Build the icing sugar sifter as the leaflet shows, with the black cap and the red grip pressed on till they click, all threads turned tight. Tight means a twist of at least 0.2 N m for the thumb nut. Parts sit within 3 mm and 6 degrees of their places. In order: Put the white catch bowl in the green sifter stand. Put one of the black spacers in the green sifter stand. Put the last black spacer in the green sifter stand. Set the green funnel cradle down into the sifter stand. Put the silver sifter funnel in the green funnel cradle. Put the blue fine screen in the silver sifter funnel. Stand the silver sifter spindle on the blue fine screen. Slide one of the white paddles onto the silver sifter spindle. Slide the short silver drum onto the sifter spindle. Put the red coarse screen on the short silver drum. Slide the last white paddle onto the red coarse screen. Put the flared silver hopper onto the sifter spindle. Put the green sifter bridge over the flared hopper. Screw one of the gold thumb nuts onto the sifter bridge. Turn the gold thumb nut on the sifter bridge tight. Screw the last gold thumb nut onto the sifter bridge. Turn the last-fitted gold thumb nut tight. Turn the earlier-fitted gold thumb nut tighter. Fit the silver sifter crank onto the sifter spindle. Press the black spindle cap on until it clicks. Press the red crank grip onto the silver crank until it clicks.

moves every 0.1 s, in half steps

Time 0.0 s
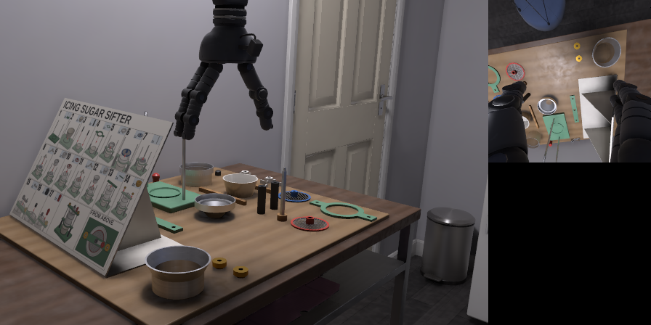C515 R493546487500600500417500444152t500408677i515590678m485590678e594441532

R502498498
R502494498
R500482498e498488502
R500468498e498474502
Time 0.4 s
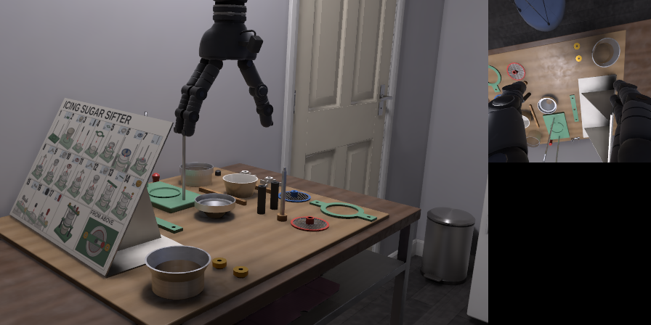C515 R493543487500600499417500444152t500408677i515590678m485590678e594440532

R502456498e498462500
R502450498e500458498
R502448498e500458498
R502456498e498464500
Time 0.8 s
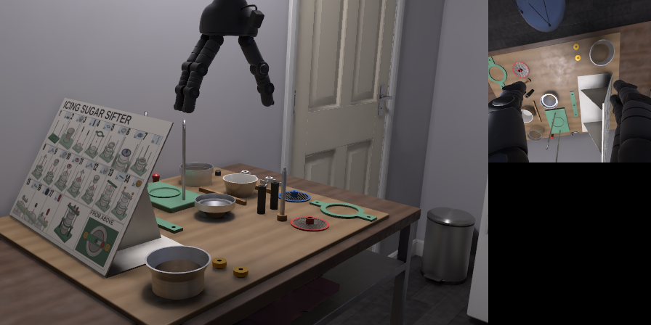C515 R493533487500600500417500444152t500408677i515590678m485590678e594430531

R502458498e498466502
R500458498e498464502
R500460498e498464502
R502462498e498464502
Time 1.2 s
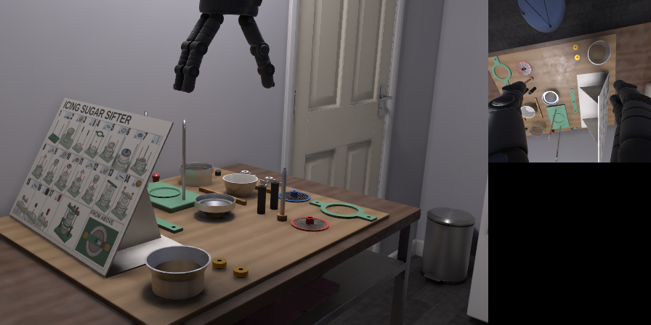C515 R493525487500600499417500444152t500408677i515590678m485590678e594422532

R502460498e498464502
R502458498e498464502
R503456496e498462502
R503462496e496464501
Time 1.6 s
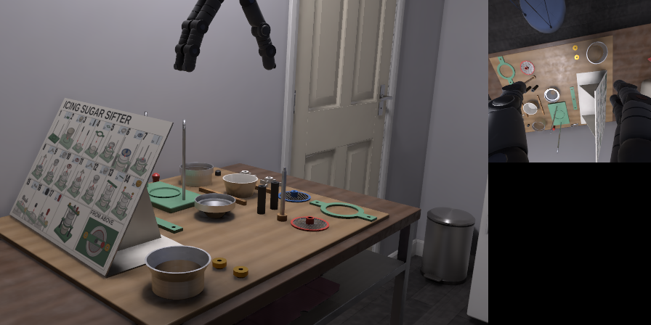C515 R493515487500600499417500444152t500408677i515590678m485590678e594413532

R500474498e495472503
hold
hold
R502496498
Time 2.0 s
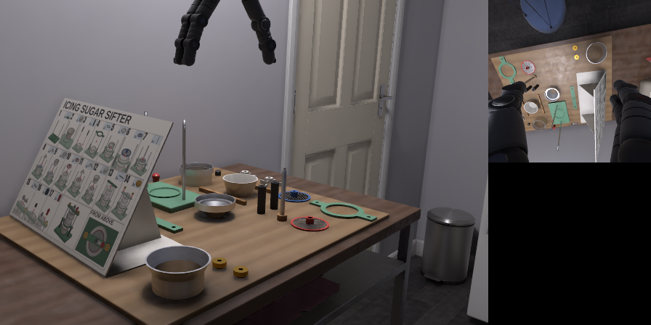C515 R493514487500600499417500444152t500408677i515590678m485590678e593409532

hold
hold
B501500501
B506504507
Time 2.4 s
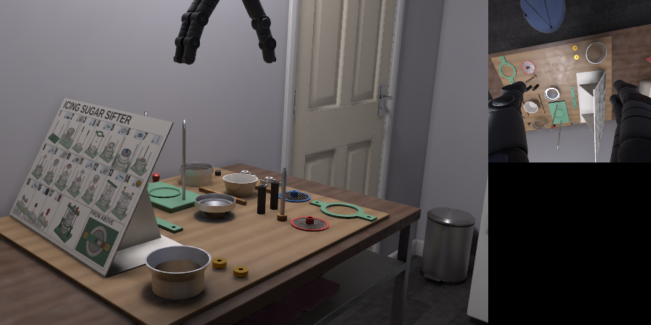C515 R493513486500600500418500443152t500408677i515590678m485590678e593409532

B515512518
B524520529
B532526539
B537530546
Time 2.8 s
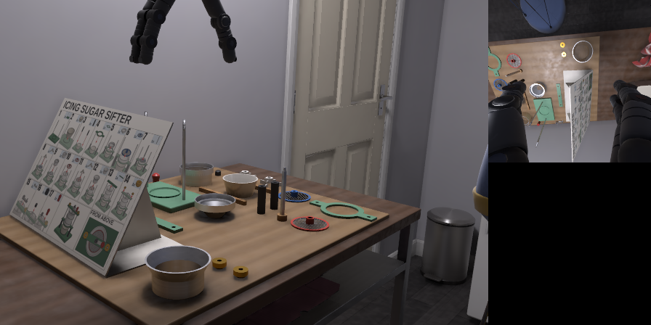C515 R471514474500600499424499435152t500408677i515590678m485590678e571409530

B539531548
B538531546
B534528541
B527521533
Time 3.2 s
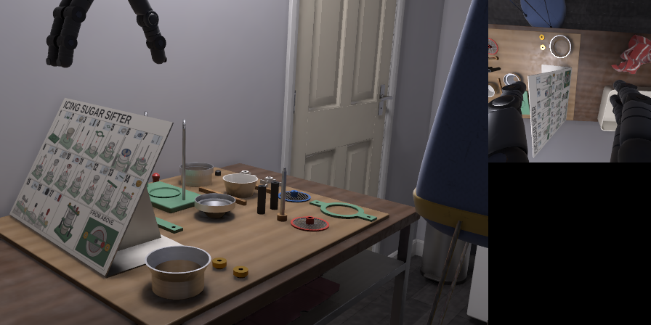C515 R448514457500600500432500427152t500408677i515590678m485590678e537409523

B518514523
hold
hold
hold
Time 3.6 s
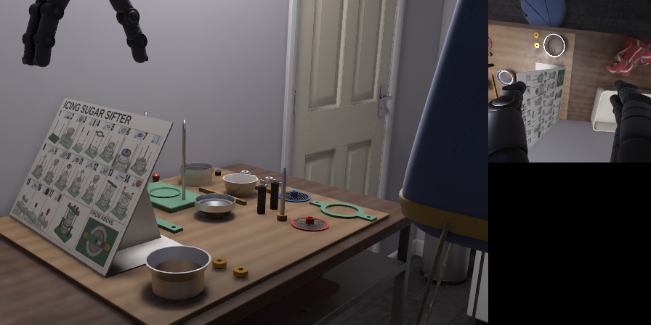C515 R442513450500600500435500424152t500408677i515590678m485590678e527408521

hold
hold
hold
hold
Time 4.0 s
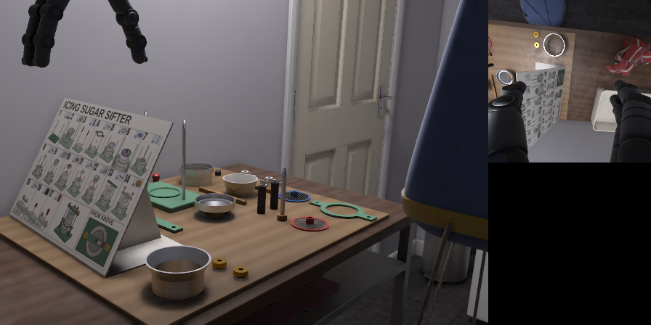C515 R441514451500600499435500424152t500408677i515590678m485590678e527409520

hold
hold
hold
R510504514500496500500t500504500i500496500m500496500e511490508
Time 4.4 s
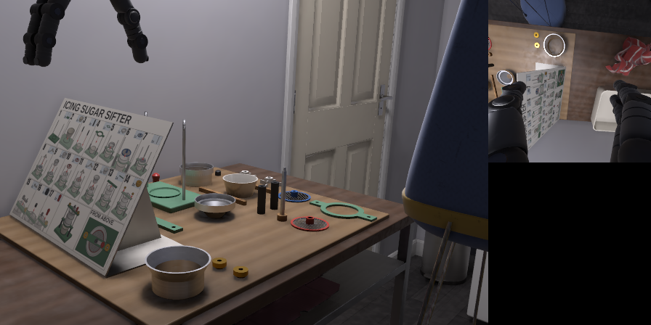C515 R442514451500600499435500424152t500408677i515590678m485590678e527409520

R517512533500492500500t500512500i500488500m500488500e523476518
R529518558500486500500e529482543
R538526575500480500500t500510499i500489499m500489499e532498566
R542530586500478500500t500508499i500489499m500489499e536504579
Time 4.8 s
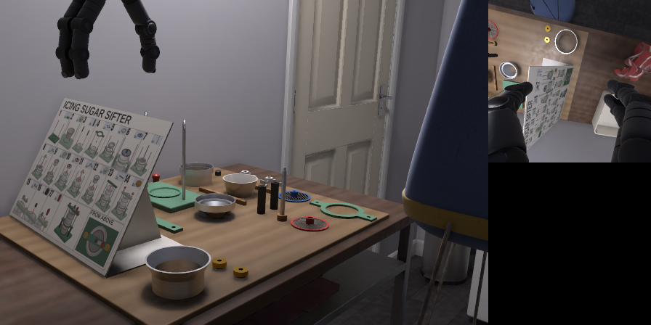C515 R447518462500600500443500418134t500420677i515577678m485577678e534405529

R542530588500478500500t500507500i500489500m500489500e536506577
R544530588500478500500t500506500i500495500m500495500e538506575
R545532584500478498500t500506500i500496500m500495500e541506572
R542532586500478498500t500500501m500497500e539512569
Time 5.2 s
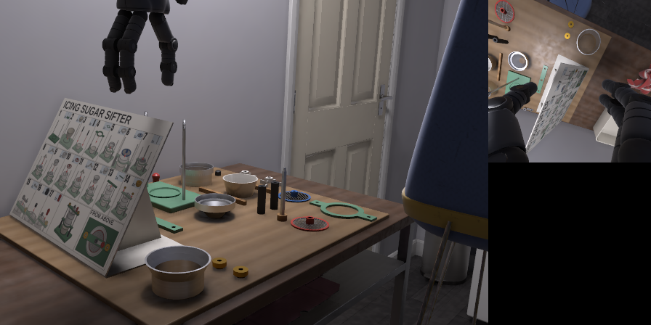C515 R457526485500600500460500408115t500430677i515568678m485567678e543406546

R541530586500478500500t500508502i500488501m500488501e538524575
R541530586500478500500t500502500i500499500m500499500e539522571
R541532586500478498500i500498500m500498500e540514561
R541532584502478498500t500500499i500504500m500505500e543512556
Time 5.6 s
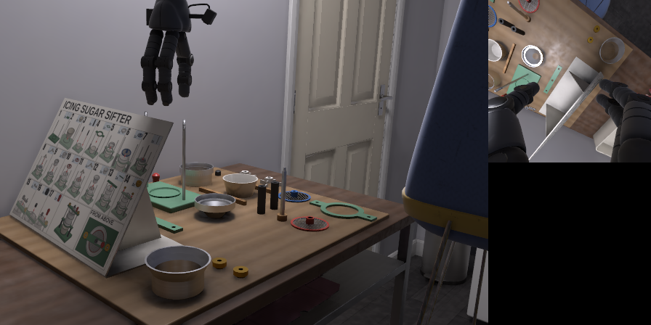C515 R465533503500600499475499403108t500433677i515563678m485563678e552409562

R541530582502478500500t500500499m500503500e546510552
R541530584502478500500i500502500e548510553
R542530586500478500500e548512551
R541532586500478500500e547514548
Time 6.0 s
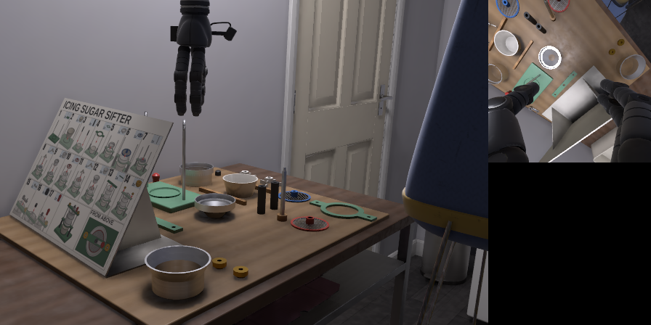C515 R475542525500600499494499400110t500433676i515565678m485565678e564411574

R541532586502476500500e547514546
R541530584502478500500e546516542
R541530586500478500500e548516540
R541530586500478500500
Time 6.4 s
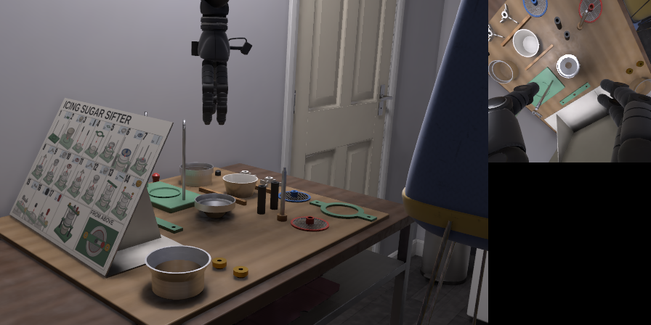C515 R483548543500600499510499401110t500433676i515565678m485565678e575414584

R541530584502478500500
R541532584502478500500e547530544
R541532586502478500500e552552555
R541534584502478500500e553562557
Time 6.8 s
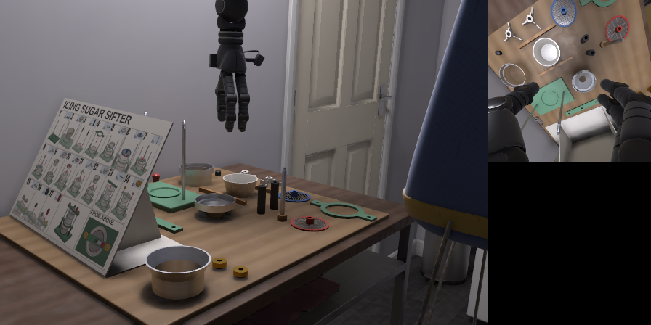C515 R493557565500600499530500404110t500433676i515566678m485565678e587420594

R539538583502478500500e551572557
R534548575502478500500e542572550
R530564564502478500500
R523576546502478500500e517572533
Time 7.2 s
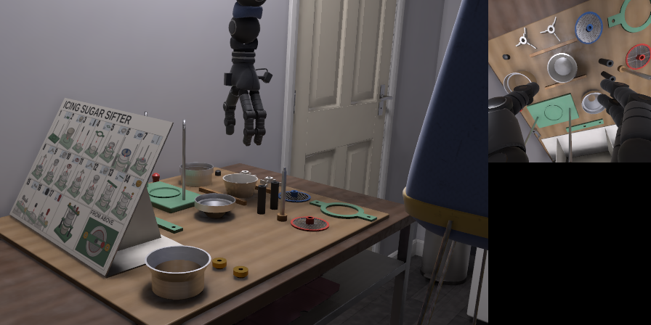C515 R501570582500600500546500411110t500433676i515566678m485565678e597434605

R515584531502478500500e507582532
R508578515502484500500e496568522
R503566505502490500500e492548513
R500546498502494500500e489532506
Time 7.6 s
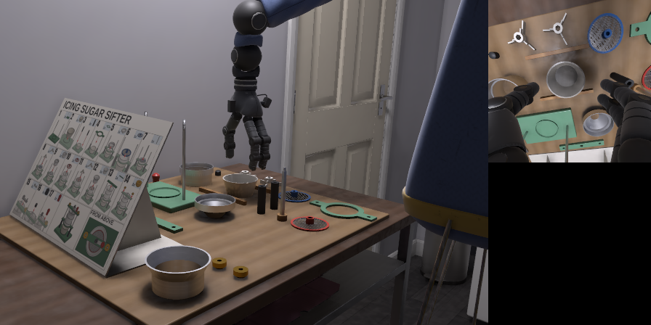C515 R502585586500600500555500416110t500433676i515566678m485565678e597448609

R501528496e491520503
R501512496
hold
hold
hold
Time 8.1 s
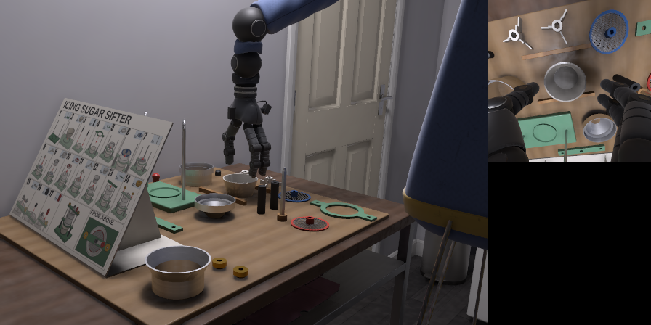C515 R502589585500600500556500417110t500433676i515566678m485565678e595450610

R500496498
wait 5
R501496494
R499494494
hold
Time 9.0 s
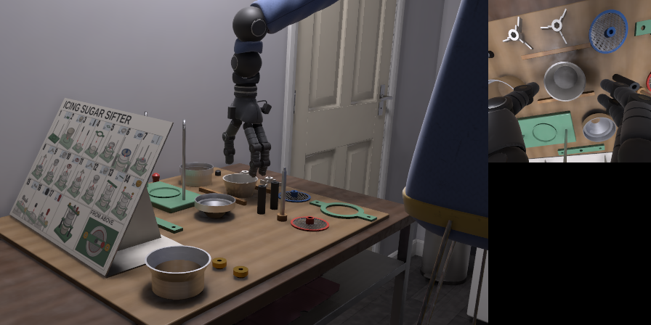C515 R502589585500600500556500417110t500433676i515566678m485565678e595450609

hold
hold
R497512506
R492528511
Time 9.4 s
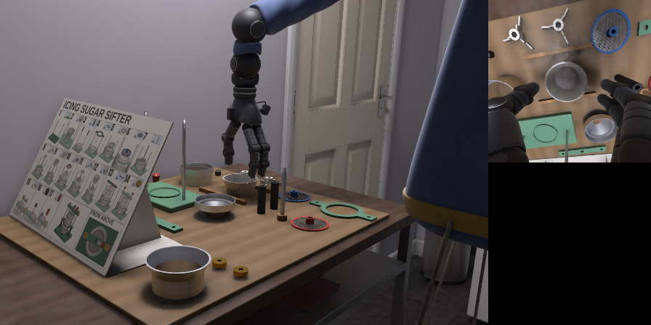C515 R502591586500600500556500417110t500433676i515566678m485565678e595451610

R493540507
R498542502
R500532498500500502500
R501520496
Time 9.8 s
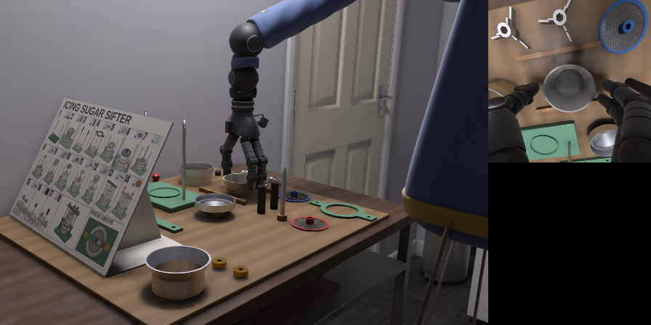C515 R501600587500600500556500417110t500433676i515566678m485565678e593457610

R501508496
R501500496
hold
Rt500506500i500496500m500496500
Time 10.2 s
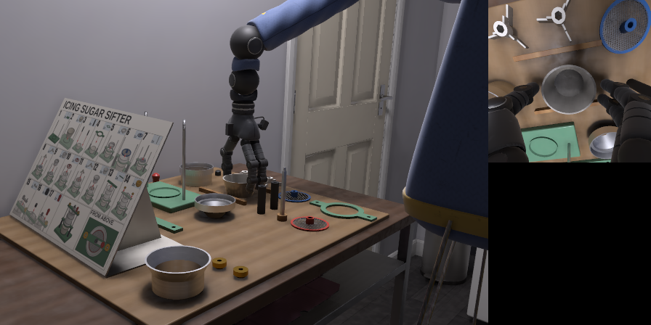C515 R501600587500600500556500417110t500433676i515565678m485565678e593458610

hold
Ri500496500m500496500
Ri500495500m500496500
Rt500501500m500496500
Rt500501500i500495500m500495500
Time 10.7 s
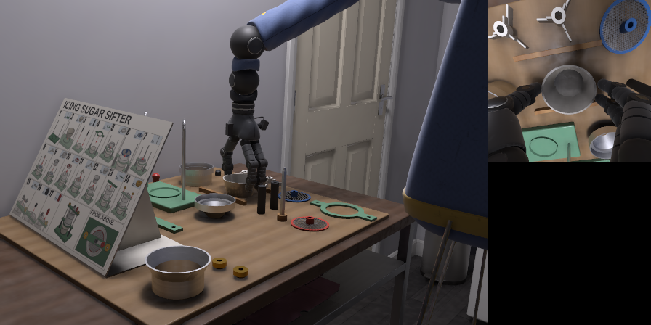C515 R501601587500600500556500417100t500438676i515560678m485561678e593458610

Rt500503500i500495500m500495500
Rt500503500i500495500m500495500
Rt500504500i500495500m500495500
Rt500503500i500495500m500495500
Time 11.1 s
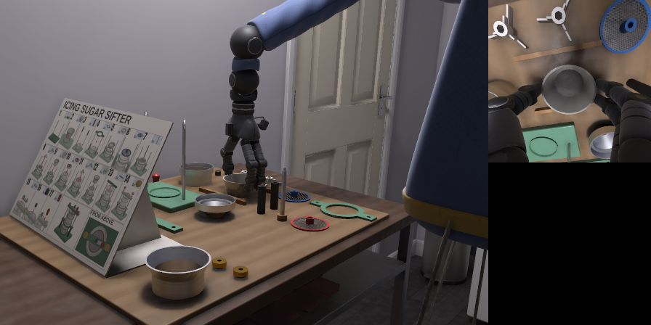C515 R501600587500600500556500417092t500441676i515555678m485555678e593458610

Rt500503500i500495500m500495500
Rt500498500i500495500m500495500
Rt500501500i500499500m500499500
Rt500505501i500498500m500498500
Rt500511500i500496499m500496499
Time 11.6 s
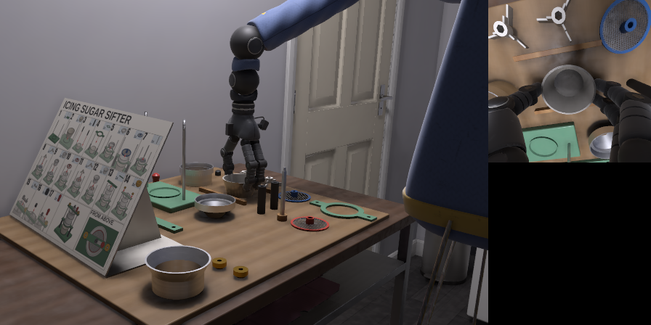C515 R501600587499600500556500417088t500441676i515551678m485551678e593458610

Rt500512500i500494500m500493500
Ri500493499
Rt500511499i500490499m500490499
hold
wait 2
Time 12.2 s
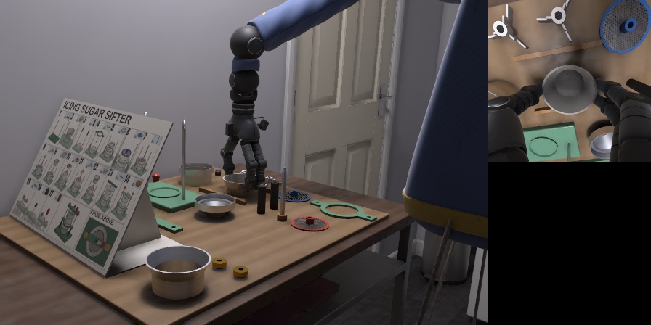C515 R501601587500600500556500417084t500444676i515550678m485551678e593458610

R500478498500498500500
R499456496500494500500e501474494
R493430495500484500500e502454490
R483414491500472500500e498448486
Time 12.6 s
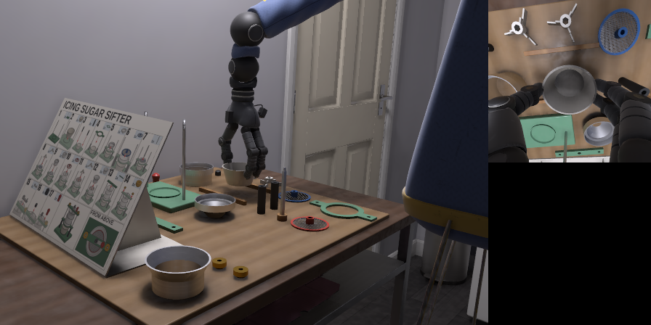C515 R500590587499600500563500422084t500444676i515550678m485551678e594452609

R468408487500466500500e485446479
R450412482500464498500e466448472
R437420477500464498500e451454466
R429430474500464500500e443462462
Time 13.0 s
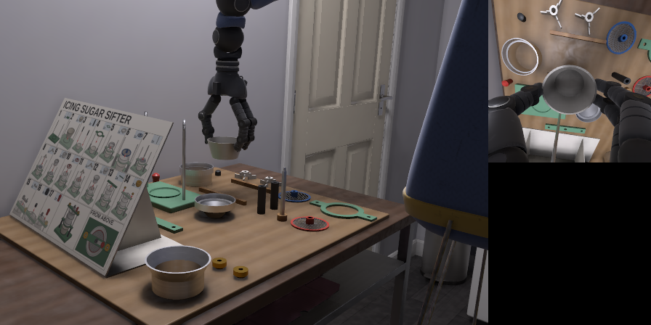C515 R488572583500600499582500443084t500444676i515550678m485551678e588439603

R425430473500464500500e442460458
R425430473500462500500
R426430471500462500500
R426432471500464502500
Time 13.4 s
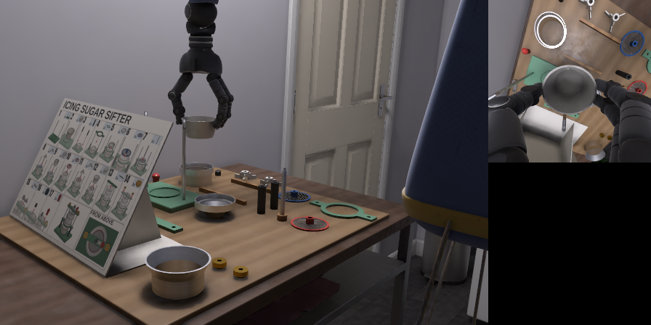C515 R474559578500600499594499465084t500444676i515550678m485551678e575430593

R419438472502464502500
R419458472502464500500
R431504474500464500500e429506454
R448554481500466500500e438530469
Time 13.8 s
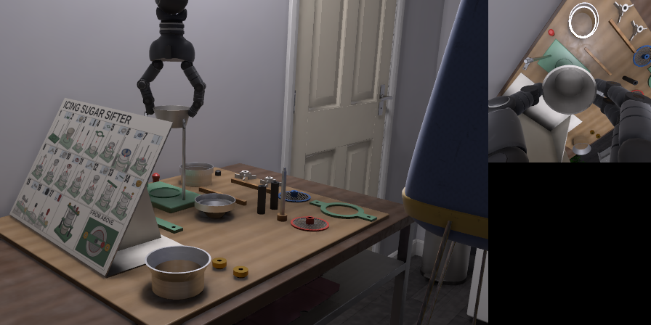C515 R455554572501600499600499497084t500444676i515550678m485551678e561426582

R473588490500474502500e455552492
R493600495500484502500e474578520
R502600498e485594532
R504598499502500502500
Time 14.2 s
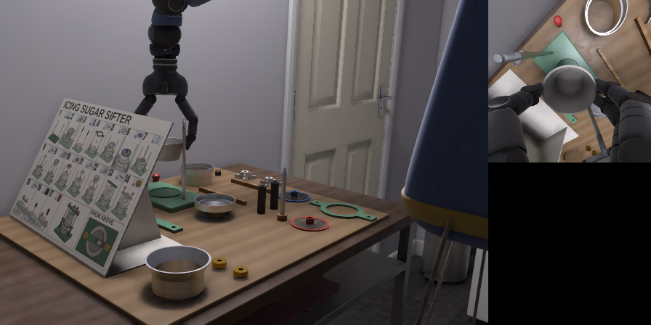C515 R453576571501600498600499507084t500444676i515550678m485551678e554440583

R503586496
R501568494
R501548496
R501530496
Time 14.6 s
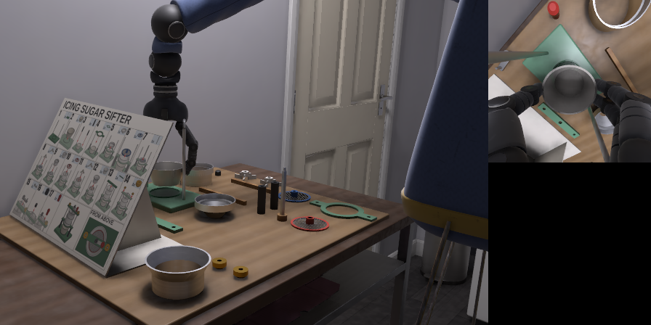C515 R453589571501600499600500507084t500444676i515550678m485551678e551451585

R500512498
hold
hold
hold
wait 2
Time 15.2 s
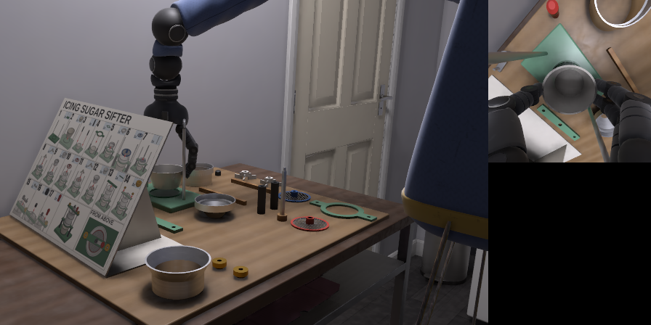C515 R453591571500600499600500507084t500444676i515550678m485551678e551452585

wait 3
R498504500
R495512503
R495516503
R496514501
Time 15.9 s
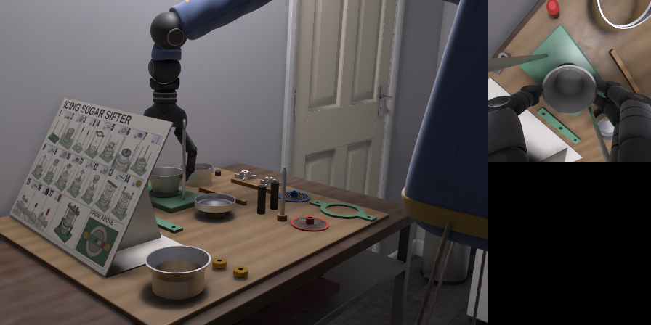C515 R452593572500600499600500507084t500444676i515550678m485551678e549454585

R498512500
R500510498
hold
hold
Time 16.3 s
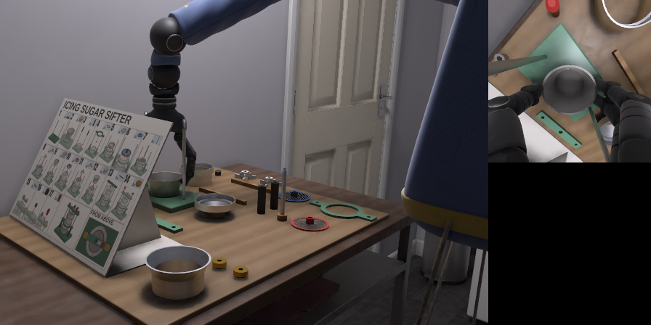C515 R452597572500600499600500507084t500444676i515550678m485551678e549456585

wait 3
Rt500505500i500496500m500495500
Rt500501500i500499500m500499500
Rt500499500i500502500m500502500
Rt500497500i500503500m500503500
Rt500496500i500504500m500504500
Rt500492500i500510500m500509500
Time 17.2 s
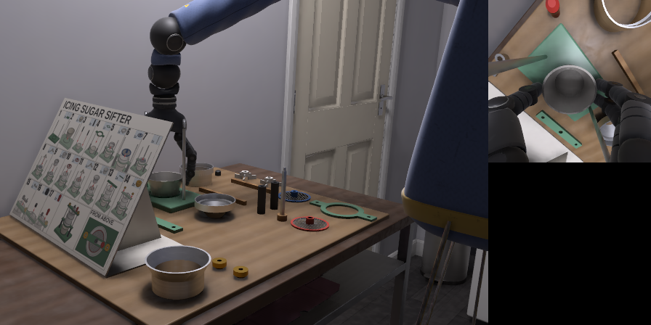C515 R452596572500600499600500507092t500440676i515554678m485555678e549456585

Rt500492500i500511500m500510500
R500494498t500495500
R500480498t500499500
R501460496
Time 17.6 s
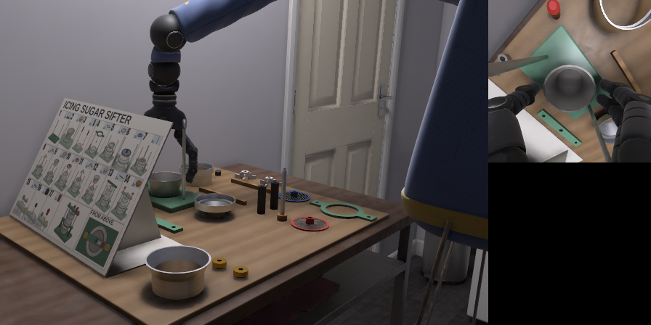C515 R452594572500600499600500507107t500434676i515564678m485564678e549455585

R503436496
R503416496e510450491
R501404496
R501398496t500507500i500496500m500496500
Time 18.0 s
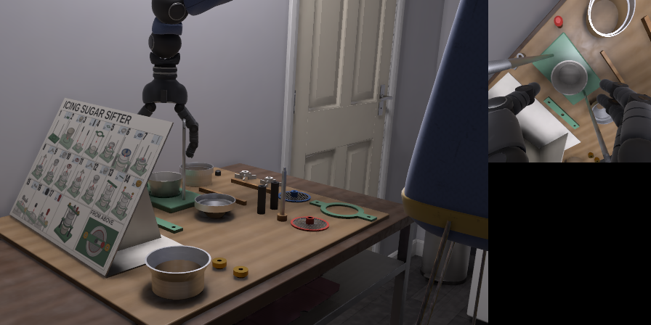C515 R452575572499600499600501507107t500435676i515564678m485564678e553444584

R502398498496502499500t500514500i500488500m500488500
R507400497492506499500i500488500m500488500
R522406491488512498500i500488500m500488500
R539412484484516497500i500488500m500488500
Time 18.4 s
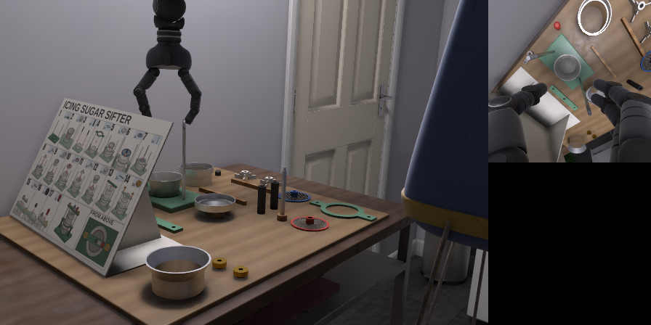C515 R455554571499600493600501500080t500448676i515551678m485551678e561433585

R563438476482516499500t500502500i500488500m500488500e568484540
R582462467482516501500t500506500i500488500m500488500e587498553
R593488465482516501500t500512500i500488500m500488500
R595502465480516501500t500512500i500488500m500488500
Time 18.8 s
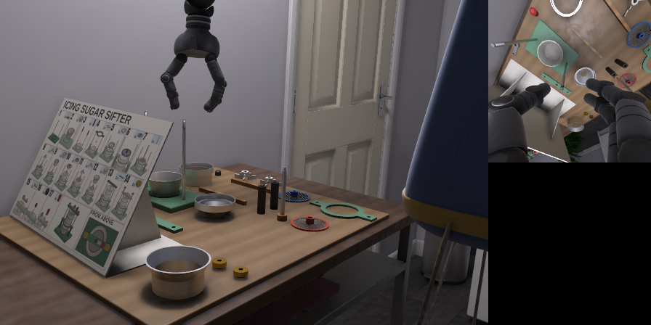C515 R470547566497598482599501489063t500453676i515539678m485538678e580431596

R595510463480516501500t500512500i500488500m500488500
R595512463482516501500t500512500i500489500m500490500
R596512461482516501500t500512500i500495500m500495500e605544550
R596512461479516503500t500501500i500499500m500499500e612546545
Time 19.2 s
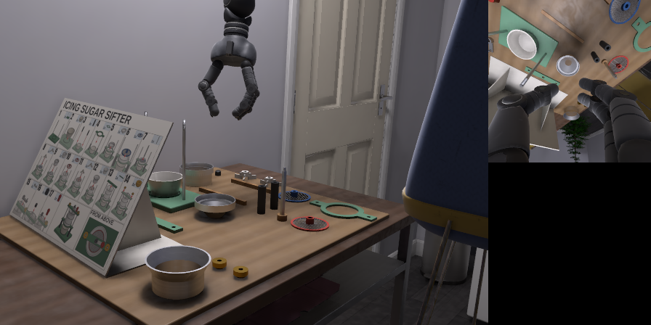C515 R494550557491594468597501475033t500470676i515526678m485526678e604440609

R593520463481516505500t500503499i500496499m500495499e615556541
R589536466481516505500t500503500i500498500m500498500e613568537
R576558470481516505500t500504500e600576531
R559574477481516505500t500506499i500497499m500497499
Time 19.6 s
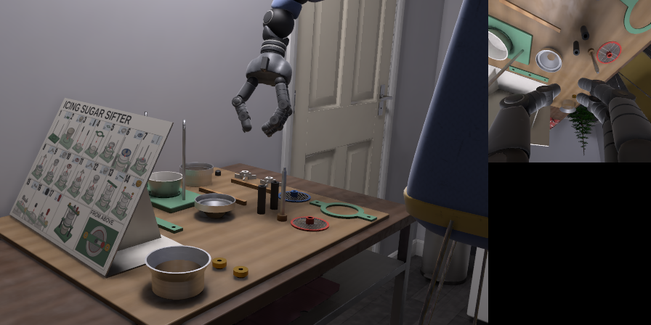C515 R512560551482589458593501463029t500472676i515524678m485524678e628452617

R535584486483514505500t500502500i500501500m500501500
R518588491487512504500t500502500i500498500m500498500
R507580493491508503500t500500501i500501501m500502501e519556509
R503566496
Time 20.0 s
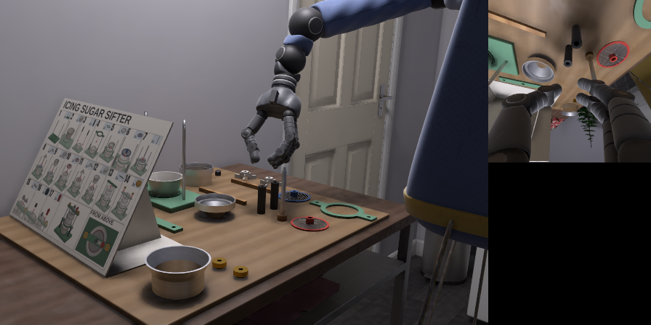C515 R515578550477585452590500456026t500474676i515523678m485524678e636467620

R500544498i500501500m500501500
R502528498
R503512496
hold
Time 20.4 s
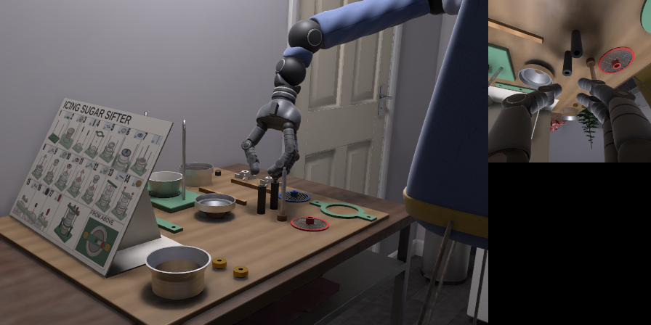C515 R515584550477585452590500456027t500474677i515524678m485524678e635472620

hold
hold
hold
R495504507
R491512515
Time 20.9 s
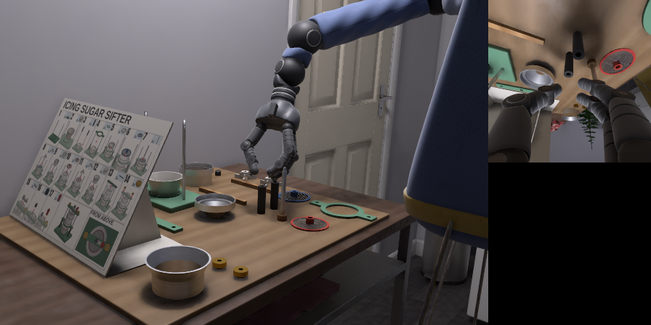C515 R515584550477585452590500456027t500474677i515524678m485524678e635472620

R494528509
R498542500
R501542496e490522500
R500532498e494514501
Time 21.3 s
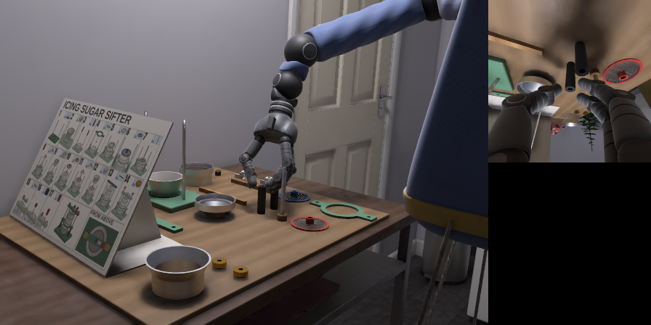C515 R514593552477585452590499456027t500474677i515524678m485524678e632476620

R498520498
R501516496
R501508496
hold
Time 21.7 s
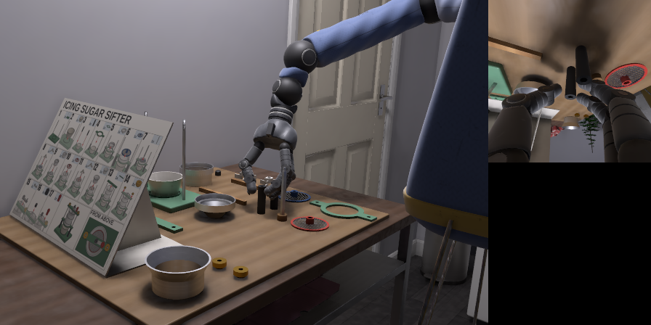C515 R514597552477585452590500456027t500474677i515524678m485524678e631478620

R500498498
Rt500505500i500495500m500495500
hold
Rt500505500m500495500
Rt500505500i500495500m500495500
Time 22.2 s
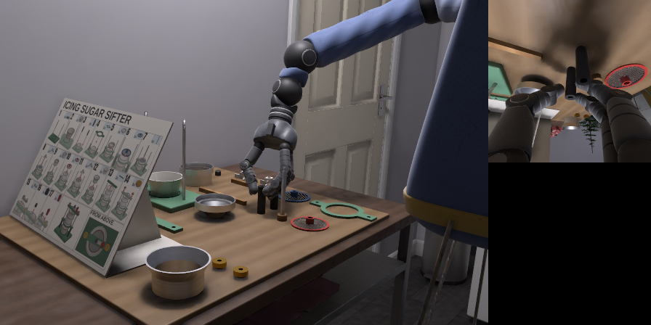C515 R514597552477585452590500456017t500480677i515519678m485519678e631478620

Rt500505500i500495500m500495500
Rt500505500m500495500
Rt500502500i500495500m500495500
Rt500502499i500499499m500498499
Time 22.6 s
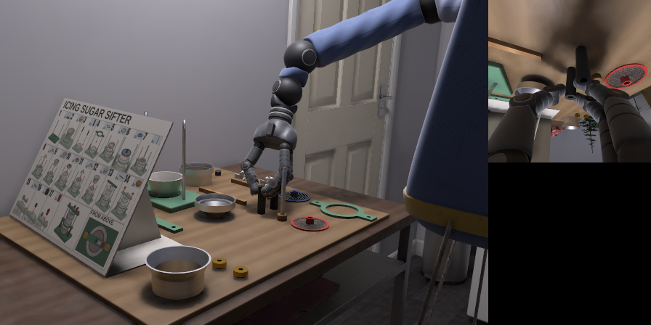C515 R514597552477585452590500456010t500482677i515516678m485516679e631478620

Rt500506497i500496498m500496498
Rt500510496i500495498m500494497
Rt500510496i500494498m500493497
Ri500494498
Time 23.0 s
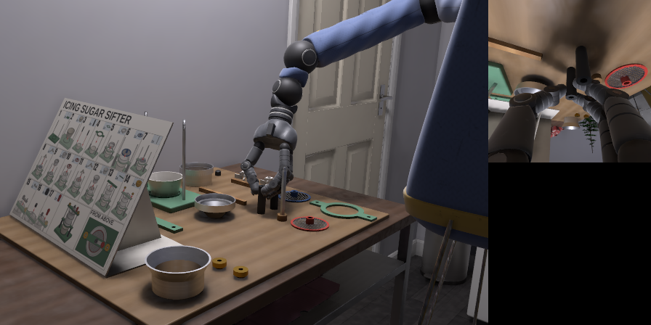C515 R514597552477585452590500456008t500484676i515515678m485515678e631478620

Ri500493498m500492497
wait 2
R501482496
R501466496
R501456496500504500500
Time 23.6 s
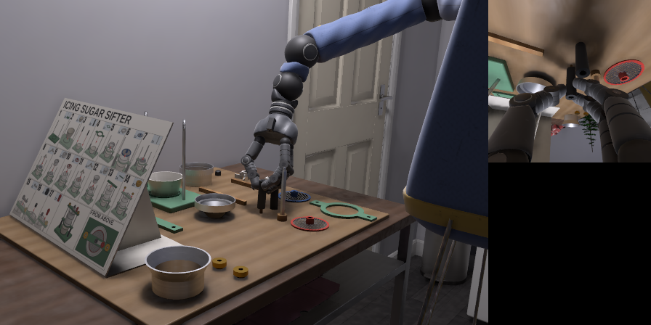C515 R514592552476585452590500456008t500484676i515514678m485515678e632476620

R498450498500510500500
R494440499500522500500e535480500
R489432502500534500500e537478496
R477430506500542500500
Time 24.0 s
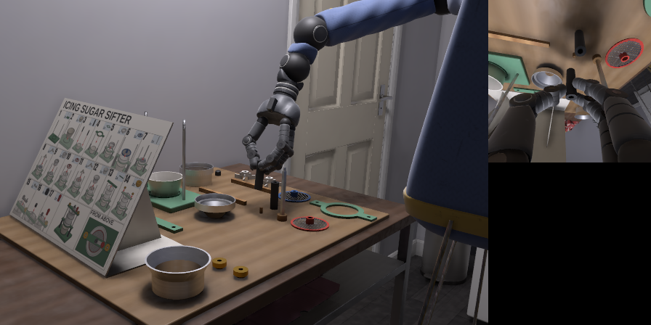C515 R513581553469585457581500442008t500484676i515514678m485515678e639472620

R461428514500546500500
R448440518498546498500
R438448522500548500500
R435454524500548500500e474480498
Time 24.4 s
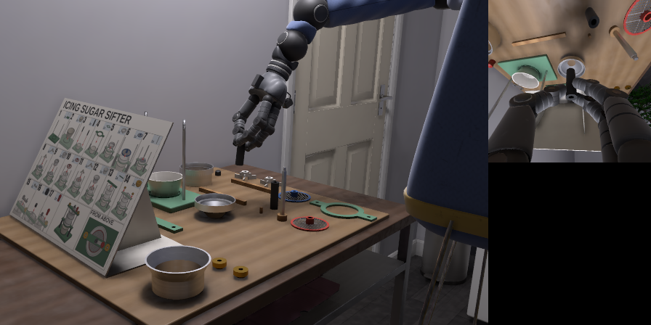C515 R501568557456585470556499417008t500484676i515514678m485515678e638468620

R435456524500548500500e462474496
R433454523500548500500
R433454523502548500500
R435456524502548500500
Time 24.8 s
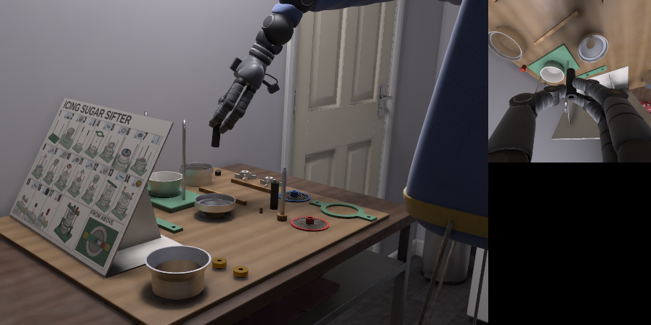C515 R485557564448585489518498402008t500484676i515514678m485515678e628462618

R433456523502548500500e429468486
R431456525502548500500e422460481
R431456523502548500500
R433456523502550500500
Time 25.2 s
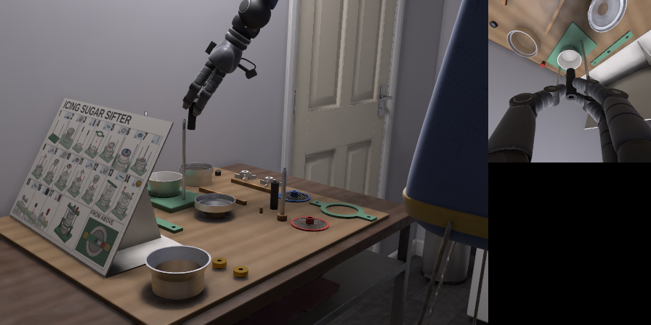C515 R469548571448585508481498402008t500484676i515514678m485515678e611453614

R433456525502548500500
R433456525502548500500e405460462
R431456523502548498500e400458455
R431454523502548498500e399462449
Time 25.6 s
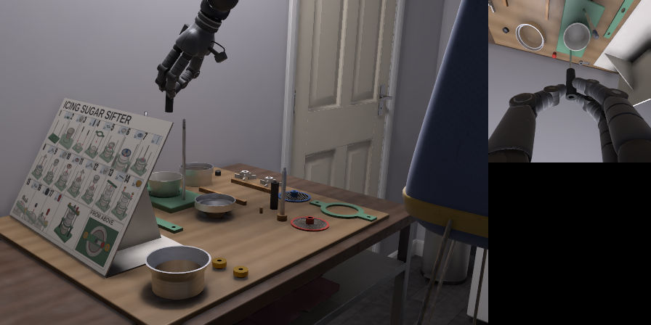C515 R456539577453585524451498413008t500484676i515514678m485515678e590444606

R433458523502548500500e400470445
R440460520502544500500e410464443
R448468518502538500500e419454438
R461488514502530498500e434466446
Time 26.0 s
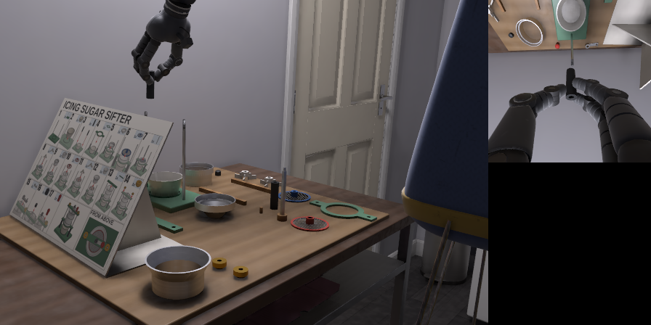C515 R442532583464585539424497435008t500484676i515514678m485515678e571435593

R472504510502524498500e443480454
R485516504502516500500e461486467
R496516499502508500500e477492480
R502508498502504500500e489500492
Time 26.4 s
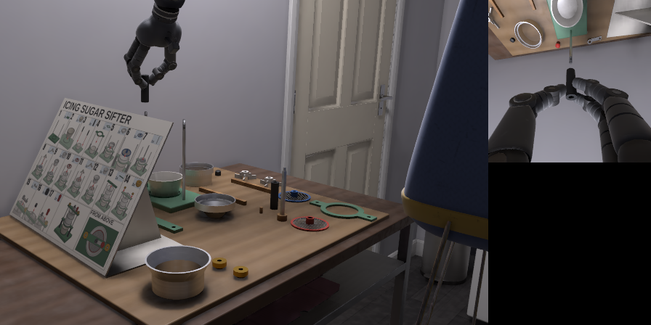C515 R439535584469585543417498444008t500484676i515514678m485515678e563431586

hold
R501498496
hold
hold
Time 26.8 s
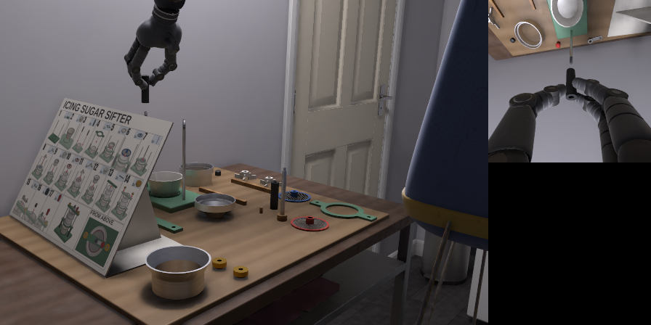C515 R439535584469585543417498444008t500484676i515514678m485515678e563430585

hold
hold
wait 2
R500506498496500499500
R500514498490500496500
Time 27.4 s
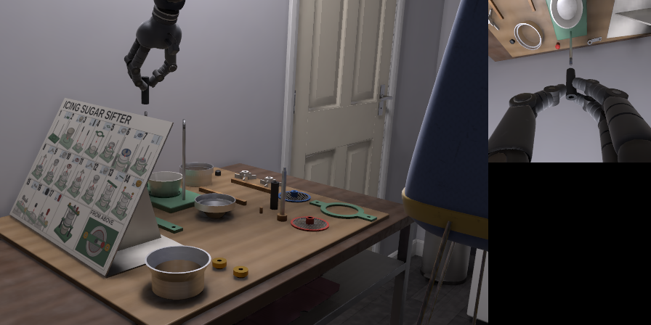C515 R439537584469586541417497444008t500484676i515514678m485515678e563431586

R500518500490500496500
R500518500492500497500
R500518498494500499500
R501516496
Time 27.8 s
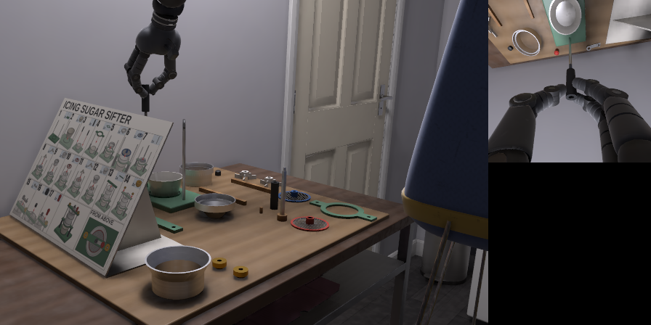C515 R439541584471589536417496444008t500484676i515514678m485515678e563435588

R501514496
R501512496
R501506496
hold
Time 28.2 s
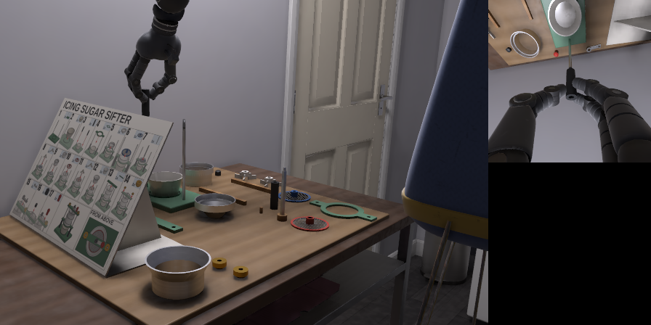C515 R439544584471588536417496444008t500484676i515514678m485515678e563437588

hold
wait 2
R501512496
R501532496e488518500
R500552498
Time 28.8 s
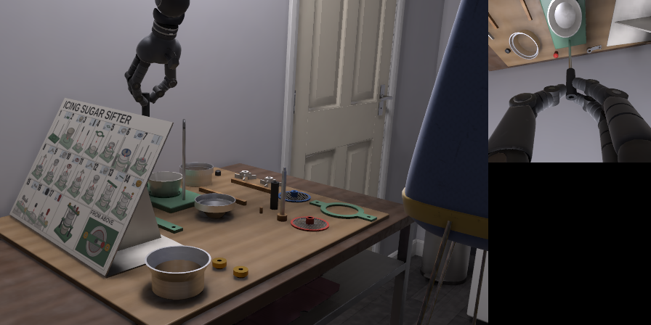C515 R439548584471588536417496444008t500484676i515514678m485515678e562438588

R500562498
R501566496
R501568496
R501568496e483544503
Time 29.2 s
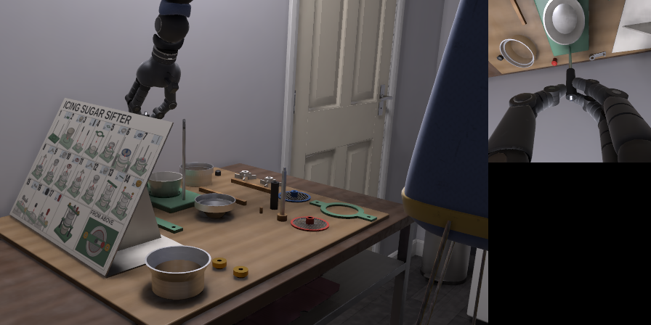C515 R439563584471589536417496444008t500484676i515514678m485515678e559447590

R501568494e484542501
R501566496e487546504
R501568496e485552504
R501564496e486548502
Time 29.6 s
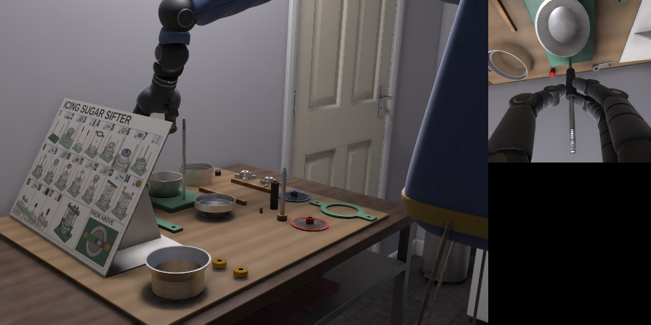C515 R439578584471589537417496444008t500484676i515514678m485515678e556456590

R501560496e489544502
R501546496
R503534496
R500524498
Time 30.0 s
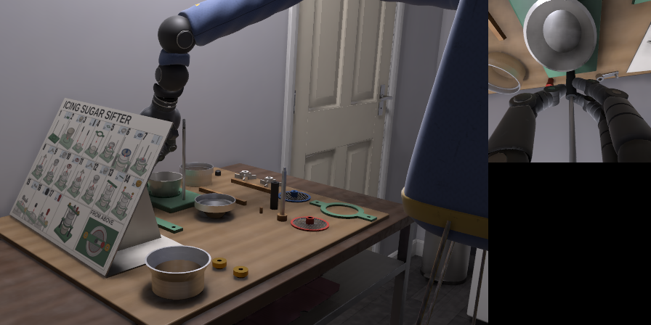C515 R439590584471588537417496444008t500484676i515514678m485515678e554463591

R500516498
R501506496
hold
hold
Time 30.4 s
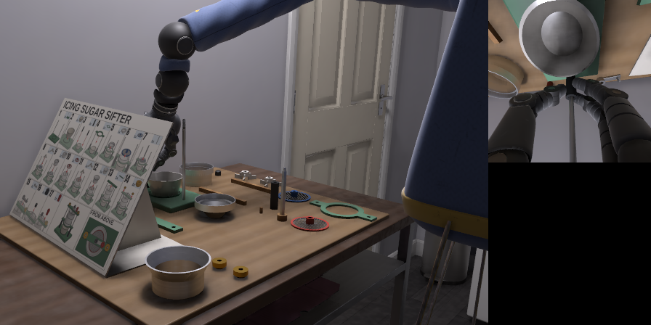C515 R439592584471588536417496444008t500484676i515514678m485515678e554465591

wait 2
Rt500504499i500497499m500496499
R500496498t500501500i500499500m500499500
Rt500498500i500502500m500502500
R500496498t500497500i500503500m500503500
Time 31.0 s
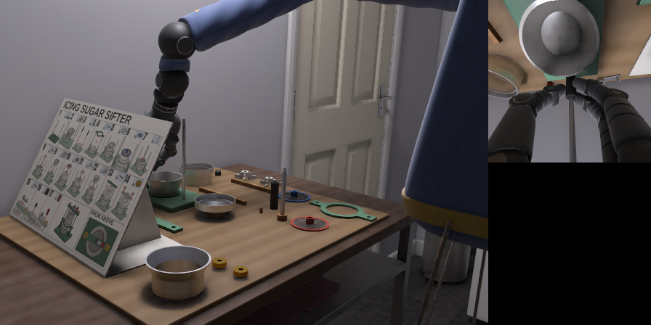C515 R439592584471588536417496444011t500483677i515515678m485517678e554465591

Rt500496500i500504500m500504500
R500494498t500494500i500507500m500506500
R501478496
R501460496m500503500
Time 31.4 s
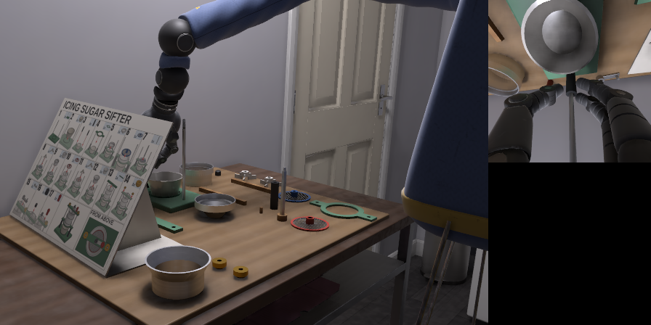C515 R439591584471588536417496444021t500477677i515521678m485522678e554464591

R501434496e507462497
R501414496
R501402496
R501400496500498498500t500498500i500502500m500502500e513446494
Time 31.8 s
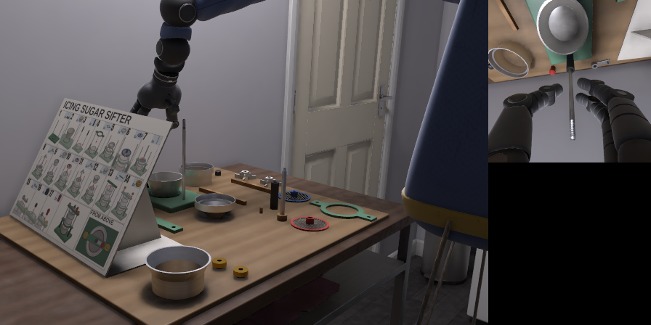C515 R439571584470588536417495444024t500476677i515523678m485523678e558454591

R503396496500492498500
R507396495500486498500
R528406490502478500500e554450517
R549420484502470500500e578452529
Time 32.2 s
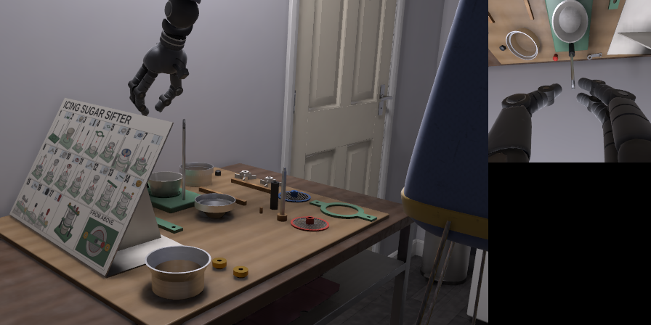C515 R443550583466588533426496433027t500474677i515524678m485524678e567440592

R573452476502466500500e590474541
R590484470502466500500e597494549
R596508469500466500500e601508549
R595522467500466500500e600518547
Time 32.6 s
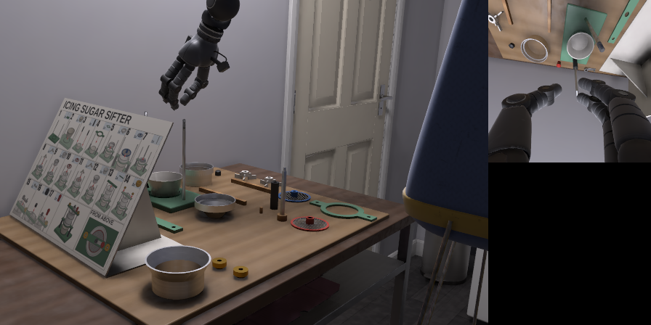C515 R462547577458587525446497416027t500474677i515524678m485524678e588436602

R595526467500466500500e600526545
R595526467500466500500e604530544
R597528467500466500500e607536540
R597526467500466500500e610540536
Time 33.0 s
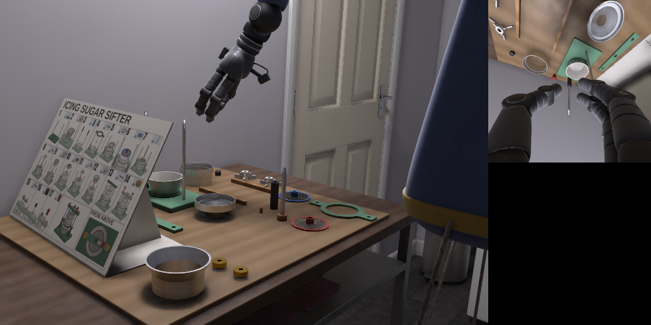C515 R484553571452587514469498405028t500474677i515524678m485524678e610440610

R594526469500466502500e612542531
R592526469500466502500e615544527
R595526467500464500500e614546521
R594526469500464500500e617550515
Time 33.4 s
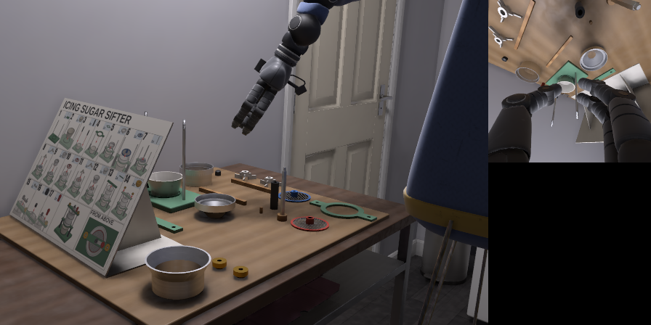C515 R502558565449586504491499400028t500474677i515524678m485524678e633448616

R590532470500466502500e616554511
R586540472500466502500e609556506
R571556475500468502500e592564505
R552570482500470502500e568566503
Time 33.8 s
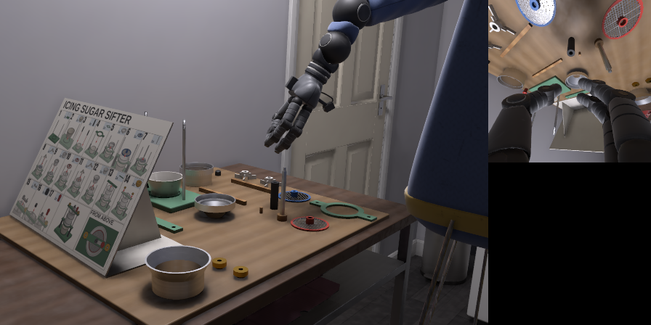C515 R522570559448585490519500402028t500474677i515524678m485524678e655460618

R530570489498472502500e538554500
R513562494498478500500
R504544499500488500500
R503528496
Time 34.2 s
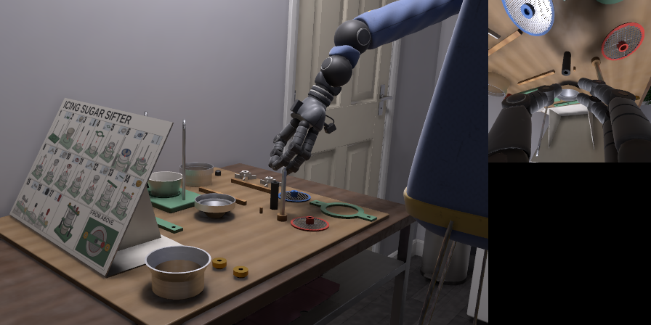C515 R524583558450585483533500405028t500474677i515524678m485524678e658468618

R501512496
hold
R500496498
hold
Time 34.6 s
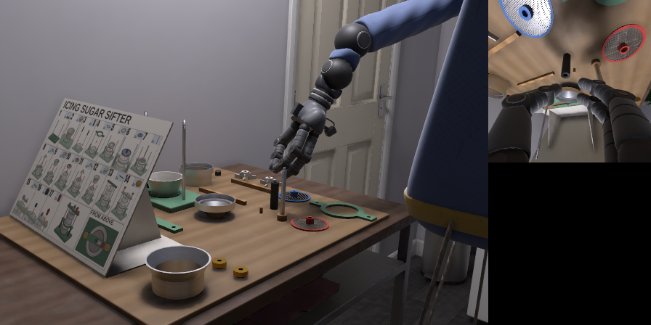C515 R525584558450585483532500405028t500474677i515524678m485524678e658470619

hold
hold
R495502507
R493510517
R496526513
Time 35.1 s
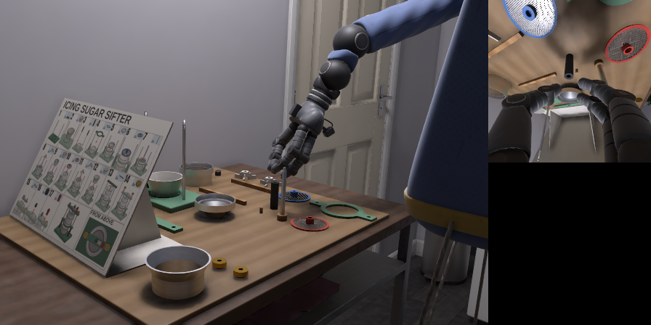C515 R524584560450585483532500405028t500474677i515524678m485524678e658470619

R499542504
R500542498e495520503
R501532496
R501522496
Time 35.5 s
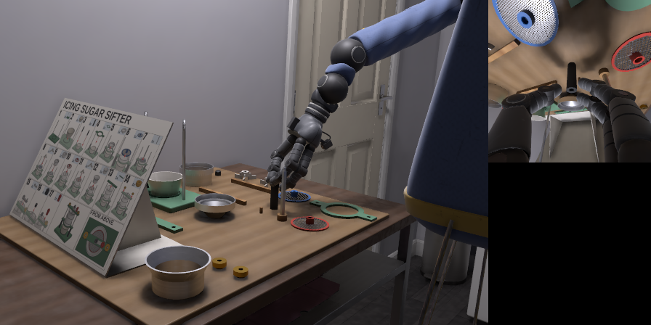C515 R524594561450585483533500405028t500474677i515524678m485524678e656474619

R501516496e508526501
R501508496e514522500
hold
R500498498
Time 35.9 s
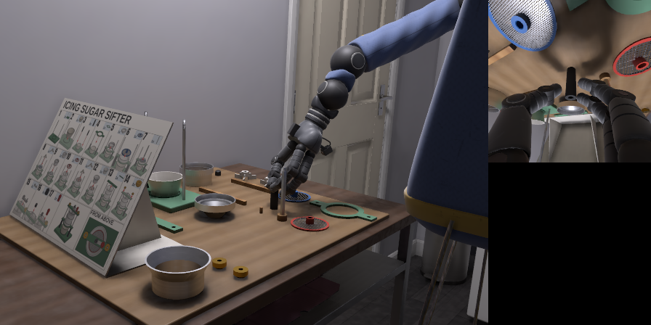C515 R524597561450585483532500405028t500474677i515524678m485524678e657478619

Rt500504500i500496500m500495500
Rt500505500i500495500
Rt500505500m500495500
Rt500505500i500495500m500494500
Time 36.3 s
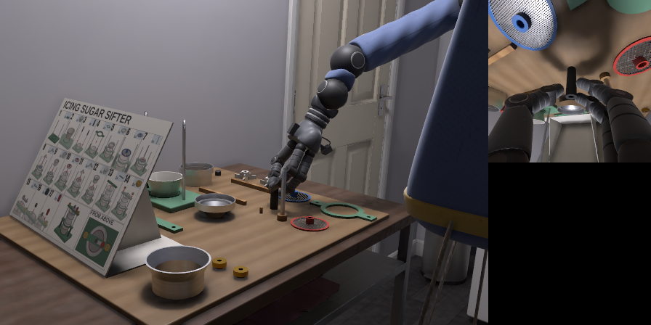C515 R524596561450585483532500405019t500479677i515520678m485520678e656478619

Rt500505500i500495500m500495500
Rt500505500i500495500m500495500
Rt500505500i500495500m500494500
Rt500499500i500495500m500499500
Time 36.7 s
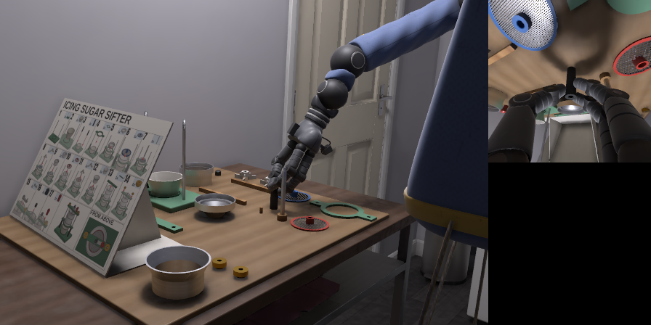C515 R524596561450585483532500405010t500483677i515516678m485516679e656478619

Rt500503498i500498499m500497498
Rt500507497i500496498m500495497
Rt500510496i500496497m500493497
Rt500508497i500496498m500495498
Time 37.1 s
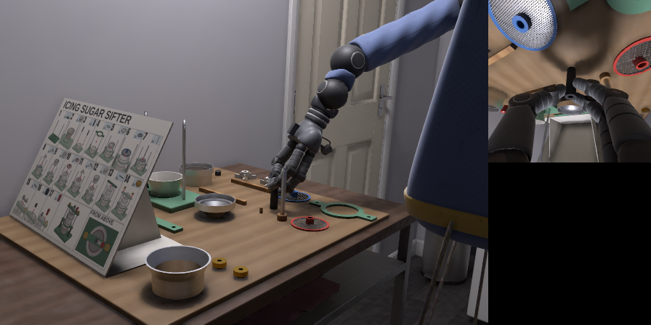C515 R524596561450585483532500405009t500483676i515515678m485515678e656478619

hold
Rt500506498
hold
hold
R501482496
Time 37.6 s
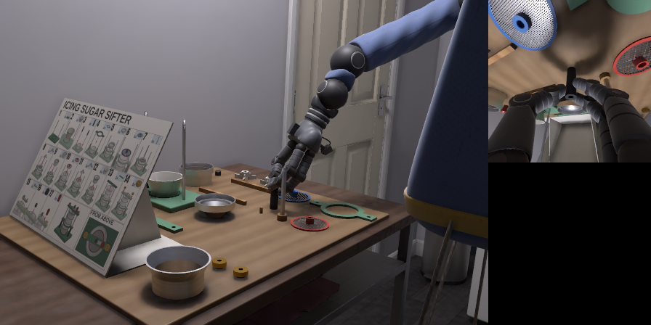C515 R524596561450585483532500405009t500484676i515515678m485515678e656478619

R499464496
R492450497500504500500
R482440497500512500500t500507497i500495498m500494498
R460430495500520498500e464460500
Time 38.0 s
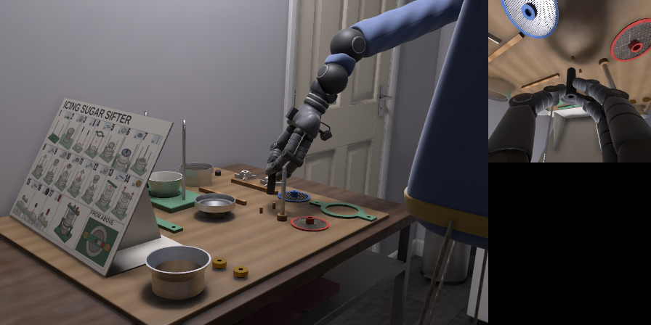C515 R522587561449585485528500404008t500484676i515515677m485515678e657474619

R436426493500524498500t500508497m500493498e431446501
R426424494502526498500t500508497i500494498e417442498
R426422496502528498500t500509497m500492497e418442494
R428422494500528498500e418442491
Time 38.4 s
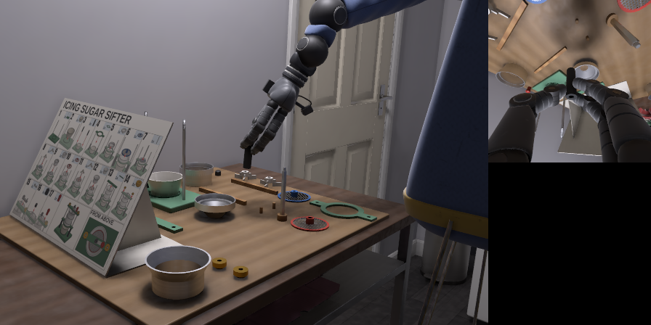C515 R504568561448585497506500400008t500484676i515515677m485515678e639460619

R428420494500528500500e415440484
R428420494502528500500e414436480
R426422494502528498500e411438475
R426422494500530498500e412436469
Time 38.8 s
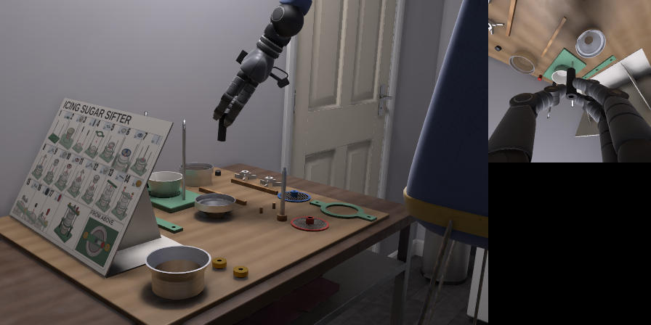C515 R488551560449585508484499401008t500485676i515515678m485515678e620446614

R426420494500528498500e417436464
R428422494502528498500e419438460
R430426494502528498500e422444459
R438444494502524500500e431458462
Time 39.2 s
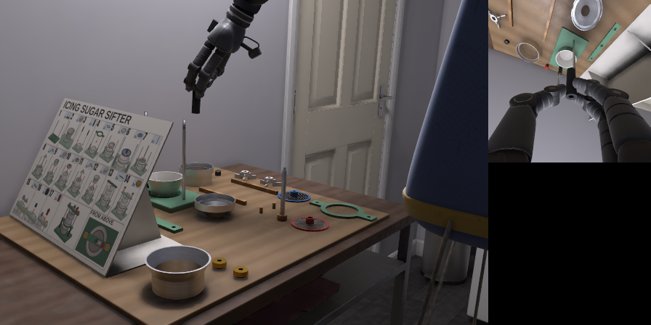C515 R472535560452586518464500407008t500485676i515515678m485515678e601431605

R448464493502518500500
R468492497502512500500
R490514498500508500500
R500514498
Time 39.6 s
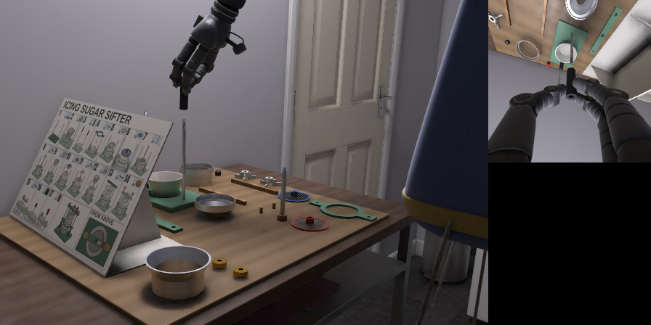C515 R467535560454586522456500410008t500485676i515515678m485515678e592429600

hold
R501498494502500500500
hold
hold
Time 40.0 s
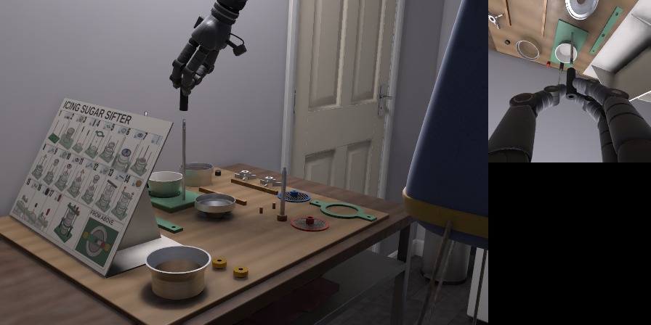C515 R467535560454586522456500410008t500485676i515515678m485515678e591429600

hold
hold
hold
R501496496
hold
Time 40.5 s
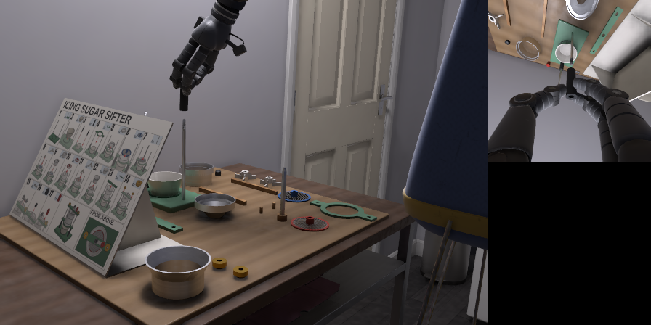C515 R467535560454586522456500410008t500485676i515515678m485515678e591429600

hold
hold
R500506498496500497500
R498516498495500495500
R498518500495500495500
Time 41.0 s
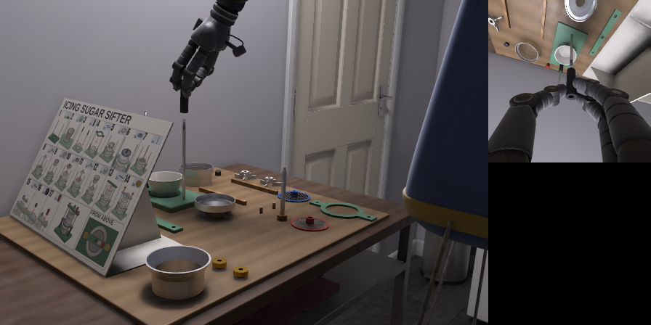C515 R467537560456587520456499410008t500485676i515515678m485515678e591430601

R498518498
R500516498498500498500
R501514496
R501512496e499510504
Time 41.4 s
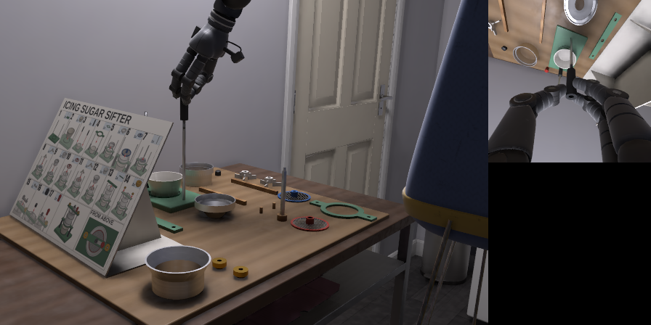C515 R467541560458589519456498410008t500485676i515515678m485515678e589433601

R501512496e501508504
hold
hold
hold
hold
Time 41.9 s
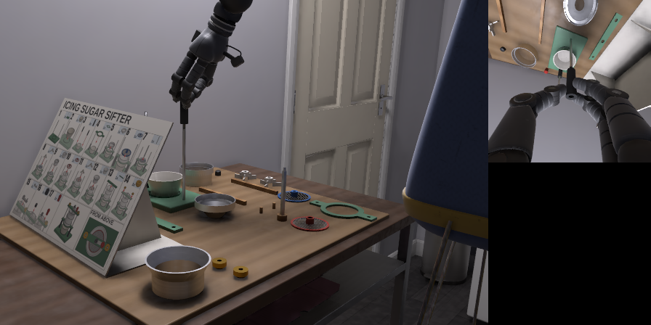C515 R467543560457588519456498410008t500485676i515515678m485515678e589433601

R501498496
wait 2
R501514496
R501532496
R500548498
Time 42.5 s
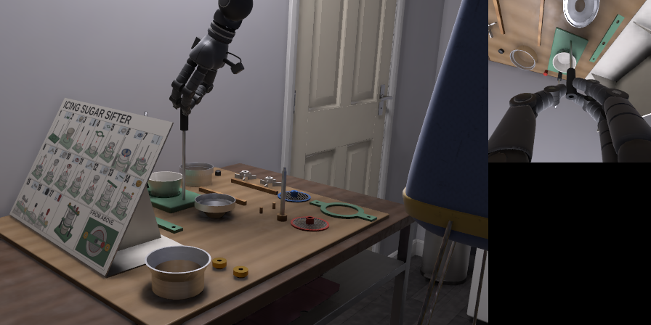C515 R467548560458589519456498410008t500485676i515515678m485515678e588436602

R498560498e488538510
R499568496e488544512
R501568496e488548512
R503568496e490550513
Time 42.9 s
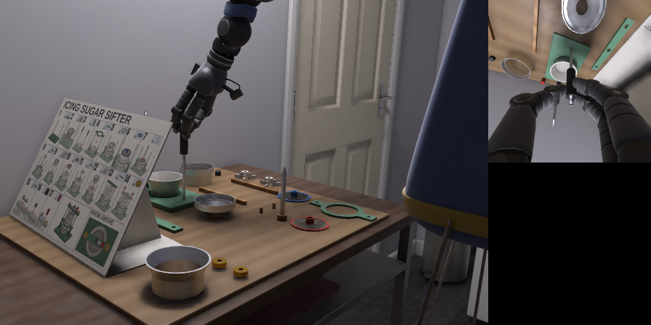C515 R467562560458589519456498410008t500485676i515515678m485515678e584444603

R500566498e490550511
R500568498e492550511
R501568496e488552508
R501566496e492548509
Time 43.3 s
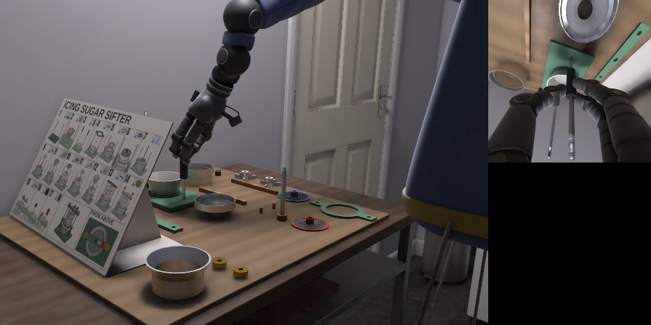C515 R467578560458589519456498410008t500485676i515515678m485515678e581454605

R501560496e493544507
R500548498e493540505
R501534496e499532506
R501522496e499522504
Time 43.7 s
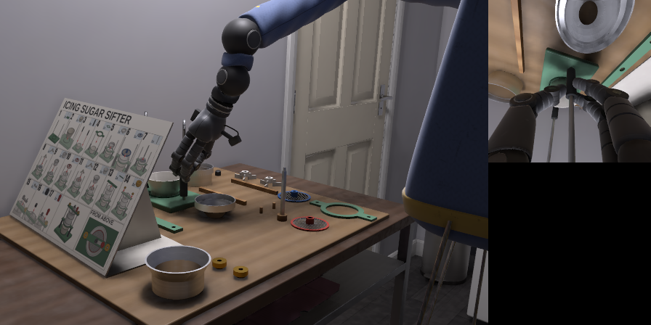C515 R467590560458589519456498410008t500485676i515515678m485515678e579462605

R501516496e503516505
Re502510502
R500500498
hold
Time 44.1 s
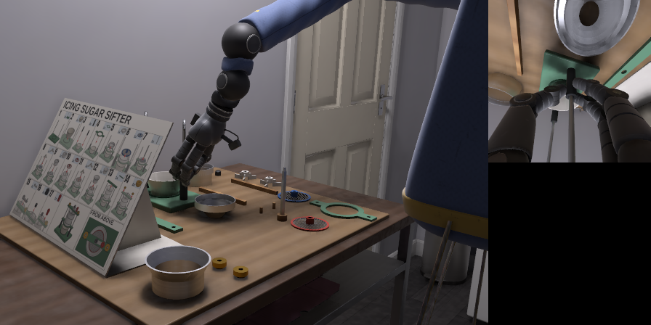C515 R467592560457589519456498410008t500485676i515515678m485515678e578463605

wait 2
R501496496t500504499i500497499m500496499
Rt500501500i500499500m500499500
Rt500499500i500502500m500502500
Rt500497500i500503500m500503500
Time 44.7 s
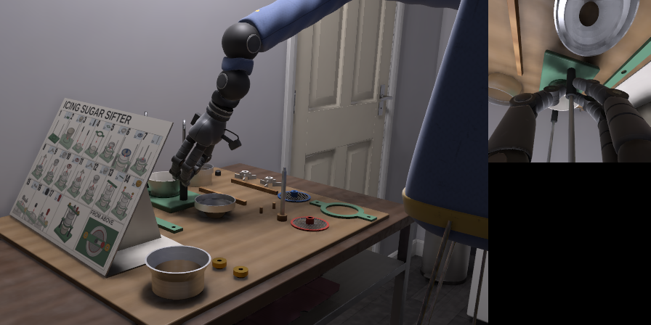C515 R467592560457589519456498410010t500483677i515515678m485516679e578463605

R500496498t500496500i500504500m500504500
R500494498t500493500i500507500m500506500
R501486496
R501476496
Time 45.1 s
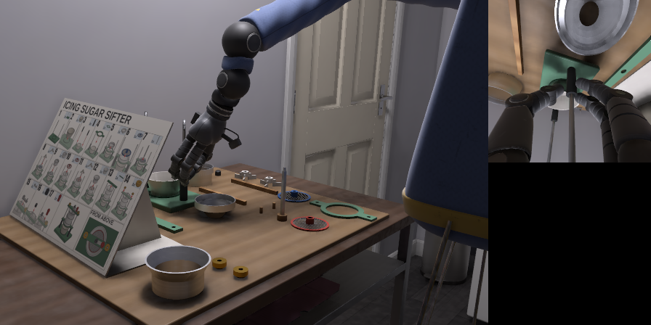C515 R467591560457588519456498410022t500477677i515521678m485522678e578463605

R500468498
R500464498
R501470496
R498478498e506488501
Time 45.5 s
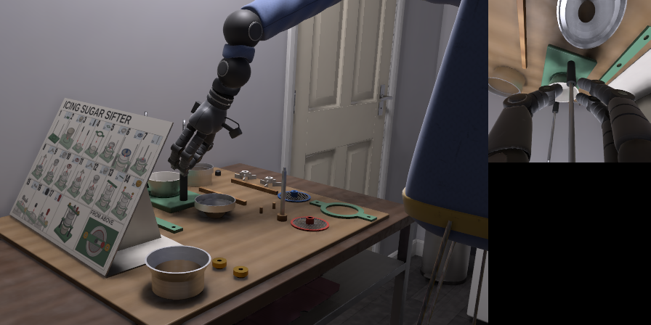C515 R467585560457588519456498410025t500476677i515523678m485523678e580459605

R498488498e504492501
hold
R501498496
R500496498500500500500
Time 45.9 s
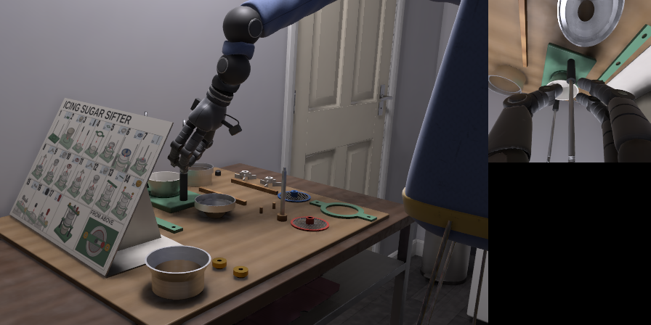C515 R467583560457588519456498410025t500476677i515523678m485523678e580457605

hold
Rt500490504i500509504m500510503
Rt500472507i500528506m500530506
Rt500446504i500551504m500553503
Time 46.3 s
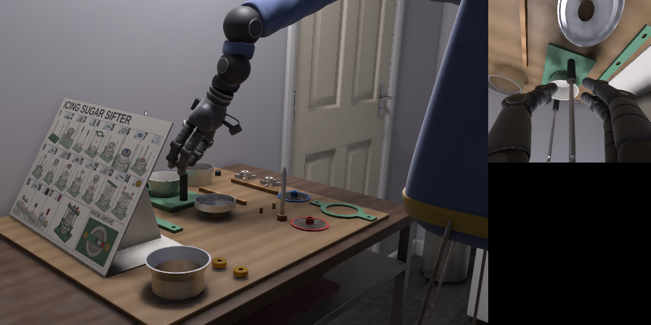C515 R467583560457589519456498410058t500459682i515539683m485540683e580457605

Rt500443496i500553498m500555497
Rt500460493m500537494
Rt500480493i500523494m500521494
Rm500509497
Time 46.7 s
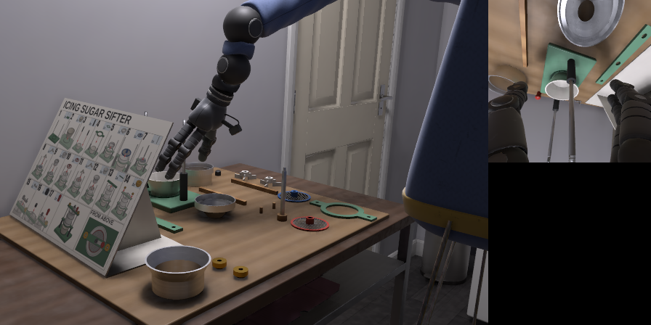C515 R467583560457589519456498410151t500411677i515584680m485586679e580457605

hold
Rt500498500
Rt500499500
R509496497t500511500i500492500m500492500
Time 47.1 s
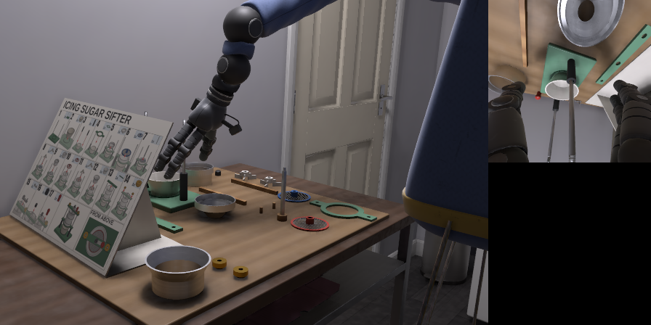C515 R467583560457589519456498410152t500407676i515590678m485590678e580457605

R525494498498500498500t500513500i500488500m500488500
R549492500497502493500t500512500i500488500m500488500
R573490502497502491500t500509500i500489500m500489500
R591488503496502489500t500507500i500489500m500489500e560486520
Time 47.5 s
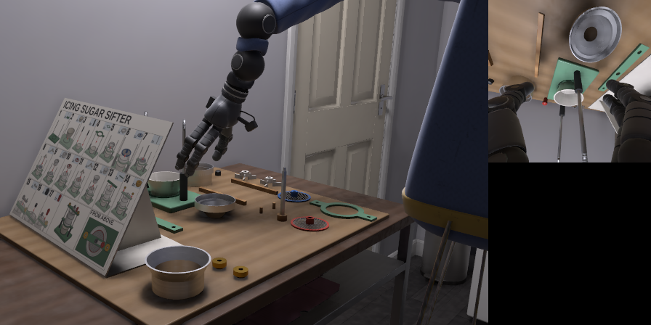C515 R480582561462591517455498411129t500423677i515575678m485575678e587456608

R599488502494502489500t500506500i500489500m500489500e566482519
R599488502494502489500t500505500i500489500m500489500
R601488503496502487500t500506500i500489500m500489500
R601488505496504487500t500507500i500489500m500489500
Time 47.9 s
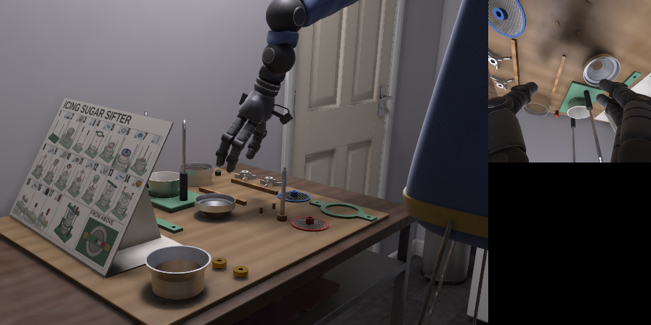C515 R502579562469594514454498411108t500431677i515561678m485561678e602452612

R601488503494504487500t500508500i500489500m500489500e575488514
R603488503494502485500t500509500i500489500m500488500
R601486503494502487500t500509500i500488497m500488497
R601488503494502487500t500509500i500488492m500488492
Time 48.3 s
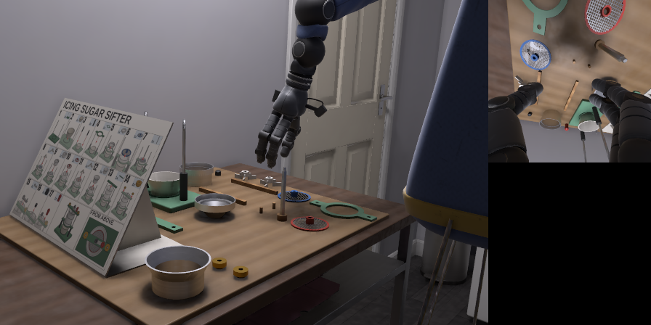C515 R525577564477597511452498412083t500441677i515547677m485547677e620450615

R601488505494502487500t500509500i500488487m500488486e586496506
R601488505494504487500t500509500i500488485m500488485e585496502
R601488503494504487500t500510495i500489489m500489489e587502500
R601490501494502487500t500512489i500490494m500490495e589508499
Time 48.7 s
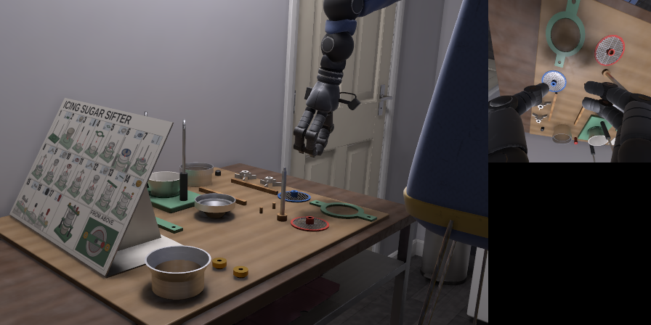C515 R548575565486599507450499413056t500453675i515532661m485532661e640450616

R601496503494502487500t500512484i500491498m500492498e590514497
R595514504494502487500t500512486i500494500
R583540504494502487500t500510492m500497500
R562566502494502487500t500508497i500499500
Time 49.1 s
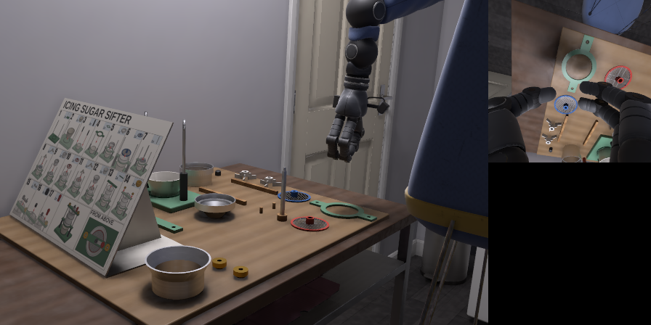C515 R567581567494600502449499414035t500468659i515525660m485525660e657455616

R536582502494502487500t500506499e498544510
R516586499496502489500t500505500e474542510
R503574496e476540508
R503556496e497536508
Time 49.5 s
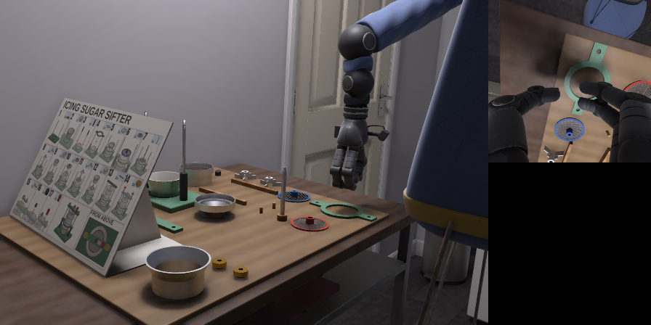C515 R571600567501600499448500415029t500473659i515525660m485525660e652464618

R503536496t500501500e509536506
R503520496e510534502
R501508496e512518502
hold
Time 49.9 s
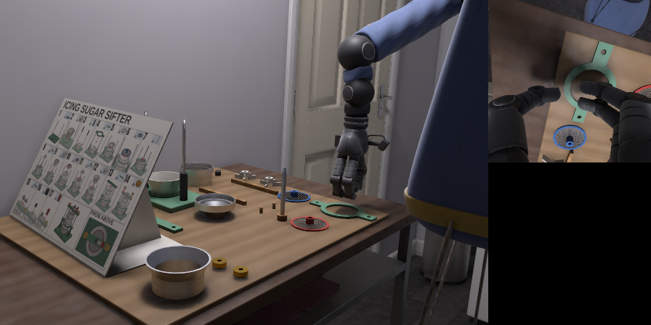C515 R571604567500600500448500415028t500474659i515525660m485525660e652470619

hold
hold
hold
R500510502e514526500
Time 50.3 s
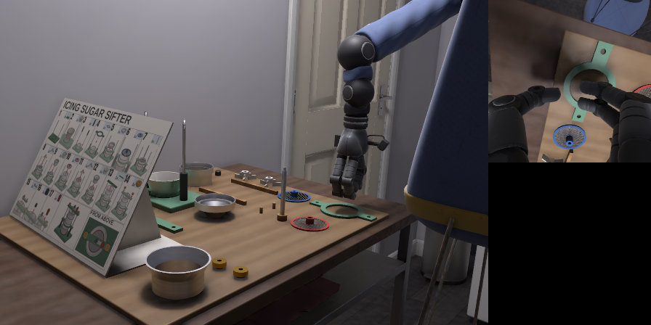C515 R571604567500600500448500415028t500474659i515525660m485525660e652469619

R499522504e516546501
R497524504e512536502
R498524500e508526501
R501520496e502514500
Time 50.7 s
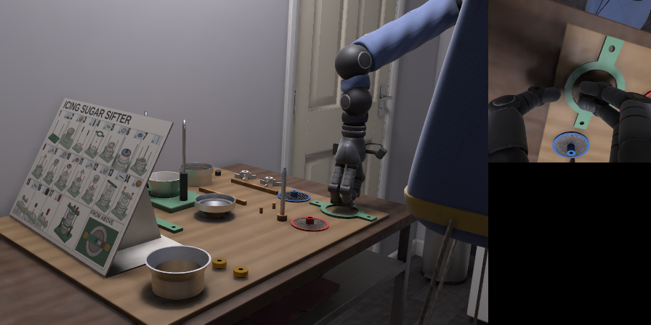C515 R571610568500600500448500415028t500474659i515525660m485525660e653476620

R501516496e502510500
Re508508499
R501502496
hold
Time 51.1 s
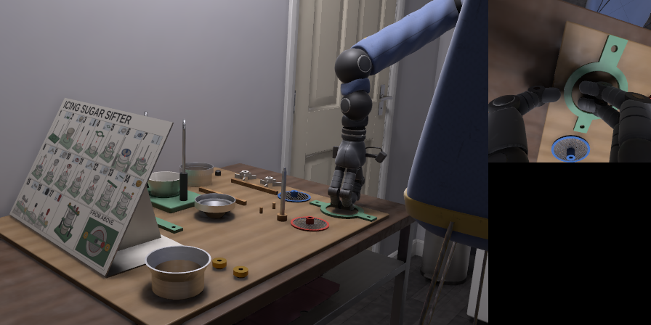C515 R571612568500600500448500415028t500474658i515524660m485525660e652478620

Rt500504500i500496500m500496500
Ri500495500m500495500
Rt500504500
Rt500503500i500495500m500495500
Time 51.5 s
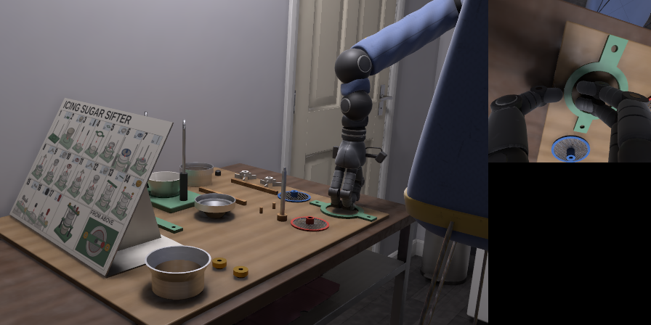C515 R571612568500600500448500415020t500478658i515520660m485520660e652478620

Ri500495500m500496500
Rt500503500m500496500
Rt500503501i500496501m500496501
Rt500503501i500496501m500496501
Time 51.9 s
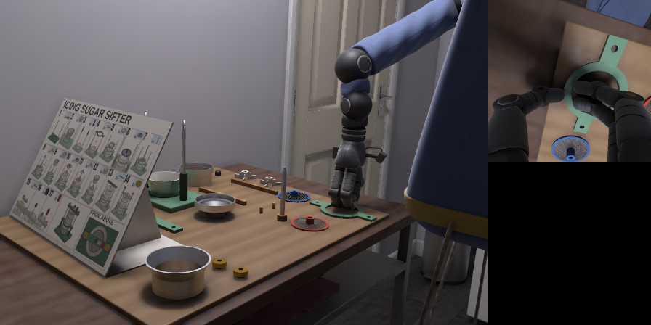C515 R571612568500600500448500415012t500481658i515515660m485516660e652478620

Rt500504500i500496500m500496500
Rt500500499i500499499m500499499
Rt500504497i500497497m500496497
Rt500507495i500494496m500494496
Rt500509495i500493496m500493496
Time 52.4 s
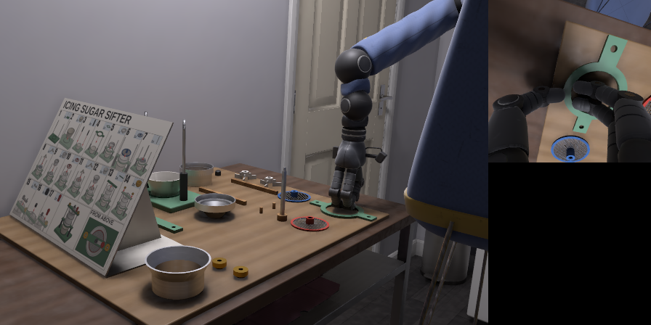C515 R571612568500600500448500415010t500482657i515515660m485515660e652478620

Ri500492497m500492497
Rt500507497
Rt500505499i500494498m500494498
Rt500502500i500496499m500496499
R502496498t500501500i500498499m500498499
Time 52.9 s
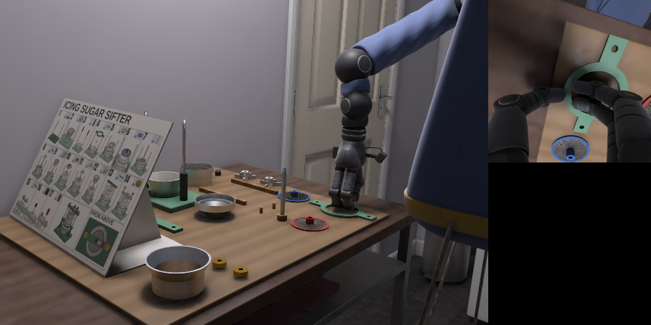C515 R571612568500600500448500415010t500482658i515514660m485515660e652478620

R500482498
R492464499
R465450502
R440442504e459462501
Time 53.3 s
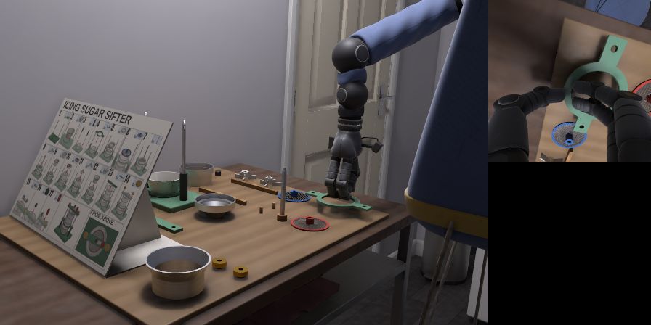C515 R568606568500600500448500415010t500482658i515514660m485515660e651475620

R422440507e441458500
R414442508e439462500
R416444508e438466496
R415440510e442466494
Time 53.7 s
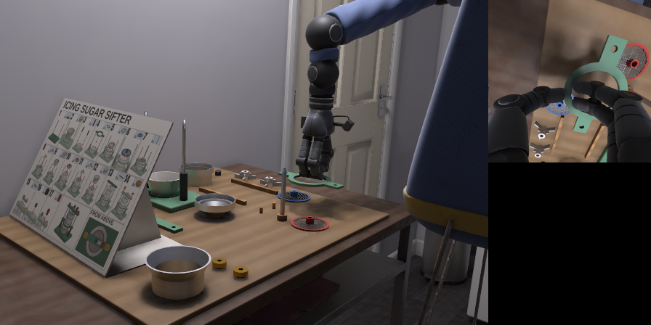C515 R547592571500600500448500415010t500482658i515514660m485515660e636465619

R417442509e444468493
R416440508e443466491
R416442508e441468488
R414442508e439468486
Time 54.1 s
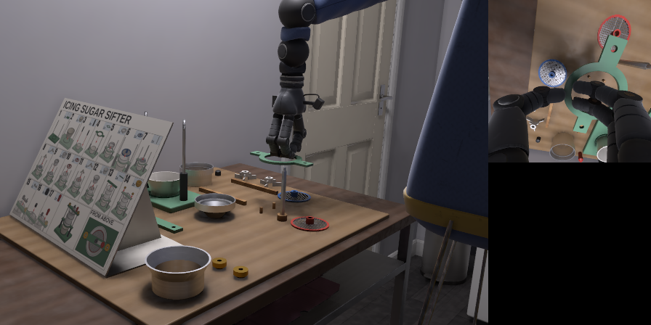C515 R531581573500600499448500415010t500482658i515514660m485515660e622457617

R416442508
R414442508e439452478
R416442508e438438471
R414440508e440448472
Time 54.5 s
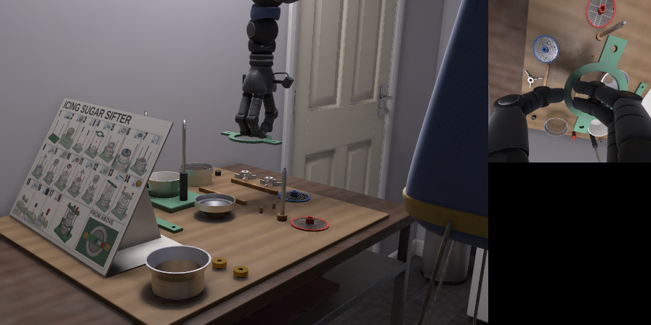C515 R509567575500600499448499415010t500482658i515514660m485515660e607446612

R417442509e443466474
R417442511e443474474
R415442510e442476472
R414442508e438472468
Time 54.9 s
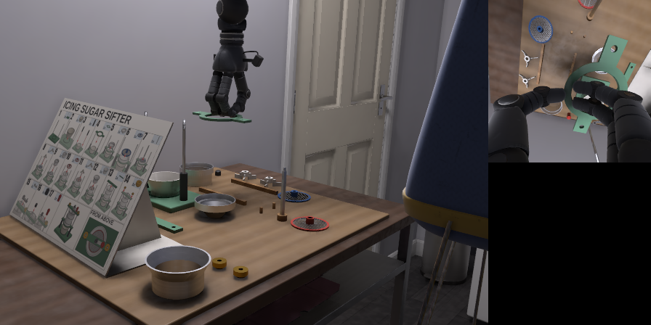C515 R490555578500600499448499415010t500482658i515514660m485515660e594438605

R414442506502498502500e435450455
R414440506e435448451
R416442508e435468455
R415448510e434486459
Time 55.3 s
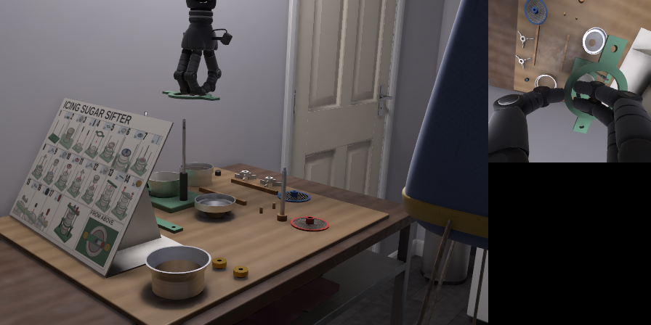C515 R471543580500600499449499414010t500482658i515514660m485515660e579428594

R417476511e429504462
R424506508e429520466
R451534504e448534483
R478548500e473538502
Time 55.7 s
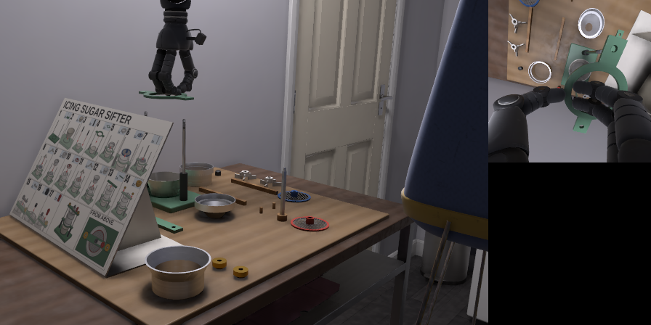C515 R457546582500600499449499414010t500482658i515514660m485515660e566430587

R496544497e488532508
R503528496500500502500
R503512496
hold
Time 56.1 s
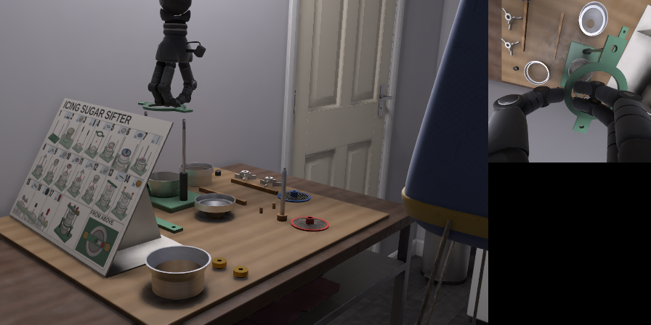C515 R457552582499600499449499414010t500482658i515514660m485515660e564434589

hold
hold
hold
hold
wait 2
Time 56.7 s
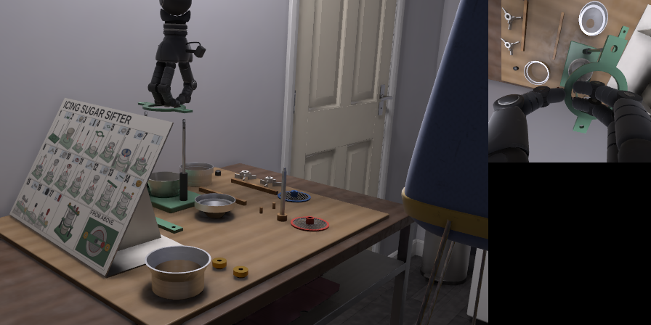C515 R457552582499600499449499414010t500482658i515514660m485515660e564435589

Rt500501501i500497498m500497498
hold
hold
R501506496
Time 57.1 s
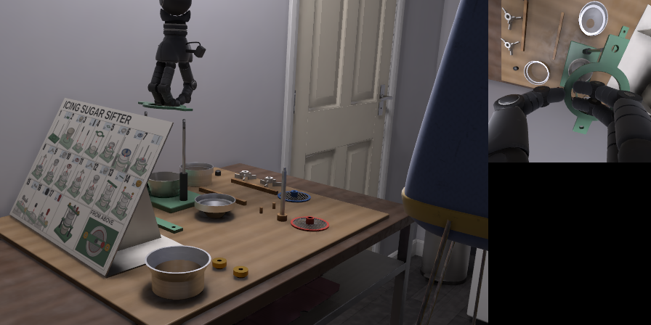C515 R457552582499600499449499414010t500481659i515514660m485515660e564435589

R501516496
R501520496
R501516496
R501514496
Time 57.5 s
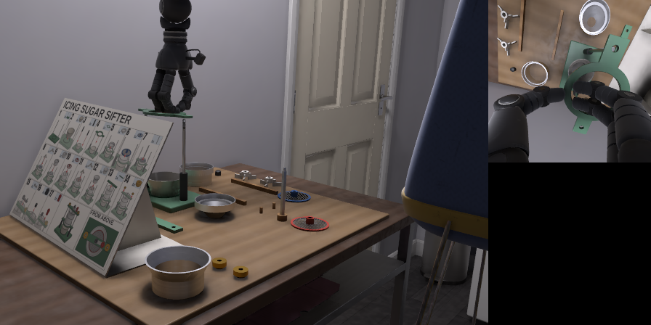C515 R457557582500600499449499414010t500481659i515514660m485515660e564437589

R501512496
hold
hold
Rt500503499i500496498m500496498
hold
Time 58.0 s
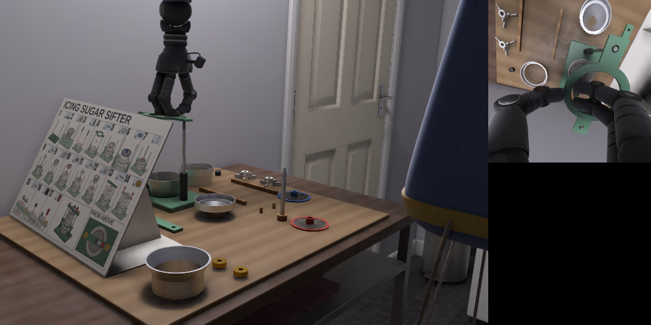C515 R457559582499600499449499414010t500481659i515514660m485515660e563439590

R500498498
hold
hold
hold
R501498496505500497500
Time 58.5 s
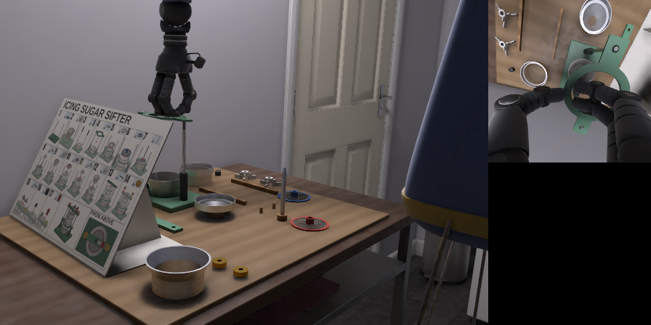C515 R457559582499600499449499414010t500482659i515514660m485515660e563439590

R501500496509500495500
R499508496509500495500
R499516496507500495500
R501528496
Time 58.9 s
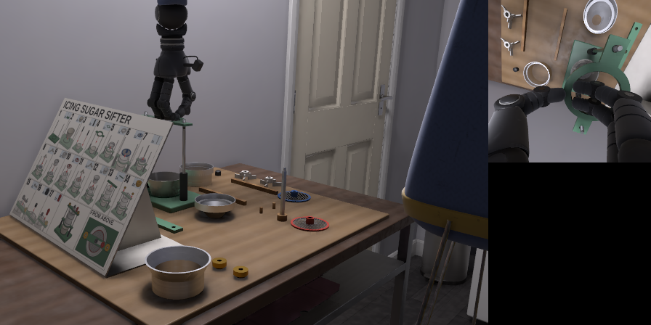C515 R457561582503600505449506414010t500482659i515514660m485515660e559439586

R500534498e486524500
R500536498e488524500
R501534496
R500538498
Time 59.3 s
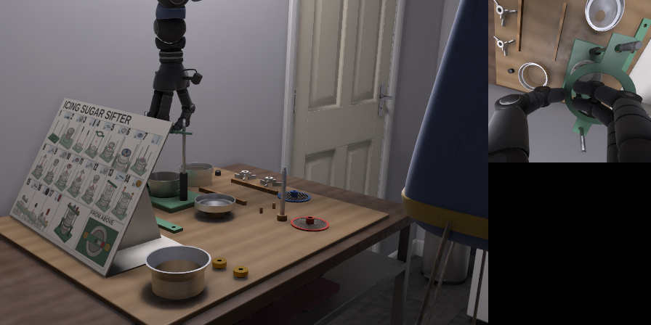C515 R457569582504600505449506414009t500483659i515514660m485514660e557443587

R502540500
R502540500
R502554500t500502500i500498500m500498500
R502568500i500498501
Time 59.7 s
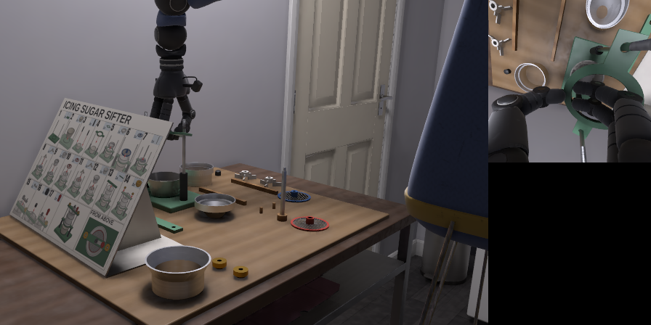C515 R457573582503600506449506414011t500482654i515515659m485515658e556446587

R502580500m500496501e485546504
R498552498t500502500i500498500
R501524492t500502500i500498500m500498500
R505512493t500503502i500496501m500496501
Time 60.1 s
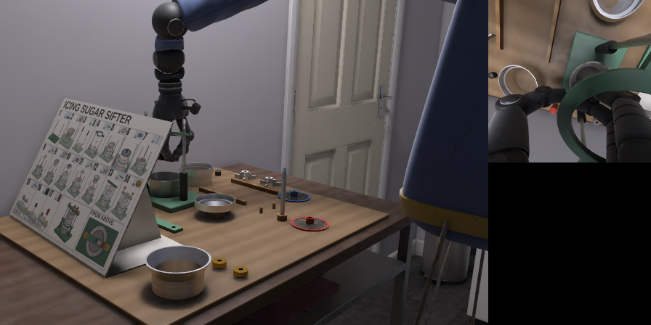C515 R456588582504600505449506414004t500485657i515511659m485512659e553454588

R505502495t500503502
Rt500504501i500496501m500496501
Rt500504500i500498500
Rt500502500i500499500m500500501
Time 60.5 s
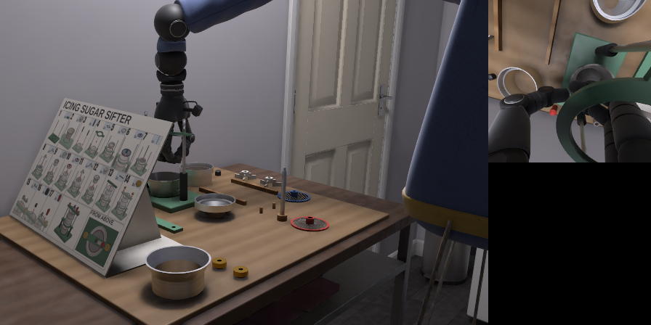C515 R457588582503600505449506414000t500488658i515507660m485508660e554455588

R503494496496502501500t500501499i500498499m500498499
R505490495491504503500t500503498i500497498m500497498
R507488495487506504500t500504498i500496498m500496498
R509488493481508505500
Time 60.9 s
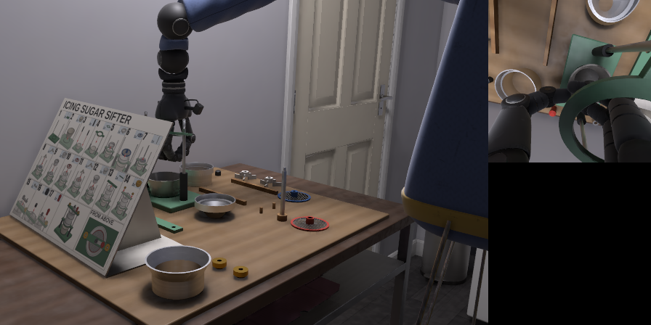C515 R457588581502600501447502415000t500491657i515505659m485506659e557455591

R509488493479508507500t500502499
R509488495481510507500t500499500i500500501m500500501
R507486495481510505500
R507486493481508505500
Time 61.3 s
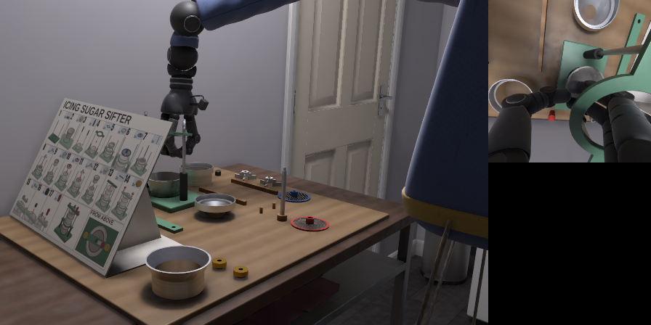C515 R459585580497599484441486421000t500491657i515505660m485505660e566459598

R507486493485506506500t500498501i500503500m500502500
R505486495489504504500t500491501i500511500m500510500
R501484496494502501500t500485501i500517500m500517500
R499482496496502499500t500486500i500517500m500517500
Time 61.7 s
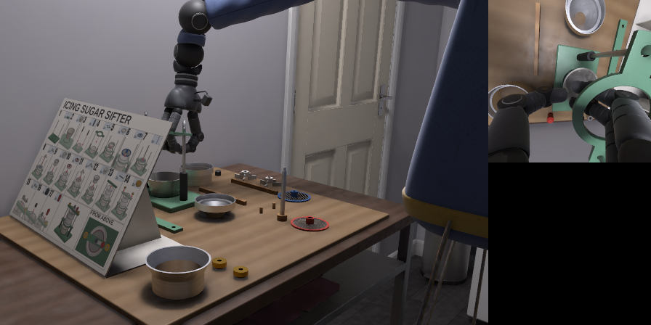C515 R460583580494597476439477424008t500483658i515514660m485513660e571461601

R497480495t500491500
R497480495
R497480495
R497480493
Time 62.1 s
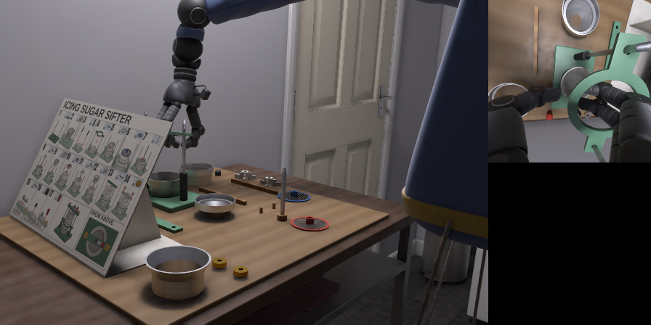C515 R459579580493597475438477425028t500474658i515525660m485524660e571459601

R497482493e495492495
R497482493e491488492
R497480495e495492495
R500480500
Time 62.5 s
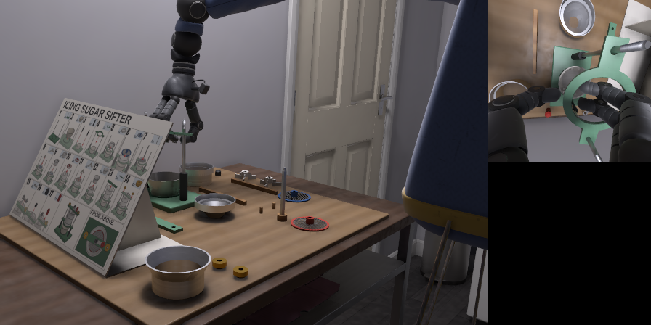C515 R459576579493597475438477425028t500474658i515525660m485524660e571456600

R502482502
R502482500
R500486498
hold
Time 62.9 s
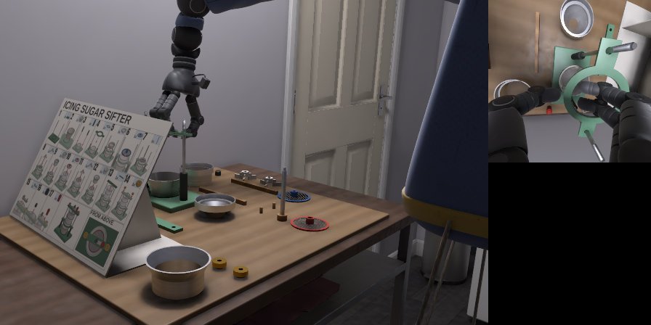C515 R459572580494597475438477425028t500474658i515525660m485525660e572455600

hold
hold
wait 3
R500496500
R497496504
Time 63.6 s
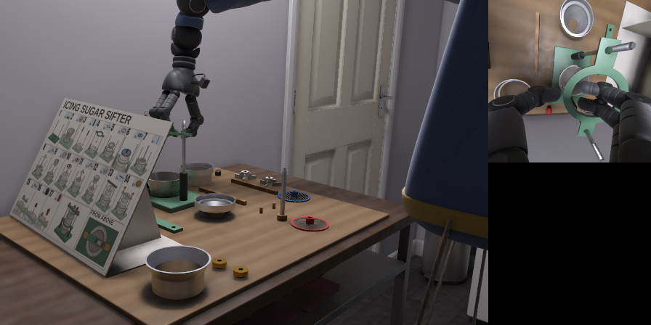C515 R459572580494597475438477425028t500474658i515525660m485525660e572455600

hold
hold
hold
Rt500506500i500495500m500495500
hold
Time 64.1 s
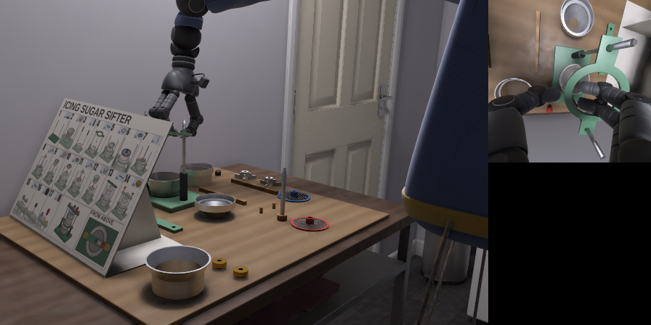C515 R458572580494597475438477425027t500475658i515524660m485524660e571455600

hold
Rt500503500i500495500m500495500
Rt500502500i500495500m500495500
Rt500502500m500495500
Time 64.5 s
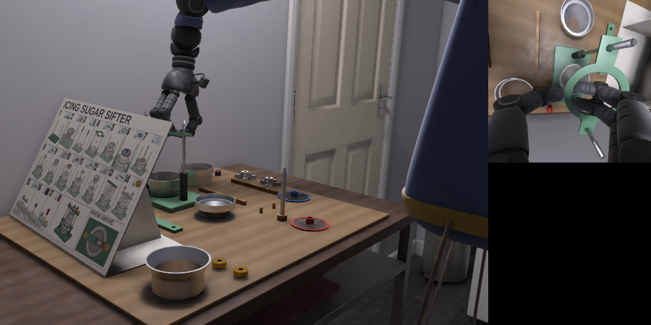C515 R458572581494597475438477425015t500480659i515518660m485518660e571455600

Rt500503500i500495500m500499500
Rt500499500i500499500
Rt500503498i500498499m500497499
Rt500506496i500496497m500494497
hold
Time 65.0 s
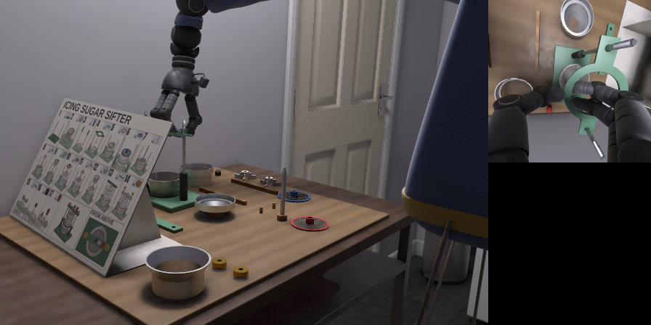C515 R458572581494597475438477425011t500482658i515516660m485516660e571455600

R501496496t500506498i500494498m500494498
Ri500493497m500493497
Rt500506498i500492496
Ri500492495m500492495
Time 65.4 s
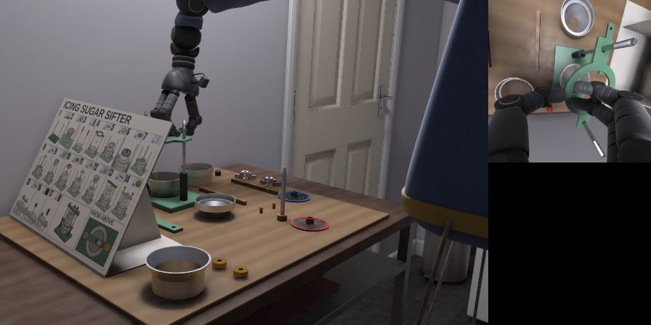C515 R458572581494597475438477425009t500483657i515515661m485515660e571455600

hold
Rt500506498
Ri500492495
hold
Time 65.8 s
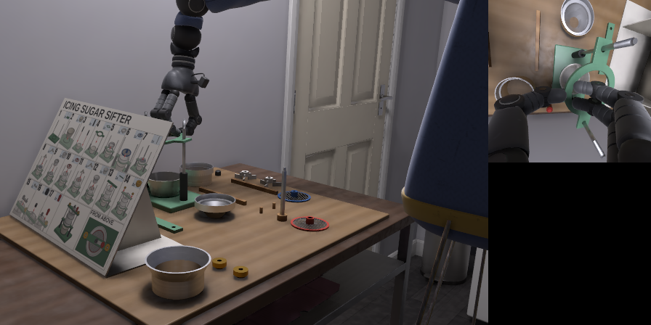C515 R458572581493597475438477425009t500484657i515515661m485515660e571455600

R501498494502500502500
R501500494501500504500
R503502494501500506500
R503502494501500508500
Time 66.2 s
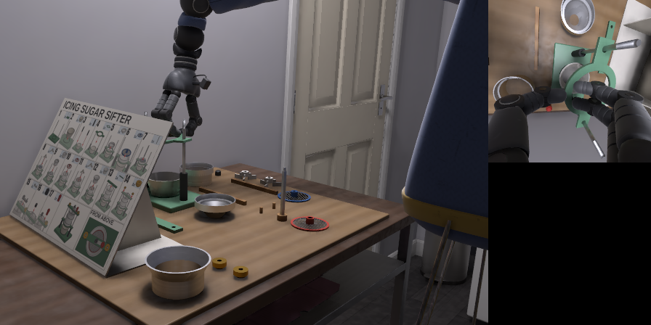C515 R458572581490597476439475425009t500484657i515515660m485515660e574455601

R503502494503500509500
R501504494503500509500
R501504496503500509500
R501504496503500509500
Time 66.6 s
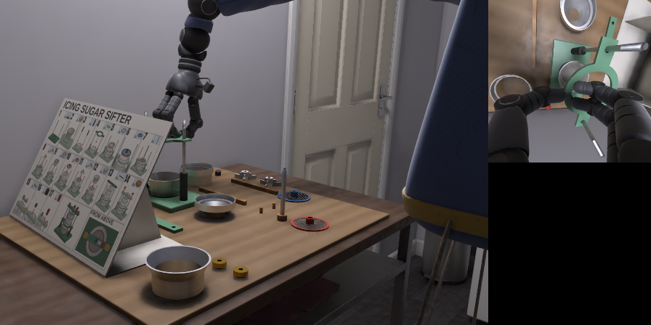C515 R458573581484596478441472424009t500483657i515515659m485515660e578457604

R501504496503500509500
R501504496501500508500
R501504496501500506500
hold
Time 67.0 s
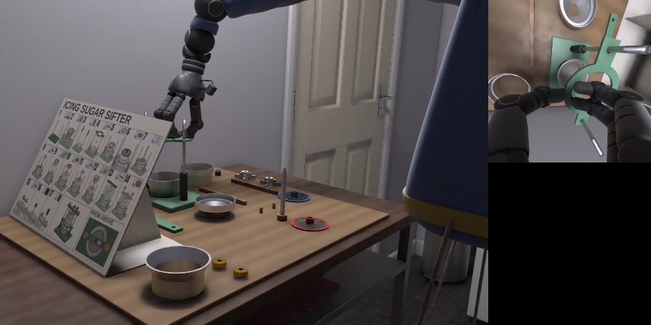C515 R458573581480595478442470424009t500483657i515515659m485515660e582458606

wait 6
Rt500511496i500489495m500488493
Rt500513494i500487494m500486491
R501504496504500503500
hold
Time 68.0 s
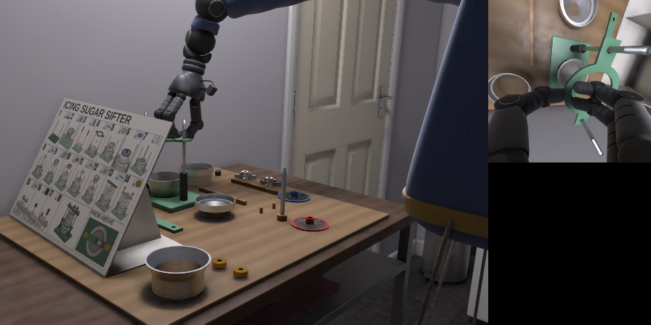C515 R458573581479595478442470424009t500483657i515515658m485515660e583458607

R503504496503500505500
R503504496505500505500
R503504496505500505500
R501506496505500505500
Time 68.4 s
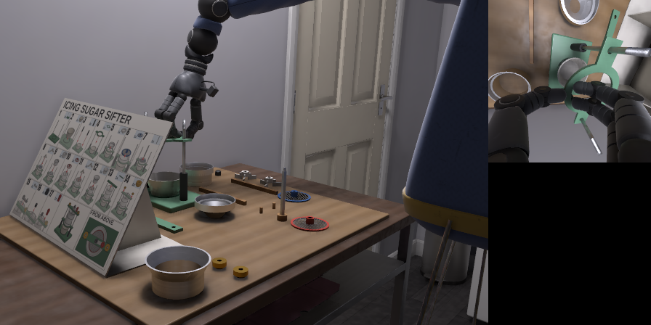C515 R458573581476595480443470423009t500483657i515515658m485514660e584459607

hold
R503506496506500503500
R503506494505498505500t500512494i500488495m500498500
R501506494505498505500
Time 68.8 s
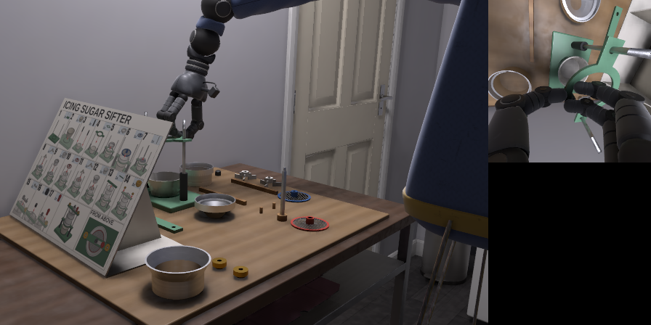C515 R458573581474595482444470423002t500484658i515516658m485502652e586459608

R503508494505498505500
R501508492505498505500
R501508492506498503500
R501508492506498503500
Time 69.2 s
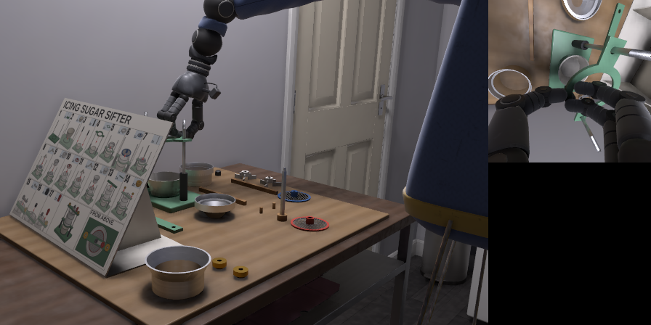C515 R458573581472595485444471423003t500484658i515516657m485503654e587459608

R501508492506498503500
hold
hold
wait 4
R501506494t500510494i500489498m500501501e500500500
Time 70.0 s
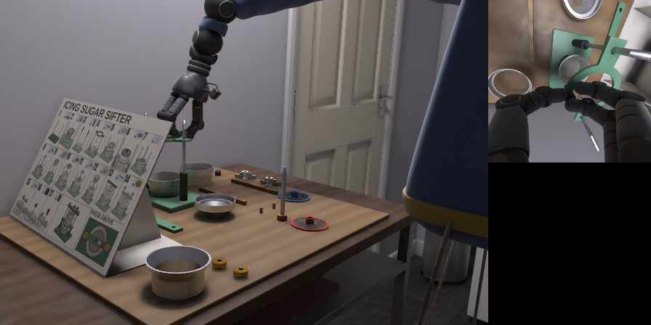C515 R458573581471595485444471423003t500484658i515516657m485503654e587459609

R501502496t500507496i500492499
R501500496502498500500t500502499i500497500
R500498498500500500500t500499500i500500499m500500499
Rt500498500i500502500m500502500
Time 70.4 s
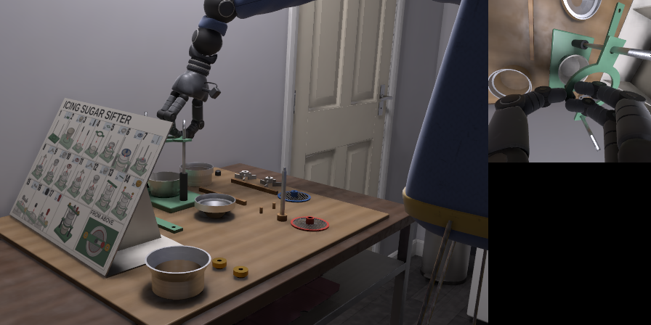C515 R458573581472595485443471423004t500483658i515516658m485504654e587458608

R501498496t500497500i500503500m500503500
Rt500496500i500504500m500505500
R501496496t500491500i500511501m500515503
Rt500493500i500512502m500516505
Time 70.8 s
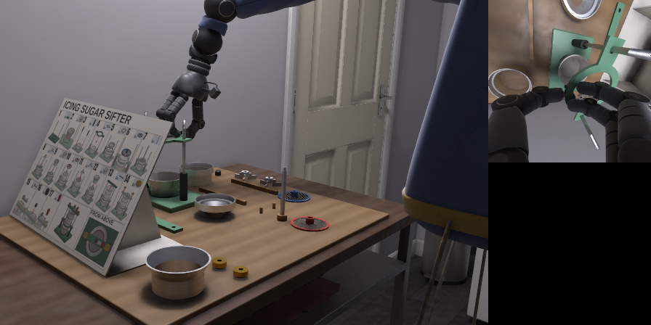C515 R458573581472595485444471423011t500480658i515520658m485507654e587458608

R500492498502500500500m500518506
R502482498505500497500t500499500i500501501m500511504
R503474496505502493500t500509500i500496501m500498502
R502470488508502489500t500509500m500496500
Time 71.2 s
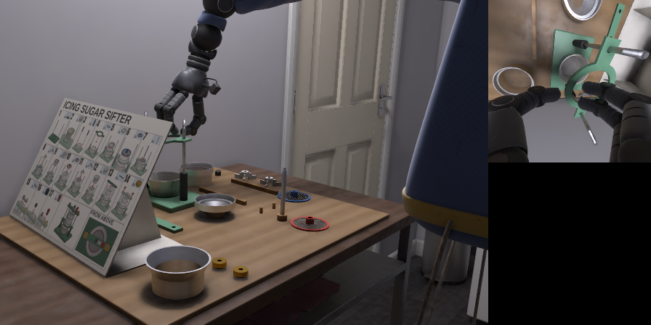C515 R458571582473595487443473422031t500474658i515529660m485525660e586455607

R501472482510502487500t500506500i500495500m500495500
R500480474511502486500t500502500i500495500m500495500
R502490466509502485500i500495500m500495500
R502492464508504487500i500495500m500495500
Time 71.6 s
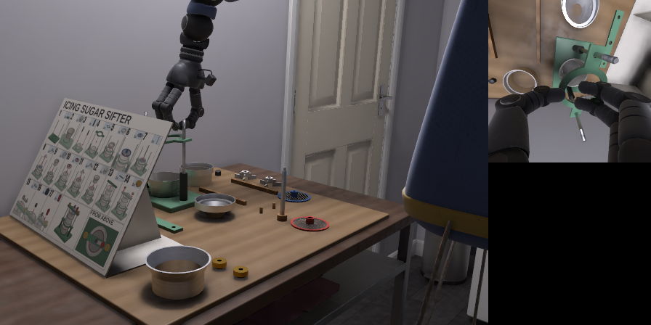C515 R459566577483598494440485422016t500482659i515522660m485518660e577449602

R502492464508504487500t500502500i500495500m500495500e451480467
R502492462508502487500t500503500i500495500m500495500
R502494462508502487500t500503500i500495500m500495500
R501496468508502489500t500503500i500495500m500495500
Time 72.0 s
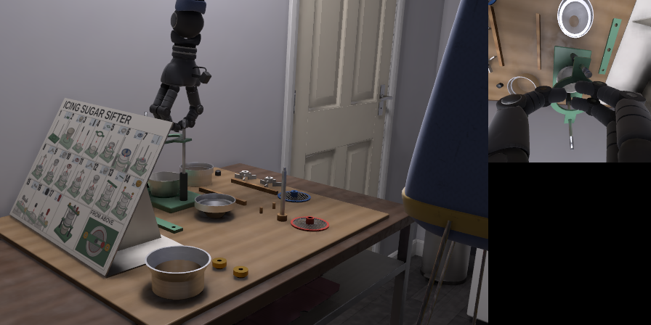C515 R460565570490600500437494422009t500484659i515517660m485513660e568444595

R500500478506500491500t500504500i500495500m500495500
R500508486503500494500i500495500m500495500
R501514492t500504500i500495500m500497500
R501514496t500504500i500495500
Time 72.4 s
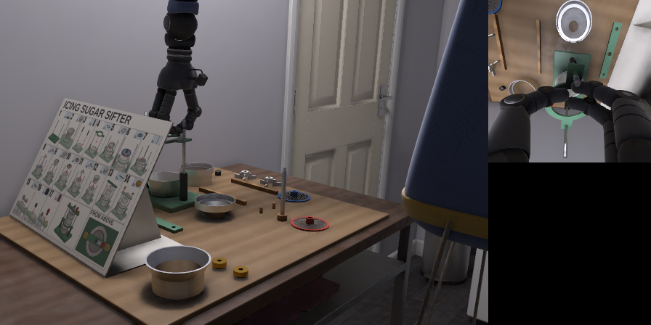C515 R460567566496600503436500423000t500488659i515511660m485507660e564444592

R500510498t500500499i500499499
R501508496t500503497i500497498m500497498
R501508496t500506496i500495497m500494497
R501508496t500509495i500493497m500492496
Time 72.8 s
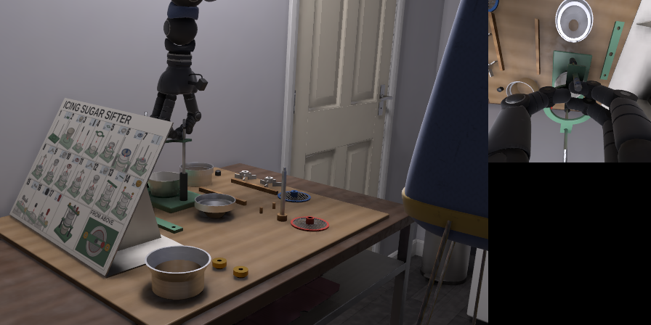C515 R460569566496600503436500423000t500490657i515508659m485506659e563446592

R501510496
R500512498t500503499i500499501m500497499
R502514498t500499501i500502502m500501500
R500508498t500498501i500502501m500501500
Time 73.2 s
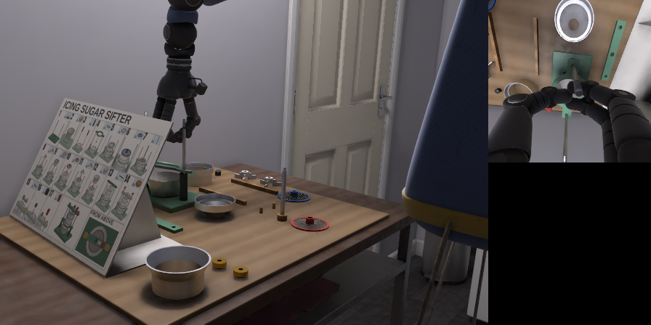C515 R460572566496600503436500423000t500493657i515505658m485504659e562448592

R501506496i500501501m500501500
R501506496
R501506496e494502497
R500504498e494502497
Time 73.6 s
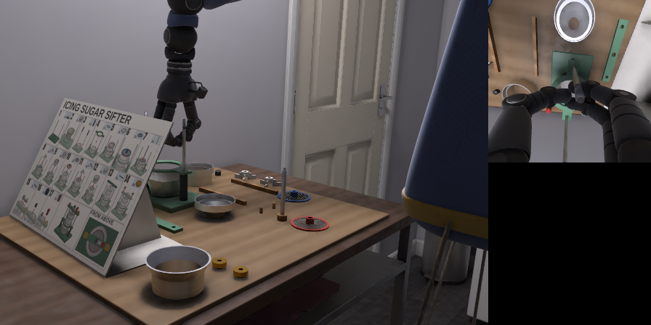C515 R460574566496600503436500423000t500491657i515507659m485505659e562448592

hold
Rt500504499i500498499m500497499
Rt500507496i500495497m500494497
Rm500495497
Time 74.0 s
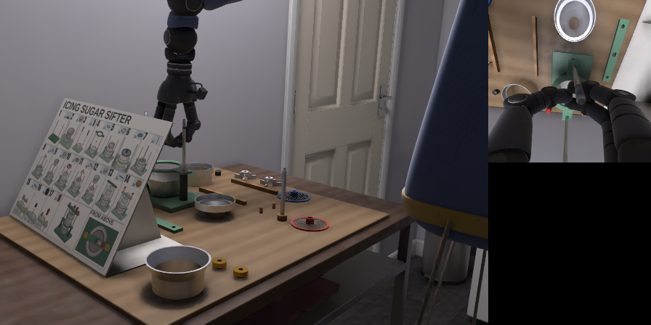C515 R460575566496600503436500423000t500494657i515505658m485504659e562448592

Rt500501499i500499500m500499499
Rt500498501i500502501m500501500
hold
Ri500501501
hold
R501496496
R501486496
R501476496
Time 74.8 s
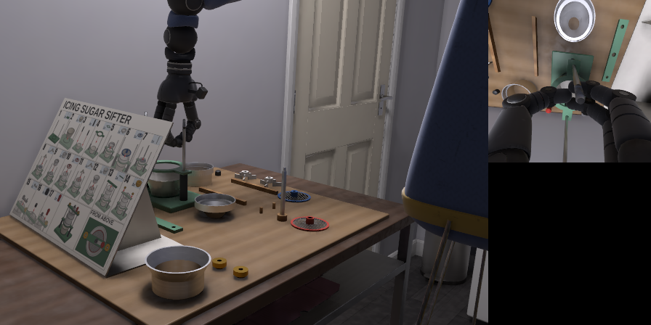C515 R460574566496600503436500423000t500492657i515507660m485505659e562448592

R501470496
R500468498
R500472498
R501480496
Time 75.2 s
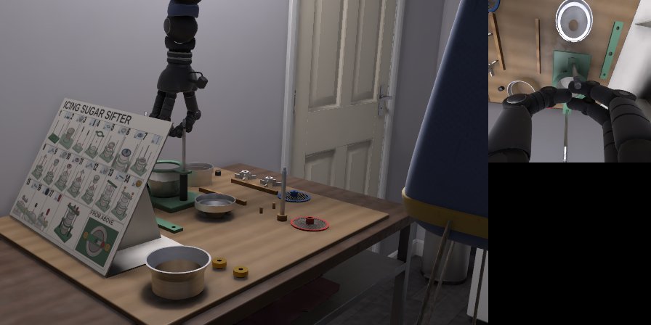C515 R460568566496600503436500423000t500492657i515507660m485505659e563445592

R501488496
hold
hold
hold
Rt500497504i500503503m500503503
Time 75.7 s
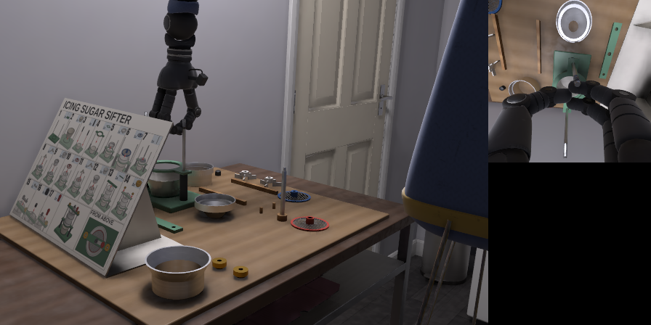C515 R460566566496600503436500423000t500492657i515507660m485505659e564444592

Rt500480516i500520515m500520515
Rt500454524i500548523m500548523
Rt500434518i500563518m500563519
Rt500437504i500562504m500563505
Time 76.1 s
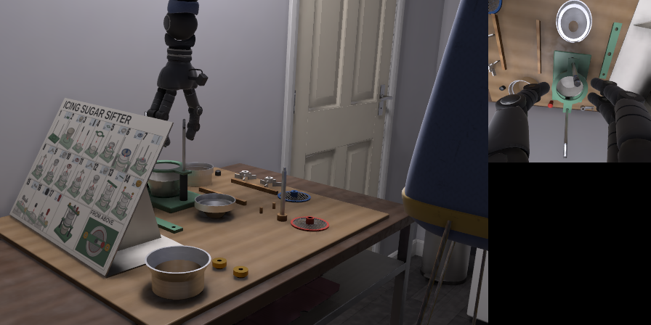C515 R460566566496600503436500423097t500439682i515559684m485558684e564444592

Rt500459496i500541496m500542496
Rt500481495i500522495m500524494
Rm500510497
hold
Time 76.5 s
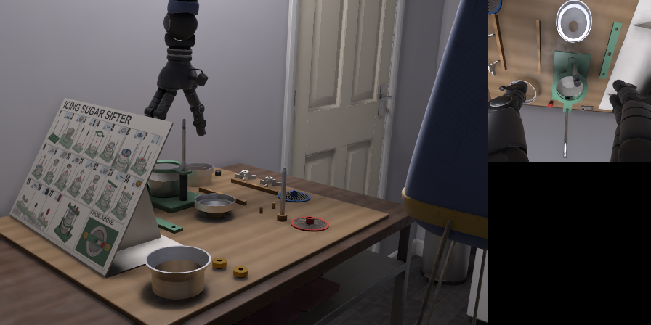C515 R460566566496600503436500423152t500410677i515590678m485590678e564444592

Rt500499500
R503500494502498500500t500507500i500495500m500494500
R512508488500494500500t500512500i500489500m500488500
R524518478498488498500i500489500m500488500
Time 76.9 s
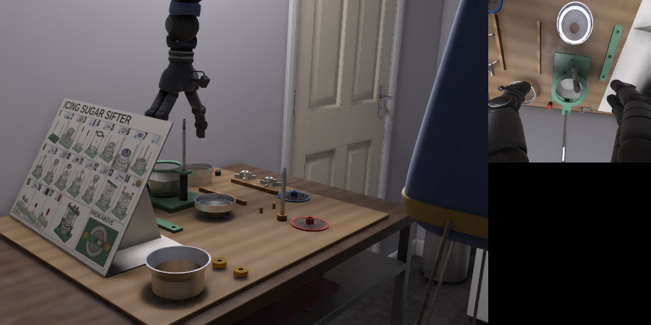C515 R461568565496600503438500421145t500416678i515584679m485584679e564444592

R538532466498480498500t500508499i500490499m500489499e507512509
R548544457500474498500t500506499i500490499m500489499e510514512
R555550452498470498500t500506500i500489500m500489500e512520514
R559552449499468496500t500506500i500495500m500495500
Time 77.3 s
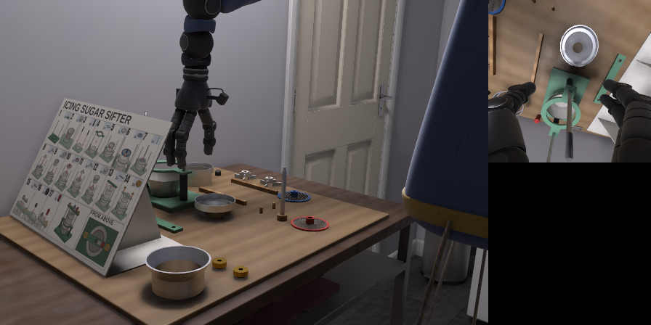C515 R473578556497600502457500410119t500427677i515569678m485568678e566447595

R555548450499470496500t500506500i500495500m500495500
R550546454498472498500t500501500i500499500m500499500
R543538462498476498500t500500501i500494501m500494501
R535528469498482498500t500501500i500497500m500498500e499514504
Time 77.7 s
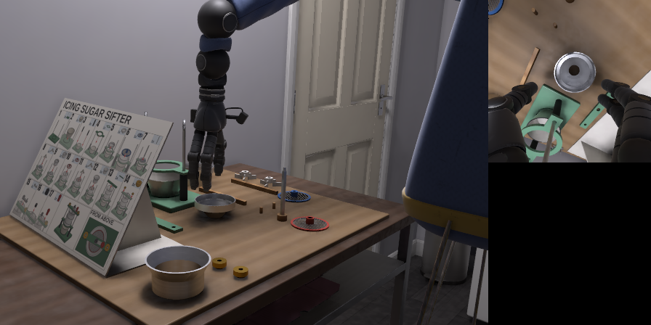C515 R482587548499600501474501403114t500430677i515567678m485566678e567451596

R524520478498486498500t500504500
R515512484498492498500t500505500i500498500m500497500
R508504491500496498500t500500499i500501500m500501500
Rt500502500i500498500m500498500
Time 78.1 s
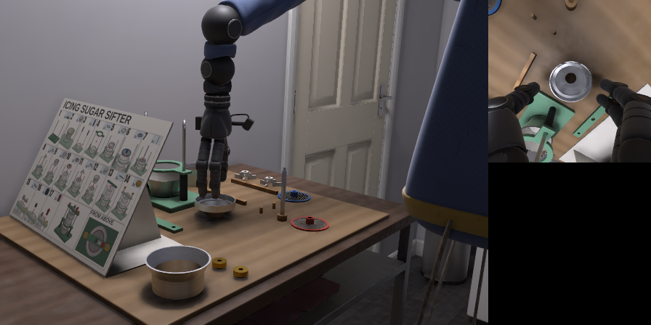C515 R486591545500600500481500402107t500434677i515564678m485563678e566452596

R501498496500500500500t500500499i500501500m500502500
Rt500501500
hold
R500496498
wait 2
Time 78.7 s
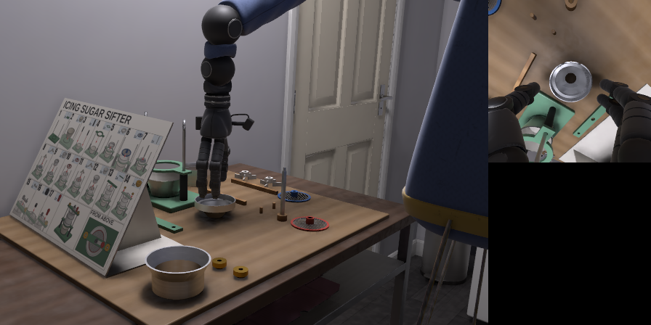C515 R486591545500600500481500402108t500434677i515564678m485564678e566452597

R501514496
R499530494
R499536496
R498534498
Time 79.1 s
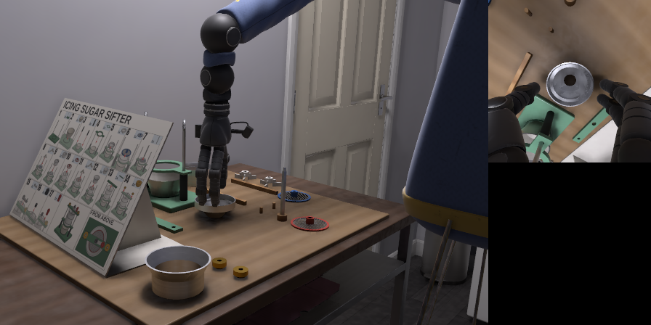C515 R486595544500600500481500402108t500434677i515564678m485564678e565456597

R501528496e494520501
R501518496e498512502
R501508496e500510502
Re502506502
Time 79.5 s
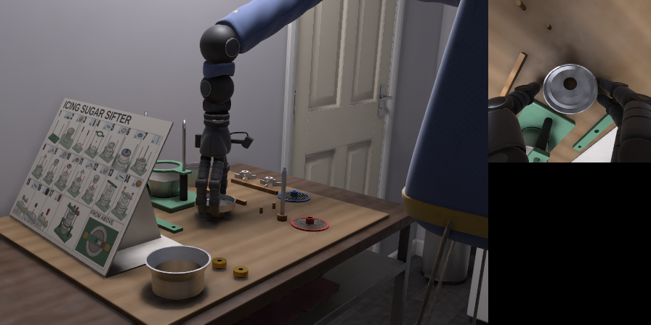C515 R486602544500600500481500402108t500434677i515564678m485564678e564459596

hold
Rt500505500i500496500m500495500
hold
hold
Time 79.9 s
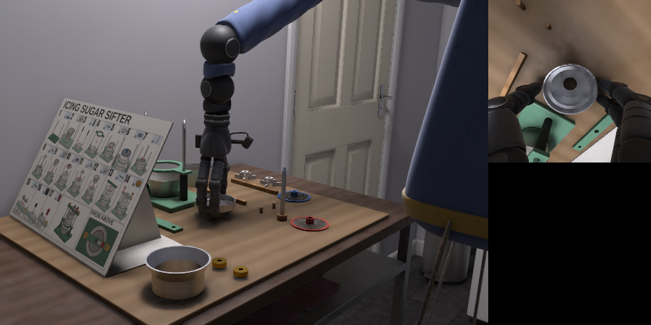C515 R486602544500600500481500402102t500437677i515562678m485561678e564459596

Rt500502500i500496500m500495500
Ri500496500m500495500
Rt500502500i500496500m500495500
Rt500503500i500496500m500495500
Rt500504500i500496500m500495500
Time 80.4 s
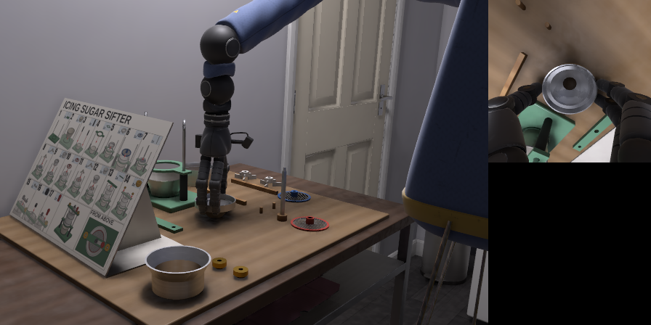C515 R486602544500600500481500402095t500440677i515557678m485556678e564459596

Rt500499500i500496500m500501500
Ri500500499m500501500
Rt500504500i500498500m500496500
Rt500510500i500494500m500492500
Rt500514500i500490500m500489500
hold
Rt500513499i500489499m500489499
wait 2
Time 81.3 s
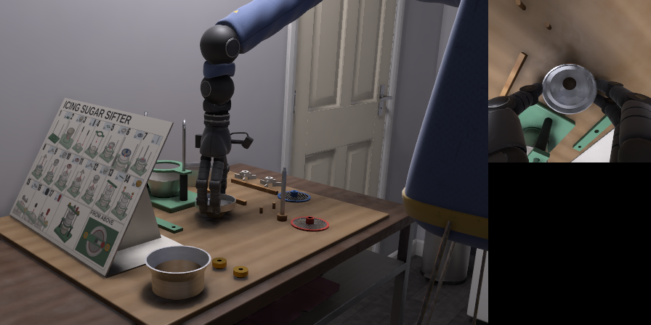C515 R486602544500600500481500402090t500442677i515554678m485554678e564459596

R500480498i500490500
R500458498
R500432498
R501414496e520448499
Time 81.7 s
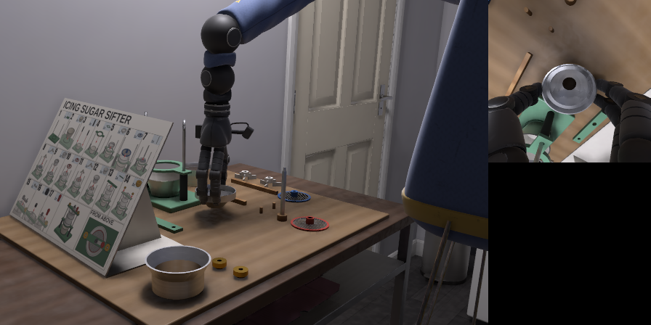C515 R486593544500600500481500402090t500442676i515554678m485554678e566454597

R501402496e521440495
R499398496e525440496
R500398498e525440494
R500398498e524442492
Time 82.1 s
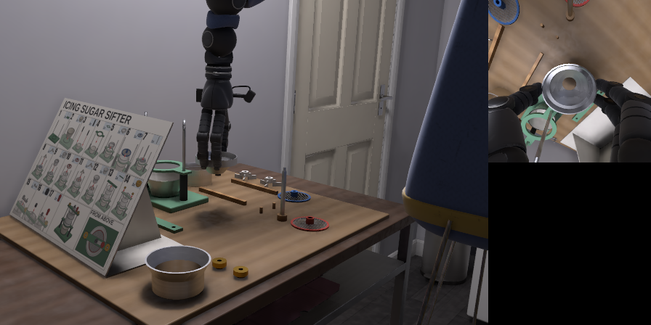C515 R486572544499600500481500402090t500442676i515554678m485554678e572440596

R499396496e524442490
R498398498e524444488
R491400503e521448485
R484406512e515454484
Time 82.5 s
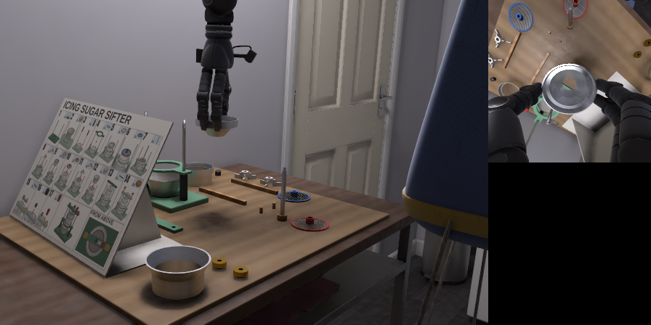C515 R485550545499600500481500402090t500442676i515554678m485554678e577427593

R459432530e495472483
R435464548e475492482
R423488558e461506481
R421496560502500500500e455510478
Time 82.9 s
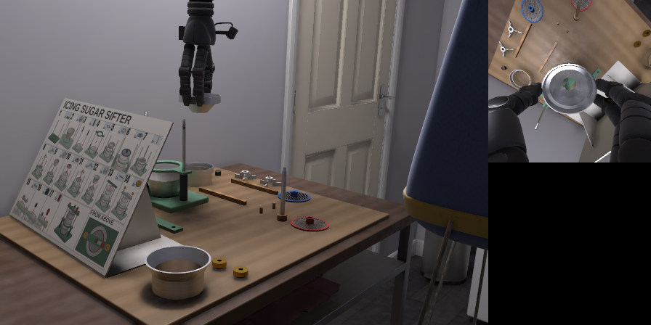C515 R475540553500600500481500402090t500442676i515554678m485554678e573423588

R423500560e453514478
R425504559e451520478
R432522554e448532481
R444546545e451544488
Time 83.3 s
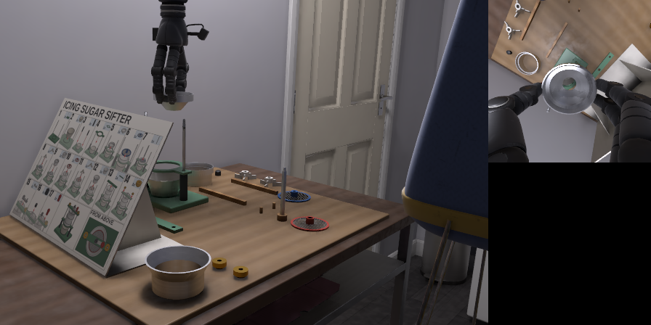C515 R458542567500600499481500402090t500442676i515554678m485554678e562427583

R465572527e464554500
R487590508e476558510
R500598500e481564515
R503594496e486560514
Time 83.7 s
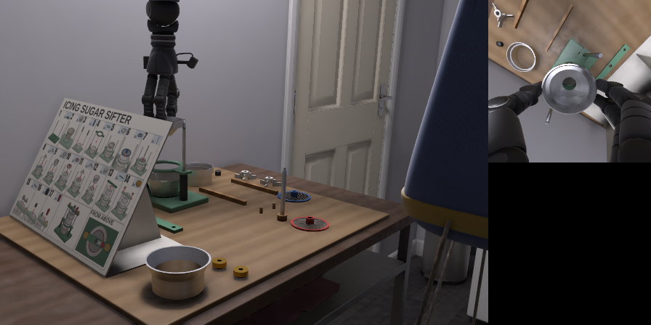C515 R451561572501600500481500402090t500442676i515554678m485554678e556438584

R503578496e486552510
R501562496502500502500e488544508
R501544496
R501528496
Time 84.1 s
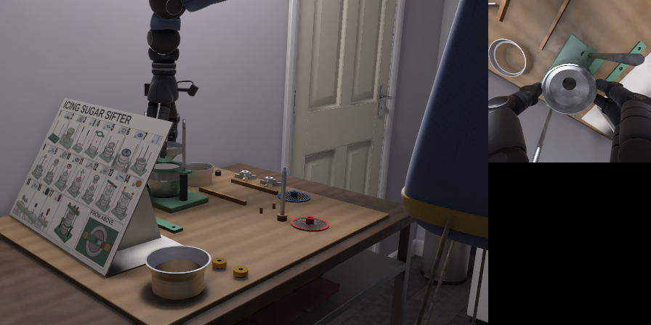C515 R452576572500600501481501402090t500442676i515554678m485554678e553447586

R501512496
hold
hold
hold
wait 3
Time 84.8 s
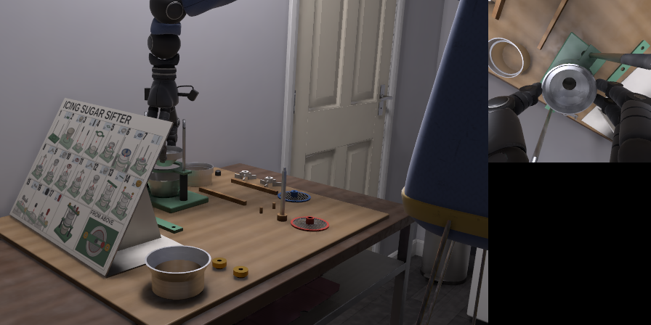C515 R451578572499600501481501402090t500442676i515554678m485554678e553448586

R500506498
R500516498498500498500
R500518498
R500516498
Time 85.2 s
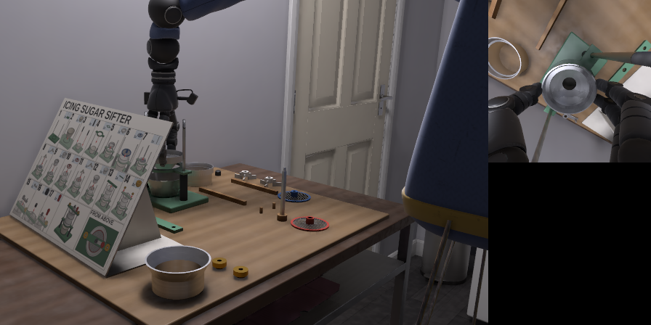C515 R451581572501600500481500402090t500442676i515554678m485554678e552450586

R501516496
R501512496
R501504496
hold
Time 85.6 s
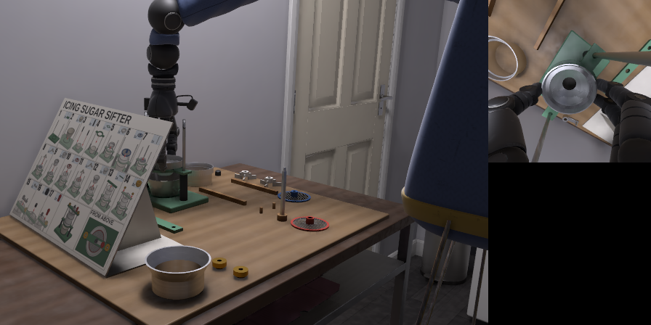C515 R451585572501600500481500402090t500442676i515554678m485554678e552452586

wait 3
Rt500507500i500495500m500495500
Rt500501500i500500501m500500501
Rt500498500i500502500m500502500
Rt500497500i500503500m500503500
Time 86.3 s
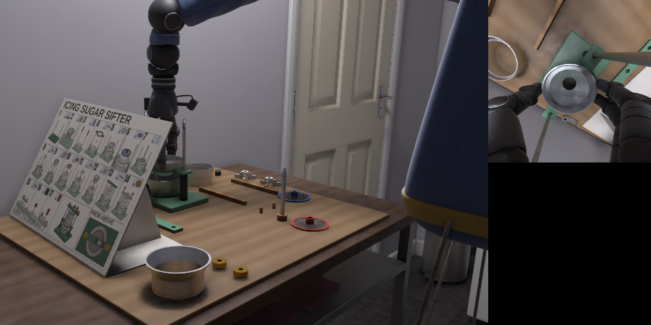C515 R451585572500600500481500402093t500440676i515556679m485556678e552453586

Rt500496500i500503500m500503500
R501494496t500494500i500507500m500508500
R501480496t500497500m500507500
R500460498
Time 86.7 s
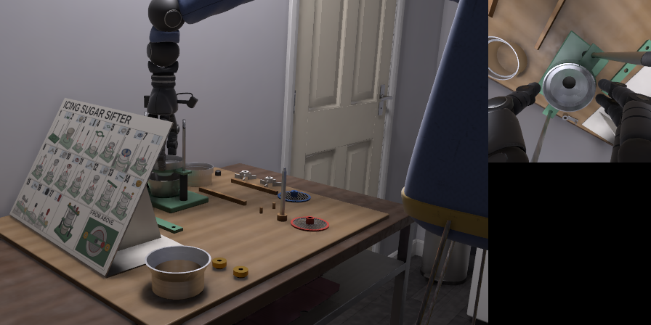C515 R451582572500600500481500402104t500435676i515562679m485562678e552452586

R502434498e504462490
R503414496t500508500i500497499m500496499
R501400496t500516501i500489500m500489500
R503400496t500514500i500489500m500488500
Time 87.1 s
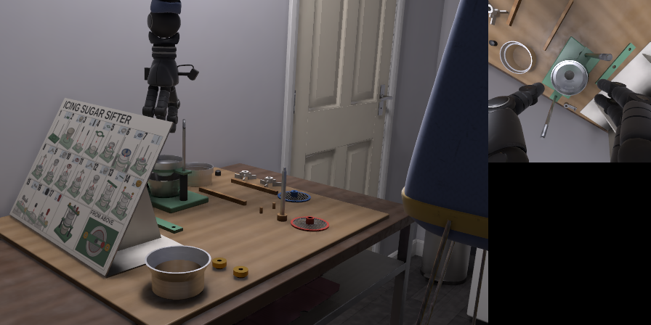C515 R452563572500600500481500402089t500445677i515557678m485557678e556441585

R511400498t500507500i500488500m500488500
R524408500i500488500m500488500e525446494
R554430503t500501500i500488500m500488500
R580460507t500510500i500488500m500488500
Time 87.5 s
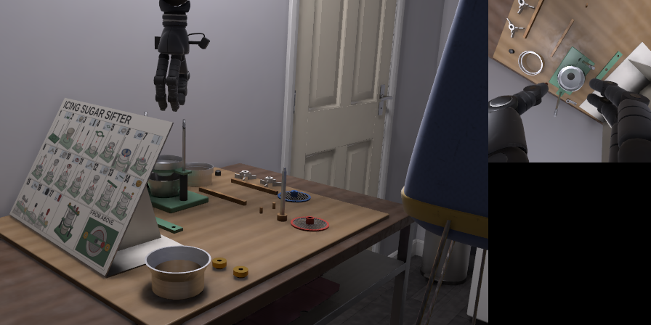C515 R460546573500600500481500402071t500450677i515543678m485543678e565428586

R593496511t500512500i500488500m500488500
R595520512t500512500i500488500m500488500
R594532509t500512500i500488500m500488500e570514542
R594532507t500512500i500488500m500489500e569512538
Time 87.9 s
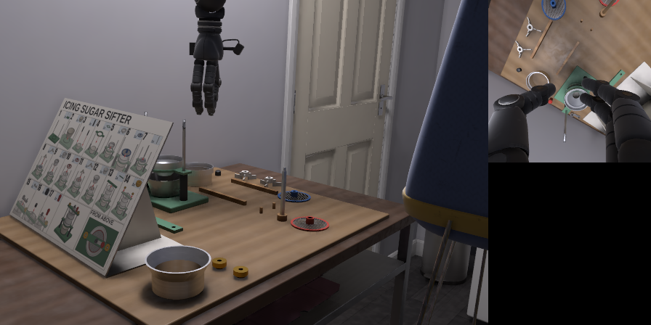C515 R481551577500600500481500402042t500465677i515529678m485529678e582428596

R594532506t500512500i500494500m500495500e573514538
R592530507t500505500i500495500m500495500
R594532509t500505500
R593532511t500503499i500496499m500496499
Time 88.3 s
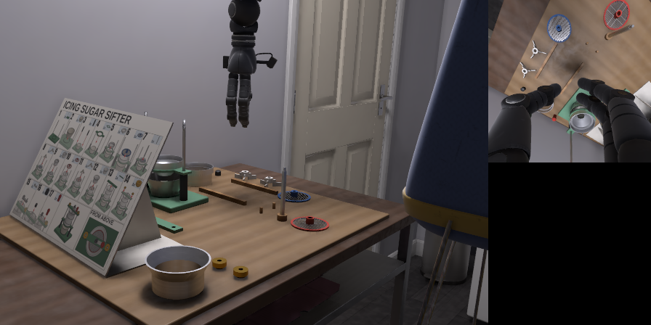C515 R502558579500600500481500402027t500474677i515523678m485523678e599431604

R594532509t500503500i500499500m500499500
R596534508t500501500e581522528
R592536507e577526525
R588538508500500500500e575530523
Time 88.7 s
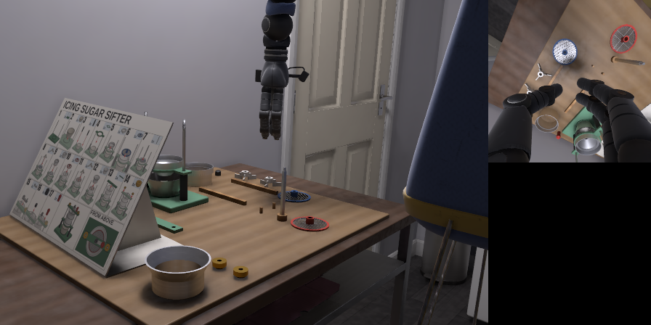C515 R520565582500600500481500402024t500476677i515522678m485523678e617436610

R580554507e565538521
R568566505e551546521
R550578504e529552519
R532580501
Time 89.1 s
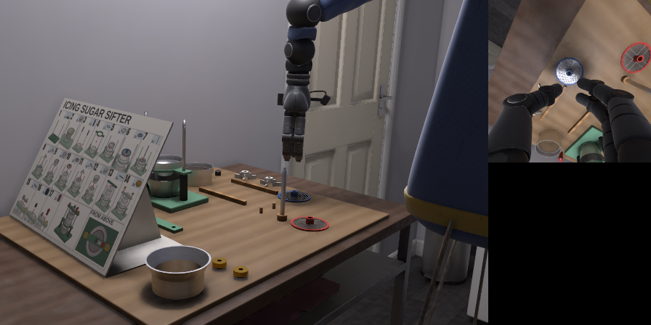C515 R536583584500600500481500402024t500476677i515522678m485523678e628445615

R516574499e511574520
R506560499e507572517
R502544498e506556513
R501526496e503538507
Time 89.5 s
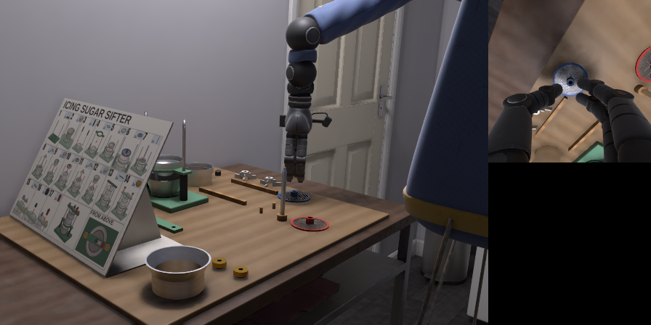C515 R538595585500600500481500402024t500476677i515522678m485523678e628459618

R501512496e507524505
hold
hold
hold
hold
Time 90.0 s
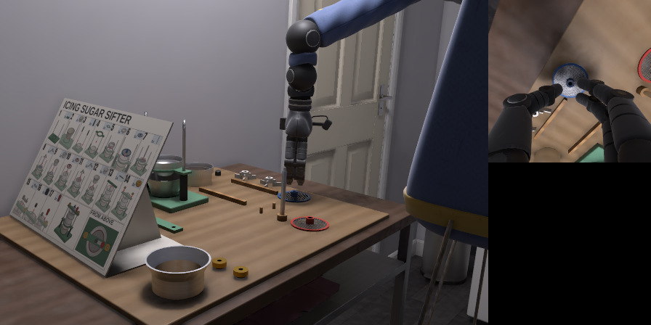C515 R538596584500600500481500402024t500476677i515522678m485523678e629461618

R500512500
R498526500
R498530500
R498528500e501532504
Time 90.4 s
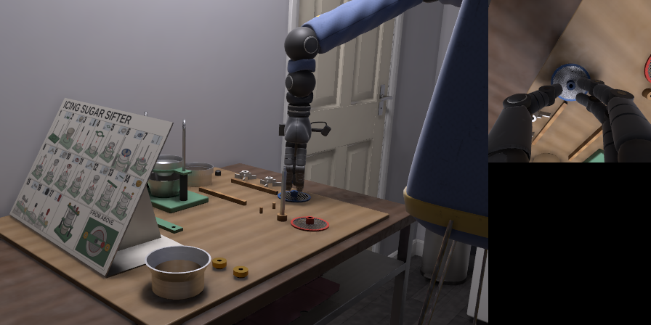C515 R538601585500600500481500402024t500476677i515522678m485523678e627464619

R501522496e507542505
R503516496e511538506
R500506498
hold
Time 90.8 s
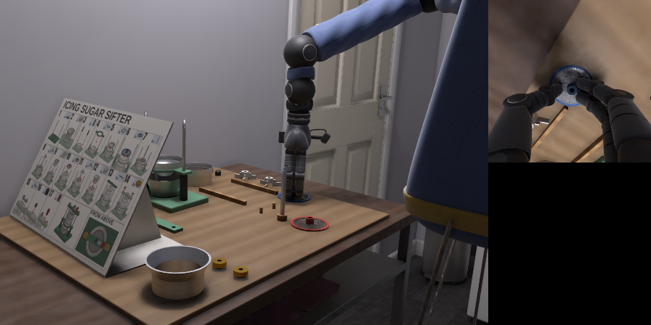C515 R538606585500600500481500402024t500476677i515522678m485523678e628470620

hold
Rt500504500i500495500m500496500
Rt500505500m500495500
Rt500505500i500494500m500495500
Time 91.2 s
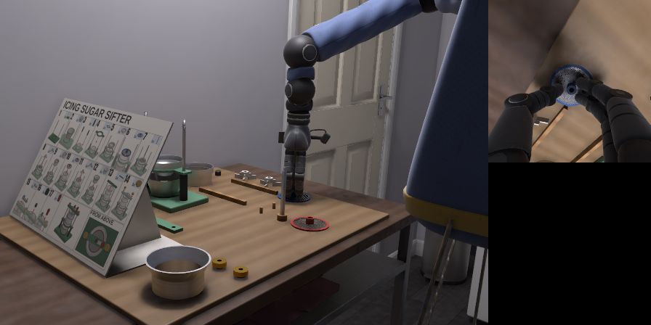C515 R538606585500600500481500402019t500479677i515519678m485520678e628470620

Rt500505500i500494500m500495500
Rt500505500i500494500m500495500
Rt500505500i500494500m500495500
Rt500502500i500498500m500495500
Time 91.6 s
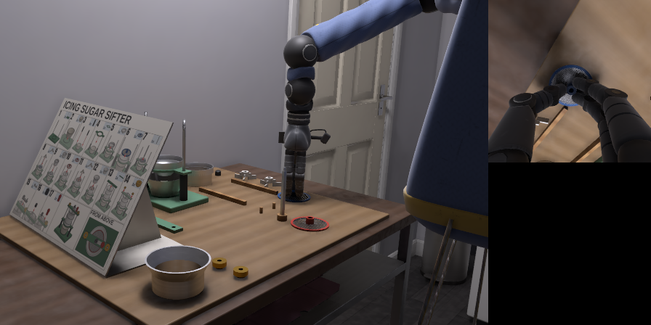C515 R538606585500600500481500402008t500484677i515514679m485515678e628470620

Rt500499500m500495500
Rt500503499i500496499m500498499
Rt500508497i500493497m500496498
Rt500511496i500492497m500495497
hold
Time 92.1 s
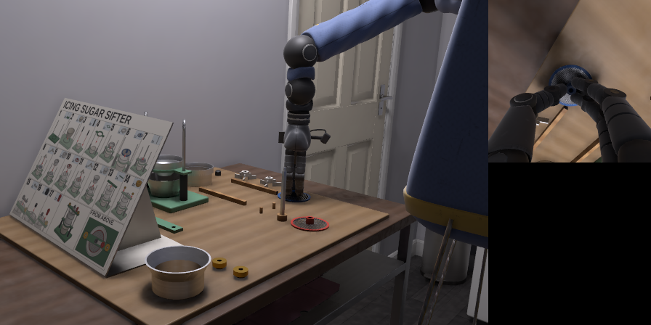C515 R538606585500600500481500402006t500484677i515513678m485513678e628470620

hold
hold
R499478496
R490458496
R465444492
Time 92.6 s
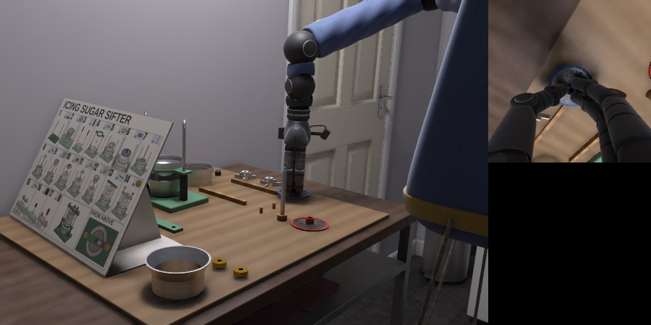C515 R537601585500600500481500402005t500485677i515513678m485513678e628468620

R439434490
R423430487e439462488
R417430486e436460485
R417430486e436464483
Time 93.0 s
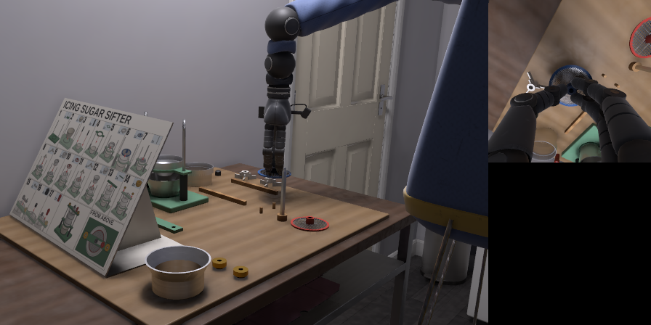C515 R524589583500600500481500402005t500485677i515513678m485513678e616460617

R419430487e436466481
R419430487e433464477
R417430486e428444468
R417430486e429434462
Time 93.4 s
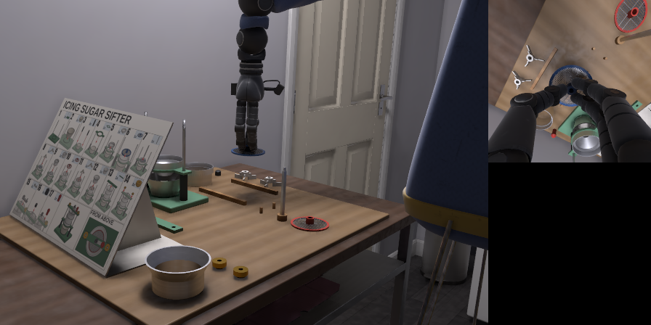C515 R503572580500600500481500402005t500485677i515513678m485513678e601450611

R417428486e433446463
R417430486e435464465
R417430486502500500500e435468463
R417430486e433452452
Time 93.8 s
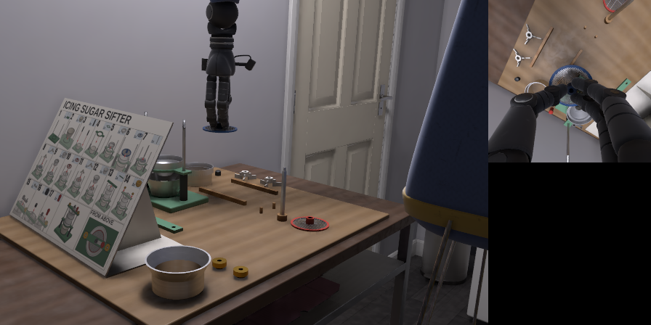C515 R487559578500600500481500402005t500485677i515513678m485513678e586439602

R417430486e435438443
R417430486e434450444
R417436484e435474451
R413456486e425492449
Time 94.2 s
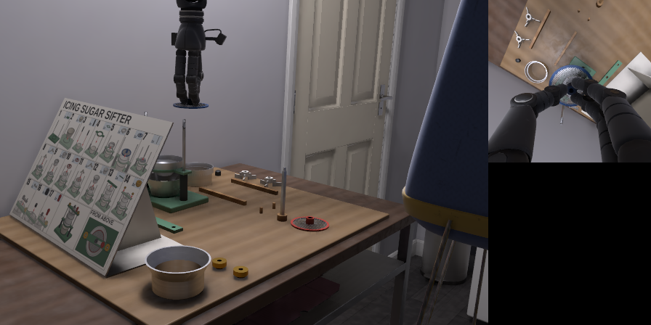C515 R468544575500600500481500402005t500485677i515513678m485513678e571427590

R413488488i500492497m500494498e421510452
R437538490t500510496i500491497m500493498e437538475
R469582493t500511495i500490496m500492497e458556497
R492604499t500512495e476566512
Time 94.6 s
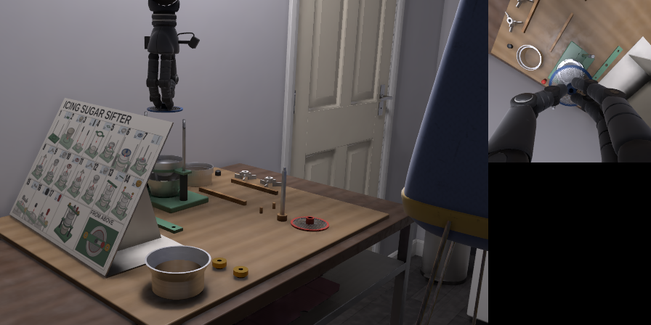C515 R452547573501600500481500402005t500485677i515512678m485512678e558433583

R500600498e485566518
R503588496e487568518
R503572494502500502500e489564516
R503552494t500510496i500492497m500493497
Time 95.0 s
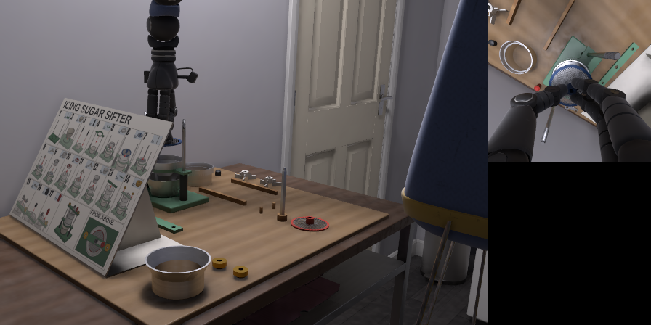C515 R451570573500600500481501402004t500485676i515512678m485512678e555446586

R501532496t500508497i500493497m500495498
R500514498
hold
Rm500494498
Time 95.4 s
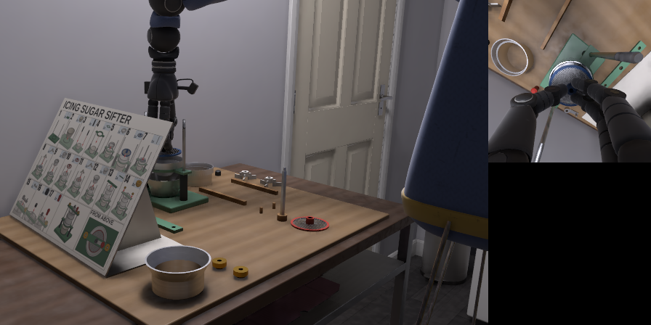C515 R451574573500600501481501402005t500485676i515512678m485513678e555449587

hold
hold
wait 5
R503508496
R502520498498500500500
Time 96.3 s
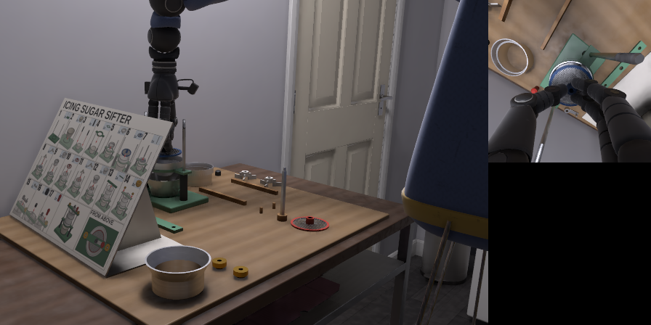C515 R452575573500600501481501402005t500485676i515512678m485513678e555450588

R502522498
R500520498
R501516496
R501514496
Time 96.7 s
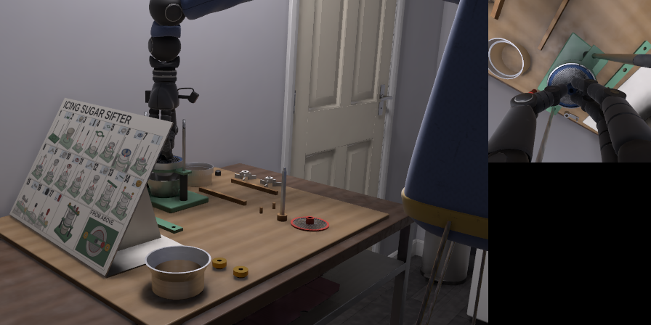C515 R452580573500600500481500402005t500485676i515512678m485513678e554453588

R501508496
hold
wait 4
R501496496t500506498i500495498m500495498
Rt500502499i500498499m500498499
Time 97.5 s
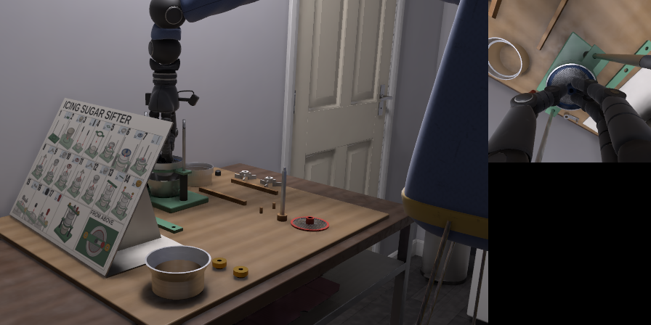C515 R452582573500600500481500402005t500485677i515513678m485513678e554454588

Rt500499500i500501500m500501500
R500496498t500498500i500502500m500502500
Rt500497500i500503500m500504500
R500494498t500496500i500504500m500505500
R501480496t500494500i500508500m500507500
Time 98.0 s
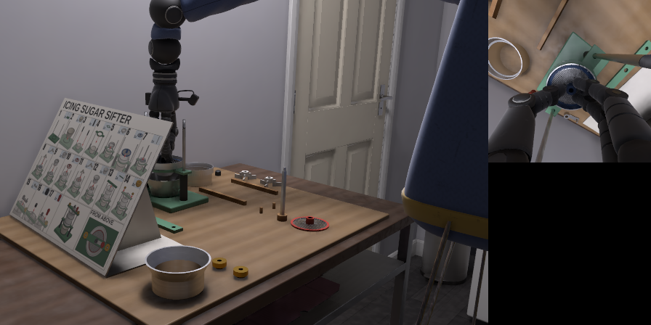C515 R452581573500600500481500402011t500482677i515515678m485515678e554454588

R501458496t500496500i500506500
R501432496e503464492
R501412496500498500500t500501500i500499500m500499500e506450489
R505400495500490500500m500499500e510444487
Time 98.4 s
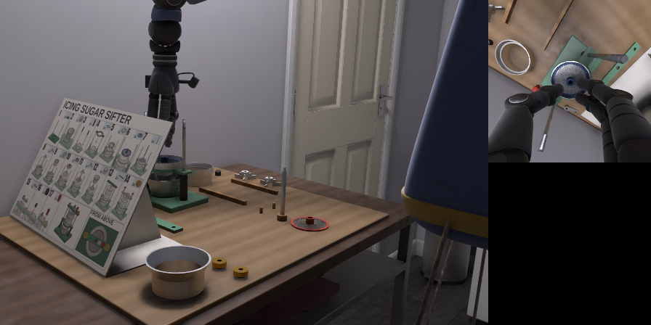C515 R452571573500600500481500402021t500477677i515521679m485521678e556445587

R511398494500480498500e514442486
R531408483500472498500e527440494
R552426470500466500500e544444505
R573456461500464500500
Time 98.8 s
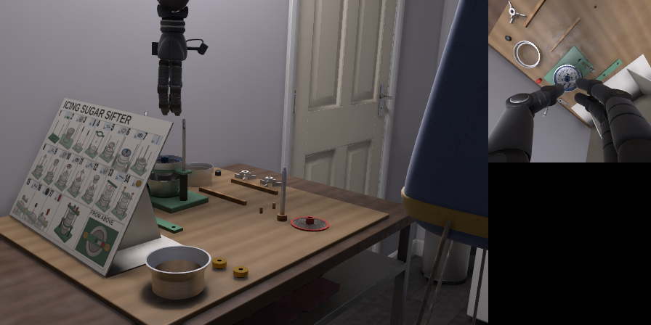C515 R458548570499600500502500400018t500479677i515520678m485520678e565431587

R588486456500464498500
R591508452498464498500
R591518450498464498500e550496527
R591522450498464498500e547494522
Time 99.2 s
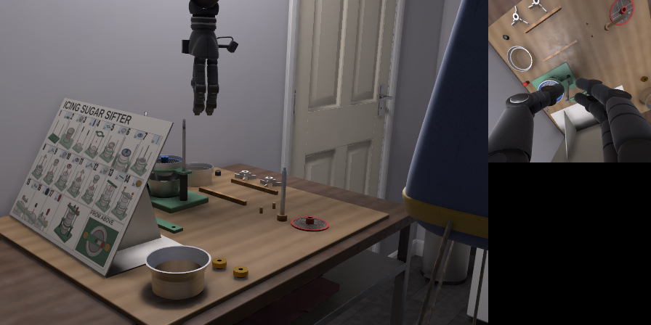C515 R478549560499600500529501404018t500479677i515520678m485520678e578427593

R591522450498464498500
R591520452500464498500
R593520453500464498500
R591520452498464498500e543502519
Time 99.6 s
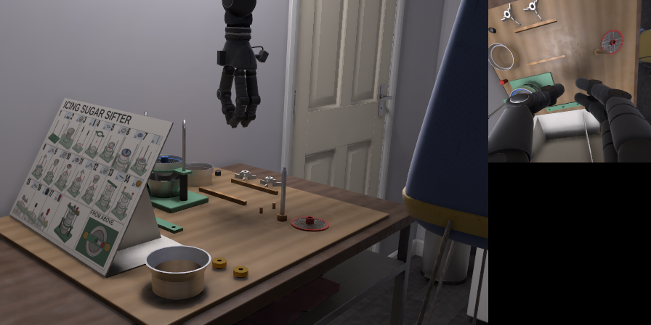C515 R499554551499600501554501416018t500479677i515520678m485520678e589426598

R589520452498464498500e540500517
R589520452498464498500e540504517
R584520455498466498500e534508516
R569526463498472498500e524516516
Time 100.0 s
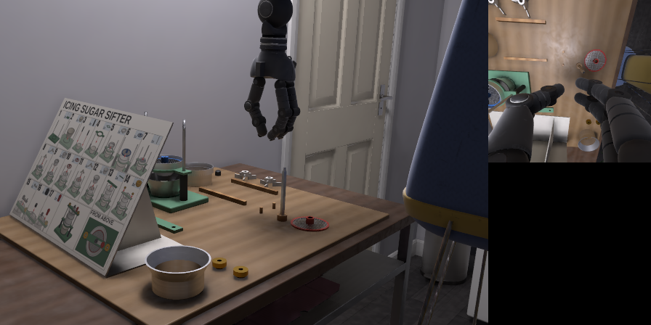C515 R518558541499600501575501434018t500479677i515520678m485520678e597426601

R547532473498478500500e512522514
R525532486500484500500
R507526493500490498500
R501514494
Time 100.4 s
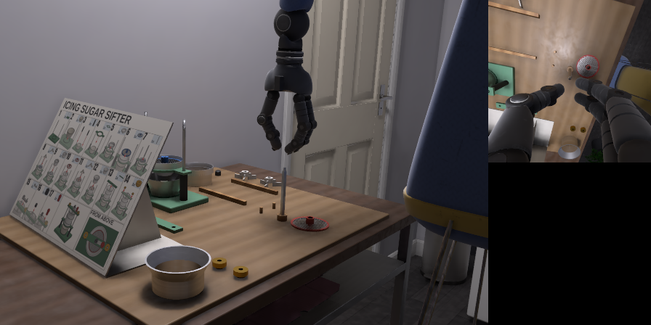C515 R525565538499600501583501444018t500479677i515520678m485520678e596429602

hold
hold
hold
hold
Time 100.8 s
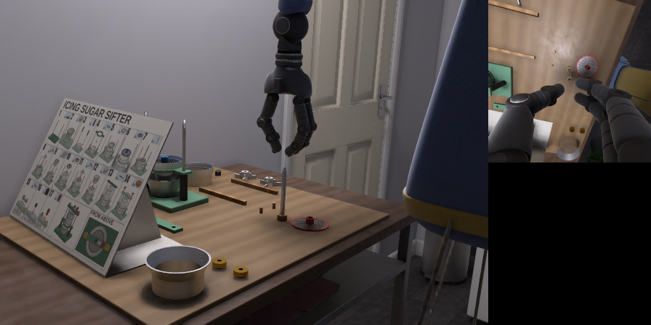C515 R525566538500600500583500445018t500479677i515520678m485520678e596430602

hold
R498514498
R498530500
R498542500
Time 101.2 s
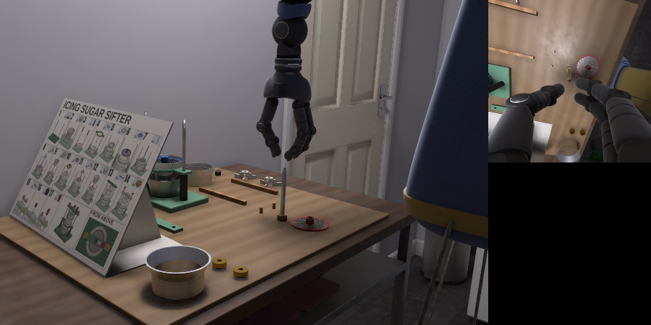C515 R524570538500600500583500445018t500479677i515520678m485520678e595432603

R500550498
R501554496e484538510
R501552496e485536508
R501542496e488536508
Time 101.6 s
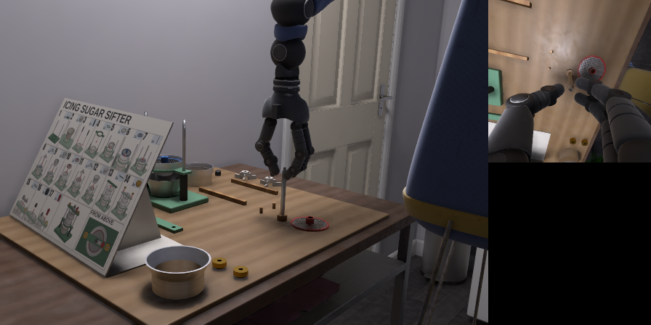C515 R524580538500600500583500445018t500479677i515520678m485520678e590440604

R501534496e494530509
R501524496500500502500
R501518496
R500508498
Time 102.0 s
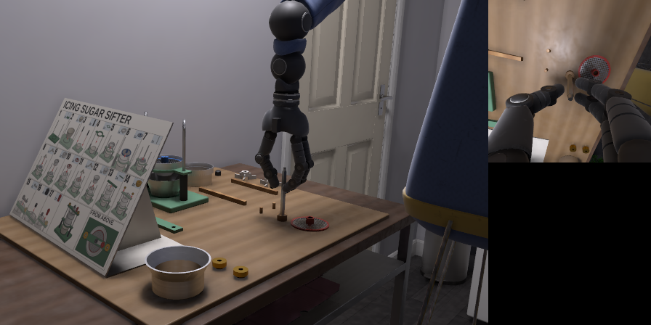C515 R524588538500600500583500445018t500479677i515520678m485520678e588445605

hold
R500498498
Rt500506500i500494500m500495500
hold
Rt500506500i500494500m500495500
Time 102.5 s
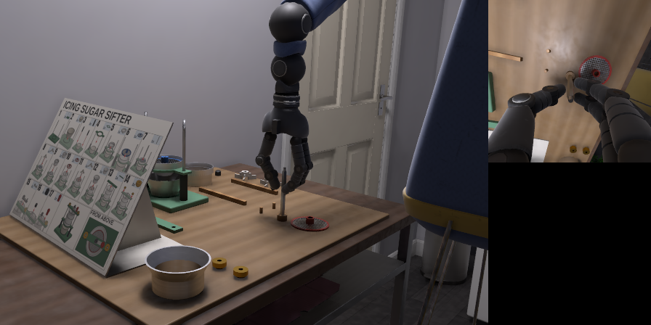C515 R524589538500600500583500445011t500483677i515516679m485517678e588446605

Rt500506500i500494500m500495500
Rt500506500i500494500m500495500
Rt500503500i500497500m500495500
Rt500500499i500499499m500494500
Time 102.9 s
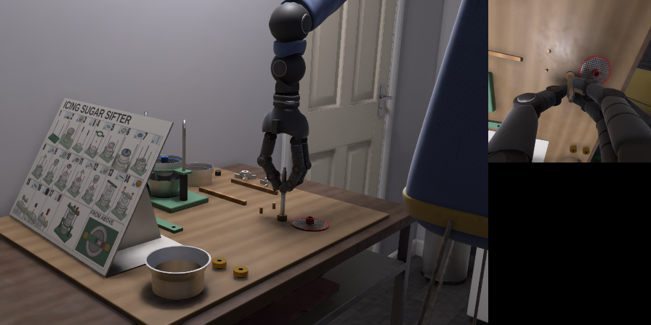C515 R524589538500600500583500445002t500487677i515512679m485512678e588446605

Rt500503499i500496499m500499500
Rt500506498i500494498m500498499
Rt500509497i500492497m500497498
Rt500510496i500491496m500496497
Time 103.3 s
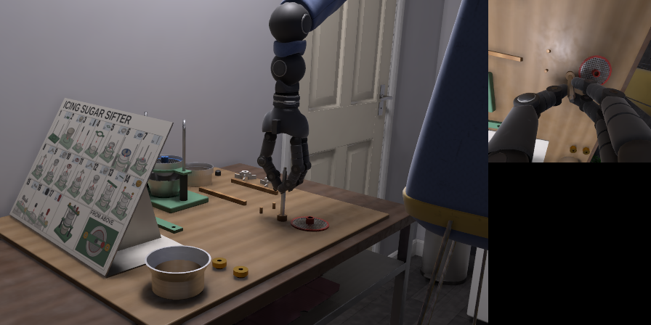C515 R524589538500600500583500445000t500489677i515512679m485508677e588446605

Ri500490496m500497498
hold
hold
R501482496
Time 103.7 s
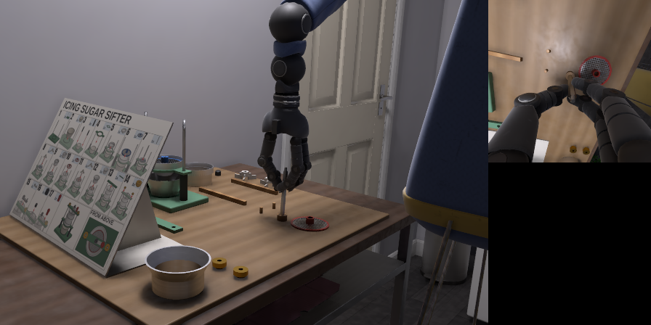C515 R524589538500600500583500445000t500490677i515513679m485506676e588446605

R501466496
R501452496
R498440498500498500500e523460494
R492426501500486500500e524446488
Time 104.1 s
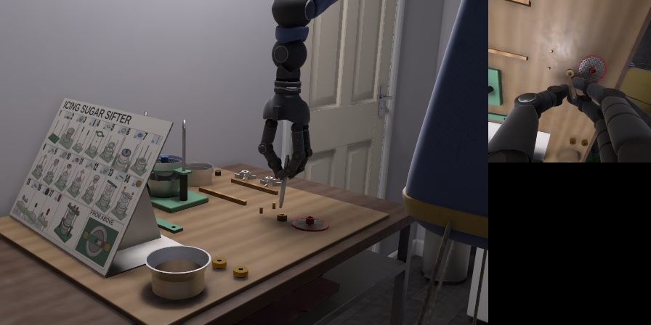C515 R524579538500600500584500445000t500490676i515513679m485506676e592439605

R483418503500474500500
R465422513500466498500
R448432522500464498500
R435440528500464498500
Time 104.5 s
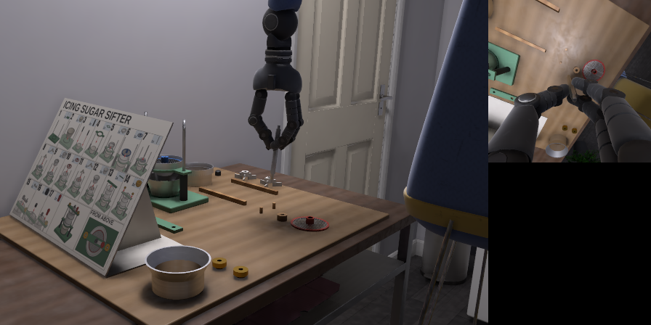C515 R519564540500600500593500463000t500490676i515513679m485506676e594428601

R430448529500464500500e484468477
R430450529500466500500
R430450529502466500500
R430450529502464500500
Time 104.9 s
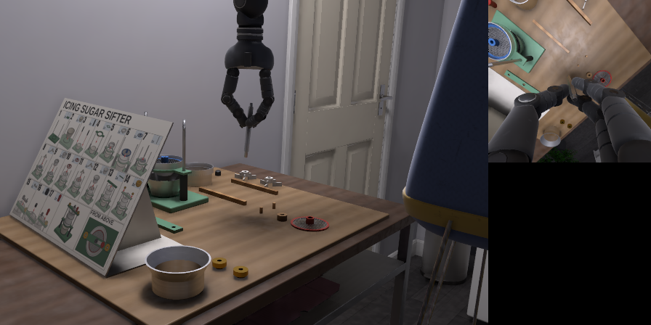C515 R501552549501600500600499493000t500490676i515513679m485506676e590421595

R430450529500464500500e474472473
R430450531500466500500e472472471
R430450531502466502500e469474468
R430448529502464502500
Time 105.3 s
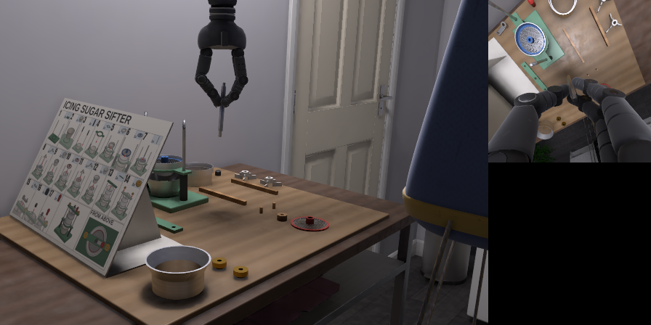C515 R486541556501600499598499520000t500490676i515513679m485506676e583414588

R431448527502464500500
R430450529502464500500t500507497i500489496
R430450529502464500500
R430448529500466500500
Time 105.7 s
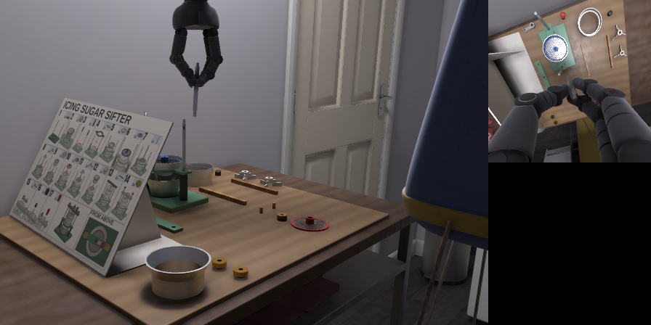C515 R470530563502600500588499547000t500490676i515513679m485506676e574408579

R430452529500466500500e449482451
R430472529502464502500e445492452
R435498528502466502500e443524474
R461542516502474500500e456556509
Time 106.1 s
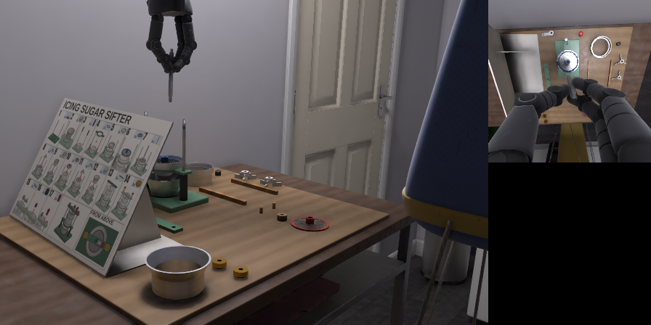C515 R455525570502600500573499569000t500490676i515513679m485506676e563408570

R487580506502482500500
R500596500
R501590496502498502500
R501578494
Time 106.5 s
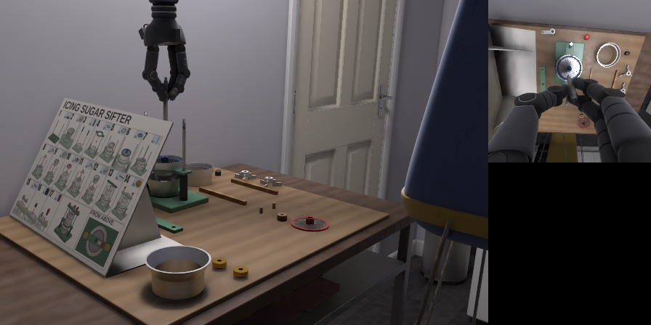C515 R453544571502600500567498575000t500490676i515513679m485506676e558420575

R501564494
R501544496
R503528496
R503512496
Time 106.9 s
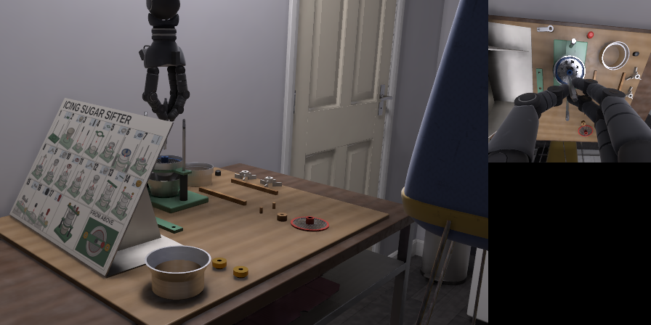C515 R453556571502600501567498574000t500490676i515513679m485506676e556426578

hold
Rt500506498i500488495
hold
hold
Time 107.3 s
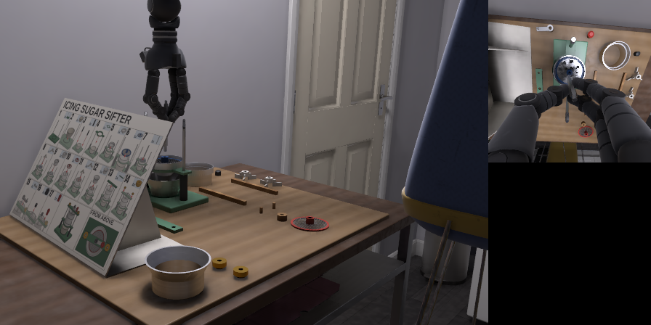C515 R453556571501600501567499574000t500490677i515513679m485506676e556427578

hold
hold
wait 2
R499502496504504501500
R497510495508508499500
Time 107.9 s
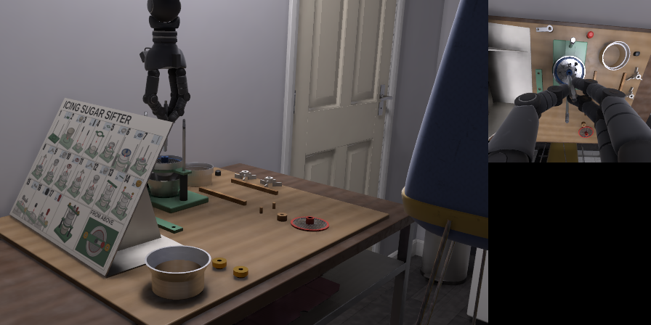C515 R453556571501600501567498574000t500490677i515512679m485506676e555427578

R497514495511508498500
R497512495508508499500e479522494
R499512496506504501500e488532508
R500516498e490534511
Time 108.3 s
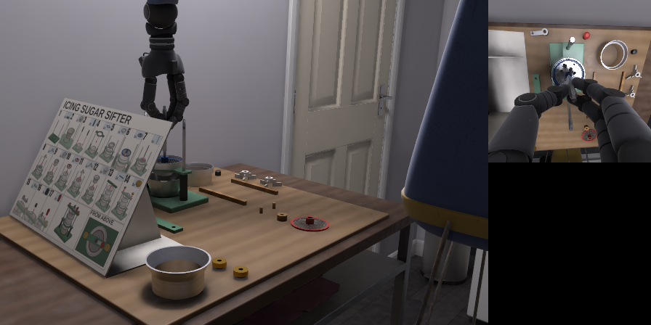C515 R452560571502600507571493570000t500490677i515512679m485506676e553430577

R501518496e489528506
R501514496
R501506496500500500500
R501500496
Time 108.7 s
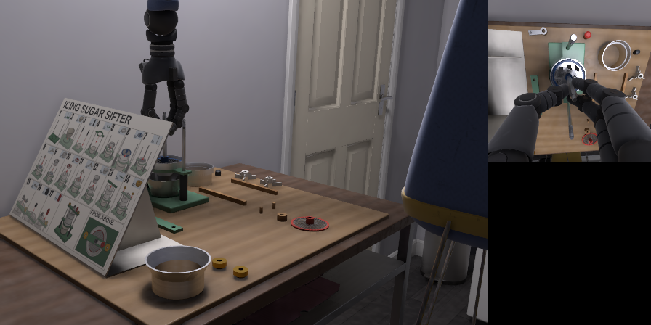C515 R452564571502600508571493570000t500490677i515512679m485506676e552433578

hold
hold
hold
Rt500503499i500494498
R501496496t500499500i500499500
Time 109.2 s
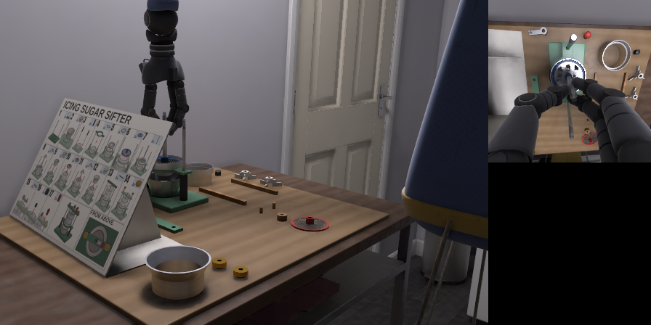C515 R452564571502600508571493570000t500490677i515513679m485506676e552433578

Rt500498500i500502500m500502500
Rt500497500i500503500m500503500
Rt500497499i500504499m500505500
R500494498t500492500i500506499m500509501
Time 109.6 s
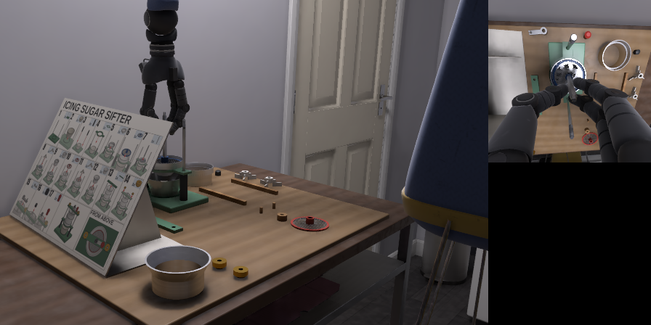C515 R452564571502600508571493570003t500487677i515516679m485508676e552433578

R501478496i500504499m500508502
R501458496t500496500i500501499
R504432499500502500500t500493500i500506500m500510502
R511418508500506500500i500505500
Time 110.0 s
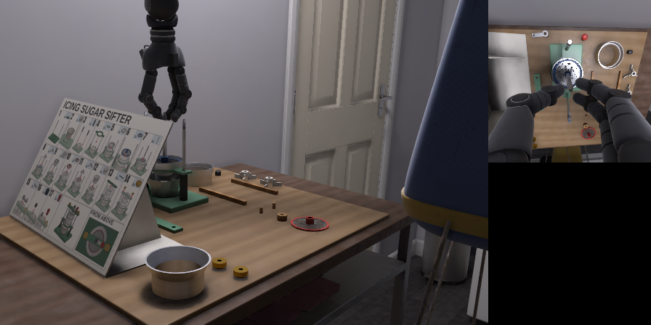C515 R453553571502600507572494569019t500478677i515521678m485519678e554428578

R534448530498508500500
R556494554496510499500m500503500
R568528566496512499500
R568540566498512500500
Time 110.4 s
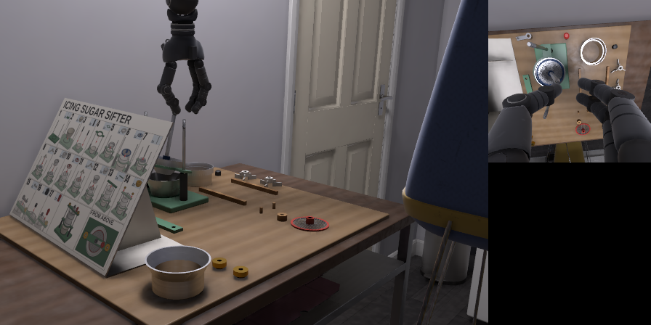C515 R465553584502600505578495563026t500475677i515524678m485524678e566427586

R565546561498512500500e551528547
R563544559498512502500
R567544560500512502500e560548555
R567544562500512502500e563566559
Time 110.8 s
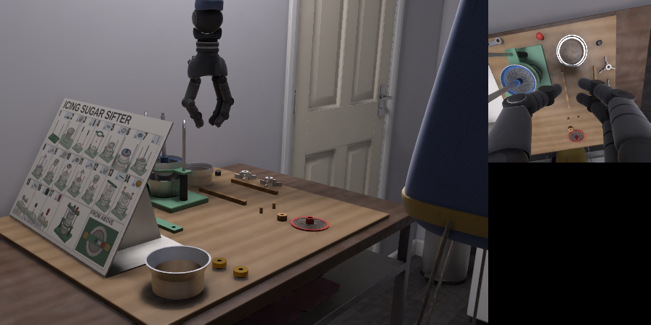C515 R479564598501600504583497556026t500475677i515524678m485524678e579434597

R568546564498512500500
R566546566498512500500
R565544561498512502500
R565544559498512502500
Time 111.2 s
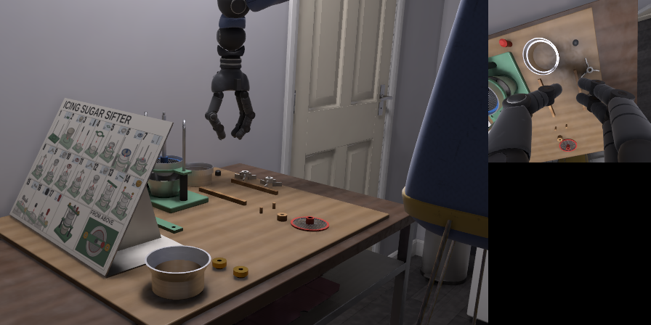C515 R494574613501600501588499548026t500475677i515524678m485524678e594444607

R560550557500512502500e555564535
R551560549500512502500e545570532
R535564532500510502500e523556520
R518558515500506500500e504544511
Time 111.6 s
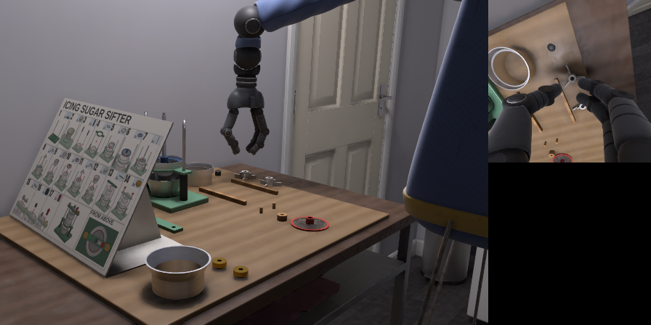C515 R503587623500600500591500541027t500475677i515524678m485524678e604455613

R508544503500504500500
R500528498
R501510496
R501500496
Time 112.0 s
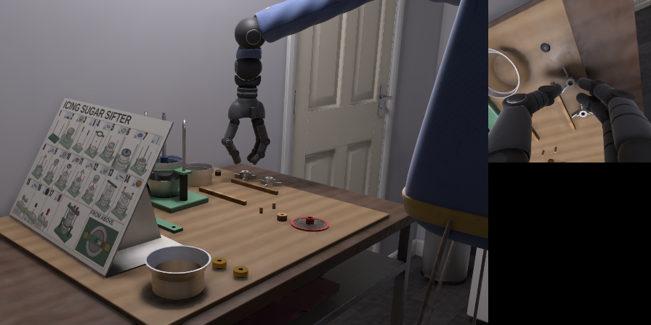C515 R504594624500600500592500539027t500475677i515524678m485524678e604460614

hold
hold
hold
R500512498
R500526498
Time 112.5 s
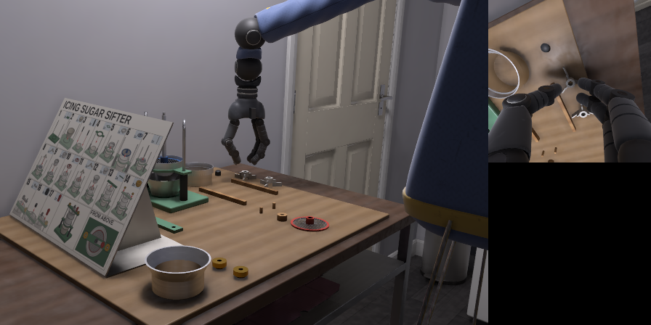C515 R504595624500600500592500539027t500475677i515524678m485524678e603461614

R500534498
R498530498
R498524498
R501516496
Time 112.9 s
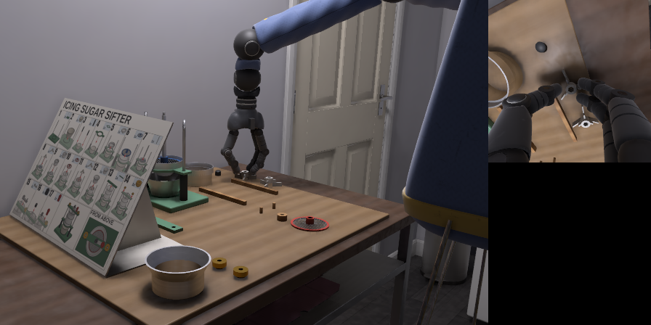C515 R504603624500600500592500539027t500475677i515524678m485524678e601465614

R503508496
hold
R500496498
Rt500505500i500495500m500496500
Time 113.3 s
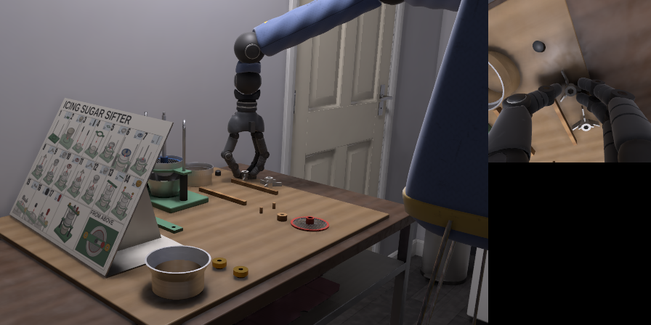C515 R504604624500600500592500539026t500475677i515524678m485524678e601466615

Rt500506500i500494500m500495500
Rm500495500
Rt500506500i500494500m500495500
Rt500506500i500494500m500495500
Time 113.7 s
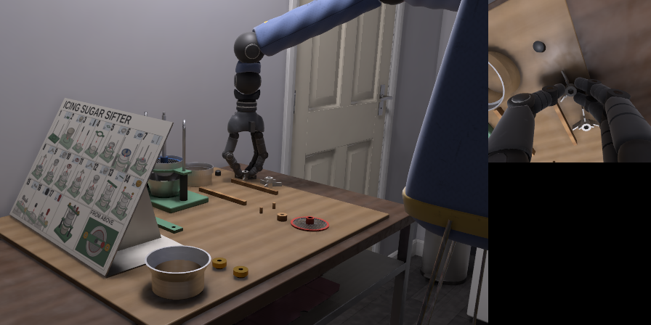C515 R504604624500600500592500539015t500481677i515518678m485519678e601466615

Rt500506500i500494500m500495500
Rt500503500i500494500m500494500
Rt500500499i500493499m500500499
Ri500492499m500500499
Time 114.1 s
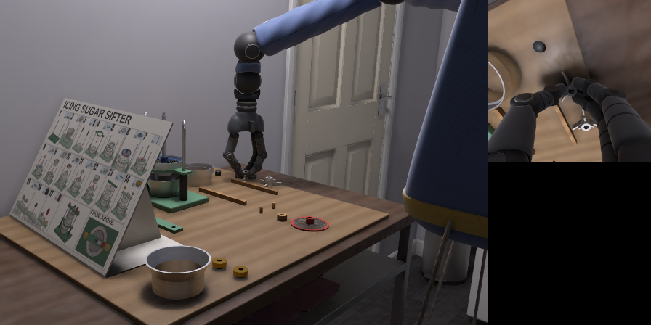C515 R504604624500600500592500539008t500483678i515513679m485515679e602466615

Rt500506498i500497498m500497499
Rt500511497i500496498m500494499
Ri500494497m500493498
Ri500492497
Rt500508497i500491496m500493497
hold
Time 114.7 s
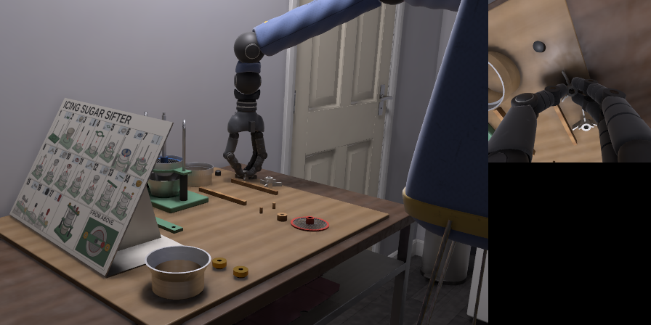C515 R504604624500600500592500539006t500485677i515513679m485515678e601466615

hold
R499478496m500493498
R495460491t500509496
R480444474500502500500m500492497
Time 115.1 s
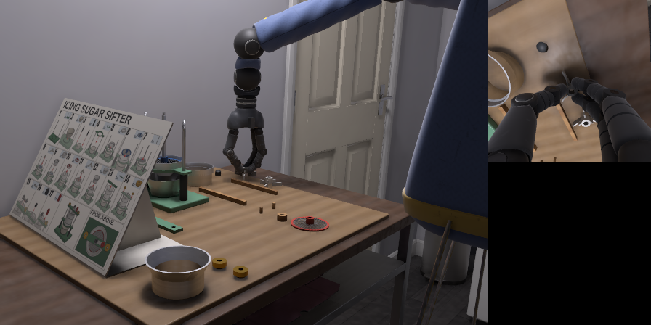C515 R504601623500600500592500539006t500485677i515512678m485515678e602464614

R463438455500504500500
R450432445t500510496m500491497e455466480
R445432442500502498500
R443432440500504500500
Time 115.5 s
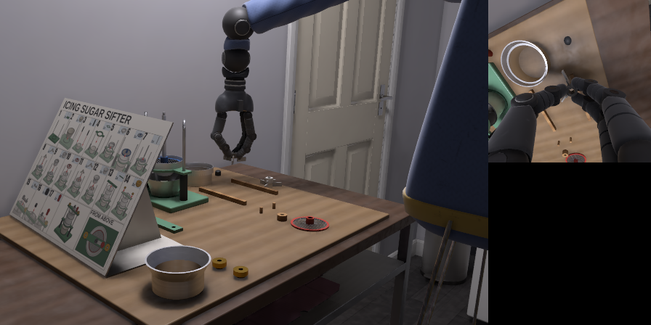C515 R495588614500600500593500537005t500485677i515512678m485514678e595456611

R445434440500504500500
R447432441500504500500i500491497
R445430440t500511496
R445432440500502500500
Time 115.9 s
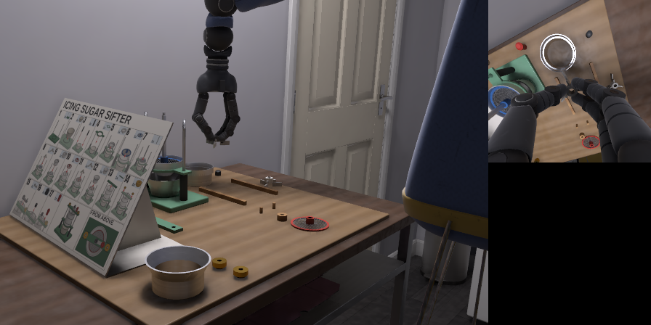C515 R481572600499600500594501534005t500485677i515512679m485514678e586449606

R445434440498504500500
R445432438498504500500e445468465
R445432440e444460458
R445432440500502500500e444444448
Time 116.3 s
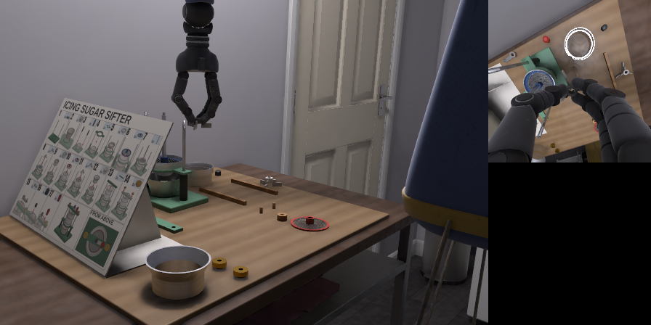C515 R469557587499600500595501532005t500485677i515512679m485514678e575441598

R447432441500504500500m500490496e446446446
R447432441500504500500
R451440443500504500500
R455456452e455472454
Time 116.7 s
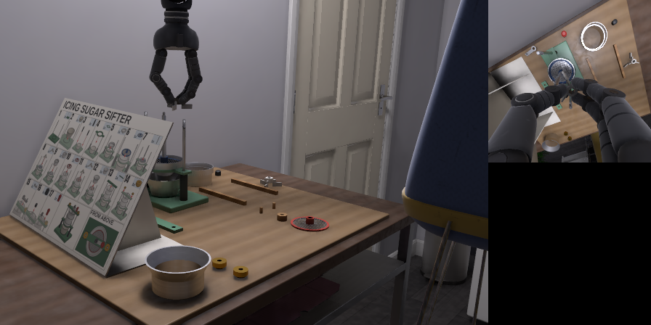C515 R457543574499600500596501529005t500485677i515512679m485514678e565431587

R466478462e459470455
R480500474500502500500e472490475
R494514489
R500514498
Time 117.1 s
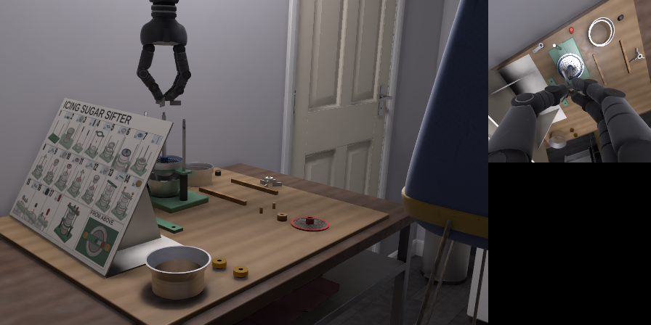C515 R452543569500600500596500528005t500485677i515512679m485514678e559427581

hold
R501496496
hold
hold
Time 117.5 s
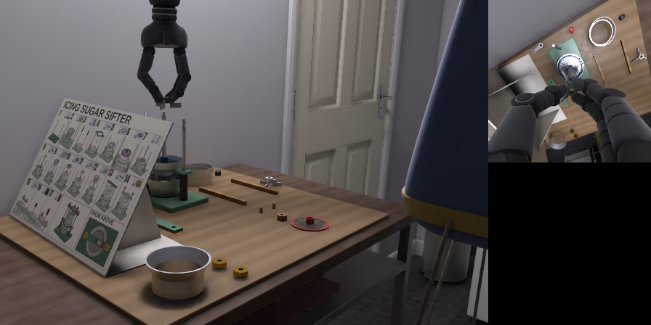C515 R452543569499600500596501528005t500485677i515512679m485514678e559427581

hold
hold
R500498498
hold
hold
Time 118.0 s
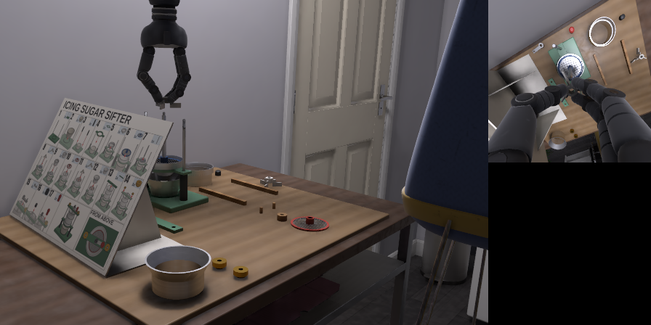C515 R452543569499600500596501528005t500485677i515512679m485514678e559427581

R498506502500494500500
R495514507500488498500
R492520509500486498500
R492520509500484498500
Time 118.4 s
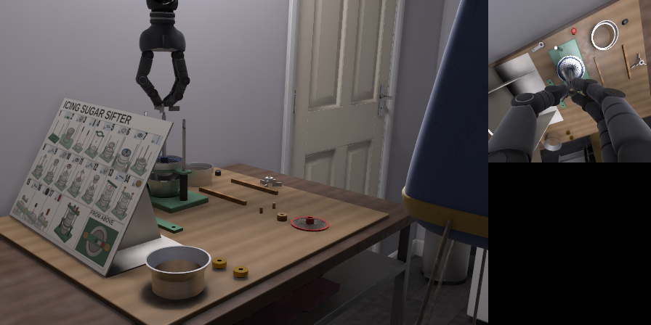C515 R451547571500600500594500535005t500485677i515512679m485514678e557429581

R497518508
R498518502500494500500
R500520498
R501518496
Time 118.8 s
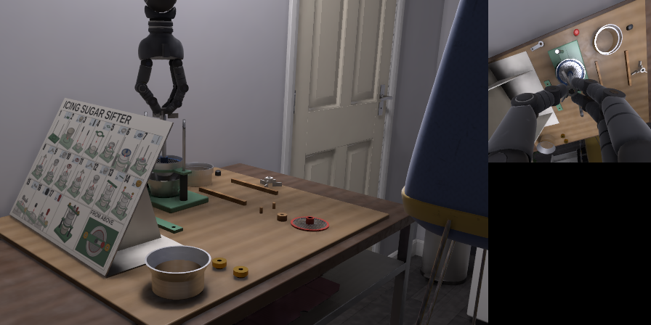C515 R450551572501600499591499541005t500485677i515512679m485514678e556431581

R501518496
R501518496
R500516498
hold
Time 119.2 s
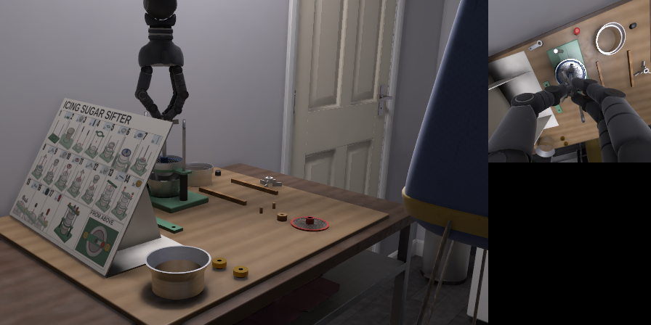C515 R450555572501600499591499541005t500485677i515512679m485514678e555433581

hold
Ri500492497
hold
R501498496
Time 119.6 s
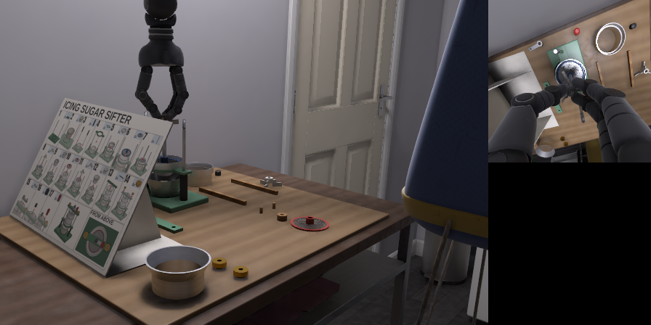C515 R450555572501600500591499541005t500485677i515512679m485514678e555433581

hold
hold
R501514496
R501532496502500502500
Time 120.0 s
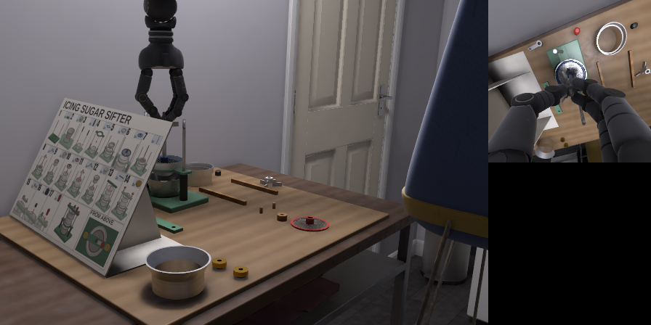C515 R450558572501600500591499541005t500485677i515512679m485514678e555434582

R500546498
R500552498502500502500
R503556496502500502500
R503556496503500505500
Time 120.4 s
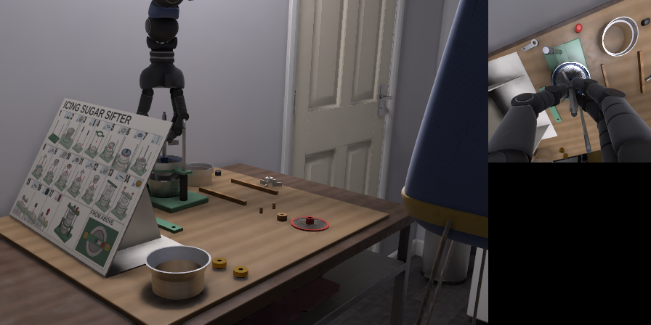C515 R450570572499600501591500541005t500485677i515512679m485514678e554441584

R500546498
R502538498502500502500e491526503
R500526498
R501516496
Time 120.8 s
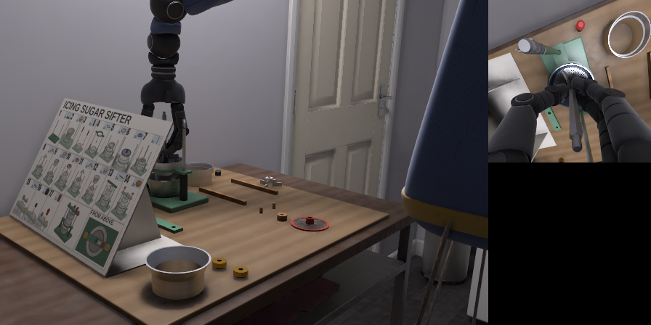C515 R450578573498600502591501541005t500485677i515512679m485514678e553446585

R501508496
hold
hold
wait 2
R500498498t500505498i500496499m500495498
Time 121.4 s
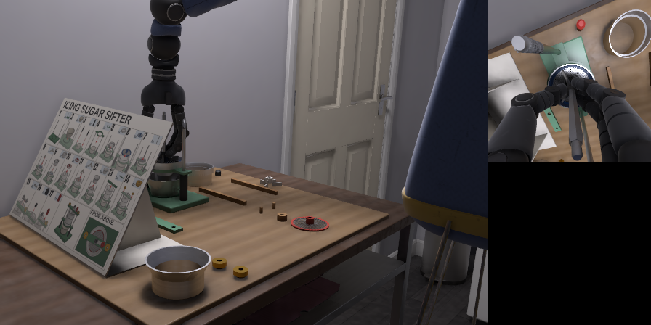C515 R450579572498600502591501541005t500485677i515512679m485514678e553447585

Rt500499500i500499500m500499500
Rt500498500i500502500m500502500
Rt500497500i500503500m500503500
Rt500497500i500504500m500504500
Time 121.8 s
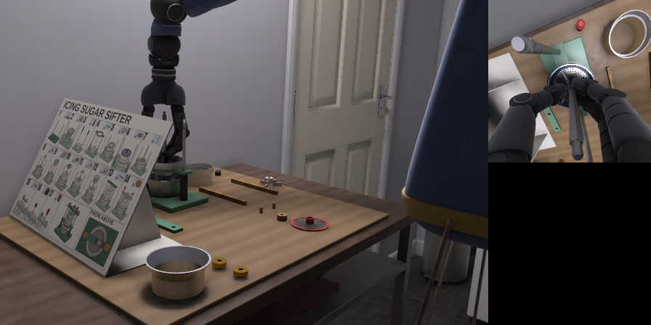C515 R450579573498600502591501541010t500482677i515514679m485516678e553447585

R501494496t500493500i500510500m500509500
R501478496i500511499m500510500
R501458496t500498499i500504499m500505500
R501432496t500493499i500508499m500508500
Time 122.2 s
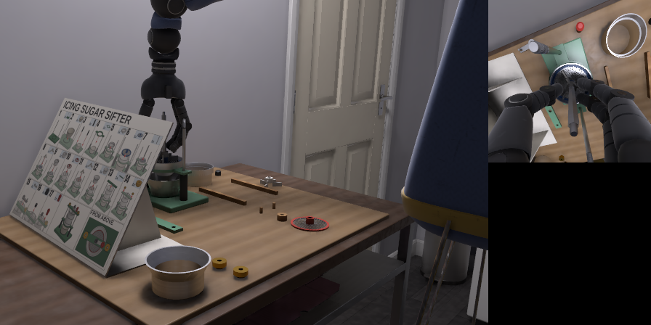C515 R450573572498600502591501541024t500477677i515523678m485524678e554444585

R502410500t500485500i500514500m500514500
R508404513500502500500t500477500i500522500m500522500
R517416531500504498500t500474500i500526500m500526500
R529452558498504498500t500473500i500528500m500528500
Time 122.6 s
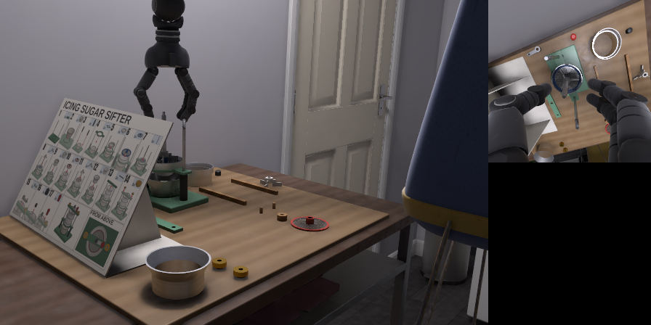C515 R453554578498600502592502539072t500452677i515546678m485548678e560434585

R539484582498504498500t500478500i500523500m500521500e533496522
R543504592498504498500e532508526
R544506590500506498500e532512526
R546510591500506498500e530514525
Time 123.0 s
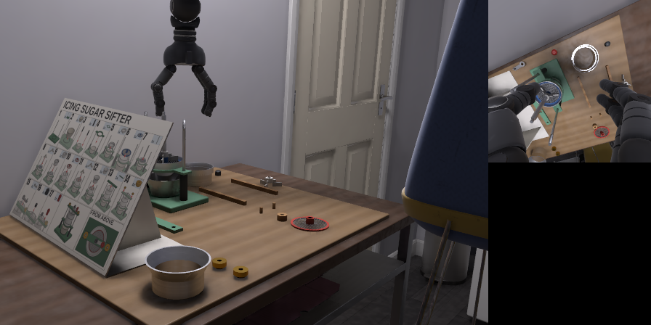C515 R462556599499600501593501536107t500434677i515564678m485564678e568433591

R543516584500504498500
R532544564500504498500
R521572544500504500500e505576533
R511590522500504500500e497588530
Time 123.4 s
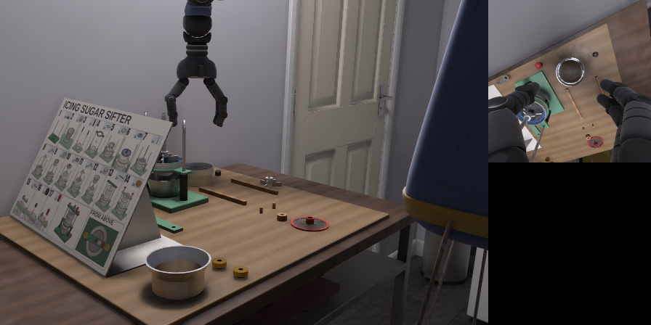C515 R468565612500600500594500533107t500434677i515565678m485564678e573442597

R505594505e487578518
R501582496e481558507
R499562494e483546503
R501544494
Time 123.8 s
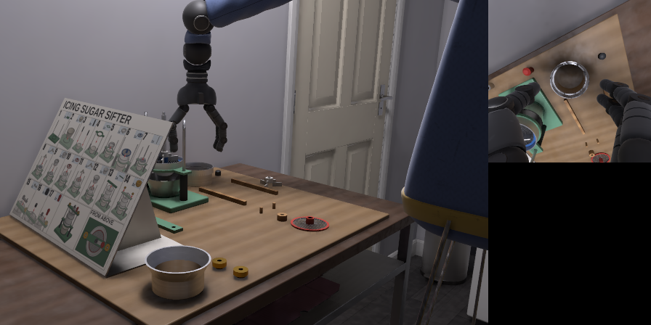C515 R469585613500600500595500532108t500434677i515565678m485564678e571454599

R503530496
R500512498
R500502498
hold
hold
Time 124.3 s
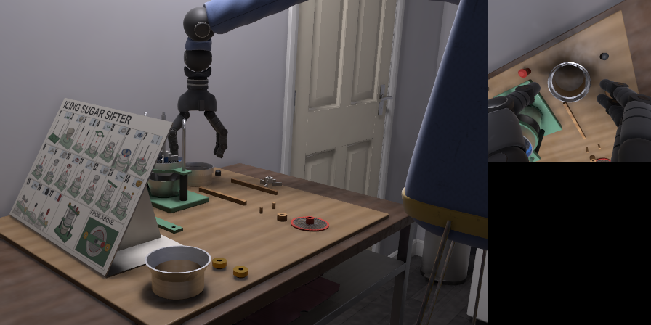C515 R469588613500600500595500532108t500434677i515565678m485564678e571457600

hold
R499514496
R499530494
R499538496
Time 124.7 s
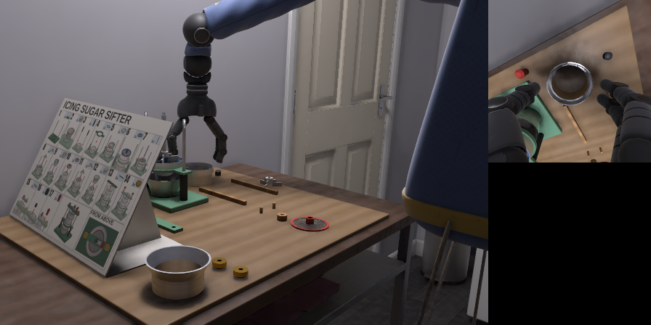C515 R469593612500600500595500532108t500434677i515565678m485564678e570459600

R500536498
R501530496
R501520496
R500506498
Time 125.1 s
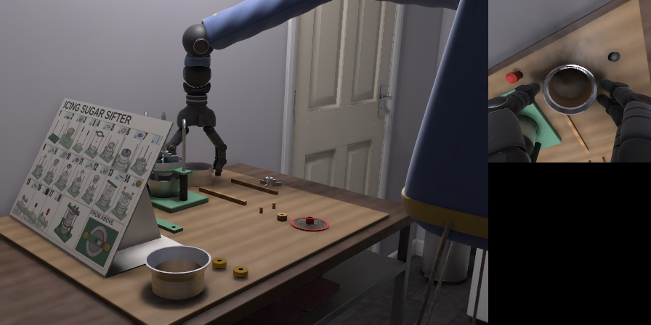C515 R469600612500600500595500532108t500434677i515565678m485564678e568464600

hold
Rt500505500i500496500m500497500
Rt500506500m500496500
Ri500496500
Ri500495500m500496500
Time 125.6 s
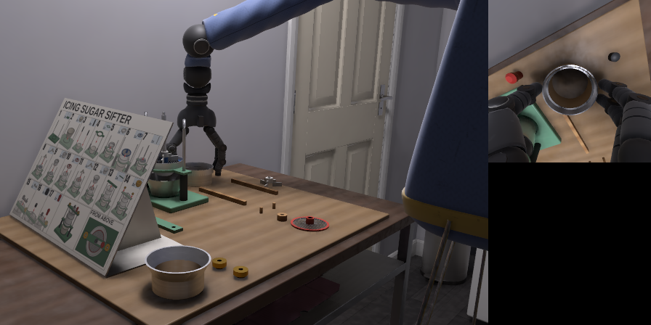C515 R469600612500600500595500532099t500440677i515561678m485561678e568464600

Rm500496500
Ri500495500m500496500
Rt500502500i500495500m500496500
Rt500503500i500495500m500495500
Rt500503500i500495500
Rt500501500i500499500m500499500
Rt500507500i500495500m500495500
Rt500514499i500490499m500491499
Rt500516499i500488499m500489499
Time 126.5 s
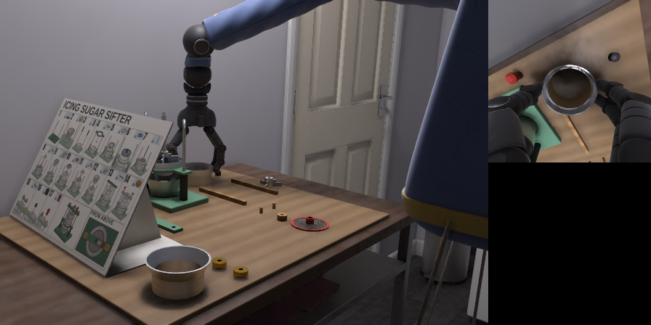C515 R469600612500600500595500532091t500441677i515555678m485556678e568464600

Rt500517499i500487499m500487499
Ri500486499m500487499
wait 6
R503476496
R503454496
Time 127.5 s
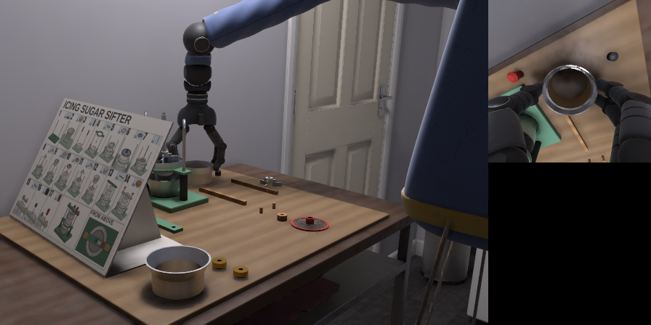C515 R469597612500600500595500532089t500442677i515554678m485555678e569463600

R500426498
R501404496
R501392496
R501390496e501438484
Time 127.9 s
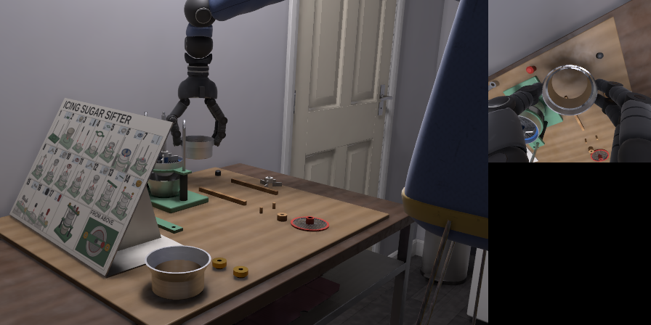C515 R469579612499600500595501532089t500442677i515554678m485555678e573452600

R499390496e501440482
R497388491
R493394481
R486396465
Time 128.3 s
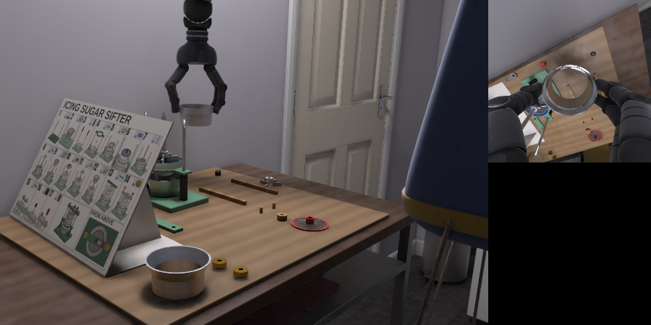C515 R468553610499600500595501532089t500442677i515554678m485555678e575438597

R479410446
R469424428
R463442417
R458458410
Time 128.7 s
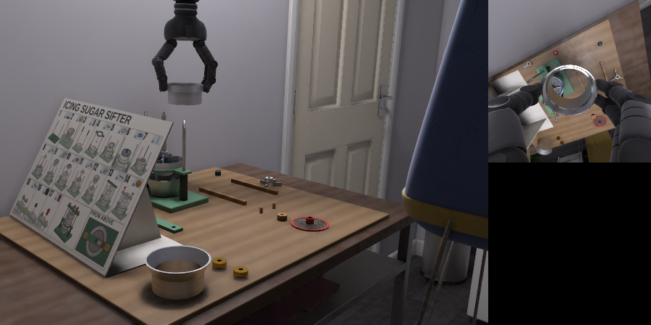C515 R461538594499600500595500532089t500442677i515554678m485555678e571429590

R459476404e453488464
R461496404
R465532419
R475570443
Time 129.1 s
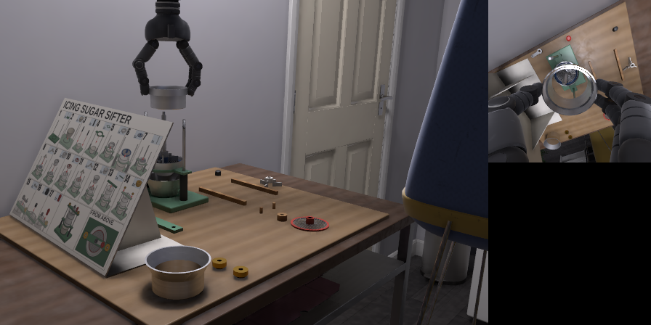C515 R453542576500600500595500532089t500442677i515554678m485555678e562428584

R487592469
R496596487
R501584496
R503566496
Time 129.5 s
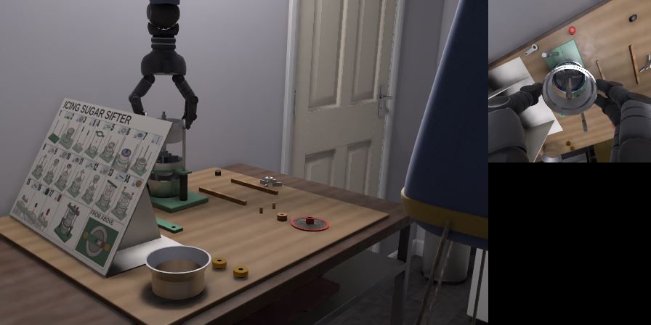C515 R451562573500600500595500532089t500442677i515554678m485555678e557441586

R503546494
R503532496
R500512498
R500502498
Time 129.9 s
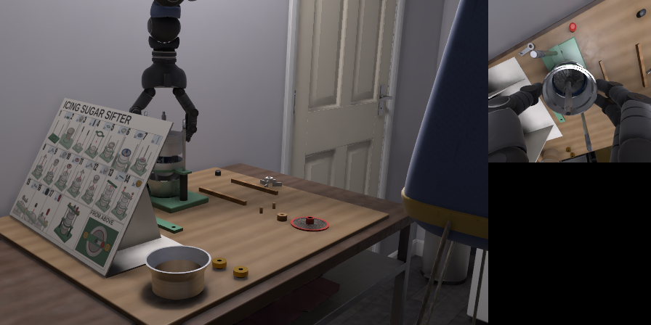C515 R452569573500600500595500532089t500442677i515554678m485555678e556446587

hold
hold
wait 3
R499508494
R499518494502500502500e492512499
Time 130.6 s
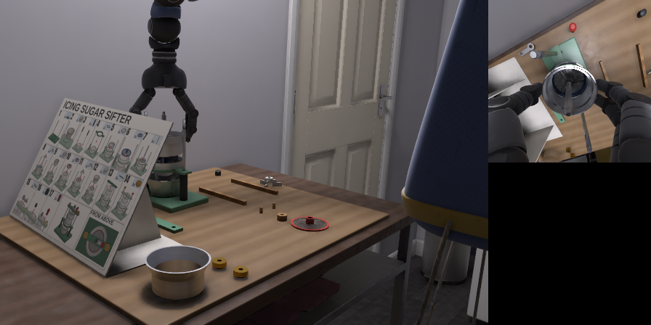C515 R451569573500600500595500532089t500442677i515554678m485555678e556446587

R501520494
R501514496
R501510496
R501506496
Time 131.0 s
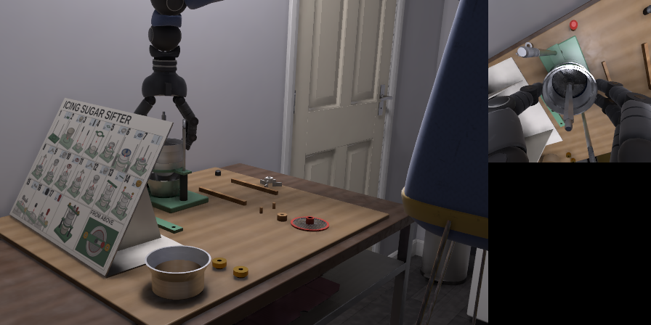C515 R451574573499600500595501532089t500442677i515554678m485555678e555448587

hold
hold
hold
hold
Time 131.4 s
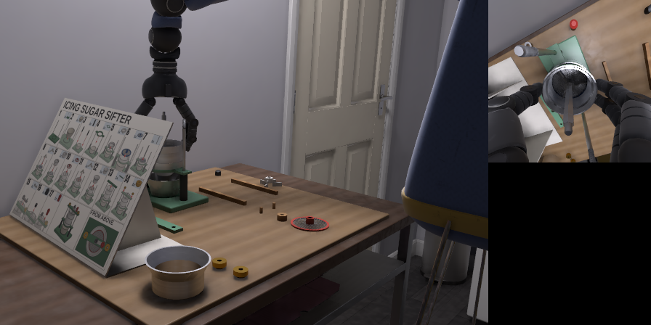C515 R451575573499600500595501532089t500442677i515554678m485555678e555448587

hold
hold
Rt500514500i500489500m500489500
Rt500506500i500495500m500495500
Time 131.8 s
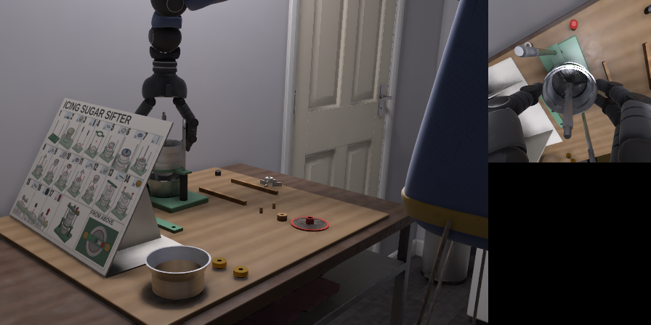C515 R451575573499600500595501532090t500442677i515554678m485555678e555448588

Rt500499500i500501500m500501500
Rt500498500i500502500m500502500
Rt500497500i500503500m500503500
R501492496t500496500i500504500m500504500
R501478496t500494500i500508500m500507500
R501460496t500497500
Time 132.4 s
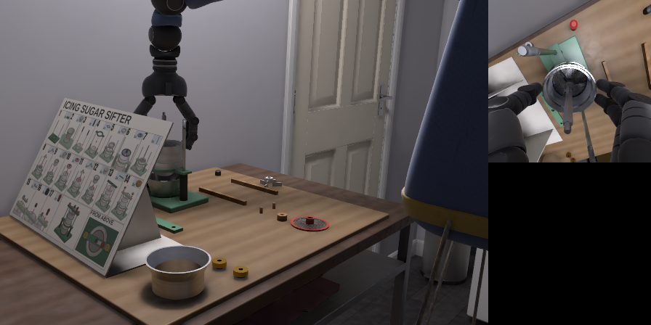C515 R451573573499600500595501532100t500437677i515559678m485560678e556447587

R501432496i500504500m500504500
R503412496t500508500i500495500m500495500
R507400495t500515500i500488500m500488500
R514400490t500513500i500488500m500488500
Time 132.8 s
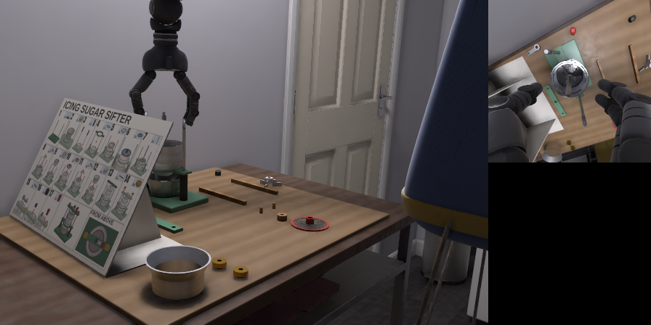C515 R452558573498600500595502532099t500439677i515560678m485561678e559437586

R534412481i500488500m500488500e529448497
R559436471i500488500m500488500
R579472462t500502500i500488500m500488500
R590506456498500498500t500509500i500488500m500488500
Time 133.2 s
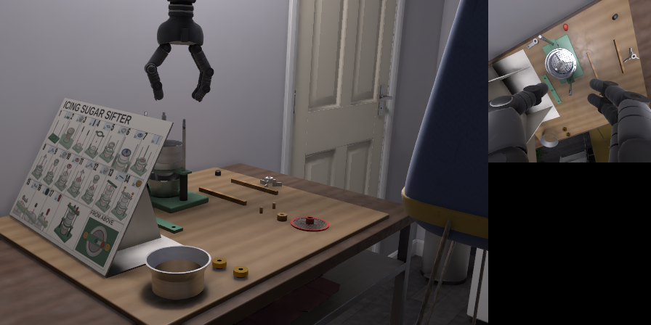C515 R461541568498600501595502532073t500449677i515545678m485546678e571428589

R590528456t500512500i500488500m500488500
R588534456t500512500i500488500m500488500e547514532
R587536454t500512500i500488500m500488500
R591534452t500512500i500494500m500489500
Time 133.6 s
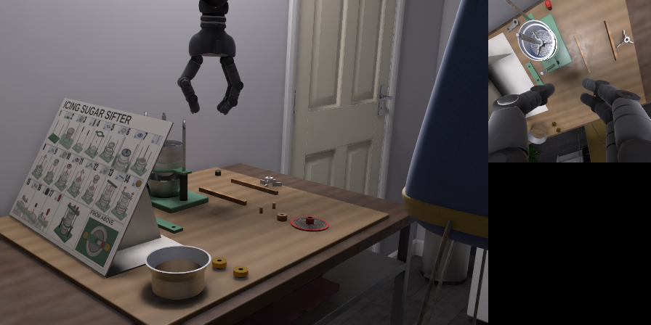C515 R484548558498600501595501532044t500463677i515530678m485530678e582430597

R591534454t500513500i500495500m500495500
R590534456t500502500e542518525
R590536456t500505498i500492498m500495498
R590534456t500503499i500498499m500498499
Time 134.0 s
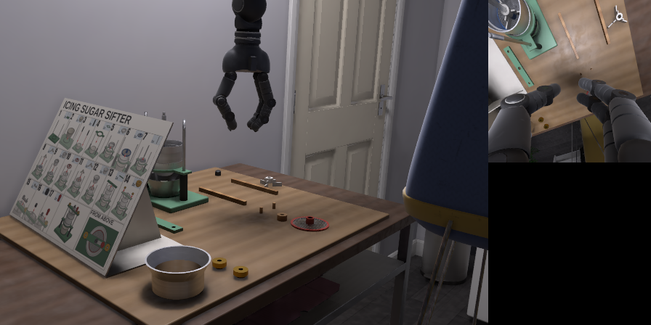C515 R504556549498600501595501532030t500472677i515524678m485524678e592433603

R590534456t500510498i500495499m500494499
R589536454t500513496i500494498m500492498e530520517
R588538456499500496500t500499501i500501501m500501501
R586538458t500495502
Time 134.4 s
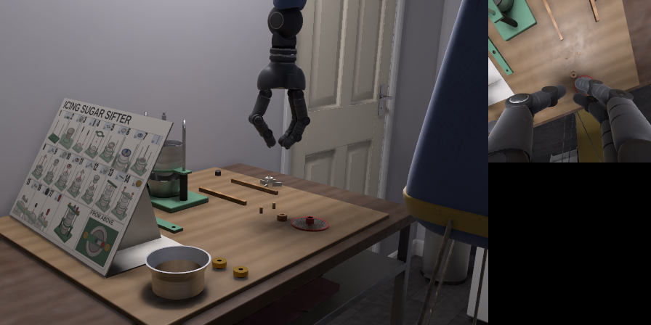C515 R521564541499600501595501532013t500483674i515519676m485517676e599437607

R580552460
R568566467e507548517
R551580474e493558515
R532582481e489566516
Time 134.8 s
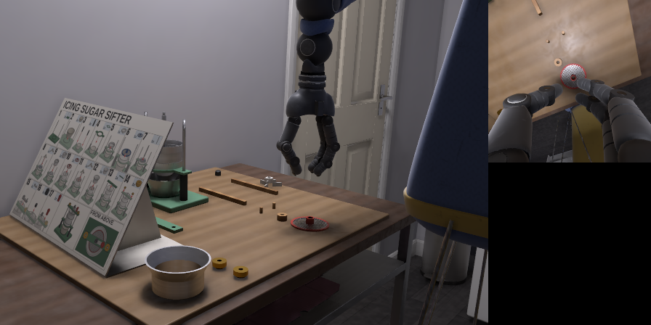C515 R537577534499600500595500532024t500476676i515522678m485522678e599448610

R518576489e488564512
R509566493e488556508
R503546494
R503530496
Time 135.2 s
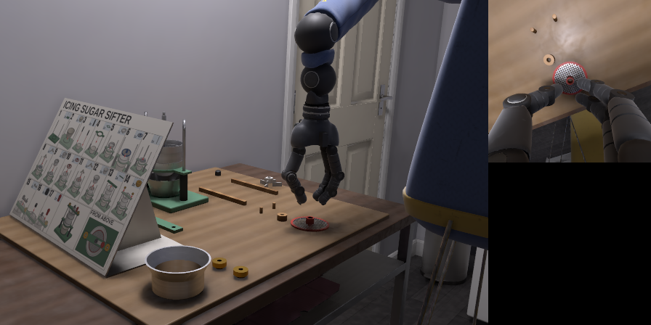C515 R541595532500600500595500532024t500476677i515522678m485522678e595459611

R502512498
hold
hold
hold
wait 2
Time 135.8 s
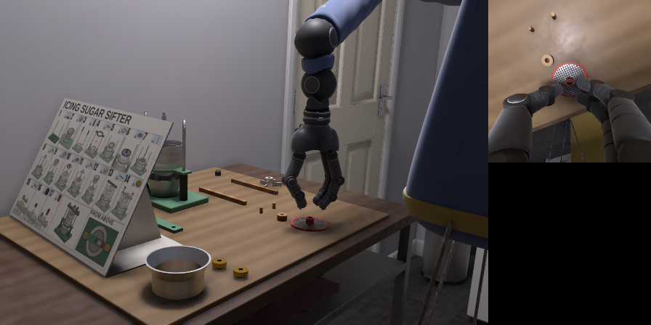C515 R541596532500600500595500532024t500476677i515522678m485522678e595461612

hold
R498498498
hold
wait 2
R498512498
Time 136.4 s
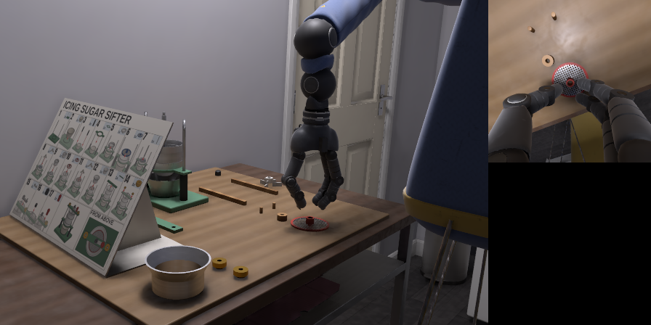C515 R541596532500600500595500532024t500476677i515522678m485522678e595461612

R496526497
R496532497
R498530498
R500524498
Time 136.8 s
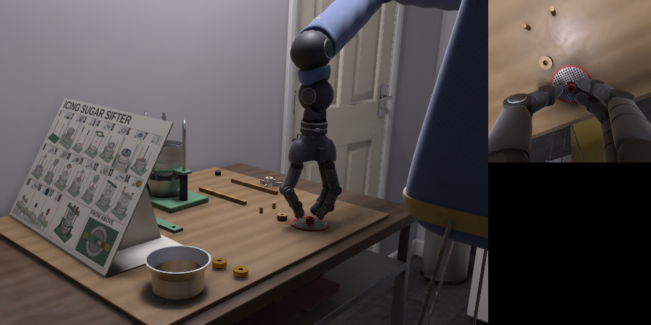C515 R540602532500600500595500532024t500476677i515522678m485522678e593466612

R501516496
R501508496
hold
hold
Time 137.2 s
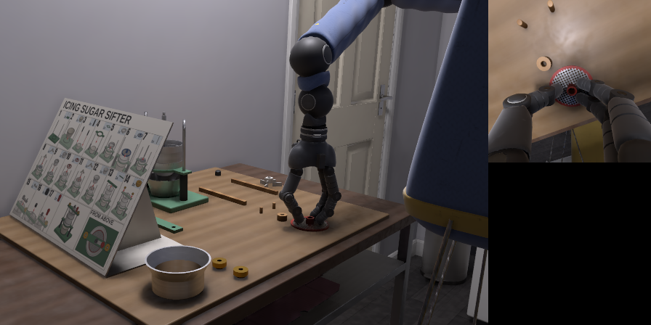C515 R540606532500600500595500532024t500476676i515523678m485522678e592469612

Rt500504500i500496500m500496500
Ri500495500m500495500
Rt500505500
Rt500505500i500495500m500495500
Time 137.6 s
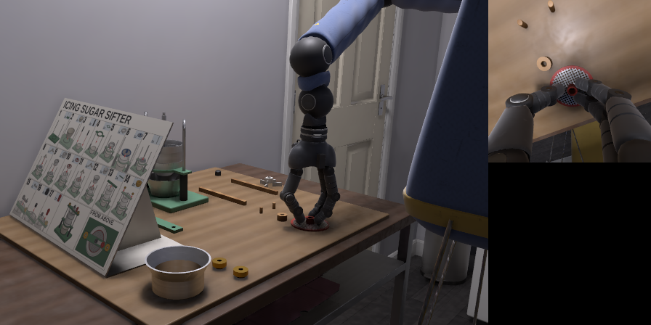C515 R540606532500600500595500532016t500479676i515519678m485518678e592469612

Rt500505500i500495500m500495500
Rt500505500i500495500m500499500
Rt500505500i500495500m500501500
Rt500505500i500498500
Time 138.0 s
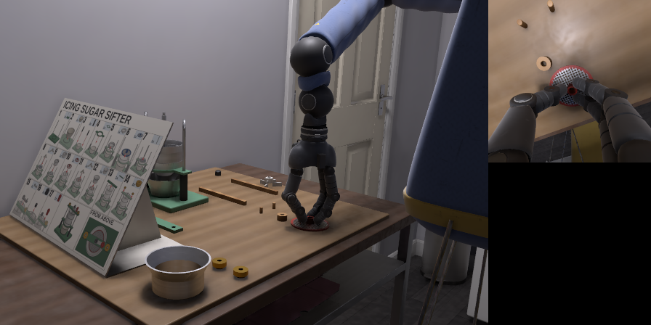C515 R540606532500600500595500532008t500485677i515514678m485517678e593469612

Rt500501500m500498500
Rt500504498i500496498m500495498
Rt500508496i500492497m500491497
Rt500511495i500490496m500490497
Rm500491497
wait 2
R500480498e510482502
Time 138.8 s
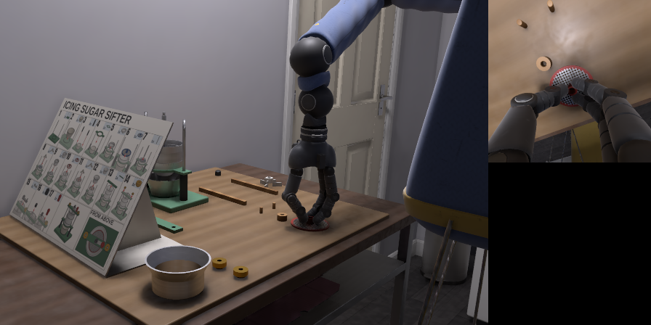C515 R540606532500600500595500532005t500486676i515512678m485515678e592469612

R500458498e514464500
R499432496e520448499
R496414497e529438499
R488402502e531430495
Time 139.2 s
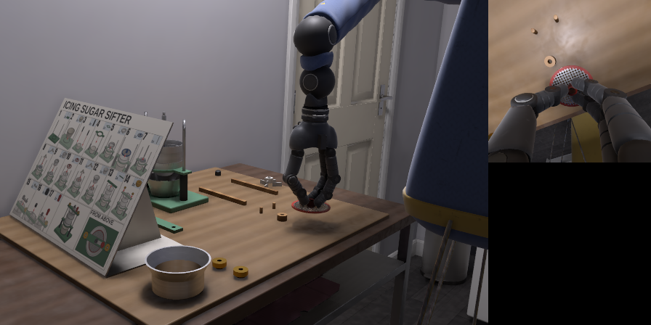C515 R540592533499600500595501532005t500486676i515512678m485515678e596457611

R474402510e526432490
R455410517e518438489
R439420524
R426434530
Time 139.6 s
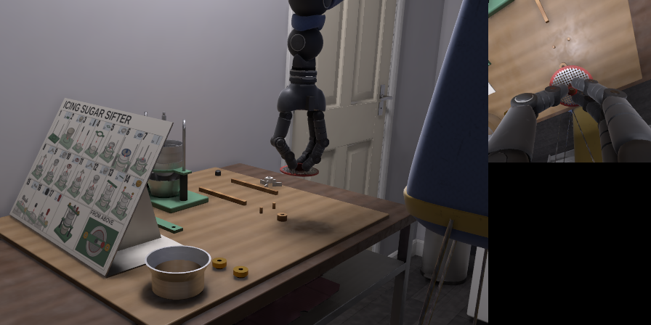C515 R533575536500600500595500532005t500486676i515512678m485515678e599443609

R419446533
R413452536e480476485
R413456536e475474482
R413454536
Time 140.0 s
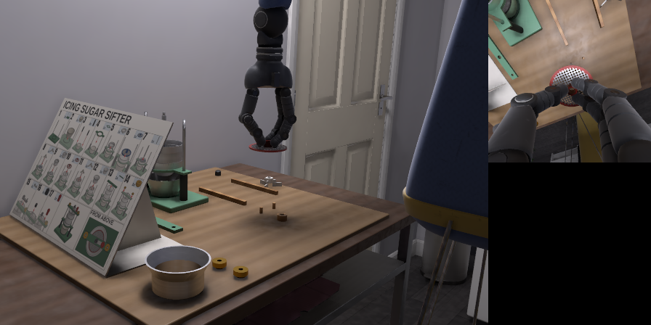C515 R514563544500600499595500532005t500486676i515512678m485515678e594437605

R415454537
R415456537
R413456536e462480475
R413456536
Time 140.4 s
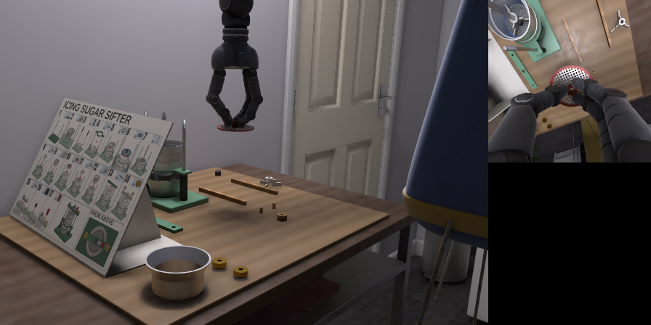C515 R495554553501600499595500532005t500486676i515512678m485515678e586432599

R415454537
R415454537
R413456536e448468457
R415456537e446452444
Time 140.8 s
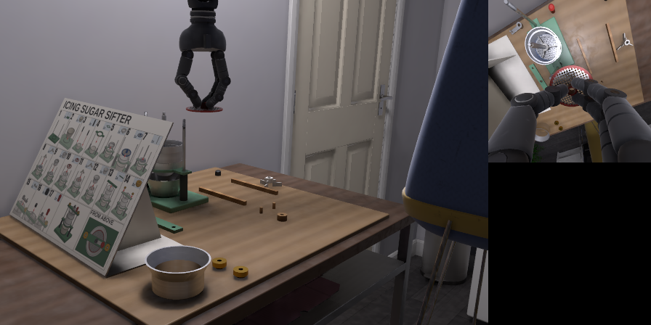C515 R474543563501600499595500532005t500486676i515512678m485515678e575427592

R415454537e444468448
R415462537e440492456
R419478535
R439508526
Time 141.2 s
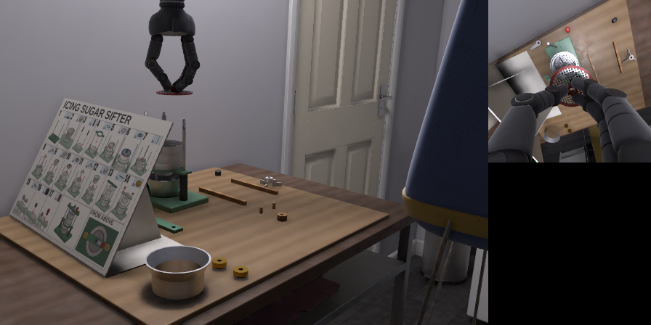C515 R455536571501600499595500532004t500486676i515512678m485515678e562422581

R465536514
R487542504
R498530498
R503514494
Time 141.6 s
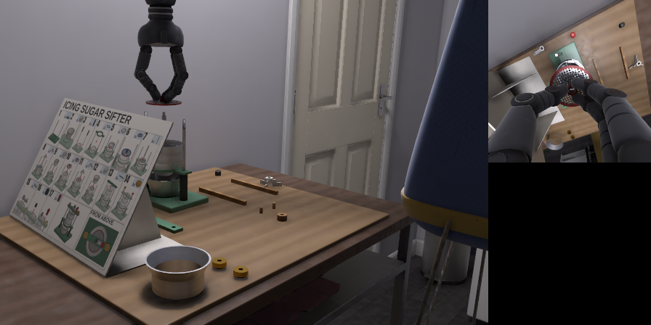C515 R450544573501600499595500532004t500486676i515512678m485515678e558428580

hold
hold
hold
hold
hold
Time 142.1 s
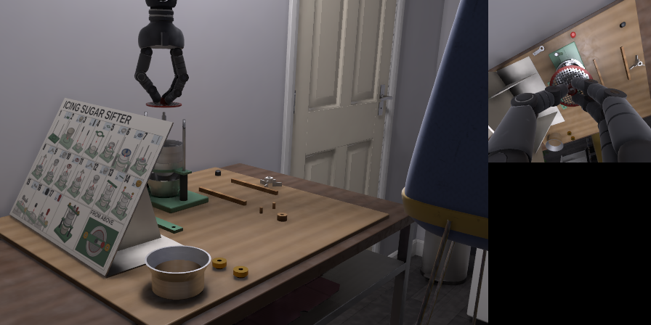C515 R450544573500600500595500532004t500486676i515512678m485515678e558428580

hold
hold
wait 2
R500508498
R500518498
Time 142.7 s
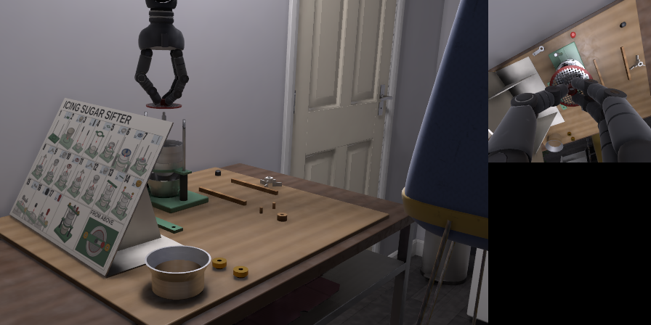C515 R450546573500600500595500532004t500486676i515512678m485515678e557428580

R500522498
R501520496
R501518496
R501522496502500500500
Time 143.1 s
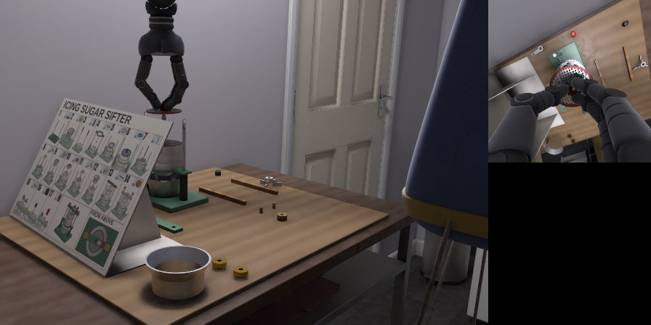C515 R450549573500600500595500532004t500486676i515512677m485514677e557431581

R501530496
R500536498
R500538498
hold
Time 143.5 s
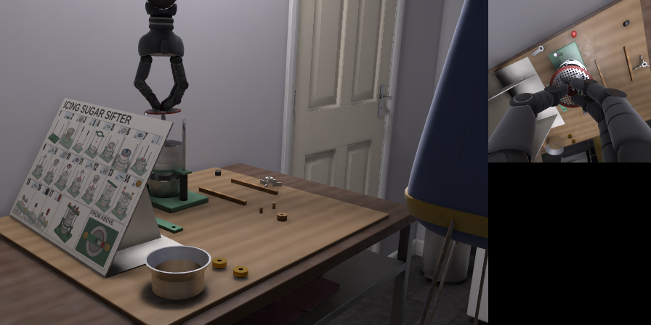C515 R450549573499600500595501532003t500486675i515511676m485513676e556432581

hold
hold
R504536499
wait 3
R505528497
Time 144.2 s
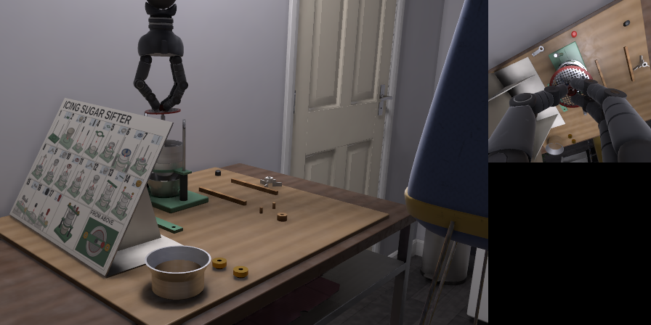C515 R449549573499600500595501532003t500486675i515510676m485513675e556432581

R505520497
R503512496
R503504496
R503498494
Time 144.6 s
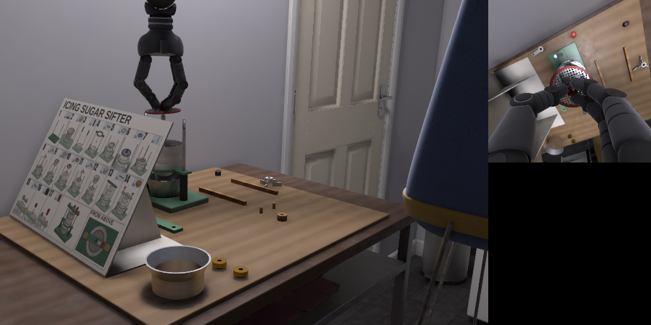C515 R449549574500600500595500532004t500486676i515511677m485513676e556431581

R503492494
R501492494
Rm500491497
hold
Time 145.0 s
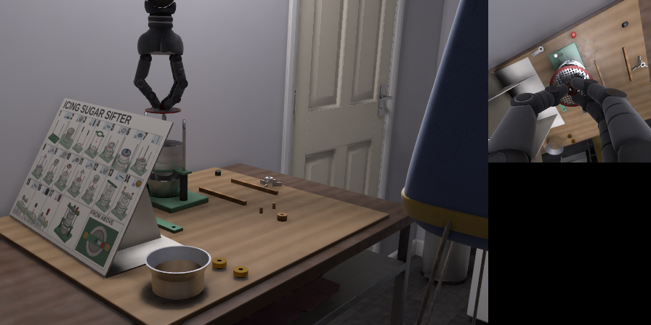C515 R449548573500600500595500532004t500486676i515512677m485514677e557430581

hold
hold
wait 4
R503498496
hold
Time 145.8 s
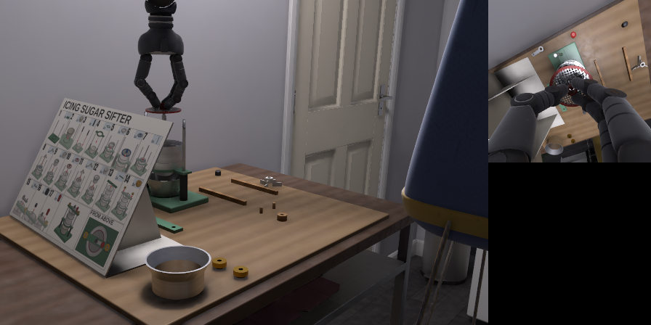C515 R450548573500600500595500532004t500486676i515512677m485514677e557430581

hold
hold
R503498492
R506498491498500502500
R503498492
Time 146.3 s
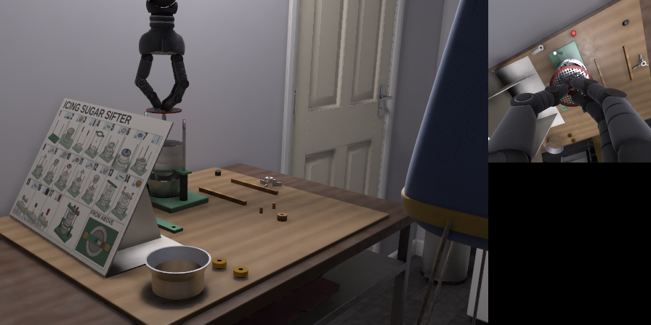C515 R450548573499600499595501532004t500486676i515512677m485514677e558430582

R503502496
R501506496
R501508496
R501512496
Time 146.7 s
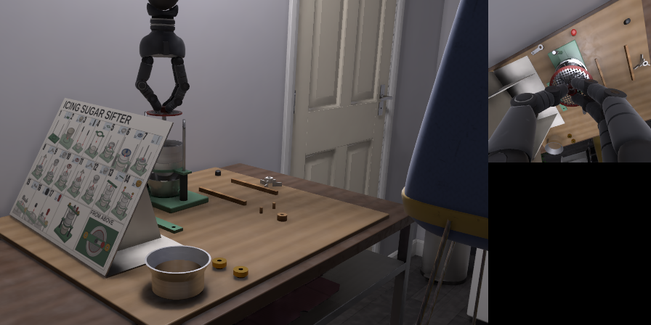C515 R450549572499600499595501532004t500486676i515512677m485514677e558431582

R501516496
R501518496
R500516498
hold
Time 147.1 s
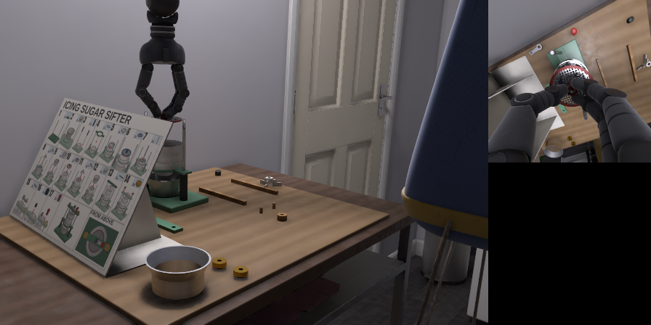C515 R450554572499600499595501532004t500486676i515512677m485514677e557434583

R501500496
hold
Rt500509496m500490496
hold
hold
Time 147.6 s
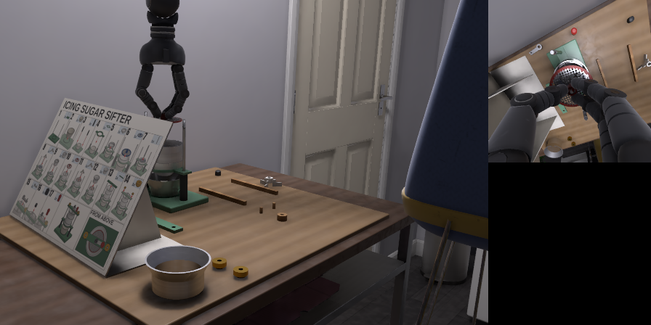C515 R450554572499600499595501532004t500486676i515512677m485514677e557434583

R500510498
R501524496e492516501
R503534496
R501538496
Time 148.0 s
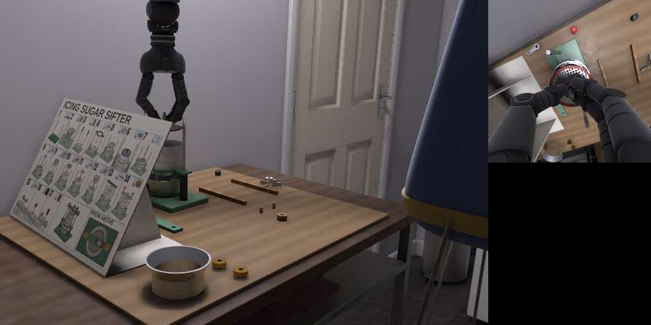C515 R451560572499600499595501532004t500486676i515512677m485514677e556436583

R501540496
R501538496
R501532496
R501524496
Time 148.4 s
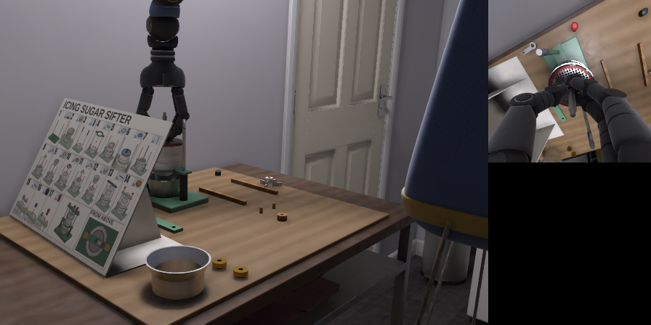C515 R450569572499600499595501532004t500486676i515512677m485514677e555442585

R501520496
R500514498
R500506498
hold
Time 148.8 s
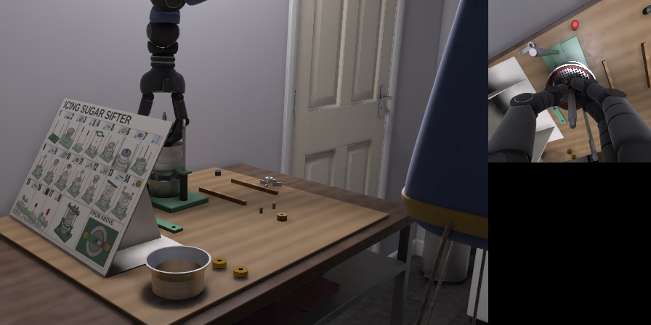C515 R451571572499600499595501532004t500486676i515512677m485514677e554444585

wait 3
Rt500505498i500496498m500495498
R501496496t500499500i500499500m500499500
Rt500498500i500502500m500502500
Rt500497500i500503500m500503500
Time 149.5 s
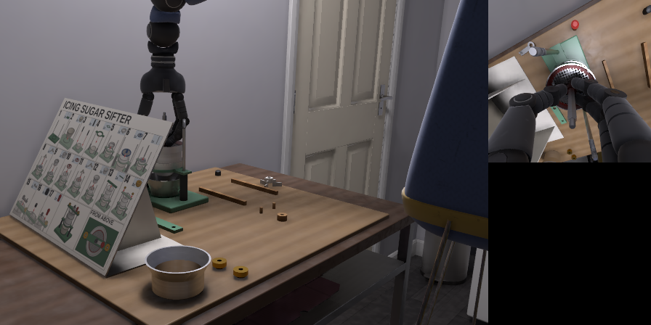C515 R451571572499600499595501532007t500484676i515512678m485515678e554444585

Rt500497500i500504500m500504500
R500494498t500495500i500507500m500506500
R500480498t500495500i500507500
R501460496t500495500
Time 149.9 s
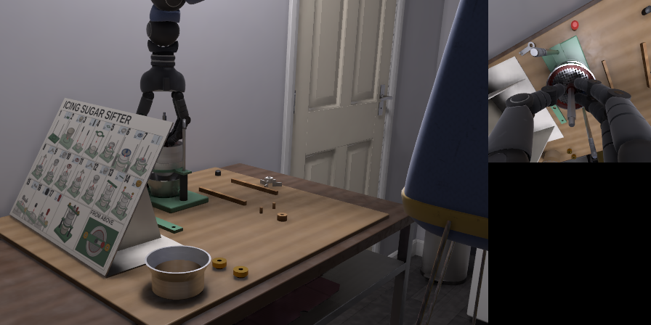C515 R450570572499600499595501532017t500479676i515518677m485520677e555443585

R503432496t500495501i500505501m500504501
R505414497
R518406503500502500500e523448494
R535418512500506498500t500499500m500501500
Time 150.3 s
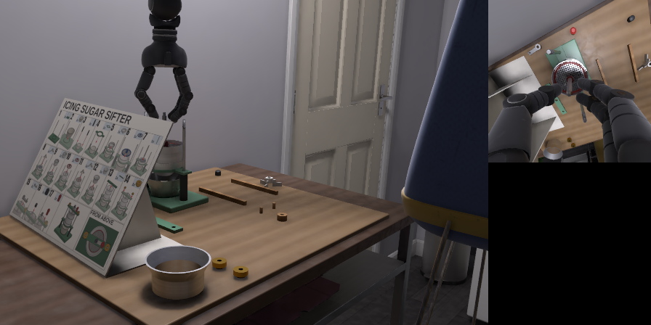C515 R451556572499600499595501532025t500475677i515523678m485523678e560433584

R559458526500506498500i500501500
R575506537500506498500
R581540540500506500500
R577554535500504500500
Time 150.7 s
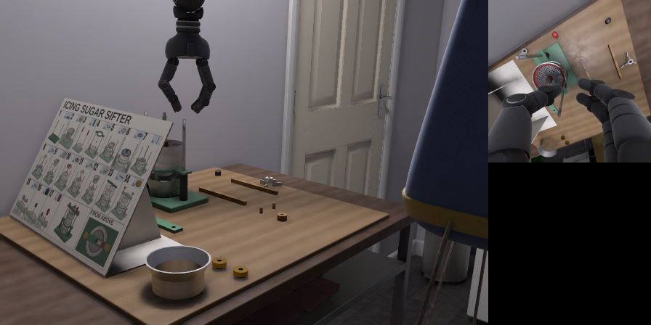C515 R467552581499600500596501527027t500474677i515524678m485524678e573431593

R576556533500504498500
R574554532500506498500e552530539
R574554532500506500500e555530537
R576556533500506500500e555532535
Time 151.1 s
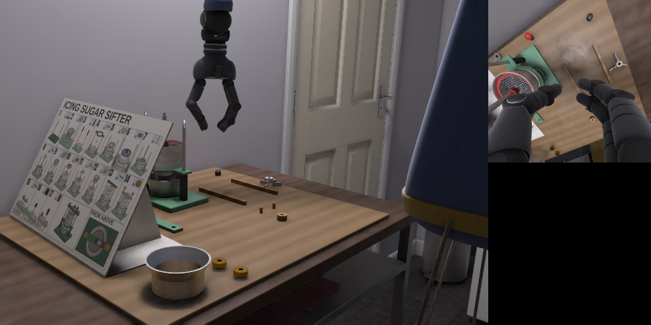C515 R484565589499600500597501523027t500474677i515524678m485524678e586437602

R576556533500506500500
R575558535500506500500
R575556535500506498500e563556539
R575554535500504498500e566568539
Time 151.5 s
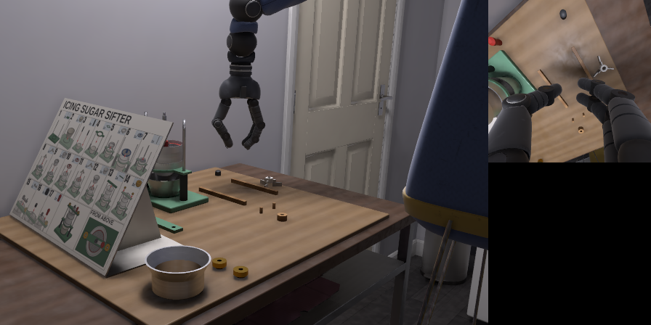C515 R500578598499600500598501519027t500474677i515524678m485524678e600445610

R573556534500504500500
R570552530500506500500
R561544524
R549534520500504500500
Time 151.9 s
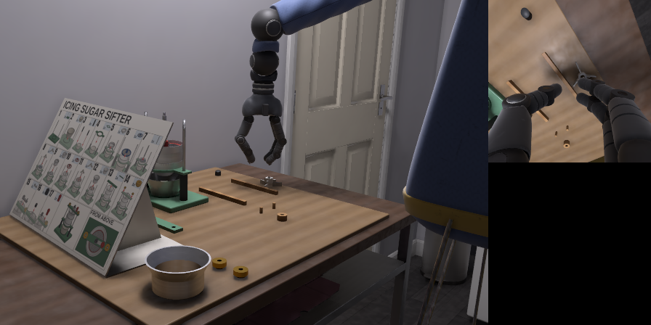C515 R516590605500600500599500515027t500474677i515524678m485524678e614455616

R534524514
R523516510
R512506504
hold
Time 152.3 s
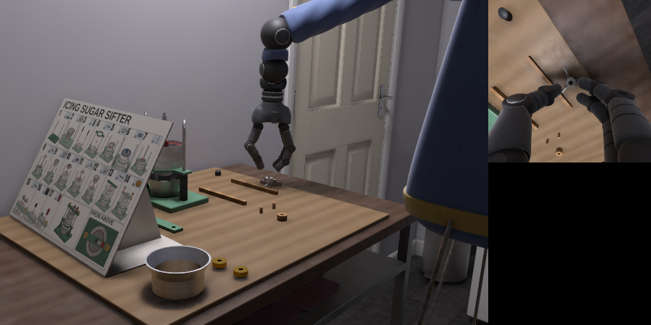C515 R521595608500600500599500514027t500474677i515524678m485524678e619458617

hold
hold
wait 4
R498496498
hold
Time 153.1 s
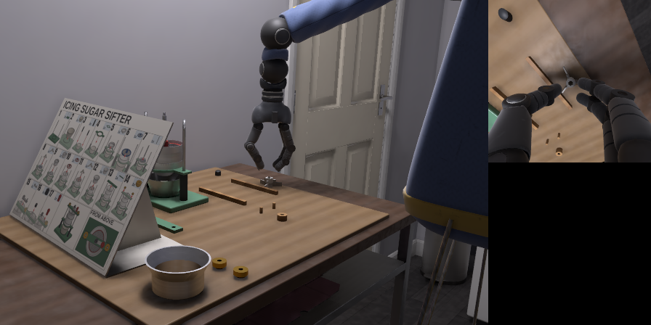C515 R521594608500600500599500514027t500474677i515524678m485524678e619458617

hold
hold
R500510498
R498526500e495532505
R498532500e499550508
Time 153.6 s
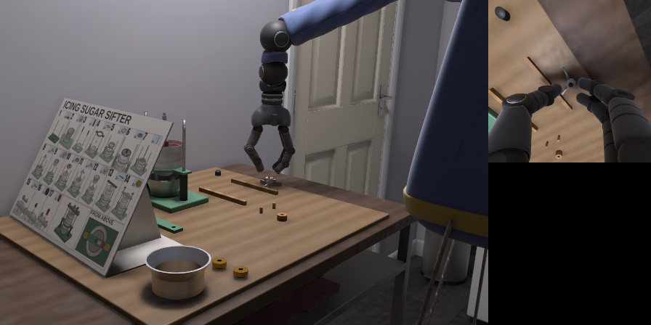C515 R521596608500600500599500514027t500474677i515524678m485524678e618461617

R500532500
R502524498502502500500
R501514496
R501508496
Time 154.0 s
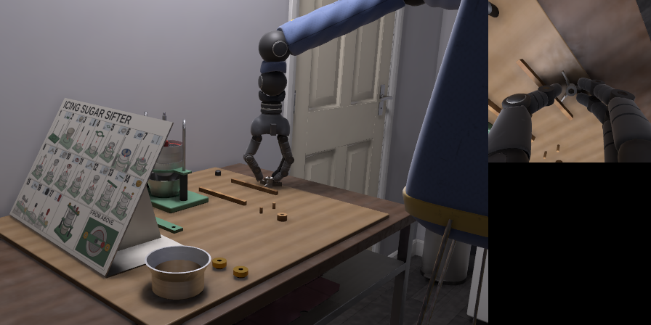C515 R521603609500600500599500513027t500474677i515524678m485524678e618466618

hold
hold
Rt500504500i500495500m500496500
Rt500505500m500495500
Rt500505500i500495500m500495500
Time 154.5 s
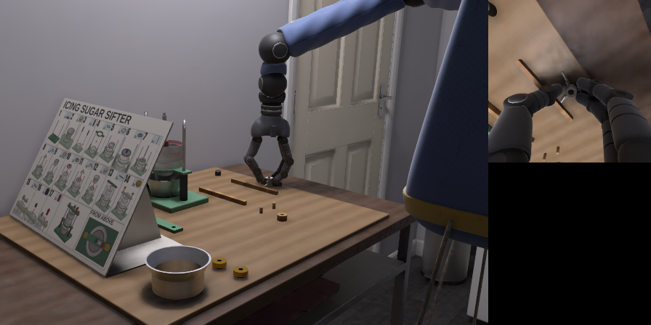C515 R521604609500600500599500513021t500477677i515521678m485521678e618467618

Rt500505500i500494500m500495500
Rt500505500i500495500m500495500
Rt500505500i500494500m500495500
Rt500505500i500494500m500494500
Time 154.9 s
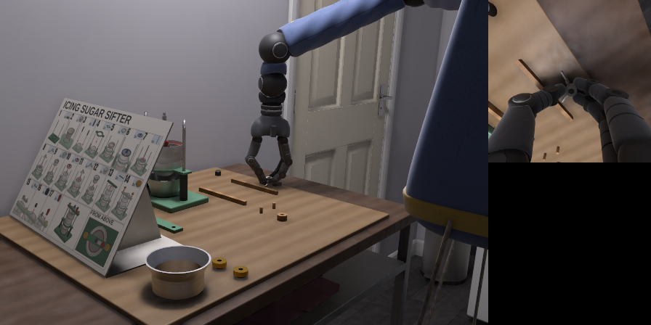C515 R521604609500600500599500513010t500483677i515515678m485516678e618467618

Rt500500499i500494500m500499500
Rt500500499i500494499
Rt500503499i500497499m500497499
Rt500509498i500497498m500494498
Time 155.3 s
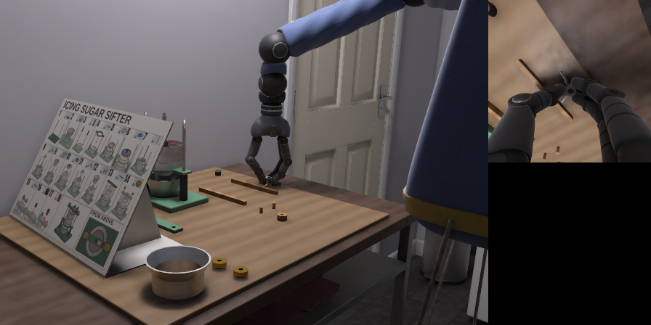C515 R521604609500600500599500513009t500482677i515511679m485515679e618467618

Rt500511497i500496498m500493498
Ri500495498
Rt500508497
Ri500494497m500493497
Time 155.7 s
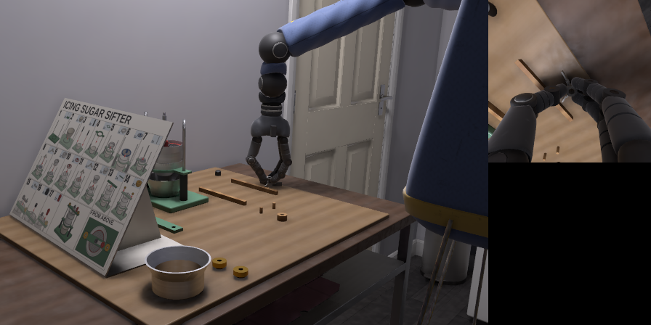C515 R521604609500600500599500513006t500485677i515512678m485515679e618467618

hold
hold
R499478496500498500500
R491458492
R471444481500496500500
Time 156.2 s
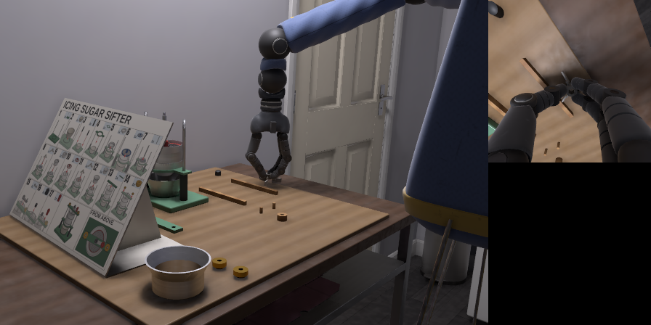C515 R520600608500600500599500514006t500485677i515512678m485515678e618465618

R449436467500492500500
R434434459500490498500
R428432456500490498500i500494498m500492498e433462479
R428432456500492500500
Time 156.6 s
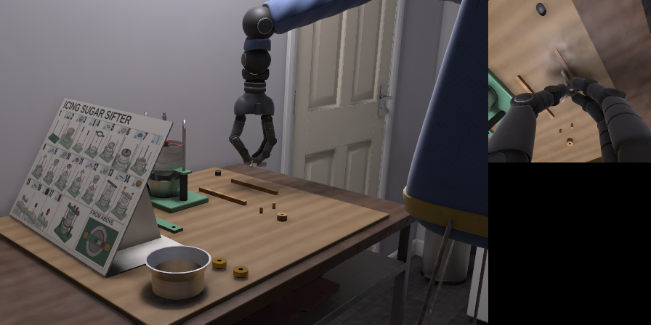C515 R509588602500600500598500520006t500485677i515512678m485515678e607457614

R432432456500492500500t500509496m500492497
R430434458500490500500
R428432458500490500500
R430434456500490500500e435466467
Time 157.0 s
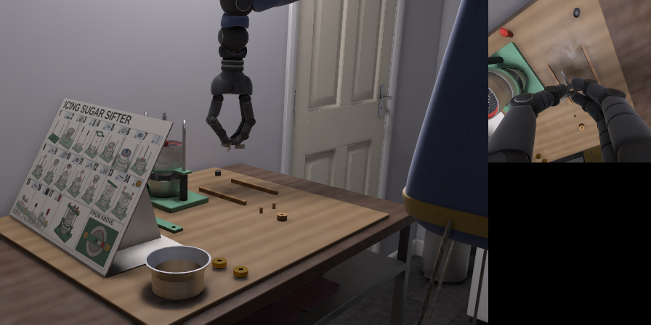C515 R493573593500600500596500527006t500485677i515512678m485515679e594449609

R428432456500492500500e435460463
R428432456500492500500e435468463
R428432456500490500500e436466459
R430434456500490500500e434442444
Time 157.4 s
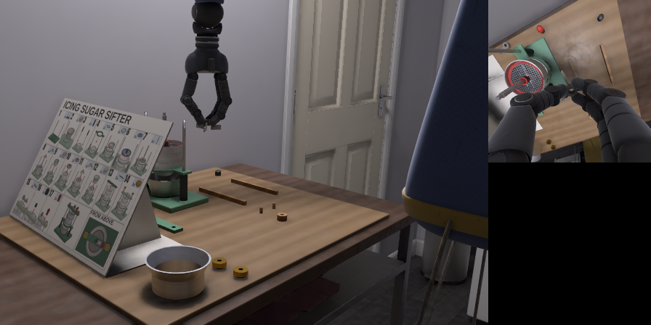C515 R475557582500600500594500534006t500485676i515512678m485515679e579440600

R430434456500492500500e435442441
R432432458502492500500
R434438459502492500500
R441456464500492500500
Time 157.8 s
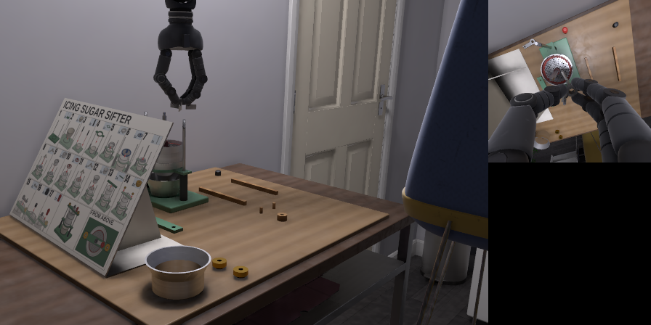C515 R460543573500600500591500540006t500485676i515512678m485515678e566429587

R452478470500494502500
R473500481500496502500
R491516492
hold
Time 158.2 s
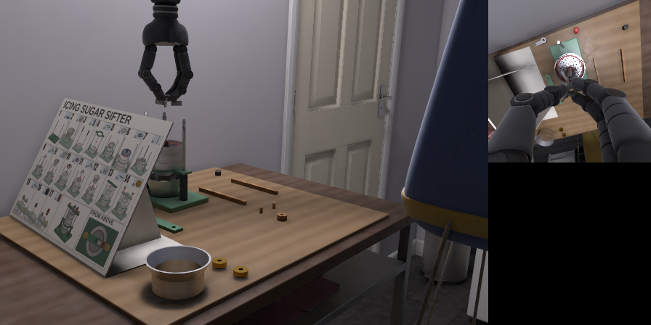C515 R453543569500600500590500543006t500485676i515512678m485515678e560429583

R501502496
hold
hold
hold
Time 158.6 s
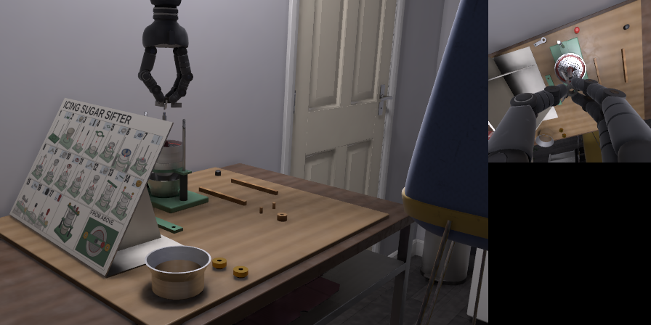C515 R453543569500600500590501543006t500485676i515512678m485515678e560430583

hold
hold
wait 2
R496508501500502498500
R491516507501506496500
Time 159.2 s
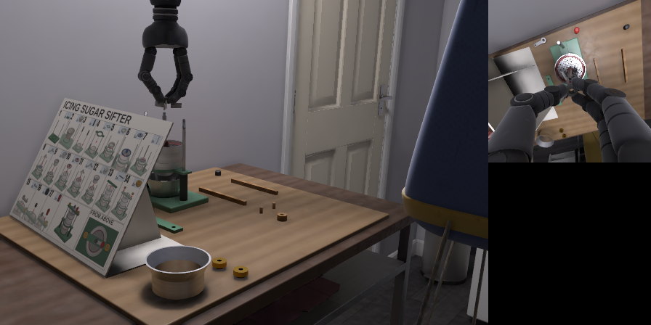C515 R453544569500600500590500543006t500485676i515512678m485515678e559430583

R488520508499506496500
R488520508499506496500
R495520505501506496500
R500518502
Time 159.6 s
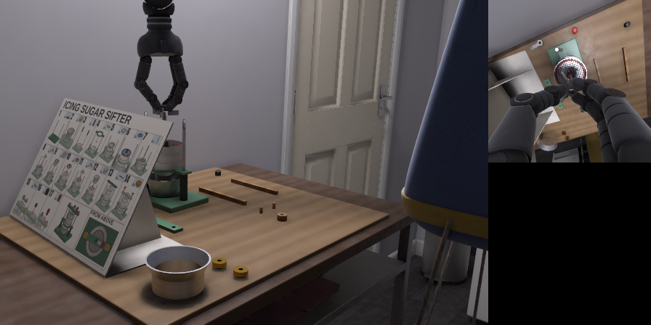C515 R450549572504600499592497538006t500485676i515512678m485515678e555434581

R500516498
R500516498
R501518496
R501516496
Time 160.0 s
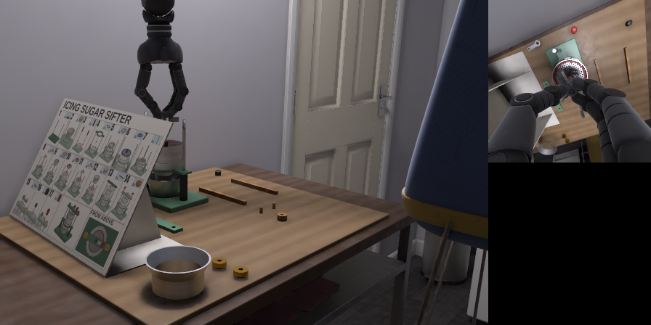C515 R451553572504600499592497538006t500485676i515512678m485515678e554437582

R501508496
hold
hold
hold
hold
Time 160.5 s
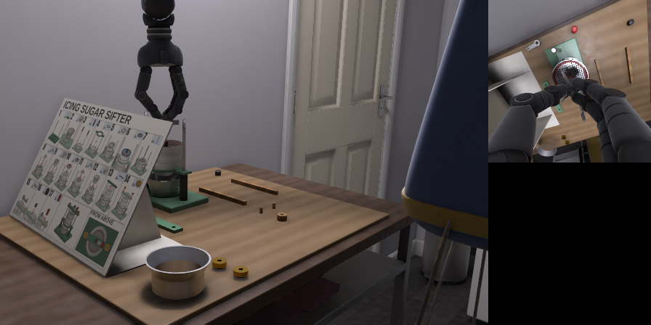C515 R451555572504600499592497538006t500485676i515512678m485515678e554438582

R500510498500502500500
R500526500
R500536500500504500500
R498540500500506502500
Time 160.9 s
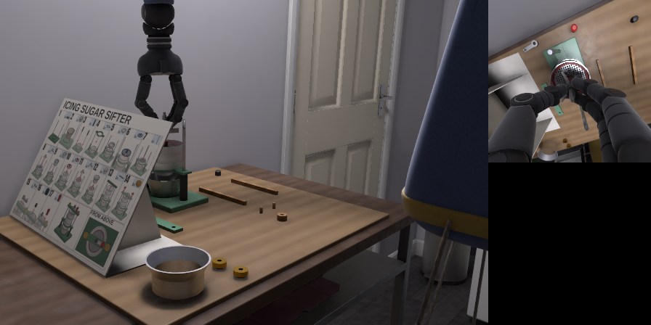C515 R450560572504600499593497536006t500485676i515512678m485515678e553441583

R500534500
R502526498500504500500
R500516498
R501514496t500507498m500491497e492510497
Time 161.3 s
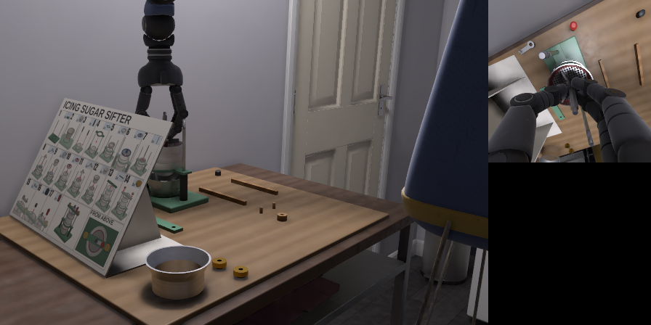C515 R450568573503600498594497533005t500485676i515512678m485515678e552446584

hold
hold
R500498498
hold
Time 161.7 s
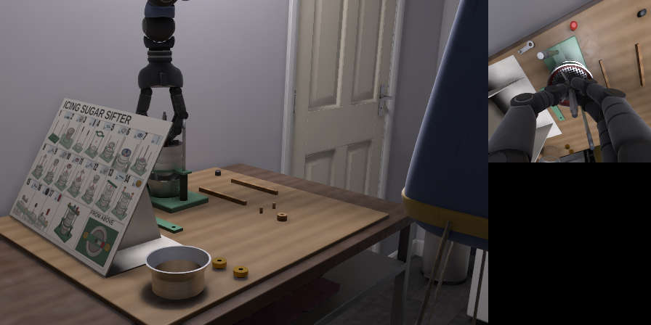C515 R450568573503600498594497534006t500484677i515512678m485514678e552445584

hold
Rt500506498i500496499m500494498
R501496496t500502499i500499499m500498499
Rt500499500i500501500m500501500
Rt500498500i500502500m500502500
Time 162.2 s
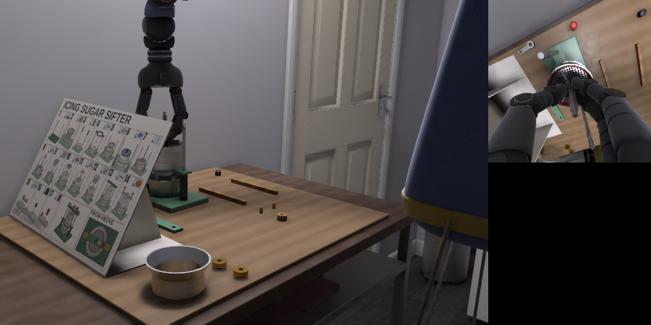C515 R450568573503600498594497534008t500483677i515513678m485515679e552445584

Rt500497500i500503500m500503500
R500494498t500496500i500505500m500504500
R501480496t500493500i500511500m500508500
R501460496t500498500i500506500m500504500
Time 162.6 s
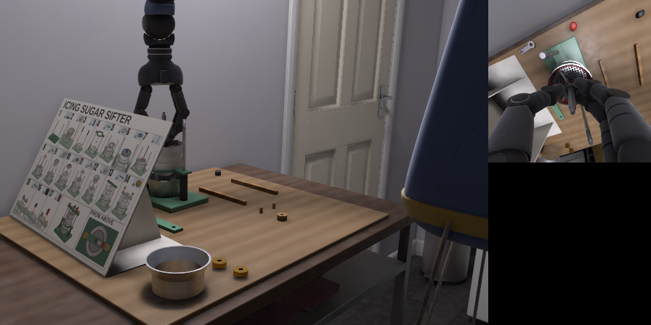C515 R450566573503600498594497533020t500478677i515519678m485521679e553444584

R501432496t500491500i500511500m500509500
R501412494500502500500t500485500i500515500m500515500
R503402482502506500500t500477500i500522500m500522500e507448483
R505404468502510500500t500474499i500526500m500526499e507430471
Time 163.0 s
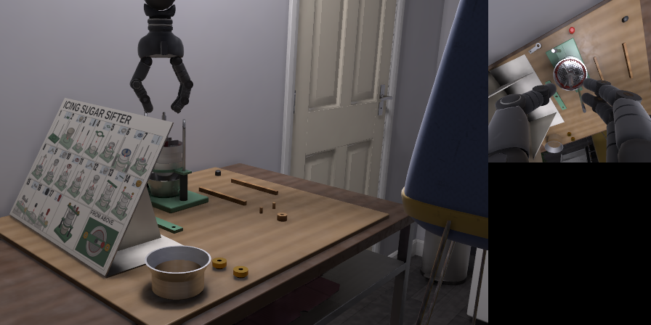C515 R451550572502600499595498531047t500464677i515533678m485534679e556434582

R509416443500510500500t500473499i500528500m500528499e507434469
R515438421500510500500t500472499i500529499m500528499e506458479
R517462408500510500500t500479500i500522500m500522500e500464478
R518480402500510498500e494464473
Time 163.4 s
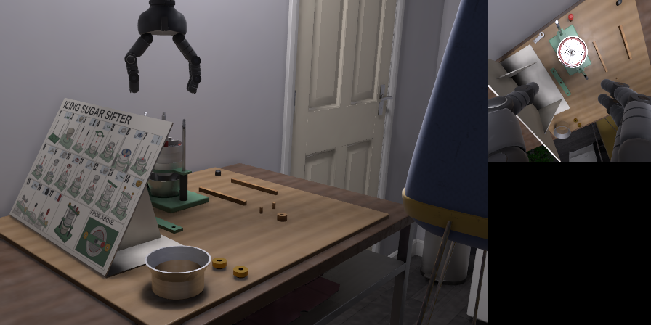C515 R453536556501600499597499524112t500432677i515566678m485566678e558421577

R519490398498512498500i500505500e491480478
R519494396498512500500
R521496396500510500500
R521494396500510500500
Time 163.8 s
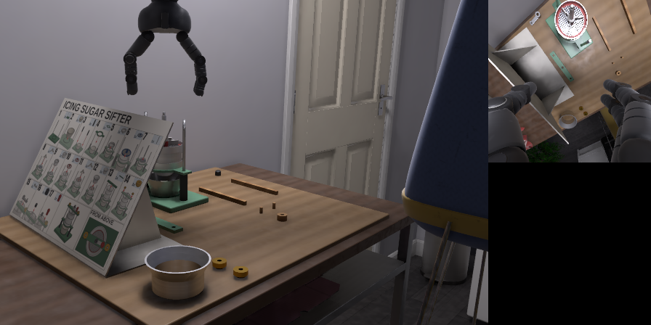C515 R458534534501600500599499515121t500427677i515571679m485572679e557417573

R519494396498510500500
R519496396498510500500
R519496396500510500500e473500477
R519496398500510500500e472498473
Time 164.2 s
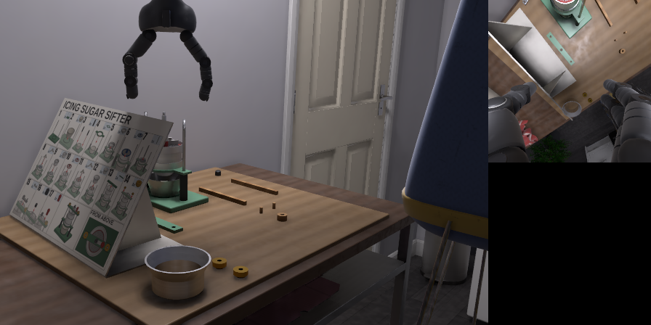C515 R463533509501600500600499506122t500427677i515571679m485572679e552417568

R519494396498510500500e470502471
R521496396498510500500
R521494400500510500500
R519494398500510500500
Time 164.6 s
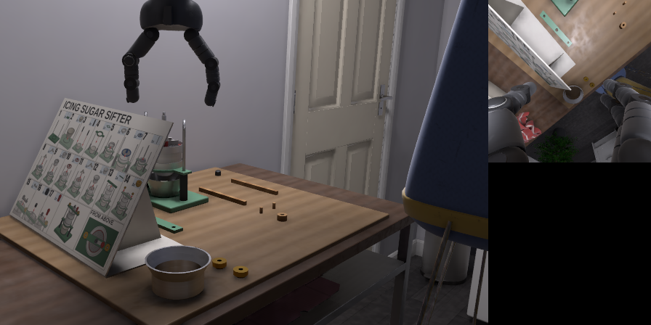C515 R467533487500600500600500498122t500427677i515571679m485572679e545416560

R517494397500512500500e465496454
R519498396500510500500e472470437
R521508396500510500500e470476436
R520522402500510500500e460506449
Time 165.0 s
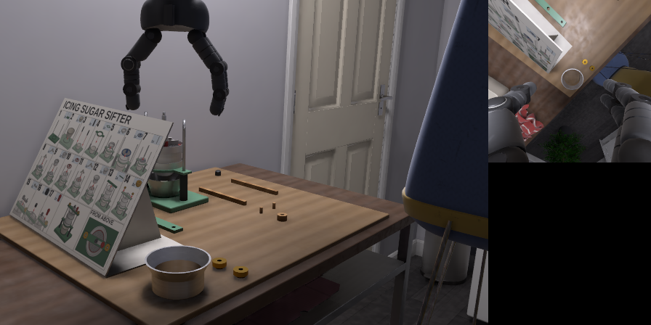C515 R471533467500600501600500490122t500427677i515571679m485572679e538412547

R515548419498510500500e453536464
R510572441498510500500
R506590464500510500500
R503596482500508500500
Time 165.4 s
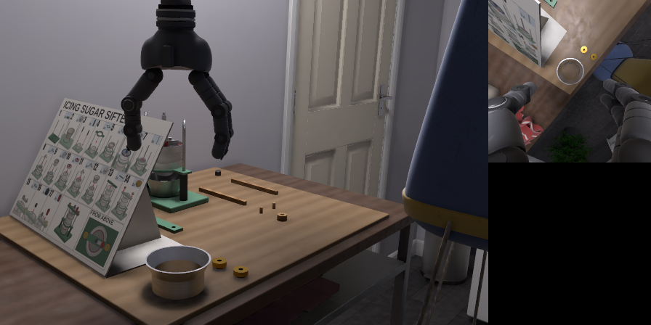C515 R474551453501600501598500482122t500427677i515571678m485572679e528422539

R503598492
R504598499e471564503
R504598499e473562502
R502592498e473570504
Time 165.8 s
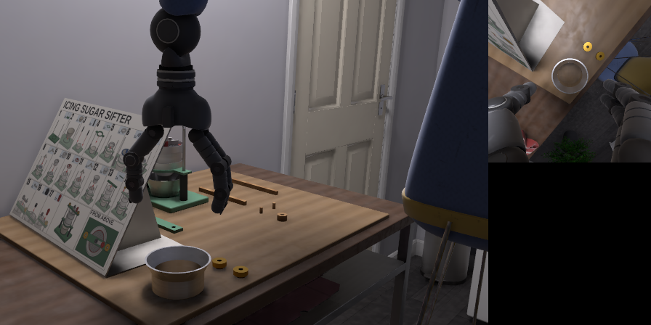C515 R474571453501600500598499481122t500427677i515571678m485572679e520436539

R500580498e477578514
R500566500
R502546498
R502530498
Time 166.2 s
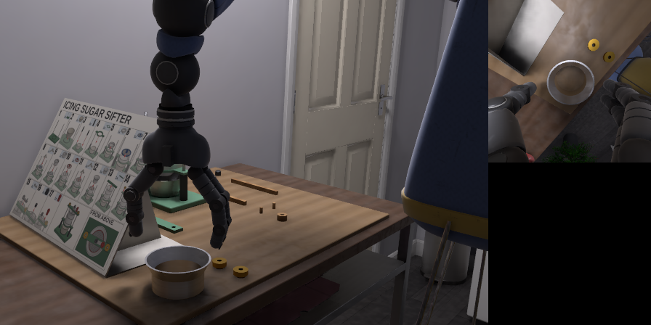C515 R474587453501600500598499481122t500427677i515571678m485572679e516449539

hold
R500502498
R500498498
hold
hold
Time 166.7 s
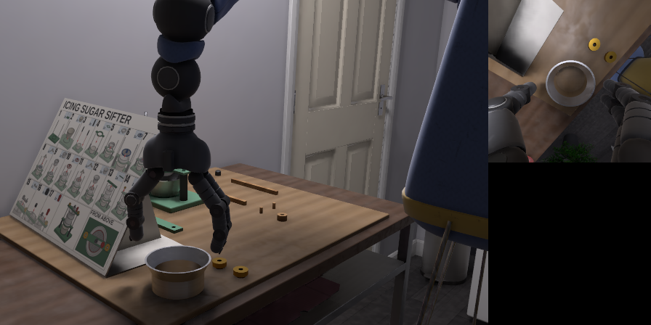C515 R474588453500600500598500481122t500427677i515571678m485572679e515451539

R501510494
R504524490
R504538490
R501546496
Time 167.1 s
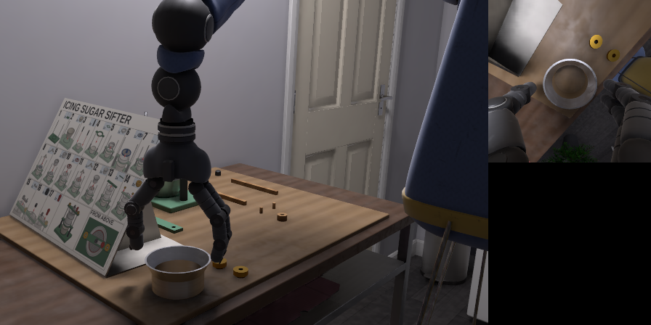C515 R474592452500600500598500481122t500427677i515571678m485572679e514454538

R502542498
R502530500
R502524500
R502518498
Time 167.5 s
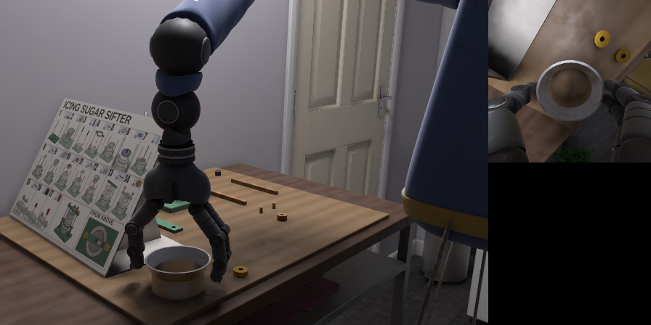C515 R474601452500600500598500481122t500427677i515571678m485572679e512460538

R500508498
hold
hold
Rt500506500i500496500m500496500
hold
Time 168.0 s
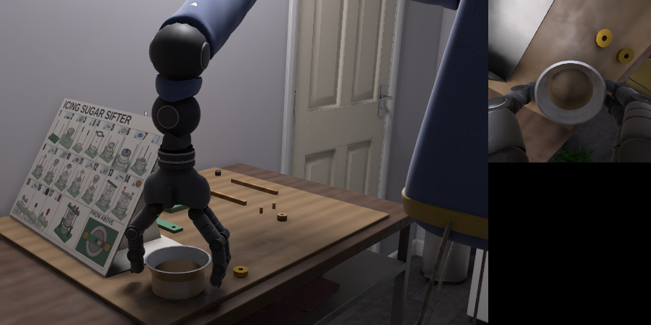C515 R474602452500600500598500481118t500430677i515570678m485570678e512461537

hold
Ri500496500m500496500
Ri500496500m500496500
Rt500501500i500496500m500496500
Rt500502500i500496500m500496500
Rt500503500i500496500m500496500
Rt500503500i500496500m500496500
Rt500503500i500496500m500496500
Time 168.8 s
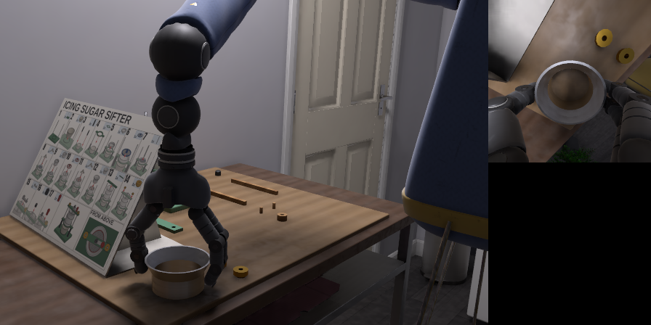C515 R474602452500600500598500481104t500435677i515561678m485562678e512461537

Rt500503500i500496500m500496500
Rt500503500i500496500m500496500
Rt500503500i500496500m500496500
Rt500498500i500496500m500496500
Ri500495500m500495500
Ri500495500m500495500
Ri500495500m500501500
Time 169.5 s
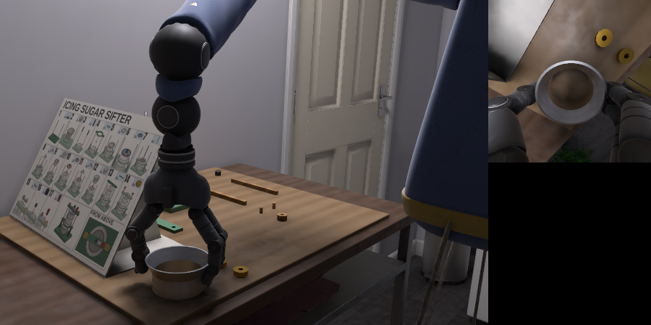C515 R474602452500600500598500481096t500436677i515554678m485555678e512461537

Ri500495500m500502500
Rt500507500i500498500m500498500
Rt500514500i500494500m500492500
Rt500519499i500490499m500487499
Rt500517499i500487499m500487499
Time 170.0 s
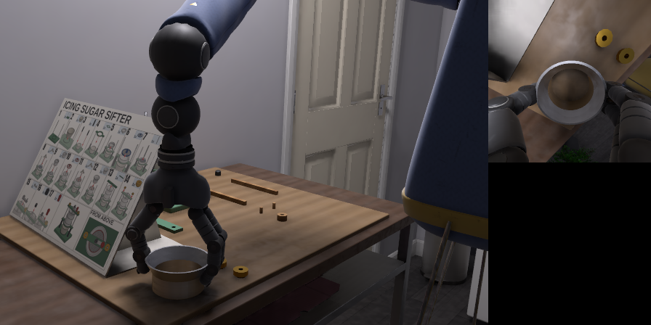C515 R474602452500600500598500481090t500441676i515553678m485554678e512461537

Ri500485499m500486499
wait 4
R502498498
hold
hold
R502480498e505482505
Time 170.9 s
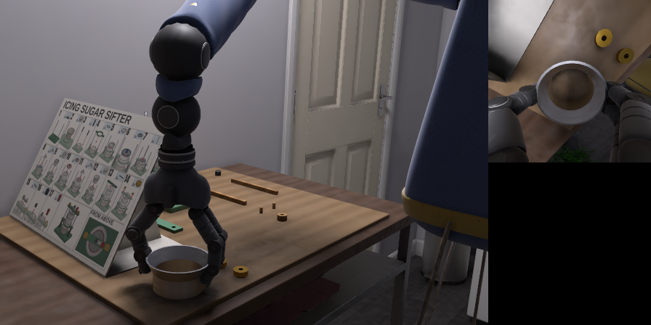C515 R474602452500600500598500481088t500442676i515553678m485554678e512461537

R502458498
R500430498
R502410498
R502396498
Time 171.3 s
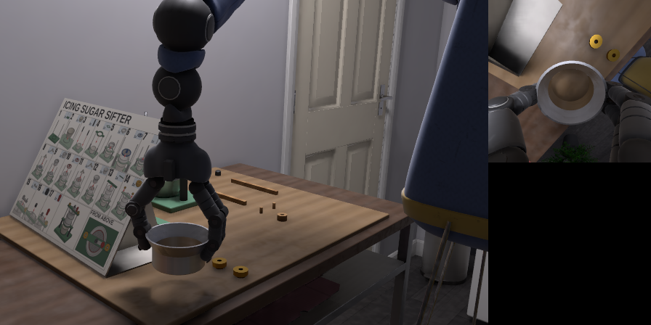C515 R474589452500600500598500481088t500442676i515553678m485554678e515451539

R502392498e527428509
R502394498e527428507
R500392498e529432507
R500392498e530434503
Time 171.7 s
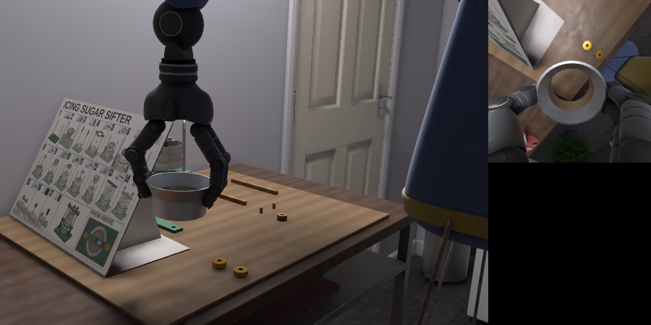C515 R474568452500600500598500481088t500442676i515553678m485554678e521435540

R500392498500502500500e532436503
R500394500500510500500e533442508
R498396510500520498500e535448512
R495404532500526498500e541448519
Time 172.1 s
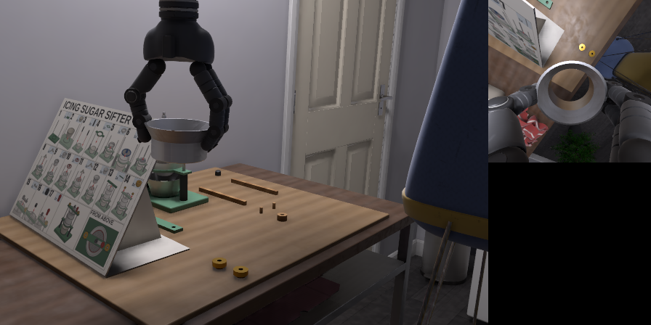C515 R474545452499600500597501476088t500442676i515553678m485554678e529422542

R491418555500530498500e556430519
R485442577500532498500e556446530
R483466592500532500500e547482548
R482488598500532500500e537506559
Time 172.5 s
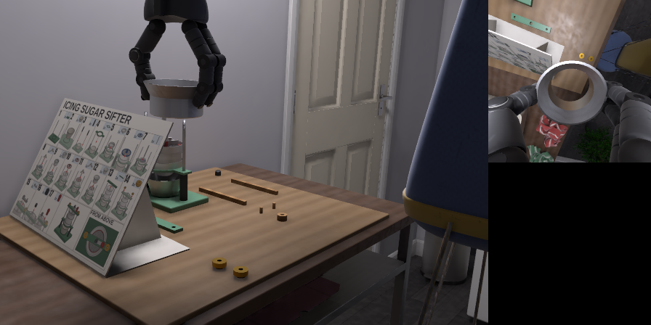C515 R471530466500600500589500454088t500442676i515553678m485554678e541411549

R483498603500532500500e533512556
R483500601500532500500e532514552
R484498599502532500500e531508544
R482498596502532500500e534486526
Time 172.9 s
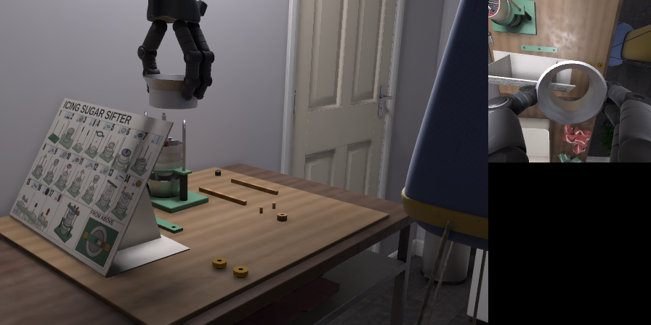C515 R467529493500600499573499431088t500442676i515553678m485554678e548413561

R482498598500532500500e535484522
R482496598502532500500
R481498602502532500500
R481500600500532500500
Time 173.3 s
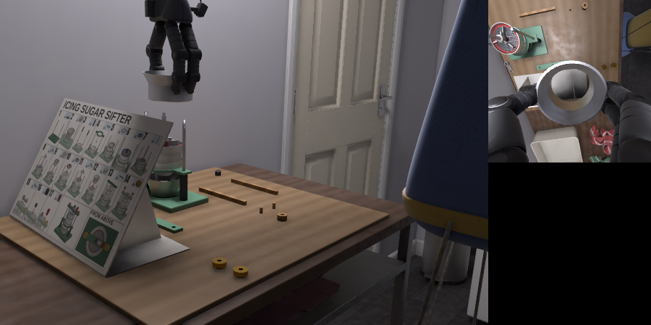C515 R462529515501600499553499415088t500442676i515553678m485554678e556413568

R481500600500532500500
R482498598502532500500e516514525
R482498598502532500500e513512520
R482496598502532500500
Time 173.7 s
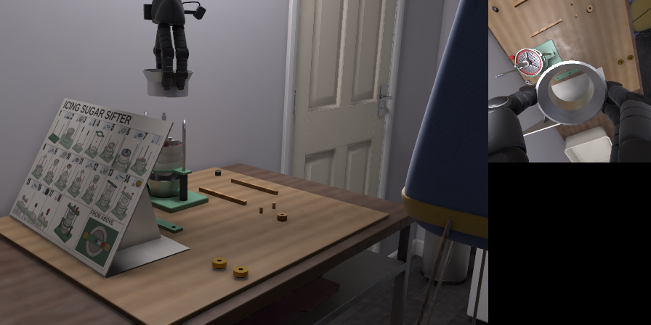C515 R458530539501600498531498405088t500442676i515553678m485554678e560416575

R481498600502532500500
R482506598502532500500
R482516594502532500500
R484536585502532500500
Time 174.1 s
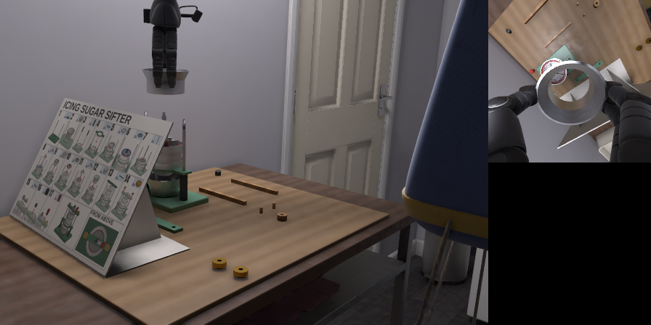C515 R454532562501600498506498400088t500442676i515553678m485554678e561422579

R487560569502532500500e487552520
R492580545502530500500e484560522
R496590522502526502500e486566524
R497582504502516502500e487558518
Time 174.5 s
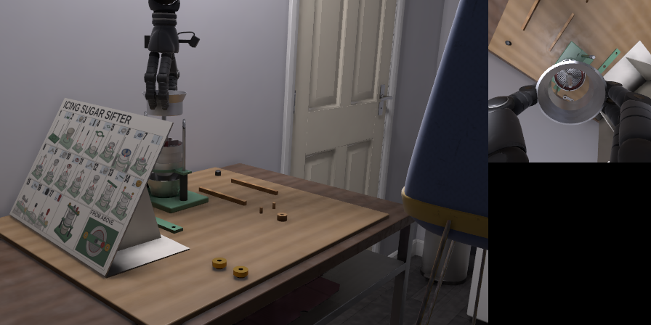C515 R452549573500600498483498401088t500442676i515553678m485554678e559434584

R501568496
R501548492
R501530492
R501512496
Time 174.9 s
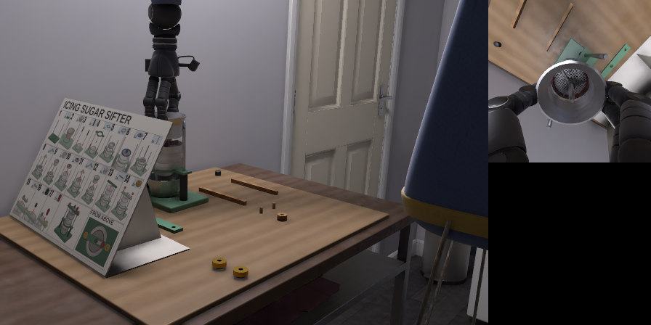C515 R452561573500600498481498402088t500442676i515553678m485554678e557441586

hold
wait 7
R501496496
hold
hold
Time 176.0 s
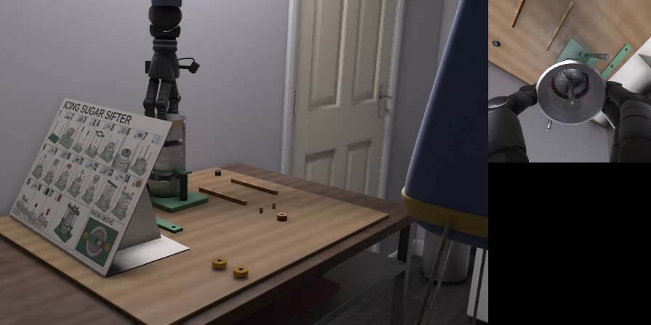C515 R452562573500600498481498402088t500442676i515553678m485554678e557441587

R499506494
R499518494
R501520494
R501516496
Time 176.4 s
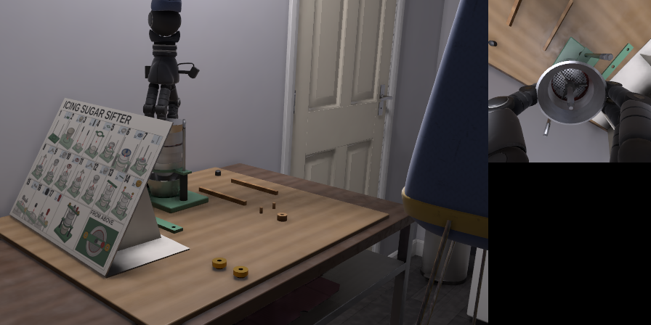C515 R452565573500600498481498402088t500442676i515553678m485554678e557444587

R501510496500500500500
R501506496
hold
hold
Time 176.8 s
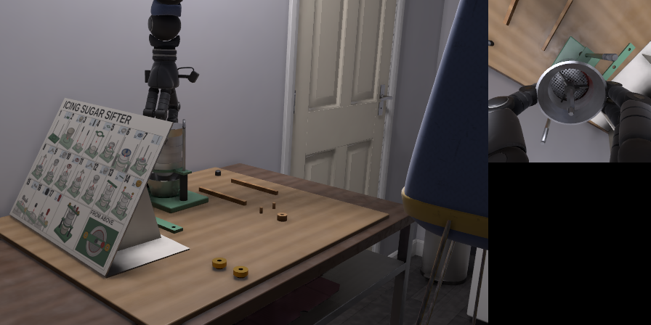C515 R452567573500600498481498402088t500442676i515553678m485554678e556445587

hold
R502498498
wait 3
R501500496t500511501i500488499m500488499
Rt500502504i500500502m500499502
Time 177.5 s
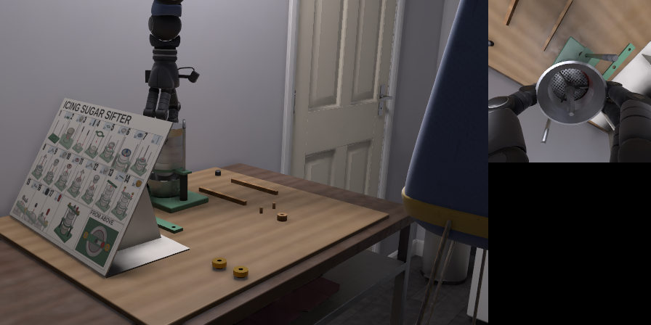C515 R452567573500600498481498402088t500442676i515553678m485554678e557445587

Rt500483505i500519504m500518504
Rt500472502i500534501m500528502
Rt500470498i500529499m500531499
Rt500482496i500516497m500520497
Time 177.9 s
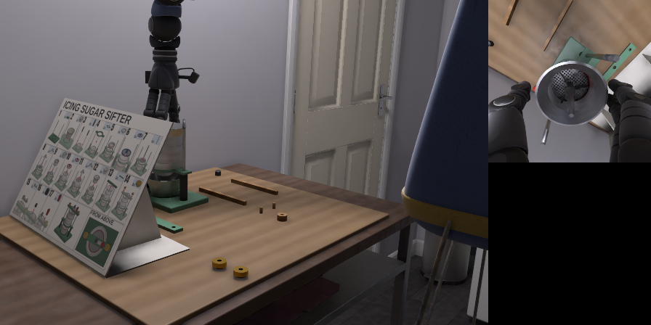C515 R452568573500600498481498402149t500412679i515584680m485584680e556445587

Rt500492497i500509497m500511497
hold
Rt500498499
R500488498
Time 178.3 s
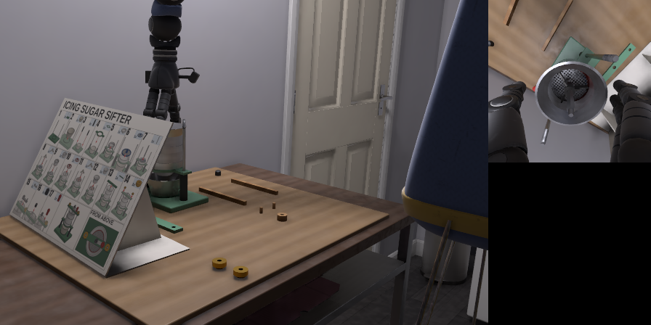C515 R452568573500600498481498402152t500408676i515590678m485590678e556445587

R500472498i500501500
R501448496500502500500t500509500i500491500m500492500e502472490
R501424492500508500500t500513500i500487500m500488500
R507418473500514500500t500512500m500489500
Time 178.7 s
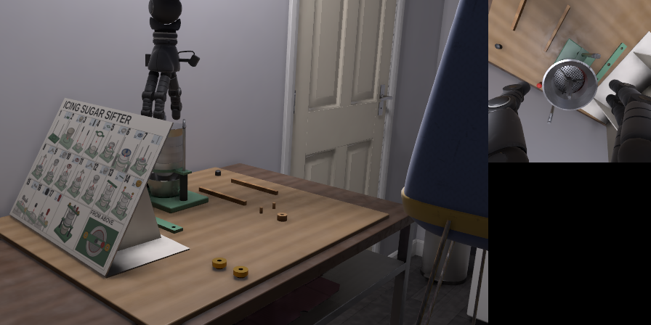C515 R452558572500600498478498402144t500416677i515582679m485583679e558439586

R515432446500522498500t500509500i500489500m500490500
R521456420502526498500t500507500i500488500m500489500e502468486
R526480407502528498500t500506500i500488500m500489500e497464479
R529494401500528498500t500506500i500489500m500489500e494482487
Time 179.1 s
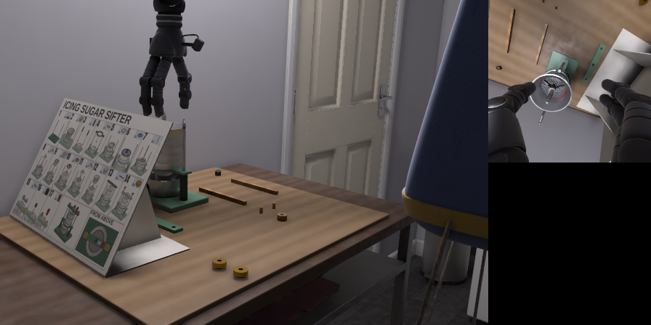C515 R457547555500600500458499409118t500427677i515566678m485568678e560430584

R527498399500528500500t500507500i500488500m500489500e491502494
R529504401500528500500t500507500i500488500m500489500e487512496
R528514405498526498500t500508500i500488500m500489500e481518495
R521536422498524498500t500509500i500488499m500489500
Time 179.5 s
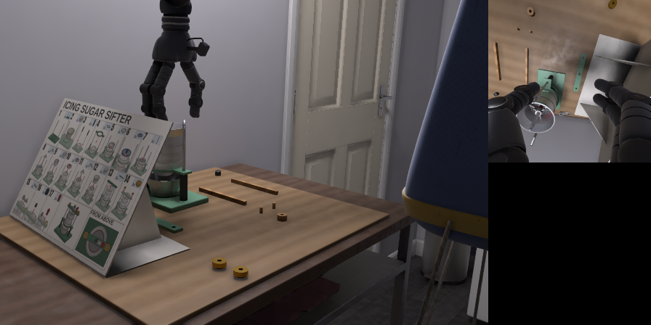C515 R463550534499600500440500420096t500435677i515553678m485555678e558431582

R512568451500522498500t500509500i500488494m500489498
R506590477500516500500t500509500i500488489m500488493
R502598490t500509500i500487484m500488488e478566511
R501596496t500509500i500489487m500487484e479562507
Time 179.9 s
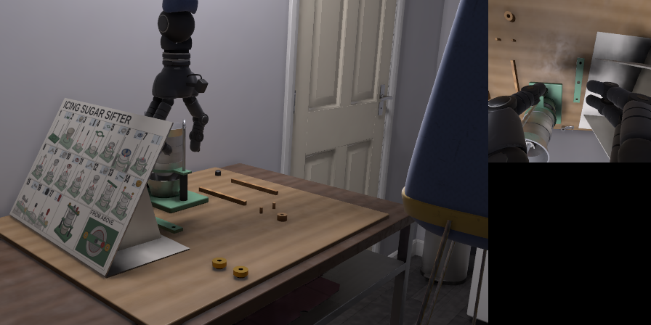C515 R464570530500600501432500426069t500446677i515536665m485539670e552443583

R503596496500500500500t500511494i500490492m500489488e481564507
R501592496t500512489i500492497m500490493e481564505
R498584498t500512485m500493498e483558503
R486570498t500512486i500497500
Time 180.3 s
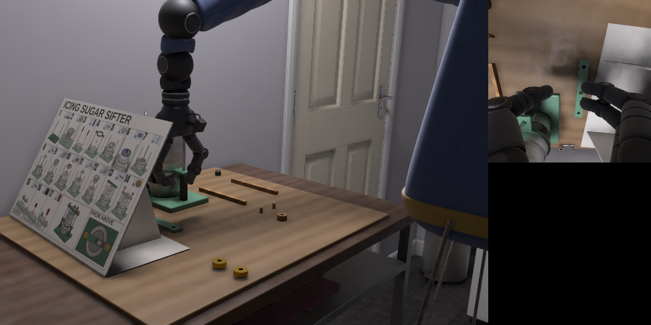C515 R464590530501600500432501426043t500462664i515527660m485528660e547456583

R468556497t500510492e473564491
R456546495t500507496
R456540495t500506499
R464532494t500495504i500498500m500498500
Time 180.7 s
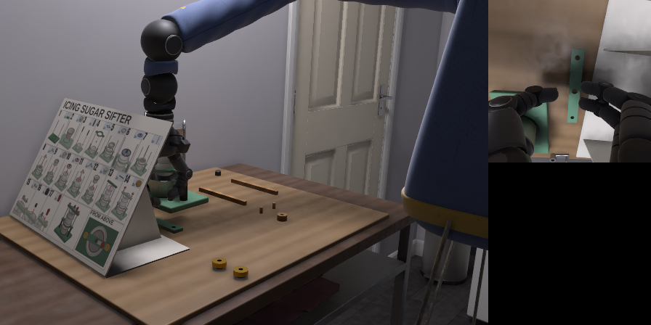C515 R455601529501600500432500426033t500471658i515526660m485527660e541467580

R475524494t500502500i500500501m500499500
R484512497t500502500i500500501
Ri500501500
hold
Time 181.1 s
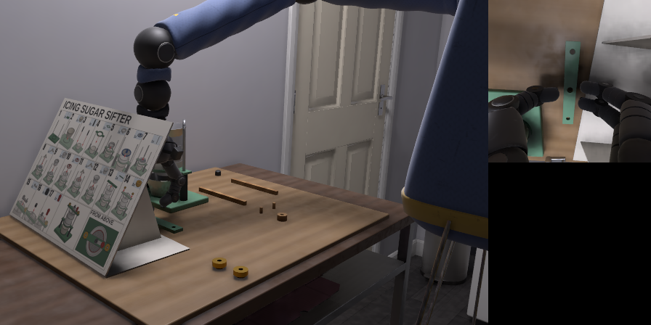C515 R452604529500600500432500426031t500472659i515526660m485525660e538470577

hold
hold
hold
R499512494
R501526492
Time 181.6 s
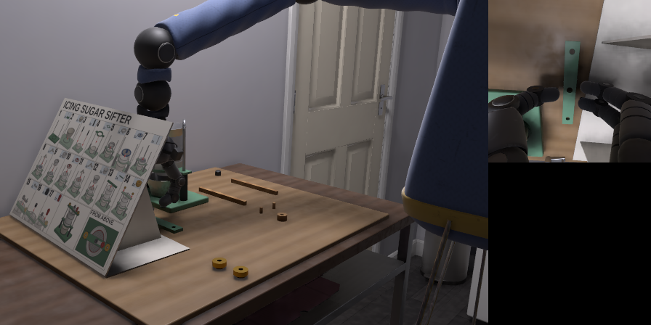C515 R452604529500600500432500426031t500472659i515526660m485525660e538471577

R501530494
R501524496
R508514503
R515506509
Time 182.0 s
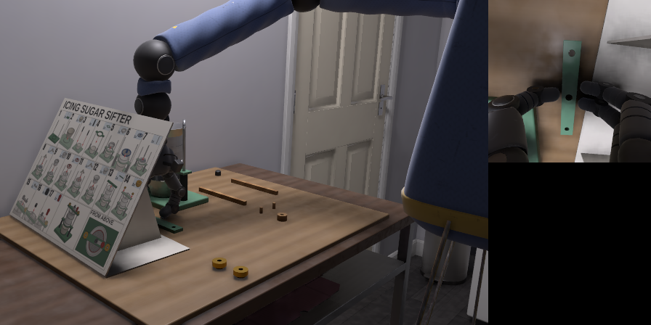C515 R453611529500600500432500426031t500472659i515526660m485525660e537475577

R518500513e512498512
R518498513
R518498513
R516498513
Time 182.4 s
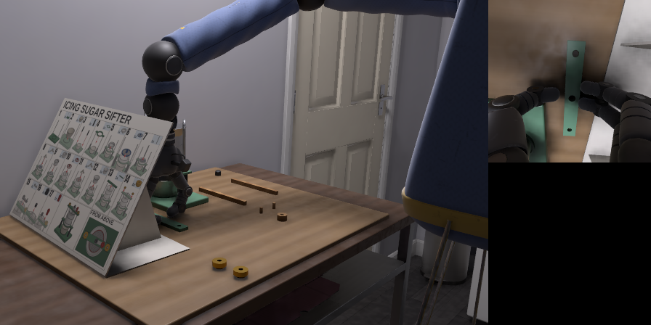C515 R456611532500600500432500426031t500472659i515526660m485526660e540474580

R511502508m500501500
R506508503
hold
hold
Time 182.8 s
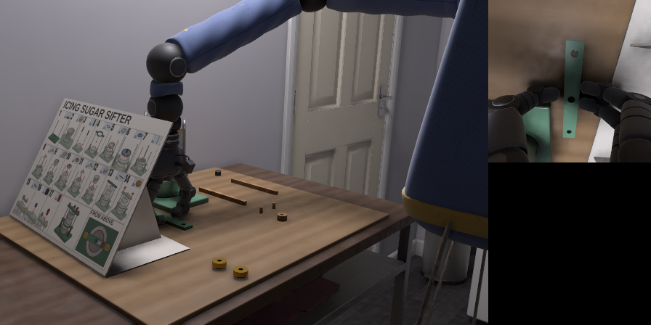C515 R458612533500600500432500426031t500473659i515526660m485527660e542474582

Rt500505500i500495500m500495500
hold
hold
Rt500503500i500495500m500495500
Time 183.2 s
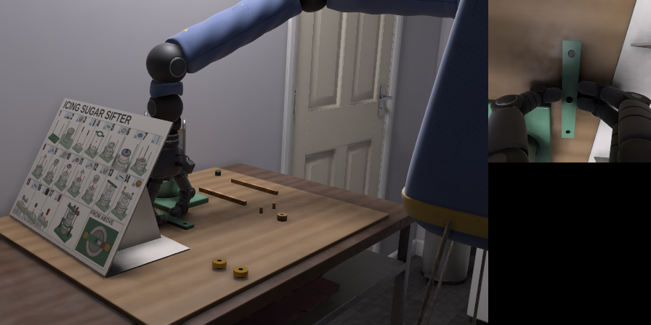C515 R458612534500600500432500426023t500477659i515522660m485522660e542474582

Rt500497500i500500501m500500501
Rt500503497i500496498m500496498
Rt500509494i500493496m500492496
Rt500514492i500489494m500489494
Rt500513494i500490496
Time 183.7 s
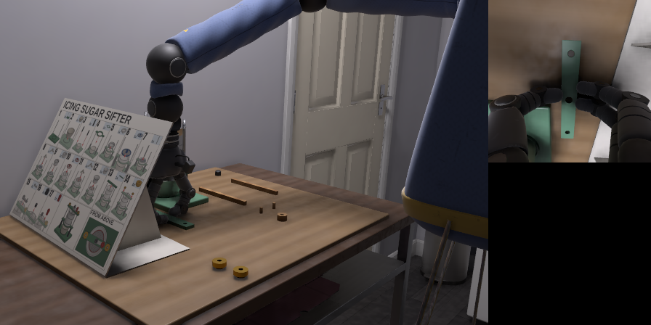C515 R458612534500600500432500426020t500478657i515520658m485520658e542474582

Rt500514494i500489496m500489496
hold
R501500496i500488496m500488496
Ri500488495
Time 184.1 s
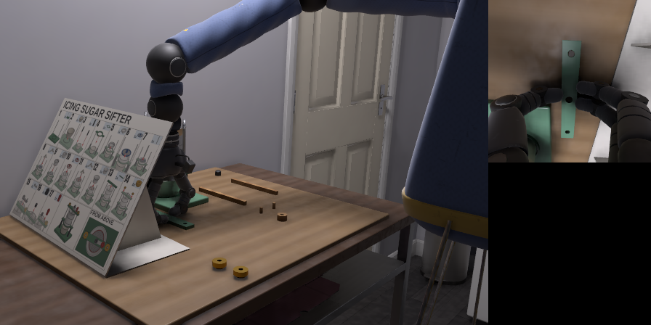C515 R458612534500600501432500426019t500478657i515520659m485520659e542474582

R501490496
R501474496
R501448496
R500420498e512452504
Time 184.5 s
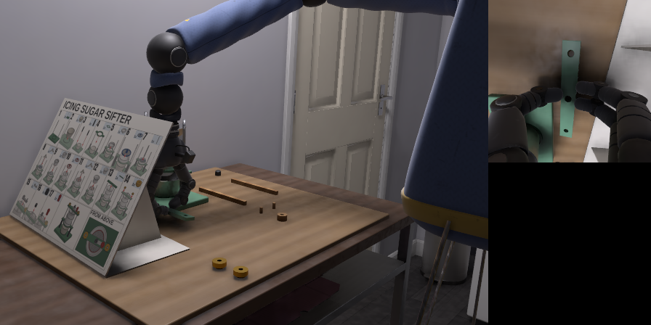C515 R458604533500600500432500426019t500478659i515519659m485519659e543471582

R500402498e514438502
R501396496e512436498
R501396496e514440498
R499396496e513438494
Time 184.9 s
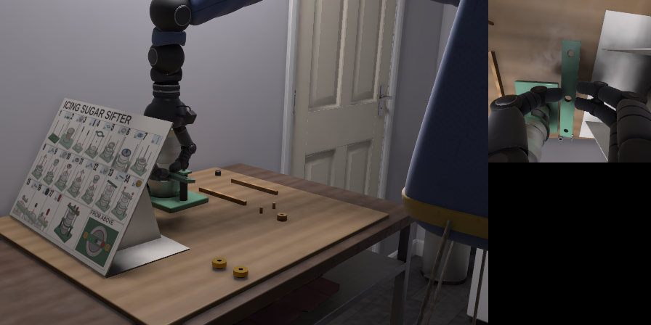C515 R458584533499600500432500426018t500478659i515519659m485519659e547456583

R499396504503500496500
R498398514505500493500
R495402528508500491500e499422467
R492412547508502491500e499406455
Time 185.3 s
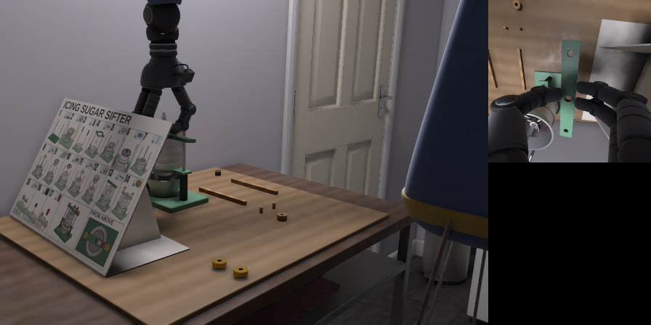C515 R457560539503600504432505427018t500478659i515519659m485519659e549440579

R489424565507502493500t500515491i500490495m500490495e500404449
R491440580507502493500e498434461
R490452585507502493500e494466475
R487462589507500493500
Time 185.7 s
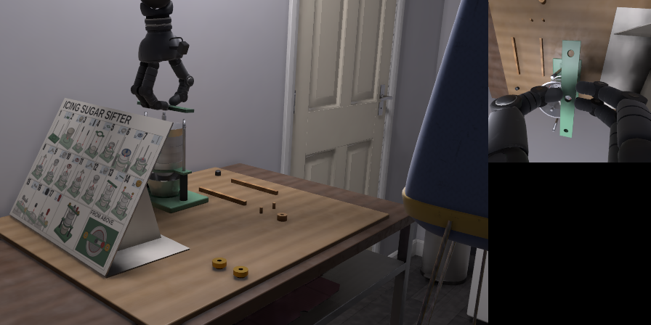C515 R455549554508599508432512428018t500478659i515519659m485519659e550424571

R489474579507500493500
R492490563507502495500
R495506540507502497500
R499518516507500497500
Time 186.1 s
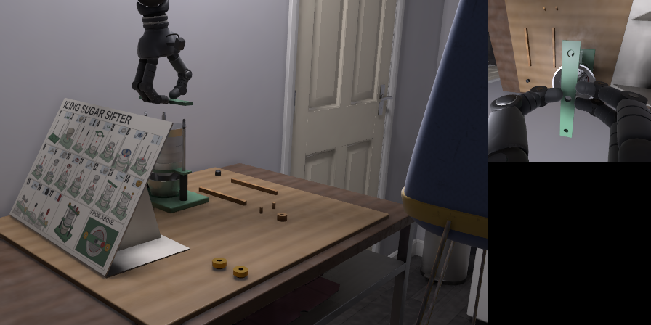C515 R454548570512598512432517429018t500478659i515519659m485519659e548424569

R500516500
R501508496
hold
hold
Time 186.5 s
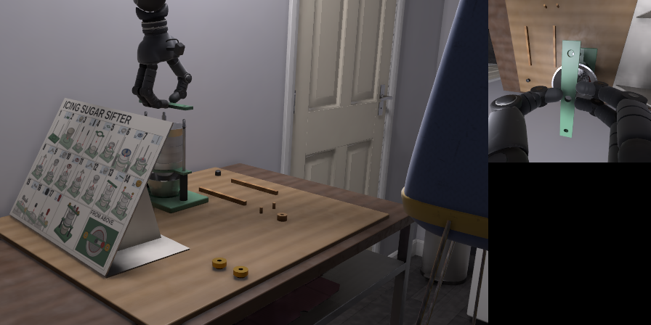C515 R454550570513598514432519429018t500478659i515519659m485519659e547426569

hold
hold
hold
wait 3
R499506496
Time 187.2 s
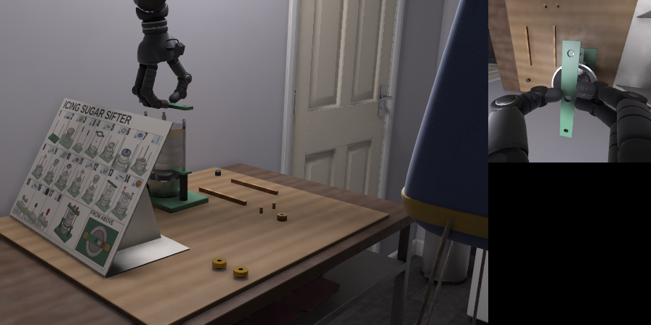C515 R454550570513598514432519429018t500478659i515519659m485519659e547426569

R497514495502498502500
R497514495
R501506496502498500500
R501504496
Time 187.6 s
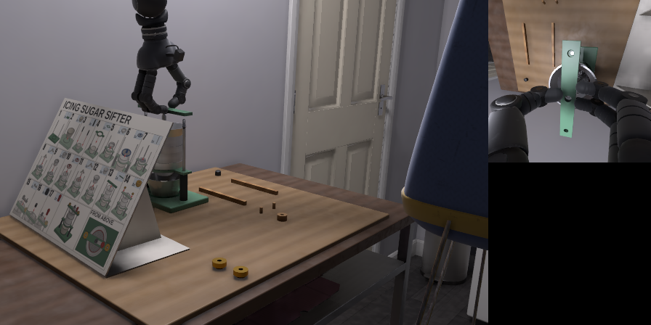C515 R453553570512598515433519428018t500478659i515519659m485519659e546428569

R501504496
R501506496e492508497
R501506496e492508497
R501508496e494510499
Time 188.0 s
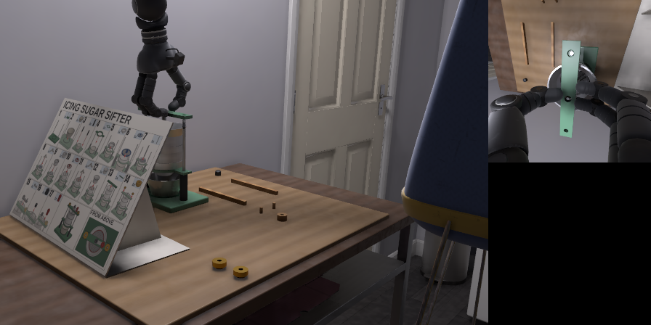C515 R453555570512598515433519428018t500478659i515519659m485519659e545428569

R501510496
R501514496
R501514496
hold
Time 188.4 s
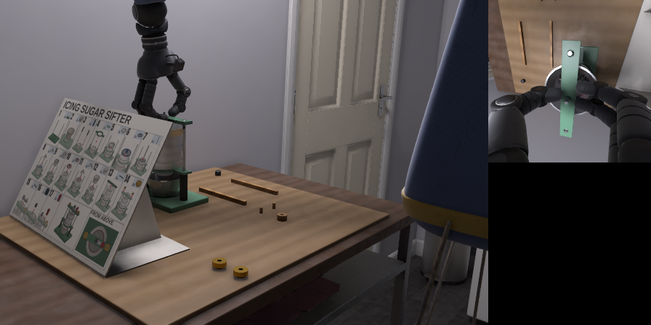C515 R453559570512598515433519428018t500478659i515519659m485519659e545430570

hold
R501496496
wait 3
Rt500515490i500490496m500491496
hold
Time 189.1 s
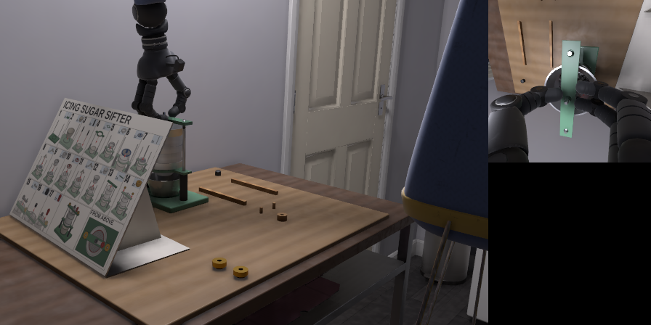C515 R453559570512598515433519428018t500478659i515519659m485519659e545430570

hold
R501504496498500502500
R502512498495500505500
R502514498495500505500
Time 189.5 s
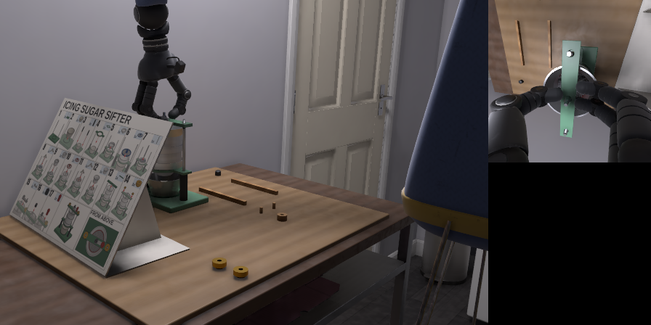C515 R453561570510599513433516428018t500478659i515519660m485519660e546432572

R500510498495500505500
hold
hold
hold
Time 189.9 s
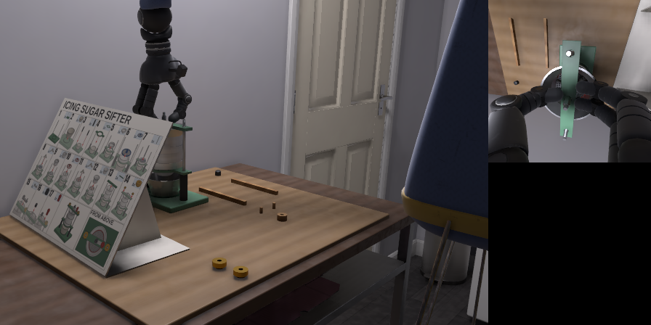C515 R453562570508599511433513427018t500478659i515519660m485519660e548433574

hold
hold
Rt500508495i500495498m500495498
Rt500499500i500499500m500499500
Rt500498500i500501500m500502500
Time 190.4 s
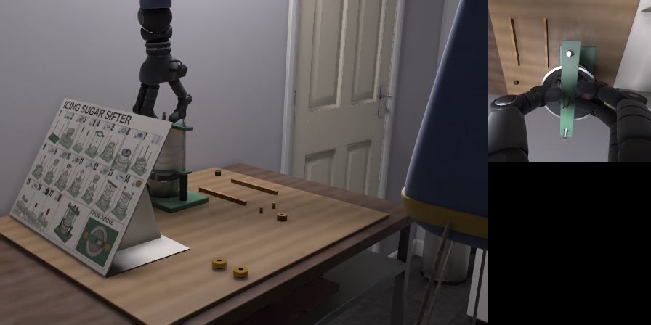C515 R453562570508599511433513427019t500477659i515519660m485519660e548433574

Rt500497500i500503500m500503500
Rt500496500i500505500m500505500
R501496496t500493500i500508500m500507500
R501486496t500495500m500506500
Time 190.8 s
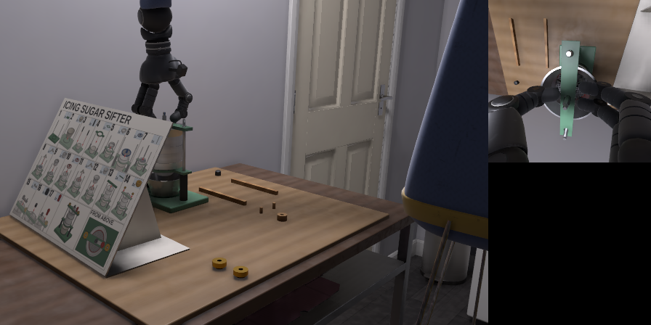C515 R453562570508599511433513427030t500472659i515525660m485525660e548433574

R501476494500498500500
R504468490m500502500
R507466485498498500500
R507474483
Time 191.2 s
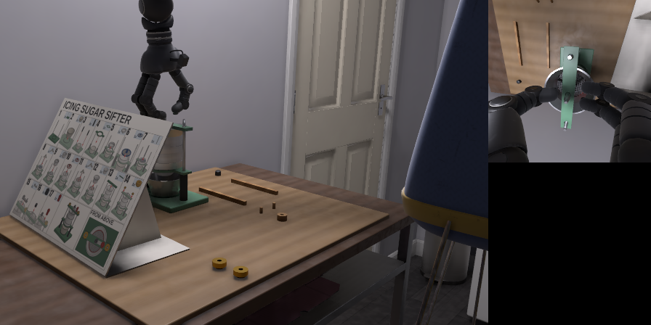C515 R454556568508599510434512426035t500470659i515528660m485528660e550429574

R505484485500498500500
Rt500501500
hold
hold
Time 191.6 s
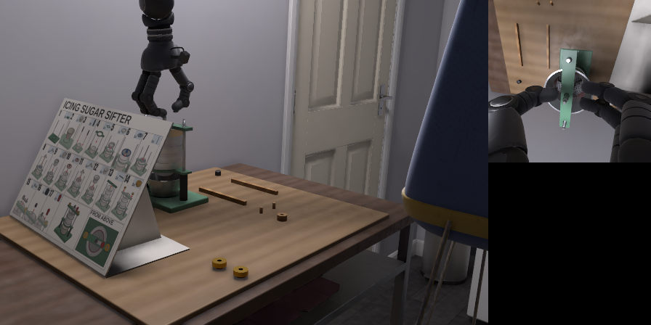C515 R454555567508599510434513426034t500471659i515528660m485528660e550428574

Rt500498503i500503503m500503503
Rt500486512i500516513m500516513
Rt500462520i500539520m500539520
Rt500450516i500548516m500548516
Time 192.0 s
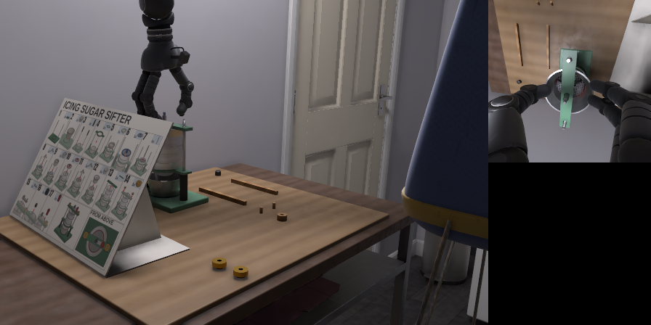C515 R454555567508599510434513426084t500447676i515553677m485553677e550428574

Rt500454506i500542506m500542506
hold
Rt500487497i500515497m500515497
Rm500508498
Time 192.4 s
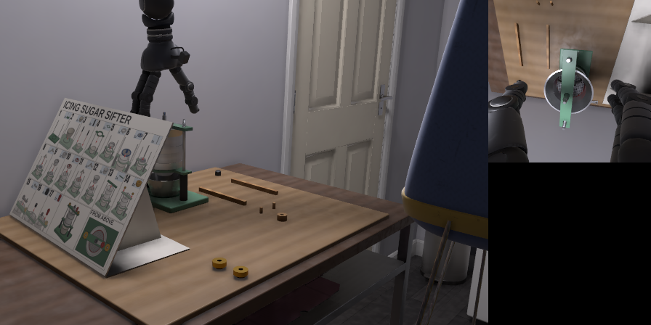C515 R454555567508599510434513426152t500410677i515586679m485586679e550428574

Ri500505499m500505499
R504494488t500510500i500491500m500491500
R511490471500498502500t500512500i500487500m500488500e504494501
R518484450498496502500t500512500i500488500m500488500e508486499
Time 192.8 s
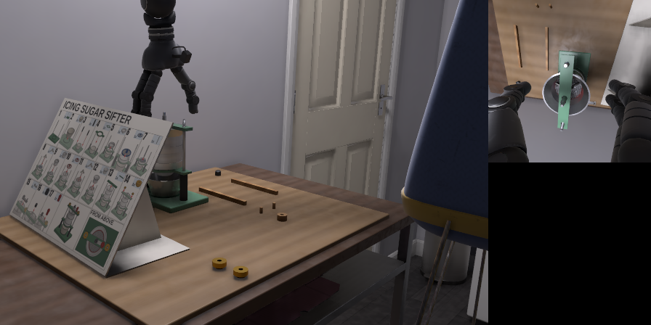C515 R456554563507599510435512425138t500419677i515579678m485580679e551427574

R528478428498496502500t500509499i500489499m500490499
R535474413498494502500t500507500i500488500m500489500
R538474407498492502500t500506500i500488500m500489500
R536472405496492501500t500506500i500488500m500488500e509480493
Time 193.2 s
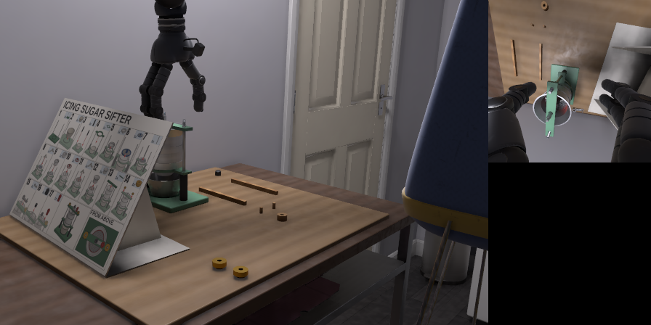C515 R463548544504600509438510422116t500428677i515566678m485567678e555422575

R536472405496494499500t500506500i500488500m500488500e506480491
R538474403496494499500t500507500i500488500m500488500e502484490
R536474403496494499500t500508500i500488500m500488500e502484490
R536472405496492499500t500509500i500488500m500488500e500486490
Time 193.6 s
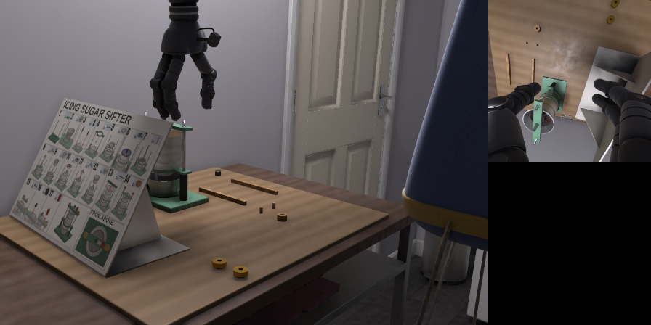C515 R471543524503600507442508419093t500436677i515552678m485553678e556417572

R536472405496492499500t500509500i500488500m500488500e498488489
R536472403496494501500t500509500i500488500m500488500e496486487
R536474405496494501500t500509500i500488500m500488500e494486485
R536474405496492499500t500509500i500488500m500488500e491488482
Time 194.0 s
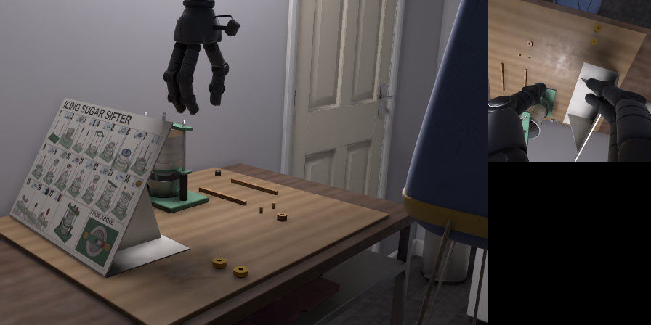C515 R480537503501600505447505415069t500447677i515538678m485539678e556412568

R536474403496492499500t500511500i500489500m500488500e487488478
R536478403496494499500t500512500i500495500m500495500e486490477
R537486401496494499500t500512500i500496500m500495500e480496476
R533512408496492499500t500512500m500497500e469512479
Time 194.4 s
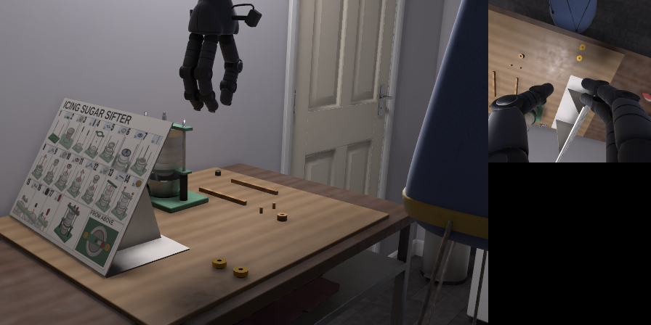C515 R487533485501600503451503413049t500459677i515530678m485531678e552409561

R527546425496492501500t500501500i500499500m500499500e461534490
R518576450496494501500t500506499i500493499m500493499e456552497
R510594473496494499500t500504500i500499500m500499500e456564507
R504600490496496499500t500508498i500496499m500495499e460570510
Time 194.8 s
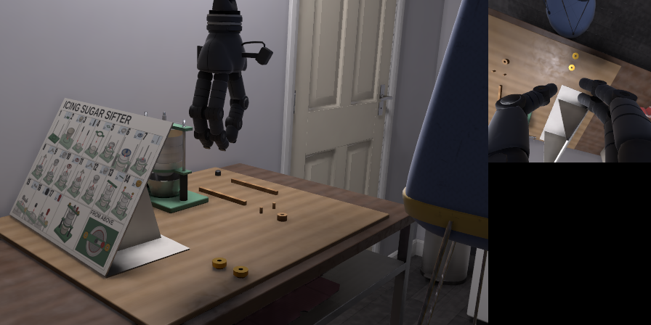C515 R491552473500600501456501410036t500467677i515526678m485527678e542418559

R501600496t500516495i500490497m500490497e464572510
R501600496t500502500i500501500m500500499e464572506
R503600496i500504501m500504501e465572504
R501598496e465576502
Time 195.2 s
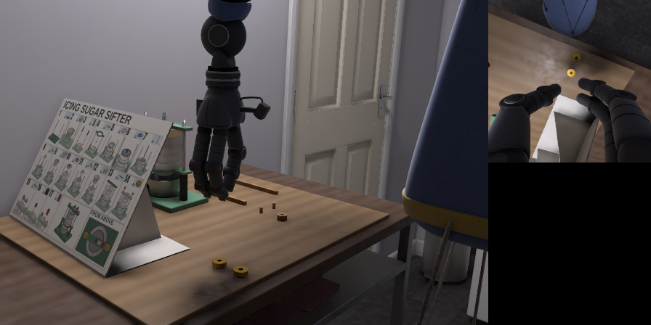C515 R491574473501600500456500410031t500472676i515526677m485526677e534434559

R500596498e469574503
R500590498e473570502
R500574498e480558501
R502556498
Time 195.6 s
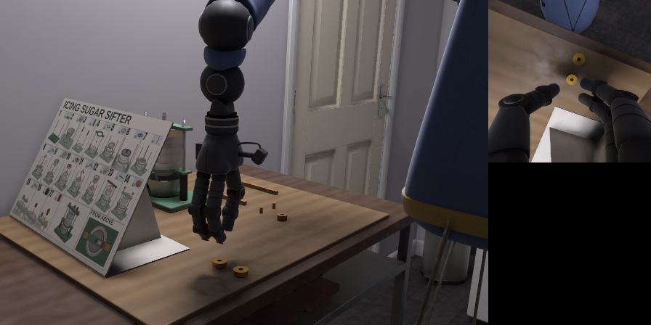C515 R491593473500600500456500410034t500471676i515528678m485528678e527448558

R500538498
R501520496
R501506496
hold
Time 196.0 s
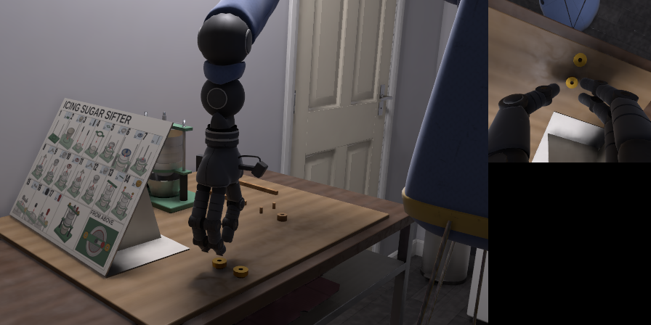C515 R491598473500600500456500410035t500471676i515528678m485528678e526453558

hold
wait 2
R501512494
R502526490
R501534492
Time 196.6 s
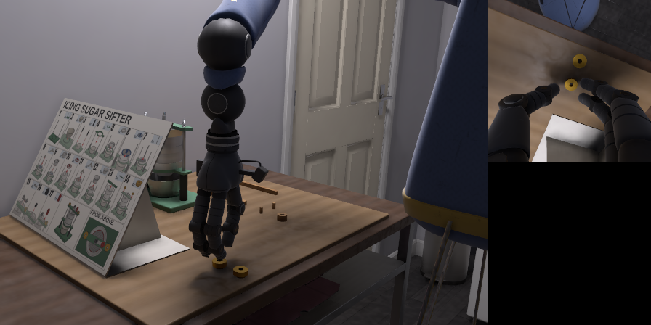C515 R491601472500600500456500410035t500471676i515528678m485528678e525456558

R499532496e491524494
R500524498
R500518498
hold
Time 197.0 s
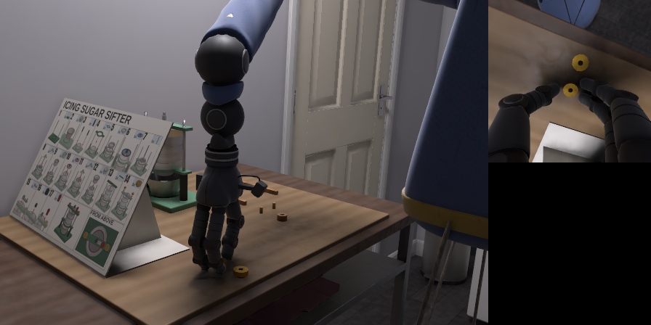C515 R491607472500600500456500410034t500470676i515528678m485527678e523460557

R500502498
Rt500504500i500496500m500496500
hold
hold
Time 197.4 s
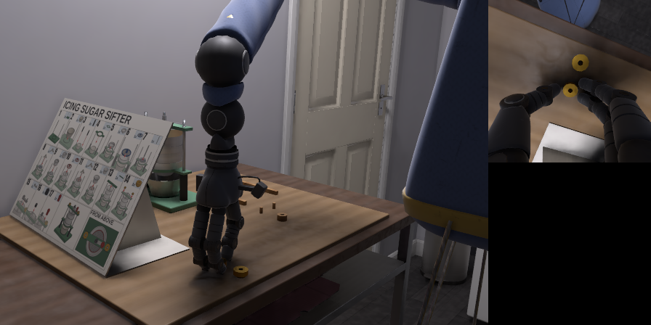C515 R491607472500600500456500410030t500472676i515525678m485525678e523460557

Rt500505500i500496500m500496500
Ri500496500m500496500
Rt500505500i500496500m500496500
Rt500505500i500496500m500496500
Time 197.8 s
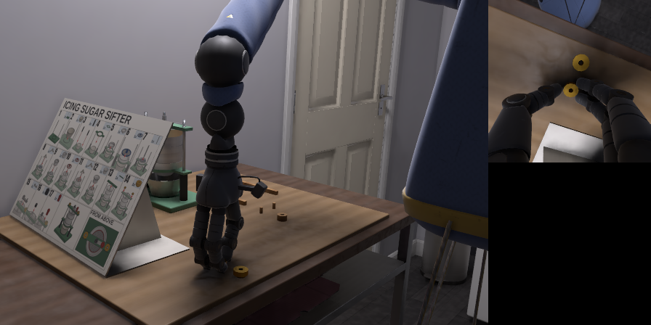C515 R491607472500600501456501410023t500475677i515521678m485521678e523460557

Rt500505500i500496500m500496500
Rt500505500i500496500m500496500
Rt500501499i500496500m500496500
Rt500505498i500498499m500498499
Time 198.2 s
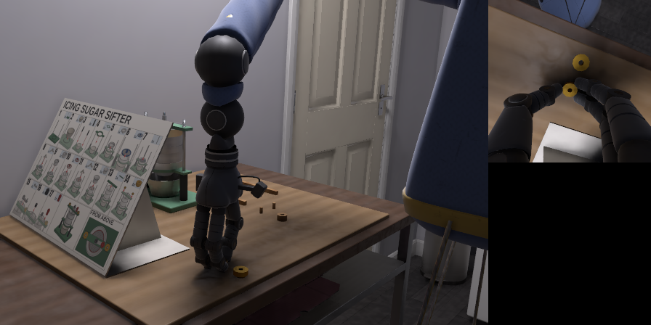C515 R491607472500600501456501410020t500476677i515518678m485518678e523460556

Rt500511496i500494498m500494498
Rt500518493i500490496m500490496
Rt500518493i500489496m500489496
Ri500488496m500488496
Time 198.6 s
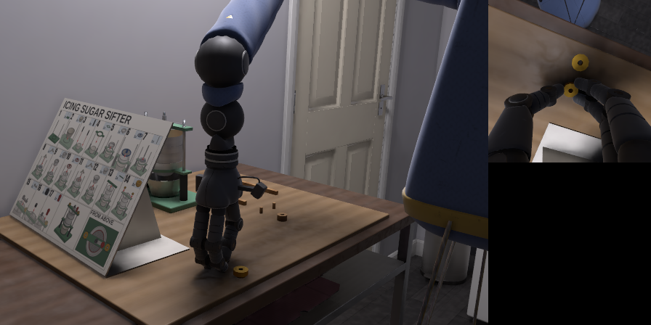C515 R491607472500600500456500410015t500479675i515517677m485517677e523460557

hold
Ri500488496
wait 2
R502482498
R502460498
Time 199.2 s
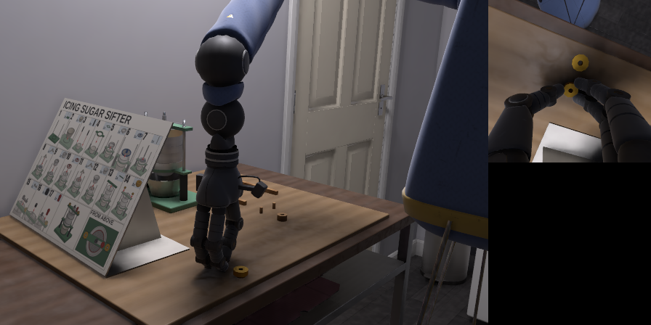C515 R491607472500600500456500410015t500479675i515517677m485517677e524459557

R500430498e516448503
R501410496500498500500e523432506
R498406500500482500500e527428507
R495412507500462498500e530428505
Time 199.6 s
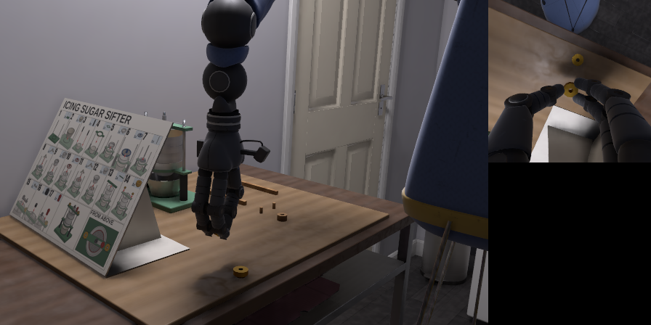C515 R491590472499600500459500409015t500479675i515517678m485517677e528445558

R489416518500452498500e537430510
R482420534500450500500e544432515
R476432549500448500500e547440522
R470444560498446498500e545452524
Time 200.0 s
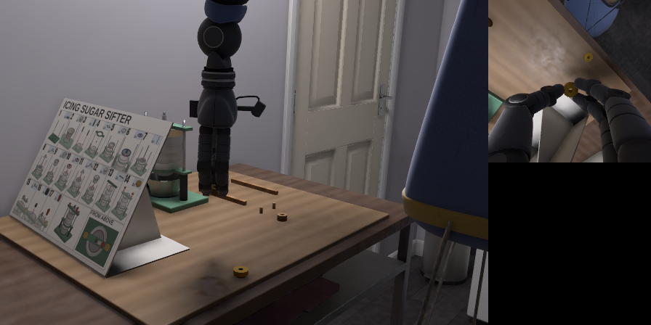C515 R487571480499600500499500400015t500479675i515517678m485517677e538430561

R466458569498446498500e542464525
R463468575500448500500e537472522
R461474577500448500500e532474515
R461474579502448500500
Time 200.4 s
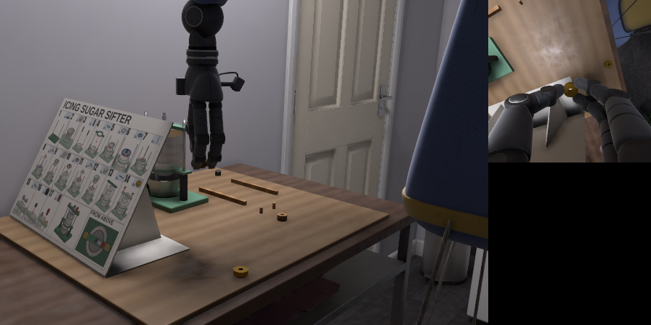C515 R479564497500600499539499408015t500479675i515517678m485517677e546422566

R461474577502448500500
R461476577500448500500
R463476577500448500500e518478501
R463474577500448500500e515474494
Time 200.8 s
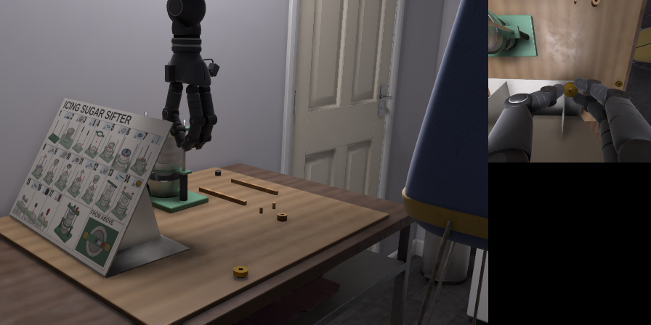C515 R471559515501600499572498431015t500479675i515517678m485517677e552416567

R463474575502448500500t500514495i500487495m500488495e510478491
R461476575502448502500e506482491
R461476577500448500500e501488492
R461474577500448500500e501506506
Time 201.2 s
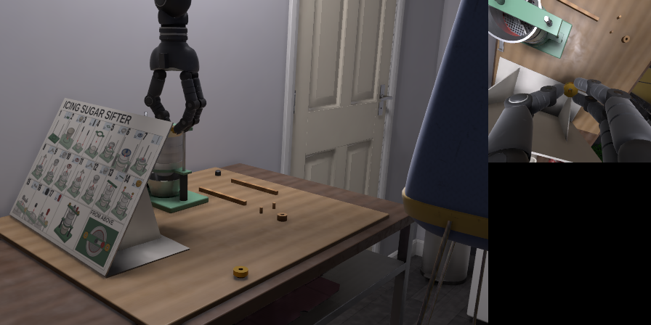C515 R462554533502600499594498465015t500479676i515517677m485516677e554412565

R461474577502446502500e499524520
R463476579502446500500e495528517
R463476579502448500500e491530515
R461476575502448500500e488532512
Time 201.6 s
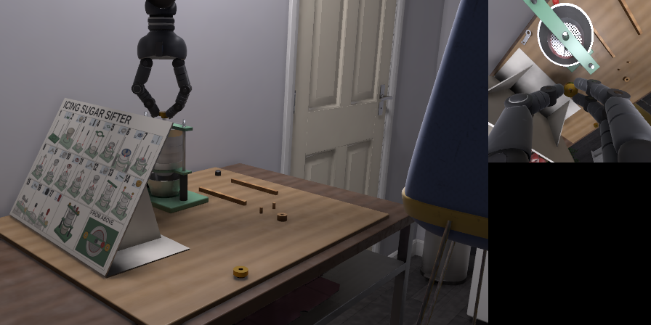C515 R453549551502600499600498505015t500479676i515517677m485516677e554416569

R461474577502448500500e483530505
R461476575502448500500e479532503
R463476575502448500500e476532500
R464476573502450500500e473526491
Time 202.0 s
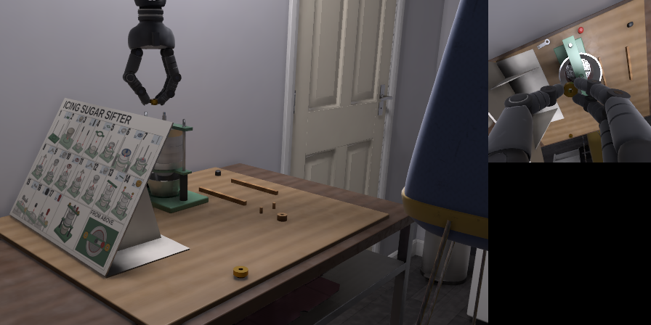C515 R445544569502600500590498544015t500479676i515517677m485516677e551422570

R467478567502454500500e470524487
R470484556502460500500e471528489
R479500539502466500500e473528490
R488516524502474500500e477526492
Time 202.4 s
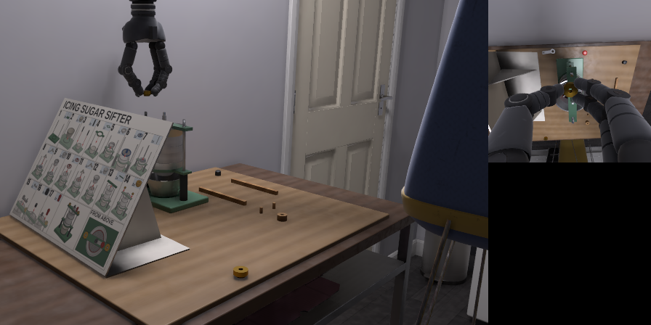C515 R438542582502600501572498569015t500479676i515517677m485516677e546426568

R494520511504484501500
R498516502502490500500
R501510496
hold
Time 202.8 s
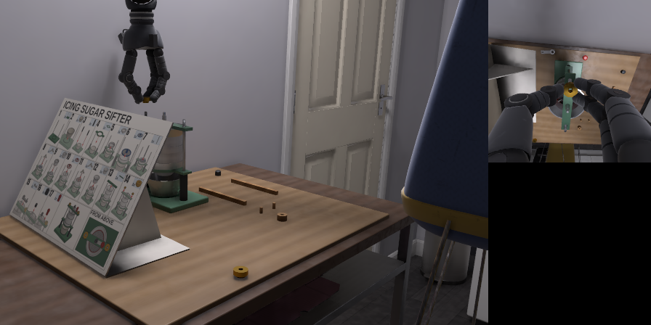C515 R437546584502600501566497575015t500479676i515517677m485516677e544428568

R501496496502500502500
hold
hold
hold
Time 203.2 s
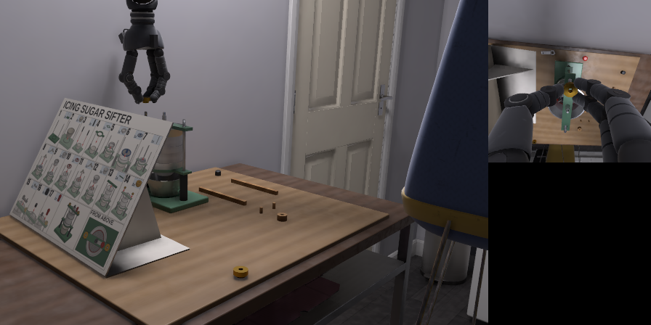C515 R437546584501600502566497575015t500479676i515517677m485516677e545428568

hold
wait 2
R501508496
R500518498502500500500e490532509
R500522498e492538513
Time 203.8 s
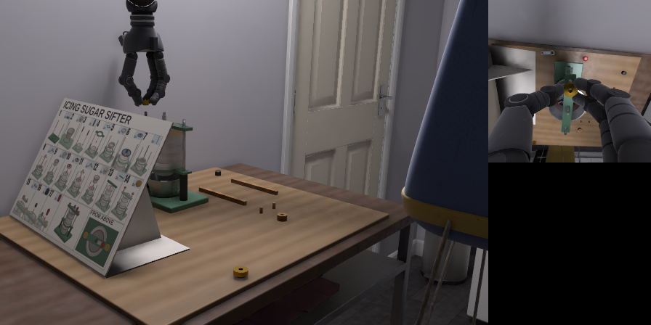C515 R437548584501600503565497576015t500479676i515517677m485516677e545430570

R500522498e492534511
R500518498e491528507
R501516496
R501516496502500500500
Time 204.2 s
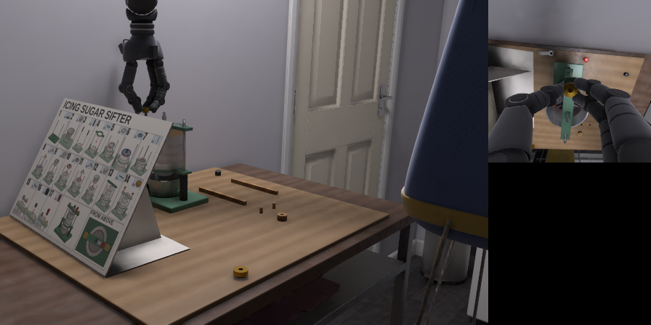C515 R437552584501600503566497575015t500479676i515517677m485516677e544435572

R501514496
hold
R500500498
hold
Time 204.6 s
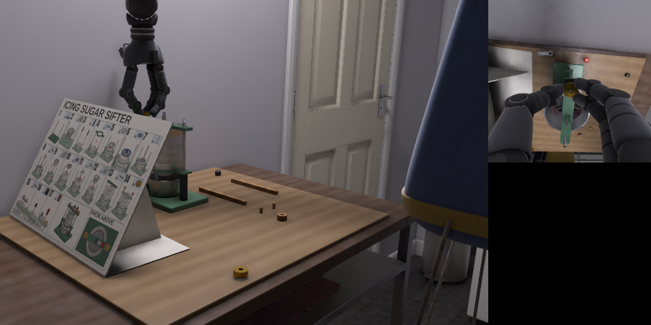C515 R437555584501600503566497575014t500479676i515516677m485516677e544436572

hold
hold
R498498498500528500500
R498498498500560500500
R498498498500582500500
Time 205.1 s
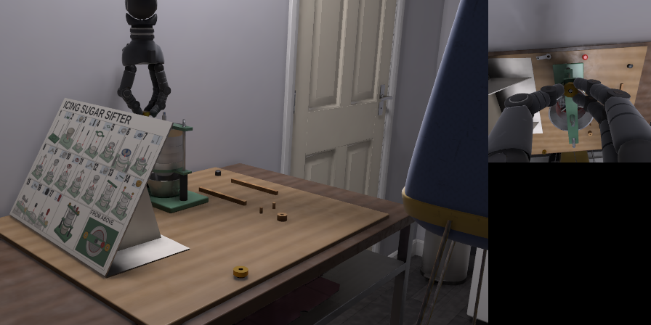C515 R437555584502600503580497559014t500479676i515516677m485516677e544438573

R498498500500598500500
R498498500500606500500
R498498500502606500500
R498496500502606500500i500487494
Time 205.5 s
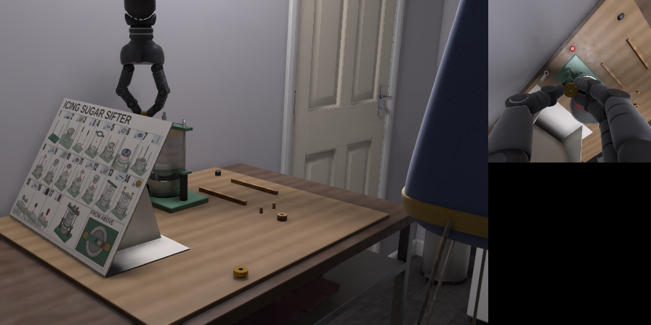C515 R437555585503600501599497487014t500480676i515516677m485517677e543447576

R500496500500604500500
R500498500500602500500e493534505
R500496498500600500500t500512496
R500496498500596500500
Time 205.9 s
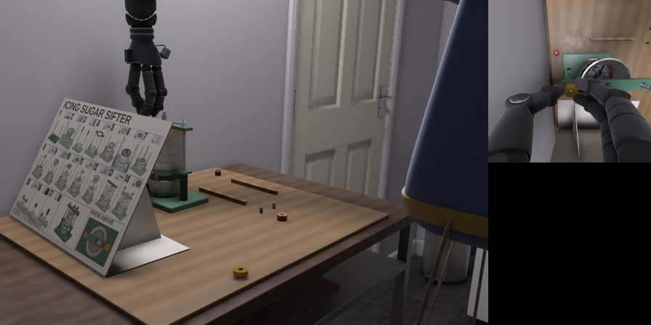C515 R437555585503600498561497421014t500480676i515517677m485517677e544453579

R500496498500594500500
R500496498500594500500e497518504
R500496498500594500500e500508502
R501496496500594500500
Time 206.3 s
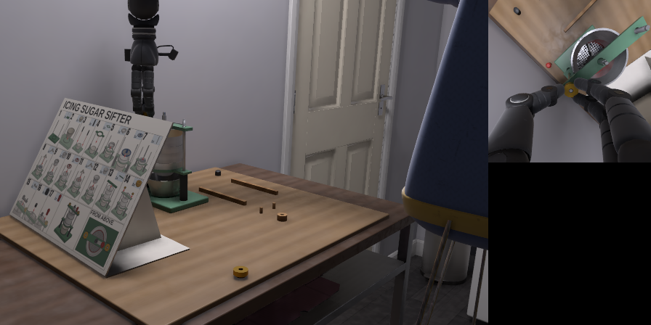C515 R438555585501600497494497400014t500480676i515517677m485517677e546456582

R501496496500592500500e503518507
R501496496500592500500e501510504
R501496496500594500500e501510504
R501496496500592500500e503512505
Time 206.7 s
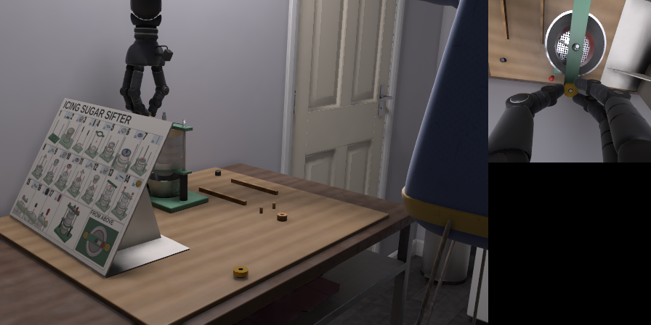C515 R438555585499600497431497428014t500480676i515516677m485516677e548458584

R501496496500592502500e499510504
R499496496500594502500
R499496496500594502500e498510502
R499496496498594500500e496504497
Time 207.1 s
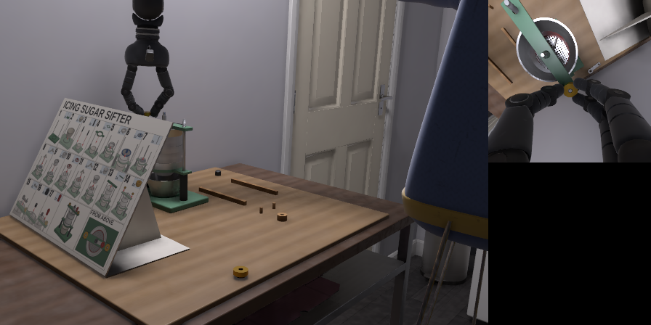C515 R438555585497600499401497490014t500479676i515516677m485516677e550459586

R499496494500594500500e496506497
R499496494500594502500e496506499
R499496494500594502500e494504497
R499496496500586500500e493492491
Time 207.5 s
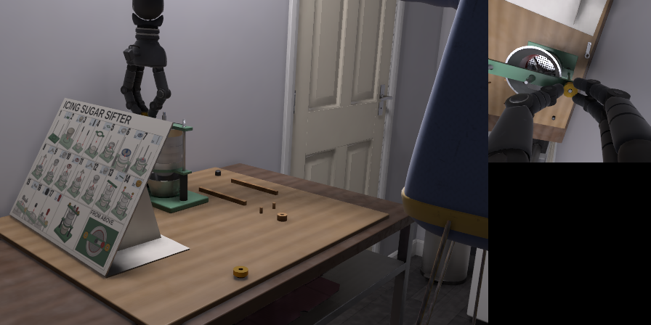C515 R438556585497600501418497557014t500479676i515515677m485516677e550459586

R499496494500574500500e490472484
R499496494500550500500t500515495i500489496e492472485
R499496496500522502500
hold
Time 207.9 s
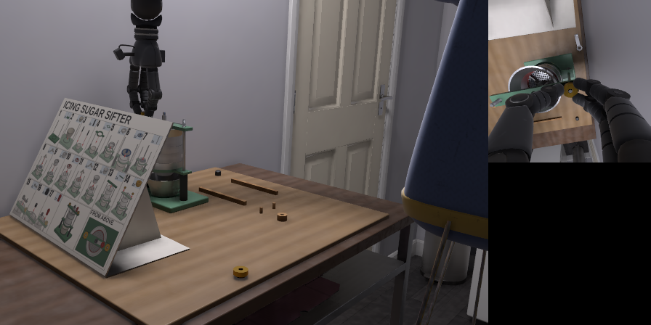C515 R438555584497600501446497584014t500479676i515515677m485516677e549454584

hold
Rt500510496i500492497m500492497e491496492
Rt500503499i500498499m500498499
Rt500499500i500501500m500501500
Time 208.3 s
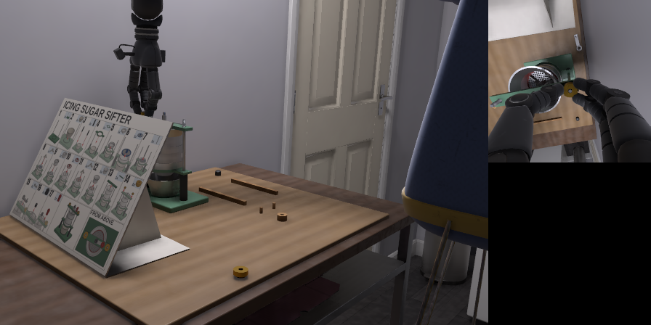C515 R438555584497600501446497584015t500479677i515516677m485516677e549453584

R501496496502496500500t500498500i500502500m500502500
R501496496502472500500t500497500i500503500m500503500
R501496496500446498500t500496500i500505500m500505500e492488488
R503496496502424498500t500494499i500508500m500508500
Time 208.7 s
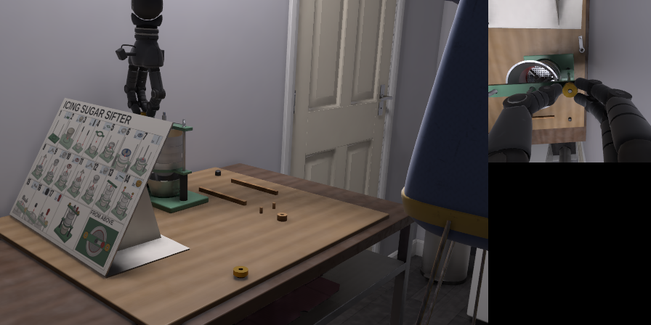C515 R438555584497600501434497575020t500476677i515518677m485519677e549450583

R503496496502408498500t500496500i500507501m500508501e490476484
R504498499503404496500t500499500m500505501
R502496500502402498500
R500496498500402498500i500501500e487476478
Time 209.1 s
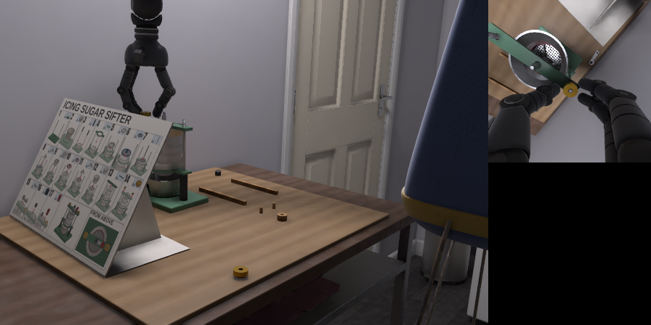C515 R438555585498600501400498506032t500472677i515525678m485527678e549444581

R502496498501402496500i500501500
R500494498500402498500
R500496498500398498500e486474475
R500498498500398498500
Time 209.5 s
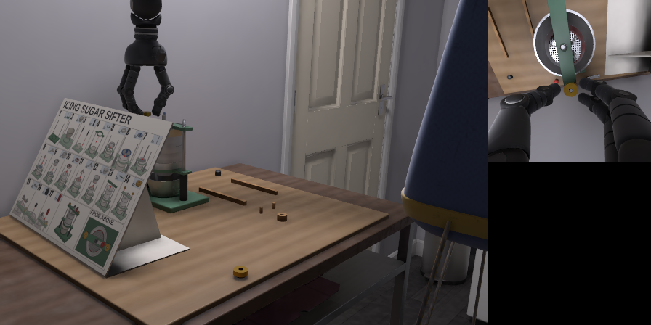C515 R438555585499600500418499443032t500472677i515526678m485527678e547437575

R498496498500398500500e483472469
R498496500500398500500
R500496498500398500500
R500496498500400500500
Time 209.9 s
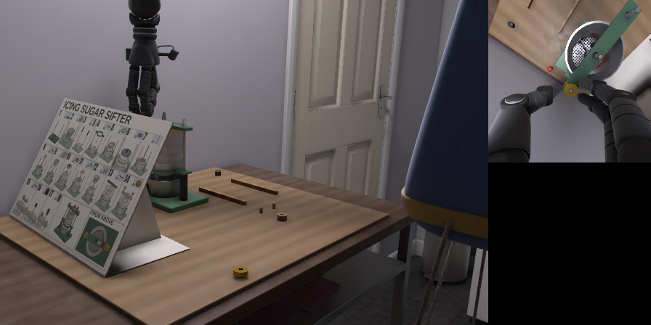C515 R438555585500600500493500400032t500472677i515526678m485527678e545429569

R498496498500398500500e482474463
R499496496500400500500
R501498494500404500500
R501498496500408502500e489492482
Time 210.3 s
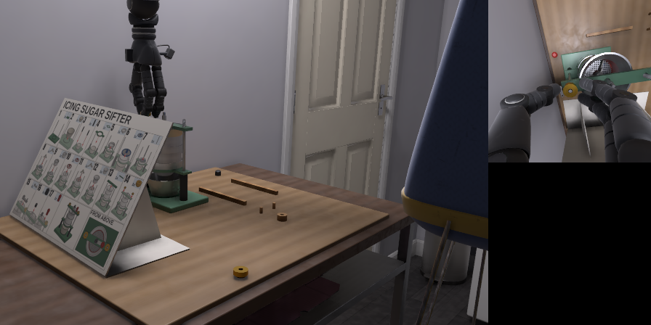C515 R437555585501600500564499423032t500472677i515526678m485527678e542422561

R499496496500408502500e493502493
R501496496500408502500e494508499
R501498496500408502500e494512501
R501496494500406500500e494512501
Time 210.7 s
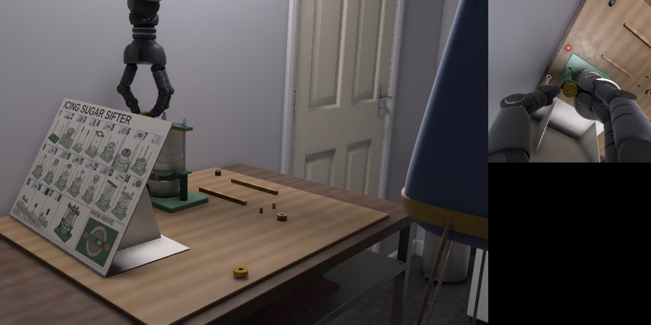C515 R437555585500600500597500475032t500472677i515526678m485527678e542421560

R501496492500406500500e492512501
R499498494500408500500e494510499
R501498496500408500500e494510499
R503496496500408500500t500502500i500498500m500498500e494510501
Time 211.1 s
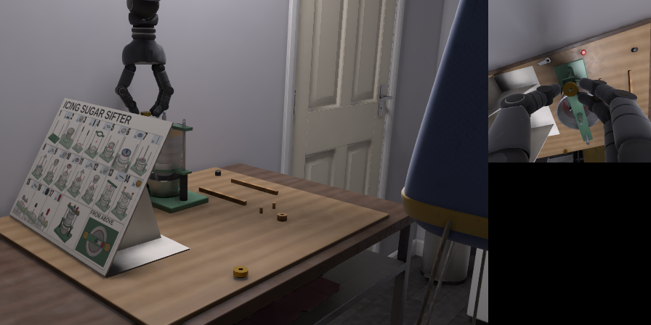C515 R437555584500600500585500553032t500472677i515526678m485527678e542421560

R503496496500416500500t500505500i500495500m500495500e496510501
R501498496500428502500m500495500e494510501
R501498496500454500500t500505500i500495500m500495500e495514503
R501498496t500505500i500495500m500495500
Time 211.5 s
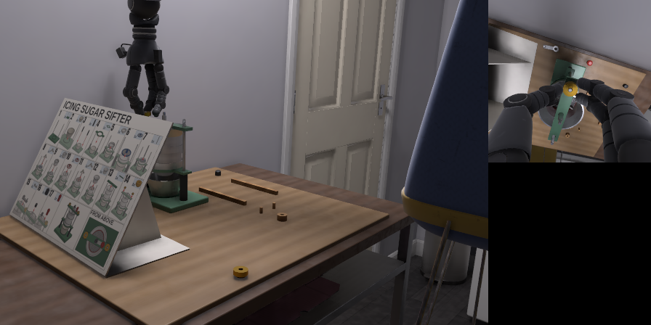C515 R437555584500600500549500587023t500476677i515522678m485523678e542421560

R501500496500498500500t500505500i500495500m500495500
Rt500499500i500500499m500495500
R500498498500522500500t500499500i500501500m500495500
R500498498500552500500t500502499i500498499m500499499
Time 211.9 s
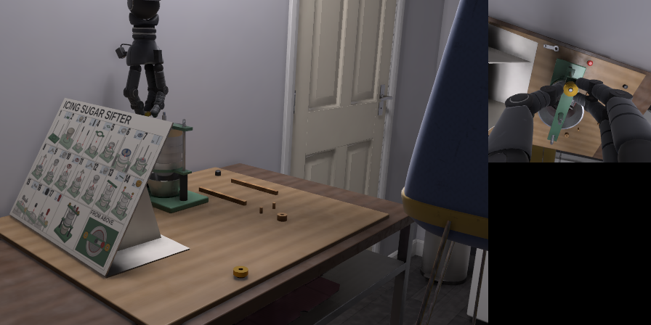C515 R437555584500600500551500586019t500477677i515521678m485518679e542422561

R498498498502580500500t500511497i500493499m500495498
R498498498502600500500t500517494i500488496m500490496
R498498500500608500500t500520492i500486495m500487495
R498498500500610500500i500486495m500487495
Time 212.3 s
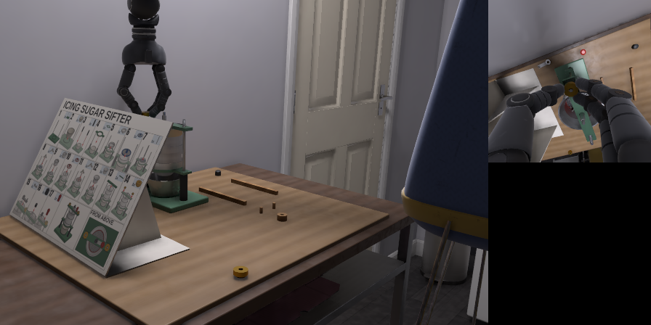C515 R437555584499600500595501531015t500480677i515519678m485517678e544429568

R500496500500608498500i500486495m500487495
R500496500500608498500
R502496498500608500500
R502496498500604500500
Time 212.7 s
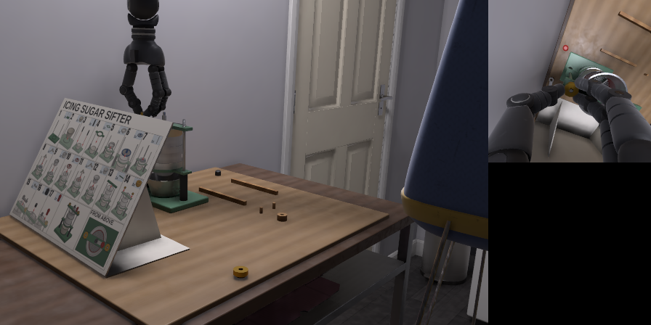C515 R437555585500600500587500451014t500481676i515518678m485517678e546438575

R502496498500604500500
R502496498500602498500
R502496498500600498500e491534505
R503496496502598500500
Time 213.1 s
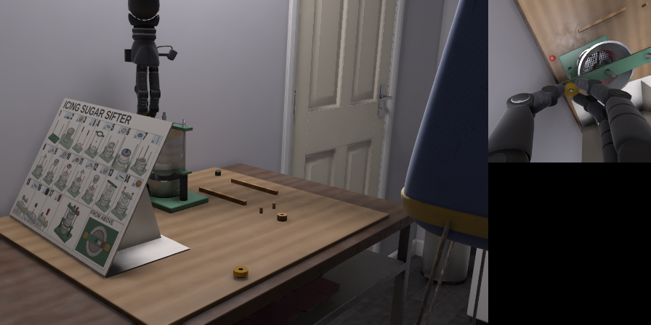C515 R437555585500600500536500407014t500481676i515518678m485517678e546446579

R503496496502598500500
R503494496500598500500
R501496496500598500500
R501494494500598500500e490528500
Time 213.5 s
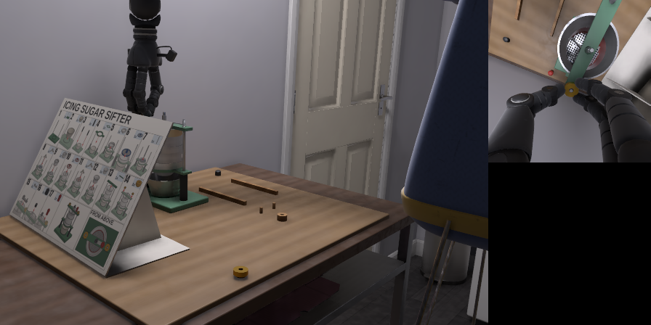C515 R438556585500600500453500412014t500481676i515518678m485517678e547453582

R501494494500596500500
R501496494500594500500
R501494494500594500500e492522499
R499494494500592500500e493508495
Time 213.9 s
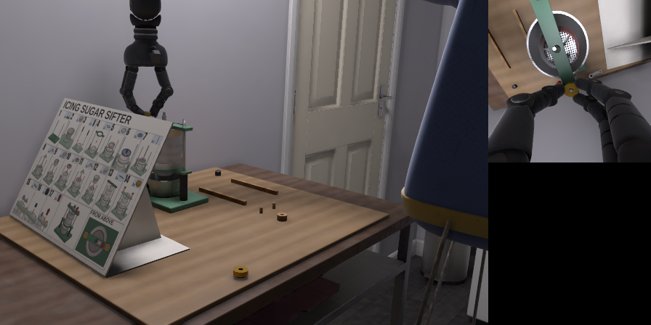C515 R438556585500600500406500466014t500481676i515518678m485517678e547457584

R499494494500590500500e491504492
R499494494500590500500e491504492
R499494494500590500500e491502492
R497496493500592500500e491504492
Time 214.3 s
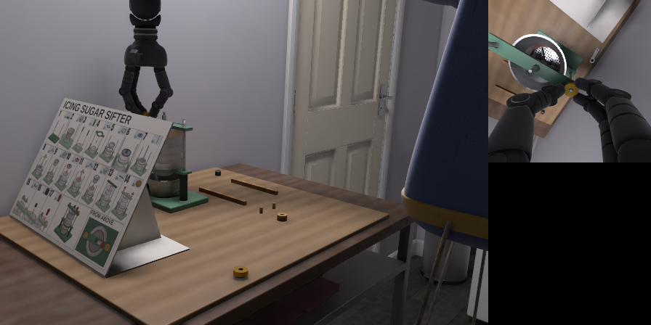C515 R439556585500600500406500534014t500481676i515518678m485517678e547457583

R497494493500594500500e491506492
R497494495500588500500e493496491
R497496495500578500500e492476485
R499496496500554500500e492474485
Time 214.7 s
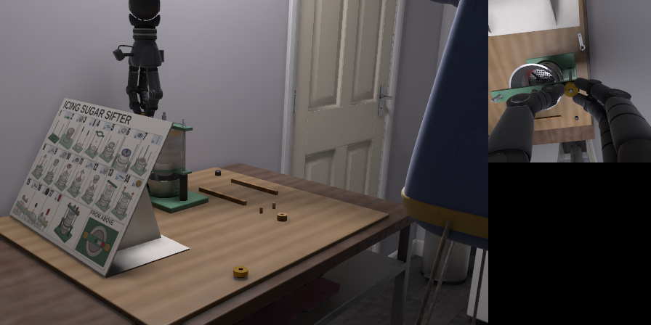C515 R438556584500600500448500585014t500480676i515518678m485517678e547454582

R499494496
hold
R499494496500500502500
hold
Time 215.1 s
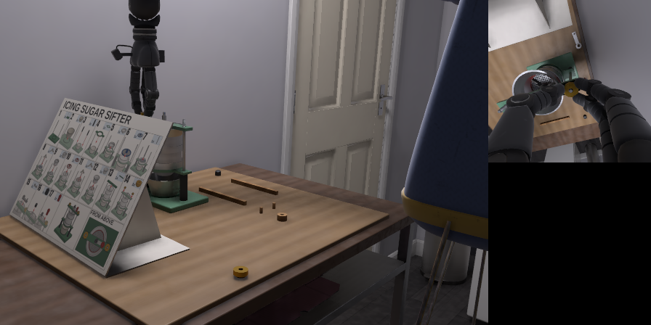C515 R438556584500600500457500590014t500480676i515518678m485517678e547452582

Rt500516493i500488495
Rt500508497i500494498m500494498
Rt500499500i500501500m500501500e491494490
Rt500498500i500502500m500502500
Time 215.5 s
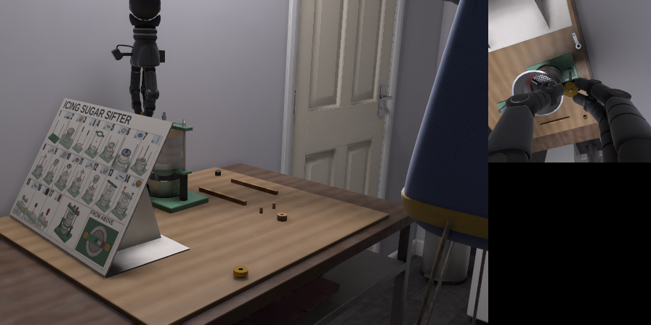C515 R438556584500600500457500590016t500479677i515518678m485517678e547451582

Rt500498500i500503500m500503500
R501496496500482500500t500497500i500504500m500503500e490490488
R502496498502454500500t500494500i500506500m500507500
R503496496502430500500m500507500
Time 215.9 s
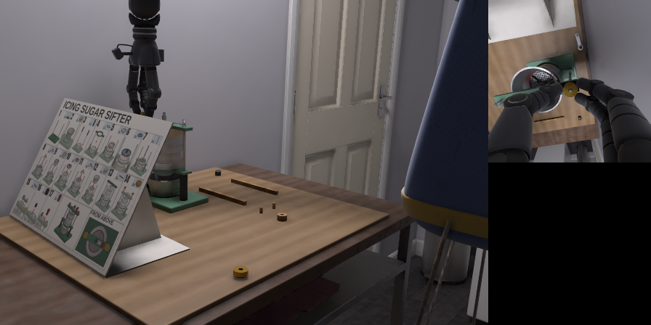C515 R438555584500600500442500582024t500475677i515523678m485521678e547447580

R502498498500412500500t500497500
R502496500500402500500i500502500m500502500
R504496501500400500500
R502496498500400500500e489472478
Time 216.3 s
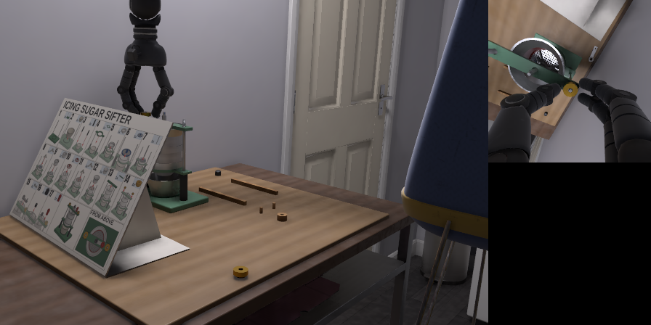C515 R438555585500600500405500533032t500472677i515526678m485527678e547443578

R502496498500398500500
R500496498500396500500
R500498500500394500500e486474473
R500498498500396500500
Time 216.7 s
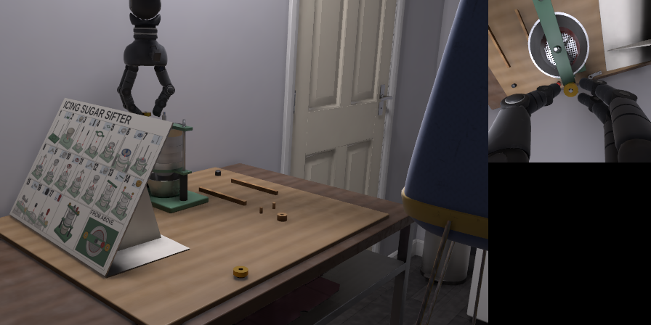C515 R438555585500600500411500455032t500472677i515526678m485527678e546435573

R500496498500396500500
R500496498500396500500e485472467
R498496498500396502500
R499496496500396502500
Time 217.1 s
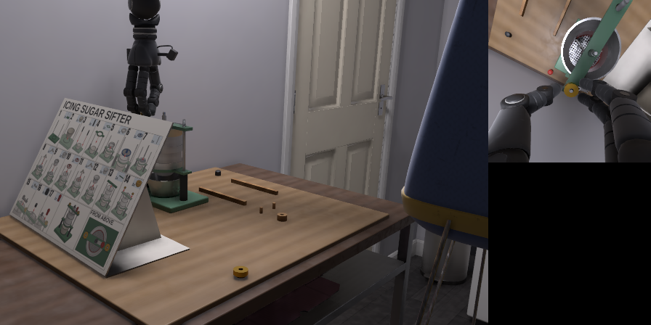C515 R438555585500600500480500402032t500472677i515526678m485527678e544427567

R500496498500396502500e484474463
R500496498500398500500
R499496496502404500500e489496482
R499496494500406502500e494510501
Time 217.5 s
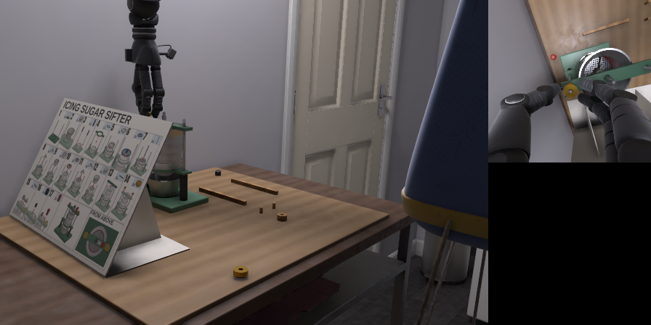C515 R437555585501600500555500417032t500472677i515526678m485527678e542421560

R501498496500408502500e495512503
R500498498500406502500e492512501
R499498494500404500500e492512501
R499496494500404500500e490512498
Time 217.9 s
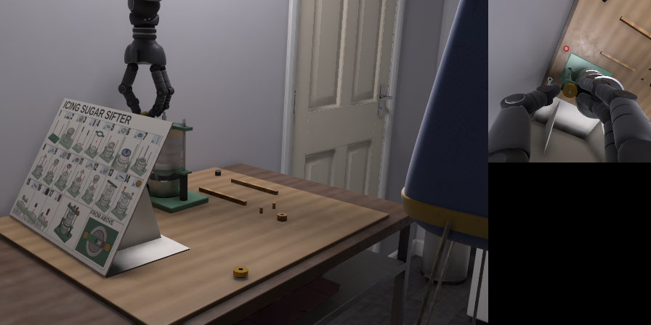C515 R437555585500600500597500475032t500472677i515526678m485527678e542421560

R499496494500406500500e492512499
R501496494500404500500e494510499
R503498494500404500500e494510501
R503498496500406500500e494512501
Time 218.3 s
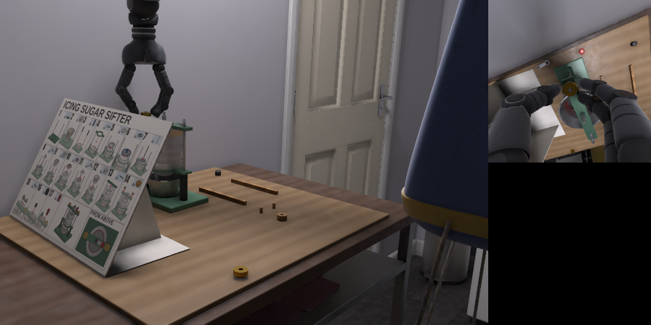C515 R437555584500600500593500538032t500472677i515526678m485527678e542421560

R501498496500406502500e494510501
R501496494500404502500e494508499
R503496494500406500500t500506500i500495500m500495500e494510501
R503496496500418500500e494512501
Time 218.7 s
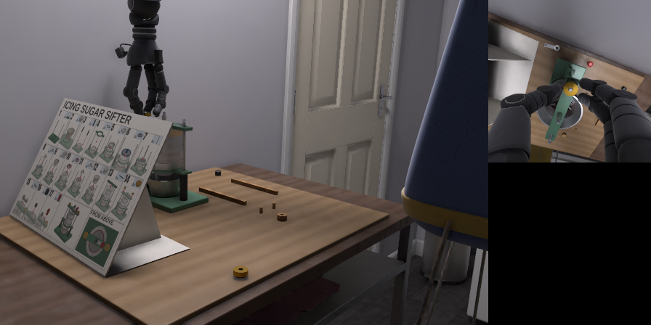C515 R437555584500600500536500593030t500473677i515526678m485526678e542420560

R502498498500438500500t500506500m500495500e494512501
R500500498500466500500t500506500i500495500m500495500e493516505
Rt500503500i500495500m500495500
Rt500500499i500495500m500495500e493518505
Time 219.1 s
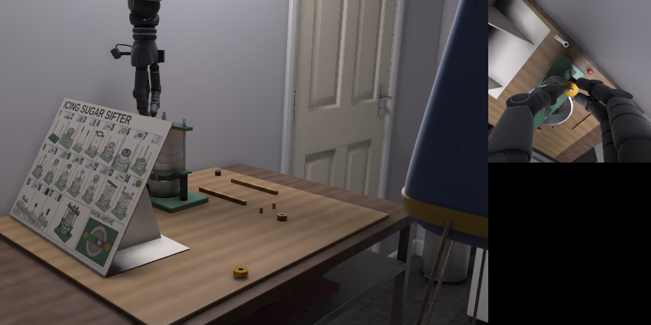C515 R437555584500600500507500600018t500479677i515520678m485519678e542421561

R501498496500506500500i500500499m500495500
R501498496500532500500t500503499i500499500m500499500
R499496496502562500500t500510497i500495498m500496498
R498498498502590500500t500516495i500489497m500491496
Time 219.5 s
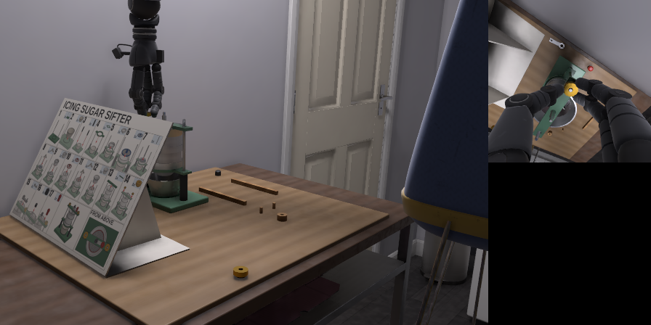C515 R437555584500600500531500595017t500479677i515519678m485518679e543423564

R498498498500606500500t500519493i500486495m500486494
R498496500500610500500i500486495
R498498500500610498500
R500496500500608498500
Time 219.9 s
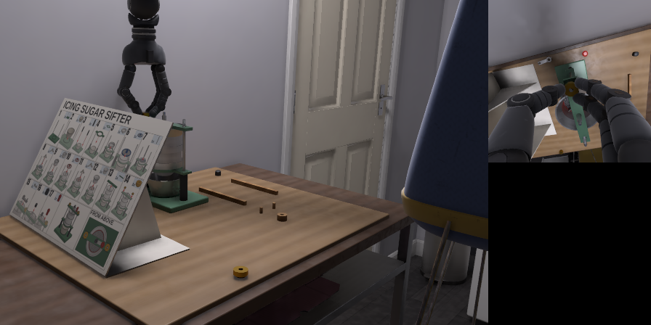C515 R437555584500600500591500541014t500481676i515518678m485517678e545433571

R500496500500606500500
R500498500500606500500
R502496500500604500500
R502496500500602498500
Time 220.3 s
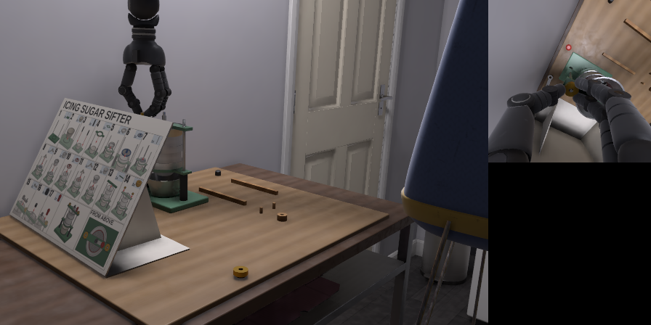C515 R437555585499600500592500462014t500481676i515518678m485517678e546441577

R502496498500602498500e489534504
R502496498500602500500
R502496498502600500500
R502496498500598498500
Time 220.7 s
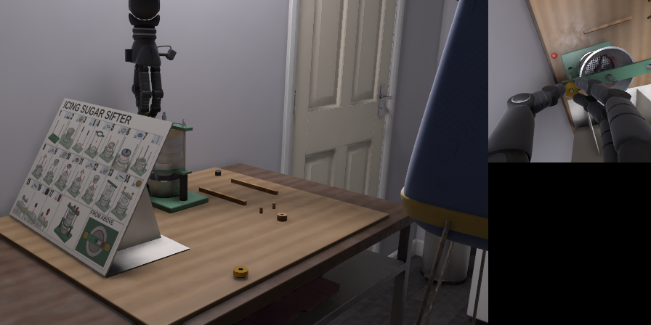C515 R437555585500600500539500408014t500481676i515518678m485517678e547448580

R503496496500598500500
R503496496500598500500
R503496496500598500500e492526501
R501496494500598500500
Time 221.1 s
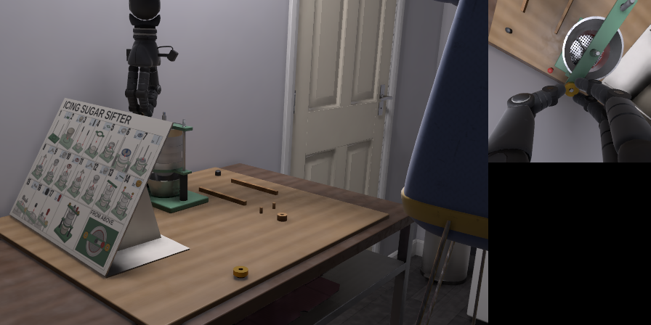C515 R438556586500600500465500406014t500481676i515518678m485517678e547454583

R501496494500596500500
R501496494500592500500e490516496
R501496494500592500500e491506494
R499496494500592500500e495506495
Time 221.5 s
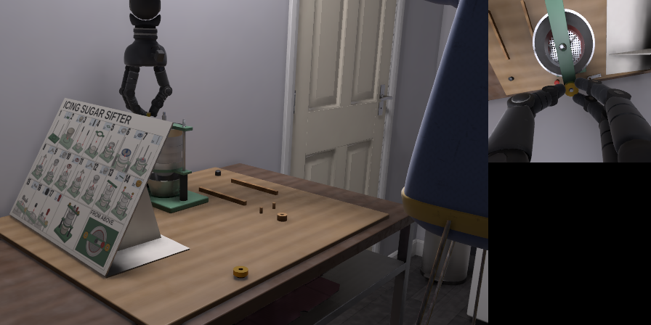C515 R438555585500600500416500445014t500481676i515518678m485517678e547457583

R499496494500594500500e495508495
R499496494500594500500e495508495
R499496494500594500500e495506495
R497496493500594502500e493500495
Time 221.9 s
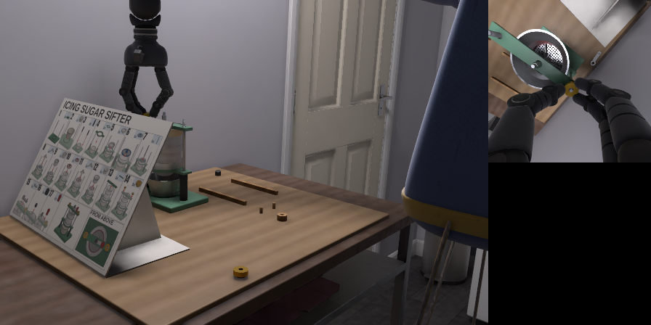C515 R439556585500600500403500523014t500481677i515518678m485517678e547457583

R497496493500594502500e491502494
R497496495500594500500e491504492
R497496495500584500500e490490488
R497496495500572500500e492474485
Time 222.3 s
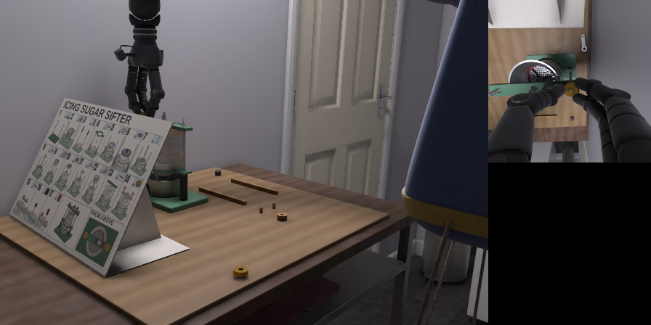C515 R438556584501600500441501580014t500481677i515518678m485516678e547455583

R497496495500544500500
hold
R498496498502502502500
hold
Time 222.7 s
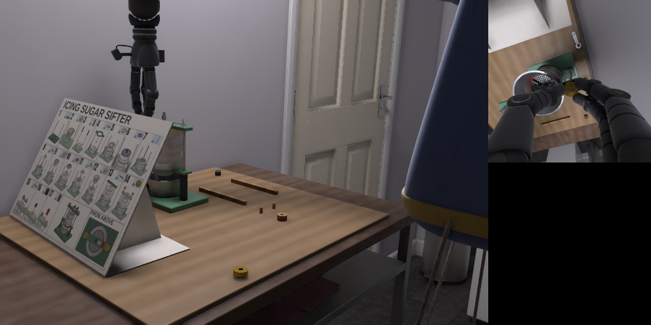C515 R438556584500600500458500591014t500481677i515518678m485516678e547453582

hold
R499494496500498500500t500514494i500490496m500490496e488492488
Rt500505498i500496499m500496499e490484486
Rt500499500i500501500m500501500
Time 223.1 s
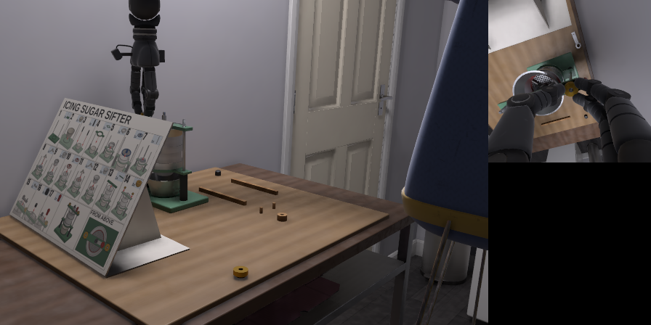C515 R438556584500600500458500591014t500480677i515518678m485517678e547451581

R499494496500494500500t500498500i500502500m500502500
R499496496500470500500t500497500i500503500m500503500e492486487
R500496498502444500500t500496500i500504500m500504500e494486489
R503496496502422500500t500493500i500506500m500508500
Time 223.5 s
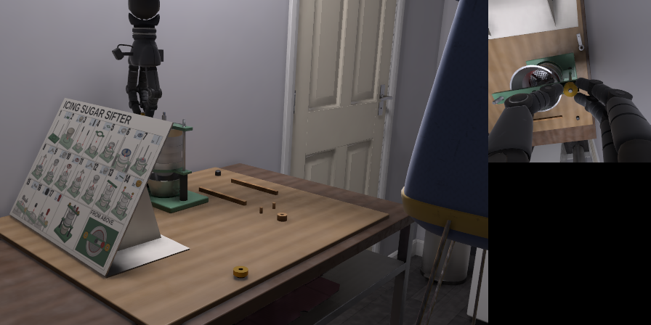C515 R438555584500600500439500579021t500477677i515521678m485520678e547447580

R504498499500408500500t500495500i500505500m500509500
R502496500500400500500i500504500m500506500
R502498500500400500500m500502500e491474480
R500498498500398500500m500499500
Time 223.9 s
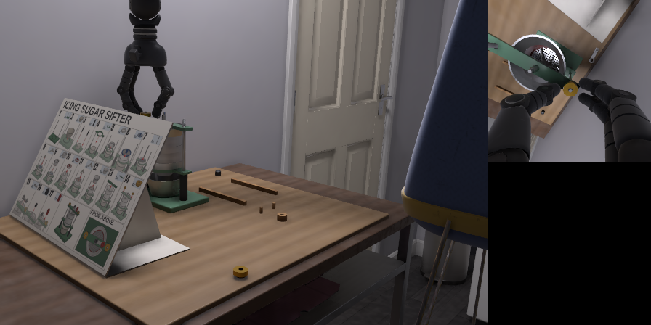C515 R438555585500600500401500517033t500472677i515526678m485528678e547442578

R500496498500396500500
R500496498500394500500e488472474
R502496500500396500500
R502496498500396500500e486472471
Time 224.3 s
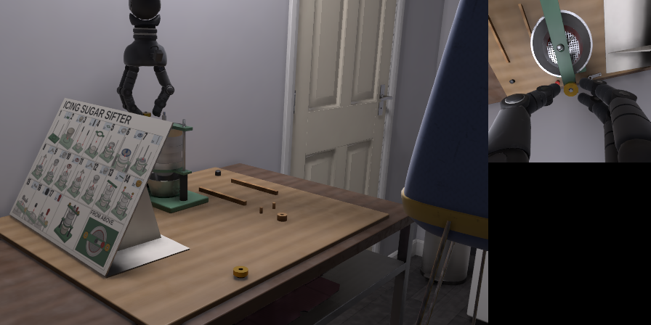C515 R438555585500600500419500441032t500472677i515527678m485527678e546434573

R500498498500396500500
R498496498500396500500e483474467
R498498498500396500500
R499496496500394502500e484474465
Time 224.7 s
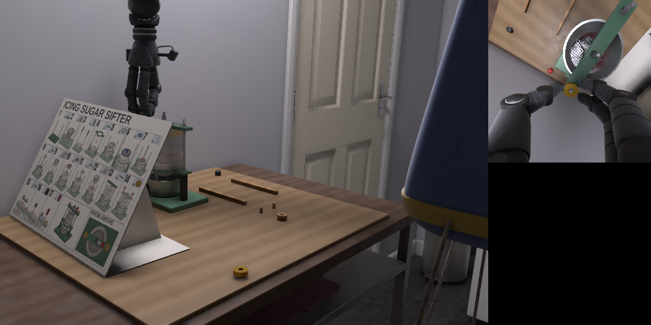C515 R438555585501600500477500403032t500472677i515527678m485527678e543426566

R501498496500396502500
R500494498500402502500e486488475
R500496498500406500500e489502490
R499498496500406500500e490510496
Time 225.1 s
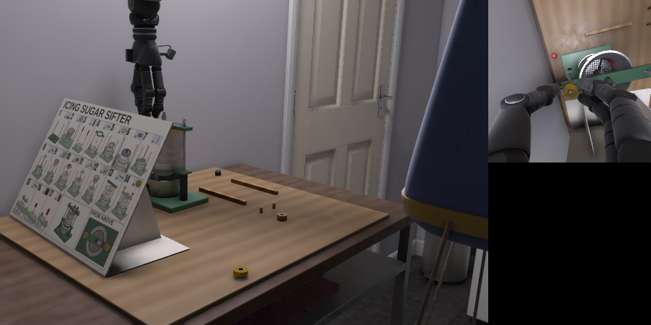C515 R437555585500600500553500415032t500472677i515527678m485527678e542421560

R499498496500408500500e492512499
R499498494500406502500e494512501
R499496494500406502500e494510501
R501496494500404500500e492510499
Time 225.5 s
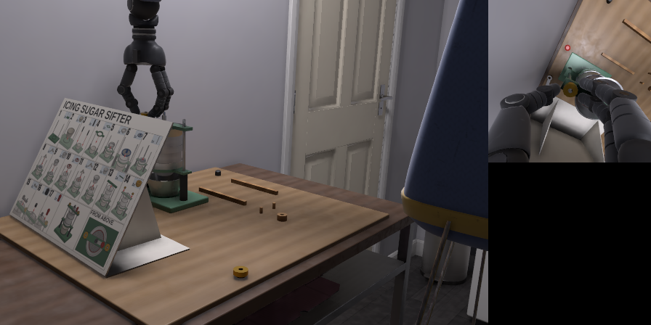C515 R437555585500600500598500479032t500472677i515527678m485527678e542421560

R501496494500404500500e492510499
R501498494500406500500e494512501
R501498496500404500500e494512501
R503498496500404500500e494510499
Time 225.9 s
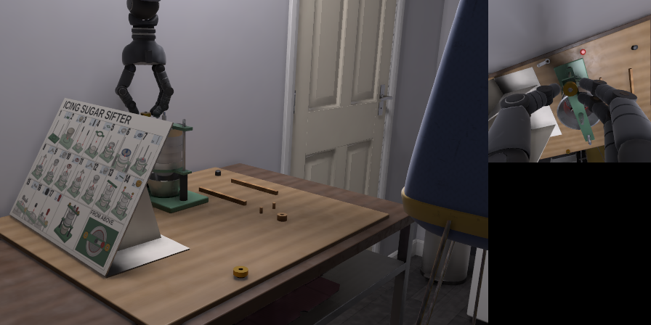C515 R437555584500600500586500551032t500472677i515527678m485527678e542421560

R503496496500406500500e496510499
R503496494500406502500e496508501
R501496494500412502500t500506500i500495500m500495500e494508501
R501496496500424500500e492512501
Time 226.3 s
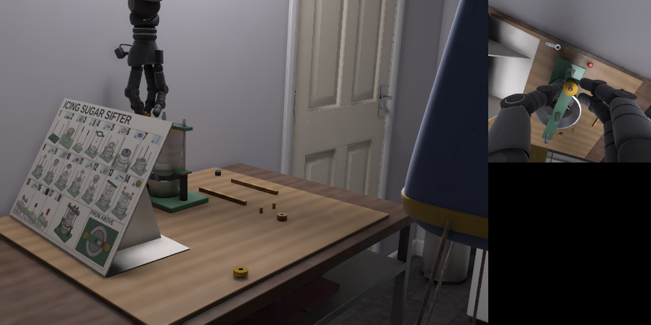C515 R437555584500600500532500595031t500473677i515526678m485526678e542420560

R501498496500446500500t500506500i500495500m500494500e491516503
R500500498500478500500t500506500i500495500m500494500
R502500498500496500500t500506500i500495500m500494500e495518507
Rt500501500i500495500m500494500e495518507
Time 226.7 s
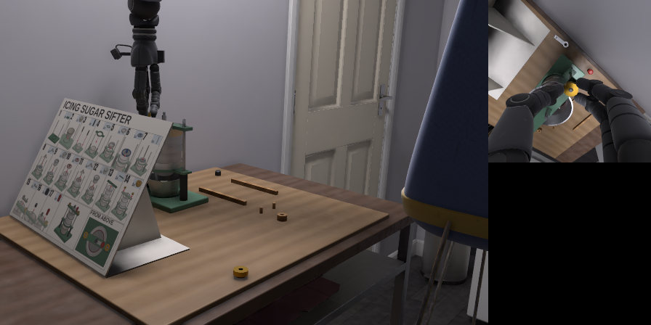C515 R437555584500600500508500600018t500479678i515520678m485519679e543421561

R500498498500516500500t500504498i500497499m500497499
R498498498502544500500t500511495i500493497m500494497
R498498498502574500500t500518492i500489495m500490495
R498496498500598500500t500519492i500488495m500488495
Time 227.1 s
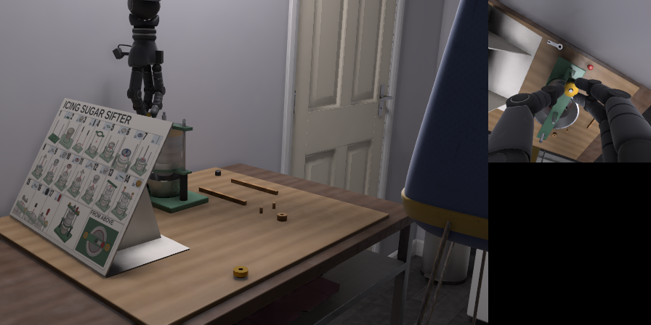C515 R437555584500600500539500592015t500480676i515518678m485517678e544424564

R498496498500608500500
R498496500500610498500
R498496500500608498500
R500496500500608500500
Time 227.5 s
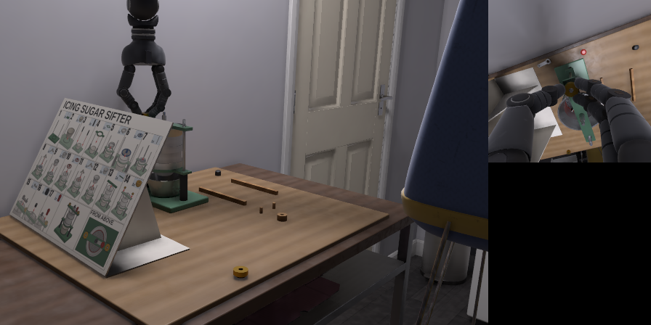C515 R437556584500600500594500533014t500481676i515518678m485517678e544434571

R500496500502608500500
R500496500500606500500
R500496500500602500500
R502494500500602498500
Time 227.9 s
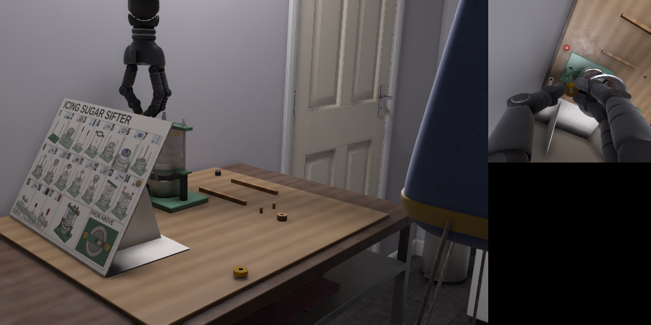C515 R437556585499600500593500463014t500481676i515518678m485517678e546443577

R502496498500602498500e491532505
R502496498500600500500
R503494496502598500500
R503494496500598500500
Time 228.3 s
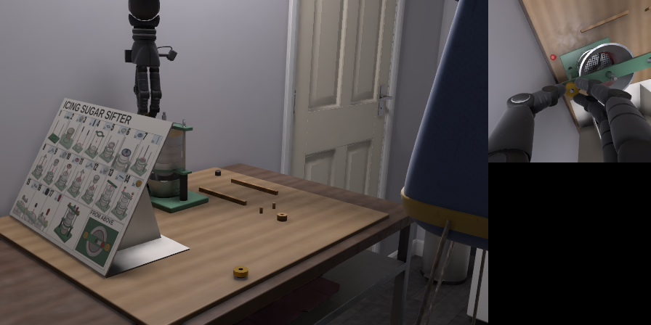C515 R437556585500600500531500405014t500482676i515518678m485517678e547449580

R503494496500598500500
R501494496500598500500
R501494494500598500500e490528500
R501494494500598500500
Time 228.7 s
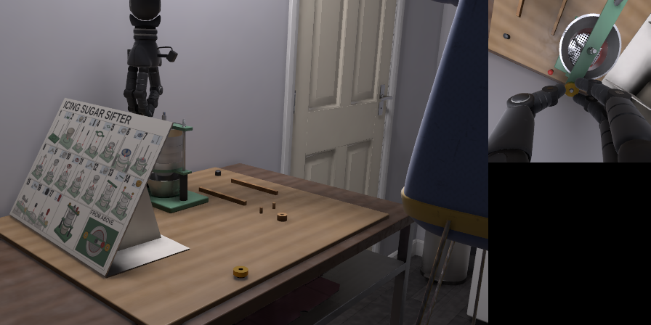C515 R438556586500600500457500410014t500482676i515518678m485517678e547455583

R501494494500596500500e488518496
R499494494500594500500e491512494
R499494494500594500500e487506492
R499494494500594500500e491504492
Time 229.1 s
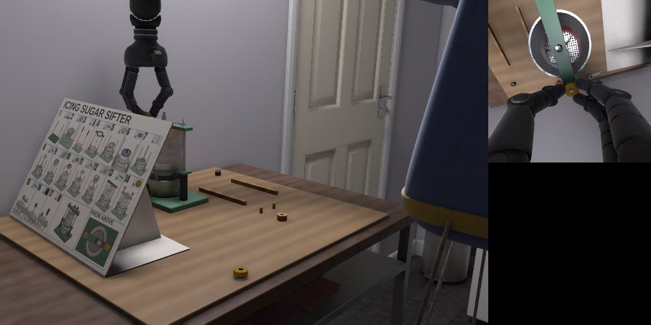C515 R439556585500600500411500453014t500481676i515518678m485517678e547457584

R497494493500594500500e491504492
R497494493500594500500e493502493
R497494493500592502500e491502494
R497494495500594502500e494506497
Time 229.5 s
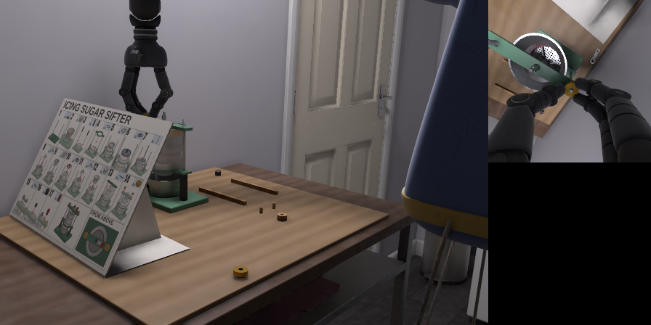C515 R439556585500600500403500524014t500481676i515518678m485517678e547457583

R497494495500594500500e493510495
R497494495500590500500e489498490
R497494495500578500500e490476484
R497494495502558500500e489472482
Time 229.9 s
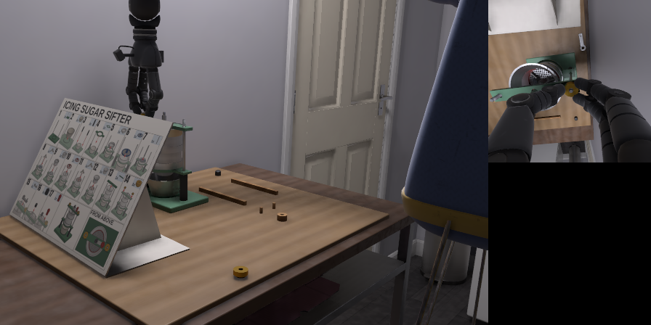C515 R438556584501600500446501584014t500481676i515518677m485517678e547455582

R496494497502528502500
R498494498500508502500
R498494498
hold
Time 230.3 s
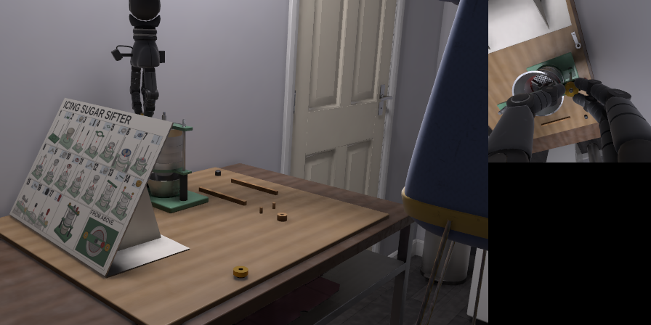C515 R438556584500600500458500591014t500481676i515518677m485517678e547453582

Rt500509497i500493498m500493498
Rt500501500i500499500m500499500e490490488
Rt500499500i500501500m500501500
R499494496t500498500i500503500m500503500
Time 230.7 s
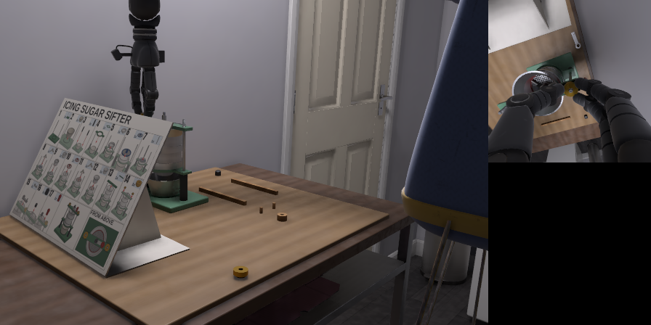C515 R438556584500600500458500591016t500479677i515518678m485518678e547451581

R499494496500486500500t500497499i500504499m500504499e492490488
R501496496500460500500t500494499i500507500m500508500
R503496496500434500500t500494499m500508500
R502498498500414500500t500496500m500506500
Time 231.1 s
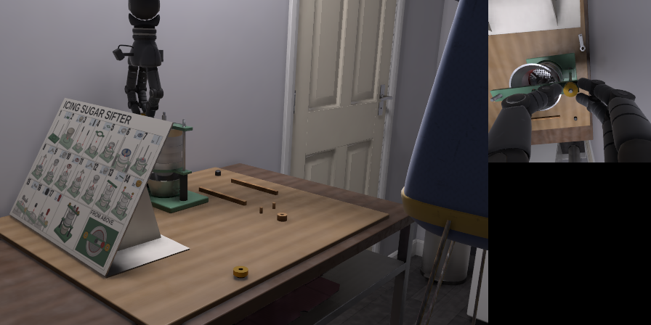C515 R438555584500600500434500575028t500473676i515524678m485524678e547447580

R502496500500404500500m500502500
R502496498500402500500
R502498498500400500500e493474481
R502498498500398500500
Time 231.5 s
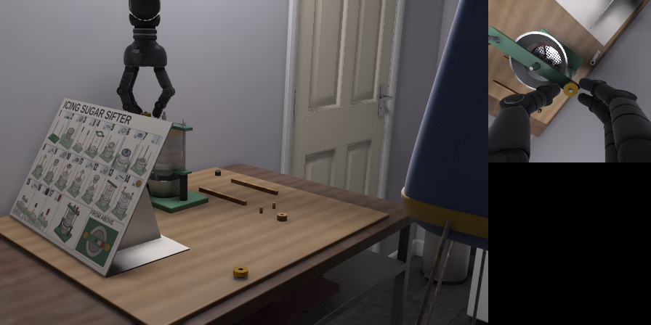C515 R438556585500600500400500509032t500472676i515526678m485527678e546441577

R502496498500396500500
R500496498500396502500e490470476
R500496500500394502500
R500496498500396500500i500501500
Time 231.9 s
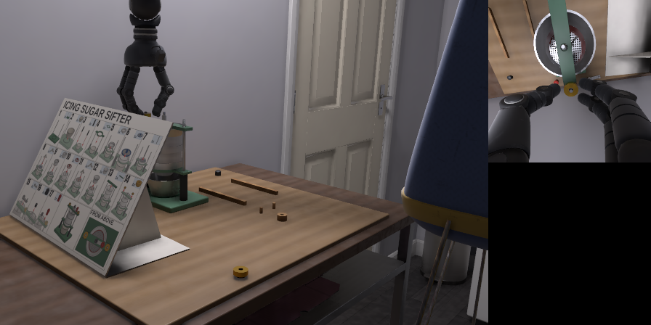C515 R438555585500600500425500434032t500472676i515526678m485527678e546433572

R500498498500396500500e483474467
R498496500500394502500
R498496498500396502500
R501496496502396500500e482476463
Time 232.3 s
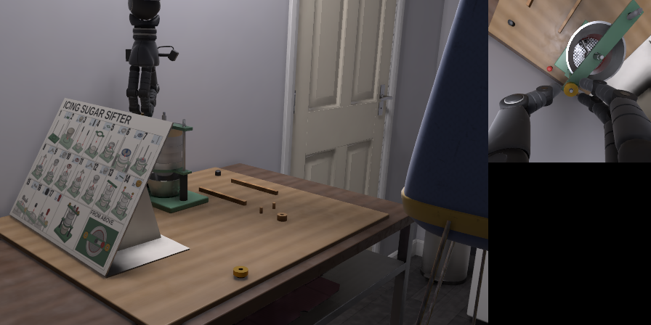C515 R437555585500600499495499400032t500472676i515527678m485527678e544426565

R501498496502398500500
R499496496500404502500e487492480
R499496496500408502500e492506497
R500496498500408500500e492512501
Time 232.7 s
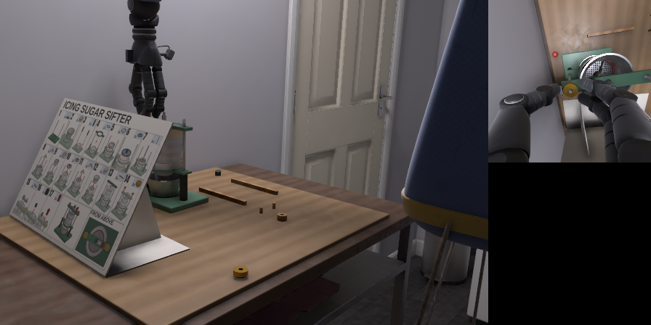C515 R437555585500600500565500424032t500472676i515527678m485527678e542421560

R501498496500406500500e492512501
R499498494500404500500e492512499
R499496494500404500500e492512499
R499496494500406500500e492510499
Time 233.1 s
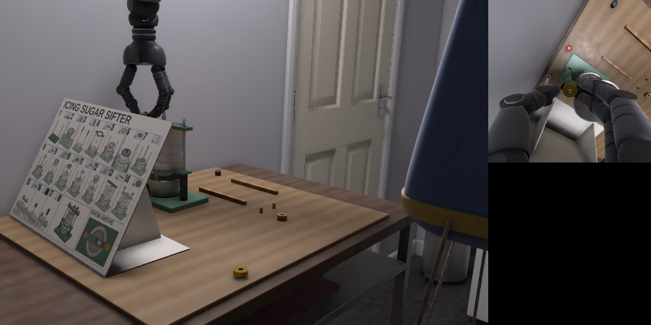C515 R437555585500600500599500487032t500472676i515527678m485527678e542421560

R501496494500404502500e492510501
R501498494500404502500e494510501
R503498496500404500500e494510499
R503496496500406500500e492510499
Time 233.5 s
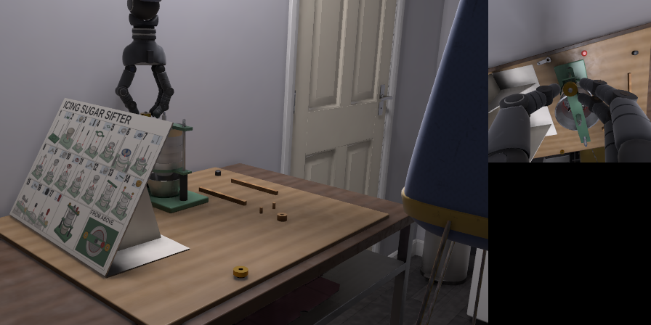C515 R437555584500600500582500557032t500472676i515527678m485527678e542421560

R501496494500404500500e494512501
R501498494500406500500t500503500i500497500m500497500e494512501
R503498496500418500500t500504500i500496500m500496500e494510501
R502496498500432500500t500504500i500496500m500496500e494510501
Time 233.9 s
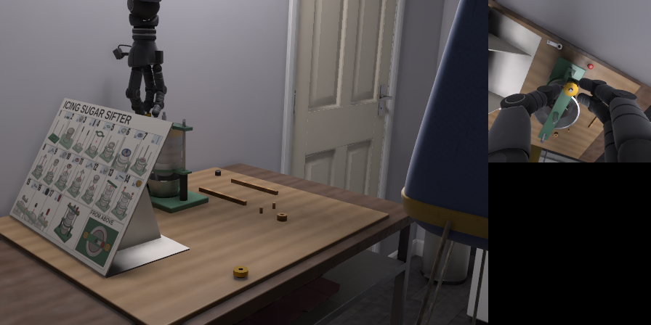C515 R437555584500600500526500596028t500474676i515525678m485525678e542421560

R502498498500460500500t500504500i500496500m500496500
R501500496500486500500t500504500i500496500m500496500e495520507
Rt500499500i500496500m500496500
R500498498500504500500i500496500m500496500
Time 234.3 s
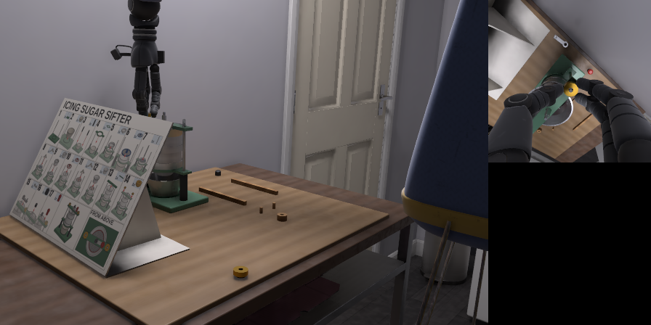C515 R438556584500600500508500600020t500477676i515520678m485520678e542422561

R501496496500526500500i500495500m500496500
R499496496500554500500i500495500m500496500
R498498498500578500500i500499500m500501500
R499498496500598500500t500506498i500496498m500496498
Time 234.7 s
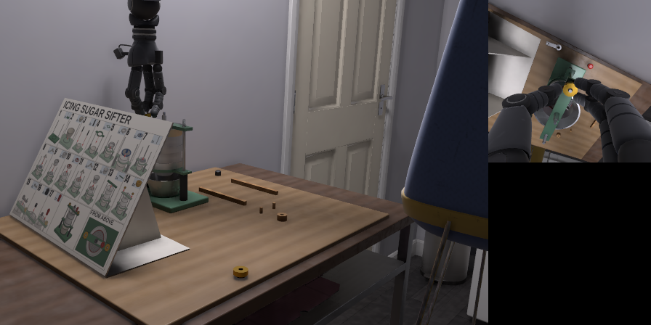C515 R437555584500600500536500593020t500475676i515517678m485518678e544425565

R499498496500606498500t500512496i500492496m500491496
R498498498500606498500t500517494i500487495m500487495
R499496496502606500500
R498496498502606500500m500487496
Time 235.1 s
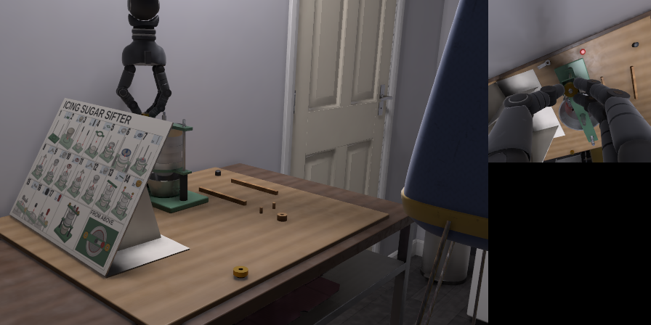C515 R437556585500600500592500538015t500480675i515516677m485517677e545434572

R500496498500606500500i500488495m500486495
R500496498500602498500
R498498498500602498500
R498496498500602500500
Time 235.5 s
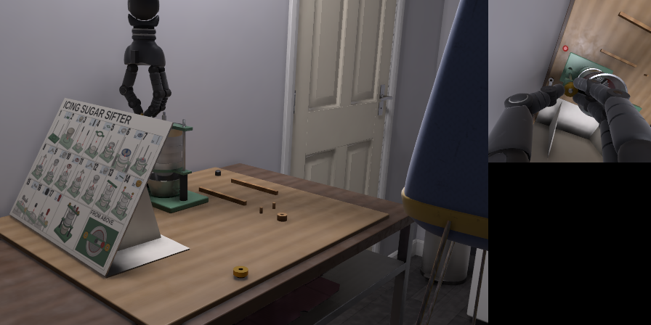C515 R437556585500600500592500460014t500480675i515516677m485517678e546443577

R500496498500600500500e494536509
R500496498500602500500
R500496498500602500500
R500496498500598500500
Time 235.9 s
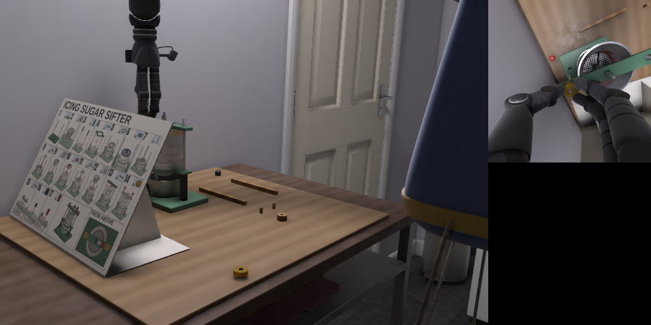C515 R438556585500600500527500404014t500480675i515516677m485517678e547450581

R500496498500596500500
R498496498500596500500e490528500
R498496498500598500500
R498496498500596500500
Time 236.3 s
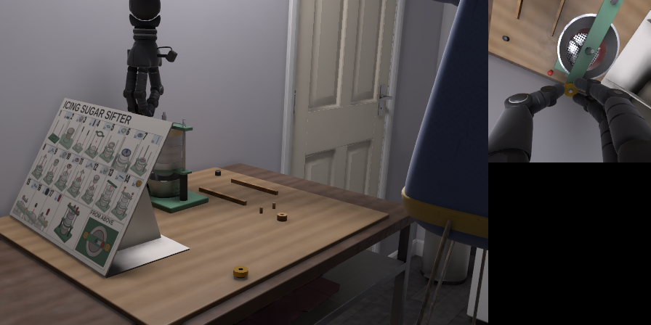C515 R438556585500600500455500411014t500480675i515516677m485517678e547455583

R500496498500594500500e494518499
R500496498500592500500e493506495
R501494496500592500500e493504495
R499494496500592500500e493506495
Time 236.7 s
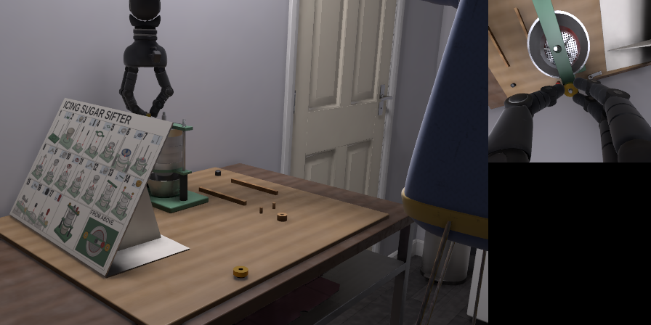C515 R438556585500600500407500463014t500480675i515516677m485517678e547457583

R499496496500594500500e495504495
R501496496500590500500e493496493
R501496496500576500500e494482489
R501496496502558500500e496476487
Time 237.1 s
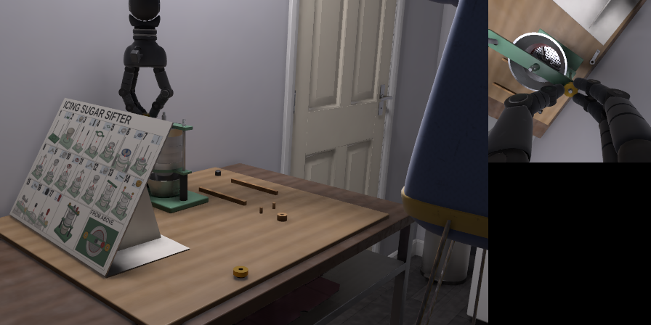C515 R438556585500600500402501522014t500479675i515516677m485516678e547455583

R501494496502530500500
hold
R500496498t500510496i500492497m500490496
Rt500509497i500493498m500491497
Rt500511496i500491497m500490496
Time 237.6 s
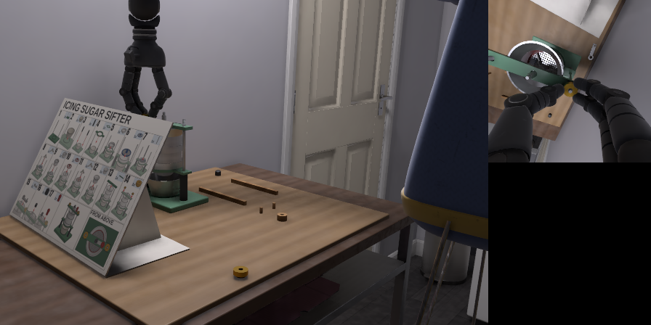C515 R438556585500600500408500540015t500479675i515516678m485517678e547453582

Rt500512495i500490496m500489495
Rt500508497i500494497m500493497e493498493
R501494496t500501500i500499500m500499500
Rt500499500i500502500m500501500e495494493
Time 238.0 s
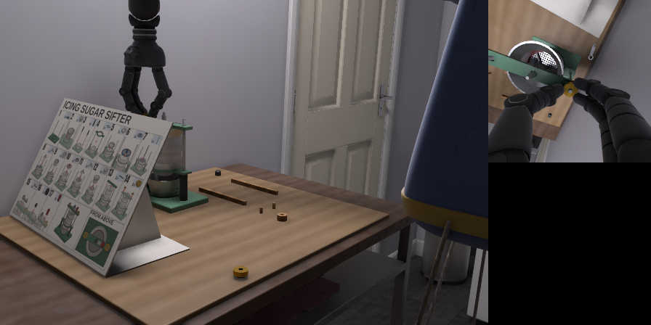C515 R438556584500600500408500540016t500478676i515517678m485517678e547452581

Rt500497500i500503500m500503500
Rt500497500i500504500m500504500
Rt500494500i500509500m500509500
R501490496t500494500i500510500m500509500e493492491
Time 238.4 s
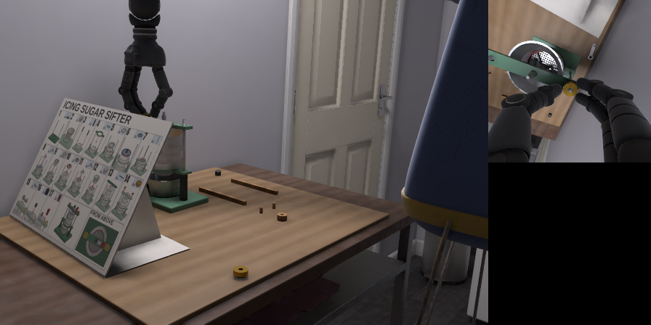C515 R438555585500600500408500540027t500474676i515523678m485523678e547451581

R501474496500496500500t500496500i500507500e494472485
R503452492500490500500m500503500e499452480
R509434483500478500500t500500501e503426470
R517432468500468500500e511420471
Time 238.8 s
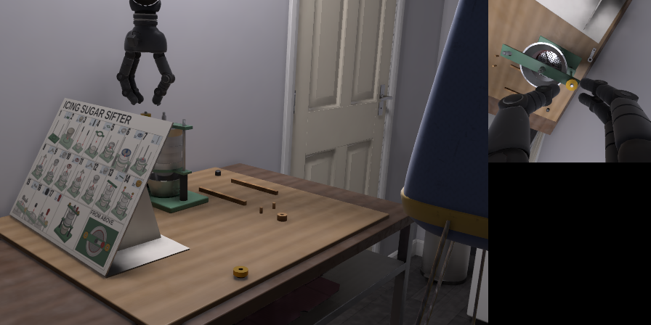C515 R439545582500600500404500528034t500471676i515528678m485528678e548439578

R530452444500464500500e520440487
R538482427500462500500e522466502
R541508424498462500500
R539524421498462498500t500499500
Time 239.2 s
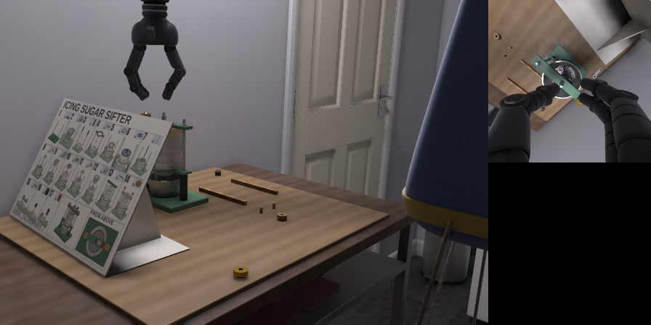C515 R448543567500600500400500500034t500471677i515528678m485528678e555428578

R537530421498464498500
R538528419498464500500e507498505
R540528419500462500500e507506509
R542528420500462500500e502518512
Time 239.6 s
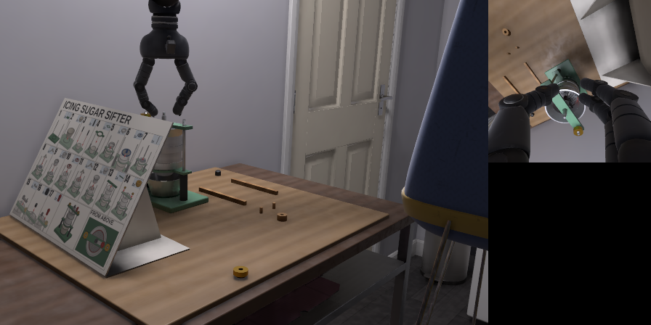C515 R456549550500600501404500471035t500470677i515528678m485528678e557427579

R541530422498462498500e499516508
R539530421498462498500e494508499
R537530421498462500500e490508496
R537528421498462500500e489506494
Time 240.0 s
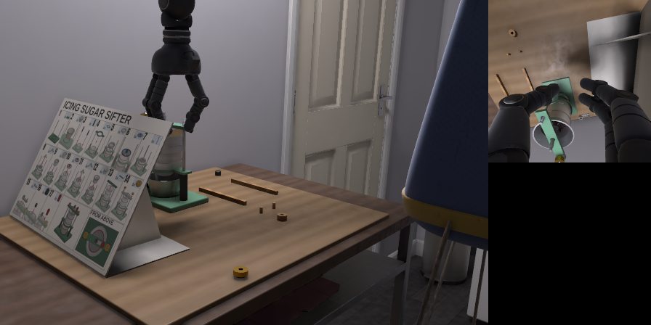C515 R465556534500600500417500445035t500470677i515528678m485528678e557428579

R539528421500462500500e487504492
R539530421500462500500e483508491
R541530422498464498500e480510489
R539528421498464498500e478508486
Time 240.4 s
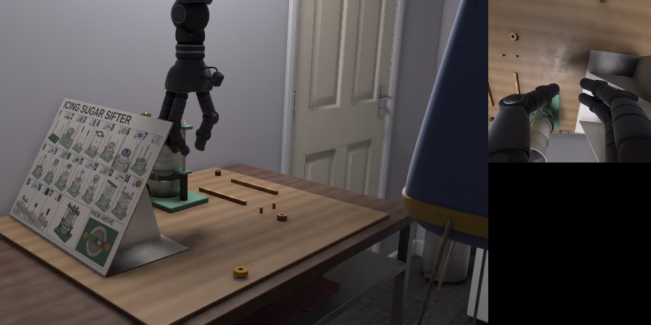C515 R473563517500600500436500423035t500470677i515528678m485528678e553428576

R539528423498462500500e476510484
R539528421498462500500e475510482
R539530421500462500500e471512479
R539528423500462500500e468512474
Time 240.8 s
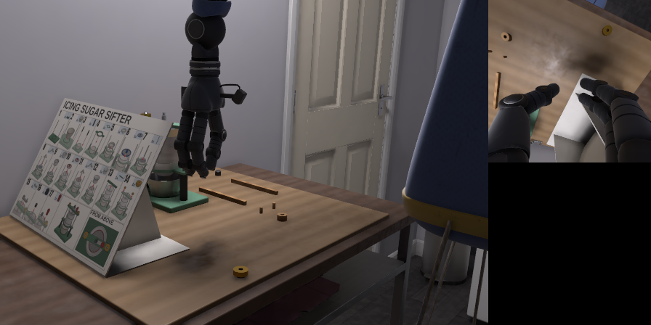C515 R482570500500600501461500408035t500470677i515528678m485528678e547429571

R539528421498462500500e468510472
R539528421498464500500
R539530423500464500500
R539530423500462500500
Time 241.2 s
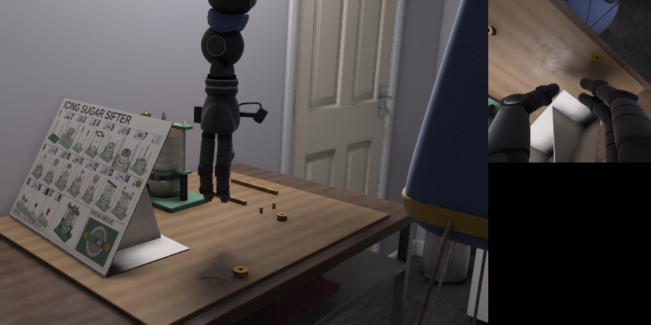C515 R490576485500600500485500401035t500470677i515528678m485528678e539432564

R539530423500462498500e458516459
R537534425500464498500e457518456
R533544433500464500500e456528458
R527552446498466500500e461536465
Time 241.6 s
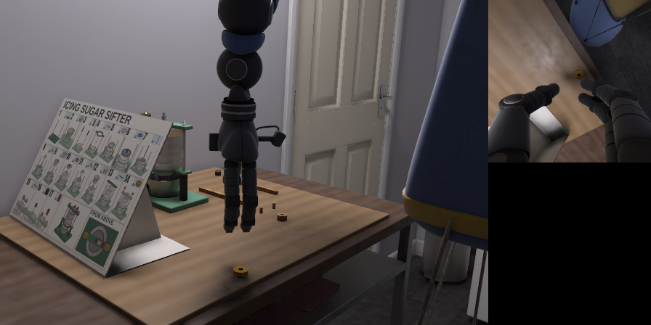C515 R499587468500600501518501402035t500470677i515528678m485528678e528436553

R518554466498470500500
R509548483500478500500
R505536495500486500500
R503524496
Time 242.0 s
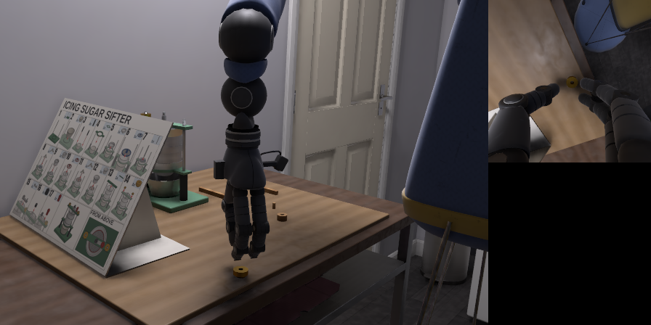C515 R500596465500600500532500405035t500470677i515528678m485528678e523443548

R500510498
hold
hold
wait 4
R500500498
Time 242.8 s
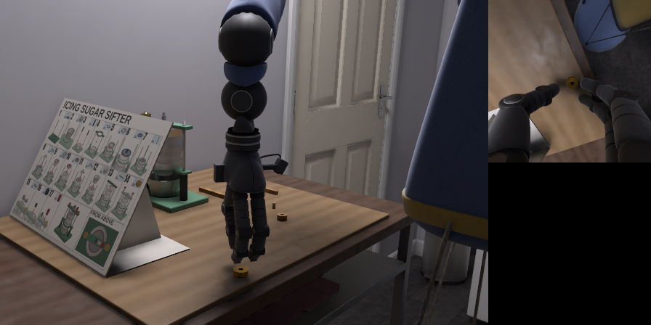C515 R500597465500600500532500405035t500470677i515528678m485528678e522445548

hold
hold
R501512494
R501526492
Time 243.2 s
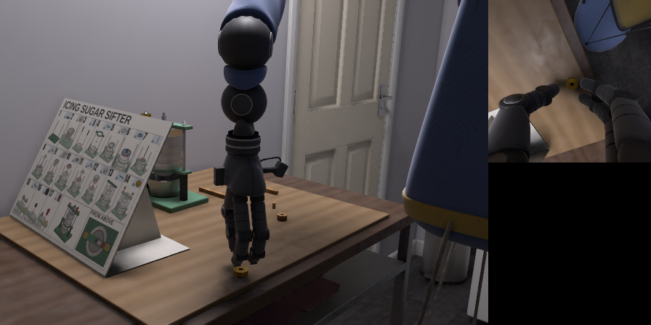C515 R501600464500600500532500405035t500470677i515528678m485528678e522446548

R501532494
R501532496e490524496
R503526496
R503518496
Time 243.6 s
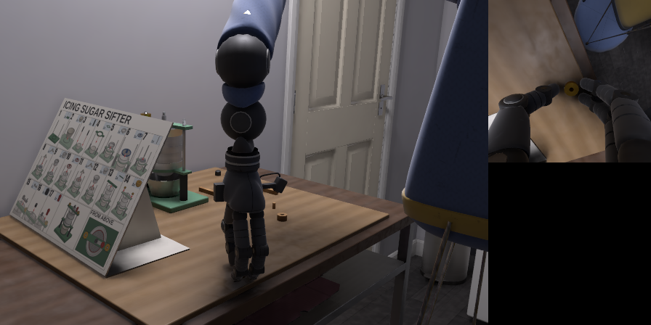C515 R501606464500600500532500405035t500470677i515528678m485528678e519451547

R501510496
R500502498
R500502498500498500500t500505500i500496500m500496500
hold
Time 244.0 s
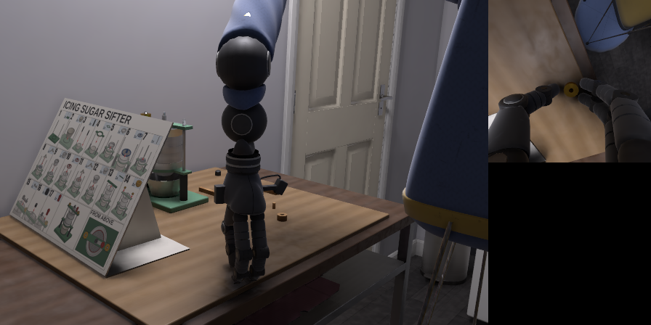C515 R501607464500600500533500405033t500471677i515526678m485527678e519452547

Ri500496500m500496500
Rt500505500i500496500m500496500
Rt500505500i500496500m500496500
Rt500506500i500496500m500496500
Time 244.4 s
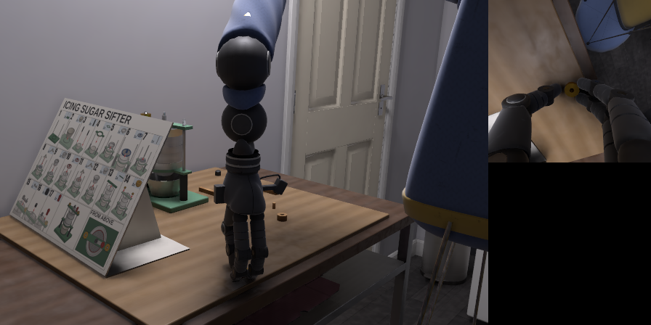C515 R501607464500600501533501405026t500474677i515523678m485523678e519452546

Ri500495500m500496500
Rt500506499i500495500m500496500
Rt500506499i500495500m500496500
Ri500495500m500496500
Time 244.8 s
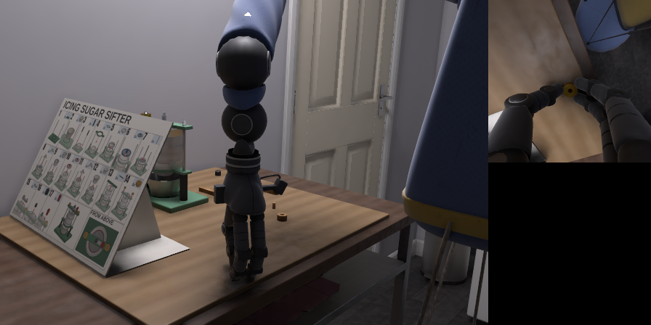C515 R501607464500600501533501406018t500478677i515518678m485518678e519452546

Rt500501500i500499500m500501500
Rt500507497i500495498m500496498
Rt500514494i500491496m500491496
Rt500518493i500487495m500487495
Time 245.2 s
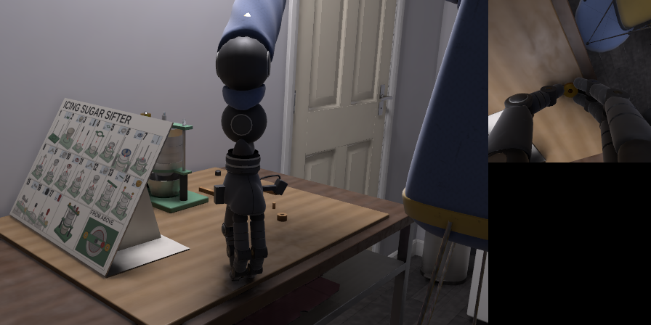C515 R501607464500600500533500406015t500479676i515516677m485517677e519452546

hold
hold
R500486498500498500500t500515494
R499470504500492500500
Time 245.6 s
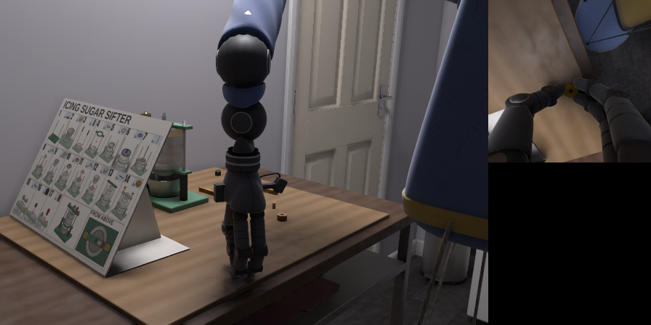C515 R500605464500600500534500406014t500480676i515516678m485517677e519451547

R493458519500480500500
R488456537500470500500e532452530
R482456550500466500500e537450533
R479458555500466500500e541452535
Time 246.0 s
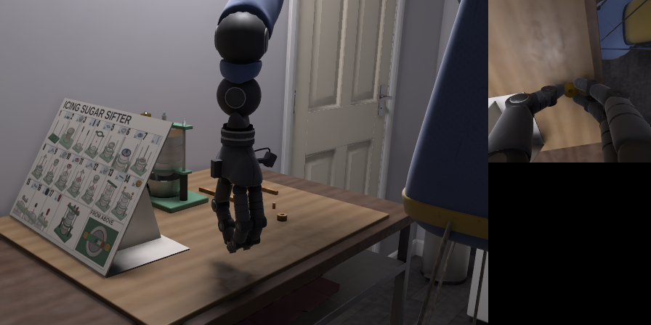C515 R498597472500600500552500414014t500480676i515516678m485517677e525441552

R476458557500464500500e541456533
R478458557500464500500e541456531
R478458557500464498500e540458529
R479458555500464498500e538460525
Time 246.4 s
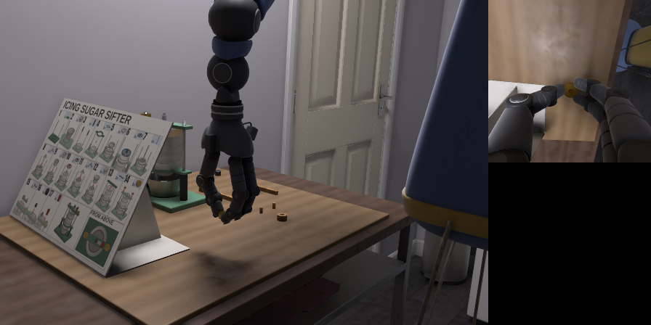C515 R492587487500600500576500434014t500480676i515516678m485517677e534431558

R477460555500464500500e539462523
R476460557500464500500e539462521
R478458557502464500500
R479458555502464500500
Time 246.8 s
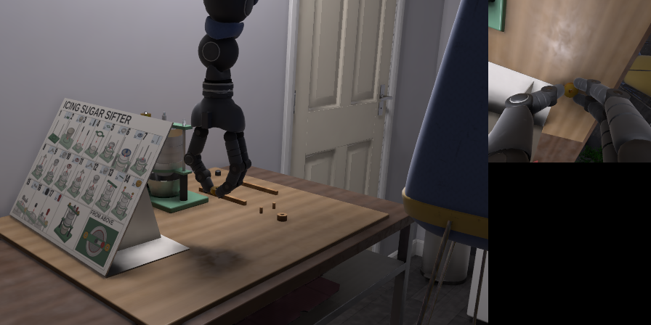C515 R488579498500600500589500455014t500480676i515516678m485517677e543422562

R476458557500464500500
R478460557500464500500e535468512
R478460557500466500500e532466505
R477458555502464500500
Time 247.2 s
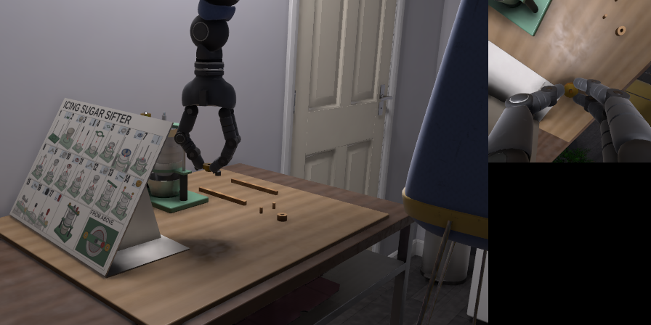C515 R483571512500600500598500481014t500480676i515516678m485517677e551414565

R479458553502464500500e528482513
R478458557500464500500e533502534
R478458557500464500500e528500527
R478460557502464500500e524502524
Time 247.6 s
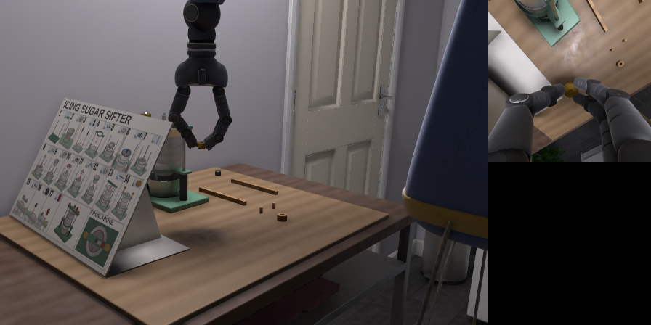C515 R478562525500600500600500509014t500480676i515516678m485517677e558411569

R477460555502464500500e522508526
R477460555500464500500
R477458555500464500500e517492507
R479458555502464500500e516504515
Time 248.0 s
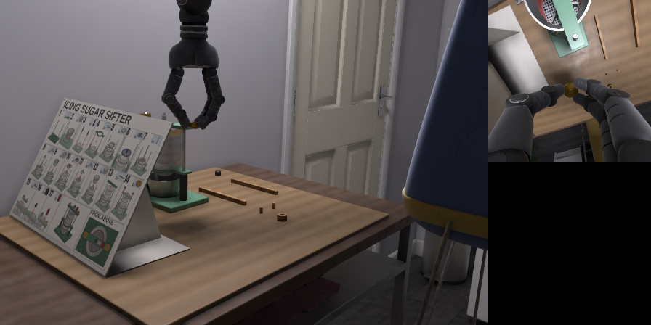C515 R472552540500600500592500540014t500480676i515516678m485517677e563410573

R479458555502466500500e512502512
R478458557502464500500e510504512
R479460555502464500500e508510513
R479464553500466500500e503506507
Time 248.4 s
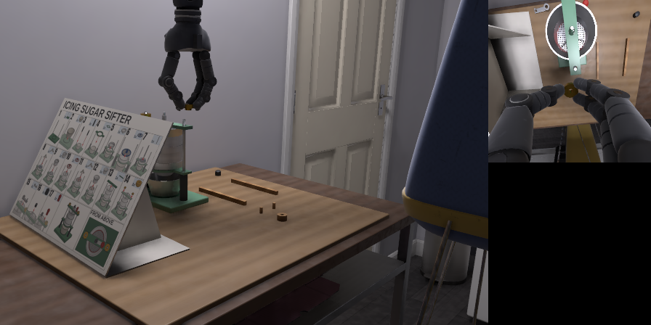C515 R468545552500600500580500561014t500480676i515516678m485517677e567410576

R481480543500472500500e497512508
R485500530502476500500e491528515
R493514515502484500500e489530514
R497516504502492500500
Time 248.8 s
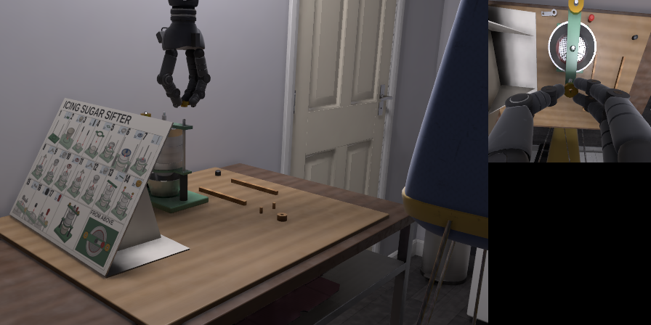C515 R465544560500600500567500574014t500480676i515516678m485517677e567414578

R500510498502496500500
hold
hold
hold
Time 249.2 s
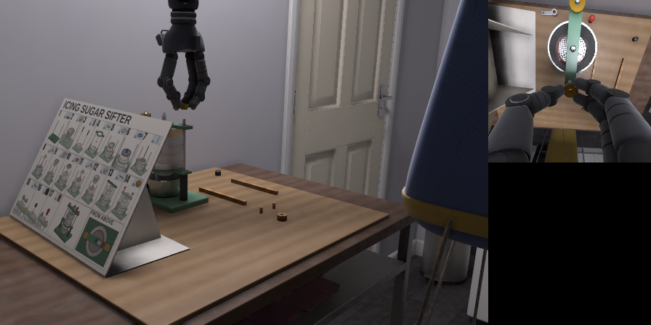C515 R465545560500600501566500575014t500480676i515516678m485517677e566414578

Rt500514495i500487495
hold
hold
hold
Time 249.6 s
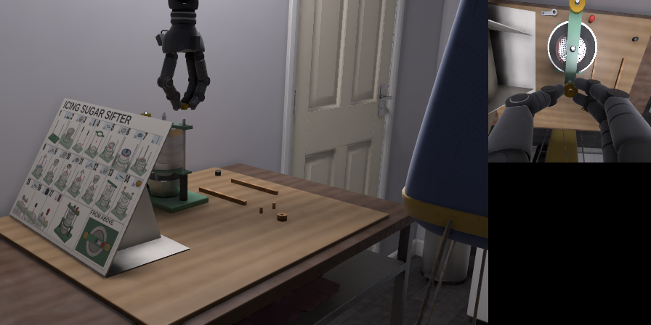C515 R465546560500600501566500575014t500480676i515516677m485517677e566414578

hold
hold
R501496496
R501496494
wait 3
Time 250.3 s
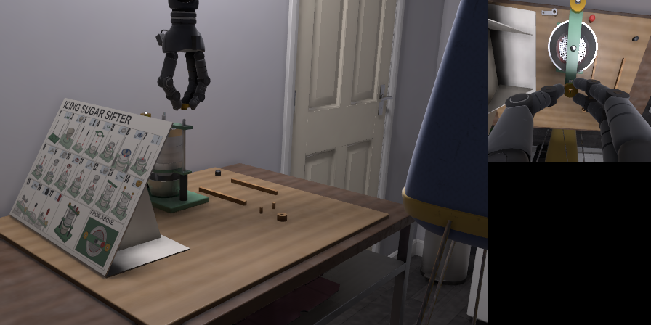C515 R465545559500600501566500575014t500480676i515516677m485517677e566414578

R501508496
R501518494502500498500
R501522494504500499500
R501520494
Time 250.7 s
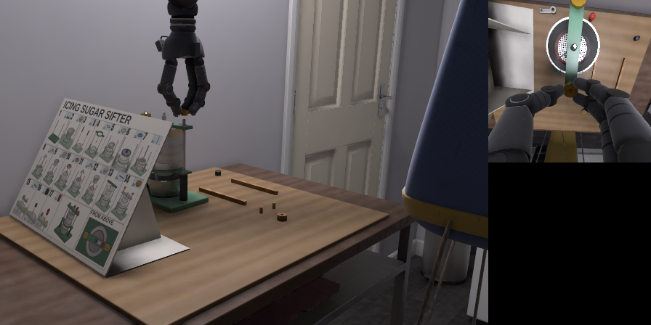C515 R465549559501600502566498575014t500480676i515516677m485517677e564416578

R501518496
R500516498
R500514498
R501514496
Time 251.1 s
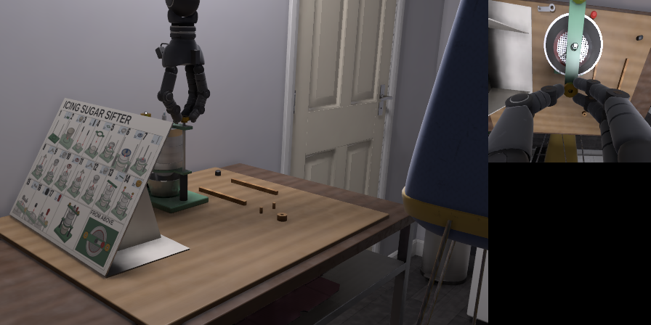C515 R465554559501600502566498575014t500480676i515516677m485517677e563418579

R501508496
hold
hold
hold
hold
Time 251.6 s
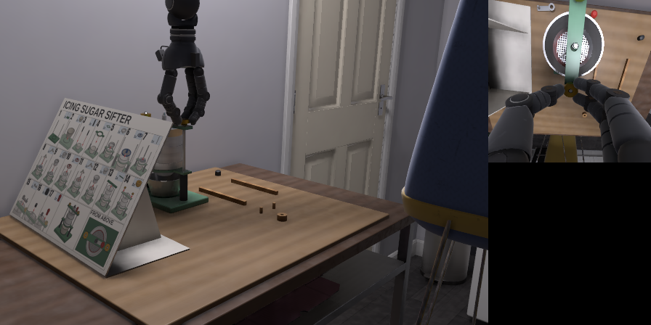C515 R465555559501600502566498575014t500480676i515516677m485517677e563419579

R501496494500528500500
R501496496500560500500
R499496496500582500500
R499496496500596498500e493536515
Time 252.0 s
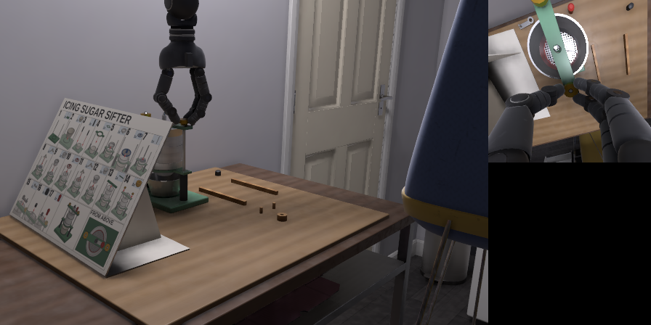C515 R465555559501600502589498545014t500480676i515516677m485517677e563424582

R499496496500600498500
R497496495502600500500
R496496497502600500500
R496496497500598500500e499536518
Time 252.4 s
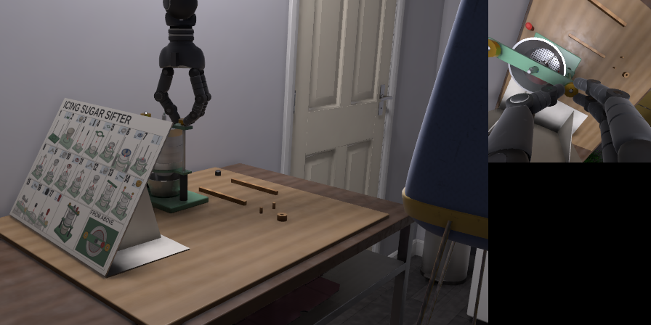C515 R465555560503600500592498462014t500480676i515516678m485517677e563432586

R496496497500598500500
R496496497500600500500
R496496497500600500500e505538519
R496496497500598500500
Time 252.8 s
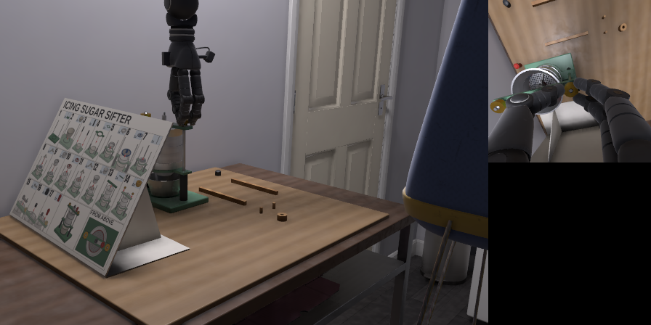C515 R465555560502600498541497409014t500480676i515516678m485517677e565439591

R496496499500598500500
R496496499500596500500e507532517
R496496497500594500500
R496496497502594500500
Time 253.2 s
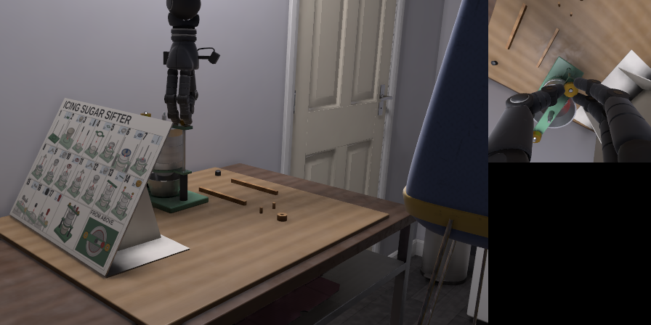C515 R465555560501600497470498405014t500480676i515516678m485517677e566445594

R498496500502596500500e508528513
R498496500500596502500
R498496500500594502500
R498496500500594500500e503524509
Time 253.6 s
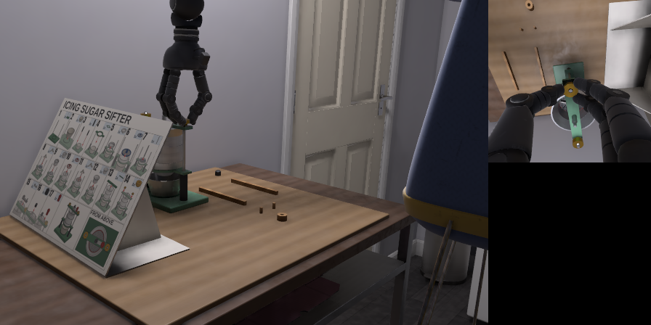C515 R466555560499600497414497448014t500480676i515516678m485516677e568452597

R498496500500590500500e501512504
R498496498500584500500e502490498
R498496498500586500500e502490498
R500496498502592500500
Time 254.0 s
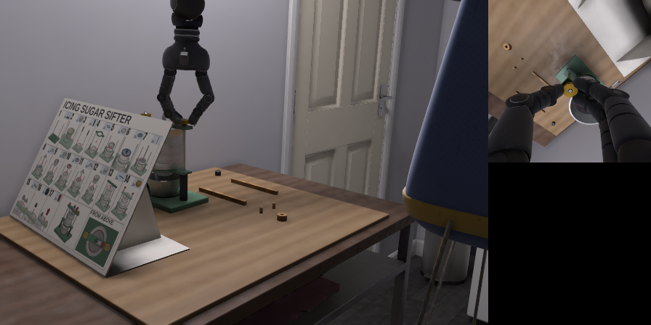C515 R466555560498600499401498512014t500479676i515515677m485516677e569451597

R500496498502590500500e502506502
R500496498500580500500e498470489
R500496498500562500500e497452483
R500496498502532500500
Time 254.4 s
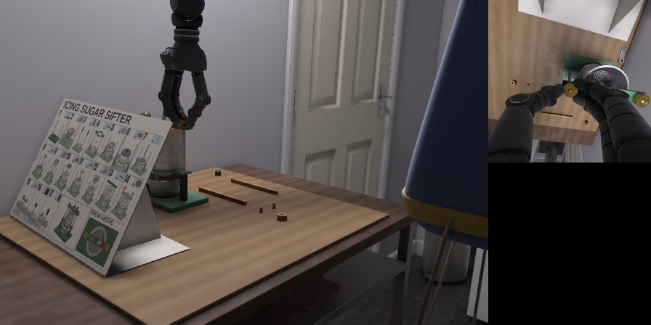C515 R466555559498600500419498558014t500479676i515515677m485516677e568446596

hold
hold
R502494500t500513495i500490495m500490496e502490498
Rt500505498i500496498m500496498e501482494
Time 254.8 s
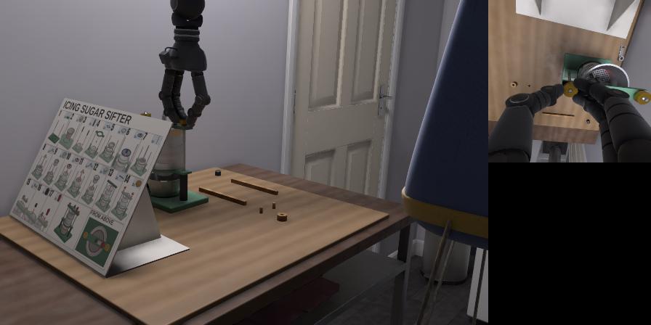C515 R466555559498600500421498561014t500479676i515516677m485516677e568444595

Rt500499500i500501500m500501500
R502494500500496500500t500498500i500502500m500502500e502492498
R502494500500474500500t500497500i500503500m500503500e498476489
R502496498502446500500t500497500i500504500m500504500
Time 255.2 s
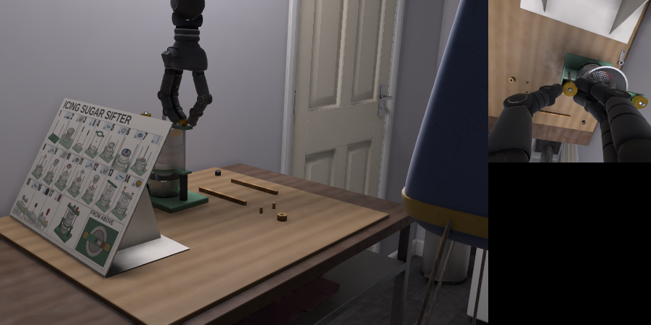C515 R466555560498600500413498550020t500476677i515519678m485519677e568440593

R502496498502422500500t500494500i500508500m500507500e496476487
R500496498502408498500t500496500i500509500m500506501
R500496498502404498500t500498500i500506500m500505501e492474485
R500496498502402498500i500502500
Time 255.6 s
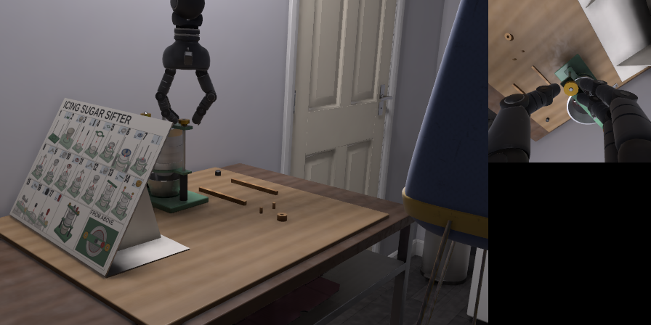C515 R466555560498600500402498482032t500472677i515527678m485525678e568433590

R500496498502408498500
R500498498500416500500m500501500
R498498498500414500500
R500498498502408498500
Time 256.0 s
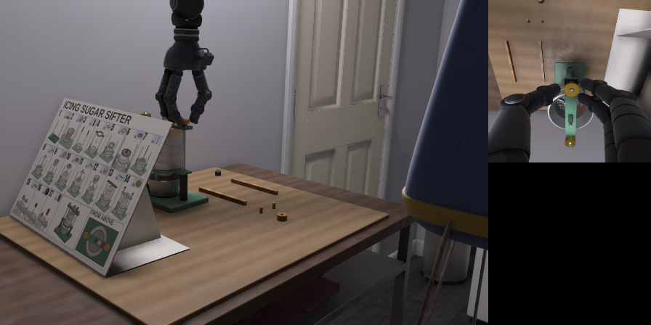C515 R466555560499600500435499424032t500472677i515527678m485526678e567429588

R498496498502406498500
R498496498500404500500e490472476
R499496496500404500500
R499494496500402500500
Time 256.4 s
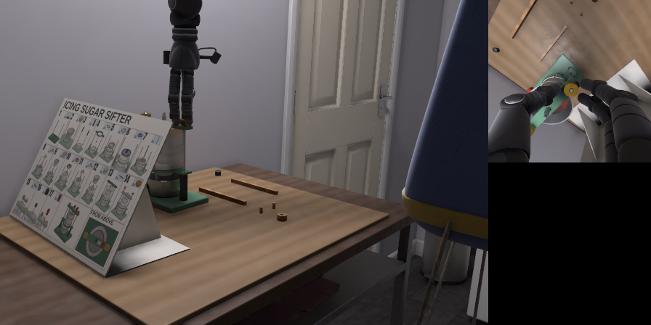C515 R465555560499600500494500400032t500472677i515527678m485526678e565422583

R499496496500400498500e485472471
R498498498500400500500
R499498496500400500500e487470469
R499496496500398502500
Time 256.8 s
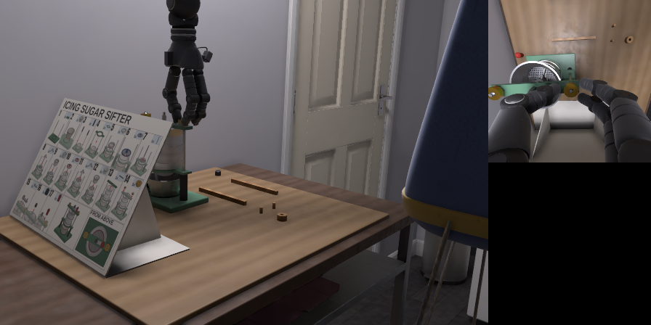C515 R465555560500600500573500431032t500472677i515527678m485526678e563415576

R499496494500396502500e486468465
R501498496500398500500
R501496496500398500500
R501496496500398502500e486472461
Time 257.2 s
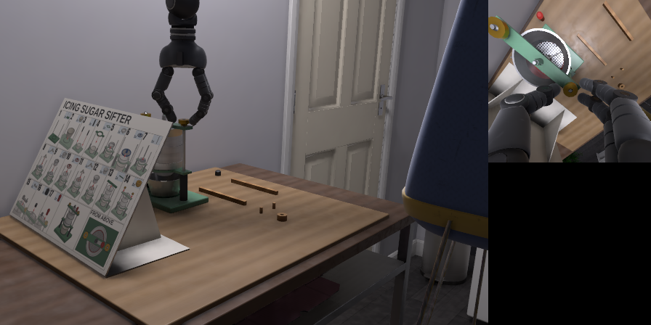C515 R464555560500600500600500503032t500472677i515527678m485526678e560407568

R501498494500398502500
R503496494500400502500
R503496494500406502500
R503496496500408500500e489490478
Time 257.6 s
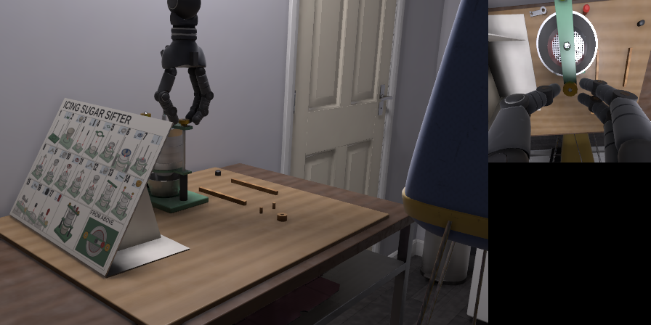C515 R465554559500600500571500571032t500472677i515527678m485526678e558400559

R501498496500406500500t500501500m500499500e491502492
R501498496500414500500t500505500i500496500m500495500e500512514
R503498496500428500500e507524534
R502498498500452500500t500505500i500496500m500495500e508530538
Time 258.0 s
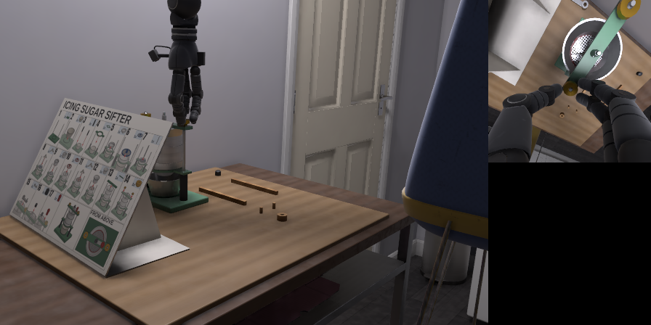C515 R465554559500600500522500597025t500476677i515524678m485523678e559401561

R500498498500480500500t500505500i500496500m500495500e503526529
R499498496t500501500i500496500m500495500
Ri500496501m500495500
R501498496500520500500i500496501m500495500
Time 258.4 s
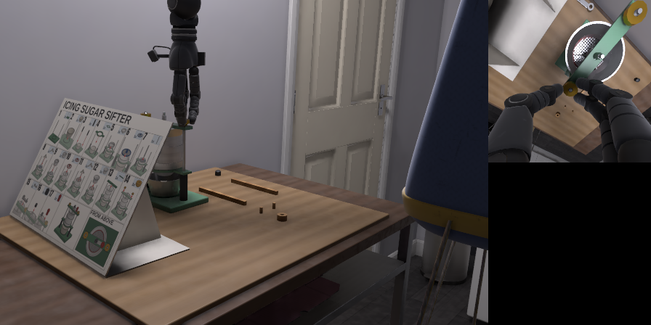C515 R465555559500600500513500599020t500477677i515521678m485519679e560404564

R500498498500548500500t500503499i500500499m500498499
R498500498500574500500t500509497i500495497m500494497
R498500498500592500500t500516494i500491496m500490495
R498498498502600500500t500518493i500488496m500488495
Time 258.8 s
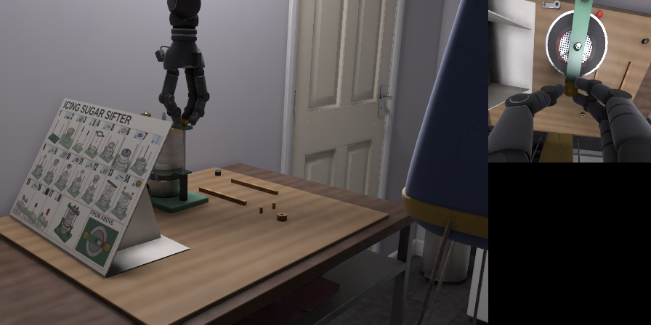C515 R465555559500600499569501573015t500479676i515517677m485516677e562409571

R498496500502604498500
R498496500500604498500m500488496e501540531
R500496500500602500500
R500496500502598500500
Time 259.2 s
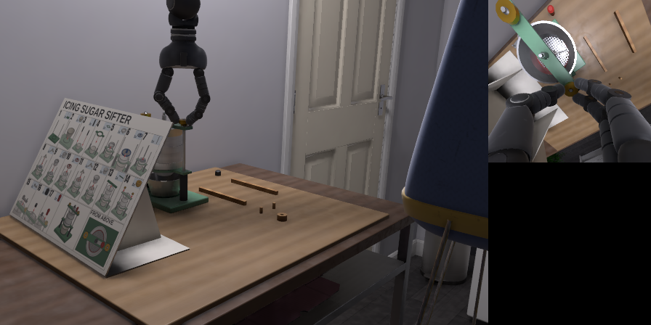C515 R464555560500600500600500503014t500480676i515517677m485516678e564417578

R500496500500598500500e500538524
R500498500500598498500
R502496500500598498500
R502496500500598500500e502538523
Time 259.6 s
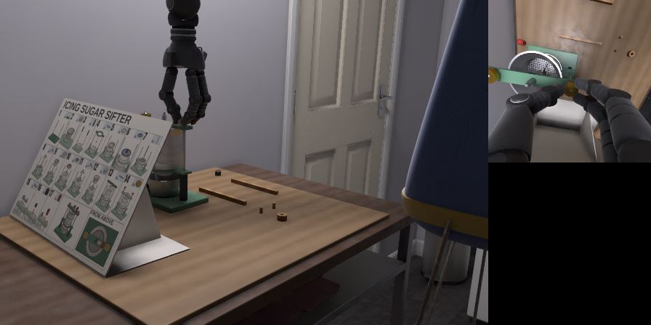C515 R465555560500600499574500433014t500481676i515517677m485517678e565425584

R502496500502600500500
R502496498502598498500
R502496498500598500500e499536518
R502498498500596500500
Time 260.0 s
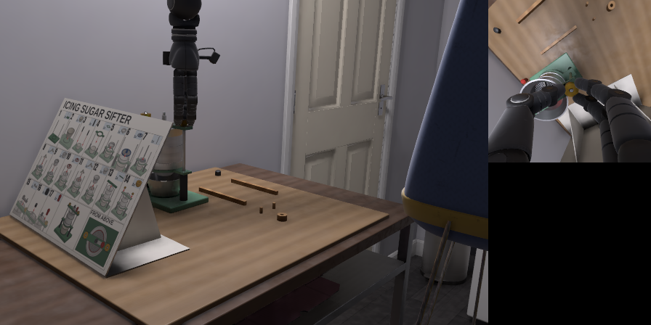C515 R465555560500600500518500402014t500481676i515518677m485517678e566432589

R503496496500596500500
R503496496500596498500e498530512
R503496496500592498500
R501498496500594500500
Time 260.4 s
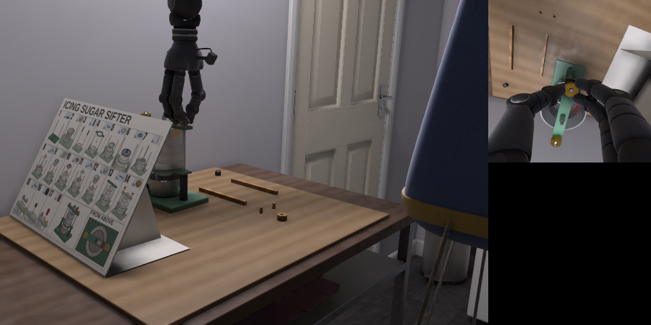C515 R466555560500600500440500420014t500481676i515518678m485517678e567439592

R501496496500594500500e496530510
R501496494500594500500
R501498494502594500500
R499496496500594498500e495524505
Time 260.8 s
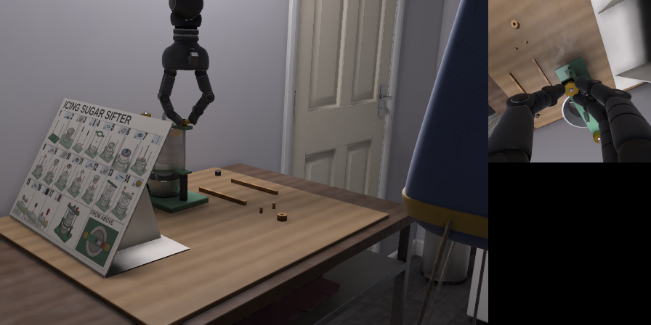C515 R466555560500600500402500480014t500481676i515518678m485517678e567445595

R499496496500594498500
R499496494500594500500
R499496496500594500500e499520506
R499496496500586500500e493484491
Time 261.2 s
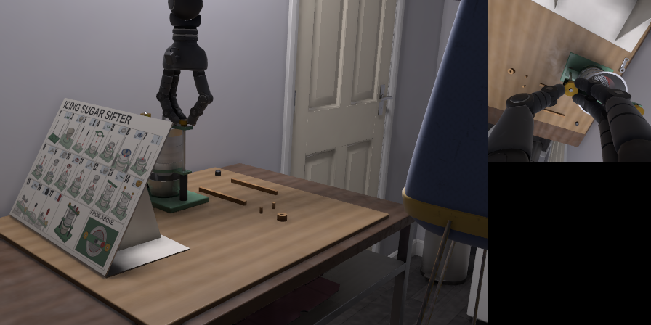C515 R466555560500600499413500549014t500480676i515517677m485516678e567450596

R499496496502570500500e497456483
R499496496502540500500e498468488
hold
Rt500513495i500491496m500489496
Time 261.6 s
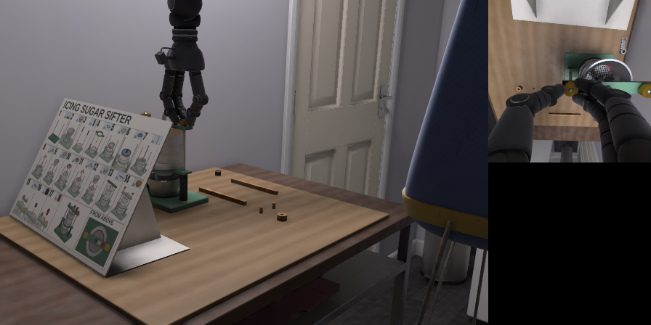C515 R466555559500600500428500570014t500480676i515517677m485516678e566443594

Rt500511496i500493497m500491496
R498496498500500500500t500509497i500494498m500493497
Rt500503499i500498499m500498499e499492496
R499494496t500500499i500501500m500501500e499484494
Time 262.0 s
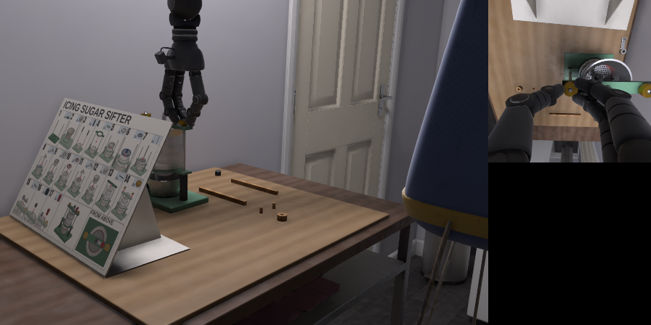C515 R466555559500600500429500570015t500479677i515517677m485516678e566442593

Rt500499499i500502500m500502500e499490496
R501496496500494500500t500498499i500504500m500503500e499490496
R501496496500472500500t500497500i500504500m500504500e498478489
R500496498500446500500t500493500i500508500m500510500
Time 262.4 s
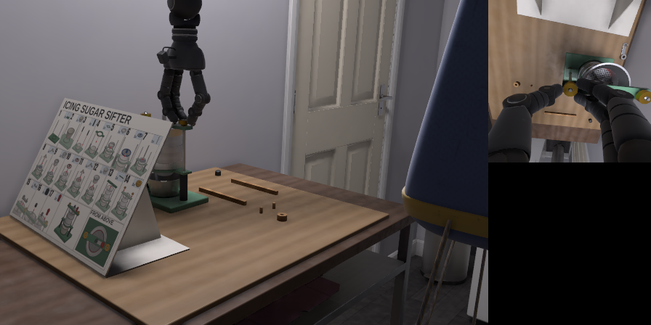C515 R466555559500600500422500563021t500477676i515521677m485519678e566438591

R502498498500424500500t500495500i500505500e498476488
R502498498500410500500t500497500m500506500
R500496498500410500500i500501501
R500498498500414500500t500500501m500500501
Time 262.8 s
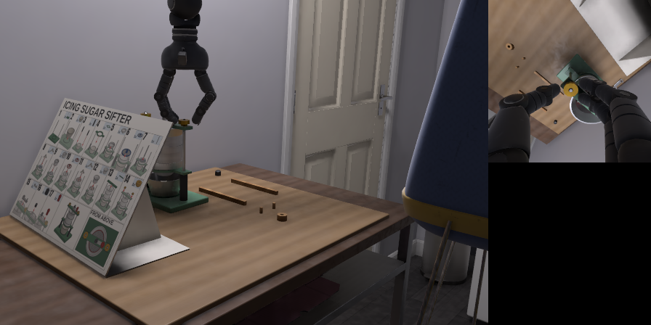C515 R466555560500600500400500496032t500472676i515526678m485527678e566432589

R500498500500414502500m500499500
R500496500500410500500
R500498498500406500500
R499496496500402500500e493474481
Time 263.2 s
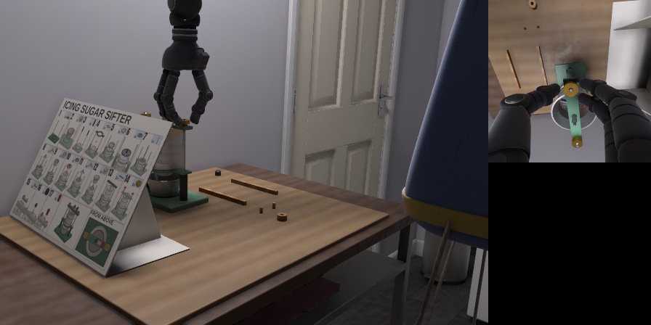C515 R465555560500600500427500432032t500472677i515526678m485526678e566428586

R500496498500402500500
R500498498500400500500e492470476
R498498498500400500500
R498496498500400502500e490470474
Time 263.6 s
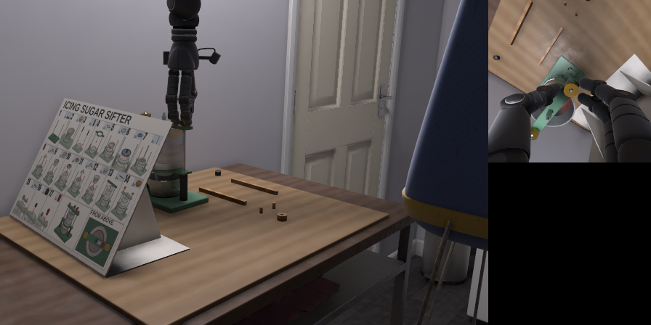C515 R465555560500600500495500400032t500472677i515526678m485526678e564420581

R499496496500400502500
R499498496500400500500e487472469
R498498498500400500500
R499496496500400500500e487470467
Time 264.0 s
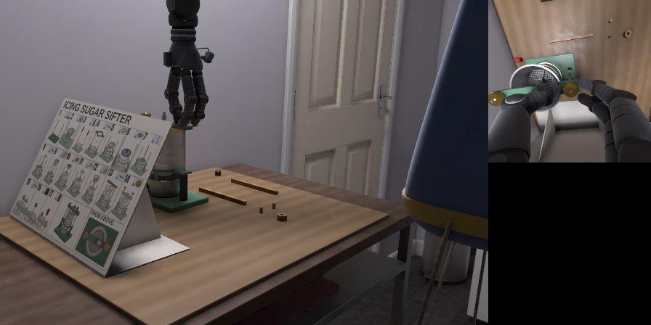C515 R465555560501600500566499425032t500472677i515526678m485526678e562413574

R499496496500402502500
R501496494500400502500e486472463
R501498496500398502500
R501496494500396500500
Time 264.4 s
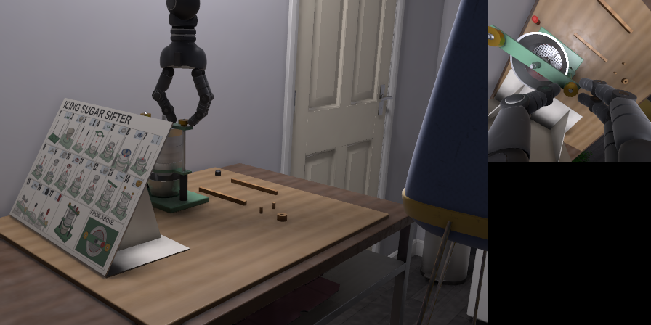C515 R464555560500600500600500493032t500472677i515526678m485526678e560405565

R501496494500396500500e481472456
R501498494500396502500
R503496496500400502500e492494485
R503498496500406500500e497508504
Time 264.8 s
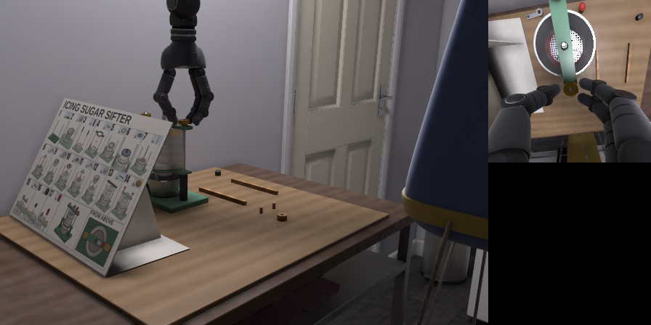C515 R465555559500600500576500565032t500472677i515526678m485526678e557399557

R502498498500406500500e497508506
R501498496500404500500e497506504
R501496494500406500500e497506504
R503496494500410500500t500504500i500496500m500497500e499506506
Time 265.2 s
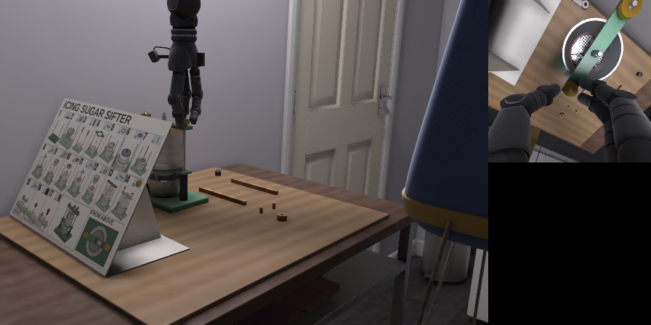C515 R465555559500600500522500598032t500472677i515526678m485526678e558400557

R503496496500420500500t500506500i500495500m500495500e503516521
R500498498500432500500i500495500e506528536
R500500498500460500500t500506500i500495500m500495500e504528535
R502500498500486500500t500506500i500495500m500495500e502524525
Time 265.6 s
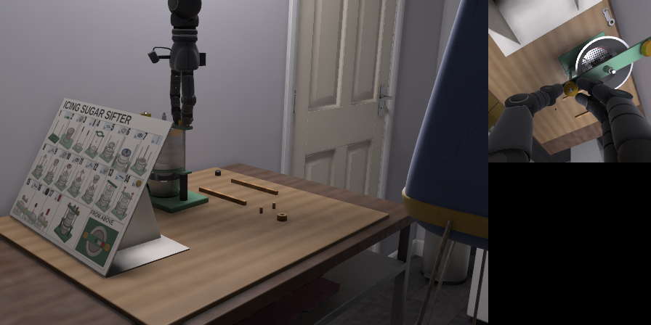C515 R465555559500600500474500596021t500478677i515521678m485522678e560403563

R501498496t500501500i500495500
R501498496500504500500i500500499m500495500
R499498496500528500500t500506498i500496498m500498499
R499498496500556500500t500513495i500491496m500494497
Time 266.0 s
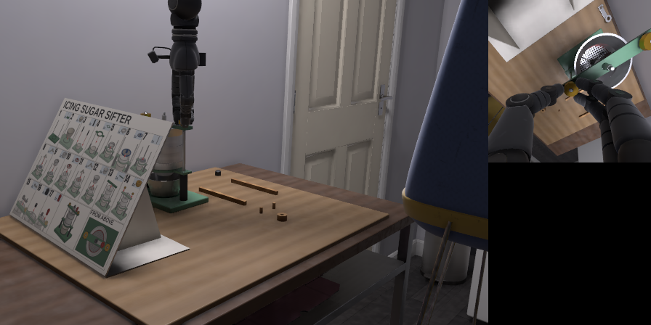C515 R465555559500600500487500599017t500479677i515520678m485519678e560405565

R498498498500580500500t500519493i500486496m500489496
R498498498500596500500t500518492i500486495m500487495
R498498500500602498500
R498498500500602498500e499540530
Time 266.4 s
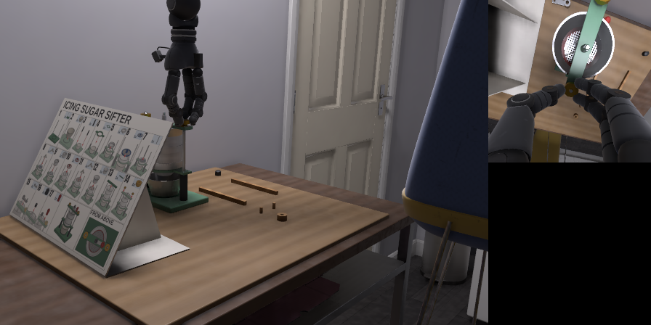C515 R465555559500600499549501587014t500481676i515518678m485517677e562412573

R498496500502600500500m500489496
R498496500502600500500t500517493
R500498500500600500500
R500496500500600500500e500536524
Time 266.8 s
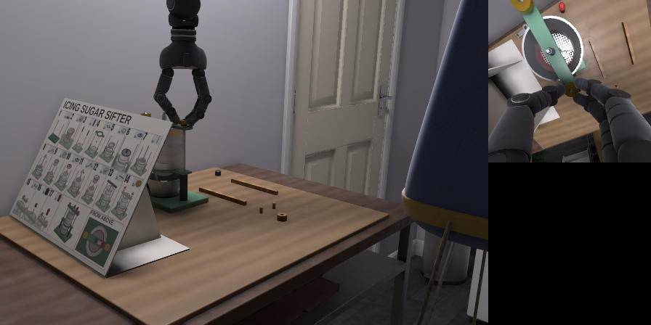C515 R464555559499600499598501520014t500481676i515517677m485517677e564420581

R500496500500598498500
R500496500500598498500
R500496498500598500500
R502496498502598500500e499534518
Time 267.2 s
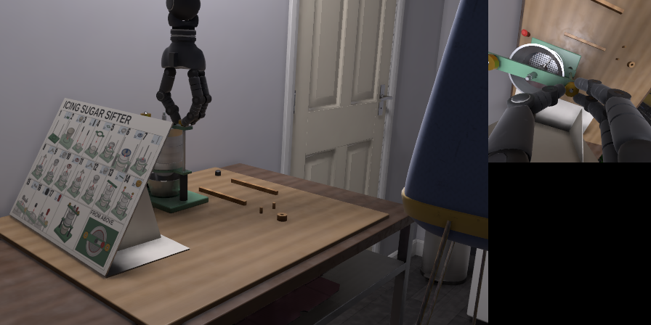C515 R464555560500600500585500447014t500481676i515518678m485517677e565428586

R502496498500598498500
R502496498500598498500
R502496498500600500500e501538518
R503496496502598500500
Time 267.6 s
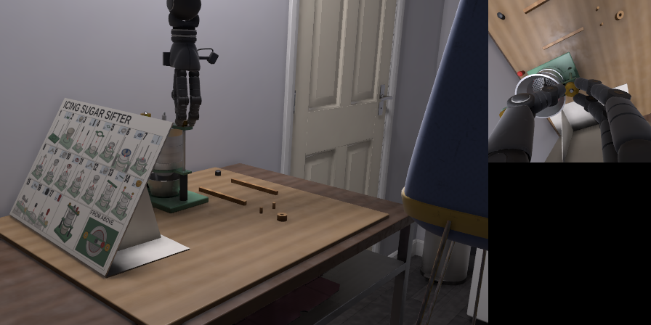C515 R465555560500600500525500403014t500481676i515518678m485518678e566435590

R503496496500596500500e498530512
R501496496500594500500
R501496496500594500500
R501496496500594500500
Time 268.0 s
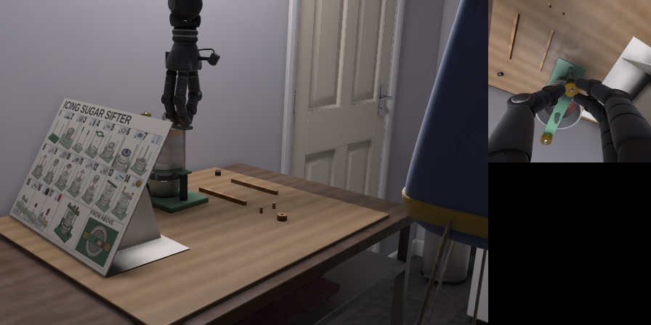C515 R466555560500600500454500411014t500481676i515518678m485517677e567441593

R501496494500594500500e497526508
R499496494500594500500
R499496494500594500500
R499496494500594500500e495526505
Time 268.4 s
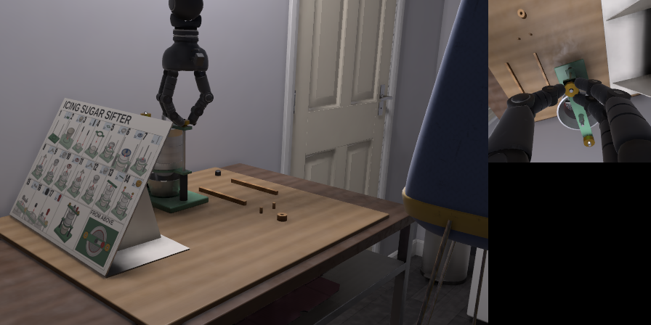C515 R466555560500600500407500464014t500481676i515518678m485517677e567447595

R499496496500594500500
R497496493500592500500
R497496495500588500500e492518501
R497496495500584500500e495486493
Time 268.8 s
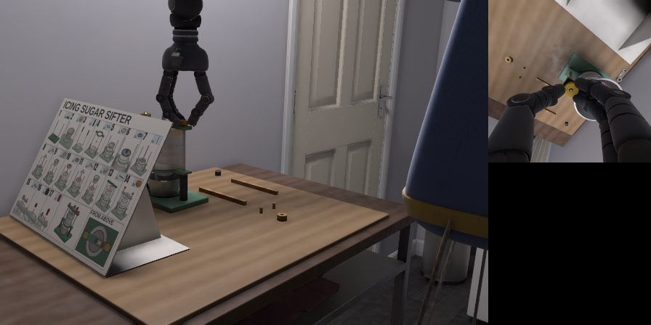C515 R466556559500600500405500532014t500481676i515517677m485517677e567452596

R497496495500580500500e496460485
R497496495500572500500e495448479
R499496496500550500500e497460483
hold
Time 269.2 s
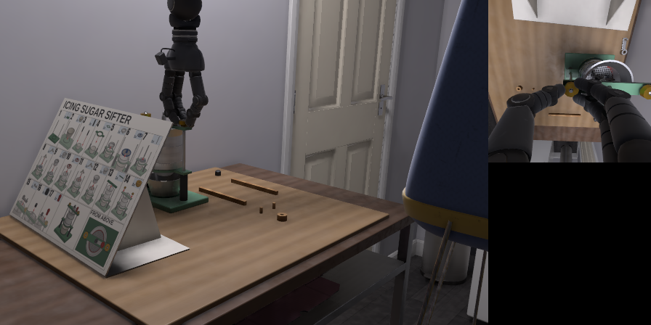C515 R466555559500600500428500569014t500481676i515517677m485517677e566442593

R498496498
hold
Rt500516494i500489497m500490496
Rt500507497i500495498m500495498e496496497
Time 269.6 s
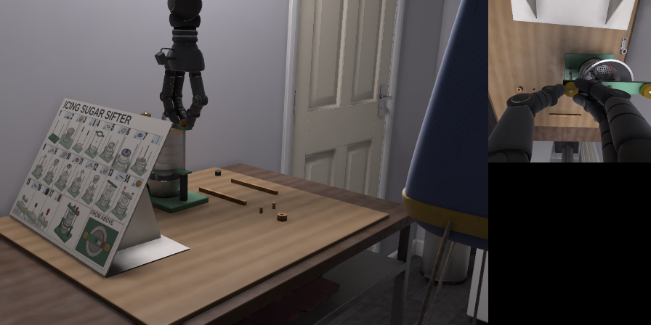C515 R466555559500600500429501570014t500481677i515517678m485517677e566442593

R498494498t500499500i500501500m500501500e497486493
Rt500498500i500502500m500502500e497488493
Rt500498500i500503500m500503500
R501496496502480500500t500497500i500504500m500504500
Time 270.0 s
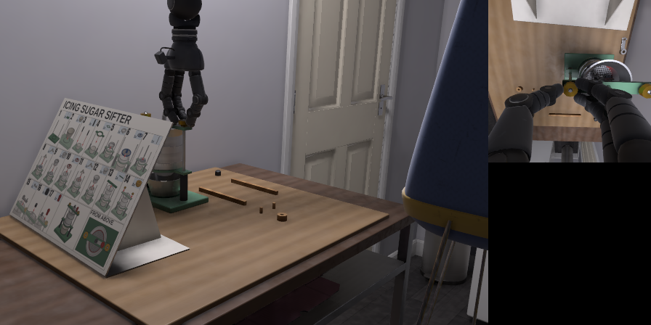C515 R465555559500600500429500570019t500477677i515519678m485519677e566439592

R501498496500452500500t500494499i500507500m500508500
R500498498500430500500e499482492
R502498498500414500500
R502496498500406500500t500499500e500474488
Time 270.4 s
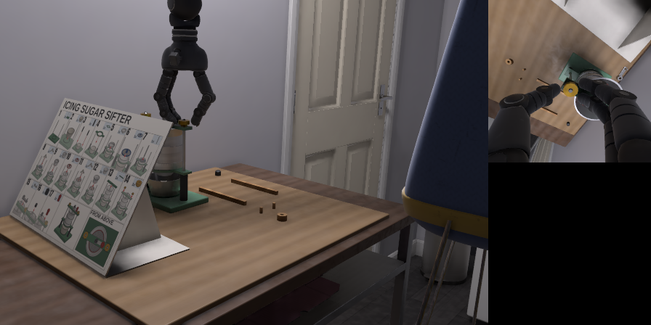C515 R466555560500600500402500518032t500472676i515526678m485526678e566435590

R500496498500404500500
R500496498500404500500e495472483
R500496498500406500500
R500498500500404500500e495474483
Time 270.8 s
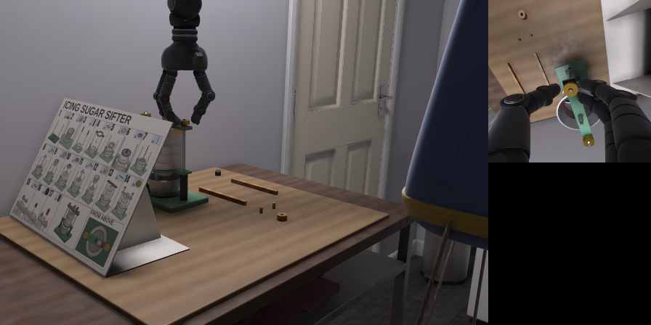C515 R466555560500600500415500447032t500472676i515526678m485527678e565428586

R500498500500402500500
R500498498500402500500e494470477
R498496498500400502500
R499496496500400502500e490470474
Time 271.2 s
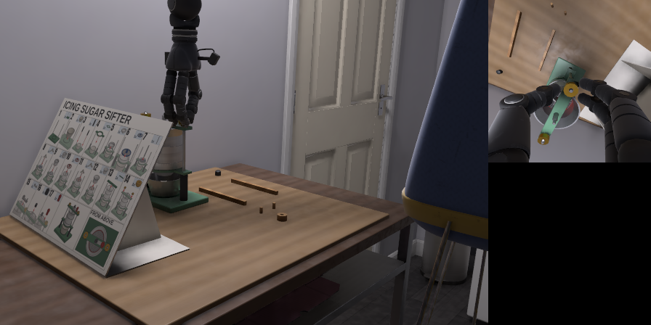C515 R465555560500600500475500403032t500472676i515526678m485527678e565421581

R498496498500402500500
R499496496500400500500e485472469
R498496498500400500500
R499498496500402500500e487472467
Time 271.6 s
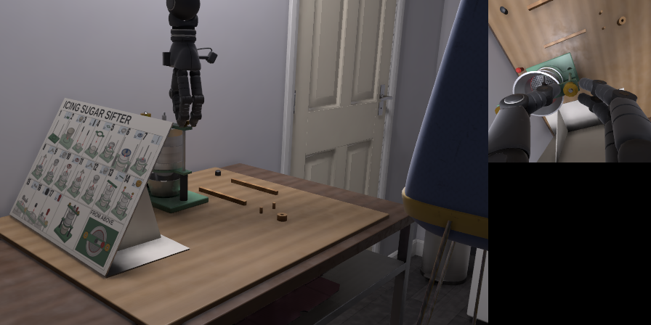C515 R465555560501600500549500413032t500472676i515526678m485527678e562413574

R499498496500400502500
R501496496500396502500e486470463
R501496496500396502500
R501496494500396500500
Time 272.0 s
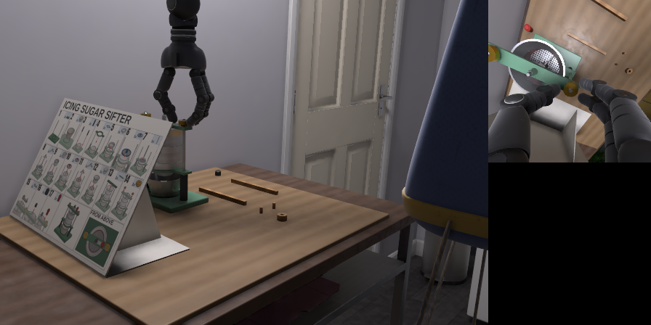C515 R464555560500600500597500475032t500472676i515526678m485527678e560405565

R501498494500400500500e481476456
R501498496500402502500
R501496496500404502500e490492484
R503496496500404500500e496504501
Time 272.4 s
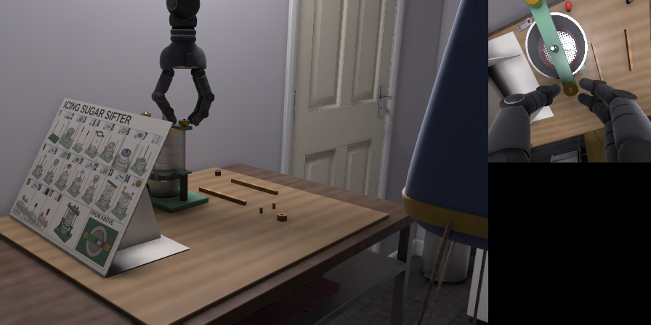C515 R464555559500600500592500540032t500472676i515526678m485527678e557400557

R503498496500406500500e497508504
R501498496500406502500e497508504
R501496494500404502500e497506504
R503496494500406500500e495506503
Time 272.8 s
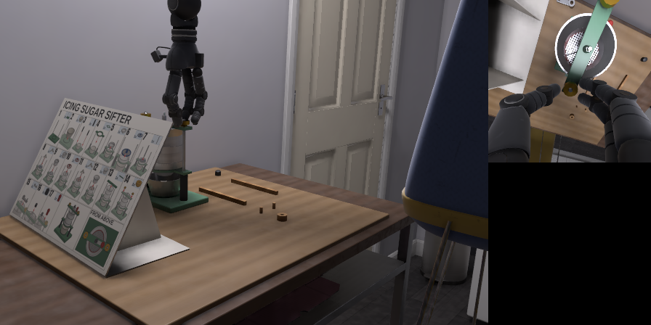C515 R465555559500600500542500591032t500472676i515526678m485527678e558400558

R503496496500408500500t500502500i500498500m500499500e495508505
R500498498500418500500t500504500i500495500m500496500e501516518
R500498498500432500500t500504500e506528536
R502500498500456500500t500504500i500495500m500496500e506530536
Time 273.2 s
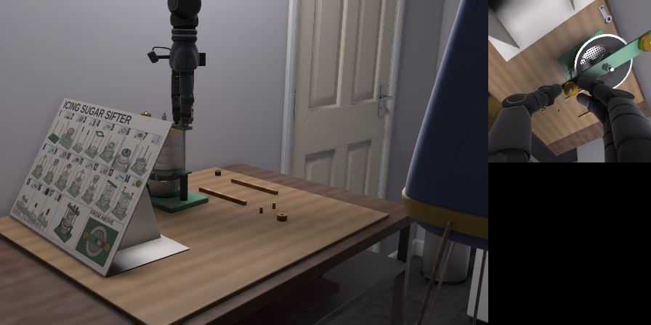C515 R465555559500600500477500597025t500476676i515522678m485524678e559402561

R502500498500484500500t500504500i500495500m500496500e502524525
Rt500504500i500495500
R499496494t500499500i500495500m500496500
R499498494500524500500i500501500m500496501
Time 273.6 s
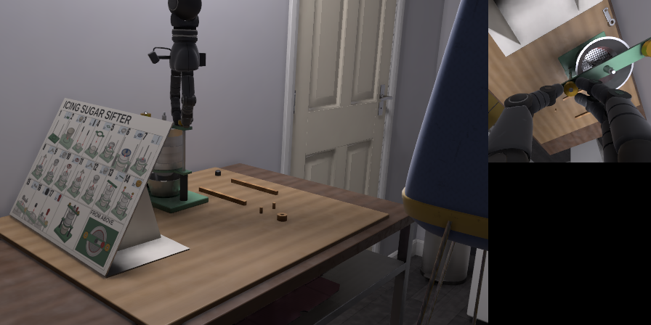C515 R465555559500600500473500596020t500477677i515520679m485520678e560404564

R499498496500554500500
R498498498500578500500t500505499i500495498m500498499
R498498498500596498500t500512496i500489496m500493496
R498498498500600498500t500518494i500485495m500489495
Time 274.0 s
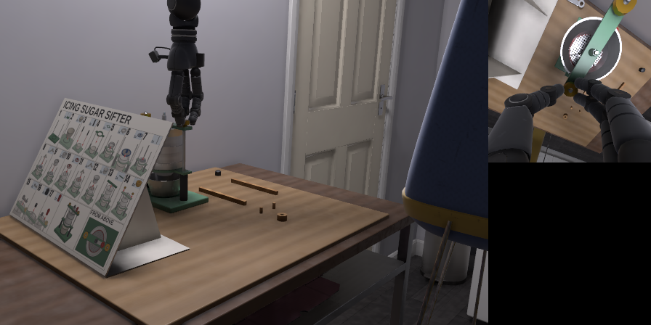C515 R465555559500600499538501592016t500479676i515517677m485518677e562410571

R498498498502602498500
R498498498502602500500t500516494i500487496
R498498498502602500500m500490496e503540531
R498498500500602500500
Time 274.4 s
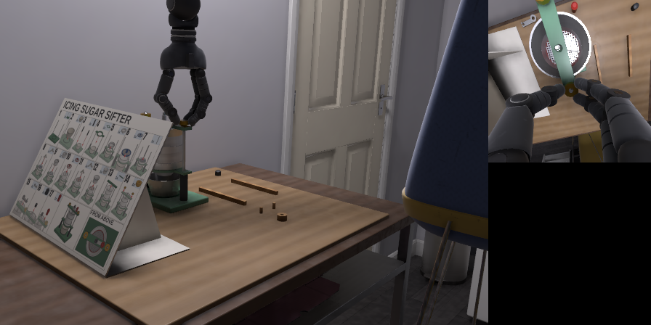C515 R464555559500600500588500547014t500481676i515517678m485517677e563418579

R498498500500600498500i500486495
R500498500500598498500e498538522
R500498498500598500500
R500498498500600500500
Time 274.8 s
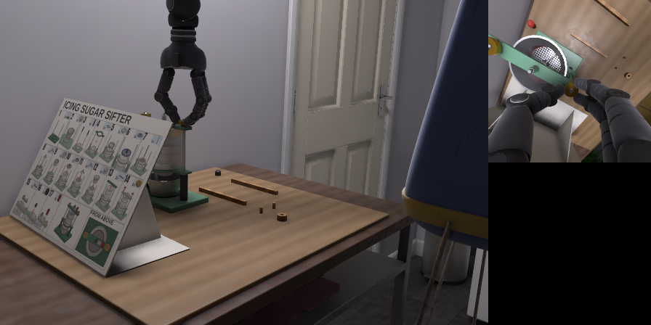C515 R464555560500600500593500464014t500481676i515517678m485518677e565426585

R500498498500598500500e499536518
R500498498500598498500
R500498498500596498500
R500498498502596500500e501536518
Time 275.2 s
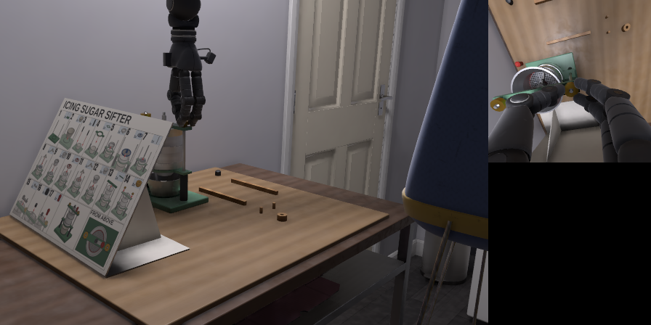C515 R465555560500600499551499414014t500481676i515517678m485518677e566433589

R500498498502598500500
R501498496500598500500e500532514
R501498496500596500500
R501498496500592500500
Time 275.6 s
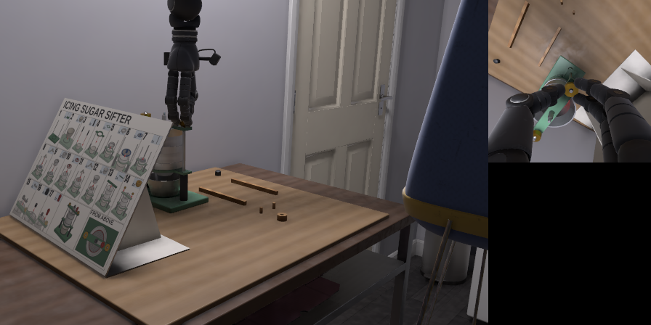C515 R465556560500600500471500404014t500481676i515517678m485518677e566440592

R501496496500594500500e502530512
R501498496500594500500
R499498496500594500500
R499496496500594500500e499526508
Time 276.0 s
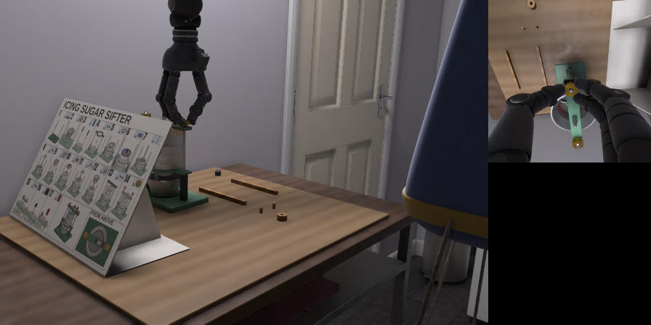C515 R466556560500600500420500440014t500481676i515517678m485517677e567446595

R499498496500594500500
R499498496500594500500
R499498496500592500500e499522506
R499498496502586500500
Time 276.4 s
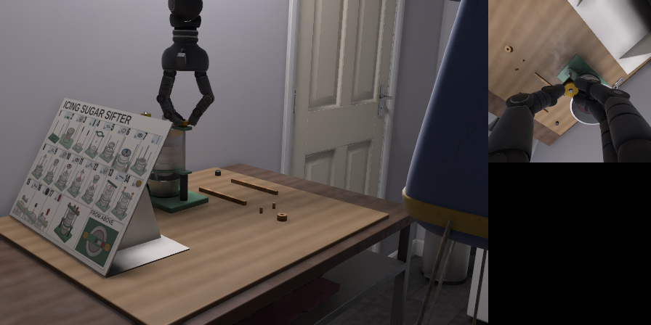C515 R466556560500600500401500515014t500480676i515517678m485517677e567451596

R497496495502584500500i500486494m500491497e493490493
R497498495500580500500e496460485
R499498496500572500500e499446482
R499496496500548500500e498460486
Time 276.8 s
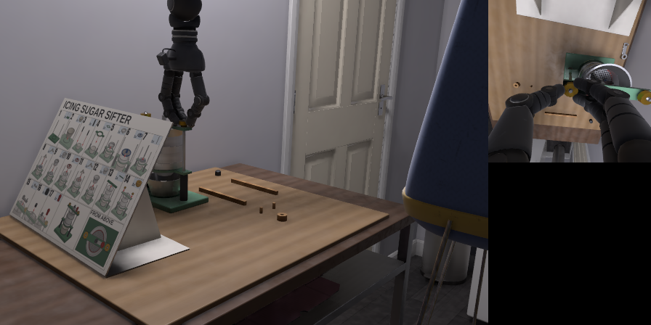C515 R466556559500600500425500567014t500480676i515516677m485517677e566444594

R500496498500518500500
hold
hold
Rt500511496i500491497m500495499e499492496
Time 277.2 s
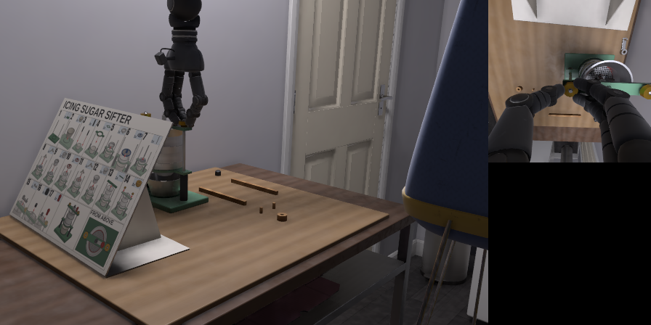C515 R466556559500600499428501570014t500480676i515516677m485517677e566442593

R501496496t500502499i500498499m500499499e497484491
R501496496502500500500t500499500i500501500m500501500e497490493
R498496498502496500500t500497500i500502500m500502500e498496498
R500496498500472500500t500497500i500503500m500503500e500494498
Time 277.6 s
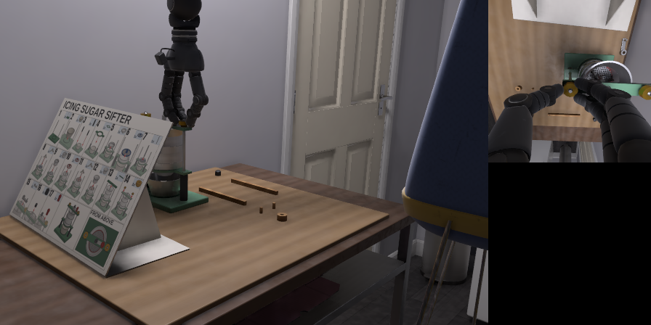C515 R465555559500600500425500567019t500477676i515518678m485519677e566439592

R502496498500444500500t500495500i500507500m500506500
R502498498500424500500t500495500i500508500m500506500e498480489
R501498496500410500500i500506500
R500496498500404500500m500503501
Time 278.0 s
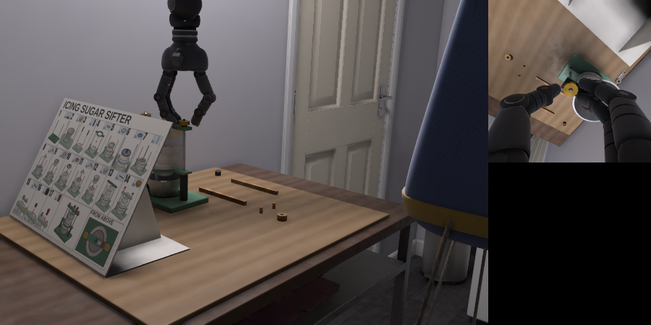C515 R466555560500600500401500512030t500472676i515526678m485525677e566434589

R500496498500406500500e496476485
R500498498500404500500
R500496498500404500500m500501500e495470481
R500496498500404500500
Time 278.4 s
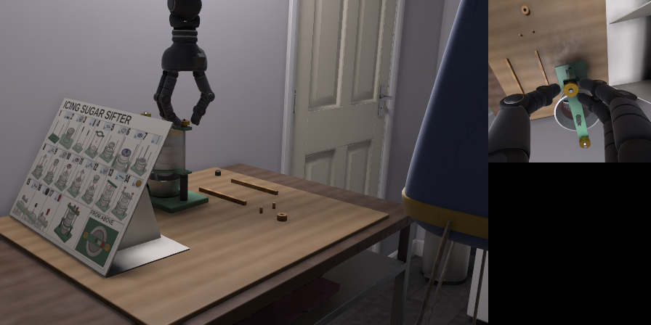C515 R466556560500600500414500450032t500472676i515526678m485526678e565427586

R498496498500404502500e493472481
R498498498500402502500
R500496498500400500500e490470474
R500498498500400500500
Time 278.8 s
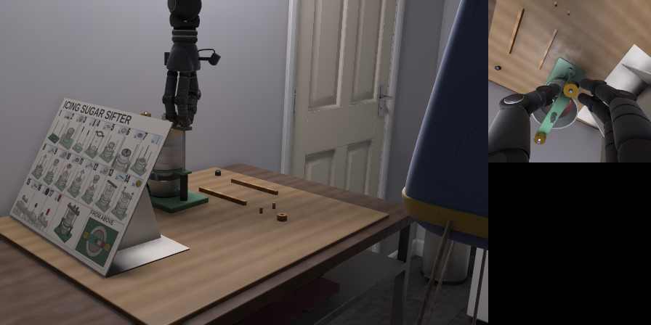C515 R465555560500600500472500404032t500472676i515526678m485527678e564420580

R496496497500400500500e489470470
R499498496500398500500
R499496496500400502500e487470467
R499496496500400502500
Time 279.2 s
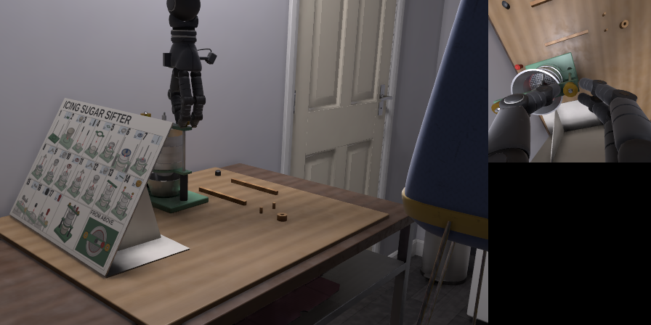C515 R465555560500600500555500416032t500472676i515526678m485527678e562412573

R498496498500398500500
R501498496500396500500e482472461
R499496494500396502500
R501496494500396502500
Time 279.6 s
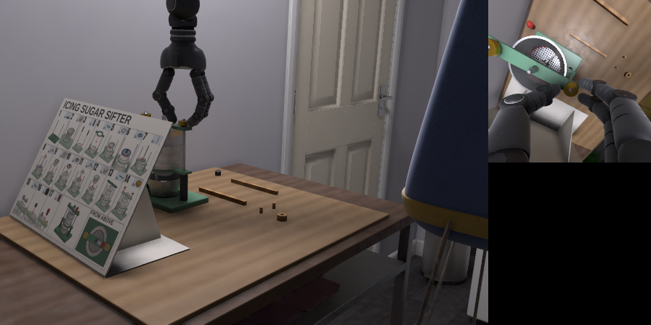C515 R464555560500600500598500481032t500472676i515526678m485527678e559405564

R503498494500400500500e483476459
R501498496500404500500e483482467
R499496496500404502500e492496488
R501498496500406502500e498504502
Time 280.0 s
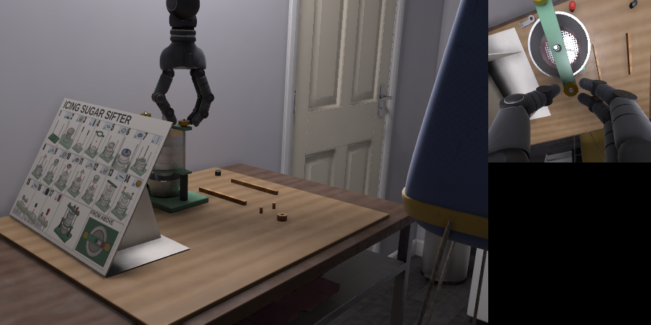C515 R464555559500600500584500553032t500472676i515526678m485527678e557400558

R503498496500404500500e497506504
R503496496500404500500e497506504
R503496494500406500500e497506504
R503496494500408500500e497506504
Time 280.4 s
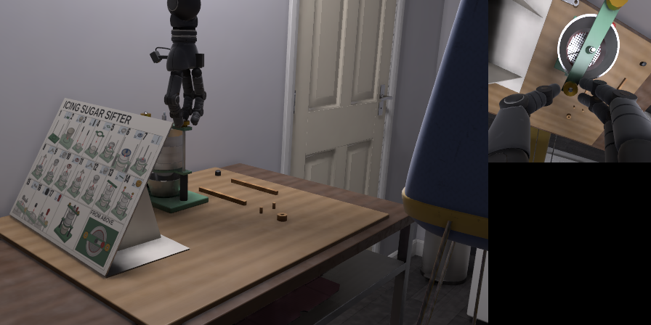C515 R465555559500600500528500596032t500472676i515526678m485527678e558400558

R501496496500412500500t500504500i500495500m500495500e499510508
R500498498500420500500e504520525
R502498498500438500500t500504500m500495500e506528537
R500500498500464500500t500504500i500495500m500495500e505528533
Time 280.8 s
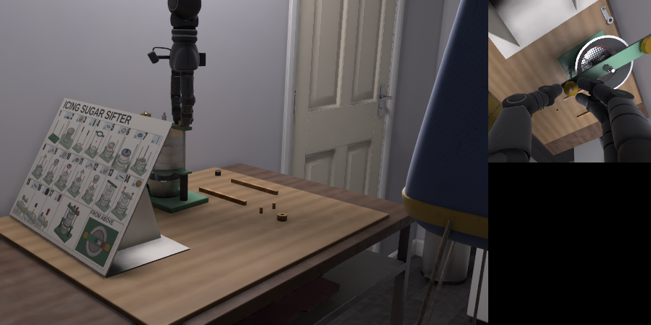C515 R465555559500600500474500597023t500476676i515522678m485522678e559402562

Rt500504500i500495500m500495500
Rt500504500i500495500m500495500
R501496494500508500500t500499500i500495500m500495500
R501498496500534500500t500501500i500499500m500499500
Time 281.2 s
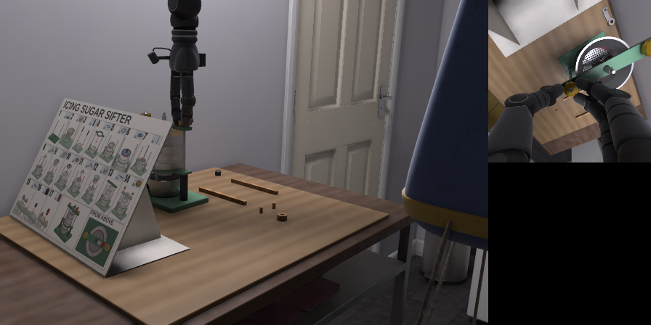C515 R465555559500600500478500598018t500478677i515519679m485518679e560404564

R499498496500562500500t500507498i500494498m500494498
R499498496500584500500t500514495i500490496m500490496
R498498498500598500500t500517493i500487494m500486494
R498498498500602498500
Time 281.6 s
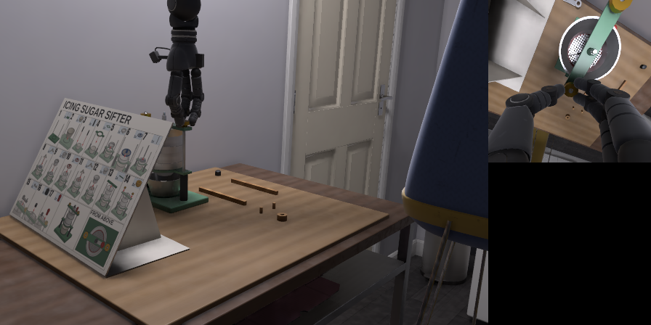C515 R465556559500600499543501590014t500480676i515516678m485517678e562410571

R498498498500604498500t500516494i500487495m500486495
R498498498502602500500
R498496498502600500500
R500498498500598498500e500538524
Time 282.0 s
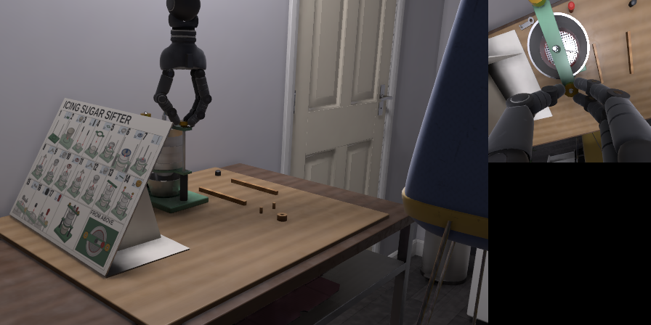C515 R464556559500600500590500543014t500481676i515516678m485517678e564419579

R500498498500596498500
R498498498500598500500
R500498498500598500500e500538524
R500498498500598498500
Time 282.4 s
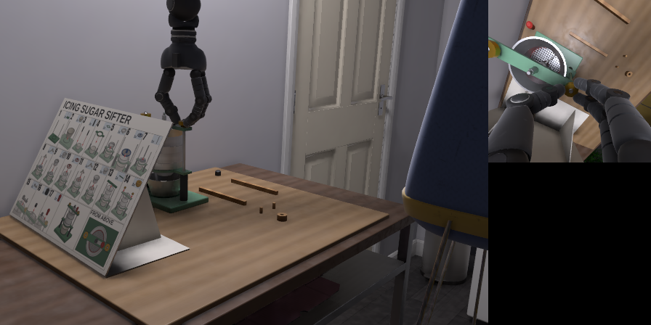C515 R465556560500600499592500461014t500481676i515517678m485517678e565426585

R500498498502600498500
R500496498502598500500e501536518
R500498498500598500500
R500498498500598500500
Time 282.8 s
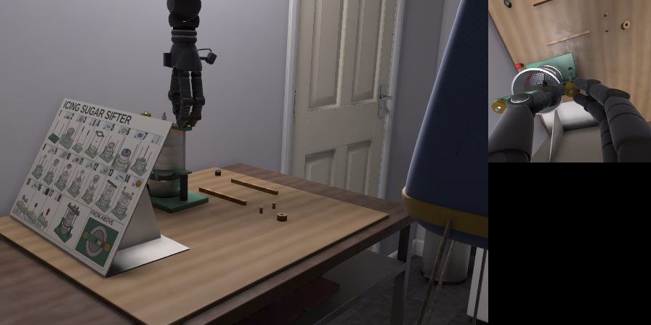C515 R465556560500600500540500408013t500481676i515517678m485518678e566434589

R500498498500598500500e500532514
R501496496500596500500
R501498496500596500500
R499498496500594500500e496532510
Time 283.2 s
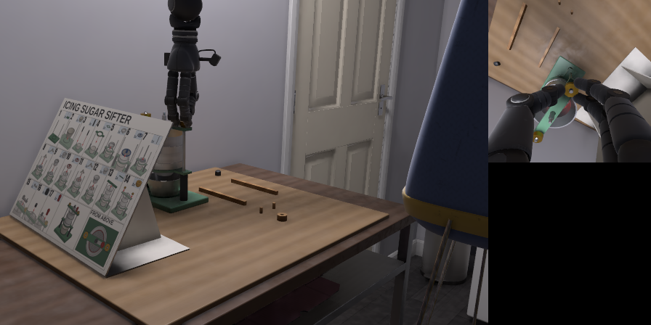C515 R465556560500600500468500405013t500481676i515517678m485517678e567440593

R499496496500594500500
R499498496500596500500
R499498496500596500500e500528510
R499496496500594500500
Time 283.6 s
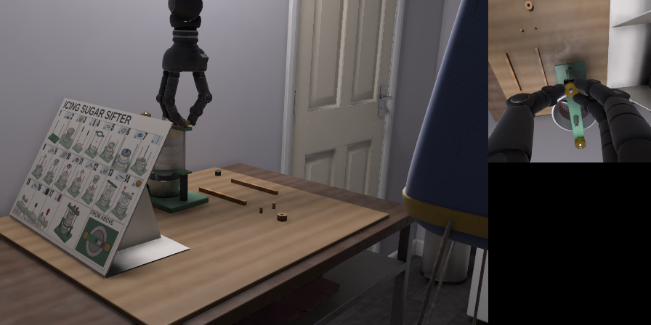C515 R466556560500600500413500451014t500481676i515517678m485517678e567446595

R499496496500594500500
R499496496500594500500e501526508
R499496496500592500500
R499496496500588500500e498512502
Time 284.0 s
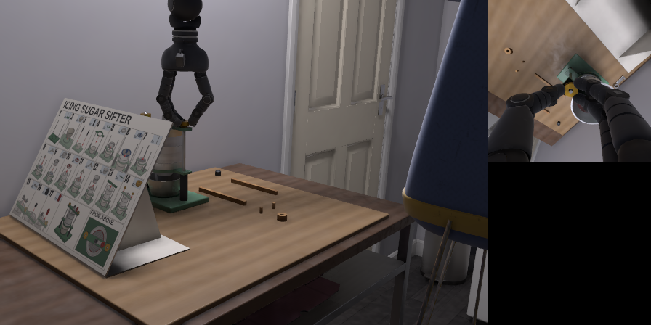C515 R466556559500600500402500519014t500480676i515516678m485517678e566451596

R499496496500584500500e497484493
R499496496500578500500e498458486
R499498496500570500500e497448481
R499496496502544500500e498462486
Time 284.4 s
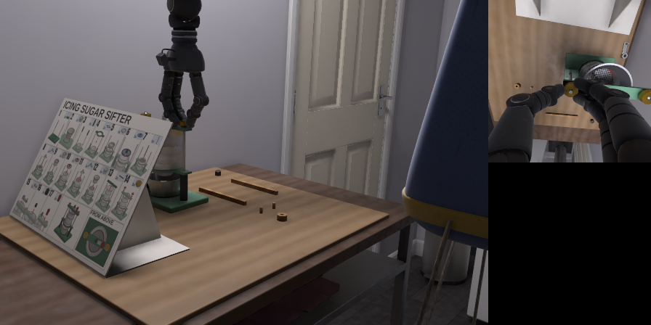C515 R466556559501600500426501568014t500480676i515516678m485517678e566444593

R498496498502516502500
hold
R500496498500500500500
hold
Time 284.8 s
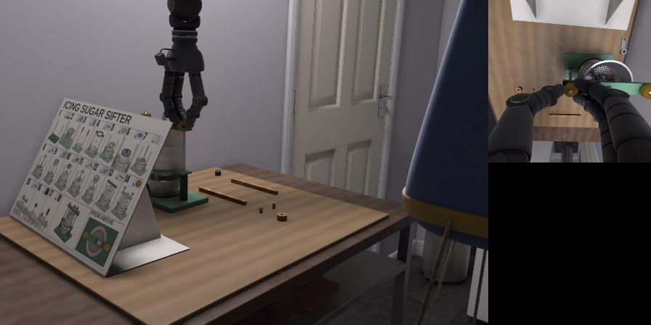C515 R466556559500600500429500570014t500480676i515516678m485517678e566442593

Rt500513495i500491497m500489496
Rt500505498i500496499m500496499e500494498
Rt500499500i500501500m500501500e499486494
Rt500498500i500502500m500502500
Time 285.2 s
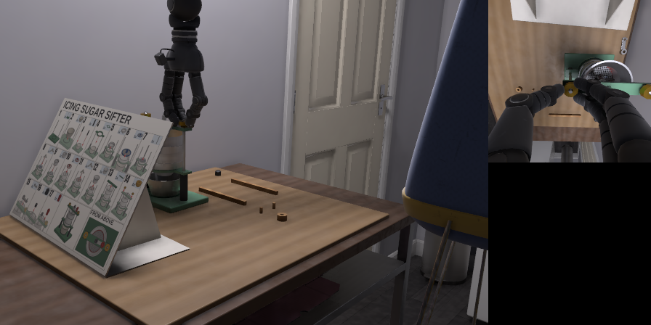C515 R465556559500600500429500570016t500479676i515517678m485518679e566440592

R500496498500496500500t500497500i500503500m500503500
R500496498500476500500t500496500i500504500m500504500
R500496498500450500500t500493500i500509500m500508500e499486494
R502496498500426500500t500495500
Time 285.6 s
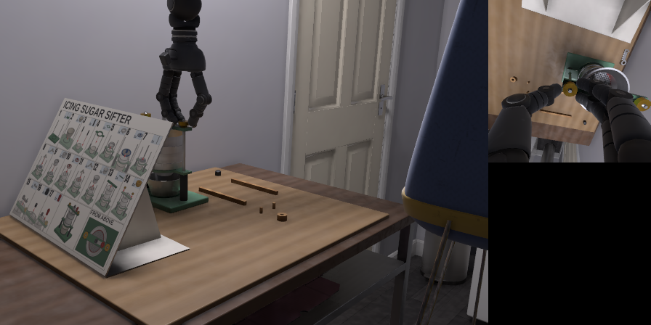C515 R465555560500600500412500548028t500473677i515523678m485524679e566438591

R502496498500410500500t500498500i500505500m500504500e498476488
R502498498500402500500
R500498498500400500500e496474485
R500498498500404500500
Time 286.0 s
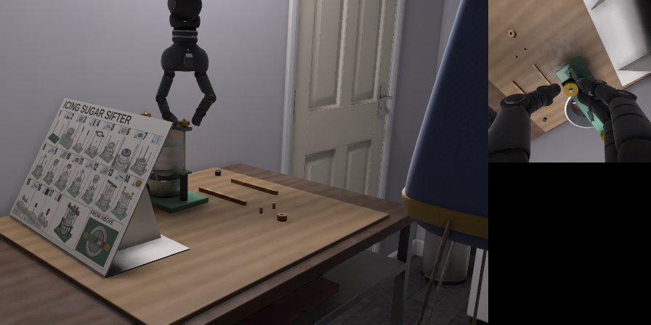C515 R466556560500600500403500476031t500472677i515526678m485527679e566431588

R500496498500404500500e495470481
R500498498500402500500
R498496498500402502500e493470479
R498498498500402502500
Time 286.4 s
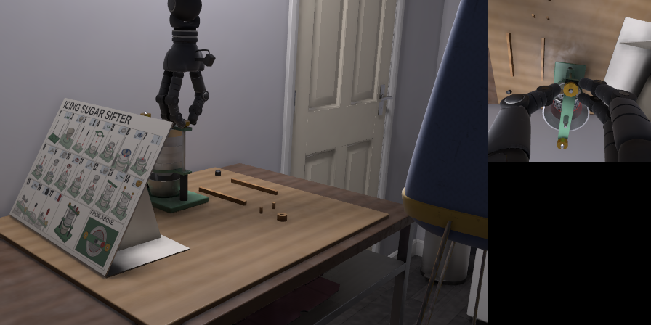C515 R465556560500600500438500422031t500472677i515526678m485527679e565424583

R498496498500402500500
R498496498500402500500e488472474
R498496498500402500500
R499496496500402500500e487470469
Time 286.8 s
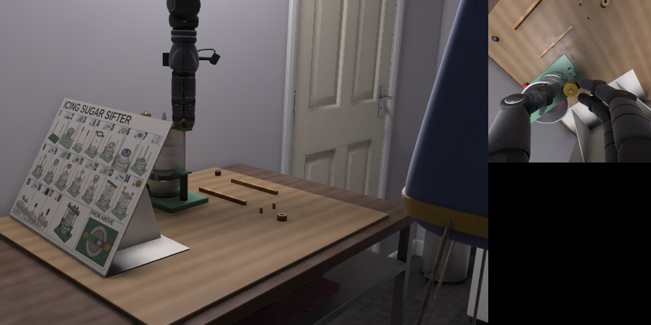C515 R465556560501600500518500402031t500472676i515526678m485527679e563417577

R498496498500400502500
R499496496500398502500e487470465
R501498496500398500500
R501498496500402500500t500505500i500495500m500494499
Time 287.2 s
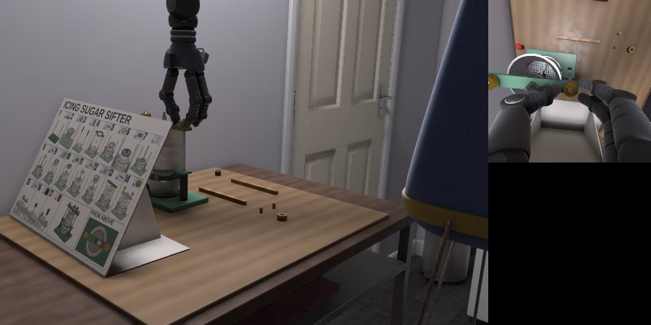C515 R465556560501600500582499443031t500472676i515526678m485527679e561409569

R499496496500418502500e499510508
R499498496500442502500t500505500i500495500m500494500e505534533
R502500498500472500500t500505500i500495500m500495500e503534531
Rt500505500i500495500m500495500
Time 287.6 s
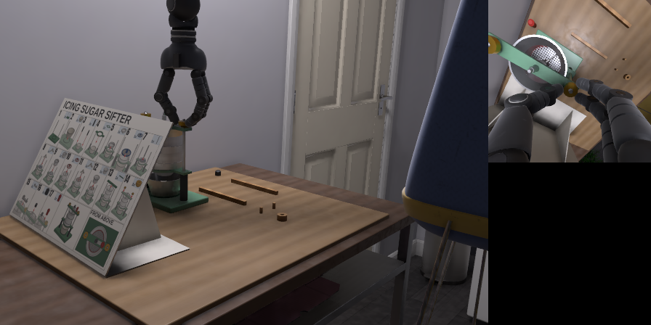C515 R464556560500600499597500476020t500478677i515520678m485520678e562411572

R499498496t500499500i500495500m500499500
R499498496502510500500t500502499i500499499m500498499e499526518
R499498496502536500500t500509496i500494497m500492497e508558548
R500498498500562500500t500516494i500490496m500488496
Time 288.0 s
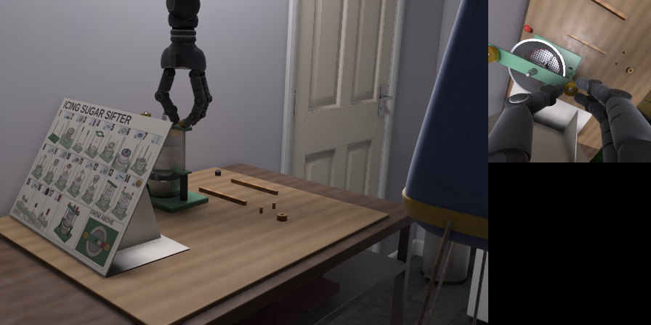C515 R464555560500600500593500464018t500478677i515519678m485519678e563417578

R502500500500582500500t500519493i500486495m500486495
R500498498500594500500
R501496496500598500500t500515494m500486495
R501498496500596498500
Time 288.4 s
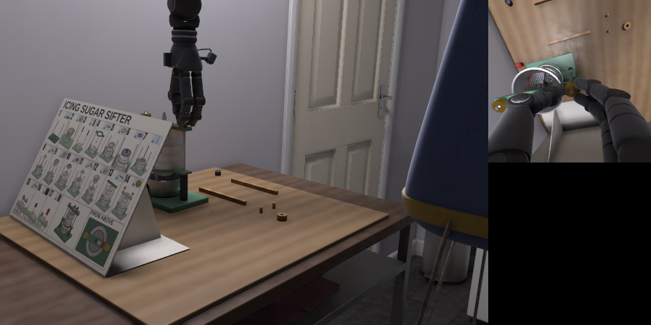C515 R465556561500600500542500409013t500482676i515517677m485519678e565426585

R501498496500582498500
R501498496500564500500e498524512
R499498496500534500500
R499498496500512500500
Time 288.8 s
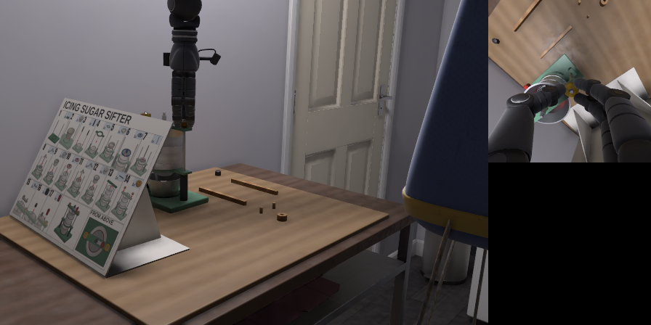C515 R465556561500600500505500400013t500482676i515516677m485519678e566430587

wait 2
Rt500510496i500492497m500489496
R497496495t500503499i500498499m500497499
Rt500499500i500501500m500501500
R497496495500502500500t500498500i500502500m500502500
R497498495496514501500t500497500i500503500m500503500
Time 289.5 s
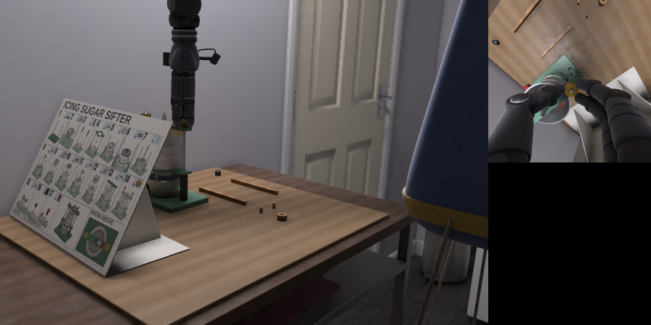C515 R465555560500600500504500400017t500480676i515518678m485521678e565430587

R496502497494526501500t500496500i500505500m500504500
R498502500494532501500t500493500i500508500m500506500
R498500498498530500500i500508500
R501498496500518500500i500506500
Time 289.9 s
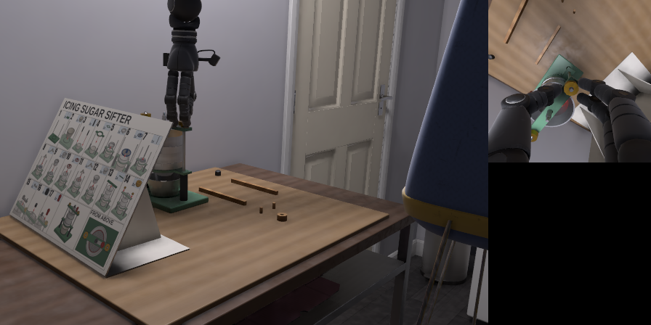C515 R464556561499600496482496402030t500473676i515525678m485526678e567435590

Rt500504501i500497501m500495500
R501498496t500504501i500496501m500495500
Rt500504500m500495500
Rt500506500i500494500m500495500
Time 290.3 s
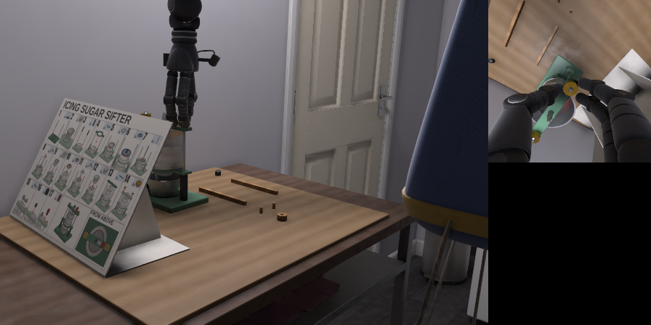C515 R465556560499600496480496402024t500476677i515524679m485522678e567435591

Rt500506500i500494500m500495500
Ri500498499m500495500
Rt500499500m500495500
Rt500499499m500495500
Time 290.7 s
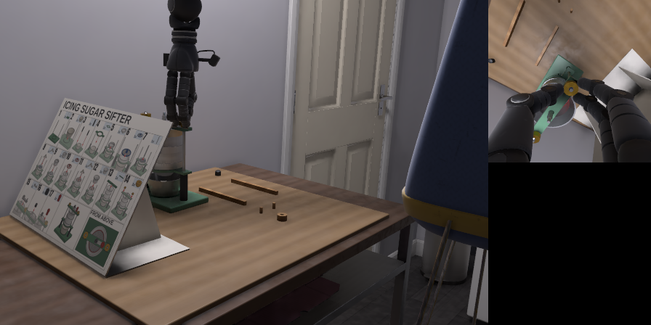C515 R464556560499600496480496402019t500478677i515523678m485516679e567435591

Rt500508497i500493498m500496498
Rt500520492i500485495m500489495
Rt500525490i500481494m500486493
Ri500480493
Rt500524489i500480493m500487494
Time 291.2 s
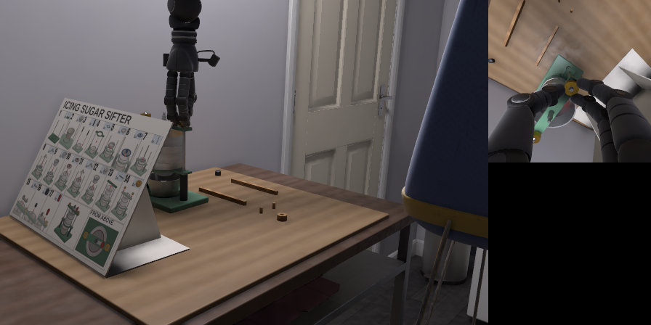C515 R464556561499600496480496402012t500482676i515521678m485512676e567435591

Rt500526487i500477492m500485494
R503498494502504500500t500529486i500475491m500484493
R503498494502516500500t500529485
R503498494500528500500
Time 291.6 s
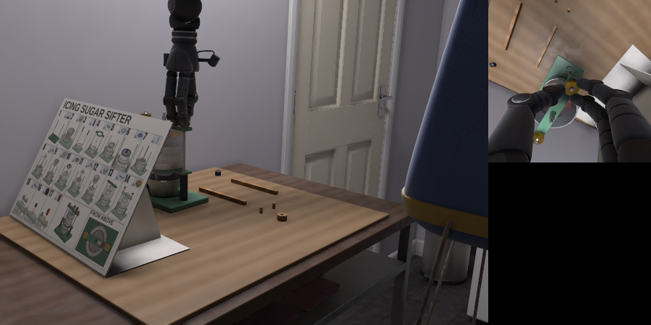C515 R464556561499600497474496403011t500482676i515521678m485511676e567436591

R503498494500534500500i500476490e499512504
R503498494500534500500
R503496492500530500500
R503496492502526500500
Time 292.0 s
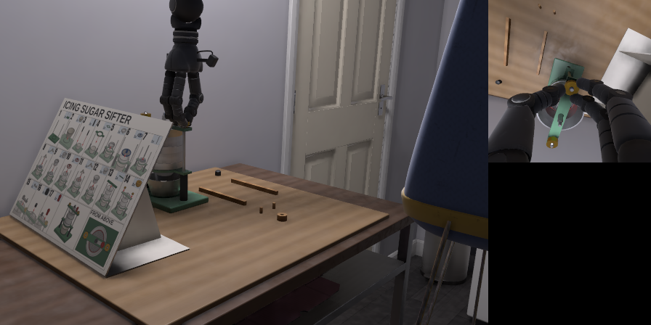C515 R465556561498600496450496413011t500482676i515521678m485511676e568438593

R503496492502516500500
hold
R501496492500502498500
hold
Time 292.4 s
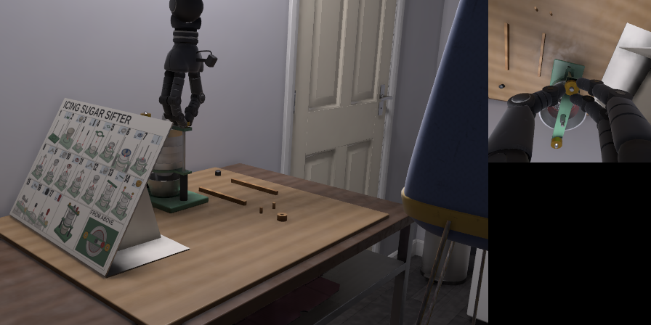C515 R465556561498600497446497416011t500482676i515521678m485511676e568438593

hold
R501496492500516500500
R503498492500532500500
R503496492500536500500m500487494
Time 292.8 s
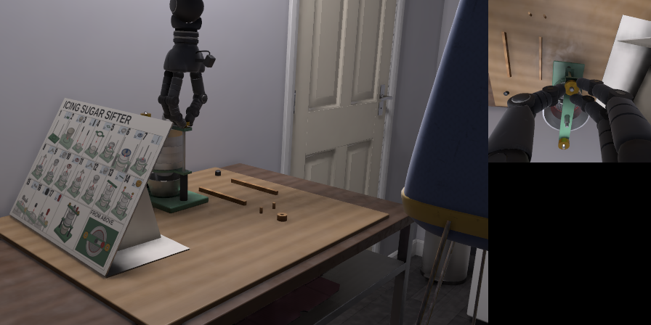C515 R465556561498600497434496425011t500482676i515521678m485511676e569439593

R501496492500532500500e499510504
R501496492500530500500e498508502
R501496492502528500500
R501496492502518500500
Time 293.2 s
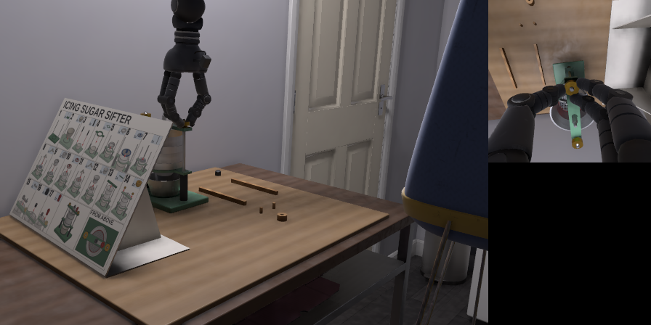C515 R465556561497600498420497440011t500482676i515521678m485511676e569441594

hold
hold
R499496492498518500500e497492495
R502496490500534500500e495482491
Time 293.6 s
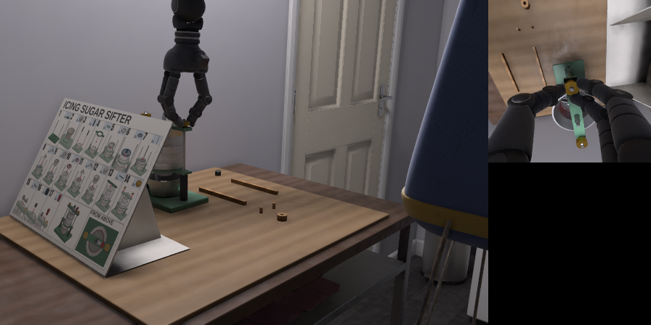C515 R465556561497600498415496447011t500482676i515521678m485511676e569440594

R502496490500536500500e497492495
R500496490500534500500
R500496490500532500500
R500496490500528500500
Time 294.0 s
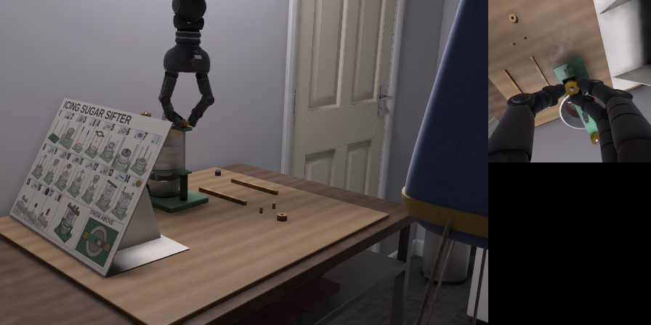C515 R466556561497600499405497469011t500482676i515521678m485511676e569439594

R500496490500518500500
hold
hold
R497494491t500522490i500481493m500491497
Rt500508497i500493498m500497499
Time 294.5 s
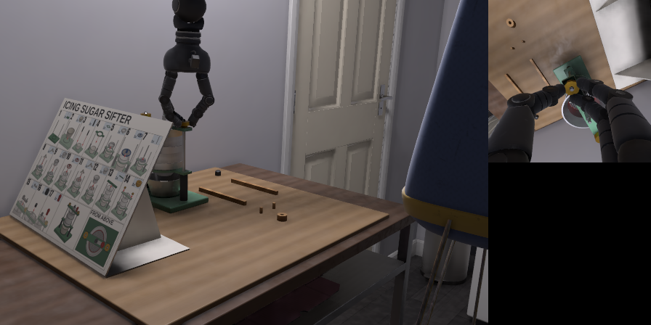C515 R466556561497600499404497473012t500482676i515521678m485511676e569440594

Rt500499500i500501500m500501500
R499494492500498500500t500498500i500502500m500502500
R499494492500478500500t500498500i500503500m500503500
R499494494500454500500t500497500i500504500m500504500e497490493
R499494494500434500500t500493500i500507500m500513501
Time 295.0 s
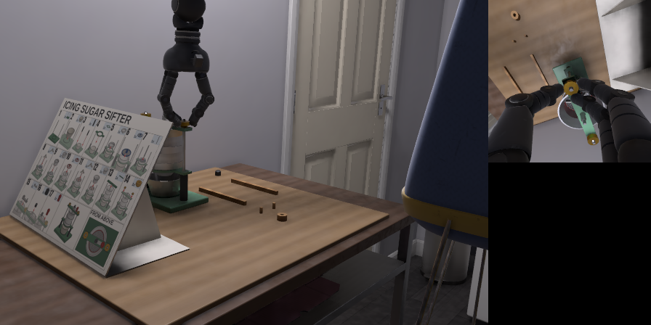C515 R465556561497600499410497457018t500478677i515524678m485513676e569438593

R497496493500418500500i500503500m500516502e492480487
R497496493500412500500t500496500m500517502
R496496497500414500500m500507501e491476482
R498498500500426500500i500499500m500500501
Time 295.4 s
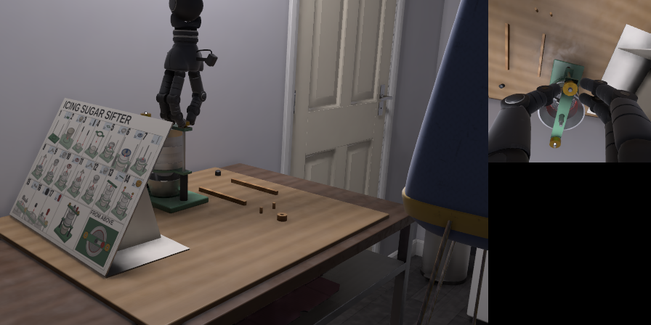C515 R465556560499600497454497411034t500472677i515527678m485530678e567432589

R498496498500444500500m500497500
R501498496500468500500
R501500496t500505500i500496500m500496500
Ri500495500m500495500
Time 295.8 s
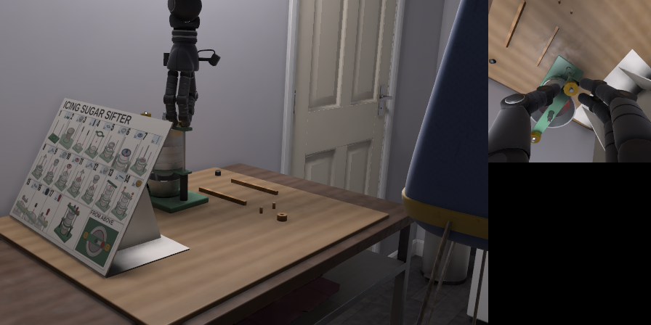C515 R465556560499600497480497402031t500473677i515526678m485527678e567430588

Rt500506500i500495500m500495500
Rt500506500i500495500m500495500
Rt500505500i500495500m500495500
Rt500501500i500499500m500495500
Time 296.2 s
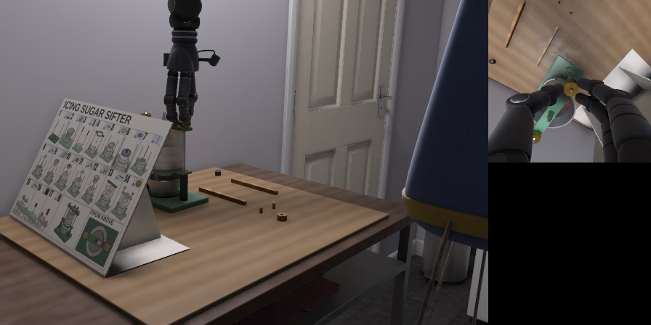C515 R465556560499600497479497402019t500479677i515522679m485521678e566430588

Rm500495500
Rm500495500
Rt500502499i500498499m500499499
Rt500513495i500490497m500492497
Rt500522491i500483494m500486494
Rt500522491i500482494m500484494
Rt500521491
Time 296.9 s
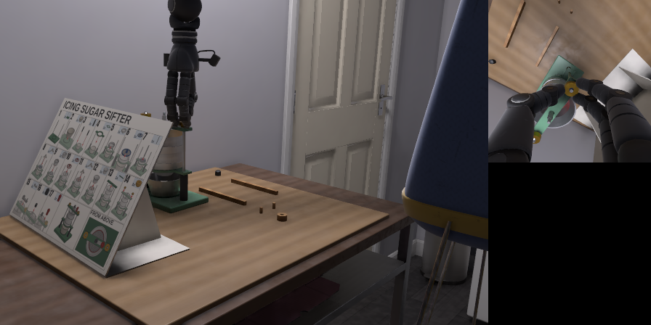C515 R465556560499600497479497402014t500481676i515520678m485516678e567430588

Rt500523489i500481492m500482492
R501496496500502500500t500526487i500479491m500480491
R501496496500516500500t500528485i500477490m500479490
R501496496500530500500t500528486e501510506
R501496496500534500500
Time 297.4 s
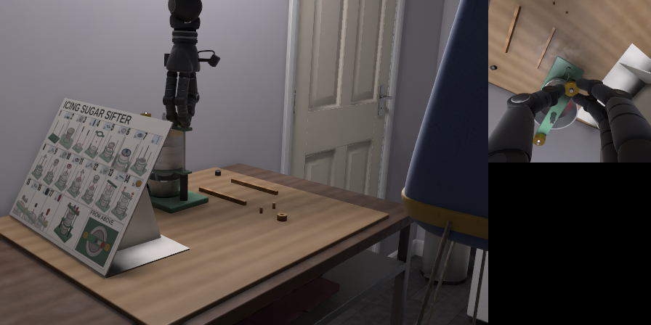C515 R465556561499600497468496405013t500482676i515520678m485516677e567431589

R501496496500532500500
R501496496500532500500
R501496496500528500500
R501496496500518500500
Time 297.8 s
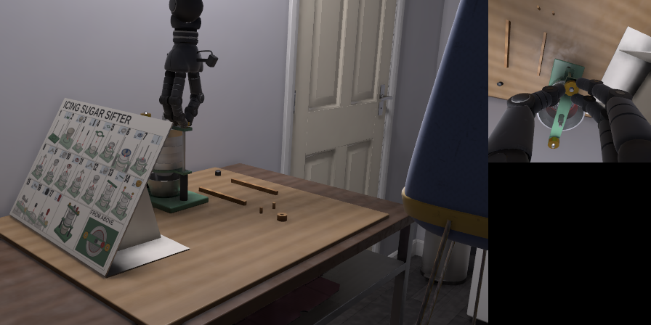C515 R465556561498600497448496415011t500482676i515521678m485511676e568433590

Ri500475490m500486494
Rt500528486m500489496
hold
hold
R503496492500516500500
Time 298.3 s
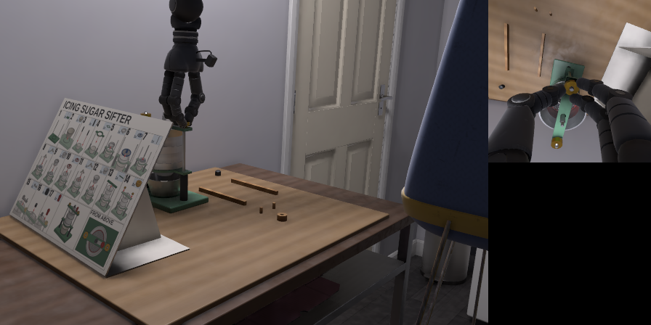C515 R465556561498600497446496416011t500482676i515521678m485510675e568434591

R503496492500530500500
R503496492500534500500e499510504
R504496490500534500500
R504496490500532498500
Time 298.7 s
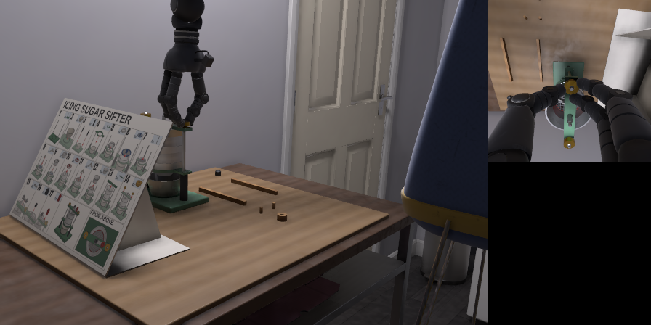C515 R465556561497600497430496429011t500482676i515521678m485510676e569435592

R504496490500528498500i500474489
R501496492500518500500
hold
hold
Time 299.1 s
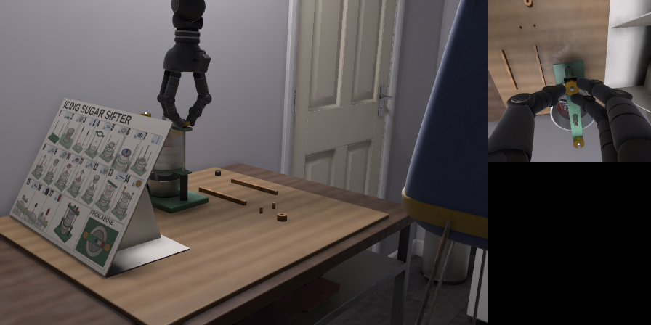C515 R465556561497600498420496440012t500482676i515521678m485512676e569437593

R501496492500518500500
R501496492500532500500
R501496494500536500500
R501496494500534500500i500476489m500484493e496510501
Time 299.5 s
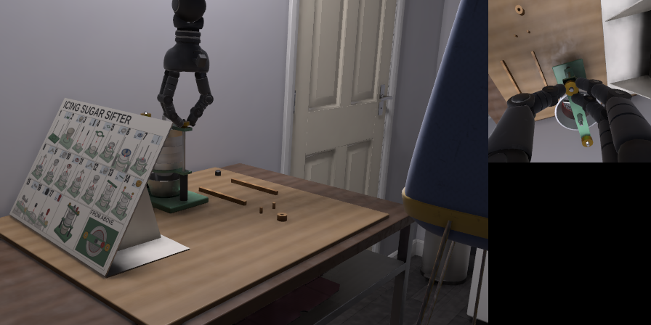C515 R466556561497600498412496453012t500482676i515520678m485514677e569439594

R499498494500532500500
R499498496500528500500
R499498496500518500500
hold
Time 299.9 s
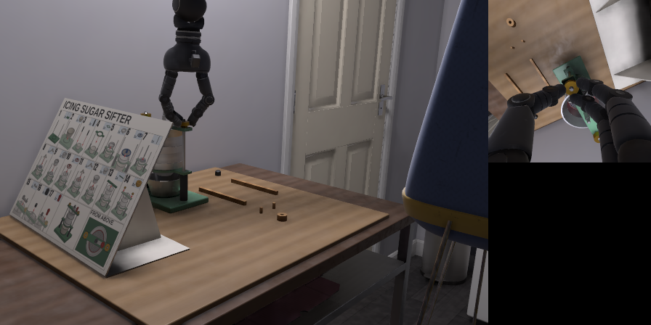C515 R466556561496600499404496473010t500482676i515521678m485509675e569439594

Ri500473488m500491496
hold
Rm500493497
hold
Rt500521490i500479491m500495498
R499496492t500507497i500493497m500498499
Rt500499500i500501500m500501500
Rt500498500i500502500m500502500
R501496492t500497500i500503500m500503500
Rt500497500i500504500m500505500
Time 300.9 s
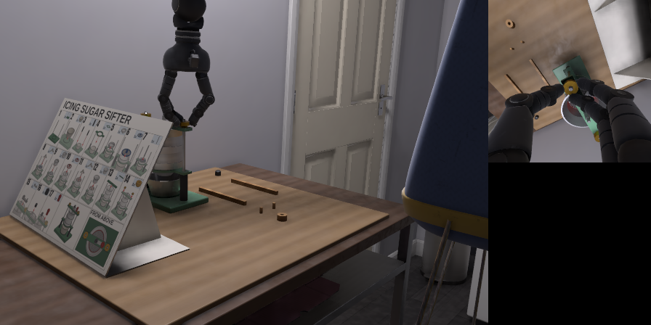C515 R465556561496600499404496474015t500479676i515523678m485510675e569439594

R501496494500496500500t500493500i500506500m500515502
R501496494500476500500t500493500i500503500m500519503
R501498496500452500500t500496500i500501500m500520503
R500500498500430500500m500508502e495484491
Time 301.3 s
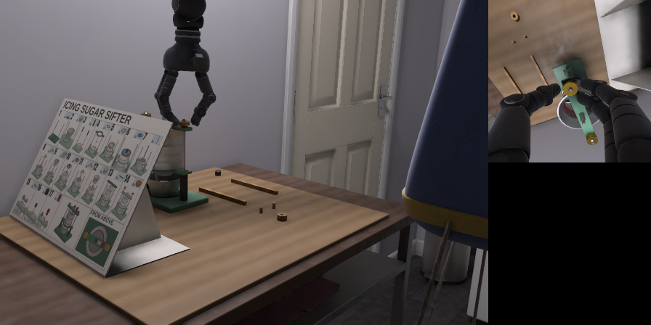C515 R465556560497600498410496457033t500472676i515527678m485527677e569438593

R498500498500414500500m500500501
R498496498500408500500e489474482
R498496498500410500500m500497500
R498496498500422500500
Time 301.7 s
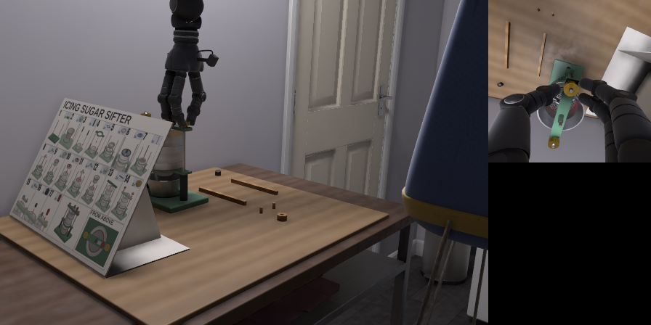C515 R465556560499600496457496410033t500472676i515527678m485527678e568432590

R498496498500442500500
R499498496500468500500e492490488
Rt500504500i500495500m500496500
R501498496502498500500t500505500i500494500m500495500
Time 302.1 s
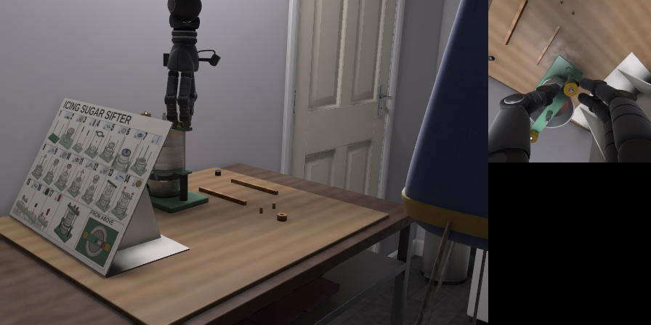C515 R465556560500600496484496401032t500472676i515527678m485527678e566429587

Rm500495500
R500498498t500505500i500494500m500495500
R500498498t500505500i500494500m500495500
Rt500505500i500494500m500495500
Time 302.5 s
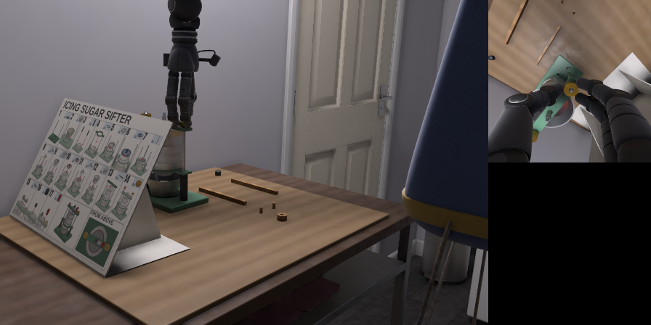C515 R465556560499600497484497401019t500478677i515520679m485520678e566429587

Rt500499500i500500499m500495500
Rt500499500m500495500
Rt500502500i500497499m500499500
Rt500513496i500488497m500492497
Rt500522491i500481494m500485493
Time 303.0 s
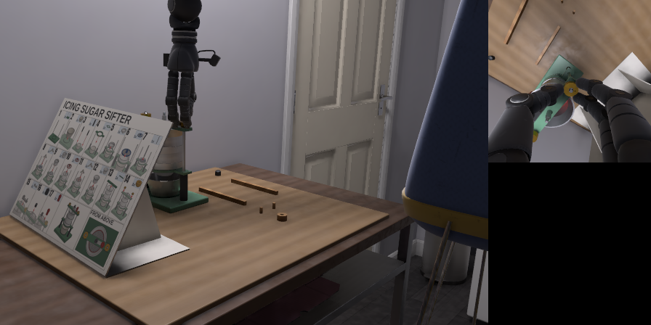C515 R465556560499600497484497401016t500480677i515520678m485517678e566429587

Rt500522490i500481493m500484493
Ri500481493
R501496496500500500500
R501496496500502500500
R501496496500514500500
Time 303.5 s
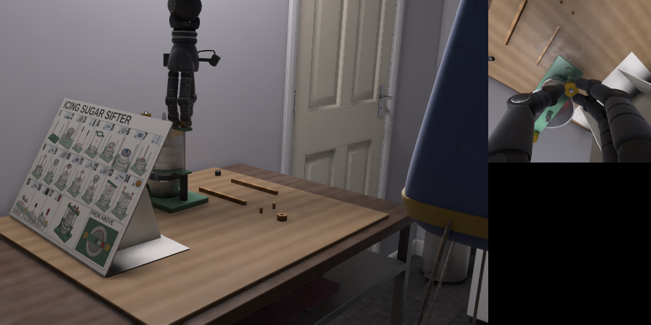C515 R465556560500600496482496402013t500481676i515518678m485516678e566429587

R501496496500528500500
R501496496502532500500
R500496498502532500500t500523489i500480492m500482493
R500496498500530500500t500526487i500478491m500479491
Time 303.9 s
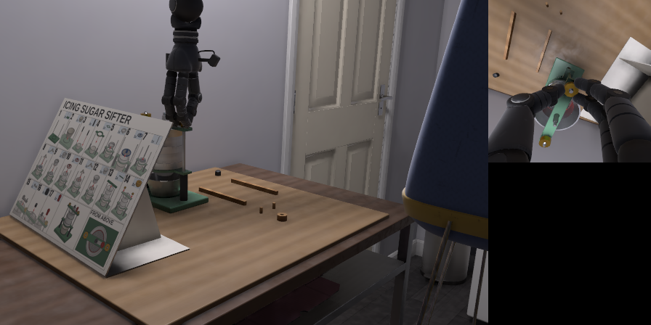C515 R465556560499600497460496408013t500481676i515517678m485517678e567432589

R500498498500526500500t500529486i500477490m500476490
R498498498500518500500m500476489
Rm500475489
hold
hold
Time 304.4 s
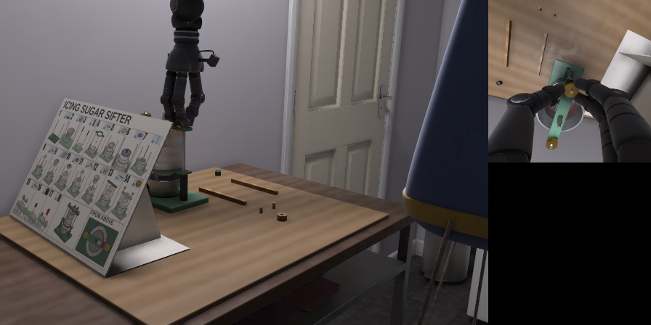C515 R466556560499600497452496412014t500481676i515516678m485518678e568433590

R498496498500518500500
R498496498500532500500e499508504
R496498497502536500500
R496498499502536500500i500480491m500472488
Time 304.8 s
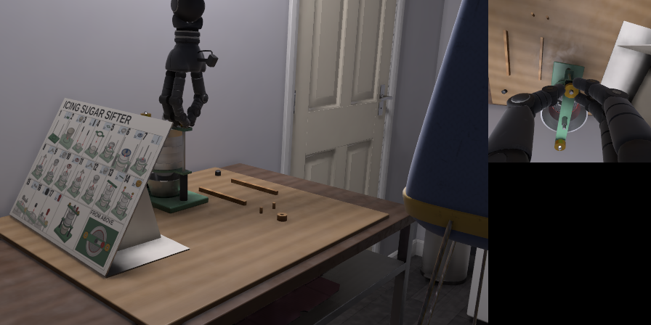C515 R466556560498600497438497421013t500481676i515514677m485520679e568434591

R496496501500532500500
R495496503500528500500i500484492m500471487
R495496503500518500500
hold
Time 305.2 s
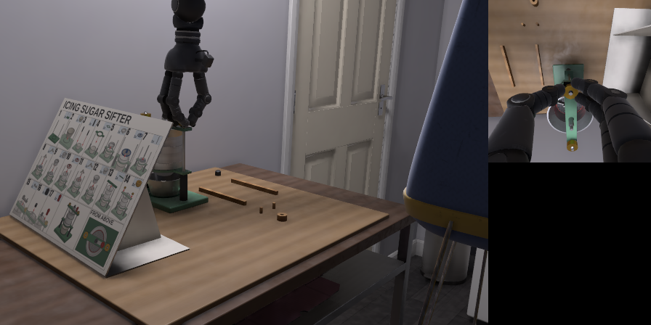C515 R466556559498600497425497434012t500481676i515512677m485520679e568436592

hold
Rt500522490i500489495m500477491
Rt500508497i500496498m500492497
Rt500499500i500501500m500501500
Rt500498500i500502500m500502500
Rt500497500i500503500m500502500
R495492503t500496500i500503500m500503500
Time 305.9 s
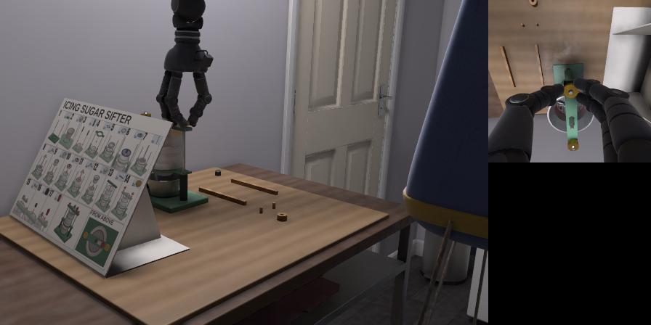C515 R466556560498600497425496434018t500479677i515516678m485523679e568436592

R498482502502496500500t500490499i500511499m500507499
R495472503502490502500t500491500i500512499m500505499
R484468513500482500500t500495500i500512499
R467472527500474500500i500505501e477484478
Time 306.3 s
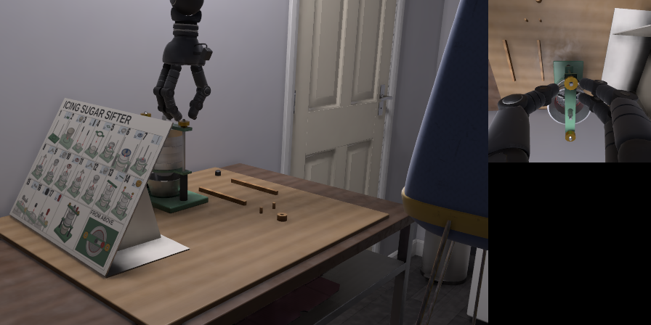C515 R464551562497600497430496429036t500469676i515528677m485528678e568434591

R453482539500468500500t500501500i500500501e466488472
R446490544500466500500e458498471
R443496547502466500500e454506470
R445496550502466500500e453508468
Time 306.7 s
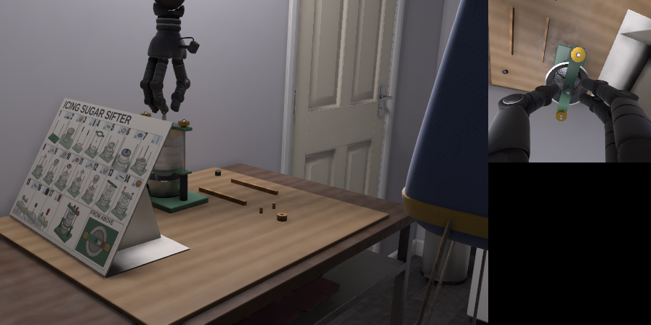C515 R452549572499600496450496414036t500470676i515529678m485528678e560431584

R450496546502468502500e451508466
R452496543502470502500e451508464
R458496536502474502500
R465494529502480500500
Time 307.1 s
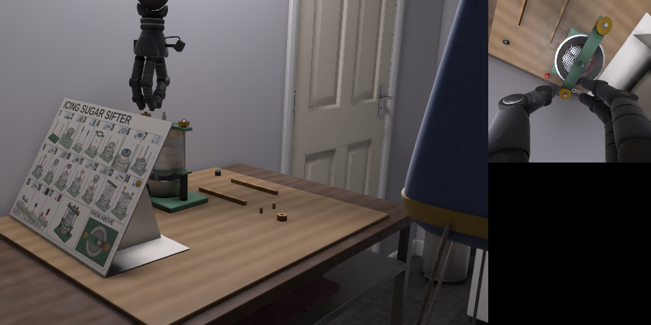C515 R441549582499600495471495404036t500470676i515529678m485528678e551432577

R476496520502484500500
R486498510502490502500
R495498505
R500496500502498500500
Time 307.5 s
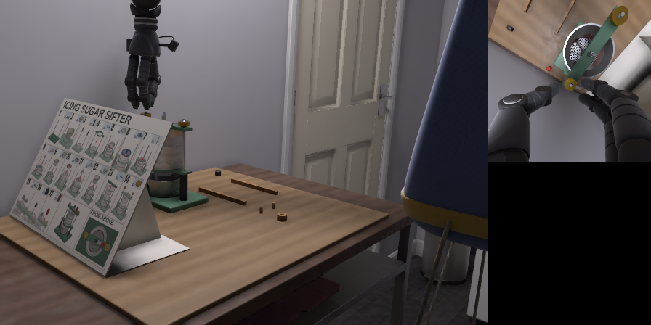C515 R438549586499600496479496402036t500470676i515529678m485528678e547433574

hold
R499498494
hold
hold
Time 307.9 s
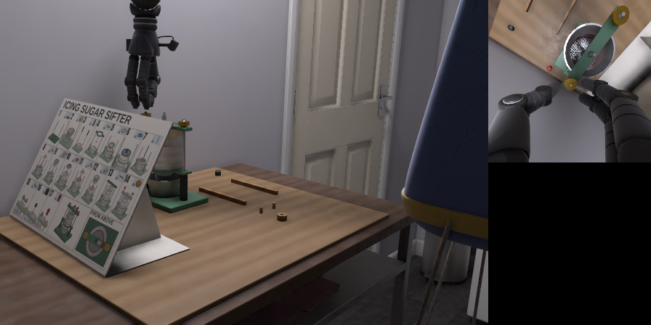C515 R437549586499600496480496402036t500470676i515529678m485528678e547433573

hold
R501506496
R499516494
R499522494
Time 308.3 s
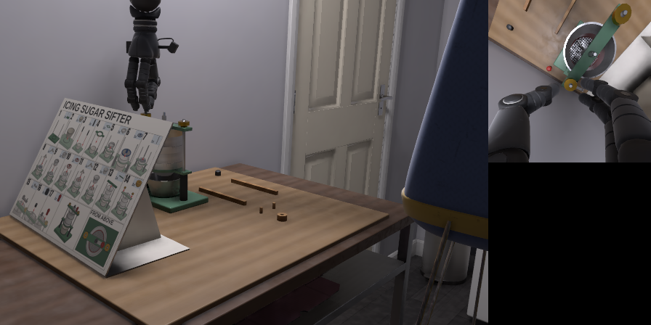C515 R437551586499600496480496402036t500470676i515529678m485528678e546434574

R501522496
R501518496
R501514496t500504500i500495500m500496500
Rt500505500m500495500
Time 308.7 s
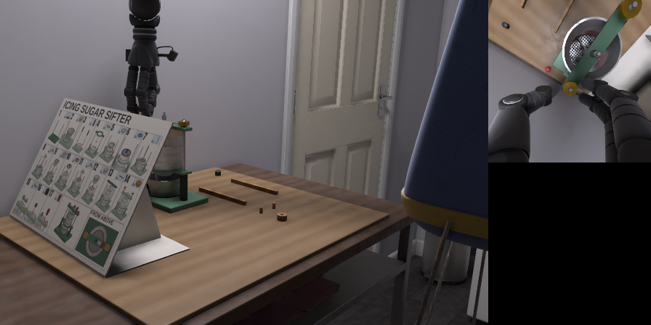C515 R437556585499600496480496402034t500471676i515528678m485528678e546437574

Ri500494500m500495500
Rt500505500i500494500m500495500
Rt500505500i500495500m500495500
R500498498i500494500m500495500
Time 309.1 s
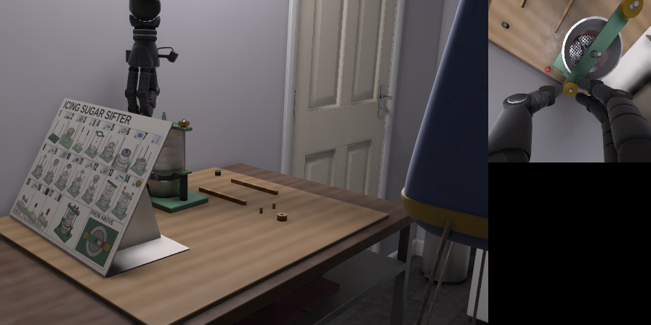C515 R437556585499600496480496402022t500477676i515521678m485522678e546437575

Rt500501500i500494500m500495500
Rt500499500i500499500m500495500
Rm500495500
Ri500500499m500495500
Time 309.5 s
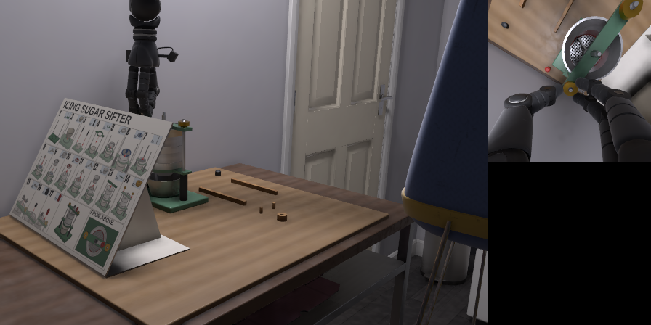C515 R437556585499600496480496402018t500477677i515520679m485516678e546437575

Rm500498500
Rt500511497i500490497m500492497
Rt500522491i500481493m500485493
Rt500523490i500480492m500483492
Rt500519491i500483493m500485493
Rt500519492i500482494
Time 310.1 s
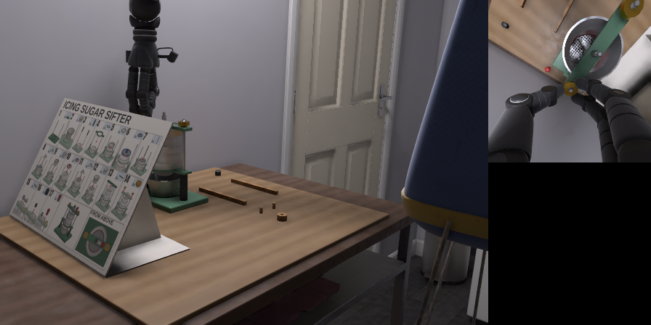C515 R437556585499600496480496402013t500480676i515518678m485513677e546437575

R503496496500504500500m500485494
R503496496500516500500
R503496496502528500500
R502496498502534500500t500522490i500480492m500483492
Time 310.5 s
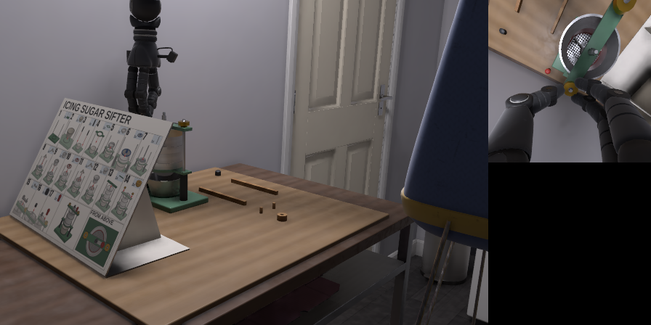C515 R437556585499600497468496405013t500480676i515518678m485514678e547439576

R503496496500532500500t500525488i500478491m500480491
R501496496500530500500t500527487i500476490m500478490
R501496496500526500500e494514501
R501496496502516500500
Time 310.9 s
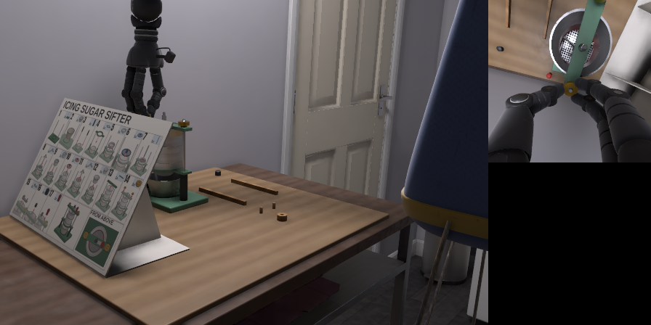C515 R437556585498600496450496414012t500480676i515517678m485513678e547441578

hold
R500496498500502500500
hold
hold
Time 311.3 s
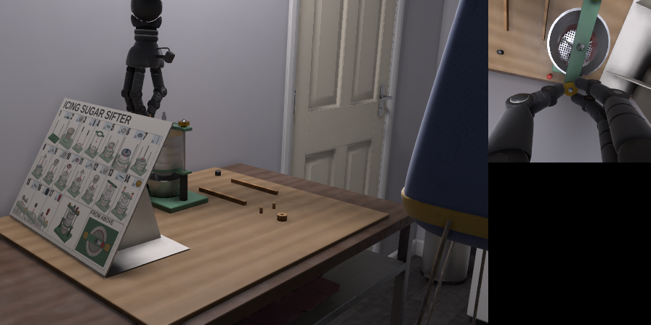C515 R437556585498600497446496416012t500480676i515517678m485513678e548441578

hold
hold
hold
R503496496502516500500
R503496496502532500500
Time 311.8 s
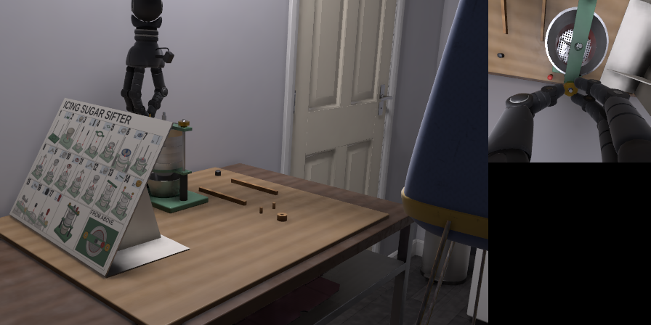C515 R438556585498600497439497421012t500480676i515517678m485513678e548441579

R503496496500534500500
R503496496500532500500
R503496496500530500500
R501496496500528500500
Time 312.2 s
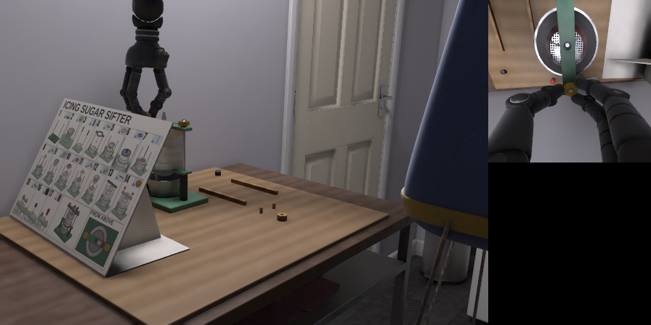C515 R438556585497600498422496437012t500480676i515517678m485513678e549444581

R501496496500518500500e491506494
hold
hold
R501496496500516500500
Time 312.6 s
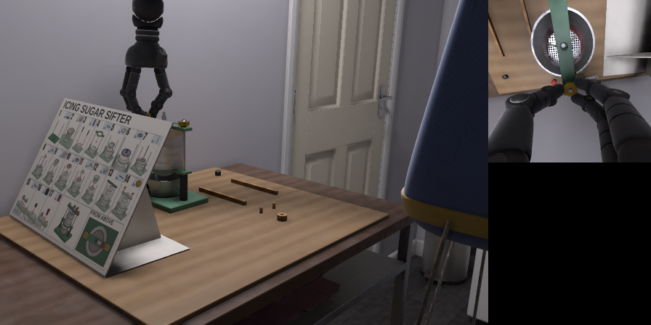C515 R438556585497600498418496443012t500480676i515517678m485513678e549444581

R501496496500530500500
R503496496502534500500
R503496496502534500500
R501496496500532500500
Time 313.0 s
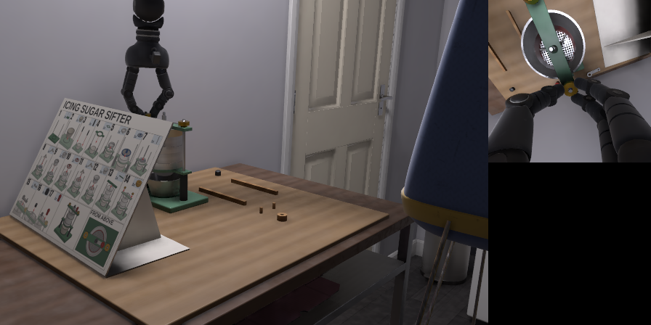C515 R438556585496600499408496462012t500480676i515517678m485513678e550446582

R501496496500528500500e491504494
R501496496500516500500
R501496496500506500500
hold
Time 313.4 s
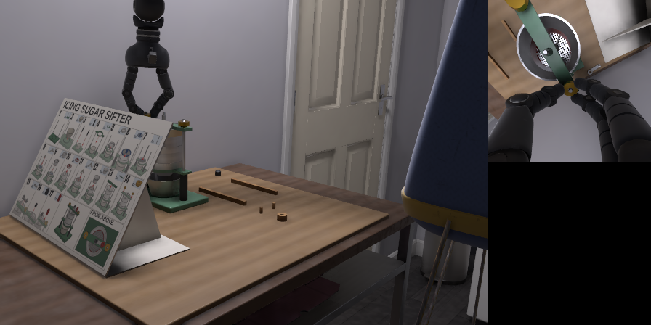C515 R438556585496600499404496474012t500480676i515517678m485513678e550446582

hold
Rt500514494i500488495m500489495
R501494496t500499500i500499500m500499500
Rt500498500i500501500m500501500
R501494496500498500500t500498500i500503500m500503500
R502496498500478500500t500497500i500504500m500504500
R500498498500454500500t500493500i500509500m500511500
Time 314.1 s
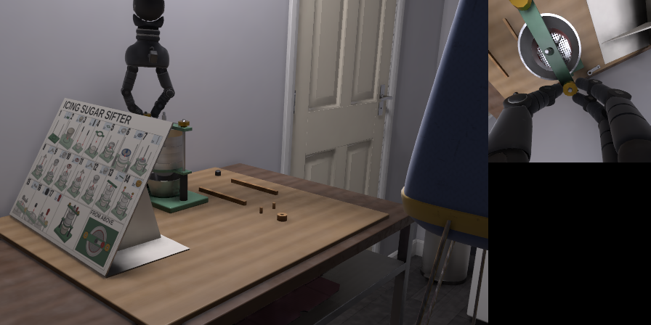C515 R438556585496600499405496471019t500477676i515519679m485516678e550445582

R498498498500432500500i500509499m500512499e485484479
R498496498502418500500t500498500i500506500m500509500
R499494496502414500500i500502500m500503500
R499498496500416500500i500499500
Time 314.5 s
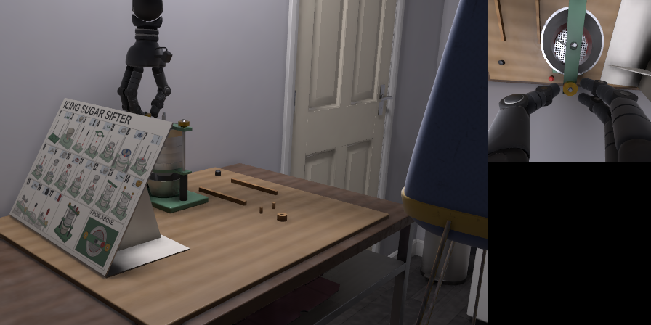C515 R438556585498600497440496420033t500472676i515528678m485527678e548440578

R498496500500428500500
R500498498500444500500e484506487
R501498496500468500500
R500500498t500504500i500496500m500496500
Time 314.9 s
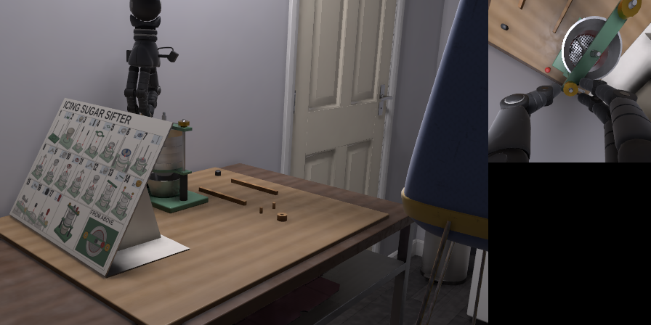C515 R437556586499600496479496402032t500472676i515527678m485527678e546438575

R501498496502498500500i500495500m500495500
Rt500504500i500495500
Rt500504500i500495500m500495500
Rt500504500i500495500m500495500
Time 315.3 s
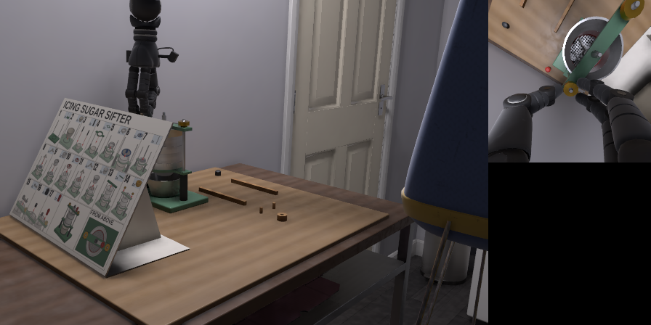C515 R437556585499600497480497402023t500476676i515522678m485522678e546438575

Rt500504500i500495500m500495500
Rt500499500i500499500m500495500
Rm500495500
Rt500511496i500491497m500493497
Rt500522491i500483493m500487494
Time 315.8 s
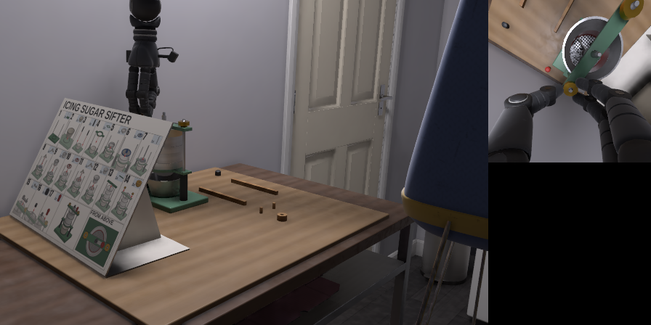C515 R437556585499600497479497402016t500479676i515519678m485516678e546438575

Rt500523491i500483493m500487494
Ri500483493
R501496496500502500500t500523490i500481493m500486494
R501496496500516500500t500525488i500478491m500484493
R501496496500530500500t500528486i500476490m500481492
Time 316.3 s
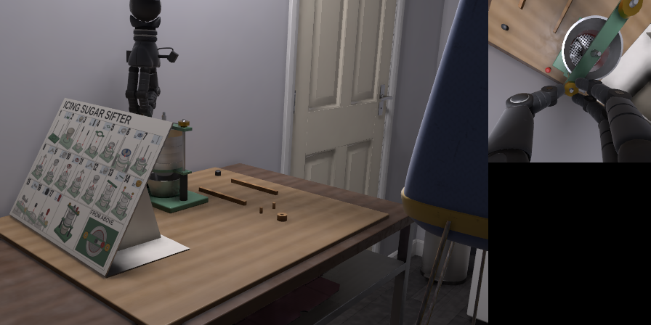C515 R437556586499600497474496403014t500481676i515519678m485515677e546438576

R501496496500532500500
R501496496500532500500
R501496496500532500500
R501496496500526500500
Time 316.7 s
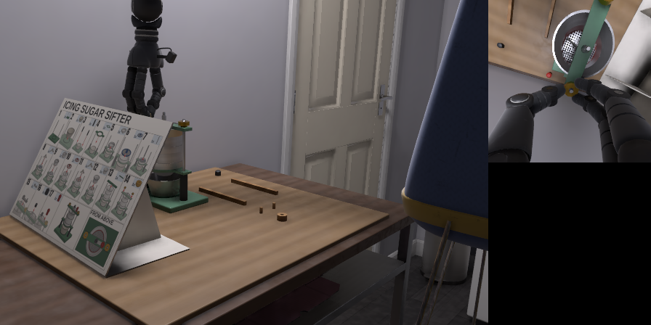C515 R438556586498600496454496411012t500481676i515517678m485515677e548441578

R499496496502516500500
hold
hold
R498496498500518500500
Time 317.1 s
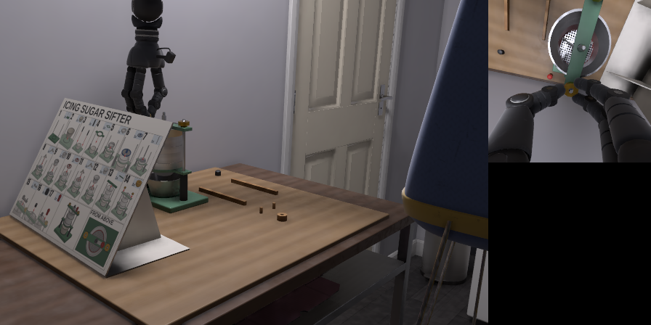C515 R438556585498600497446497416012t500481676i515517678m485515677e548442579

R498496498500532500500
R498496498500536500500
R498496498500534500500t500527487i500480491m500480491
R498496498500532500500
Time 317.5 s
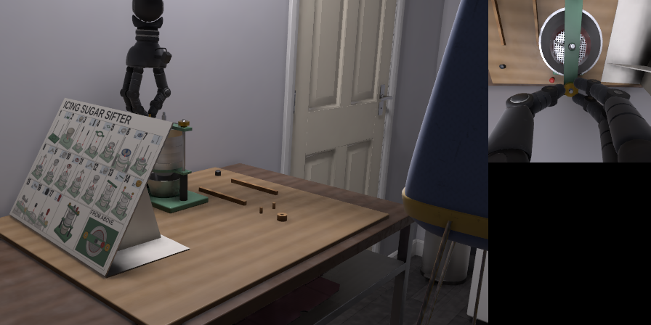C515 R438556585498600497428496431012t500481676i515516677m485516677e549444580

R498496498500528500500
R498496498500520500500
hold
hold
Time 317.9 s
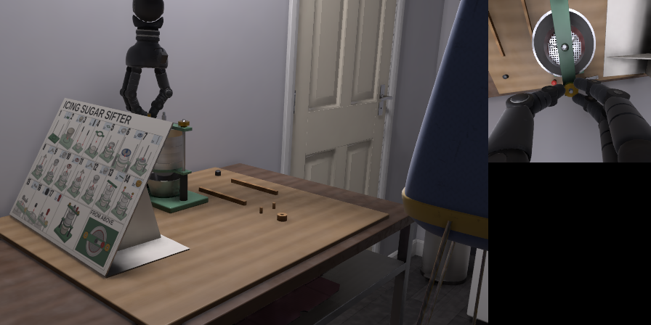C515 R438556585497600498420496441012t500481676i515516677m485516677e549446581

R498496498502518500500
R498496498502532500500e496510499
R498496498500536500500
R498496498500536500500e493502495
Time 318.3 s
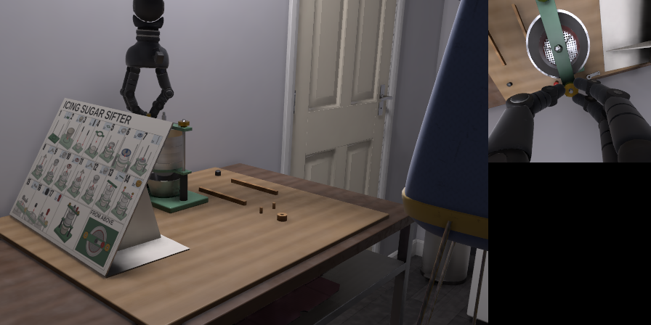C515 R438556585497600499412497452012t500481676i515516677m485516677e549447582

R498496498500534500500e493492491
R498496498500530500500
R498496498500518500500
hold
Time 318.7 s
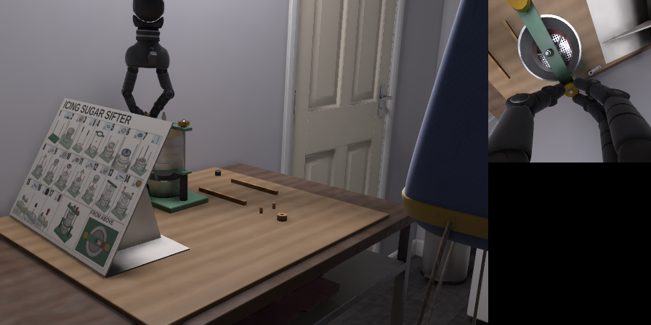C515 R438556585497600499404497473012t500481676i515516677m485516677e549445582

hold
R498494498t500514494i500490496m500489495
Rt500499500i500499500m500499500
Rt500498500i500501500m500501500
R500494500500498500500t500498500i500503500m500503500
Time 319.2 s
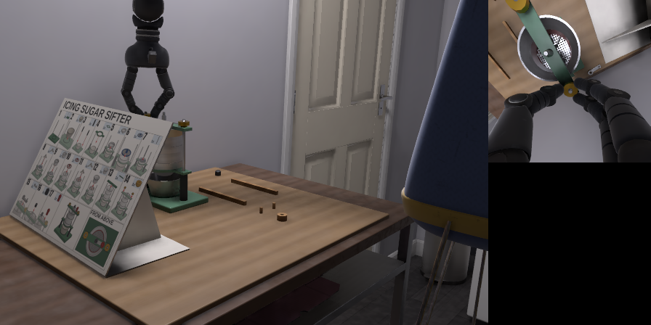C515 R438556585497600499404497473017t500478676i515517678m485517678e549445581

R500496500500478500500t500498500i500504500m500504500
R500496500502456502500t500494500i500508500m500508500
R498496498502434502500t500493500i500509500e488482484
R500496498500418500500t500496500i500507500
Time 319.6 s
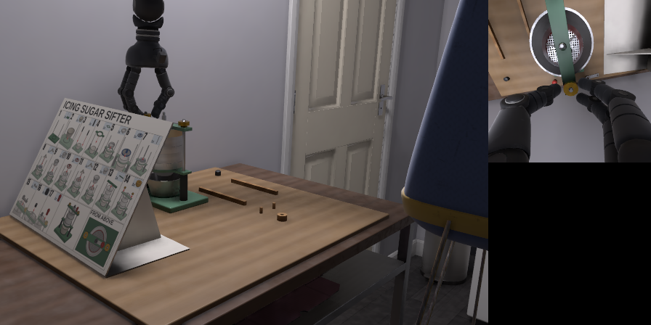C515 R438556586497600498417496445028t500473676i515524678m485524678e549442580

R499496496500412500500i500503500m500503500
R498498498500416500500
R498496498500426500500i500499500e481498481
R498496498500442500500
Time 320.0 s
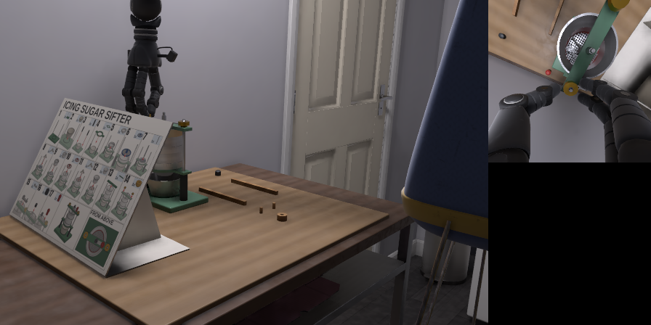C515 R437556586499600496466496406033t500472676i515527678m485526678e547438576

R501498496500468500500
R501498496t500503500i500496500m500496500
Rt500504500i500496500
Ri500496500m500496500
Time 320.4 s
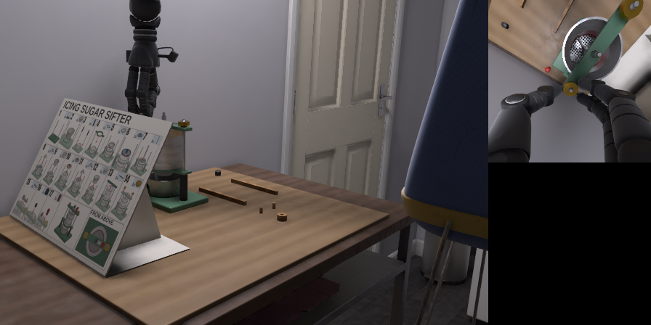C515 R437556585499600496479496402026t500475676i515524678m485524678e546437575

Rt500504500i500496500m500496500
Rt500504500i500496500m500496500
Rt500504500i500496500m500496500
Rt500499500i500495500m500496500
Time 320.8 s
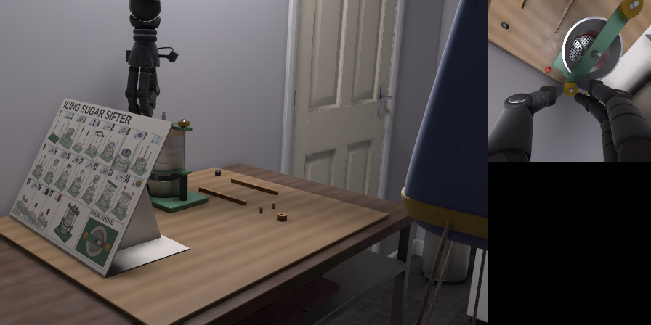C515 R437556585499600496479496402019t500478676i515520678m485519678e546437575

Ri500501500m500496500
Ri500501500m500496500
Rm500495500
Ri500499500m500500499
Rt500508498i500492498m500494498
Rt500514495i500488496m500491496
hold
Rt500514495i500488496m500490496
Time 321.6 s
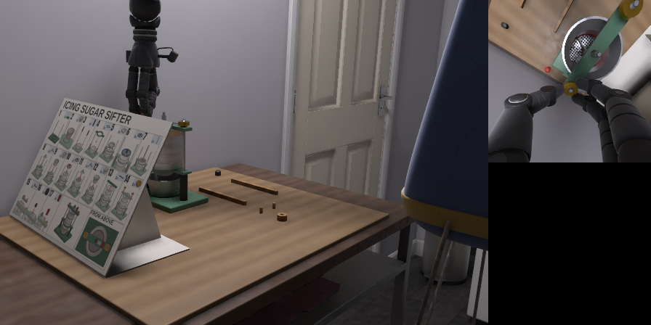C515 R437556585499600496479496402015t500479676i515519678m485514677e546437575

Rt500516493i500486494m500488495
R501496496502502500500t500518493i500484494m500486495
R503496496502514500500t500520491i500482493m500484493
R503496496500528500500t500523489i500480492m500483492
R502496498500534500500t500524488i500480491m500481491
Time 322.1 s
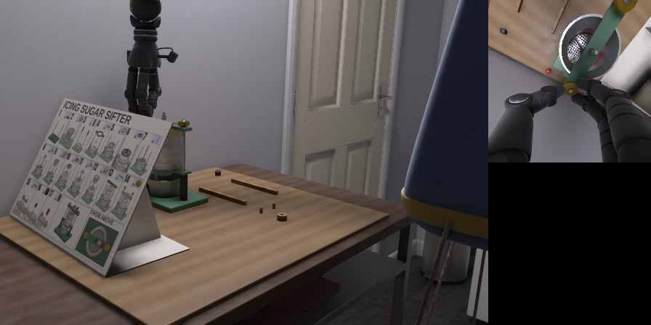C515 R437556585499600497472497404013t500480675i515518677m485514677e547438576

R502496498500534500500t500525488i500480491
R500496498500530500500m500480491
R500496498500526500500
R500496498500518500500
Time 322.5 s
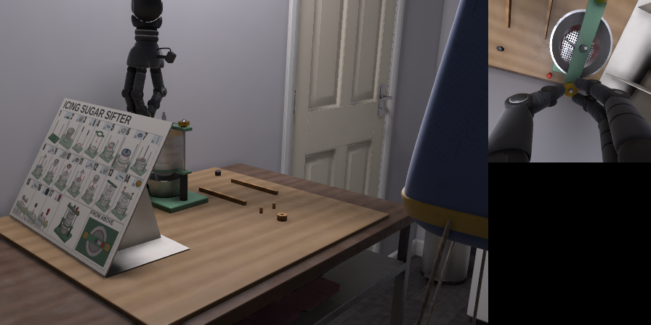C515 R438556585498600497450496413013t500481675i515517677m485515677e548441578

R498496498
Ri500482492m500477490
hold
hold
R498496498502518500500
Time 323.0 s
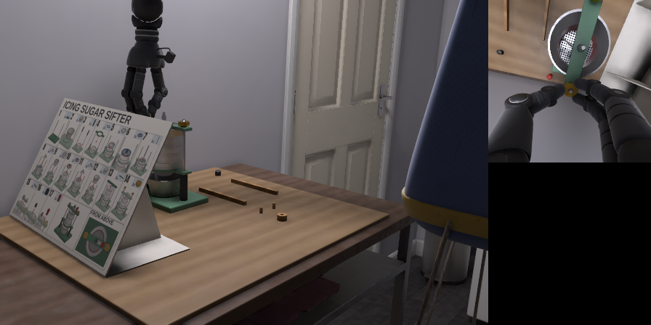C515 R438556585498600496446496416013t500481675i515516677m485516677e548441579

R500496498502534500500
R500496498500536500500
R500496498500536500500
R498496498500534500500
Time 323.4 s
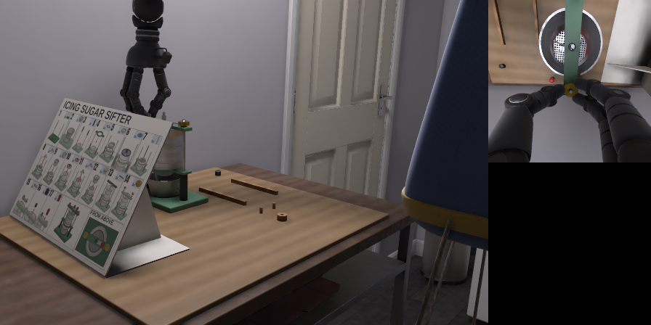C515 R438556585497600498428496431013t500481675i515516677m485516677e549444581

R498496498500530500500
R498496498500518500500
hold
hold
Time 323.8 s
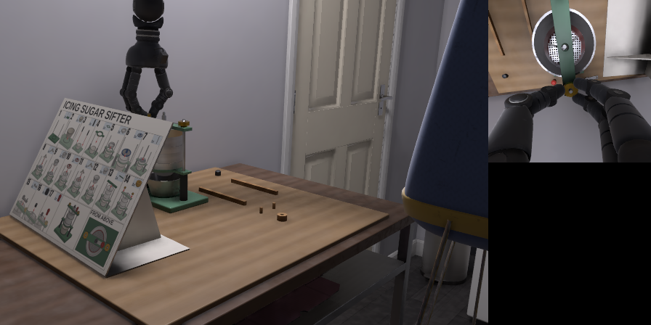C515 R438556585497600498420496440013t500480675i515516677m485516677e549445581

R498496498500520500500
R500496498500534500500
R500496498500538500500
R500496498500536500500e492512499
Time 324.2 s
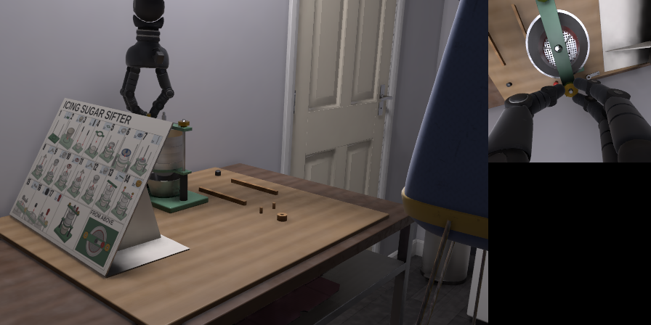C515 R438556585497600498412496452013t500480675i515516677m485516678e550447583

R500496498500534500500e491498492
R500496498500530500500t500524489i500483493m500476489e490490488
R500496498500520500500
hold
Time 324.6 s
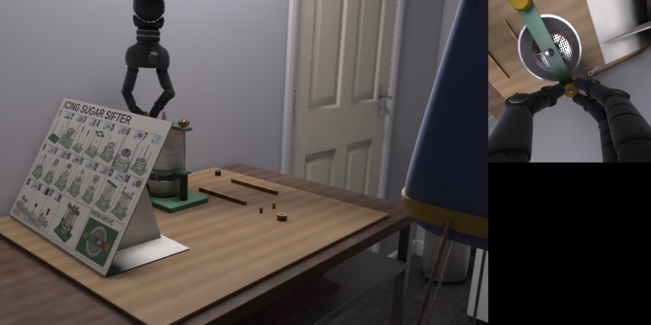C515 R438556585497600499404496472013t500480675i515516677m485516678e550445582

hold
Rt500518492i500487495m500481492
R500494500t500506498i500496499m500493498
Rt500499500i500501500m500501500
Rt500498500i500502500m500502500
Rt500497500i500503500m500503500
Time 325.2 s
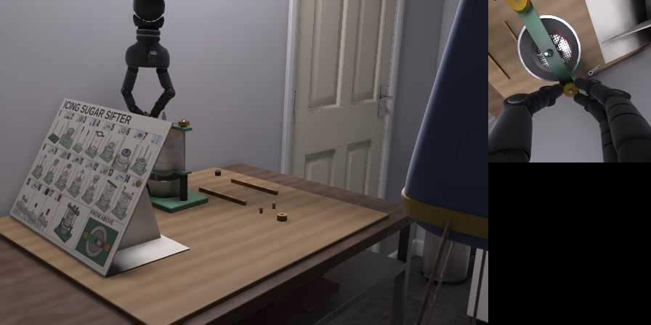C515 R438556585497600499404496473018t500477675i515518678m485519678e550445582

R500492500t500497500i500504500m500503500
R500478500t500492501i500510500m500510500
R496462497502500500500t500500501i500503500m500502500
R482456487502490500500t500503501
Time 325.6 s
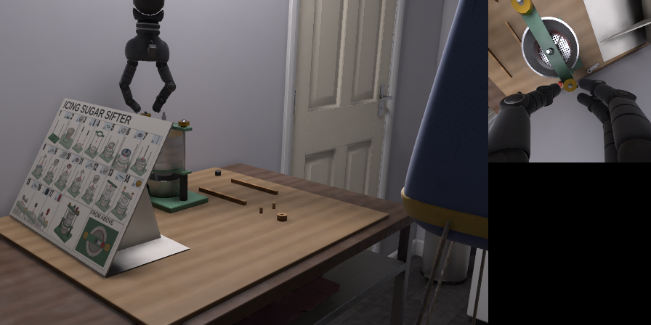C515 R438552586496600499404496474030t500472676i515525678m485525678e550443581

R463462478504478501500t500505500i500497500
R440478470506466501500t500502500e437494437
R423490465506458501500e426504423
R417498462506454503500e422510418
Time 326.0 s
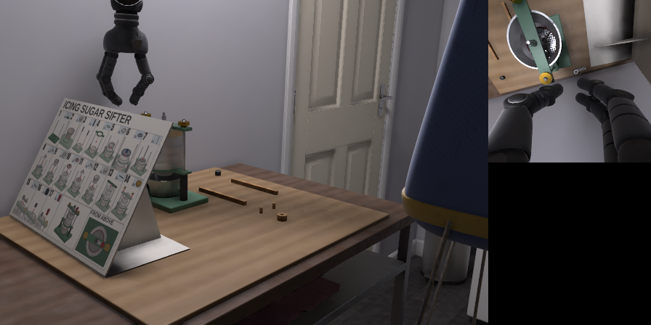C515 R423547579496600501415497448023t500477676i515522678m485522678e539440569

R423508465508454503500e430522423
R441536474507460505500e445538450
R464572484505468505500e463552478
R485594493503478505500
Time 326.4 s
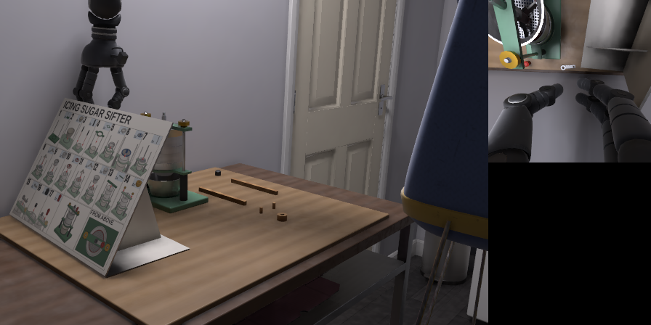C515 R412558574493600503433498426023t500477676i515522678m485522678e528445558

R496602497503484505500
R500602500503488505500
R502596500501490504500e495578519
R504582501502492502500e495576515
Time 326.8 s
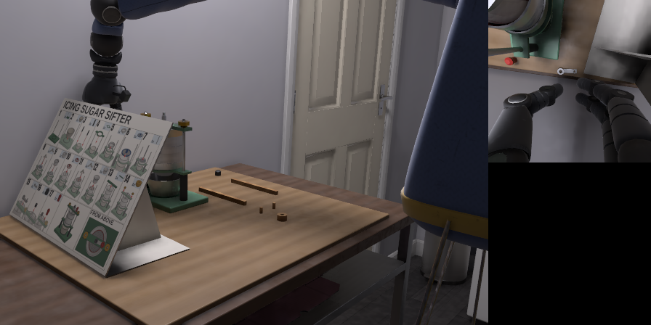C515 R411580575491600503440497420023t500477676i515522678m485522678e526459561

R507568505502494502500e494560509
R509558510
R510552512
R509542510
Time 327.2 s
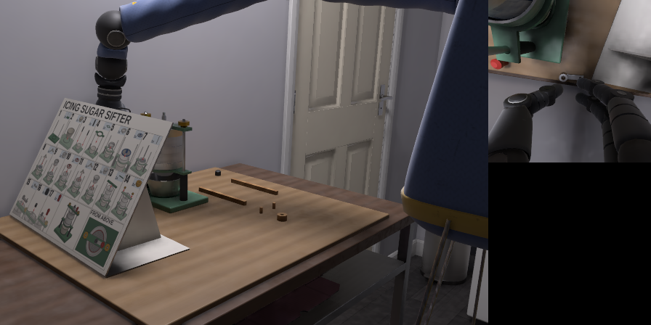C515 R413593578490599503442497419023t500477676i515522678m485522678e526469564

R505528505
R502512500
R502502498
hold
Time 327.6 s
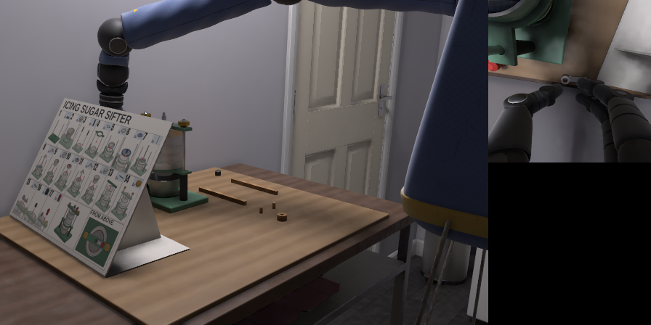C515 R413596579490599504442497419023t500477676i515522678m485522678e526471564

hold
hold
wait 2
R506510501
R510522504
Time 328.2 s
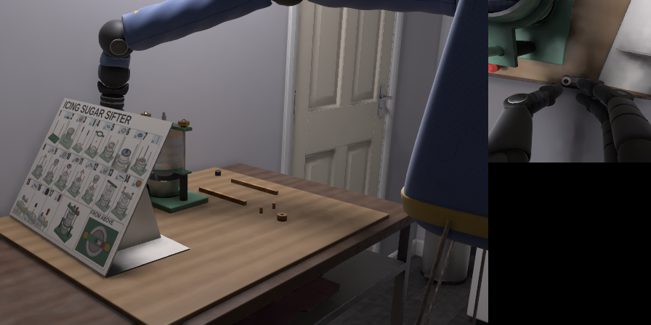C515 R414598579490599504442497419023t500477676i515522678m485522678e527472565

R511528506
R509526508502498500500
R506522503
R502520498
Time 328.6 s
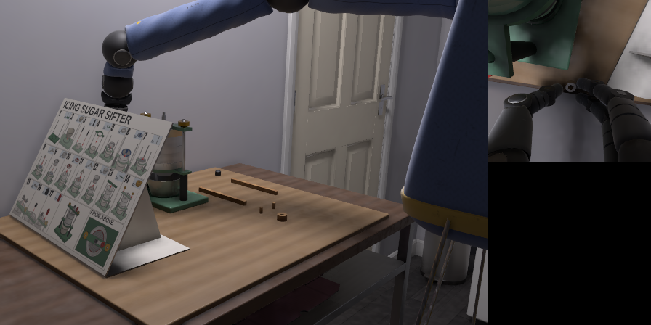C515 R415604581490599504442498418023t500477676i515522678m485522678e527476566

R501516496e493536495
R501512496e493534495
Re493524493
hold
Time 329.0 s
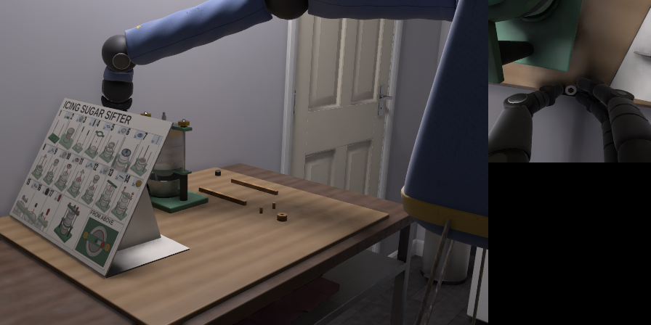C515 R415607581490599504442498418023t500477676i515522678m485522678e527480566

hold
Rt500504500i500497500m500496500
Ri500496500m500495500
Rt500505500m500495500
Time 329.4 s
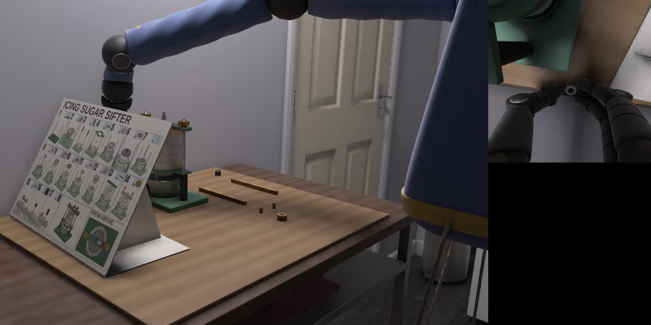C515 R415607580490599504442498418018t500479676i515520678m485520678e527480566

Rt500504500i500496500m500495500
Rt500504500i500496500m500495500
Rt500505500i500496500m500495500
Rt500499500i500496501m500494500
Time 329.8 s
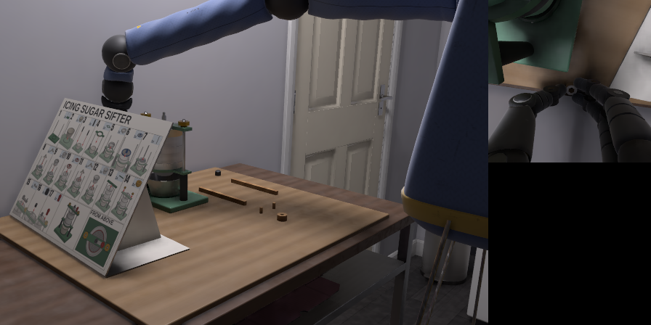C515 R415607581490599504442498418010t500483677i515516678m485515679e527480566

Ri500496501m500494500
Ri500501500m500493499
R502500498t500504499i500499499m500497498
Rt500509497i500495498m500495497
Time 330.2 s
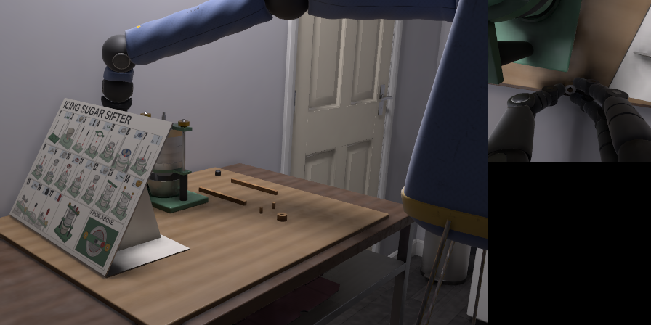C515 R415606580490599504442498418009t500481677i515515678m485511679e527480566

R502500498500500500500t500513495i500491497m500492496
Rt500513495i500490497m500490496
Rm500490496
Ri500491497
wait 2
R501492492
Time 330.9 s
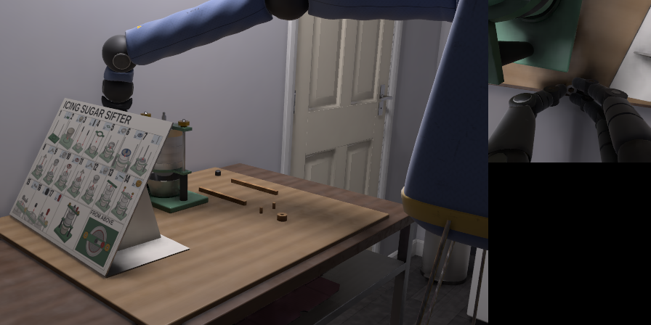C515 R415607581490599504442497418005t500484676i515513677m485510678e527480566

R500488488
R497486481t500510496i500493497m500492497
R496486475t500507497i500494497m500494497
R496488473
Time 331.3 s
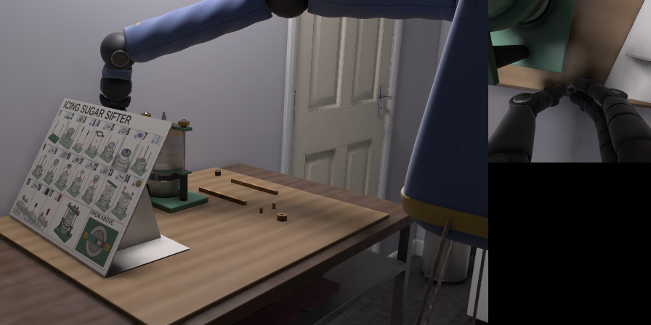C515 R414605577490599504442497418005t500484676i515513678m485510678e527478566

R497490479
R500494488m500494498
hold
hold
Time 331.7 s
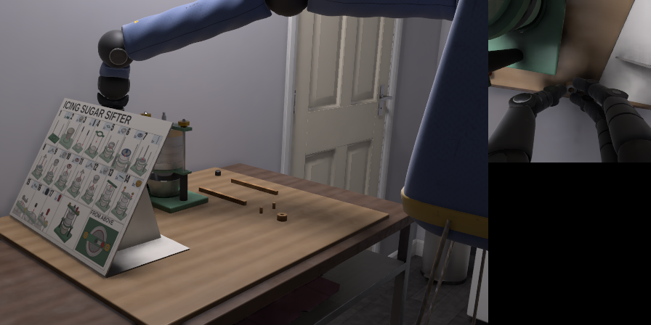C515 R414604575490599504442497418005t500484676i515514677m485511678e527478566

hold
hold
R500490498
R500482498
R501480496
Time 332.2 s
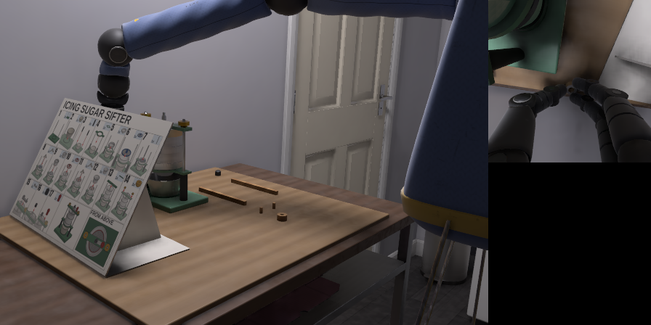C515 R414603575490599504442497418005t500484676i515514677m485511678e527477566

R503482496
R503482496
R500484498
R501490496
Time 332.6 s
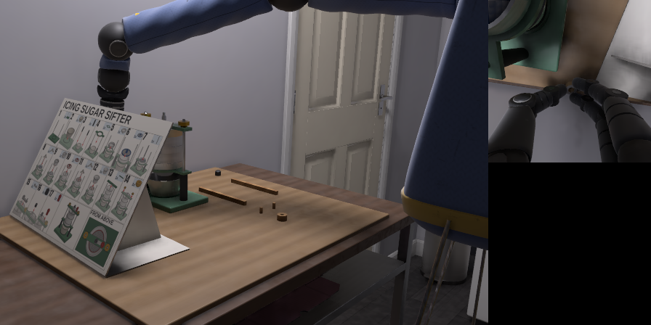C515 R414599575490599504442497418005t500484676i515514677m485511678e528475566

hold
hold
R500496498
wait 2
R501480496
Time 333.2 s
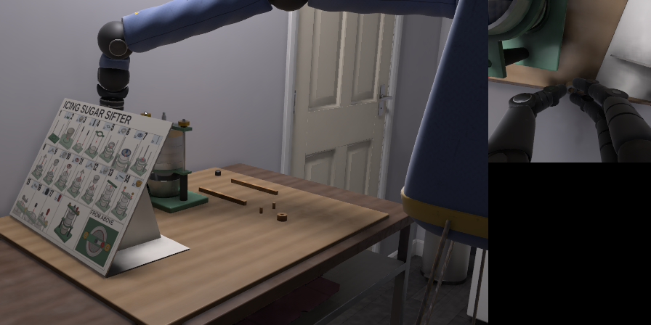C515 R414599575490599504442497418005t500484676i515514677m485511678e527475566

R501458496
R502430498t500508497i500493497m500493497e497462491
R502410498i500493498m500494498
R503396496m500493497
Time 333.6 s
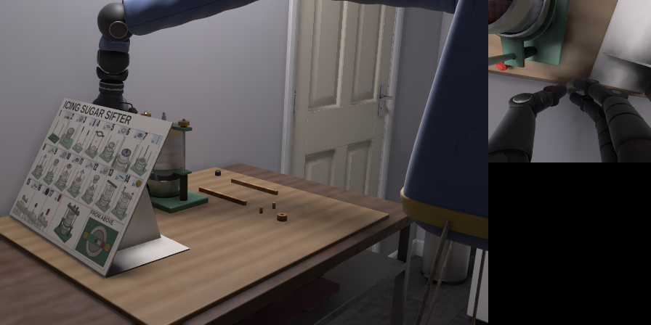C515 R414585575490599504442497418005t500484676i515514677m485510678e529465567

R503396496t500509497i500492497m500492497
R500396498t500511496i500491496m500491496
R499396496500504498500i500490496e496450477
R499398494500514498500e494452473
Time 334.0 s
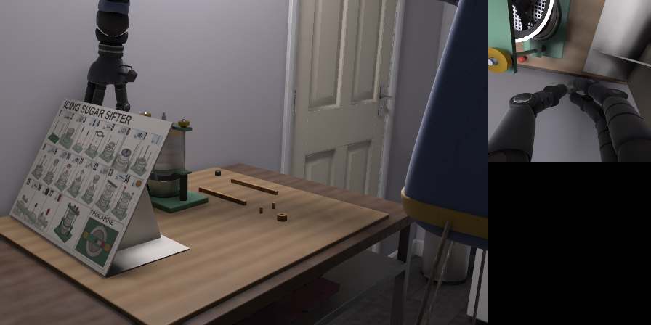C515 R414562575489599504441497419005t500484676i515513677m485510678e532452566

R503404494500526500500e492462476
R511418496500538500500e500474488
R523436496500546500500e507468493
R544466493500556500500e519472509
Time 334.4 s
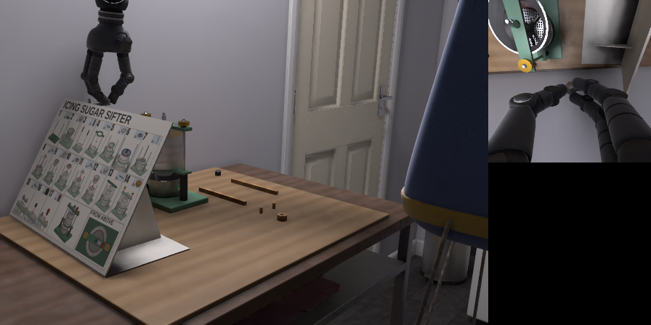C515 R416545574491599507422497438005t500484676i515513677m485510678e535442565

R558486491500566502500e534474526
R566498493500568502500e538480531
R566498491500568502500e532492530
R562498490500568502500e531488523
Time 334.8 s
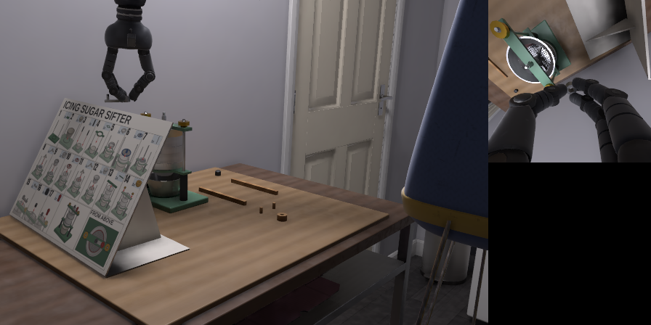C515 R428543574493599511403495477005t500484676i515513677m485510678e544436572

R558498491500564502500e525474510
R552496490500558502500e521472506
R548498492500552502500e518490511
R542498493500544502500e514502514
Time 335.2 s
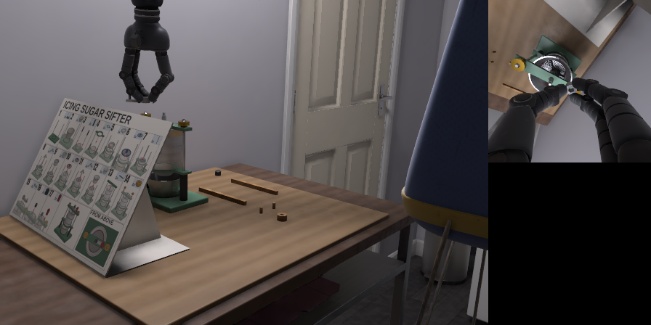C515 R442544572496599514404492529005t500484676i515513677m485510678e551430576

R537498494500538500500e511498508
R531498495498530500500e508486499
R530500493498524500500e508490501
R525498494500518500500t500510496i500491496m500493497
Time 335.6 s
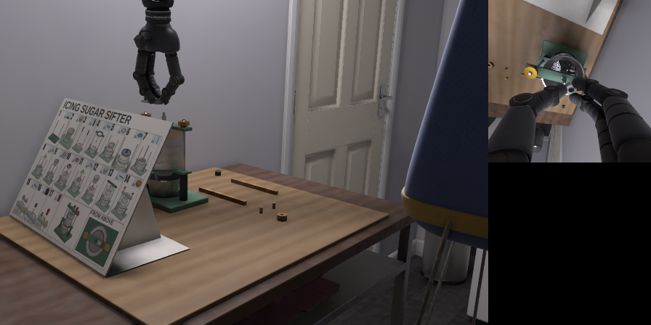C515 R449544572499599514413492549005t500484676i515513677m485510678e555427577

R519500495500512500500t500507497i500493497m500495498
R511500498
R505498497
R501496496500500498500
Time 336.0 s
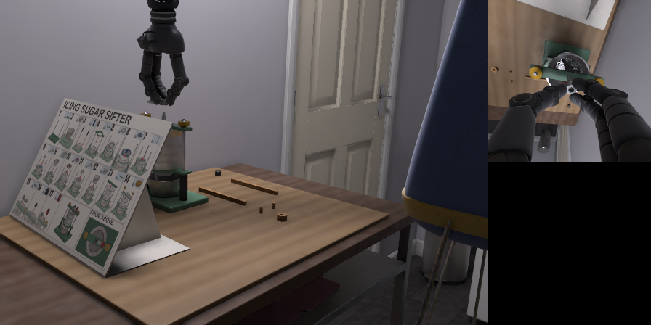C515 R452544572500599514417492556005t500484676i515513677m485510678e556427579

hold
hold
hold
hold
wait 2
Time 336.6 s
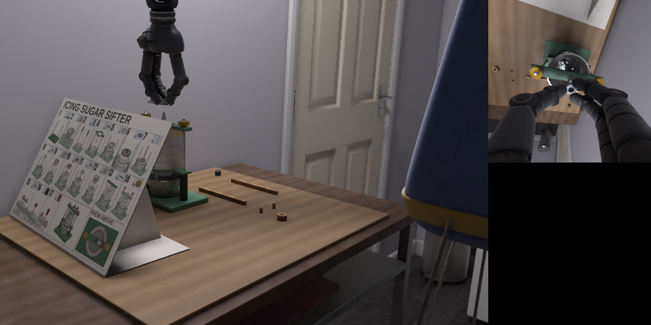C515 R452544572500599514417492556005t500484676i515513677m485510678e556427578

R501508496500500502500
R500518498
R500522498
R501518496
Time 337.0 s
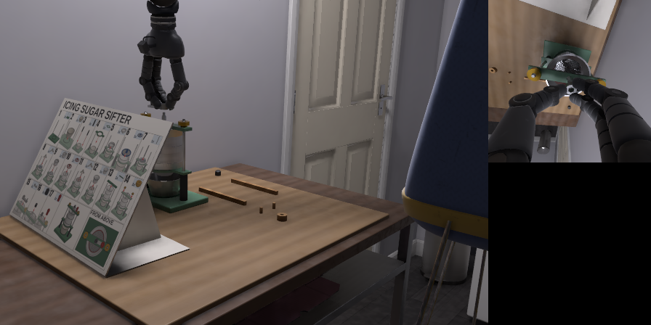C515 R452547572500599514418492556005t500484676i515513677m485510678e556429580

R501518496
R501518496500502502500
R501516496
R500516498500500500500
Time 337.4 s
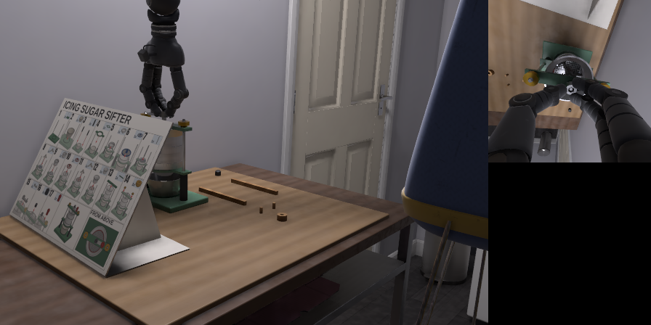C515 R452553572499599514418492557005t500484676i515513677m485510678e556432581

R500512498500500500500
R499508496500504500500e492508497
R501504496500508500500
R501502494500512500500
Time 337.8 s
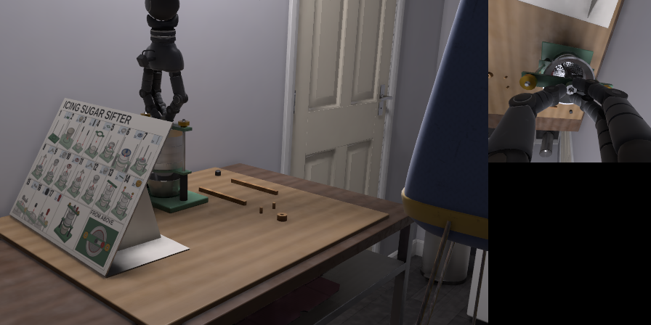C515 R452555572500599513420492559005t500484676i515513677m485510678e555434581

R501500494500512500500
R501500496500510500500
hold
hold
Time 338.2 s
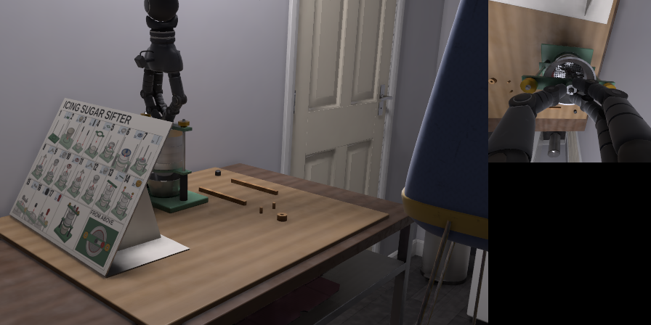C515 R452556572501599513424492565005t500484676i515513677m485510678e554435581

hold
Ri500492497
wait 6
Rt500506498i500494498m500496499
R501496496t500502499i500498499m500499499
Rt500499500i500501500m500501500
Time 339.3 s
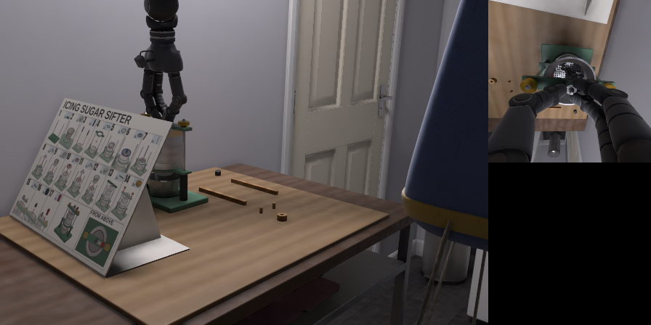C515 R452556572501599513424492565006t500484676i515514678m485511678e554435581

Rt500498500i500502500m500502500
Rt500497500i500503500m500503500
R500494498t500495500i500504500m500504500
R500480498500496500500t500493500i500507500m500511500
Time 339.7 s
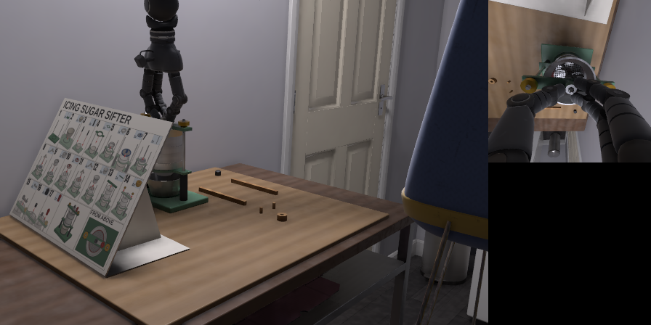C515 R452555572501599513424492565012t500480676i515517678m485514678e554435581

R505468505500490500500t500496500
R518472527498478500500m500507500
R532484552498470500500m500502500e542488527
R540500567496466499500e547496534
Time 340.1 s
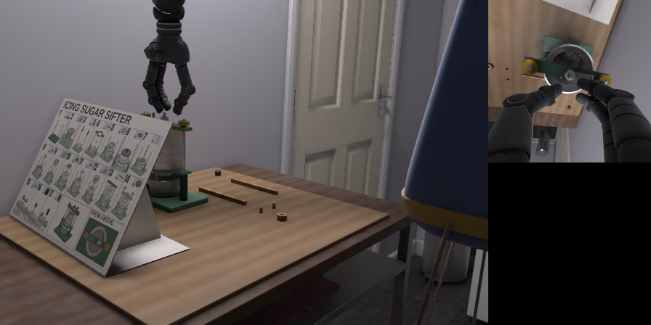C515 R456551578499599512415493552024t500476676i515522678m485523678e561431584

R541512572496464499500e547506536
R541520574496464499500e547512536
R541520574496464499500e543510532
R541518574496462499500e541516531
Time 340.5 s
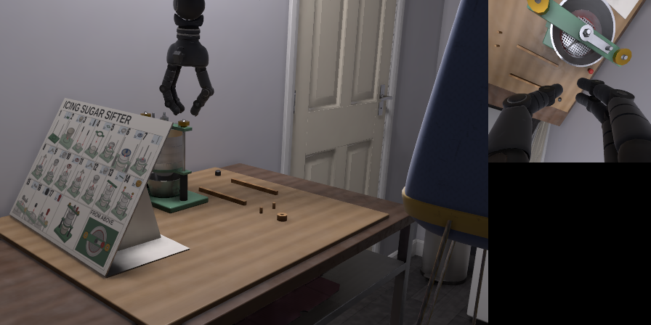C515 R463554593497600509405495530024t500476676i515523678m485523678e572431592

R541516574498462500500e544538542
R542518574498464498500
R542520574498464498500
R539518573498464498500e532540530
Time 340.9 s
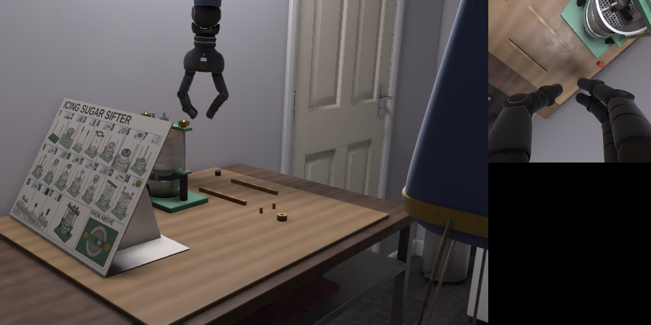C515 R474560613496600505400496498024t500476676i515523678m485523678e581436599

R539522571498464498500
R539534569498464498500
R533542560498464498500e511550522
R526556549499464496500e499560518
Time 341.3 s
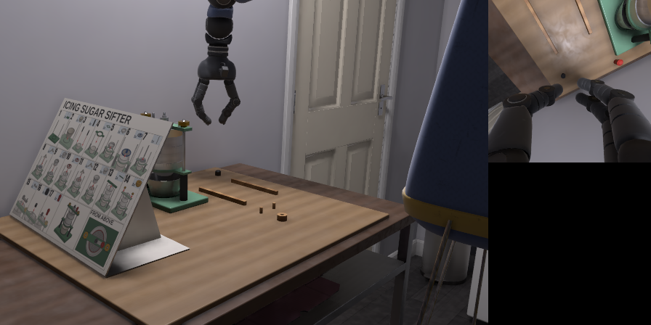C515 R482567628497600502404498471024t500476676i515523678m485523678e587445605

R520570538499464496500e492562513
R512578524500464498500e484568512
R508580512500468498500e481562507
R506574503500482498500
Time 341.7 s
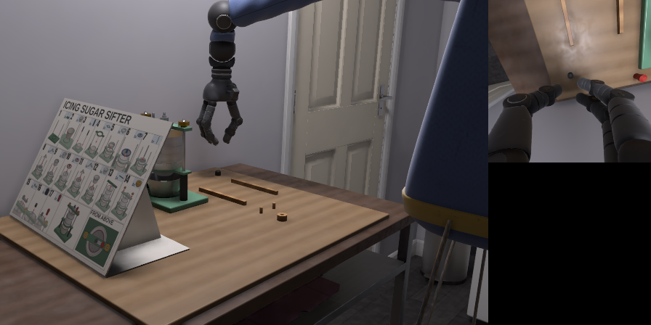C515 R485585635500600499416500446024t500476676i515523678m485523678e585457607

R500564498502494500500e487560506
R499546496e498562510
R501530496
R502512498
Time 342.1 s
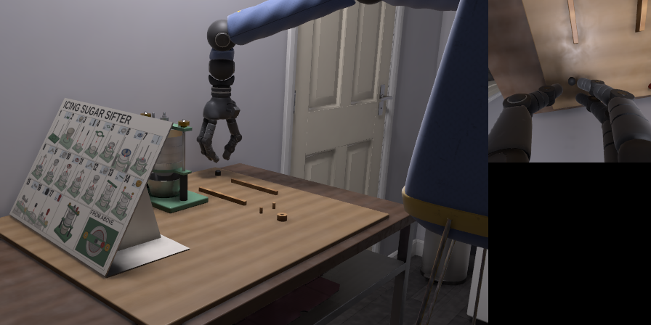C515 R485596635500600500417500444024t500476676i515523678m485523678e584467609

hold
hold
hold
hold
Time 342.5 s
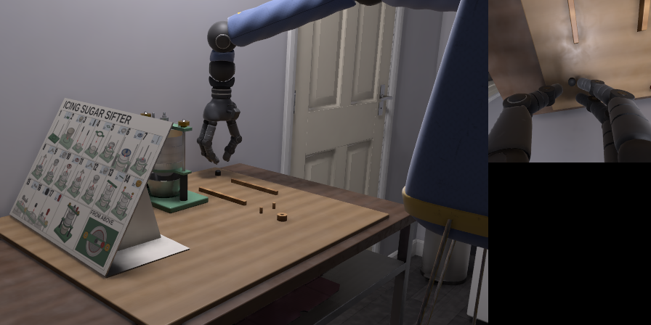C515 R485597635500600500417500444024t500476676i515523678m485523678e584467609

R499512496
R499526494
R499532494
R499532496
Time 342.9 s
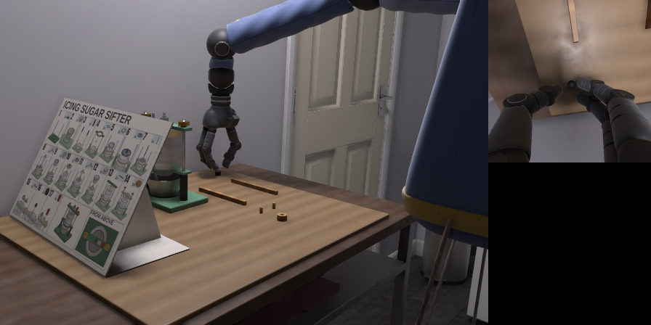C515 R485603635500600500417500444024t500476676i515523678m485523678e583471609

R501526496
R501516496
R501506496
hold
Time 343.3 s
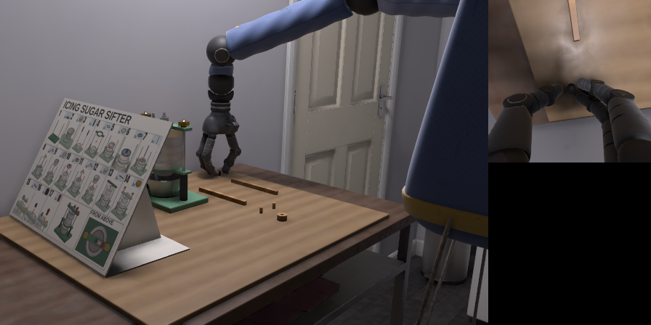C515 R485607635500600500417500444024t500476676i515523678m485523678e583474609

Rt500503500i500496500m500496500
Rt500504500m500495500
Rt500504500i500496500m500495500
Rt500504500i500495500m500495500
Rt500504500m500495500
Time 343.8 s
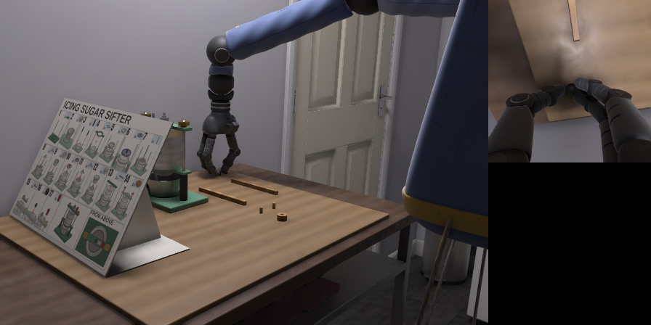C515 R485607635500600500417500444016t500480676i515519678m485518678e583474609

Rt500504500i500495500m500495500
Rt500504500i500495500m500495500
Rt500504500i500495500m500495500
Rt500500501i500499500m500499500
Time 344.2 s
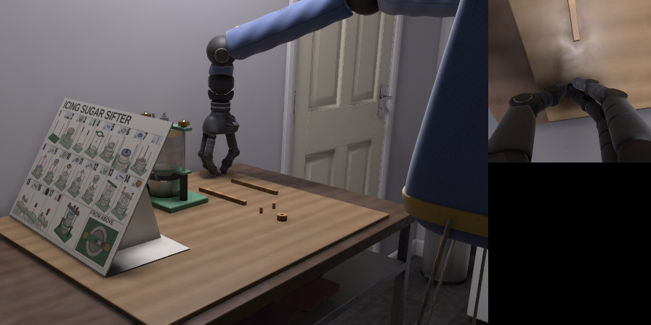C515 R485607635500600500417500444007t500484677i515514678m485513679e583474609

Rt500503499i500498499m500497499
Rt500507497i500496498m500495498
Rt500509496i500494497m500494497
Rm500494497
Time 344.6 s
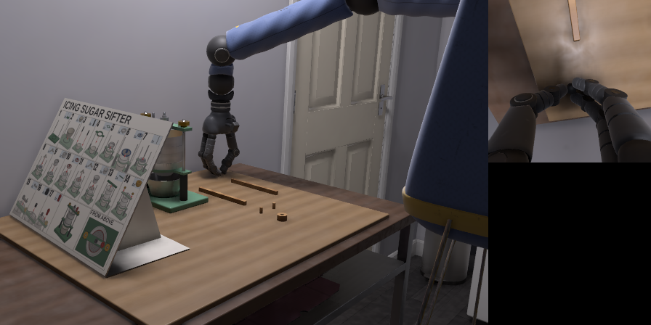C515 R485607635500600500417500444006t500485677i515513678m485512678e583474609

Rt500509497i500493498m500493497
hold
hold
R502478498
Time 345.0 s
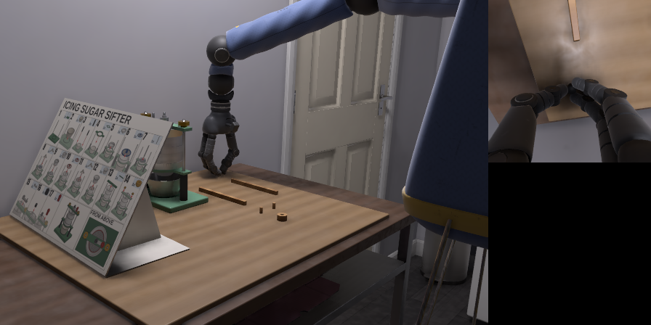C515 R485607635500600500417500444004t500486676i515513678m485512678e583474609

R502456498
R501430496e501464496
R499408494e501450494
R497394491
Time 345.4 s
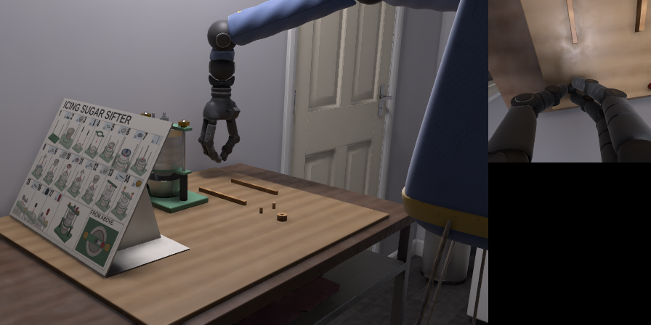C515 R485596635499600500417500444004t500486677i515513678m485512678e585465609

R494394485
R482408463
R467422440
R458436422e460466475
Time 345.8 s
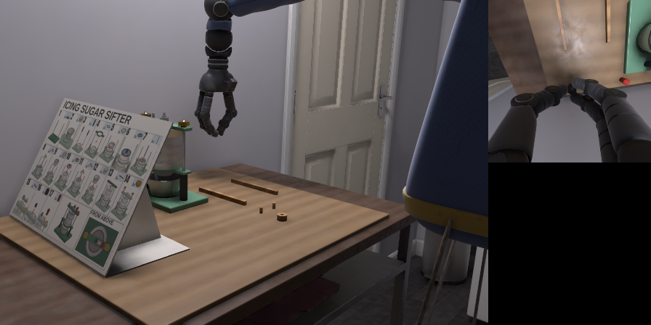C515 R481573627499600500417499444004t500486676i515513678m485512678e586455607

R453444415
R454450413
R457450416e458476473
R457450416e454454462
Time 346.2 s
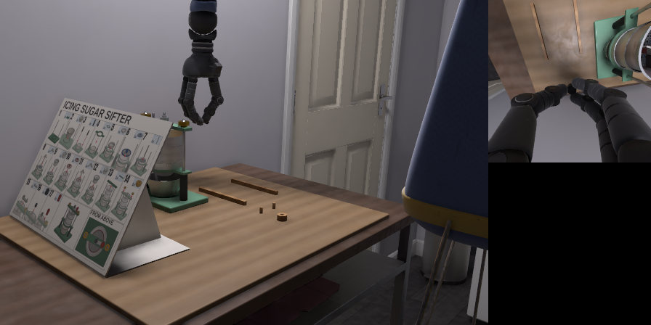C515 R471562609500600501417500444004t500486676i515513678m485512678e578447601

R456450414e452456460
R454448413500500500500e454468462
R454450413e455478464
R455452416e453466456
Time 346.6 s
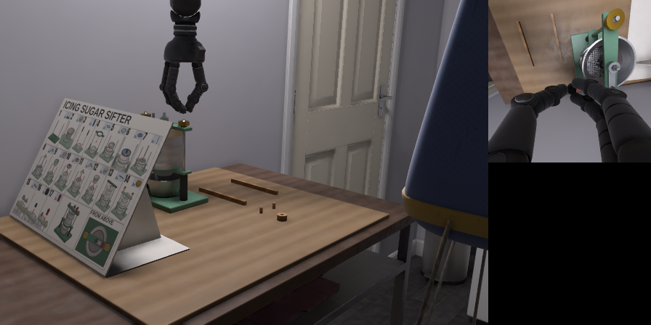C515 R461551590499600501417500444004t500486676i515513678m485512678e569437593

R459454420e454456450
R465456431e462466457
R471466441
R479476456
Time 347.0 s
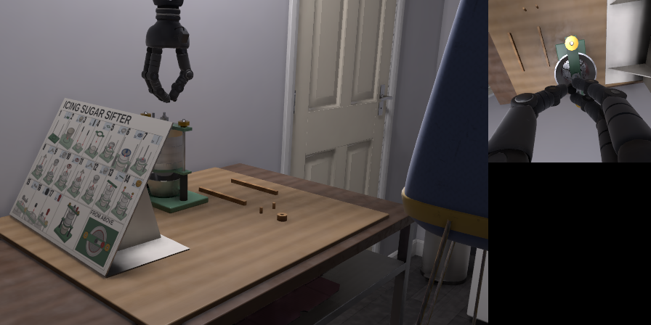C515 R453543575499600501417500444004t500486676i515513678m485512678e561429583

R486484473
R492490487
hold
R501496494
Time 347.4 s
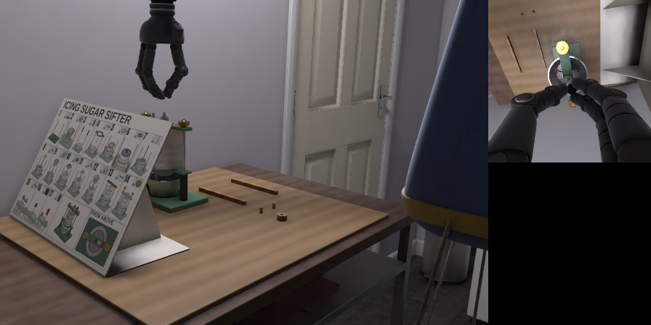C515 R450541572499600500417500444004t500486676i515513678m485512678e559429582

hold
hold
hold
R500498498
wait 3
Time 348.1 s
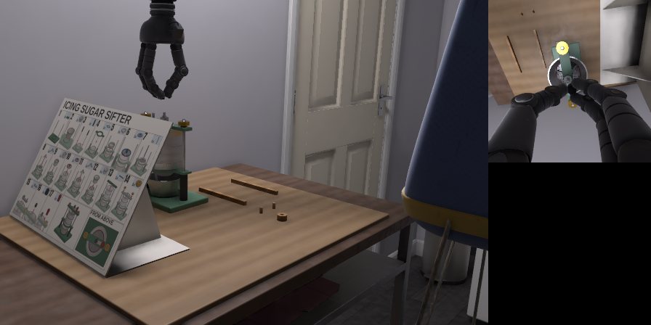C515 R451541572499600500417500444004t500486676i515513678m485512678e559429582

R502506498500500498500t500508496i500492497m500495498
R504518499501500496500
R506524501501500496500
R506522503501500496500
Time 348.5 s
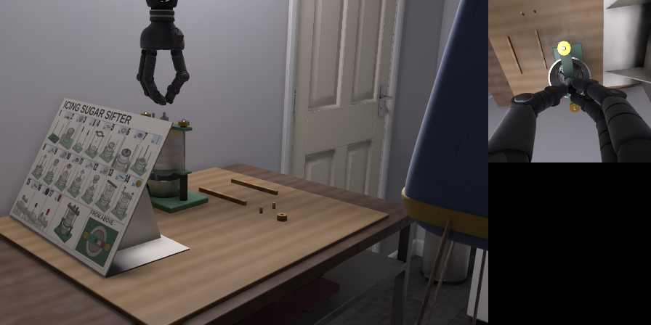C515 R451544572502600500417501444004t500486676i515513678m485512678e558431582

R506520501499500496500
R504518499501500496500
R502516498
R500514498
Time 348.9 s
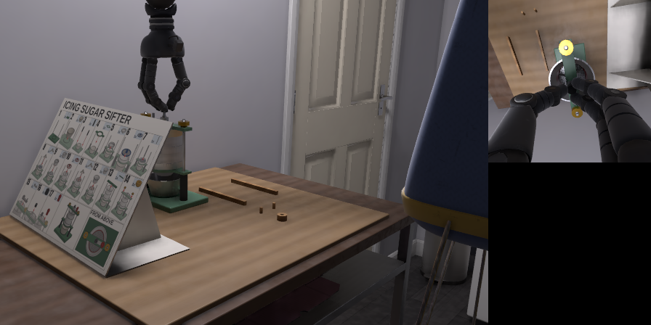C515 R452549573504600500417504444004t500486676i515513678m485512678e556433582

hold
R501500496
Rt500507497i500493497m500497499
Rt500506498i500494498m500498500
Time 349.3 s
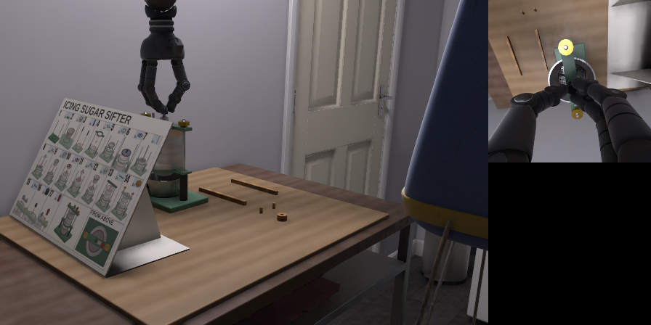C515 R452550573504600500417504444004t500486676i515513678m485511678e556434582

hold
hold
R503502496t500510496i500491496m500494498
R503508496500500502500t500515493i500487494m500489496
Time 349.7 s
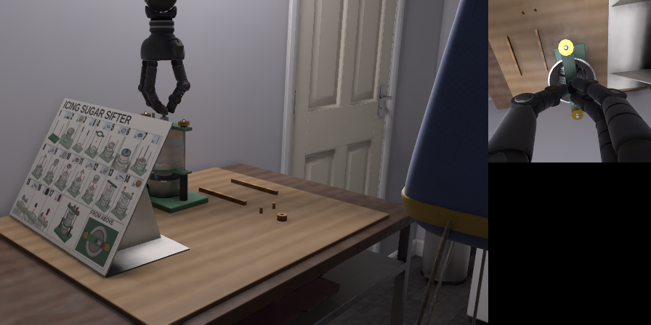C515 R452551573504600500417503444003t500486676i515513678m485511678e556434582

R500510498t500515493i500486494
R500510498499500504500t500517492i500486494m500489496e501506504
R500512498t500518491i500484493m500488495e503510507
R502514498500500502500t500520490i500483492m500486494e501516508
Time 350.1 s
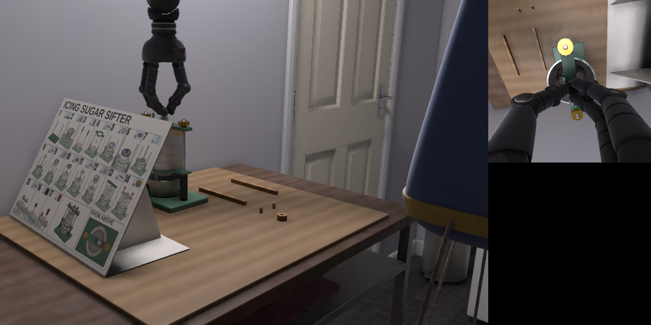C515 R452552573501600500417501444001t500487675i515512677m485510677e557434583

Rt500521490i500482492
hold
Ri500483493m500484493
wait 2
R501506494
R501500494t500516493i500487495m500488495
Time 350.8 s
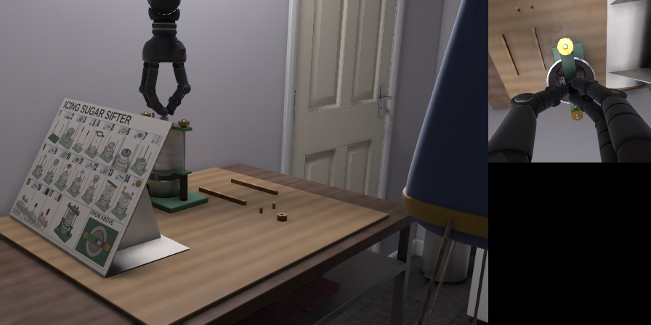C515 R452552573501600500417500444001t500487675i515512677m485509677e558435584

R501498494t500505498i500495499m500496499
Rt500499500i500501500m500501500
R503498494500500500500t500498500i500502500m500502500
Rt500497499i500503499m500503499
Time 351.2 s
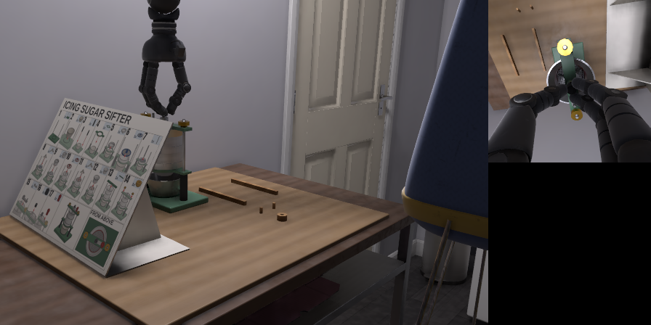C515 R452552573501600500417501444004t500485676i515513678m485510677e558434584

Rt500497500i500504500m500504500
R501496496t500494500i500507500m500509500
R501480496t500496501i500507501m500511501
R500462500t500496501i500507501m500512501
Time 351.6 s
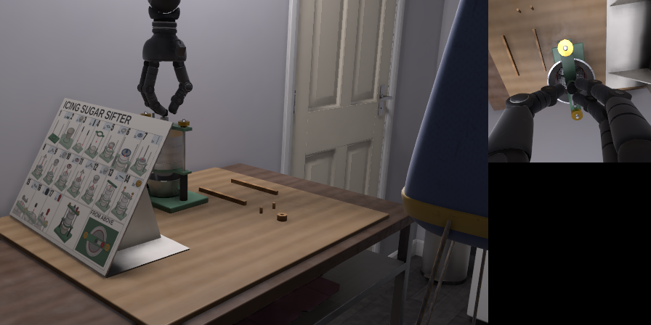C515 R452551573501600499417501444014t500480676i515518678m485516677e558434584

R498460526500500502500t500497501i500504501m500506501
R495468554501500504500i500501500m500501500
R495484580501500506500t500498500m500499500e511500508
R492496596501500506500e510512512
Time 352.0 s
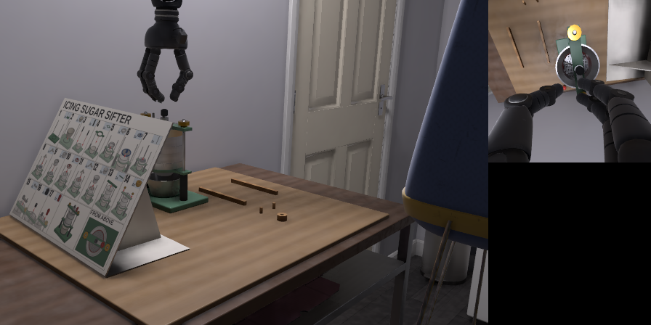C515 R451544584498600500417498444024t500477677i515523678m485523678e561431585

R492504600501500508500e507524517
R490512596503500509500
R492534584503500507500
R495562566503500507500
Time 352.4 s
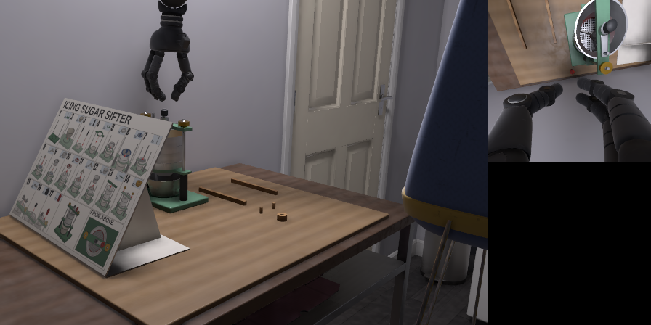C515 R449548606494600500417494444024t500476677i515522678m485523678e563437588

R496586538
R500598514e486564514
R500600500e484562510
R499594494e486564510
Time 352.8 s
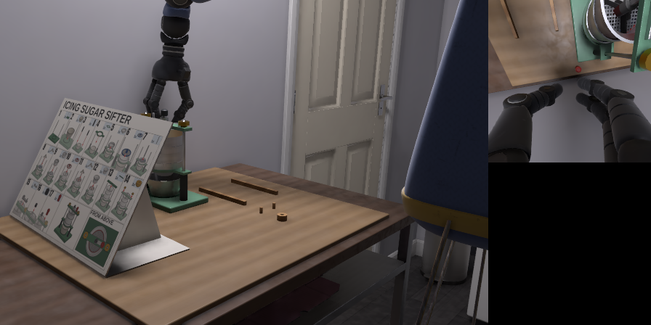C515 R449569612492600500418494444024t500476677i515522678m485523678e561449592

R497582491e485560506
R493570491e480552499
R488558486
R485552483
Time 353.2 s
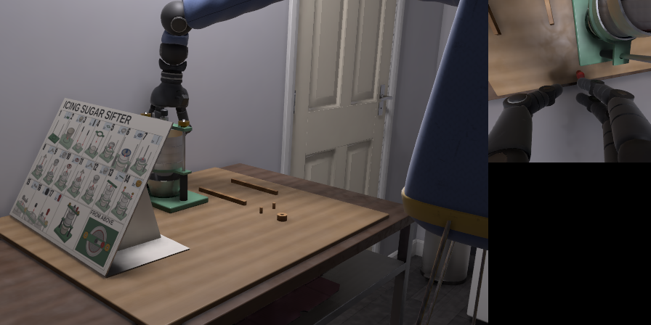C515 R447586611492600500417494444024t500476677i515522678m485523678e557459592

R486540486
R490526488
R495508493
R501500494
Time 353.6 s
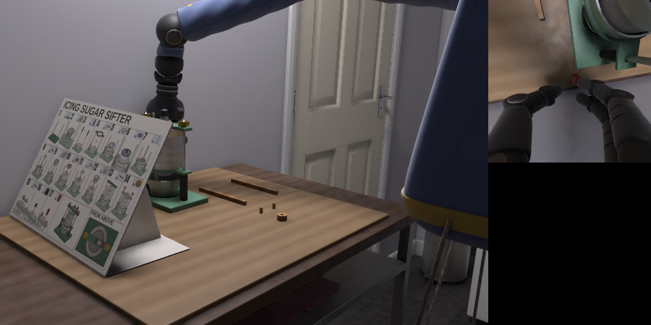C515 R445593609492600501417494444024t500476677i515522678m485523678e554464591

R503498496
hold
hold
hold
hold
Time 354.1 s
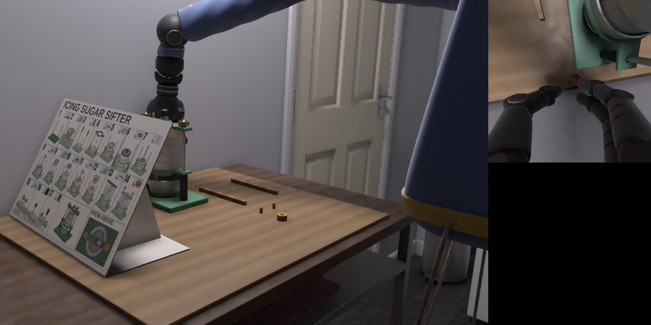C515 R445593609491600501418493444024t500476677i515522678m485523678e554464591

R495506491
R488516486
R485526483
R486526486
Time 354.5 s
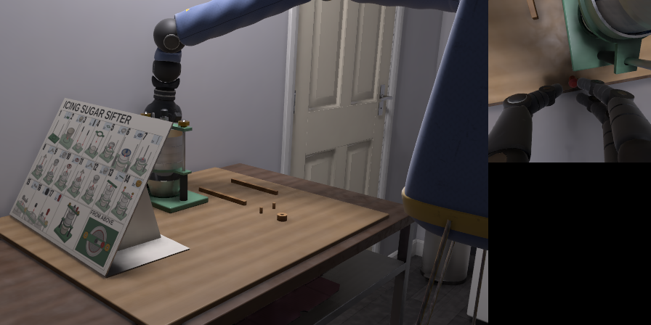C515 R443597607492600501417493444024t500476677i515522678m485523678e552467590

R492526488
R499524494
R500520498
R500514498e491516494
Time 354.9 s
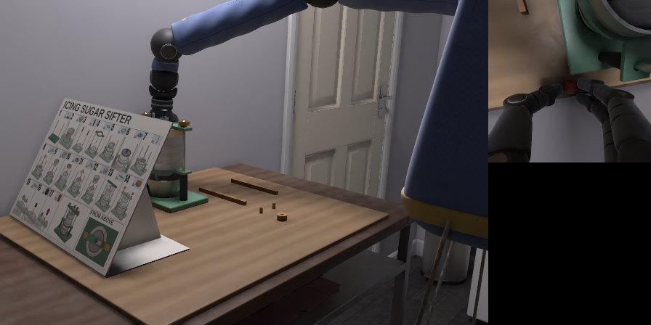C515 R441602606492600501417493444024t500476677i515522678m485523678e550472589

Re489510492
hold
hold
Rt500504500i500496500m500496500
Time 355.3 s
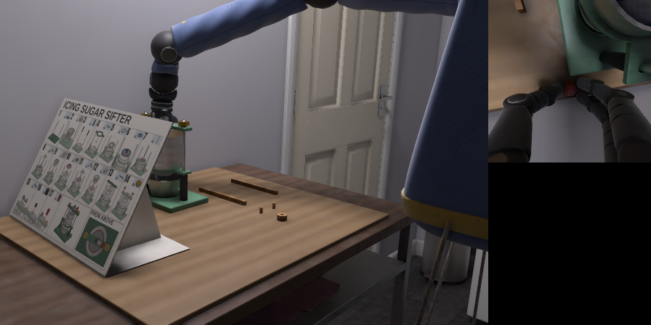C515 R441604606491600501418493444024t500476677i515522678m485523678e550471588

Rt500505500i500495500
Ri500495500m500496500
R500498498t500505500i500495500m500496500
Rt500505500i500495500m500496500
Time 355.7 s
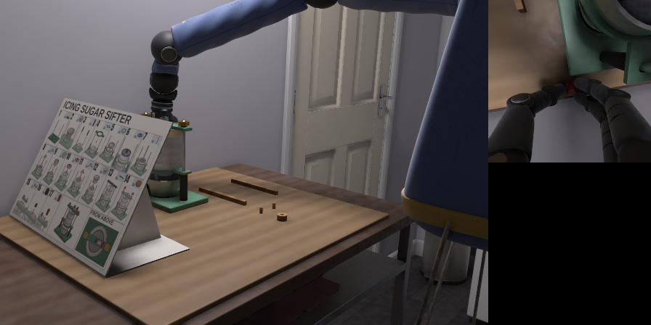C515 R441604606491600501418493444014t500481677i515518678m485519678e550472588

Rt500500501i500499500m500496500
Rt500501500i500499500m500500501
Rt500505498i500496498m500498499
Rt500510496i500493497m500495498
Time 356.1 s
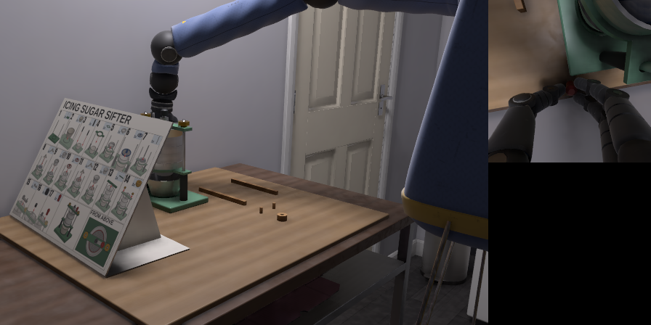C515 R441604606491600501418493444013t500482677i515517679m485517679e550472588

hold
Ri500492498m500494498
Rt500509497
hold
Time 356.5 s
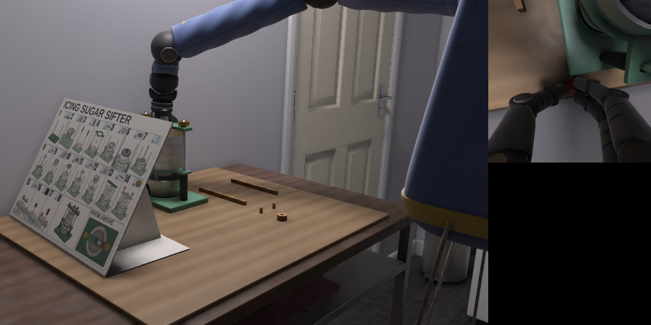C515 R441604606491600501418493444010t500483677i515516678m485517678e550472588

Ri500492497
Rm500493498
R502494498t500509496
R506482501
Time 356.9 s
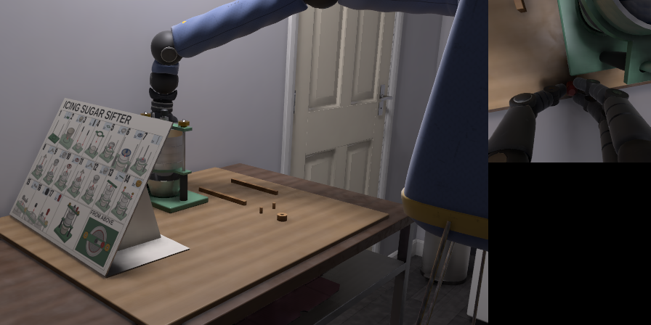C515 R441604606491600501418493444010t500484677i515516678m485516678e550471588

R510466504
R520450511
R529436519
R527424519t500510496i500491497m500493497e523458510
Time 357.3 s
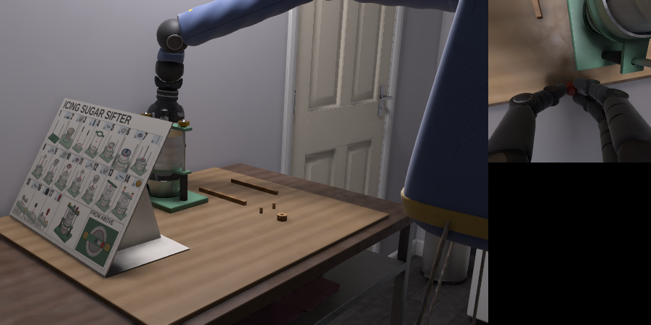C515 R445594609491600501417493444010t500484676i515516678m485516678e556465592

R518412511t500511496e518452503
R508404501m500492496e509452495
R502398498t500511495m500492497e504448488
R498396498i500490496e501448484
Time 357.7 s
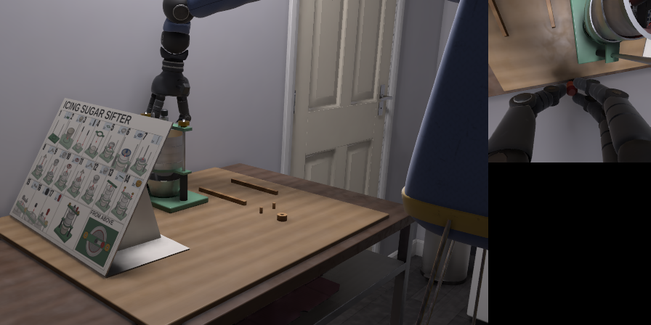C515 R448574611491600501418493444009t500484676i515516678m485516677e561452593

R499396496e499454484
R501394496e499452482
R501396494e497452479
R499402482500498500500e495454479
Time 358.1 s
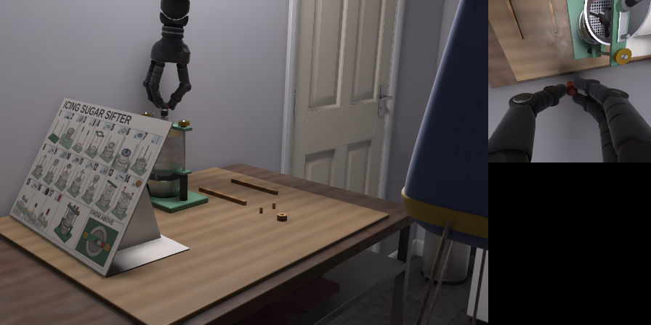C515 R448551611491600501418493444009t500484676i515515678m485516678e563439590

R495414467500496500500e494458477
R493442444498492498500
R490470425498488498500
R486490415500486500500
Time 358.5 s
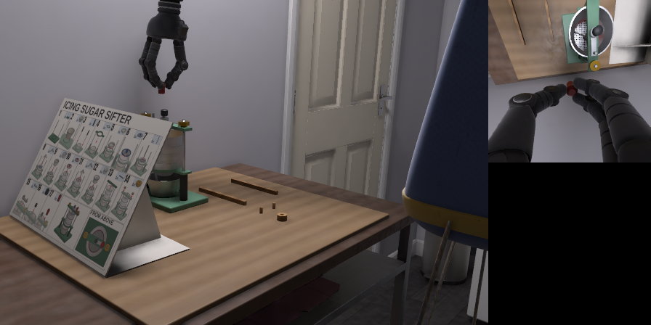C515 R446538600491600500421493439009t500484676i515515678m485516678e563430586

R488498415500488500500
R489500421498488500500
R491500434498490500500e484498487
R494498450498492500500
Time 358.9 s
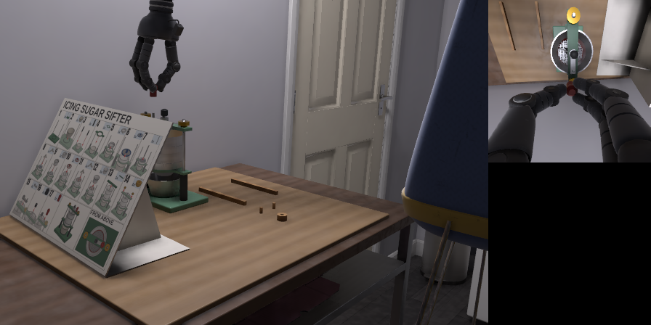C515 R443538583491600499427492432009t500484676i515515678m485516678e561429583

R497496467
R499498482500498500500
hold
hold
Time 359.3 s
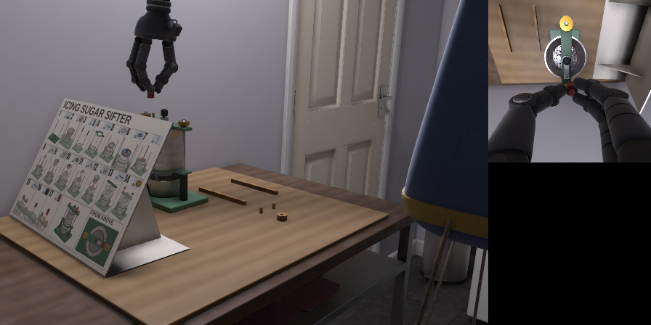C515 R443538579491600499428493431009t500484676i515515678m485516678e560428582

hold
hold
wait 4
R502508498
R504518499498500500500
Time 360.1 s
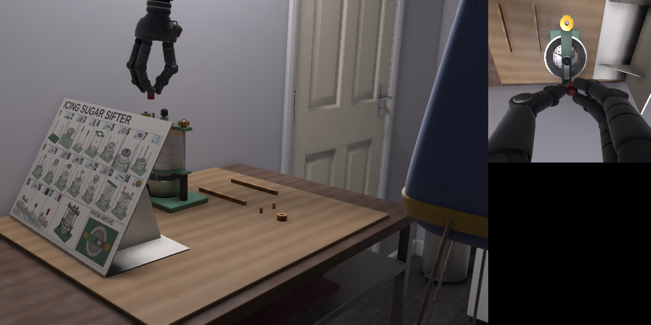C515 R443540579491600498428492431009t500484676i515515678m485516678e560429583

R504522499
R504522501
R506524501
R504522499498500500500
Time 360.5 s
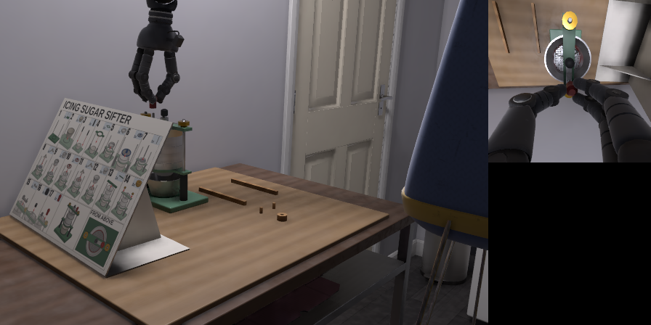C515 R444546580491600497428492431009t500484676i515515678m485516678e560432585

R502518498
R502518498
R503516496
R501512496
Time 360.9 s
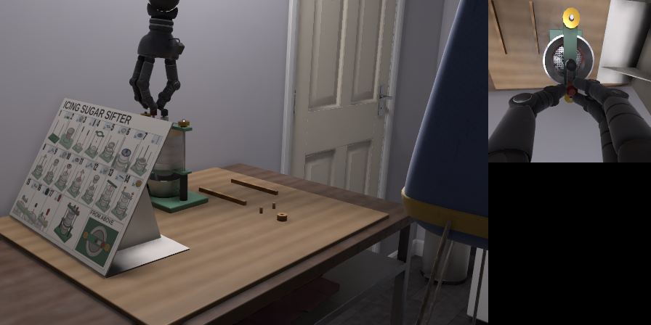C515 R445550580492600496428491431009t500484676i515515678m485516678e560435586

R501506496
hold
hold
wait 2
R500502498t500516493i500486494m500487495
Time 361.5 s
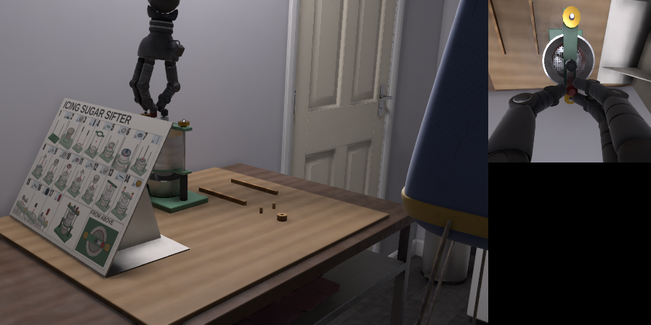C515 R445551580491600496428491431009t500484676i515515678m485516678e560436586

R500506498t500521490i500482492m500483493
R501508496
R501508496t500521490
R501512496
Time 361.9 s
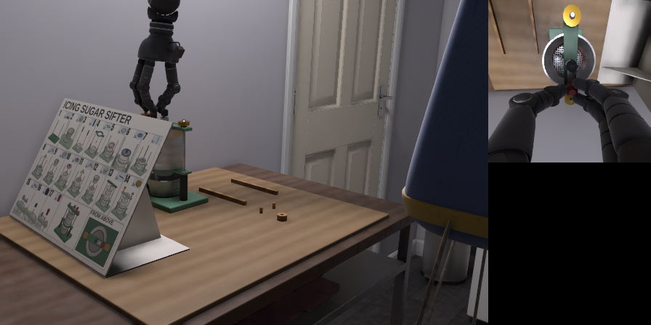C515 R445552580491600496428491431008t500485676i515514677m485515677e560437587

R501516496498500500500e492512499
hold
hold
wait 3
R501506496
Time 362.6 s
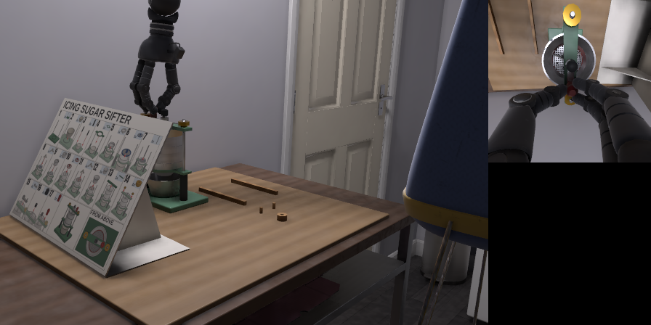C515 R444552580491600496428491431007t500485675i515514677m485516677e560437586

R501500496
R502498498500508500500
R506498499500516500500
R508498499500520500500
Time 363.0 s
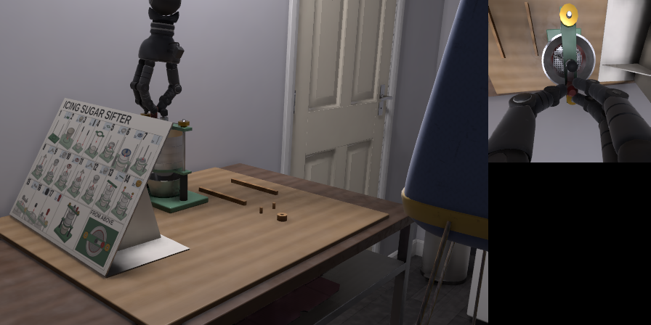C515 R445552581491600496423491437007t500485675i515514677m485516677e561437587

R508498499500520500500
R506500499500516498500t500519491i500485494m500486494
R504500499500512498500t500515494i500488496m500489496
R501498496500502500500t500516494m500488496
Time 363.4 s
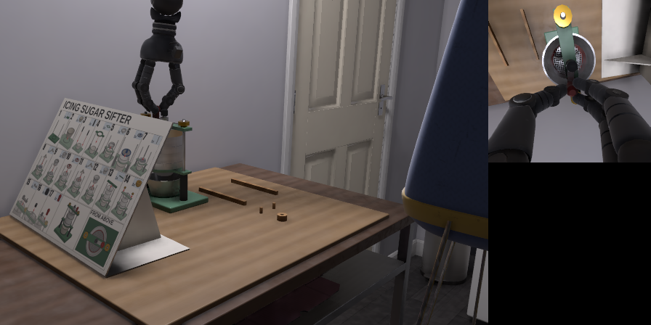C515 R446552582491600497417491445008t500485676i515515678m485516677e562438588

R499500494500490500500t500518492i500485494m500486495
R495500493500480500500t500520491i500483493m500484494
R491500490500474500500t500521489m500483493
R490500488500470500500t500521490e480496485
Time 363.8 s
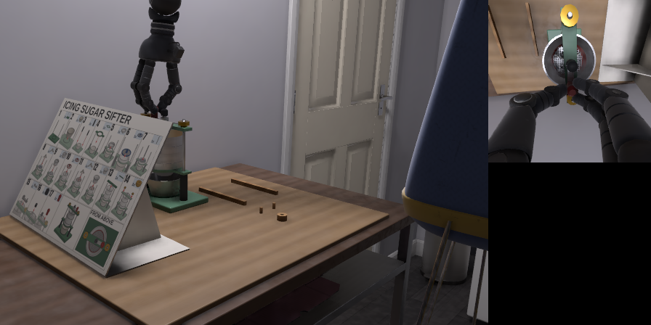C515 R445552581491600496424491435008t500485676i515515678m485516677e561438587

R492500488500468500500
R494500489500474500500
R497500491502484500500
R501500496502498500500
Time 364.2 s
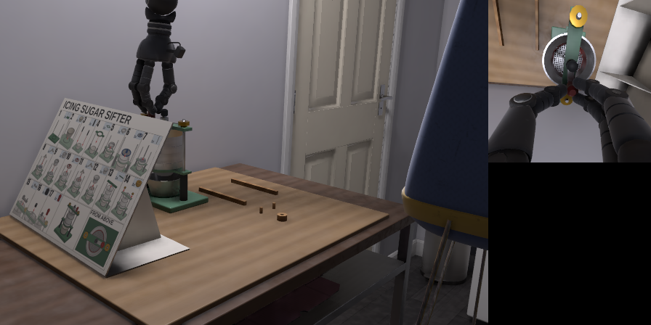C515 R444552580492600495438491422007t500485676i515515678m485516677e559436585

R502500498500510500500
R506500501500516500500
R506500501500518500500
hold
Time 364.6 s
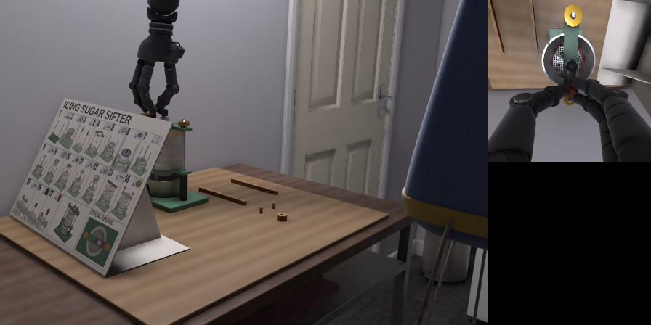C515 R444552580491600496429491430007t500485676i515515678m485516677e560437586

R502500498
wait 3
R501498496t500511496i500491497m500491497
Rt500499500i500499500m500499500
Rt500499500i500501500m500501500
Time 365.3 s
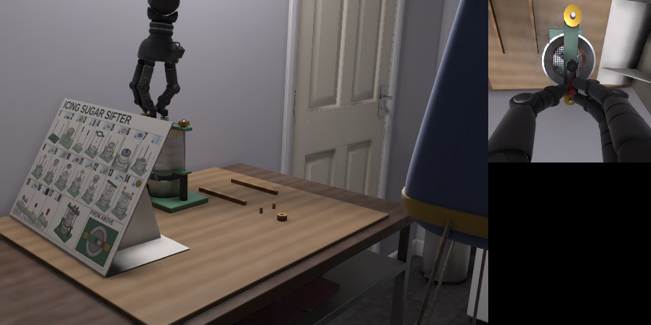C515 R444552580491600496429491430010t500484676i515515678m485517678e560437587

Rt500498500i500503500m500503500
Rt500497500i500504500m500504500
R500494498t500494500i500507500m500506500
R500478498t500493500i500507500m500506500
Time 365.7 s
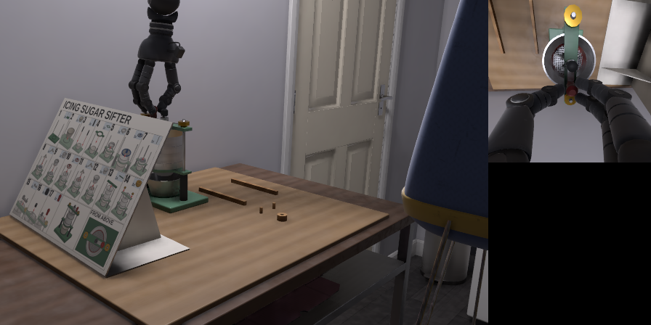C515 R444552580492600496429491430017t500481676i515519678m485521678e560437586

R501458496t500495500i500505500m500504500
R503440492i500502500m500501500e502472488
R511432486t500495500i500504500m500503500e508464487
R529434470t500487500i500512500m500511500e523464498
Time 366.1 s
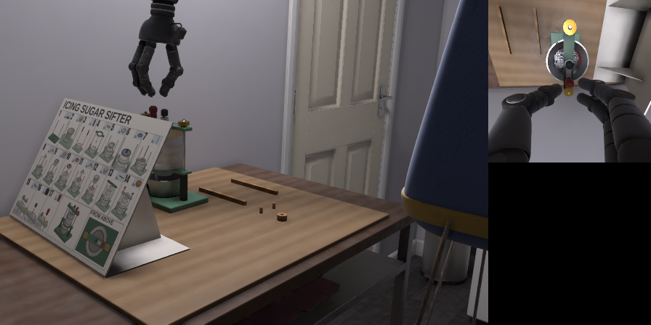C515 R446539579491600496429491430029t500474676i515525678m485526678e562430585

R548440453t500479500i500520500m500520500e537466508
R560448441t500481500i500519500m500519500e543468511
R565458436e546474514
R560466441e540480513
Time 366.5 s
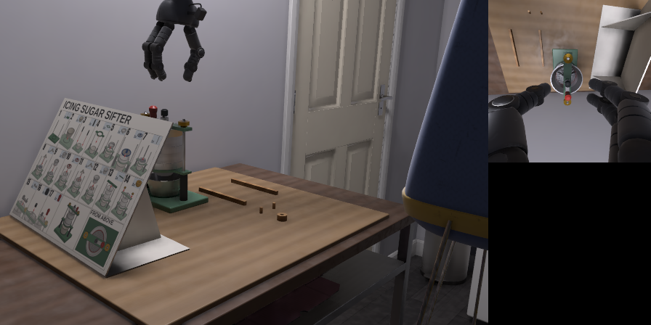C515 R459528567491599496429491430069t500453676i515545678m485545678e574421588

R551472450
R534478463
R523486473i500501500
R512494486
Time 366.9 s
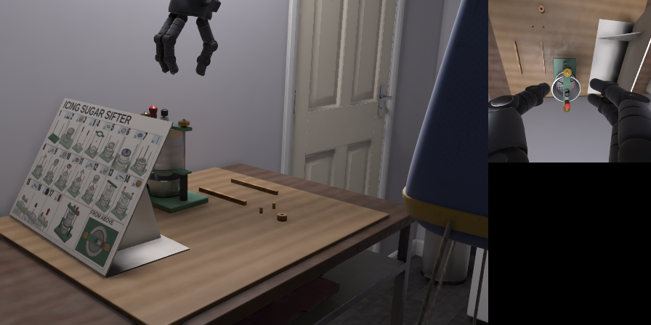C515 R466525560491600496429491430071t500453676i515546678m485546678e580418589

hold
R501496496
hold
hold
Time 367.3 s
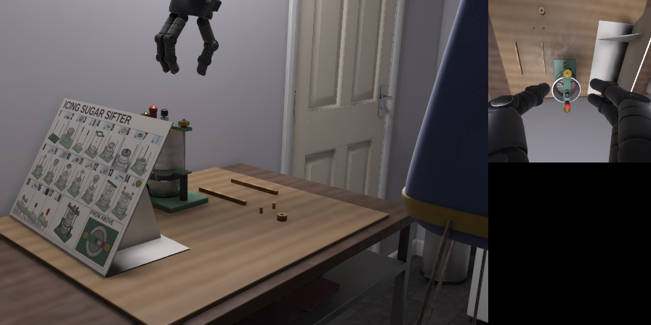C515 R467524560491600496429491430071t500453676i515546678m485546678e580418589

hold
hold
hold
hold
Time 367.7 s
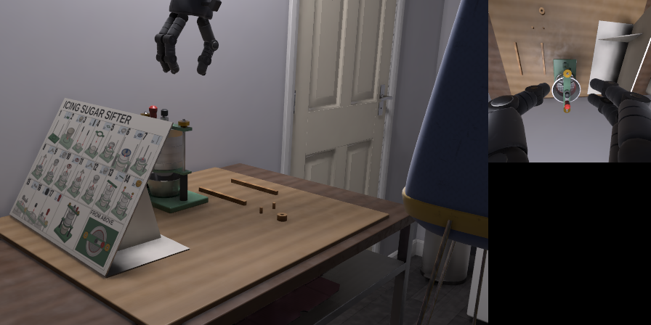C515 R467524560491600496429491430071t500453676i515546678m485546678e580418589

hold
hold
hold
hold
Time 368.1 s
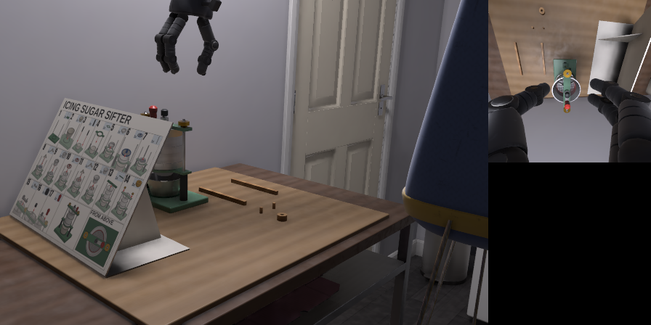C515 R467524560491600495429491430071t500453676i515546678m485546678e580418589

done
